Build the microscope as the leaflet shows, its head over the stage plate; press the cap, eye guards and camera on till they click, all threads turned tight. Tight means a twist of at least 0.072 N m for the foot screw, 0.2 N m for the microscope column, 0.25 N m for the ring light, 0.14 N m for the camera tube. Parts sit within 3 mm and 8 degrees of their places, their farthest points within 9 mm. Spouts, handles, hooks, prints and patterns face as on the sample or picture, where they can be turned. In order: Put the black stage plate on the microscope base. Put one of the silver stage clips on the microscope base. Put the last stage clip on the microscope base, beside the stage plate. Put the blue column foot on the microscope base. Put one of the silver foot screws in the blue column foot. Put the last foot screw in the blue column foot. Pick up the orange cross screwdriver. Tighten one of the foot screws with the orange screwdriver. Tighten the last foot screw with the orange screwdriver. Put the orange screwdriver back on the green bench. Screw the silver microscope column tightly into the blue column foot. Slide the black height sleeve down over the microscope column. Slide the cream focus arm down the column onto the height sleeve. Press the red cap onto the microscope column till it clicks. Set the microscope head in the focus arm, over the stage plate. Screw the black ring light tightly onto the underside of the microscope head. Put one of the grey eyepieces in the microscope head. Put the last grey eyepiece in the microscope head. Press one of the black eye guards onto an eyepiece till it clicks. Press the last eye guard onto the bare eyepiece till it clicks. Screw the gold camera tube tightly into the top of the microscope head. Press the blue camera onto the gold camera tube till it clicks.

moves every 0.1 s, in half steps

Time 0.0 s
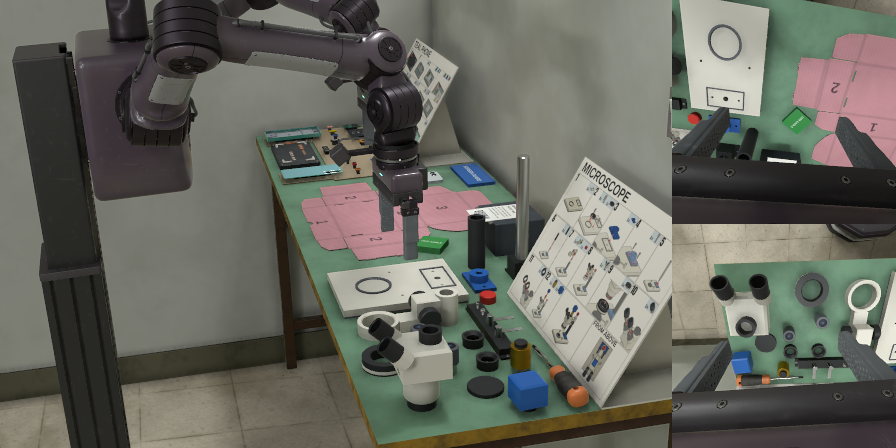C521 R519648603500600500476500597110e447559589 L516648723500600500476500597110e458567771

R496498501 L496498501
R496492501 L496494501
R496480501e508482504 L496482501e502486495
R498464501e507466502 L496466501e502468495
R496452501e508456504 L496454501e502458495
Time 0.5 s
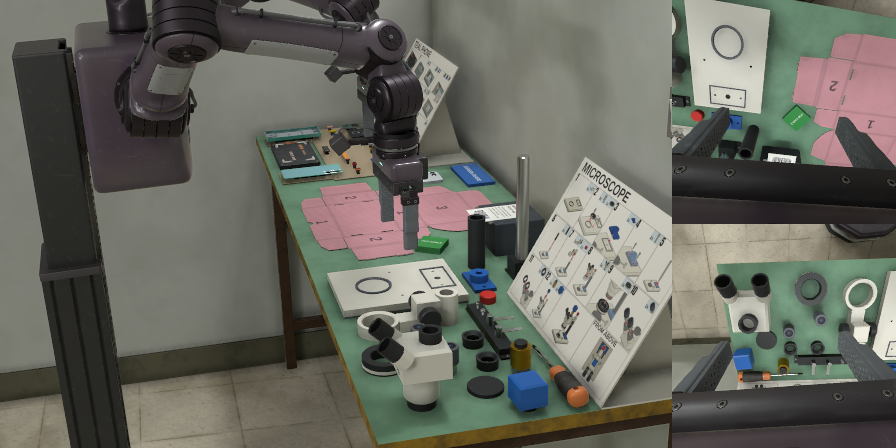C521 R519642603500600500476500597110e447555589 L516643723500600500476500597110e458563770

R496446501e506454504 L496446501e502456493
R497448503e506454504 L496448501e502456493
R497454503e508456504 L497456503e502458493
R496456501e508458504 L497458503e502460493
R498458501e508458504 L498458501e502462495
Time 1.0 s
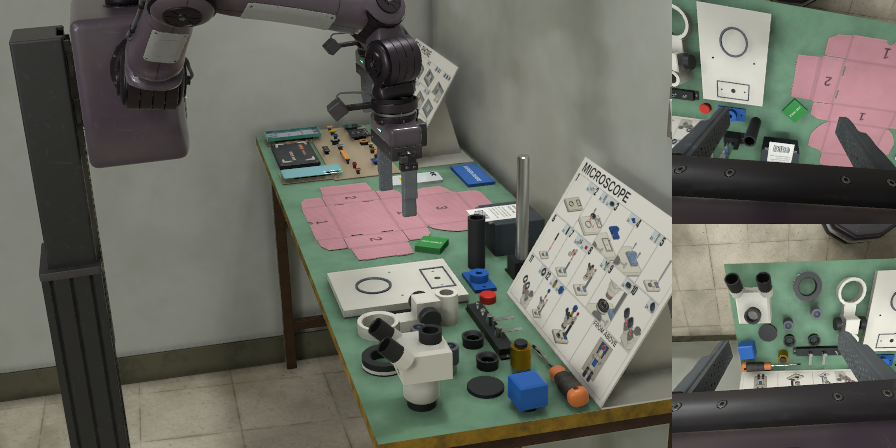C521 R519629603500600500476500597110e447543589 L515630723500600500476500597110e458551770

R496462501e507460502 L498462501e504464494
R496470501e509464501 L496472501e505468496
R496484501 L496486501
hold
hold
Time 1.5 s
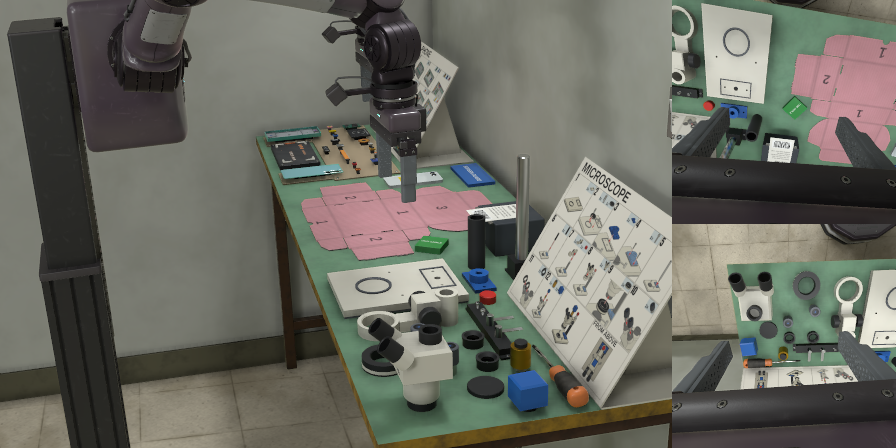C521 R519625603500600500476500597110e447536589 L516625723500600500476500597110e458544770

hold
hold
hold
R496498499
R494502494500498500500
R490508489502496499500
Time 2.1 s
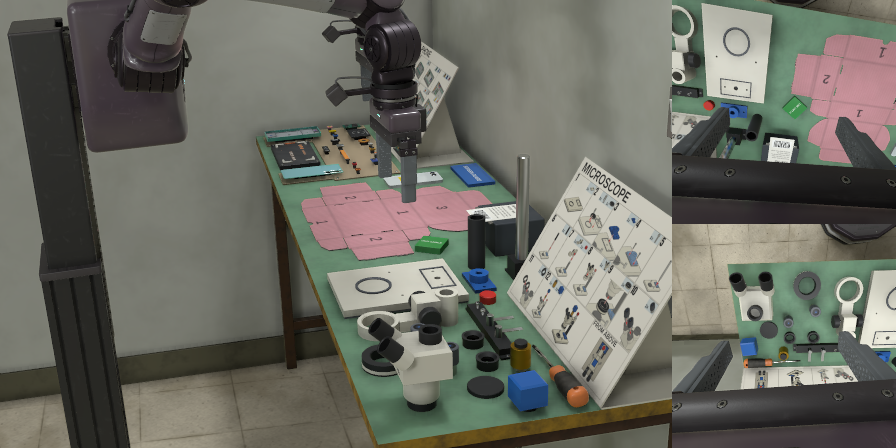C521 R519625603500600500476500597110e447536589 L516625723500600500476500597110e458544770

R485516482504496499500
R480524477506492498500
R474530475506490498500e484532472
R471540476506486498500e484542467
R469552483508482499500e485546469
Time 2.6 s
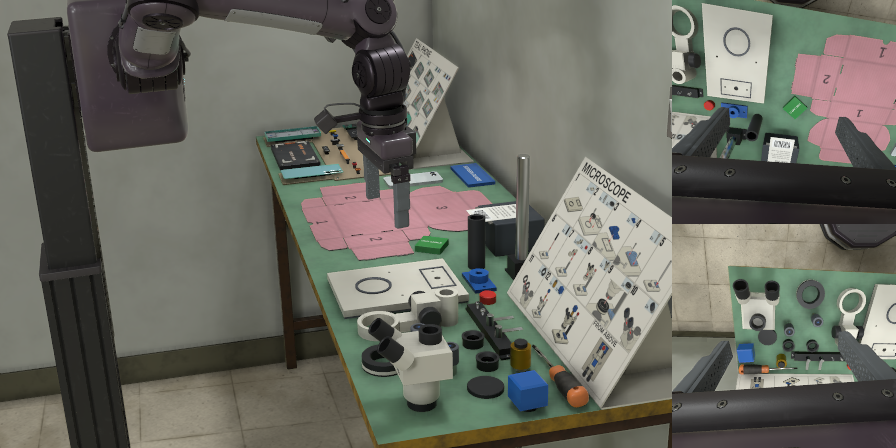C521 R514633596501600505467495594110e441543581 L516625723500600500476500597110e458544770

R468562492510478499500e486552471
R467570503510474499500e487566469
R467576520513470500500e495570472
R467582539515462499500e500578477
R471586557514456497500e508588480
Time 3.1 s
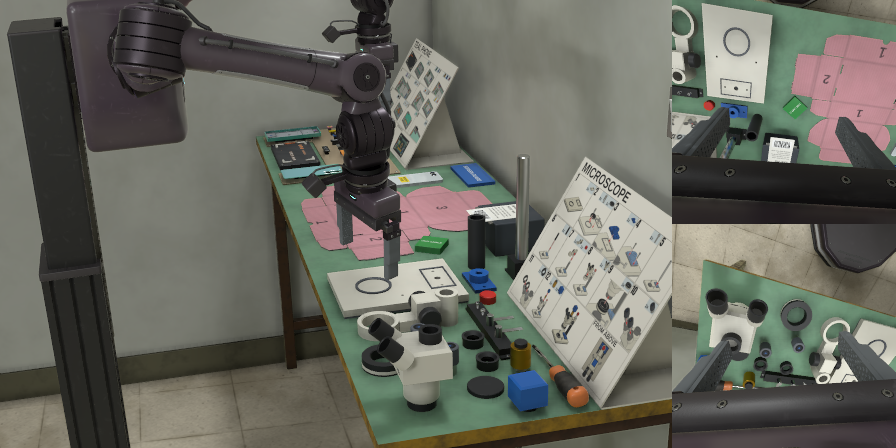C521 R506653599498598517442485580110e438560574 L516625723500600500476500597110e458544770

R473584575514450497500e519590487
R477580593515444495500e530590496
R482574606514438493500
R485562615513432489500
R484554620511428488500e557570523
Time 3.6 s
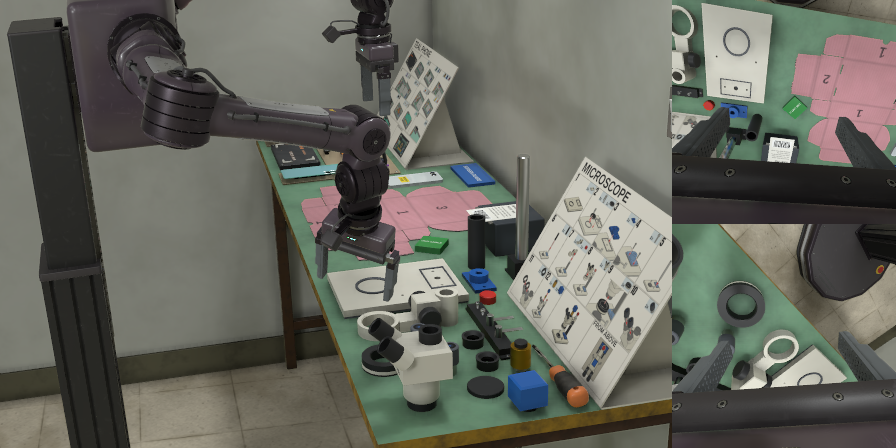C521 R500675625490596528408480534110e445583574 L516625723500600500476500597110e458544770

R486542619508426487500e566556532
R489532620507420483500e573548540 L494498502
R487526608504422482500e573534545
R488516593500424481500e569520546
R491510579497426480500e568510549
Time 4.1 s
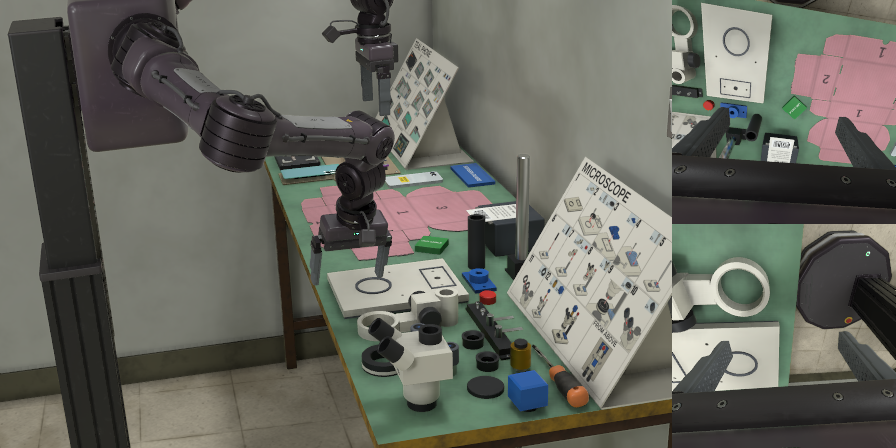C521 R497684654485596523407495463110e463594584 L516625723500600500476500597110e458544771

R492506564495430480500e564498550
R494502551493434481500e557492548
R499500540492440482500e552486547
R502500529490446484500e545486544
R503498520489452487500e540482541
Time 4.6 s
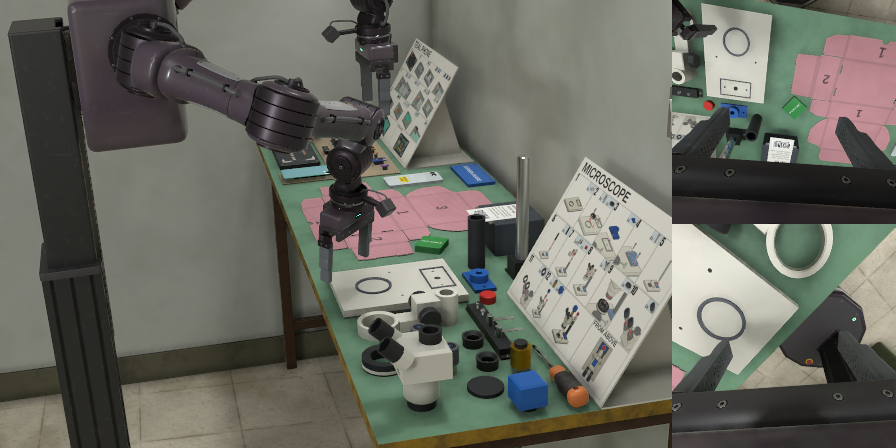C521 R497685667492599509446503416110e478591597 L515625723500600500476500597110e458544770

R503496514490460489500e531482534
R505496509492468490500e526482531
R504496505493476492500e519488523
R503496503495484493500
hold
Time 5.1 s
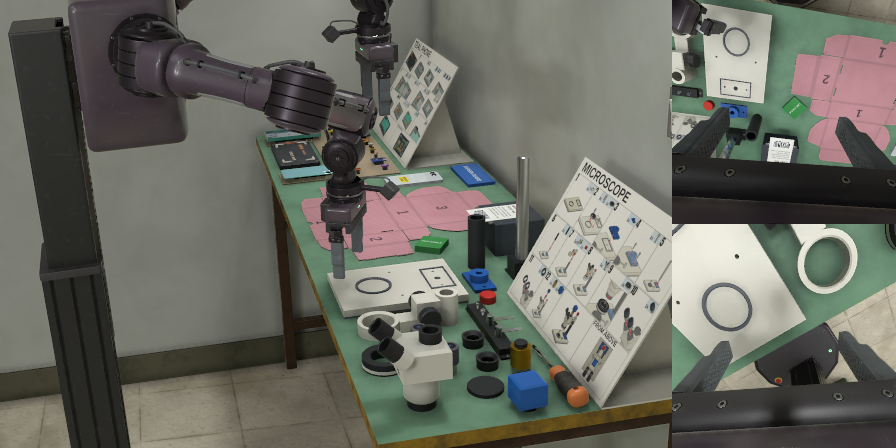C521 R499685670500600501472500404110e483587603 L516625723500600500476500597110e458544770

hold
hold
hold
R497498503
R495496504
hold
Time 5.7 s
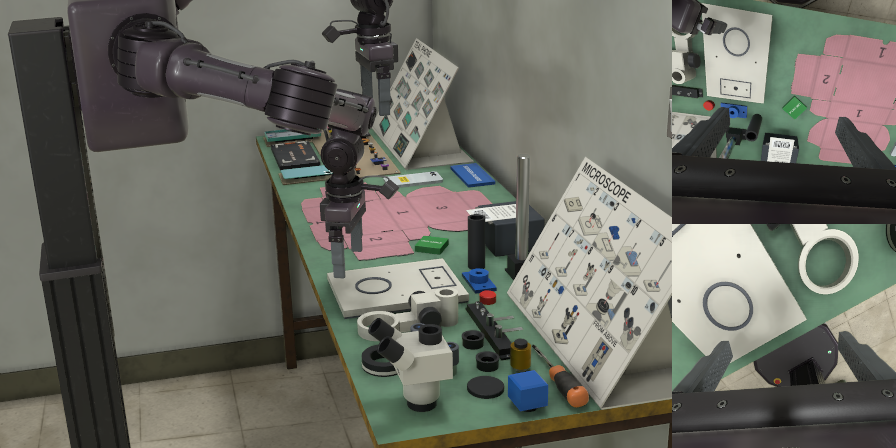C521 R498685670500600501472501404110e483587603 L516625723500600500476500597110e458544770

hold
hold
B502499499
B509494494
B520487488
B529481483
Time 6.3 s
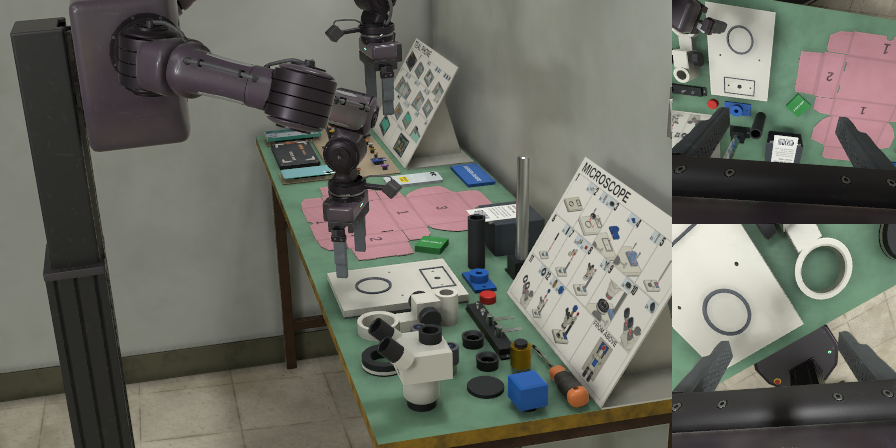C521 R501684667501600500470500404110e486587600 L519624720501600500478500597110e464544767

B531480482
B526483484
B517489490
hold
hold
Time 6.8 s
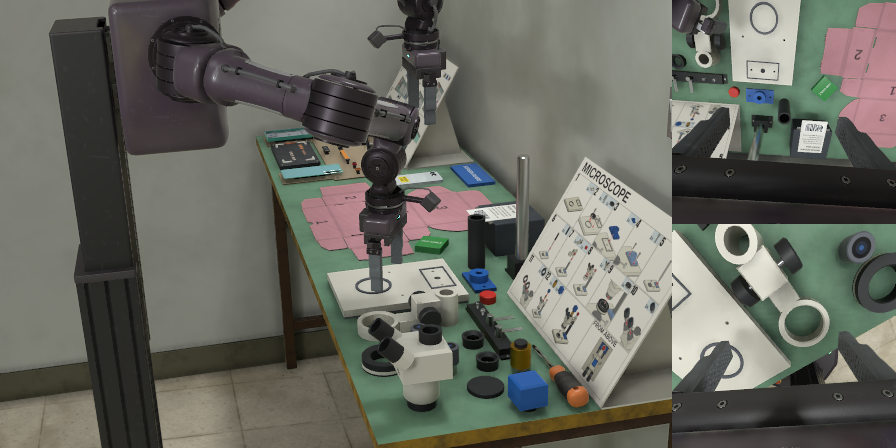C521 R515685656499600501466501406110e495587591 L536625707499600501482499598110e481544760

hold
hold
hold
hold
hold
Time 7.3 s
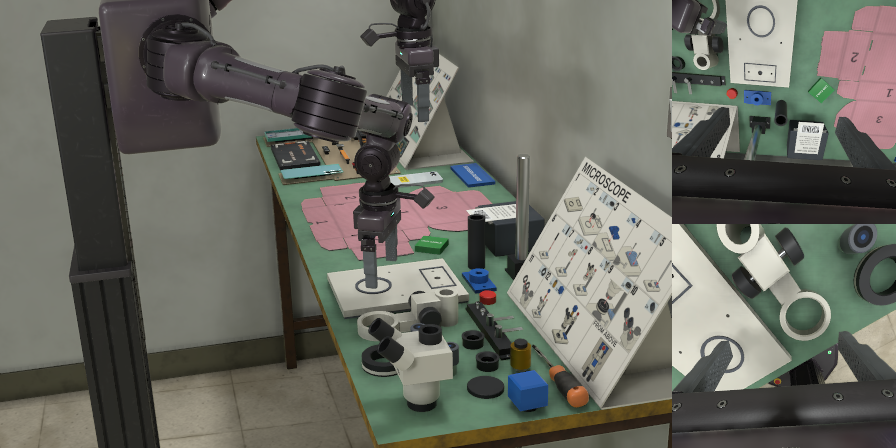C521 R514685657500600501466500406110e494587592 L534625709500600500482500598110e480544759

hold
hold
hold
R521502480500504500500 L488504525500516500500e490486514
R547506458500510500500 L476510548500532500500e480478539
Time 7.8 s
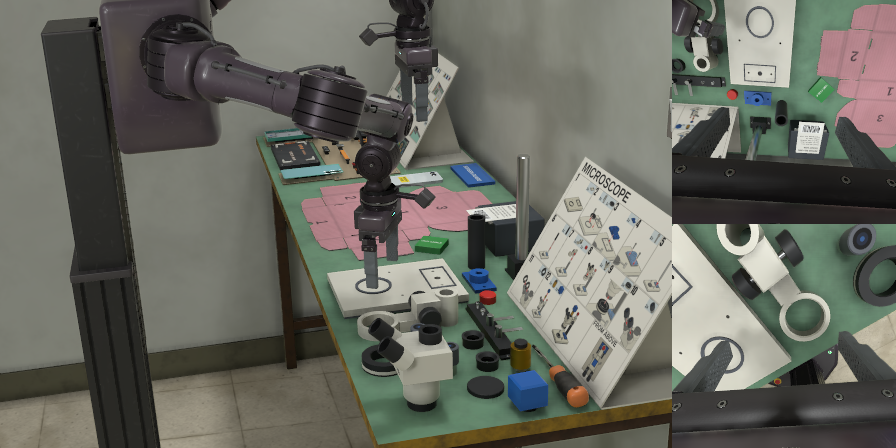C521 R514685657500600501466501406110e494587591 L534625709500600500484500599110e479543761

R563508444500512500500 L467510571500544500500e473484562
R570508438500514500500 L459512584500552500500e468490572
R571508431500516500500 L457512589500556500500e462490573
R568510428499514498466 L458512586500554500500e460492567
R566510420499514498500 L463512572500546500500e465494552
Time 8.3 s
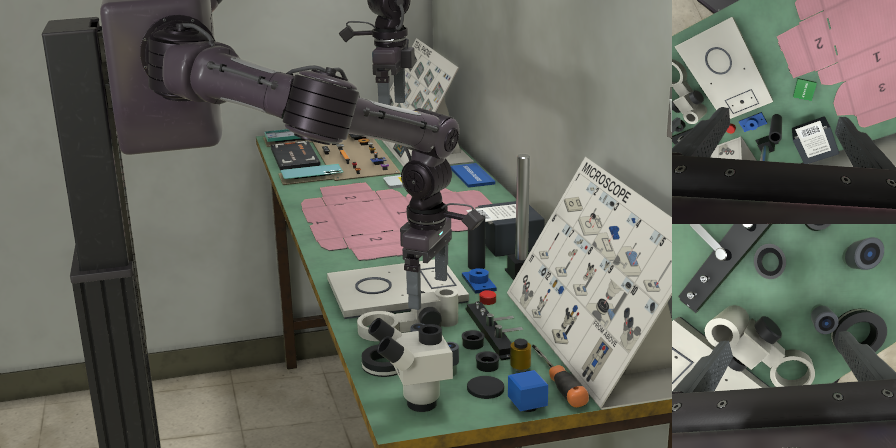C521 R535688638500600501453501412110e491586587 L523629732500600500534500594110e468539781

R562510415500514500500 L471508552500536500500
R557510413500514500500 L485504529500520500500
R552510412497514499500
R547510410497514499500
R540510408499514498500
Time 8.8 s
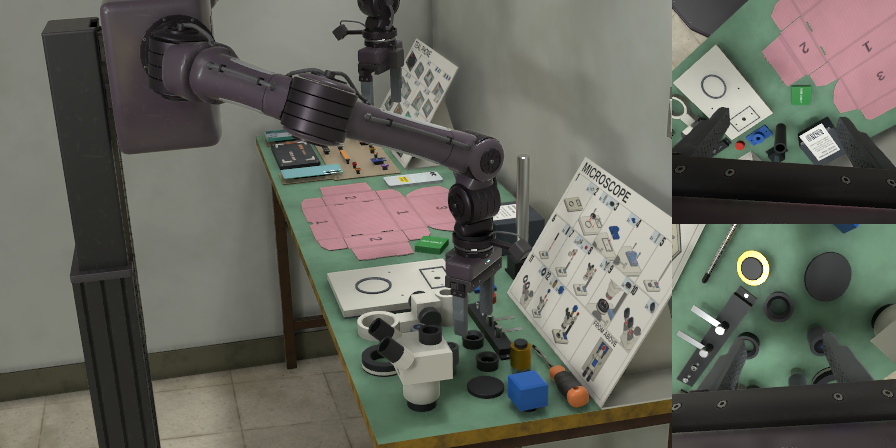C521 R550691616500600500443500418079e491587587 L520630739500600500550500587110e464538786

R536510407499514498500
R531516411499514498500
R511534433500516500500
R486550460498516501500 L497498503
R470546498497512499500
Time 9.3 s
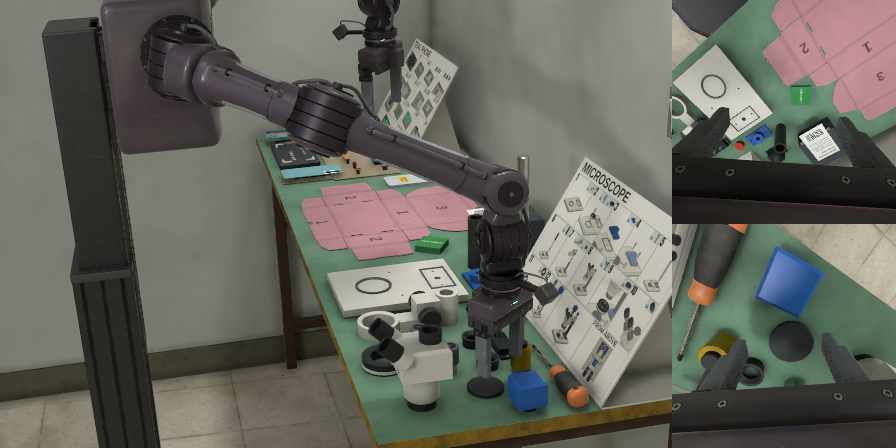C521 R557700593499600500430500428076e492592589 L520630739500600500550500587110e464538787

R464534523499508498500
R474516524
hold
hold
R496498501
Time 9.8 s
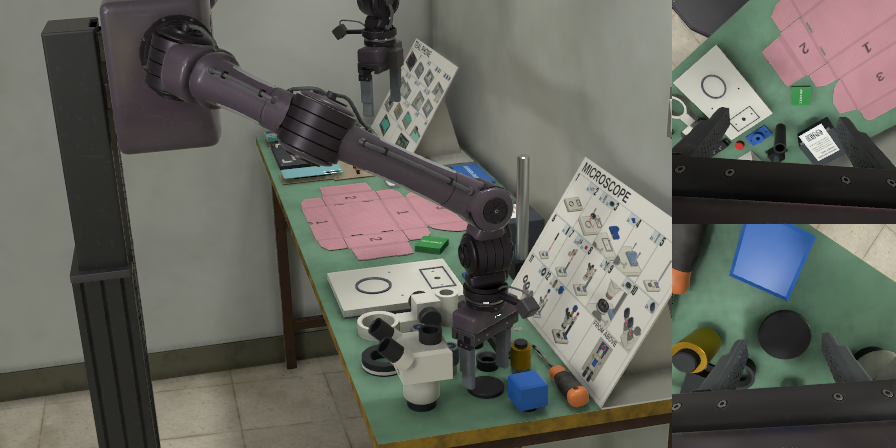C521 R552704596500600500428500431076e489594587 L519630739500600500550500587110e464538787

R496498501
hold
hold
R496496501 L495498504
L495498504
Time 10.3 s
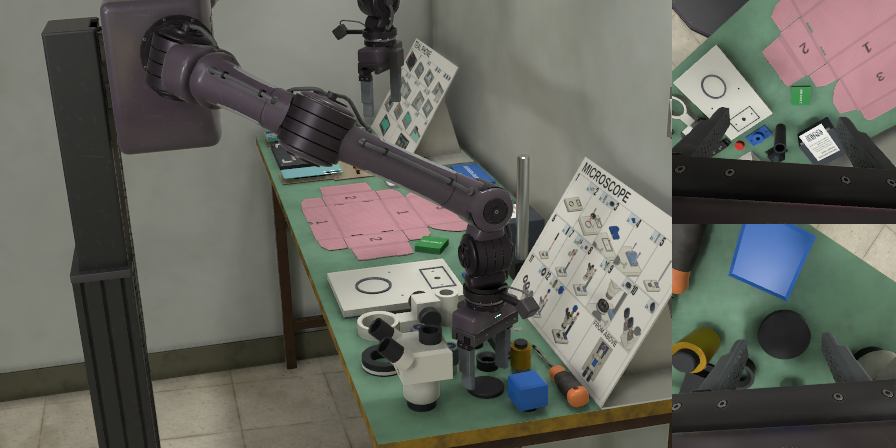C521 R552705596500600500428500431076e489594587 L519630739500600500550500587110e464538787

R498496501 L495498504
hold
hold
R496516501
R496532501500500500460
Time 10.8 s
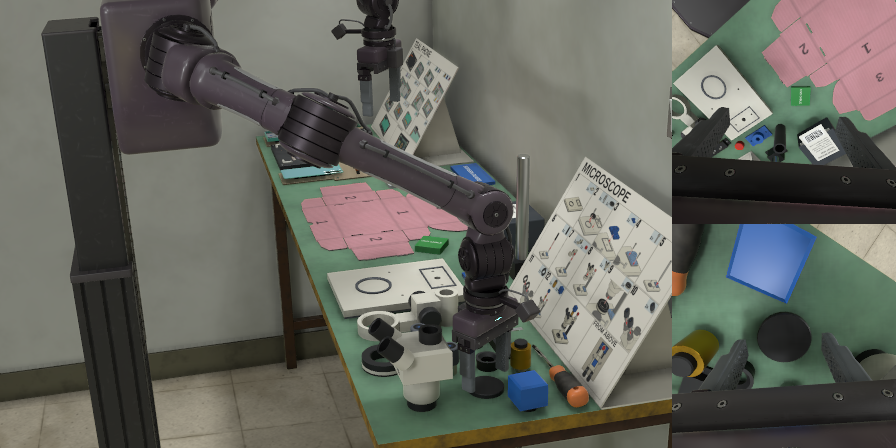C521 R552707596500600500428500431076e490595587 L519630739500600500550500587110e464538787

R496524501500500500460
R499506503500500500460
hold
R494498502500500500460
R496498501499498498460
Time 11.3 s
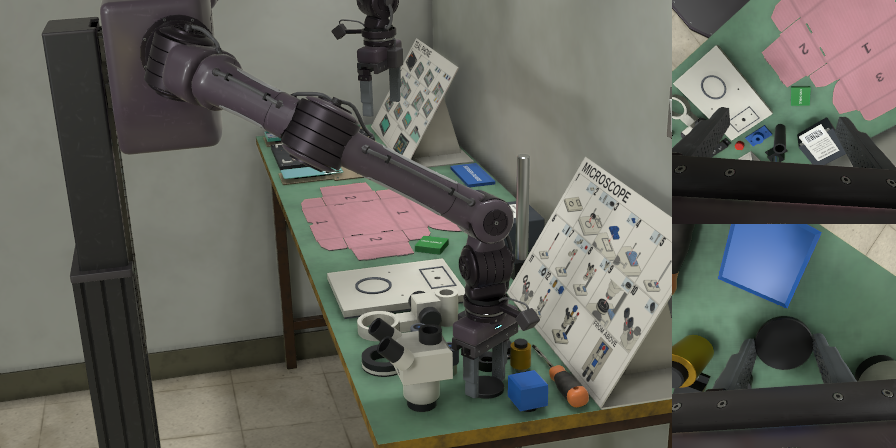C521 R552709596500600500428500431058e490597589 L519630739500600500550500587110e464538787

R496498501499500498490e511496507
R498498501500500500490e508494510
R498498501500500500490e510500509
Re506506506
hold
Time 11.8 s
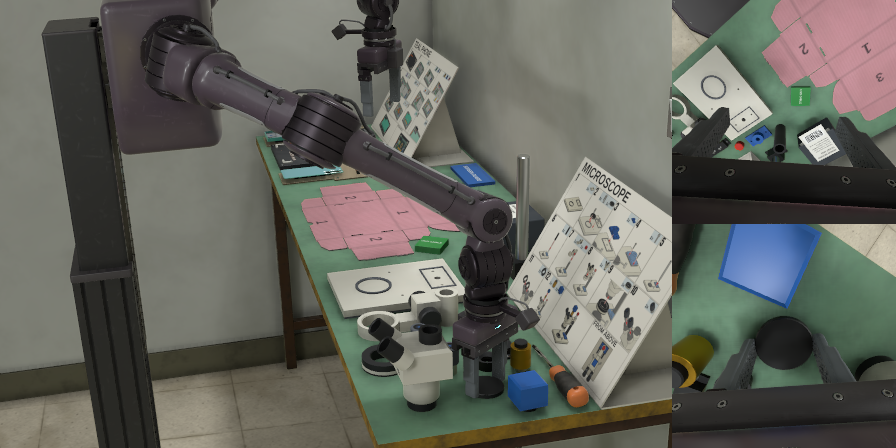C521 R552709596500600500428500431058e491596589 L519630739500600500550500587110e464538787

hold
hold
hold
R496480501
R497458503
R494432513
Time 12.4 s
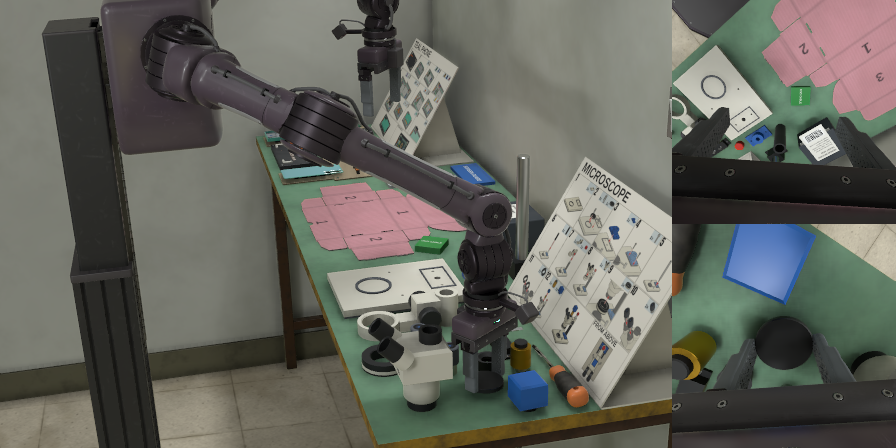C521 R552705596500600500428500431058e489594587 L519630739500600500550500587110e464538787

R488416525
R478420546
R467434569501502502500
R460456586
R457474595500502500500
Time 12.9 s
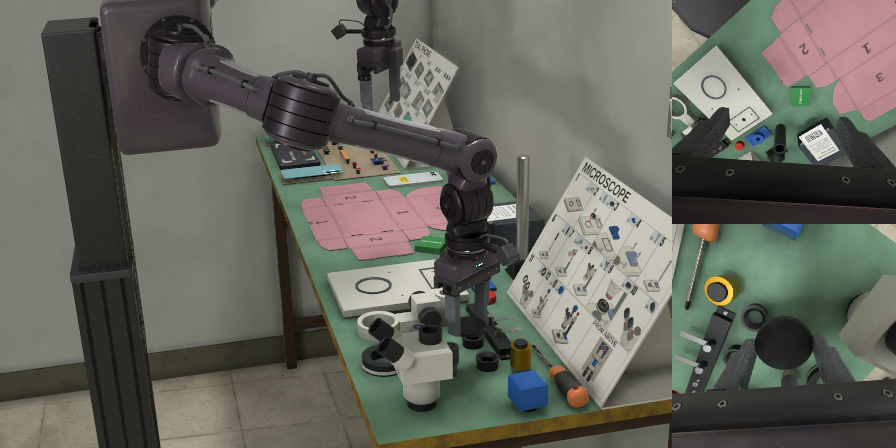C521 R545687610500600500427500431058e485586580 L519630739500600500550500587110e464538787

R454490599
R454496600500502500500e522502520
R452498601e529506528
R453498603e533506533
R452502601501502502500
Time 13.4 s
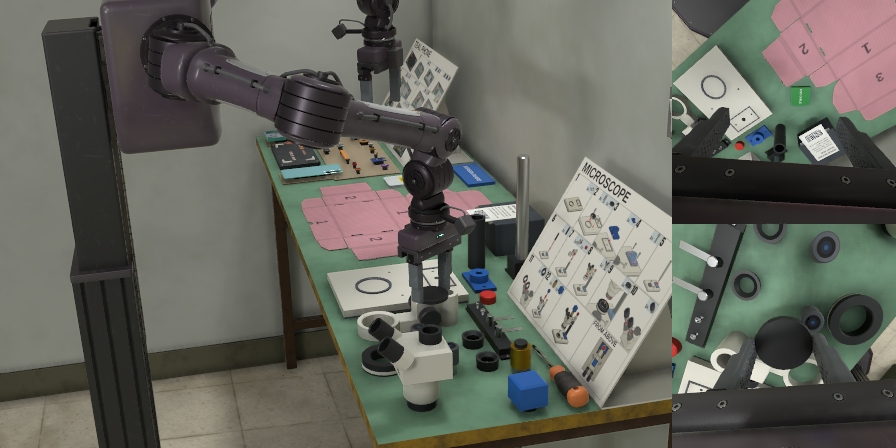C521 R534686635500600500427500432058e489587585 L519630739500600500550500587110e464538787

R456504600
R454510599500502500500
R454516599
R456522598
R455526596
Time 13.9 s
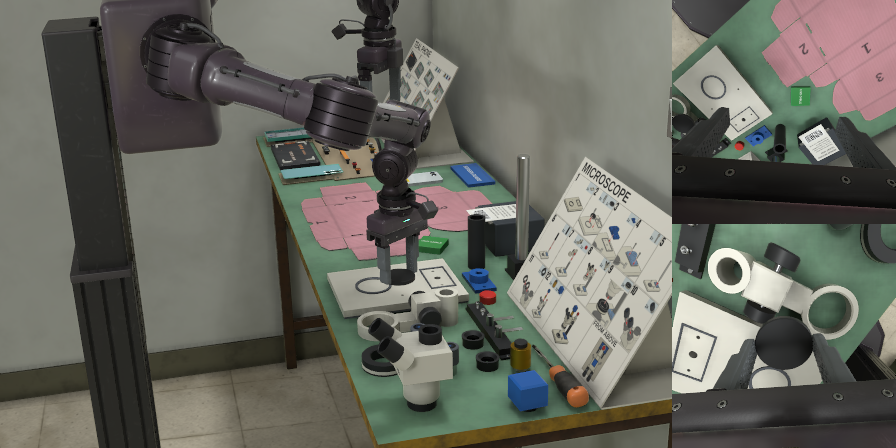C521 R520690664500600500425500433058e499593600 L519630739500600500550500587110e464538787

R456534593502502499500e531530576
R459538588
R465534576500502500500
R472526559
R483514531
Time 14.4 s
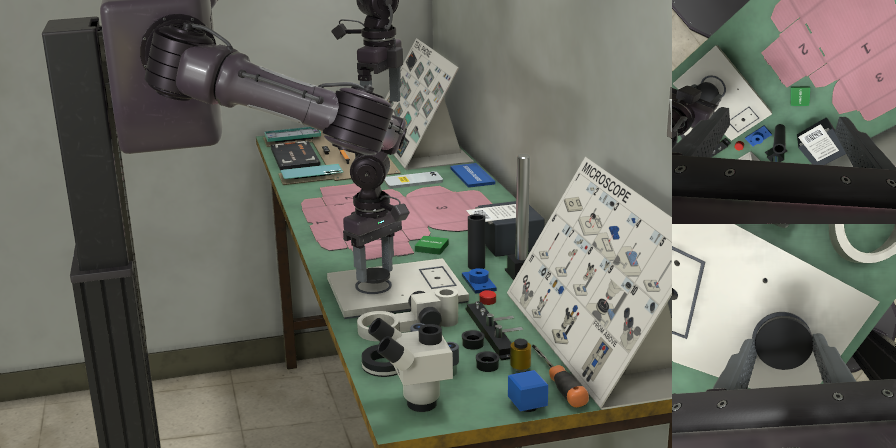C521 R511699685500600500424500434058e504602619 L519630740500600500550500587110e464538787

R494504508
hold
hold
hold
hold
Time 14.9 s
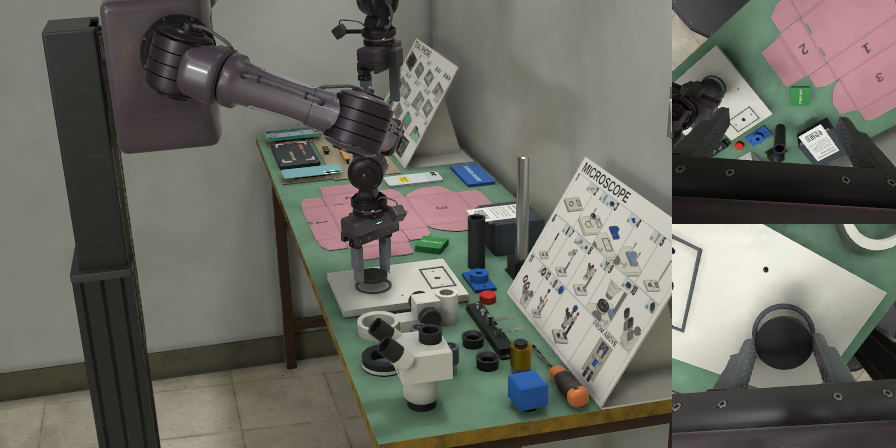C521 R509700688500600500424500434058e504602620 L519630740500600500550500587110e464538787

R499498498
hold
R499500498
hold
hold
hold
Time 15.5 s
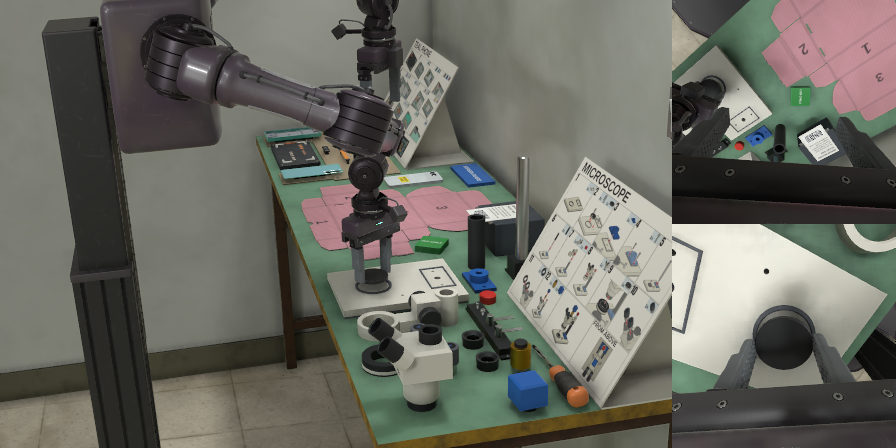C521 R510700687500600500424500434058e504602620 L519630740500600500550500587110e464538787

R497510499
R497520499503500501500
R497520499
R499514498
R498508501
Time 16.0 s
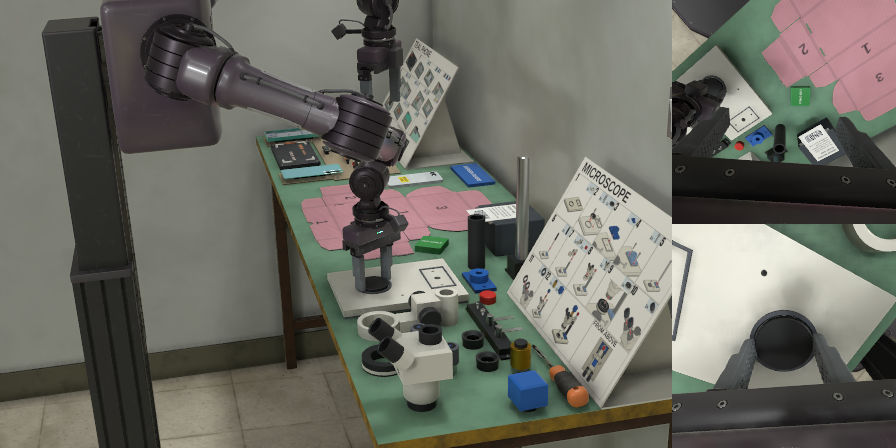C521 R510704687499600501424500434058e504604620 L519630740500600500550500587110e464538787

hold
hold
R497500499500500500512
hold
hold
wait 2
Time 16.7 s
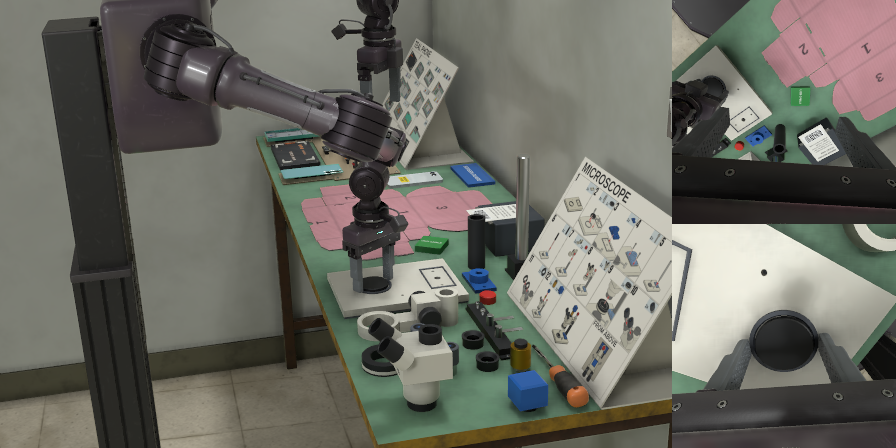C521 R510704687499600501424500434070e504605620 L519630740500600500550500587110e464538787

hold
R498496501
R498484501
R501468497500504500500
R518456479500524500500
R536450458500544500500
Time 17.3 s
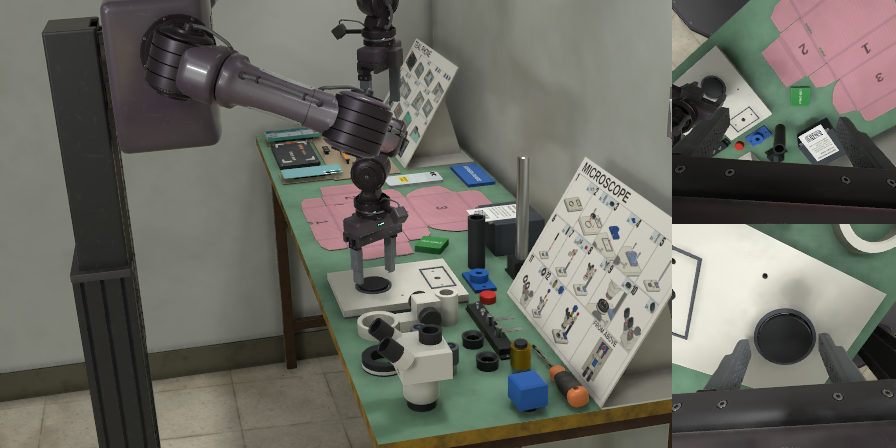C521 R512699686499600501420500440070e504602617 L519630740500600500550500587110e464538787

R548446443500558500500e494466453
R556446436500566500460e498450456
R559454433500570500460e492462458
R563464432500574500460e487478462
R564476429498578501500
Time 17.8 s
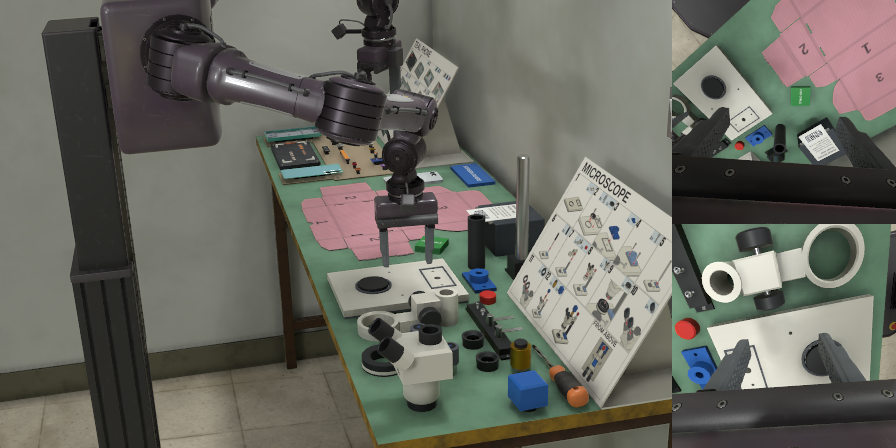C521 R528686668500600501400500500070e501593604 L519630739500600500550500587110e464538787

R566486428498578501500
R566500427499578498470
R566510427499580498500
R564520429500578500500
R565528431500576500500
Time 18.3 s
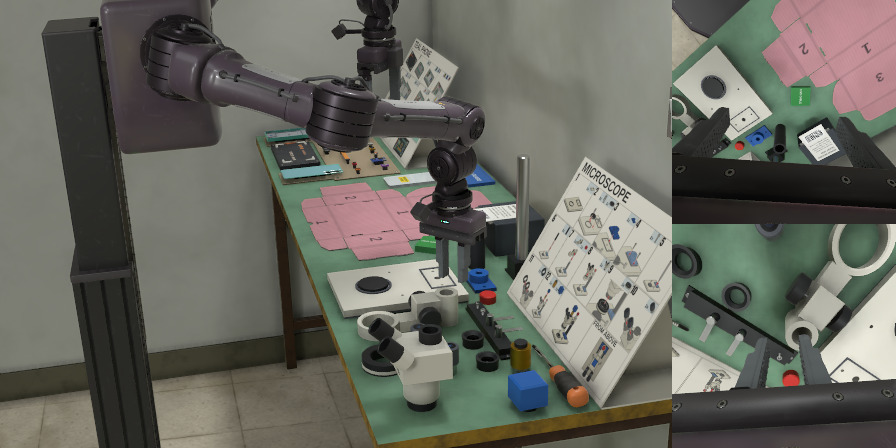C521 R547687649500600501427500569030e498594598 L519630739500600500550500587110e464538787

R561538432498574501500
R559540437499570498500
R548536450499556498500
R535528460499542498500
R516516480499524498500
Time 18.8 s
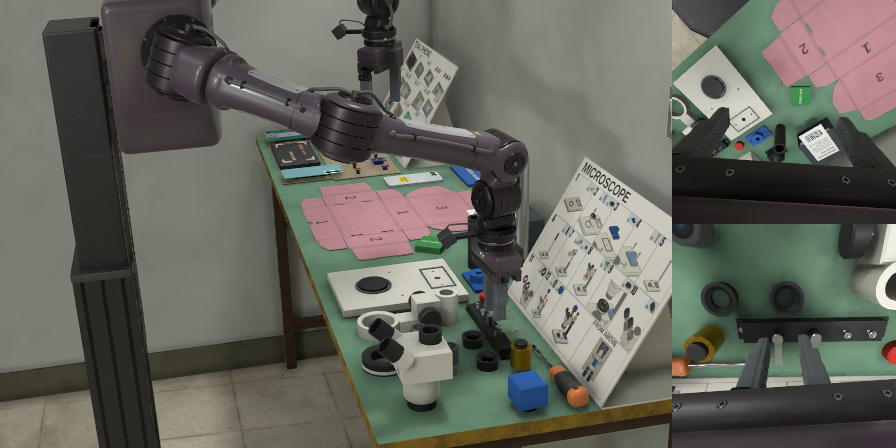C521 R562697633500600500478500598029e500599604 L519630739500600500550500587110e464538787

hold
hold
hold
R498496501
hold
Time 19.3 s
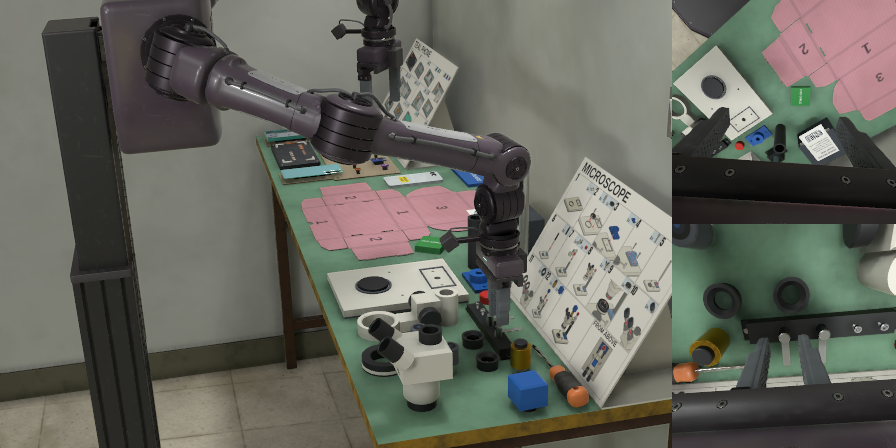C521 R563698632500600500481500598029e500600605 L519630739500600500550500587110e464538787

R496506501
R496520501
R496528501
R497530503e512510528
R496522501
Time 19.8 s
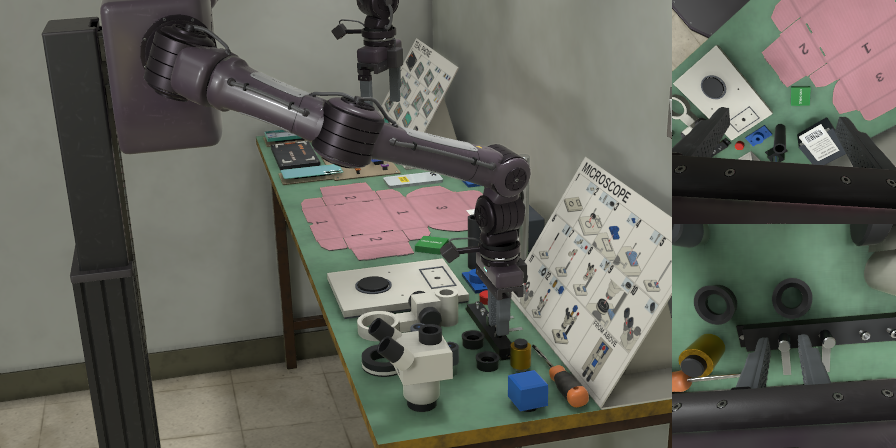C521 R563703632500600500481500598029e500602607 L519630739500600500550500587110e464538787

R498506501500500500500
hold
R496498501
R496498501500500500471
hold
hold
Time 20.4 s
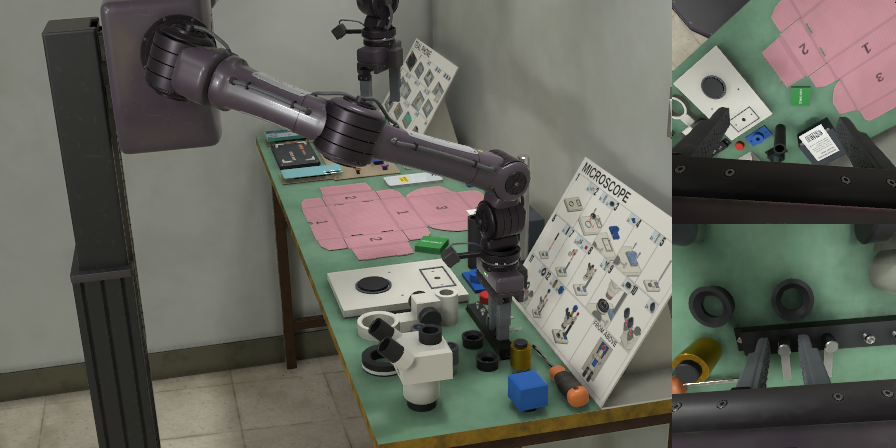C521 R563705632500600500481500598029e501602608 L519630739500600500550500587110e464538787

hold
hold
hold
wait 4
R494496502
hold
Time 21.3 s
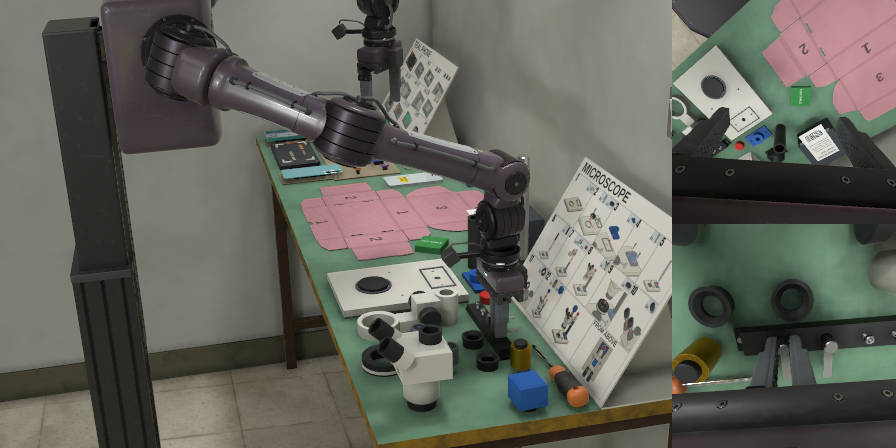C521 R563705632500600500481500598012e501602608 L519630739500600500550500587110e464538787

hold
R496478499
R492458503500496500500
R479448520500472500500
R466446537500446500500
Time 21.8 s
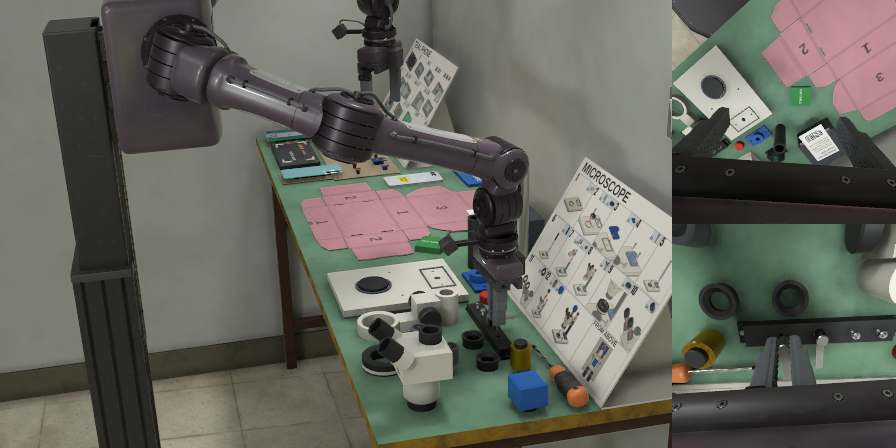C521 R561698634500600500473500596012e500599604 L519630739500600500550500587110e464538787

R455446547500430500500
R451450553500422500500
R449460556500418500500
R451470555498416501500
R451482555498416501500e510482511
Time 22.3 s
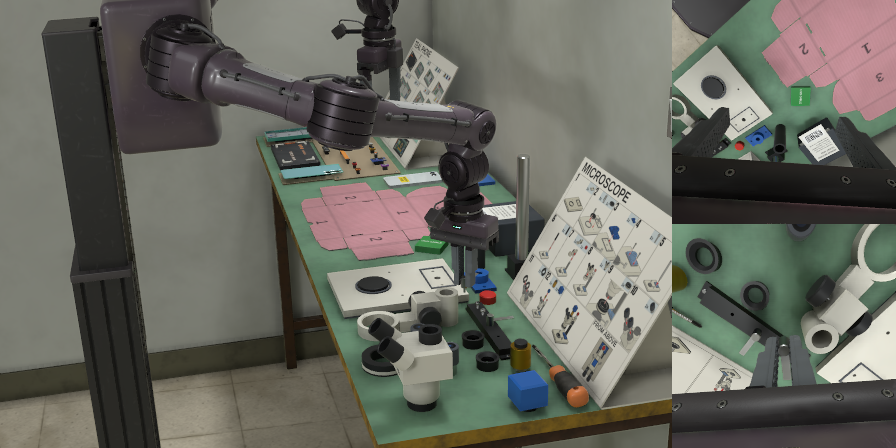C521 R548686648500600500415500552012e499592599 L519630739500600500550500587110e464538787

R450490557501418502500e512484515
R449500556501418502500
R451508555500416500500
R451520553500418500500
R449528556500418500500
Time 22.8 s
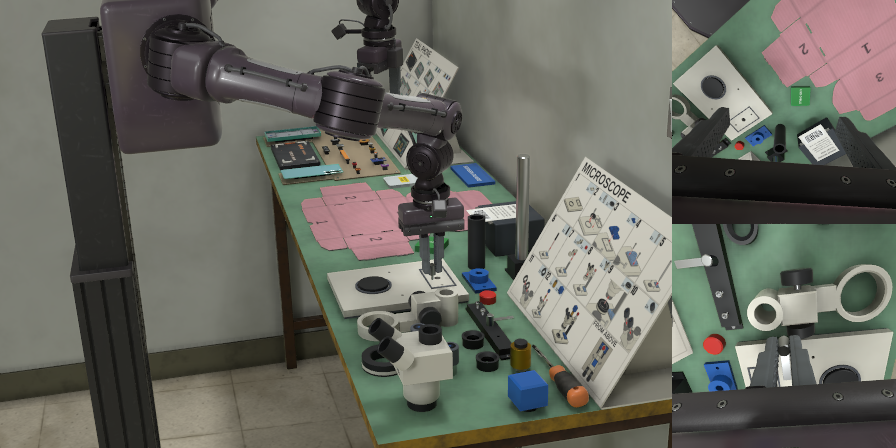C521 R535688663500600500403500475012e501591604 L519630739500600500550500587110e464538787

R451536553500418500500
R453540552500420500500e517510543
R459538546502430499500e514510542
R467530535502446499500e510512535
R481518517500472500500e507504521
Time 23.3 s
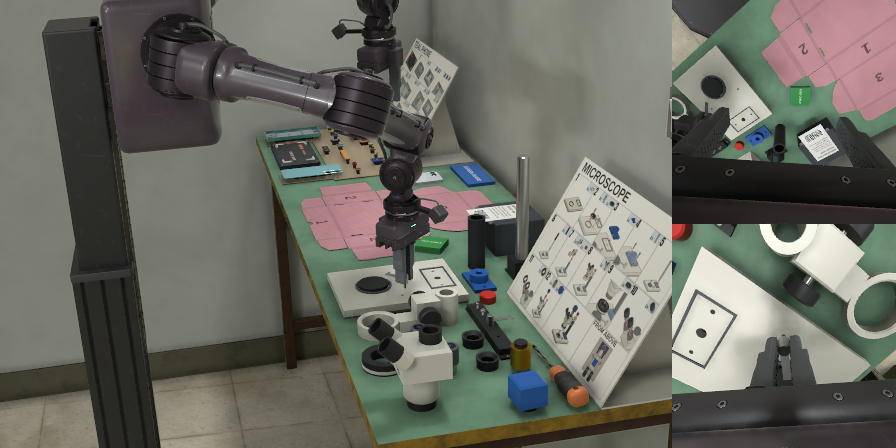C521 R524698675500600500441500420012e505594613 L519630740500600500550500587110e464538787

R493506505500492500500e503502509
hold
R497498499500500500500
hold
hold
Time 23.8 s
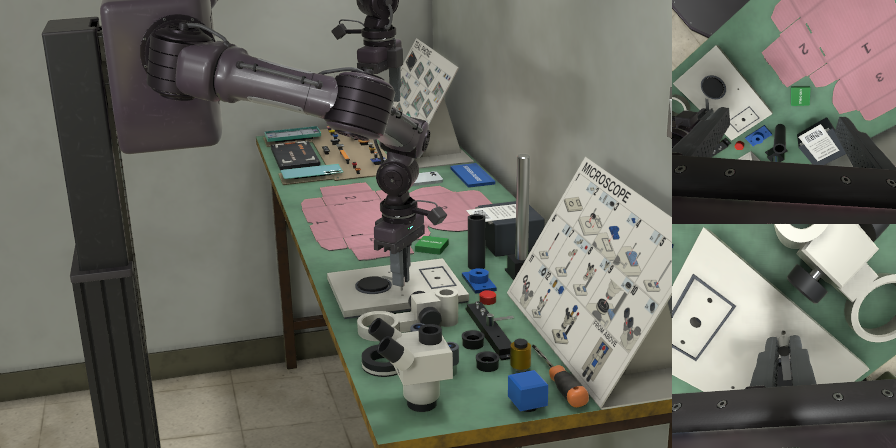C521 R523699676500600500444500417012e505594614 L519630739500600500550500587110e464538787

R500500500
R500504500
R497508499
R496510499
R497510499
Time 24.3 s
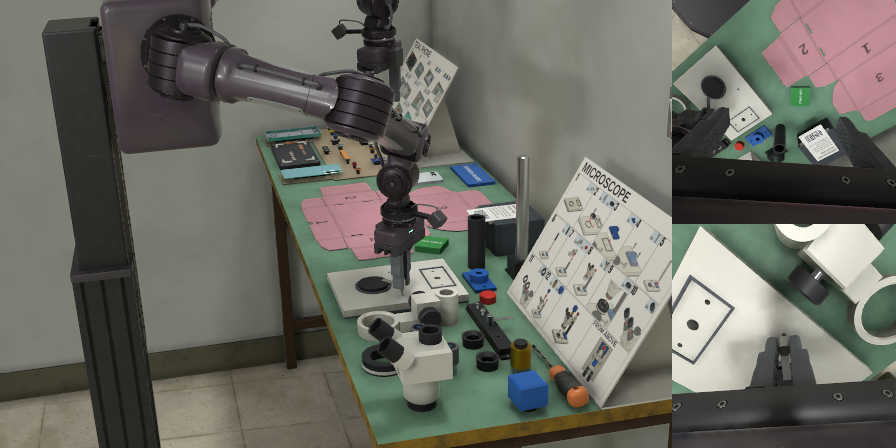C521 R523701676500600500444500417012e505595614 L519630740500600500550500587110e464538787

R497508499
R498508501
R498510501
R498510501
R496510499
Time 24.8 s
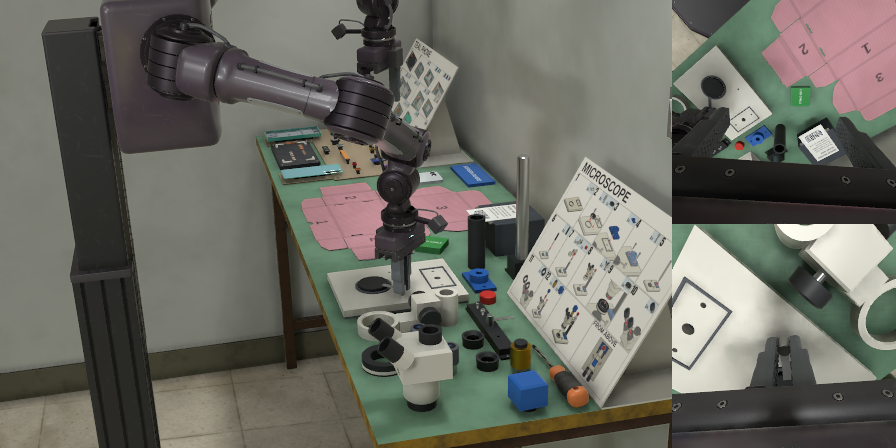C521 R523703676500600499444500417012e505596615 L519630740500600500550500587110e464538787

R496510499
hold
hold
R498498501500500500500
hold
hold
hold
R498498501500500500512
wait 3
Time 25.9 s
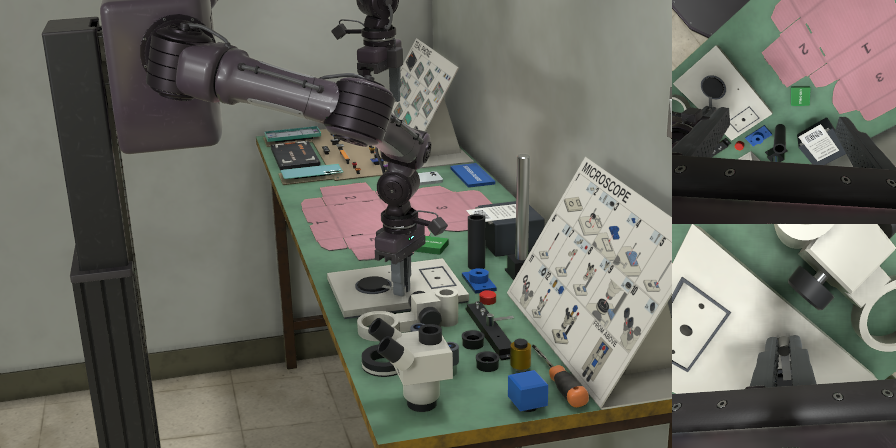C521 R523704676500600499444499417016e505597615 L519630739500600500550500587110e464538787

hold
hold
L498498501
R497484499 L498478501
R499466498 L497454499
R509450489500492500500 L497442499
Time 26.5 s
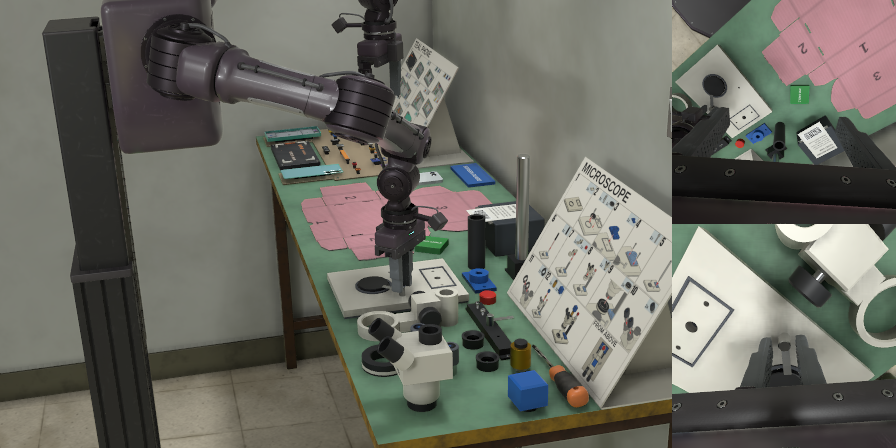C521 R523701676500600500444500417024e505595614 L519625740500600500550500587110e462536787

R523442475500484500506 L497444499501500502500
R540438463500474500500 L497464499
R553440450500466500500 L497488499
R565452442500462500500
R570470438500458500500
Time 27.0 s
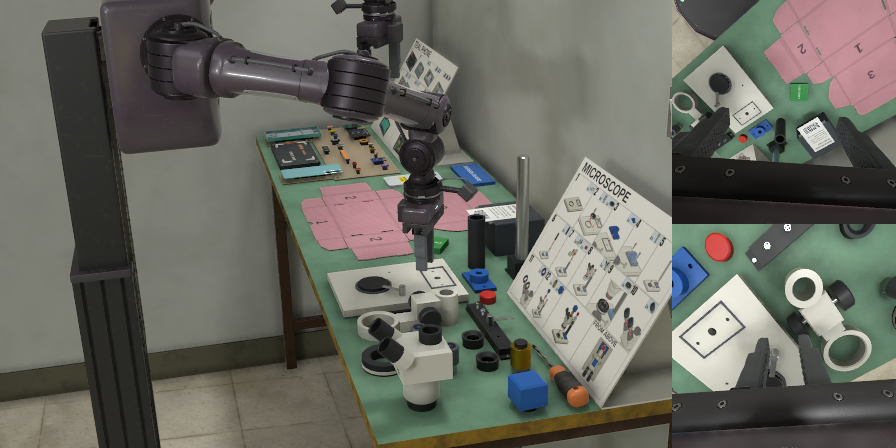C521 R534686667500600500464500407030e504585606 L519617739499600500550500587110e461533785

R571494435500456500500
R569516436500456500500e506492511
R566534439500458500500
R561548445499460498500
R548550454499468498500
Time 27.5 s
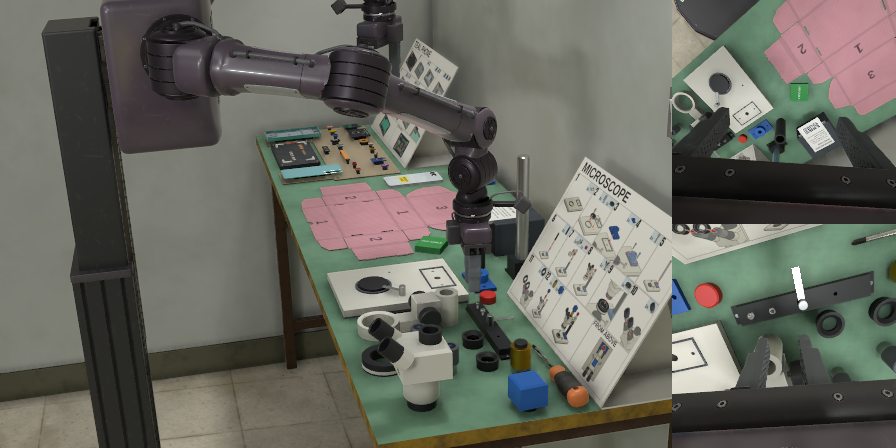C521 R555691648500600500507500400030e505584608 L519618739499600500550500587110e461533785

R535542467500476500500 L496498501
R519524481500486500500
R504506494
hold
R496498501499500498500
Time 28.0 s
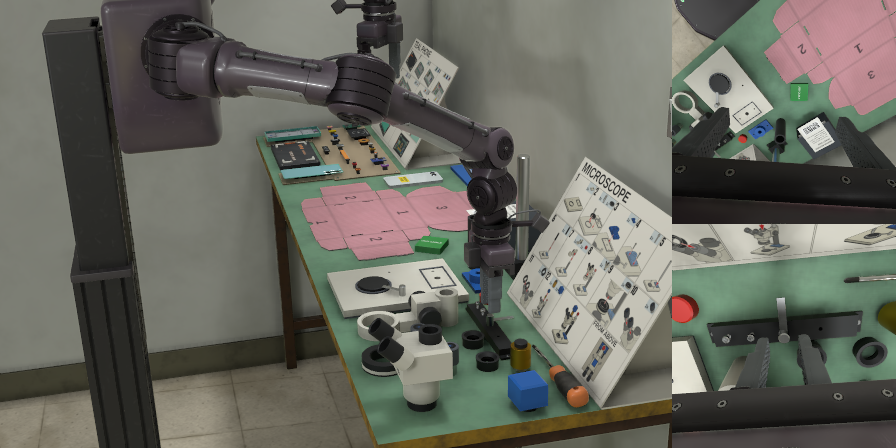C521 R561697643499600500519500402030e506587612 L519617739499600500550500587110e461533785

hold
hold
hold
L498500501
hold
hold
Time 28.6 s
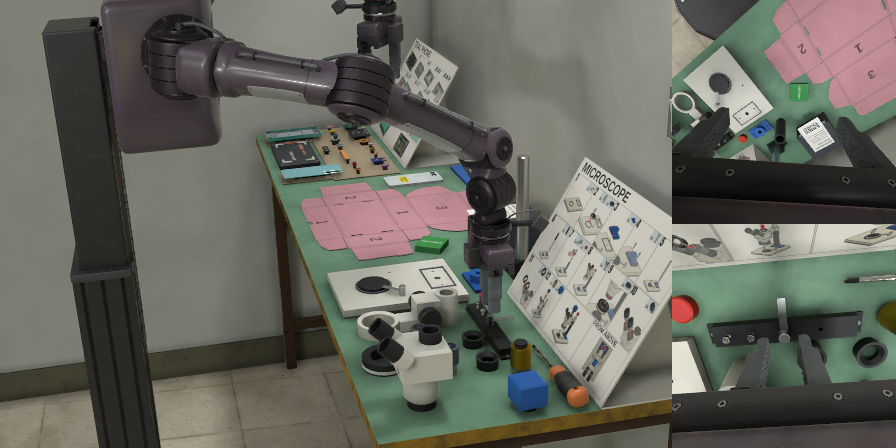C521 R561698643500600500519500402030e506587612 L519618739499600500550500587110e461533785

R496512499
R496528499
R496534499
R496528501 L498500501
R496516501
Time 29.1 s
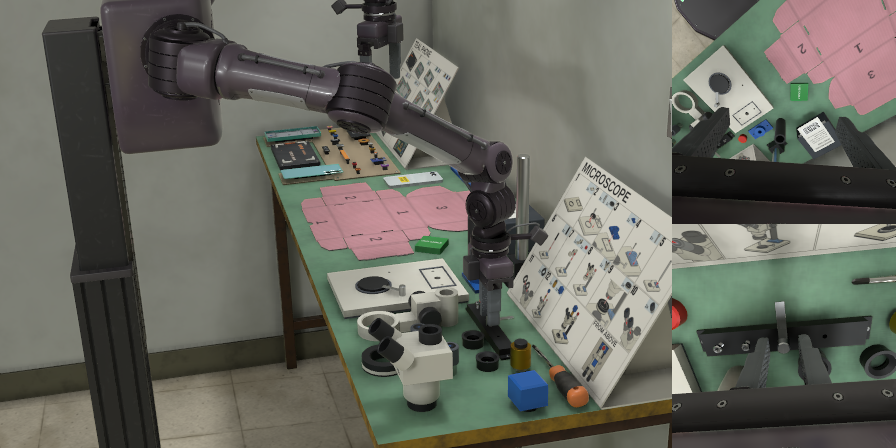C521 R560704643500600500519500402030e506591614 L519618739499600500550500587110e461533785

hold
hold
R497496499500500500471
hold
hold
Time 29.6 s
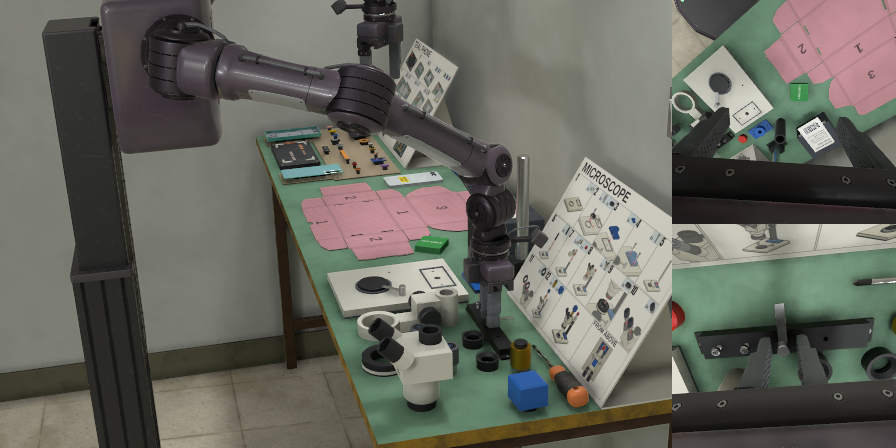C521 R561705643500600500519500402019e506592615 L519618739499600500550500587110e461533785

R496498501
hold
hold
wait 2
R496480501
R496458501500504500500
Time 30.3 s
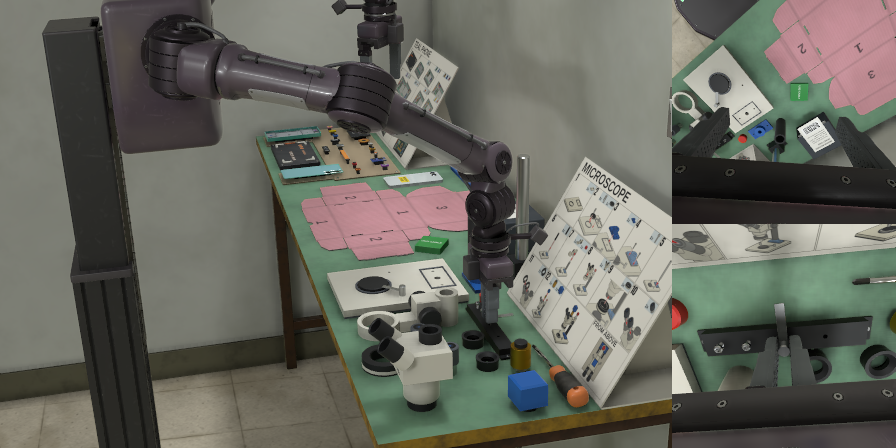C521 R560704643500600500519500402012e506591614 L519618739499600500550500587110e461533785

R492434507500526500500
R483420519500550500500
R469432540500568500500
R455454560500580500500e502492499
R448474575499584503500
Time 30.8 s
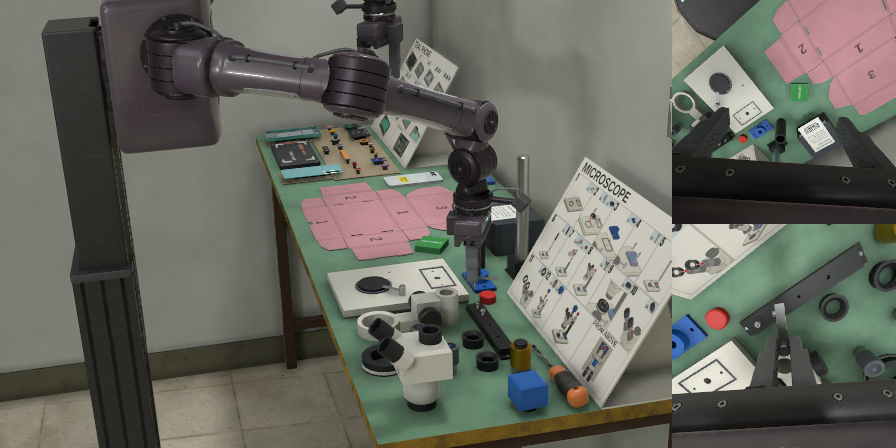C521 R553686653500600500462500408012e504584607 L519617739499600500550500587110e461533785

R444484583501584502500
R438494585500584500500
R437500587500586500500
R437506587500586500500
R438512585500584500500
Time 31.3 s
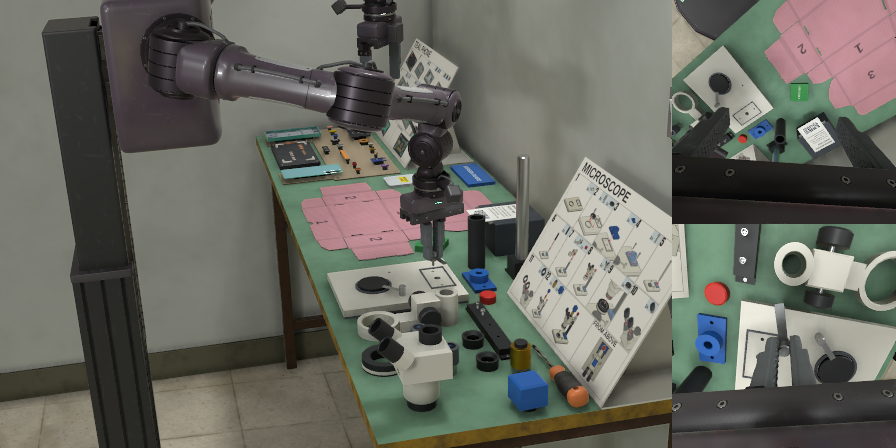C521 R536686677500600500407500463012e505591614 L519618739499600500550500587110e461533785

R440518584500584500500e511528556
R441526582501584502500e511520562
R445534578500584500500e505530564
R447540573500582500500e498544560
R454540562502572499500e493544553
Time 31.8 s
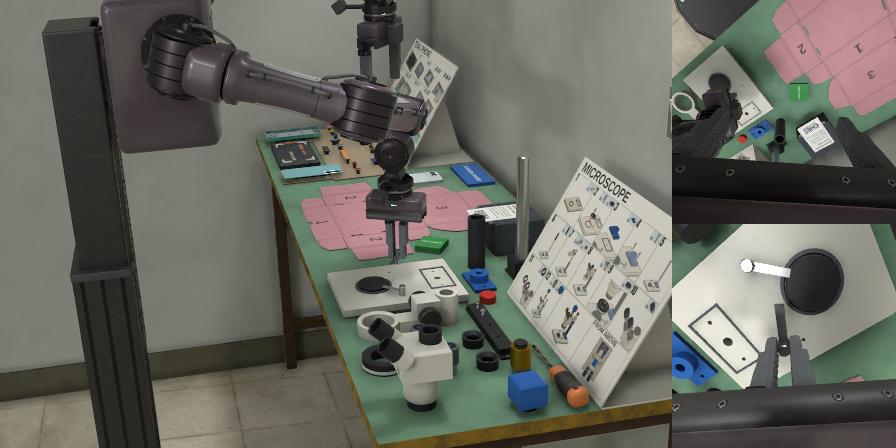C521 R521696698500600500408500539012e507600630 L519618740499600500550500587110e461533785

R465532546502556499500
R481518524502532499500
R492504507
R499498498
hold
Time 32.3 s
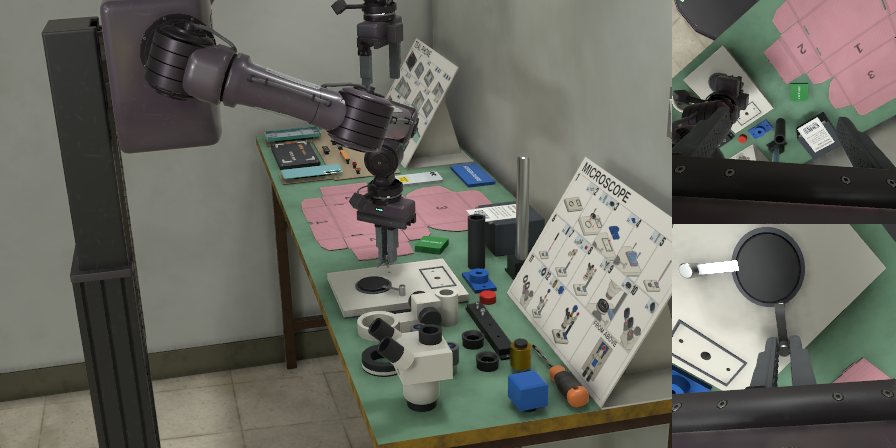C521 R518699703500600500417500556012e505605635 L519618740499600500550500587110e461533785

hold
hold
R499498498
hold
hold
R499500498
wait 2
R497500499498500501500
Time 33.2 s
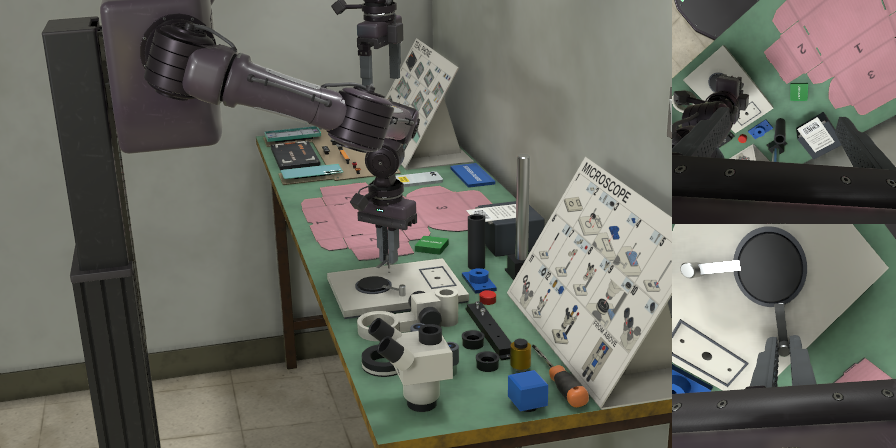C521 R518699703500600500417500556012e505605634 L519618740499600500550500587110e461533785

R499504498496502501500
R499508498
R497508499
R497508499
R497508499
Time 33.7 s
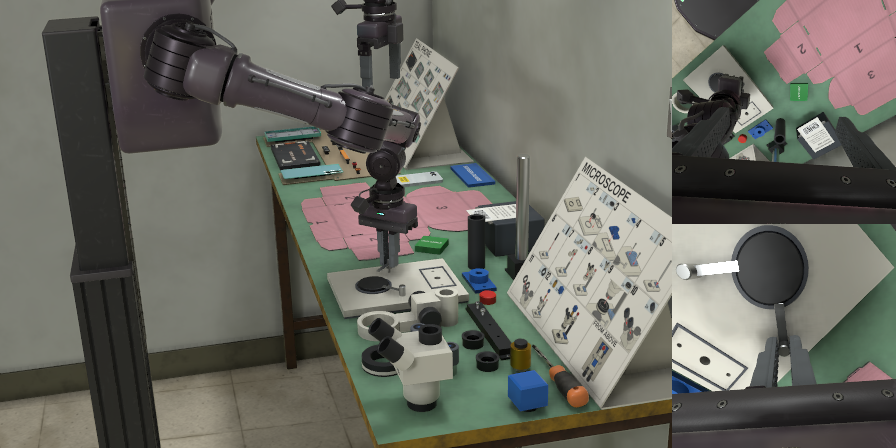C521 R518702703499600499418500557012e505606636 L519618740499600500550500587110e461533785

R497510499
R499510498498500501500
R499510498
R499512498
R499510498
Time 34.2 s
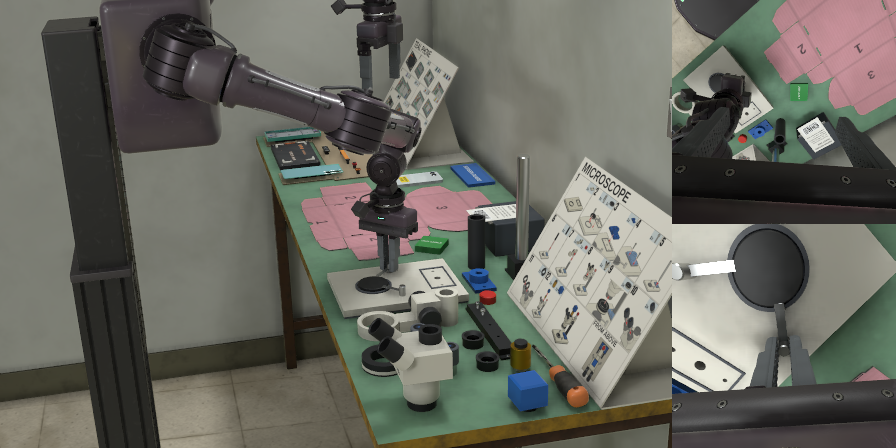C521 R518704703499600498418500557012e504607637 L519618740499600500550500587110e461533785

hold
hold
R499498498
hold
hold
hold
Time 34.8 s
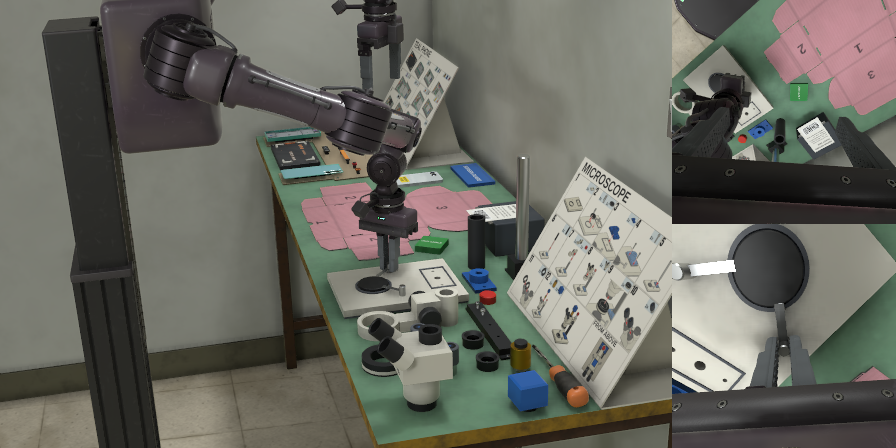C521 R518704703499600498418500557012e504607637 L519618740499600500550501587110e461533785

R497498499
hold
hold
hold
R497498499500500500512
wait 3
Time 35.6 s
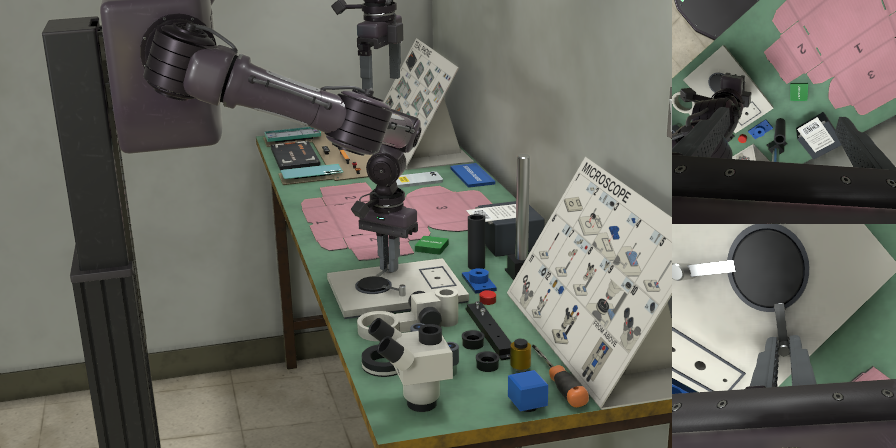C521 R518704703499600498418500557017e504607637 L519618740499600500550500587110e461533785

hold
hold
R497494499
R499482498
R505466496502502499500e511474494
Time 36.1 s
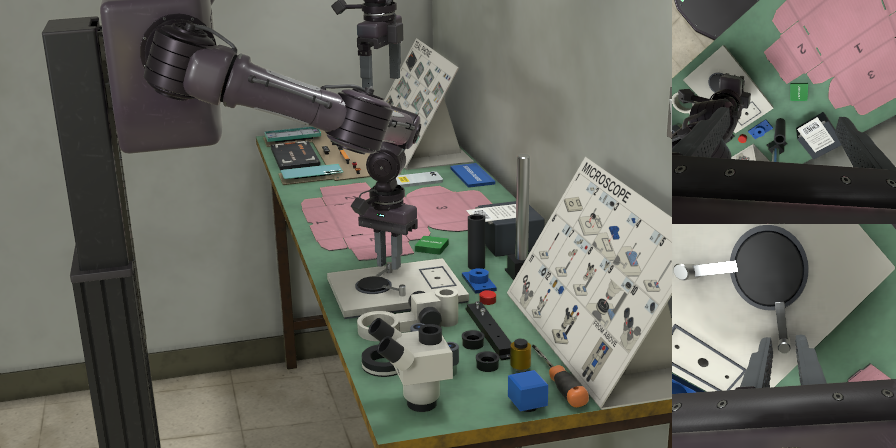C521 R518701703499600498418500557024e505607637 L519618740499600500550501587110e461533785

R525458493505504496500e514460487
R549456487509506495531e511464477
R572462481510510492500
R588470478513512489500
R594486478515512488500
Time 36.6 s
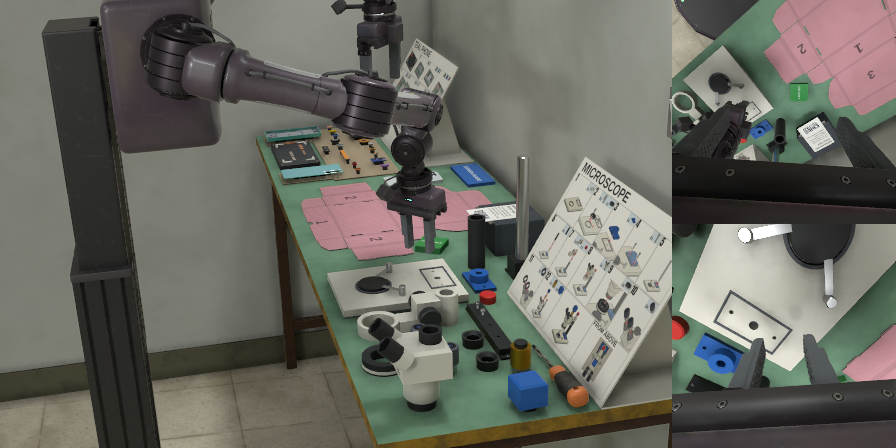C521 R537692699506600508423500564046e507599630 L519618740499600500550500587110e461533785

R598502477514512487500
R594520478513512487500
R584532479511512488500
R567536485509510490500
R549530489507506491500e500510517
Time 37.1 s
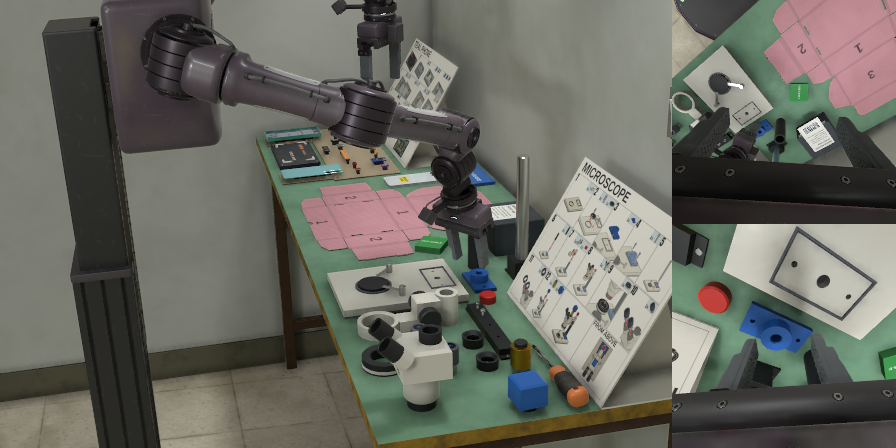C521 R558698694516597516430500571055e506602628 L519618739499600500550500587110e461533785

R523516494e499504511
hold
hold
hold
hold
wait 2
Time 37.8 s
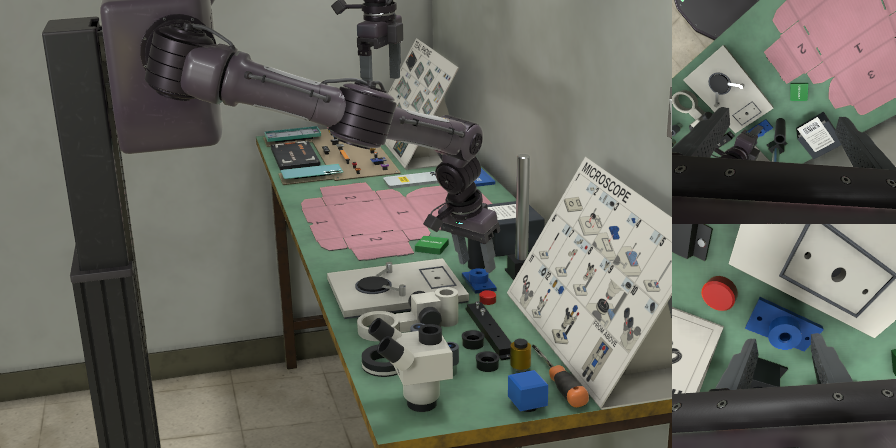C521 R562700694519597518430500572055e506602628 L519618739499600500550500587110e461533785

R496500501
hold
hold
R497500499
R500512500
R501524504
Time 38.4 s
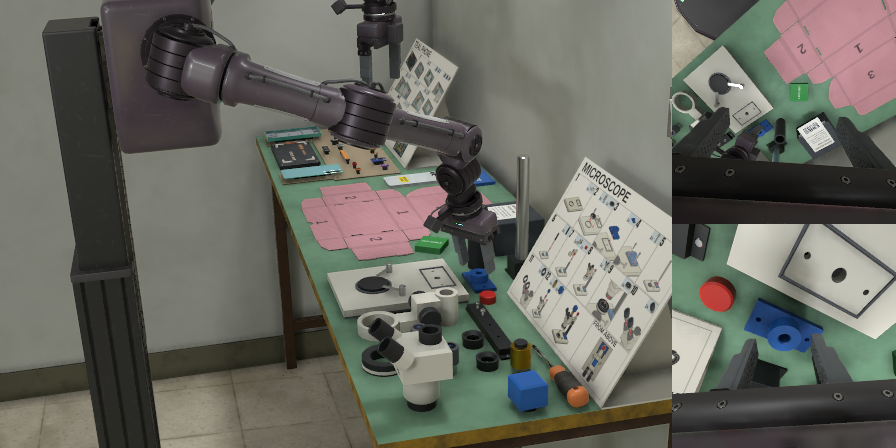C521 R562702694519597518430500572055e506603629 L519618739499600500550500587110e461533785

R502528506
R504526505
R501516502
hold
hold
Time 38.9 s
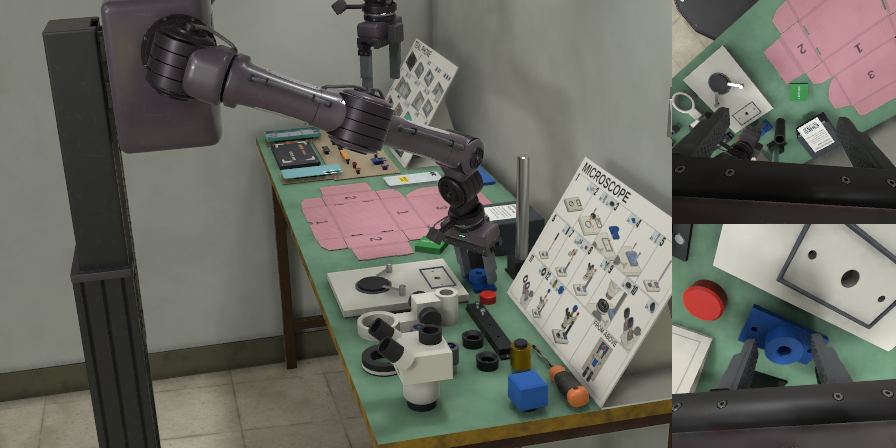C521 R563707695519597518430500572055e505606633 L519618740499600500550500587110e461533785

R497496499502502499460
R497498499502500499460
R497498499500500500460
hold
hold
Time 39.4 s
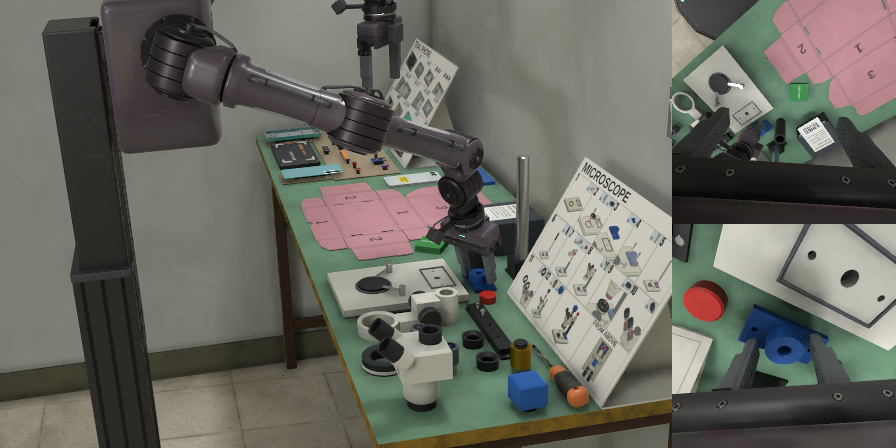C521 R563707695519597518431500572052e505606633 L519618739499600500550500587110e461533785

R498498501500500500460
R497498499500500500490
R497498499500500500490
R497498499500500500490
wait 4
R496482499
R494462500
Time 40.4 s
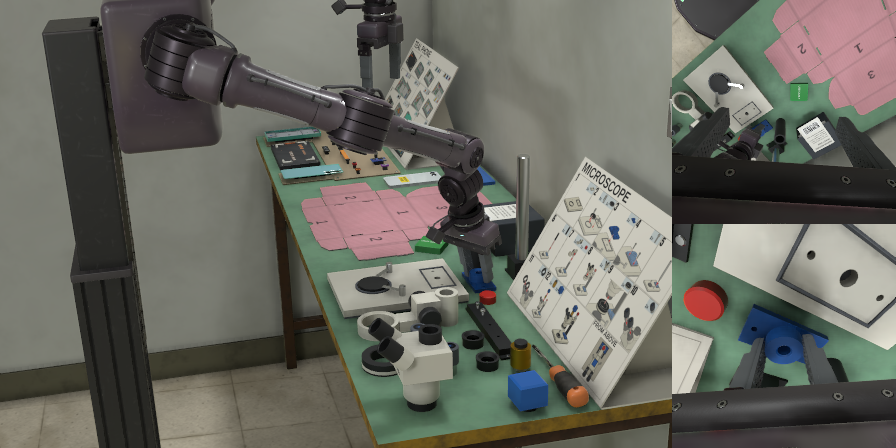C521 R563706695518597518431500572037e505605632 L519618740499600500550500587110e461533785

R478440499
R456432496
R432452492e497480448
R415482491e493492456
R424512495
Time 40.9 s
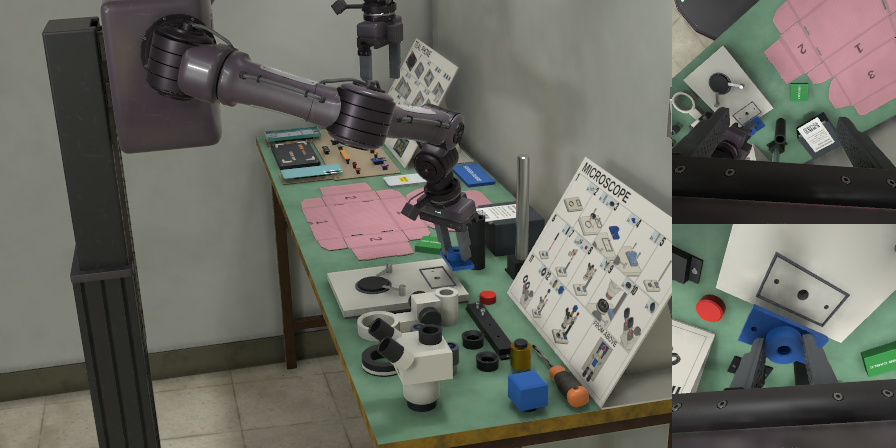C521 R552694694519597518431500572037e505600619 L519618739499600500550500587110e461533785

R444528496
R470524498
hold
hold
hold
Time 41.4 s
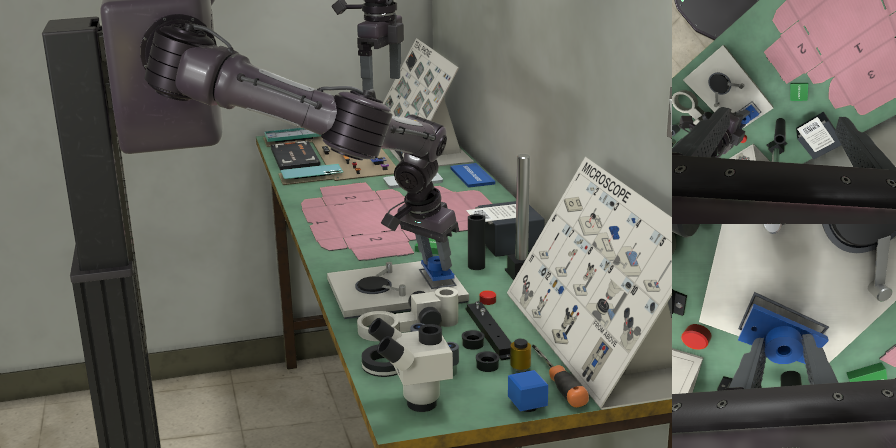C521 R542698693518597518431500572037e504602617 L519618739499600500550500587110e461533785

R496506499
R496516499
R498520501501500497500
R500514500
hold
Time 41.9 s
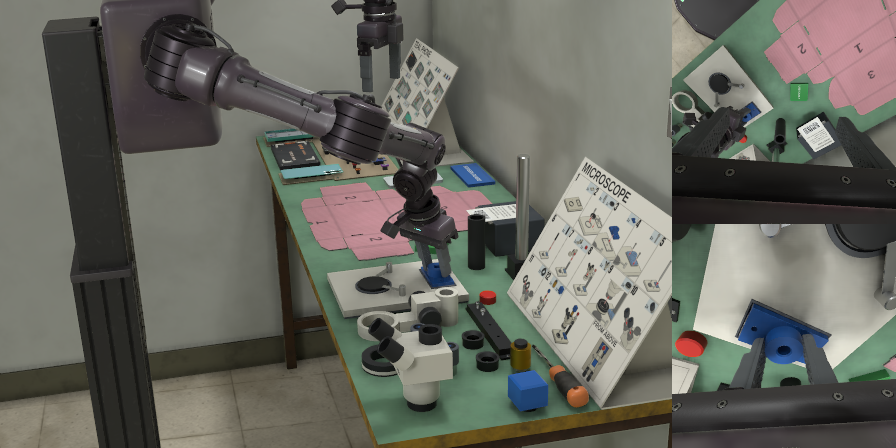C521 R542702694519596518431500572037e503604617 L519618739499600500550500587110e461533785

hold
R497500499500500500511
hold
hold
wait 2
R498500501
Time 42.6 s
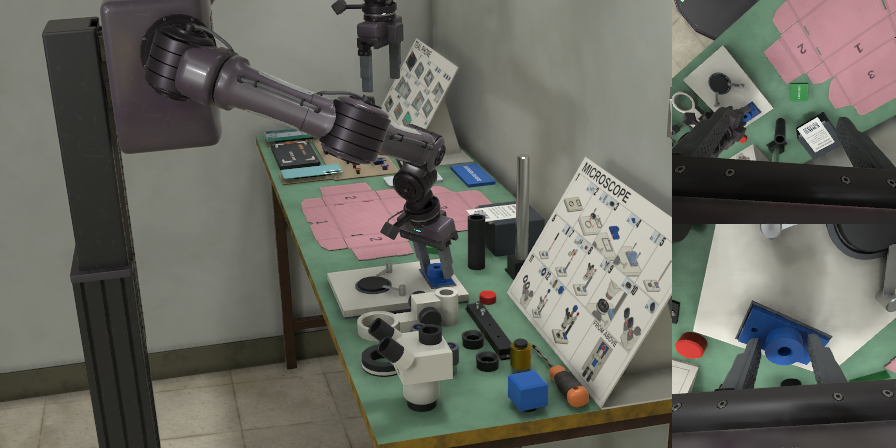C521 R542702693519596518431500572048e503604617 L519618739499600500550500587110e461533785

R496496501
R493478498
R494462489
R507462466497490503500
R524472441495480504500
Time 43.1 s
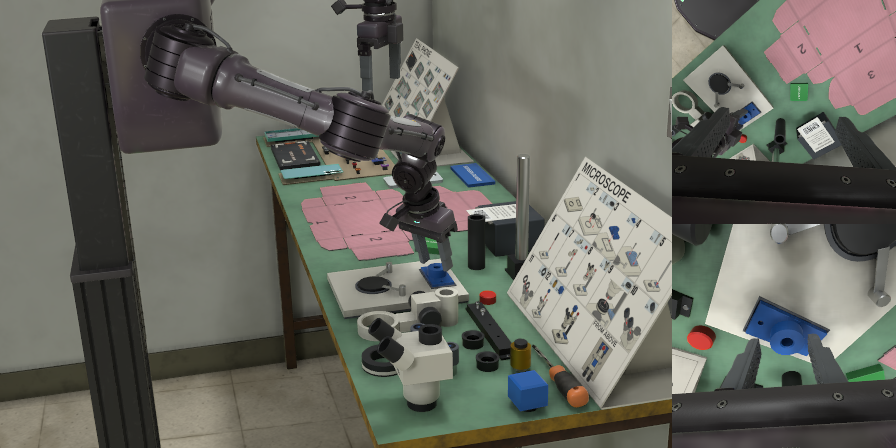C521 R541697692519596518430500571048e503601613 L519618740499600500550500587110e461533785

R537484424494472506500e501468478
R544492413490468508477e504468488
R549494409489464506500e508474499
R546500408487460506500
R542506407484452508500
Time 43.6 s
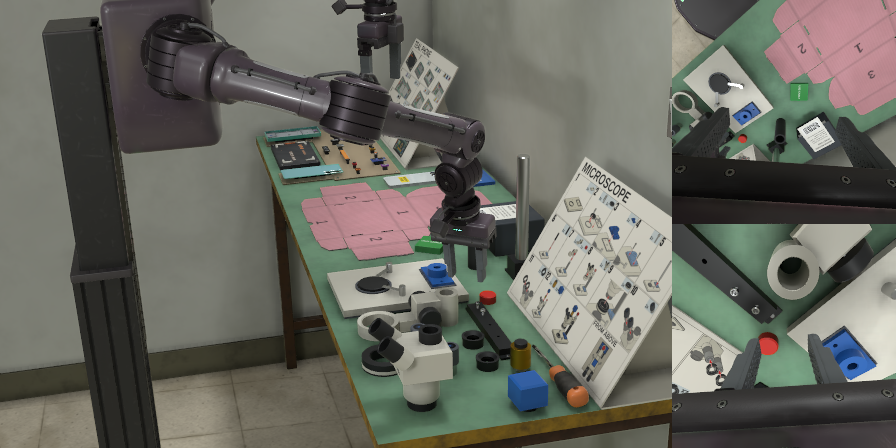C521 R555695667507599513410500544048e503594609 L519618739499600500550500587110e461533785

R534516414481444507500
R514520442482444504500
R494522470484452501500
R490512489489472499500
hold
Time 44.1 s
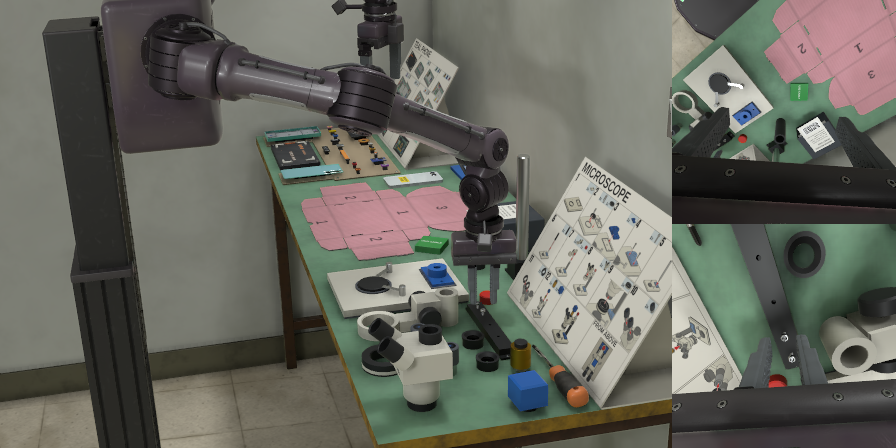C521 R559700653500600500400500502025e506592615 L519618739499600500550500587110e461533785

R496498501
hold
hold
hold
R496510499
R496520499
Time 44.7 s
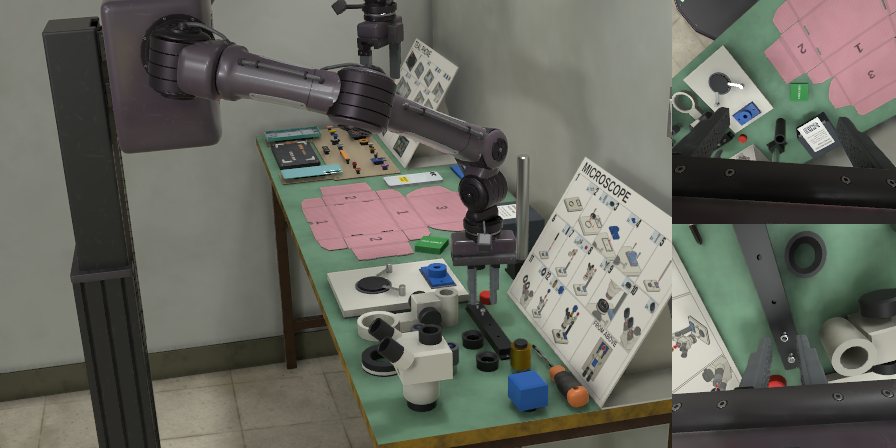C521 R559701653500600500400500502025e506593616 L519618739499600500550500587110e461533785

R497522499
R498518501
R496510501
hold
hold
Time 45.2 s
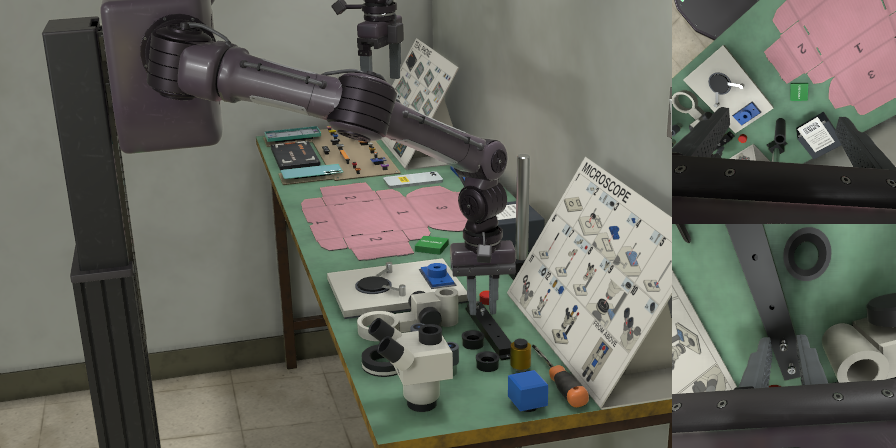C521 R559705653500600500400500502025e506595618 L519618739499600500550500587110e461533785

R497498499500500500475
hold
hold
hold
hold
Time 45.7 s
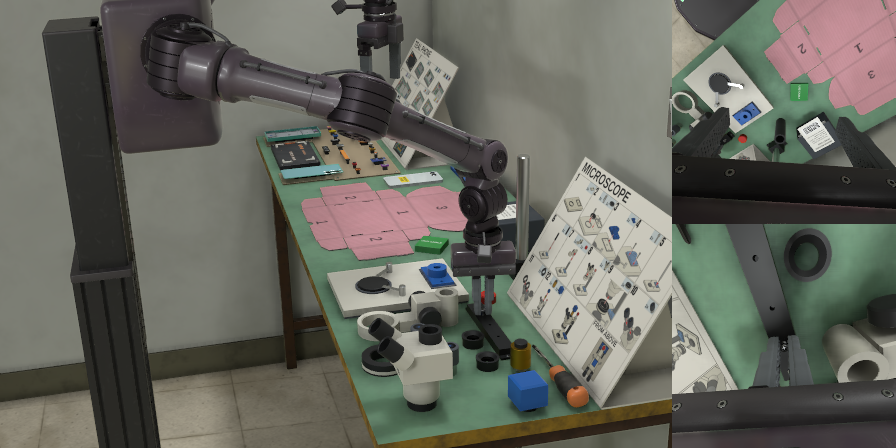C521 R559705653500600500400500502008e506595618 L519618739499600500550500587110e461533785

hold
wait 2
R496478501
R496458506
R487448524500496500500e506470500
R474446547500492500500
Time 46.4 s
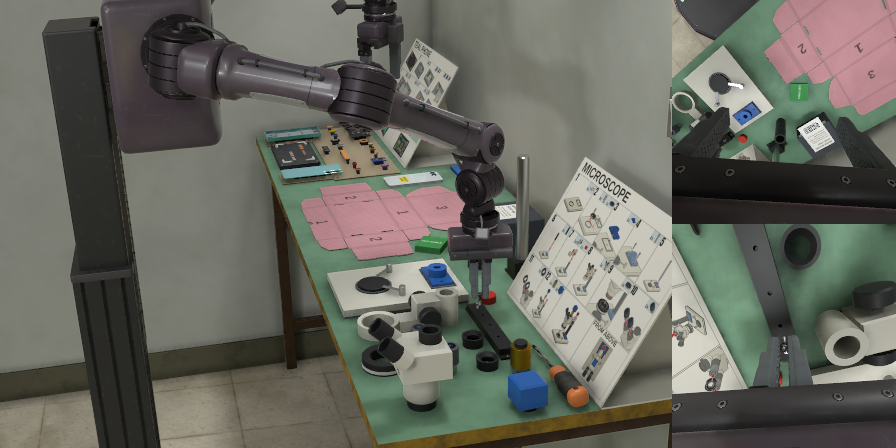C521 R557697657500600500400500500008e506591615 L519618739499600500550500587110e461533785

R465454571500488500500
R458468586500484500500
R454494592498482501500
R457516591500484500500
R464528574501486502500
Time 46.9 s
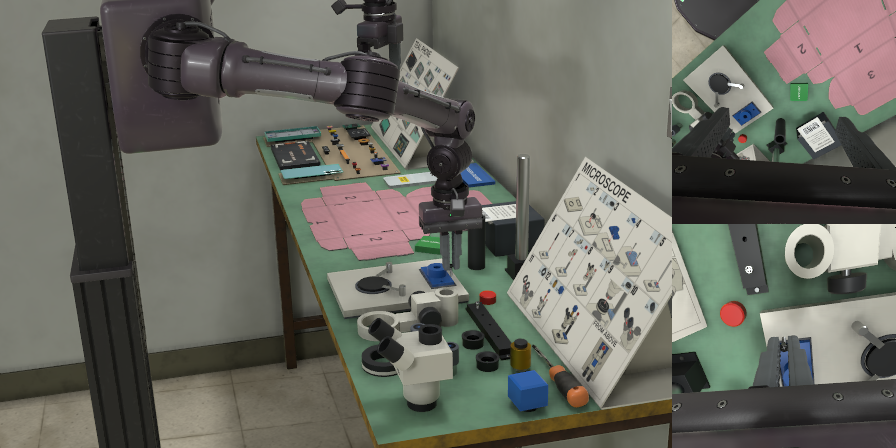C521 R547693678500600500401500486008e508590624 L519618740499600500550500587110e461533785

R472526554500490500500e504516549
R483516529e502506531
hold
hold
hold
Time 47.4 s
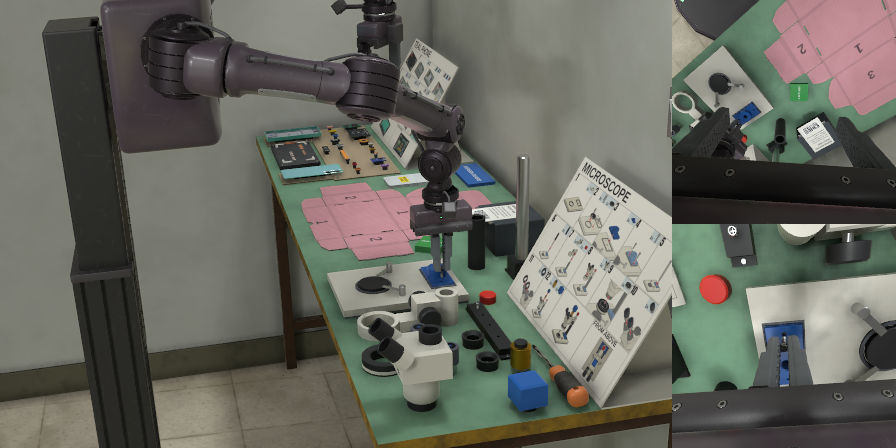C521 R543697685500600500402500482008e509592630 L519618739499600500550500587110e461533785

hold
hold
R497500499501500502500
R497504499503500503500
R497508499
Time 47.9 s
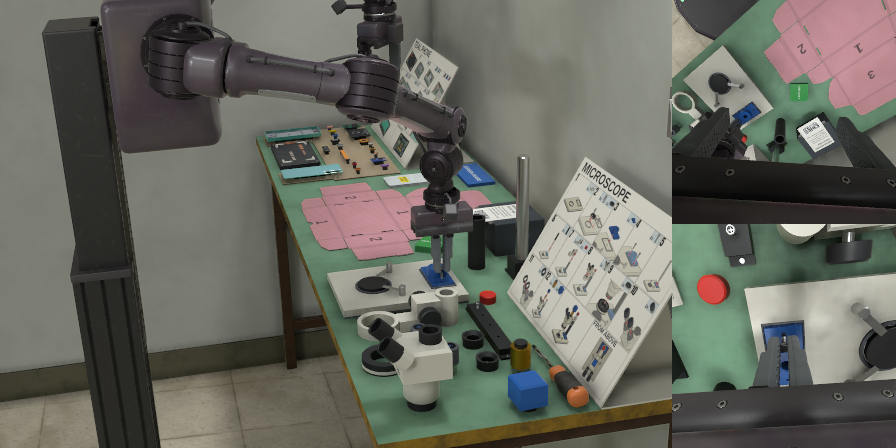C521 R543698685499600501402499482008e509592630 L519618740499600500550500587110e461533785

R499510496
R497510499500500500500
R498510501
R498510501
R497510499
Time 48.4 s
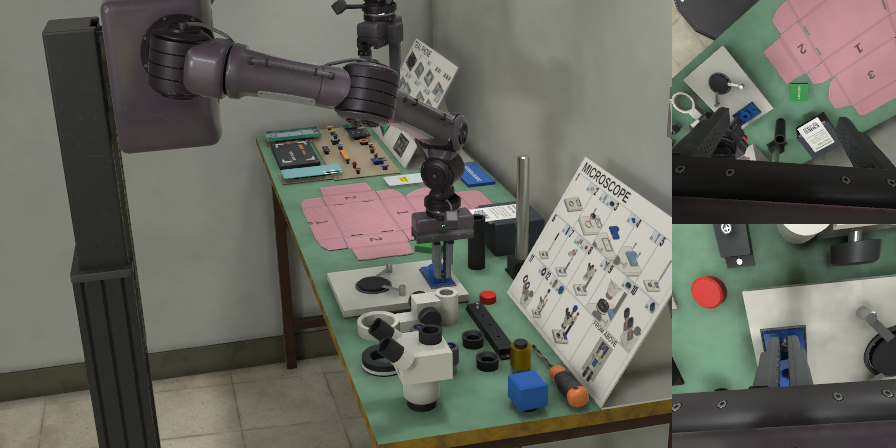C521 R543701685498600501402499482008e508594631 L519618740499600500550500587110e461533785

R497508499
R497508499
R497506499
hold
R497498499
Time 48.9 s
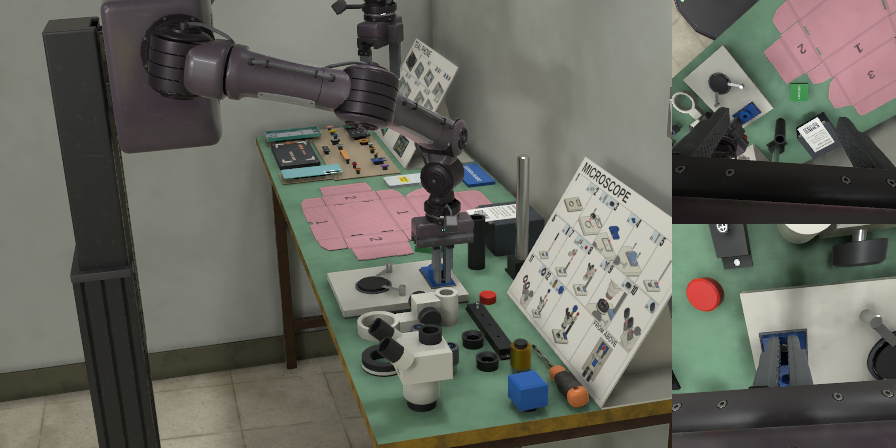C521 R543703685498600501402499482008e508595631 L519618740499600500550500587110e461533785

hold
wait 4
R497498499500500500511
hold
hold
hold
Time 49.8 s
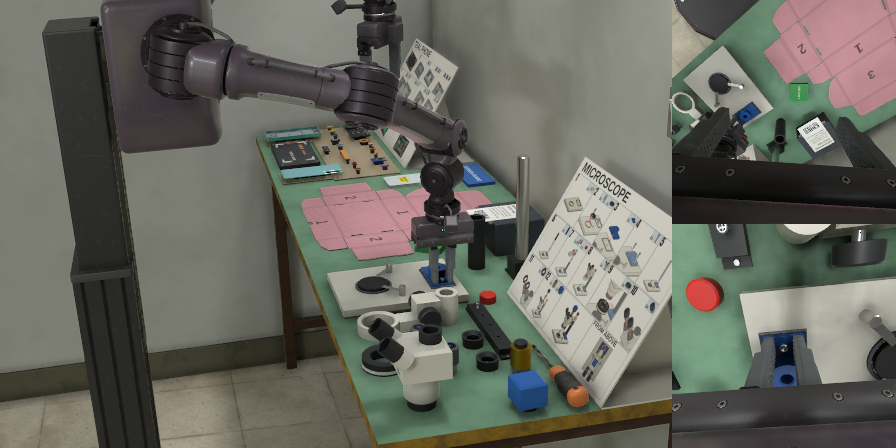C521 R543703685498600501402499482019e508595631 L519618740499600500550500587110e461533785

hold
R498488501
R498470501500500500506
R510470480500498500500
R525486449500496500500
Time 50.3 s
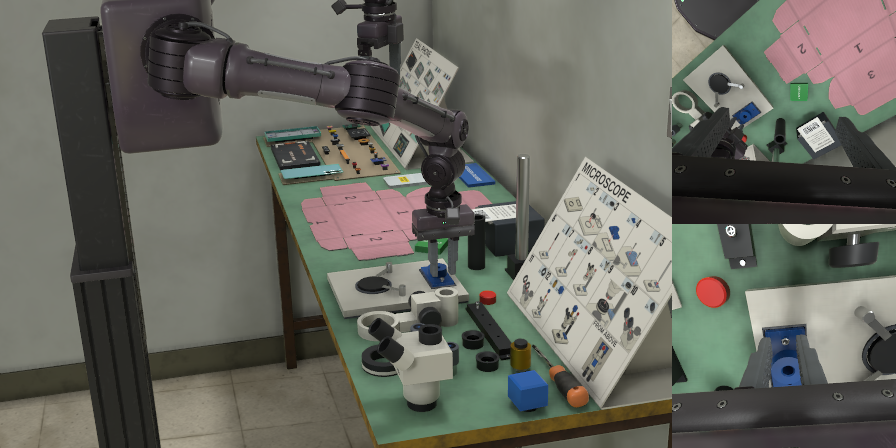C521 R544699685498600501402499482025e508593629 L519618740499600500550500587110e461533785

R539498423499494498500
R548502412499494498500
R543504417499494498500
R534504433
R521500457499498498500
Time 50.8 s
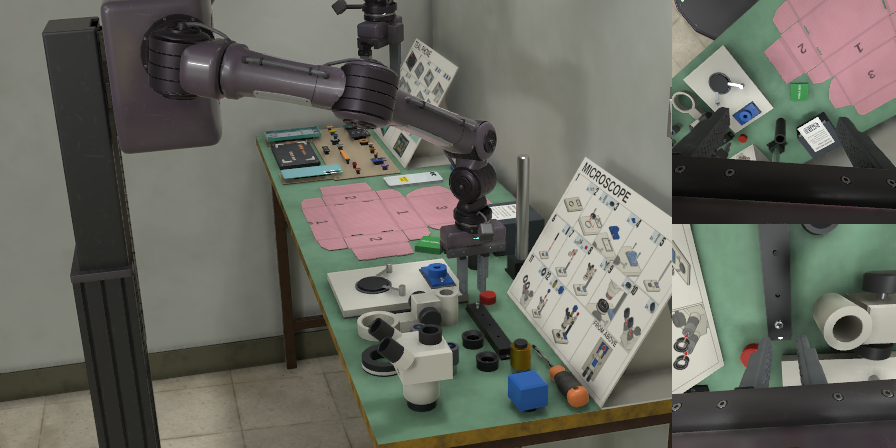C521 R556700663500600501403500477025e507592621 L519618739499600500550500587110e461533785

hold
R497498499
hold
hold
hold
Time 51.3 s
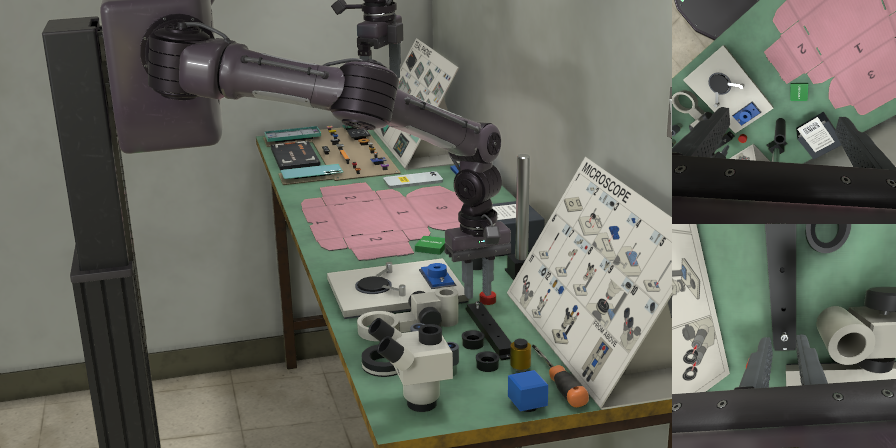C521 R557700661500600500403500476025e507592620 L519618739499600500550500587110e461533785

R497518499
R497534499498498501475
R496526499
hold
hold
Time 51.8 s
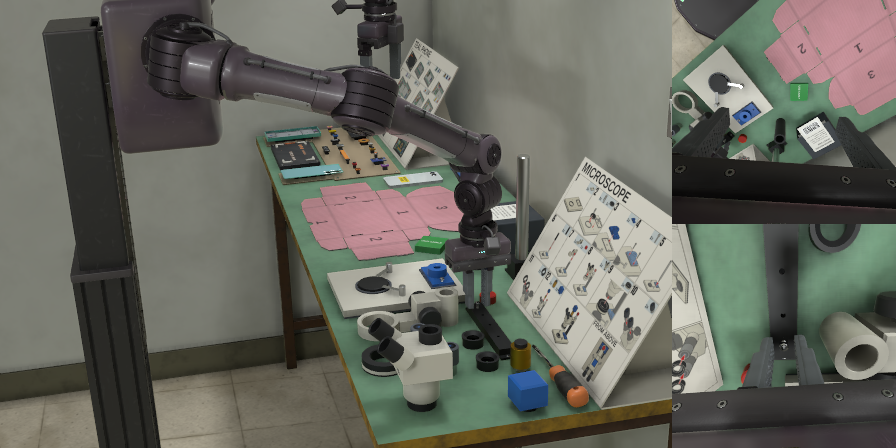C521 R557705661500600500403499475021e507595623 L519618739499600500550500587110e461533785

hold
hold
hold
hold
R498480501
R496462506e504474499
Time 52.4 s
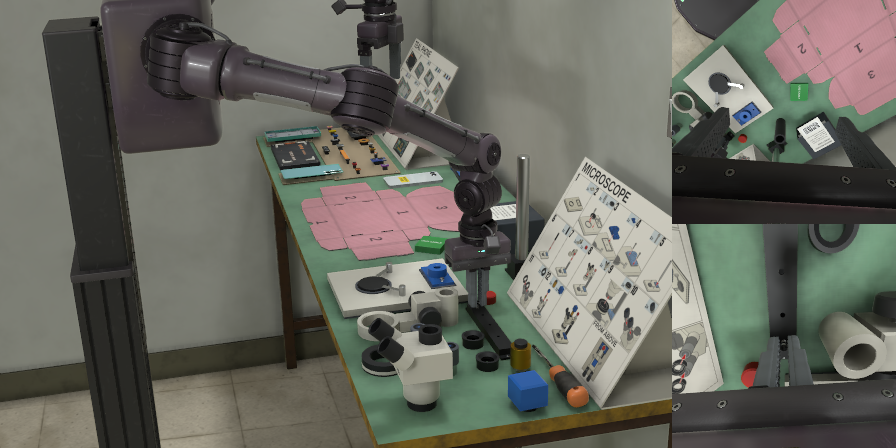C521 R557704661500600500403500475008e507594622 L519618739499600500550500587110e461533785

R487450524500502500500
R476450548
R469456570500504500500
R462466587
R461478594500502500500
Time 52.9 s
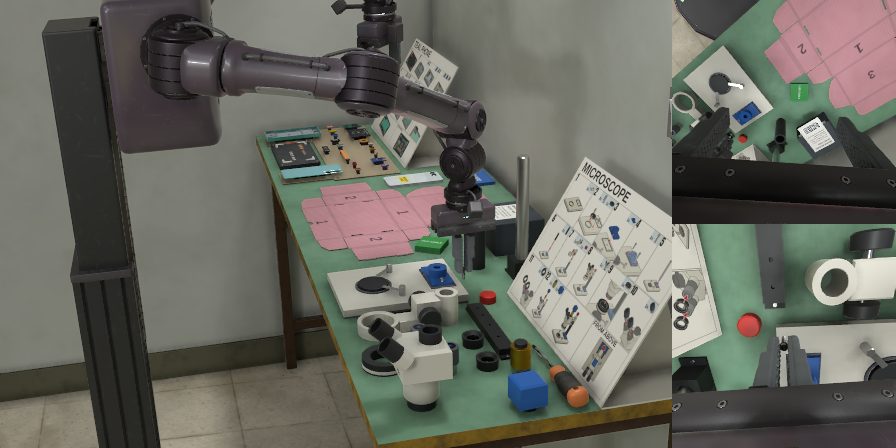C521 R551692675500600500403500478008e509588625 L519618739499600500550500587110e461533785

R461490594500504500500
R458502593
R461512590501504502500
R470526567e495520565
R481532543500502500500
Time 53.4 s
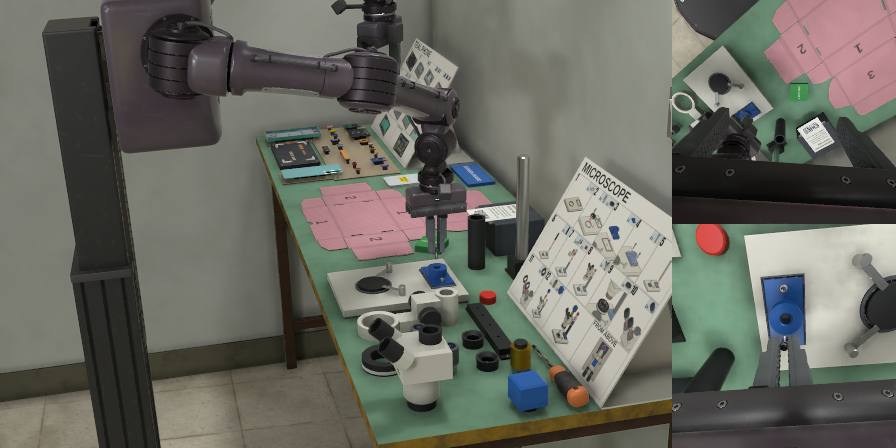C521 R541694699499600500402499481008e509592641 L519618740499600500550500587110e461533785

R489522518
hold
R499498496
R497498497
hold
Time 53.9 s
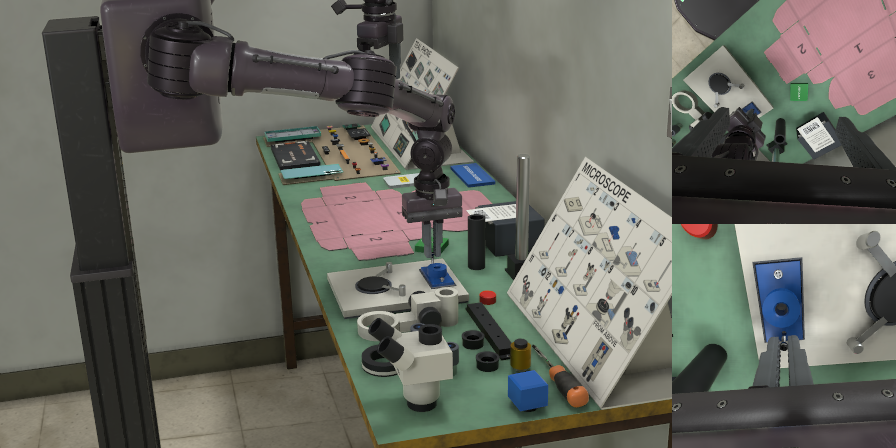C521 R540697701499600500402499481008e508594644 L519618739499600500550500587110e461533785

hold
hold
R499498496
hold
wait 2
R497500499
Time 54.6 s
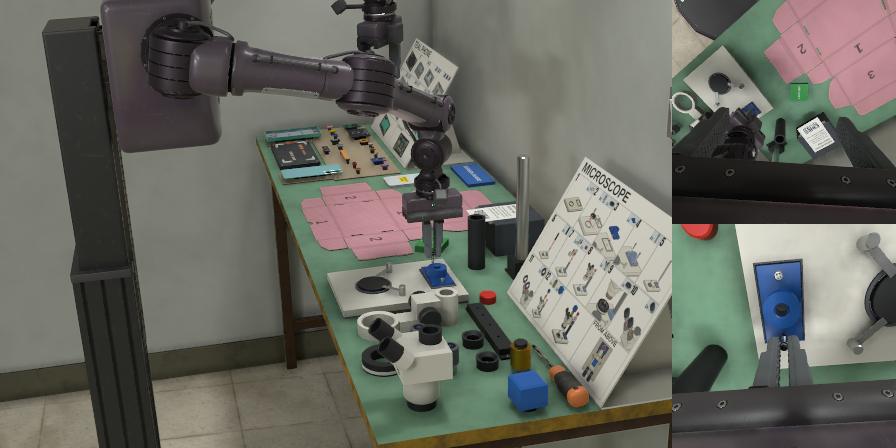C521 R540697701499600500402499481008e508593644 L519618740499600500550500587110e461533785

R497506499
R496510499
R496510499
R497508499
R497508499
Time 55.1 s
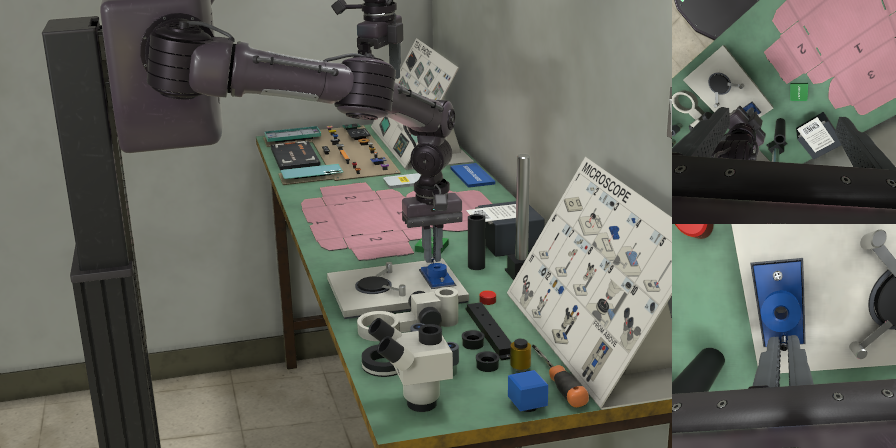C521 R540700701499600500402499481008e508595645 L519618740499600500550500587110e461533785

R497510499
R497510499500500500500
R497508499
R497508499
R497508499
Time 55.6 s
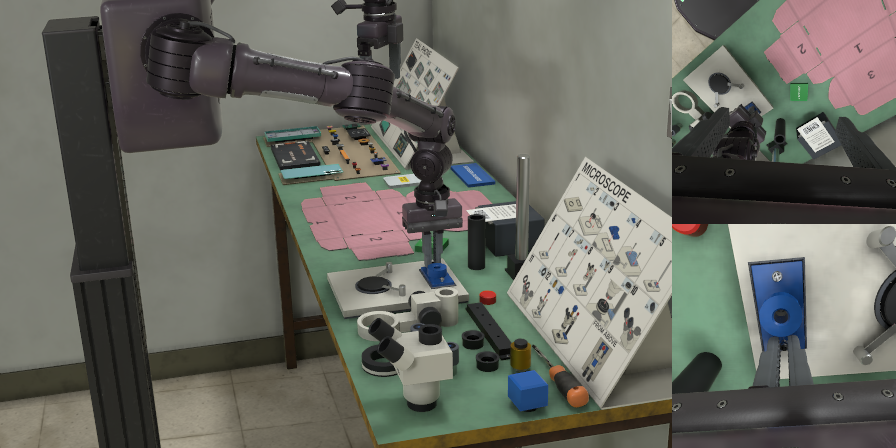C521 R540703701499600500402499481008e507597646 L519618740499600500550500587110e461533785

hold
hold
R497498499
hold
hold
hold
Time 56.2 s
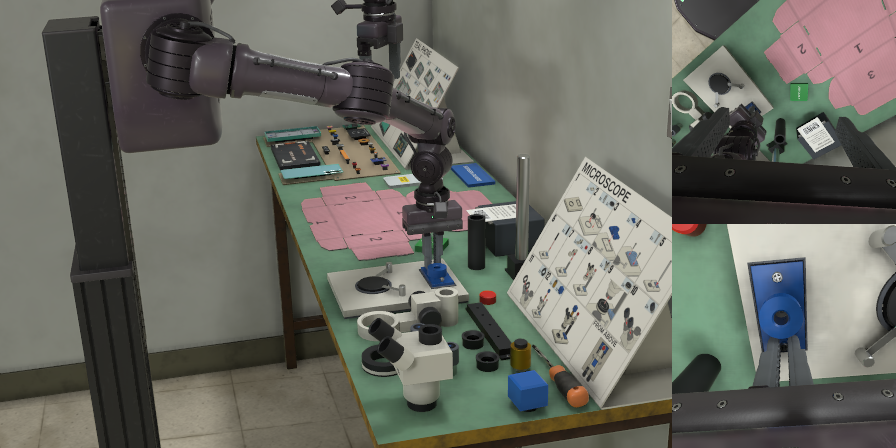C521 R540703701499600499402499481008e507597646 L519618740499600500550500587110e461533785

hold
hold
R497498499500500500511
hold
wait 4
R497496497
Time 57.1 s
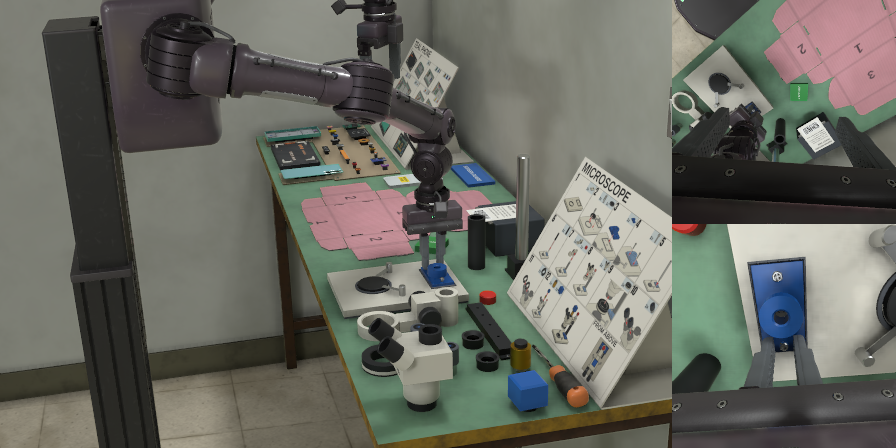C521 R540703701499600499402499481019e507597646 L519618740499600500550500587110e461533785

R497486497
R499472498
R499456498
R497442499
R497444499
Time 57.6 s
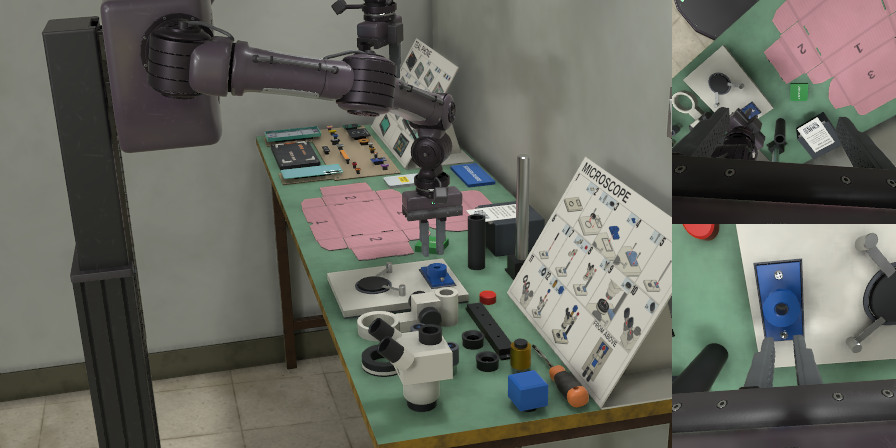C521 R540696701499600499402499481019e509592643 L519618740499600500550500587110e461533785

R497454499
R497474499
R497490499
R497498499
hold
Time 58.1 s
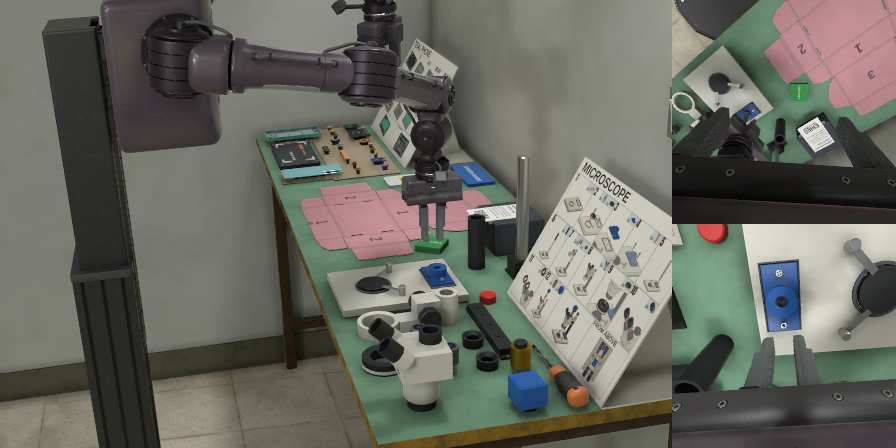C521 R540688701499600499402499481019e509589641 L519618740499600500550500587110e461533785

hold
B504494500
B510483500
B518471499
B524461499
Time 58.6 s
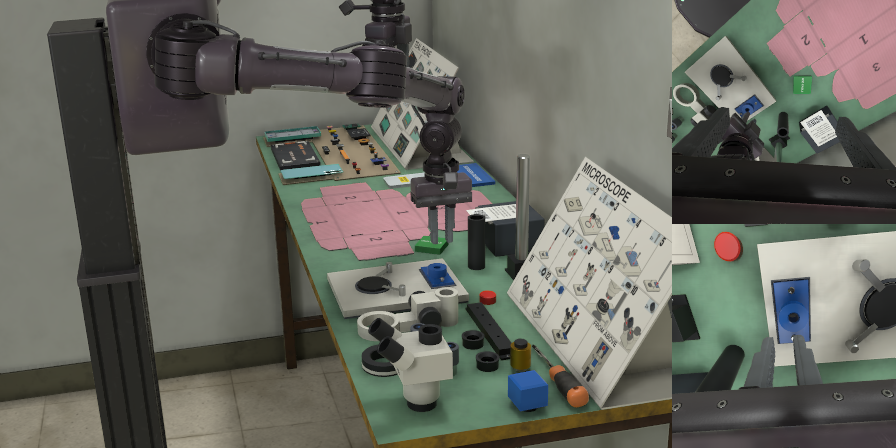C521 R544687697499600499402499481019e514589636 L523617735500600499549501587110e467533779

B528453498
B530450498
B530451499
B527456500
B522464500
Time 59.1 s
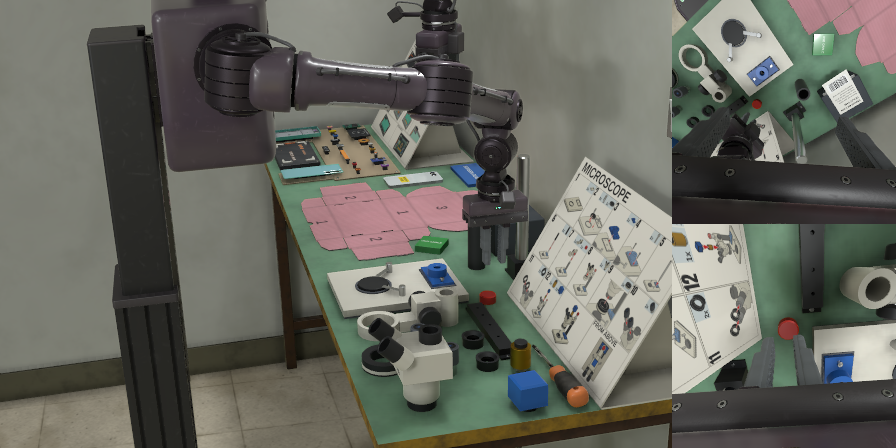C521 R568688669499600500402499482019e534589612 L547618708499600500550500587110e487533756

B516475499
B508487499
hold
hold
hold
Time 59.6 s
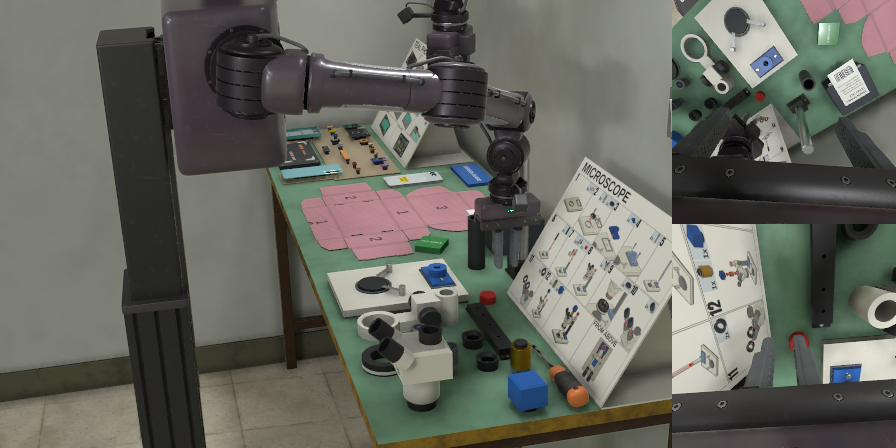C521 R571688666499600499402499482019e540589606 L550617704500600500550500587110e492533751

hold
hold
hold
hold
hold
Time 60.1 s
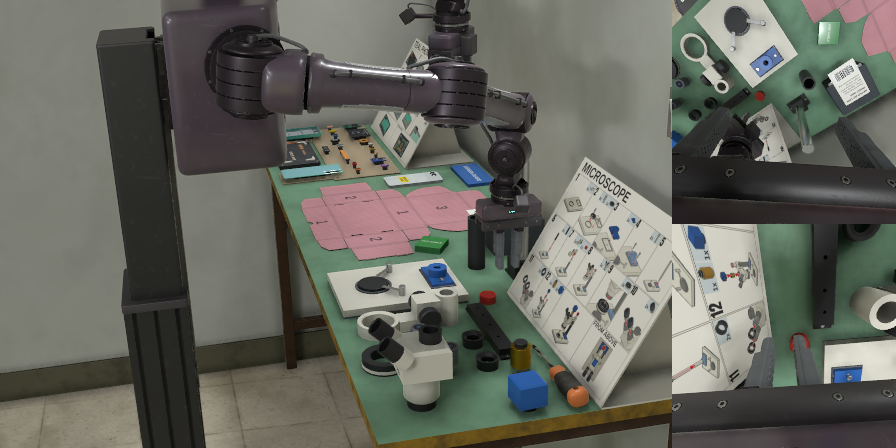C521 R572688665499600499402499482019e540589606 L551618704499600500550500586110e493533750

hold
hold
R500498468
R501496434500500500497
R505498410
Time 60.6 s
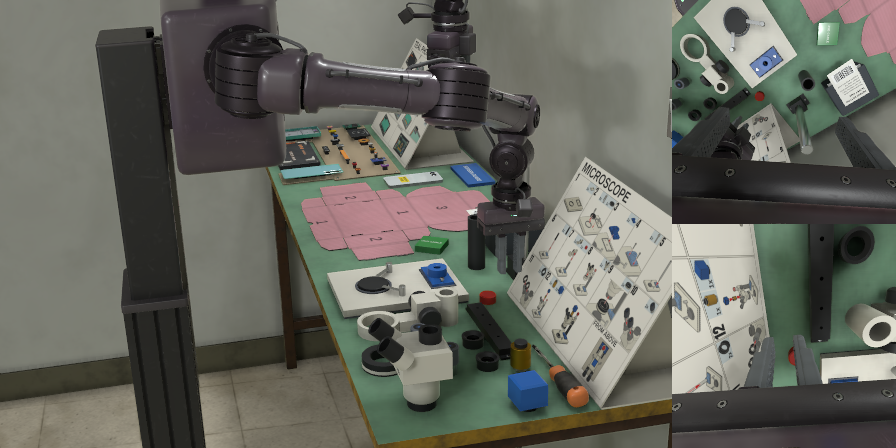C521 R572688657499600499402499482019e540589599 L551618704499600500550501587110e492533750

R507504398
R512510394
R515512395
R517516397e484498442
R520522398e483496451
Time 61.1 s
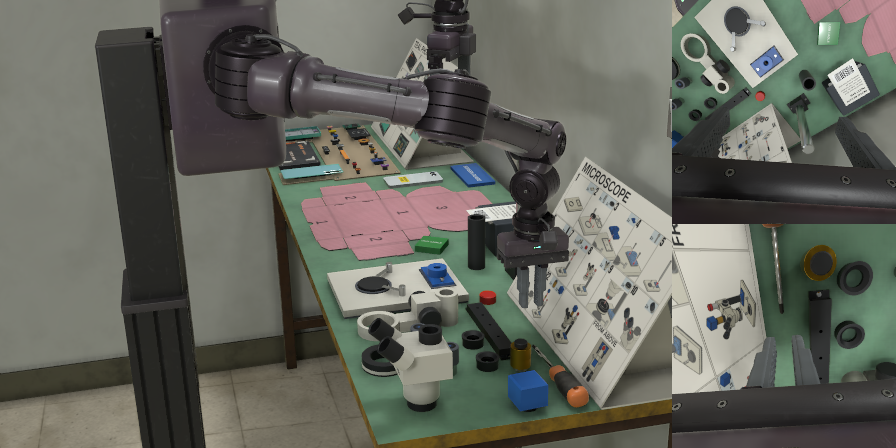C521 R577692628499600500402499482016e536588578 L551618704499600500550500587110e492533750

R519524400e483502457
R517524403499502498500e482504462
R514524417
R508520438501502497500
R502512468
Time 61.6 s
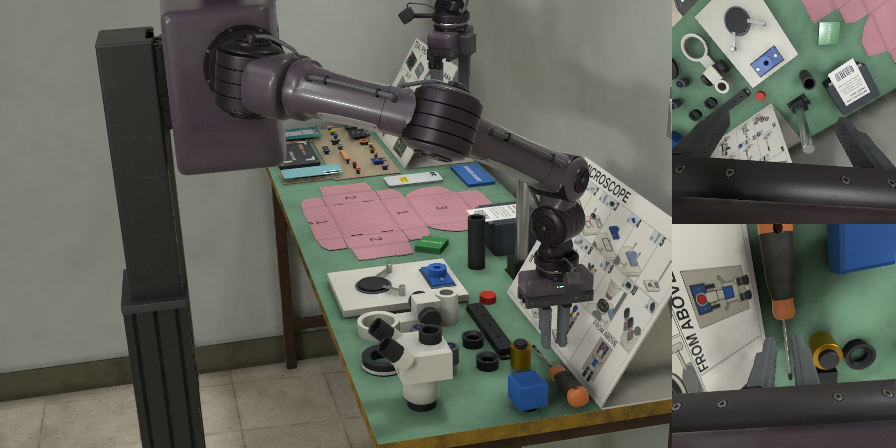C521 R581698606500600500401500483016e532589567 L551618703499600500550500587110e493533750

R499502492
hold
hold
R496498501
hold
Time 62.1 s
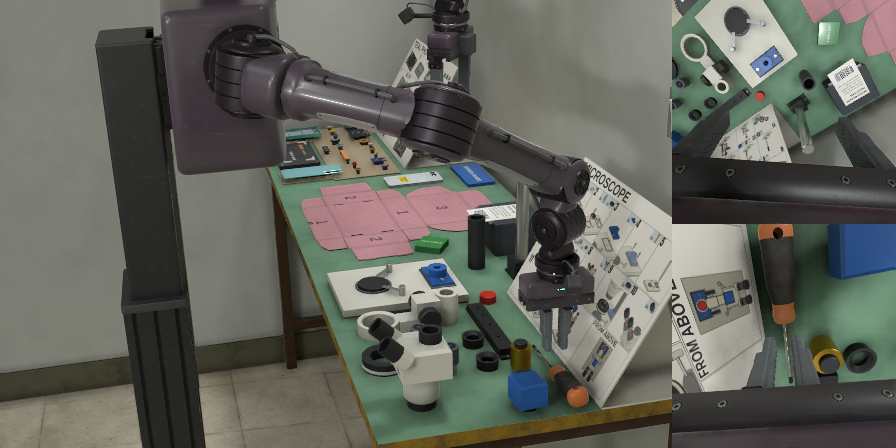C521 R581698606500600500401500483016e531589567 L551618704499600500550500587110e493533750

R496510501
R494530502500498500500
R492546503
R494548502
R498536501
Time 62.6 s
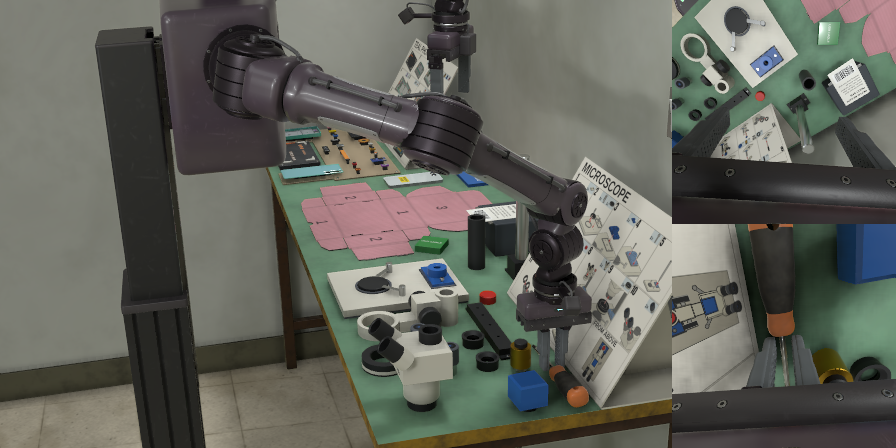C521 R581708606500600500402500482016e532594570 L551618704499600500550500587110e493533750

R497516499
hold
hold
R498496501500500500484
hold
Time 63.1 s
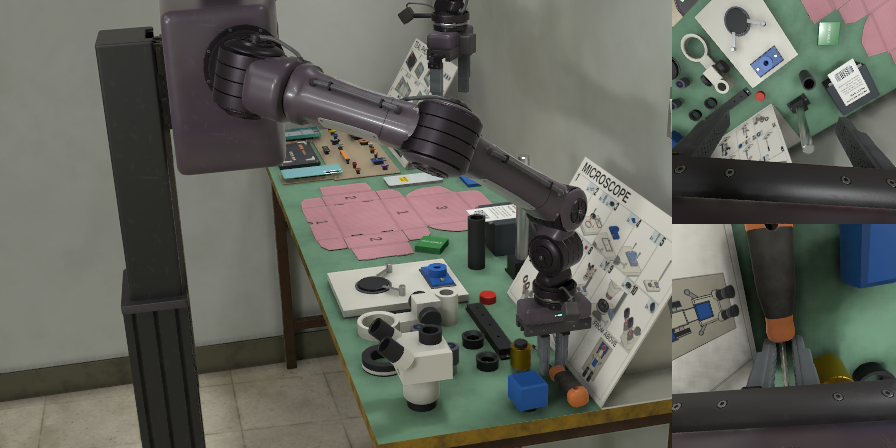C521 R581710606500600500402500482016e532595570 L551618704499600500550500587110e493533750

hold
hold
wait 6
R497498503
hold
hold
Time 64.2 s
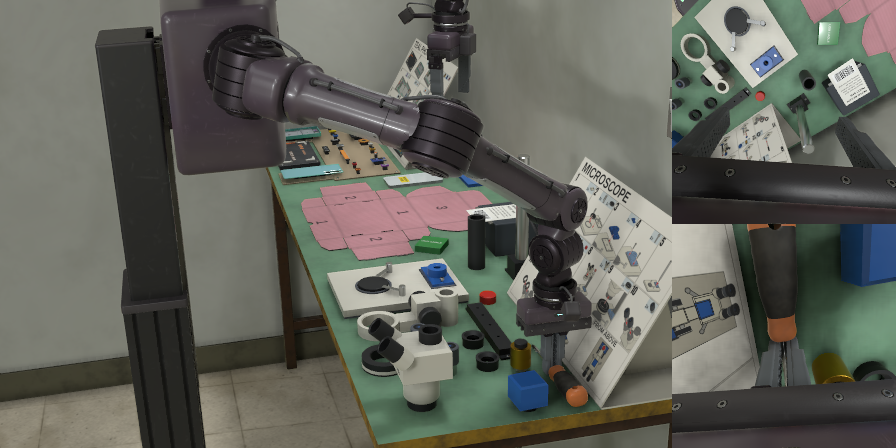C521 R581710606500600500402500482005e532595571 L551618704499600500550500587110e493533750

hold
R498478501 L498508505490518491500
R497456503500496500500 L496518508480538479460
R492434513495478498500 L492524513472550474460
R485420524490458495500e508450497 L490528514466558469460
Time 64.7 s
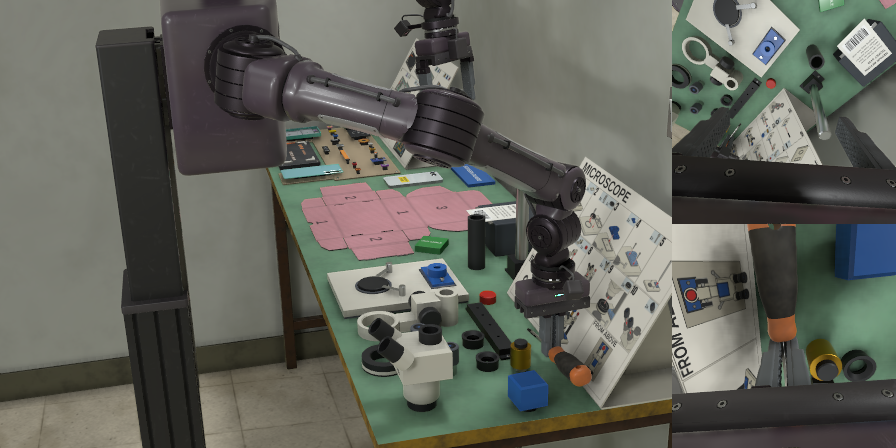C521 R580699608501600498404501471005e532590568 L550622705512598482574503567110e485538762

R483412538488442496500e511442509 L489528512460564471500
R482410546487436494500e514444516 L488528508457564475460
R480416558489434493500e512448521 L488528508456564482463e463576553
R479426567491436493500 L484526508453564487500e485564531
R476436576492436490500 L482524508452564491500e510552511
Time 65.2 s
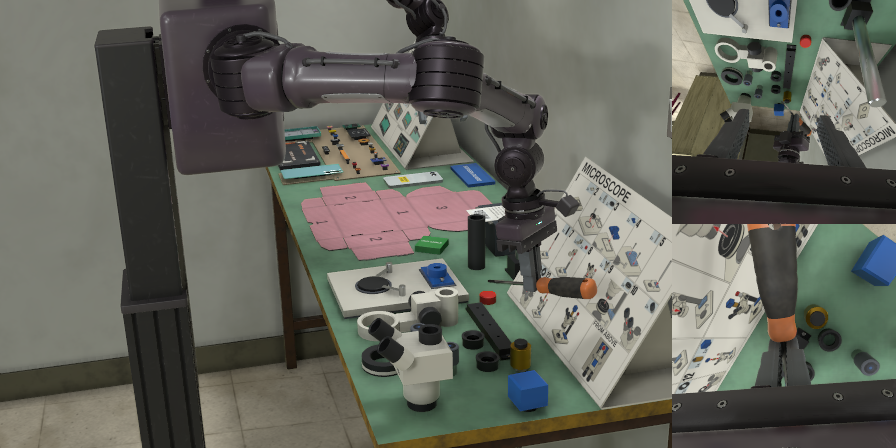C521 R575677623512599492438501421005e534575571 L547630708505578437599503511068e472557780

R472442584494434487500 L481522511454562495500e535538496
R464450586497430486500 L480518509460552499500
R458456586501426485500 L483512506470540500500
R452462587505424484500 L490504501483522500500
R447466586507422483500
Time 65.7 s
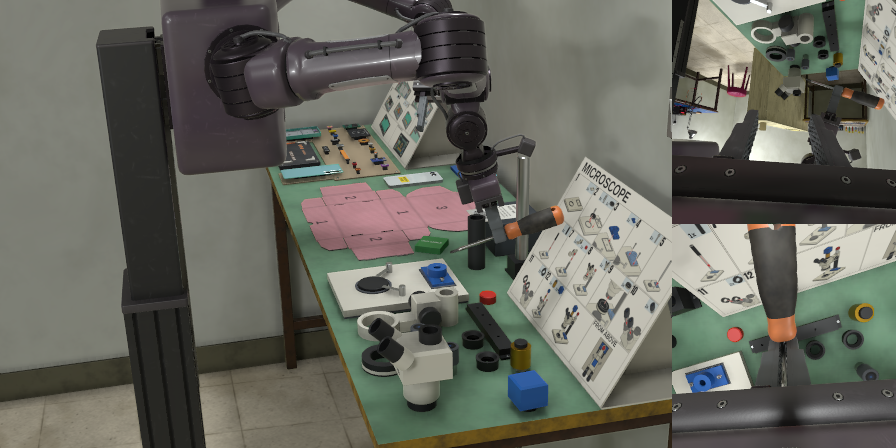C521 R565666645527596504497505400005e535567576 L544634710479557421597500475052e481563777

R445470587509420484500e499486504
R443474585509420484500e499488504
R440476584509420484500e501490508
R440476584509420484500e501494510 L499500498
R440476584509420484500e503496509
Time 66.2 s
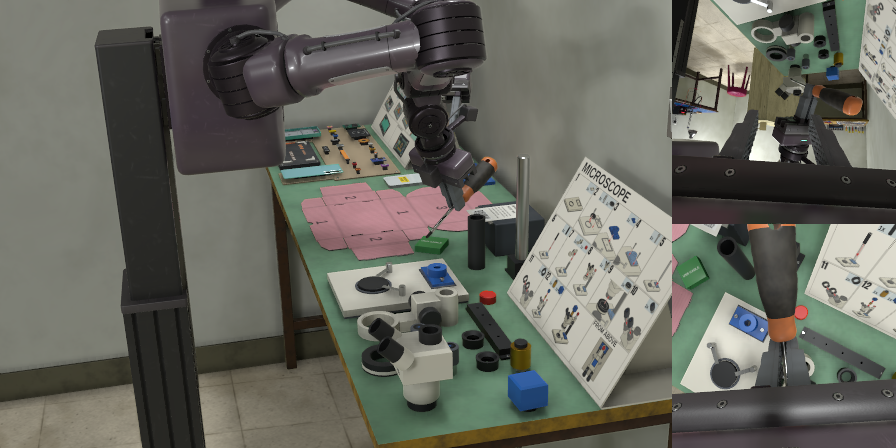C521 R549659669527590533568506427005e535563579 L544634710479557421597500475052e481563777

R439478580509422484500e505498515
R445478568508432487500e505494520
R458482550507448489500
R478490527504472494500
hold
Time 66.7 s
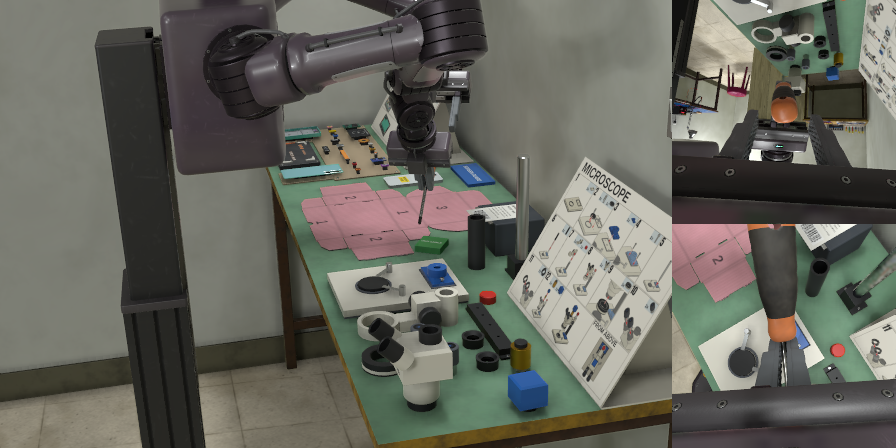C521 R537654685514585550596500473005e536562583 L544634710479557421597500475052e481563777

R499498498502498499500
hold
hold
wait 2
R499500496 L497498497500502500500
L498498494
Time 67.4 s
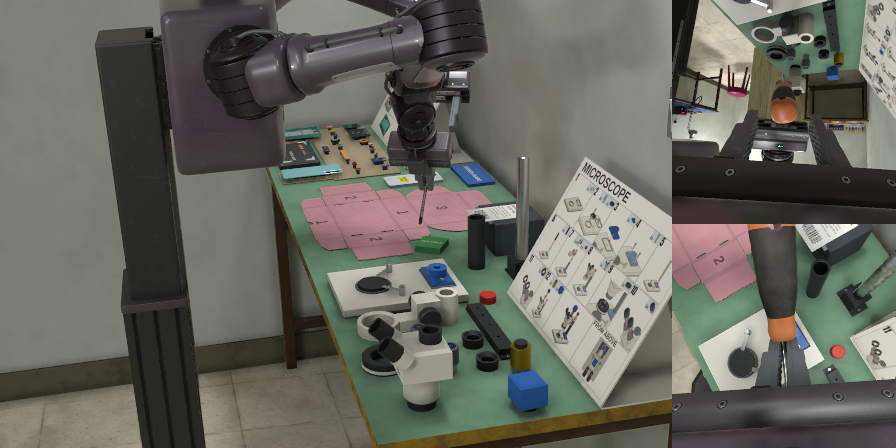C521 R537654685514585551597500474005e536562583 L544634710479557421597500474052e481563777

L498498494
R499498496
hold
hold
L493512479502500499500
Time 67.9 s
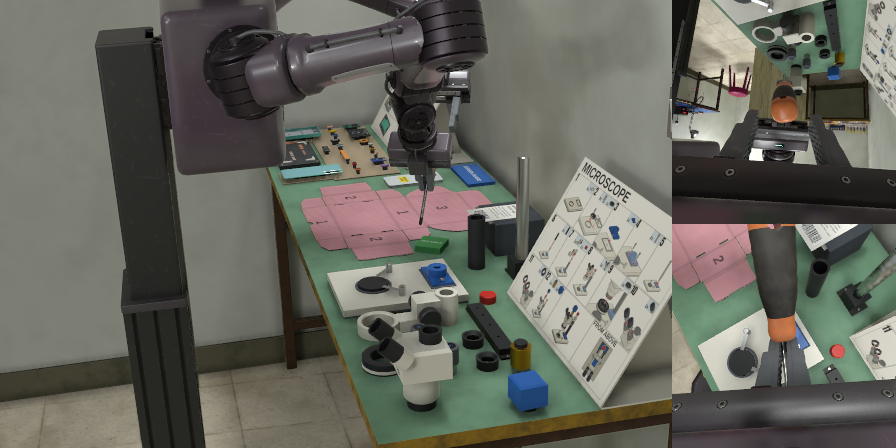C521 R537654685514585551597500474005e536562582 L544634709479557421597500474052e481563777

L487524462
L484530455
L487530456
L488528458
L487524462
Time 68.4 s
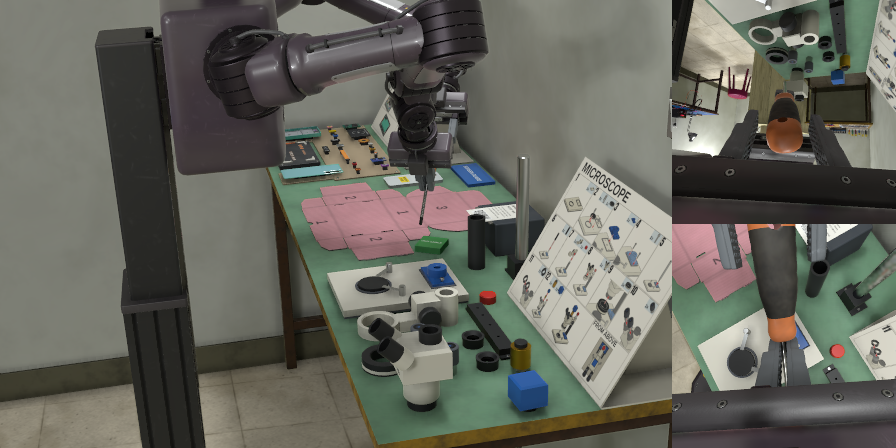C521 R537654685514585551597500474005e536562582 L540642698479558421596500474052e484568777

L492514475
hold
hold
L497498499500498500460
L497498499500498500460
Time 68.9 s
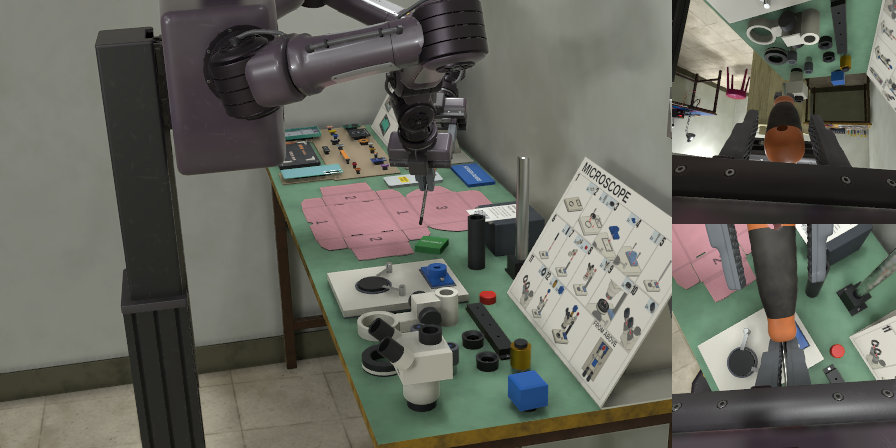C521 R537654685514585551597500474005e536562582 L540644696479558421597500474052e484569776

L497498499500500500460
L499498498502500499460
L499498496502500499466
hold
hold
hold
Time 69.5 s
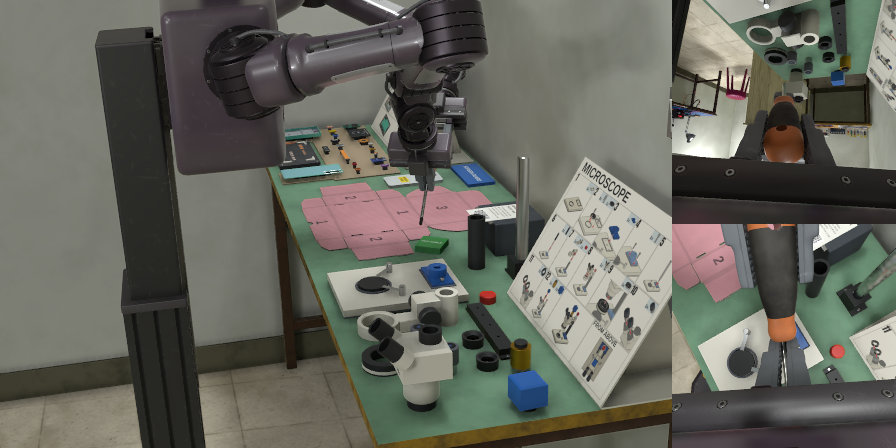C521 R537654685514585551597500474005e536562582 L540644696479558421597500474033e484569776

hold
L497500499500500500500
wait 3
R499498498500500500540
R499498496500500500540
R497498497500500500540
R497498497500502500540
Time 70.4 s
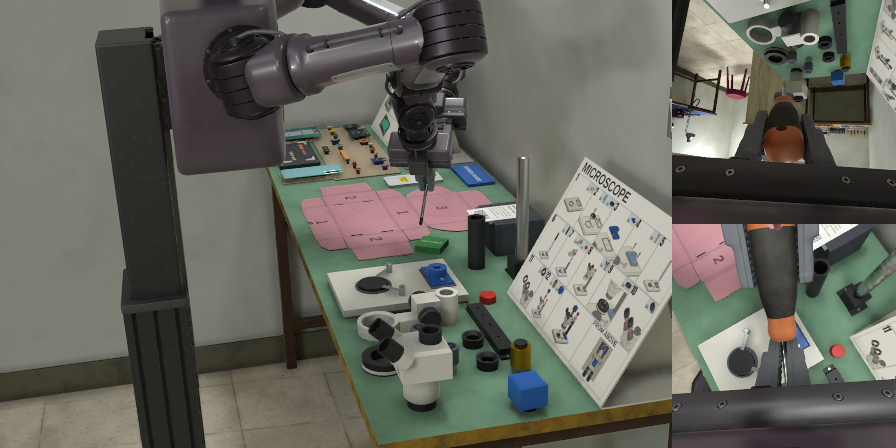C521 R537654685514585551597500474005e536562582 L540644696479558421597500474033e484569776

R497498499500502500540
R499498498500500500530
hold
hold
R495488491
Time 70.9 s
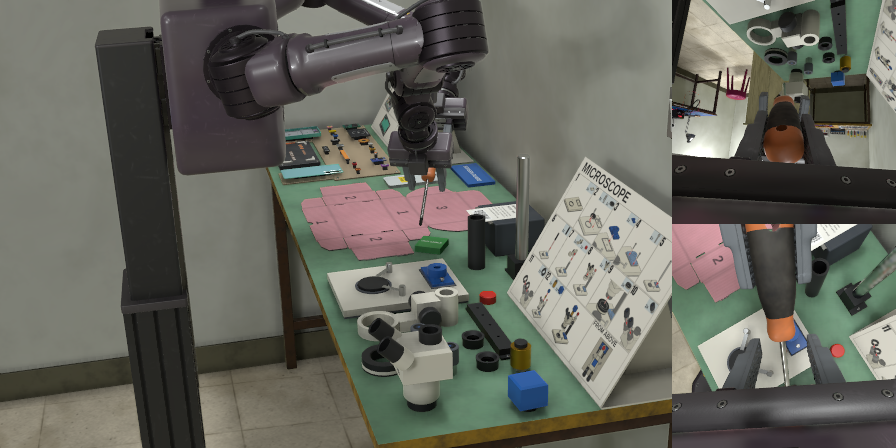C521 R537654685514585551596500474046e536562582 L540644696479558421597500474033e484569776

R491468480
R494464460496510501500
R501484434491530505500
R509512416484552510500 L499502498506490500500
R518536405479568514500e499496498 L504510499517470500500
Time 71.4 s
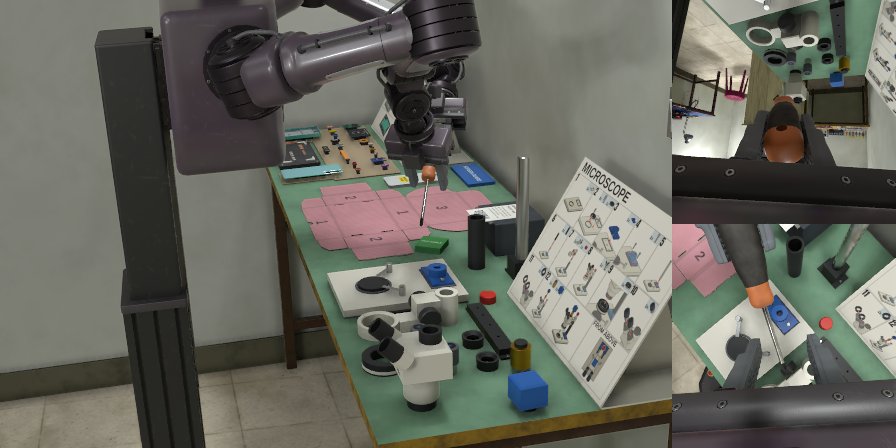C521 R538650672521589541588501453046e533558575 L540644696481560422597500477033e483569777

R520548398479576518500e501500504 L507518502528452501500e462502524
R519550396479578520500e502510499 L506524504535438503500e461500522
R517550395483578523500e501520489 L506526506537430504500e472498512
R515552395488578525500e496526476 L505526507539428508500
R515552397492578526500 L505526507537428515500
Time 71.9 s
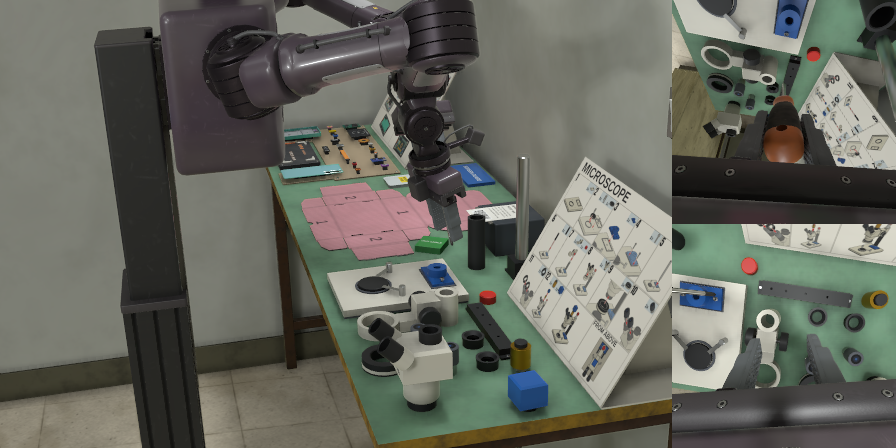C521 R544664644519598509534502406046e532562572 L542651698518582446593503535033e474569781

R514550400495578527500 L503526508536428519500
R511544409496572525500 L499526509532428525500
R507536428498558520500 L496522508527428529500e583476442
R503522453501538515500 L492522507524428532500e585478433
R500508481500516506500 L490522508522428533500e578492431
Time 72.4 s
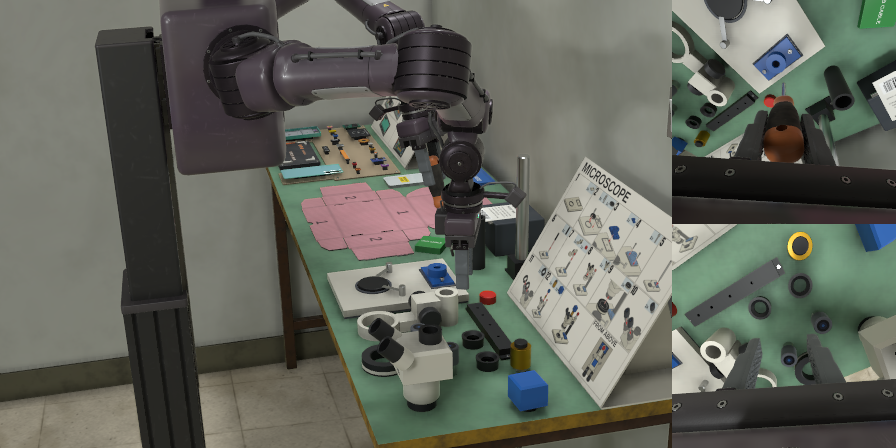C521 R547675623500600500475500403046e528569561 L542658700518597486549503587033e493564769

L487520506517434530500e561502439
L487516506511446526500e544504451
L491508505507464519500e529508467
R496498501 L494502502503484508500
hold
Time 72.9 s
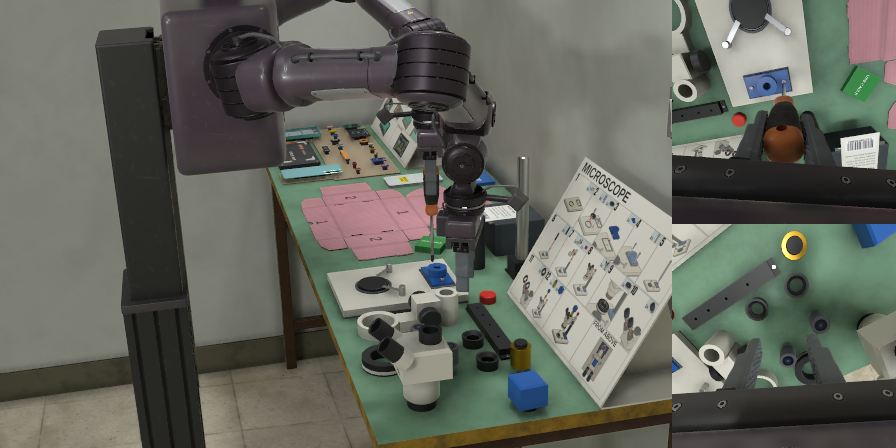C521 R547675622500600500474500403046e528570561 L540662701500600500509500600033e503565759

L496498499500500500500
L498498501
hold
hold
hold
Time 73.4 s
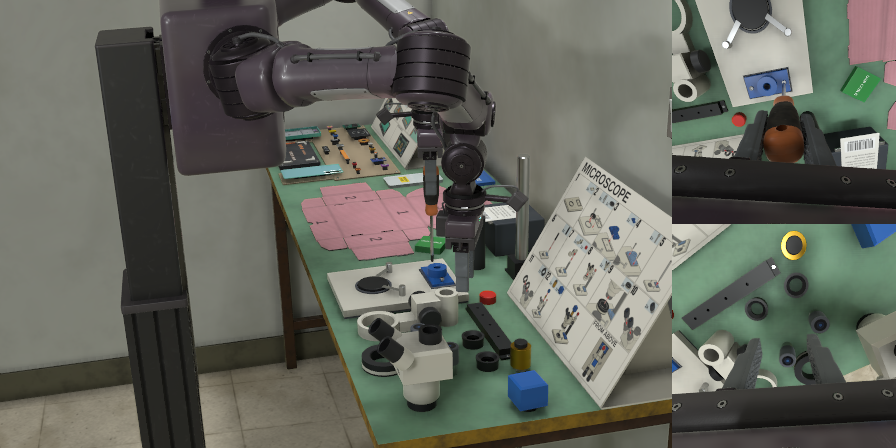C521 R547675622500600500474500403046e528570561 L540662701500600500509500600033e504565759

R499498503 L497498503
hold
hold
L498498501
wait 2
L498504501
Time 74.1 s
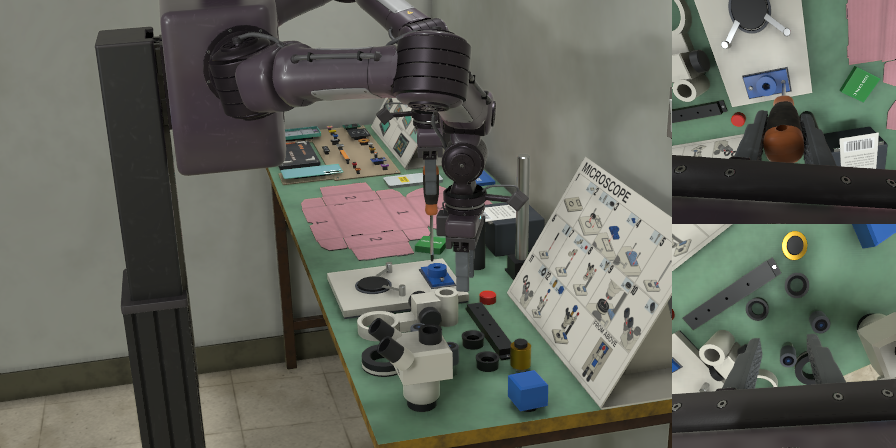C521 R547675622500600500474500403046e528569561 L540662701500600500509500600033e503565759

R496498501 L500508500
L498510501
L498510501499508498500
L497506499499548498500
L498502501500590500500e504482488
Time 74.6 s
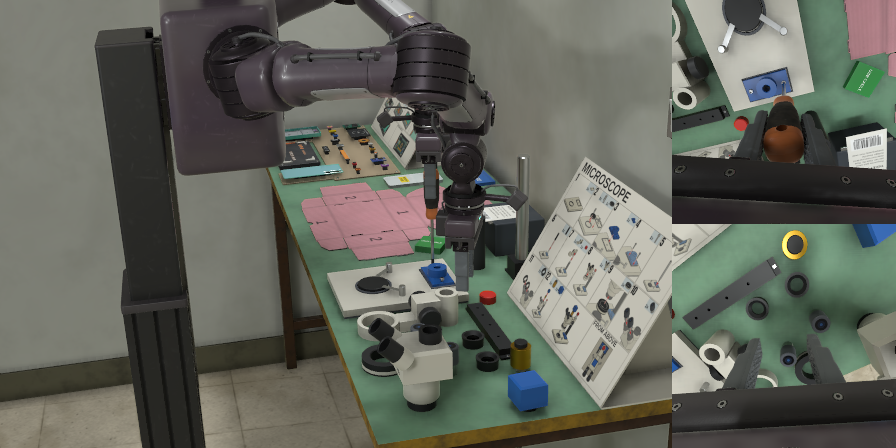C521 R547675623500600500474500403046e528569561 L540664701500600500524500597033e504565759

L498502501500608500500
L498502501500614500500
L497504499500614500500e506478485
L496504499500614500500
L496504501500614500500
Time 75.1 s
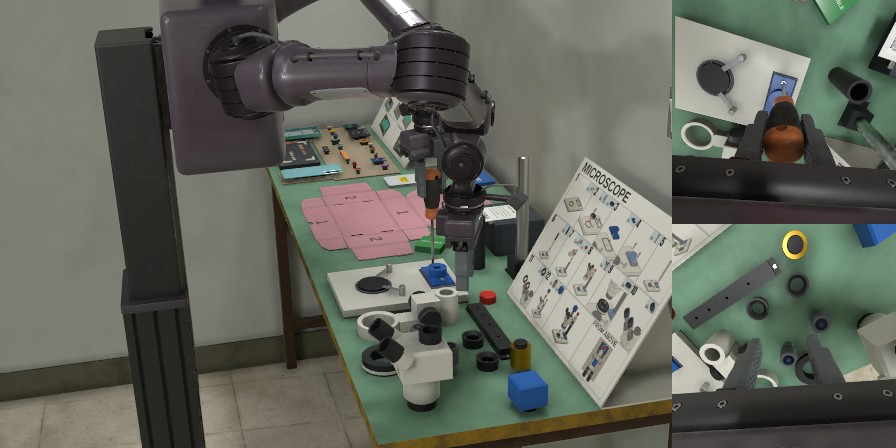C521 R547675623500600500474500403046e528569561 L540664701500600500596500527033e504559756

L496504501500614500500e503478484
L496504501500614500500
L496504501500614500500
L496504501500614500500e504496492
L496504501500614500500
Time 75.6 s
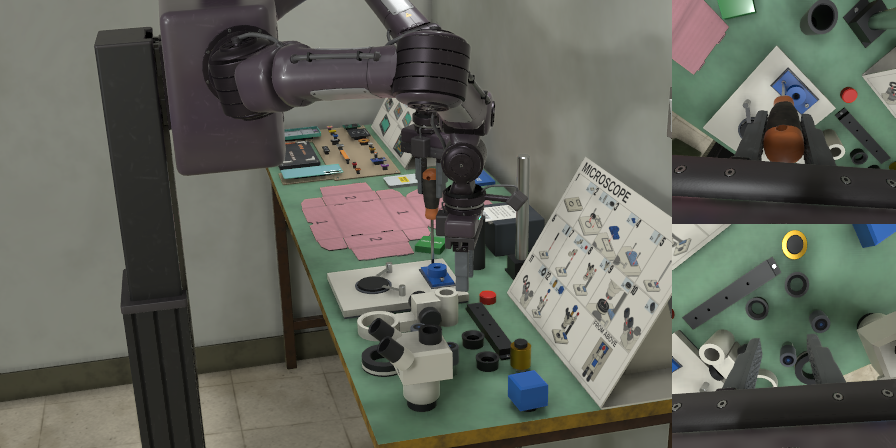C521 R547675622500600500474500403046e528569561 L540664701500600500577500436033e504554753

L496504501500614500500e503502497
L496504501500614500500e504506499
L496504501500614500500e503506501
L497504503500614500500
L497504503500614500500e502502499
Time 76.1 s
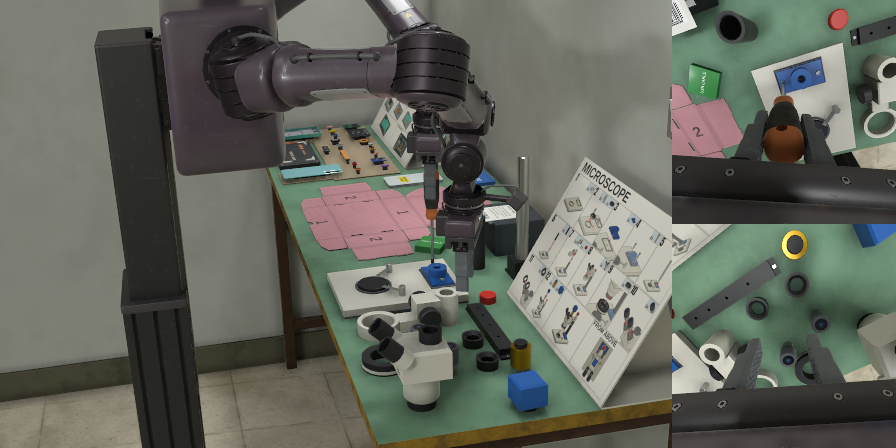C521 R547675622500600500474500403046e528570561 L540664701499600500470500404033e505553752

L496504501500614500500e503506501
L496504501500614500500e503510503
L496504501500614500500
L497504503500614500500e502504499
L497504503500614500500
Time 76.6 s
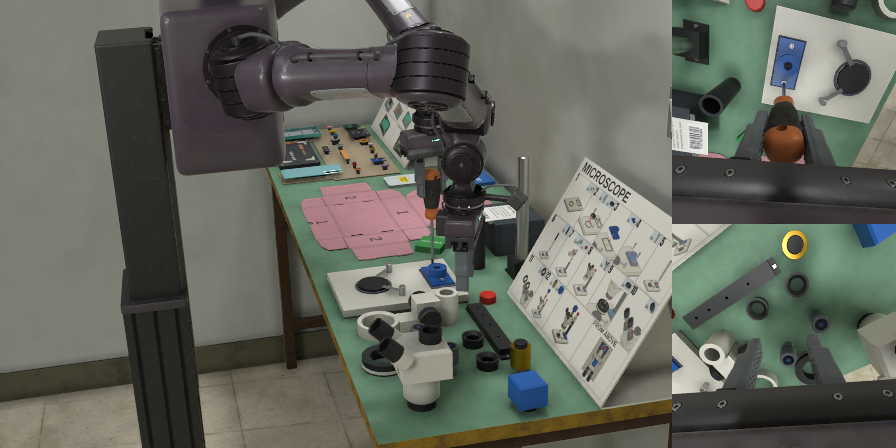C521 R547675622500600500474500403046e528570561 L540664701499600500402500481033e505553752

L497504503500614500500e504504499
L498504501500614500500
L498504501500614500500
L496502501500604500500
L496496501499548498500
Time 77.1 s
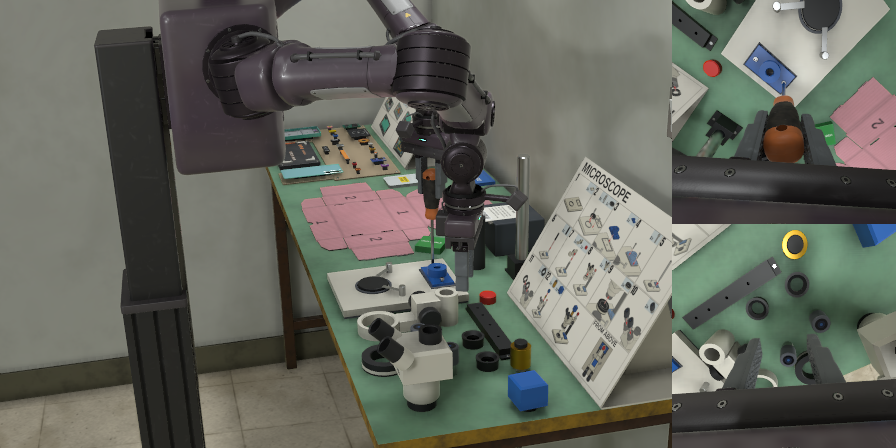C521 R547675623500600500474500403046e528569561 L540664701500600500434500575033e505550750

L496488501499482498500
L498488501500432500500
L496494501500402500500
L498498501500390500500
L498500501500388500500
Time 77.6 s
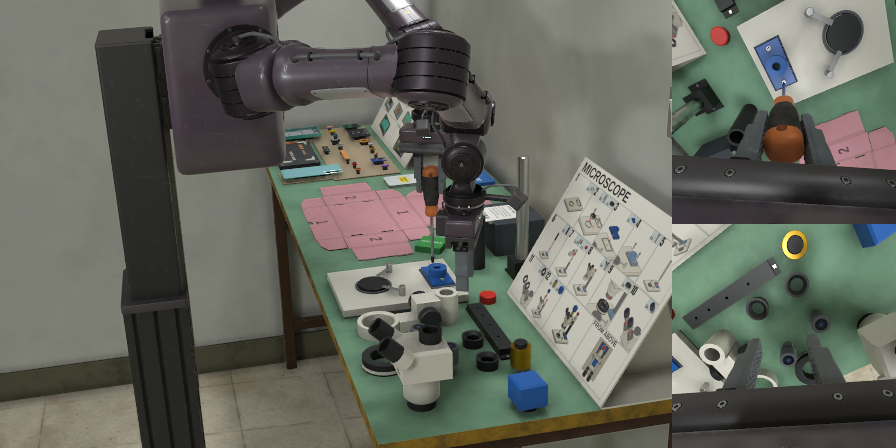C521 R547675623500600500474500403046e528569561 L540663701500600500402500522033e504554754

L498500501500388500500
L496498501500388500500e501520508
L496498499500388500500
L496500499500388500500
L498498501502386499500e503524508
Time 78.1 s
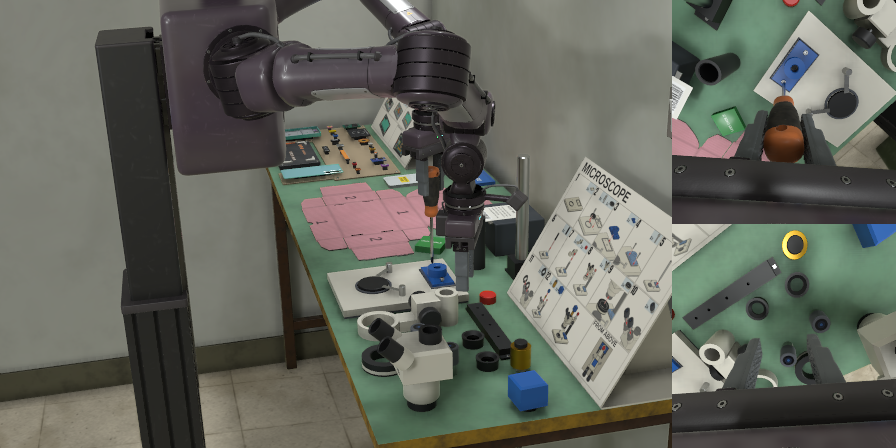C521 R547675622500600500474500403046e528569561 L540663701499600500434500425033e504561757

L498498501502386499500e503510501
L497500499500388500500
L497500499499388498500
L498498501499388498500e500522506
L496498501500388500500
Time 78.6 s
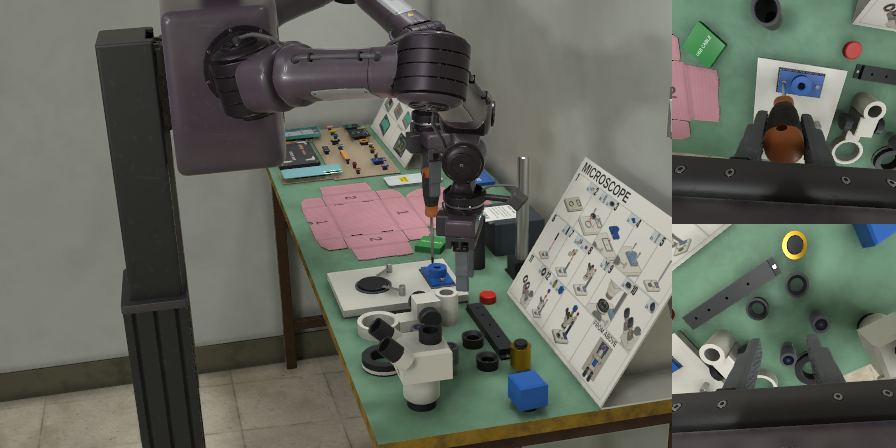C521 R547675623500600500474500403046e528569561 L540663701500600500534500406033e503566759

L498498501500386500500e503502497
L498500501500386500500e502496495
L497498499500388500500
L497498499500388500500e503500497
L498498501500388500500e502494495
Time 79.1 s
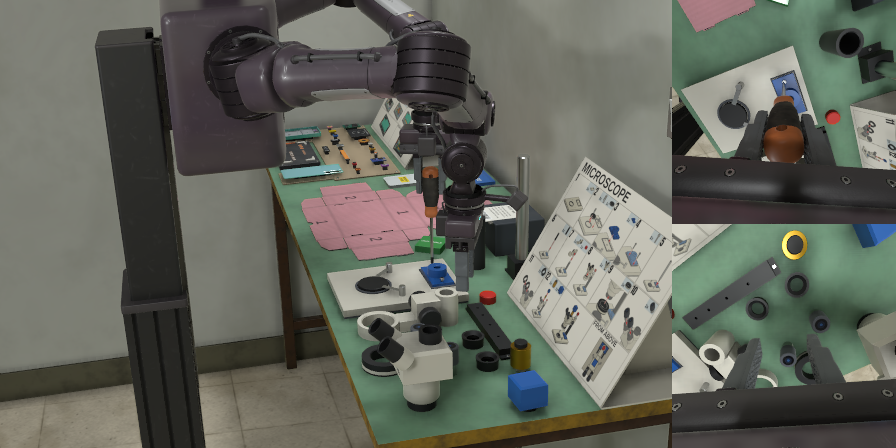C521 R547675623500600500474500403046e528569561 L540663701500600500599500485033e503566759

L498498501500388500500e503504497
L496500501500386500500e503502497
L498498501500396500500
L498498501500436500500e502506499
L498498501500476500500
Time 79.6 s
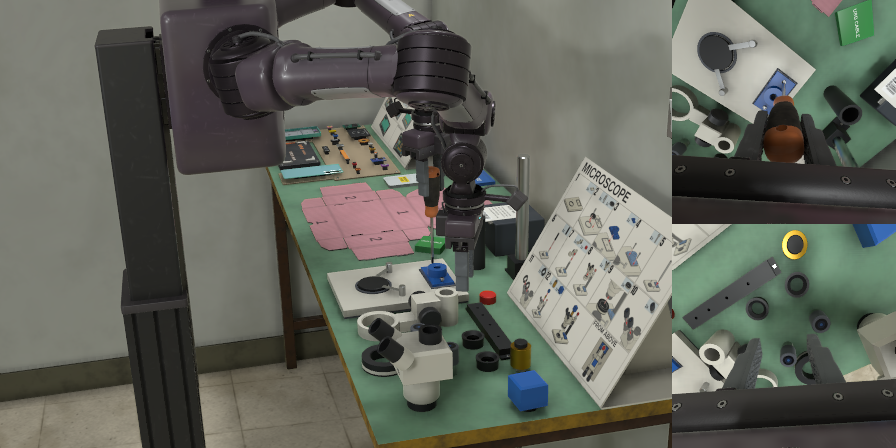C521 R547675623500600500474500403046e528569561 L540663701500600500572500570033e504567759

hold
hold
hold
hold
L498506501
L498512501500508500500
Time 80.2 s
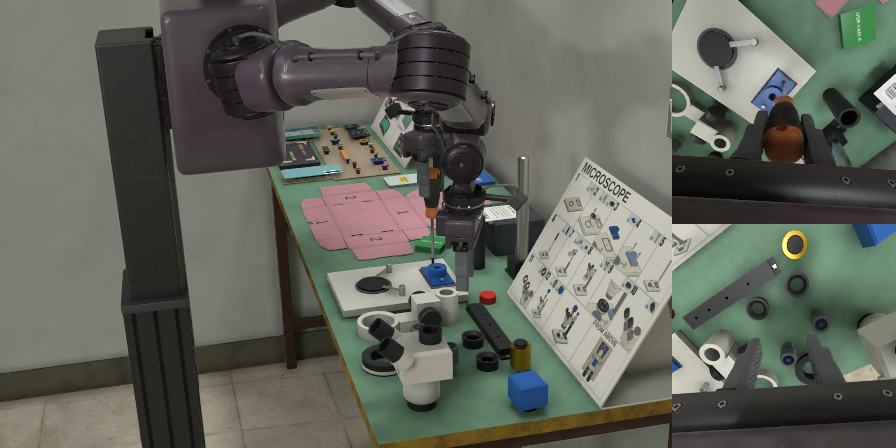C521 R547675623500600500474500403046e528569561 L540664701500600500571500570033e504567759

L496508501500546500500
L496504501499586498500e502486493
L496504501500604500500
L498504501500608500500e504478488
L498504501500608500500
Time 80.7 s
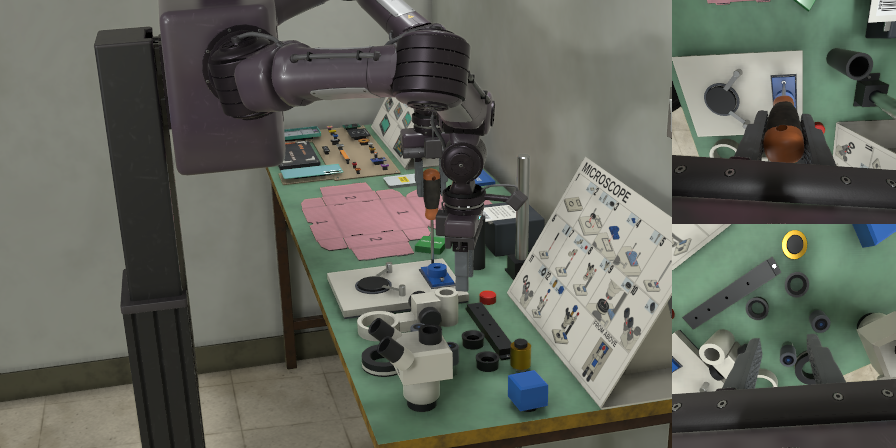C521 R547675623500600500474500403046e528569561 L540664701500600500600500495033e504563758

L496504501500608500500
L496504501500608500500e504480486
L496504501500608500500
L496504501500608500500
L496504501500608500500e503478484
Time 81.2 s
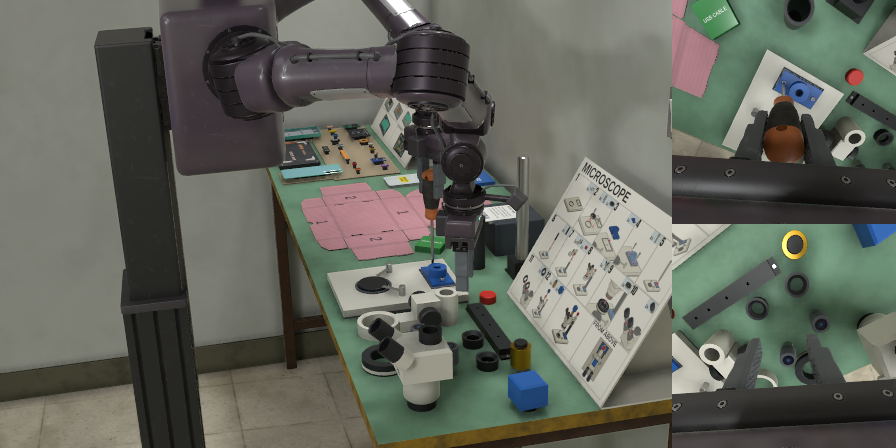C521 R547675622500600500474500403046e528570561 L540664701500600500548500412033e505558755

L496504501500608500500
L496504501500608500500
L496504501500608500500e502496495
L497504503500610500500
L497504503500608500500e503506501
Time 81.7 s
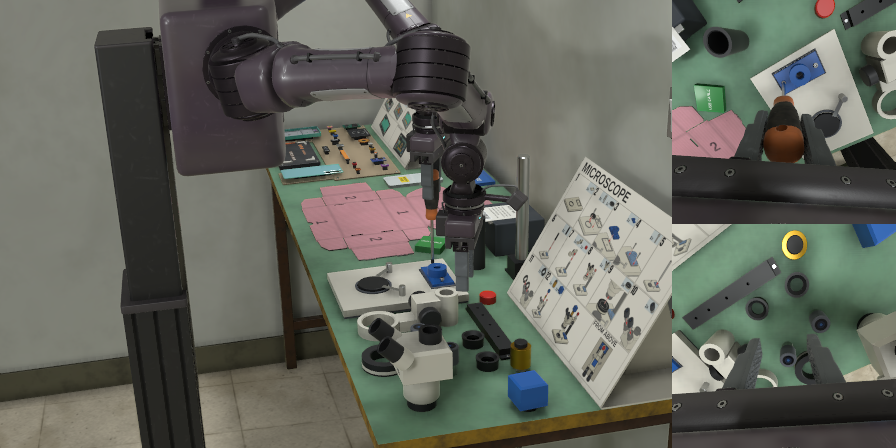C521 R547675622500600500474500403046e528570561 L540664701499600500460500409033e505553752

L497504503500608500500
L497504503500608500500e503508501
L496504501500608500500
L497504503500608500500e503506501
L497504503500610500500
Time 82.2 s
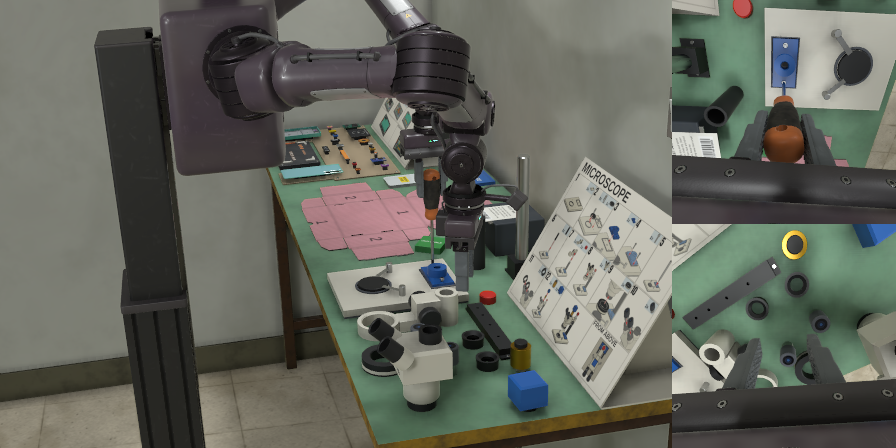C521 R547675622500600500474500403046e528569561 L540664701500600500400500496033e505553752

L497504503500608500500e503508501
L498504501500608500500
L498504501500608500500
L498502501500598500500
L496496501500544500500
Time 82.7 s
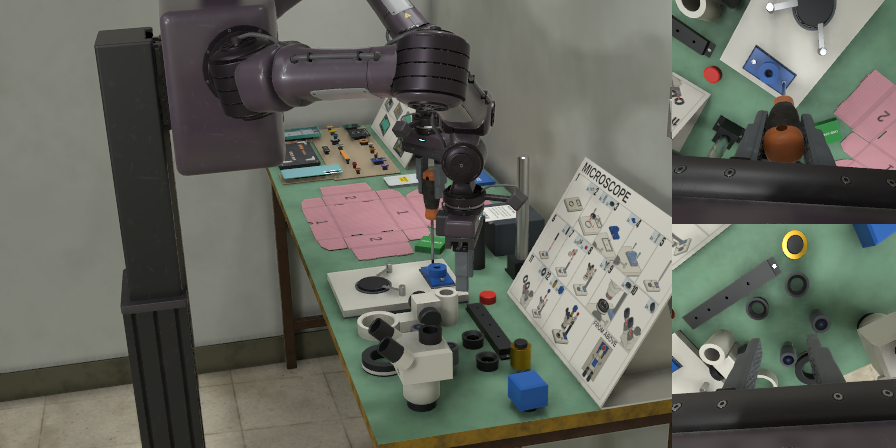C521 R547675622500600500474500403046e528570561 L540664701500600501437499577033e505551750

L496490501500482500500
L496488501499432498500
L497494503499402498500
L497498503500390500500
L498498501500388500500
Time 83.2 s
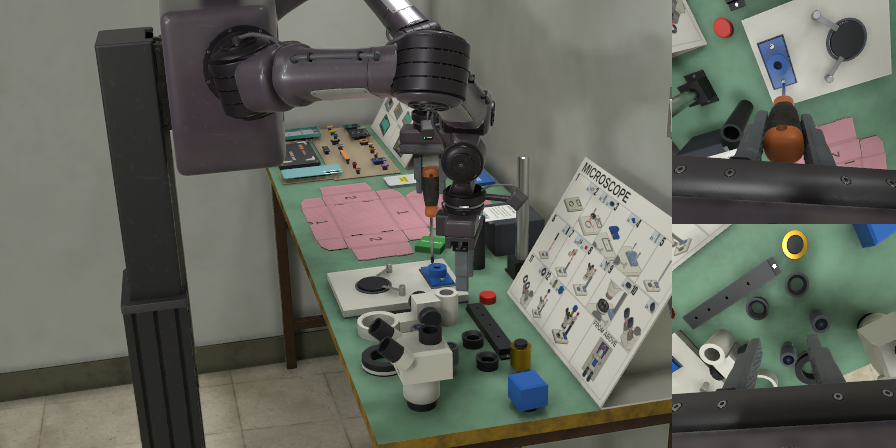C521 R547675623500600500474500403046e528569561 L540663702500600500401500511033e504555754

L497498499500388500500
L497500499500386500500e503522508
L498500501500386500500
L498498501500388500500
L496498501500388500500e501514504
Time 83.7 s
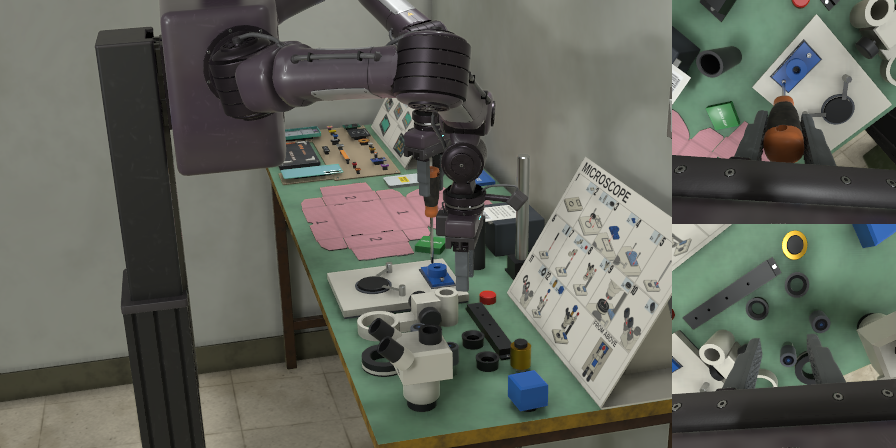C521 R547675623500600500474500403046e528569561 L540663701499600500443499418033e504562757

L498498501501388497500
L497498499502388499500
L496500499500386500500e501518504
L498500501500388500500
L498498501500388500500e501518504
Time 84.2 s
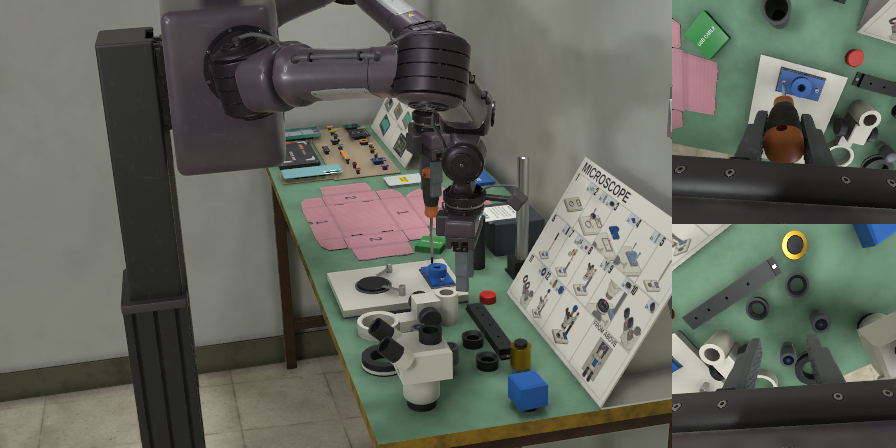C521 R547675623500600500474500403046e528569561 L540663701499600500544500410033e504566759

L498498501499386498500e500500500
L498500501499386498500
L497498499500388500500e503504497
L496498499500388500500e504494492
L498498501500388500500
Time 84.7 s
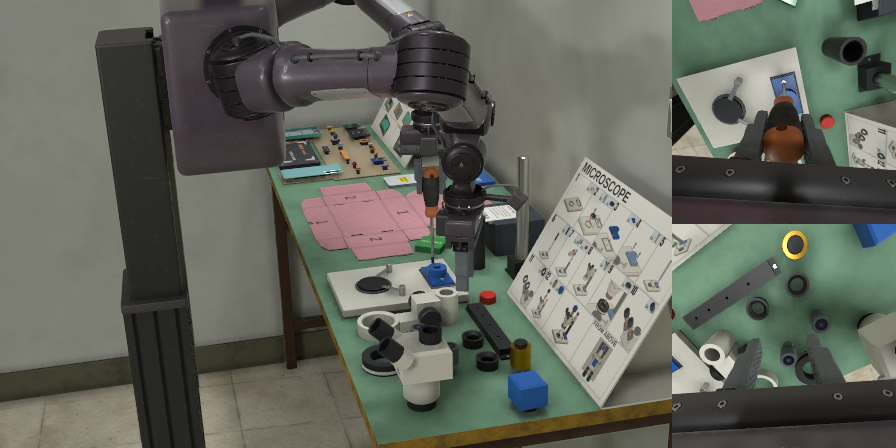C521 R547675623500600500474500403046e528570561 L540663701501600500600499496033e503566759

L498500501500388500500e503500497
L498500501500388500500e504498494
L498498501500396500500
L496498501500434500500
hold
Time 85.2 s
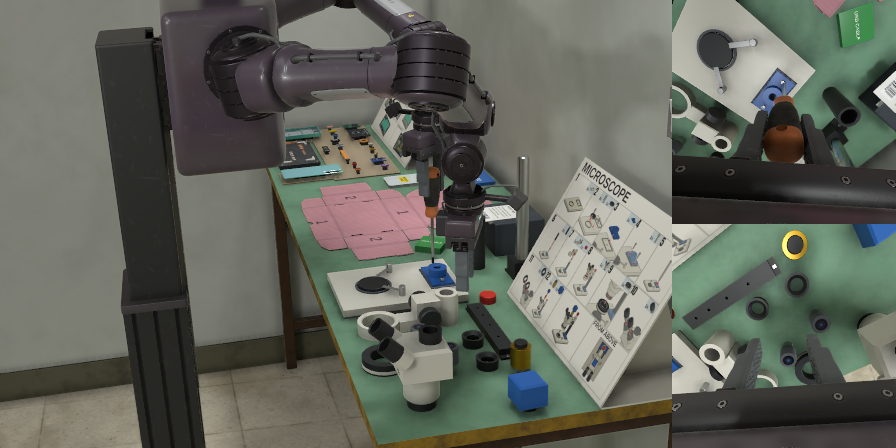C521 R547675623500600500474500403046e528570561 L540663701500600500571499571033e503568760

hold
L498500501500500500500
hold
L497506499
L496510499500508500500
L496508501500546500500e504494494
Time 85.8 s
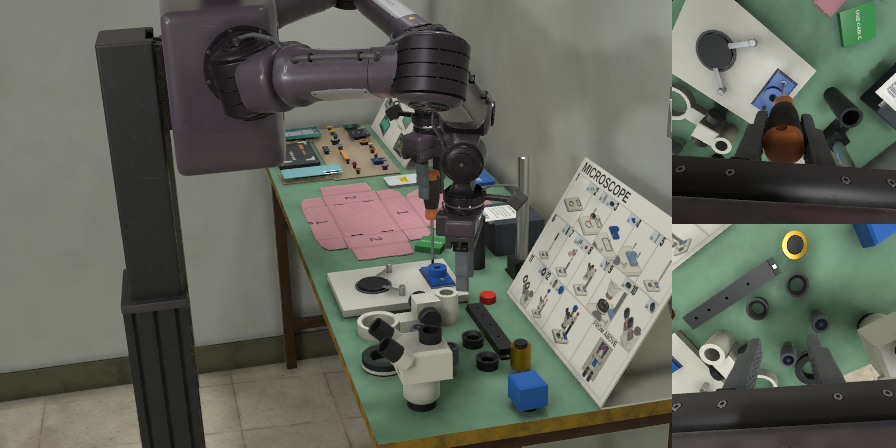C521 R547675623500600500474500403046e528570561 L540664701500600500575500566033e504568759

L498504501500586500500e504482492
L498504501500604500500
L498504501500608500500
L498504501500608500500e503482490
L496504501500608500500
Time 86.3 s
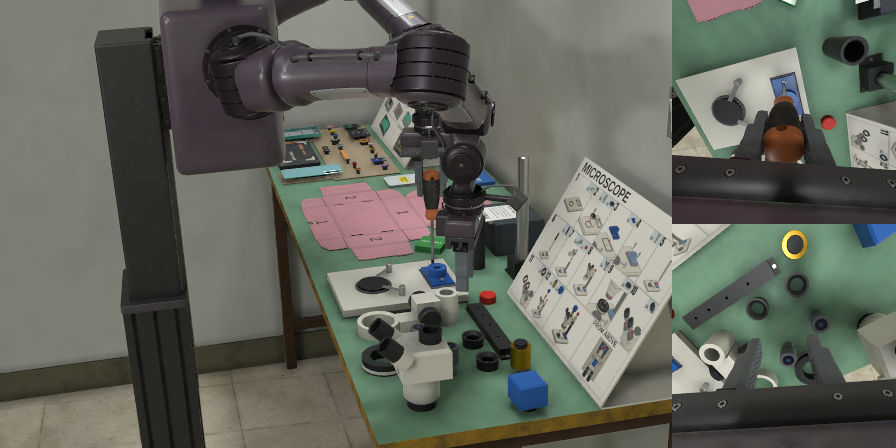C521 R547675623500600500474500403046e528569561 L540665701500600500597500475033e504563757

L496504501500608500500e504478486
L496504501500608500500
L496504501500608500500
L496504501500608500500e505478484
L496504501500608500500
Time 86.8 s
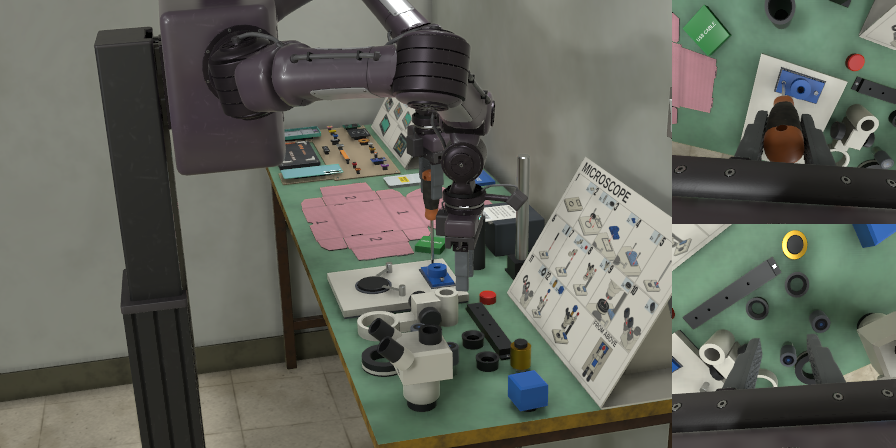C521 R547675623500600500474500403046e528569561 L540665701500600500530500405033e505557754

L496504501500608500500
L496504501500610500500e503494490
L496504501500610500500
L497504503500608500500e502498495
L497504503500608500500e503502497
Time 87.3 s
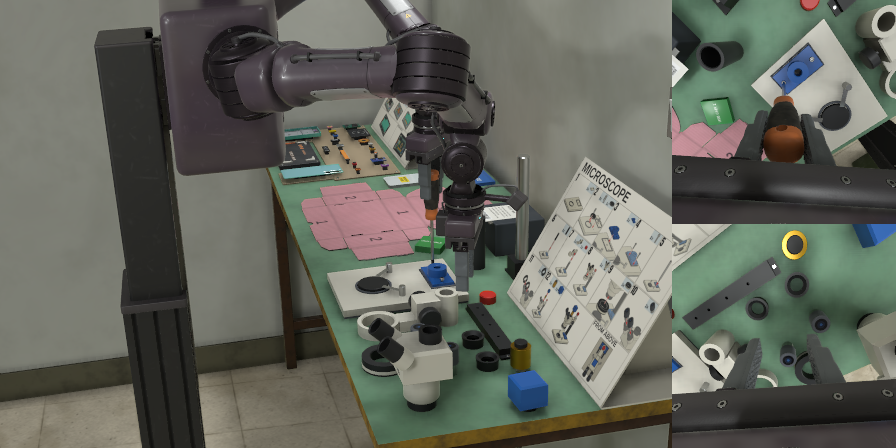C521 R547675622500600500474500403046e528569561 L540665701500600500442500418033e505553752

L497504503500608500500e503508501
L496504501500608500500e504508499
L496504501500608500500e504508499
L496504501500610500500e503504497
L498504501500608500500
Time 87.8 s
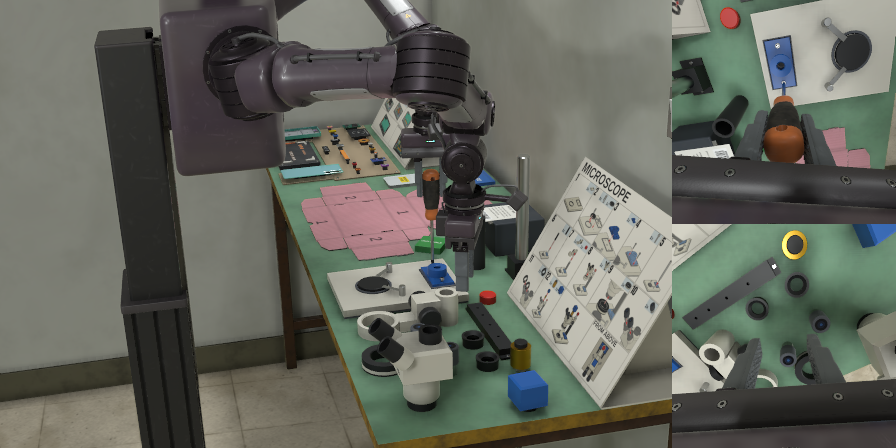C521 R547675622500600500474500403046e528570561 L540665701500600500400500506033e505554752

L498504501500608500500
L498504501500608500500
L498504501500598500500
L496496501500544500500
L496490501499482498500
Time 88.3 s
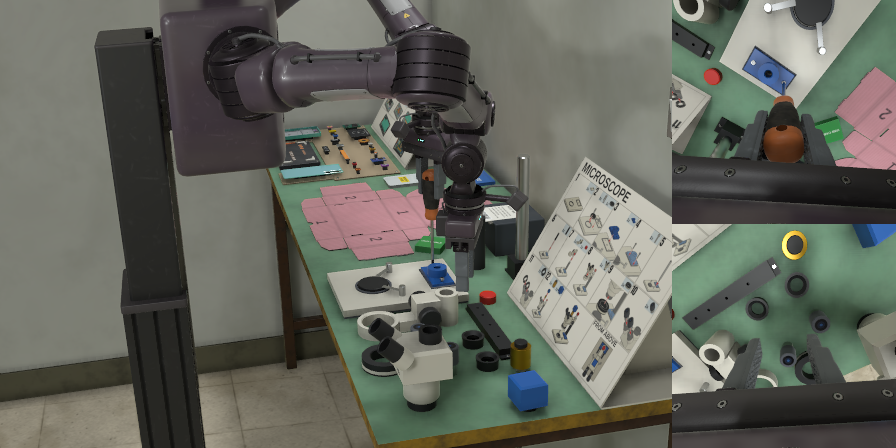C521 R547675622500600500474500403046e528570561 L540664701500600501434500575033e505549749

L498488501500432500500
L496494501500402500500e503540527
L496498501500390500500
L497500503500388500500
L498498501500388500500
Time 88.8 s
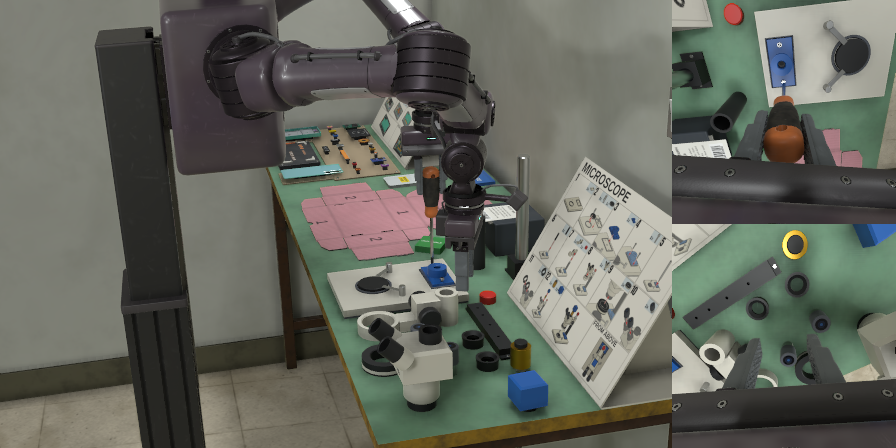C521 R547675623500600500474500403046e528569561 L540663702499600500401499490033e504557755

L498498501499388498500
L498500501500388500500
L496500499500388500500e503520503
L496498499502388499500e502504499
L498498501502386499500
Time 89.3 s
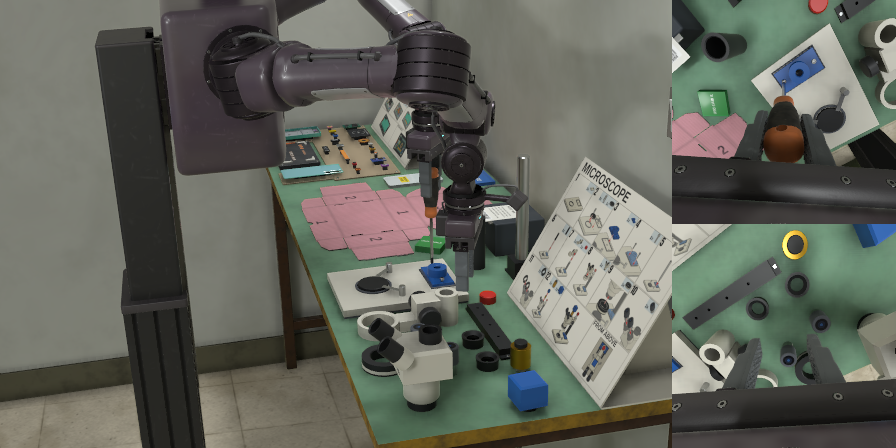C521 R547675623500600500474500403046e528569561 L540663702499600500461500408033e504562757

L498498501500386500500
L498498501499388498500
L498500501500388500500e501518504
L497500499500388500500e504498494
L497498499500388500500e502494495
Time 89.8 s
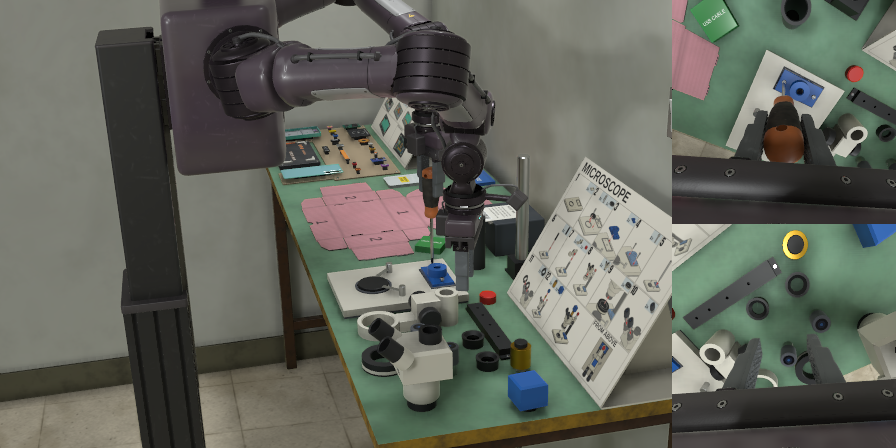C521 R547675623500600500474500403046e528569561 L540663701500600500562500422033e504566759

L497498499500388500500
L498498501500386500500e503504497
L499498503500386500500e503500497
L498498501500388500500e502504499
L496500501500388500500e502498495
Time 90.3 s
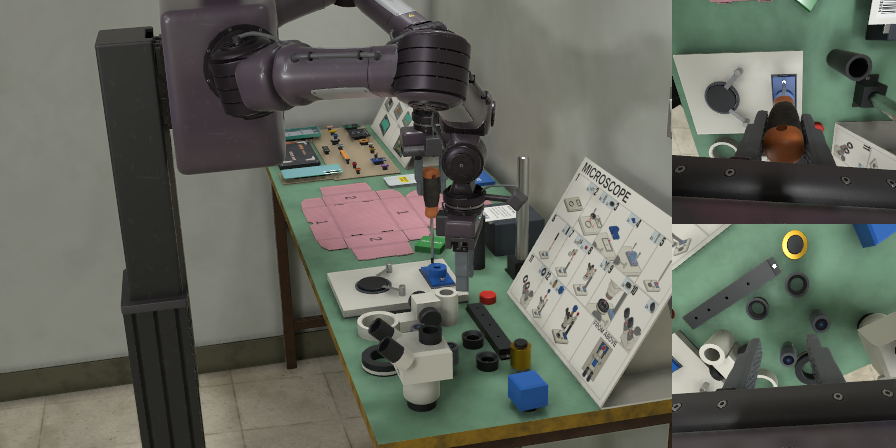C521 R547675623500600500474500403046e528569561 L540664701500600500598500517033e503567760

L498498501500388500500
L497498499500396500500e503504497
L496500501500434500500
L498498501500476500500
hold
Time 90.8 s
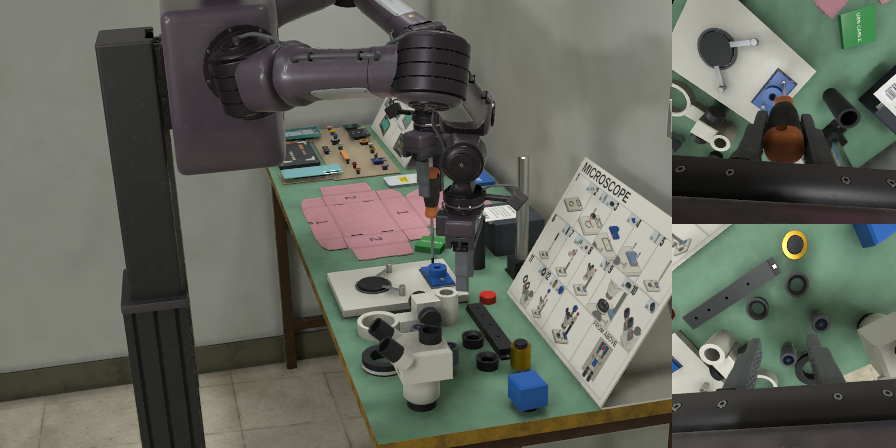C521 R547675623500600500474500403046e528569561 L540664701500600500570500571033e503567760

hold
hold
hold
L496498499
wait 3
L498506501
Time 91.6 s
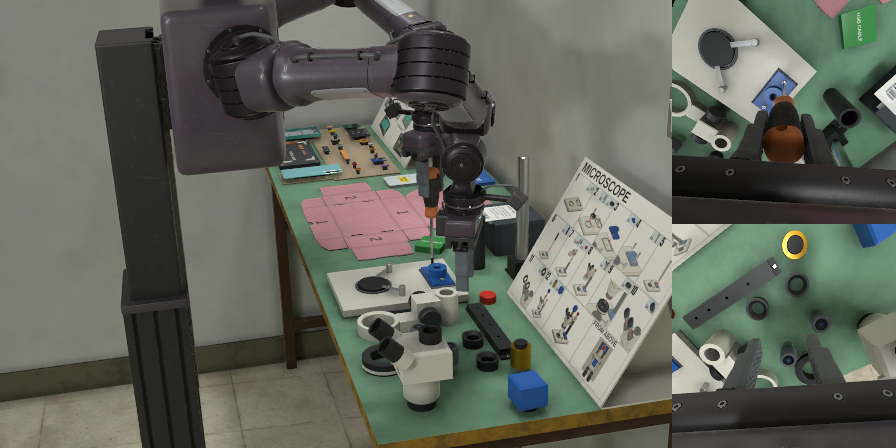C521 R547675623500600500474500403046e528569561 L540664701500600500570500571033e503567759

L497512499500508500500
L496508499500546500500e505490490
L496504499500586500500
L496504499500604500500
L496504501500608500500
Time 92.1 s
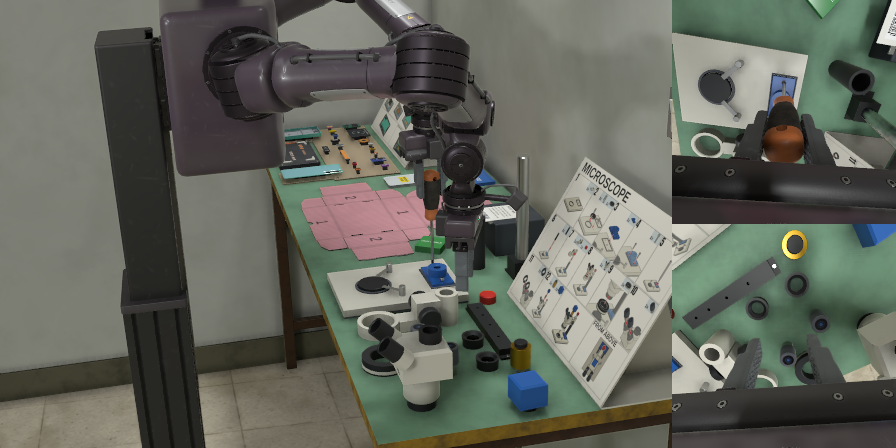C521 R547675622500600500474500403046e528570561 L540665701501600500599499515033e504564758

L496504501498608501500e502478489
L496504501498608501500
L496504499500608500500
L496504499500608500500
L496504499500608500500e505478484
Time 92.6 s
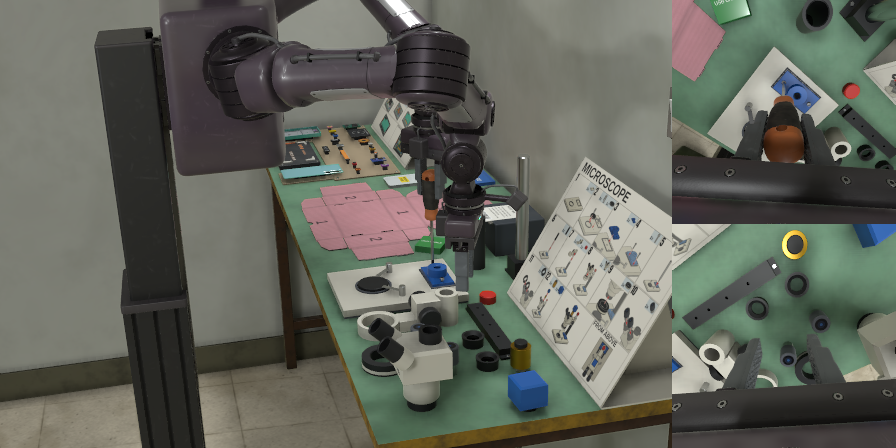C521 R547675623500600500474500403046e528570561 L540665701500600500572500431033e504559755

L496504501500608500500
L496504501498608501500
L496504501498608501500e502496493
L496504499500608500500
L496504501500608500500e503504497
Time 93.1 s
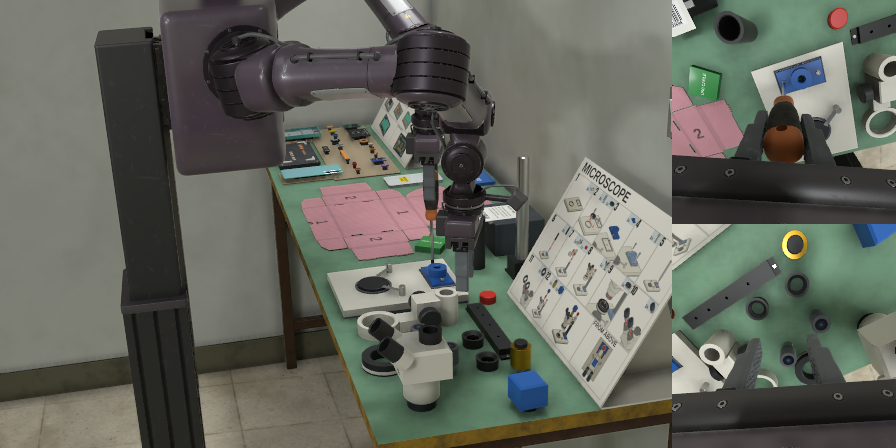C521 R547675623500600500474500403046e528570561 L540665701500600500479500402033e505554752

L496504501500608500500
L496504501498608501500e502504499
L496504501501608502500e504506499
L496504501501608502500
L496504501498608501500e502506499
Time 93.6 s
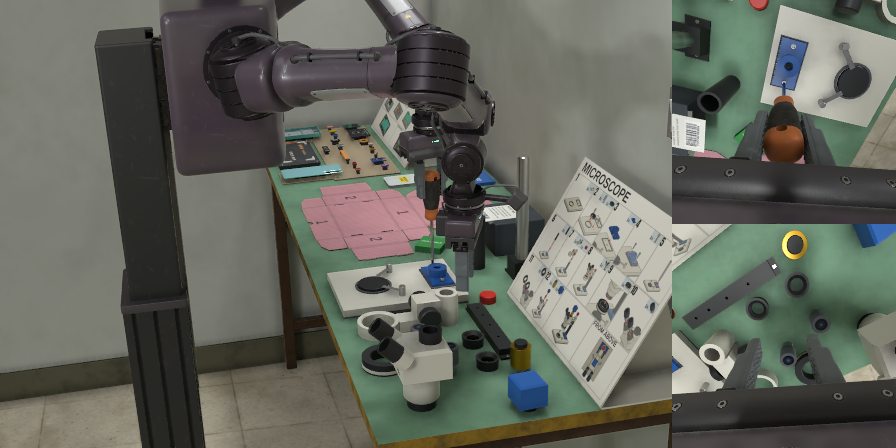C521 R547675622500600500474500403046e528570561 L540665701500600501403500476033e505553751

L496504501500610500500e503508501
L496504501500610500500e504510501
L498504501501608502500
L498504501501608502500
L496504501500598500500
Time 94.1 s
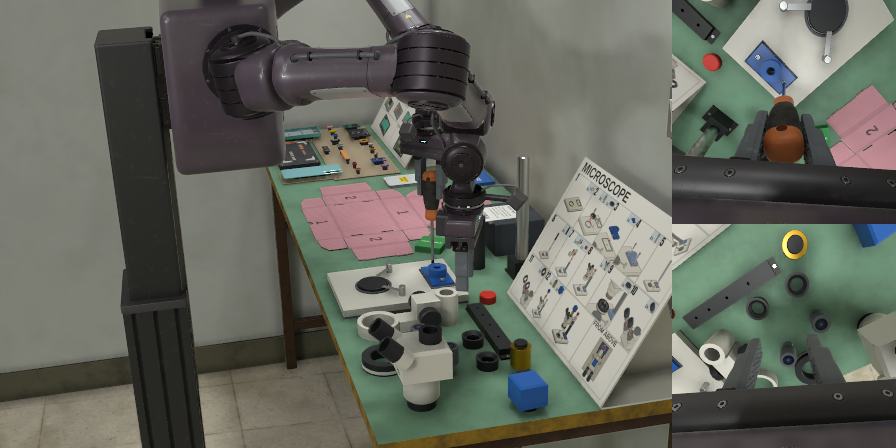C521 R547675623500600500474500403046e528569561 L540665701500600501428500570033e505552750

L496496501498544501500
L496490501498480501500
L496488501500430500500
L497494503500402500500
L498498501500390500500
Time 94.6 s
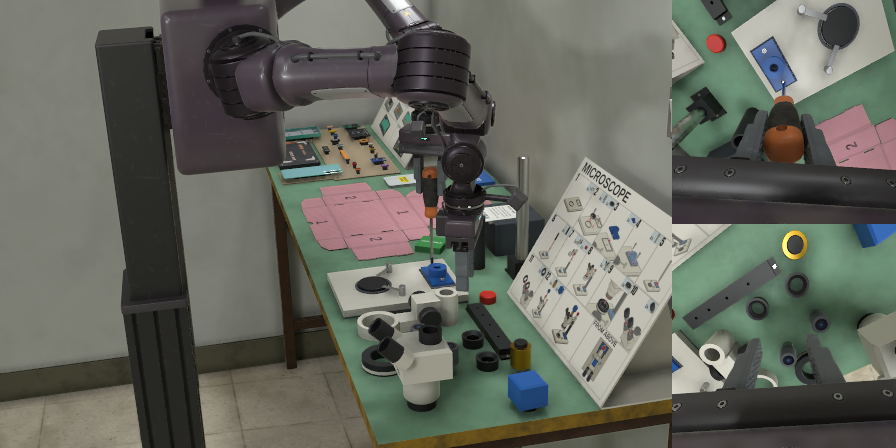C521 R547675623500600500474500403046e528569561 L540663701500600500405500532033e504553753

L498498501500388500500
L498498501499388498500e499520511
L498500501499388498500
L496500499500388500500
L496498499500388500500
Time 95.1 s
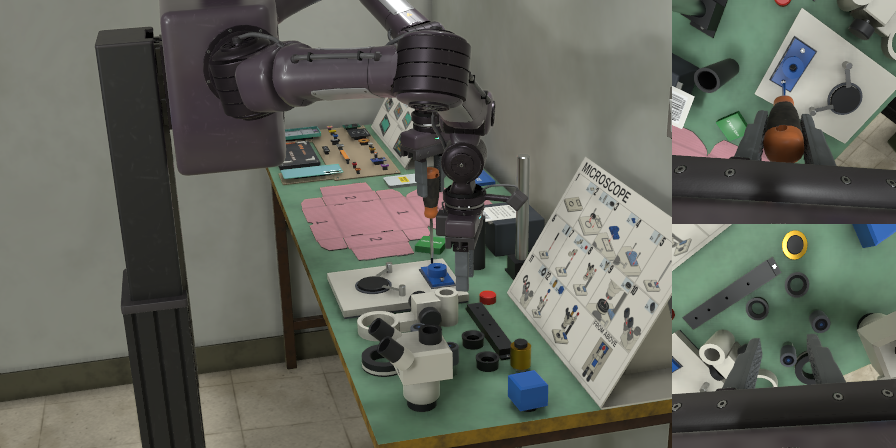C521 R547675623500600500474500403046e528569561 L540664701500600500427500432033e504560756

L498498501500388500500e501516504
L498500501500388500500
L497500499500388500500e503514501
L497498499500386500500
L498498501500386500500
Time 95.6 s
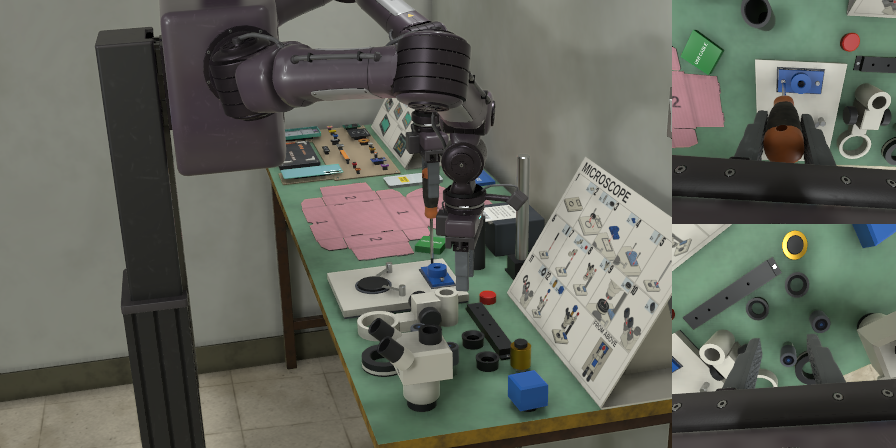C521 R547675622500600500474500403046e528570561 L540664701500600500525500403033e504565758

L496500501500388500500
L498498501500388500500e503502497
L498498501500388500500e504492492
L497498499502388499500
L497500499500388500500e503502497
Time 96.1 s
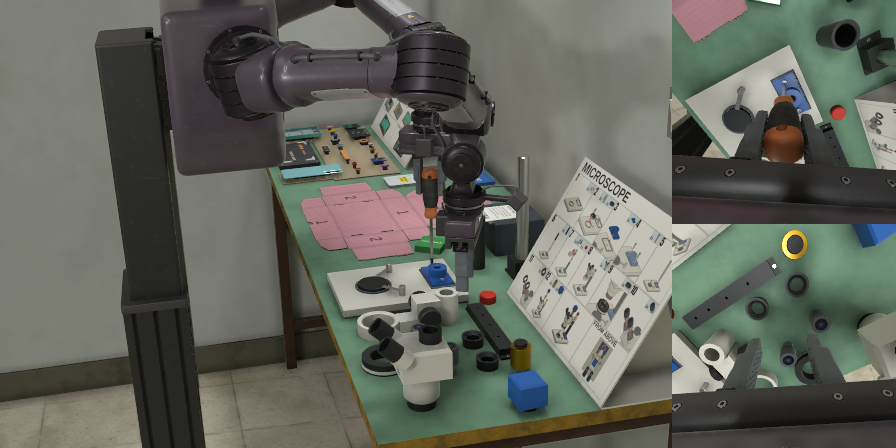C521 R547675622500600500474500403046e528570561 L540664701500600500597500475033e504567759

L498498501500386500500
L498498501500386500500e502504499
L496500501500388500500e502494495
L498498501500396500500
L498498501500434500500
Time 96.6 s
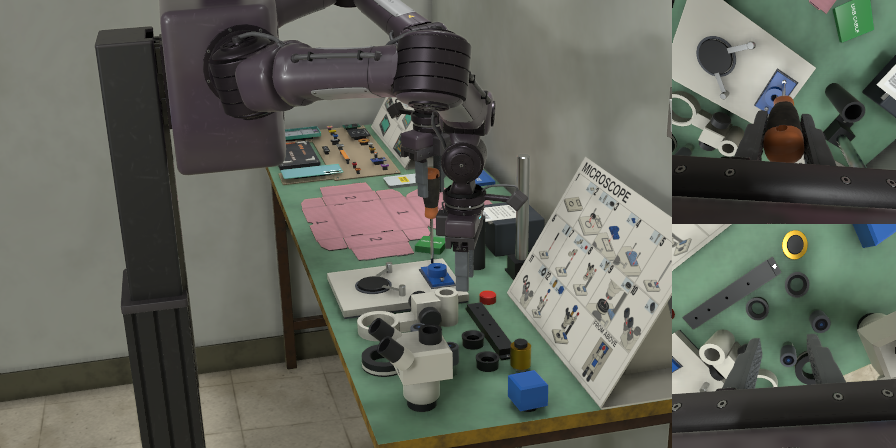C521 R547675623500600500474500403046e528569561 L540664701500600500573500568033e504567759

hold
hold
hold
L497504499
L497510499500506500500
L498508501500544500500e504490492
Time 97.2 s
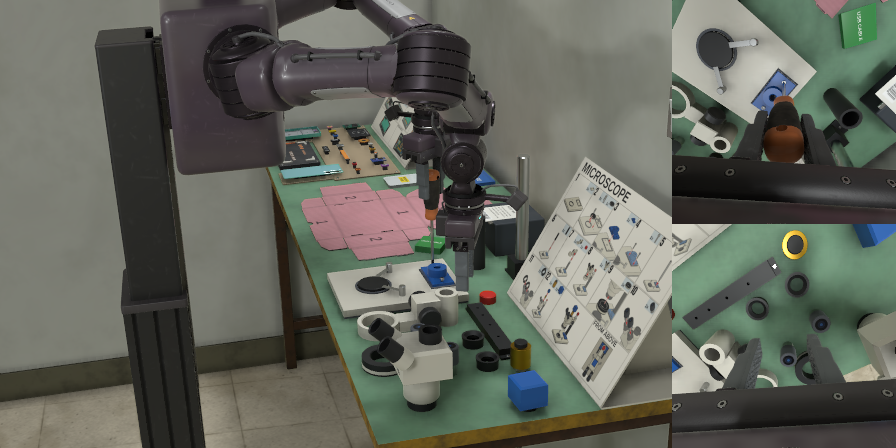C521 R547675623500600500474500403046e528569561 L540665701500600500572500570033e504568759

L496504501500586500500e503480490
L496504499500604500500
L496504499500608500500
L496504501498608501500e503484490
L496504501498608501500
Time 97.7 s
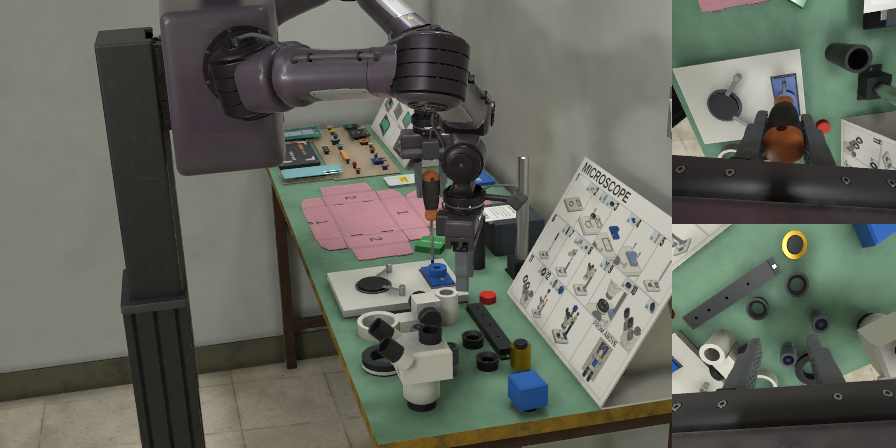C521 R547675623500600500474500403046e528569561 L540665701500600500599500485033e504563757

L496504499500608500500
L496504499500608500500e505478484
L496504501500608500500
L496504501498610501500
L496504501500608500500e504476480
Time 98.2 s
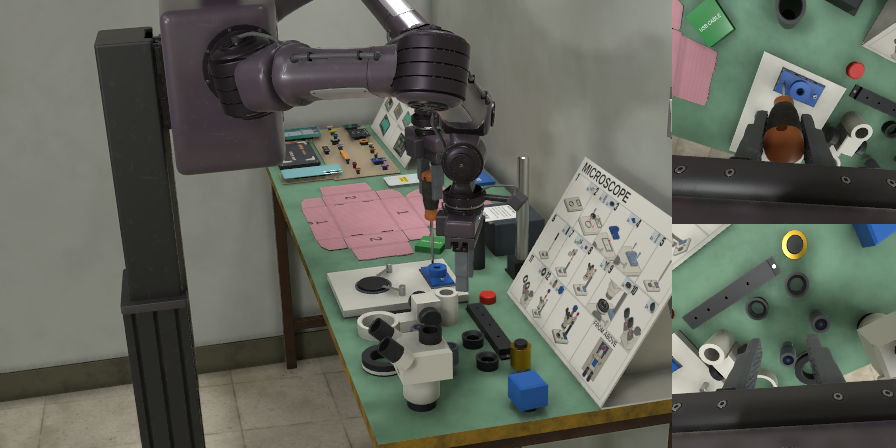C521 R547675622500600500474500403046e528569561 L540665701500600500539500408033e505557754

L496504499500608500500
L496504499500608500500e504498492
L496504501501610502500
L496504501499608503500e503508501
L496504501498608501500
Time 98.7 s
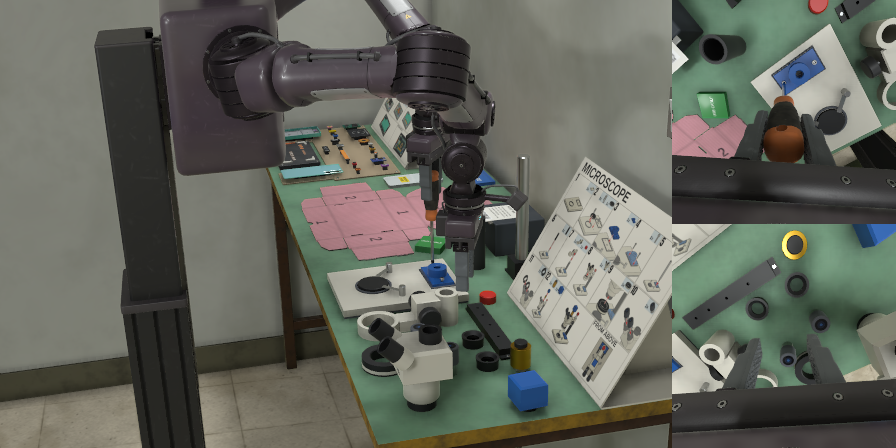C521 R547675622500600500474500403046e528570561 L540665701500600501443500418033e505553752

L496504501498608501500e503508501
L496504501500608500500
L496504501500608500500e503512503
L496504501500610500500
L496504501501608502500e504506499
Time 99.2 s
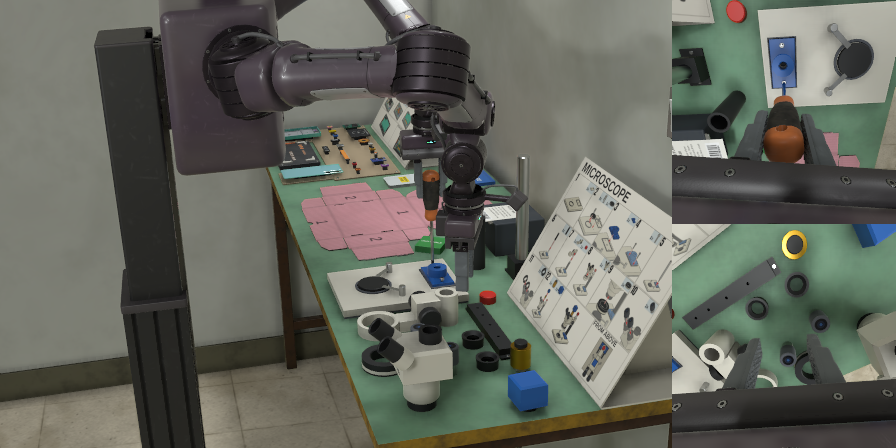C521 R547675622500600500474500403046e528569561 L540665701500600501400500506033e505553752

L498504501501608502500
L496504501500608500500
L496504501500598500500
L496496501500544500500
L498490501498482501500
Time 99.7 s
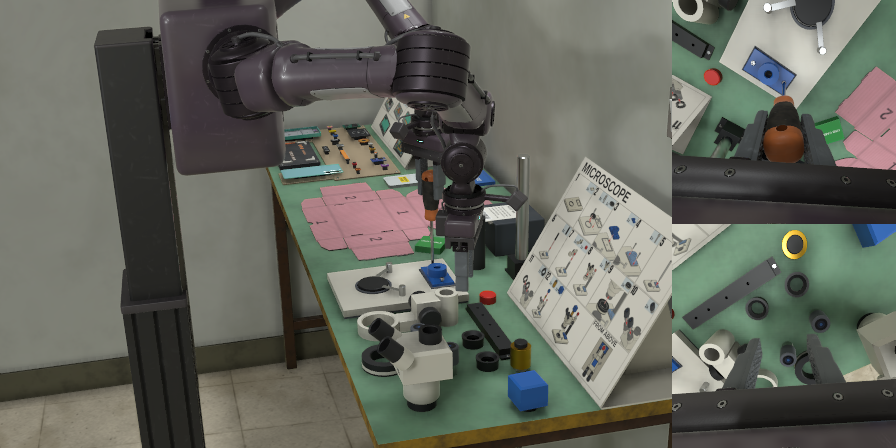C521 R547675622500600500474500403046e528569561 L540665701501600501436500577033e505551750

L498490501498436501500
L496494501500410500500
L496498501500400500500
L498498501500398500500
L498498501500396500500
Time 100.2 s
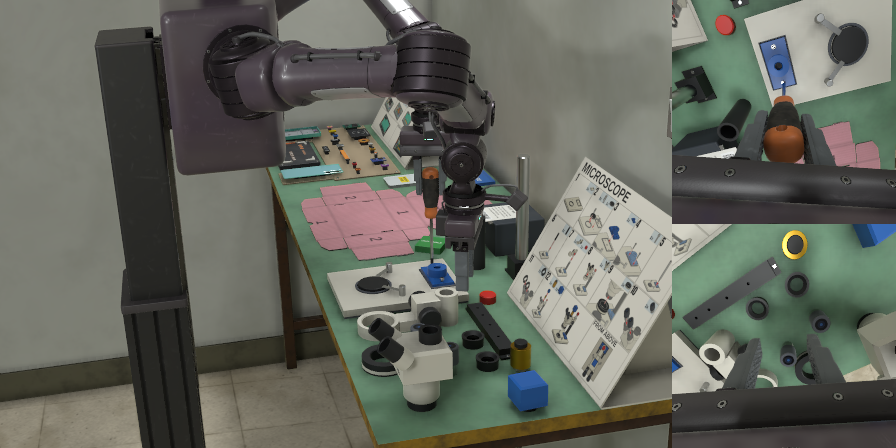C521 R547675623500600500474500403046e528569561 L540664701500600500400500507033e504556754

L496498501500396500500
L496500501500398500500
L498500501500398500500
L497498499500396500500e501516504
L497498499500396500500e502504499
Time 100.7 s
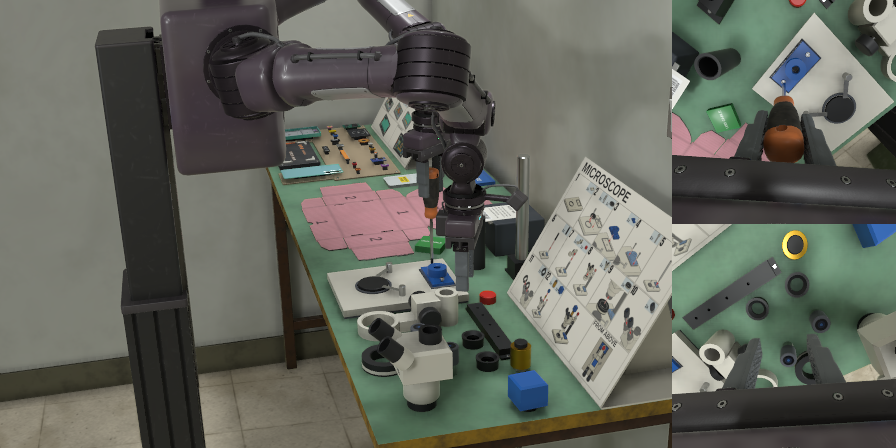C521 R547675623500600500474500403046e528570561 L540664701499600500439499421033e504562758

L497498499502398499500
L498498501502398499500
L496500501500396500500
L496500501499396498500e499516504
L498500501499396498500
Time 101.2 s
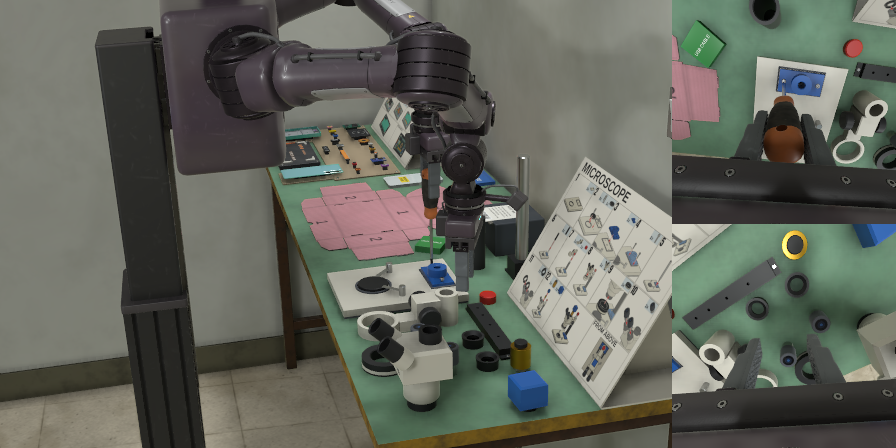C521 R547675623500600500474500403046e528569561 L540664701500600500532500405033e504567759

L498498501500404500500e502496495
L497498499500442500500
L497498499500480500500
hold
hold
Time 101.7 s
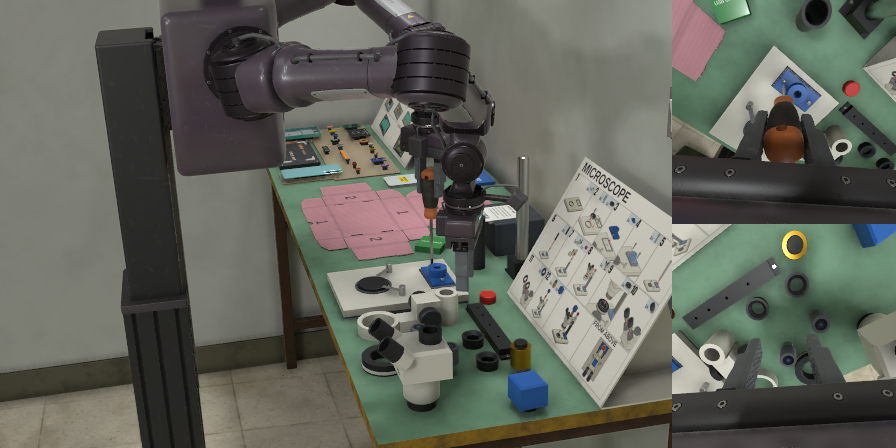C521 R547675622500600500474500403046e528570561 L540664701500600500571500430033e504566759

L498504501
L498510501500508500500
L498508501500546500500
L496504499500588500500e505484490
L496504499500606500500
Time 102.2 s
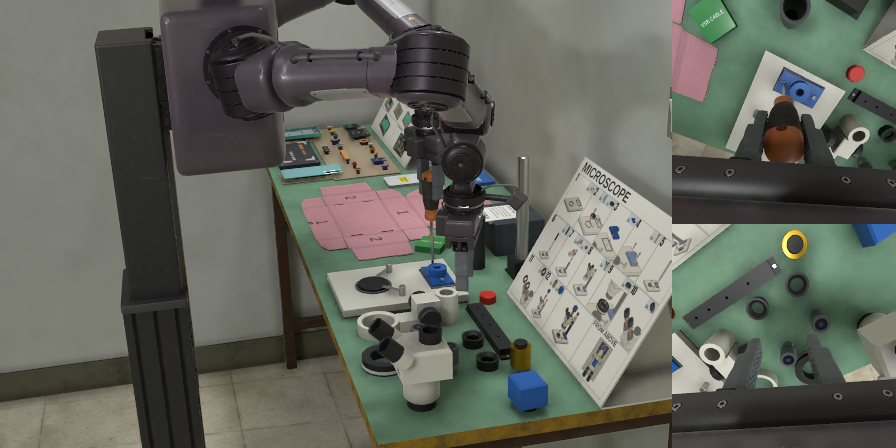C521 R547675623500600500474500403046e528569561 L540665701500600500544500410033e504565758

L496504501498610501500
L496504501499610503500e504478486
L496504501500606500500
L496504499500580500500
L498498501500460500500
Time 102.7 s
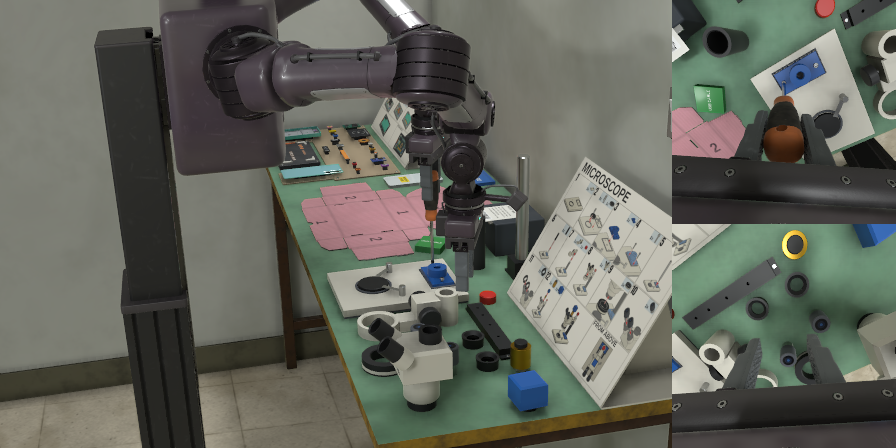C521 R547675622500600500474500403046e528570561 L540665701500600500455500411033e505559755

hold
hold
hold
hold
L498502501500532500500
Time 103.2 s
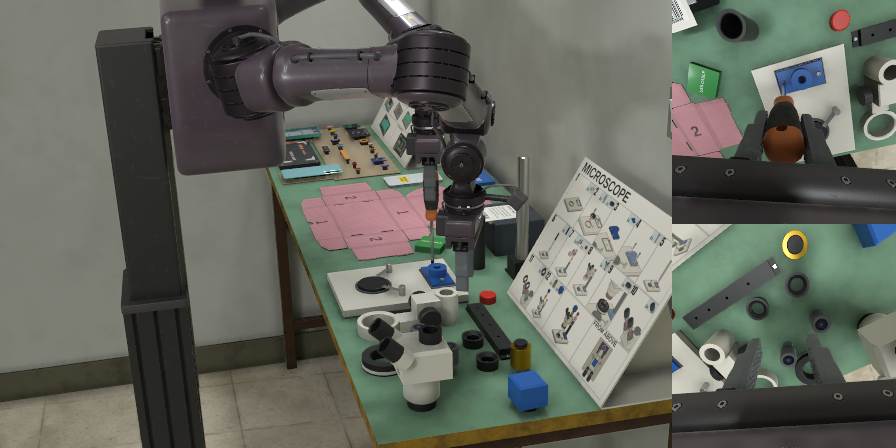C521 R547675623500600500474500403046e528569561 L540665701500600500483500402033e504561756

L498504501500558500500
R498500501 L496504501500542500500e503488490
L496506501500516500500
hold
hold
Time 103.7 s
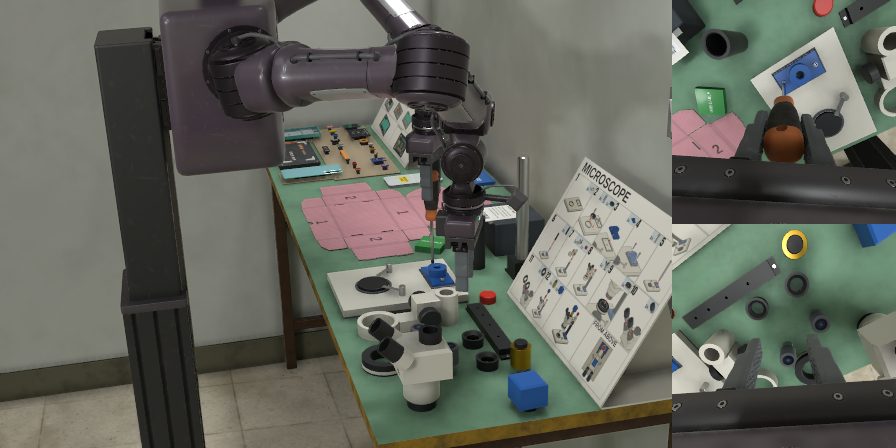C521 R547675622500600500474500403046e528570561 L540665701500600500457500410033e505559755

L496486501
L497470499500494500500
L498456494500462500500
L496464489500426500500
L499474484500406500500
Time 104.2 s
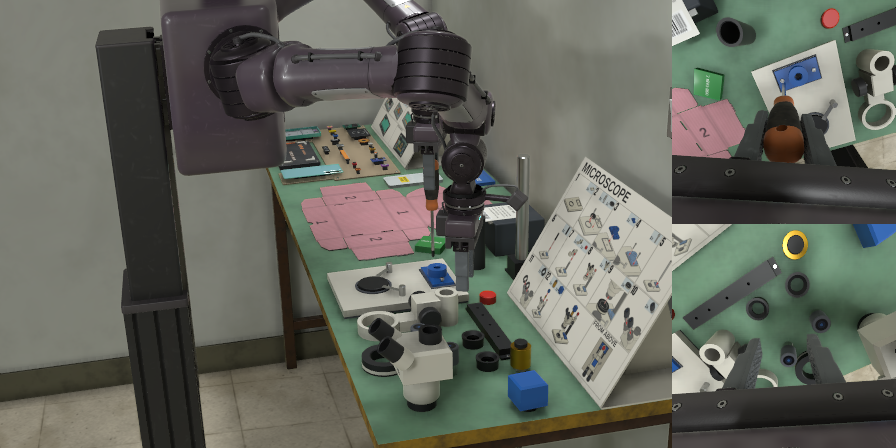C521 R547675623500600500474500403046e528570561 L540658700500600500484500401033e503558756

L502480482500396500500e510512492
L502484482500392500500e509510495
L500488483500392500500e508494487
L499490484500392500500e508494487
L499492484500392500500e509494484
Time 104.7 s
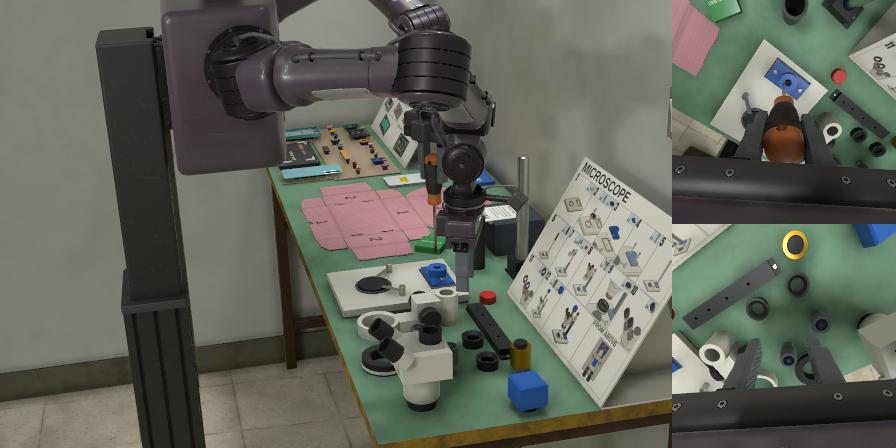C521 R547675623500600500474500403046e528570561 L541655695500600500575500434033e505558754

L500496483500390500500e509494484
L500500483500392500500e512508485
L502504482499392498500e511504483
L501508485499392498500e511504483
L501512485500392500500e513518489
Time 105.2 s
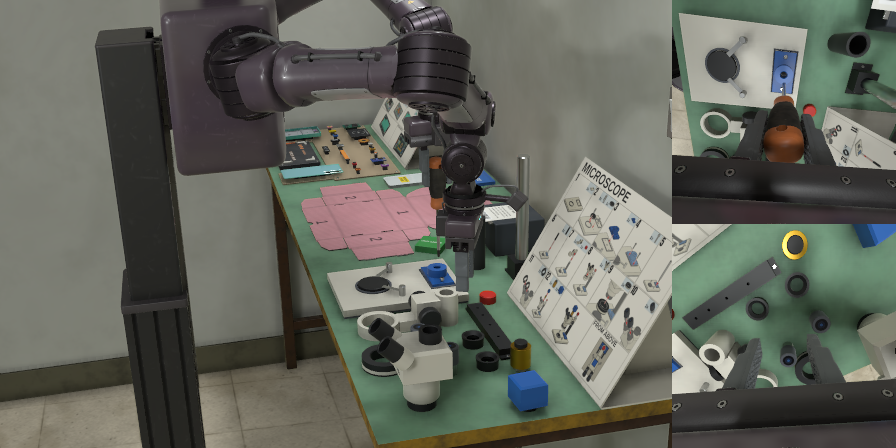C521 R547675623500600500474500403046e528570561 L542655690501600500595499530033e508558750

L499516484498392501500e514518485
L500518483500392500500e513510483
L501520485500394500500e515522482
L500520487499410498500e512530492
L499518490499430498500e509528495
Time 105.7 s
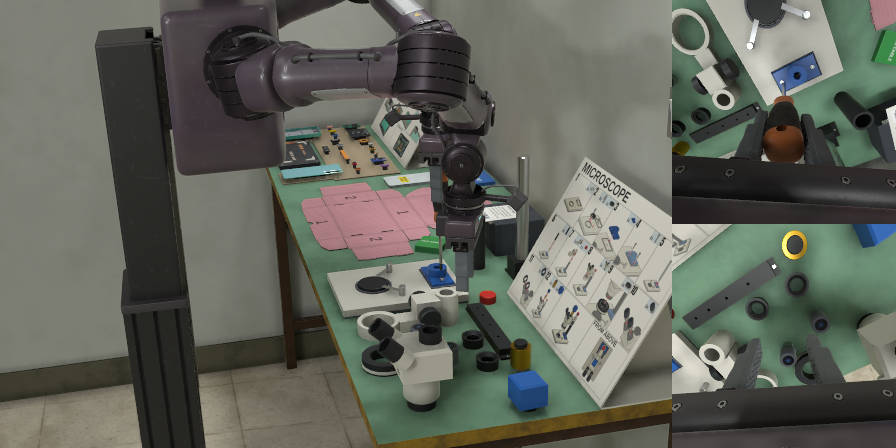C521 R547675622500600500474500403046e528569561 L543661686501600500528499596033e511564747

L498510494500460500500e506518498
Le503506497
hold
hold
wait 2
L497498503
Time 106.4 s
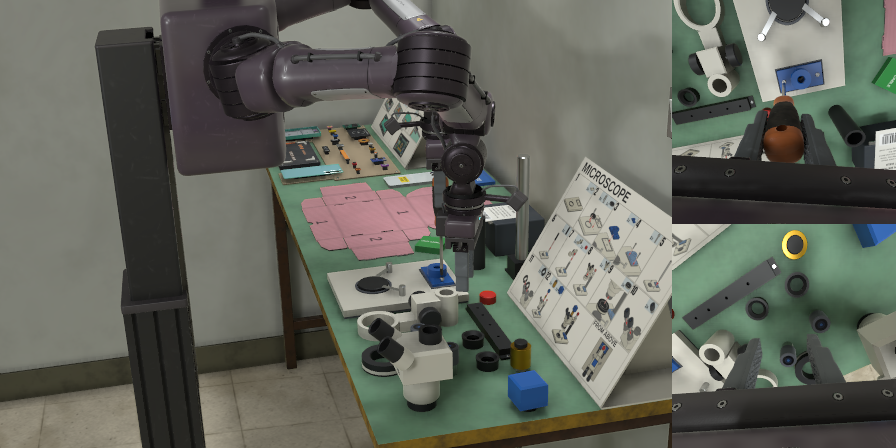C521 R547675622500600500474500403046e528570561 L543662685501600501511499599033e512566746

hold
L497498503
hold
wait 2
L498502501
L498506501498500501500
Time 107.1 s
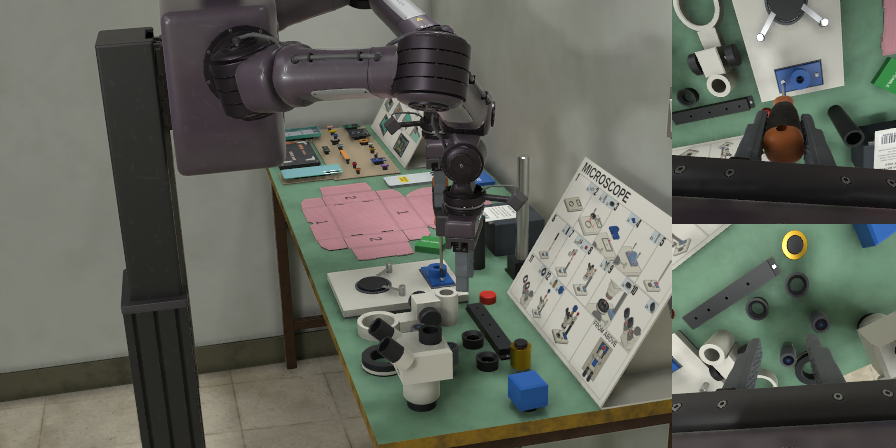C521 R547675622500600500474500403046e528570561 L543662685501600501511499599033e512566746

L498510501
L499510503500508500500
L496506501499548498500
L496504501499588498500e501484491
L498504501500606500500
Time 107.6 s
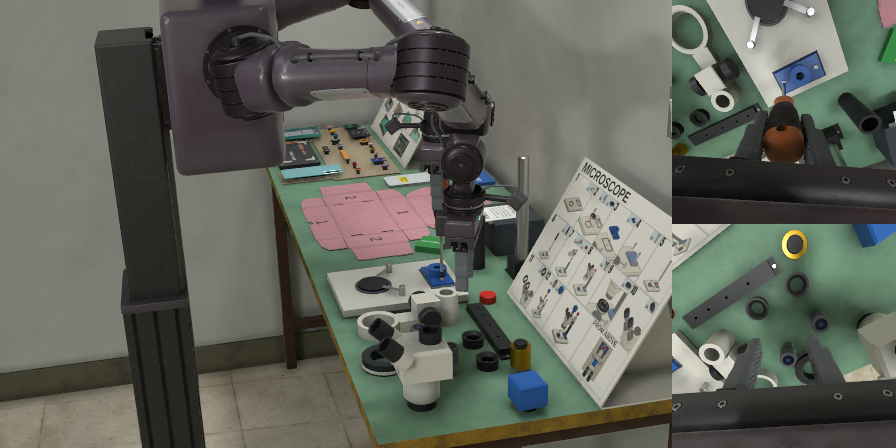C521 R547675622500600500474500403046e528569561 L543664685501600500544500590033e512565746

L498504501500610500500e501474485
L496504501500612500500
L496504501500612500500
L496506501500610500500e500474483
L496506501499612498500
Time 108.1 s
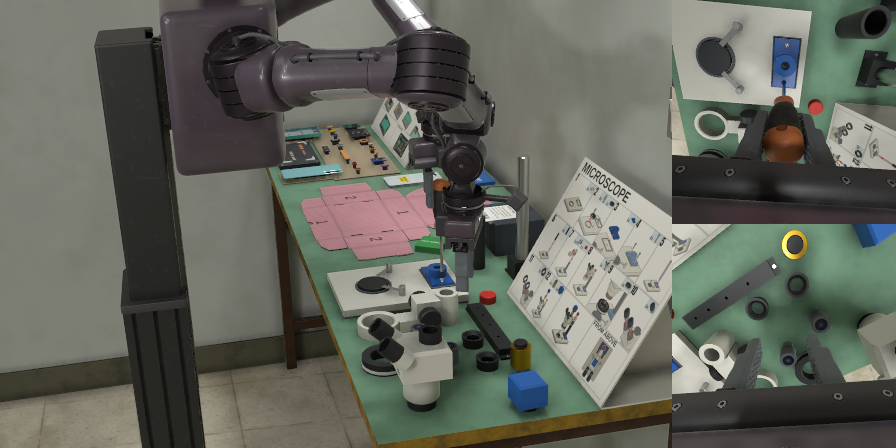C521 R547675622500600500474500403046e528570561 L543664685500600500600500508033e512558742

L496506501499612498500
L496506501500610500500e500474477
L496506501500610500500
L496506501499612498500e500486483
L496506501499612498500e501496491
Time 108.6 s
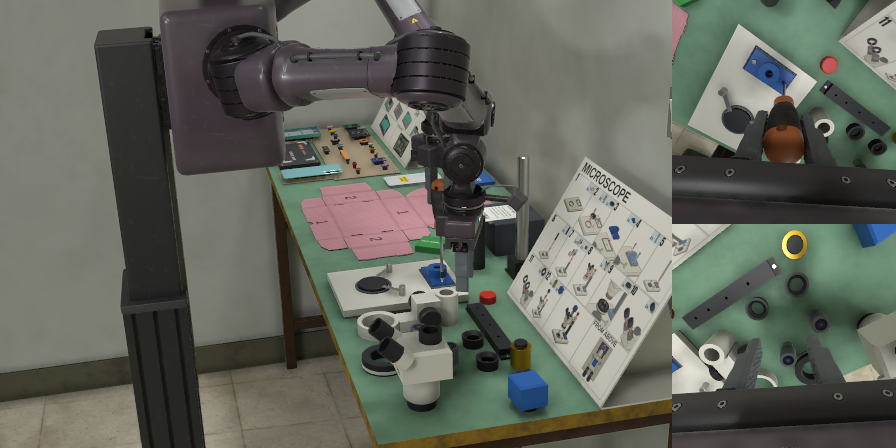C521 R547675622500600500474500403046e528569561 L543664685500600500557500418033e511550737

L496506501499612498500e503506497
L496506501500612500500e504506499
L496506501500610500500e504508499
L497504503500610500500
L497504503500610500500e501502497
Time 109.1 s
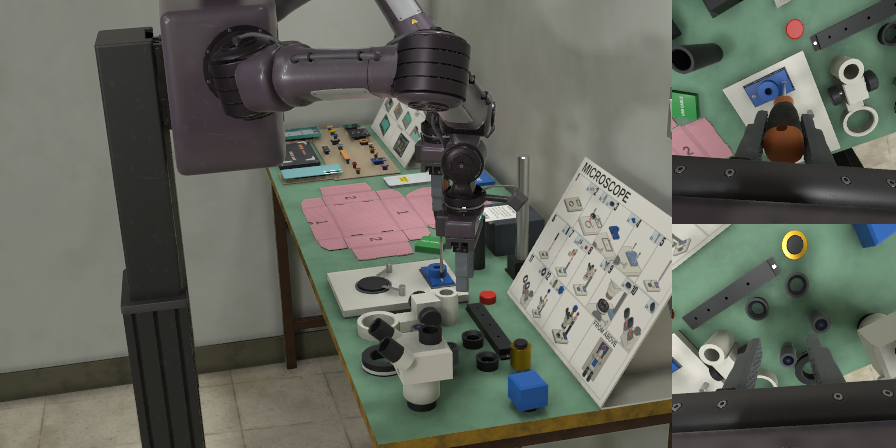C521 R547675622500600500474500403046e528570561 L543664685500600500457500410033e511550736

L496504501500610500500e503510503
L496504501500612500500e504504499
L497504503500612500500e503506501
L497504503500610500500e502506499
L498504501500610500500e502504499
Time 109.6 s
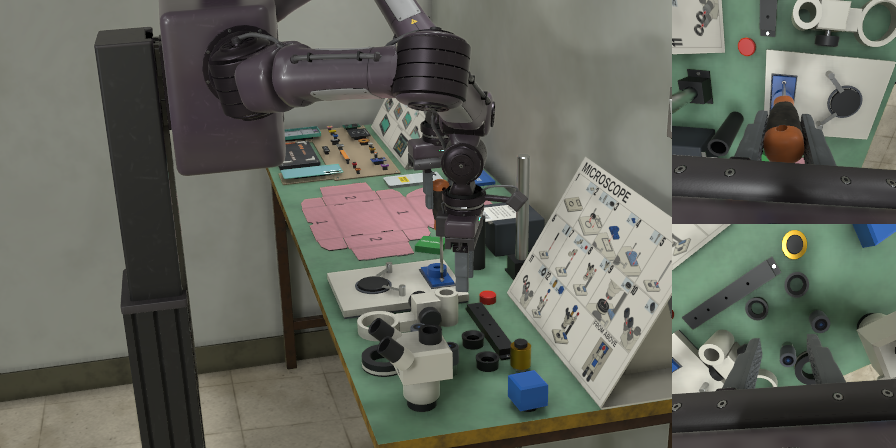C521 R547675622500600500474500403046e528570561 L543664685500600500400500492033e511550737

L498504501500610500500e502500495
L496504501500612500500e503502497
L496504501500612500500
L496504501500610500500
L496502501500600500500
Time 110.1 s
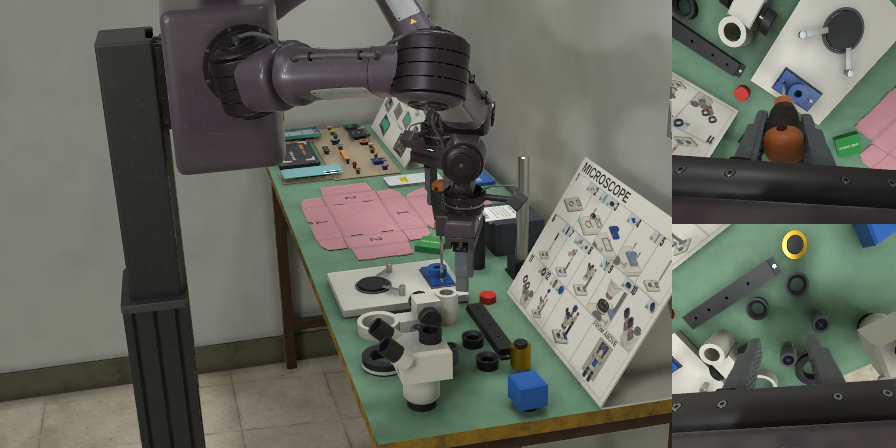C521 R547675622500600500474500403046e528569561 L543664685500600500443500582033e511547735

L496496501500546500500
L496490501500482500500
L499488503500432500500
L497494503500402500500
L496498501500390500500
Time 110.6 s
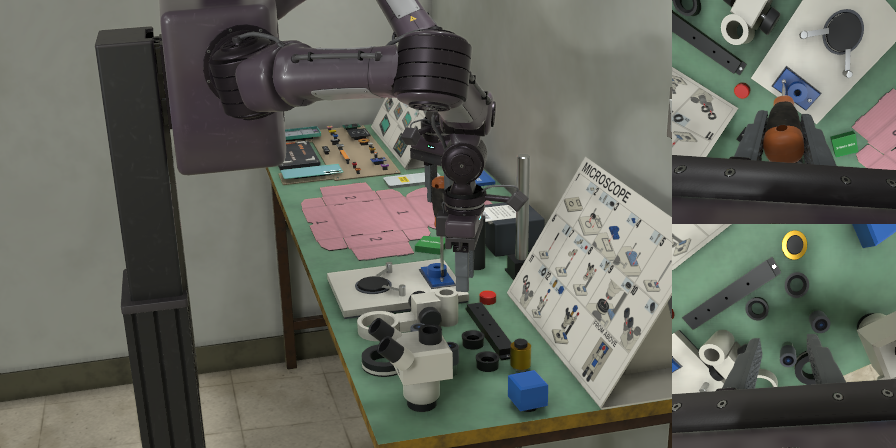C521 R547675622500600500474500403046e528569561 L543663685500600500425500566033e511549736

L496498501499388498500
L498498501499388498500
L498500501498388501500e503528516
L497500503498386501500
L496498501500388500500
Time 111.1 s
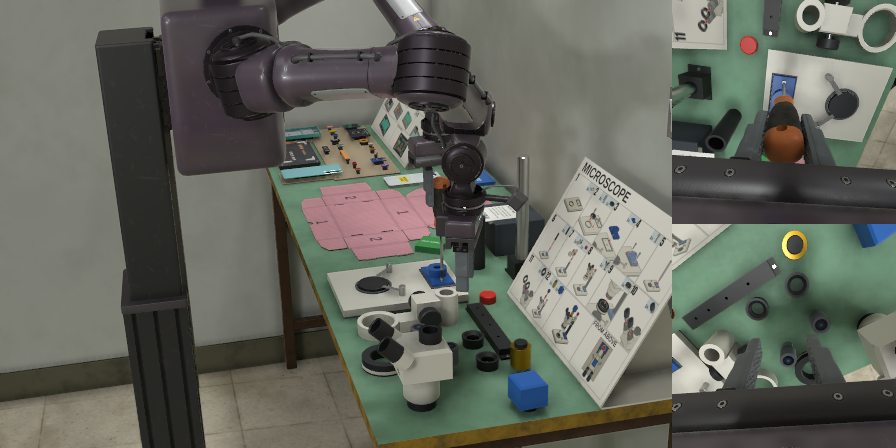C521 R547675622500600500474500403046e528570561 L543663685500600500406500466033e511557742

L498498501500388500500
L498500501500388500500e504520505
L498500501500388500500
L496498501500388500500e502520506
L496498501500388500500
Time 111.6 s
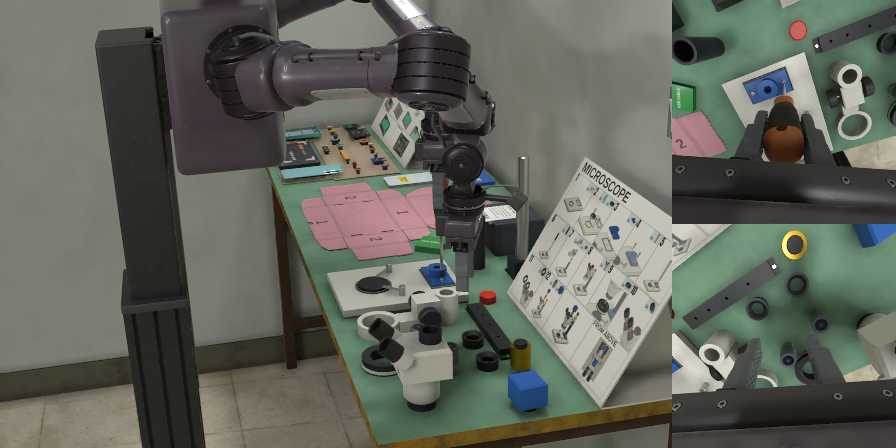C521 R547675622500600500474500403046e528569561 L543663685500600500485500401033e512563745

L498498501500388500500
L498500501500386500500e501510504
L498500501500388500500e501500497
L496498501500388500500e501500497
L496498501500388500500e501500497
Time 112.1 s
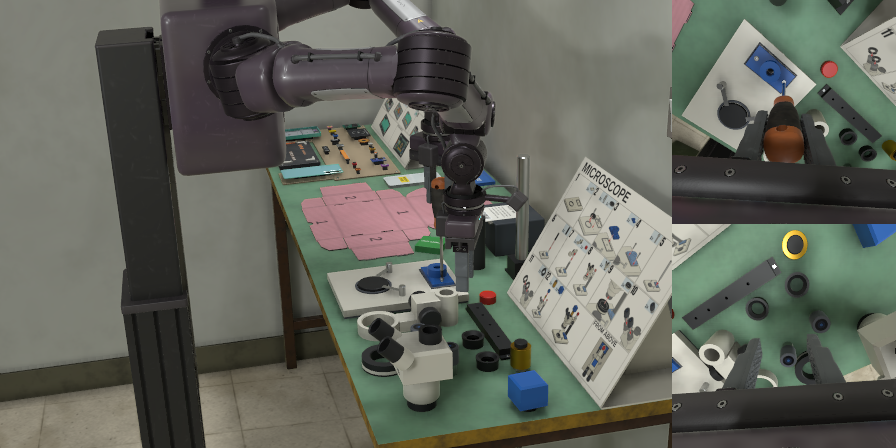C521 R547675623500600500474500403046e528569561 L543663685500600500572500431033e512566746

L498498501500386500500e501504502
L498500501500388500500e501500497
L498498501500388500500
L496498501500396500500e500496500
L497500503500434500500
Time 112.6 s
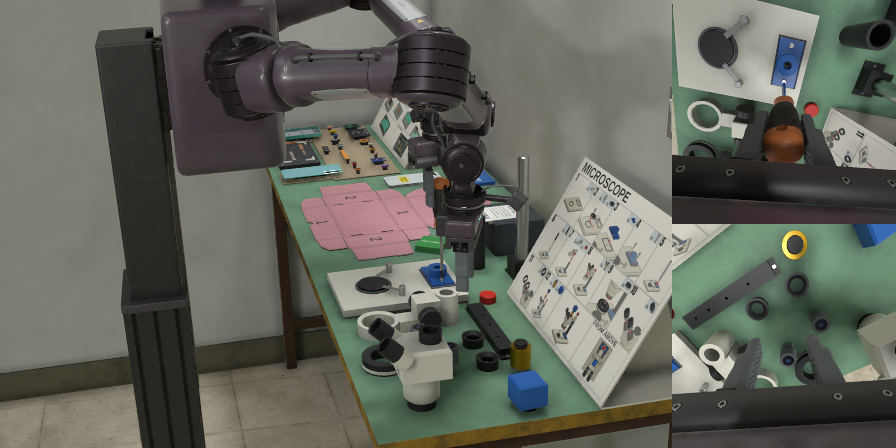C521 R547675622500600500474500403046e528570561 L543663685500600500595500530033e512566746

L498498501e502492493
L498498501500496500500
hold
hold
L496504501
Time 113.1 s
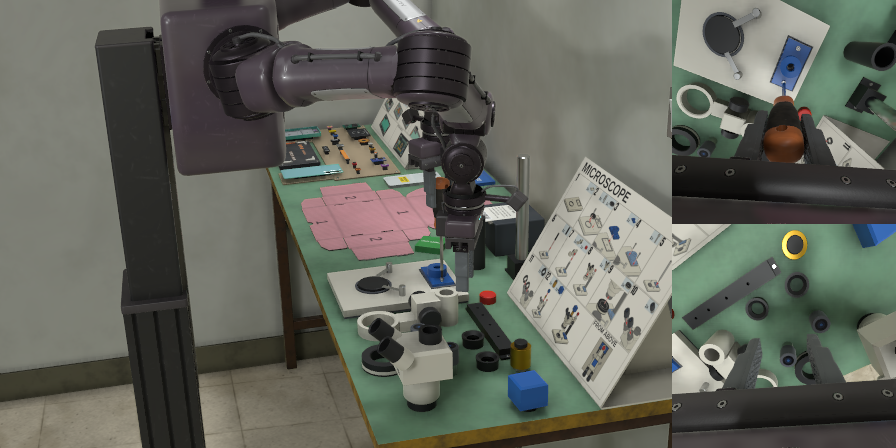C521 R547675622500600500474500403046e528570561 L543663685500600500588500548033e512565746

L496510501500508500500
L498508501500546500500
L498504501500586500500e502482489
L496504501500604500500
L496504501499608498500
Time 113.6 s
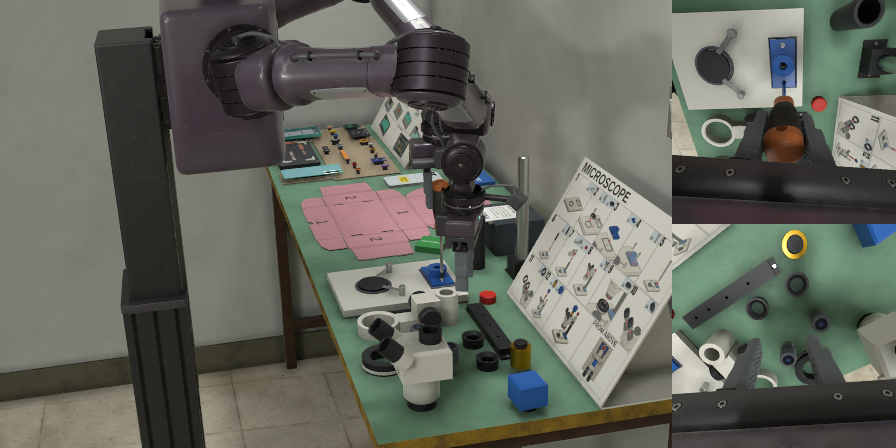C521 R547675622500600500474500403046e528569561 L543664685500600500600500496033e512562744

L496504501500608500500e499474485
L498504501500608500500
L496504501500608500500
L496504501499608498500e499474479
L496504501499608498500
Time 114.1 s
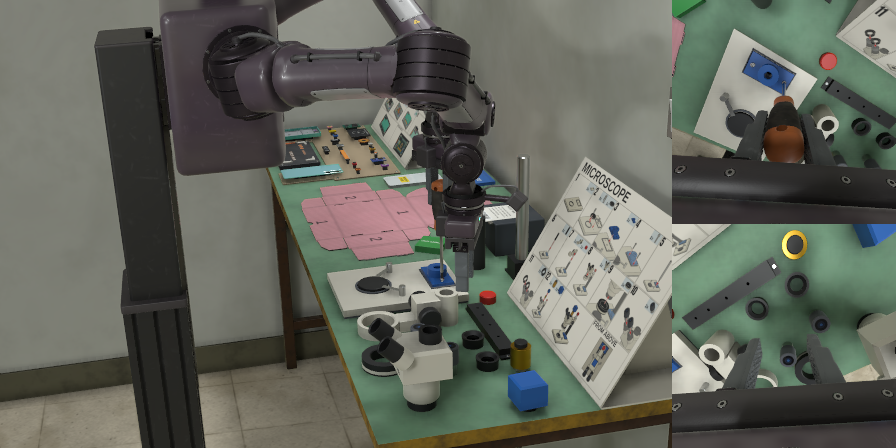C521 R547675622500600500474500403046e528570561 L543664685500600500550500413033e512554740

L496504501500608500500
L496504501500610500500
L496504501500610500500e501494491
L496504501500608500500e503508503
L496504501500608500500e504508501
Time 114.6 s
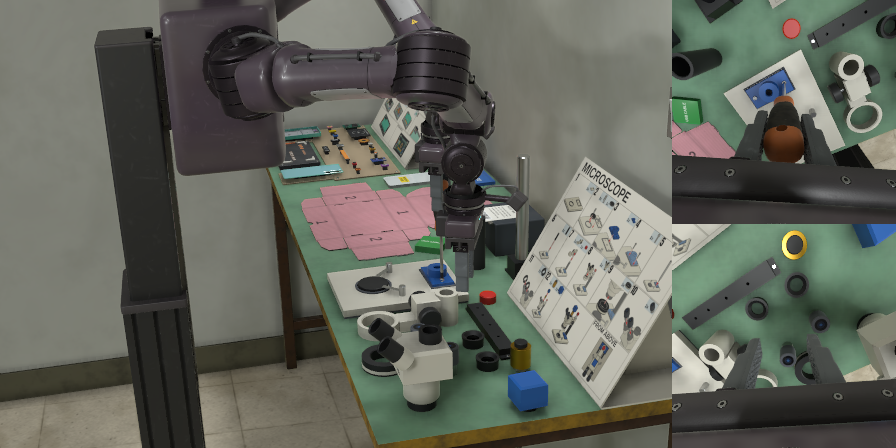C521 R547675622500600500474500403046e528569561 L543664685500600500452500412033e511550737

L497504503500608500500e503506501
L497504503500608500500
L497504503500608500500e501502497
L496504501500608500500e503510503
L498504501500608500500e504506499
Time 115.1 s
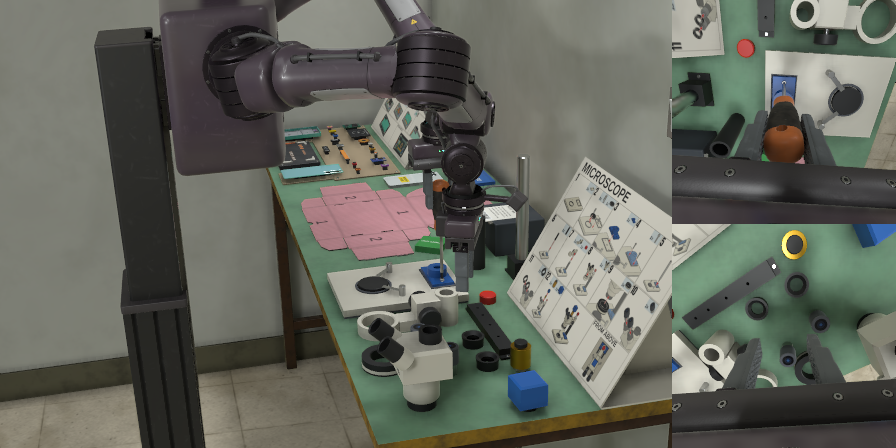C521 R547675622500600500474500403046e528570561 L543664685500600500401500485033e511550737

L498504501500608500500e504506499
L496504501500608500500
L497504503500608500500
L496504501500610500500
L496504501500598500500
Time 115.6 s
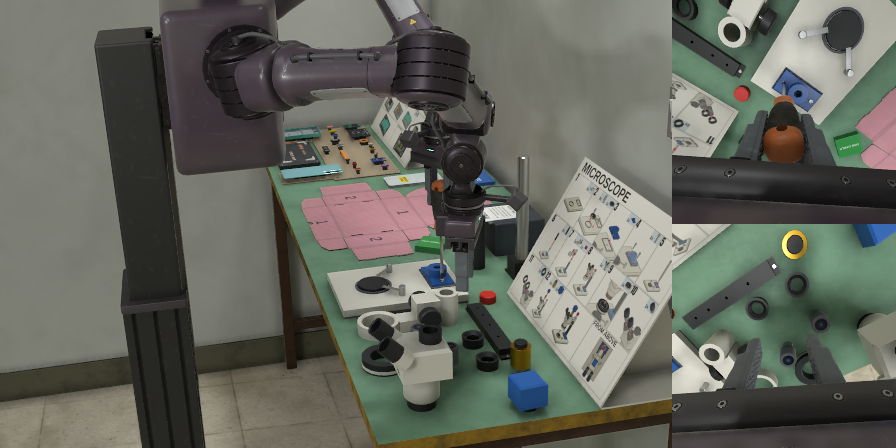C521 R547675622500600500474500403046e528569561 L543665685500600500435500576033e511547734

L496496501500544500500
L496490501500482500500
L496488501500432500500
L497494503500402500500
L499498503499390498500
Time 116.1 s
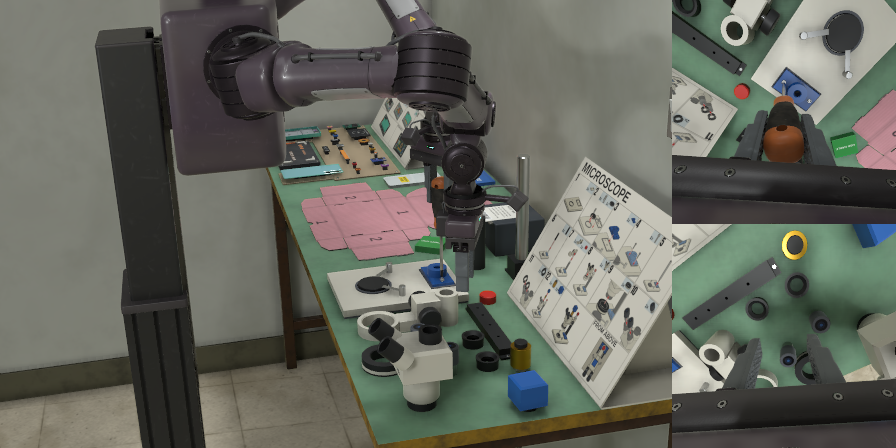C521 R547675622500600500474500403046e528569561 L543663685500600500425500566033e511548736

L496500501500388500500
L498500501500388500500
L498498501500388500500
L498498501499386498500
L496498501499386498500e503528514
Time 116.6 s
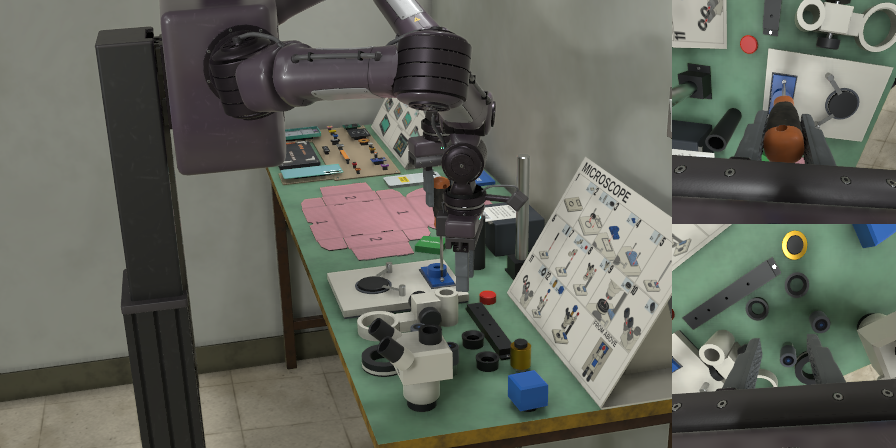C521 R547675622500600500474500403046e528569561 L543663685500600500406500466033e512557742

L496498501500388500500
L498498501498388501500e503522508
L498500501500388500500
L496500501500388500500e502520506
L496500501500388500500
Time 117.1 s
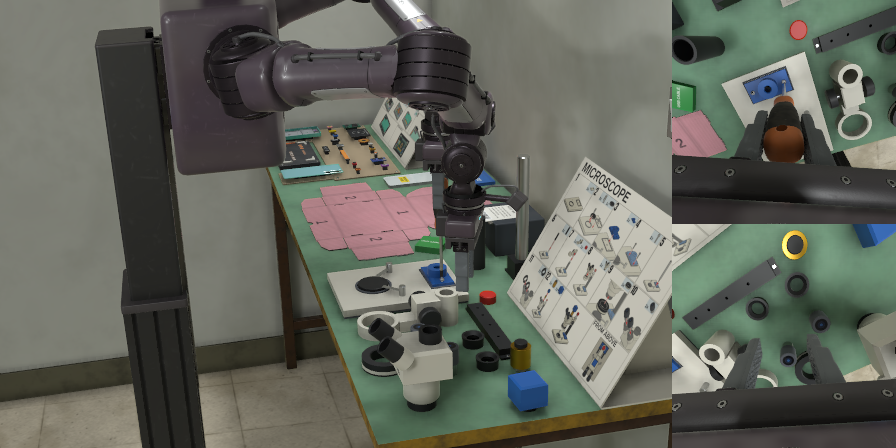C521 R547675622500600500474500403046e528569561 L543663685499600500485500401033e512563745

L498498501500388500500
L498498501500388500500e501516504
L498498501500388500500e501500497
L498498501500388500500e501504502
L496498501500386500500e501500497
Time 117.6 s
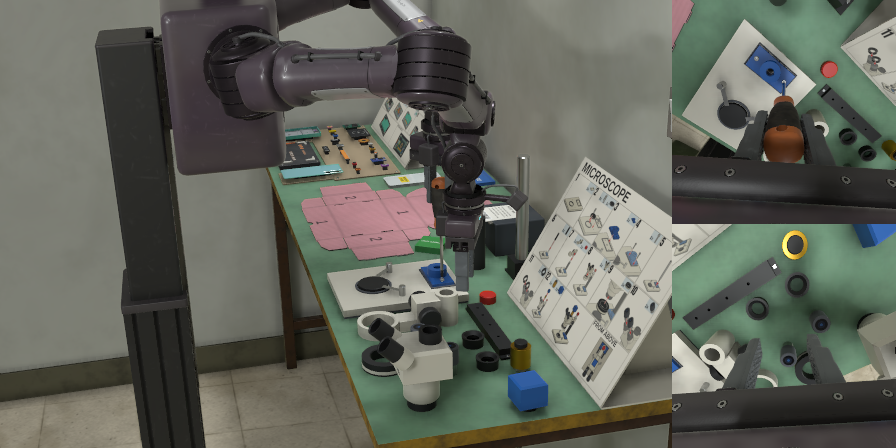C521 R547675622500600500474500403046e528569561 L543663685500600499579500439033e512566747

L496500501500386500500
L498500501500388500500e501498497
L498500501500388500500e502500495
L498496501500396500500e501502497
L496498501500434500500
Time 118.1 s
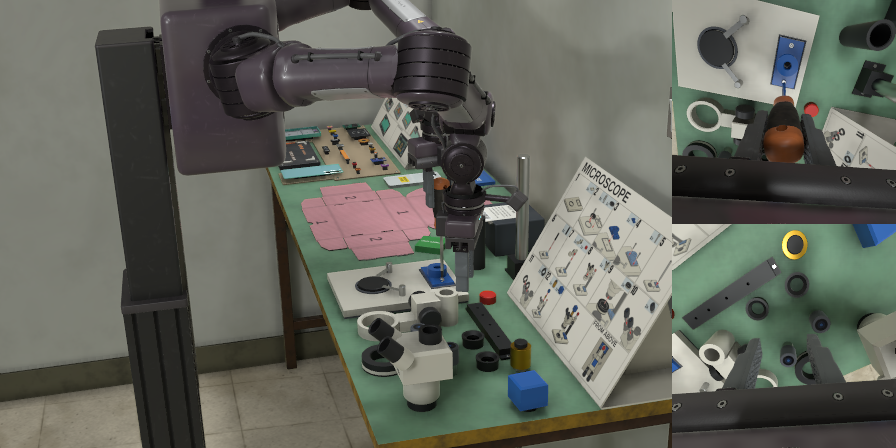C521 R547675622500600500474500403046e528570561 L543663685500600500595500530033e512567746

hold
hold
L496498501500500500500
hold
L498500501
L498506501
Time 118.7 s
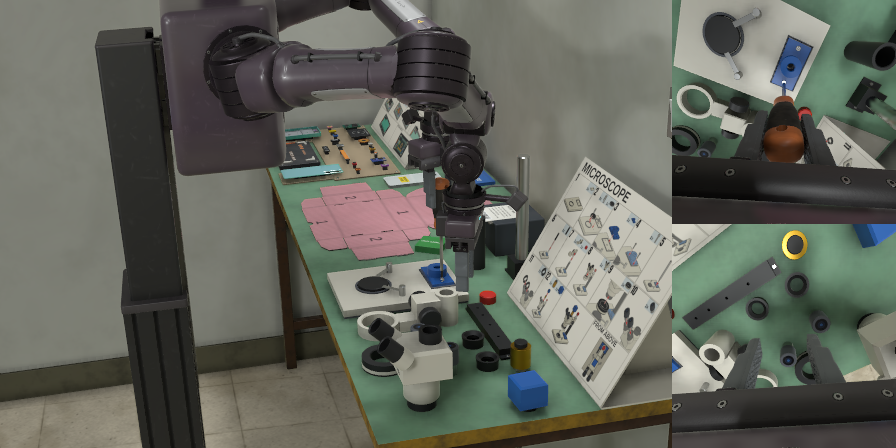C521 R547675622500600500474500403046e528570561 L543664685500600500588500548033e512567746

L498510501500508500500
L498508501500544500500e503490490
L496504501500586500500e501478491
L496504501499604498500
L496504501500608500500e501478489
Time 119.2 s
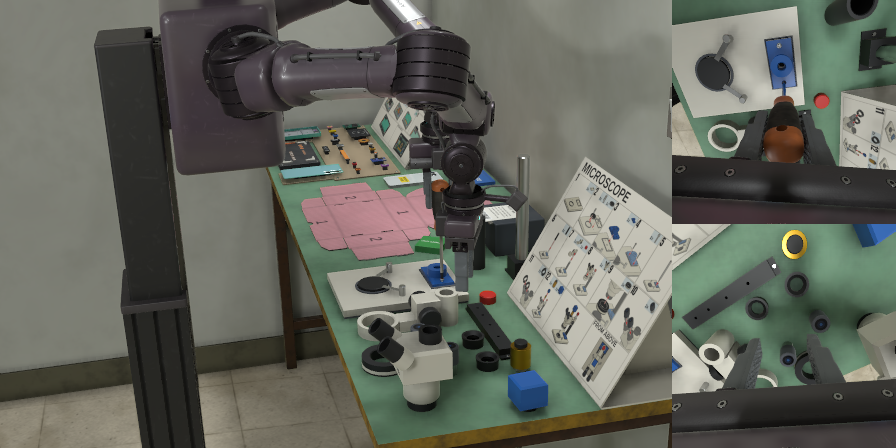C521 R547675622500600500474500403046e528569561 L543665685500600500600500497033e512564745

L498504501500610500500
L498504501500608500500e500474483
L496504501499608498500
L496504501499608498500
L496504501500608500500e500474481
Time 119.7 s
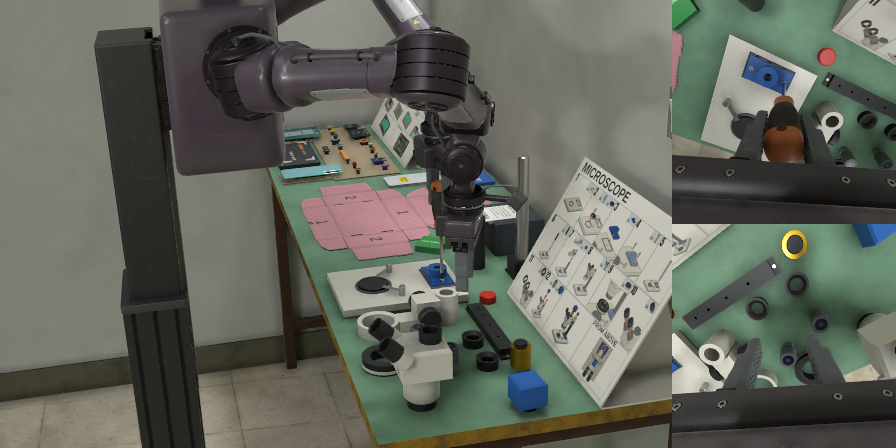C521 R547675622500600500474500403046e528570561 L543665685500600500541500409033e512556741

L498504501500610500500
L496504501500610500500
L496504501499608498500e500490487
L496504501499608498500
L496504501500608500500e502502495
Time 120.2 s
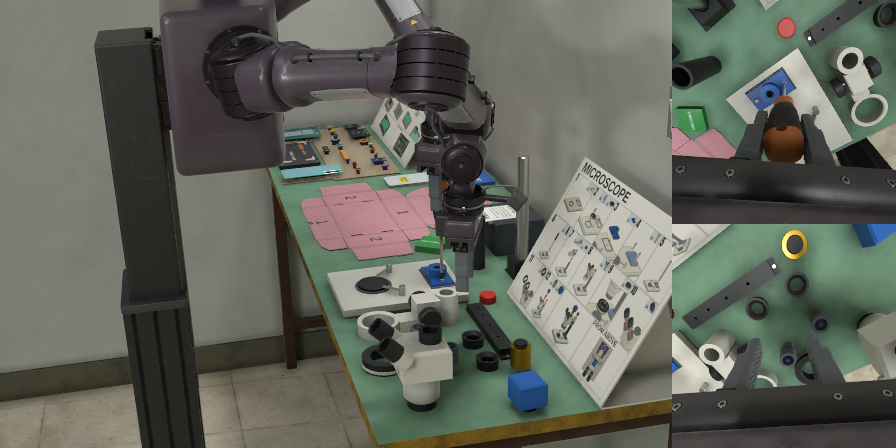C521 R547675622500600500474500403046e528570561 L543665685500600500443500418033e511550737

L496504501500608500500e504506499
L499504503500608500500e503506501
L499504503500610500500e503508501
L496504501500610500500e502504499
L496504501500608500500e503502497
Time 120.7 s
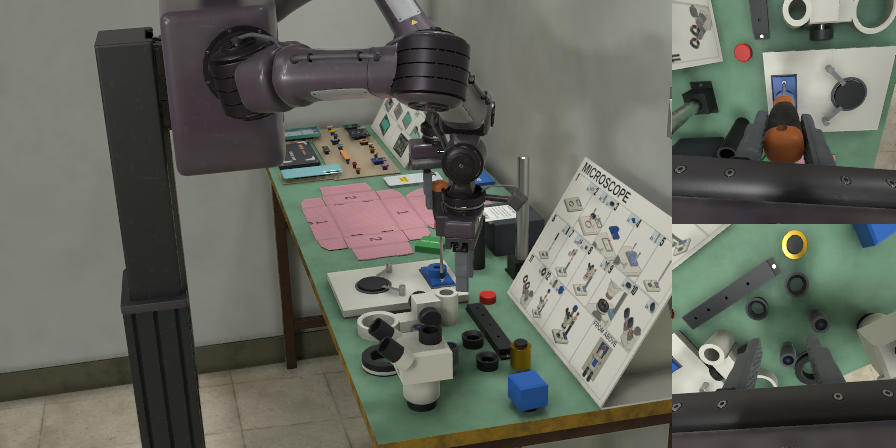C521 R547675622500600500474500403046e528570561 L543665685500600500400500505033e511551737

L496504501500608500500e502500495
L497504503500608500500
L497504503500608500500
L498504501500608500500
L498504501500598500500
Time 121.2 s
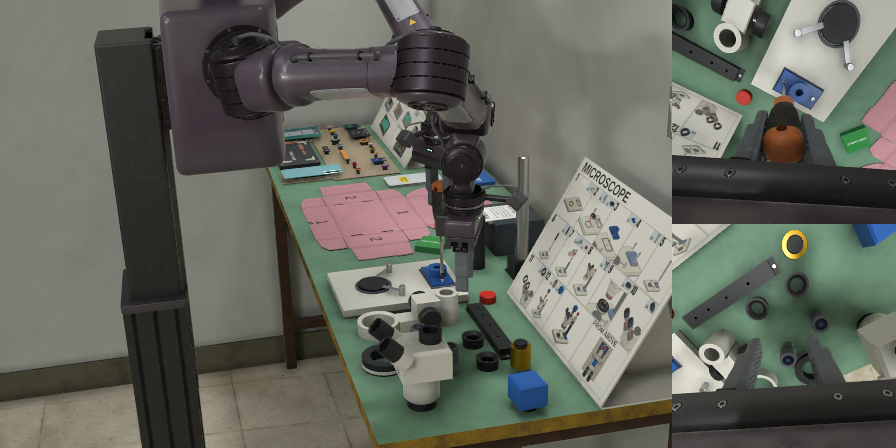C521 R547675622500600500474500403046e528569561 L543665685500600500450500587033e511546733

L496496501500546500500
L496490501500482500500
L496490501500432500500
L496494501500402500500
L497498503500390500500
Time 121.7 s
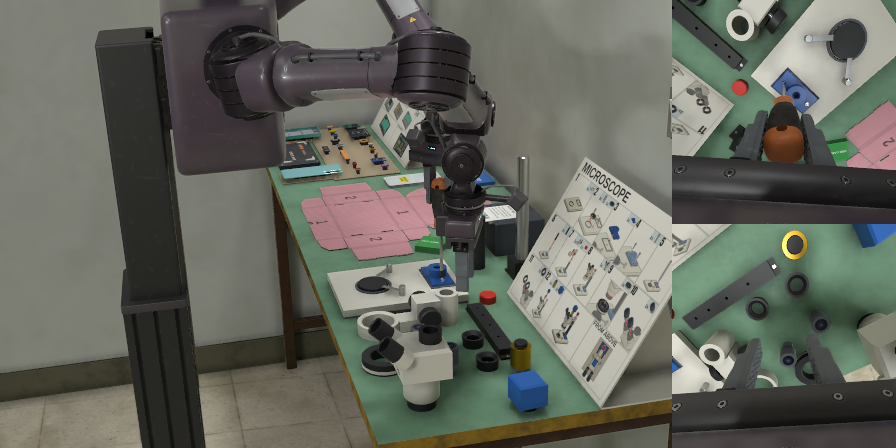C521 R547675622500600500474500403046e528569561 L543663685500600500418500558033e511547735

L497498503500388500500e507528519
L498498501499388498500
L498498501499388498500
L496500501500388500500
L498500501500388500500
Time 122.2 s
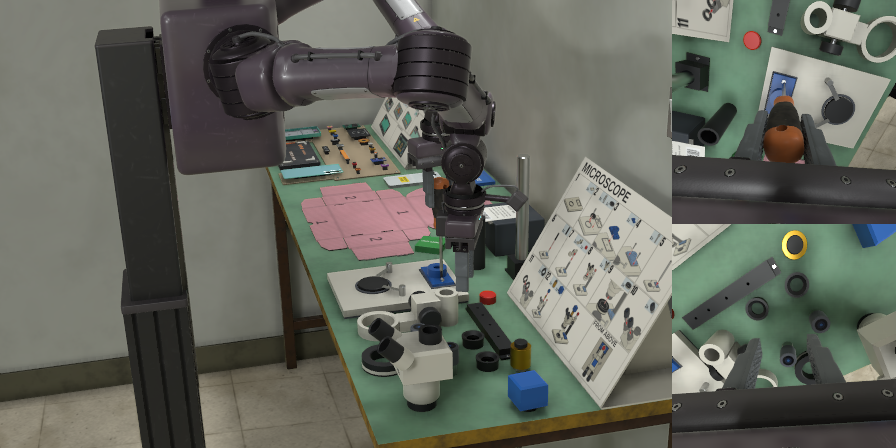C521 R547675622500600500474500403046e528569561 L543663685500600500410500456033e512556741

L498500501500388500500e504528511
L498498501500386500500
L498498501500388500500e501520510
L496500501500388500500e501516508
L496498501500388500500
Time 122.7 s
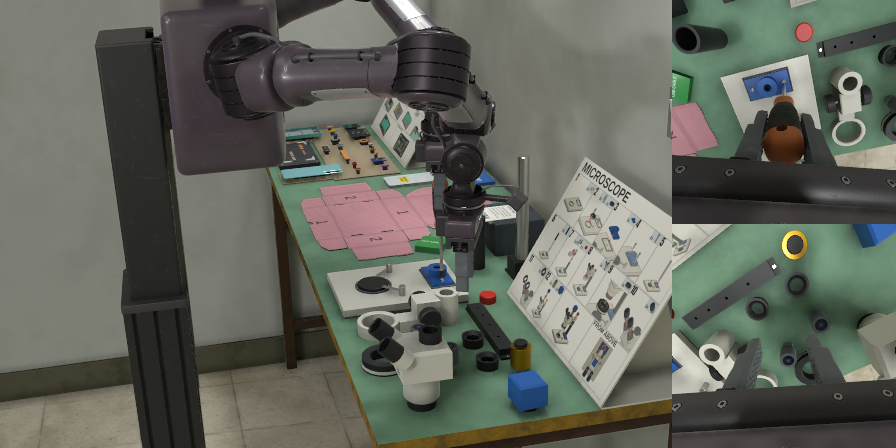C521 R547675622500600500474500403046e528569561 L543664685500600500485500401033e512562744

L498498501500388500500
L499500503500386500500e502524506
L496500501500386500500e501508502
L496498501500388500500e501502497
L496498501500388500500e501502497
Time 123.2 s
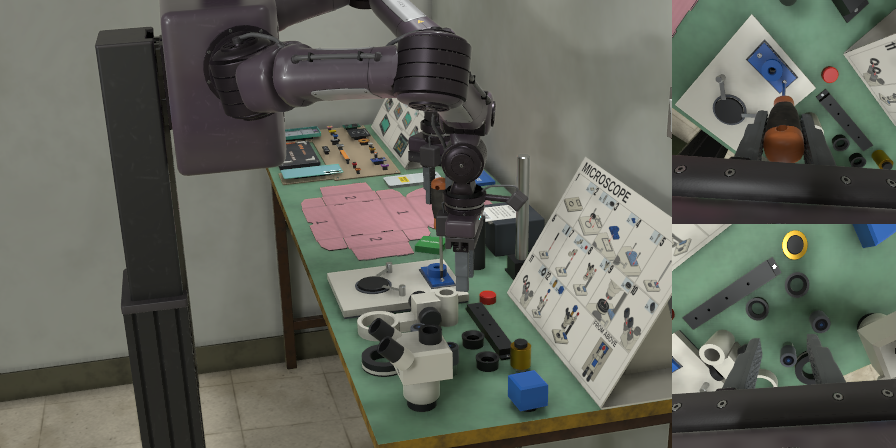C521 R547675622500600500474500403046e528570561 L543664685500600500586500448033e512566746

L498498501500388500500e501500497
L498498501500388500500
L498498501500386500500e501498497
L496500501500394500500
L498498501500436500500
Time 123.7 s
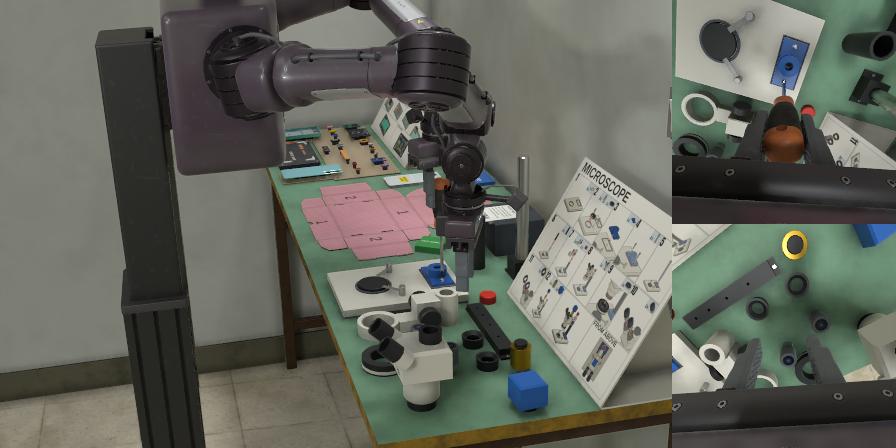C521 R547675622500600500474500403046e528570561 L543664685500600500590500544033e512567746

L496500501500478500500
hold
hold
L498504501
L498510501500508500500
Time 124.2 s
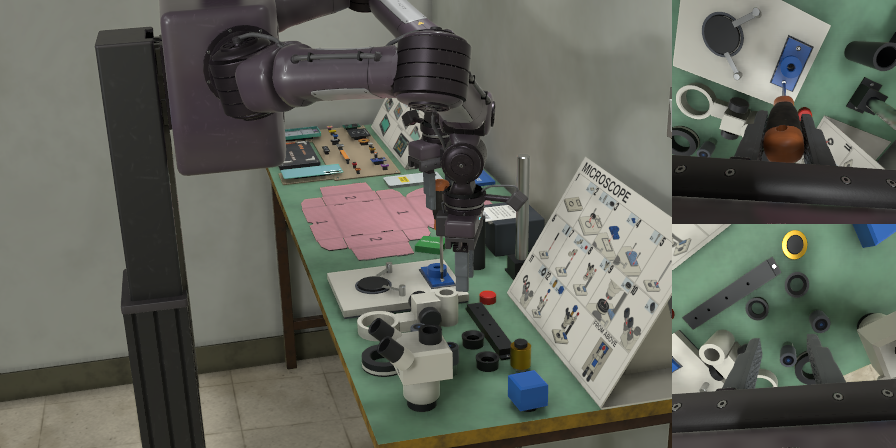C521 R547675622500600500474500403046e528570561 L543665685500600500588500547033e512568747

L498508501500544500500e503490490
L496504501500584500500e501478491
L496504501499604498500
L496504501500608500500
L498504501500610500500e501474485
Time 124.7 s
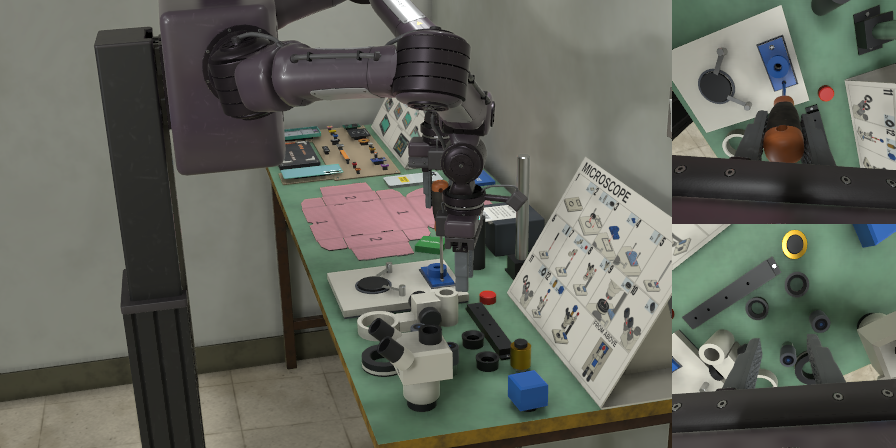C521 R547675622500600500474500403046e528569561 L543665685500600500597500477033e512563745

L498504501500610500500
L496504501500608500500
L496504501499608498500e500474481
L496504501499608498500
L496504501500608500500
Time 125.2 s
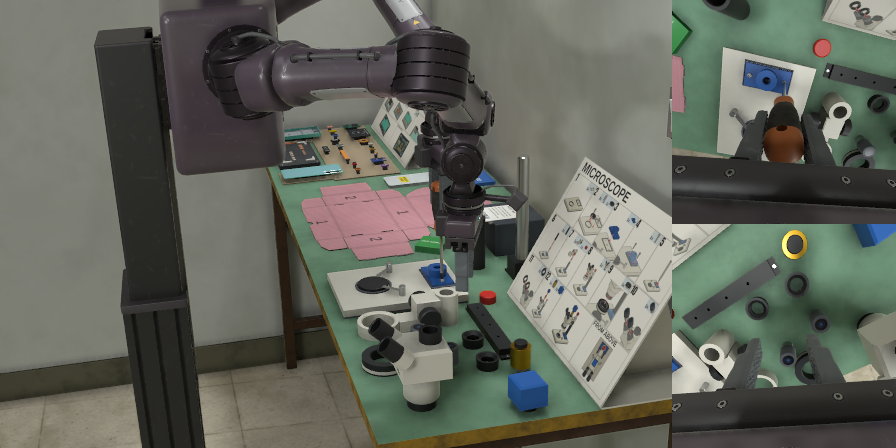C521 R547675622500600500474500403046e528569561 L543665685500600500522500402033e512555740

L498504501500610500500
L496504501500610500500
L496504501499608498500e500490487
L496504501499608498500e501502497
L496504501500608500500e503504497
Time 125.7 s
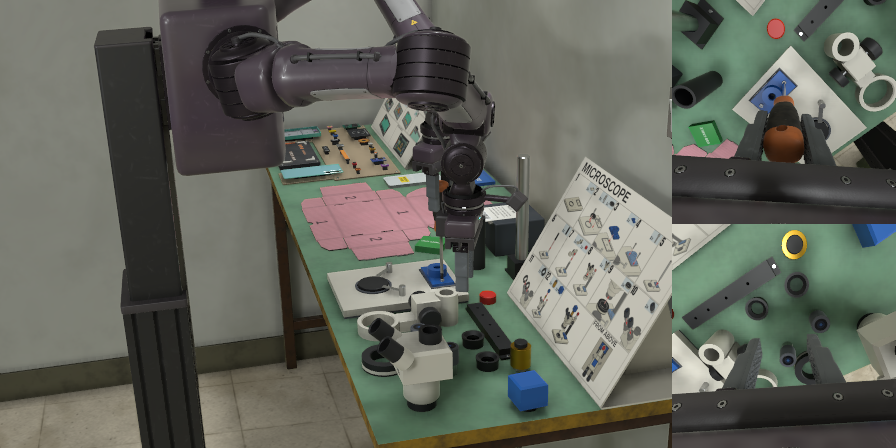C521 R547675622500600500474500403046e528570561 L543665685500600500428500430033e511551737

L499504503500608500500e504508499
L499504503500610500500e502506499
L496504501500610500500e502506499
L496504501500608500500
L496506501500608500500e503502497
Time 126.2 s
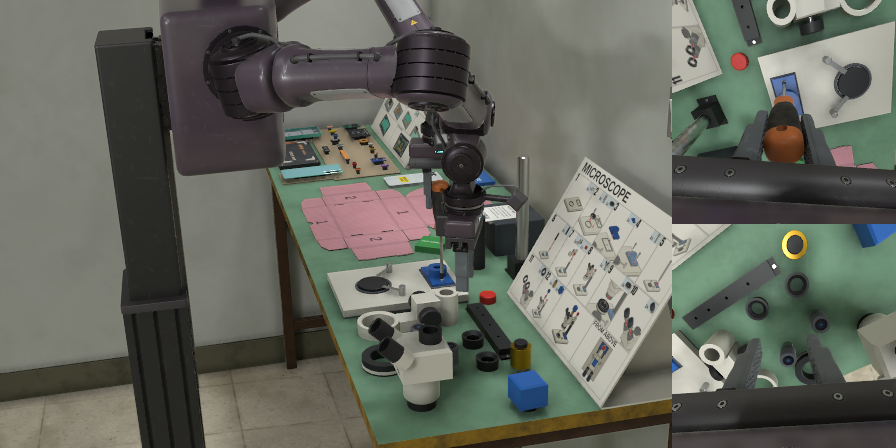C521 R547675622500600500474500403046e528570561 L543665685500600500403500525033e511550736

L496506501500610500500
L497506503500608500500
L499506503500608500500
L498504501500598500500
L496496501500544500500
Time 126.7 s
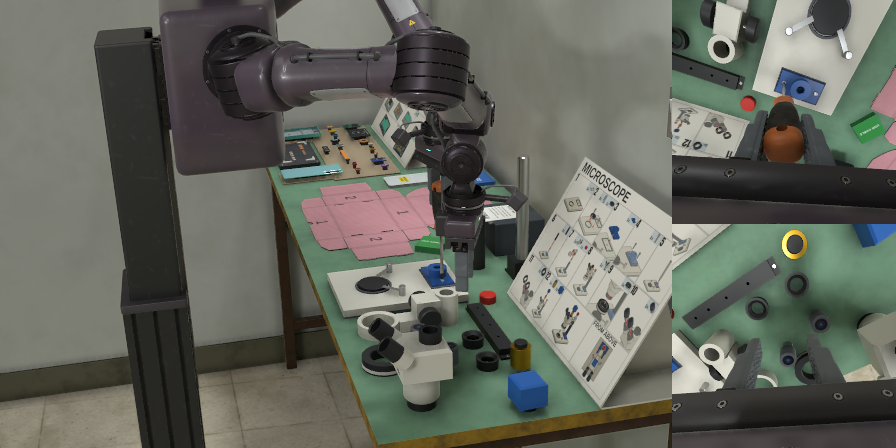C521 R547675622500600500474500403046e528570561 L543665685500600500461500592033e511545732

L496490501500482500500
L496490501500432500500
L496494501500402500500
L497498503500392500500
L497500503500388500500
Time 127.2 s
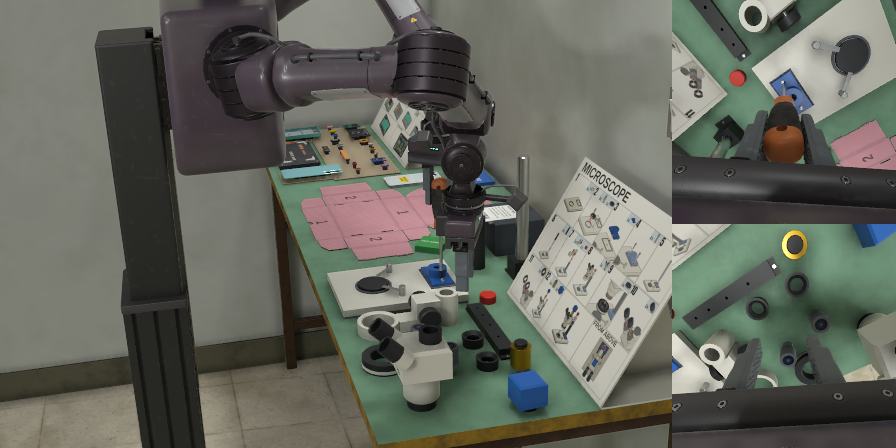C521 R547675622500600500474500403046e528569561 L543664685500600500408500539033e511550737

L498498501499388498500
L498498501499388498500
L498498501500388500500e505526513
L496500501500386500500
L496500501500388500500
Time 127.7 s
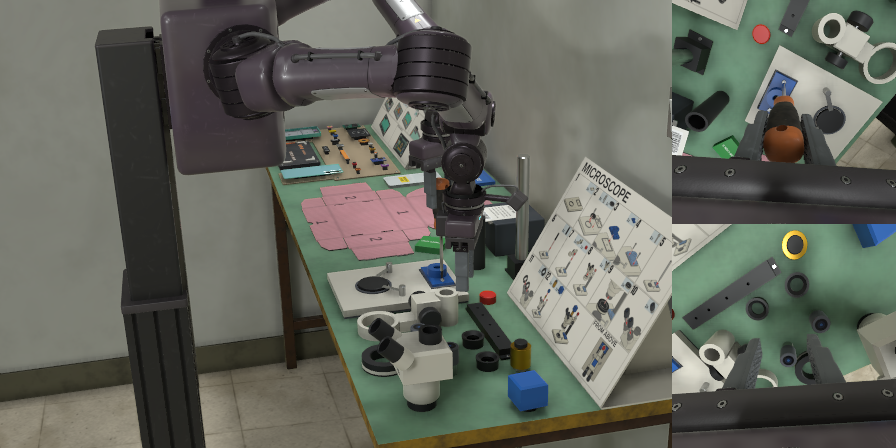C521 R547675622500600500474500403046e528569561 L543664685500600500422500437033e512558742

L496498501500388500500
L499498503500388500500e502516506
L498500501500388500500
L498498501500388500500
L496498501500388500500e501524508
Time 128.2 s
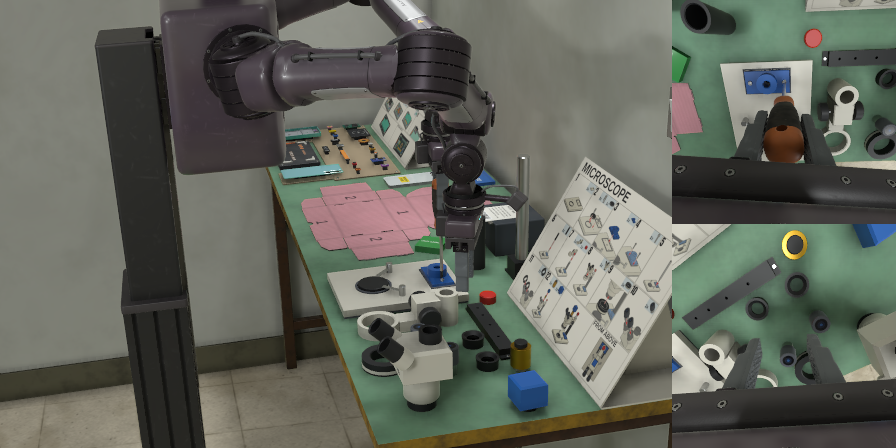C521 R547675622500600500474500403046e528569561 L543664685500600500506500400033e512564745

L498500501500386500500
L498500501500386500500e501506502
L496498501500388500500
L496496501500388500500e500498500
L496500501500388500500e501496497
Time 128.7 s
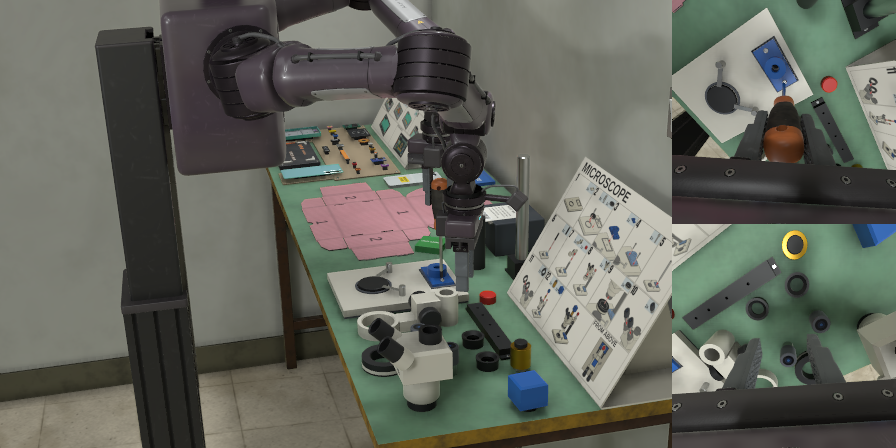C521 R547675622500600500474500403046e528569561 L543664685500600500595500468033e512567747

L498498501500388500500e501500497
L498500501500386500500e502502495
L498500501500394500500
L498498501500436500500
L496498501500478500500
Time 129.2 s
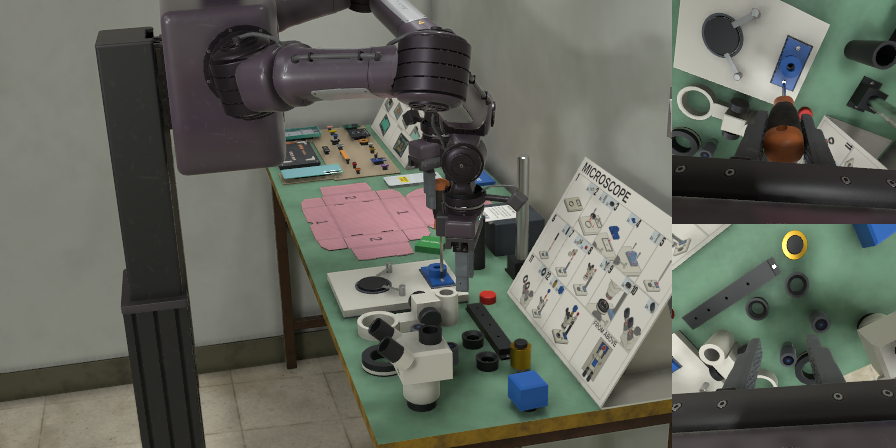C521 R547675622500600500474500403046e528569561 L543664685500600500588500548033e512568747

hold
hold
L498506501
L499510503500508500500
L497508503500546500500e502490493
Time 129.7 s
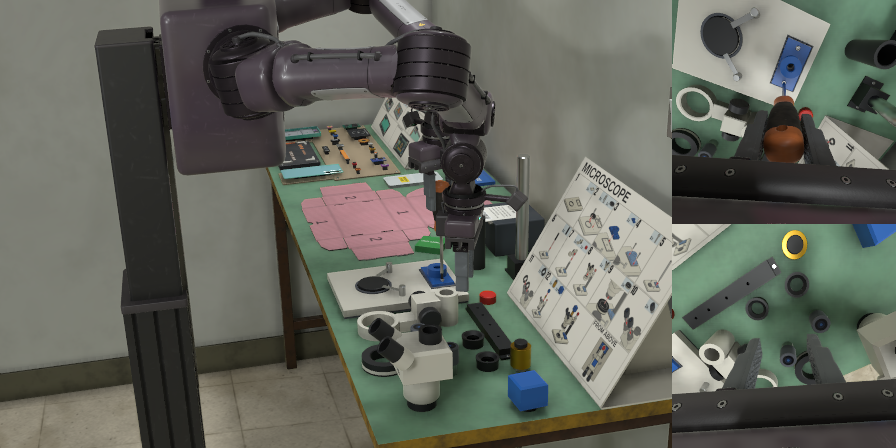C521 R547675622500600500474500403046e528569561 L543665685500600500591500542033e512569747

L496504501500586500500e501478491
L496504501500604500500
L498504501500608500500e502476487
L496504501500608500500
L496504501499608498500
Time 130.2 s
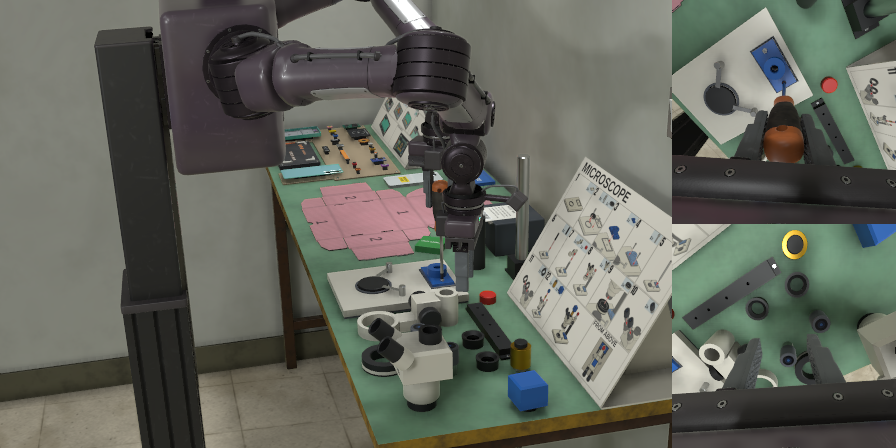C521 R547675622500600500474500403046e528569561 L543665685500600500586500449033e512562744

L496504501499610498500e500476483
L498504501500608500500
L498504501500608500500
L496504501499610498500e499474479
L496504501499610498500
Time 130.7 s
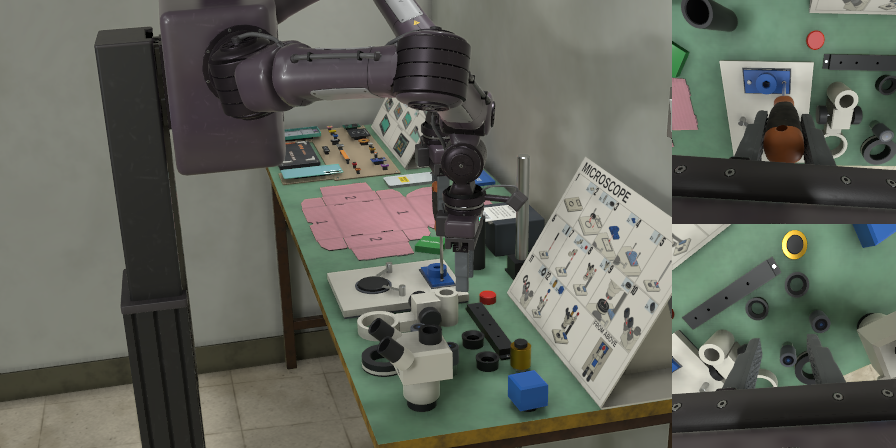C521 R547675622500600500474500403046e528569561 L543665685500600500511500401033e512554739

L496506501500608500500
L496506501500608500500e502494489
L496506501500608500500
L496506501500608500500e501502497
L496506501500610500500e503512503
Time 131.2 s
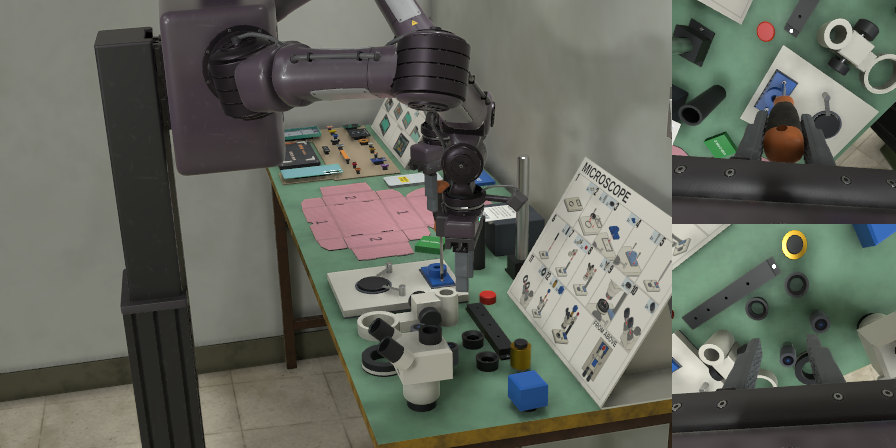C521 R547675622500600500474500403046e528570561 L543665685500600501416500446033e512550736

L497506503498610501500e503508501
L497506503498608501500e503508503
L496506501500608500500
L496506501500608500500e503504497
L496506501500608500500
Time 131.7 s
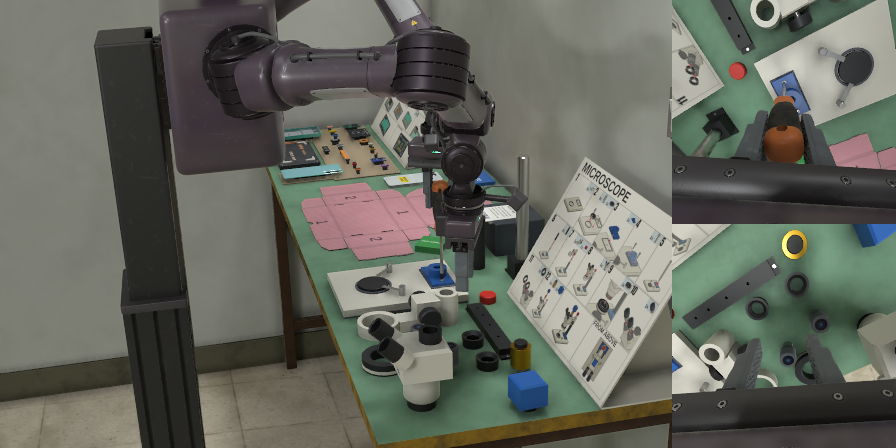C521 R547675622500600500474500403046e528569561 L543665685500600500410500543033e512550736

L496506501500610500500
L496506501500610500500
L496504501500598500500
L496498501500544500500
L496490501500482500500
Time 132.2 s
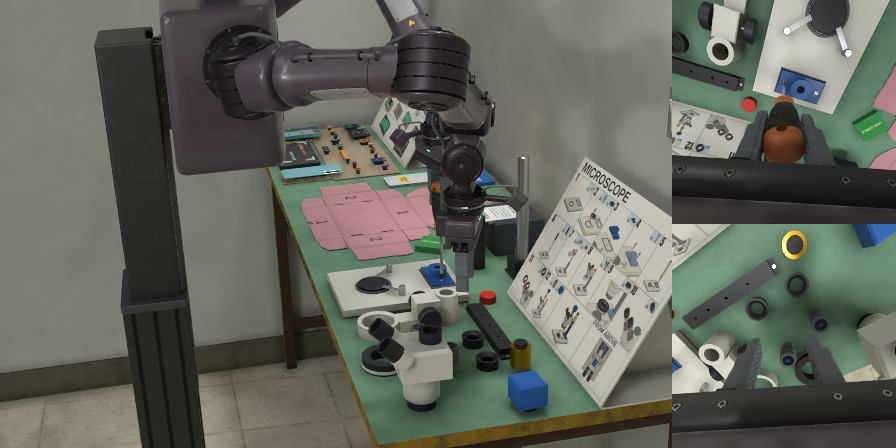C521 R547675622500600500474500403046e528569561 L543665685501600500458500591033e511545732

L496490501498436501500
L497494503498410501500
L497496503500400500500
L498498501500396500500
L498500501500396500500
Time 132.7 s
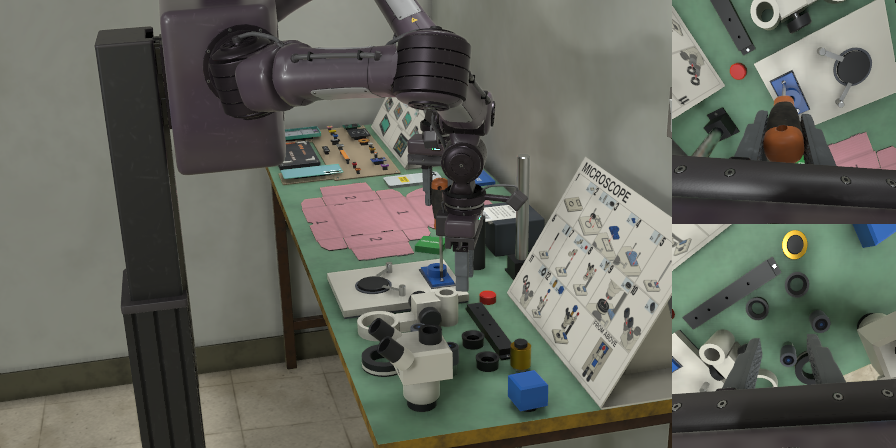C521 R547675622500600500474500403046e528569561 L543664685500600500403500525033e511551738

L498500501500398500500
L498498501500398500500
L496498501500396500500
L496500501500396500500e503524509
L498500501500398500500
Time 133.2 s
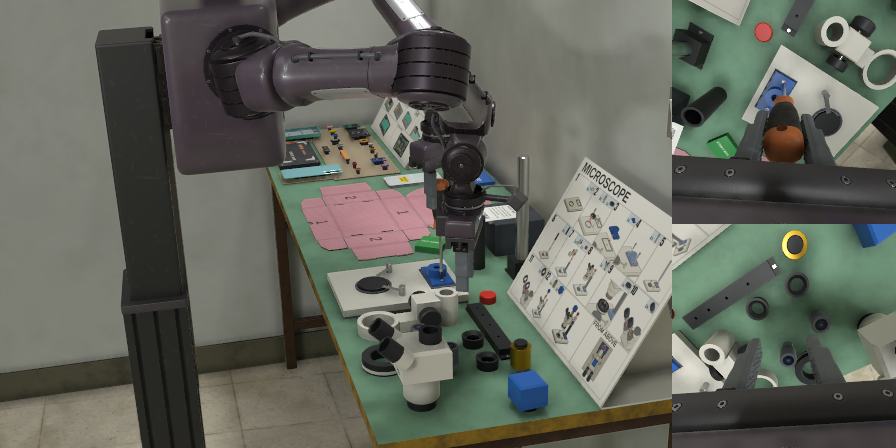C521 R547675622500600500474500403046e528569561 L543664685500600500425500433033e512559743

L498498501500398500500
L497498503500398500500e501514504
L497498503500398500500
L498498501500396500500
L498500501500396500500
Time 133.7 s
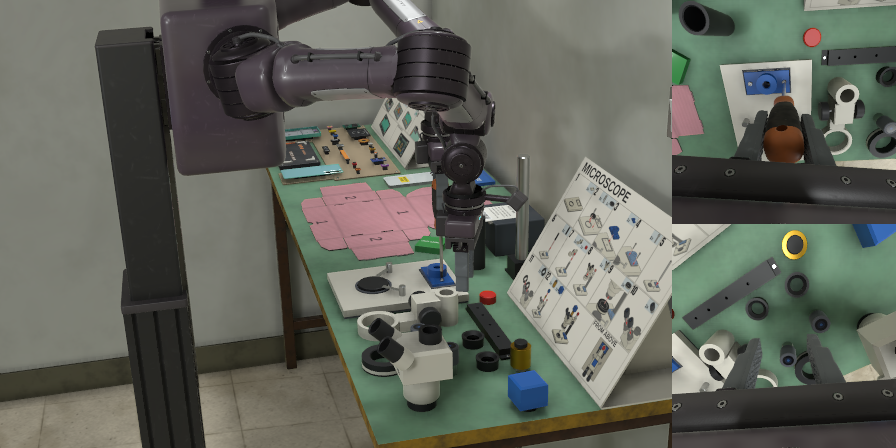C521 R547675622500600500474500403046e528569561 L543664685500600500504500400033e512564746

L498500501500404500500
L498498501500442500500
L496498501500480500500
hold
hold
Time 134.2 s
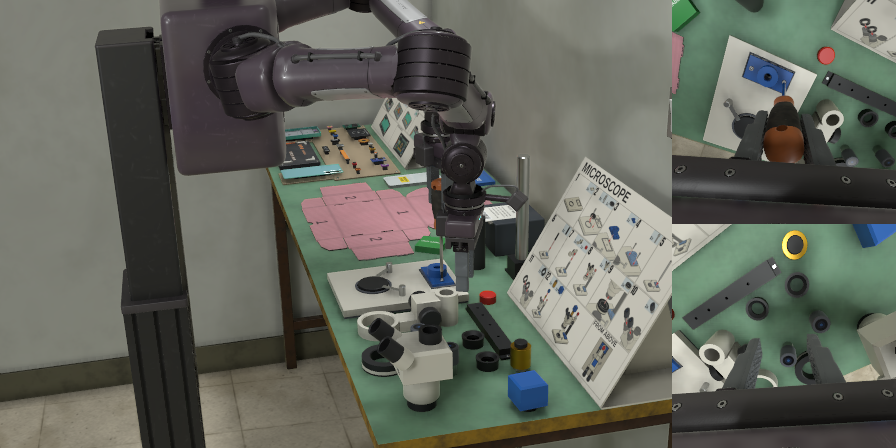C521 R547675622500600500474500403046e528569561 L543664685500600500548500412033e512568747

L498506501
L498512501500508500500e504498492
L496508501500546500500
L496504501499582498500
L496504501500576500500
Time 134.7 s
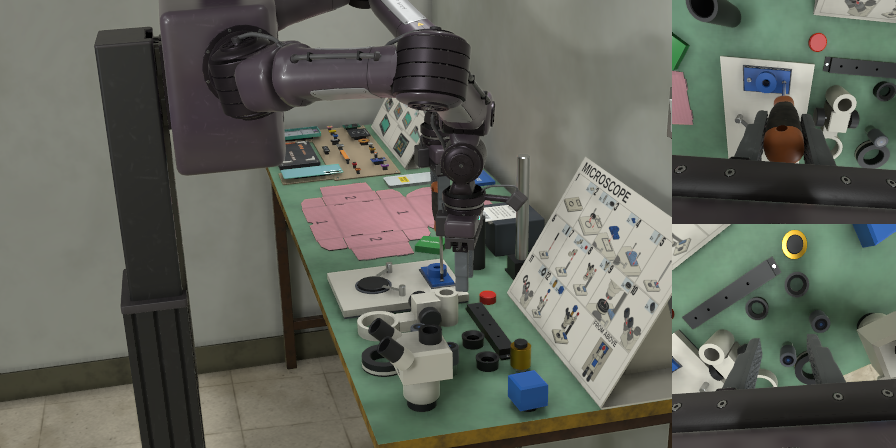C521 R547675622500600500474500403046e528569561 L543665685500600500511500401033e512566746

L498504501500552500500
L498504501500540500500
L496504501500538500500
L496504501499538498500
L496504501499536498500
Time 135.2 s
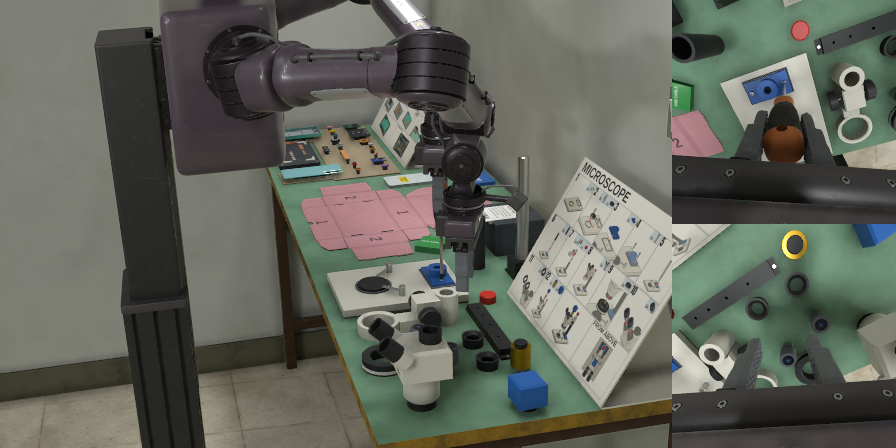C521 R547675622500600500474500403046e528570561 L543665685500600500474500404033e512563744

L498504501498536501500e501488491
L499504503498538501500
L498504501500538500500
L496504501500536500500
L496504501499536498500
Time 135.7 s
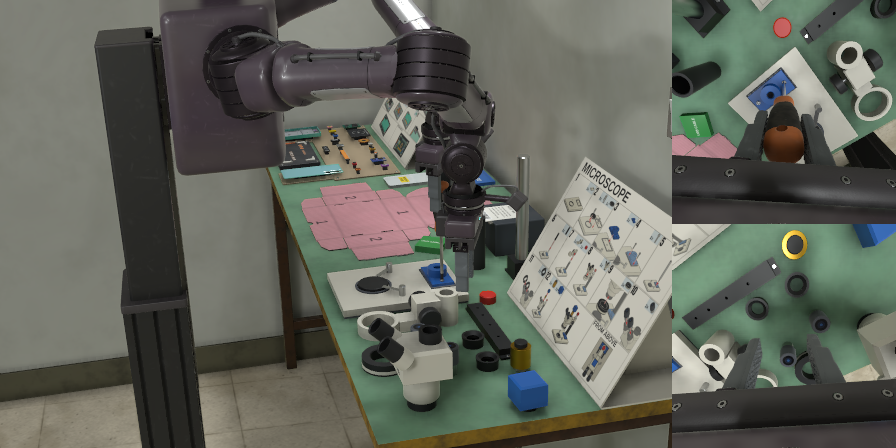C521 R547675622500600500474500403046e528569561 L543665685500600500443500418033e512560743

L496504501499542498500
L498504501500568500500
L498504501500596500500
L498504501500608500500
L496504501500604500500e499474479
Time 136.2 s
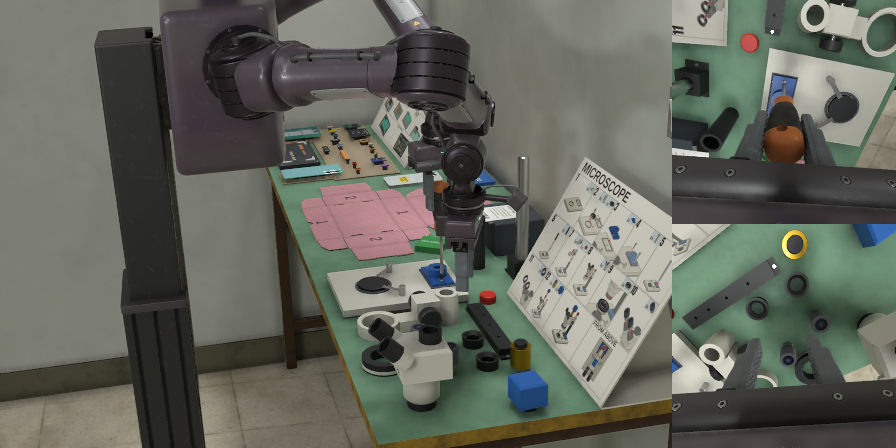C521 R547675622500600500474500403046e528569561 L543665685500600501402500481033e512555740

L496504501498580501500
L496504501500554500500
L499500503500498500500
hold
hold
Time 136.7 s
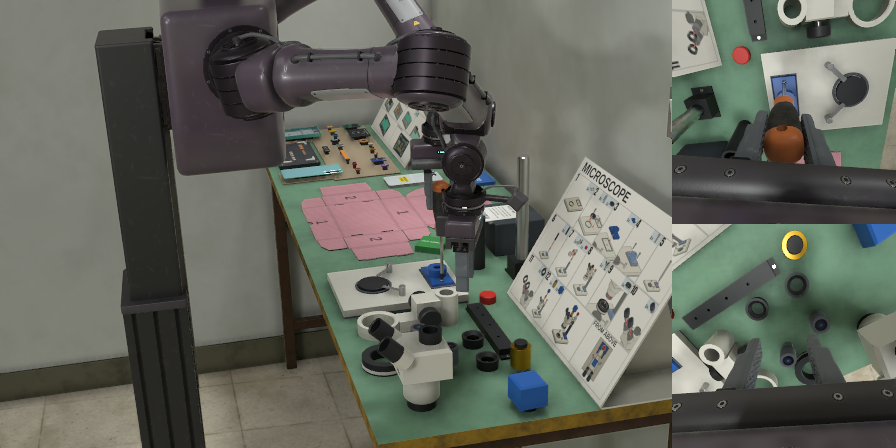C521 R547675622500600500474500403046e528570561 L544665685499600500400499501033e512553738

L496500501
hold
hold
L498502501500522500500
L496504501500552500500
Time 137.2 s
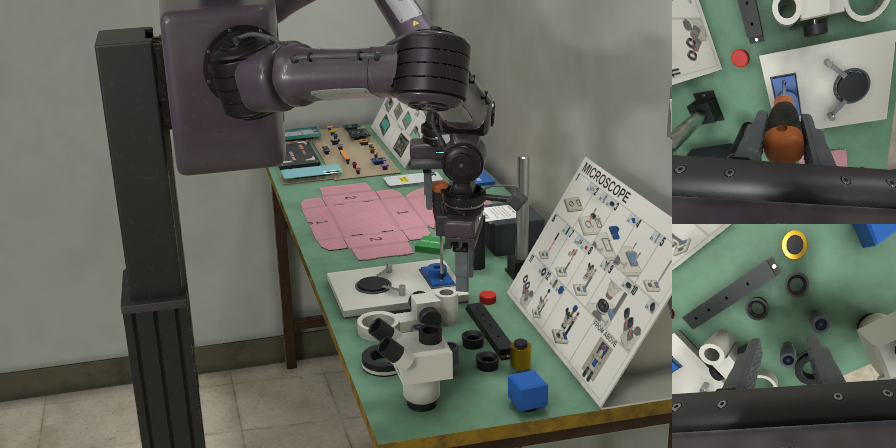C521 R547675622500600500474500403046e528569561 L543665685500600500401500513033e512552738

L496504501500548500500
L496504501500522500500
hold
hold
L496486501
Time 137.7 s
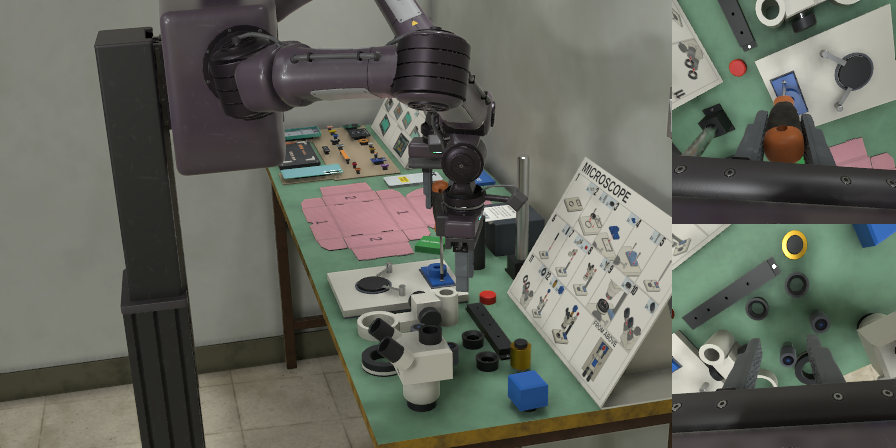C521 R547675622500600500474500403046e528569561 L543665685500600500404500528033e512551737

L496470506502498499500
L496452518508476499500
R493494505499496498500 L491452535515450499500
R492484526499478492500 L490462544520432502500
R491472554501458485500 L492470545523424505500e504492480
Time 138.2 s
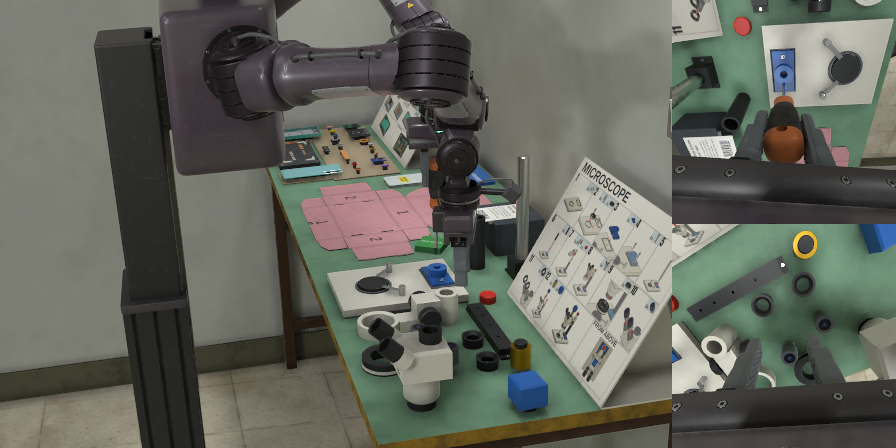C521 R546673626504600500485501401046e529569562 L542655693497599512401498488033e509547738

R489460578501440478500 L492474539523422507500
R486452589502428474500 L492478532522422509500
R483446597505422473500 L487482524518422515500e512506473
R481446598510422473500 L484484516513422519500e510502473
R479446598513424476500 L486486509509424520500e508506480
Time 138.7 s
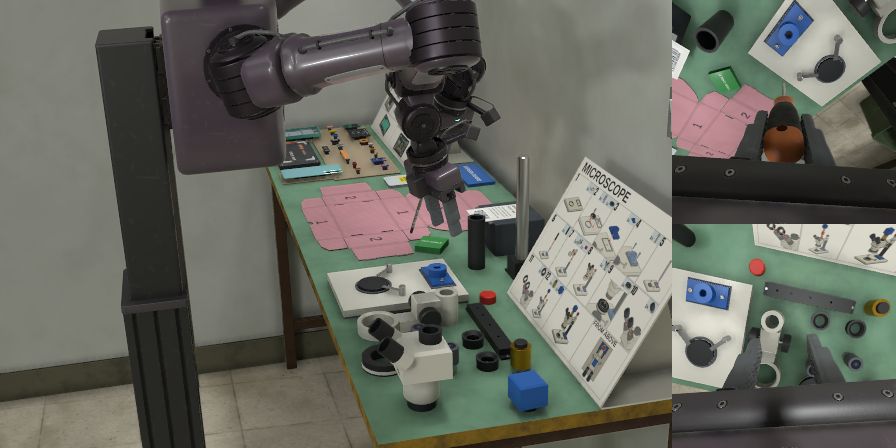C521 R543661649522597513547502411046e533561574 L540650699474595518431495428033e511546732

R479446598517424477500e500480513 L489490504504424524500e508516493
R478448601521422480500e496486501 L490490501498422526500e506520506
R477448599522426484500 L491490499496422527500e504528524
R477454586521436486500 L492490496496424527500e502534537
R482462565516450490500 L492492496494424525500e495534553
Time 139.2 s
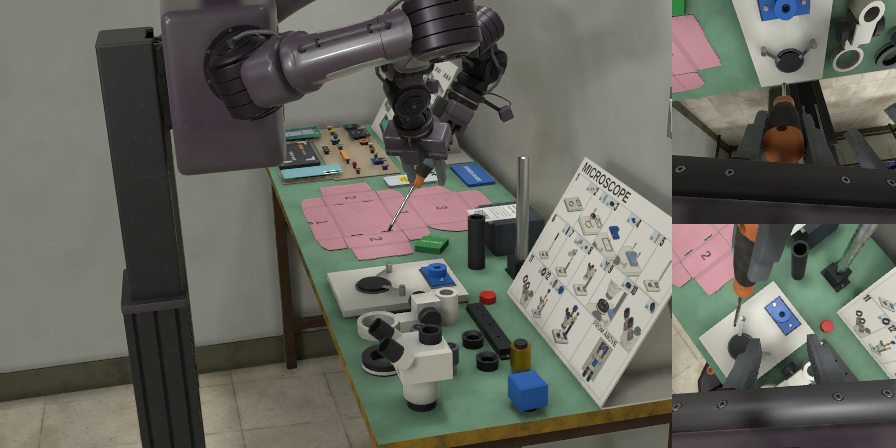C521 R536646676517587547594500467046e533557575 L538647699447583483508485401033e512552737

R489478536509472495500 L494492494494424525500
L495490493492424526500
L499490492492424526500
L499492492490424527500
L502492493490424527500
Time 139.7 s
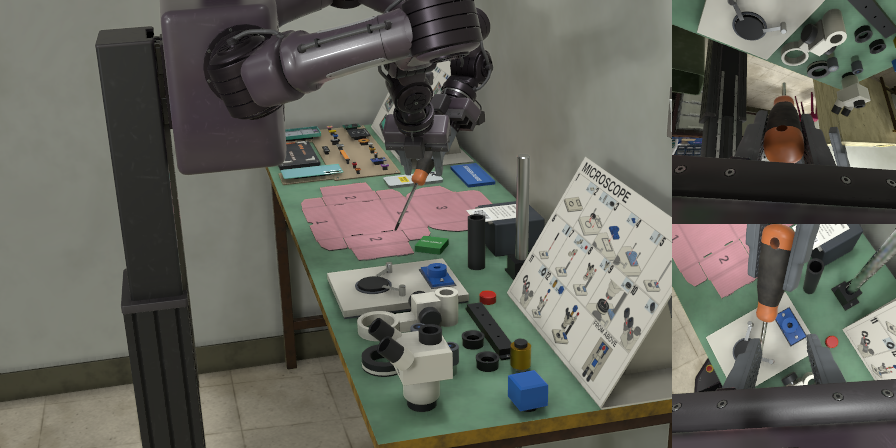C521 R535645679514585550597500474046e533557575 L538645697457567439575489434033e502568762

L504492494490426527500
L504492494491436522500
L505492496493450517500
L503494497497472510500
hold
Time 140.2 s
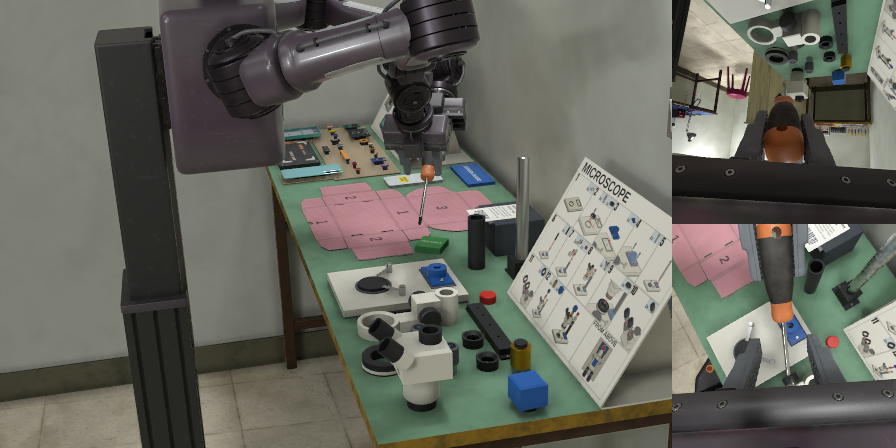C521 R535645679514585550597500474046e533557575 L540644697479557421597499474033e483582778

hold
hold
L497498497500500500500
hold
hold
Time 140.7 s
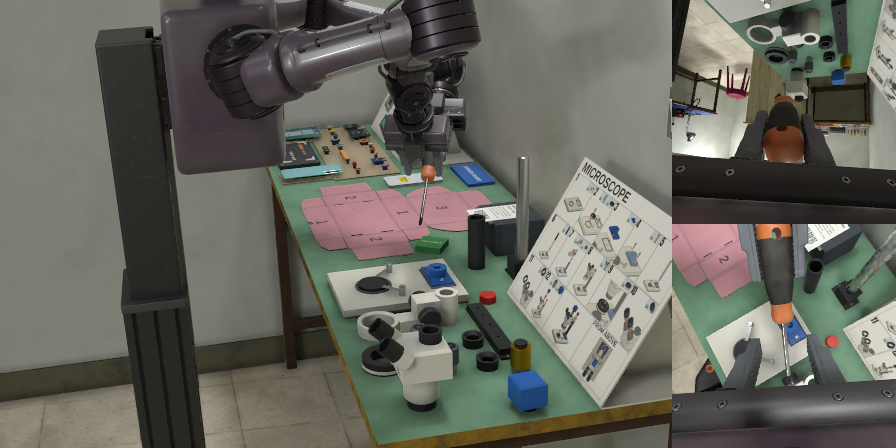C521 R535645679514585550597500474046e533557575 L540644696479557421597500474033e483582778

R495498498
hold
hold
hold
R501518510
R505538521502498499500
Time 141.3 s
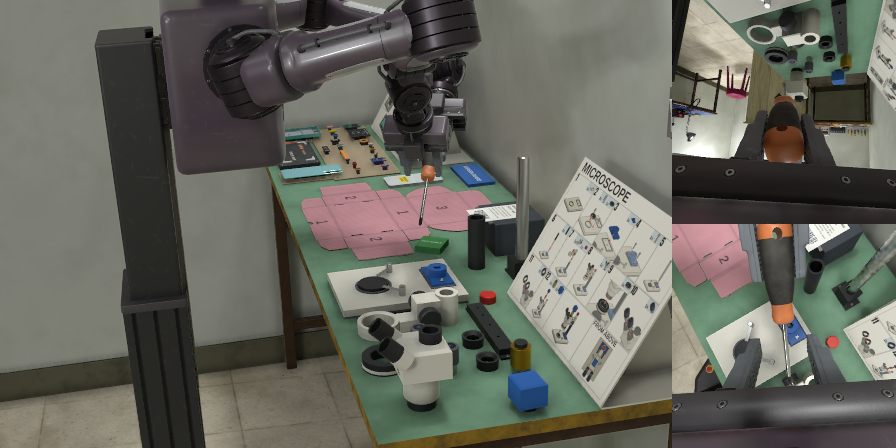C521 R535645679514585550596500474046e533558576 L540644696479557421597500474033e483582778

R505544528
R506540523
R502524512
R499506503
hold
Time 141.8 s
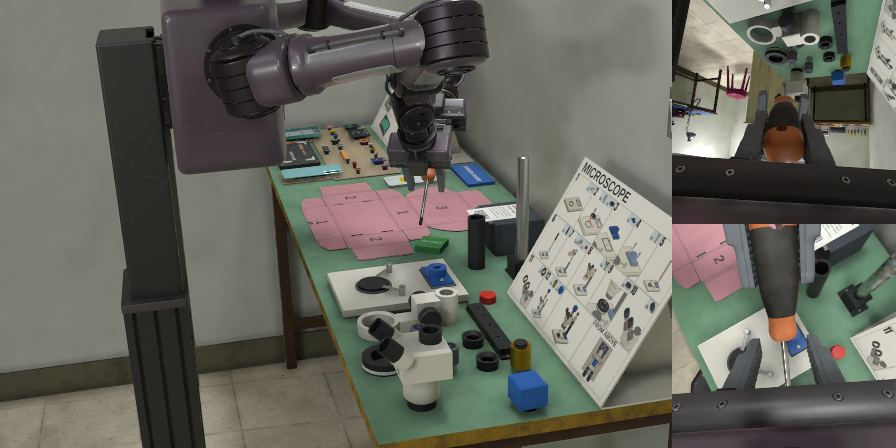C521 R537655685514585551597500475046e537563582 L540644696479557421597500474033e483582778

R497498497502500499460
R497498497500500500460
R499498498500500500460
hold
hold
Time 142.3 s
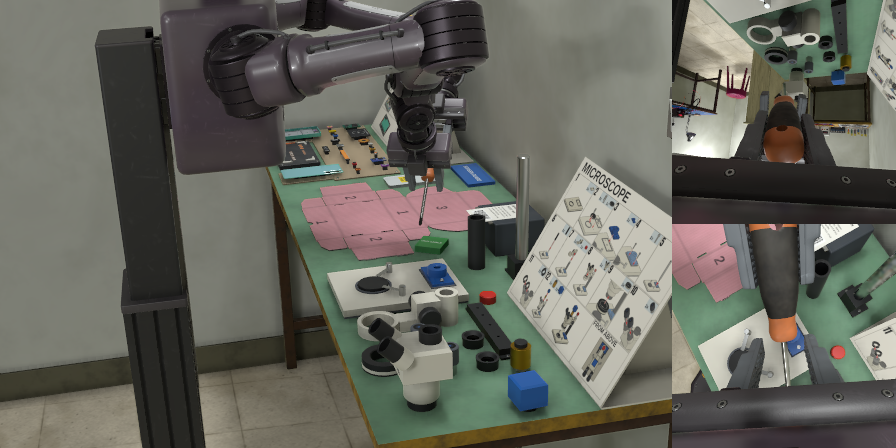C521 R537654685514585551597500475034e537564582 L540644696479557421597500474033e483582778

R497498497500500500467
hold
hold
hold
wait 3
L499498498500500500519
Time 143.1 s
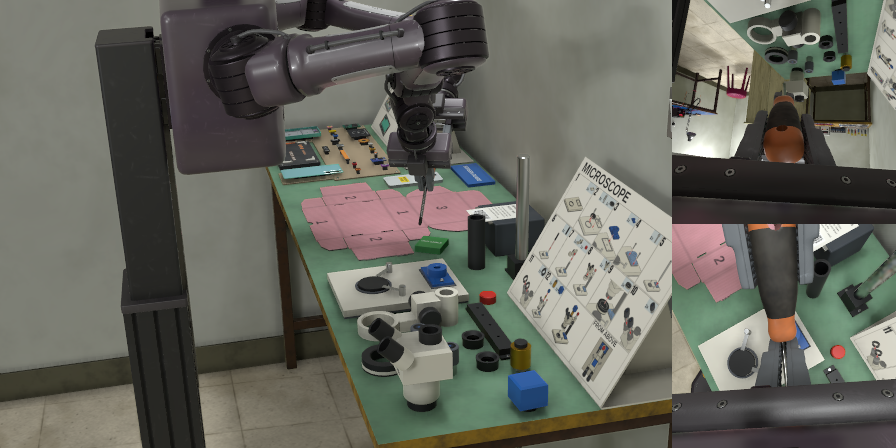C521 R537654685514585551597500475005e537563582 L540644696479557421597500474033e483582778

hold
hold
hold
hold
hold
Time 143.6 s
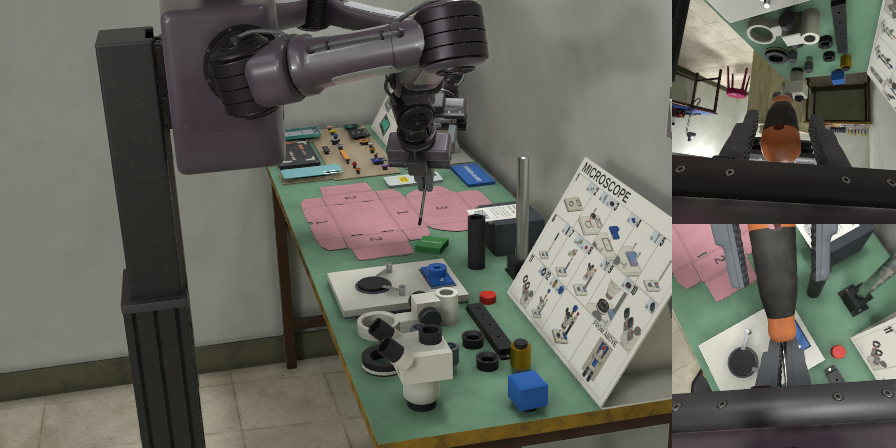C521 R537655685514585551597500475005e537563582 L540644696479557421597500474052e483582778

hold
hold
R507506485499514503500
R522520461496536506500
R537534434490558508500
R551544408487578511500e500512494
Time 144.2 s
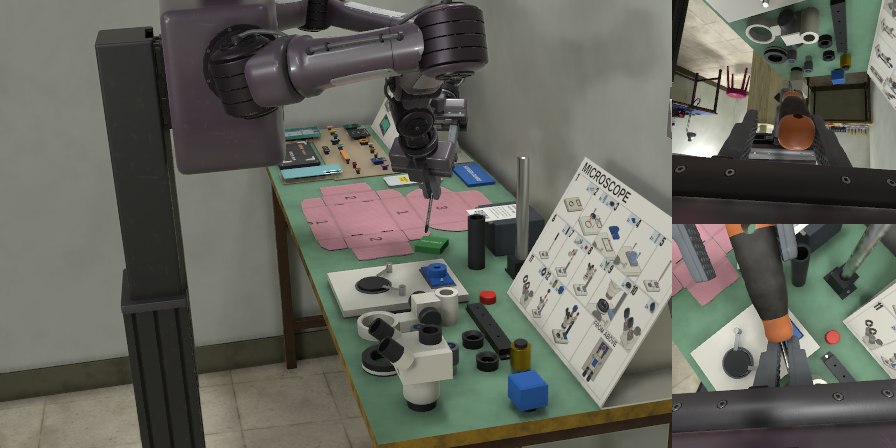C521 R540658679521587545589502455010e537565581 L540644696479557421597499474053e484582777

R561546394486590515500e499512492 L496488514
R563544387489594517500e499512490 L500474536
R557532396493592517500e497514486 L506468553506504498500
R553524397496588518500 L505476564513510495500
R553516395498586518500 L492510558528522488500
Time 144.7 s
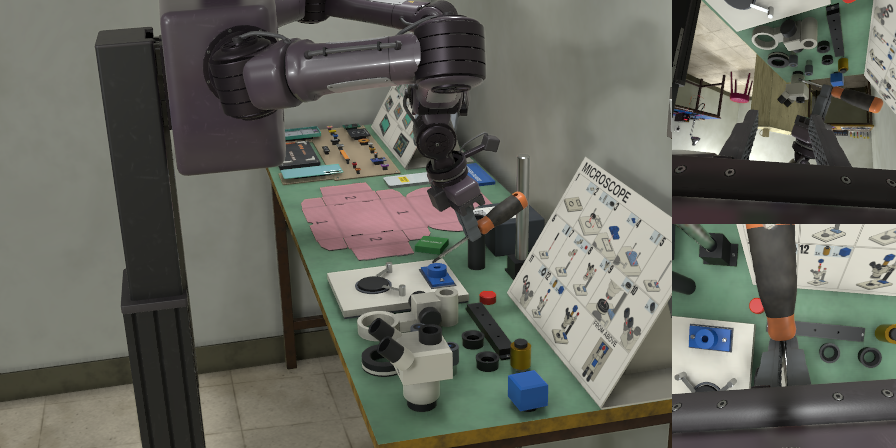C521 R555668654532593517536505407005e535569575 L541639705478560423596499472052e483577778

R551508396500582517500 L476558540544534481500e535448473
R549504396502580518500 L466588529554542473500
R547504397504578518500 L463594528558546467500
R544508402504578518500 L466594529555546462500
R544512407505580515500 L470590529549546458500
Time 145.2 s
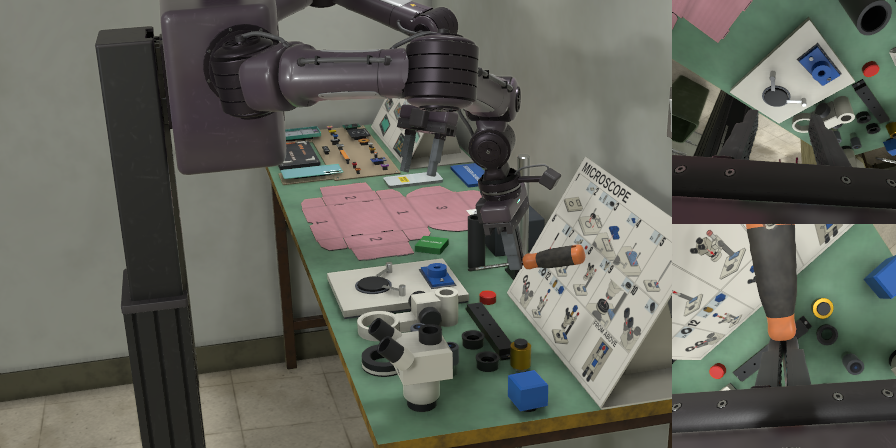C521 R571671624517598496452505412005e531572565 L534661716478593471577498436052e489569773

R542528414505580515500e498520494 L476580527543542458500
R535552424507578514500 L482564521534534463500
R528574446508570512500 L489540512521522476500
R514594468507556508500 L496516506
R506600485508544504500
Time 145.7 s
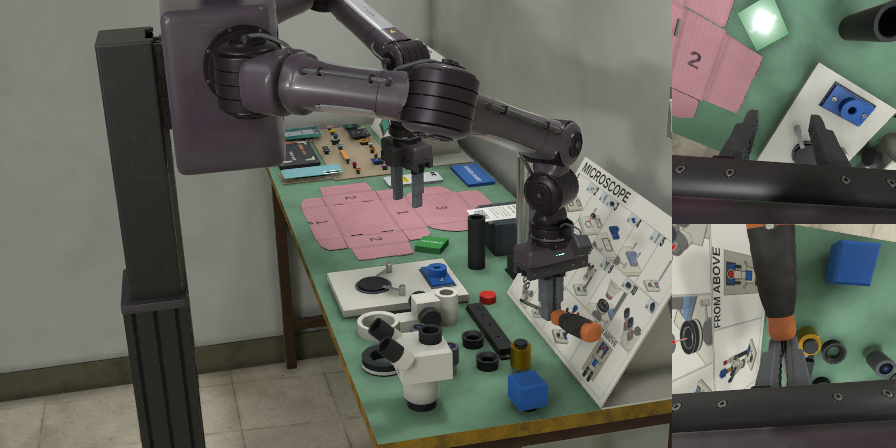C521 R580688606501600497407499463005e531583565 L530675721500600500557500418052e490571773

R502594495506536500500
R499574498504524499500
R498550501502510499500 L496498499
R498534501
R498526501
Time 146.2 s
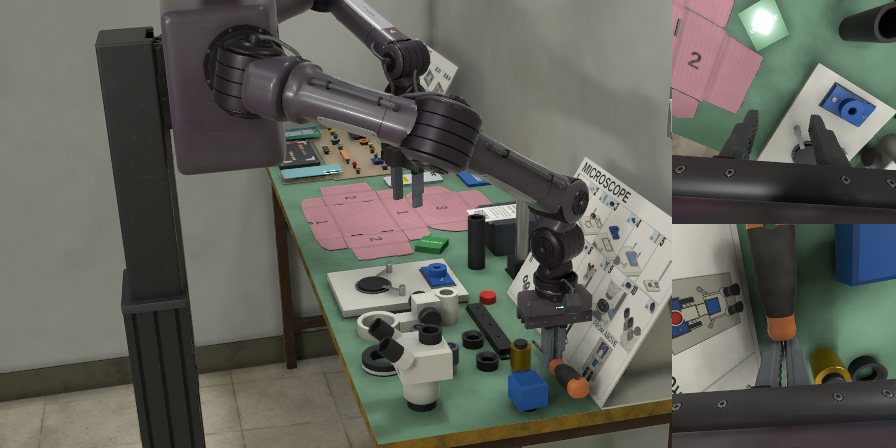C521 R581707606500600500402500482005e532594569 L530675721500600500557500418052e490571773

R497518499
R498506501
R496500501
hold
hold
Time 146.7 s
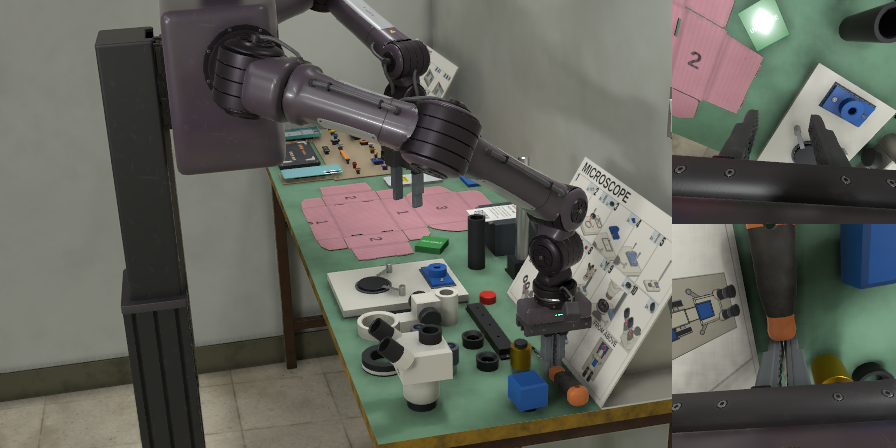C521 R581709606500600500402500482005e532595570 L530675721500600500557500418052e490571773

hold
hold
hold
L497500499
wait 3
R498500501500500500511
hold
hold
L500498500
hold
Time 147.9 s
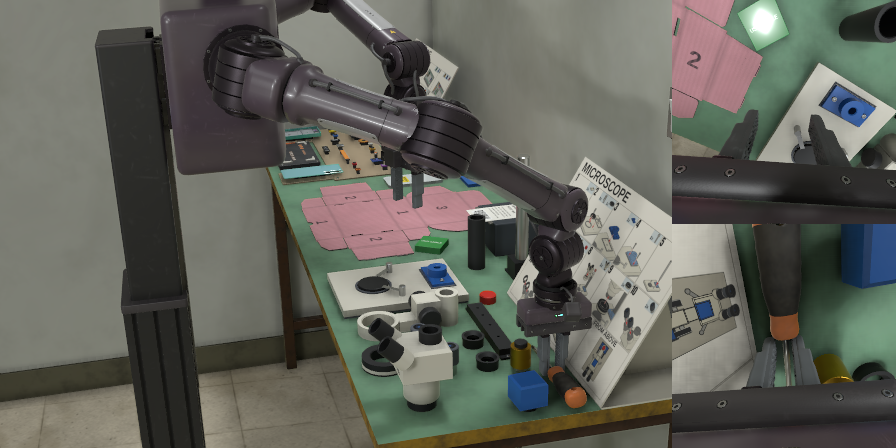C521 R581710606500600500402500482016e532596570 L530675721500600500557500418052e490571773

hold
R497484499e506488504 L511492507502490499500
R497462499 L538482519502474499500
R498440501 L564470526499456498500
R497424499 L583460531499442498500
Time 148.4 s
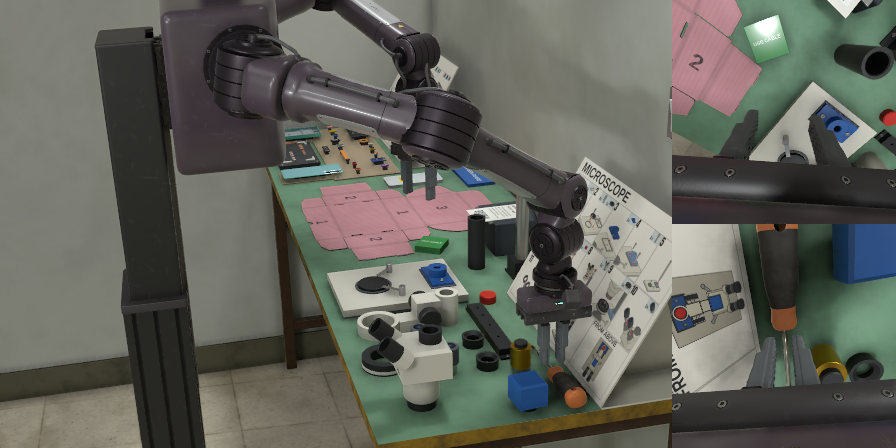C521 R581702606500600500402500482016e531591568 L538672724500600500572500430052e491570772

R498420501 L591454526500432500489
R497428499 L594452514500426500500
R497450499 L592450498500424500500e553476444
R497476499 L590446479500420500500e558468429
L584444460500420500500e559468418
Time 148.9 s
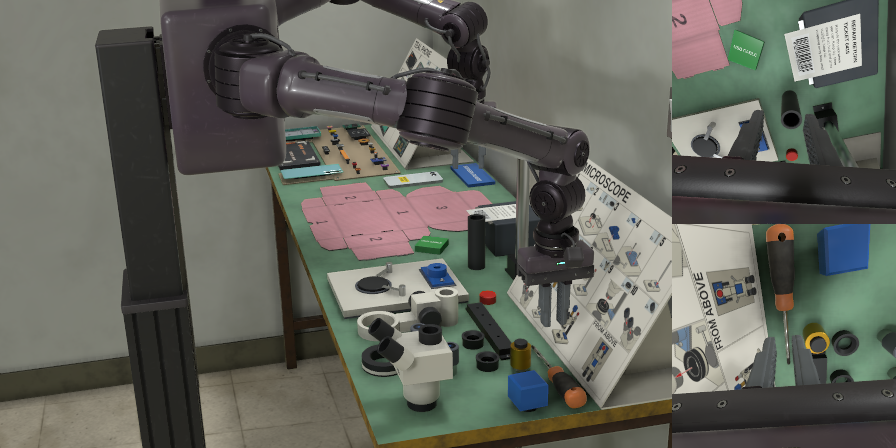C521 R581687606500600500402500482016e530584563 L564658727500600500600500494041e502565760

R497500499 L573448441500422500500e555470409
L564450427501426497500e549470403
L552454418501430497500e545480398
L543458422500438500500e536488401
L532468434500450500500e527496412
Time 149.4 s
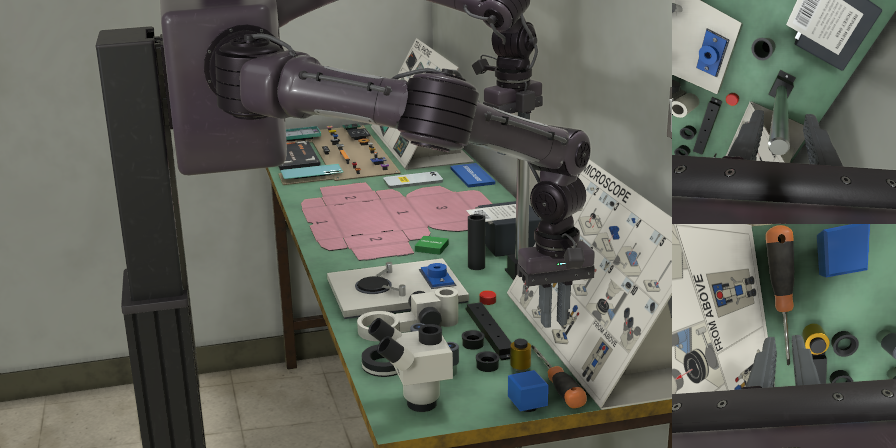C521 R581687605500600500402500482016e530584563 L581647709500600500584500554041e514558736

L518478456499468498500
L504490482499486498500
hold
hold
hold
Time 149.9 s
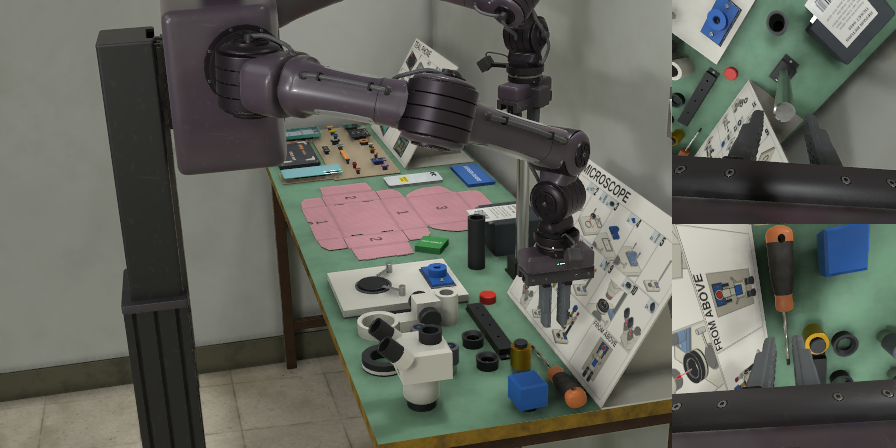C521 R581687606500600500402500482016e530583563 L585643701501600500572500570041e516558730

hold
L496520501
L494542502
L495550504
L497550503
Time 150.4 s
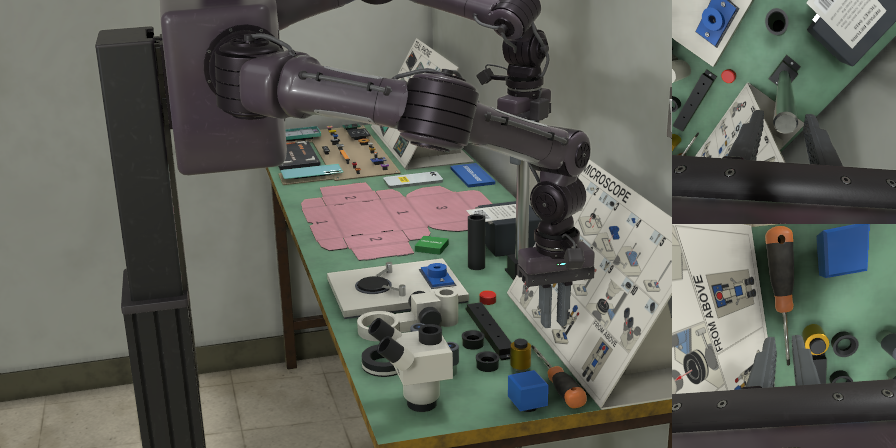C521 R581687605500600500402500482016e530583563 L585650701500600500572500569041e517562730

L497548503500500500500
L496542501
L494524500
L494506502
hold
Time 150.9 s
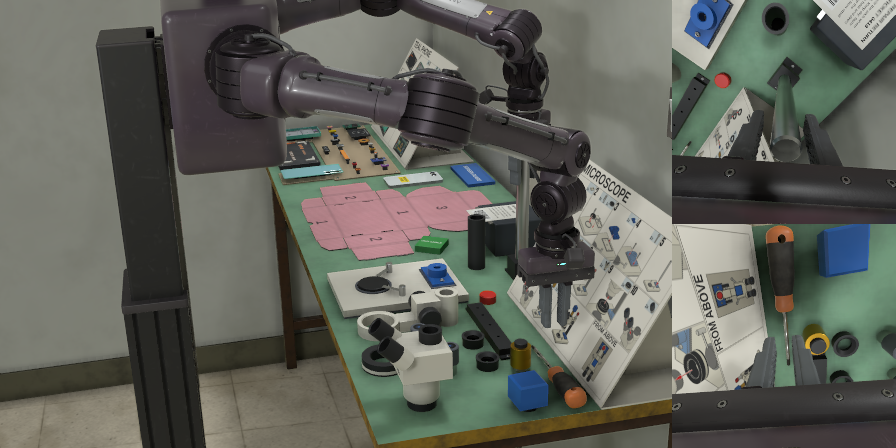C521 R581687605500600500402500482016e530583563 L585659701500600500572500569041e518567730

L497498503500500500460
hold
hold
hold
hold
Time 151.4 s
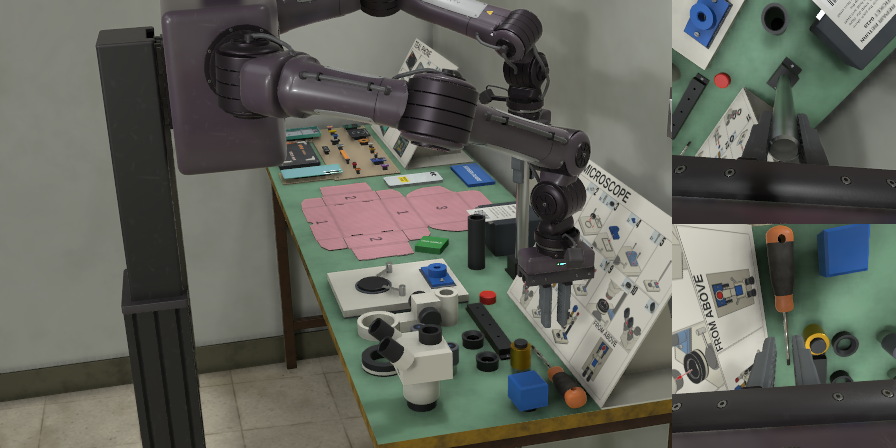C521 R581687605500600500402500482016e530583563 L585659701500600500572500569024e518567729

hold
hold
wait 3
L493498505
hold
hold
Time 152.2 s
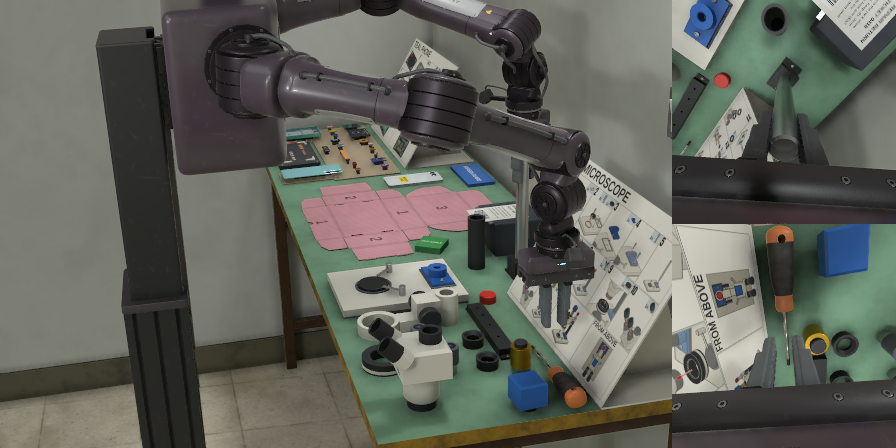C521 R581687605500600500402500482016e530583563 L585659701500600500572500570024e518567730

hold
L494474502
L492452501
L476442498500492500500
L456448494500480500500e484466527
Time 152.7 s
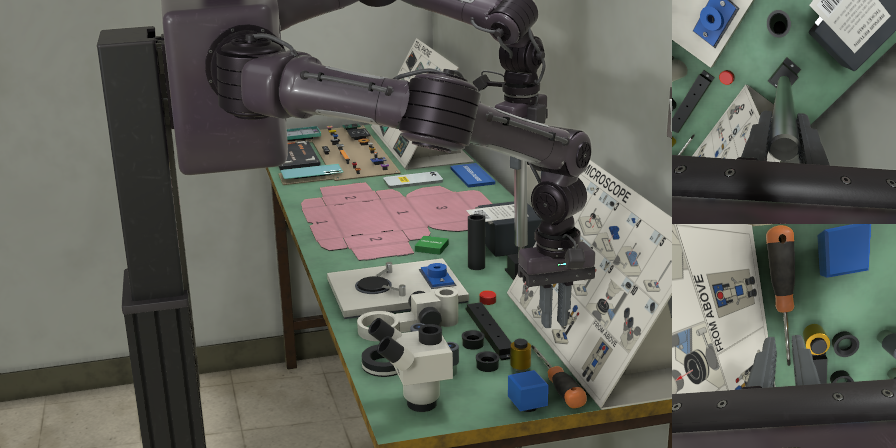C521 R581687605500600500402500482016e530583563 L582650701501600501569499573025e517562733

L425464490499468503500e478464539
L407484488498458501500e475476551
L400494486498454501500e473480550
L400496486500452500500e476490542
L401496483500452500500e479494537
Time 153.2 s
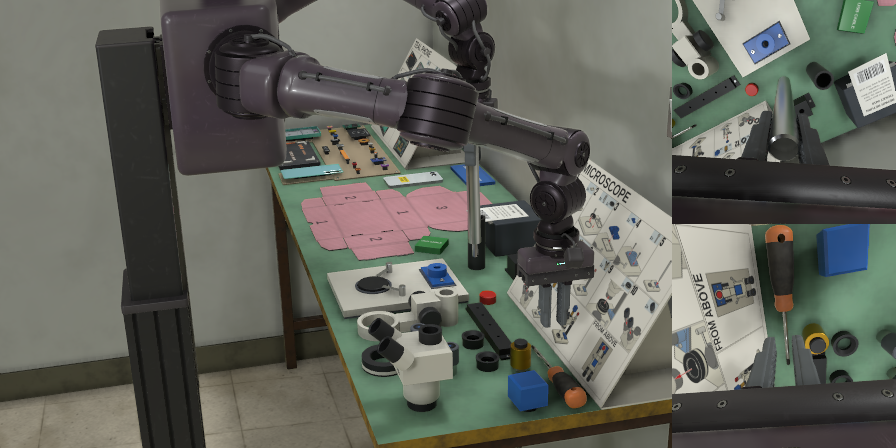C521 R581687605500600500402500482016e530584563 L560647697501600501538499592024e509555747

L406496484498454501500e478486529
L420496488498462501500e481484519
L435496491500470500500
L465496495500484500500
hold
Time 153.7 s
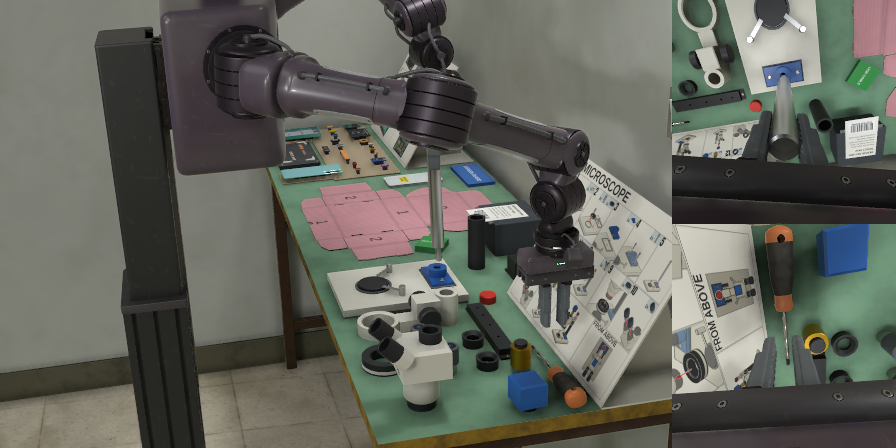C521 R581687605500600500402500482016e530584563 L541647693501600500508500600024e504553753

L498496501
L498496501
L496496501500500500500
hold
L498500501501500502500
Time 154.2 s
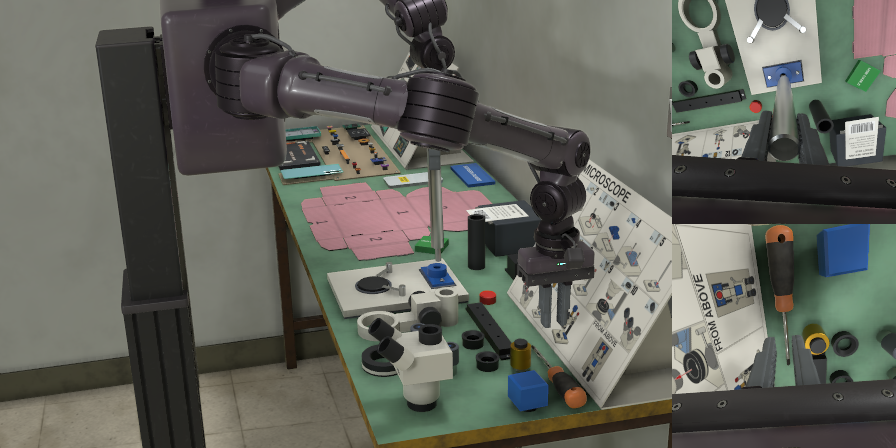C521 R581687605500600500402500482016e530584563 L541647693501600500508500600024e504553753

L500510500499500504500
L500514500
L498514501
L496512501
L496512501501500502500
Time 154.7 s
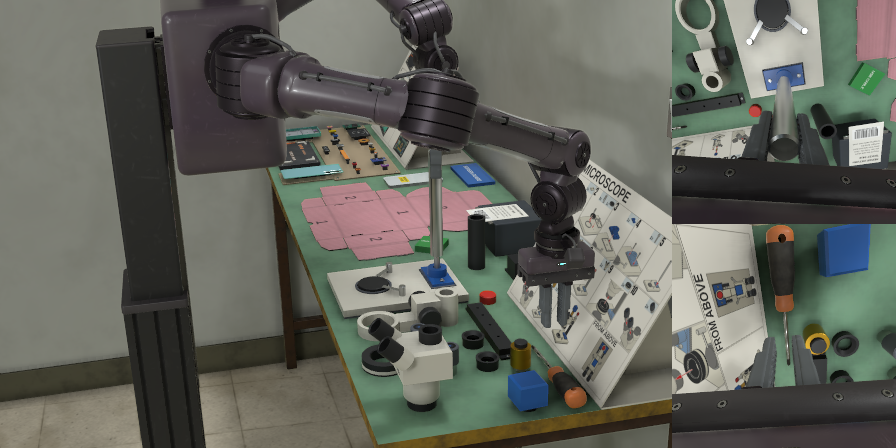C521 R581687605500600500402500482016e530584563 L542651693499600500508500600024e506555752

L496512501
L496514501
L496516501
L498516501
L496512501
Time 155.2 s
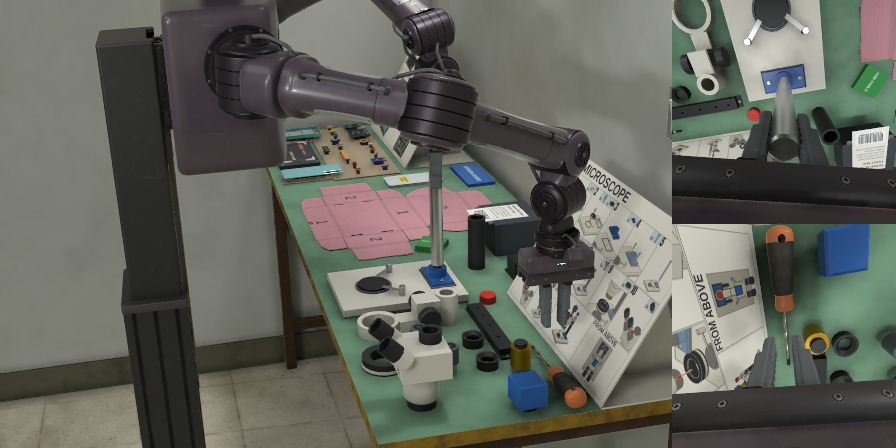C521 R581687605500600500402500482016e530584563 L542657693498600500508500600025e507558751

L496504501
hold
hold
L496500501500546500500e501486491
L496500499500592500500
L496500499500606500500
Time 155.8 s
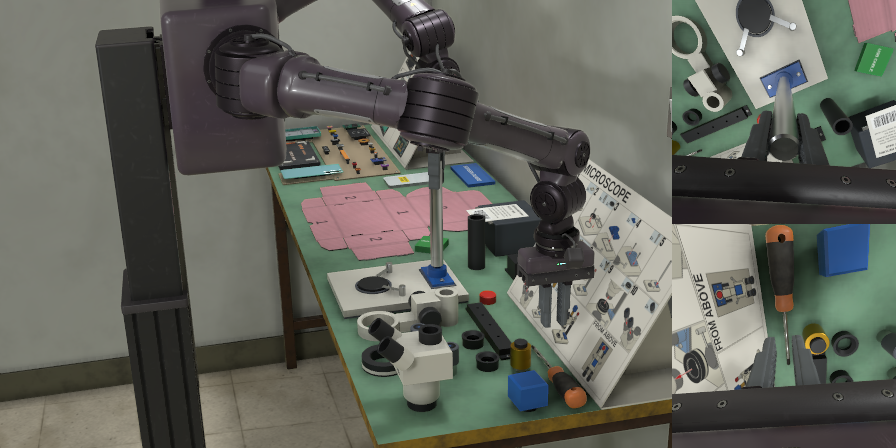C521 R581687605500600500402500482016e530584563 L542657693498600501541500591024e507556750

L496500499500606500500e502480482
L494500500500608500500e500472481
L494500500500608500500
L494500500500608500500e499476484
L494500500500608500500
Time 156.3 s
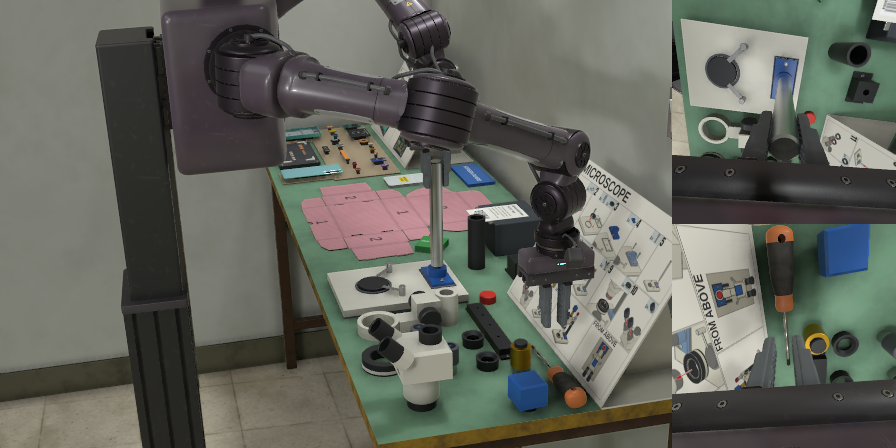C521 R581687605500600500402500482016e530584563 L542657693500600502599500513024e507549746

L494500502500608500500e496478482
L494500502498608501500e498492494
L494500502500608500500
L494500502500608500500e501506504
L494500502501608502500
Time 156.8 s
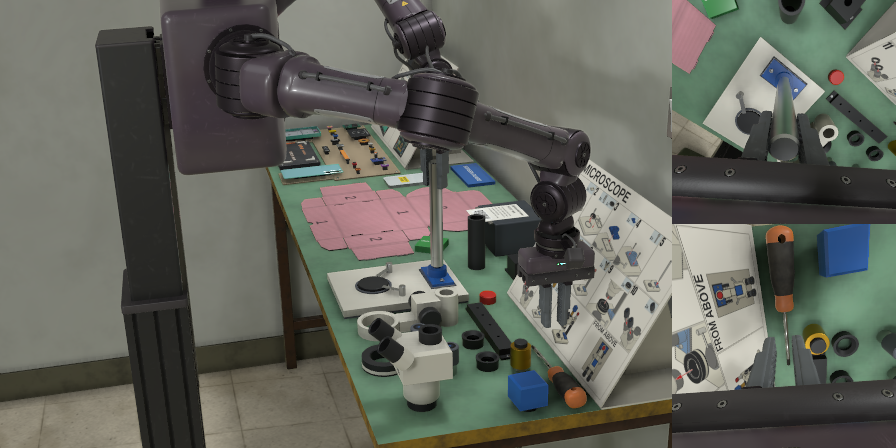C521 R581687605500600500402500482016e530584563 L542657693502600502570500428024e506545744

L494500502501608502500e501510508
L494500502501610502500
L495500504501608502500e502508506
L495500504501608502500
L495500504501608502500e503508503
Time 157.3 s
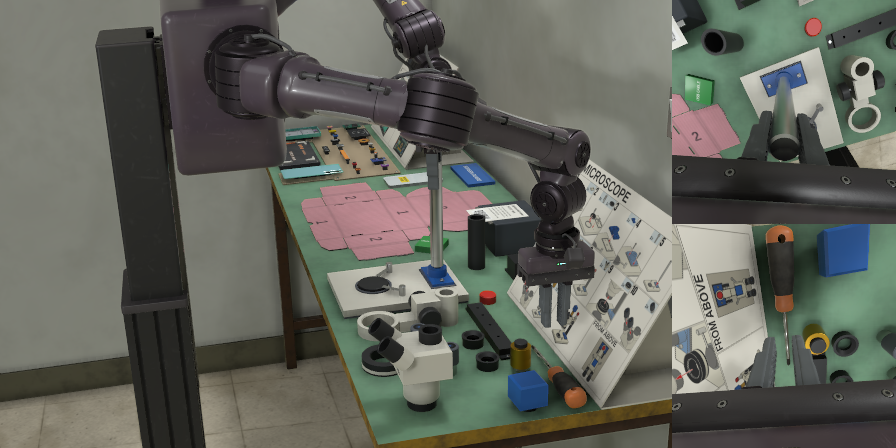C521 R581687605500600500402500482016e530584563 L542657693502600499465500406024e505546746

L495500504501608502500
L497500503501608502500e504508501
L496500501501608502500
L497500503501608502500e506508498
L496498501501608502500
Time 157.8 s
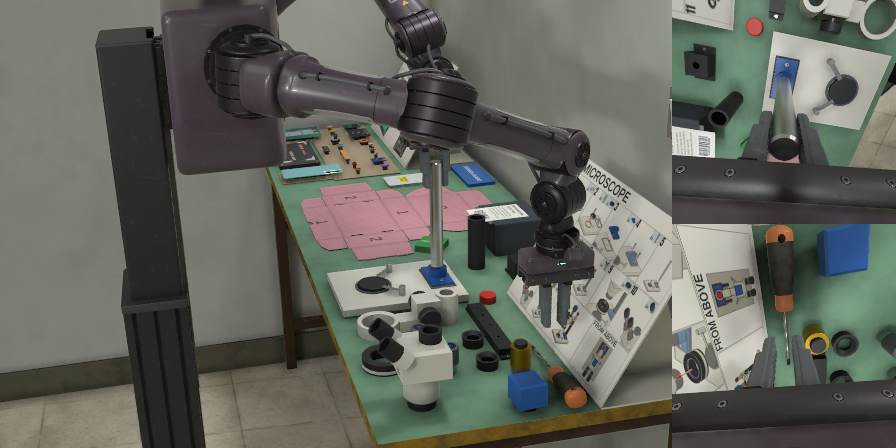C521 R581687605500600500402500482016e530584563 L542657693501600498402500482024e505547747

L496498501501608502500e506508494
L496498501500608500500
L496498501500608500500
L496498501502608499500
L496502501502602499510
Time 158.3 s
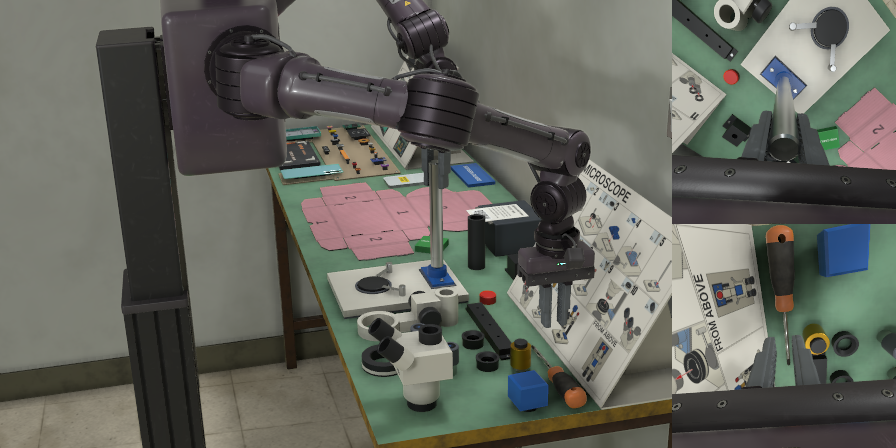C521 R581687605500600500402500482016e530584563 L542657693499600498426500568024e505544744

L496502501502564499500
hold
hold
hold
hold
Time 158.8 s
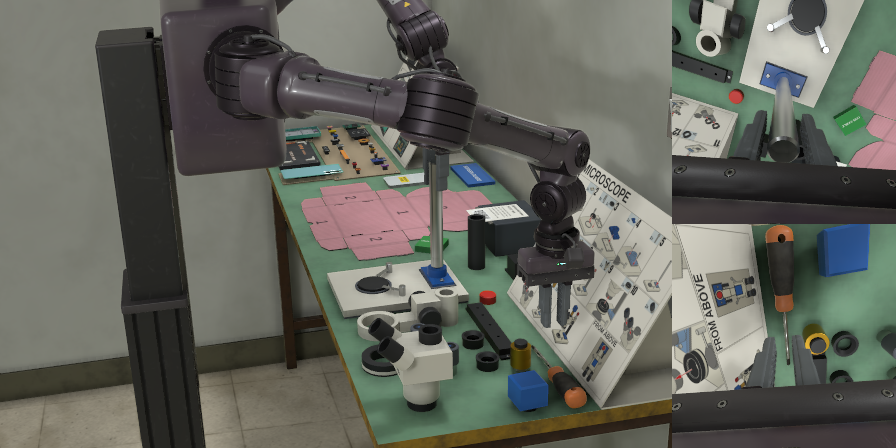C521 R581687605500600500402500482016e530584563 L542657693498600499457500590034e505542742

L498498501499492498500
L498496501501454497500
L496496501501412497500
L496496501501394497500
L496498501502390499500
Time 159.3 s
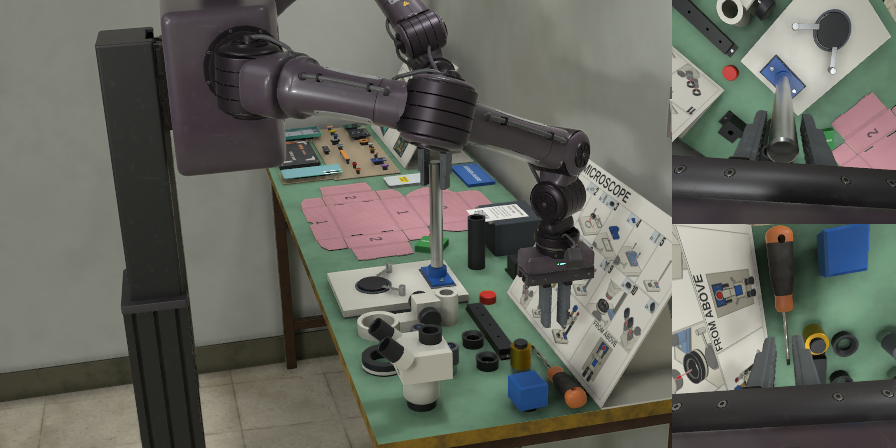C521 R581687605500600500402500482016e530584563 L541657693500600500416500555034e505546745

L498498501500390500500
L498498501499390498500e505524513
L499500503499390498500
L496500501500390500500
L496500501500392500500
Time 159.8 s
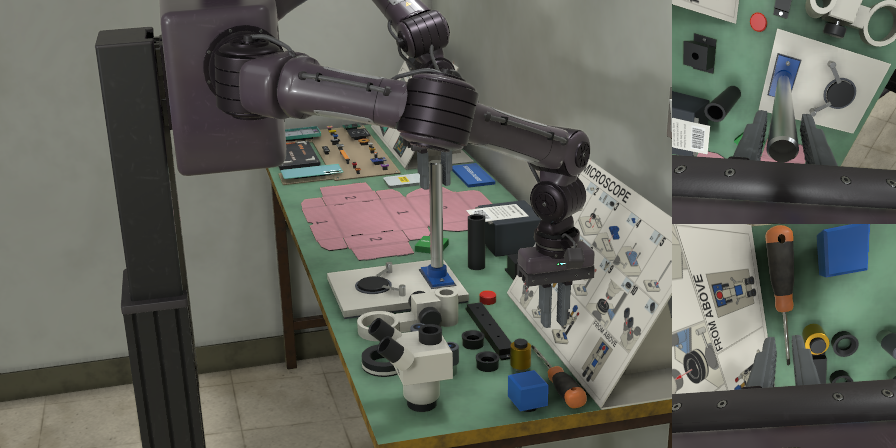C521 R581687605500600500402500482016e530584563 L541657693500600500411500454034e506553750

L498498501500392500500e505522507
L498498501500390500500
L499498503500390500500
L496500501500390500500
L496500501500390500500e504520505
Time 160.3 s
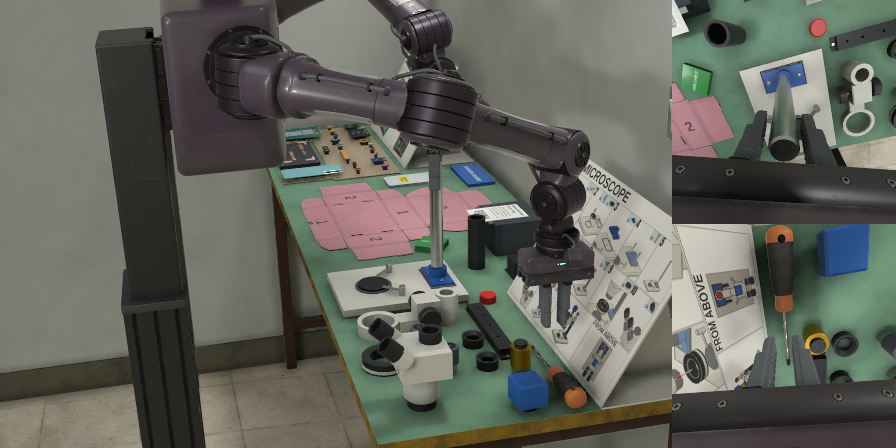C521 R581687605500600500402500482016e530584563 L541657693500600500494500400034e507560753

L498500501500390500500e503502497
L498498501500390500500e502496495
L496498501502392499500e502502499
L496498501502392499500e501496497
L496500501500390500500
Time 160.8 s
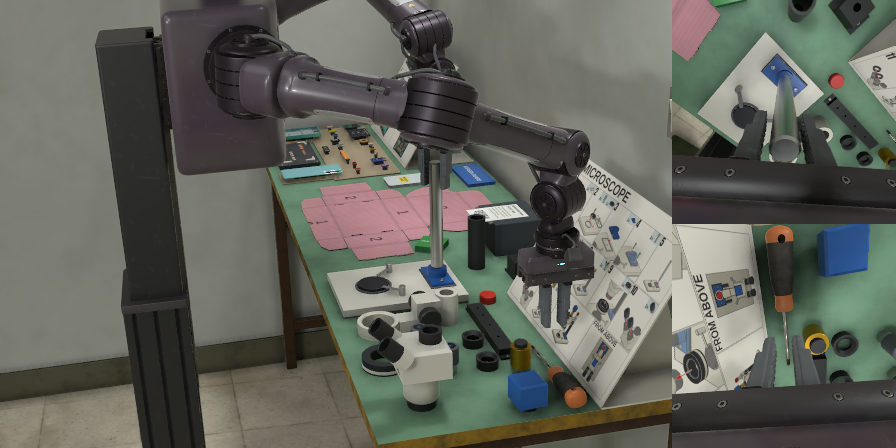C521 R581687605500600500402500482016e530584563 L541657693500600500583500444034e507560752

L498500501500390500500e502502499
L497500503500390500500e501498497
L498498501499390498500
L498498501500390500500e501498497
L496498501500390500500e502494495
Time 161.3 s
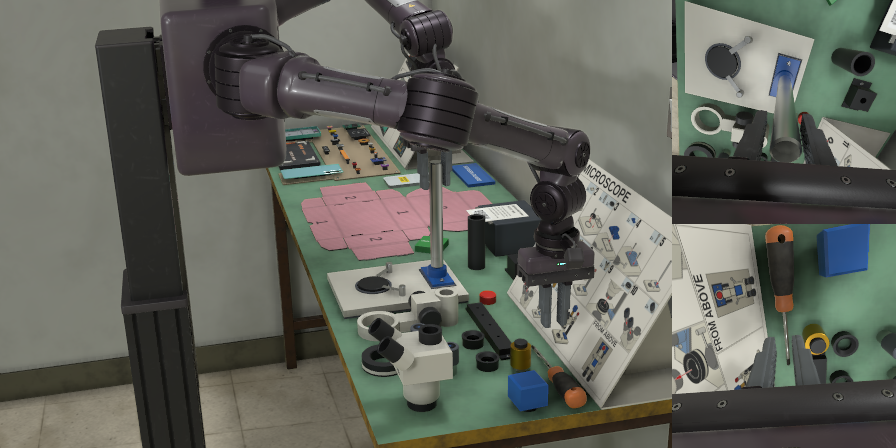C521 R581687605500600500402500482016e530584563 L542657693500600500590500544034e507560753

L498498501500390500500e502504499
L496500501500390500500e501498497
L497500503500390500500
L498498501500398500466e503514503
L496500501500436500500
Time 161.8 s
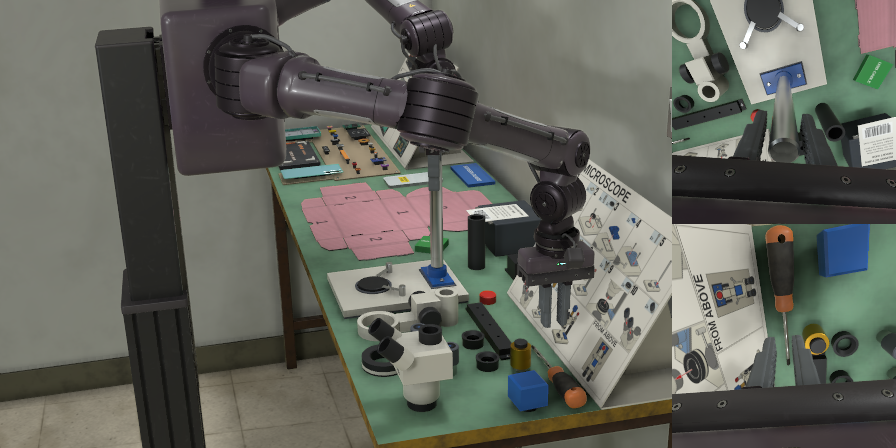C521 R581687605500600500402500482016e530584563 L541657693500600500518500598034e507562753

hold
hold
L498498501500500500500
hold
hold
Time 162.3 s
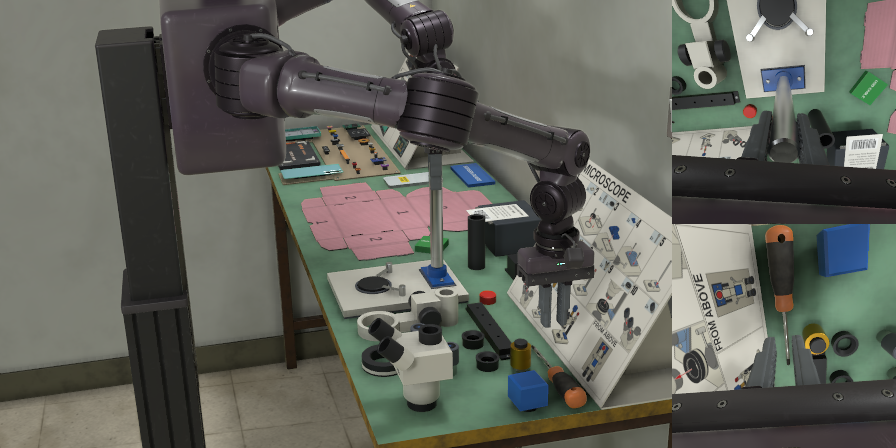C521 R581687605500600500402500482016e530584563 L541657693500600500499500600024e507562753

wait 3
L500498500
hold
hold
L500498500500546500500
L500500500500592500500e501482491
L500500500500610500500
L499500498500612500500
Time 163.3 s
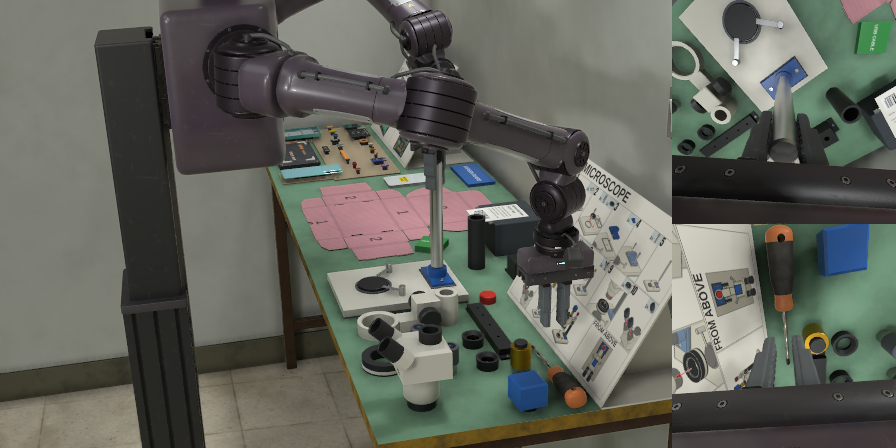C521 R581687606500600500402500482016e530584563 L542657693500600500560500580024e507559752

L499500498500610500500e500476487
L499500498500610500500
L499500498500612500500
L497500499500612500500e500476483
L497500497500612500500
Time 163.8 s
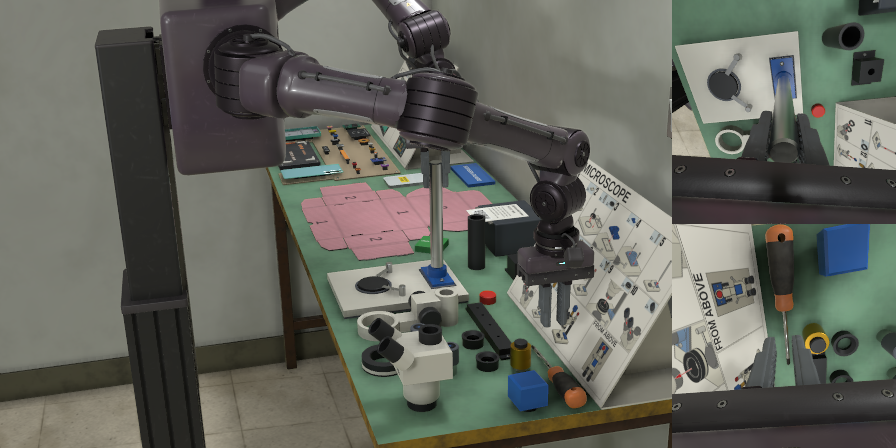C521 R581687606500600500402500482016e530584563 L542657694500600500599500489024e506553749

L497500497500612500500e501476478
L497500497500612500500
L497500497500610500500e500474477
L495500498500610500500e501486485
L495500498500612500500
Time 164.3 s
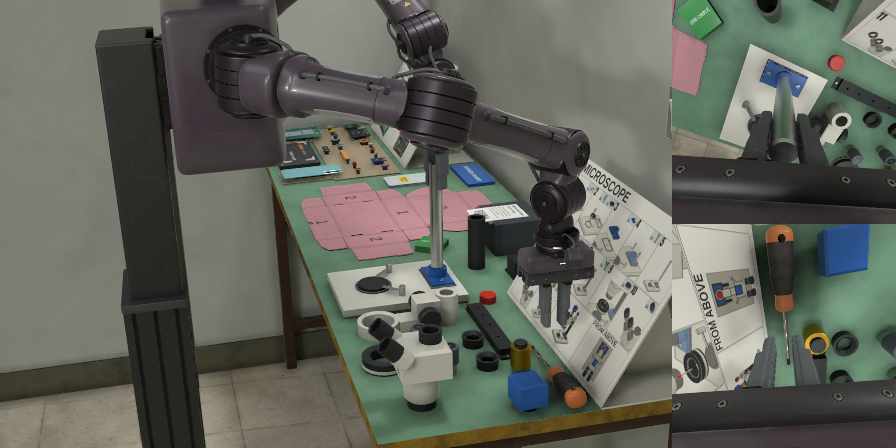C521 R581687605500600500402500482016e530584563 L542657693500600500540500408024e506546745

L496500499500612500500e502502495
L496500499500612500500e504506499
L496500499500612500500e505506496
L496500499500610500500e504502494
L496500499500610500500e504508501
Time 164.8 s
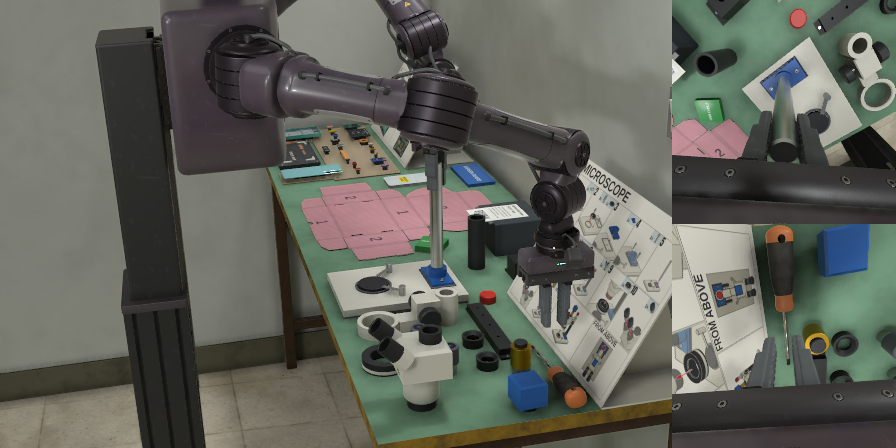C521 R581687605500600500402500482016e530584563 L542657693500600500440500420024e506546745

L496500501500610500500
L496500501500610500500e504506499
L496500501500610500500
L497500503500610500500e504506499
L496500501500610500500
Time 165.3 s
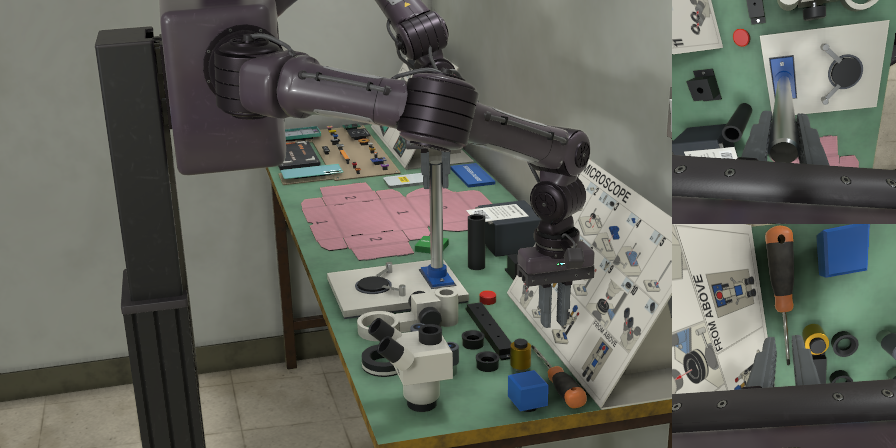C521 R581687605500600500402500482016e530584563 L542657693500600500401500512024e506546745

L497500503500608500500e504506499
L499500503500608500500
L499500503500610500500
L499500503500604500510
L498500501500564500500
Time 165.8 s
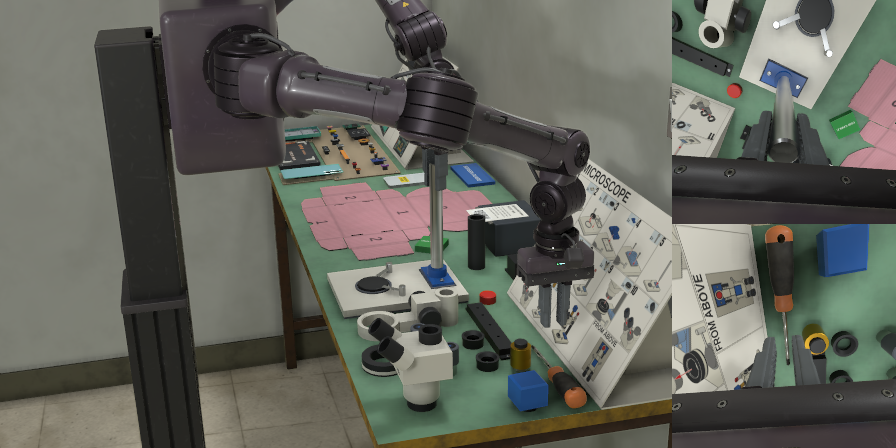C521 R581687605500600500402500482016e530584563 L541657693500600500454500589024e505543742

L500500500500522500500
hold
hold
hold
L494498502499492498500
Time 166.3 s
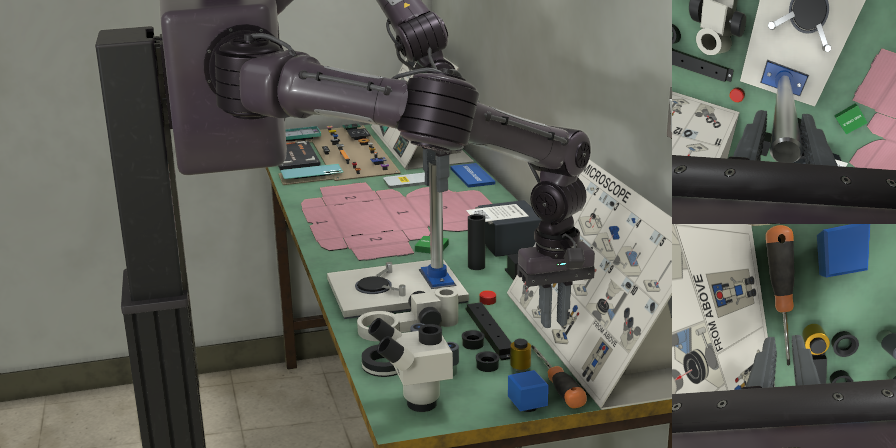C521 R581687605500600500402500482016e530584563 L542658693500600500457500590034e505543742

L497496503499454498500
L497496503500412500500
L499498503500394500500
L499500503500390500500
L496500501500390500500
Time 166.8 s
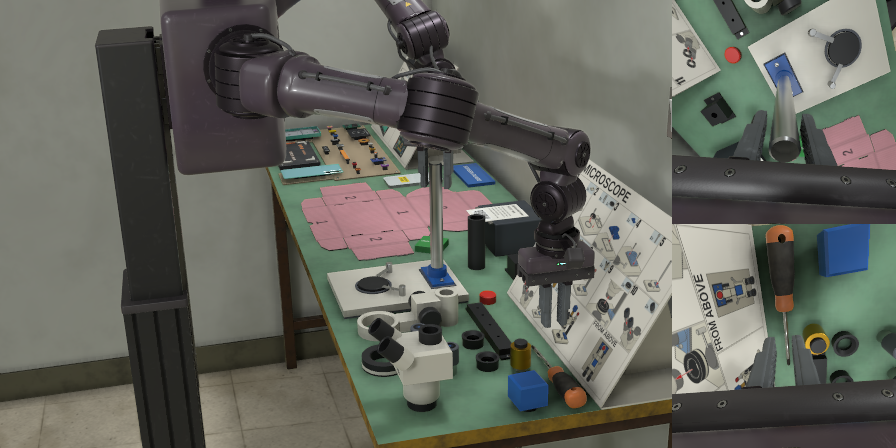C521 R581687605500600500402500482016e530584563 L542657693500600500403500526034e506548746

L496498501500390500500
L498498501500390500500
L498500501499390498500e505524507
L498500501499390498500
L496498501500392500500
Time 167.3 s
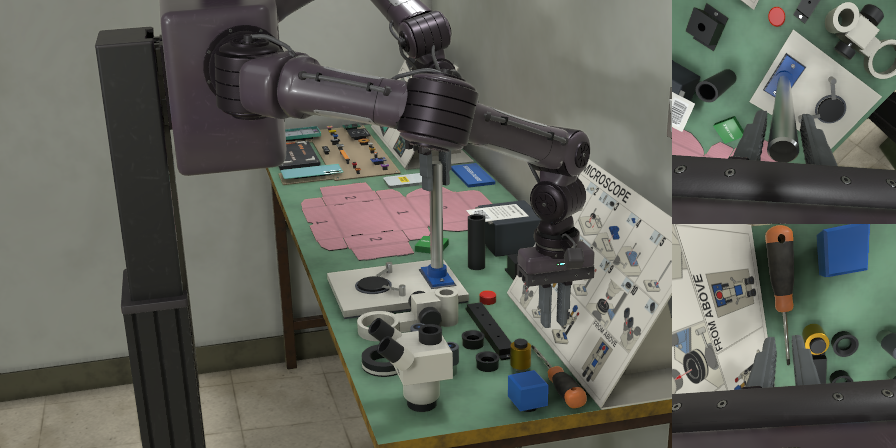C521 R581687605500600500402500482016e530584563 L542657693500600500429500429034e507555750

L496498501500392500500
L496500501500390500500
L498500501500390500500e504520505
L498498501500390500500e503504497
L496498501500390500500e501498497
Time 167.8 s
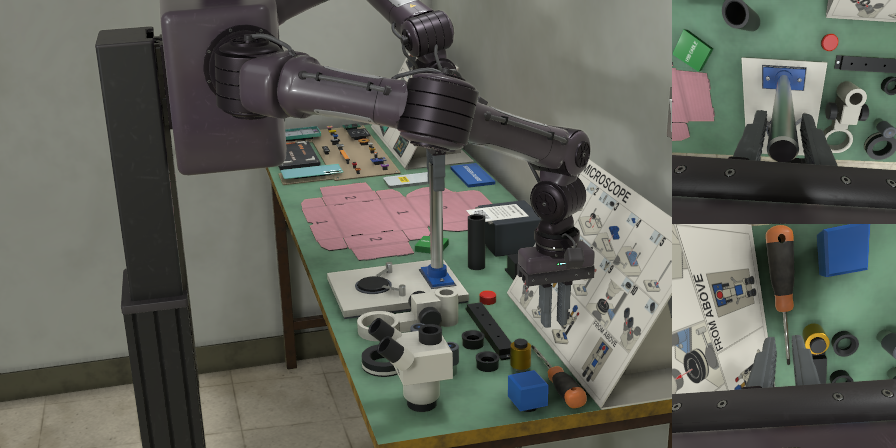C521 R581687605500600500402500482016e530584563 L542657693500600500525500403034e507560752

L496500501500390500500
L498500501500390500500e502498495
L499500503500392500500
L498498501500392500500e502504499
L496500501500390500500e502498495
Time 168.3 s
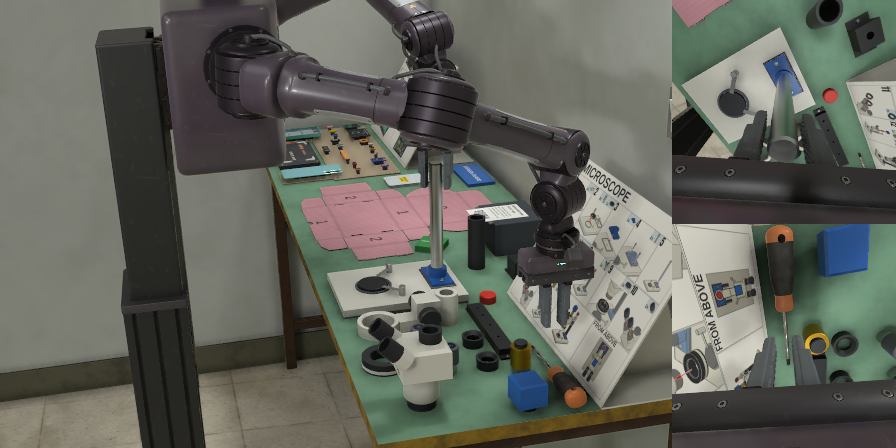C521 R581687605500600500402500482016e530584563 L542657693500600500596500473034e507561753

L496498501502390499500
L496498501500390500500e502494493
L497498503500390500500
L498498501500390500500e502504499
L498500501500390500500e502496495
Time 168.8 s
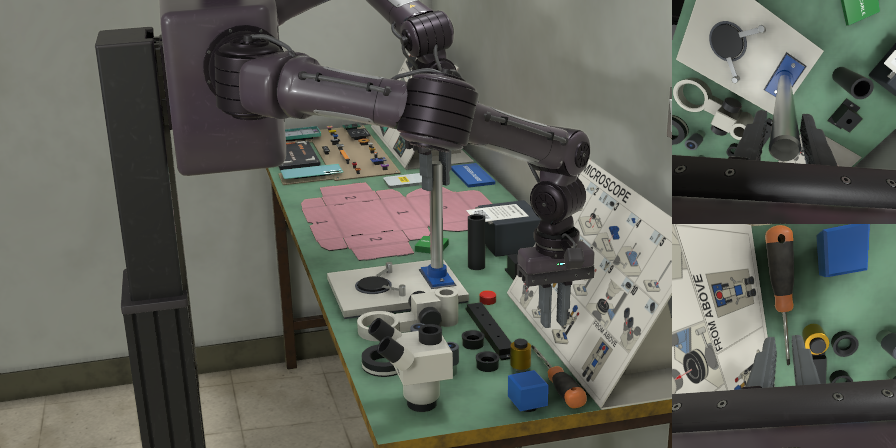C521 R581687605500600500402500482016e530584563 L542657693500600500579500562034e507561752

L498498501500390500500
L496498501499390498500
L497500503500398500466e502520506
L497500503500438500500
L498498501500478500500
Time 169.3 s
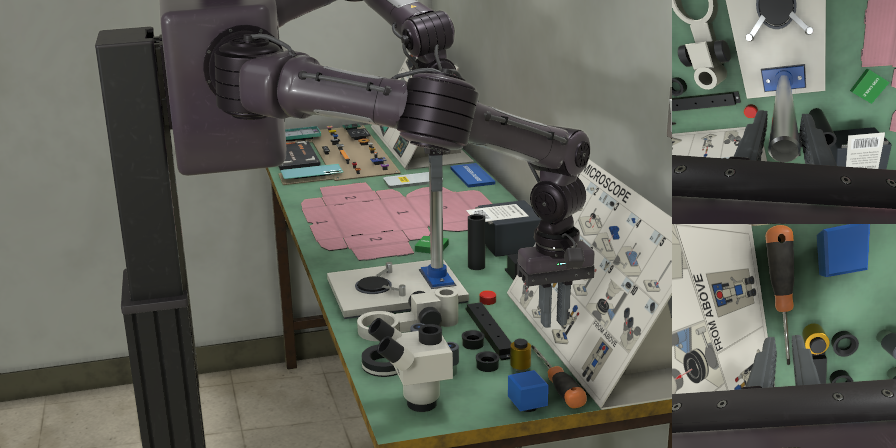C521 R581687605500600500402500482016e530584563 L542657693500600500500500600026e507563753

hold
hold
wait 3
L497500499500548500500
L497500499500594500500e502486493
L497500499500608500500
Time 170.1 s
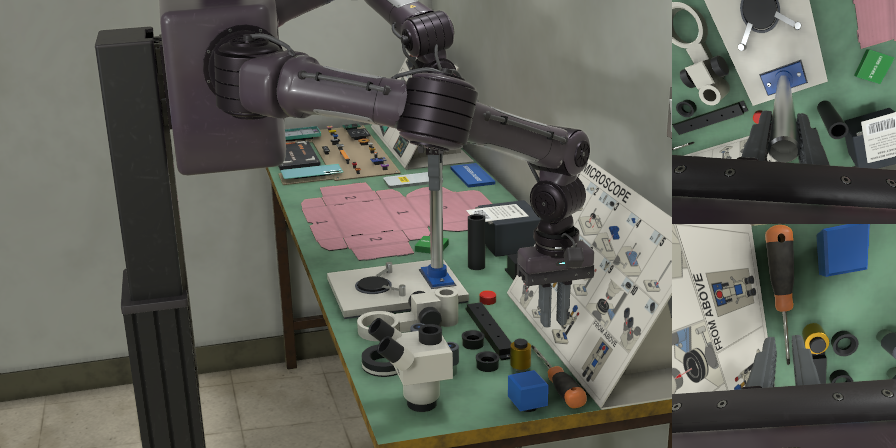C521 R581687606500600500402500482016e530584563 L542657693500600500533500594025e507562753

L497500499500610500500e501476489
L497500499500612500500
L497500499500612500500e500476487
L497500499500610500500
L497500499500610500500
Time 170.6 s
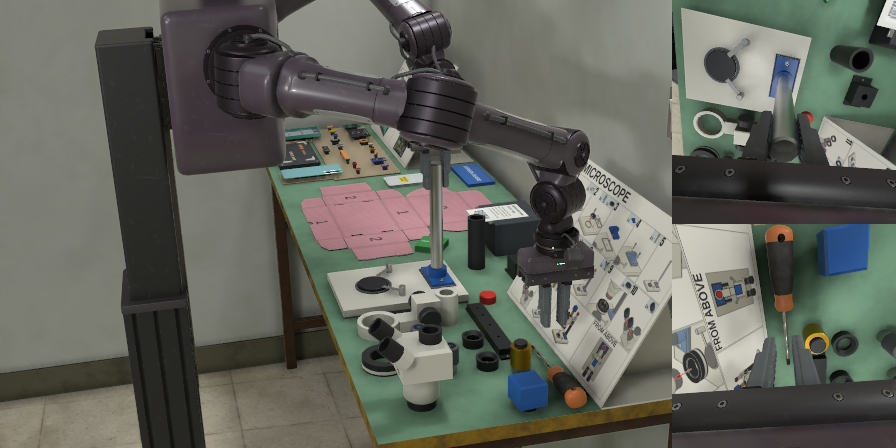C521 R581687606500600500402500482016e530584563 L542657693500600500598500520025e507556750

L497500499500612500500e500476483
L497500499500612500500
L497500499500610500500e500474481
L497500499500610500500
L497500499500612500500
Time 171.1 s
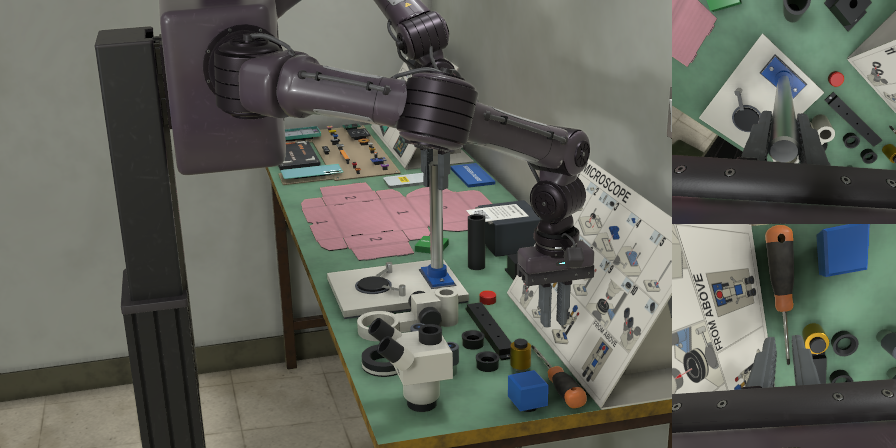C521 R581687605500600500402500482016e530584563 L542658693500600500566500425025e506549746

L497500499500612500500e502492489
L497500499500610500500
L497500499500610500500e502502495
L497500499500610500500
L497500499500610500500e504506499
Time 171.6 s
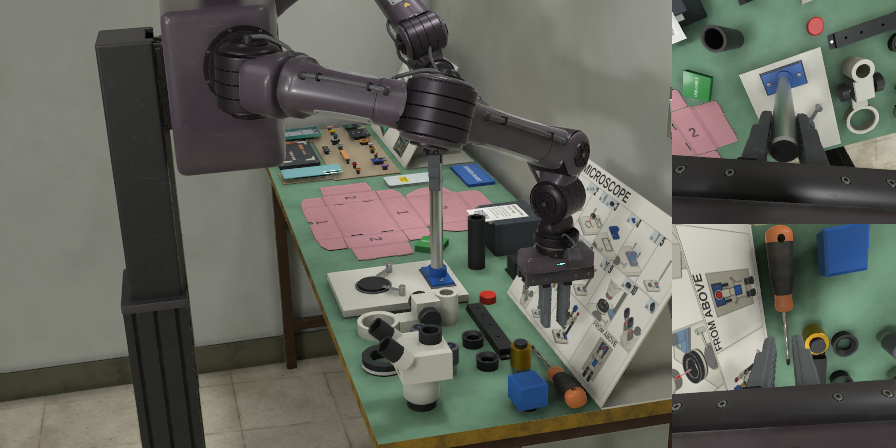C521 R581687606500600500402500482016e530584563 L542658693500600500468500405025e506546745

L497500499500610500500
L498500501500610500500e504506499
L497500499500610500500
L498500501500610500500e504506499
L498500501500610500500
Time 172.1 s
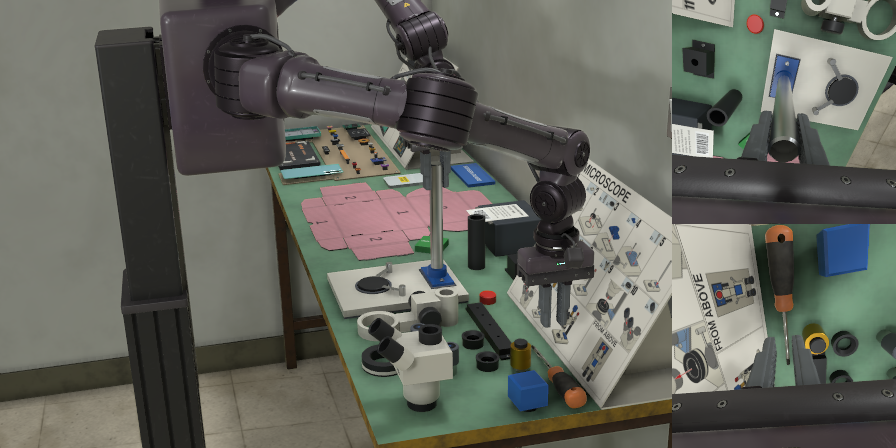C521 R581687605500600500402500482016e530584563 L542658693500600500402500480025e506546745

L498500501500610500500e504506499
L498500501500610500500
L498500501500610500500
L497500499500610500500
L497500499500602500510
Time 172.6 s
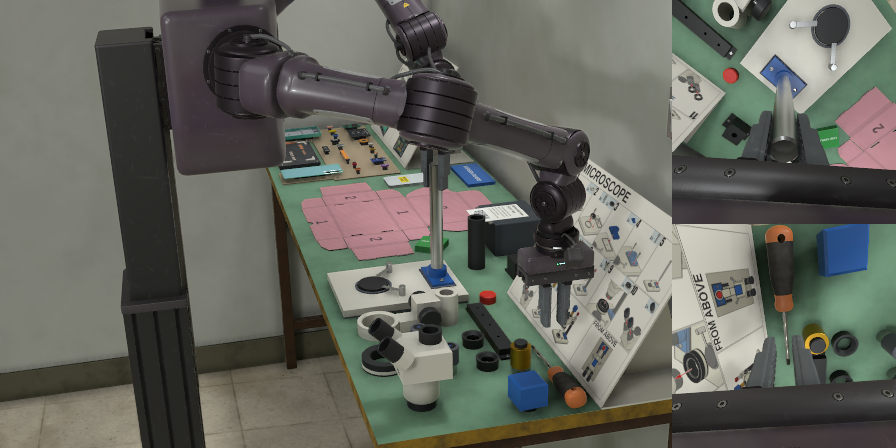C521 R581687605500600500402500482016e530584563 L542658693500600500433500575025e505543742

L498500501500564500500
L498500501500522500500
hold
hold
L496500501
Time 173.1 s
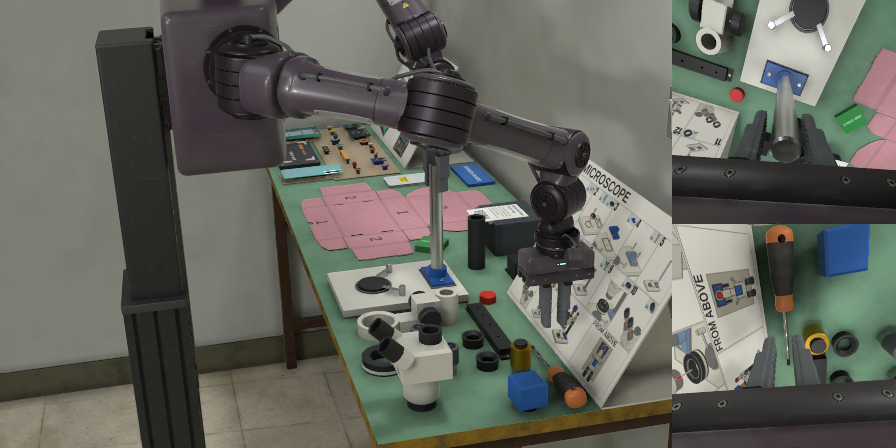C521 R581687605500600500402500482016e530584563 L542658693500600500457500590035e505542741

L496498501500492500500
L496498501500454500500
L497498503499412498500
L497498503499394498500
L497498503500390500500
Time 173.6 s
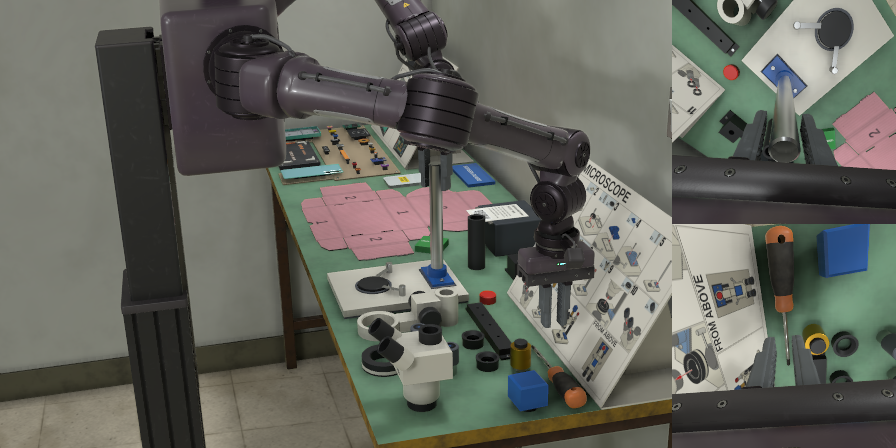C521 R581687605500600500402500482016e530584563 L542658693500600500416500555035e506546744

L498498501500390500500
L498500501500390500500
L496500501500390500500e506524511
L496498501500390500500
L498498501500390500500
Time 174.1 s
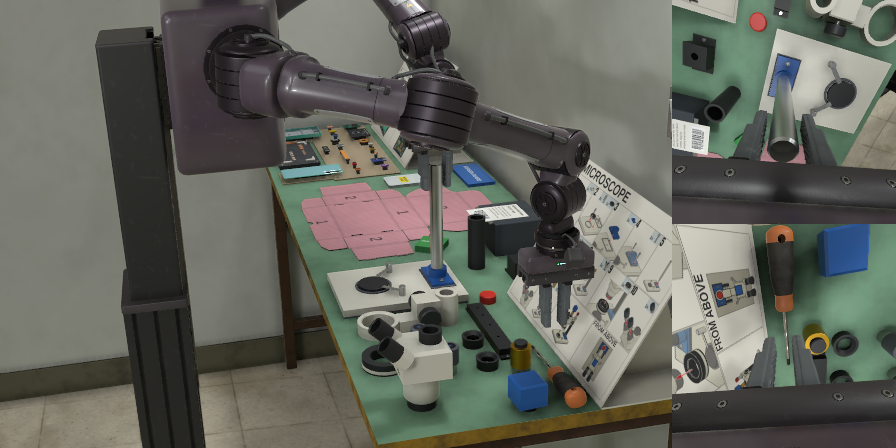C521 R581687605500600500402500482016e530584563 L542657693500600500411500454035e507553749

L497500503500398500466
L497500503500436500500
hold
L497498499
hold
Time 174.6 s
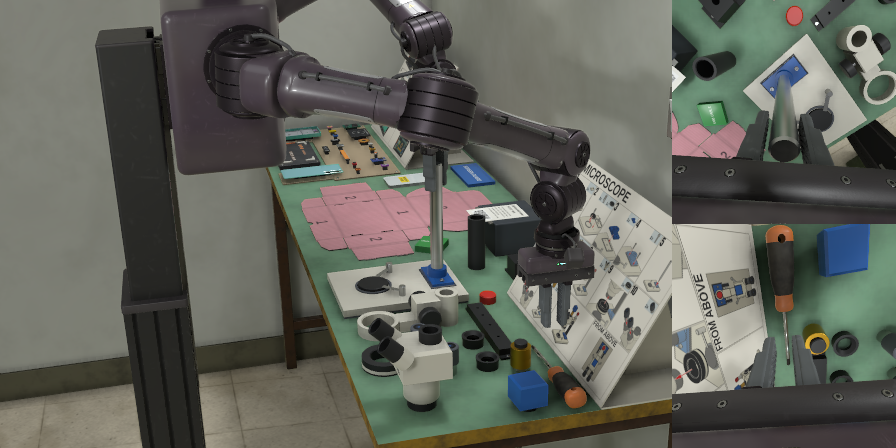C521 R581687605500600500402500482016e530584563 L542658693500600500443500418024e507557751

L498498501499500498500
hold
hold
L497500499499542498500e501490491
L497500499499586498500
L498502501500600500500
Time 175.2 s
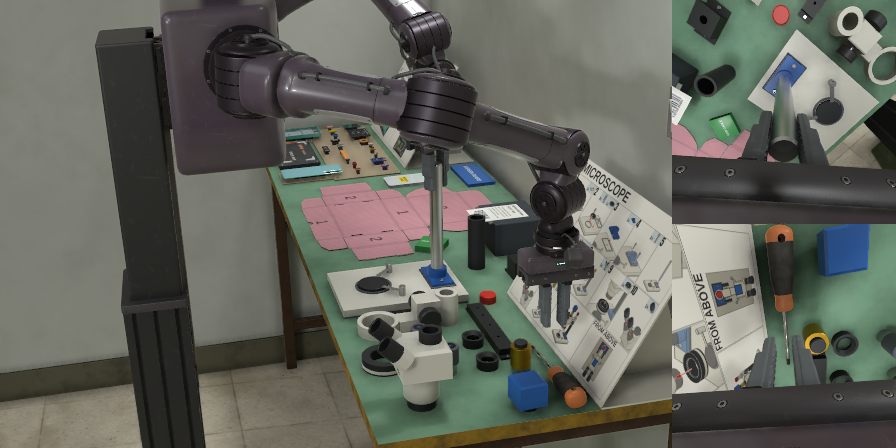C521 R581687606500600500402500482016e530584563 L542658693500600500427500432024e507554749

L498502501500600500500e499476485
L498502501500602500500
L498502501500602500500
L498502501500600500500
L498502501500600500500
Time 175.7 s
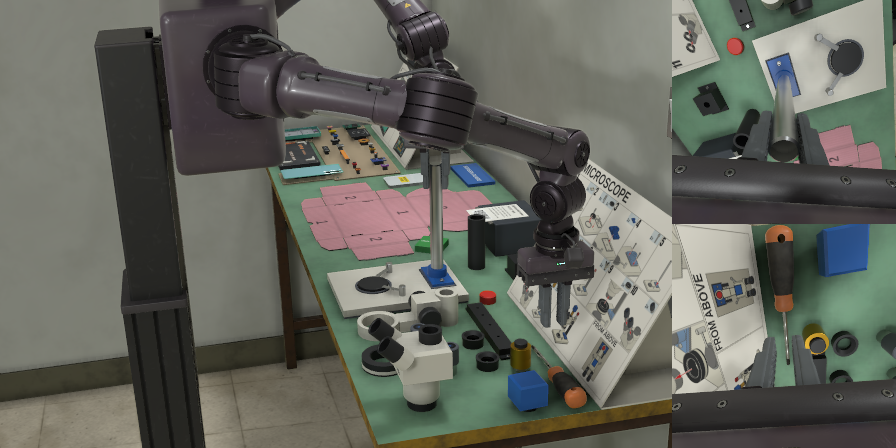C521 R581687605500600500402500482016e530584563 L542658693500600500405500530024e506548746

L498502501500602500500
L498502501500594500500e498476477
L498500501500500500500
hold
hold
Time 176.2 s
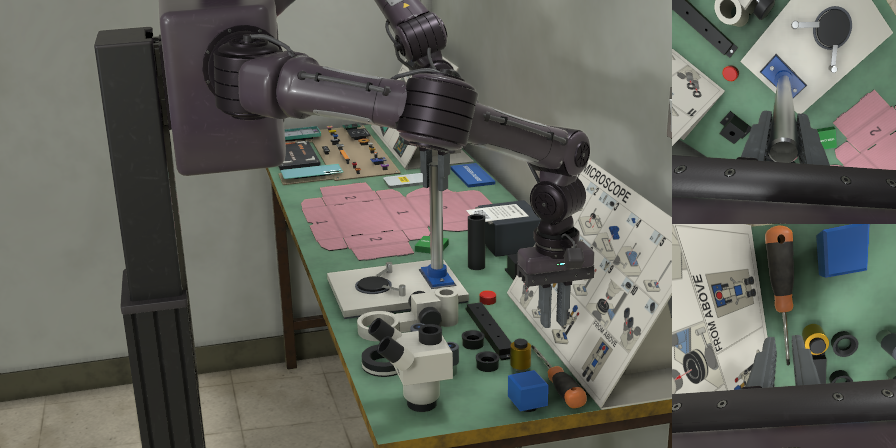C521 R581687605500600500402500482016e530584563 L542658693500600500424500565025e506545743

hold
hold
L499498503500500500500
L501500502500510500500
L501502504500520500500
L498500501500498500500
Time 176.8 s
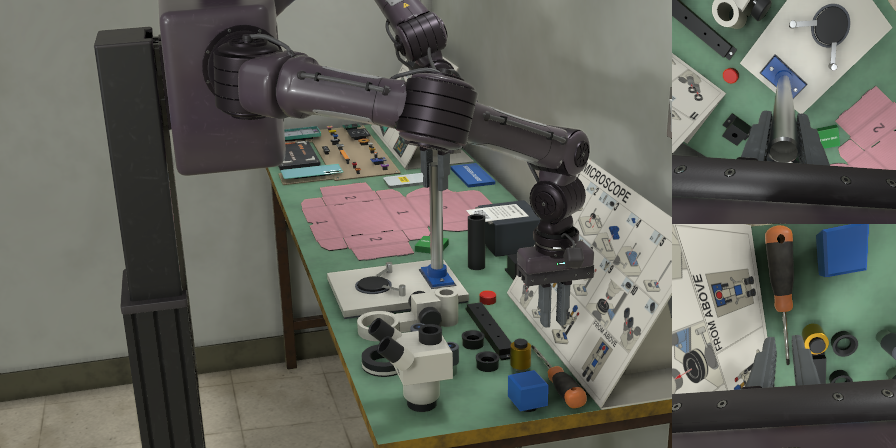C521 R581687605500600500402500482016e530584563 L542658693500600500427500568025e506545743

L498500501500490500500
hold
hold
hold
L498500501500498500511
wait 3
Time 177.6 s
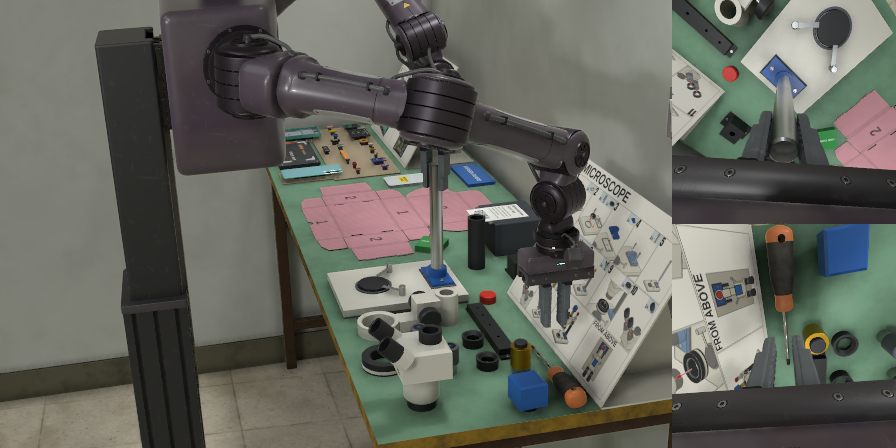C521 R581687605500600500402500482016e530584563 L542658693500600500424500565025e506545744

hold
L497498503500500500500
R497498503
R492498526506502500500 L494480502
R488498557513504502500 L496456501
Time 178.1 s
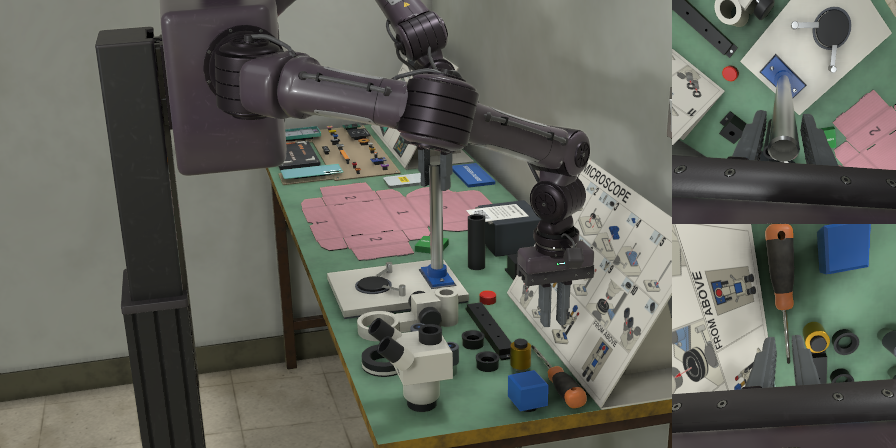C521 R581687606500600501402500482016e530584563 L542658693500600500424500565035e505544744

R483498586520504504500 L499434503500498500500
R481498604524506502536 L499422504500494500500
R479500611527506504500 L508428516500474500500
R480500613528506503500e510522524 L521442531500448500500
R482500612528506503500e508524525 L528454537500434500500
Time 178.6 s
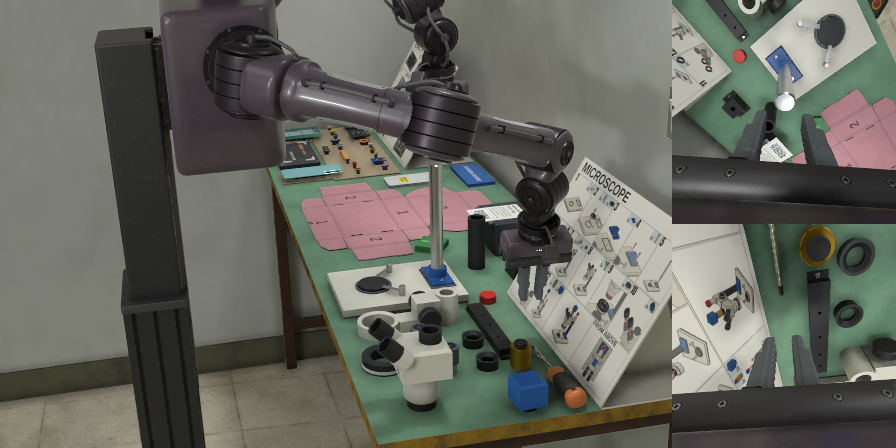C521 R575688635497597525401500487016e532589567 L544638696500600500412500547035e498537748

R481498610528506503500e506530523 L530460538500430500500
R481498610528506501500e507530525 L524466532500440500500
R480498608528506501500e505532528 L517472524500456500500
R480496608528506501500e504534530 L506484513500474500500
R480496608528508501500e503536533 L501494504
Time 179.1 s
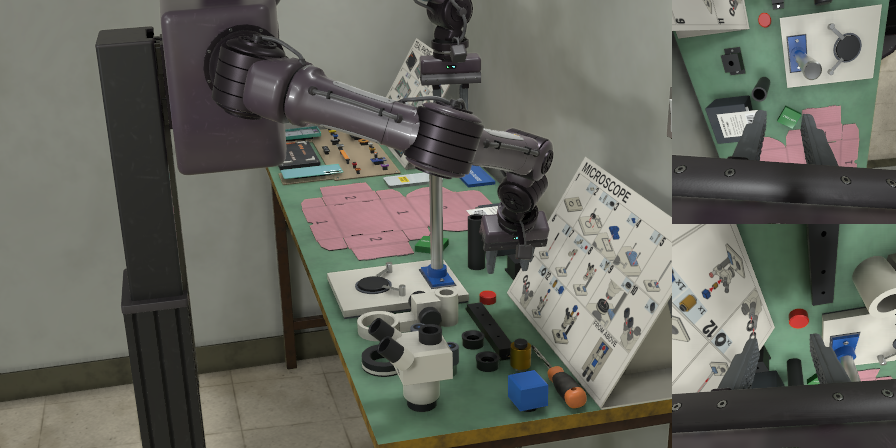C521 R570687665497587549400500493052e533597574 L550630704500600500400500501035e495537751

R480498608528506501500
R482496608530506500500
R482496608529508498500
R482496606527506499500
R485496592523506500500
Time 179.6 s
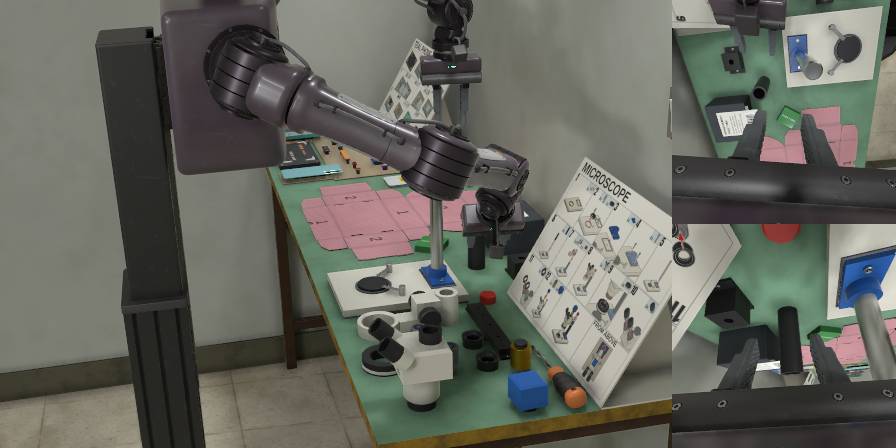C521 R566687692499573569400500499052e532609584 L550630704500600500400500500035e496537751

R487496572519504500500e497526539
R491498541512502498500
R496498512
L497498499
hold
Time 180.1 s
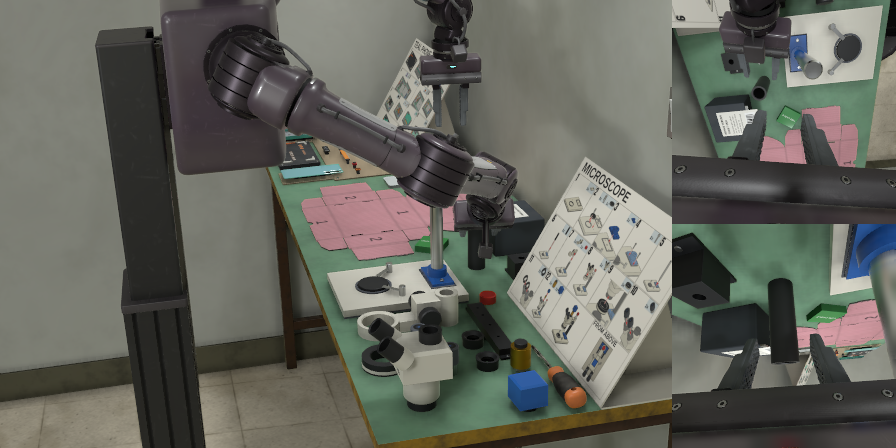C521 R564687705501564577400500501052e531613589 L550630704500600500400500500035e495537751

R499498498
hold
R498504507
R498516520
R498526532
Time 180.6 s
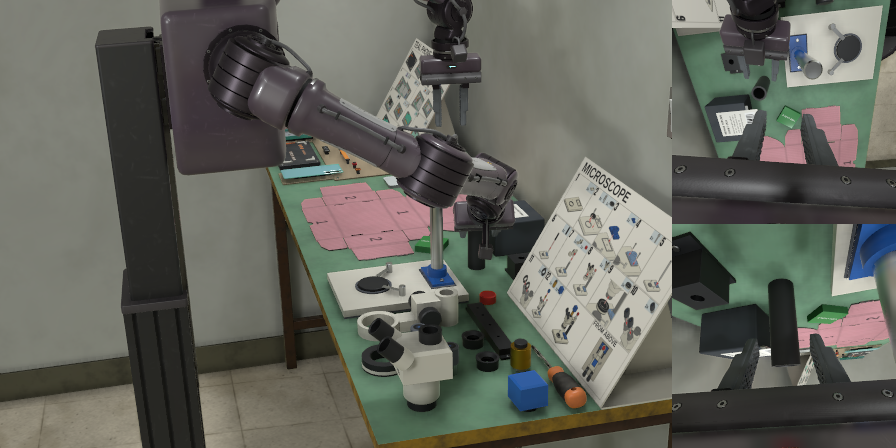C521 R564688706501564577400500501052e531614591 L550630704500600500400500500035e495537751

R500530538
R499530539500502500500
R497530535
R498522526
R500510513
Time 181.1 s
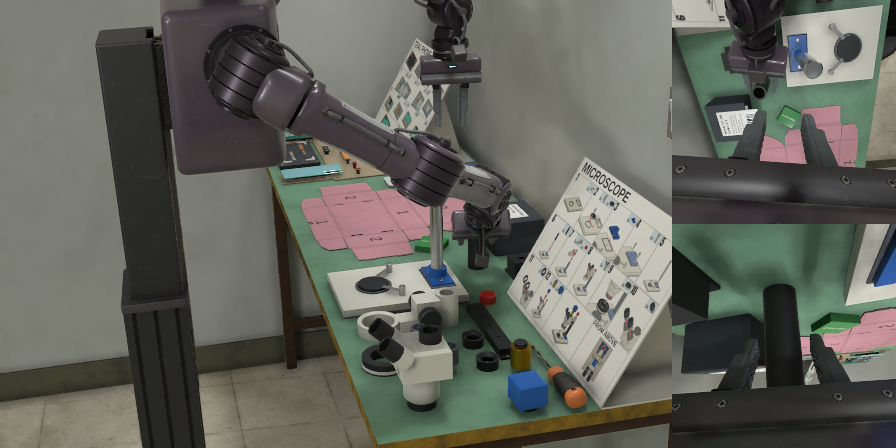C521 R564697717501564577400500502052e529618604 L550630704500600500400500500035e495537751

R498502501
hold
R497498497500500500460
R497498499500500500460
R497498499500500500460
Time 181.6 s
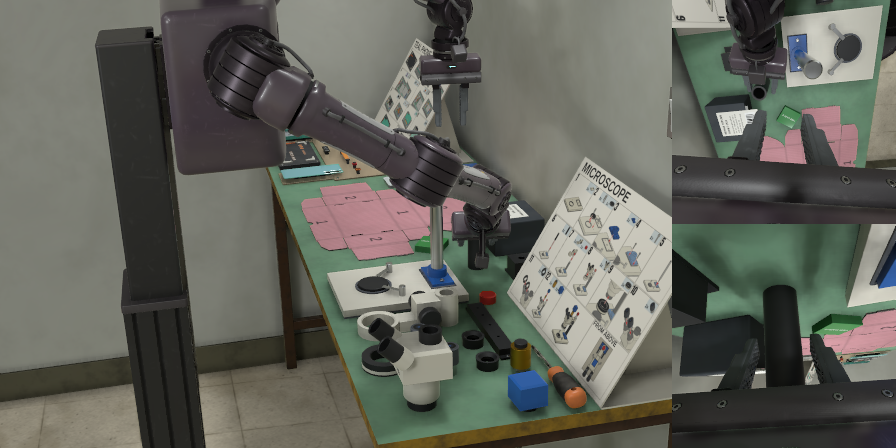C521 R564697718501564577400500502052e529618605 L550630704500600500400500500035e495537751

hold
R499498498500500500462
hold
hold
hold
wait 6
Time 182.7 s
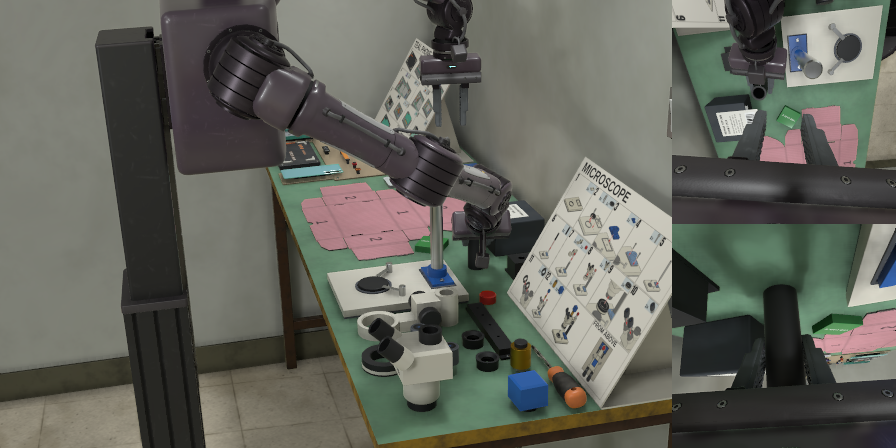C521 R564697718501564577400500502035e529618605 L550630704500600500400500500035e495537751

R499480498
R499460498
R499438498
R497422499e518464479
R497412497
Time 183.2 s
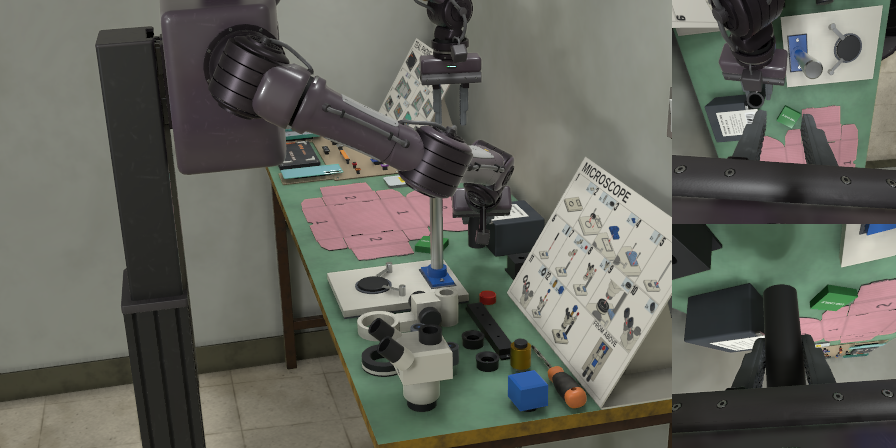C521 R564682717502564577400500502035e532613600 L550630704500600500400500500035e495537751

R497404499
R498402501
R497402499
R497402499e516456490
R497406499e515456495
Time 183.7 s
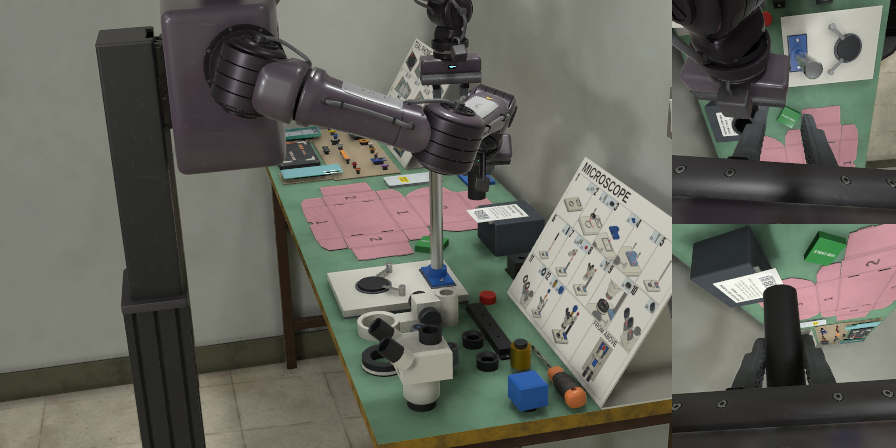C521 R564659717502564577400500502035e536603594 L550630704500600500400500500035e495537751

R497422499e512464498
R499440498
R498460501
hold
hold
R498480505
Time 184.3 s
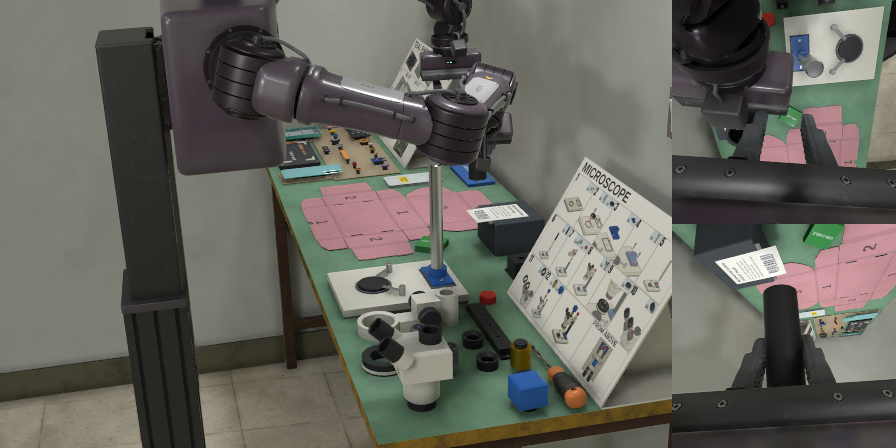C521 R564648717502563578400501502035e538598592 L551628704501600500400501500035e494536751

B499500500
B493504500
B481510500
B468516500
B457521500
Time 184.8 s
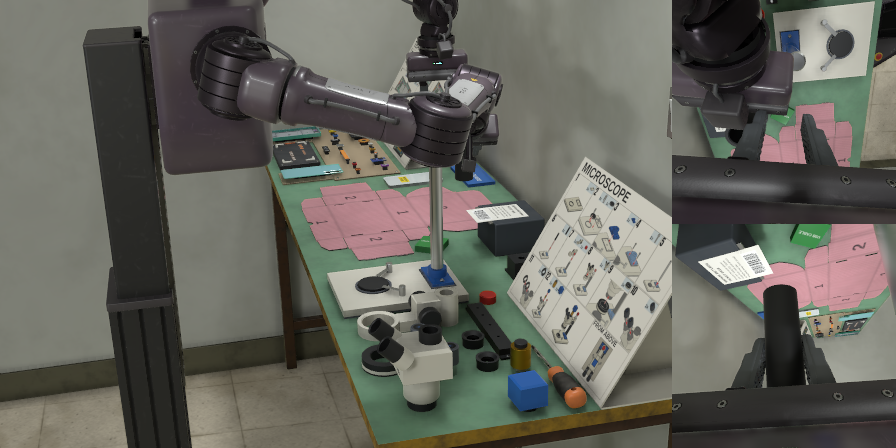C521 R555648719502563578400501502035e529598594 L542629707501600500400501500035e486536754

R484468508 B450524500
B448526500
B451525500
B457521500
B467516500
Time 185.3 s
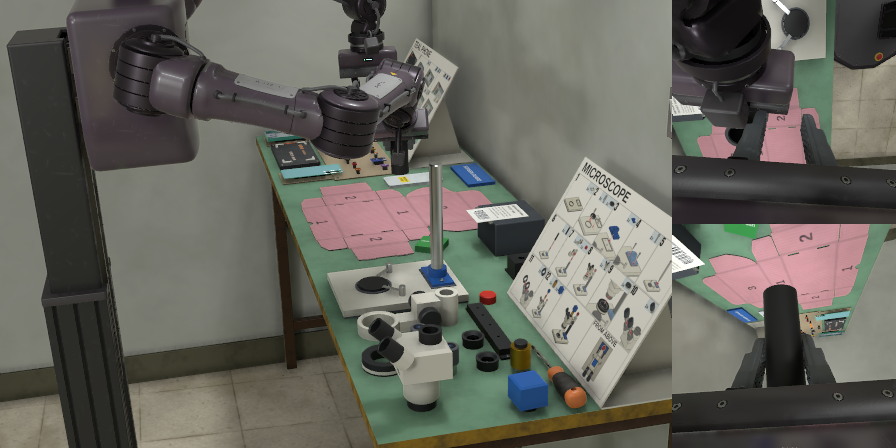C521 R525647728502563577400502502035e501598602 L511628716502600499400502500035e457536762

B479511500
R504480501 B491504500
hold
hold
hold
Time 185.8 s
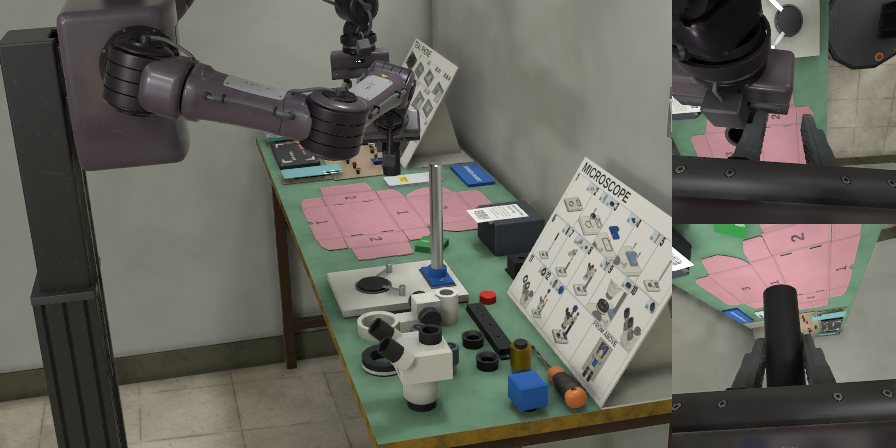C521 R523648728502563578400501502035e495598604 L509628716501600500400501500035e452536763

hold
hold
hold
hold
hold
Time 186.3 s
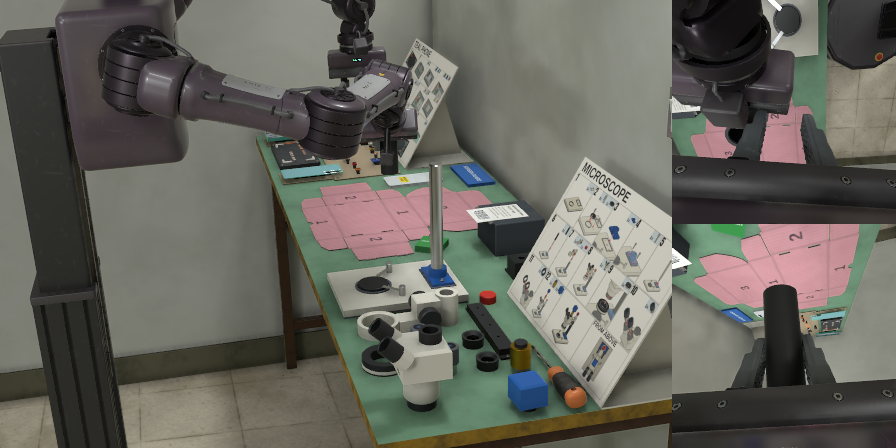C521 R521647729502563578400501502035e495598604 L508628717502600500400502500035e451536764

hold
L469520515501478504500
L443522537501454504500
L418524558502436506500
R499488496 L417516565502426506500
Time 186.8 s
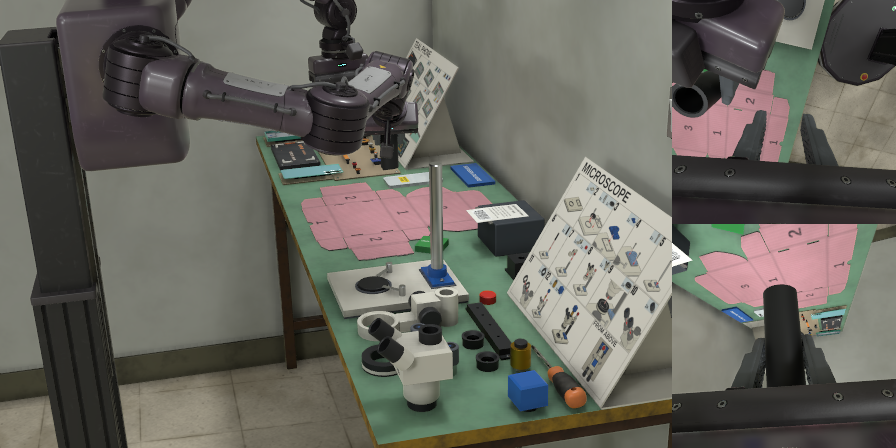C521 R521644729501564577400500502035e495596605 L496632726500600500407500463035e446539773

R505488490 L429506556501434504500
R517464475 L444502540501448502500
R525440455500502500500 L470500517501472502500
R532428440 L490498501
R539442429499504503500
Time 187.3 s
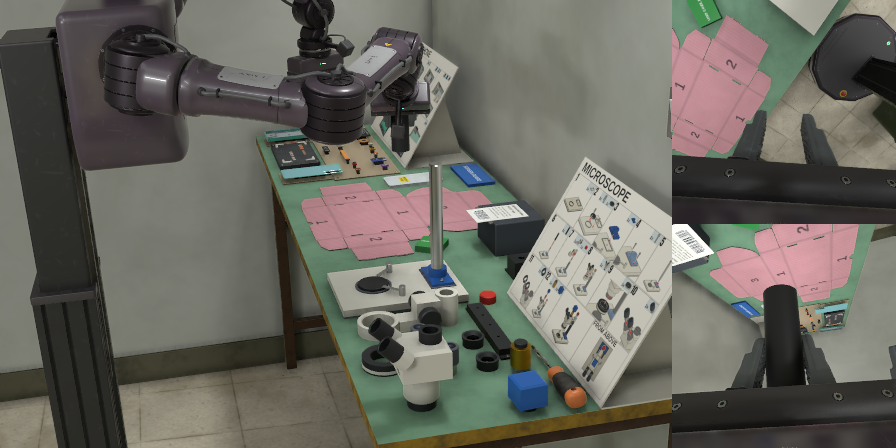C521 R527633721502564576400500503035e495591599 L486632733499600500423499436035e436544783

R543460424499504503500
R546478419500504500500 L497500499
R545492417500504500500e489486457
R540500427e488488466 Le504494494
R532498445498502501500
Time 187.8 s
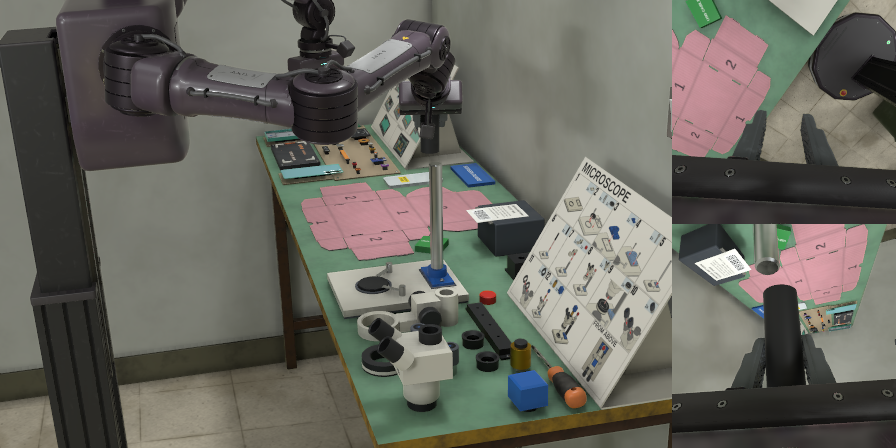C521 R541628699504565576400498507035e492586587 L487632733498600500423499436035e436543783

R515498469498502501500
hold
hold
hold
hold
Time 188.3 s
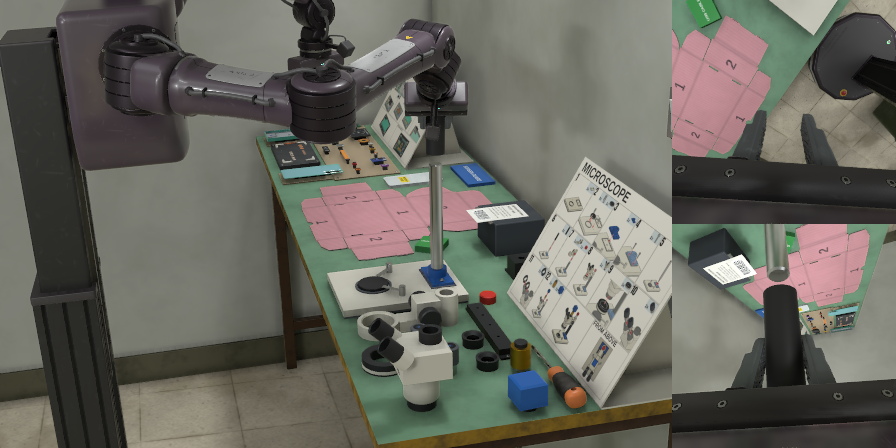C521 R542627697505566575400498508035e492586585 L487632733498600500423499436035e436543783

hold
hold
L497498497500498500500
hold
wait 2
R496512495503500497500
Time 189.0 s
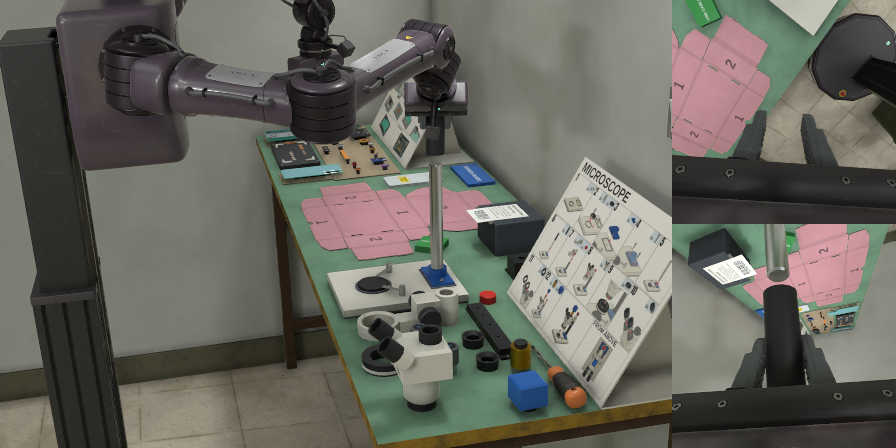C521 R542628697505565576400499507035e492586585 L486632733498600500423499436035e436543783

R495522491
R497522491503500497500
R496516495
R497516499
R498516501
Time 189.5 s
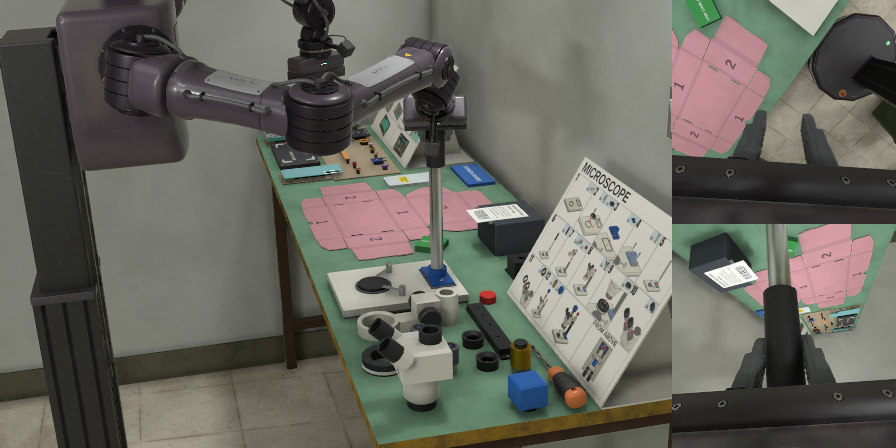C521 R542634696506564577400500507035e490589583 L486632733498600500423499436035e436543783

R497524499
R497534499
R497548499
R497560499
R498576501
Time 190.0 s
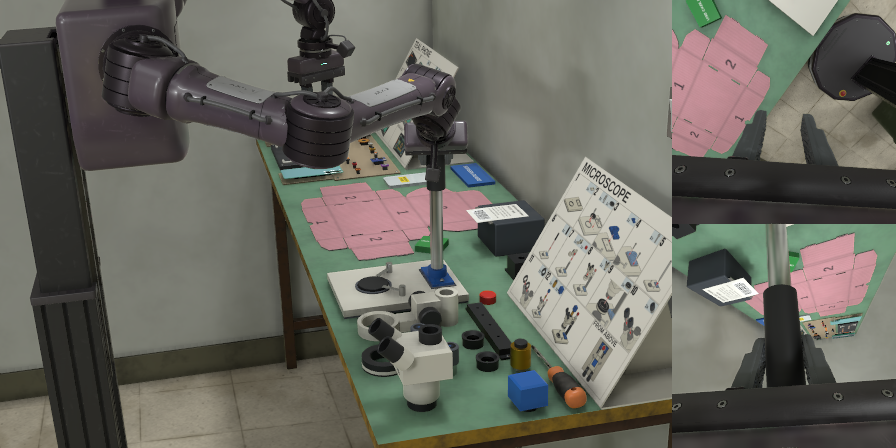C521 R542647696506564577400500507035e490594584 L486632733498600500423499436035e436543783

R497590499e499532515
R497596499e498534518
R497596499e497538522
R497596499e496540527
R498592501e498538532
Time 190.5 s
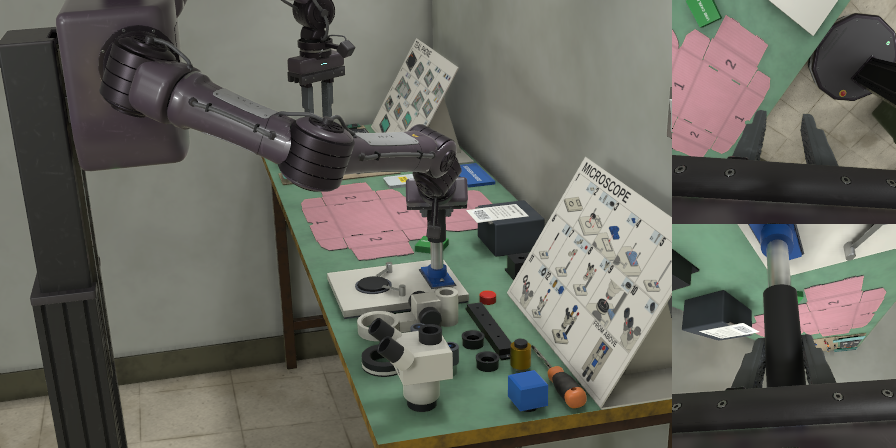C521 R542674696506564577400500507035e489604588 L486632733498600500423499436035e436543783

R498574501
R497554499
R497536499
R497522499
R497510499
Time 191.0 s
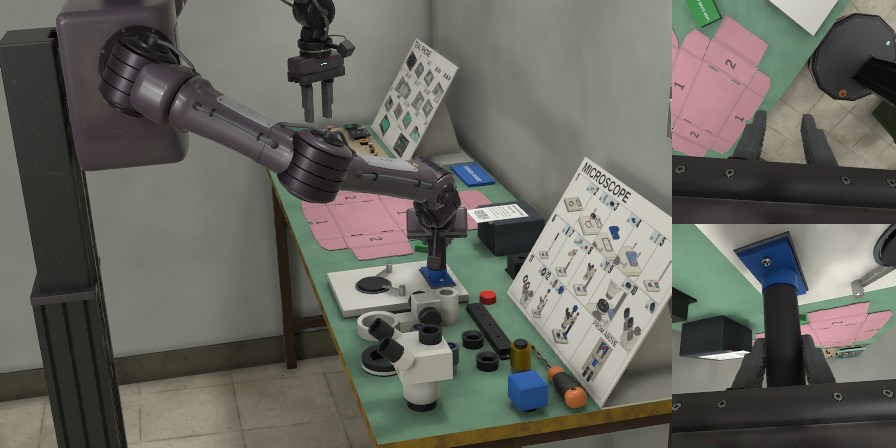C521 R542686696506564577400500507035e488610593 L486632733498600500423499436035e436543783

hold
hold
R497500499500500500511
hold
hold
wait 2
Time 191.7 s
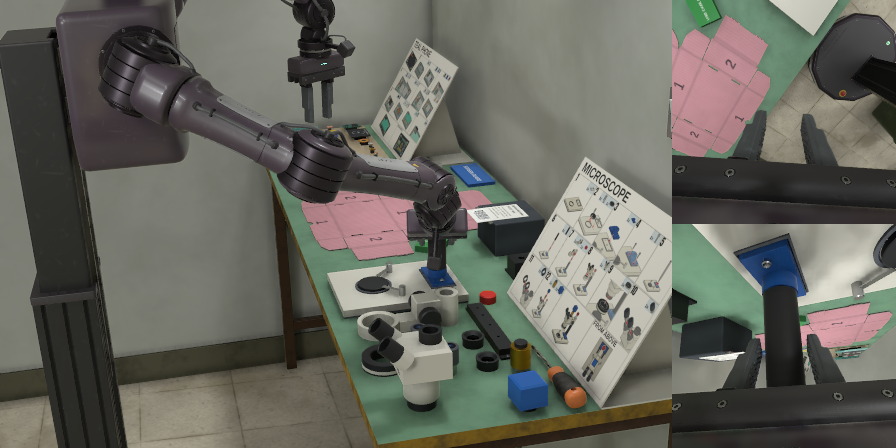C521 R542686696506564577400500507046e488610593 L486632733498600500423499436035e436543782

hold
R498488488
R495472468
R494460447498506501500
R494456434494514502500
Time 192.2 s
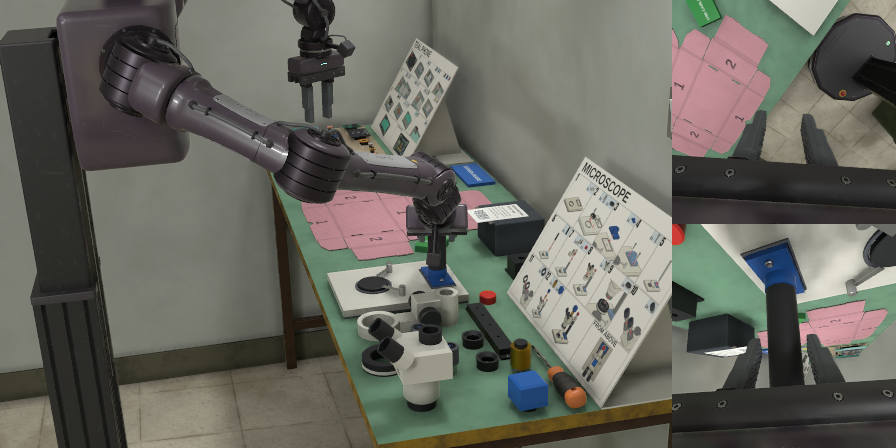C521 R542682690507564576400500509046e486608586 L487632733498600500423499436035e436543783

R495474432487530505500
R500502439477550508500e482490462
R501522447472564512512e490498482
R501526449472568516500e498504501 L499500503
R497530448473568520500e508508516
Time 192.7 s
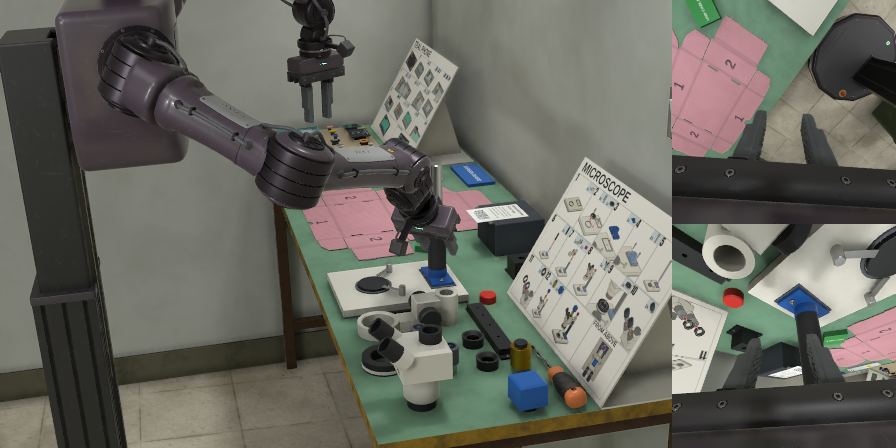C521 R542682673531580551416498554046e481606576 L486632733498600500423499436035e436543782

R497528448476570523500e515510531
R495526449479570526500e518512540
R492526448480568528500e521512548
R490524453484562527500e519512548
R489518463489552523500
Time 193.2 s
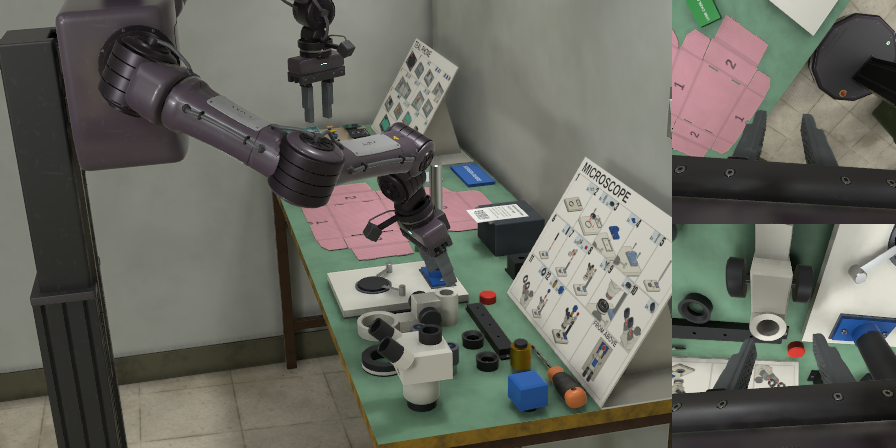C521 R541690659531594513466498594058e485609585 L487632733498600500423499436035e436543782

R492512475493534515500
R494504489
R496500495499504503500
R497498499
hold
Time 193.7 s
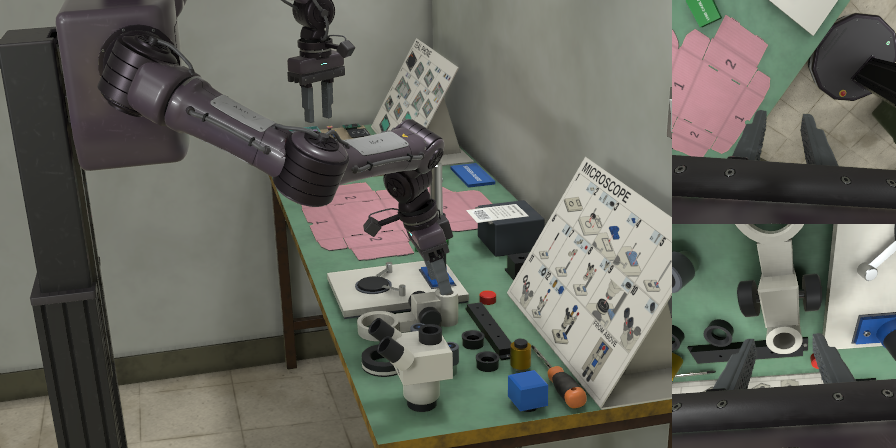C521 R540691656525597505481500598058e486610589 L486632733498600500423499436035e436543783

R500506500
R504520501
R506532500
R506536500
R506534500
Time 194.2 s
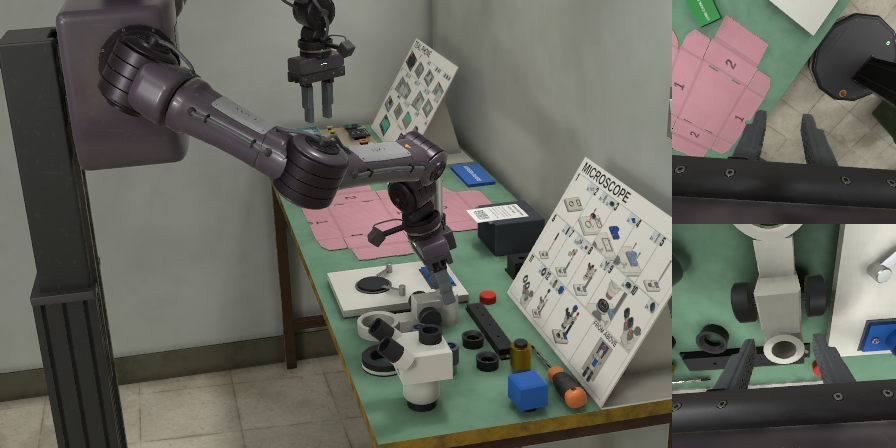C521 R542698656525597505481500598058e486612591 L487632733498600500423499436035e436543783

R507530502
R504522501
hold
hold
R497498499500500500460
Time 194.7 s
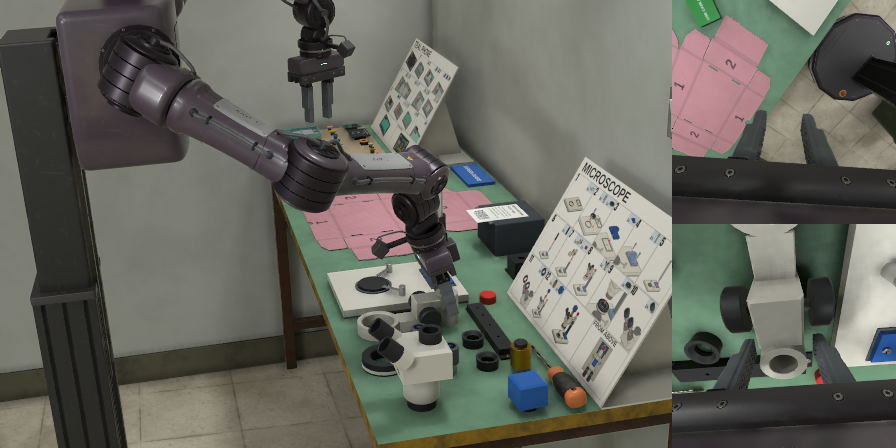C521 R543703656525597505481500598058e486613593 L486632733498600500423499436035e436543783

R499498498500500500460
R500498500502500499460
hold
R497498499499500498460
R496498499499498498490
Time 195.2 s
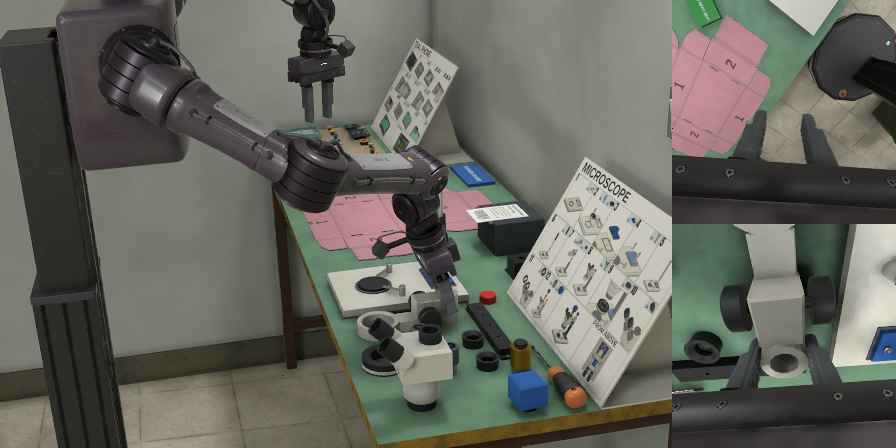C521 R543703656526596505481500598042e486613592 L487632733498600500423499436035e436543783

R496498499500498500490
R497498499500500500490
hold
hold
R497498499
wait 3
R497478499
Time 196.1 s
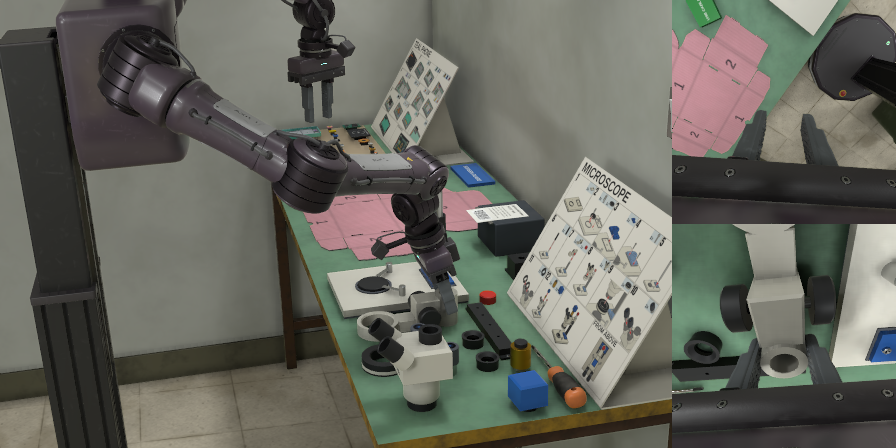C521 R543702656526596505480500598042e486614592 L487632733498600500423499436035e436543783

R499456498
R504430501e515472499
R509410501e520464502
R513398502e520460504
R515394501e522454507
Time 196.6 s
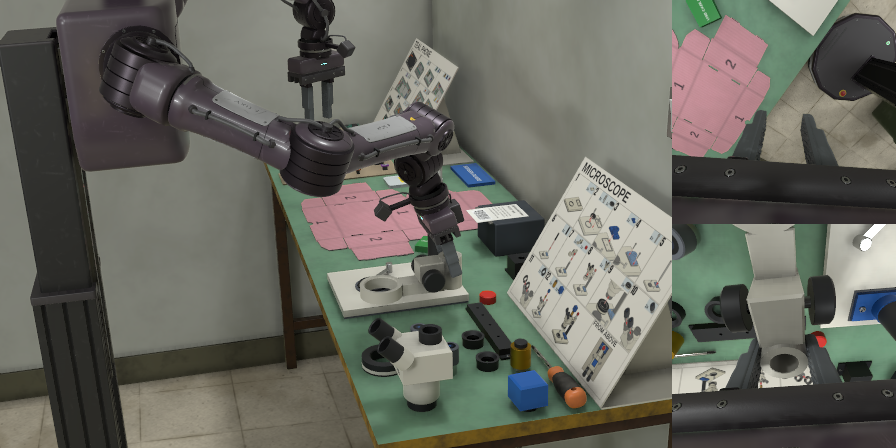C521 R545684657526596506480500598042e488606590 L486632733498600500423499436035e436543783

R512390504e525440510
R508388510e527420512
R501392516e527406518
R494394525e522404522
R483398538e517408532 Le504504499
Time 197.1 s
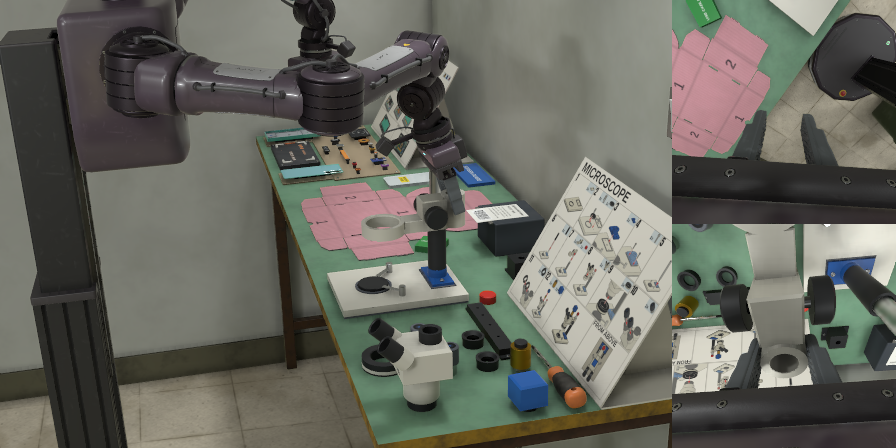C521 R547653661526596506481500598042e494585592 L487632733498600500423499436035e436544783

R476402548e513412544
R475414562e509412556
R477430576500502500500e504414573
R486452587e500426591
R493470596501500502500e495444601
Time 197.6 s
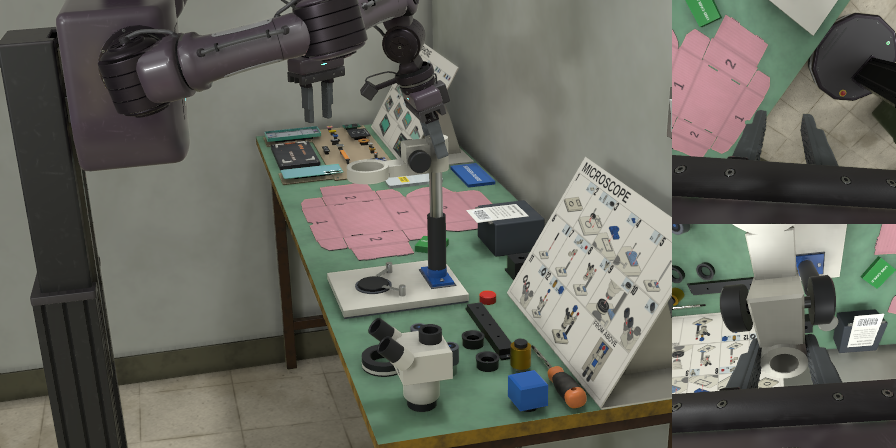C521 R542635682526596505482500598042e496562608 L486632733498600500423499436035e436544783

R500486585e490460594
R503496563500500500500e489476578
R500498532
hold
hold
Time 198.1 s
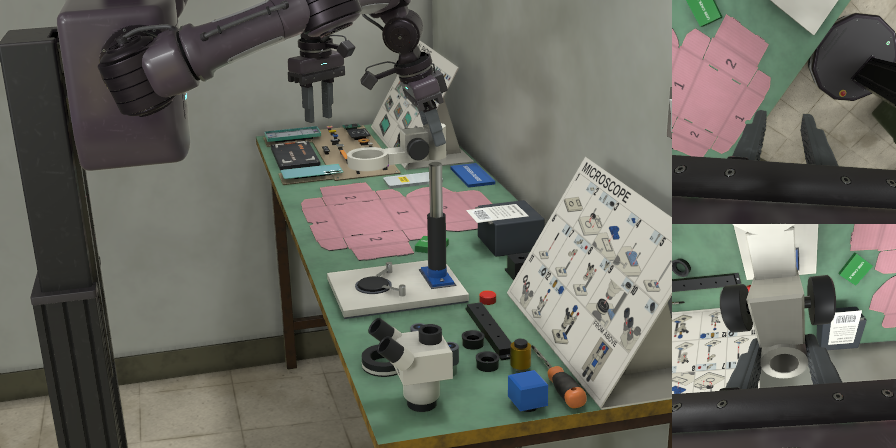C521 R543635694527596505482500598042e494556624 L486632733498600500423499436035e436543783

hold
hold
hold
R496496499
R496496499
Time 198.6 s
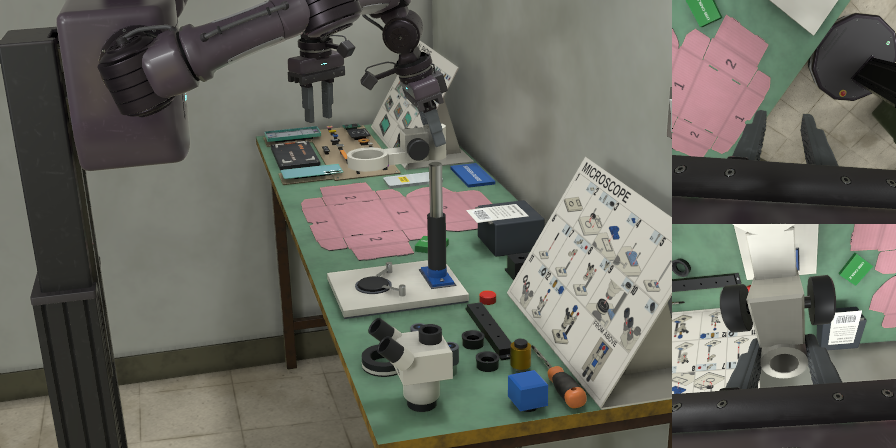C521 R543635694527596505482500598042e494556624 L486632733498600500423499436035e436543783

hold
hold
R496504495501502502500
R496512495
R496514495
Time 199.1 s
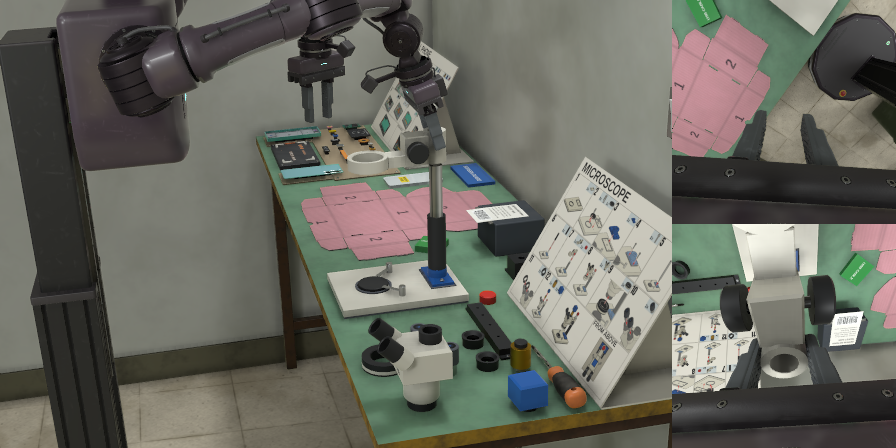C521 R543637694526596505483500598042e494557624 L486632733498600500423499436035e436543783

R496512495
R497510497
R497510497
R496526499
R496540499
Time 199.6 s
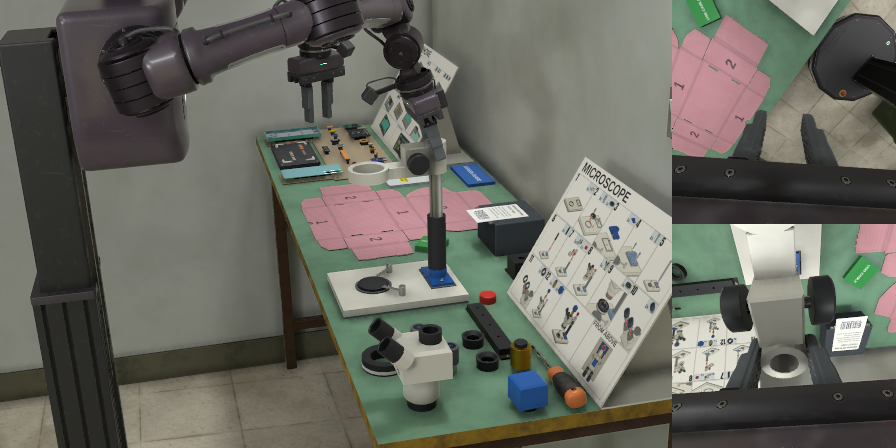C521 R543643693526596505483500598042e495560624 L486632733498600500423499436035e436543783

R496552499
R496556499
R496556499e504530511
R496552499e503526514
R496542499
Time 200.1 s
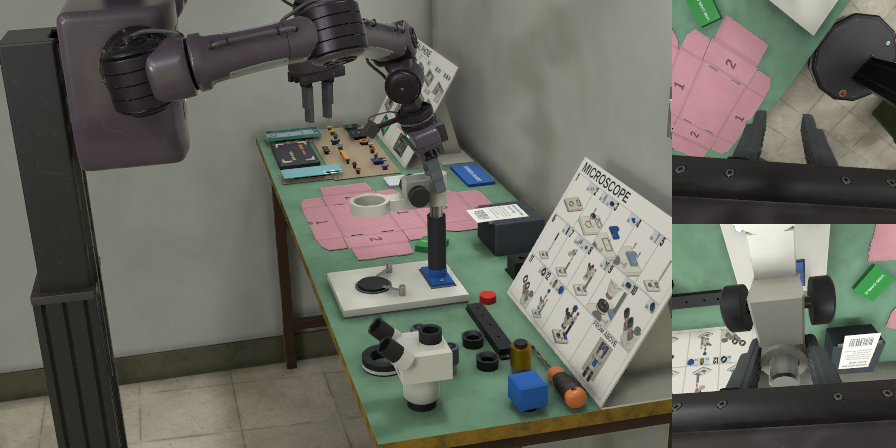C521 R543659693526596505483500598042e496568625 L487632733498600500423499436035e436544783

R496530499
R496522499
R496514499
R496506499
hold
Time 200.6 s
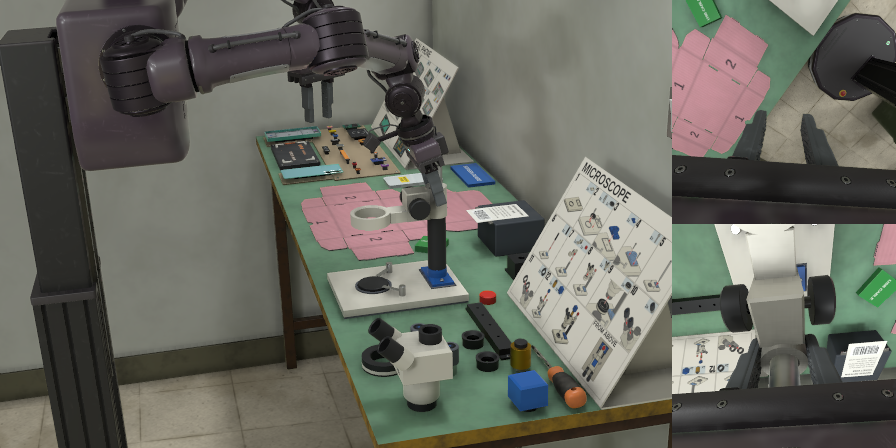C521 R543664693526596505483500598042e497571626 L486632733498600500423499436035e436543783

hold
hold
R497496499
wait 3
R497498499500500500510
hold
hold
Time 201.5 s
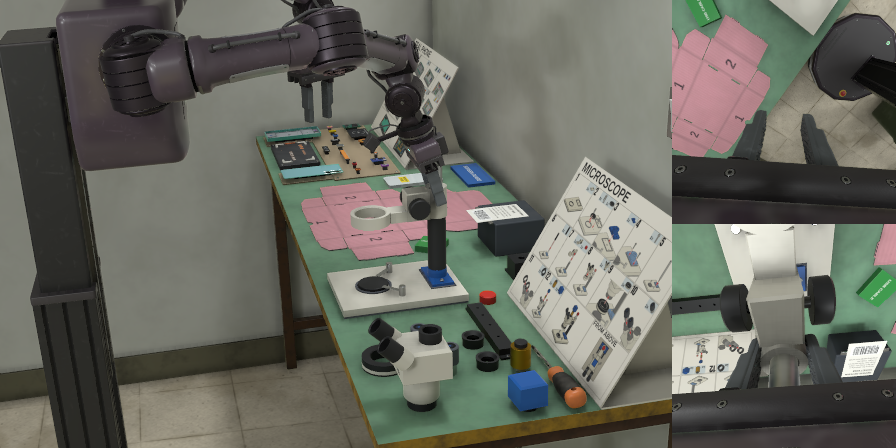C521 R543664694526596505483500598049e497571626 L486632733498600500423499436035e436543783

R497500497500500500500
R494490496
R487464494
R483438493
R485418493502498499500
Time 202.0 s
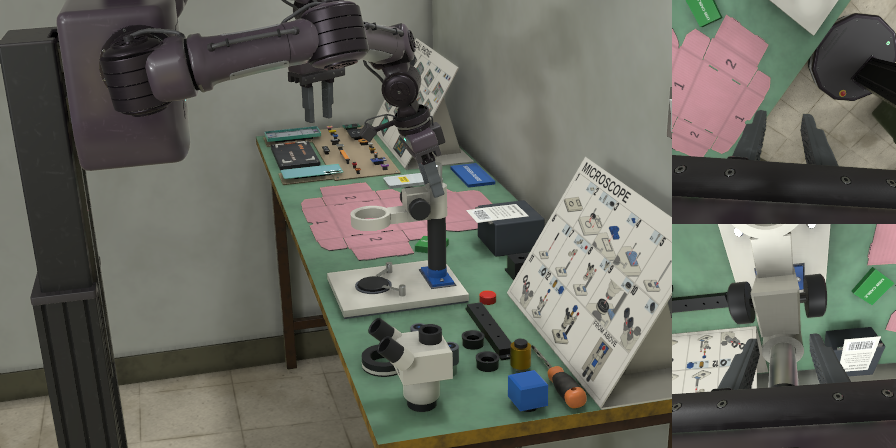C521 R541659694526596505483500598052e496568624 L487632733498600500423499436035e436543783

R491404493501496497500e492450484
R502396489500494494500e488444483
R517404477501488491496e488450472
R544428455504480486500
R564462435507476483500
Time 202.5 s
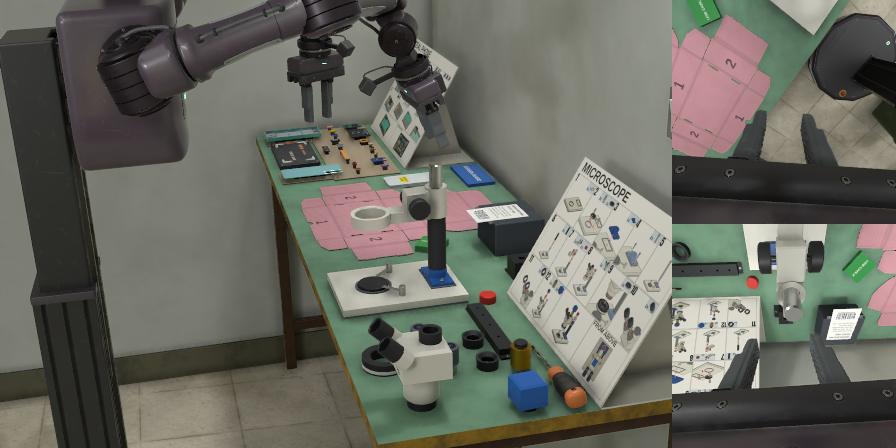C521 R543634690532594509475499597052e494554614 L486632733498600500423499436035e436543783

R571502425507476483500
R564536434505478484500
R545570453504484488500e505542458
R527592474503490490500e507546478
R511604488502494493500e512554498
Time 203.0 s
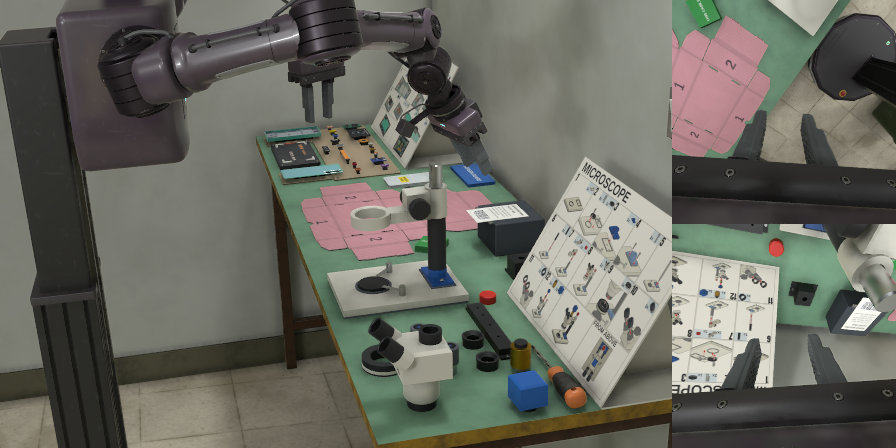C521 R560645674542588521456500590048e494562598 L487632733498600500423499436035e436543783

R501608497501496497500e511558507
R499610498501498497500e512562515
R499608498501498497500e508560518
R497606499501498497500e508560523
R497606499501498497500e504564524
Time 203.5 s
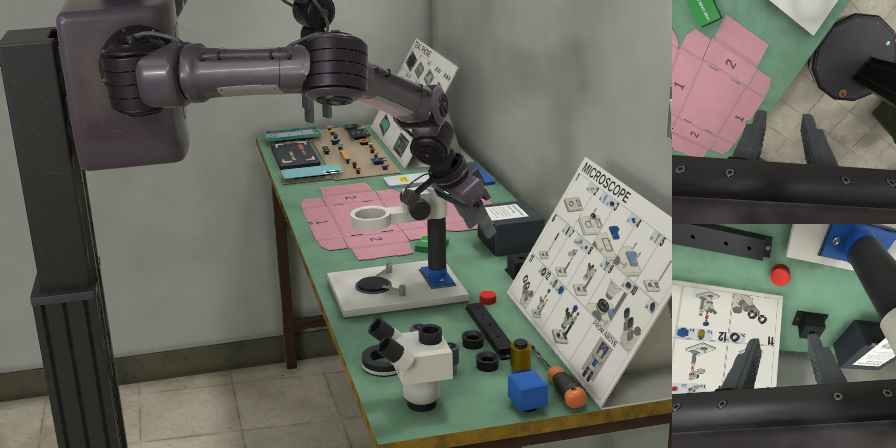C521 R561676673543587523453500588048e497578601 L487632733498600500423499436035e436543783

R498608501501498497500e502570531
R498602501501498497500e499568534
R496584499e496556531
R497558499502498499500
R497528499
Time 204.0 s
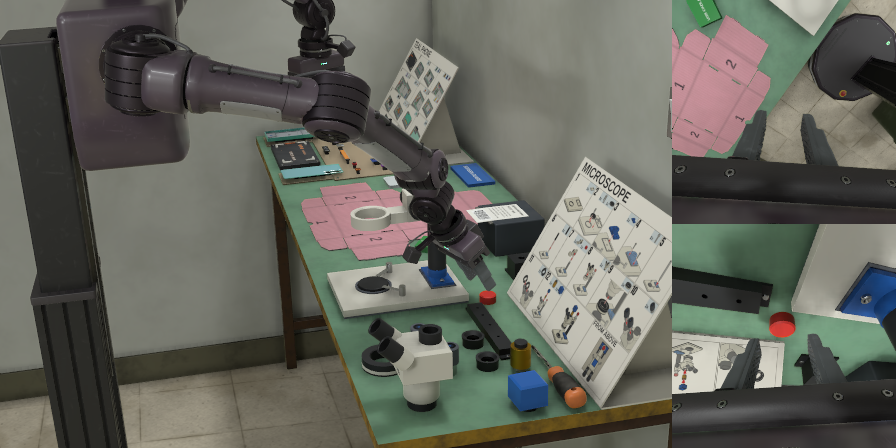C521 R561701674544587524452500588048e496593608 L487632733498600500423499436035e436543783

hold
R497496499
hold
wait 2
R499498498
hold
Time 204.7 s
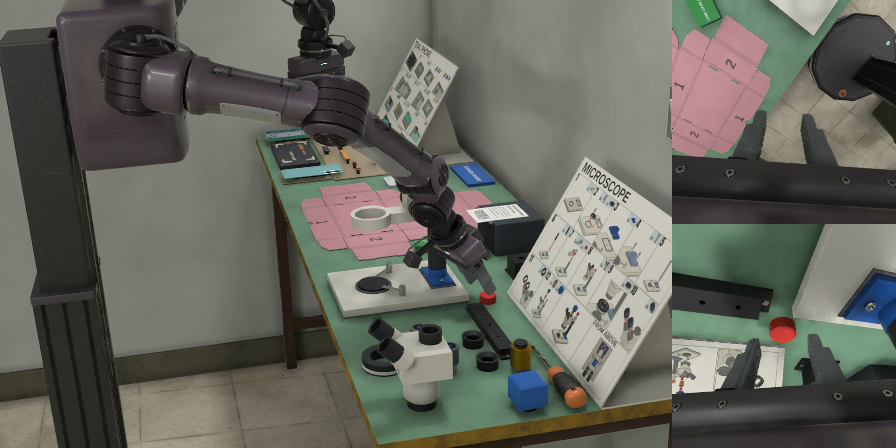C521 R561702674544587525452499587048e496594608 L486632733498600500423499436035e436543783

hold
R505510502
R512524504
R513530506
R511526507
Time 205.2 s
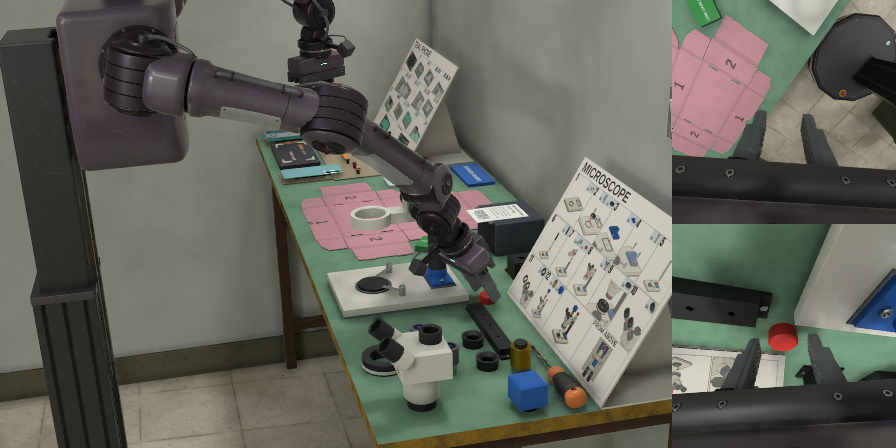C521 R564707675543587525451499587048e495598612 L487632733498600500423499436035e436543783

R505514502
hold
hold
R497498499499500498460
R499498498499500498460
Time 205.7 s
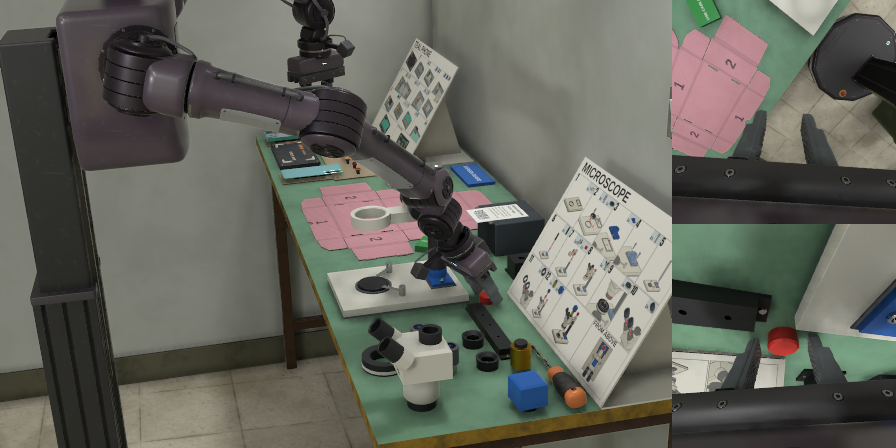C521 R565708675544586524451500587048e495600614 L486632733498600500423499436035e436543783

R497498499500500500460
R497498499500500500460
R497498499
hold
hold
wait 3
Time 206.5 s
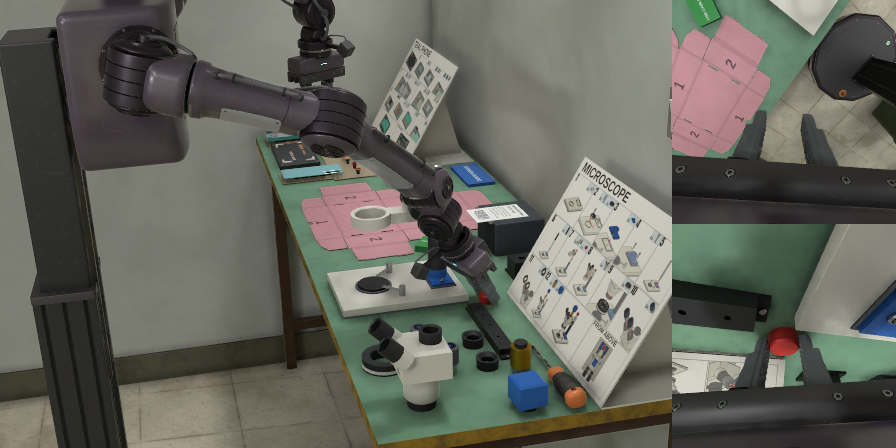C521 R565708675544586524451500587031e495600614 L486632733498600500423499436035e436543783

R497482499
R497462497
R496438489
R492422482
R488408477501502502500
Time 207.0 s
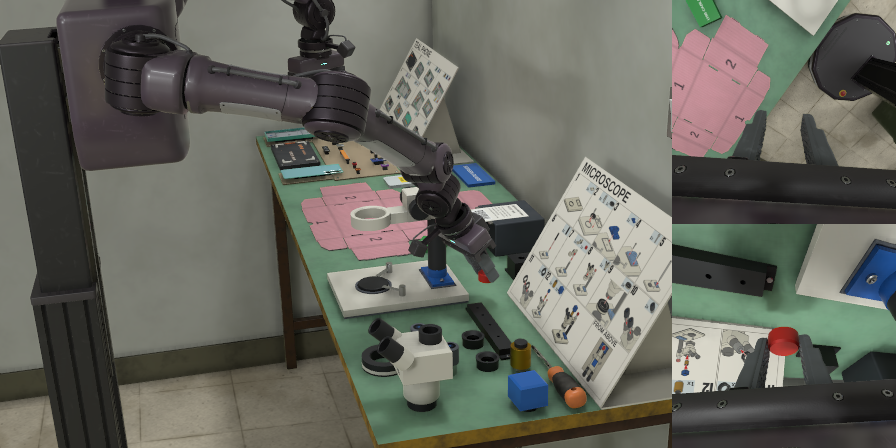C521 R564694673544586524452500588031e496592606 L486632733498600500423499436035e436543783

R485402475e501440453
R485398480500502500500e498436458
R481400483e495438466
R476400491
R470400500
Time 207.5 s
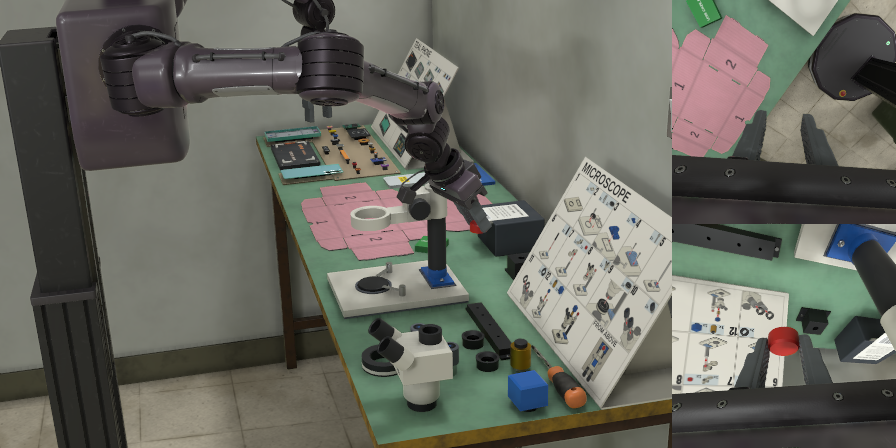C521 R559666669544586524453500588031e495575593 L486632733498600500423499436035e436543783

R461406509
R456408519500502500500e492452496
R452416533
R451424549498502501500
R456444568498504501500
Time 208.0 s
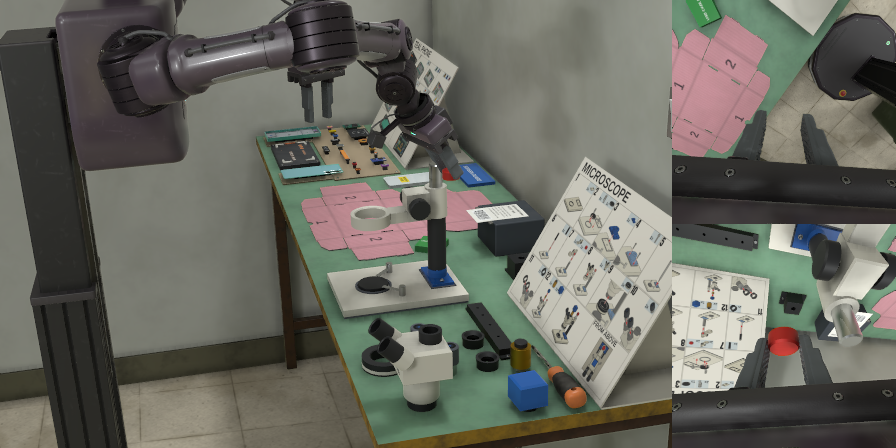C521 R548645676545586523454500589031e493563593 L486632733498600500423499436035e436543783

R465462582500504500500e515484573
R479482579500504500500e512492572
R488496563e510500564
R493502534502502499500e504500537
Re502502512
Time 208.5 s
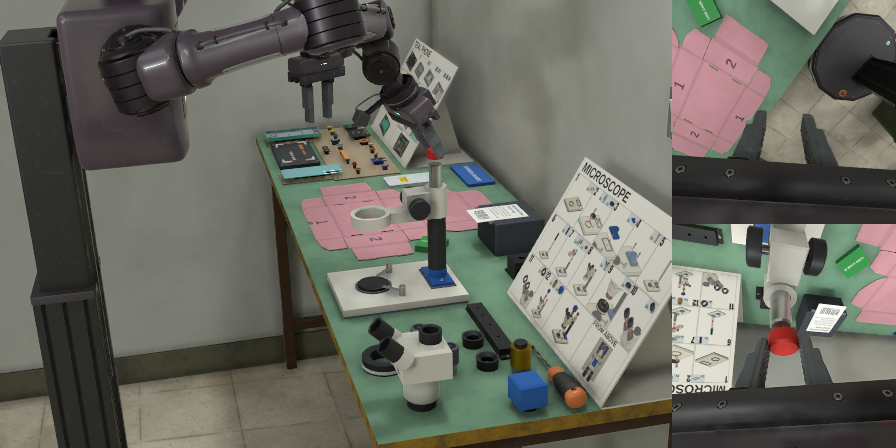C521 R543641694546586521457500590031e495560609 L487632733498600500423499436035e436543783

hold
R496498495
R497500499
R497508499
R499516496498500501500
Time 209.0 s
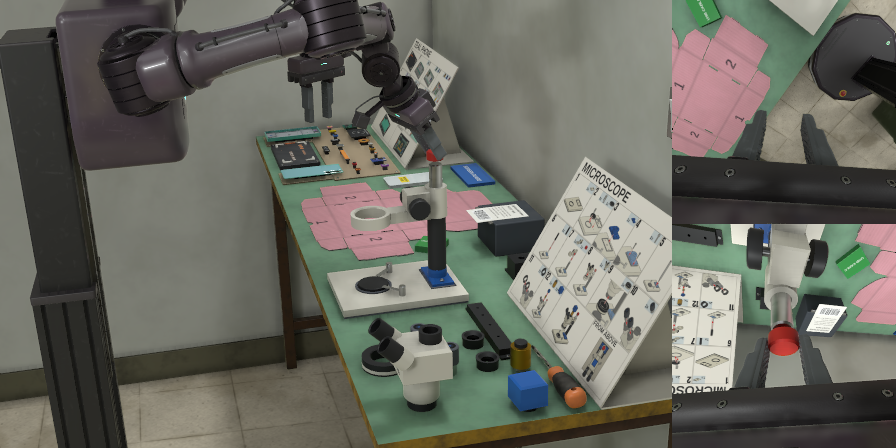C521 R542641694546586522457500590031e496561608 L486632733498600500423499436035e436543783

R499516496
R497514497
R497512497
R497512497
R497512497
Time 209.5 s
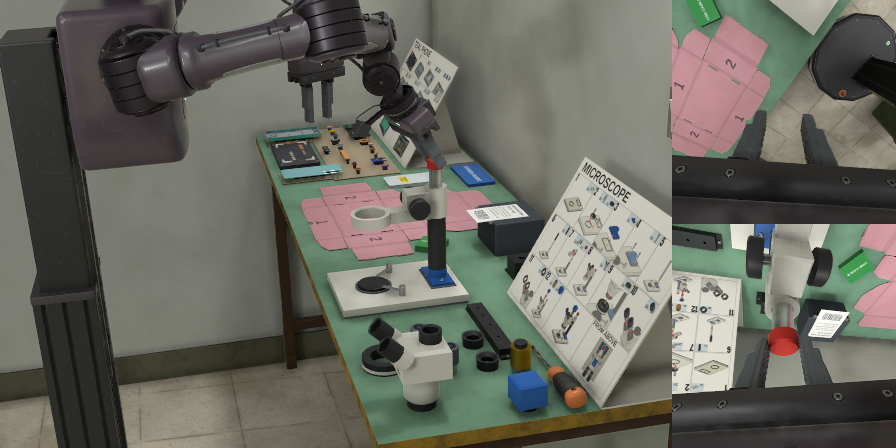C521 R542646694546586521457501590031e496563609 L486632733498600500423499436035e436543783

R497512497
R497518497501500502500
R497522497
R499524496
hold
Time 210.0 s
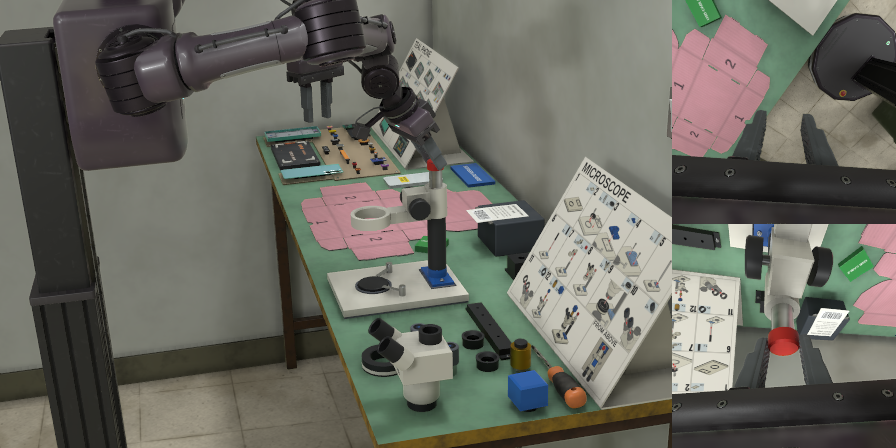C521 R543646694547586522457500590031e496564609 L486632733498600500423499436035e436543783

R497522497
hold
R497520497
R497506497
R497494497
R497492497
hold
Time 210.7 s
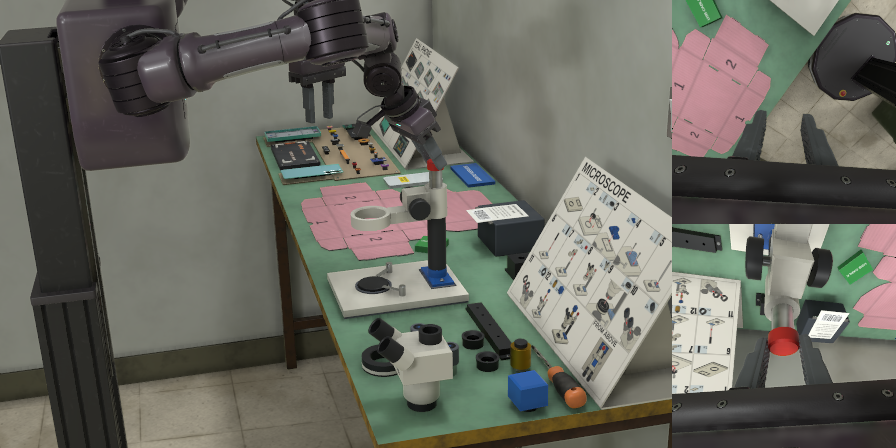C521 R543646694545587521457500590031e496564609 L487633733498600500423499436035e436543783

hold
hold
R497498497
hold
hold
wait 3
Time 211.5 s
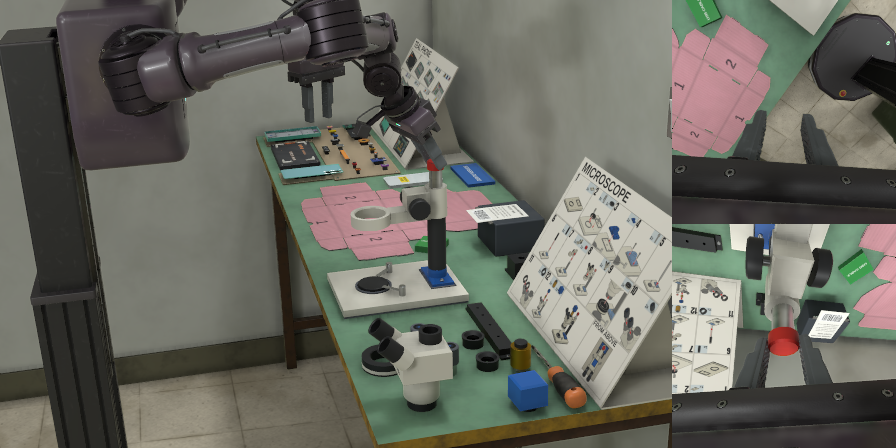C521 R543646694545587521457500590031e496564609 L486632733498600500423499436035e436543783

hold
hold
R497498497502500499511
hold
hold
R497498497501500502500
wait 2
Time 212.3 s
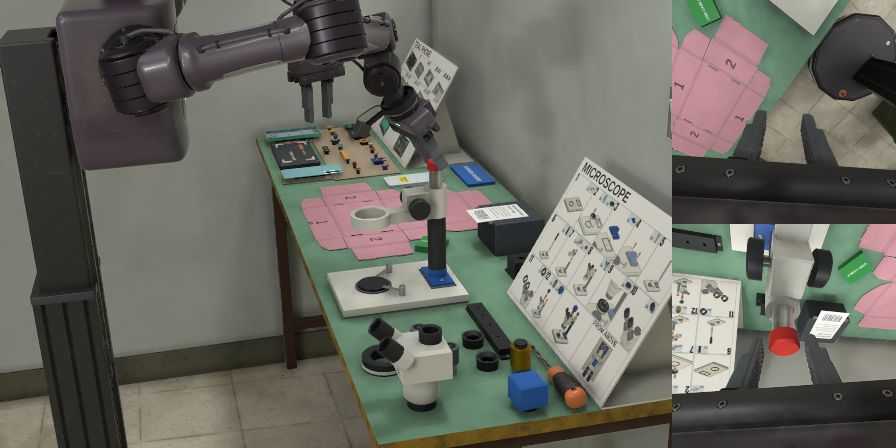C521 R542646693545587521457500590042e496564609 L486632733498600500423499436035e436543783

hold
R492486496
R482464489499500498500
R477464470499500503500
R480484443497504510500
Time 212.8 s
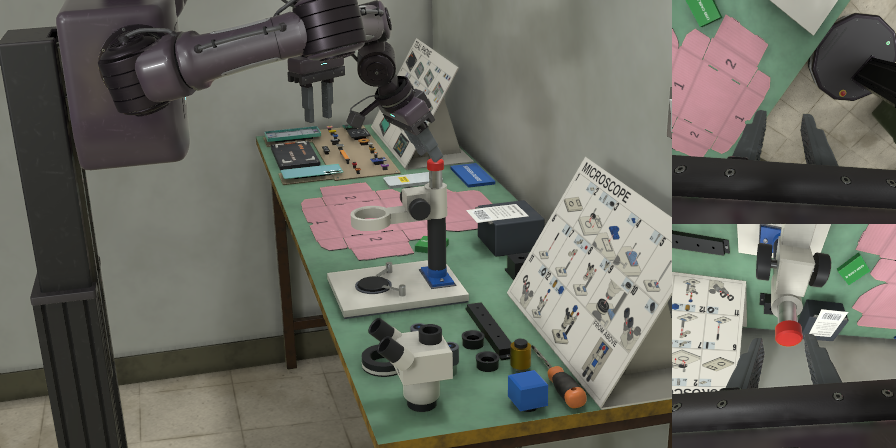C521 R539640689543588520458500591042e495561605 L486632733498600500423499436035e436543783

R485508420494506515500e491500450
R490524404491506518500e489506444
R490532398492506520500e487508445
R489534396493508522540e485512446
R489532396493508522540e484514448
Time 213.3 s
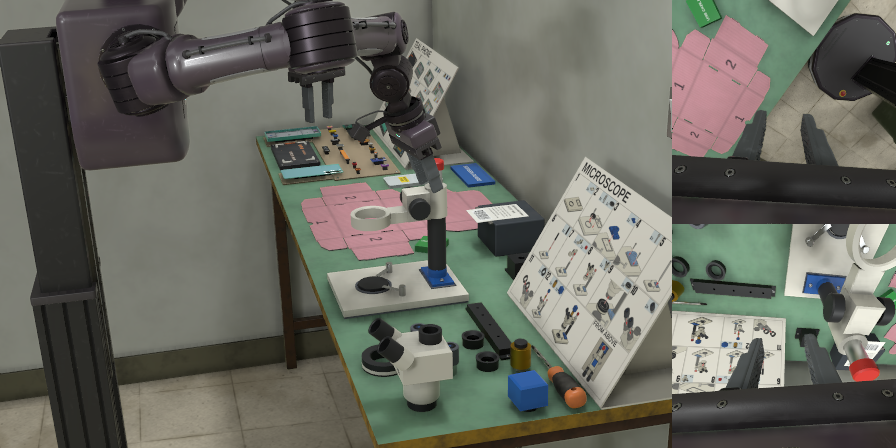C521 R537648663528595512464499593042e492563589 L487632733498600500423499436035e436543783

R489532396493508522540e484514455
R488532398492506520540e484514461
R488532398492506520540e483512464
R488530398493508522539e485514469
R491528400493508522500e487512475
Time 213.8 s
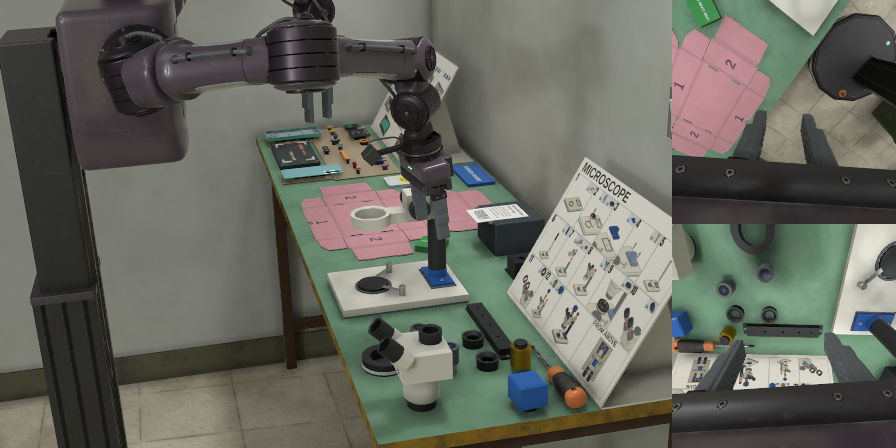C521 R535657635509600503470499595082e487566576 L486632733498600500423499436035e436543783

R490532398493508522500e488512477
R489530400495508521500e489512481
R488530398495508521500e494514487
R489528400495506521500e499510496
R489528400495506521500
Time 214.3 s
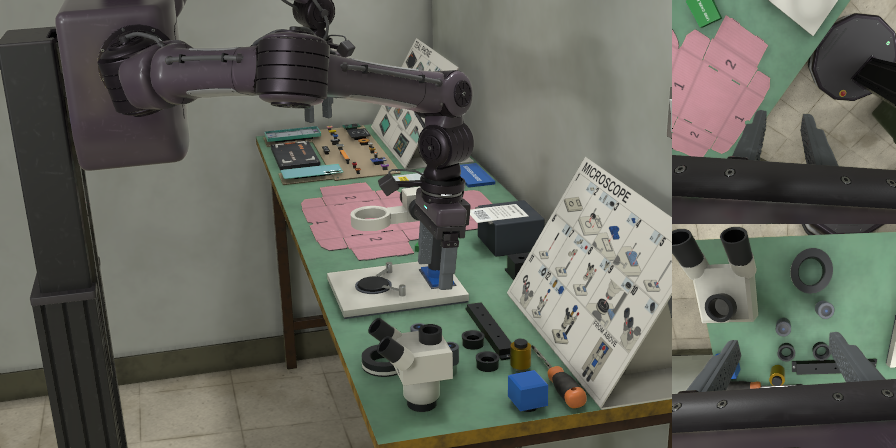C521 R533665606488599498477499597092e483569570 L486632733498600500423499436035e436543783

R489528402495508521500
R489526413494508519500
R490520429496504514500
R493512454497502510500
hold
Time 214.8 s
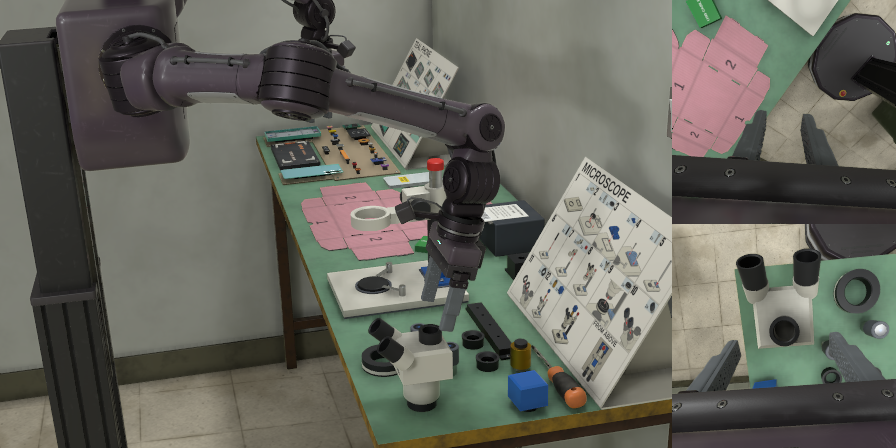C521 R532671587474597496482499598092e484573571 L487632732498600500423499436035e436543783

R496498499
hold
hold
R498498501
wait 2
R497500503
hold
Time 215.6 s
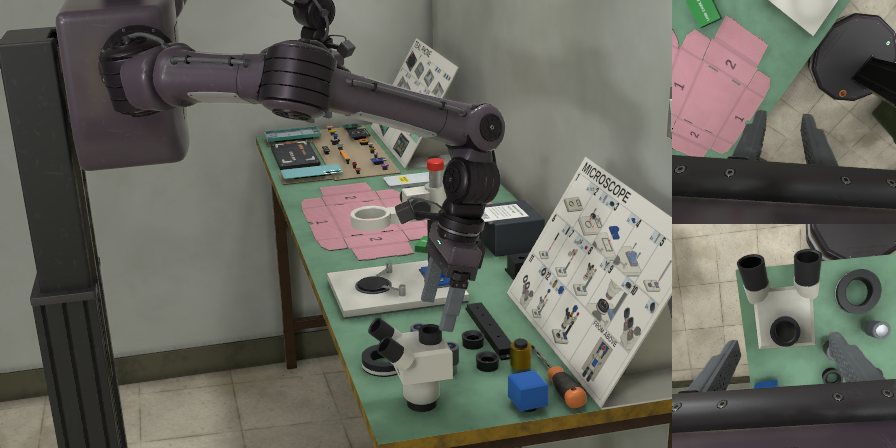C521 R532671588475597495482500598092e485573572 L487632733498600500423499436035e436543783

hold
R496500499
R491516499
R487536500
R485546499
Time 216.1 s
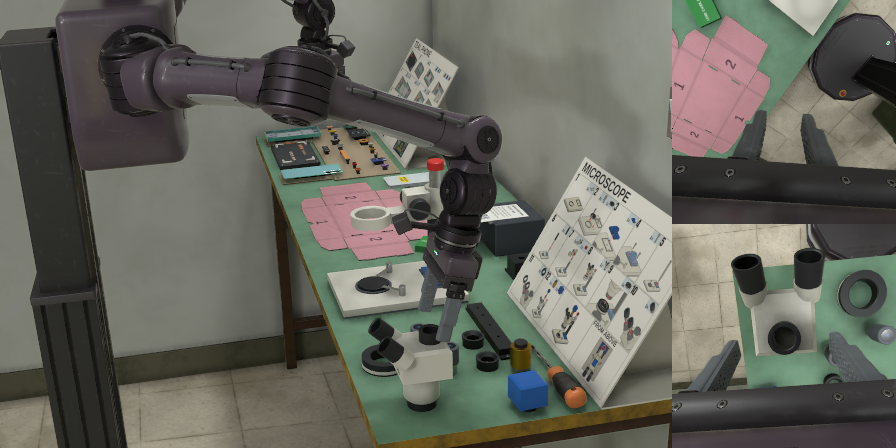C521 R530677587474597495481500598092e485575571 L486632733498600500423499436035e436543783

R485548499
R485548499
R483546500e507518508
R485544499
R485538499
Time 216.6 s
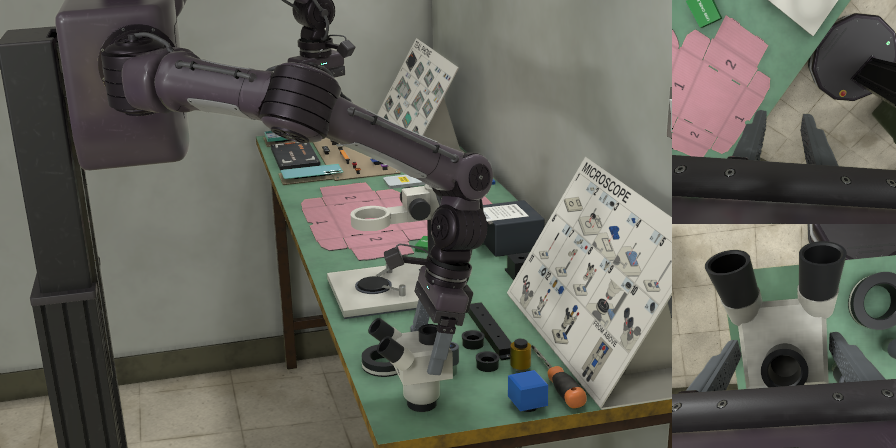C521 R526690587474597495482500598092e485581572 L487632733498600500423499436035e436543783

R492522501
R496506501
hold
R496496501500500500460
R496496501500500500460
R498498501500500500460
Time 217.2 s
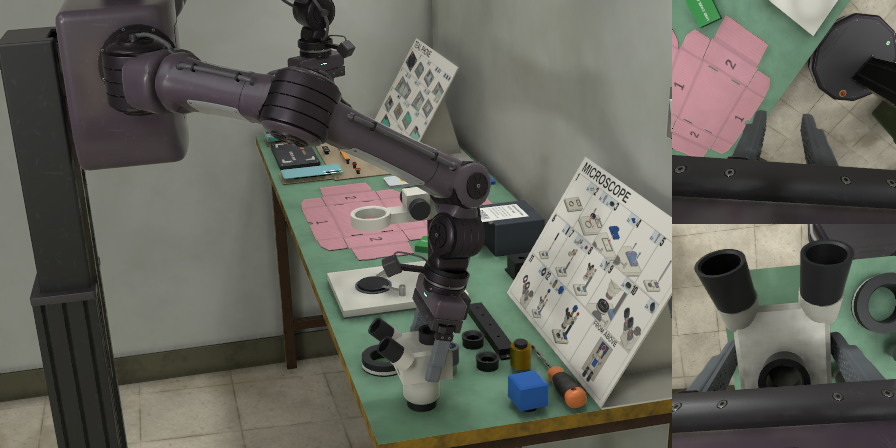C521 R526692587474597495482500598092e485582572 L486632733498600500423499436035e436543783

R498498501
R496498501500500500460
R497498499500500500490
R497498499500500500490
R496498501500500500490
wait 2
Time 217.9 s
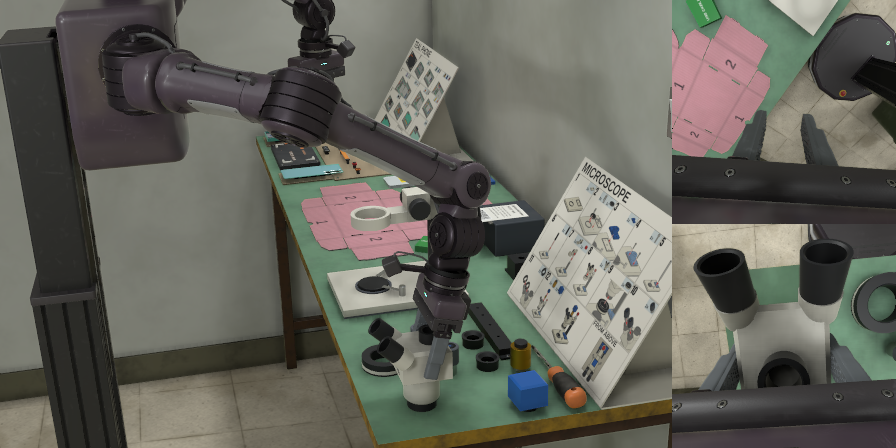C521 R526692587475597495482500598076e485582572 L487632733498600500423499436035e436543783

hold
hold
hold
R498480501
R498460505
R498438532
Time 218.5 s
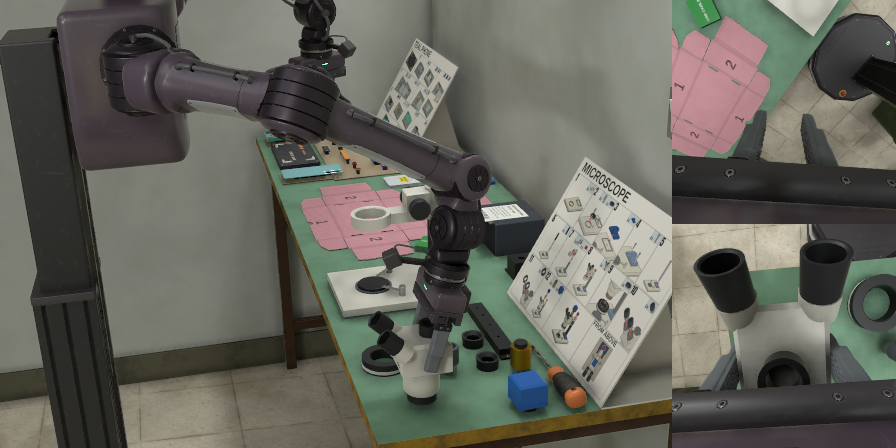C521 R526688587474597496482500598076e484581571 L487632732498600500423499436035e436543783

R496422563
R496416582
R497418588e519458531
R495422589500500500500e519448536
R492424587e519446542
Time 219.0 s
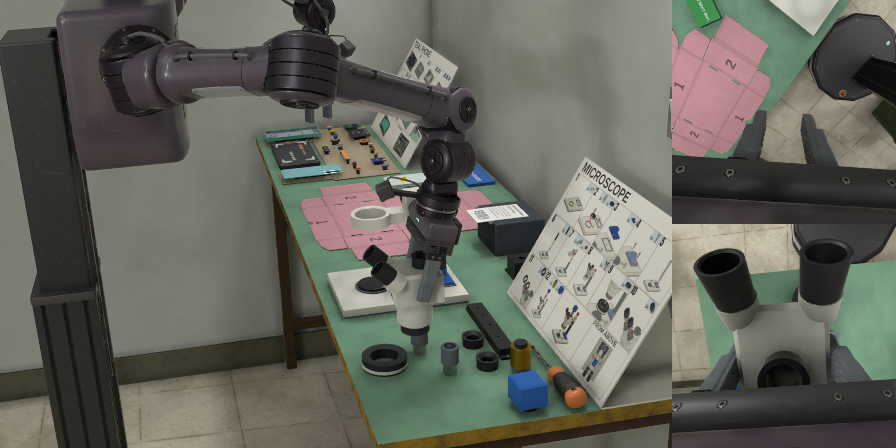C521 R525668610475597495482500598076e486570574 L487633733498600500423499436035e436543783

R486428587500500500500e518448547
R480430589e514446548
R474434589e513452549
R471436593e511456551
R469440595e510462554
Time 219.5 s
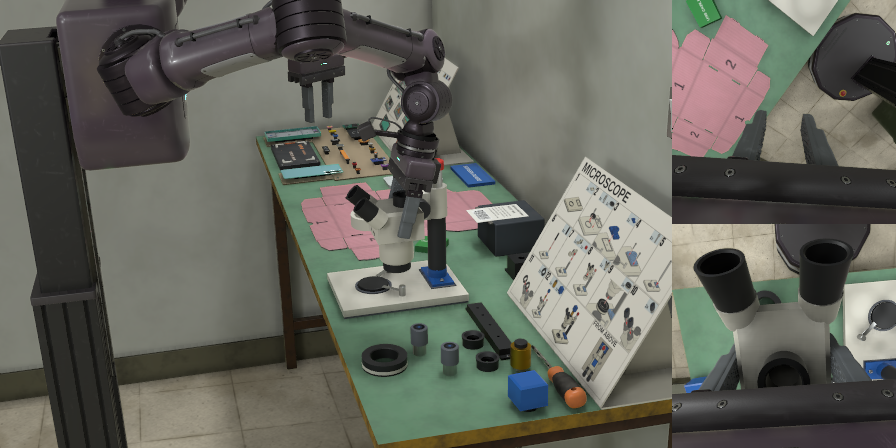C521 R519651634475597495482500598076e489556585 L487632733498600500423499436035e436543783

R468446596e508460561
R469456600e510468566
R472464603e514484571
R477474605502500499500e518500576
R484486607e517504585
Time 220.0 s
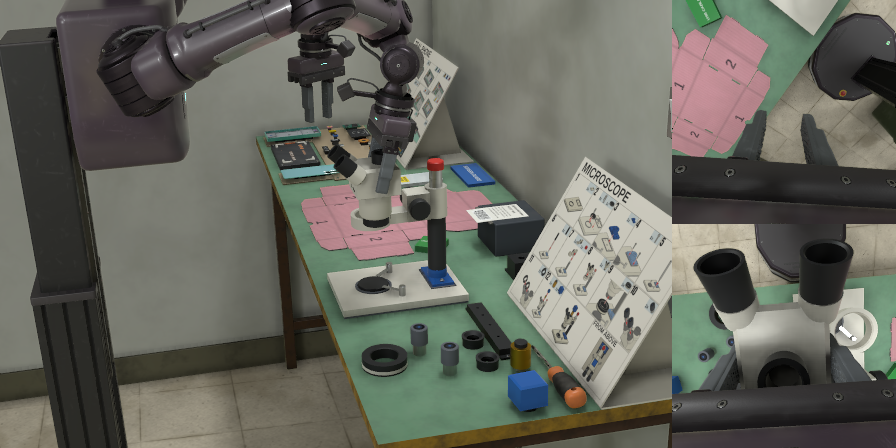C521 R512643663476597496482500598076e491550602 L487632733498600500423499436035e436543783

R489498608e514510595
R490504605e509516599
R493506589e503516588
R496504569e498514573
R497500535e497508546
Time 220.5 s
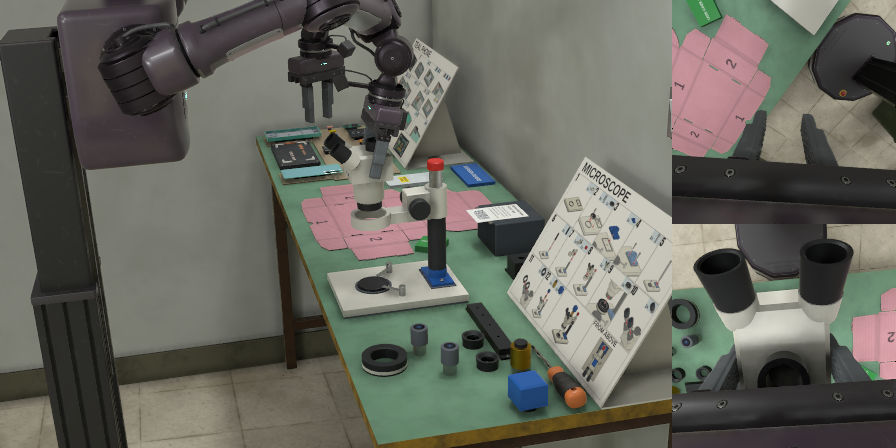C521 R510645686475597496482500598076e493554625 L487632733498600500423499436035e436543783

hold
R499492492501500497500
hold
hold
hold
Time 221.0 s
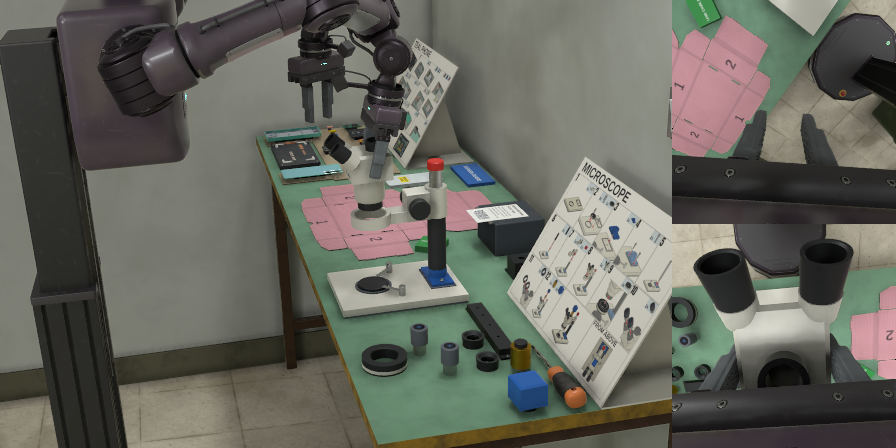C521 R510645687477597496482500598076e493554626 L487632733498600500423499436035e436543783

R496494499499500503500
R497500499
R499512498
R499518496
R497518497
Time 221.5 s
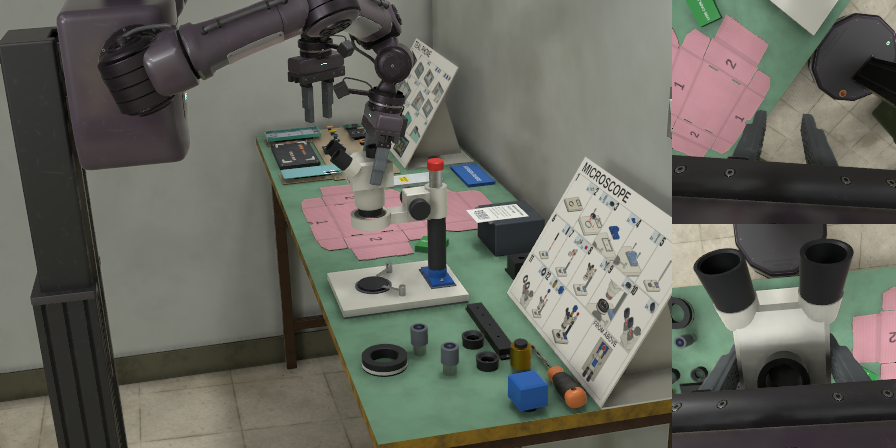C521 R510650688476597496482500598076e493556627 L487632733498600500423499436035e436543783

R497514497
R497512497
R497512497
R497514497
R499518496
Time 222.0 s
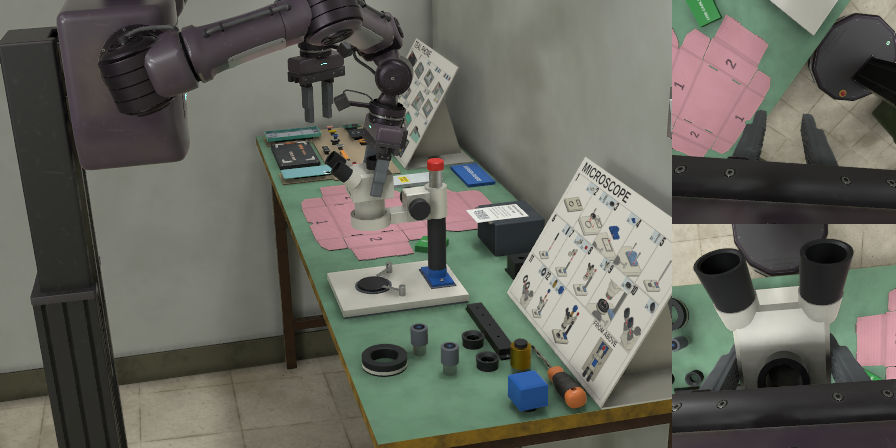C521 R510655688476597496482500598076e494559628 L486632733498600500423499436035e436543783

R499524496
R499526498
R497524499
R497518497
R497514497e499508511
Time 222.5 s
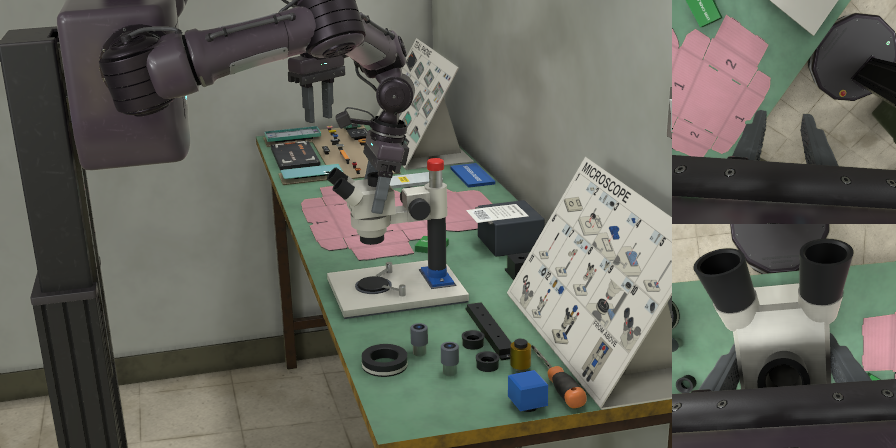C521 R511663688476597496482500598076e495565629 L487632733498600500423499436035e436543783

R497508497e498506513
Re499504509
hold
hold
R499494498
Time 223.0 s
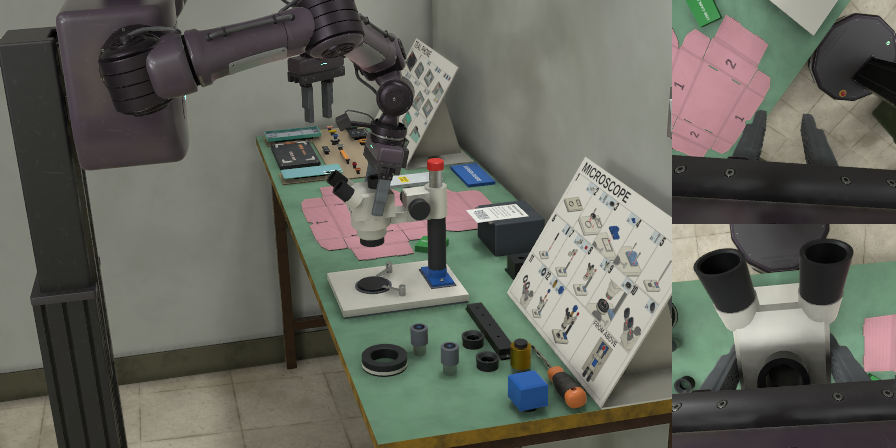C521 R511664688476597496482500598076e495565629 L486632733498600500423499436035e436543783

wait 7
R497498497500500500510
hold
hold
hold
hold
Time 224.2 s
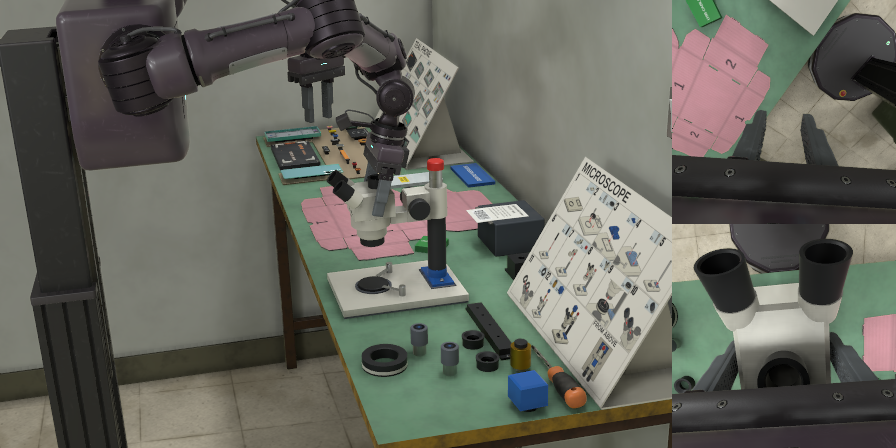C521 R511664688476597496482500598086e495565629 L486632733498600500423499436035e436543783

hold
R499494496
R506470498
R513442500
R517416500
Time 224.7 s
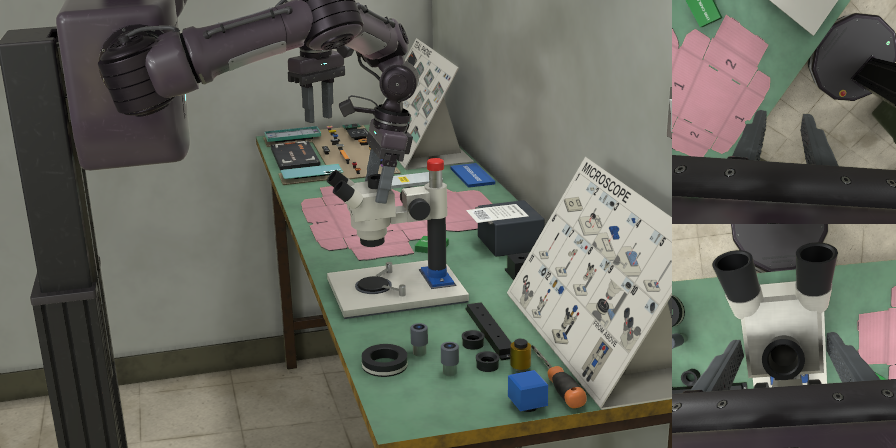C521 R513655688476597496482500598086e494562630 L487632733498600500423499436035e436543783

R528408495
R552434473501502496500
R572474450500504494506e495484498
R566512428500506494500e504500475
R548536418501508491500e513516447
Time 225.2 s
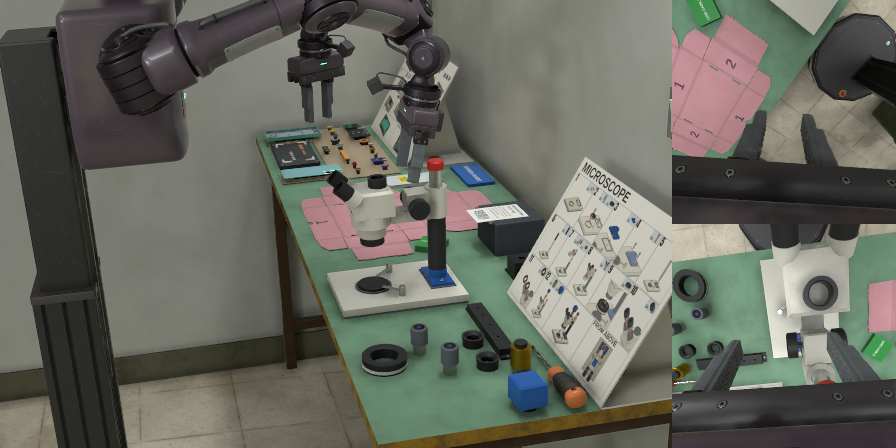C521 R529647677480598497485500599092e493554627 L487632733498600500423499436035e436543783

R519556413501506491500e515524427
R495566417502506493500e512528424
R480572422500504494500
R474574424500504494500e504544427
R473574427500506494500e500554422
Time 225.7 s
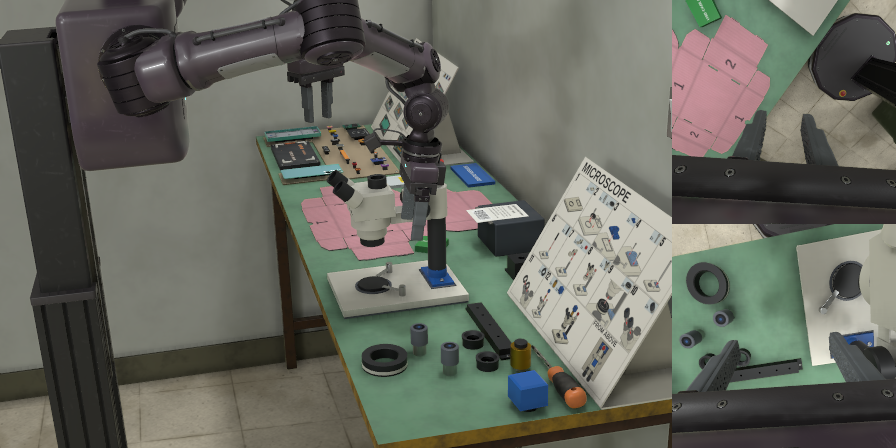C521 R527666655486599498490500600092e496562605 L486632733498600500423499436035e436543783

R473572427500506494500e495558424
R472572425500504494500
R469572424502506493500e481550433
R466570425501506491500e475548428
R464570428501506491500
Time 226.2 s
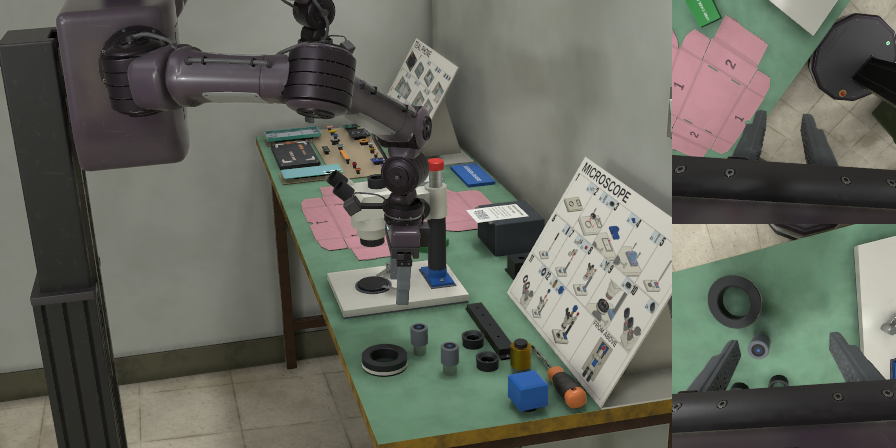C521 R519686635493600500496500600092e491576583 L486632733498600500423499436035e436544783

R464570428499508492500e467542442
R467566429499508492500e463548443
R471556440499506492500e464542451
R476542455500504494500e471534466
R488520477e483518481
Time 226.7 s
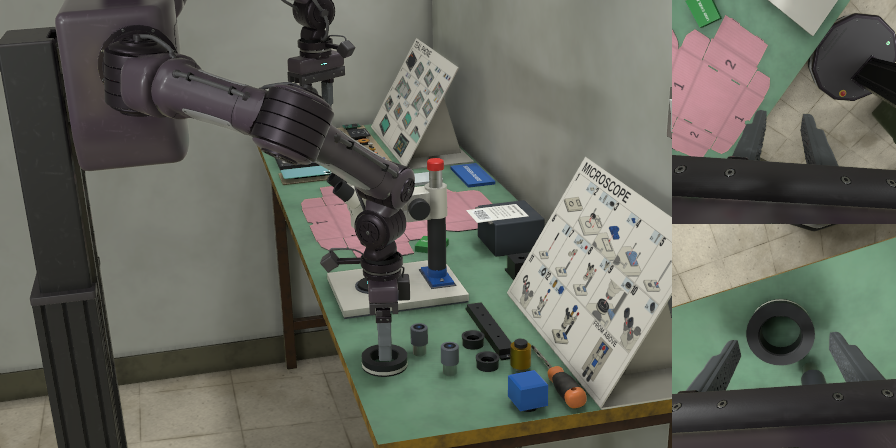C521 R512701620499600500501500600092e482587569 L486632733498600500423499436035e436543783

hold
hold
R499498503
R498502501
R498516501
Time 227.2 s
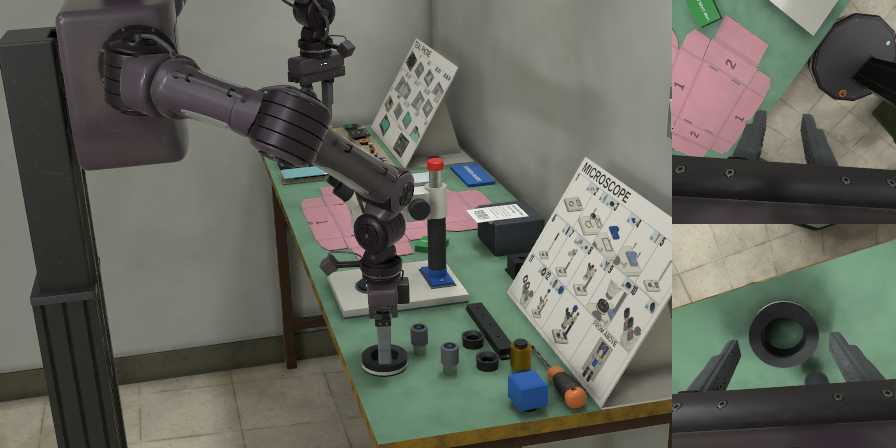C521 R512702619500600500501500600092e481588568 L487632733498600500423499436035e436543783

R498530501
R498534501
R498528501
R498516501
hold
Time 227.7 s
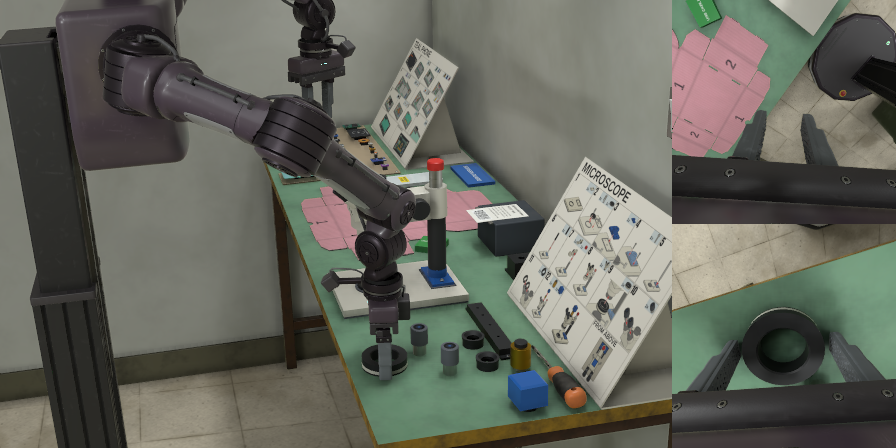C521 R512710619499600500501500600092e482592570 L487632733498600500423499436035e436543783

hold
R498498501500502500460
R498498501500502500460
R498498501500500500460
hold
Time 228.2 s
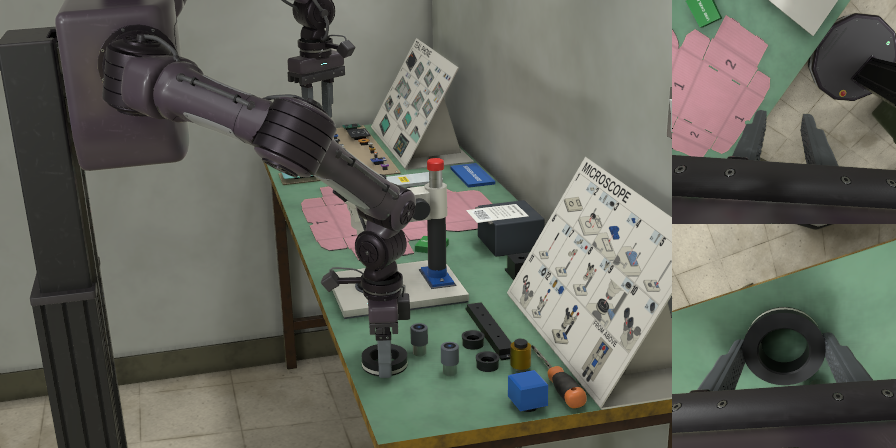C521 R512709619499600500502500600078e482592570 L487632733498600500423499436035e436543783

R497498499499500498460
R497498499499500498490
R497500499500500500490
R498500501502500499490
hold
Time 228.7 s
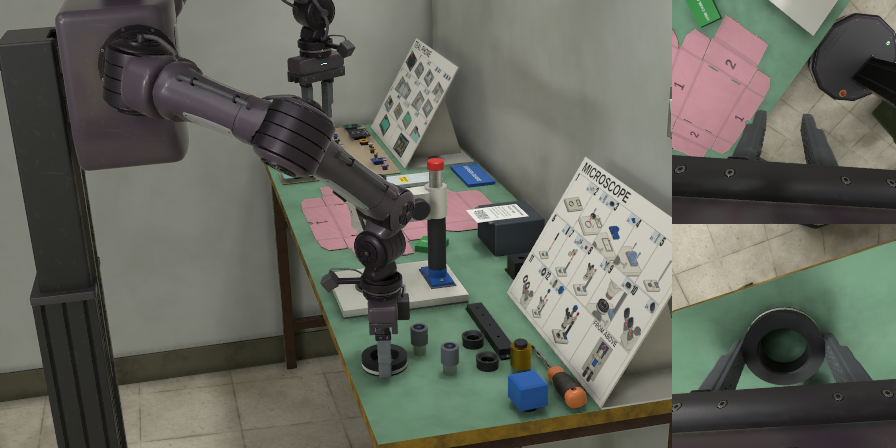C521 R512709619500600500502500600077e482592570 L486632733498600500423499436035e436543783

R498500501500500500500
hold
hold
hold
R498482501 L494530494485500486500
R497464503500498500500 L488560483467502471540
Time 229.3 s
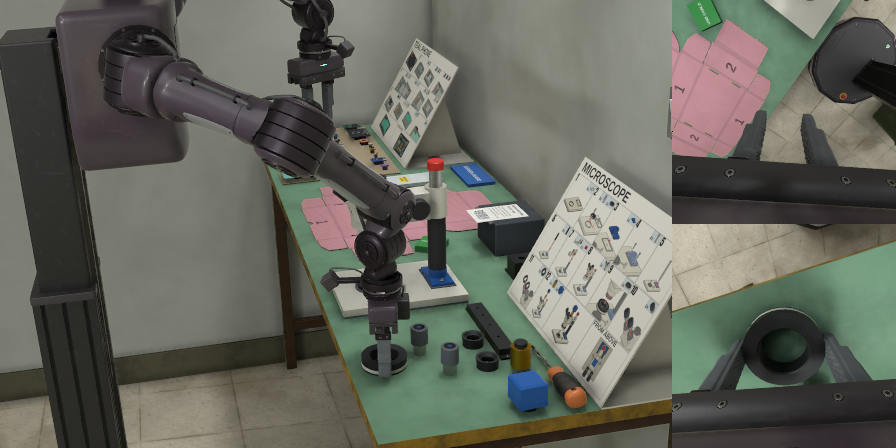C521 R512709619499600500502500600077e482591570 L487633732500600499423499436035e433546786

R488454519500486500500e504476499 L481576464456502464540e415616578
R476452540499470498500e511474509 L482580443451500462540e413630562
R466452556500454500500 L484580429453498461540
R463452564500446500500 L486574422455498463540
R461456564500444500500 L487568420459500466534
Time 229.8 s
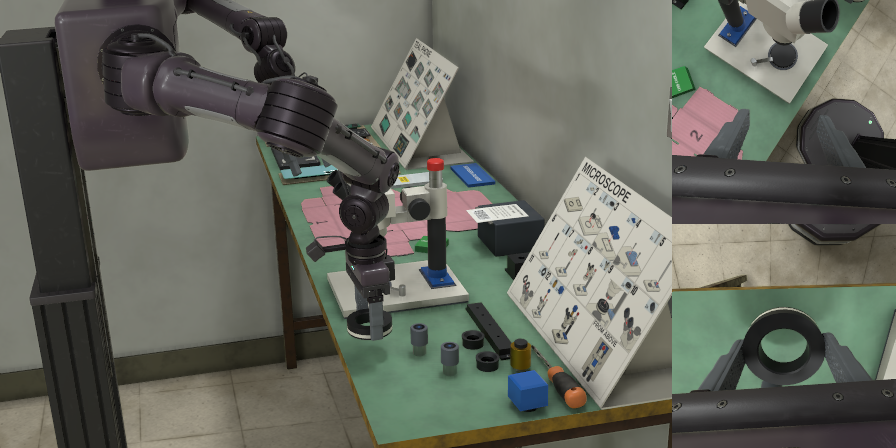C521 R506697628500600500475500597077e484585571 L483654718532586460423499437070e412575799

R461458564500446500500 L488564422461500467500
R466462556500454500500 L490560421464498468500
R473470543500464500500 L492558416467498471500
R483482525501478502500 L496552410470500474500
Re509490514 L501546404476500479500e577600459
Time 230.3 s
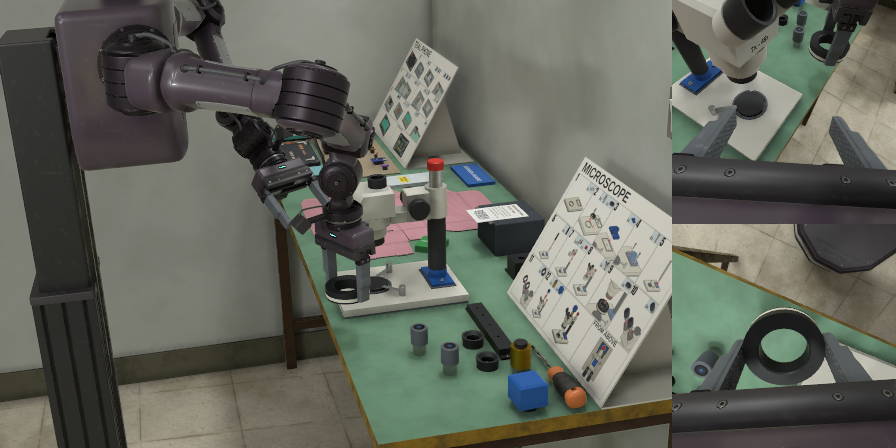C521 R497687644500600500436500577077e489582579 L481673694554554435423500436096e424590796

R499498498500498500500 L506536396481500483500e551614451
L510530393485500486500e547608439
R497498499 L515526391488500489500
L517524390489500491500
L517520403491500493500
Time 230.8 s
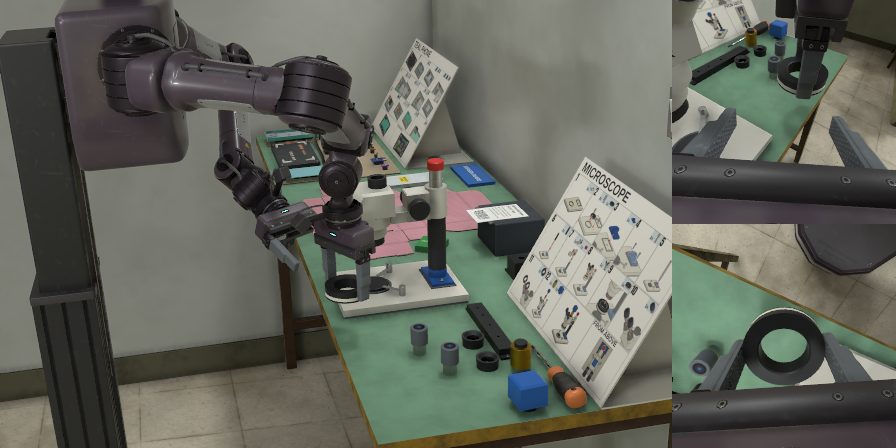C521 R497687644500600500436500576077e490581580 L486682666559538429423500436096e438617779

L513516421494500494500
L506508451
R496498501 L500502481
hold
hold
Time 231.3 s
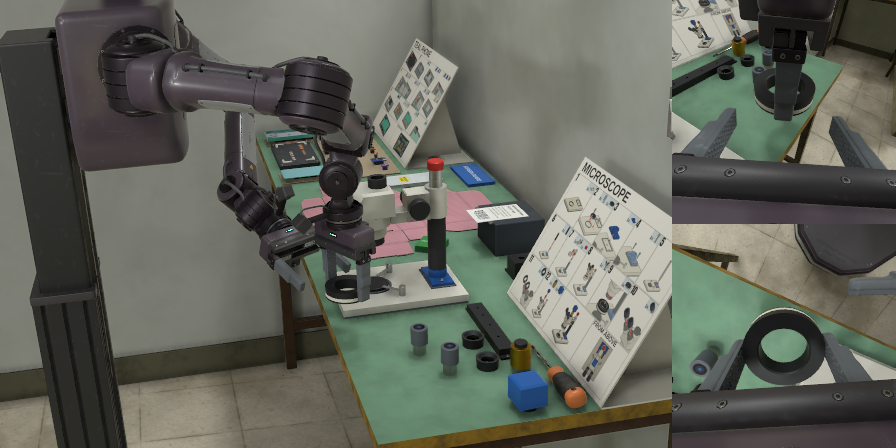C521 R497687643500600500436500577077e490581580 L488684654560534428423500436096e442624770

hold
hold
hold
L499500503
hold
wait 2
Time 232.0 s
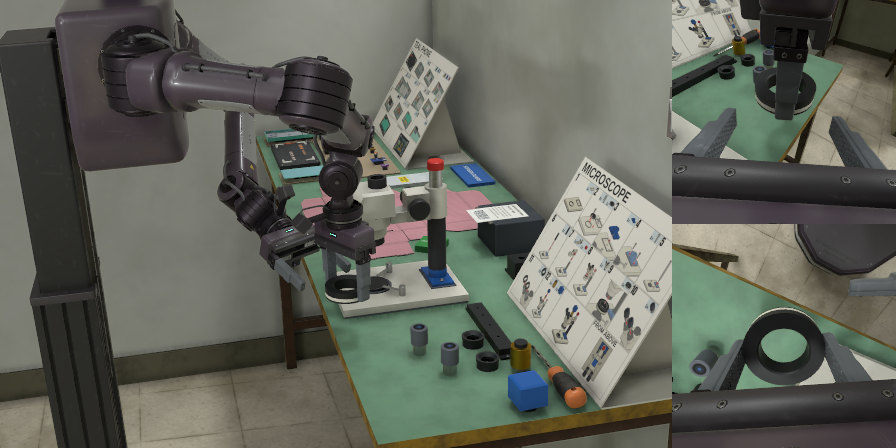C521 R497687644500600500436500577077e490581580 L488684655560534428423500436096e442624771

L509498484
L523498469
L531498460
L532498459
L531498460
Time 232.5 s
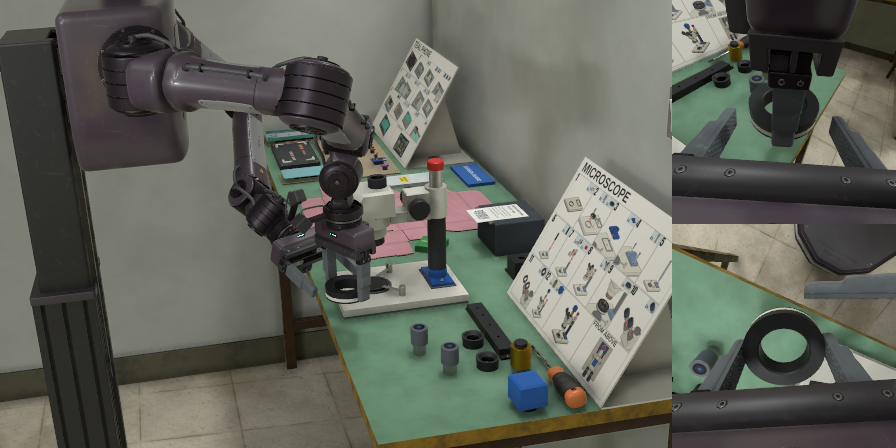C521 R498687643500600500436500577077e490581580 L495684647560534428423500436096e446626764

L524498466
L513496483
hold
hold
L496500501501500497460
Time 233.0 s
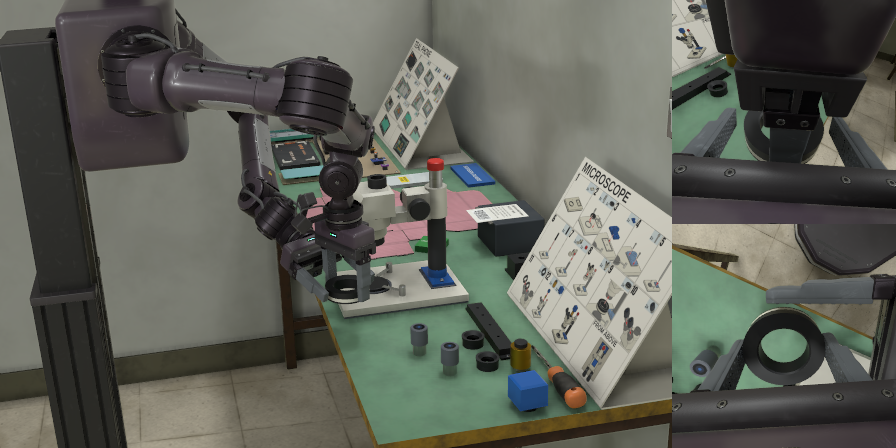C521 R497687643500600500436500577077e490581580 L499684642560534428423500436096e449627760

L498500501501500497460e507496495
L498500501500500500460
hold
L498498501500500500460
L498498501500500500460
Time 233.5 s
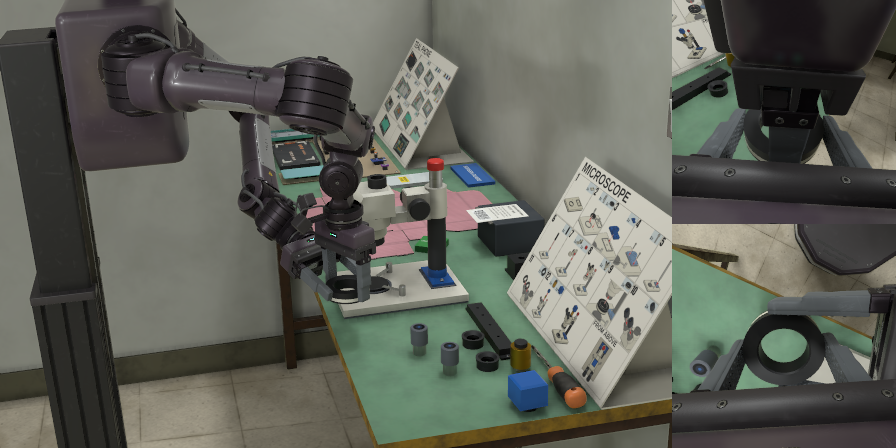C521 R498687643500600500436500577077e490581580 L499684642560534428423501436077e449626760

L498498501500500500490
L498498501500500500490
L498498501500500500490
hold
hold
hold
hold
hold
R498500501500500500513
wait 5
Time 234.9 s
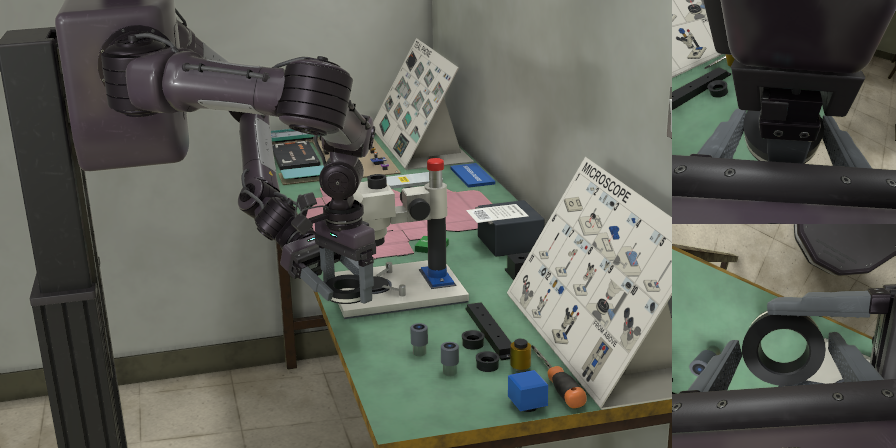C521 R498687643500600500436500577090e490581580 L499684642560535428423501436077e450626760

L494504515
L488514540
L484524565
L483536591502498499500
L487546617
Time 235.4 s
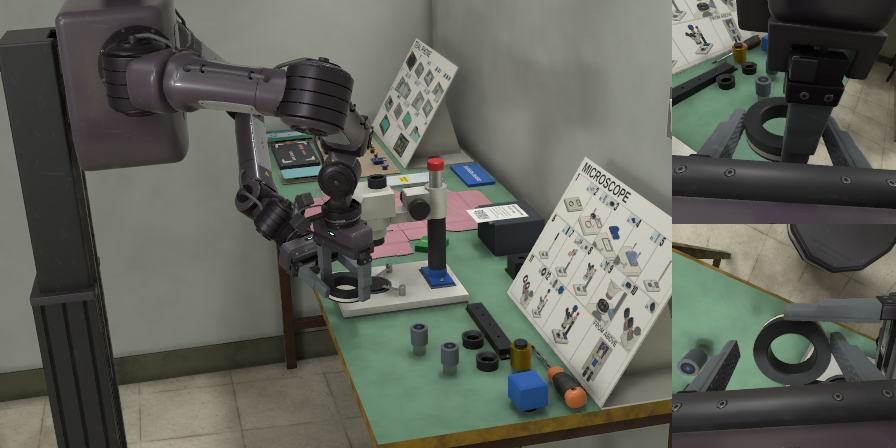C521 R496687647499600504435496576094e490581581 L497687651561532427423500436077e446626765

L493540627
R498486482 L512522614504500499460
R496500501500500500500 L499494479500500500460
L486474410496502499460
R499504503503498501500 L491490455500502500460
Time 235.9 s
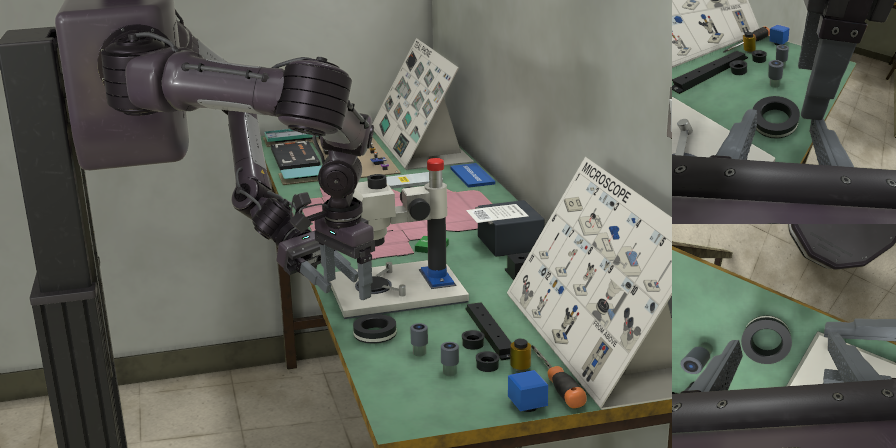C521 R498687647500600503437498578090e490582580 L495690659561533427423500436048e442624770

L501496496500500500460
L499496503498500501466
hold
hold
L481500519
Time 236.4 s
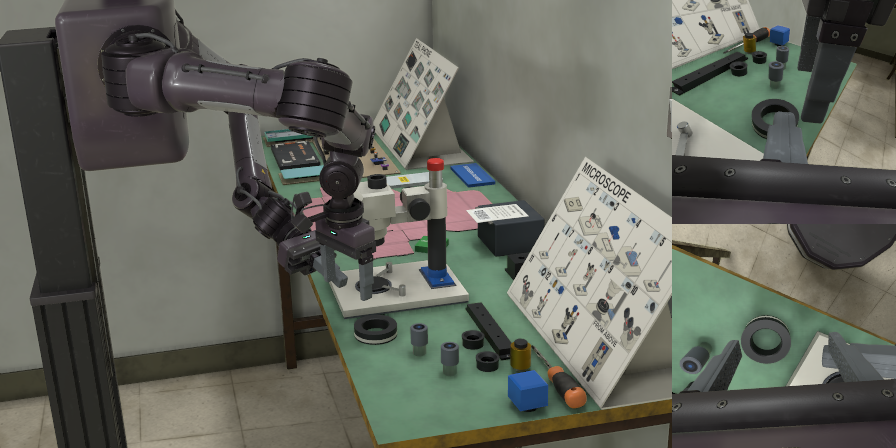C521 R498687647500600504437497577090e490582580 L496689659560533427423500436000e442624770

L466500541503498501500
L462496566510492511500e476464548
R499500503499500498503 L464490585520482523500
R509514501497498499500 L468486598533474533500
R522530501498496501500 L470482603538470542500
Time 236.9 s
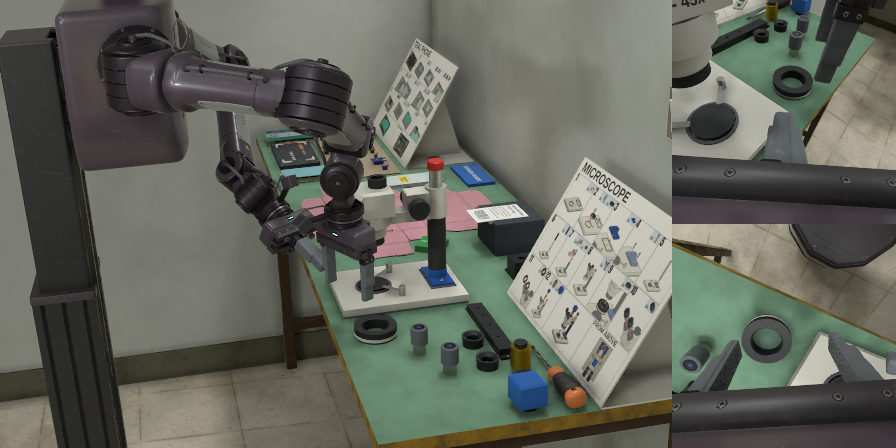C521 R498687647501600503436498577090e490582581 L487689675562548437430498429000e434613784

R530542500498494501500 L475480600536472543500
R536546500496492499500 L476482591531474542500e494428532
R534542499496492499500 L474482585526474540500e515426518
R525532500497494499500 L476480582524474538500e531430504
R516524499499496498500 L473480581523476541500e544434491
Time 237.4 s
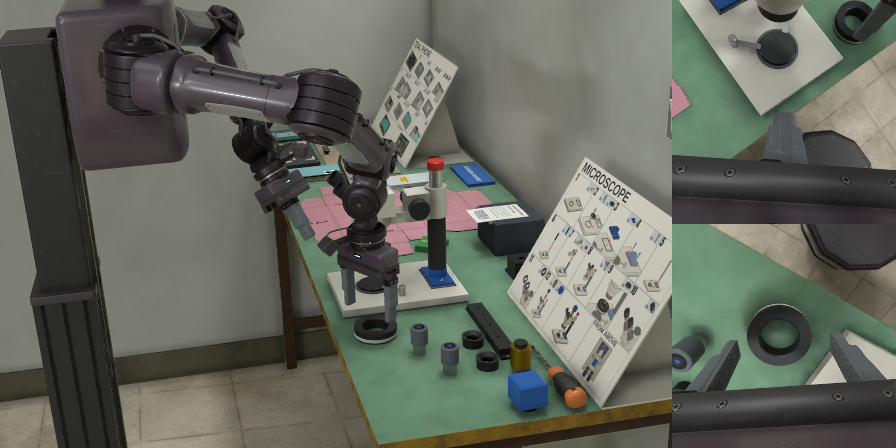C521 R508700647500600500431500573093e493587588 L479683702545585473453497412000e432594792

R510516499 L470478591523474547500e544436487
L466476605525468553500e533444491
L467474600525468553500
L469474583518472547500
R498498501 L478480554511482532500
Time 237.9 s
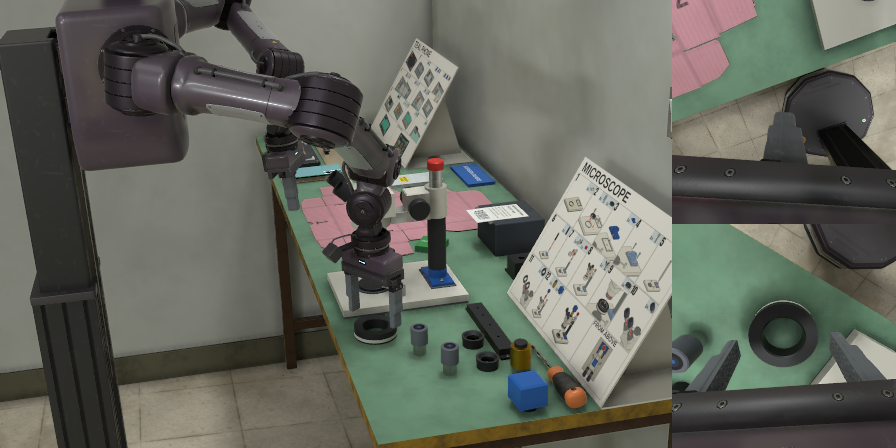C521 R509702647500600500431500572093e493589589 L471677725510599495476498403000e437581792

L491490522
L497498503503498503500
L497500499
hold
hold
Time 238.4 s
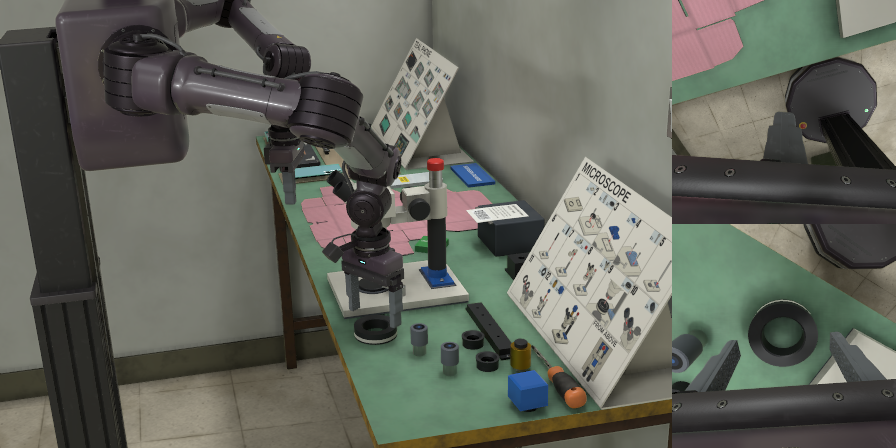C521 R509702647501600500431500572093e493589589 L469676730500600499482499402000e438580791

R497514499500498500500
R499530498
R499536496e505514520
R499530498500500500500e504512518
R499516498
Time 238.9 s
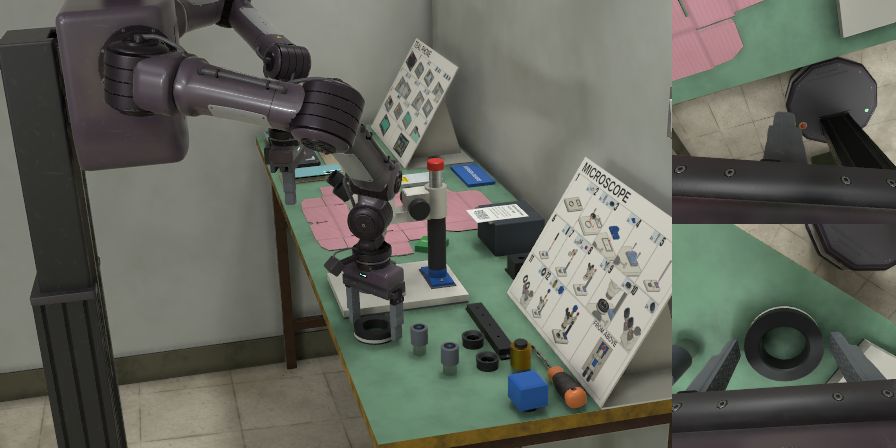C521 R509709647500600500430500572093e493592592 L470676730500600499482499402000e438580791

hold
R497500499
R497500499500500500460
R497498499500500500460
R499498498500500500460
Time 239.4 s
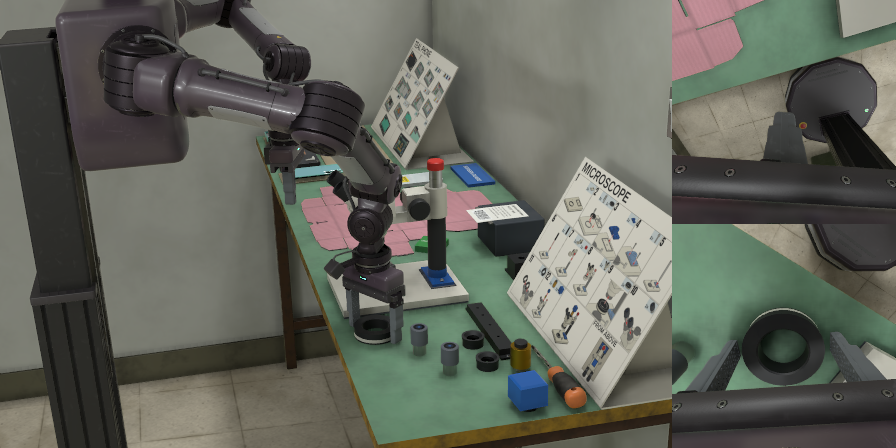C521 R509710647500600500430500571093e493592592 L469676730500600499482499402000e438580791

hold
hold
hold
R498498501500500500460
R498498501500500500460
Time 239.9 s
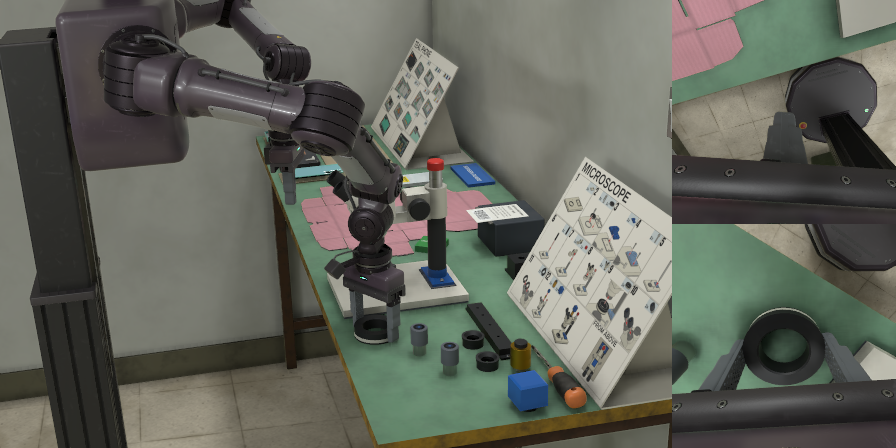C521 R509709647500600500430500572076e493592592 L469676730500600499482499402000e438580791

R497498499500500500490
R497498499500500500490
R497498499500500500490
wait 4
R499480498 L499506473495510485500
R494460502 L499512443489520468540
R470452512500502500500 L498516420484526453540
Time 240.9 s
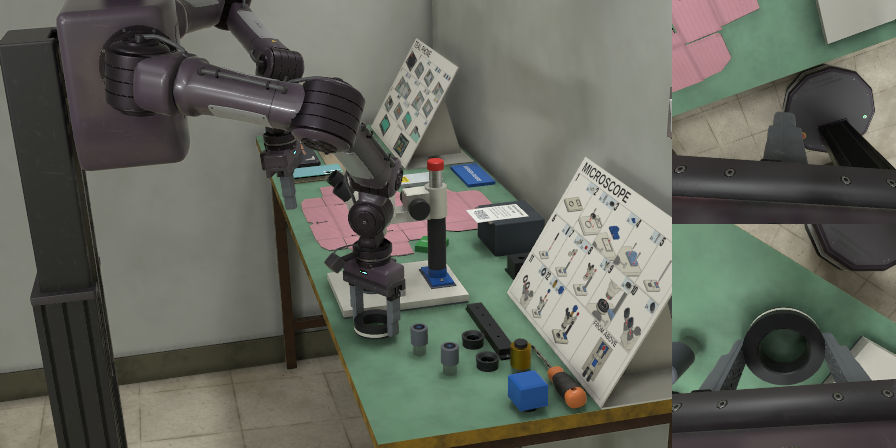C521 R509705647500600500430500572076e493590590 L470677724511599495474498403000e437582792

R446454521500504500500 L497516406479530446540
R440462523500504500500 L497512417480526454540
R446472523 L499506435483520464540e444542515
R452476521500502500500 L499506443484520467540e441544512
R450474521500504500500 L499506443483520468540e451546504
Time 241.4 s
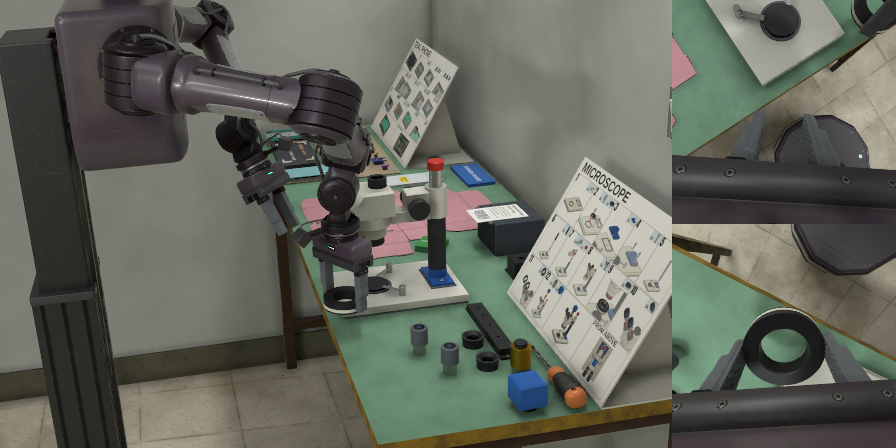C521 R495696653500600500432500574076e493588590 L470681703544585473452497412045e424594795

R446472523500504500500e507492519 L498506439480520467540e465552495
R442472522500504500500e508492523 L497506436477520465537e476560487
R442472522 L494508428472524463500e488564479
R444472521500504500500 L491510414466528457500e508570468
R453476518 L490506408463528455500
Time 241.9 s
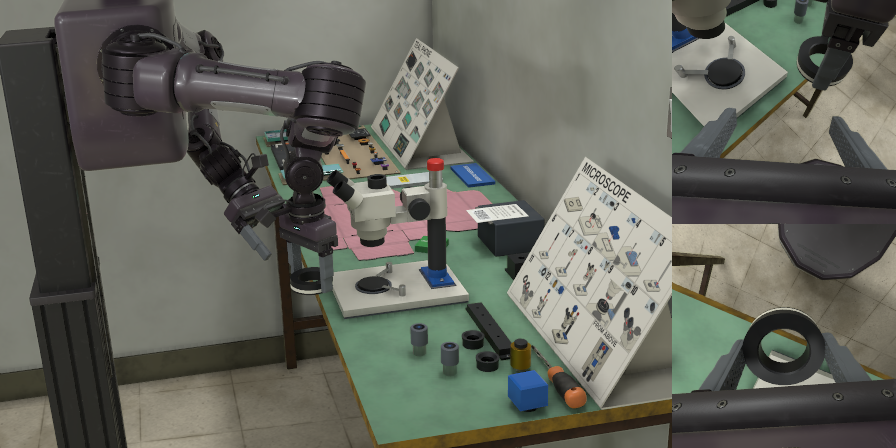C521 R480688659500600500435501576076e495586595 L469683684560558445433497425096e420610791

R475488508 L489504419468526462500
L491502442476520472500
R497500499 L494500470
L495500491497502497500
hold
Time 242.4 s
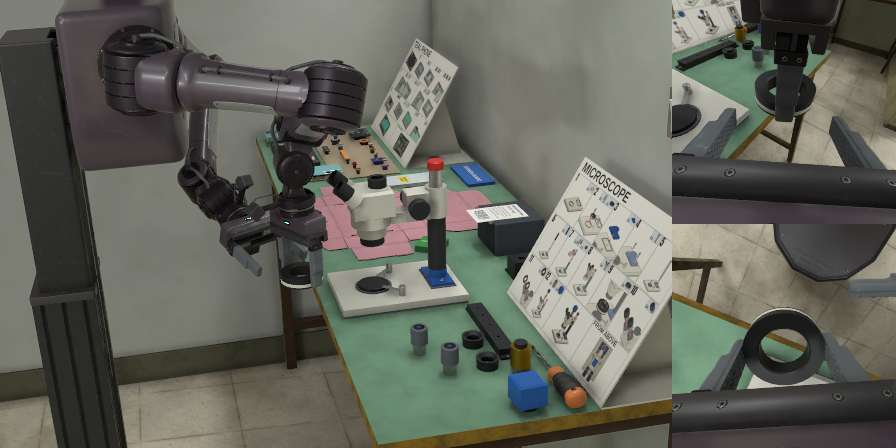C521 R477687660500600500435500576076e496586597 L468684671560534428423500436096e423620784

hold
L511498483
L527500467
L532500459
L534498457
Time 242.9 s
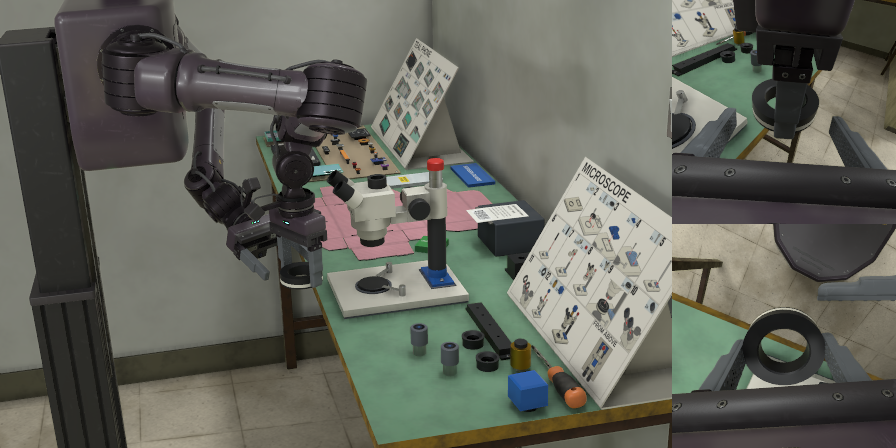C521 R477687660500600500435500576076e496586597 L472684666560534428423500436096e427623781

L529498460
L525498468
L512498481
L504500492
hold
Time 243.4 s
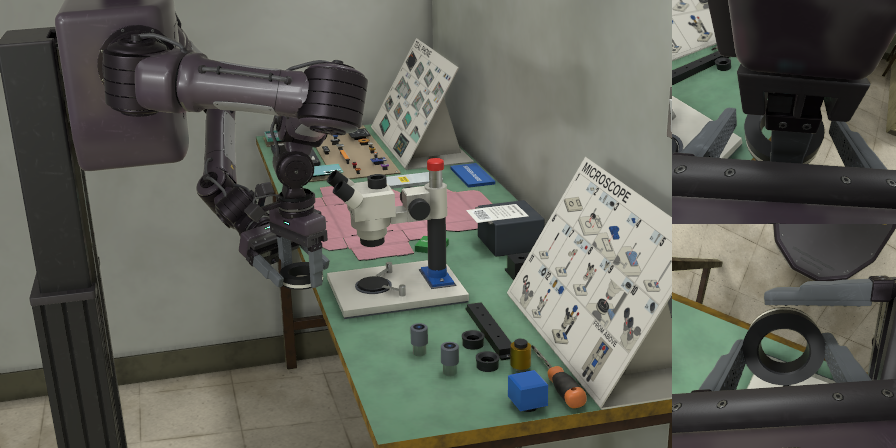C521 R477687660500600500435500576076e496586597 L478684659560534428423500436096e432626776

L496498501499500498460
L496498501499500498460
L497500499500500500460
hold
L497498499500500500460
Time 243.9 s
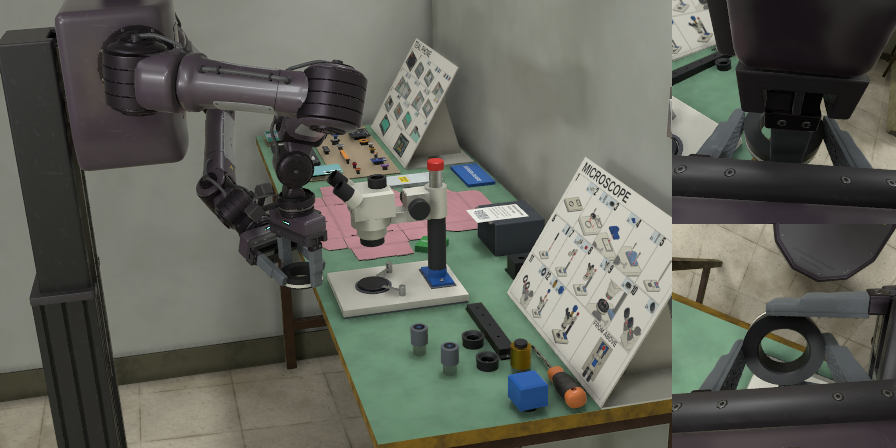C521 R477687660500600500435500576076e496586597 L478684659560534428423500436076e431626776

L498498501500500500490
L498498501500500500490
L498498501502500499490
hold
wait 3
R499500498498500501514
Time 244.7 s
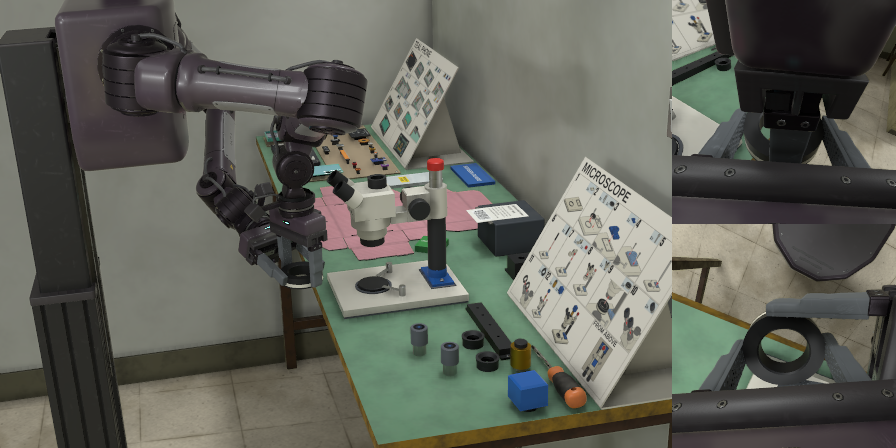C521 R477687660500600500435500576076e495586597 L478684659560534428423500436076e431626776

hold
hold
hold
hold
hold
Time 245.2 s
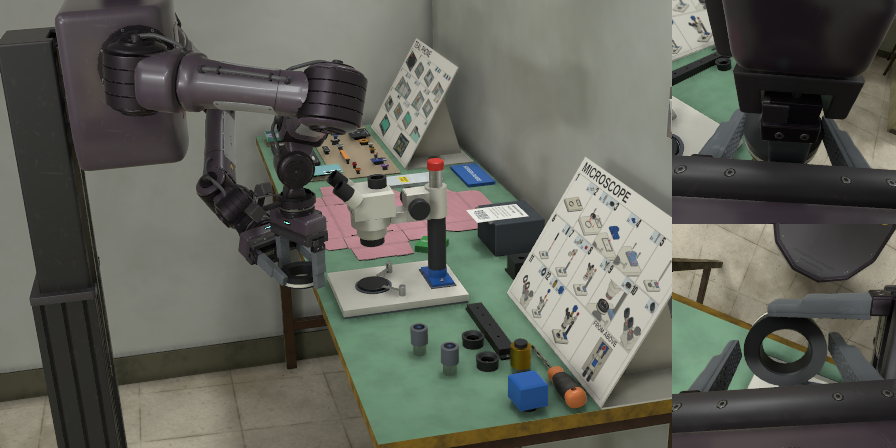C521 R477687660500600499435500576090e496586597 L478684659560534428423500436076e431626776

R497486499
R499466498
R501452497
R501448496
R499460496
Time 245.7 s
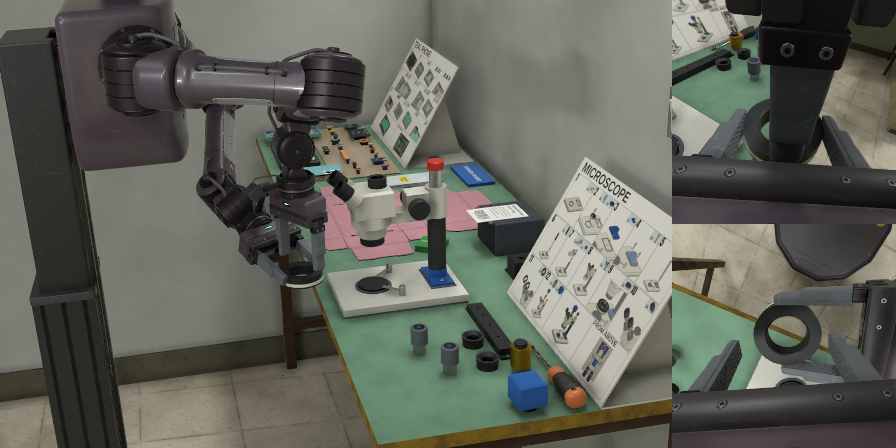C521 R477677660500600500435500576090e495582595 L478684659560534428423500436076e431626776

R499482498
R500496500
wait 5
R497500499
hold
hold
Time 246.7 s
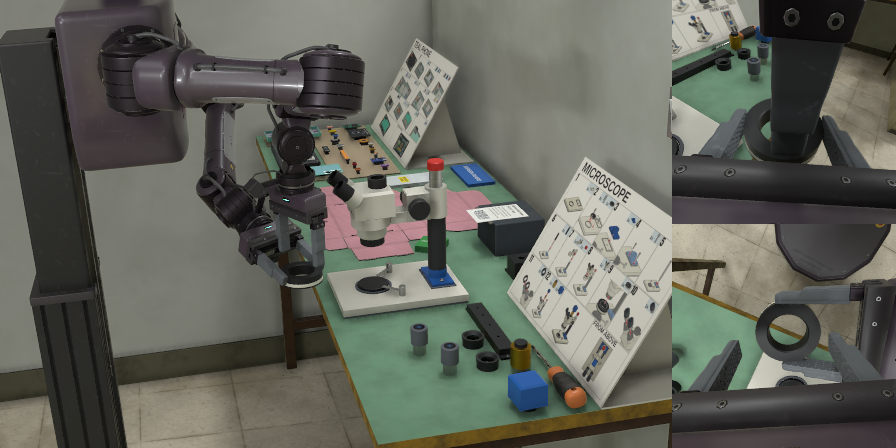C521 R477676659500600499435500576090e495581594 L478684659560534428423500436076e431626776

hold
R493478511500476500500e503478514 L508514525
R488458525500450500500e508446535 L520530550
R485444535500434500500e506432542 L536536568497500499500e500476519
R483434542500424500500e500424549 L553534573
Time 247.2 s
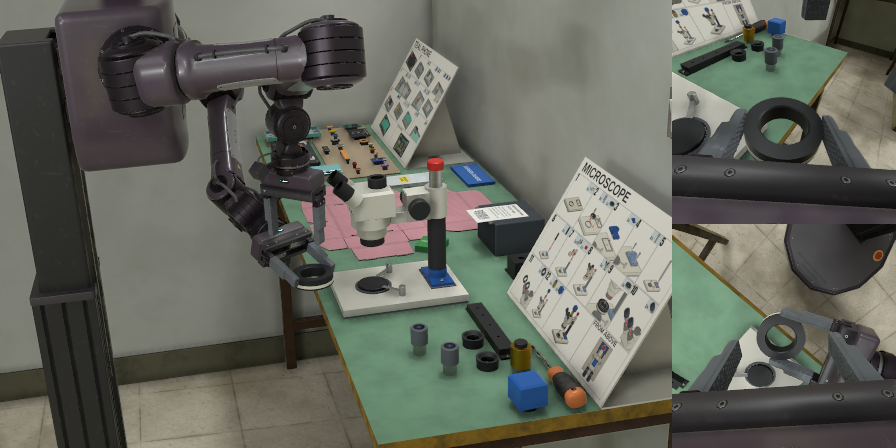C521 R475666665500600499411500546090e496571600 L484690670561533428423500436076e431623779

R483430542500418500500e494420549 L573520566
R486432539500416500503e490430537 L583506558502498499500
R491432535500418500500e487444530 L573488564
R500432532500418500500e486448520 L556478571
R520436527501418502500e483452506 L547472551
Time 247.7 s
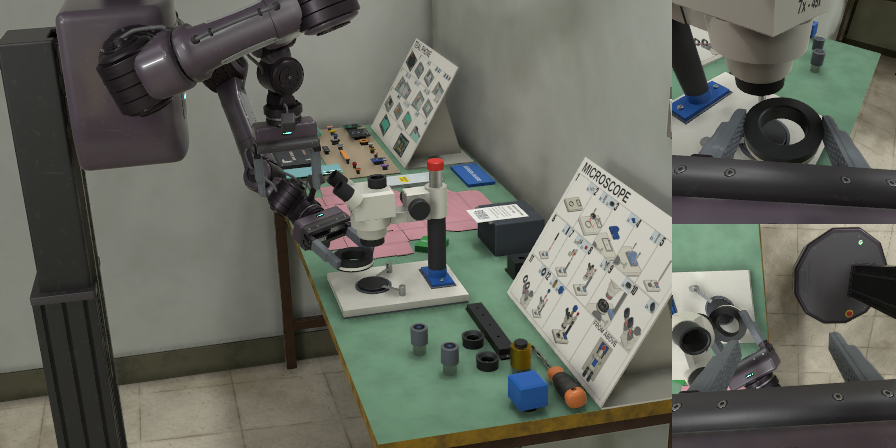C521 R474648676500600499405500468093e493552610 L503689689561534428424501435076e432614784

R543446521501418502500e482460498 L544474518
R565466518500418500500e487472500 L542482486499498498500
R579488515500416500500e493482511 L534490465
R582500518500416500500e495486521 L518498473500500500500
R579502521502416499500e495488527
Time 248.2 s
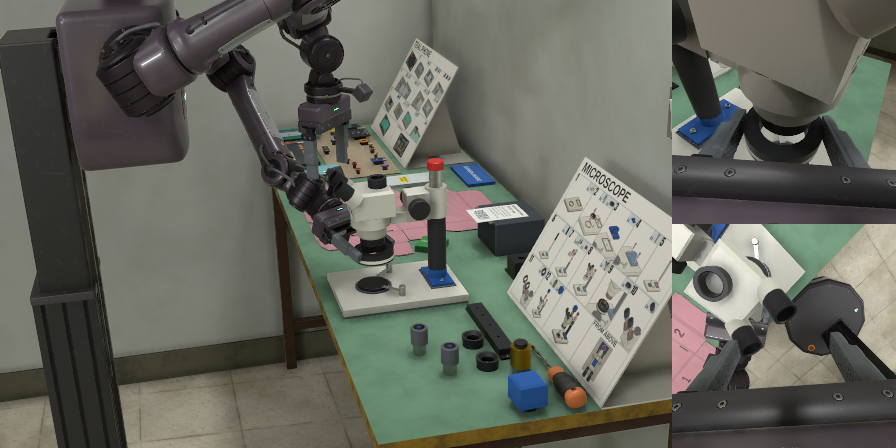C521 R493642682499600499456499410093e490545612 L512687686562533429424501435076e437613783

R576504524502416499500e495492535
R574506523499420498500e495494542
R566506520501430497500e497496539
R551504514502446499500
R527502504500470500500 L499498496
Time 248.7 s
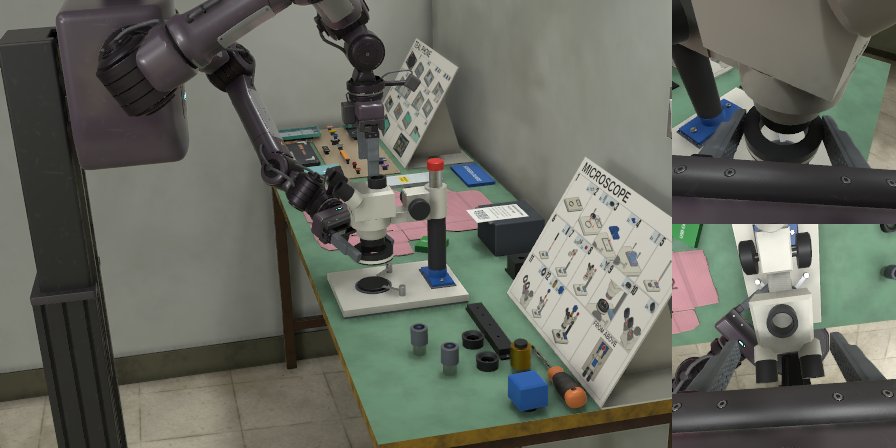C521 R511644688500600500517500401093e488543622 L512686686562533428424500435076e436613783

R506500498
hold
hold
hold
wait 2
L499498496
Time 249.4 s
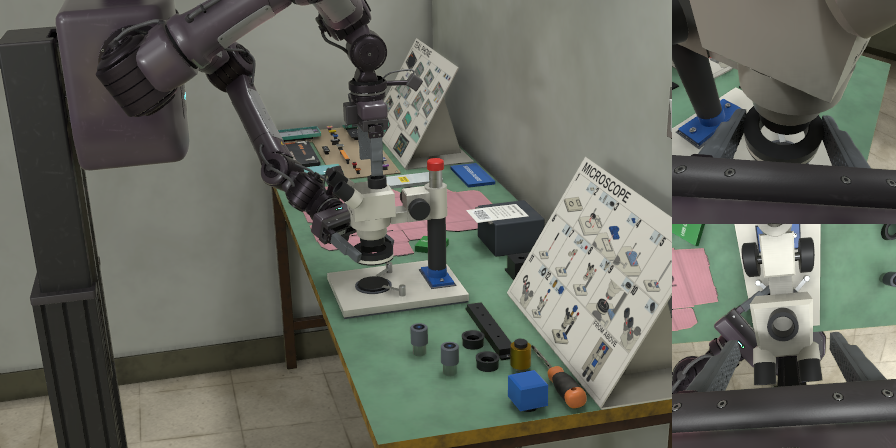C521 R511644688500600499518499402093e488543623 L512686686562533428424501435076e436613783

hold
R496498495
hold
hold
R497524499
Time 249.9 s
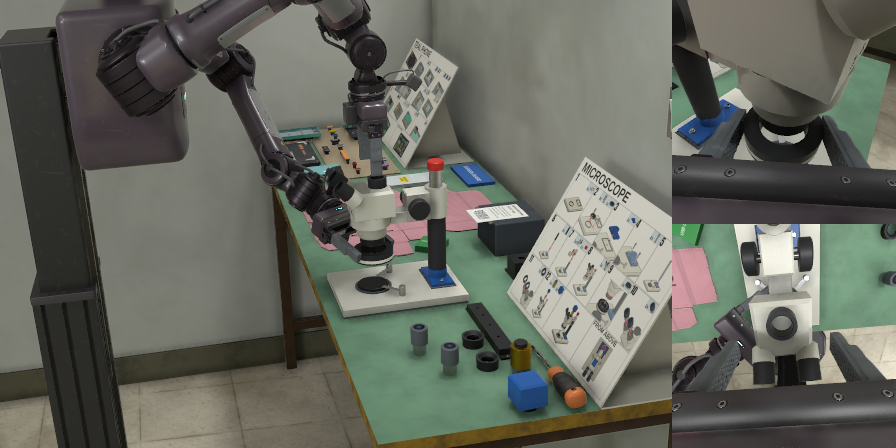C521 R511644687500600499518499402093e488543622 L512686686562533428424501435076e437613782

R497552499502500499500
R497566499
R499568498
R497564497
R497552497
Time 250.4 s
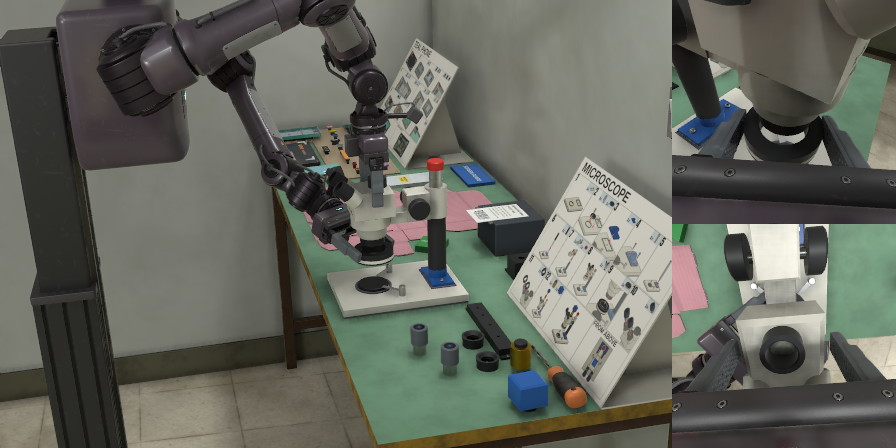C521 R511661688500600500518500402093e492552625 L512686686562533428424500435076e437613782

R497530497
hold
hold
R499498498500500500460
R499498498500500500460
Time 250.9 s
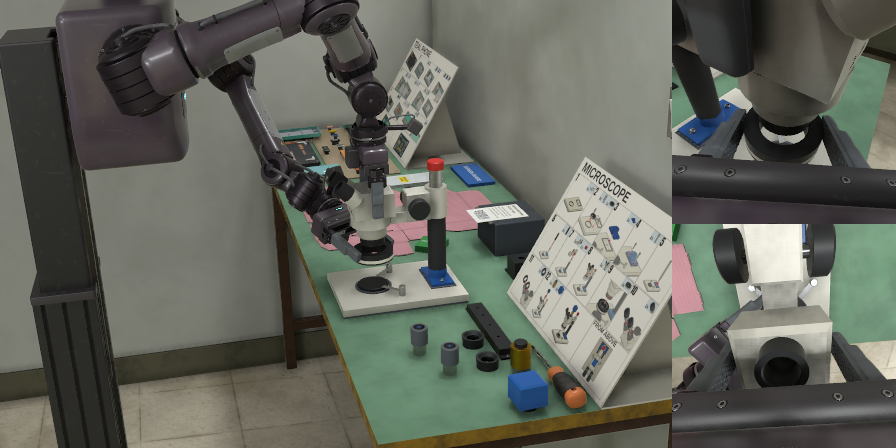C521 R511665688500600500518500402093e493555626 L512686686562533428424501435076e437613782

R497500497500500500460
hold
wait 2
R499498498
hold
R497498499500500500460
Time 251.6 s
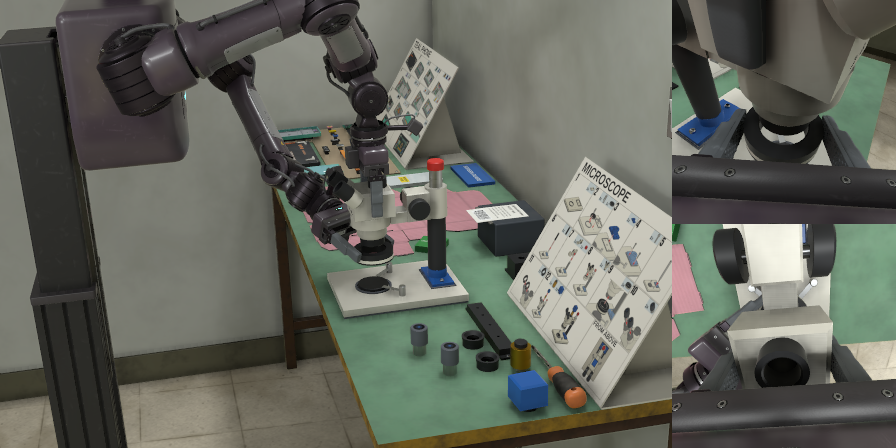C521 R511665688500600500518500402076e493555626 L512686686562533428424501435076e437613782

R497498497500500500490
R497498497500500500490
R497494497500500500490
R497490497
hold
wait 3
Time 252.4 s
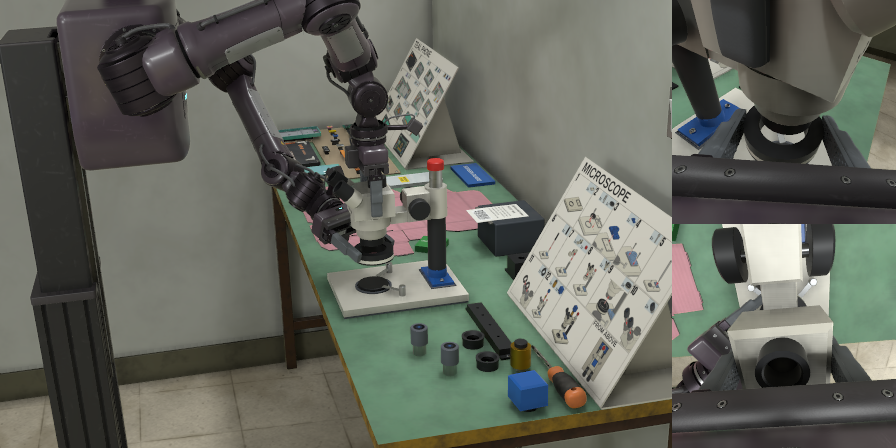C521 R511665688500600500518500402076e493555626 L512686686562533428424500435076e436613783

hold
R498492501499460498500e491482516 L497494497
R496492501499420498500e484472527 L495490498
R496492501497406499500e489482518 L496490499
R496492499498406501500e494490513 L497490499
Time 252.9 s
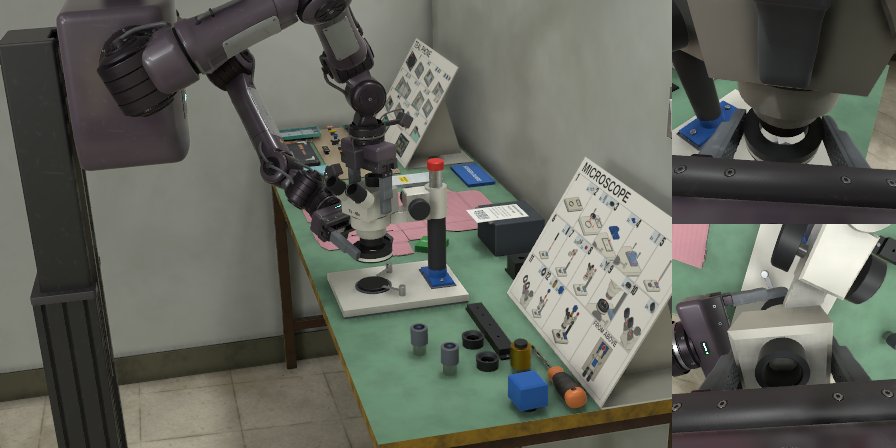C521 R510664688501600499569499427076e491551629 L511685686562533428424500435076e436613783

R496492499498406501500e496494508 L499490498
R495494498500406500500e496494508 L499492498
R493494498500406500500e498498505 L497492497
R493492498497406499500e498498505 L497490497
R493492498497404499500e499498503 L497490499
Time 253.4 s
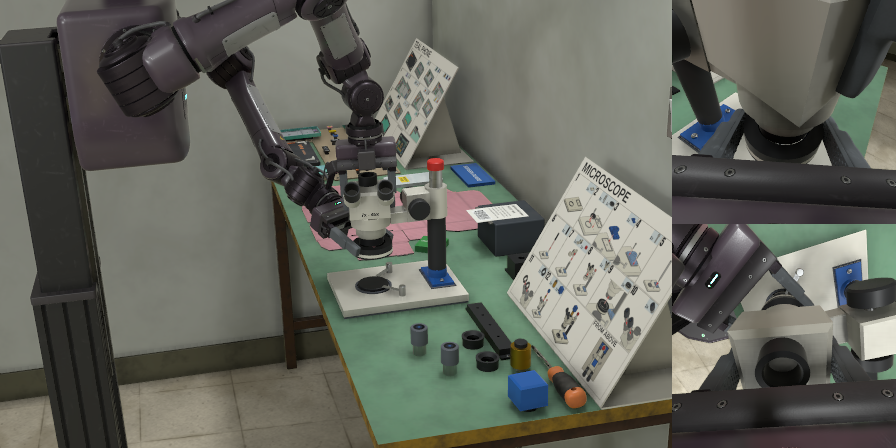C521 R509664689502600498600498509076e490549631 L512683686562533428424501435076e436612784

R495492498497412499500e499496503 L497490499
R494494496500446500500e499498498 L497488499
L499484496
R497492497500498500500 L499482496
L499482496
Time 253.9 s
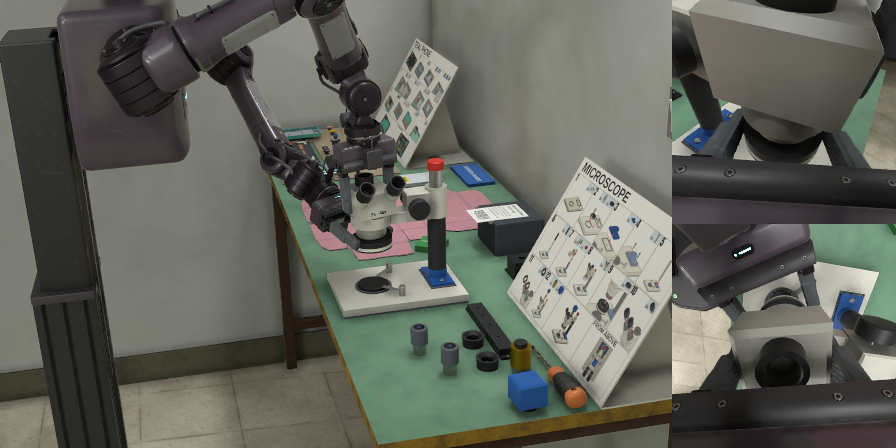C521 R509664688503600498591498542076e490549631 L511680686561533428424501435076e435610785

hold
L499492498
hold
hold
R497498499503544501500 L499492498500490500500
R499498498503590501500 L499490498500480500500
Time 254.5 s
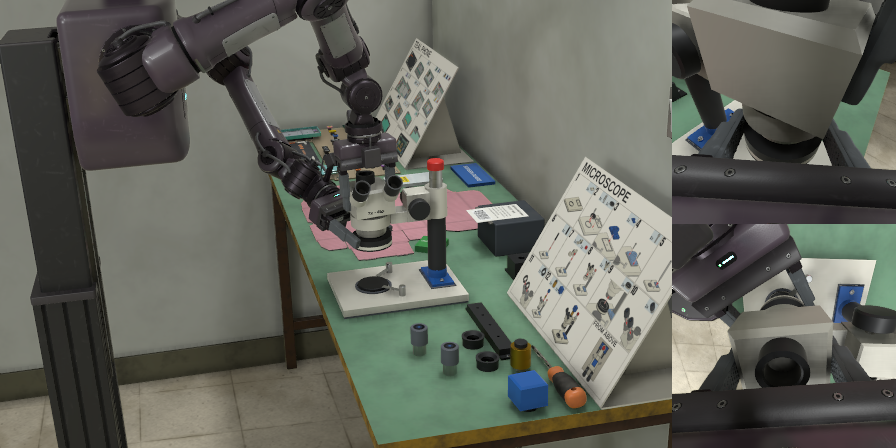C521 R510664689502600499598498520076e490550630 L511679686565534432427500431076e435610785

R501498497503606501500 L499490496497478499500
R501500496502606499500 L501490496499478498500
R501500496502604499500 L499492498499478498500
R501500496502606499500 L499492496499478498500
R500500494502606499500 L499492496499476498500
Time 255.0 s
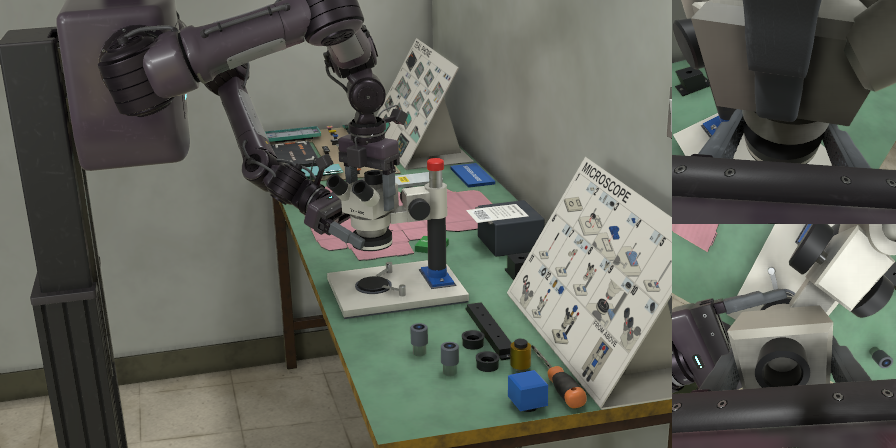C521 R511663688500600499569499427076e495559625 L512679687578534447444500417076e433615783

R500500494502606499500e509530484 L497494497499476498500
R500500494502606499500 L497494499499478498500
R500500494502604499500 L497494499499478498500
R499500492504604499500 L497494499499478496500
R497500492504606499500e503512484 L497494499499478496500
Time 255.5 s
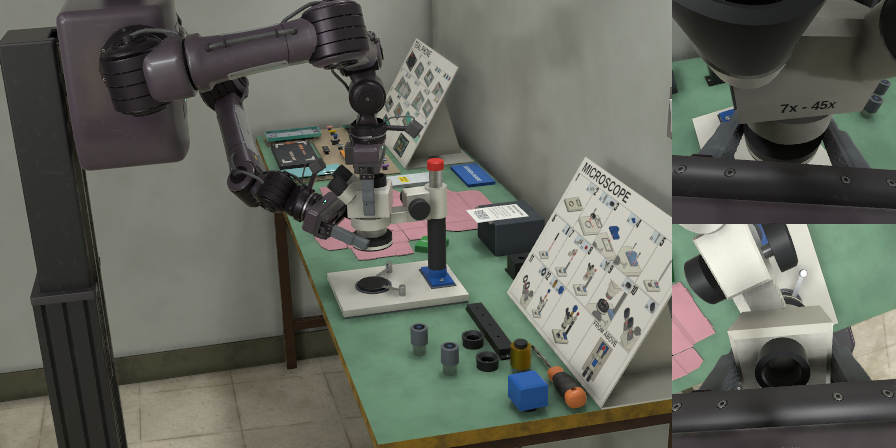C521 R511664687500600501475501403076e497567619 L512679687588533465463500407076e433623778

R497498492502606499500e501502496 L497494499499478498500
R497498492502606499500e500498494 L497492499499478498500
R495500493502606499500e501504496 L496494499499478498500
R494498494502606499500e501506491 L498494501499476496500
R494498496502606499500e501502496 L498494501499476496500
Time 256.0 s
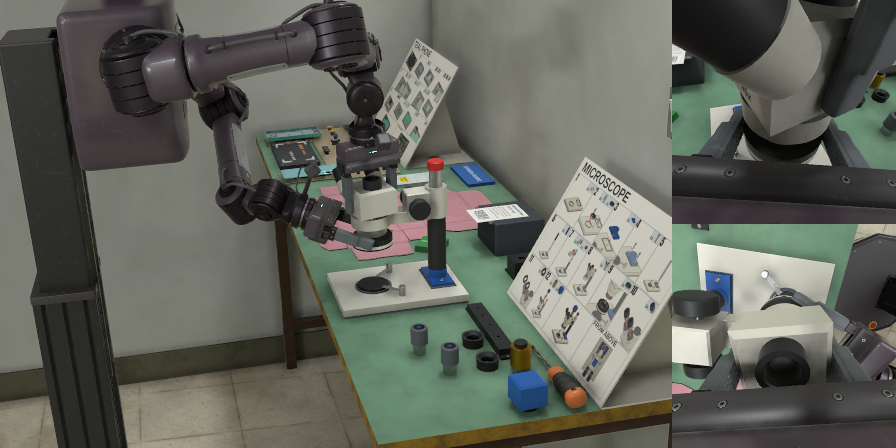C521 R510664686501600502408502460076e497568617 L512679687593533483482500402076e433632768

R494498496502598499500 L496496501499478498500
R494498496502560499500 L496500501
R497498497500520500500 L496506501499496498500
R497496499
hold
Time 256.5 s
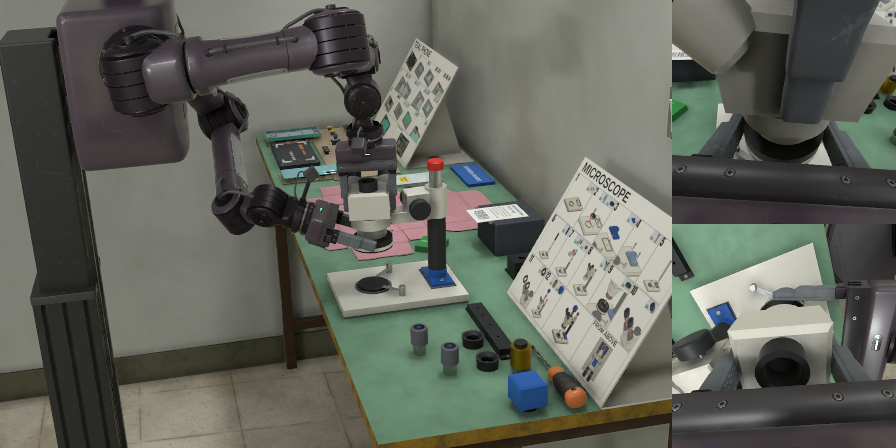C521 R510664686502600502400502506076e497570616 L512680687594532492492500400076e433637762

hold
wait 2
L496498501500500500511
hold
L496498501
hold
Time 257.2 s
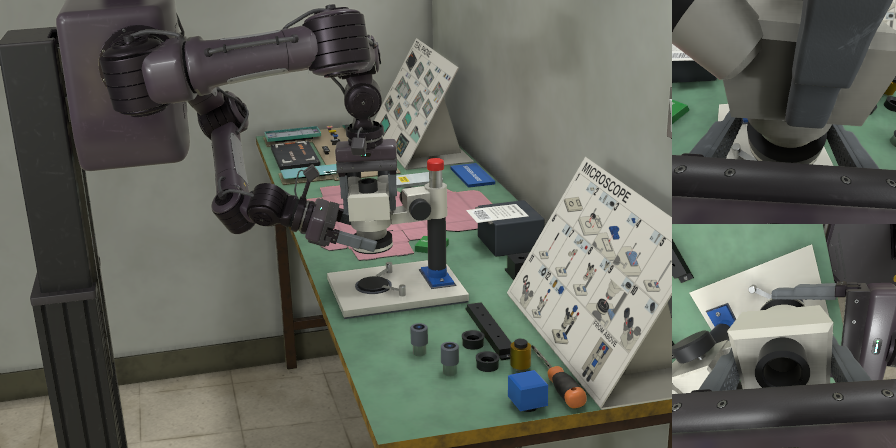C521 R510665686502600501400502506076e497570616 L512679687594532492492500400087e433636763

R498490501502492499500
R500490500502456499500e498482505 L495500498500510500500
R501492502500416500500e496472512 L497500497500518500500
R501490504497398499500e495472516 L497498499500522500500
R501490504497394499500e494470519 L496498499502524499500
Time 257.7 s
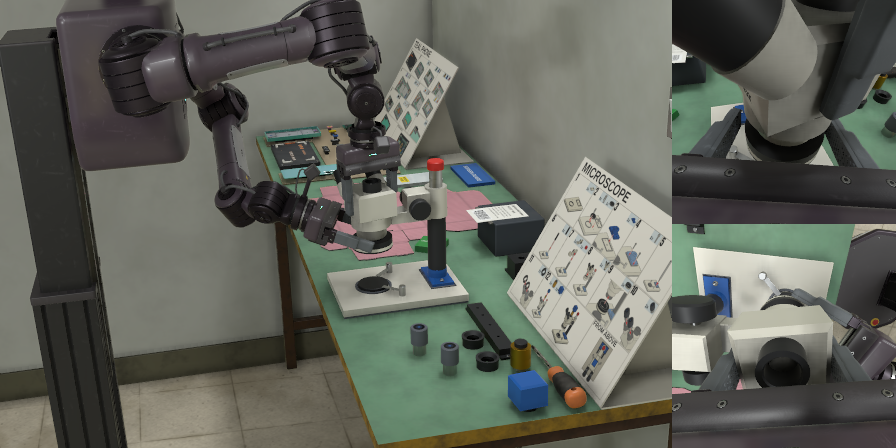C521 R510665686501600501411501454076e497566618 L512680687593532482481500402087e433632769

R501490502499394498500e492468520 L496498499502524499500
R501492502500394500500e492470520 L497500497500524500500
R499492503498396501500e491470522 L496498495500522500500
R499486503497396499500e490470525 L497498497500522500500
R499486503499396498500e487470524 L495500498500524500500
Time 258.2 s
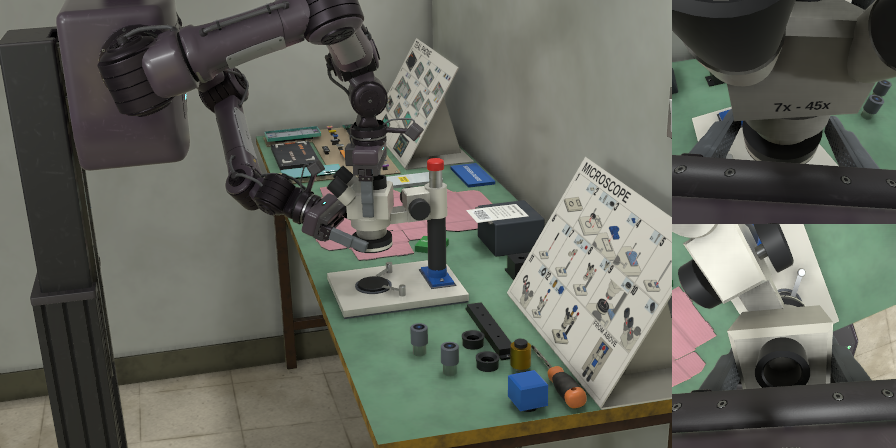C521 R511664687500600500491500400076e494557624 L512680687587532462460500408087e433623777

R497488503500394500500e486470526 L497498497500524500500
R496492501497394499500e485470529 L497498497500522500500
R496492501499396498500e485472529 L497498497502522499500
R494492500500396500500e491484516 L497500497502524499500
R493490498498396501500e494492513 L497498497500524500500
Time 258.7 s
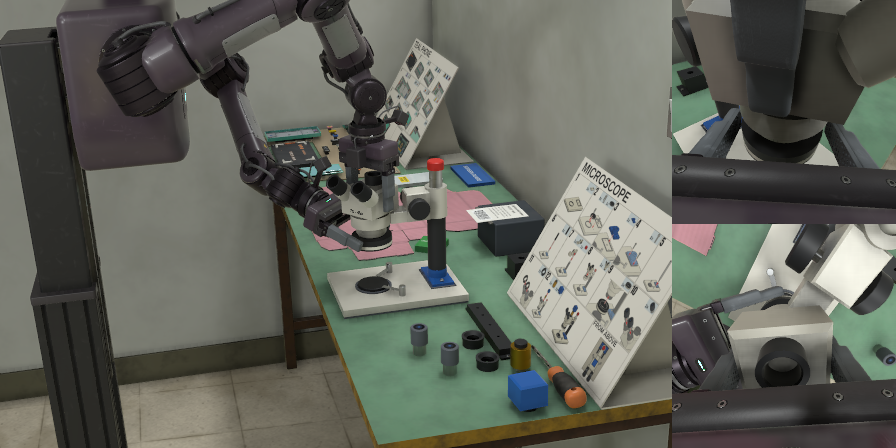C521 R510664689501600499579499439076e491550629 L512680686577532444441501419087e433616783

R493492498497396499500e496496512 L497498497501522502500
R495492498497394499500e499502504 L497498497502522499500
R492492496498394501500e499498503 L497498497500524500500
R492492494498402501500e499498503 L497498497500522500460
R494492496500440500500e499498503 L497498497502512499460
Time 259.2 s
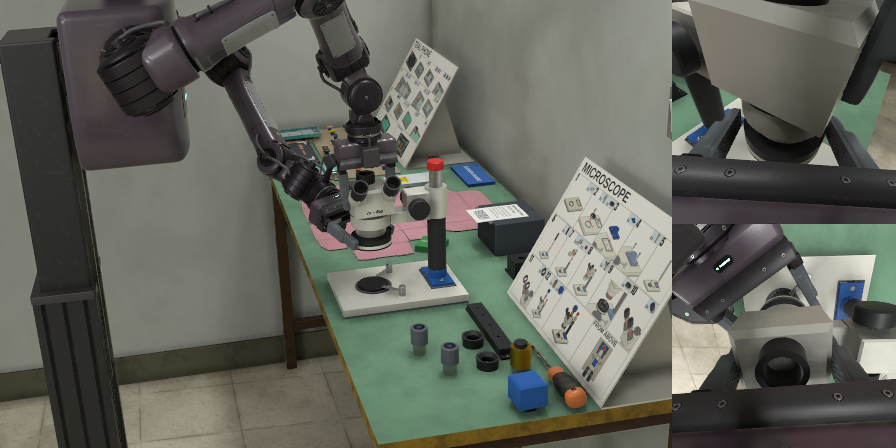C521 R509664688502600498594498533076e490549630 L511680686563533429425500434087e435610785

R495494498500480500500 L497500499502504499460
R497492497 L497498497500500500460
R497492497500508500500 L497496499500498500490
R499492498500546500500 L499496498500490500490
R499492498500586500500 L499498498500482500490
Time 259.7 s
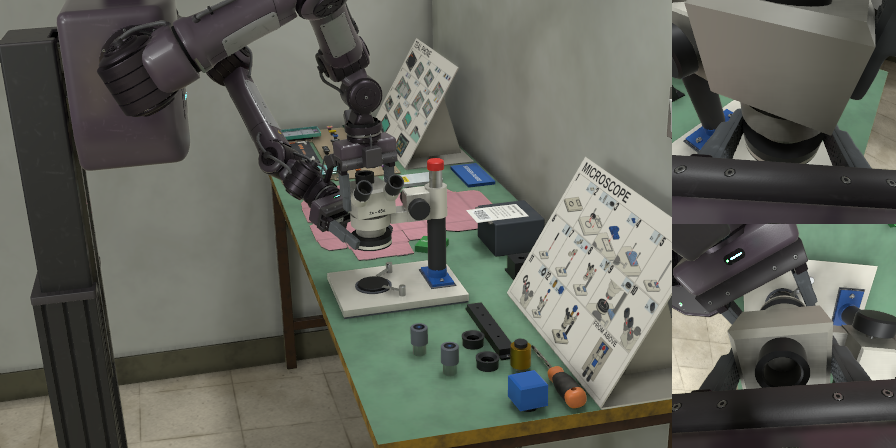C521 R509663689502600499596498527076e490550629 L511680686564533430426501433077e435611785

R501494496502602499500 L499498498500478500500
R501494497502604499500 L500498500500476500500
R502492495502606499500 L499498498500478500500
R502492495502606499500 L497498499499478498500e504518486
R502492495502606499500 L497498499499478498500
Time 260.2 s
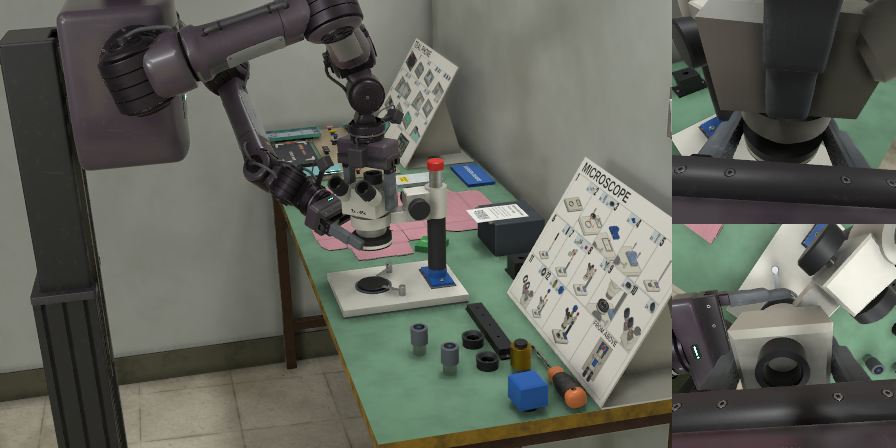C521 R510663688501600499581498442076e495559625 L512680686576533444440500420077e433616783

R502492493502606499500 L497498499500478500500
R500492494502604499500e507526483 L496498499500478500500
R499494492502604499500e506524481 L496498499499476498500
R499492492502606499500e506526485 L496498499499476498500
R499492492502606499500e502510489 L497498499499478498500
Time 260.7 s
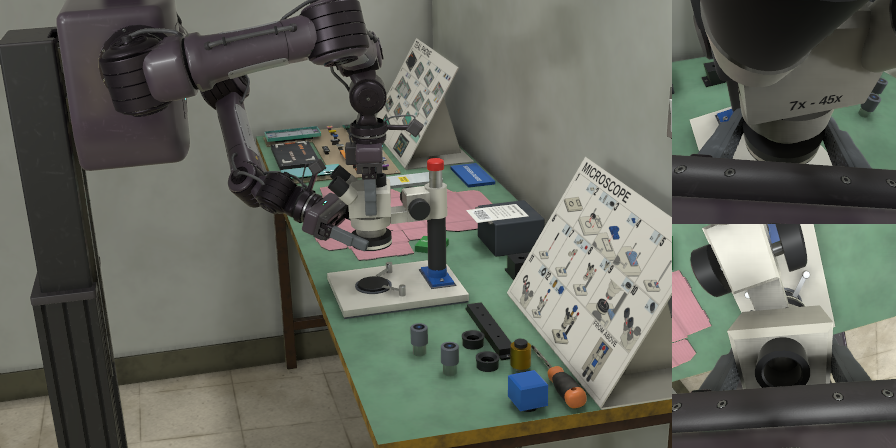C521 R511663687499600500485500401076e497567619 L512679687587533464462500408077e433623777

R497494492502606499500e501504491 L497498499500478500500
R497492492501606497500e500498494 L496498501499478498500
R495492493501604497500e500500494 L496498501499478498500
R495492493501604497500e501506491 L496498501500476500500
R496492495502606499500e500500500 L496498501500476500500
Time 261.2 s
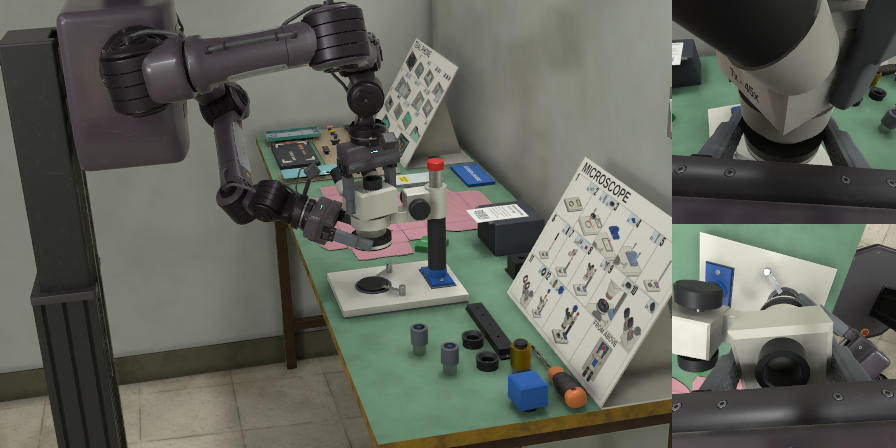C521 R510664686500600502413501451076e497569617 L512679687593532481480500402077e433632768

R494494496502598499500e501502496 L496498501500478500511
R497492497501560497500 L496498501500486500500
R497492497499522498500
hold
hold
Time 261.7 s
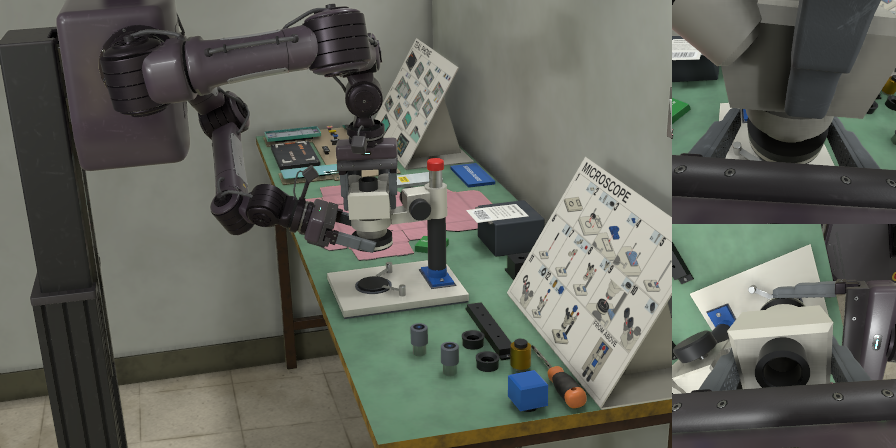C521 R510664686501600501400501508076e497570616 L512680687594532493493500400088e433636762

hold
R497492499502498499500
hold
hold
hold
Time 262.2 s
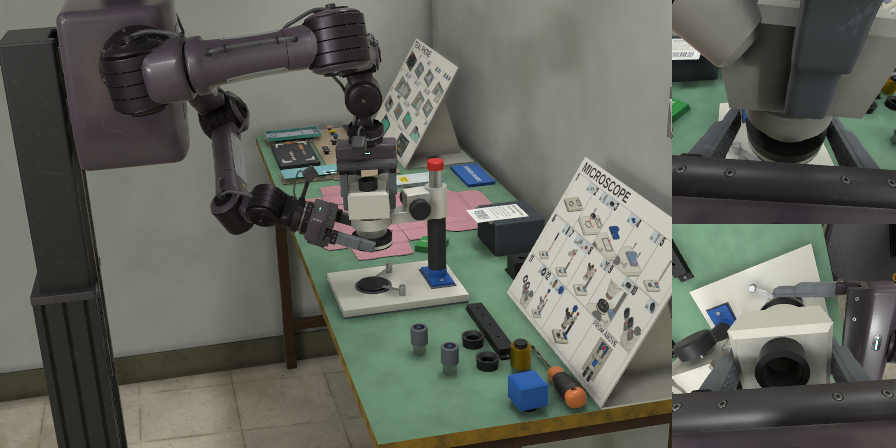C521 R510664686502600502400501507076e497570616 L512680687594532493492500400088e433636762

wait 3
R496492501
R496490501
hold
R497492499 L496496499
hold
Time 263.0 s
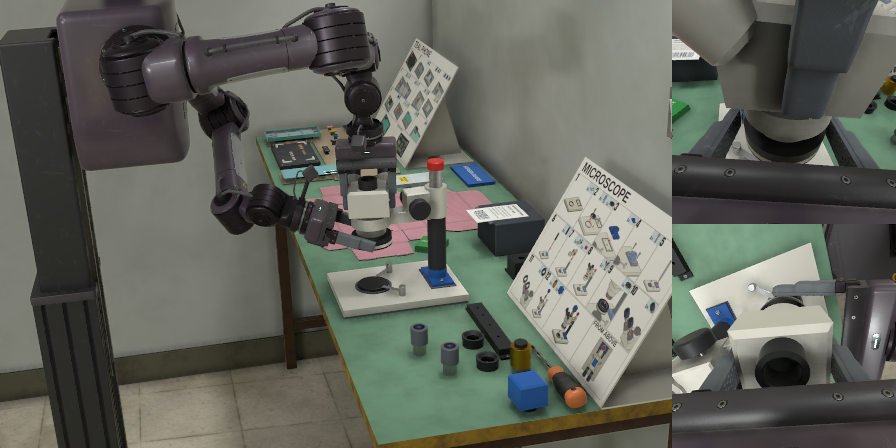C521 R510663686502600502400502507076e497569616 L512679687594532493492500400088e433636763

R497492499500492500500 L497498499500502500500
R499492498499454498500 L497496497500510500500
R500492500499416498500e496474512 L497492497500518500500
R501492502498398501500e494468519 L497492499500522500500
R501492504497396499500e493470523 L497496499500524500500
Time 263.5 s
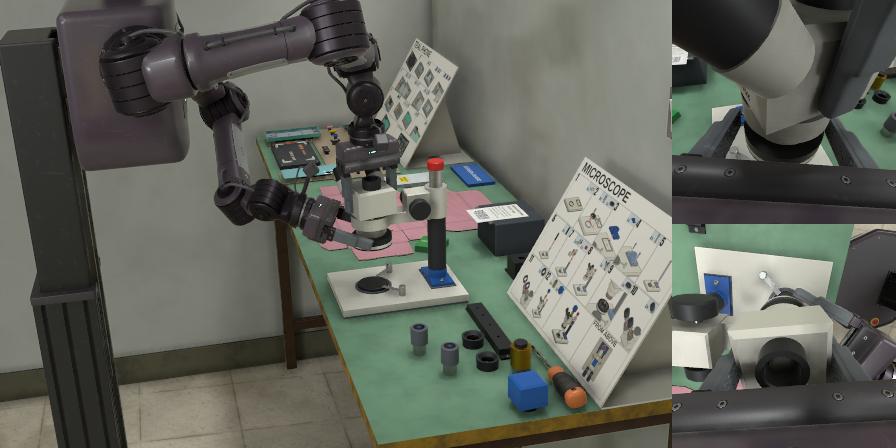C521 R510664686501600502411501454076e497565618 L512678687593533482481500402088e433631769

R501492502499396498500e493472517 L497498499500524500500
R501490502499394498500e492472520 L497498497500524500500
R500490500499394498500e490468525 L496498495500522500500
R499492503498396501500e488468527 L495498498500522500500
R497492503497396499500e488474527 L495498498500524500500
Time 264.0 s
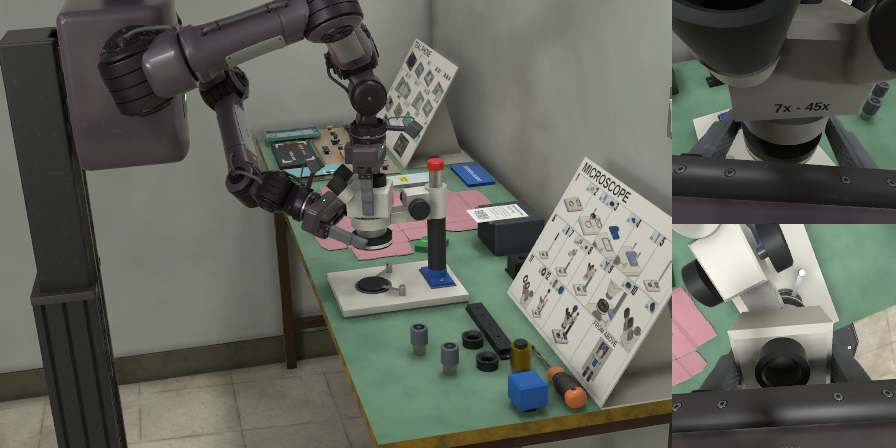C521 R511663687500600500491500400076e494557624 L512678687587533462460500408088e433622778

R497492503499396498500e488474525 L497500497502524499500
R496492501500394500500e486470526 L497498497502522499500
R496492499498394501500e484470527 L497498497500522500500
R495492498497396499500e490486520 L497498497500524500500
R493492498497396499500e494492513 L497498497500524500500
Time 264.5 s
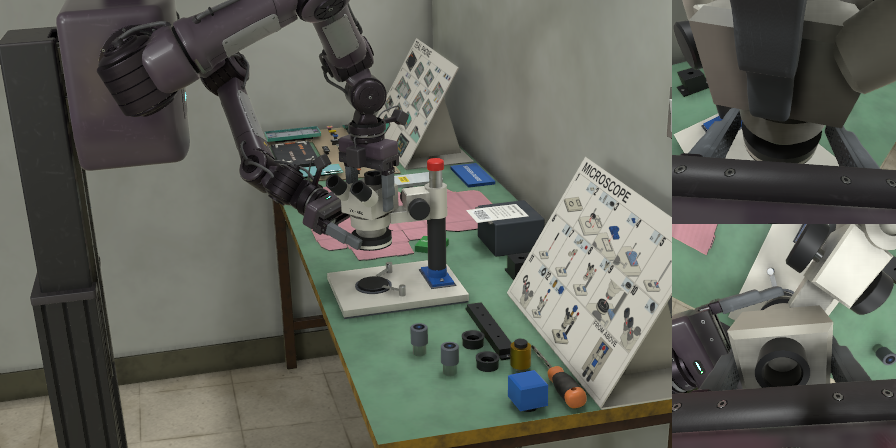C521 R510664688501600499579499439076e490550630 L511678686576533444441500419088e433615783

R494490500498396501500e495494510 L499498496500522500500
R493492498498396501500e498498507 L497498497502522499500
R494492496500396500500e499498503 L497498497502522499500
R494492496500402500500e500500500 L497498497500522500485
R494492496497440499500e501502502 L497498497500514500500
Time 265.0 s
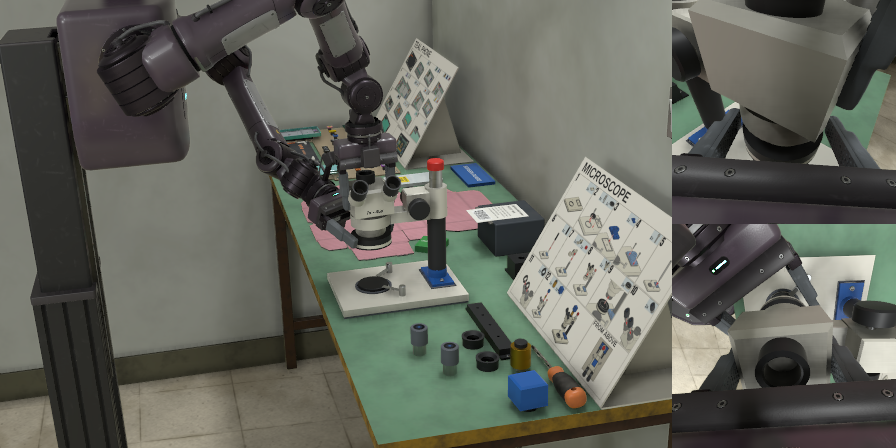C521 R509663689502600499595498532076e490549630 L511679686563533430425501434088e435609786

R495492498499480498500e499502504
R497492497500496500500e499502504
R497492497e499502504
Re499502504
R497492497500508500500 L497498497500498500500
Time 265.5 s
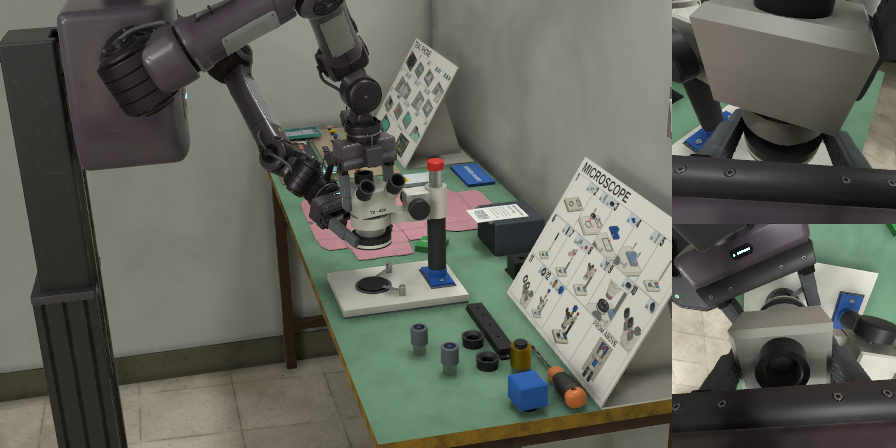C521 R509663689502600498591498541076e490549630 L511679686562533428424500435077e435609786

R497492499502546499500 L497498497500490500500
R499492498502586499500 L497498499500482500500
R501492497502602499500 L499498498500478500500
R501494497502604499500 L499498498500478500500
R501494497502606499500e513530487 L497498499499478498500
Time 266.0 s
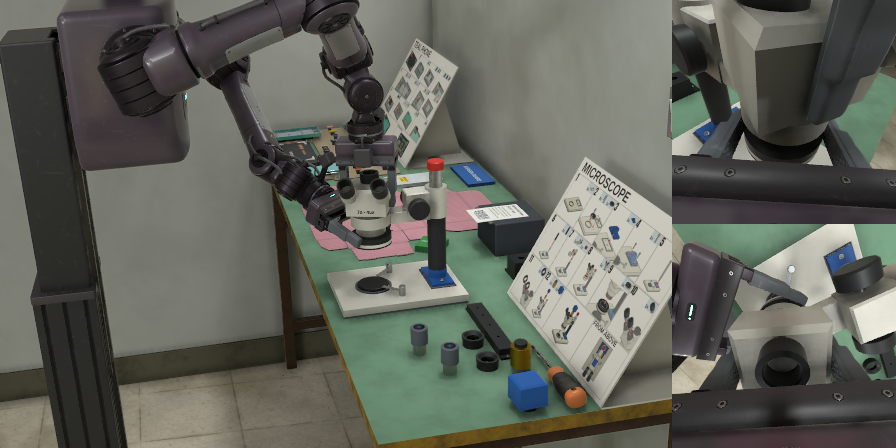C521 R510663689501600498595498470076e493556627 L511678686572533439435500424077e433613785

R502492495504606499500 L497498499499478498500
R502492495504606499500 L497498499502478499500
R502492495502606499500 L497498499500478500500
R500492494502604499500e507528485 L497498497499478498500
R500492494502604499500e506524481 L495498498499476498500
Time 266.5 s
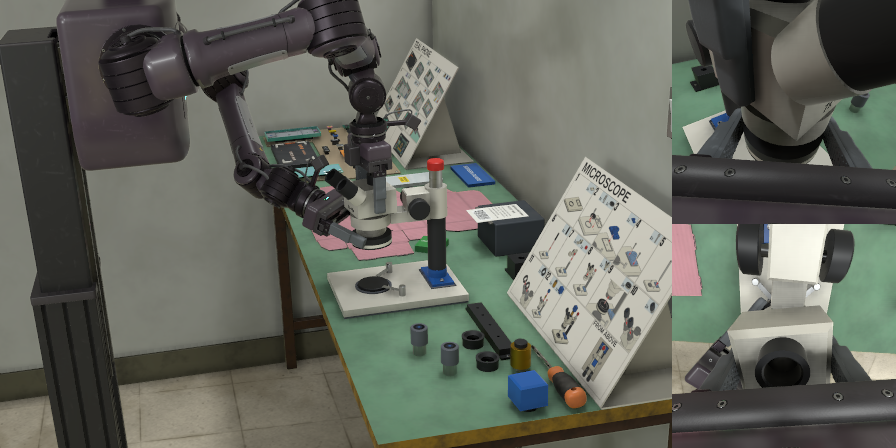C521 R511663688500600499534499406076e496564622 L512678687582533454451500413077e433620781

R499492492504606499500e506526485 L496498499500478500500
R499492492504606499500e503512484 L497498499502478499500
R497494492502606499500e501504491 L497498499499478498500
R495492493502606499500e500498494 L496498499499478498500
R496492495501604497500e500498494 L496496501499476498500
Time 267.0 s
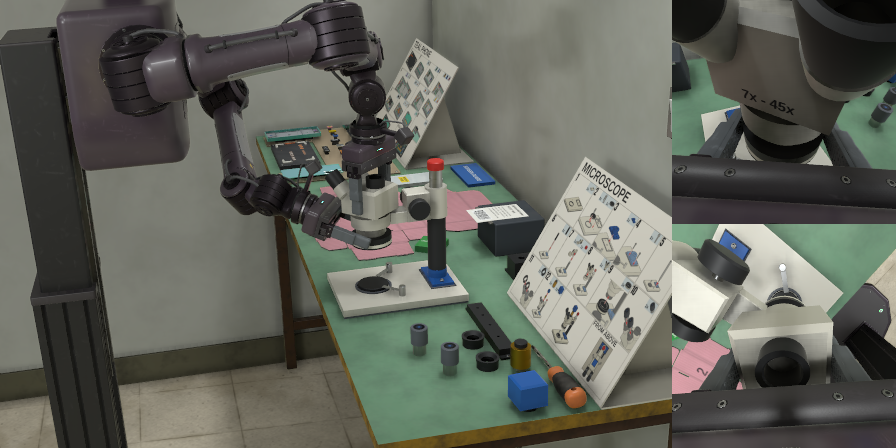C521 R510663687500600501431501428076e497568618 L512678687591532474473500404077e433628773

R496494495501604497500e501504496 L496498501500476500500
R494494496502608499500e501502496 L496498501500476500500
R494494496502602499500e501504496 L496498501500476500500
R496492499502566499500 L501498502500482500500
R496492499502526499500 L499498503500490500505
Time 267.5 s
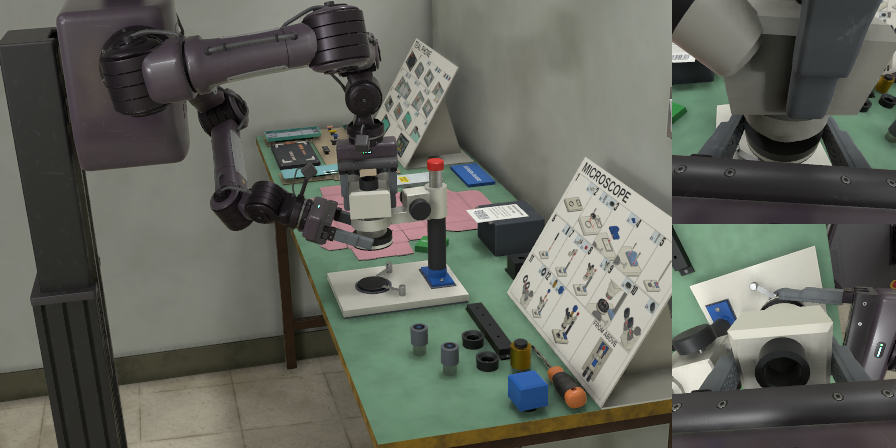C521 R510663686501600501400501504076e497569617 L511678687594533491490500400077e433636764

hold
hold
hold
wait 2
L498498501498496501511
hold
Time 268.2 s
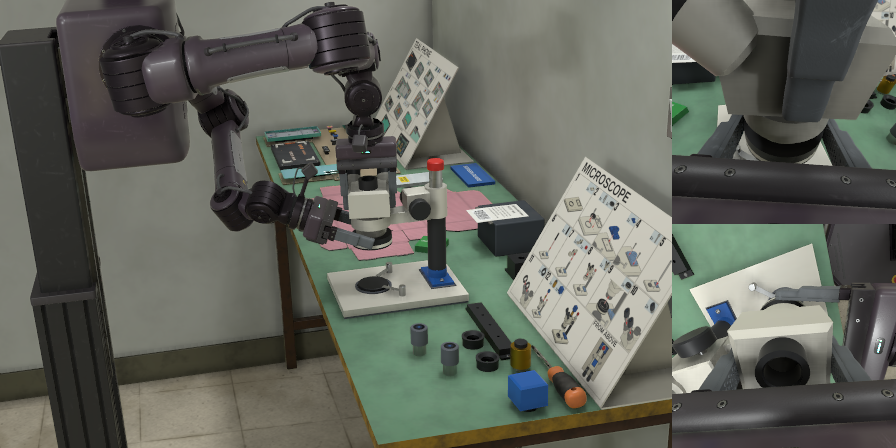C521 R510663686502600501400502505076e497569617 L512678687594533491490500400077e433636764

hold
hold
hold
hold
R497492499500478500500
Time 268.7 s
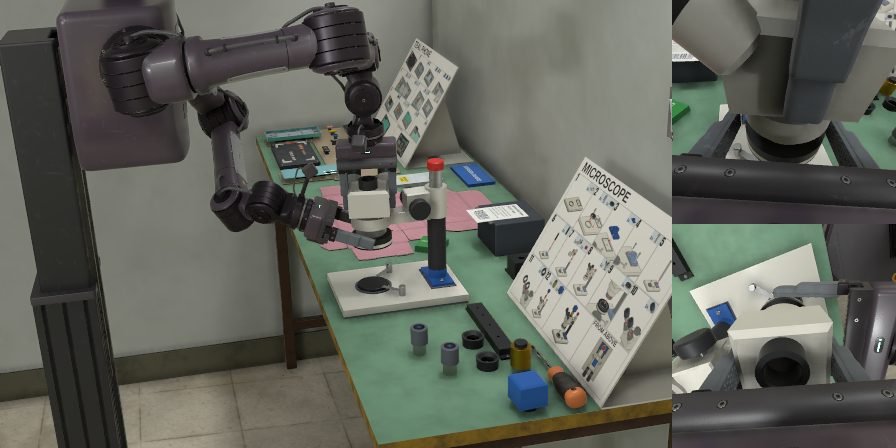C521 R510663686501600502400501504076e497569616 L512678687594533492492499400088e433636763

R499492498499440498500
R500492500499414498500e496474512 L497500499
R500492500500406500500e495474516
R501492502500406500500e494474515
R501492502499406498500e494476519 L497500497
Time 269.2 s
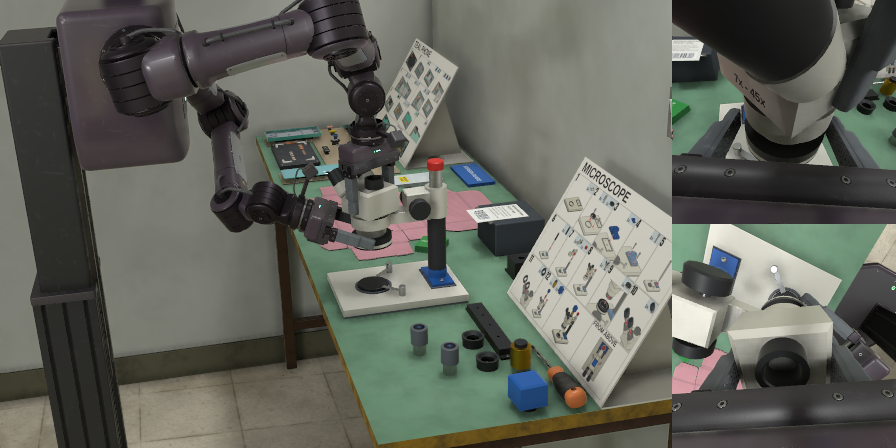C521 R511664687500600502429501430076e496564619 L512679687594533492492499400088e433636763

R501492502499406498500e493474522
R499490503497406499500e491472524
R498490501497406499500e490472525
R498492501500404500500e489472523 L496500499
R498496501500426500500e492482520 L497500499
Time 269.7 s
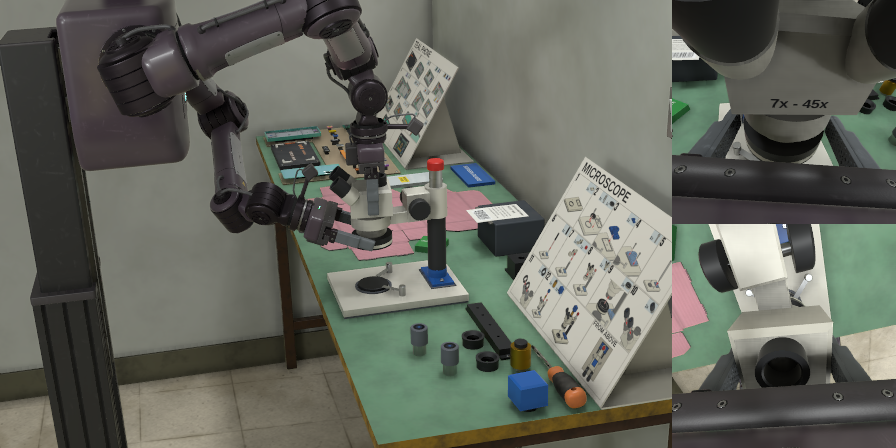C521 R511663687500600500510500401076e494556624 L512679687594533492492499400088e433636763

R497502499499466498500
R497504499 L497500497
hold
hold
R497496497500500500500
hold
hold
R497492499
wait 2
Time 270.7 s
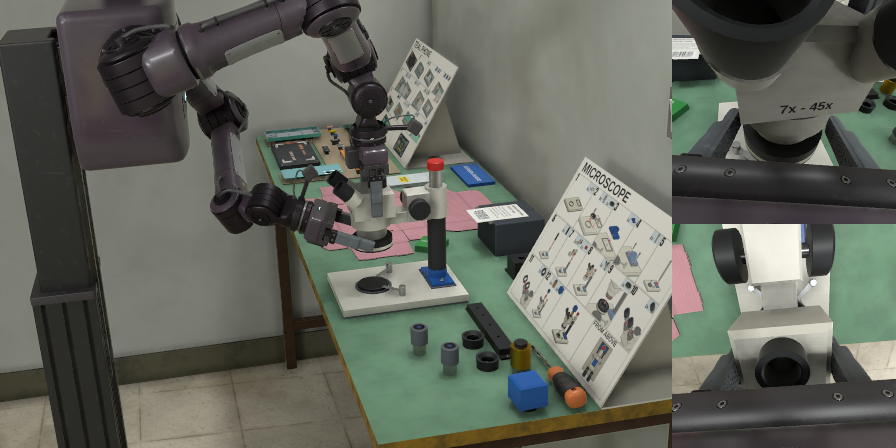C521 R511665687500600500518500402076e493556625 L512679687594533492492499400088e433636763

hold
R497498499500500500512
hold
hold
hold
hold
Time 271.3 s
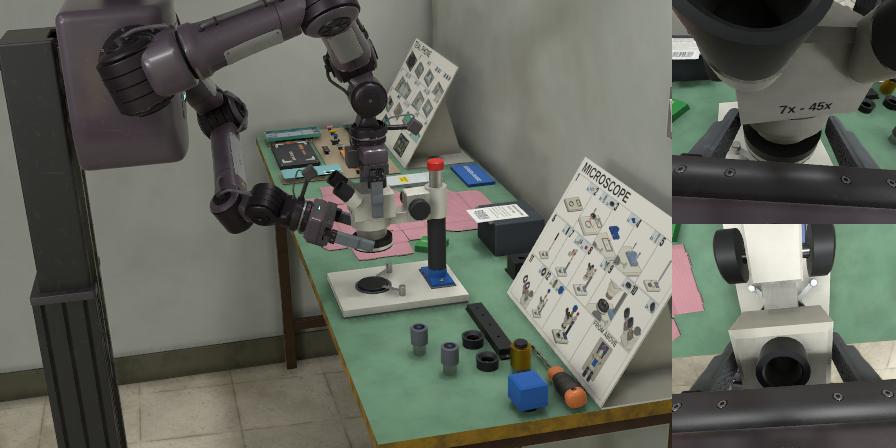C521 R511665688500600500518500402088e493556625 L512679687594533492492499400088e433636763

hold
R497488497 L489498499
R497460497 L463498502
R497430497 L437498507
R496406495500502500500 L422500519501500502500e449510518
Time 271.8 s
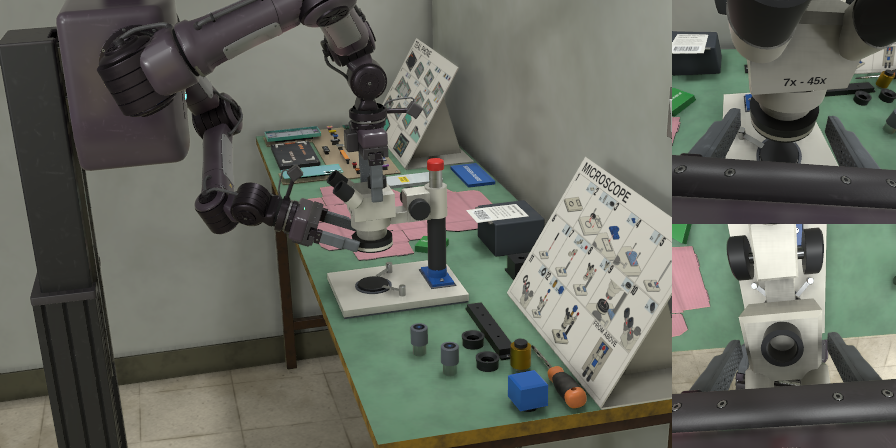C521 R511654687500600500518500402088e492551623 L502679688594533492492499400088e430637764

R496408476499512504500 L429506539501500510500e428500537
R493442437501536510500 L460514569503500520500e443468566
R495478405503552514500 L496516586503500527500
R503498393501554516500 L525508584503500533500
R508508400501546515460e492514416 L534498575503500533500
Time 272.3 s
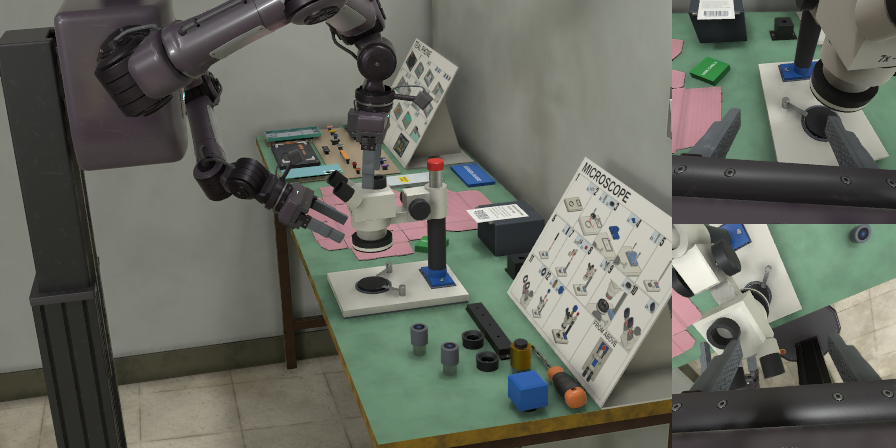C521 R511644667490599503480501402088e490547602 L498682708584554493492499400088e417626781

R510514418501532508460 L532490563503500528500
R512518437499520504460 L527486548502500525500
R512522443499514504500 L526484544502500523500
R521528444501510502500 L523484549502502525500
R528538440501506502500 L520482557502502525500
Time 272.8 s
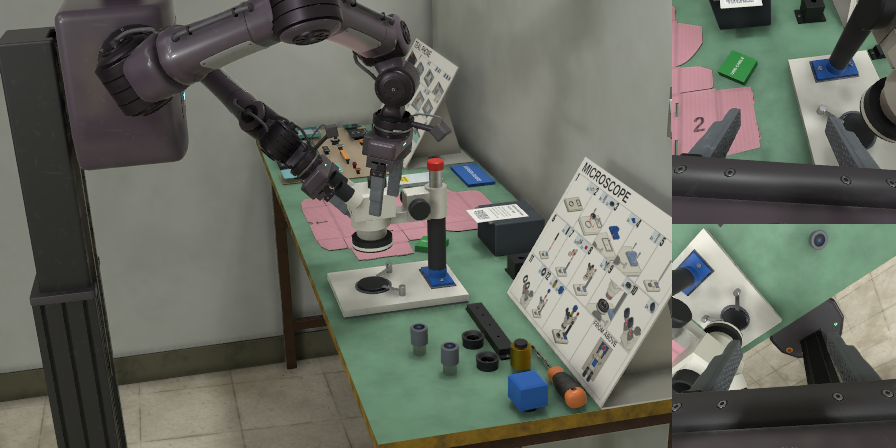C521 R516650650486599506464500407088e488551588 L506678723570571494492499400088e415609792

R533544438500504500500 L515480562504500524500
R538552434500506500500e504544475 L506482561503500522500
R540562427501510502466e505558473 L501482552502500518500
R540568425503514503500e505562477 L498490532500500513500
R538570427503518503500e504564480
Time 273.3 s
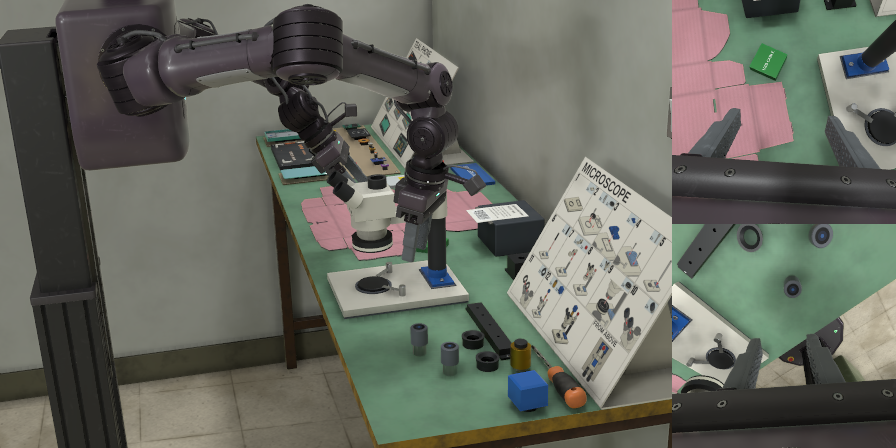C521 R528667631484598508455500411046e488563580 L508674736558581495493499400088e416602795

R537572430503524503500e504562486
R535574431504528505500
R534576433504530505500
R533574436504530505500
R530562445503526503500
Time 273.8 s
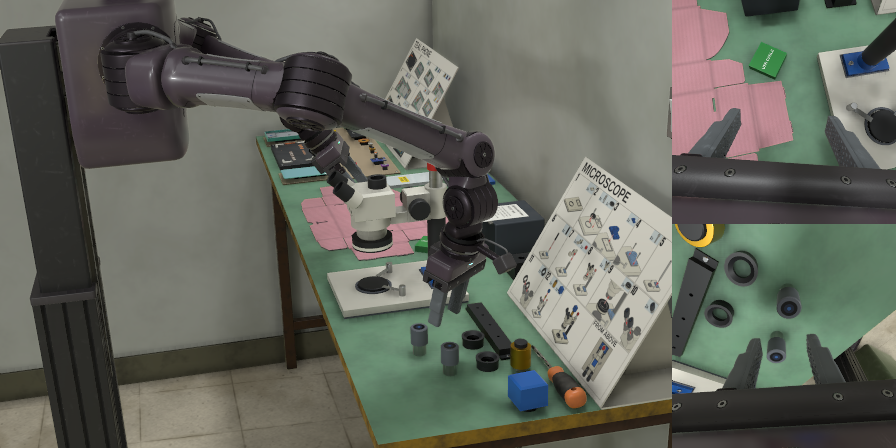C521 R538688612482597516433500426046e489579579 L508674736558581495492499400088e416601795

R524548458503520503500
R511524477
R500506494
L496498501
hold
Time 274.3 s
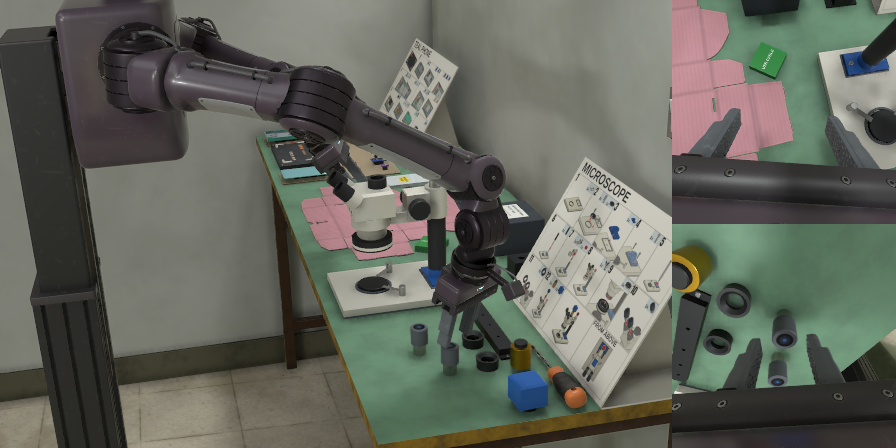C521 R541693608482597519429500430046e490584581 L508674736558581495492500400088e416601795

R498500501
R493518505500502500500
R488536508
R488544508
R488540508
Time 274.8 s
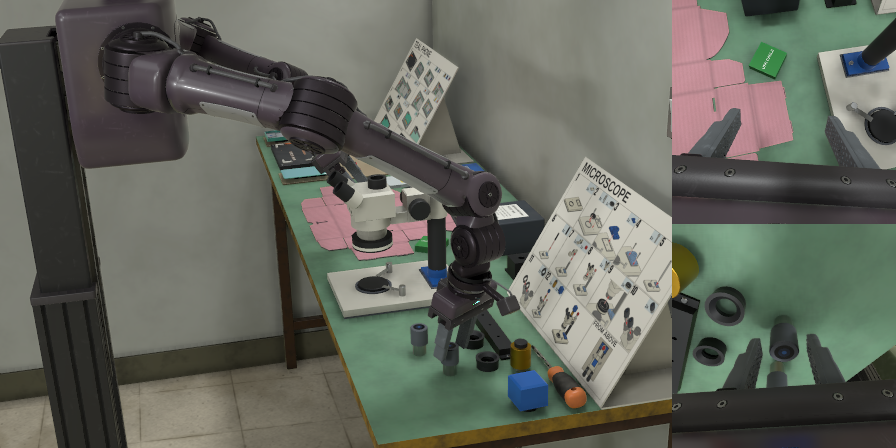C521 R539701610482596519428500431046e490588583 L508674736558581495492500400088e416601795

R492522507
hold
R497498499
R497498499500500500460
R497498499500500500460
R497498499499500498460
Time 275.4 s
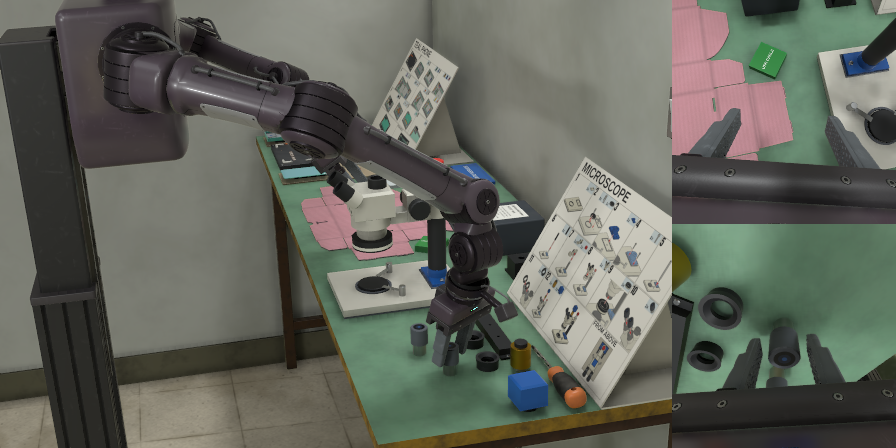C521 R538703610482597519428500431046e490590584 L508674736558581495492499400088e416601795

hold
R498498501500500500461
hold
R496498501
hold
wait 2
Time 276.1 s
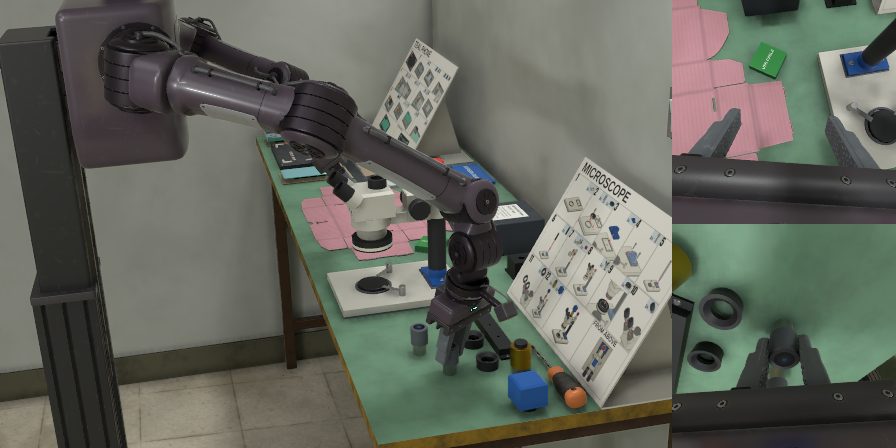C521 R539703610482597519428500431029e490590583 L508674736558581495492499400088e416601795

hold
R497480499
R494460502
R479444518497494497500
R459434533493488492500
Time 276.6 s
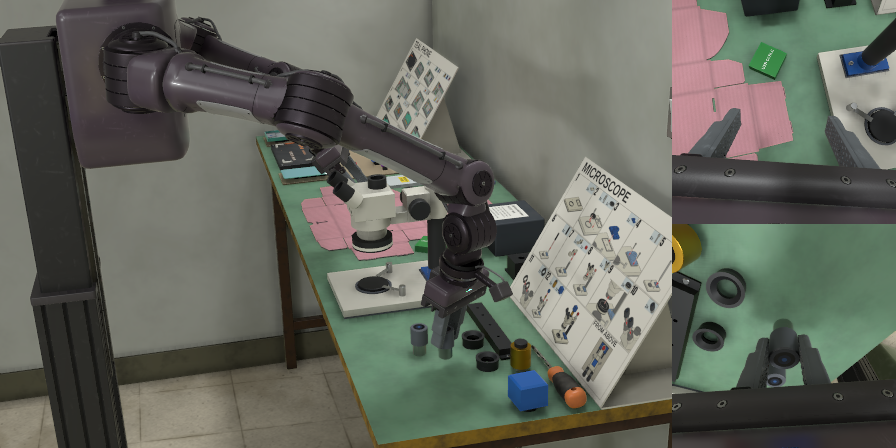C521 R537696612483597517429500429029e489585579 L508674736558581495492499400088e416601795

R449424541492484490500
R444420545492484490500e481448470
R443422549492484490500
R443422549490482491500
R443422549490482491500
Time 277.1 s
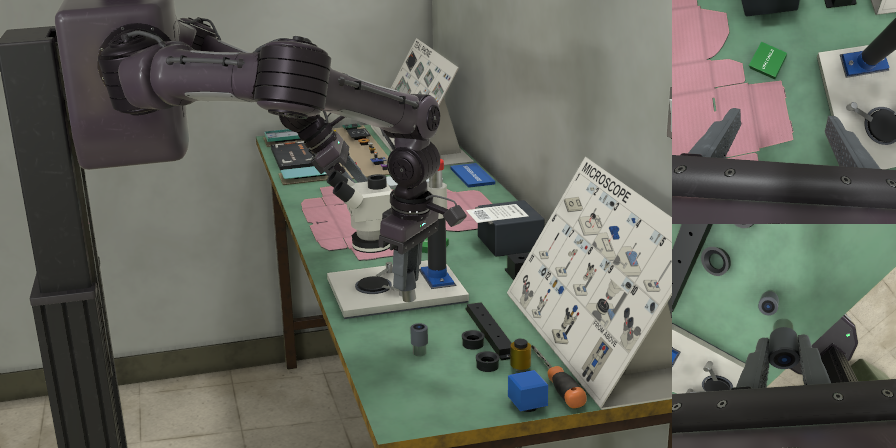C521 R522675624492599508441501419029e483572570 L508674736558581495492500400088e416601795

R443424549492482490500
R444426551494482487500
R442428552494480487500e505460520 L497498499
R441432556493478486500e510444535
R441434561492478484500e513434549
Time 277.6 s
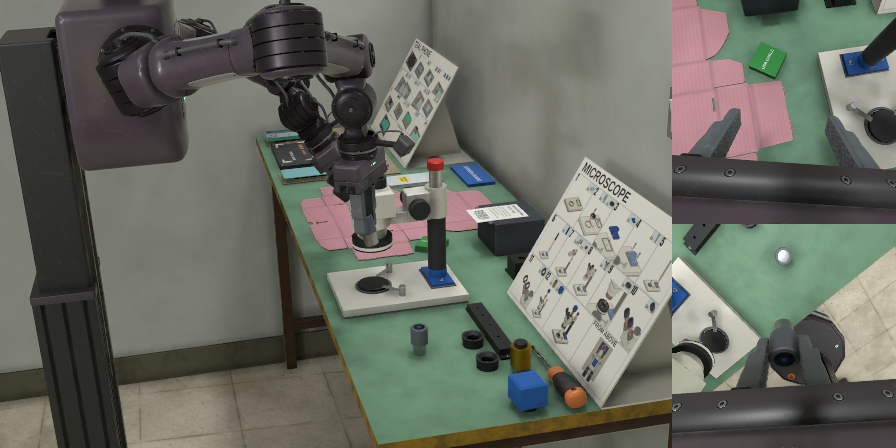C521 R505653640506600499459502409029e483561572 L508674736558581495492500400088e416602795

R439438563492476482500e511422564
R439442563492474482500e510428571
R441446569493472479500e506426585
R443454575495468474500e499424602
R453472584495460468500e500440623
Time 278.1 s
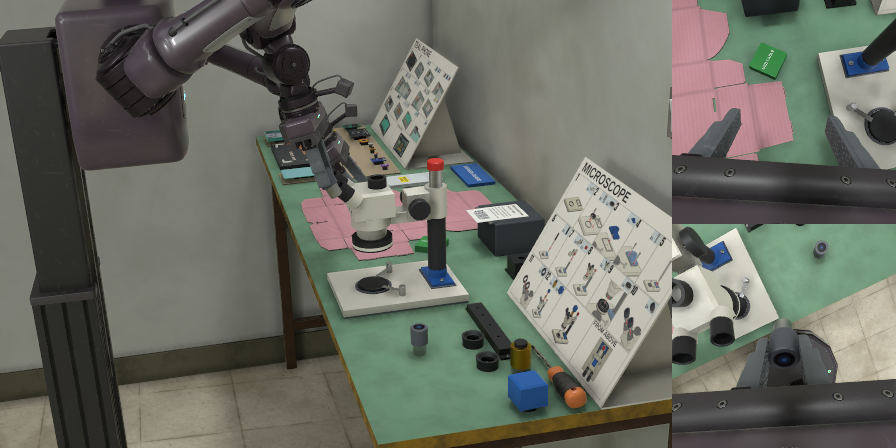C521 R490639659529596498487502401029e484539594 L508674736558581495492499400088e416602795

R466490590496452463500e501464637
R486512581498454465500e503488624
R500526561500462470500
R504520530502480482500
R502506506502494495500
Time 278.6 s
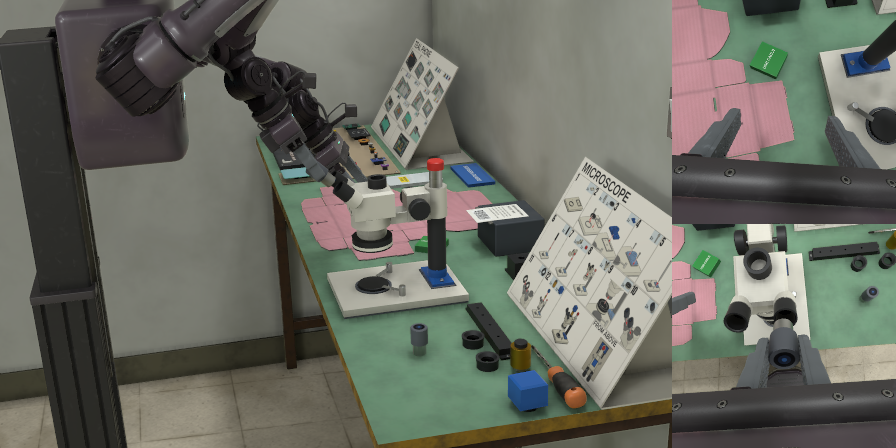C521 R487642676551585509518500402029e484536623 L508674736558581495492499400088e416602795

hold
R498498494500500500500
R497498499
hold
R502502499
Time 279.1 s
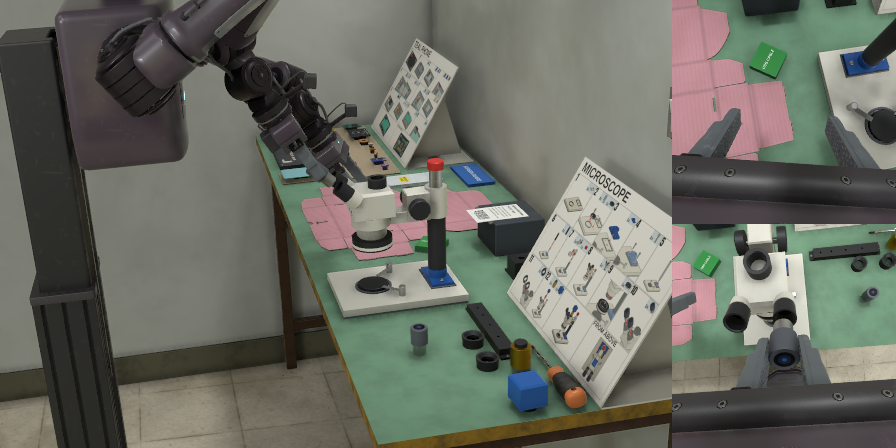C521 R487642676551586509518500402029e484536623 L508674736558581495492499400088e416602795

R508506497
R511508496
R509506497
R508506499
R507508502499500498500
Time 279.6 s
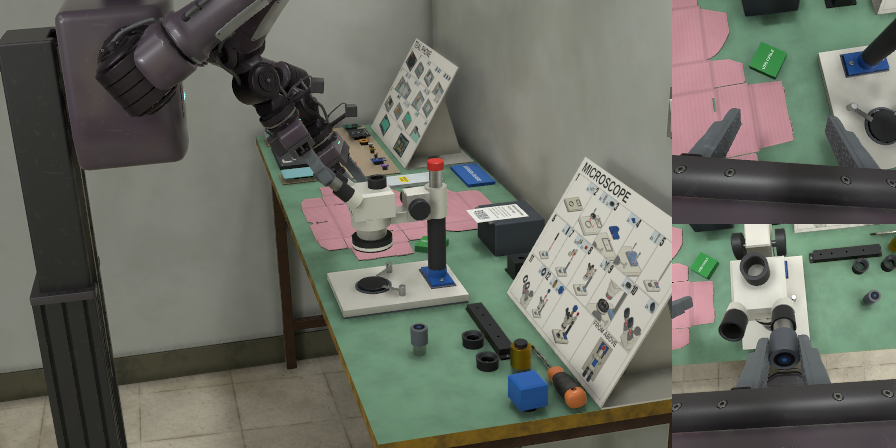C521 R490645676551586509518500402029e485537623 L508674736558581495492499400088e416602795

R509510501
R511510501
R511510501502500499500
R512510498
R508508499
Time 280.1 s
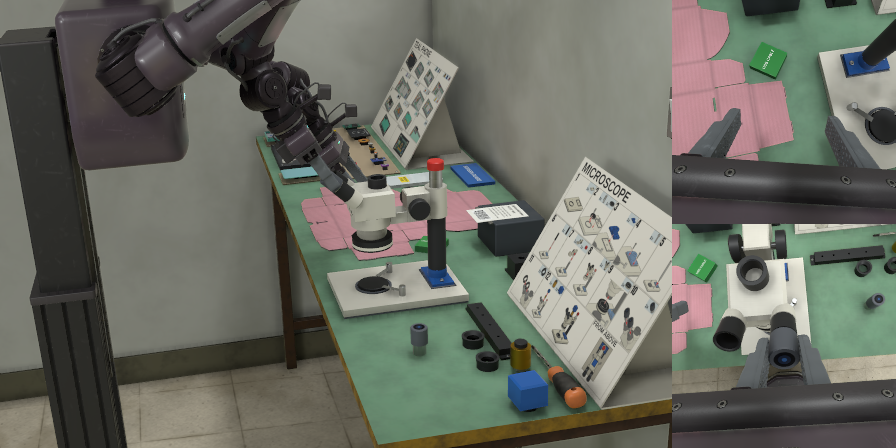C521 R493648677551585509518500402029e487540623 L508674736558581495492499400088e416602795

hold
hold
hold
R499500498500500500512
hold
hold
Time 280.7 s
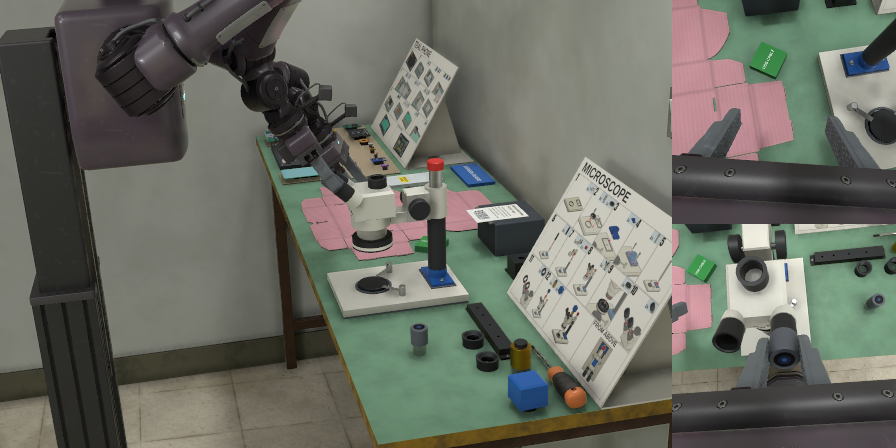C521 R494648677551585509518500402029e487540623 L508674736558581495492499400088e416602795

hold
hold
hold
R490486495
R477464495
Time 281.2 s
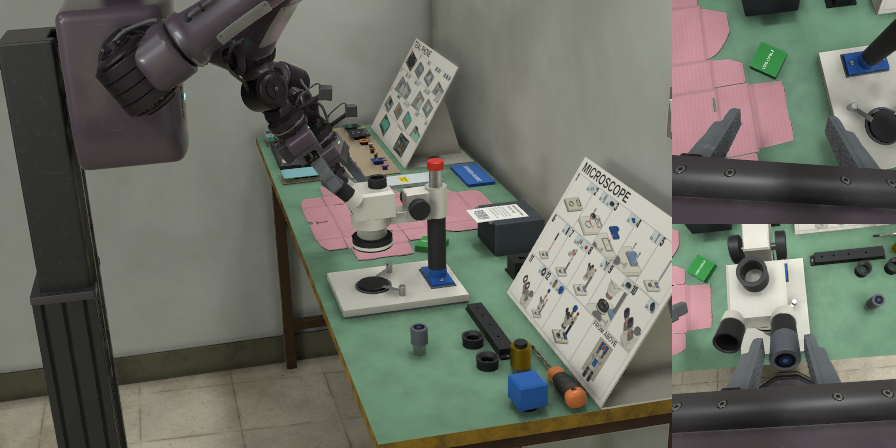C521 R494647677551585509518500402041e486540623 L508674736558581495492499400088e416602795

R480448486499504504500
R500440470499510511500
R526456453501518521506e487486401
R550490436503528533500
R559524433505536539500
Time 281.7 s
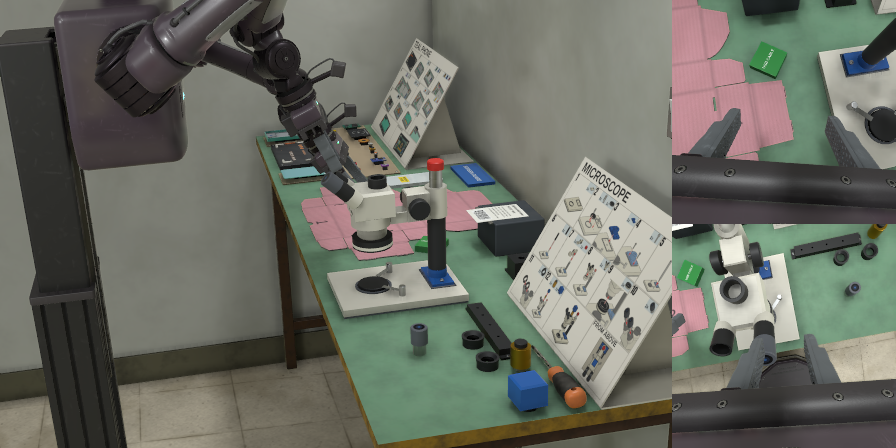C521 R497636667538592503504502400041e483536602 L508674736558581495492499400088e416602795

R557552438509536539500
R551568444511536538500
R545574446511534538500
R543574447511534537500
R542574450510534535500e512554481
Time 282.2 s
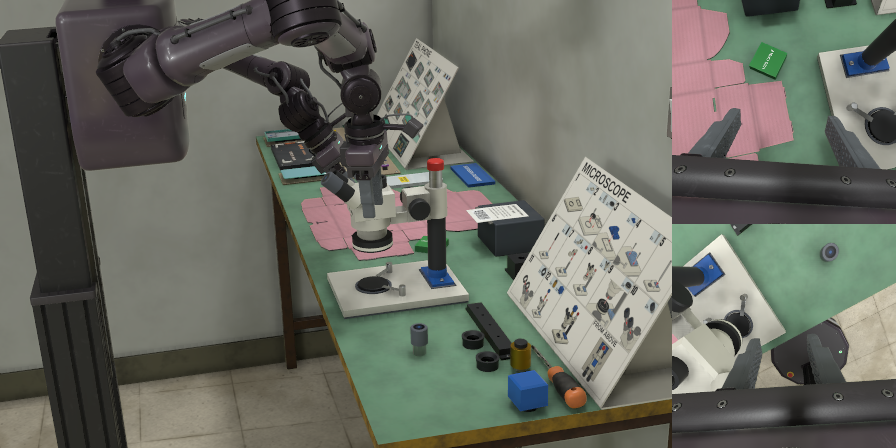C521 R512655652502600505469506405047e487553585 L508674736558581495492499400088e416602795

R542574450512532534500e513564483
R541574448513530531500e512578481
R538574445512528530500e512572492
R535574443514528527500e511558501
R535572441515526525500e511564507
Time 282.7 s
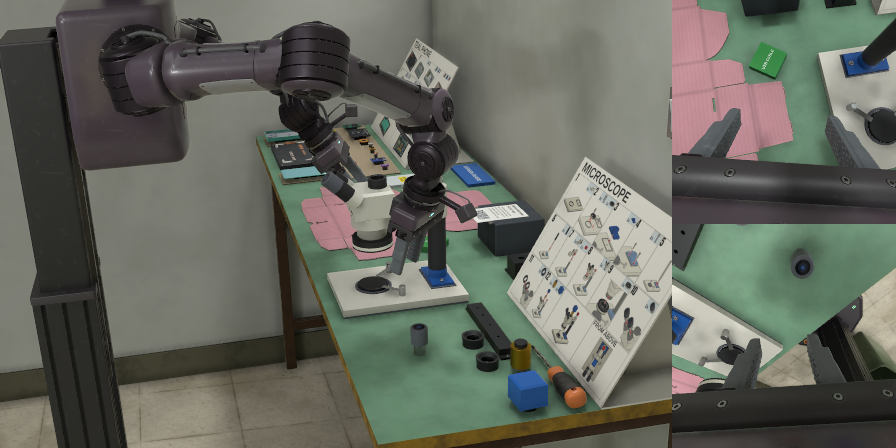C521 R524676638475595520442502419047e490571582 L508674736558581495492499400088e416602795

R532572440514524523500e509578514
R526566447514522516500e510568518
R520554455511518513500e509552526
R514534468507512508500
R504514486
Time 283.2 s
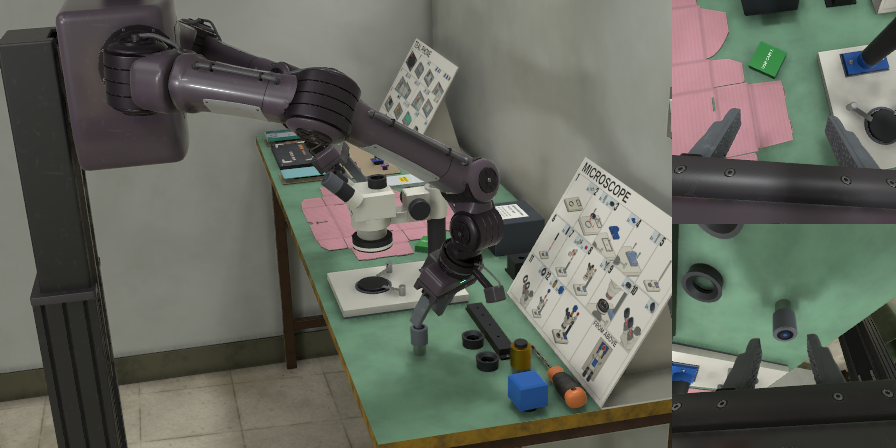C521 R531692625465587536428500430047e492586586 L508674736558582495492500400088e416602795

hold
hold
hold
R493512505
R487524511
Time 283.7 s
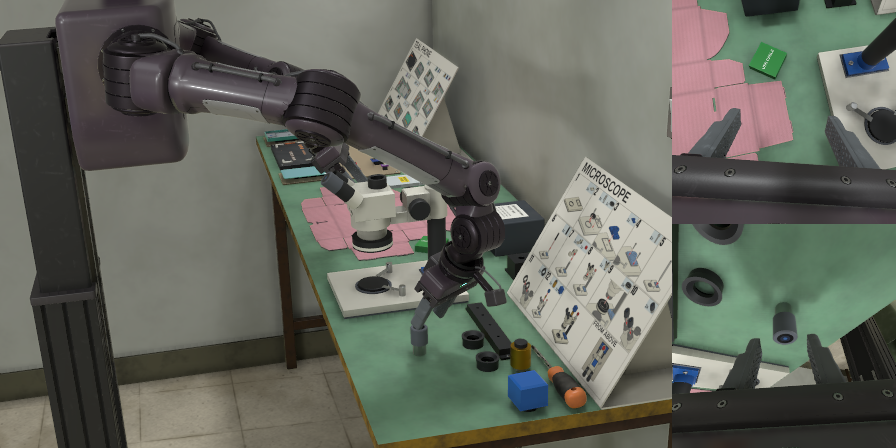C521 R531693625465587536428500431047e492587586 L508674736558581495492500400088e416602795

R482532515
R482532515
R485530512
R489524510
R490514508
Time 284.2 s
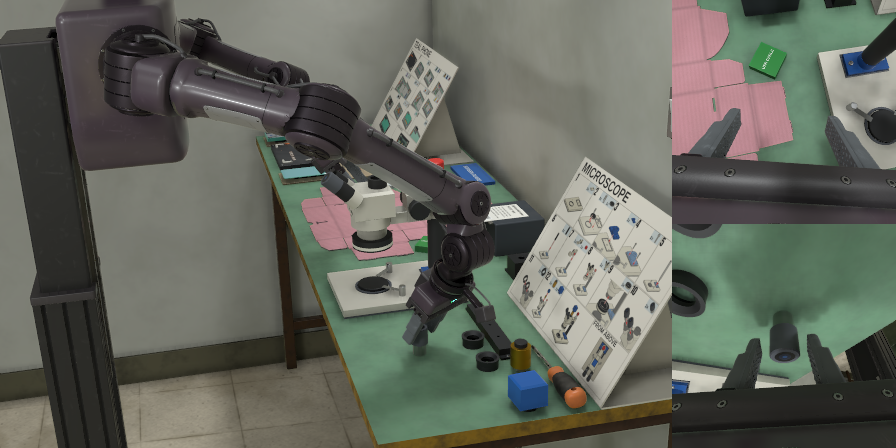C521 R527702628465587536428500431047e492592587 L508674736558581495492499400088e416602795

hold
hold
R497498499500500500460
R497498499500500500460
R497498499500500500460
R497498499500500500460
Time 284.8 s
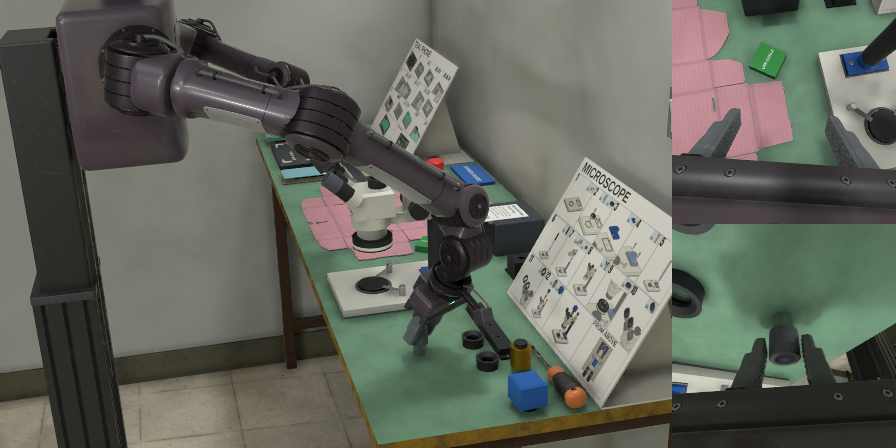C521 R527702629465587536428500431030e491593587 L508674736558581495492499400088e416602795

R497498499500500500470
hold
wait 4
R498482501
R492464503499498498500
R467454507495490493500
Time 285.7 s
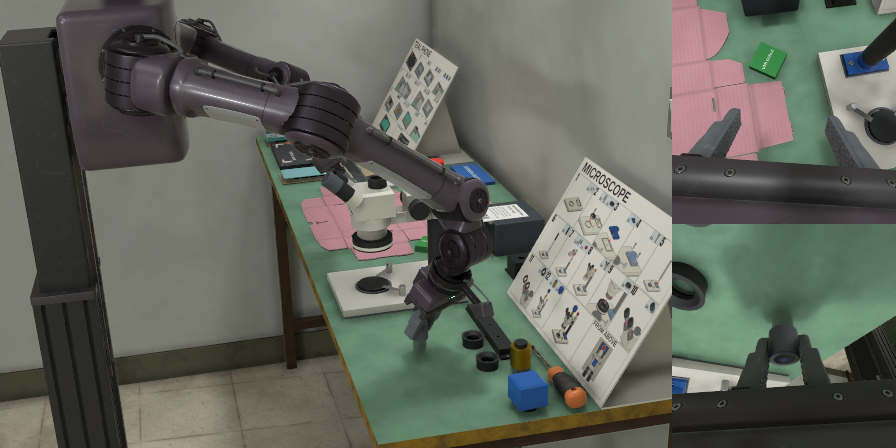C521 R526699629465587535428500430029e491590585 L508674736558581495492499400088e416602795

R438452515492482488500
R422450520488478485500
R415448523488474485500
R416446533488472483500
R423444539488474483500e496460495
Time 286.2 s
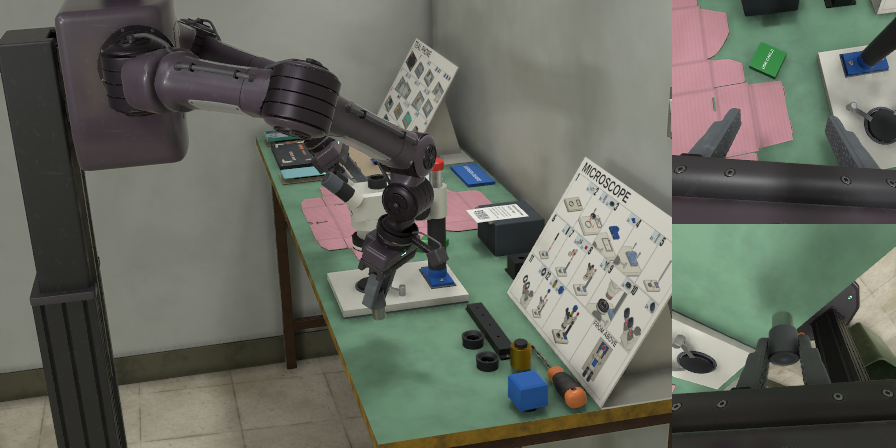C521 R507685635473594519445502417029e485579572 L508674736558581495492500400088e416602795

R430442548490474482500
R434442554492472482500
R440440559493474481500
R445440561493474481500
R449440566493474481500
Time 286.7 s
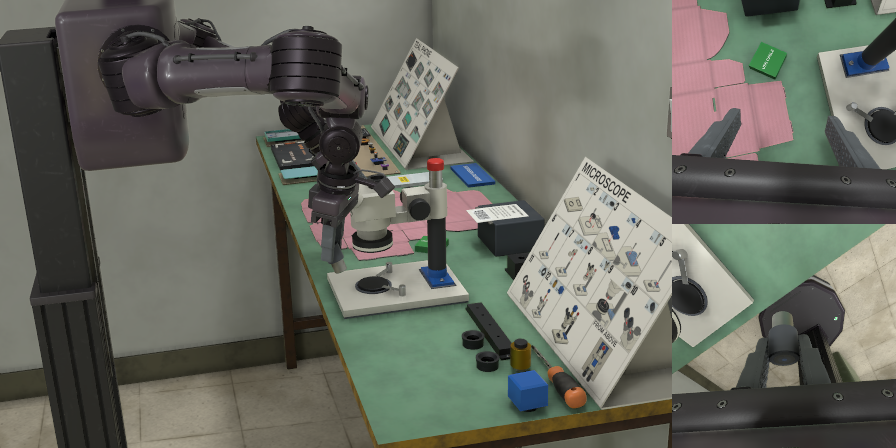C521 R490669649488599507468503405029e488569578 L508674736558581495492499400088e416602795

R451440568495476480500e528456575
R452438569495476480500
R455438571495474480500e516438602
R462440574495472479500e504426615
R472440579496472476500e486418619
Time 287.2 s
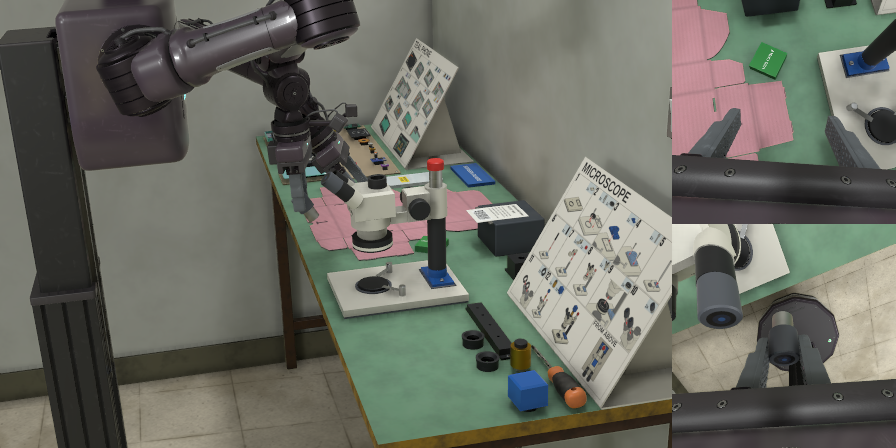C521 R478653669508600501493502400029e493554605 L508674736558581495492499400088e416602795

R495446582496470476500e472424609
R518456583498470477500e470446591
R535470570502476480500
R540484550501482485500
R527494522501490491500
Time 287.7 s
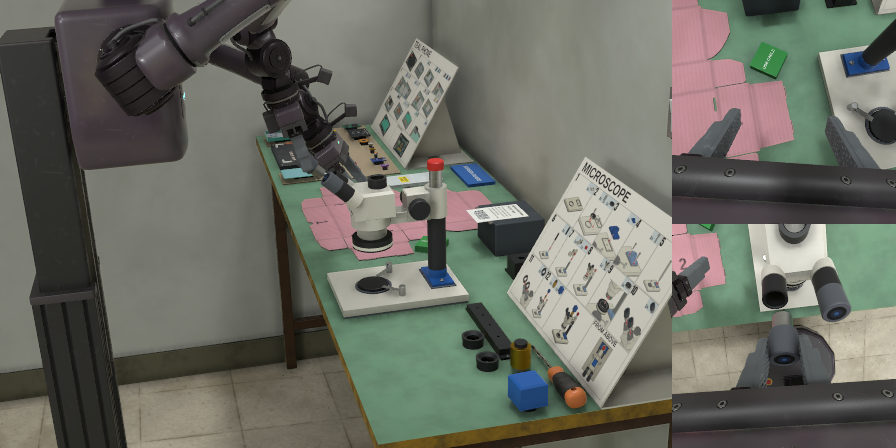C521 R482643690526596503517499401029e487541626 L508674736558581495492499400088e416602795

R508496506
hold
R497498497
hold
hold
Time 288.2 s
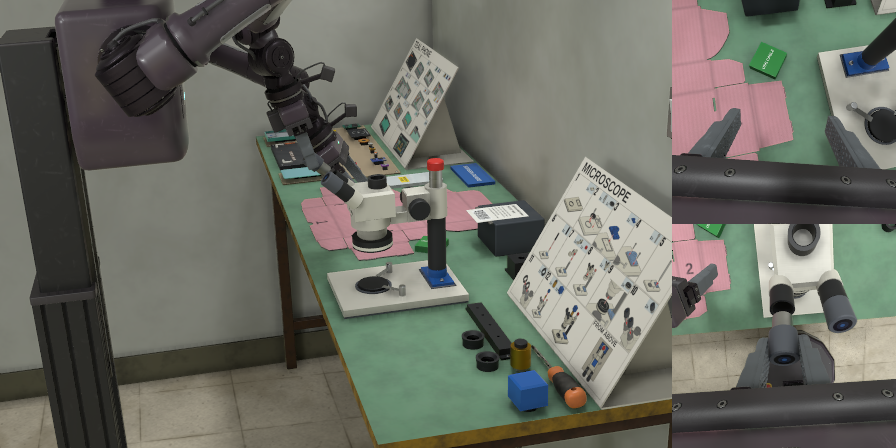C521 R484642691528596504518499402029e486541627 L508674736558581495492499400088e416602795

R499500496
R501500496
R499500496
hold
hold
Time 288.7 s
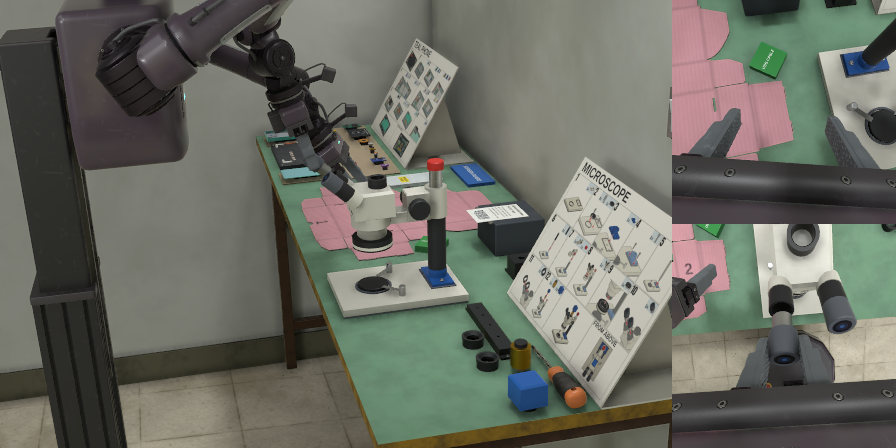C521 R484643690528596504518499402029e487541626 L508674736558581495492499400088e416602795

R504504499
R511510501
R513512500
R510512499
R510510499
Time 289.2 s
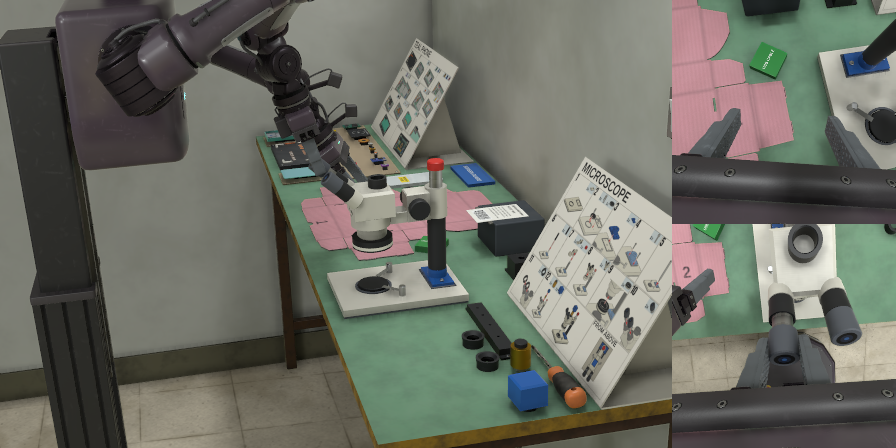C521 R487646691528596504518499402029e488543627 L508674736558581495492499400088e416602795

R513510500
R513512500
R513514500
R508508499
hold
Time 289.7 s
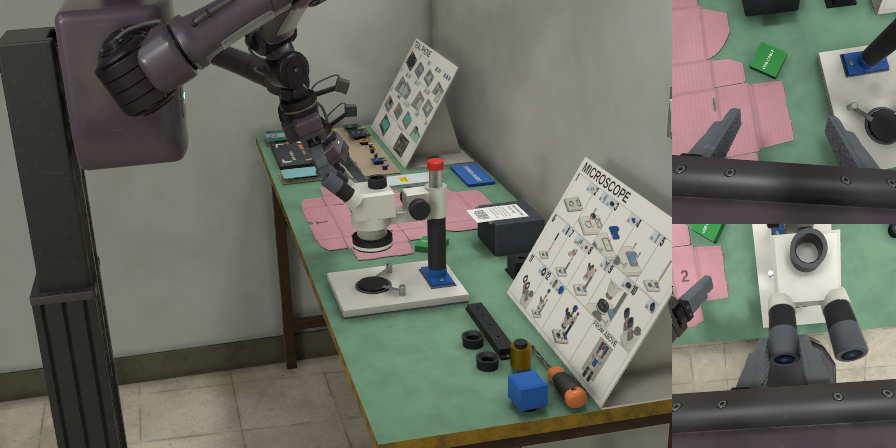C521 R490648692527596504518499402029e489545627 L508674736558581495492499400088e416602795

R501500496501500497500
hold
hold
R499498498
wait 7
R497498497500500500512
hold
hold
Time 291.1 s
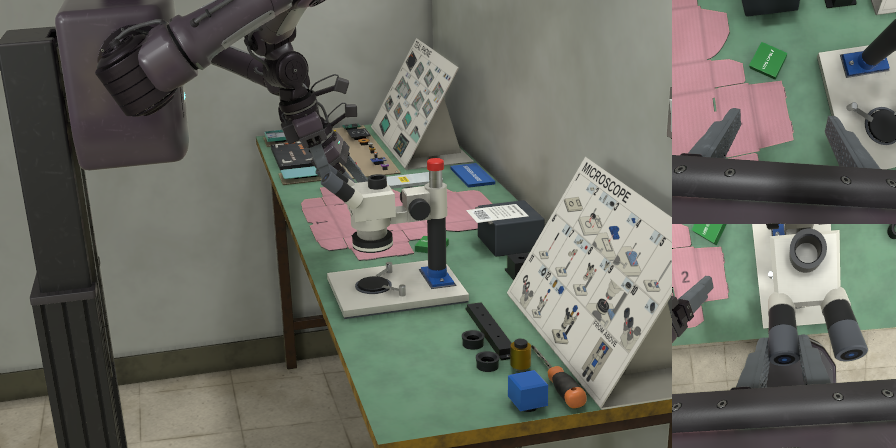C521 R490648692528596505518499402029e489545627 L508674736558581495492499400088e416602795

hold
hold
R499500498
R499500498
R495484498
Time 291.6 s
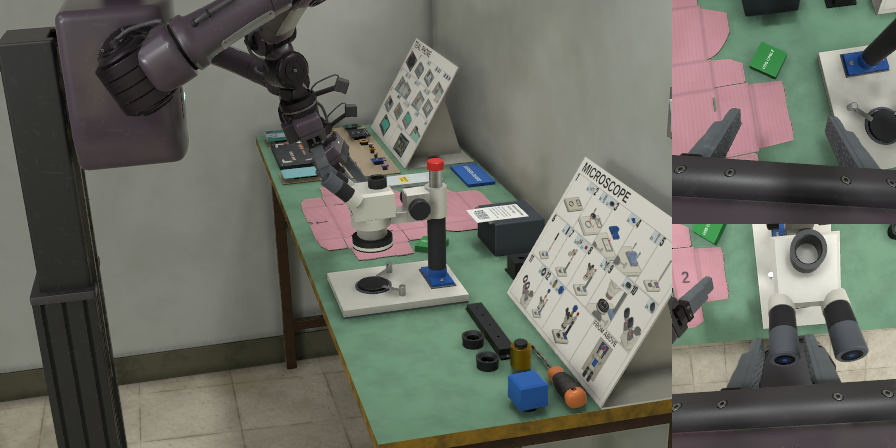C521 R490648692528596505518499402041e489545627 L508674736558581495492499400088e416602795

R488460496
R492446484501508502500
R506442468500520506500e488470460
R529454450502538512500e482466449
R551472434505556515515e492484435
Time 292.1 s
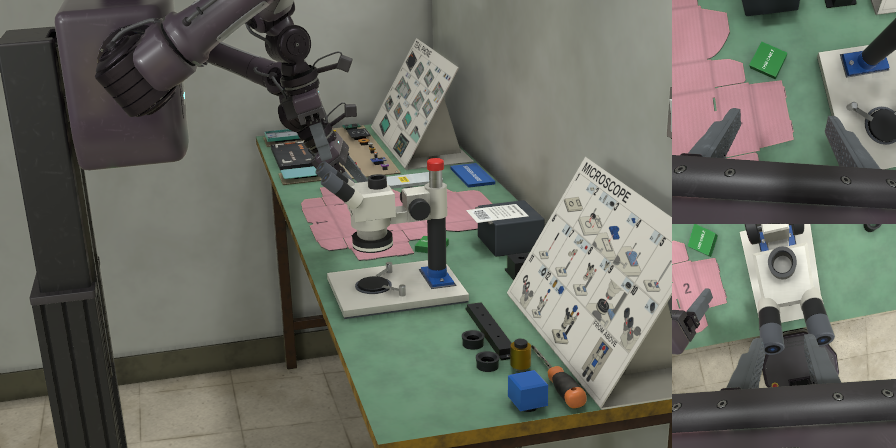C521 R492636686524597501502501400041e485537618 L508674736558581495492499400088e416602795

R559500427510568516500e511516427
R560526428516574516500e518540424
R557546434520576514500
R552556437521576512500
R549562441523576511500
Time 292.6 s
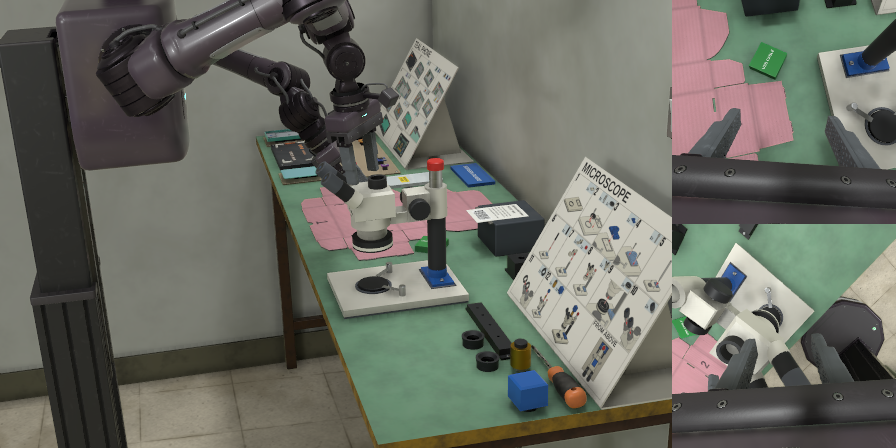C521 R509644667510599504437510423056e489548596 L508674736558581495492499400088e416602795

R548564443523576511500
R553564444522576509500e494560432
R553566444524574509500e487558437
R553564444524574509500e484560440
R552564442524574509500e479558446
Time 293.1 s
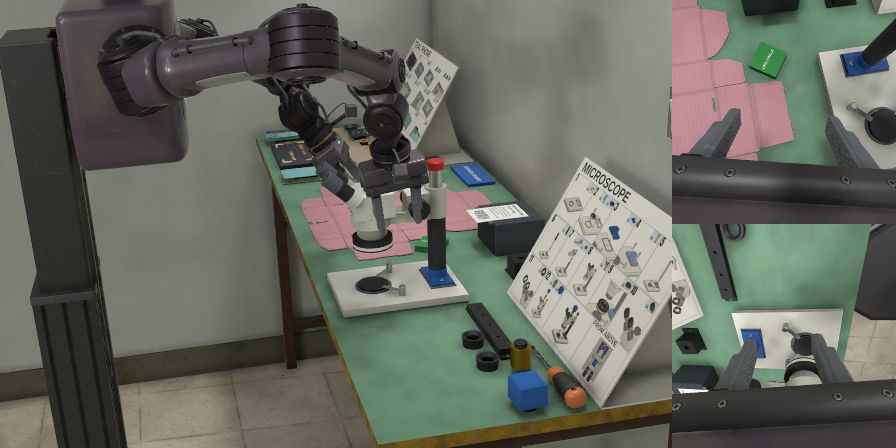C521 R522660654508598519403512480056e487565577 L508674736558581495492499400088e416602795

R552564442523570507500e477552453
R549564441521566505500
R548562437518564502500
R547562435516560499500
R547560433516554497500
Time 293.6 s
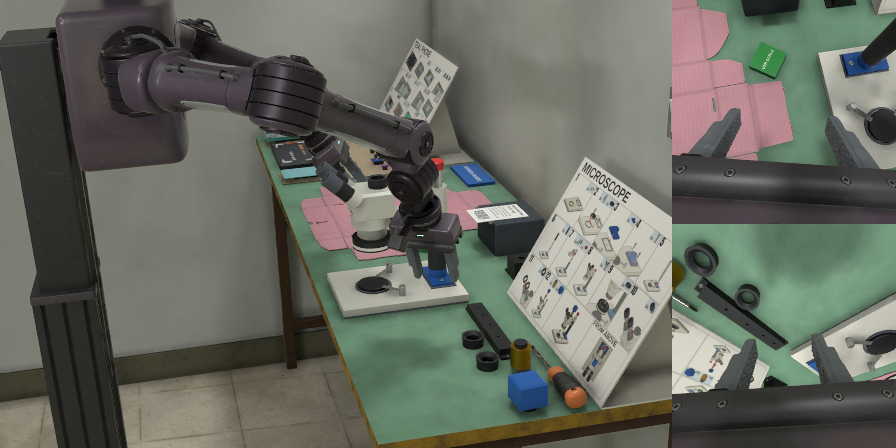C521 R538680636521593530413503550056e480579566 L508674736558581495492499400088e416602795

R544560430514550493500
R540562427512548492500e482534485
R538562427509546490500e492532496
R535554435507540491500
R528544446507532491500
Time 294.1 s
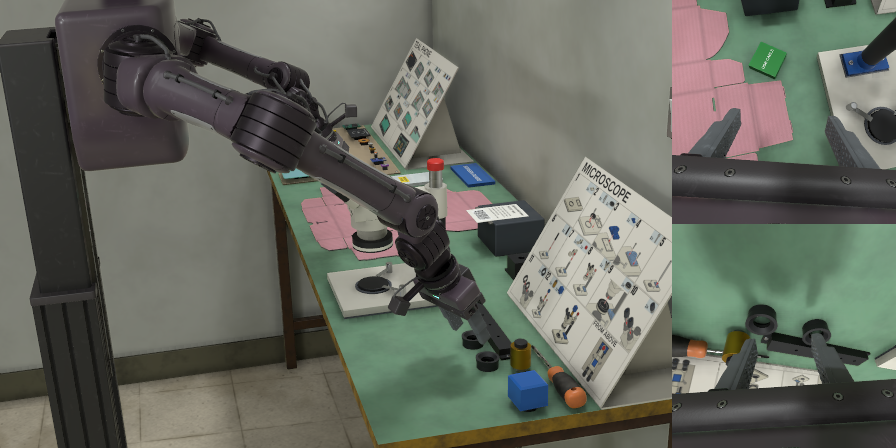C521 R550698616539588526444501583056e476588562 L508674736558582495492500400088e416602795

R518524466504520494500
R504510486
hold
hold
hold
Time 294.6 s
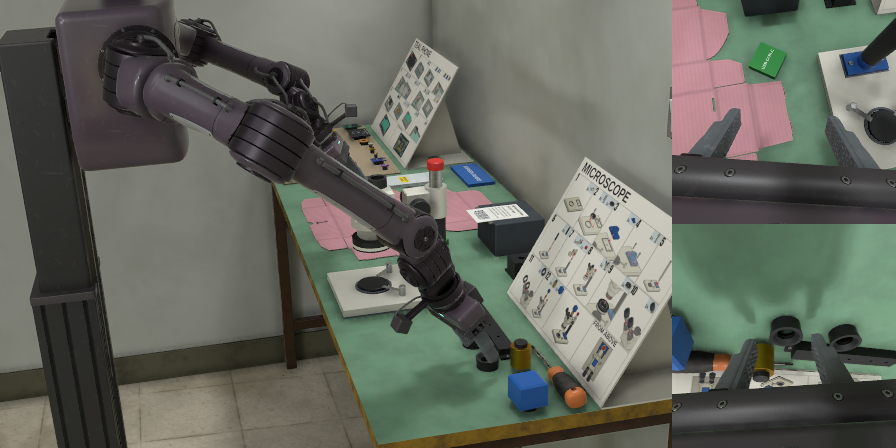C521 R552701612544587524451500587056e475591562 L508674736558581495492500400088e416602795

hold
R499496503
R498496505
hold
hold
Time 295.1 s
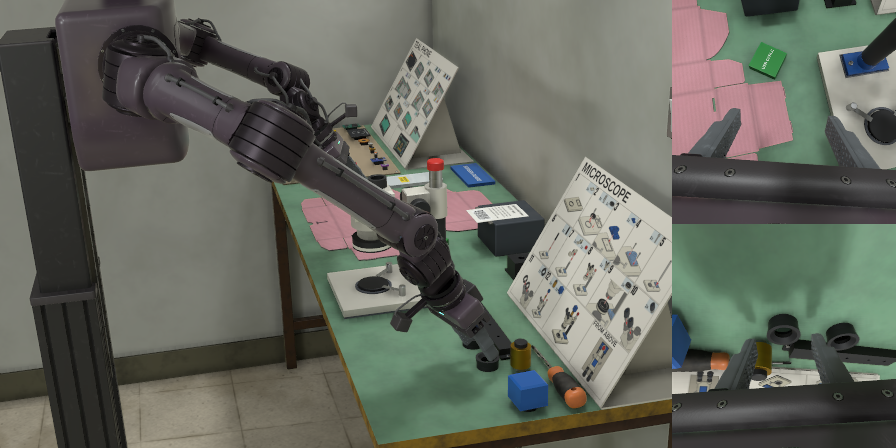C521 R552701612544587524451500587056e475591562 L508674736558581495492500400088e416602795

hold
R505512502
R513528506
R514532510502500499500
R512528511
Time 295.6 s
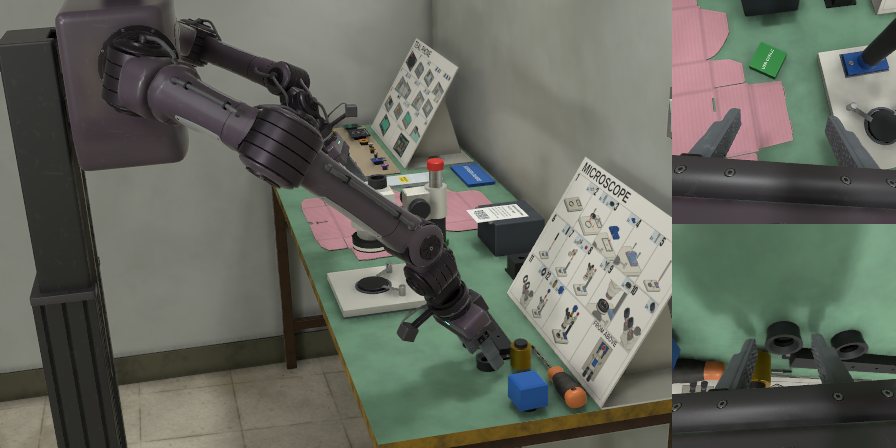C521 R555707614544587525451500587056e478594565 L508674736558581495492500400088e416602795

R506516506
hold
R497498499
R497498499500500500460
R497498499500500500460
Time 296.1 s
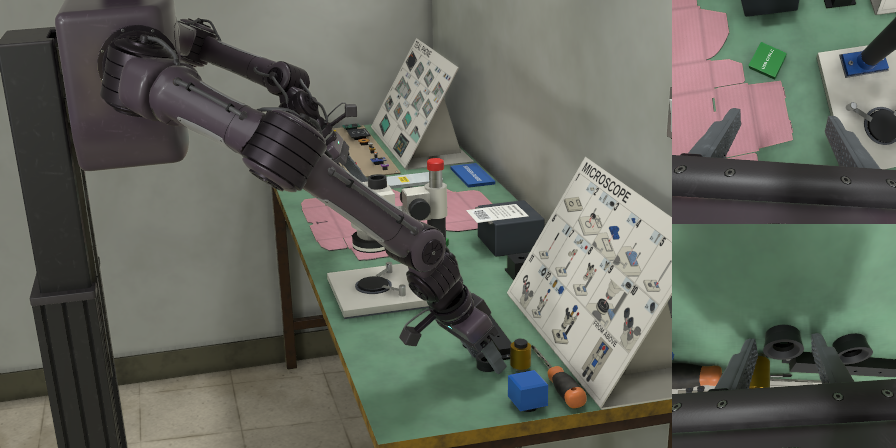C521 R556708614544587525451500587056e479596567 L508674736558581495492500400088e416602795

R498498501500500500460
hold
R498498501499500498460
R497498499499500498461
hold
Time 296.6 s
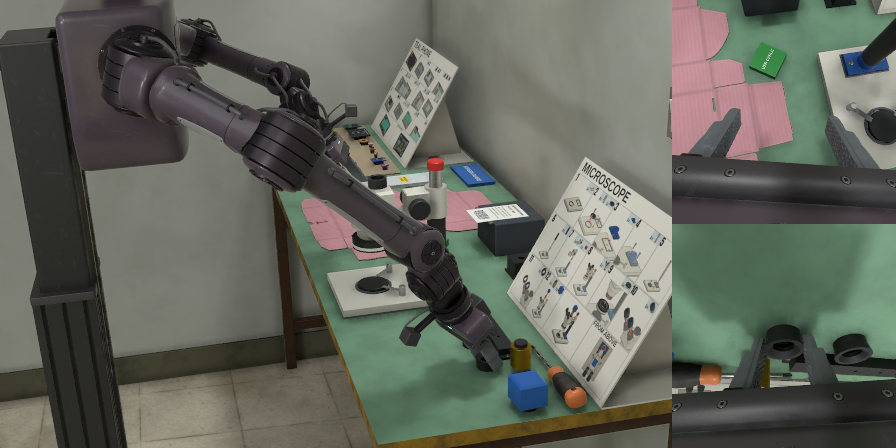C521 R556708614544586525451500587038e479596567 L508674736558581495492500400088e416602795

hold
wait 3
R498482501
R495462504498496501500
R475444515492478503500e497460486
R454432526487456505500e497448484
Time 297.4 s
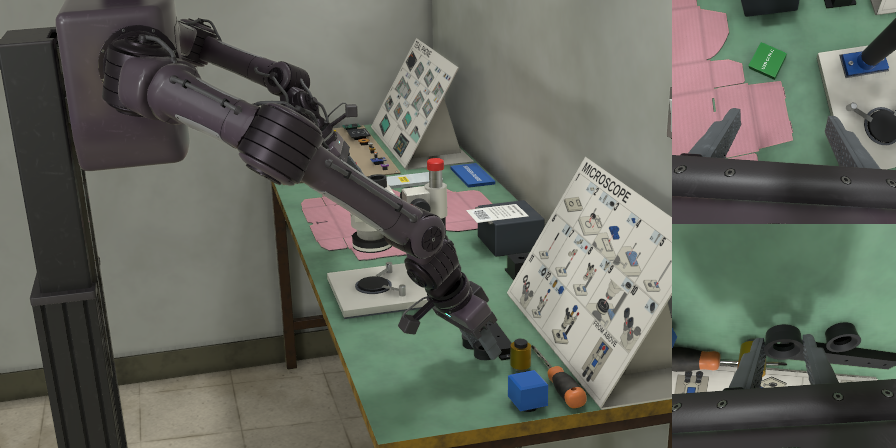C521 R554701616542587525445502584038e478591564 L508674736558581495492500400088e416602795

R442424535483442506500e495444485
R435422537481436507500e497444491
R432420536479434507500e500448494
R432420536479434507500e504450505
R432420536479434507500
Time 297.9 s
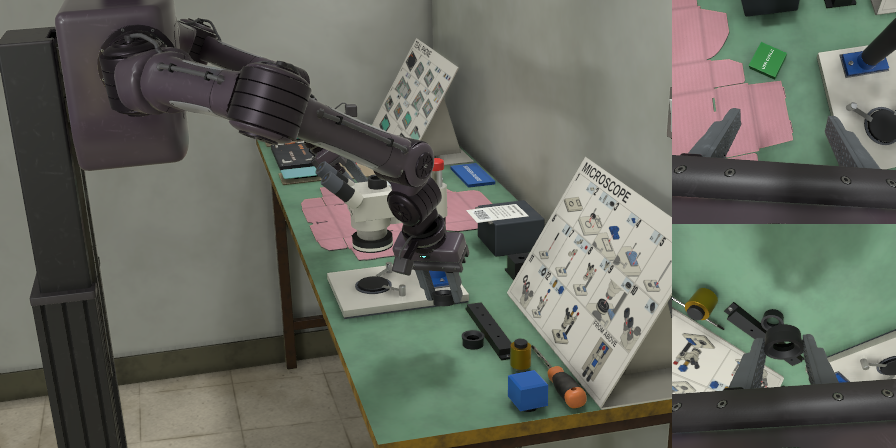C521 R537680625521594528408509538038e476576561 L508674736558581495492500400088e416602795

R432418536479434507500
R432418536477432508500
R430420537479430505500
R431424539478430503500e521444537
R430426541479428501500e522440545
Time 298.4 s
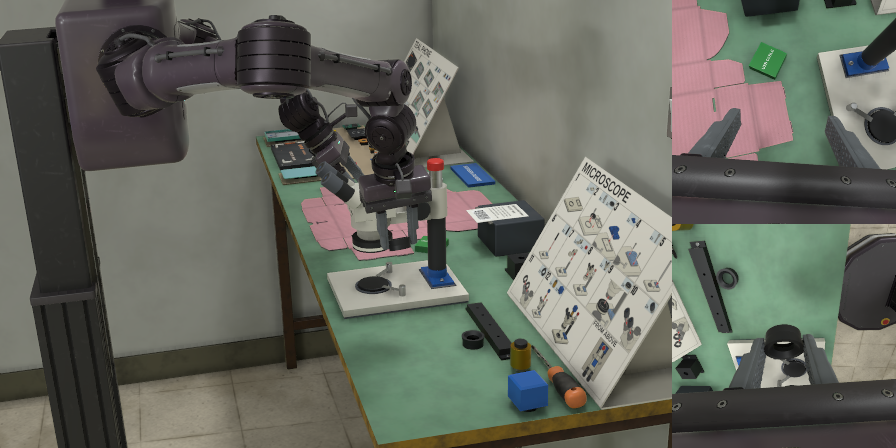C521 R520661633504598517402507480038e478562566 L508674736558581495492500400088e416602795

R428432544480426496500e520442550
R427438546480424492500e516444554
R428444550481422488500
R428452555484420484500
R431464564487420481500
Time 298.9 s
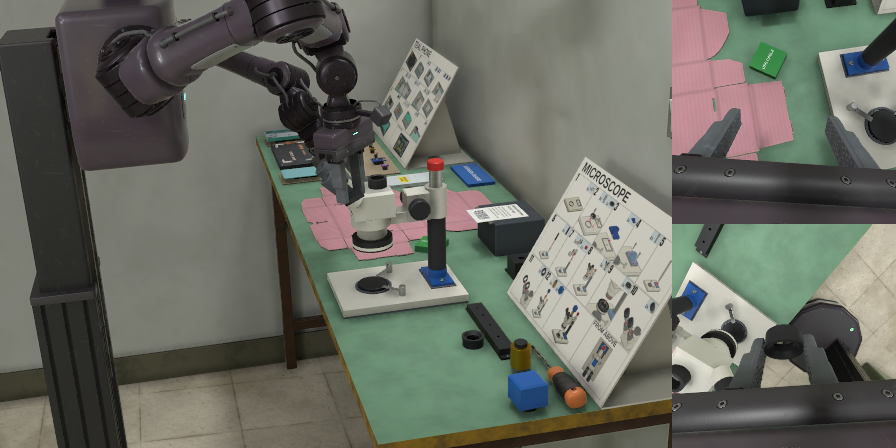C521 R499642648508600500448504415038e482547580 L508674736558581495492499400088e416602795

R439474574489422481500e515452586
R449486585492426482500
R458498593494434483500
R472508584497448486500
R484510565501464489500
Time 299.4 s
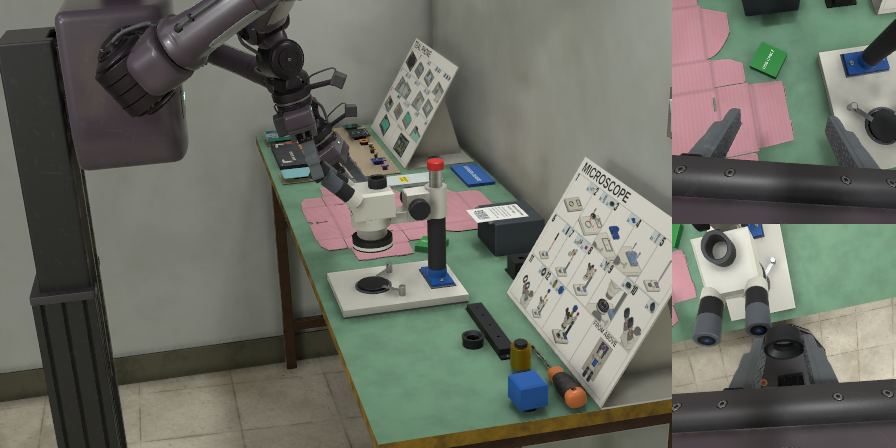C521 R487640671525597502511500401038e486538606 L508674736558581495492499400088e416602795

R493508534502482495500
hold
hold
hold
R497498499
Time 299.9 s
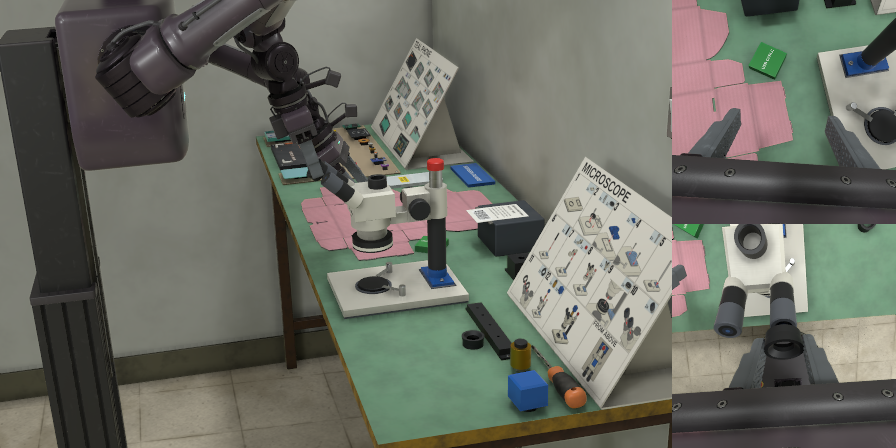C521 R486641675526596505519500402038e486539610 L508674736558581495492499400088e416602795

hold
R502502499
R508510497
R509514497
R509512497499500498500
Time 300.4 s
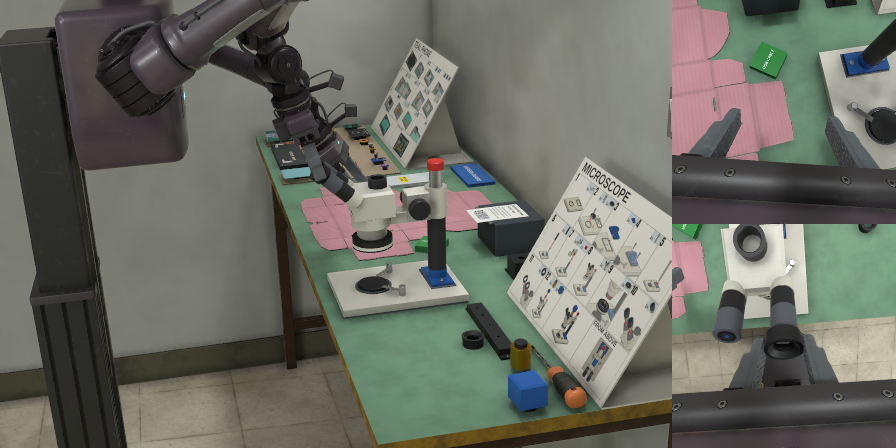C521 R487643675526596505518500402038e487540610 L508674736558581495492499400088e416602795

R508508499
R506508500
R506508500
R508508499
R513512500e503504501
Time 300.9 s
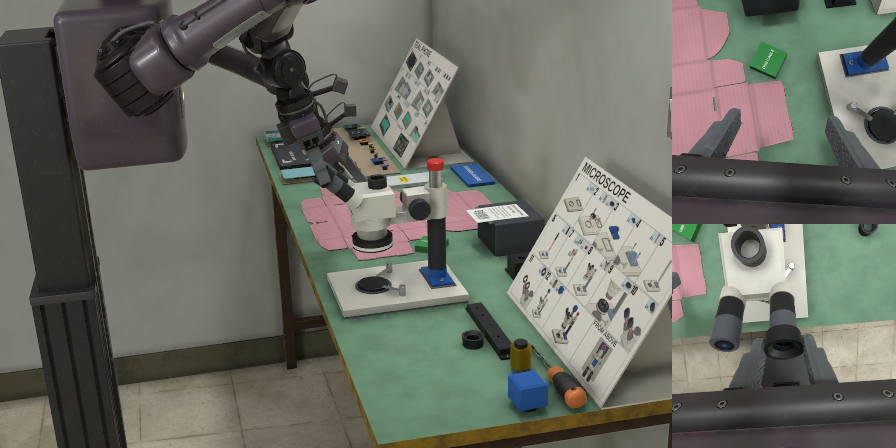C521 R489644676527596504518499402038e488541611 L508674736558581495492499400088e416602795

R517516500e503506503
R518518502e507510502
Re507510502
hold
hold
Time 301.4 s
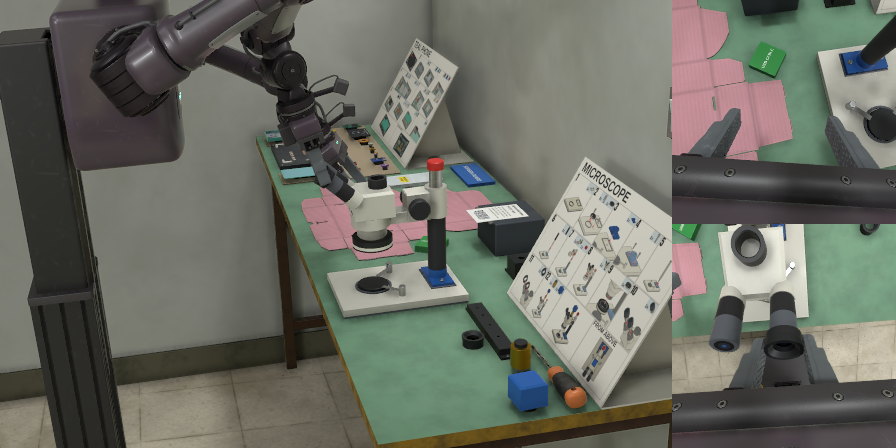C521 R489645676526596505519500402038e488541611 L507674736558581495492500400088e416602795

hold
R520518502
R522520501
R522520501
hold
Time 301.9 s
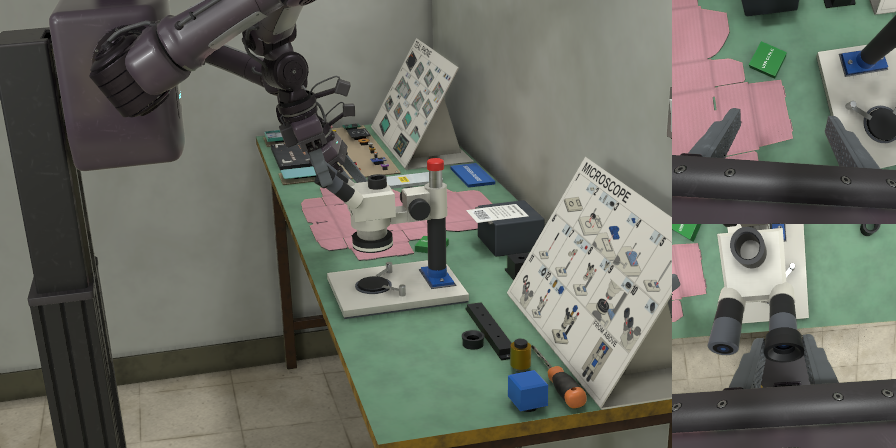C521 R490645676526596505519500402038e488542611 L507673736558581495492500400088e416602795

hold
R509506501
R499498498
R497496499
hold
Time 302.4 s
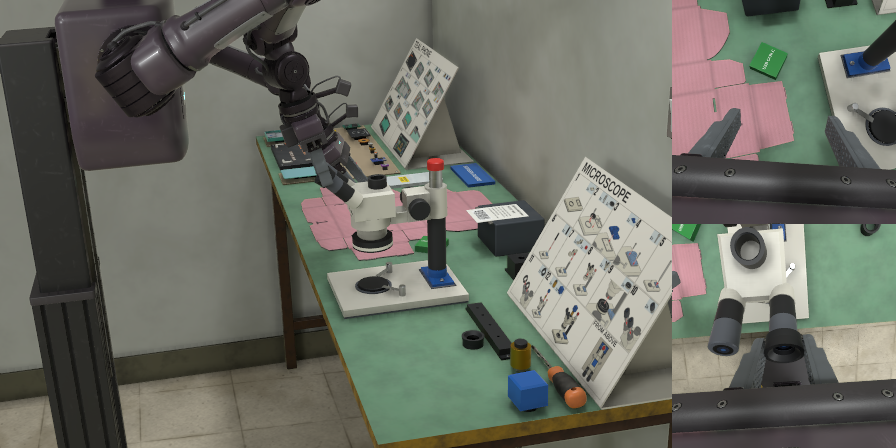C521 R490645676526596505519500402038e488541611 L509674736558582495492499400088e416602795

hold
hold
R499498496502500499513
hold
hold
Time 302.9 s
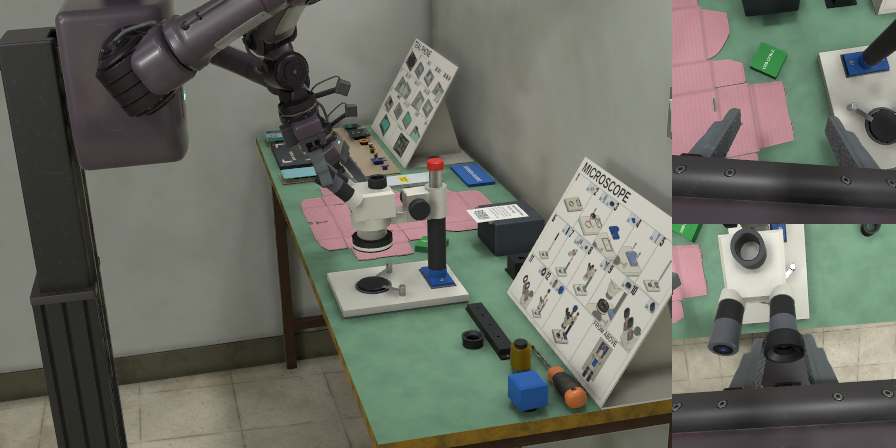C521 R490645676527596505518500402038e488541611 L508674736558581495492499400088e416602795

hold
hold
hold
R497496499
R490476497
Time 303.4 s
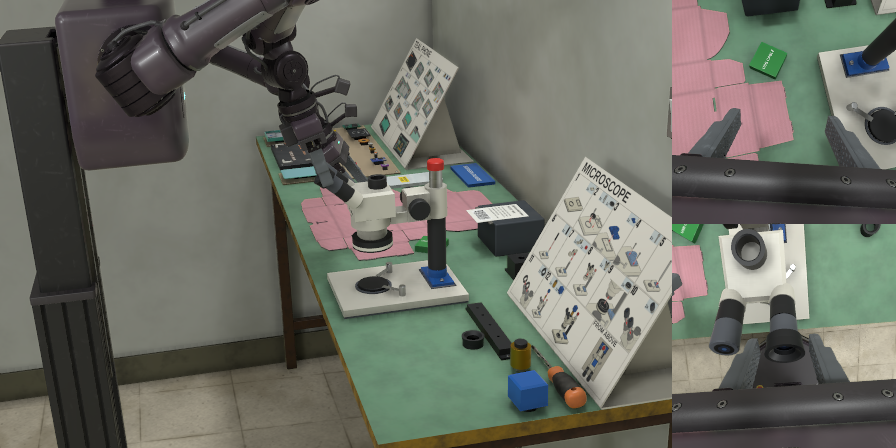C521 R490644676527596505518500402051e488541611 L508674736558581495492499400088e416602795

R485454494500502500500
R480434490501516508500
R480422486500536519500e476472468
R487426481502554525500e469464466
R496438476505568526506e474474467
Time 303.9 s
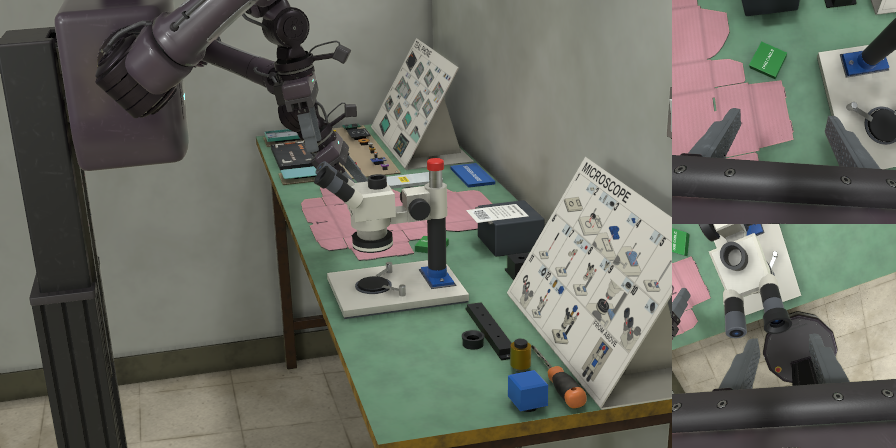C521 R486626673514599500487502401051e482533604 L508674736558581495492499400088e416602795

R512468473505576521500e491498469
R525502468505580515500e498504475
R534526465503580509500e504512480
R541538465504580505500e514528480
R543548464503582503500e523540480
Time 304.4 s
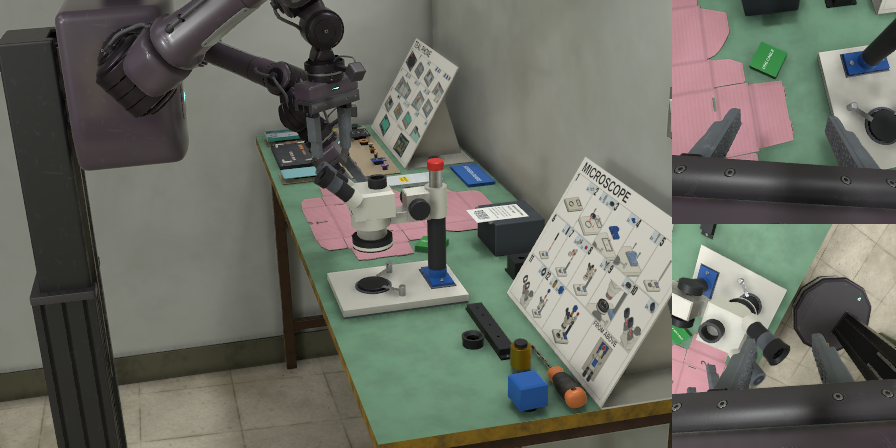C521 R495630665502600499422501438057e481535596 L508674736558581495492499400088e416602795

R545552463503582501500e522542484
R548556462502582499500
R548560462502582499500
R550564461506582498500
R554568460507580495500
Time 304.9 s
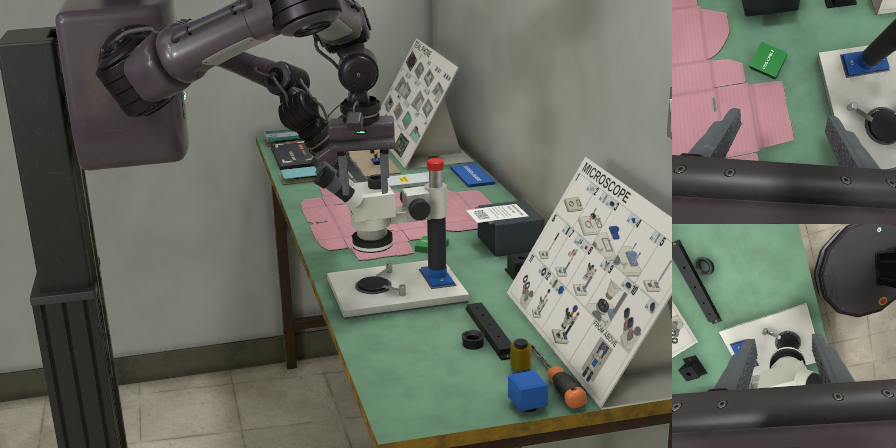C521 R509647655502600501401502512057e487549589 L508674736558581495492499400088e416602795

R556572461510576492500
R556578461511570490500
R557578463514562487500
R558578465516556484500
R556580466517548481500
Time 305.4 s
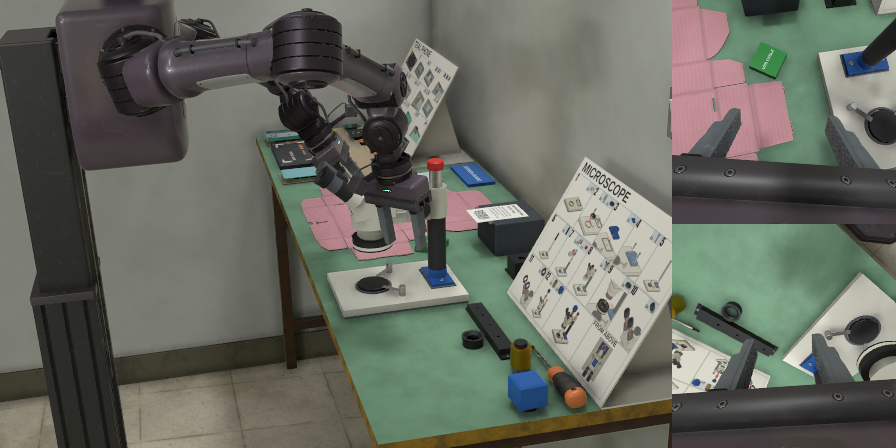C521 R524667646513599508424505564057e488565579 L508674736558581495492499400088e416602795

R557580468516542480500e493552475
R557580468517542477500e496554482
R557580470517542477500e495556487
R557578468517540477500e494562487
R555576468517538477500
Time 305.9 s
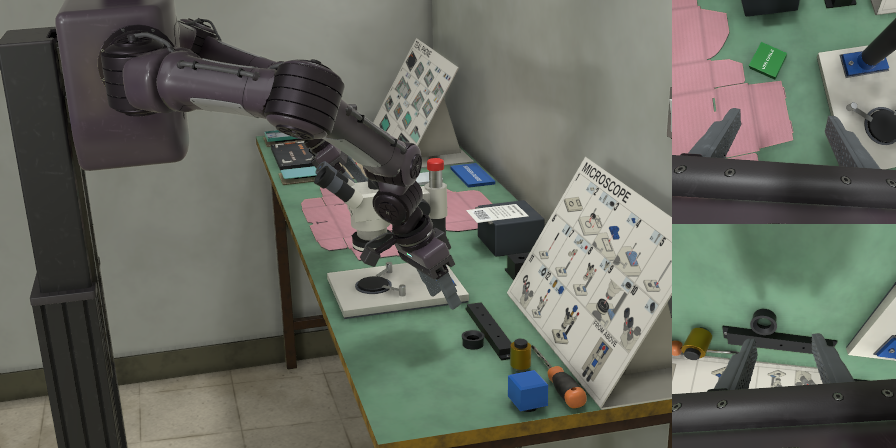C521 R542692636539591513461504592057e486580574 L508674736558581495492499400088e416602795

R546564474514534480500
R535548479512526485500
R520524491507512491500
R504506501502502495500
hold
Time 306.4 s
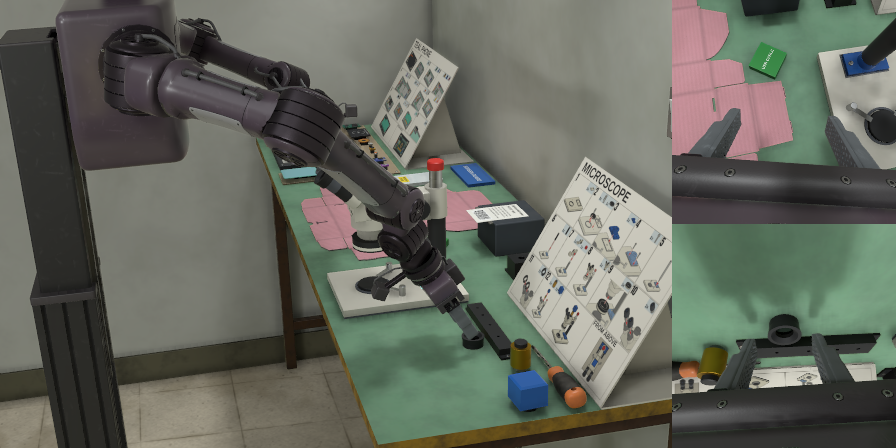C521 R548701632549586512476500597057e485590574 L508674736558581495492499400088e416602795

R498496501500500500500
hold
R500498500
hold
hold
R505514502
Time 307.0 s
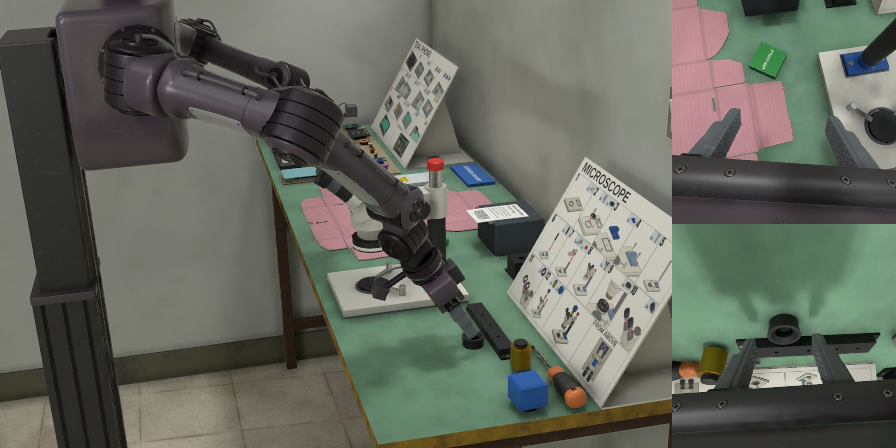C521 R549701632549587512476500597057e485590574 L508674736558581495492499400088e416602795

R512528504
R515532506
R515528506
R509516501
hold
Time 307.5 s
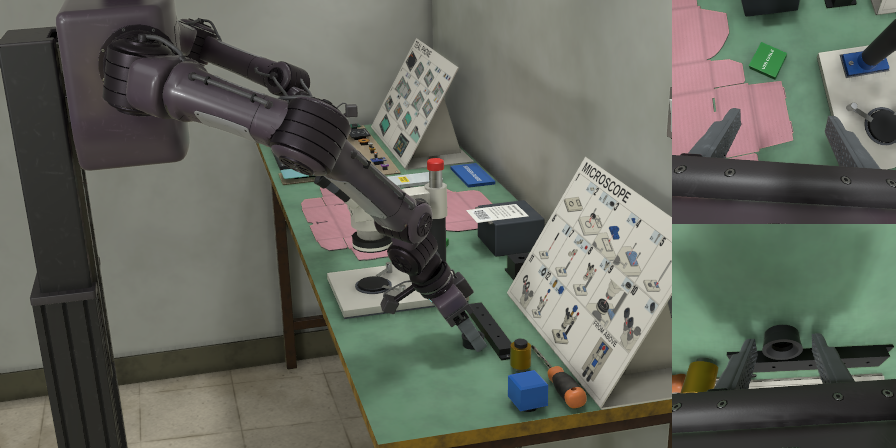C521 R553708634548587512476500597057e487595579 L508674736558581495492499400088e416602795

R497498499
R497498499500500500460
R497498499500500500460
R497498499500500500460
hold
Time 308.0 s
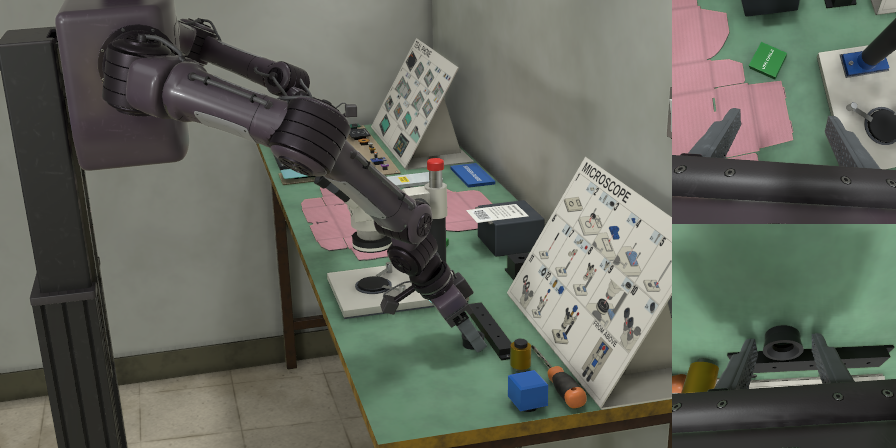C521 R552708634548587512476500597050e487595579 L508674736558581495492499400088e416602795

R498498501500500500460
R498498501500500500490
R497498499500500500490
R499500498499500498490
hold
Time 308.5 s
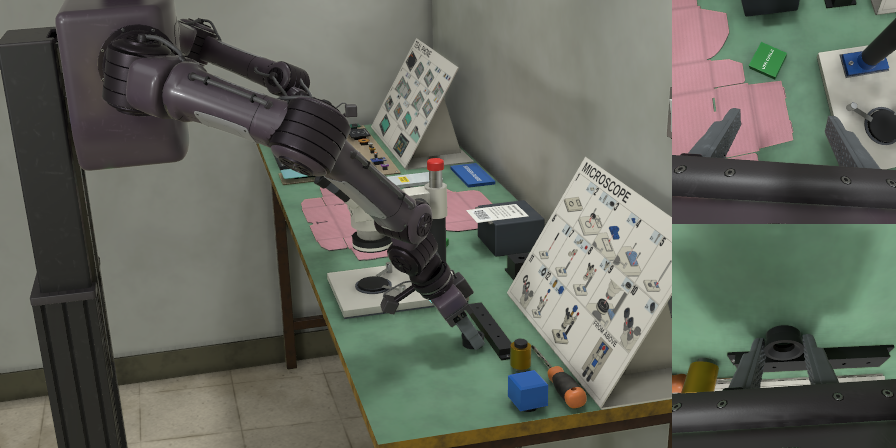C521 R552708634548587512476500597038e487595579 L508674736558581495492499400088e416602795

R497498499500500500500
hold
hold
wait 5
R497482499e505486502
R493464498498496501500
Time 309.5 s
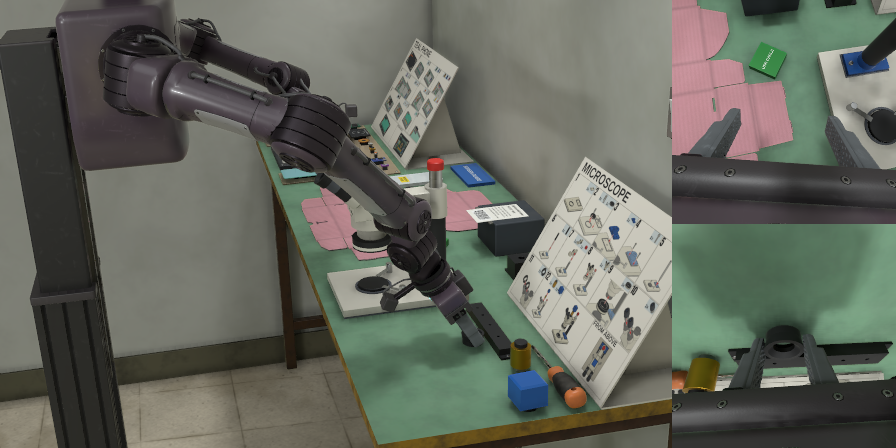C521 R552706633549586512475500597038e487594579 L508674736558581495492499400088e416602795

R471452502493474505500e491470474
R442450505486450507500e479470458
R425444505480434509500e477464459
R417442505477426512500e479460463
R413442507475422513500
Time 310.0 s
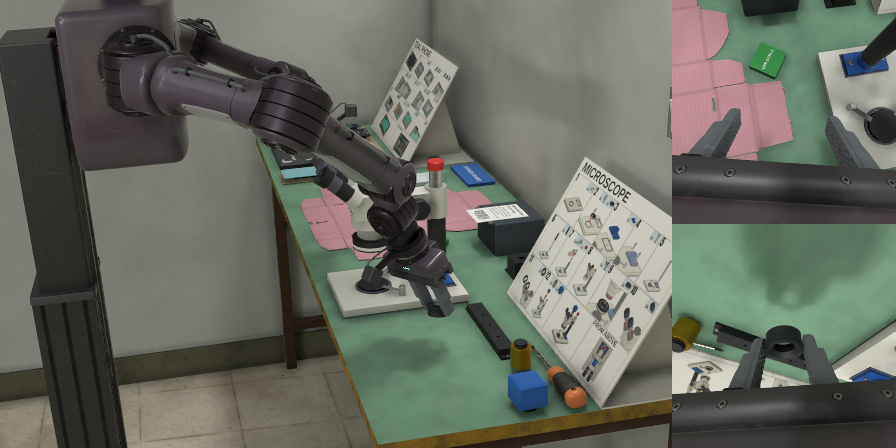C521 R537693634535592519434510574038e482584568 L508674736558581495492500400088e416602795

R413442507477422512500
R415442504475422513500e490468489
R414440502475422513500
R413438505477422512500
R413438511478424510500
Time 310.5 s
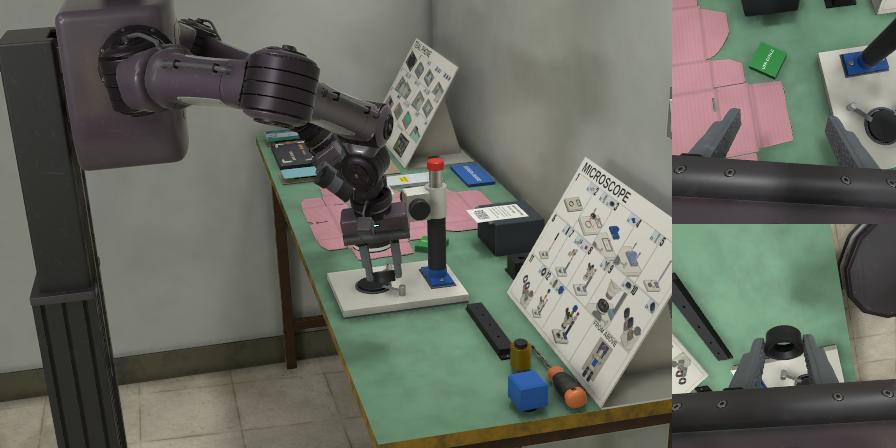C521 R512675636510599514400510500038e479574565 L508674736558581495492500400088e416602795

R416436521480426509500
R421436529482430508500e525450542
R425436539485434505500e528450552
R429436546489440504500e527446559
R435438556492446503500e525446567
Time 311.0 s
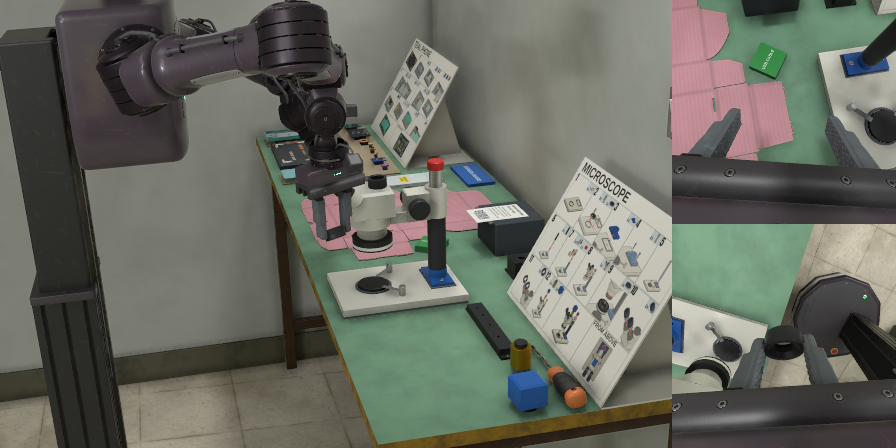C521 R491657645500600502419502441038e484560575 L508674736558581495492499400088e416602795

R441440563496452501500
R443442566498456501500
R445442568500458500500
R448442569500456500500
R450444570499454498500
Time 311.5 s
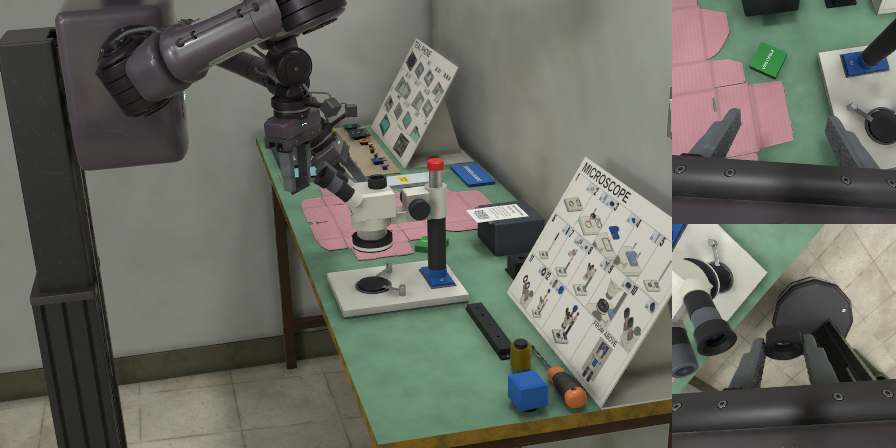C521 R476641664501600500452500412038e489549593 L508674736558581495492499400088e416602795

R459452578498448494500e499454589
R476464584497440486500e492454600
R510490585498436475500e489466603
R540514579498438471500
R552526558498448471500
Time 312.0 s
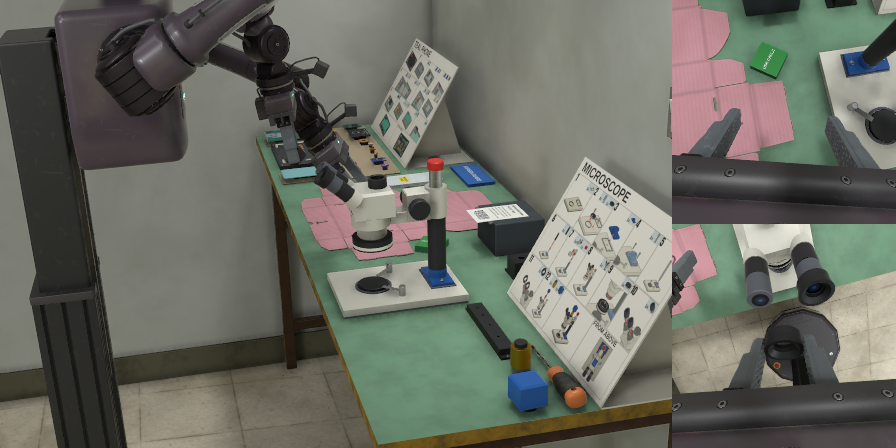C521 R477638687519598502507500400038e486539620 L508674736558581495492499400088e416602795

R548528536502464476500
R530518513504482486500
hold
R499500496
R497498499
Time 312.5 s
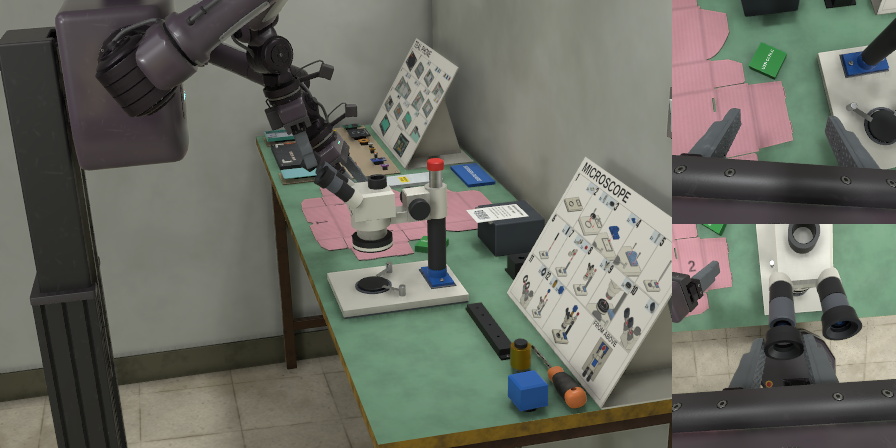C521 R483641690527596506519501402038e486539625 L508674736558581495492499400088e416602795

R500500500
R506506500
R510512499
R510510499
R510508499500500500500
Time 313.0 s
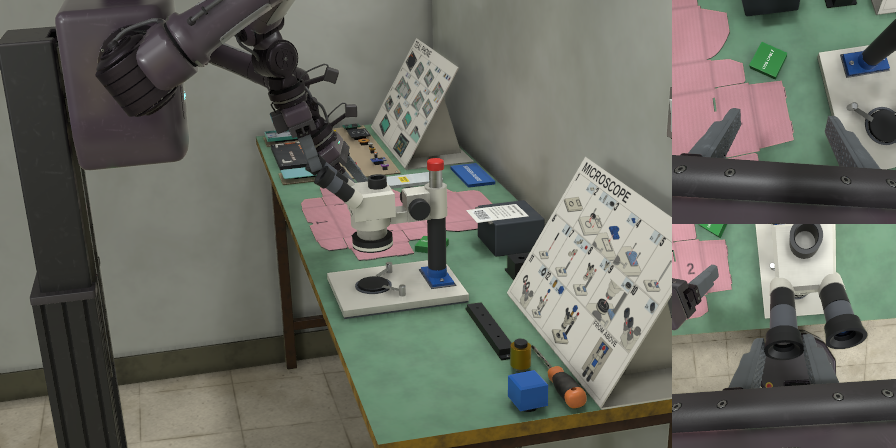C521 R485643691527596505519500402038e487540626 L508674736558581495492499400088e416602795

R508508499
R506508500
R506508500
R510510499
R515514499
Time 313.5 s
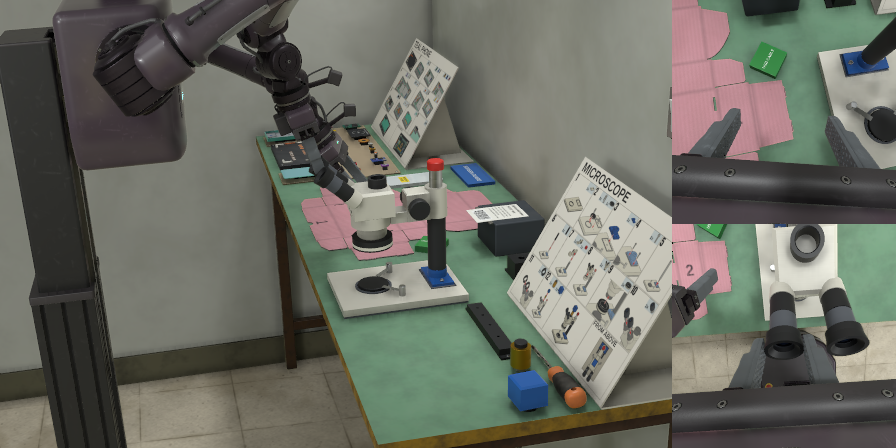C521 R486644691526596505519500402038e487542626 L508674736558581495492499400088e416602795

R518518498
hold
R518518496
hold
hold
R506508492
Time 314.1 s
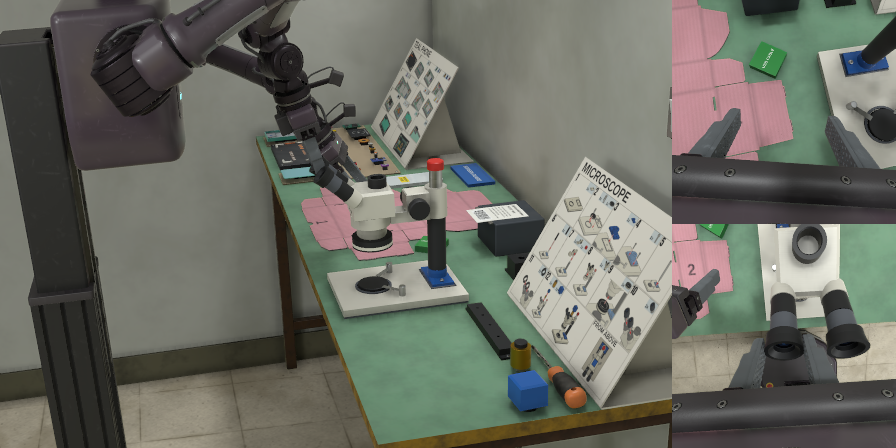C521 R487645692526596506519501402038e487542626 L508674736558581495492499400088e416602795

R499502490
R497500492
hold
hold
R498500494
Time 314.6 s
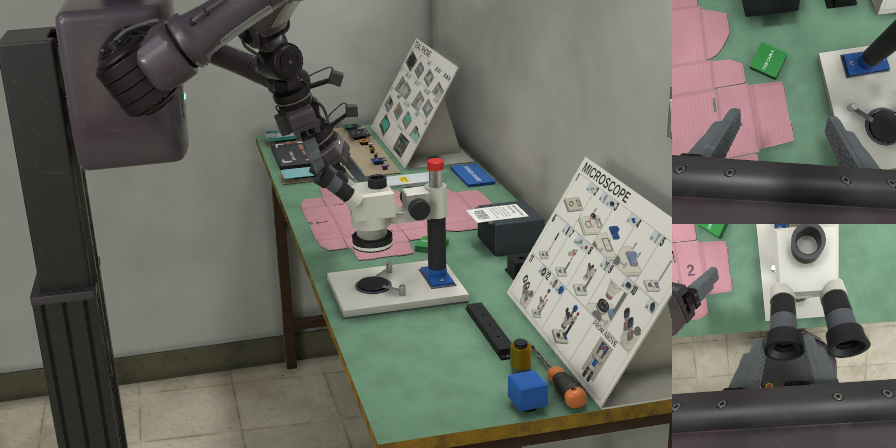C521 R487645691526596506519501402038e487542626 L508674736558581495492499400088e416602795

hold
hold
R499500496498500501512
hold
R497500497500502500500
hold
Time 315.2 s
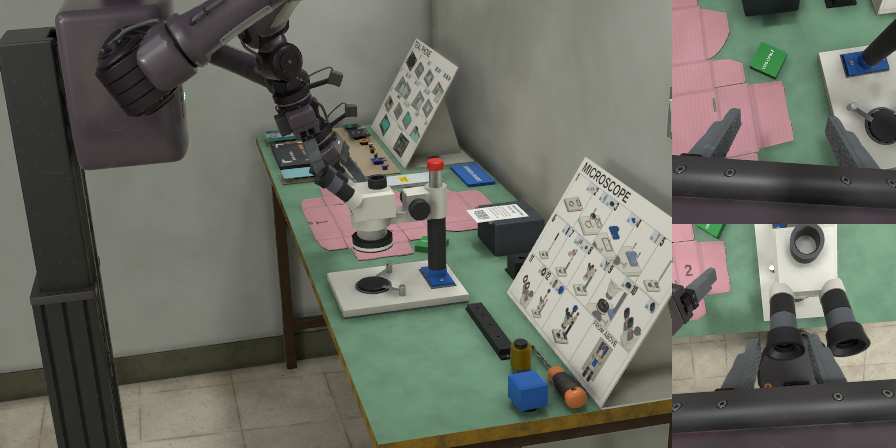C521 R487645691527596505519500402050e487542626 L508674736558581495492499400088e416602795

hold
hold
R497492499
R493480498
R490466495e489478491
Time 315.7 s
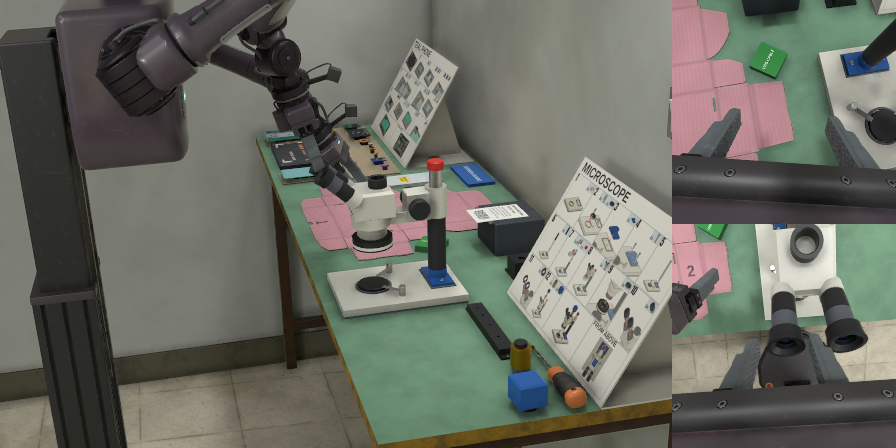C521 R486642691526596505518500402050e487541626 L508674736558581495492499400088e416602795

R487458494
R488454496
R492456496
R497468497
R499484498
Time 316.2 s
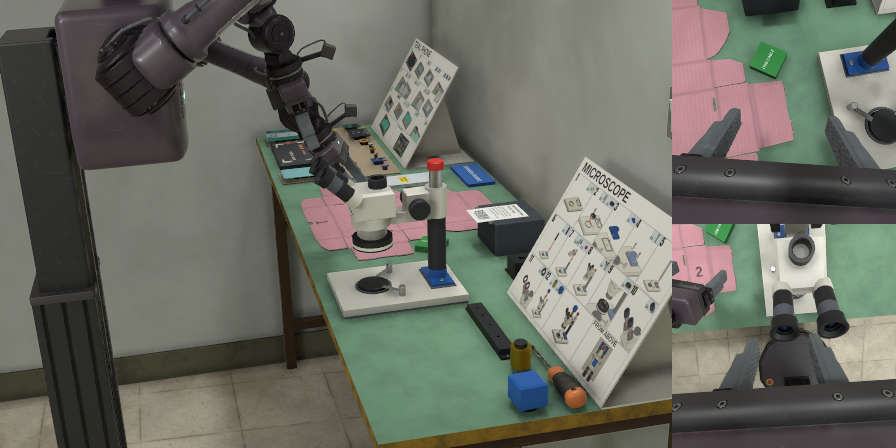C521 R484632691527596505518500402050e483535622 L508674736558581495492499400088e416602795

hold
hold
R497500497
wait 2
R496500495
hold
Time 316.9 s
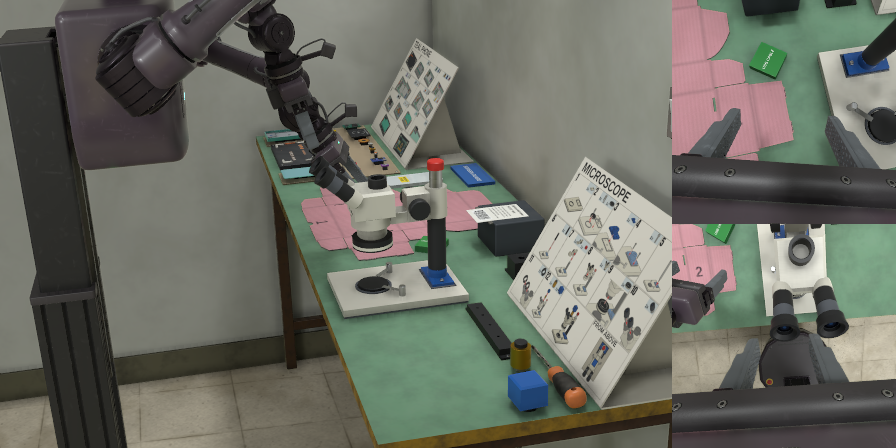C521 R484632690527596505518500402050e483535622 L508674736558581495492499400088e416602795

hold
hold
B504506500
B513517500
R501500502 B522529500
B527537500
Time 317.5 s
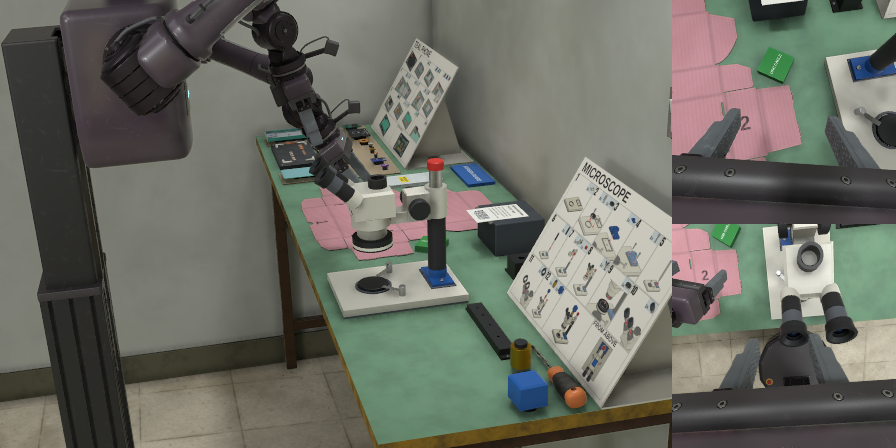C521 R486631694527596506518501402050e487535629 L510673740558581496492500400088e420602802

B527538500
B523531500
B514519500
hold
hold
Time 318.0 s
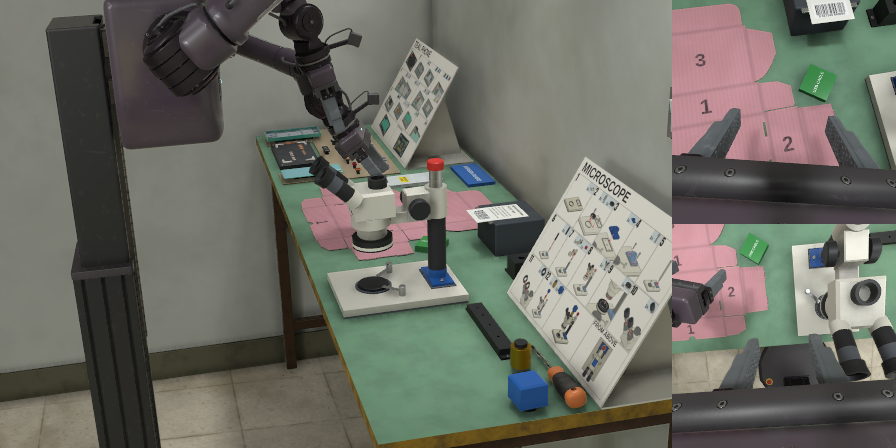C521 R496632715526596504519499402050e495534644 L520675760558582495492499400088e427602818

hold
hold
hold
L504504511500500500500
hold
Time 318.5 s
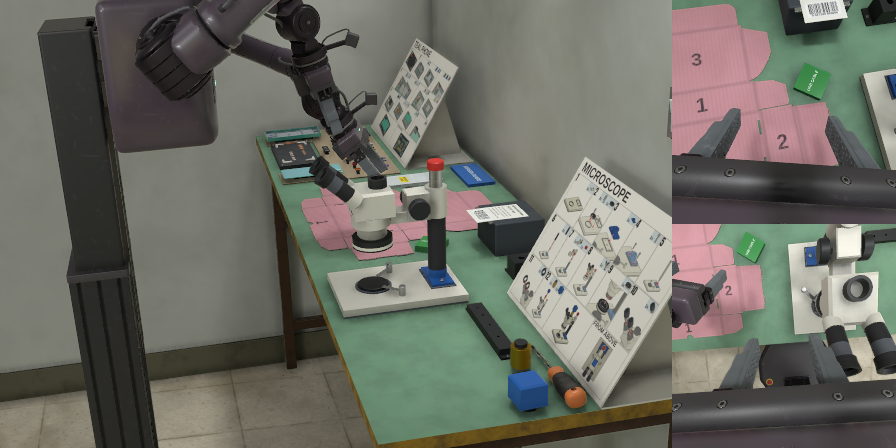C521 R495632713526596505518500402050e494535644 L519674759558581495492500400088e427602817

hold
hold
hold
R512508473499510504500
R527520448501520508500 L501500502
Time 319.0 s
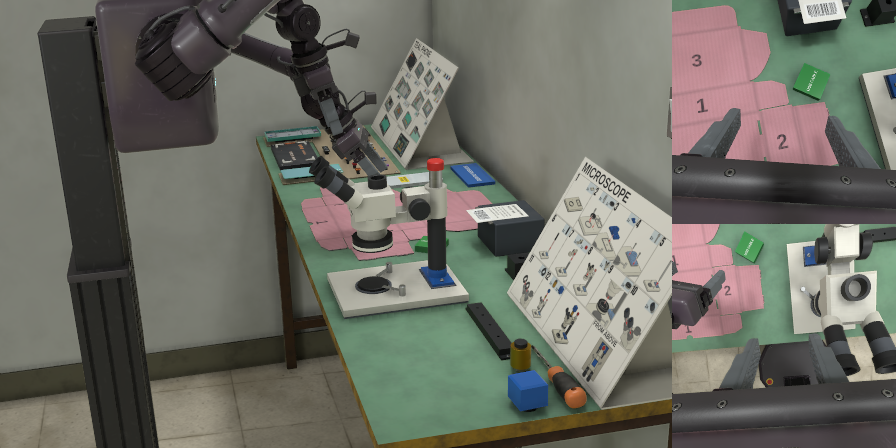C521 R496632710526597504515500401050e495535642 L519674758558581495492500400088e427602817

R538526426501528510500
R544528413500534513500
R546526408501536515500
R552520410501538515500e499522422
R556518417502538512500
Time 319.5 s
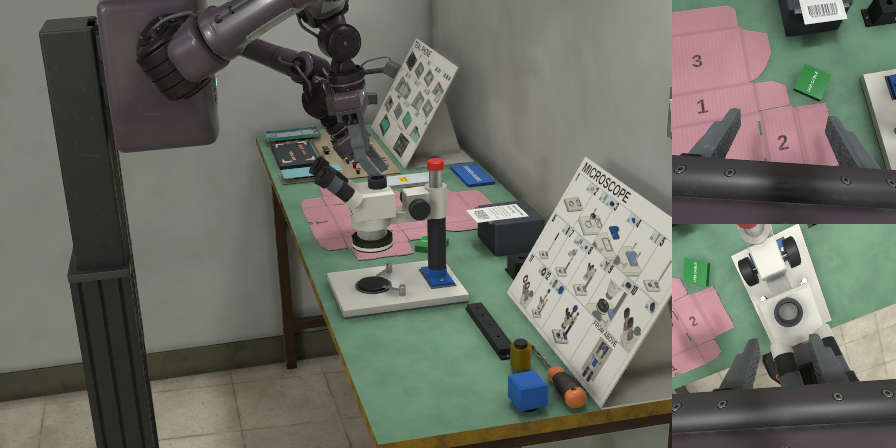C521 R507639690515599499488501401050e498543621 L519674758558581495492500400088e427602817

R560520422501534510500
R557530421501526510500
R556540423503518508500
R554546424501512504500
R552550425501508502500e495526468
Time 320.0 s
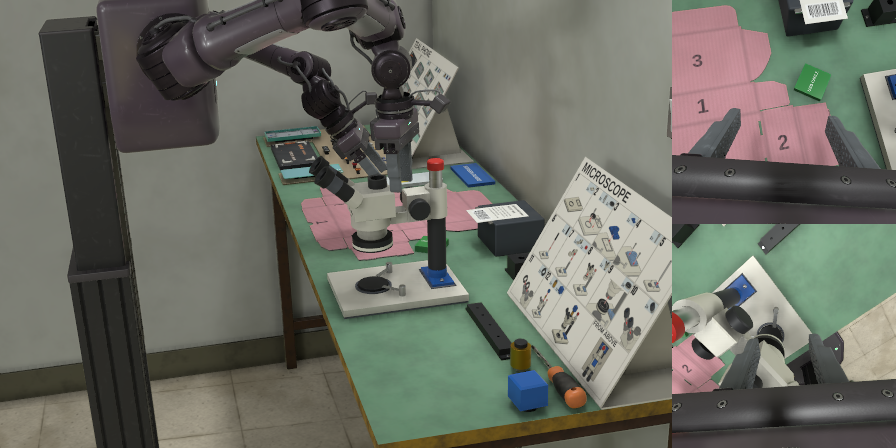C521 R526649667504600498462500408050e497551605 L519674758558581495492500400088e427602817

R551552427500506500500e497526473
R551552427500506500500e498538471
R549554428500506500500e501550472
R551556427502506499500e500552475
R551554427503504501500e503552484
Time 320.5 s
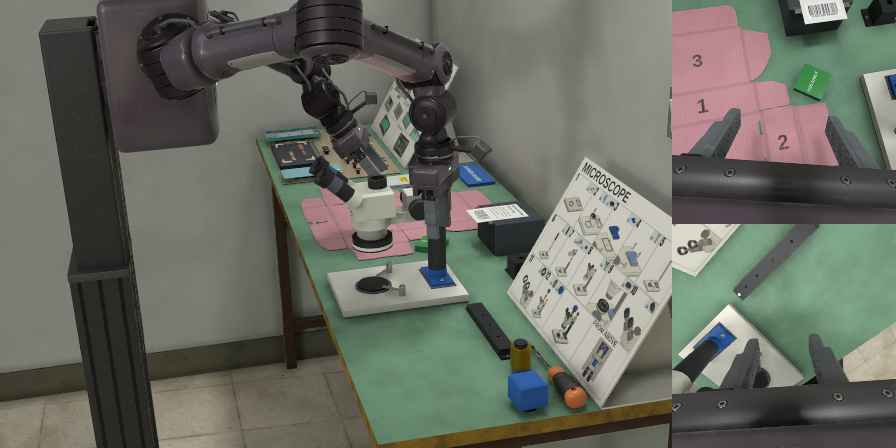C521 R541664648503600499456500410050e496562597 L519674758558581495492500400088e427602817

R549554428501504502500e507544495
R549554428500506500500e506538498
R550554430500506500500e507542502
R550554430500504500500e513548513
R550552430500504500500e515552518
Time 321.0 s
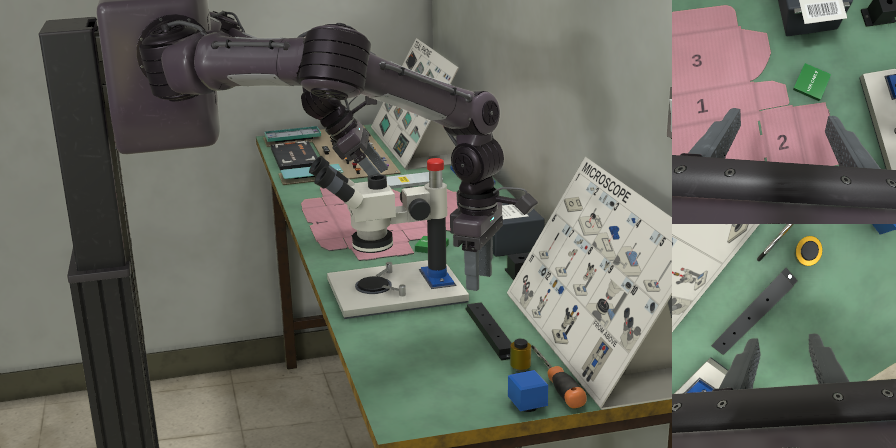C521 R554678630501600499453500412050e497574596 L519674758558581495492500400088e427602817

R550552430502506499500
R548554431500506500500
R540544439500504500500
R531532455500502500500
R517516475
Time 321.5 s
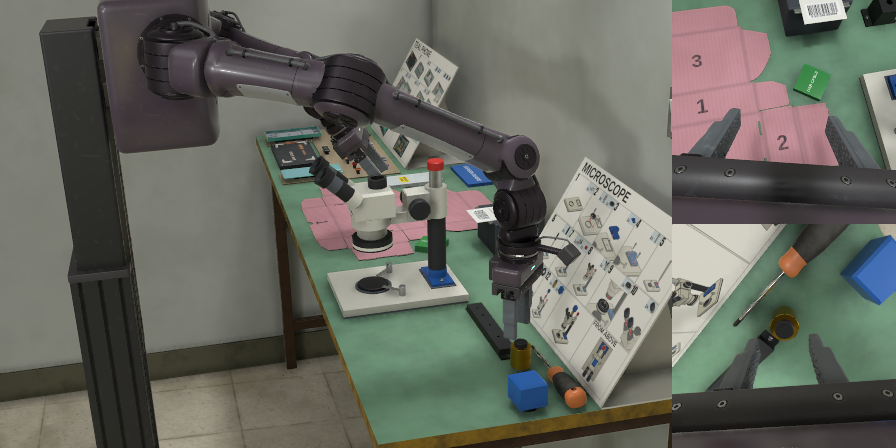C521 R568693611500600500449500414050e502586605 L519674758558581495492500400088e427602817

hold
hold
R496496501
R496500501
R494514502500502500500
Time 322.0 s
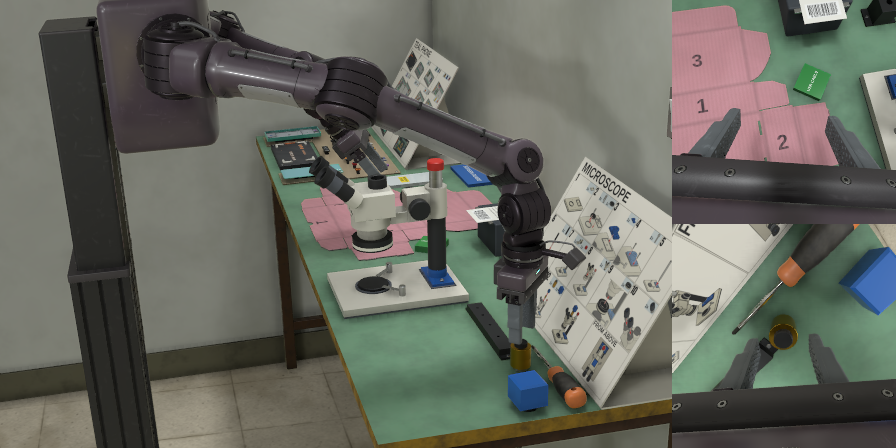C521 R569694610500600500449500414050e502587606 L519674758558581495492500400088e427602817

R495530504
R495538504
R496540501
R496536501
R496530501
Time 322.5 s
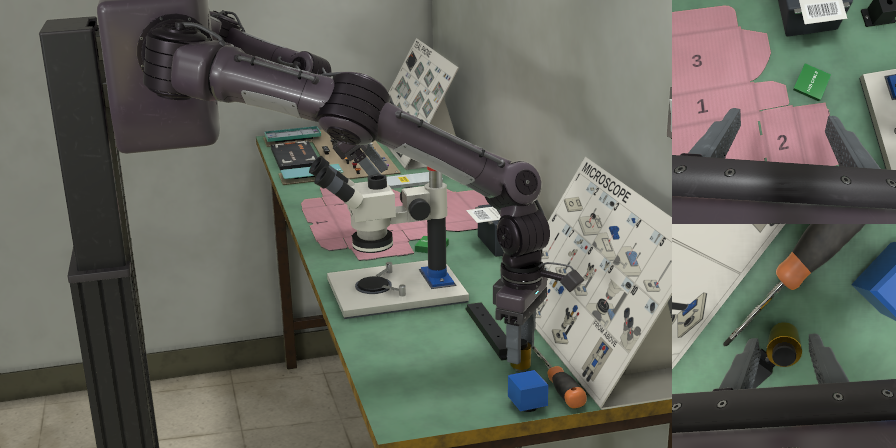C521 R569704611500600500448500414050e503595612 L519674758558581495492500400088e427602817

R496516499
R496504499
hold
R496498501500500500460
R496498499500500500460
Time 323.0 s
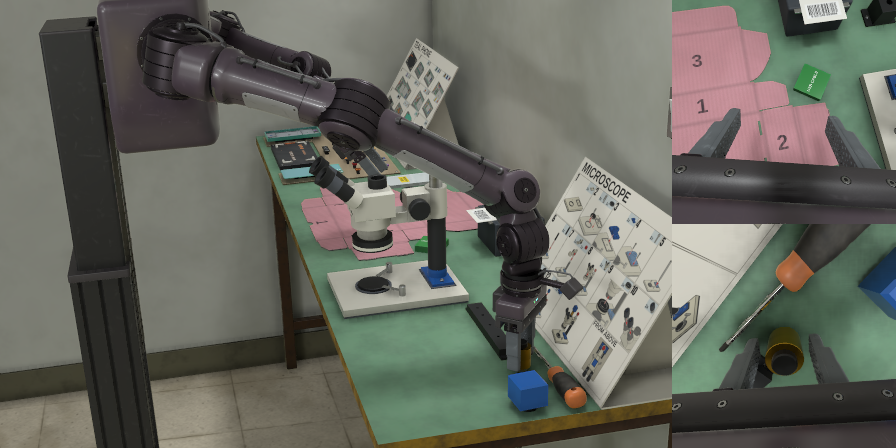C521 R569707611500600500448500414050e503597613 L519674758558581495492500400088e427602817

R496498499500500500460
hold
R496496501500500500460
R496496499500500500490
R496496499499500498490
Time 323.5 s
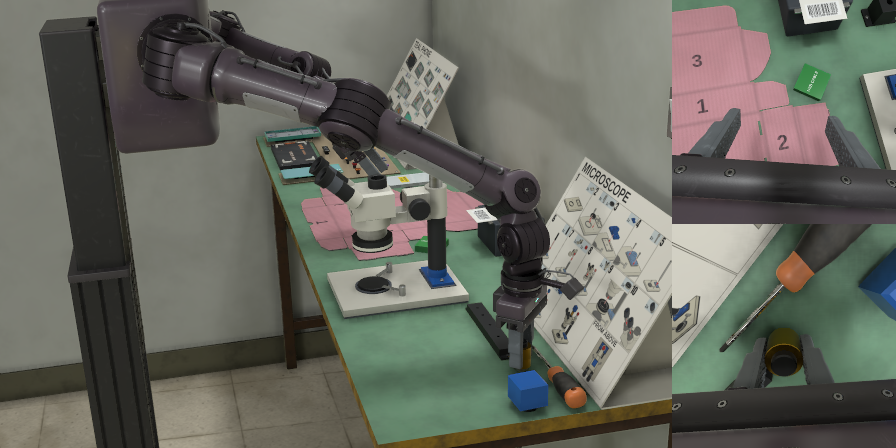C521 R569707611500600500448500414033e503597614 L519674758558581495492500400088e427602817

R496498499499500498490
hold
hold
hold
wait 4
R495496504
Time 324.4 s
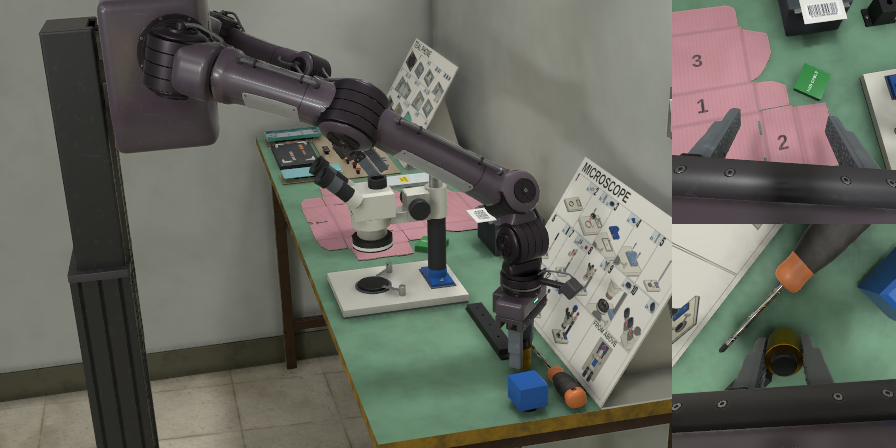C521 R569707611500600500448500414033e503597613 L519674758558581495492500400088e427602817

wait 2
R496496501
hold
R496494501 L497500497499502498500
R496482499 L493502475497514492500
R494466502 L487506445495530485510
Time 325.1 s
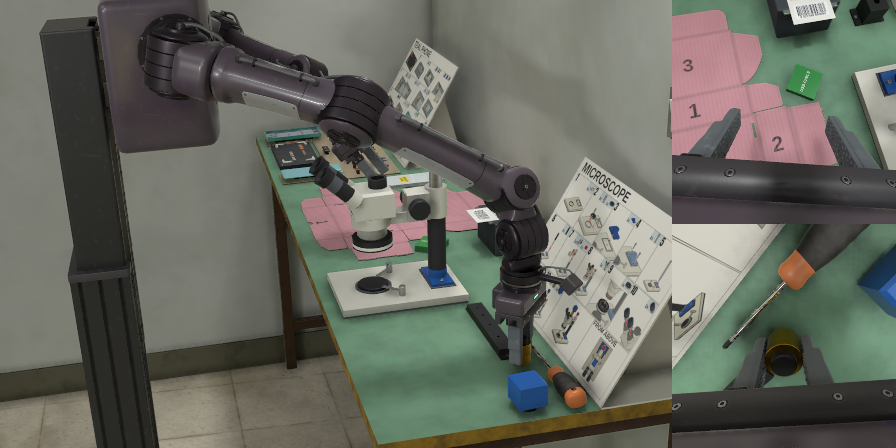C521 R569704611501600500448500414033e503596612 L519674754560579490484499401088e426602818

R483452519500492500500 L481508420492546477500
R467442539501484502500 L476510405490556472500
R457434553500478500500 L473510397487558469500
R455432560500476500500 L474508395485558469500
R455432564501472502500 L472508393482560472500
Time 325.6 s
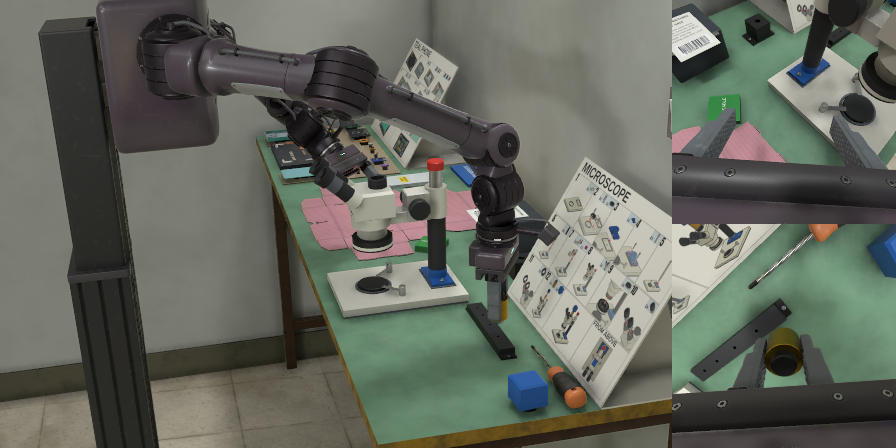C521 R559688624501600500464500407033e499582600 L513677727563559449437500422098e422606816

R453434567501470502500e494452487 L470510394479560476500
R454436569500468500500 L468510395476560479500
R453436567500466500500 L467510397474558481500
R453436567500462500500 L475508409479544488500
R453436567500462500500 L490502423487528492500
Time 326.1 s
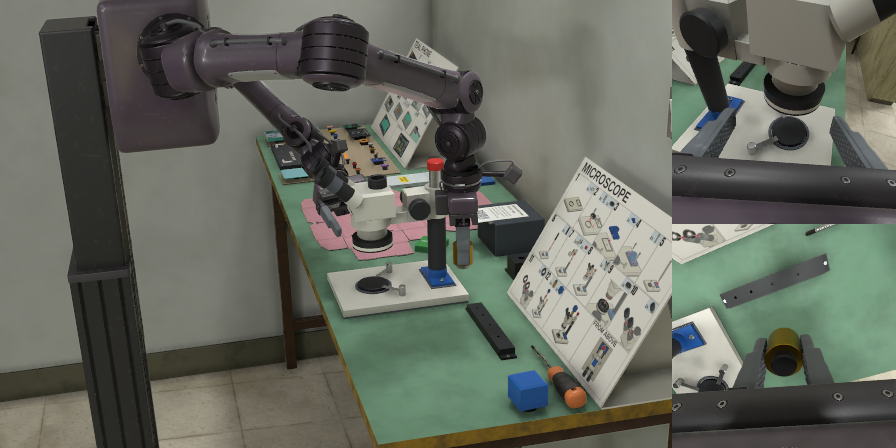C521 R547670642501600500497500400033e497570596 L507680700537536414408501461098e432617809

R454436569500462500500 L504500433492514496500
R454436569500460500500 L514498442
R454436569498460501500e507460525 L517498450
R454436569498462501500 L515498457
R454438569501462502500 L508498474
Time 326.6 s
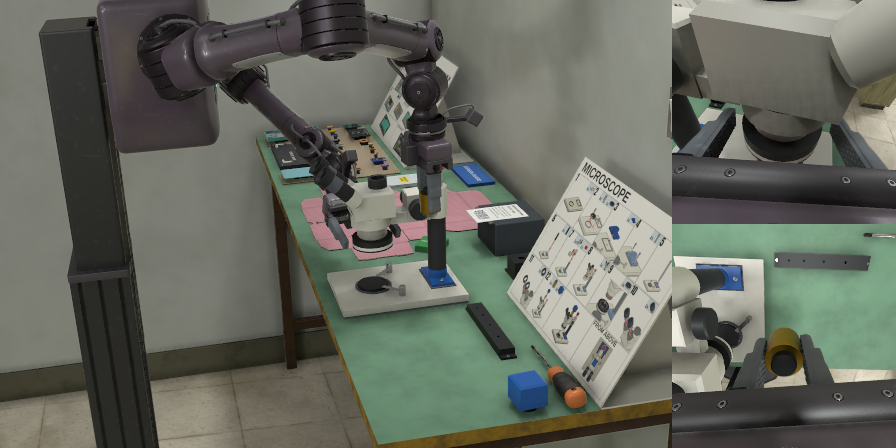C521 R535653661502600500534499406033e497560600 L511680685534534412406502465098e441625800

R454438569501460502500e506458536 L501498491
R453440571500458500500e503444546 L498500501
R449446573499458498500e504450547
R443458575500454500500e506468549
R441474575500452500500e509478552
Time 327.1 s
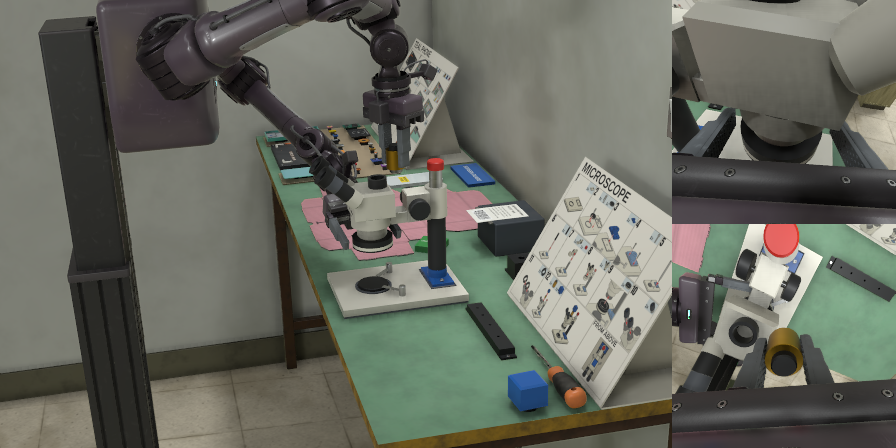C521 R521639680502600500569499428033e498548611 L511680685534534412407502464098e442625799

R448500563500458500500
R458516544502468499500 L500498500500502500460
R476516521502482499500 L499500498502502499460
R489506506 L499498498502500499460
L497498497
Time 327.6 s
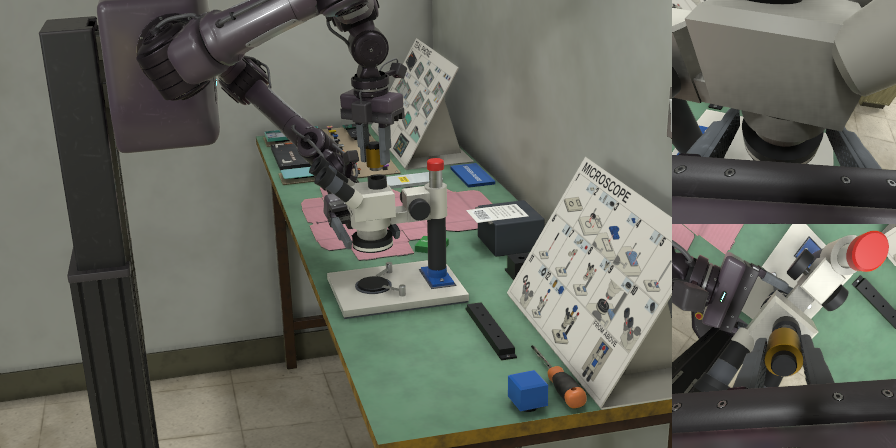C521 R513642689502600501582499443033e500547619 L511680685534534412406502465082e442625799

L497498499500500500460
L496500499500500500460
L496500499500500500490
L496500499500500500490
L496500499500500500490
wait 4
R497506499
R497516499
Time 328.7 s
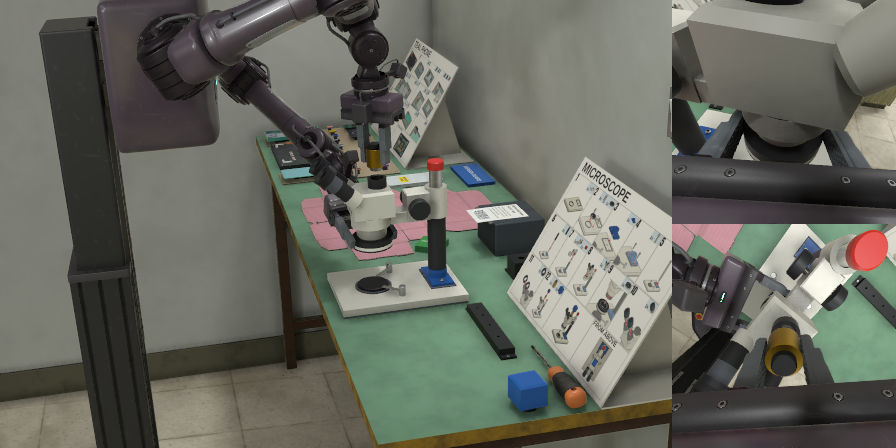C521 R513642689502600501582499443033e500548619 L511680685534534412406502465077e442625799

R497518499
R497514499
R497512499
R497510499
hold
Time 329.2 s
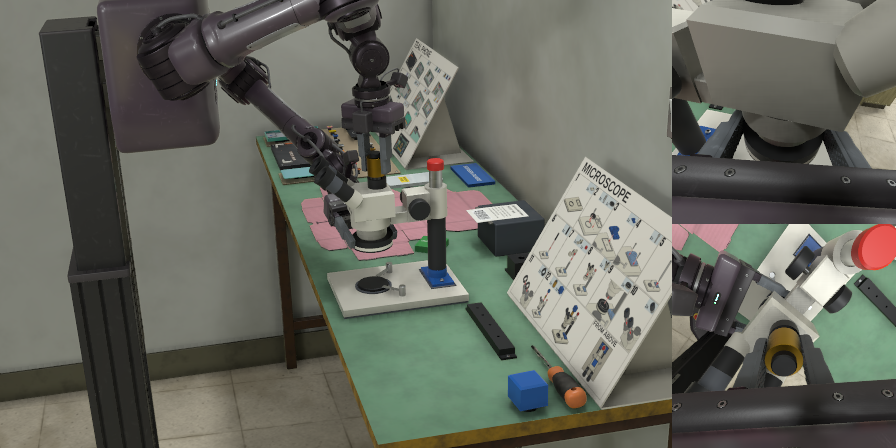C521 R514647688502600501582499443033e501550619 L511680685534534412406502465077e442625799

hold
hold
R498500501502546499500
R498498501502590499500
R498498501502606499500e506514500
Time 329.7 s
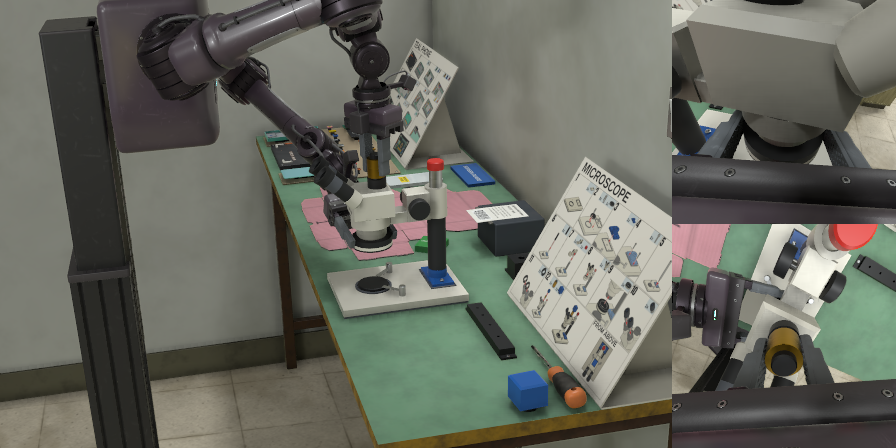C521 R514647688502600501559499420033e502552619 L511680685534534412406502465077e442625799

R497500499504608499500e499496504
R497500499502608499500
R497500499502608499500e503506501
R497500499502608499500e499494509
R497500499502608499500
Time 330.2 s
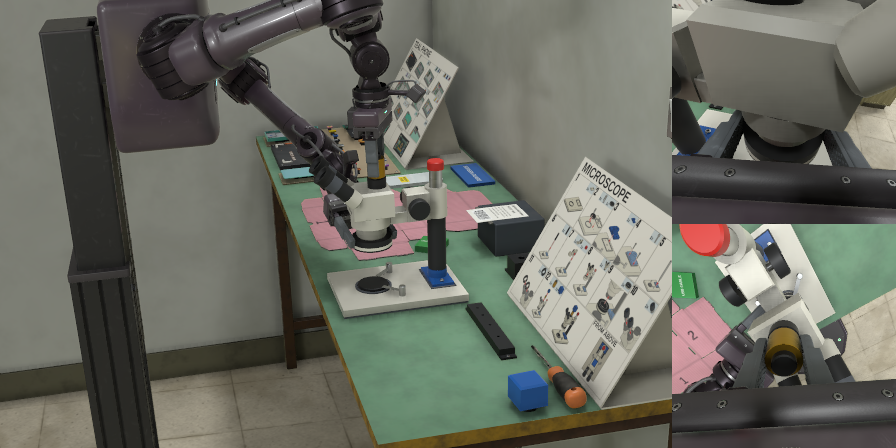C521 R514647688502600500462501407033e502552619 L511680685534534412407502465077e442625799

R497500499502608499500e501500510
R497500499502606499500e499494511
R497500499500606500500
R497500499500608500500e501498508
R496500499500608500500
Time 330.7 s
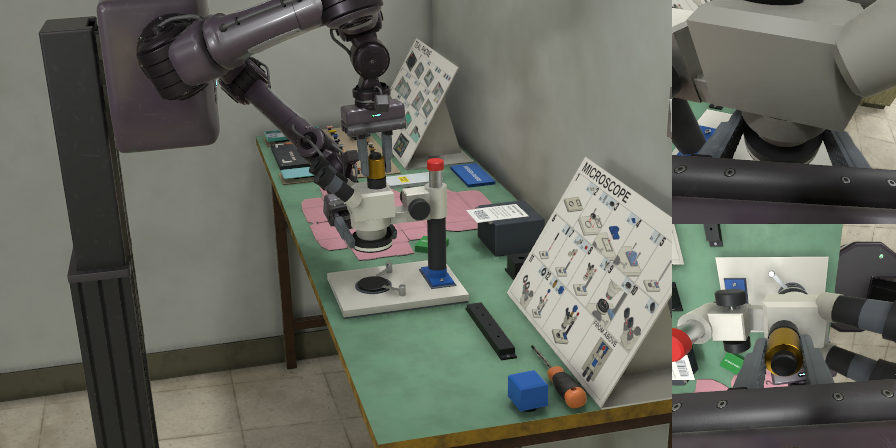C521 R513647688502600500404502474033e502551620 L511680685534534412406502465077e442625799

R496500499500606500500e505508502
R496500499500608500500e501496508
R496500499500608500500e501496508 L497500497500500500500
R496500499501606502500
R496500499501600502510
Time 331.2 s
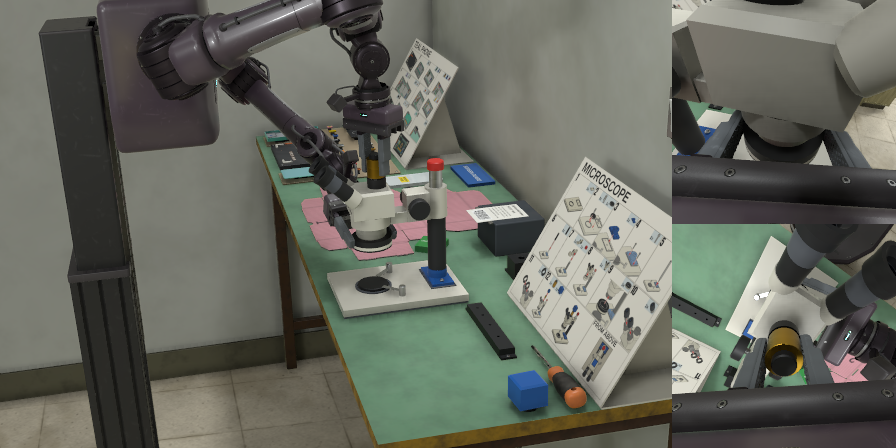C521 R513647688501600500434501575033e502553619 L511680685534534412406502465077e442625799

R496500499500562500500e505512502
R497500499500522500500
hold
hold
hold
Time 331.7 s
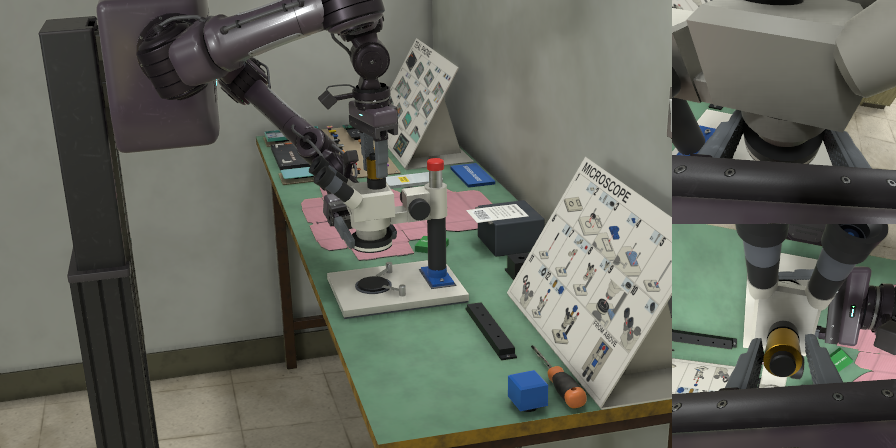C521 R513647688501600500458500591043e503554619 L511680685534534412407502465077e442625799

R497498499500492500500
R497498499500450500500
R500496500499408498500e494478506
R500496500499390498500
R497496499497386499500
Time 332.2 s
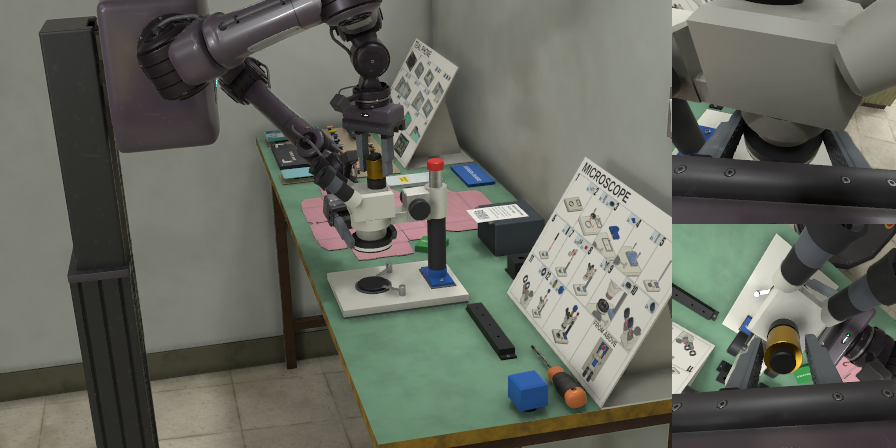C521 R513647688501600500415501553043e502551620 L511680685534534412407502464077e442625799

R497498499497384499500e493478511
R497500499497384499500
R497500499497386499500
R497498499498386501500e491476511
R497498499498386501500
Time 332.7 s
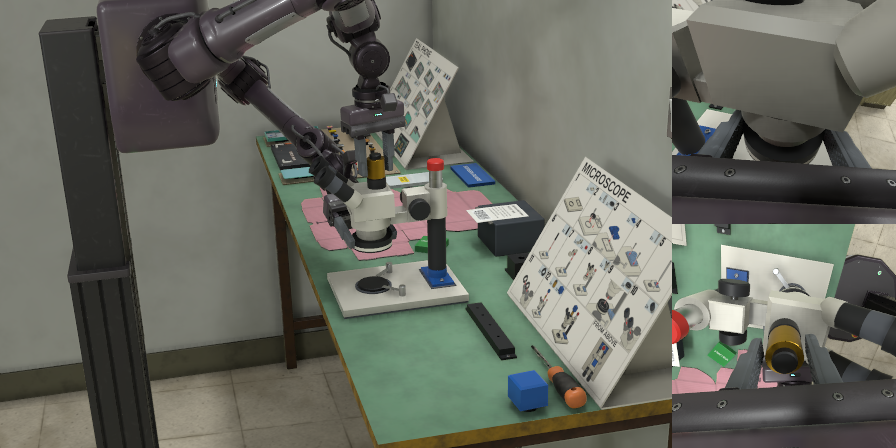C521 R513647688502600500414501449043e499545622 L511680685534534412407502464077e442625799

R497498499497386499500
R497500499499384498500e490476514
R497498499500386500500
R497498499498386501500
R497498499497386499500e486476520
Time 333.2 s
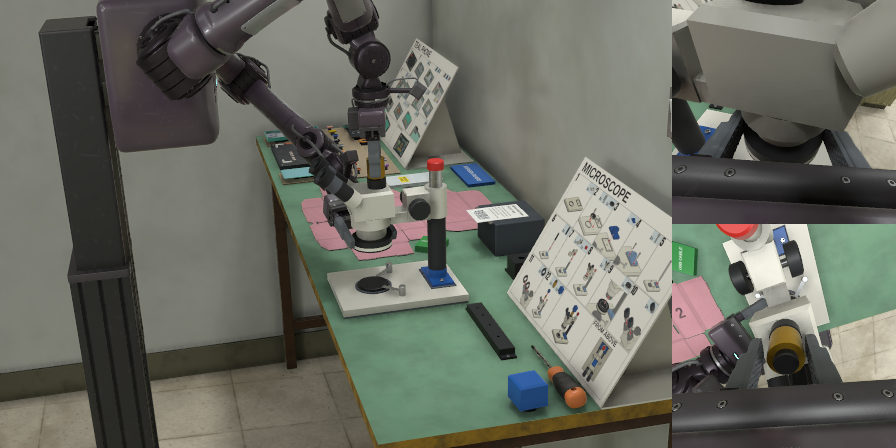C521 R513647688501600500505500400043e496538625 L511680685534534412407502464077e442625799

R499498498497386499500e491486511
R497498499497384499500
R497500499498384501500e503502501
R497500499498386501500
R499498498500386500500e504504499
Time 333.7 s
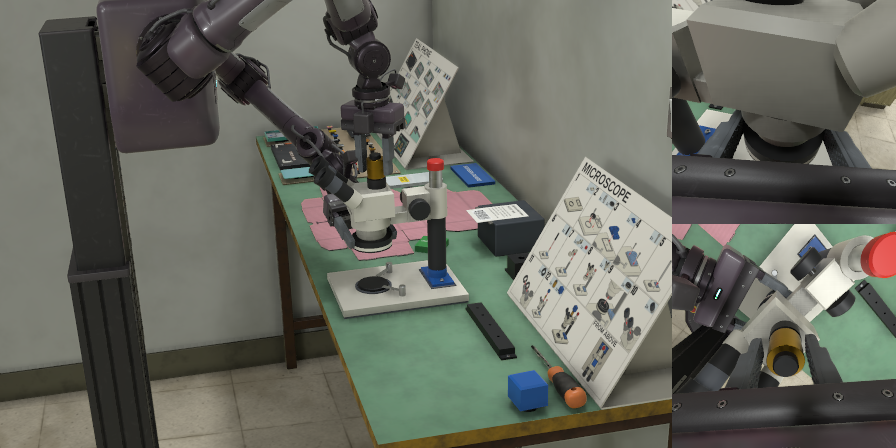C521 R513647688502600500591499459043e495535627 L511680685534534412407502464077e442625799

R497498499499386498500
R497500497497386499500e504506501
R497498499497384499500
R497498499498384501500e503504501
R497498499498386501500
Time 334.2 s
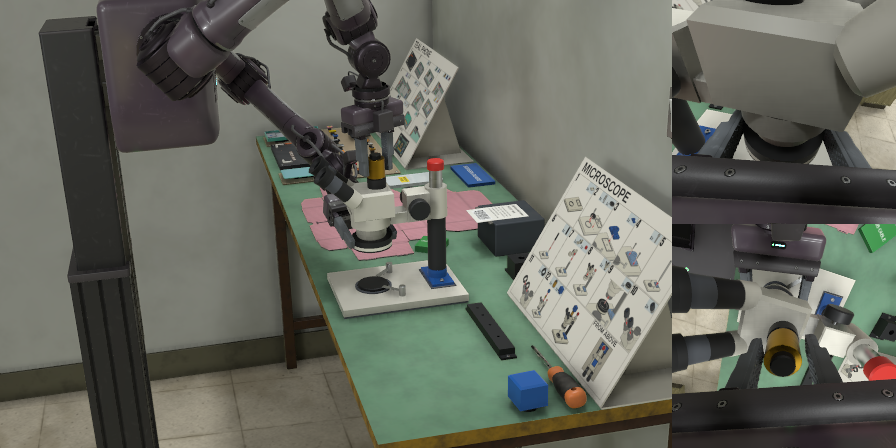C521 R513647688502600500578498562043e495535627 L511680685534534412407502465077e442625799

R499500498497386499500
R499500498497394499460
R497498499498434501460
R497498499500476500460
hold
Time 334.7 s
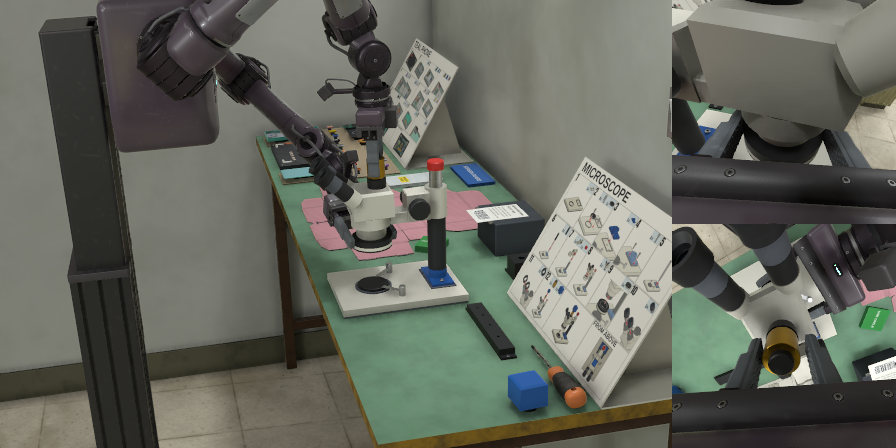C521 R513647688502600500517500599043e492532630 L511680685534534412407502465077e442625799

hold
R498498501500500500465
hold
L497500499
hold
hold
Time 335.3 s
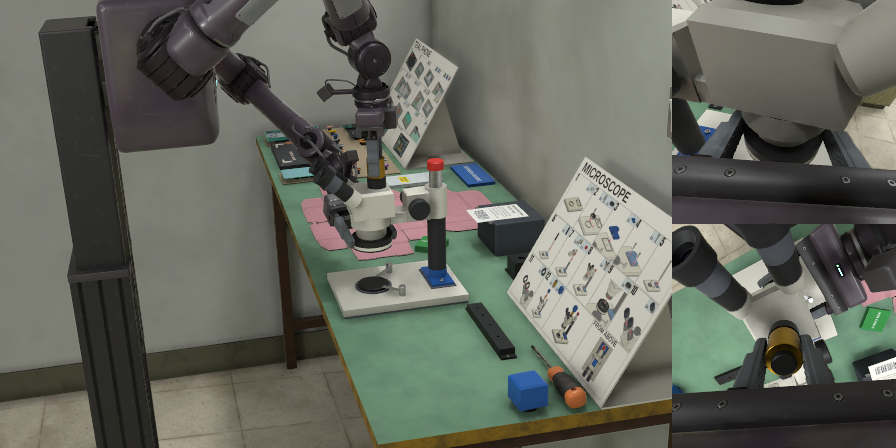C521 R513647688502600500516500599033e493532630 L511680685534534412406502465077e442625799

R498500501502550499500
R498500501502598499500
R498500501502614499500
R498502501504616499500
R497502499504616499500
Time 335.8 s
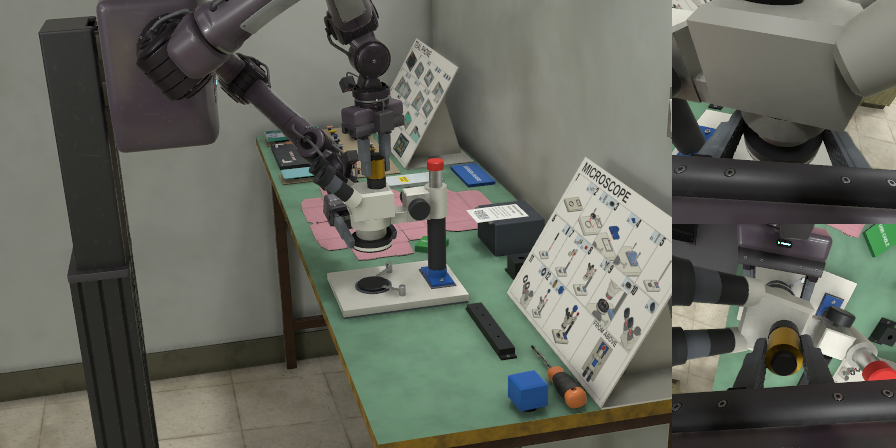C521 R513647688501600500588499548033e496538626 L511680685534534412406502465077e442625799

R497502499502616499500
R498502501502616499500e513526489
R498502501502616499500
R498502501502616499500
R497502499502616499500e510522492
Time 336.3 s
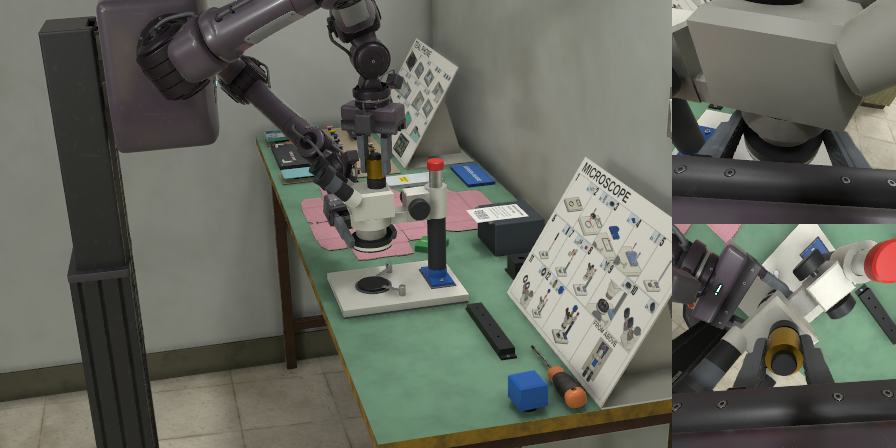C521 R513647688501600500583499444033e500545622 L511680685534534412406502465077e442625799

R497502499502616499500
R497502499502616499500
R497502499502616499500
R497502499502616499500
R497502499502616499500e508520497
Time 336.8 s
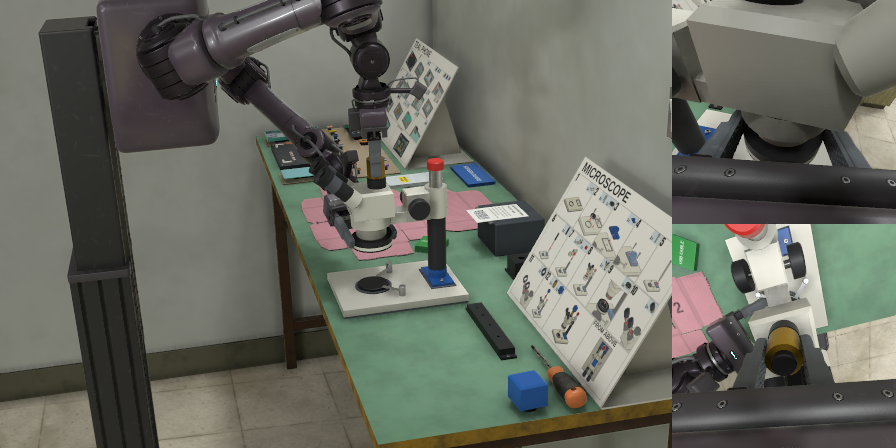C521 R513647688502600501489501401033e502552619 L511680685534534412406502465077e442625799

R498502501502616499500e503506503
R498502501502616499500e501500508
R498502501502616499500
R498502501503616501500e501500504
R498502501503616501500e500496506
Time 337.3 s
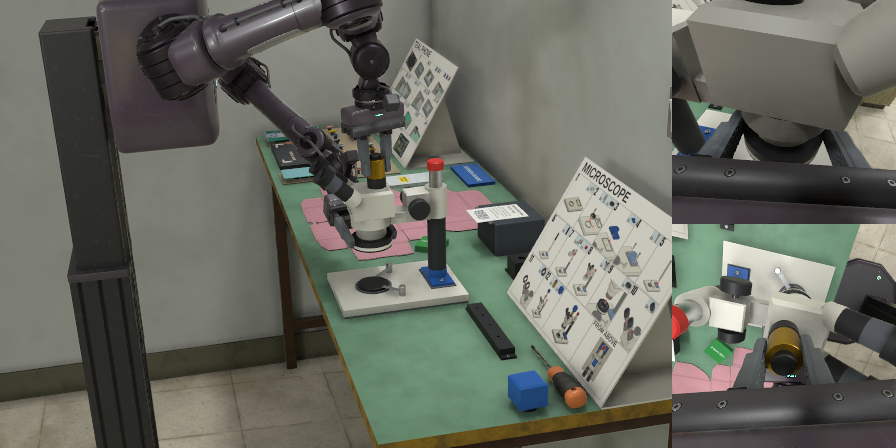C521 R513647688502600501407502464033e502552619 L511680685534534412406502465077e442625799

R498502501502616499500
R498502501503616501500e502502506
R498502501503616501500
R498502501503616501500e501500504
R498502501503616501500e499496504
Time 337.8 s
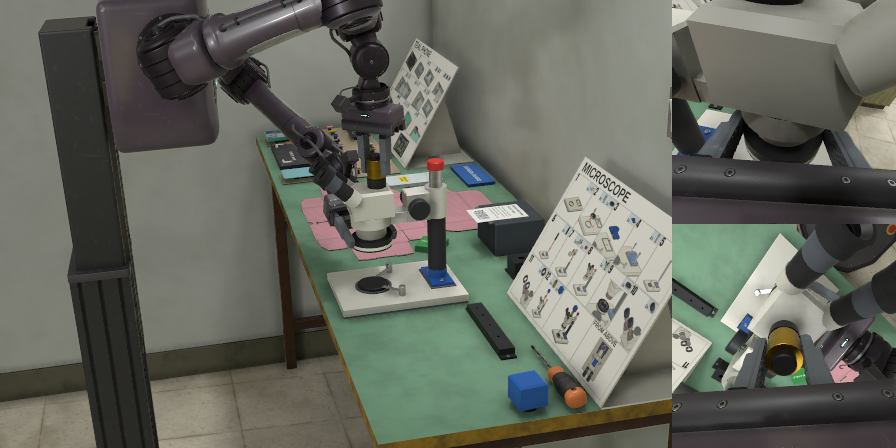C521 R513647688502600500425501566033e502553619 L511680685534534412406502465077e442625799

R498502501503608501510
R498502501502566499500
R498502501500524500500
hold
hold
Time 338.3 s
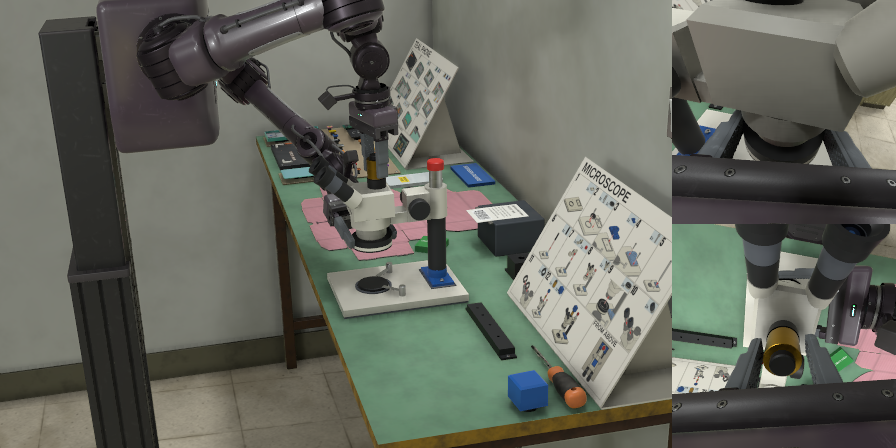C521 R513648688502600500458501591043e503554619 L511680685534534412406502465077e442625799

hold
R497498497502492499500
R497496497500452500500e496486501
R497496499497408499500
R497498499497388499500e493476511
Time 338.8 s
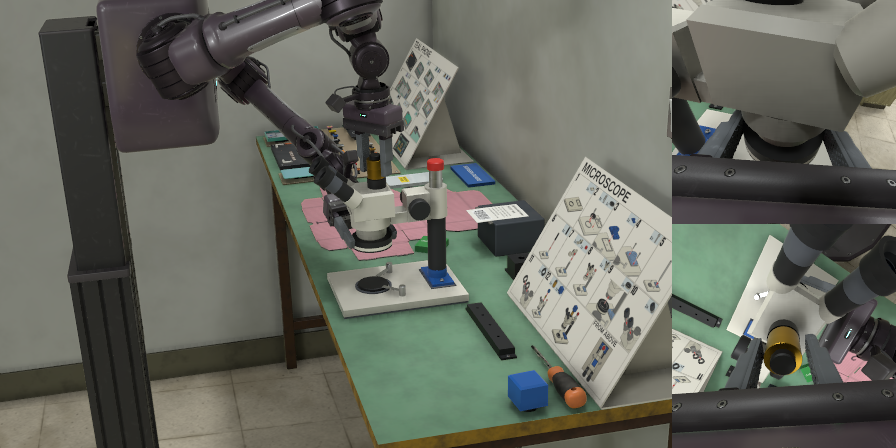C521 R513647688502600500428501570043e502551620 L511680685534534412407502464077e442625799

R497500499498386501500
R497498499498386501500
R497498499497384499500e491474511
R497498499497384499500
R497498499497386499500
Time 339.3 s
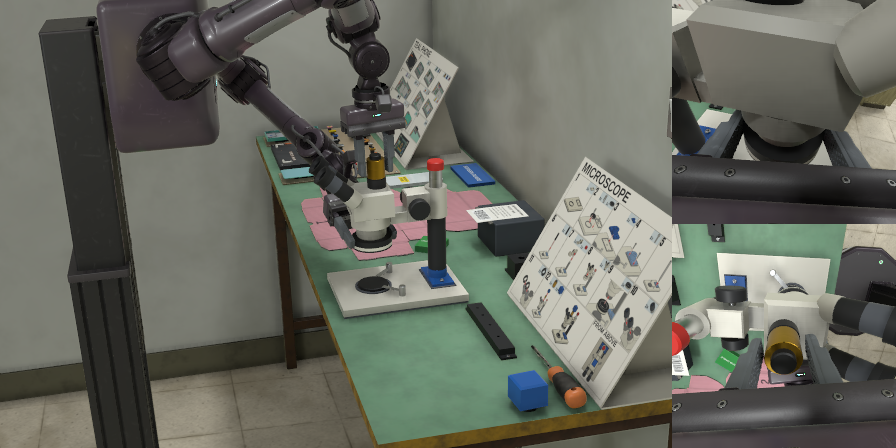C521 R513647688502600500405502468043e499545622 L511680685534534412407502464077e442625799

R497498499498386501500e492478513
R499500498498386501500
R500498500499386498500e488474515
R497498499499386498500
R497498499498386501500
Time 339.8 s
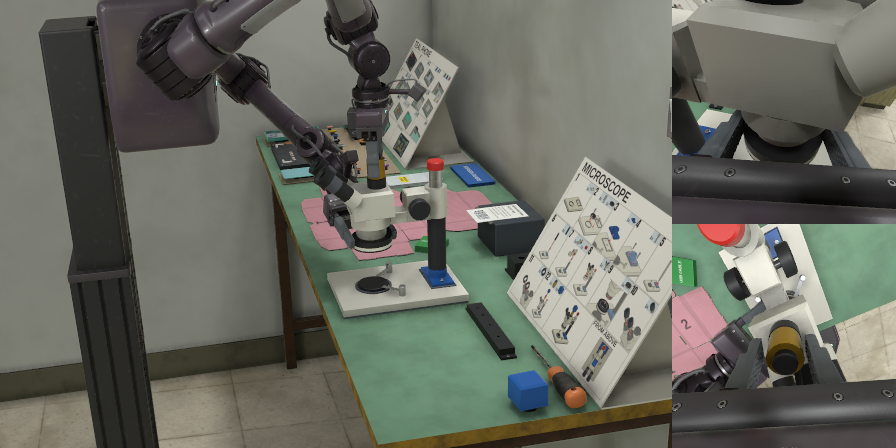C521 R513647688502600500484501401043e496538625 L511680685534534412407502465077e442625799

R497500499498386501500
R497500499497384499500e496492508
R497498499497384499500e501502502
R497498499498386501500
R497500499498386501500e503502501
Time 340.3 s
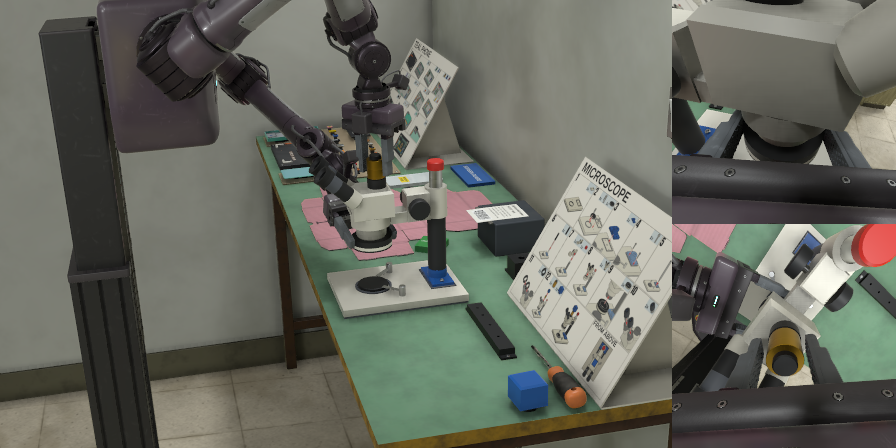C521 R513647688502600500586499449043e495535627 L511680685534534412407502464077e442625799

R497500499499386498500e504504499
R499498498500386500500e505508496
R497498499498386501500
R497500499497384499500e503504503
R497500499497384499500
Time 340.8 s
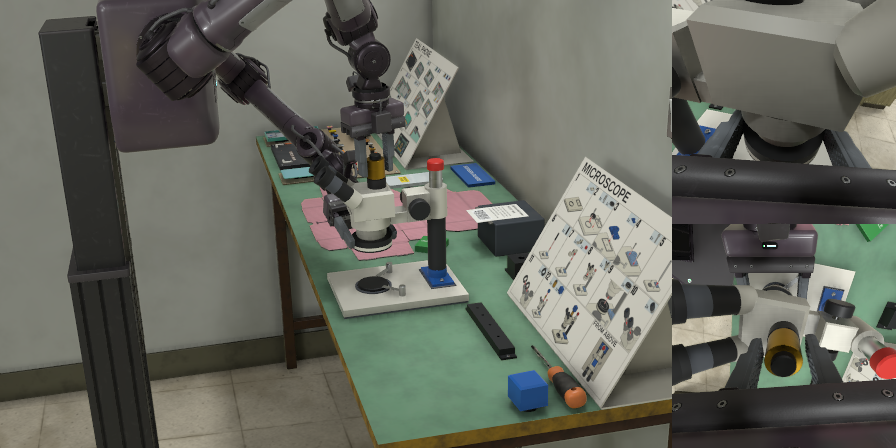C521 R513647688502600500585498553043e495536627 L511680685534534412407502465077e442625799

R497498499498386501500e504506499
R497498499497386499500
R497500499497394499460
R497498499498434501460
R497498499500476500460
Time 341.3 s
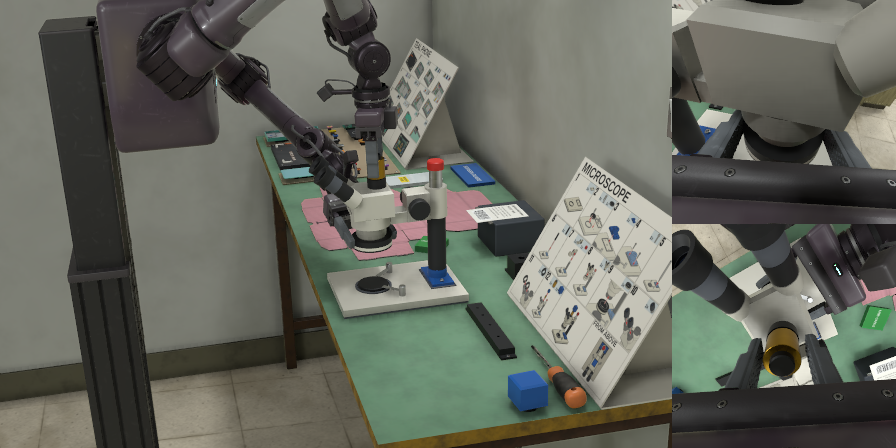C521 R513647688502600500517500598043e494534629 L511680685534534412407502465077e442625799

hold
R499500498500500500461
hold
hold
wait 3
R500500500502550499500
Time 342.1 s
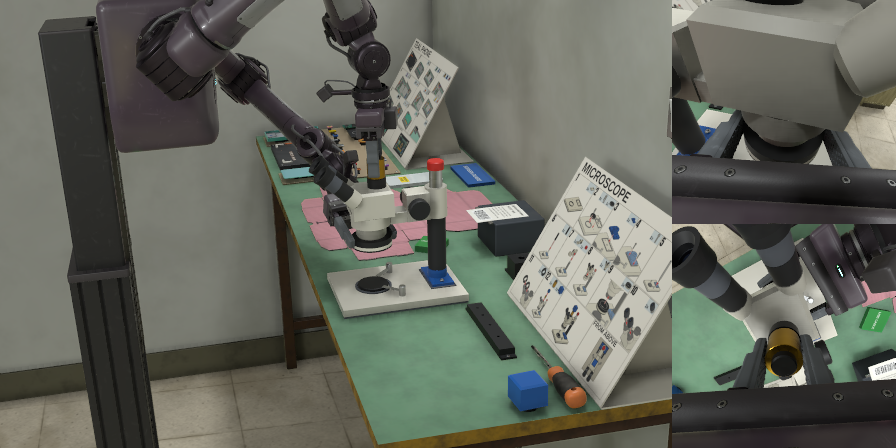C521 R513647688502600500516500599033e494534629 L511680685534534412406502465077e442625799

R500500500502598499500
R500502500503614501500
R499502498504616499500
R499502498502618499500
R499502498502618499500e513526489
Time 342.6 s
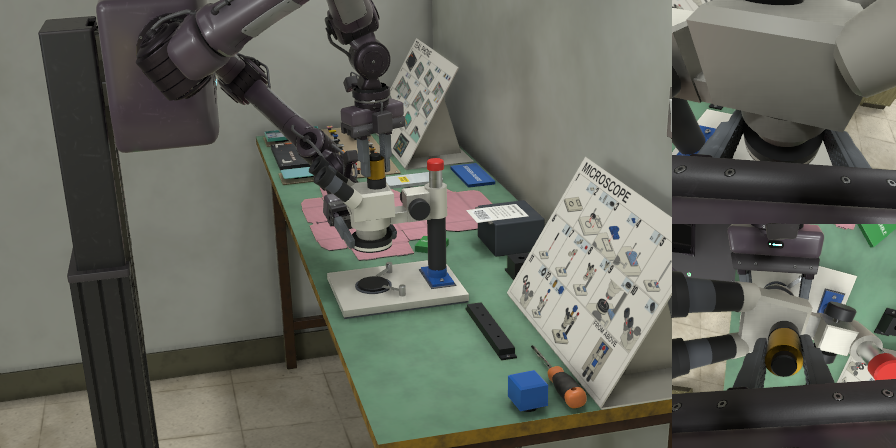C521 R513647688501600500592499539033e498541624 L511680685534534412407502465077e442625799

R497502499502618499500
R497502499502618499500
R497502499502616499500
R497502499502616499500e510524492
R497502499502618499500
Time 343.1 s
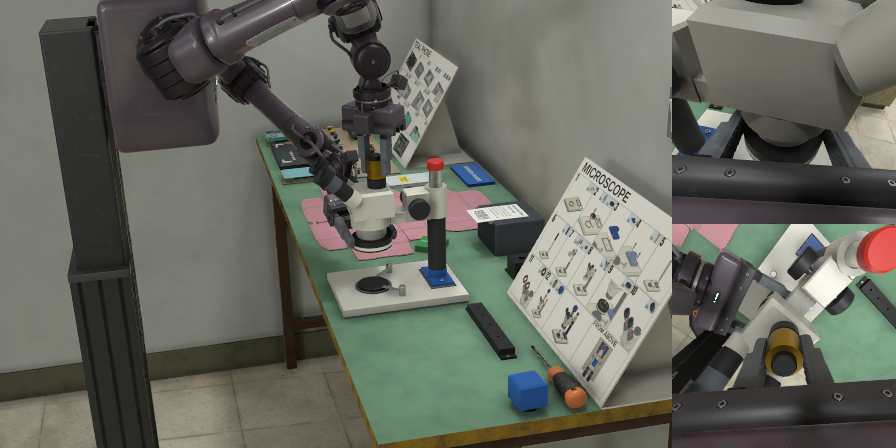C521 R514647688501600500577499436033e501548621 L511680685534534412406502465077e442625799

R497502499502618499500
R496502499502616499500e509524495
R496502499502616499500
R496502499502616499500e503504501
R496502499502618499500e500498506
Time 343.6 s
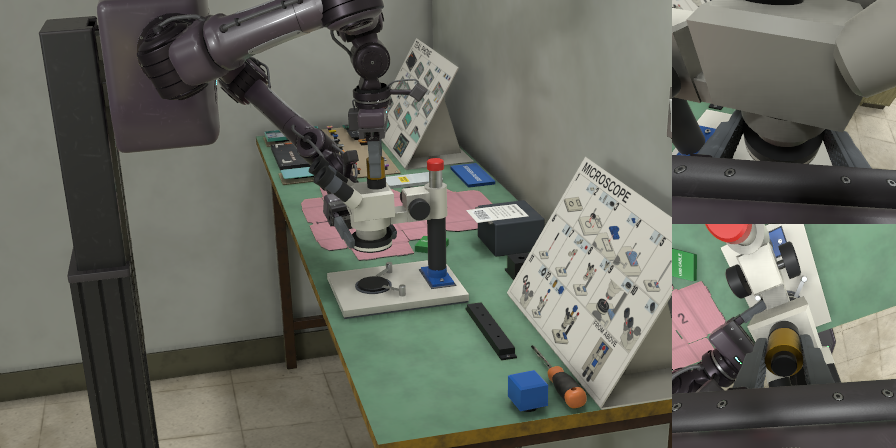C521 R514647688502600501490501401033e502552619 L511680685534534412406502465077e442625799

R496502499502618499500
R496502501502616499500e502502506
R496502501503616501500e501496508
R496502501503616501500e503504503
R496502501503616501500e502500506
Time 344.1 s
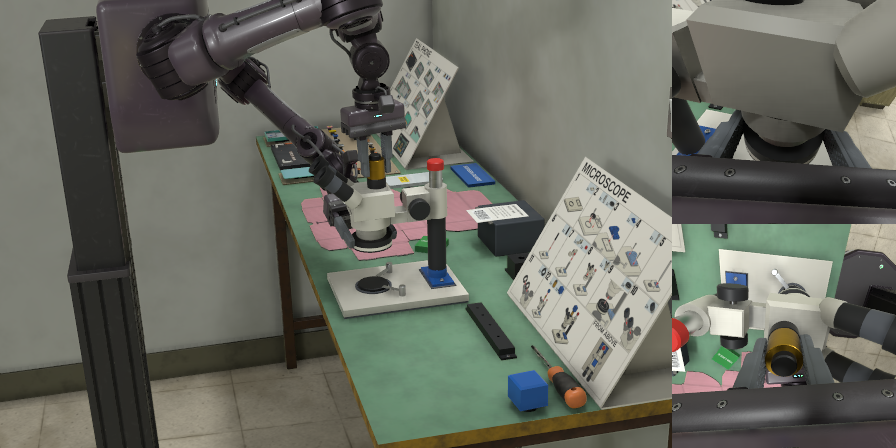C521 R513647688502600501407502464033e502553619 L511680685534534412406502465077e442625799

R496502501503616501500
R498502501503616501500e501502504
R498502501503616501500e500498506
R498502501503616501500
R498502501503608501510
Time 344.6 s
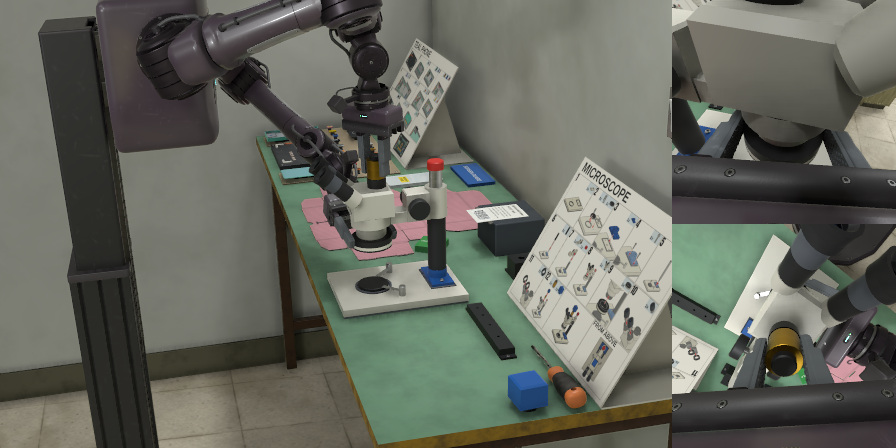C521 R513647688502600500432501573033e502553619 L511680685534534412406502465077e442625799

R498502501502568499500e504512501
R498502501500526500500
hold
R500500500500494500500
R499496498500454500500
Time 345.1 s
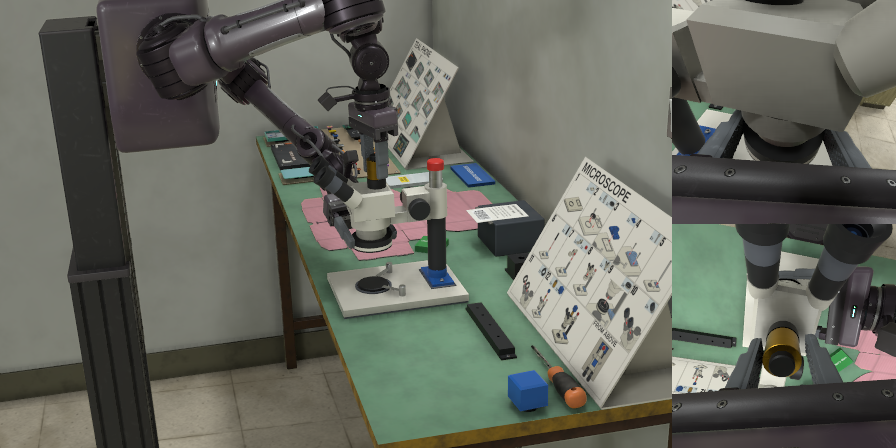C521 R513648688502600500456501590043e503555619 L511680685534534412406502465077e442625799

R497496499500412500500
R497498499500396500500e494480506
R497498499497392499500
R497498499497392499500
R497498499498392501500e493478511
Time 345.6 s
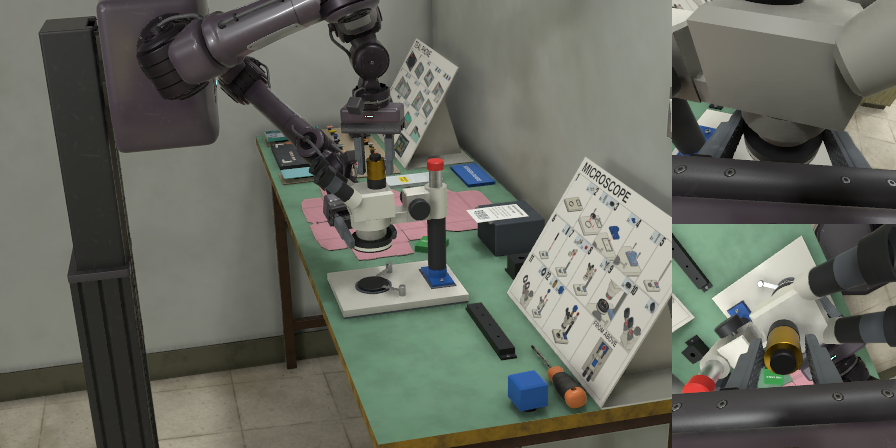C521 R513647688502600500402502518043e501550620 L511680685534534412407502465077e442625799

R497498499498390501500
R497498499499392498500
R497500499499392498500e491478511
R497500499497392499500
R497498499497392499500
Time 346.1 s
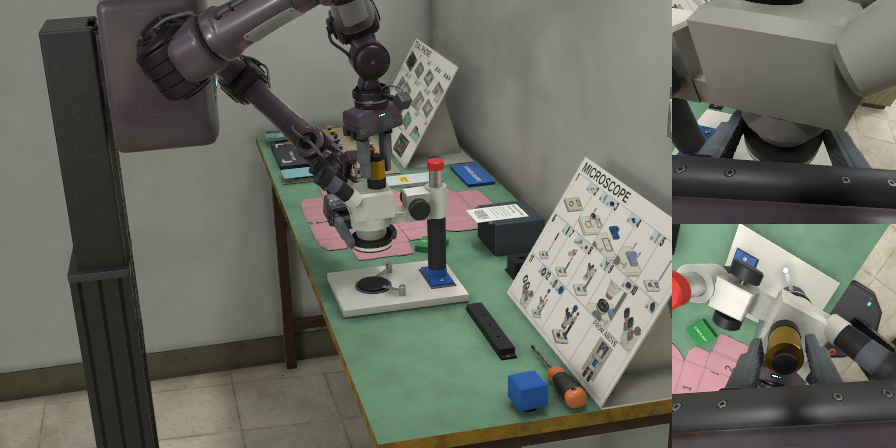C521 R513648688502600500435501424043e499543623 L511680685534534412407502464077e442625799

R497498499498392501500e490478514
R499498498498392501500
R499498498499392498500
R497500499499392498500e489476517
R497500499497392499500e494486515
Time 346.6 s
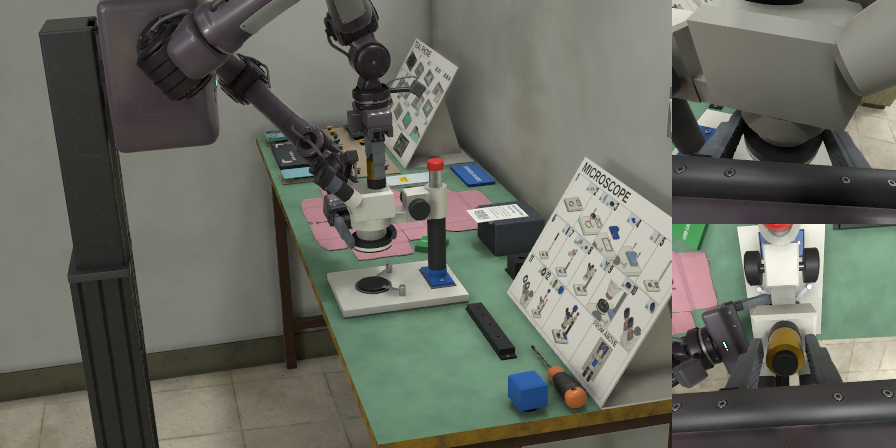C521 R513648688502600500532500405043e496537626 L511680685534534412407502464077e442625799

R497498499497392499500
R497498499498392501500e503504501
R497498499498392501500
R497500499498392501500e504506499
R497500499497390499500
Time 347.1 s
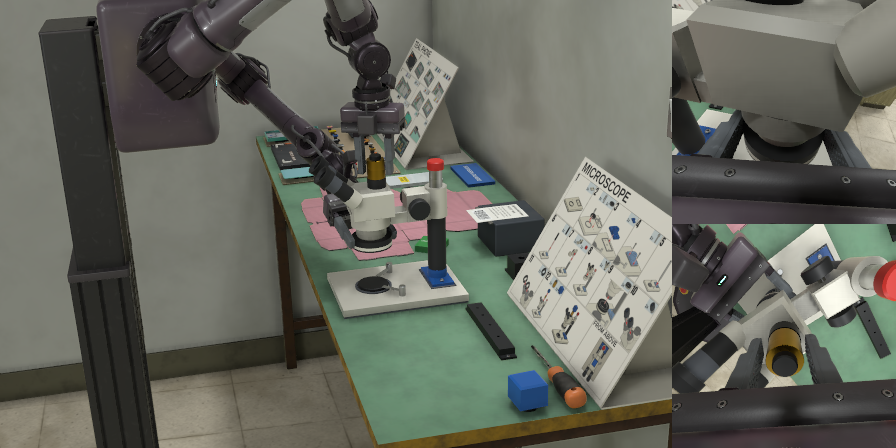C521 R513647688502600500598498478043e495536627 L511680685534534412407502465077e442625799

R499500498500398500460e501502502
R497498499500438500460
R497498499500480500460
hold
R497500499500500500464
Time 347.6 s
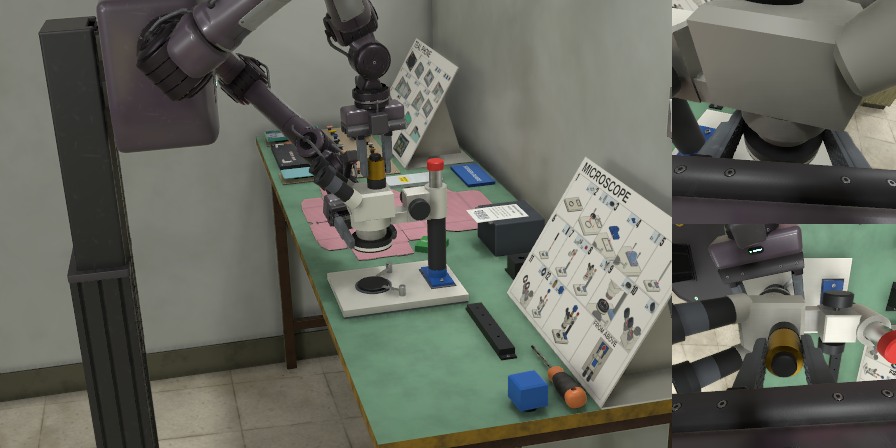C521 R513647688502600500596498526034e495536627 L511680685534534412407502465077e442625799

hold
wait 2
R499500498500546500500
R499502498502592499500
R497502497502606499500
R497502497502608499500
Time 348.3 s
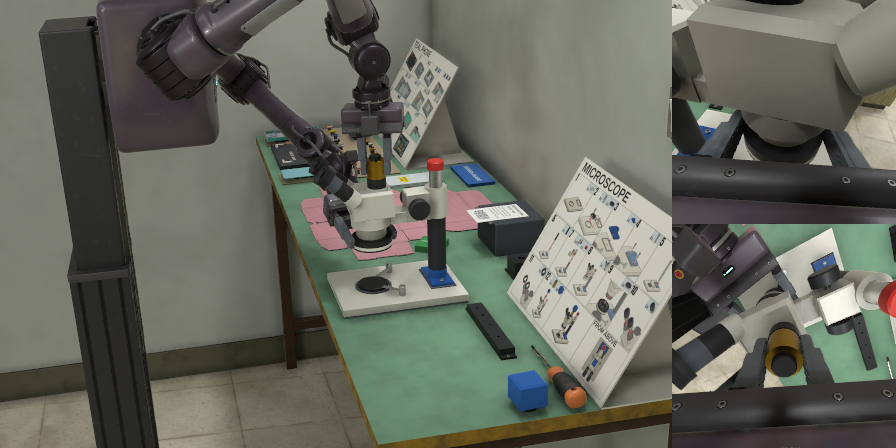C521 R513647688502600500598498483033e497540625 L511680685534534412406502465077e442625799

R497502499502610499500
R496502499502610499500
R496502499502610499500e511524494
R496502499503610501500
R496502499502608499500
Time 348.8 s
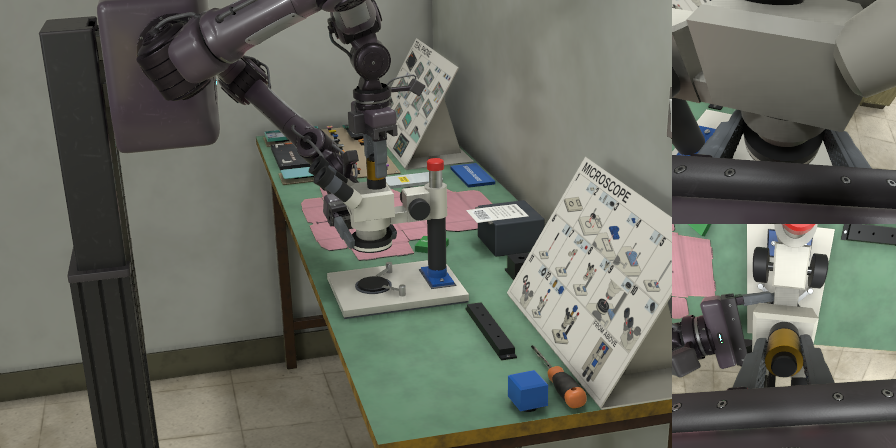C521 R514648688502600500536500407033e500547621 L511680685534534412406502465077e442625799

R496502499502608499500e509522497
R496502499503608501500
R494502502502610499500
R494502502502610499500
R496502501503610501500e506514498
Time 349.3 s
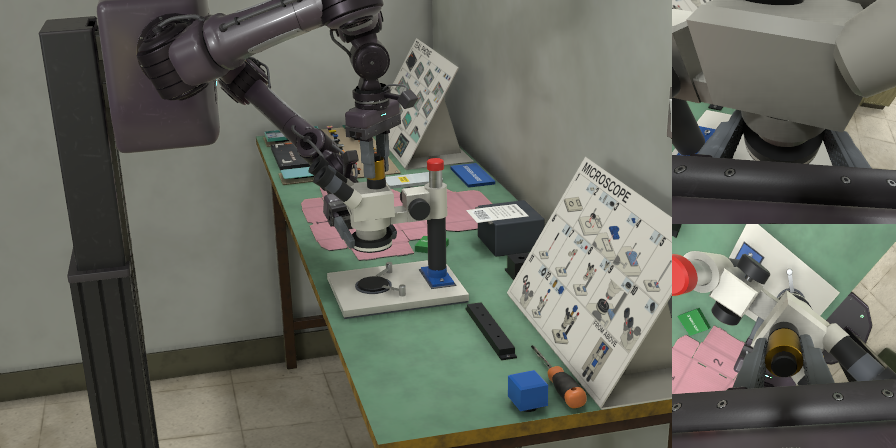C521 R514648688502600500430501428033e502553619 L511680685533534412406502465077e442625799

R496502501503608501500e500496506
R497502503502608499500
R497502503502608499500e504510501
R497502503502610499500e500496506
R499502503502610499500
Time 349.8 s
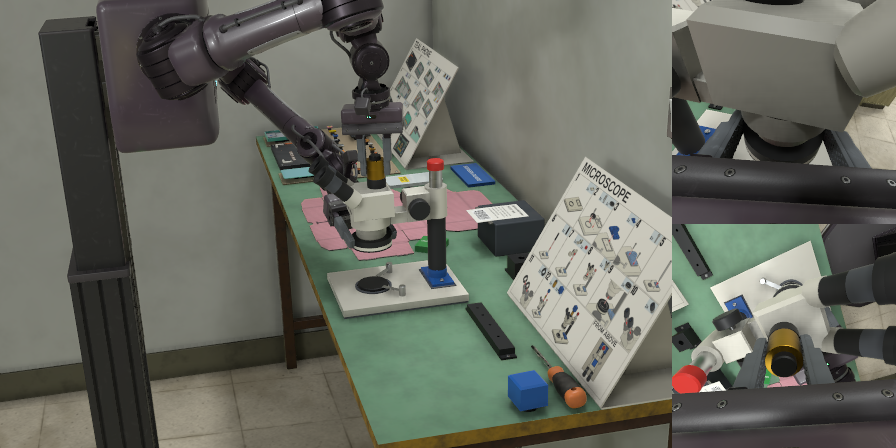C521 R513648688502600500403502522033e502553619 L511680685533534412406502465077e442625799

R499502503502610499500e501500504
R501502502502610499500e500494506
R497498499500492500500e502504499 L498498501500500500500
hold
hold
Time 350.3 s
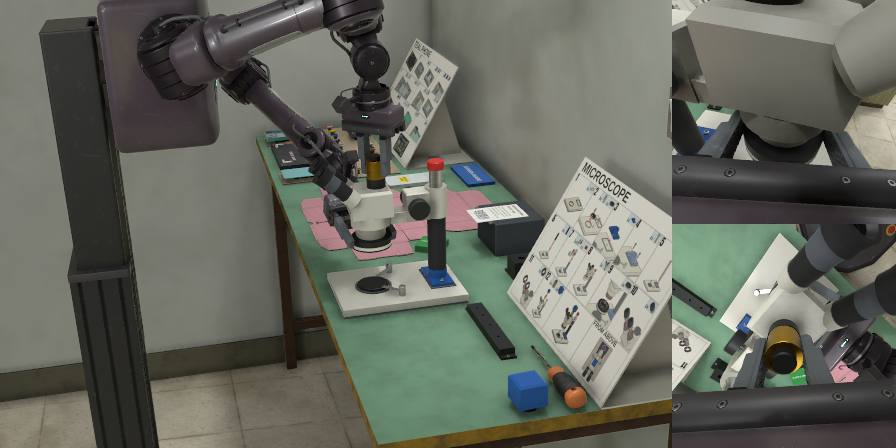C521 R513648688502600500418501557033e503553619 L511680685533534412406502466077e442625799

hold
hold
R497500497500514500500
R496500495500530500500
R496500495500536500500
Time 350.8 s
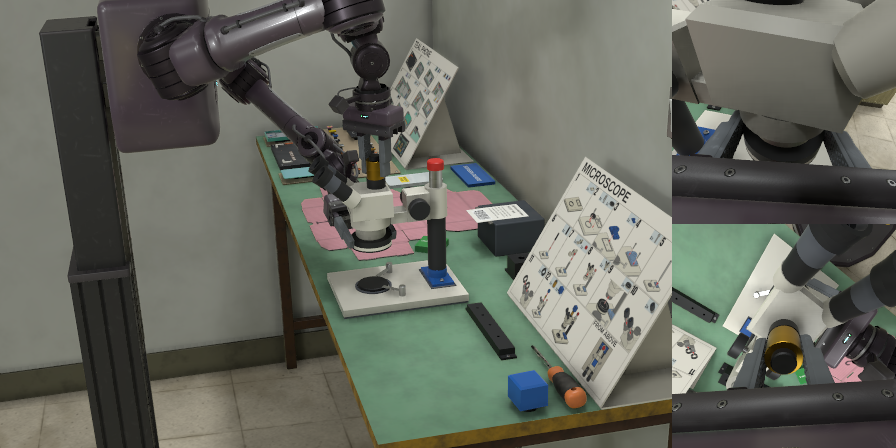C521 R513648688502600500425501566033e503554619 L511680685532534412406502466077e442625799

R496500495500536500500e499496503
R496500495500524500500
hold
hold
R497498499500500500500 L497498499500500500500
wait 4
R497498499500500500511 L497498499500500500514
hold
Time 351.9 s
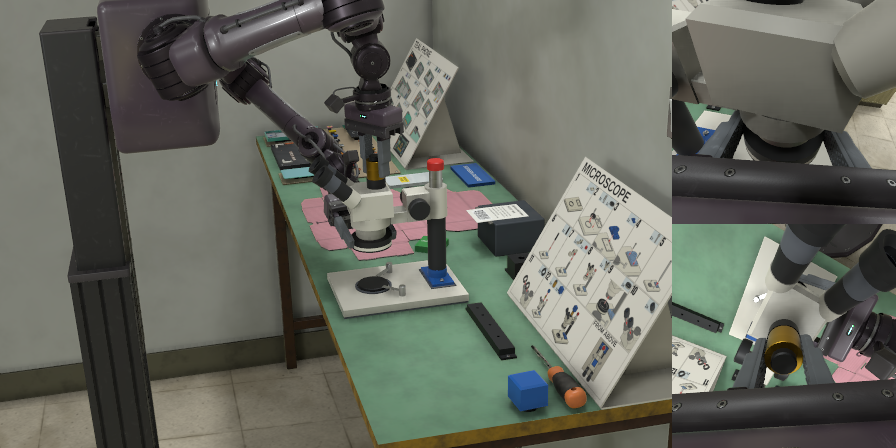C521 R514648688501600500434501575033e502554619 L511680685532534412406502467077e442625799

hold
hold
hold
hold
hold
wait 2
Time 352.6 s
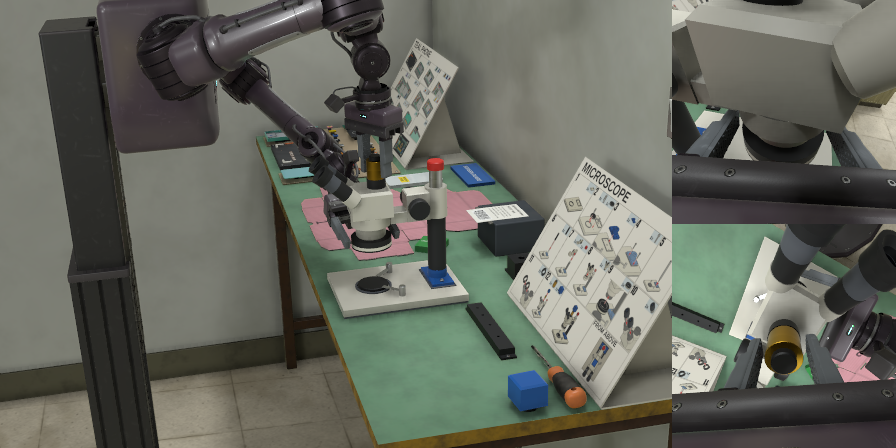C521 R513648688501600500434501575044e502554619 L511680685532534412406502467091e442625799

hold
hold
R497500497
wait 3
L498500501500500500460
L498500501500500500460
L497498499500500500460
L497498499
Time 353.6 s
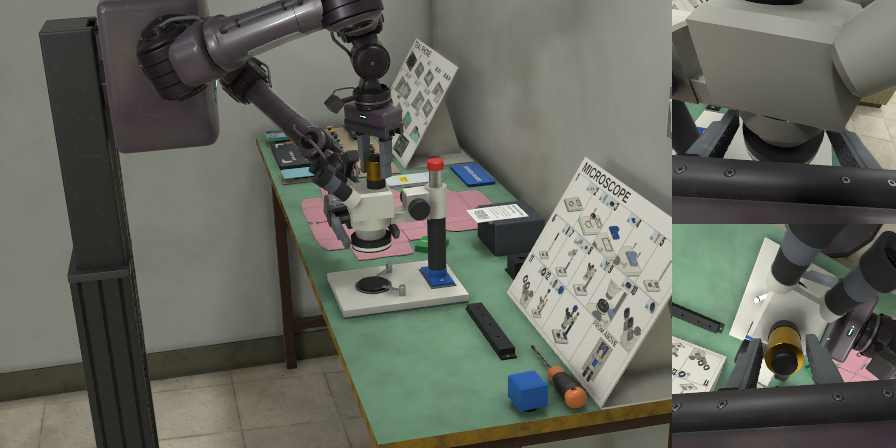C521 R513648688501600500434501575044e502554619 L511680685532534412406502467085e442625799

hold
L497500499500500500460
L497500499500500500490
L497500499500500500490
L497500499500500500490
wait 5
L499500498502494499500
L501500497500488500500
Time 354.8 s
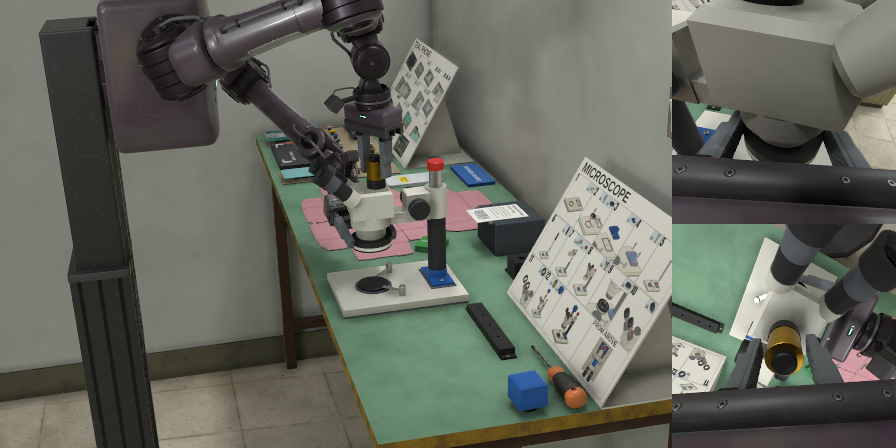C521 R513648688501600500434501575044e502554619 L511680685533534412406502465077e442625799

hold
hold
hold
L500500500500498500514
hold
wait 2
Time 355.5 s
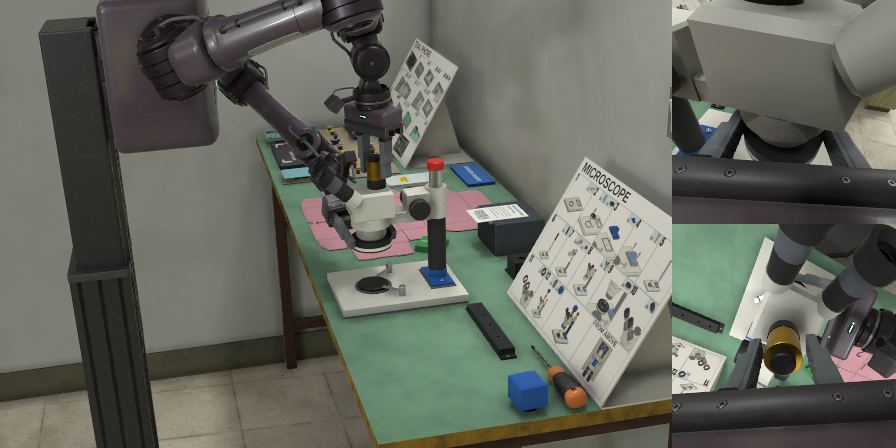C521 R513648688501600500434501575044e502554619 L511680685537534413408502462078e441626799

hold
hold
R497494499 L497496503
R497472499e493480498 L490496525
R499446496e480454498 L481498549502500499500
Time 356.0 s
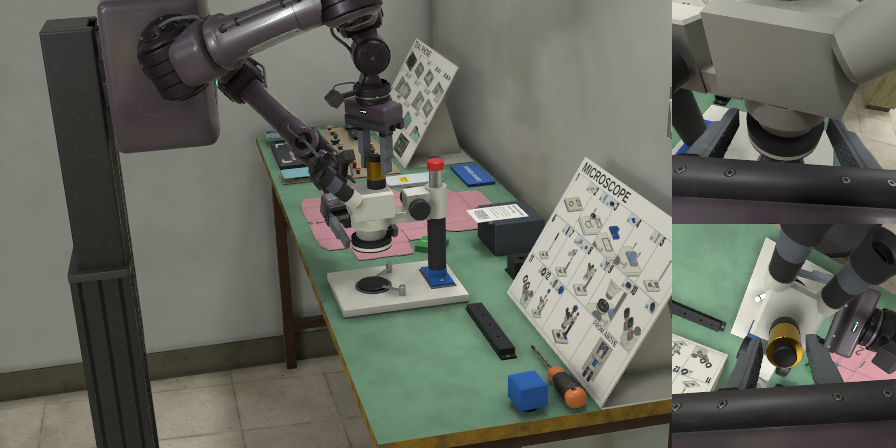C521 R514644688501600501434500575044e502552618 L510680689537534414408502461091e439625801

R503434484500492500500e473450488 L474496570505498502500
R512434466498480501500e467450478 L467490581511492507500
R527448442496464501500e462452469 L467482575531480517500
R540468419496452501518e466470463 L467474564548470530500
R547496410494442502500e477490464 L466468556555464536500
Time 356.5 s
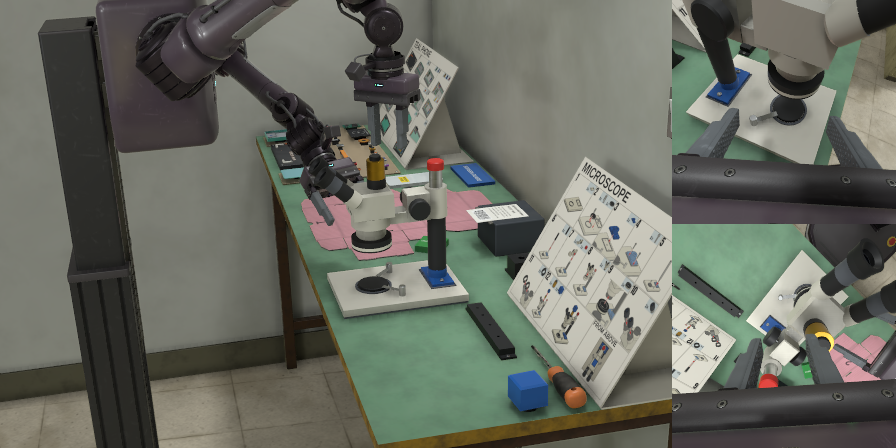C521 R521631674501600498414501551044e492539610 L501676709542562433416499446091e429611813

R547518410492436501500e486500473 L464468555554464539500
R542532420493438498500e493506479 L466468554547468539500
R536536433493442498500 L470468553540470537500
R531536443493448498500 L471470550537472534500
R524532454495456498500e505522484 L474474541529476530500
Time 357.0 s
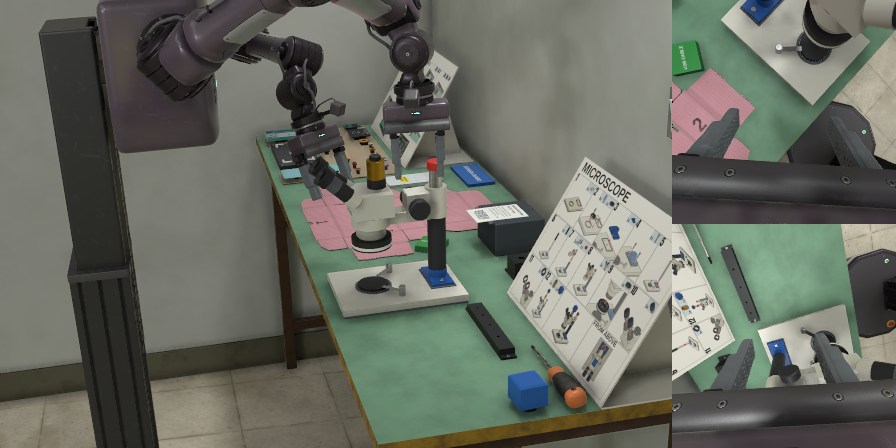C521 R532640655503600493400503499062e490541603 L492667723528592474435498424091e444605811

R519528462497462497500e506530481 L478478533524480528500e581470466
R517528462495466498500e506532481 L476480529522482526500e579430471
R520530459495464498500e506532481 L476478529522482526500e576398474
R529542448494448496500e504540473 L473474533523480530500e566386471
R537554434492434496500e500552462 L473474533521480531500e548400468
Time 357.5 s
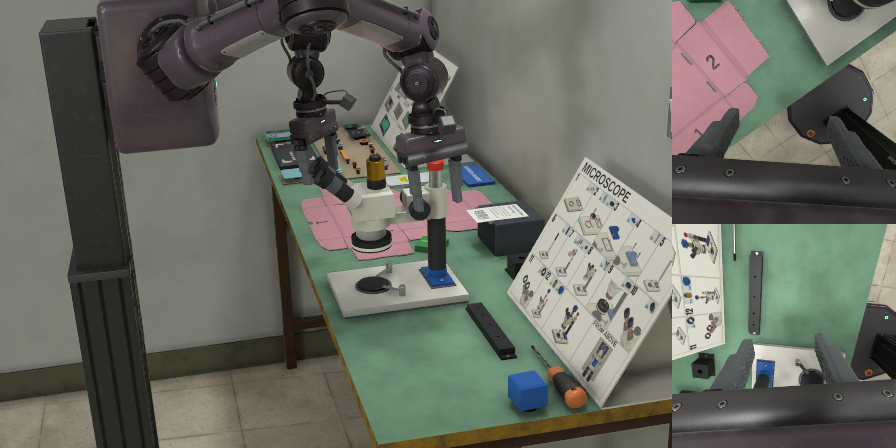C521 R540650642509599491409505458062e490550596 L485661731506600496451499413091e463585804

R540558427492430496500e496564457 L484484520513486519500e528442478
R540558427492430496500e491568456 L494494506
R538558426492430496500e486566458
R536558426492434494500e481560462
R533556425494438494500e477560465
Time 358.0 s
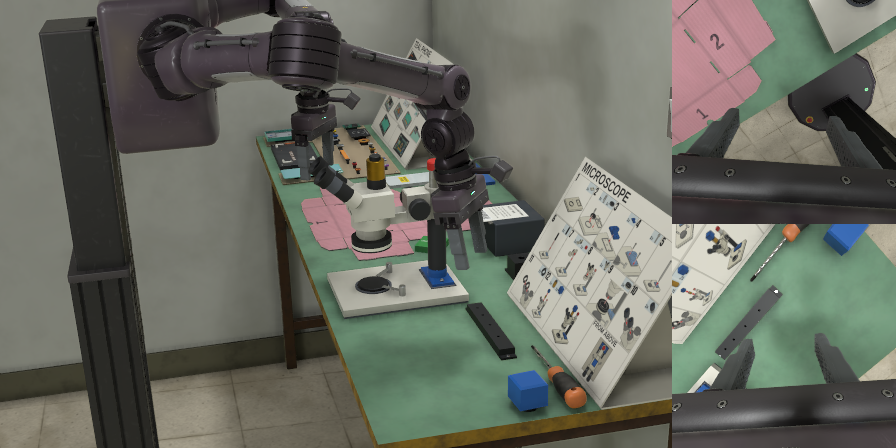C521 R551667622517598493453502412062e487567584 L484660733500600500455500411091e465578802

R533554423494442496500e478548472
R529554420496446495500e483534481
R526554421498450494500e483532482
R521552421498454494500
R519550419498458494500
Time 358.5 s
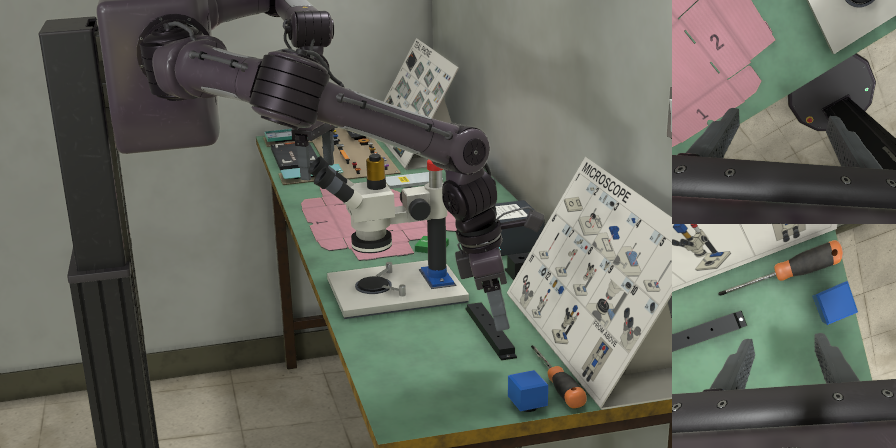C521 R559682599523597500498501400062e481577578 L484660733500600500454500411091e466578802

R518548418498462494500
R517548420499464496500e510532509
R513540434501470496500
R509530452501476496500
R504514475
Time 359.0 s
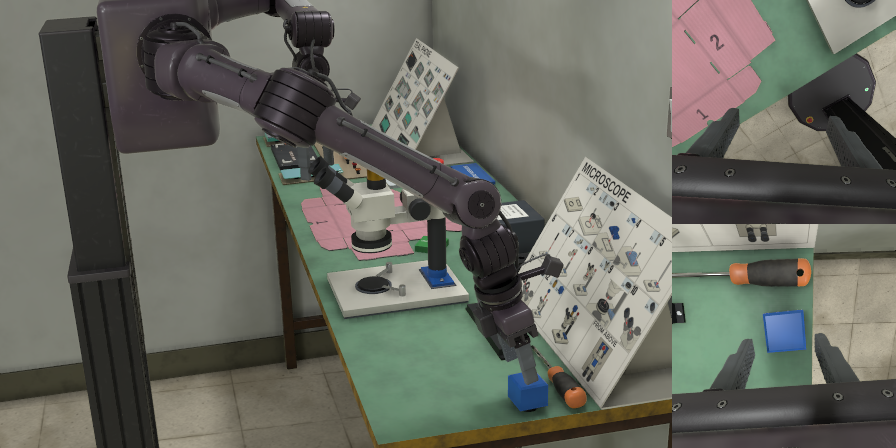C521 R564694581525597507526501403062e482584579 L484660733500600500454500411091e465578802

hold
hold
hold
hold
hold
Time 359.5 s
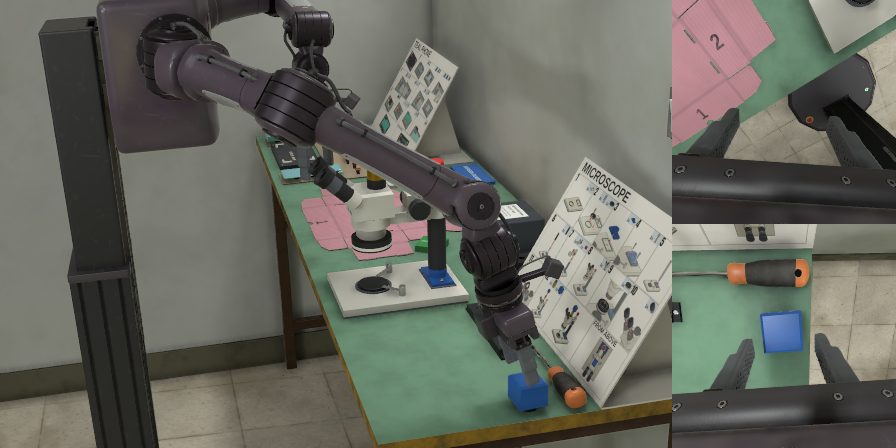C521 R564694581525596507526500403062e483584579 L484660733500600500454500411091e465578802

R497496503
R498496505 L499500503
hold
hold
hold
R501514502
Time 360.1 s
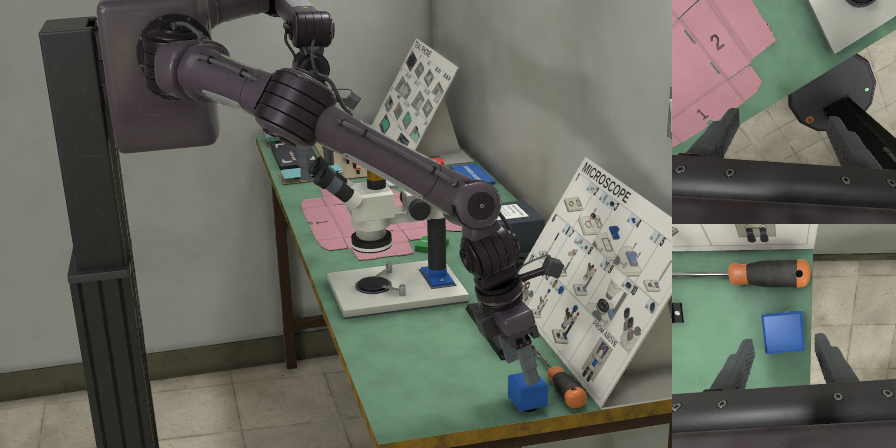C521 R564694581525596507526500403062e483584579 L484660733500600500454500411091e465578802

R503530503
R506538506
R508538506
R508536504
R505530502
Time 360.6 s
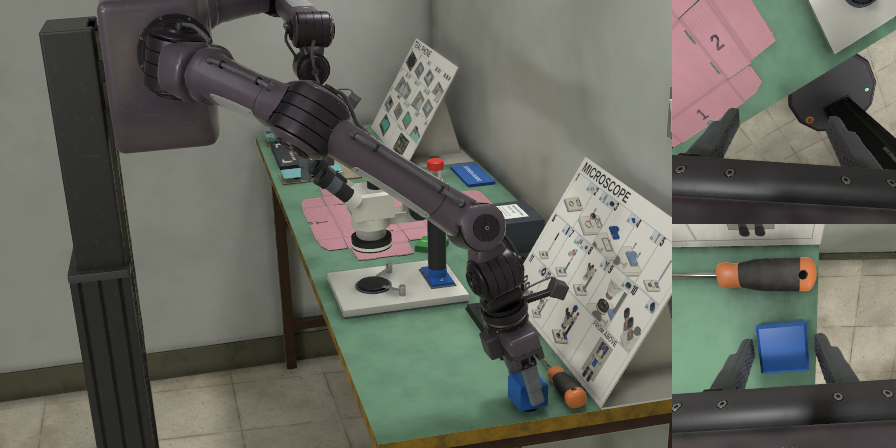C521 R566704582525597507526501403062e487591585 L485660733500600500454500411091e465578802

R501516504
hold
hold
R498496501498500501460
R498496501498500501460
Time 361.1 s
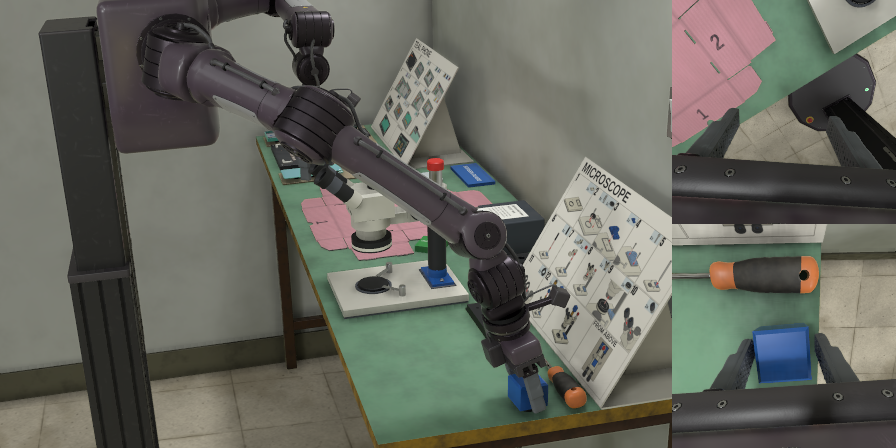C521 R567707582525597507526500403062e489593587 L484660733500600500454500411091e465578802

R497498503500500500460
R496498501
R496496501500500500460
R496496501500500500490
R498496501500500500490
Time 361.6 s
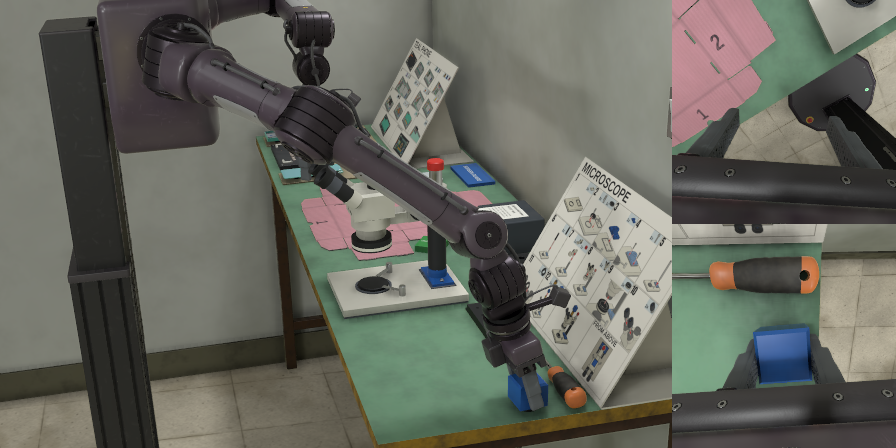C521 R567707582525597507526500403046e489593587 L485660733500600500454500411091e465578802

R498496501500500500490
R497496503
hold
hold
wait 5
R496494501
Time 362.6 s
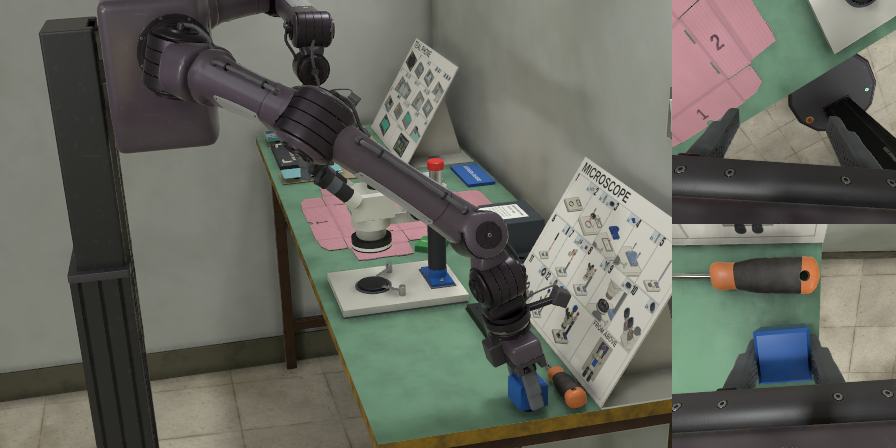C521 R567707582525597507526500403046e489593587 L484660733500600500454500411091e465578802

hold
hold
hold
R497480503
R496462506
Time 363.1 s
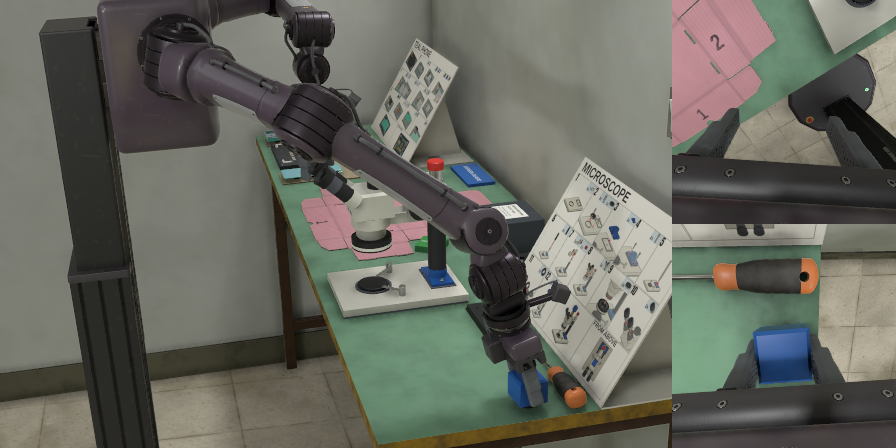C521 R567704582525597507526500403046e488592586 L485660733500600500454500411091e465578802

R483448523
R468440543
R459432559
R455430566500502500500
R456432570
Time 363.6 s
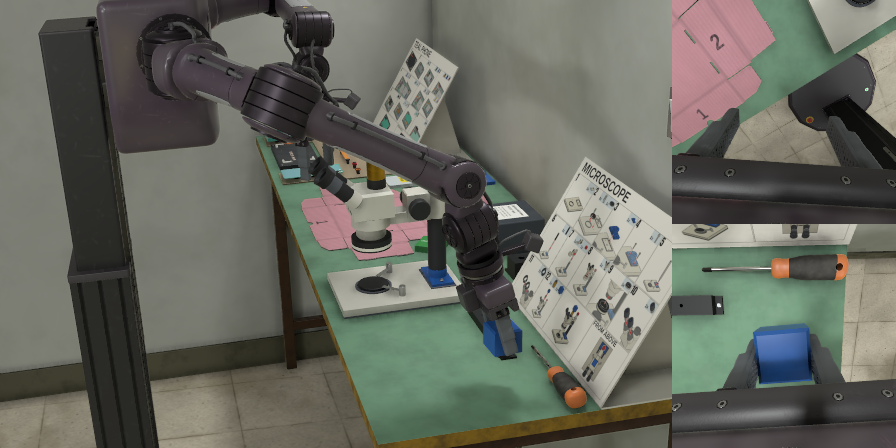C521 R558687595525597506525500403046e478581576 L484660733500600500454500411091e465578802

R459434571
R460436575500502500500
R461436577
R461436577
R461438577503502501500e503482503
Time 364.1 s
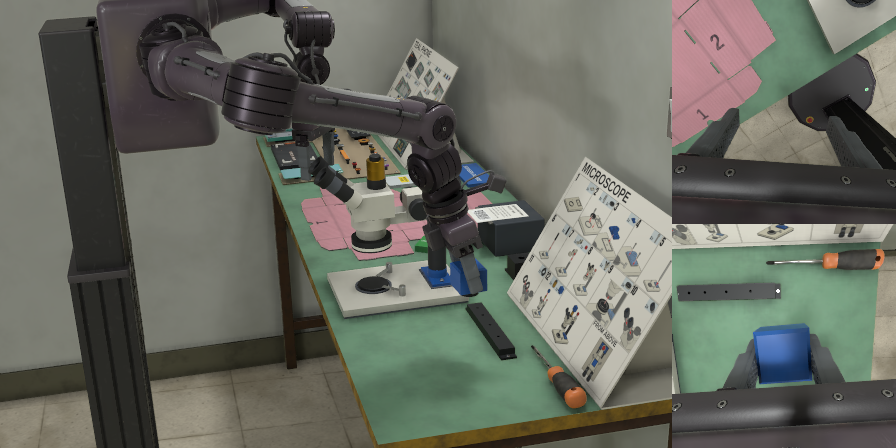C521 R547670616526596506524500403046e472577571 L484660733500600500454500411091e465578802

R462440579e508480506
R464440580500502500500e517480511
R464440578
R464438578
R464438580500502500500
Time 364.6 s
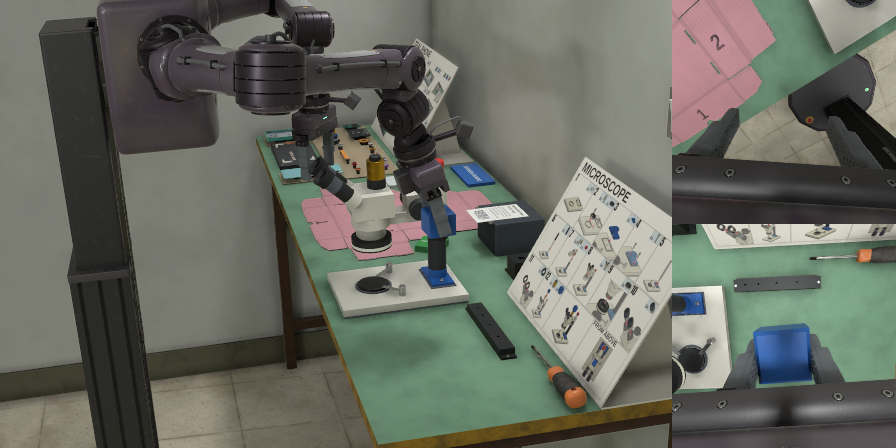C521 R537653637526596506522500403046e475572574 L485660733500600500454500411091e466578802

R464440580
R462440579e540464537
R462440579e539442546
R462440581500502500500e535424553
R461442583e530416564
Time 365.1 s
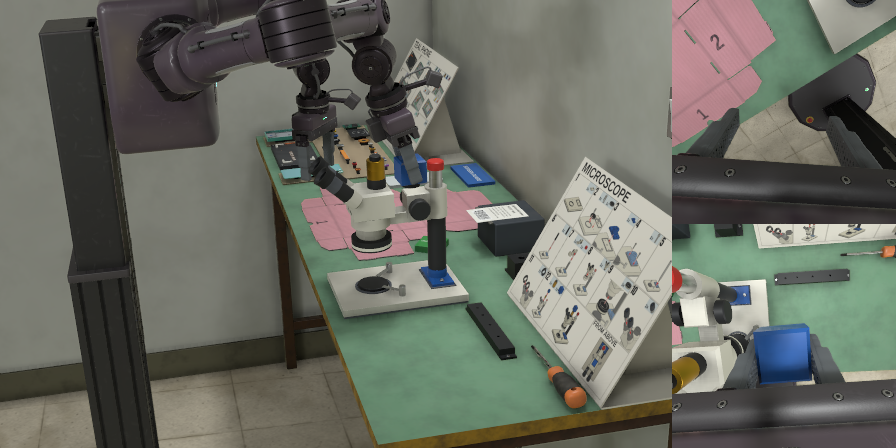C521 R527637658527596506521500402046e485559585 L484660733500600500454500411091e466578802

R459450584500502500500e524414570
R459458584e524430574
R457472589502502499500e527450579
R457486591e524452589
R463498576501502502500e520464582
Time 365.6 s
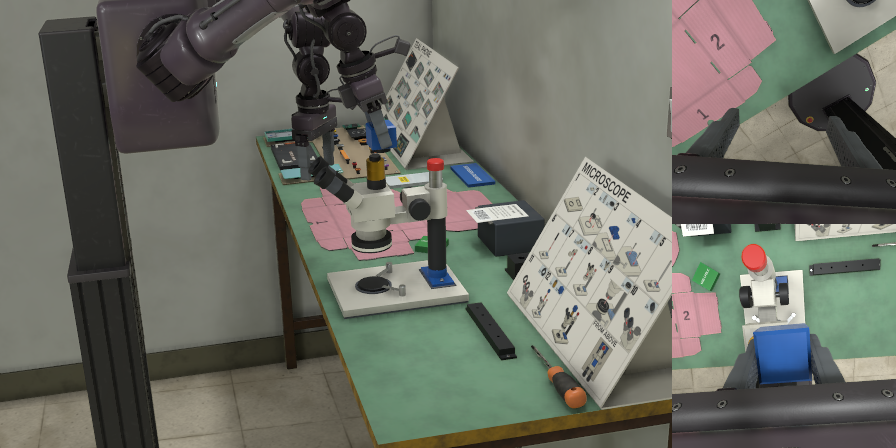C521 R516630682527596505519500402046e491540607 L484660733500600500454500411091e466578802

R471506557e517486562
R483506531e512498534
R494502508502500499500
hold
hold
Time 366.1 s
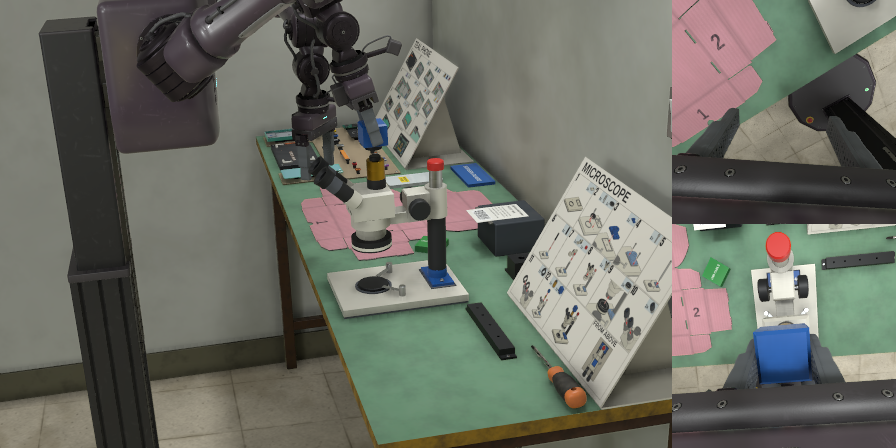C521 R513631688526596505519501402046e493538615 L484660733500600500454500411091e466578802

R497498497
hold
R498502501
R499512498499500498500
R499518498
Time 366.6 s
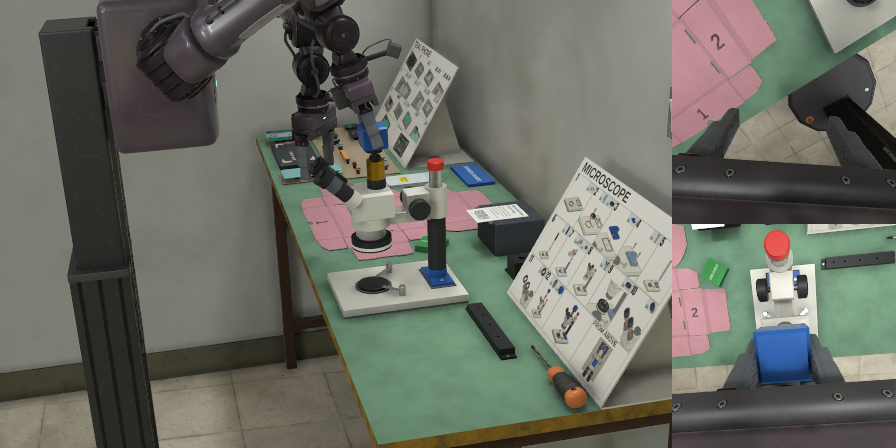C521 R513633688527596505519500402046e494539615 L484660733500600500454500411091e466578802

R499516498
R497512499
R497512499
R497512499
R497512499
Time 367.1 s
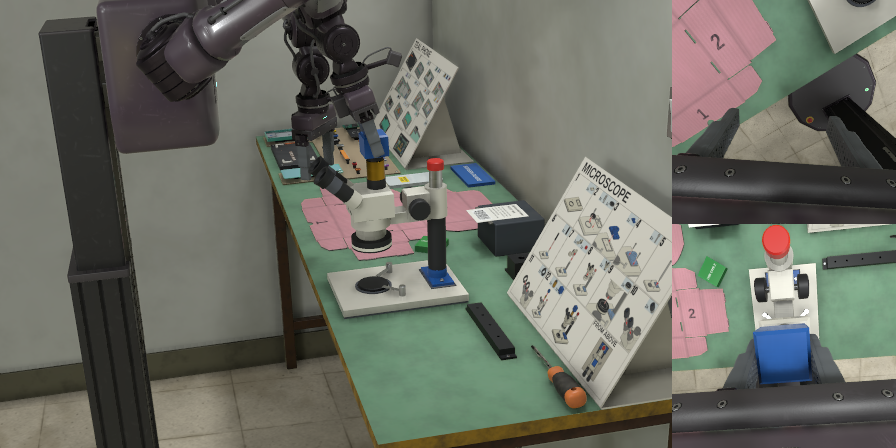C521 R514636688527596505519500402046e495540616 L484660733500600500454500411091e466578802

R497516499
R497522499
R497524499
hold
R497522497
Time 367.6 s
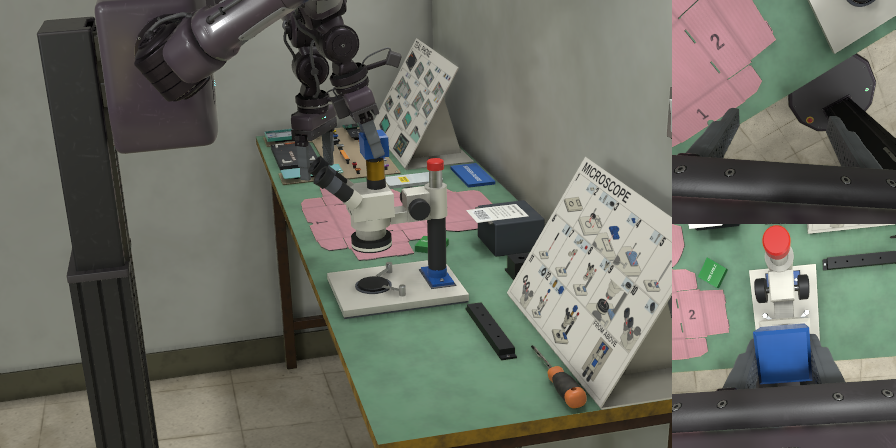C521 R514637688528596506518500402046e496541617 L484660733500600500454500411091e466578802

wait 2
R497514497
R497506497
R497498497
R495492498
R495490498
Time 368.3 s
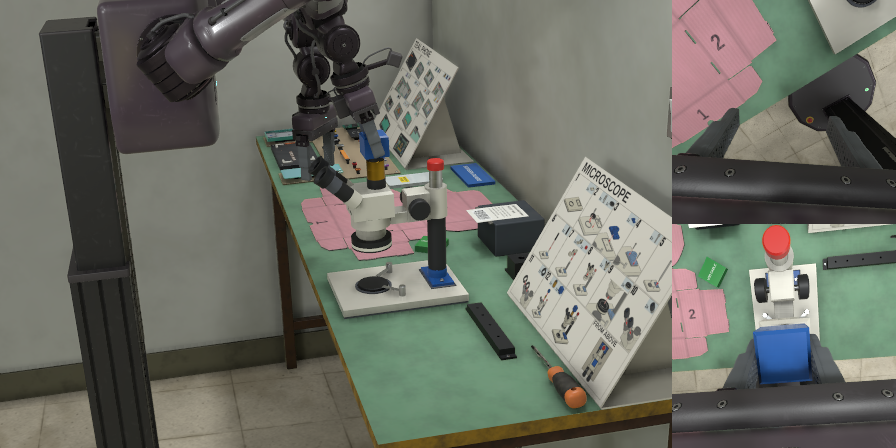C521 R514637688527596506519500402046e495541616 L485661733500600500454500411091e466578802

hold
hold
hold
R496498499500500500500
hold
hold
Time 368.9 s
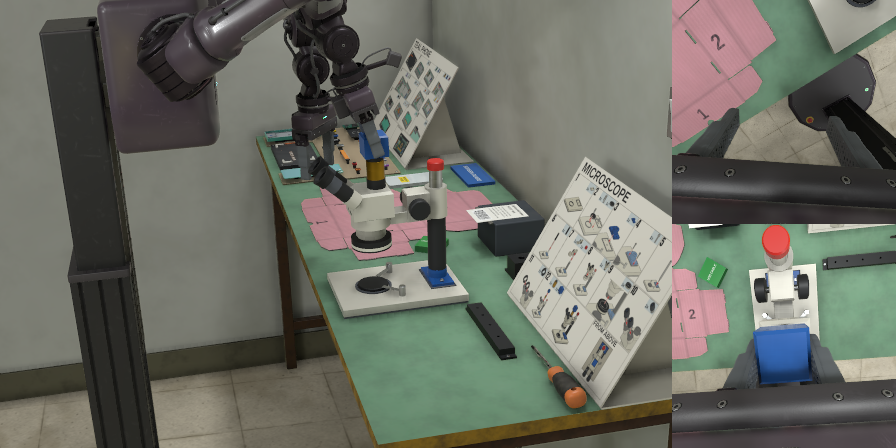C521 R514637688528596506519500402046e495541616 L484660733500600500454500411091e466578802

hold
R497498499
hold
hold
hold
R497498499500500500511
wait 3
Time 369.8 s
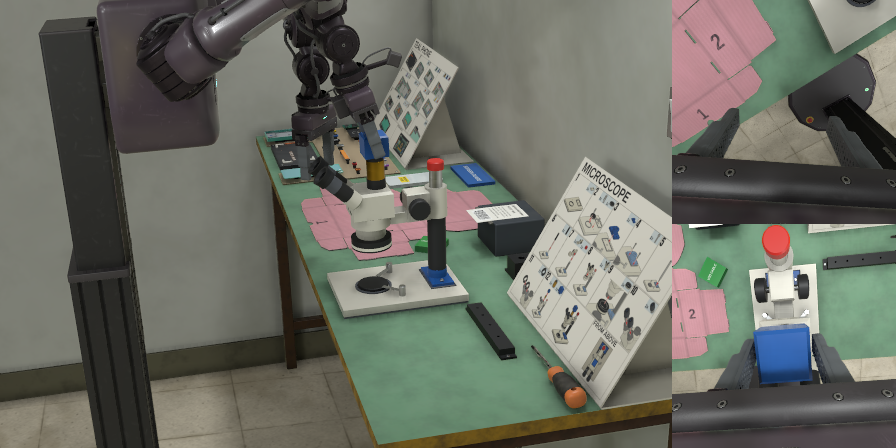C521 R514636688528596506519500402057e495541616 L484660733500600500454500411091e466578802

hold
R491480499
R484450497
R477426495e469464485
R475416494e453446487
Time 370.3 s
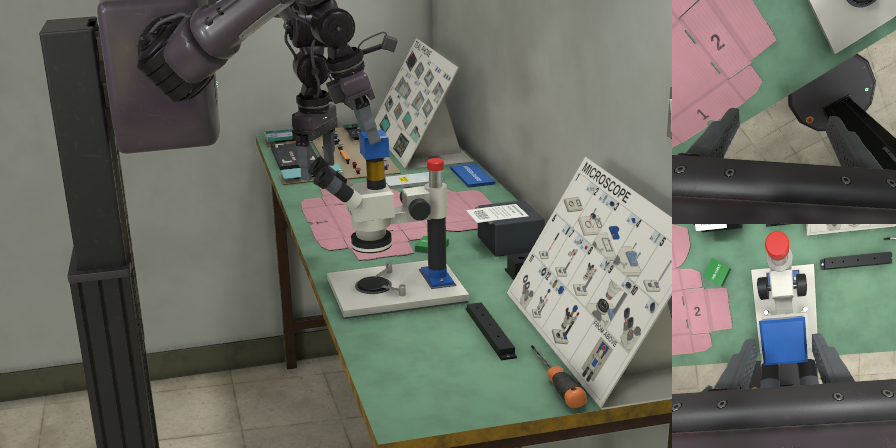C521 R511627687528596506519500402057e491536614 L485660733500600500454500411091e466578802

R473420496e454450488
R478430497e461464490
R486454496499500503500e471476495
R495482498
hold
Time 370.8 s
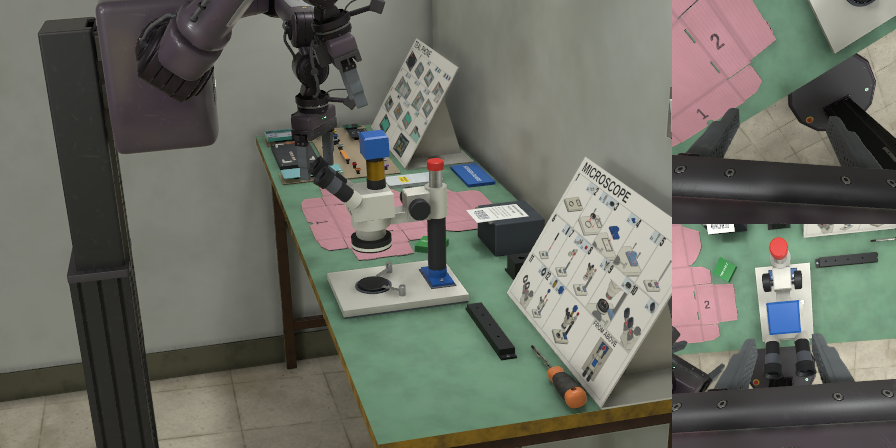C521 R507612686527596505519500402057e482527611 L484660733500600500454500411091e466578802

hold
hold
R496498499
hold
R495500498
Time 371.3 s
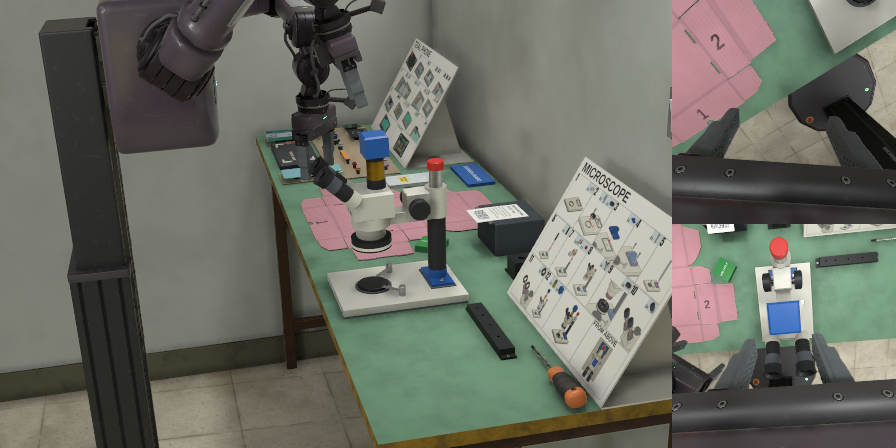C521 R507612686527596505519500402057e482527611 L484660733500600500454500411091e466578802

hold
hold
hold
hold
hold
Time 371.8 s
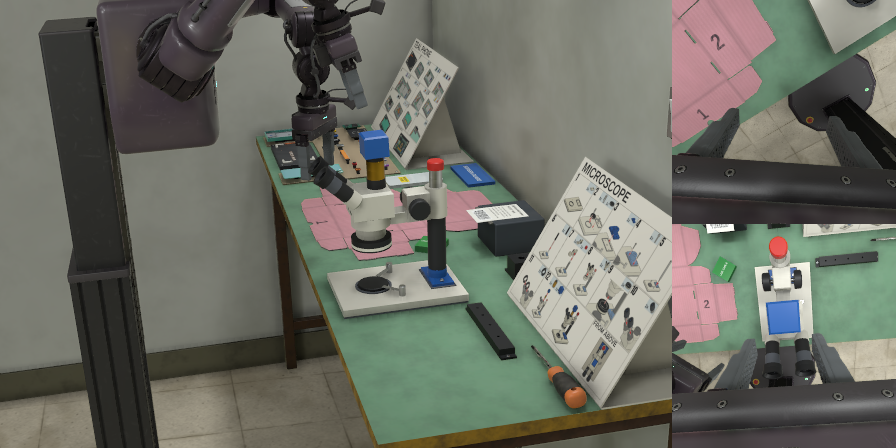C521 R507612686527596505519500402057e482527611 L484660733500600500454500411091e466578802

hold
hold
hold
hold
hold
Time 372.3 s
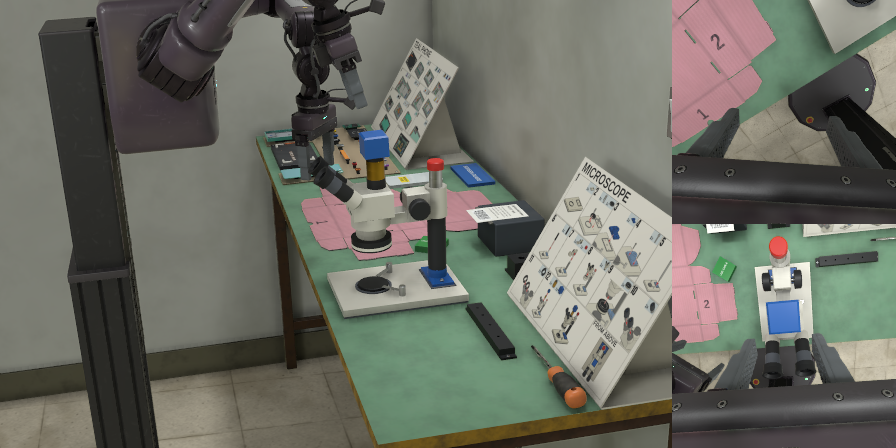C521 R507612686527596505519500402057e482527611 L484660733500600500454500411091e466578802

done
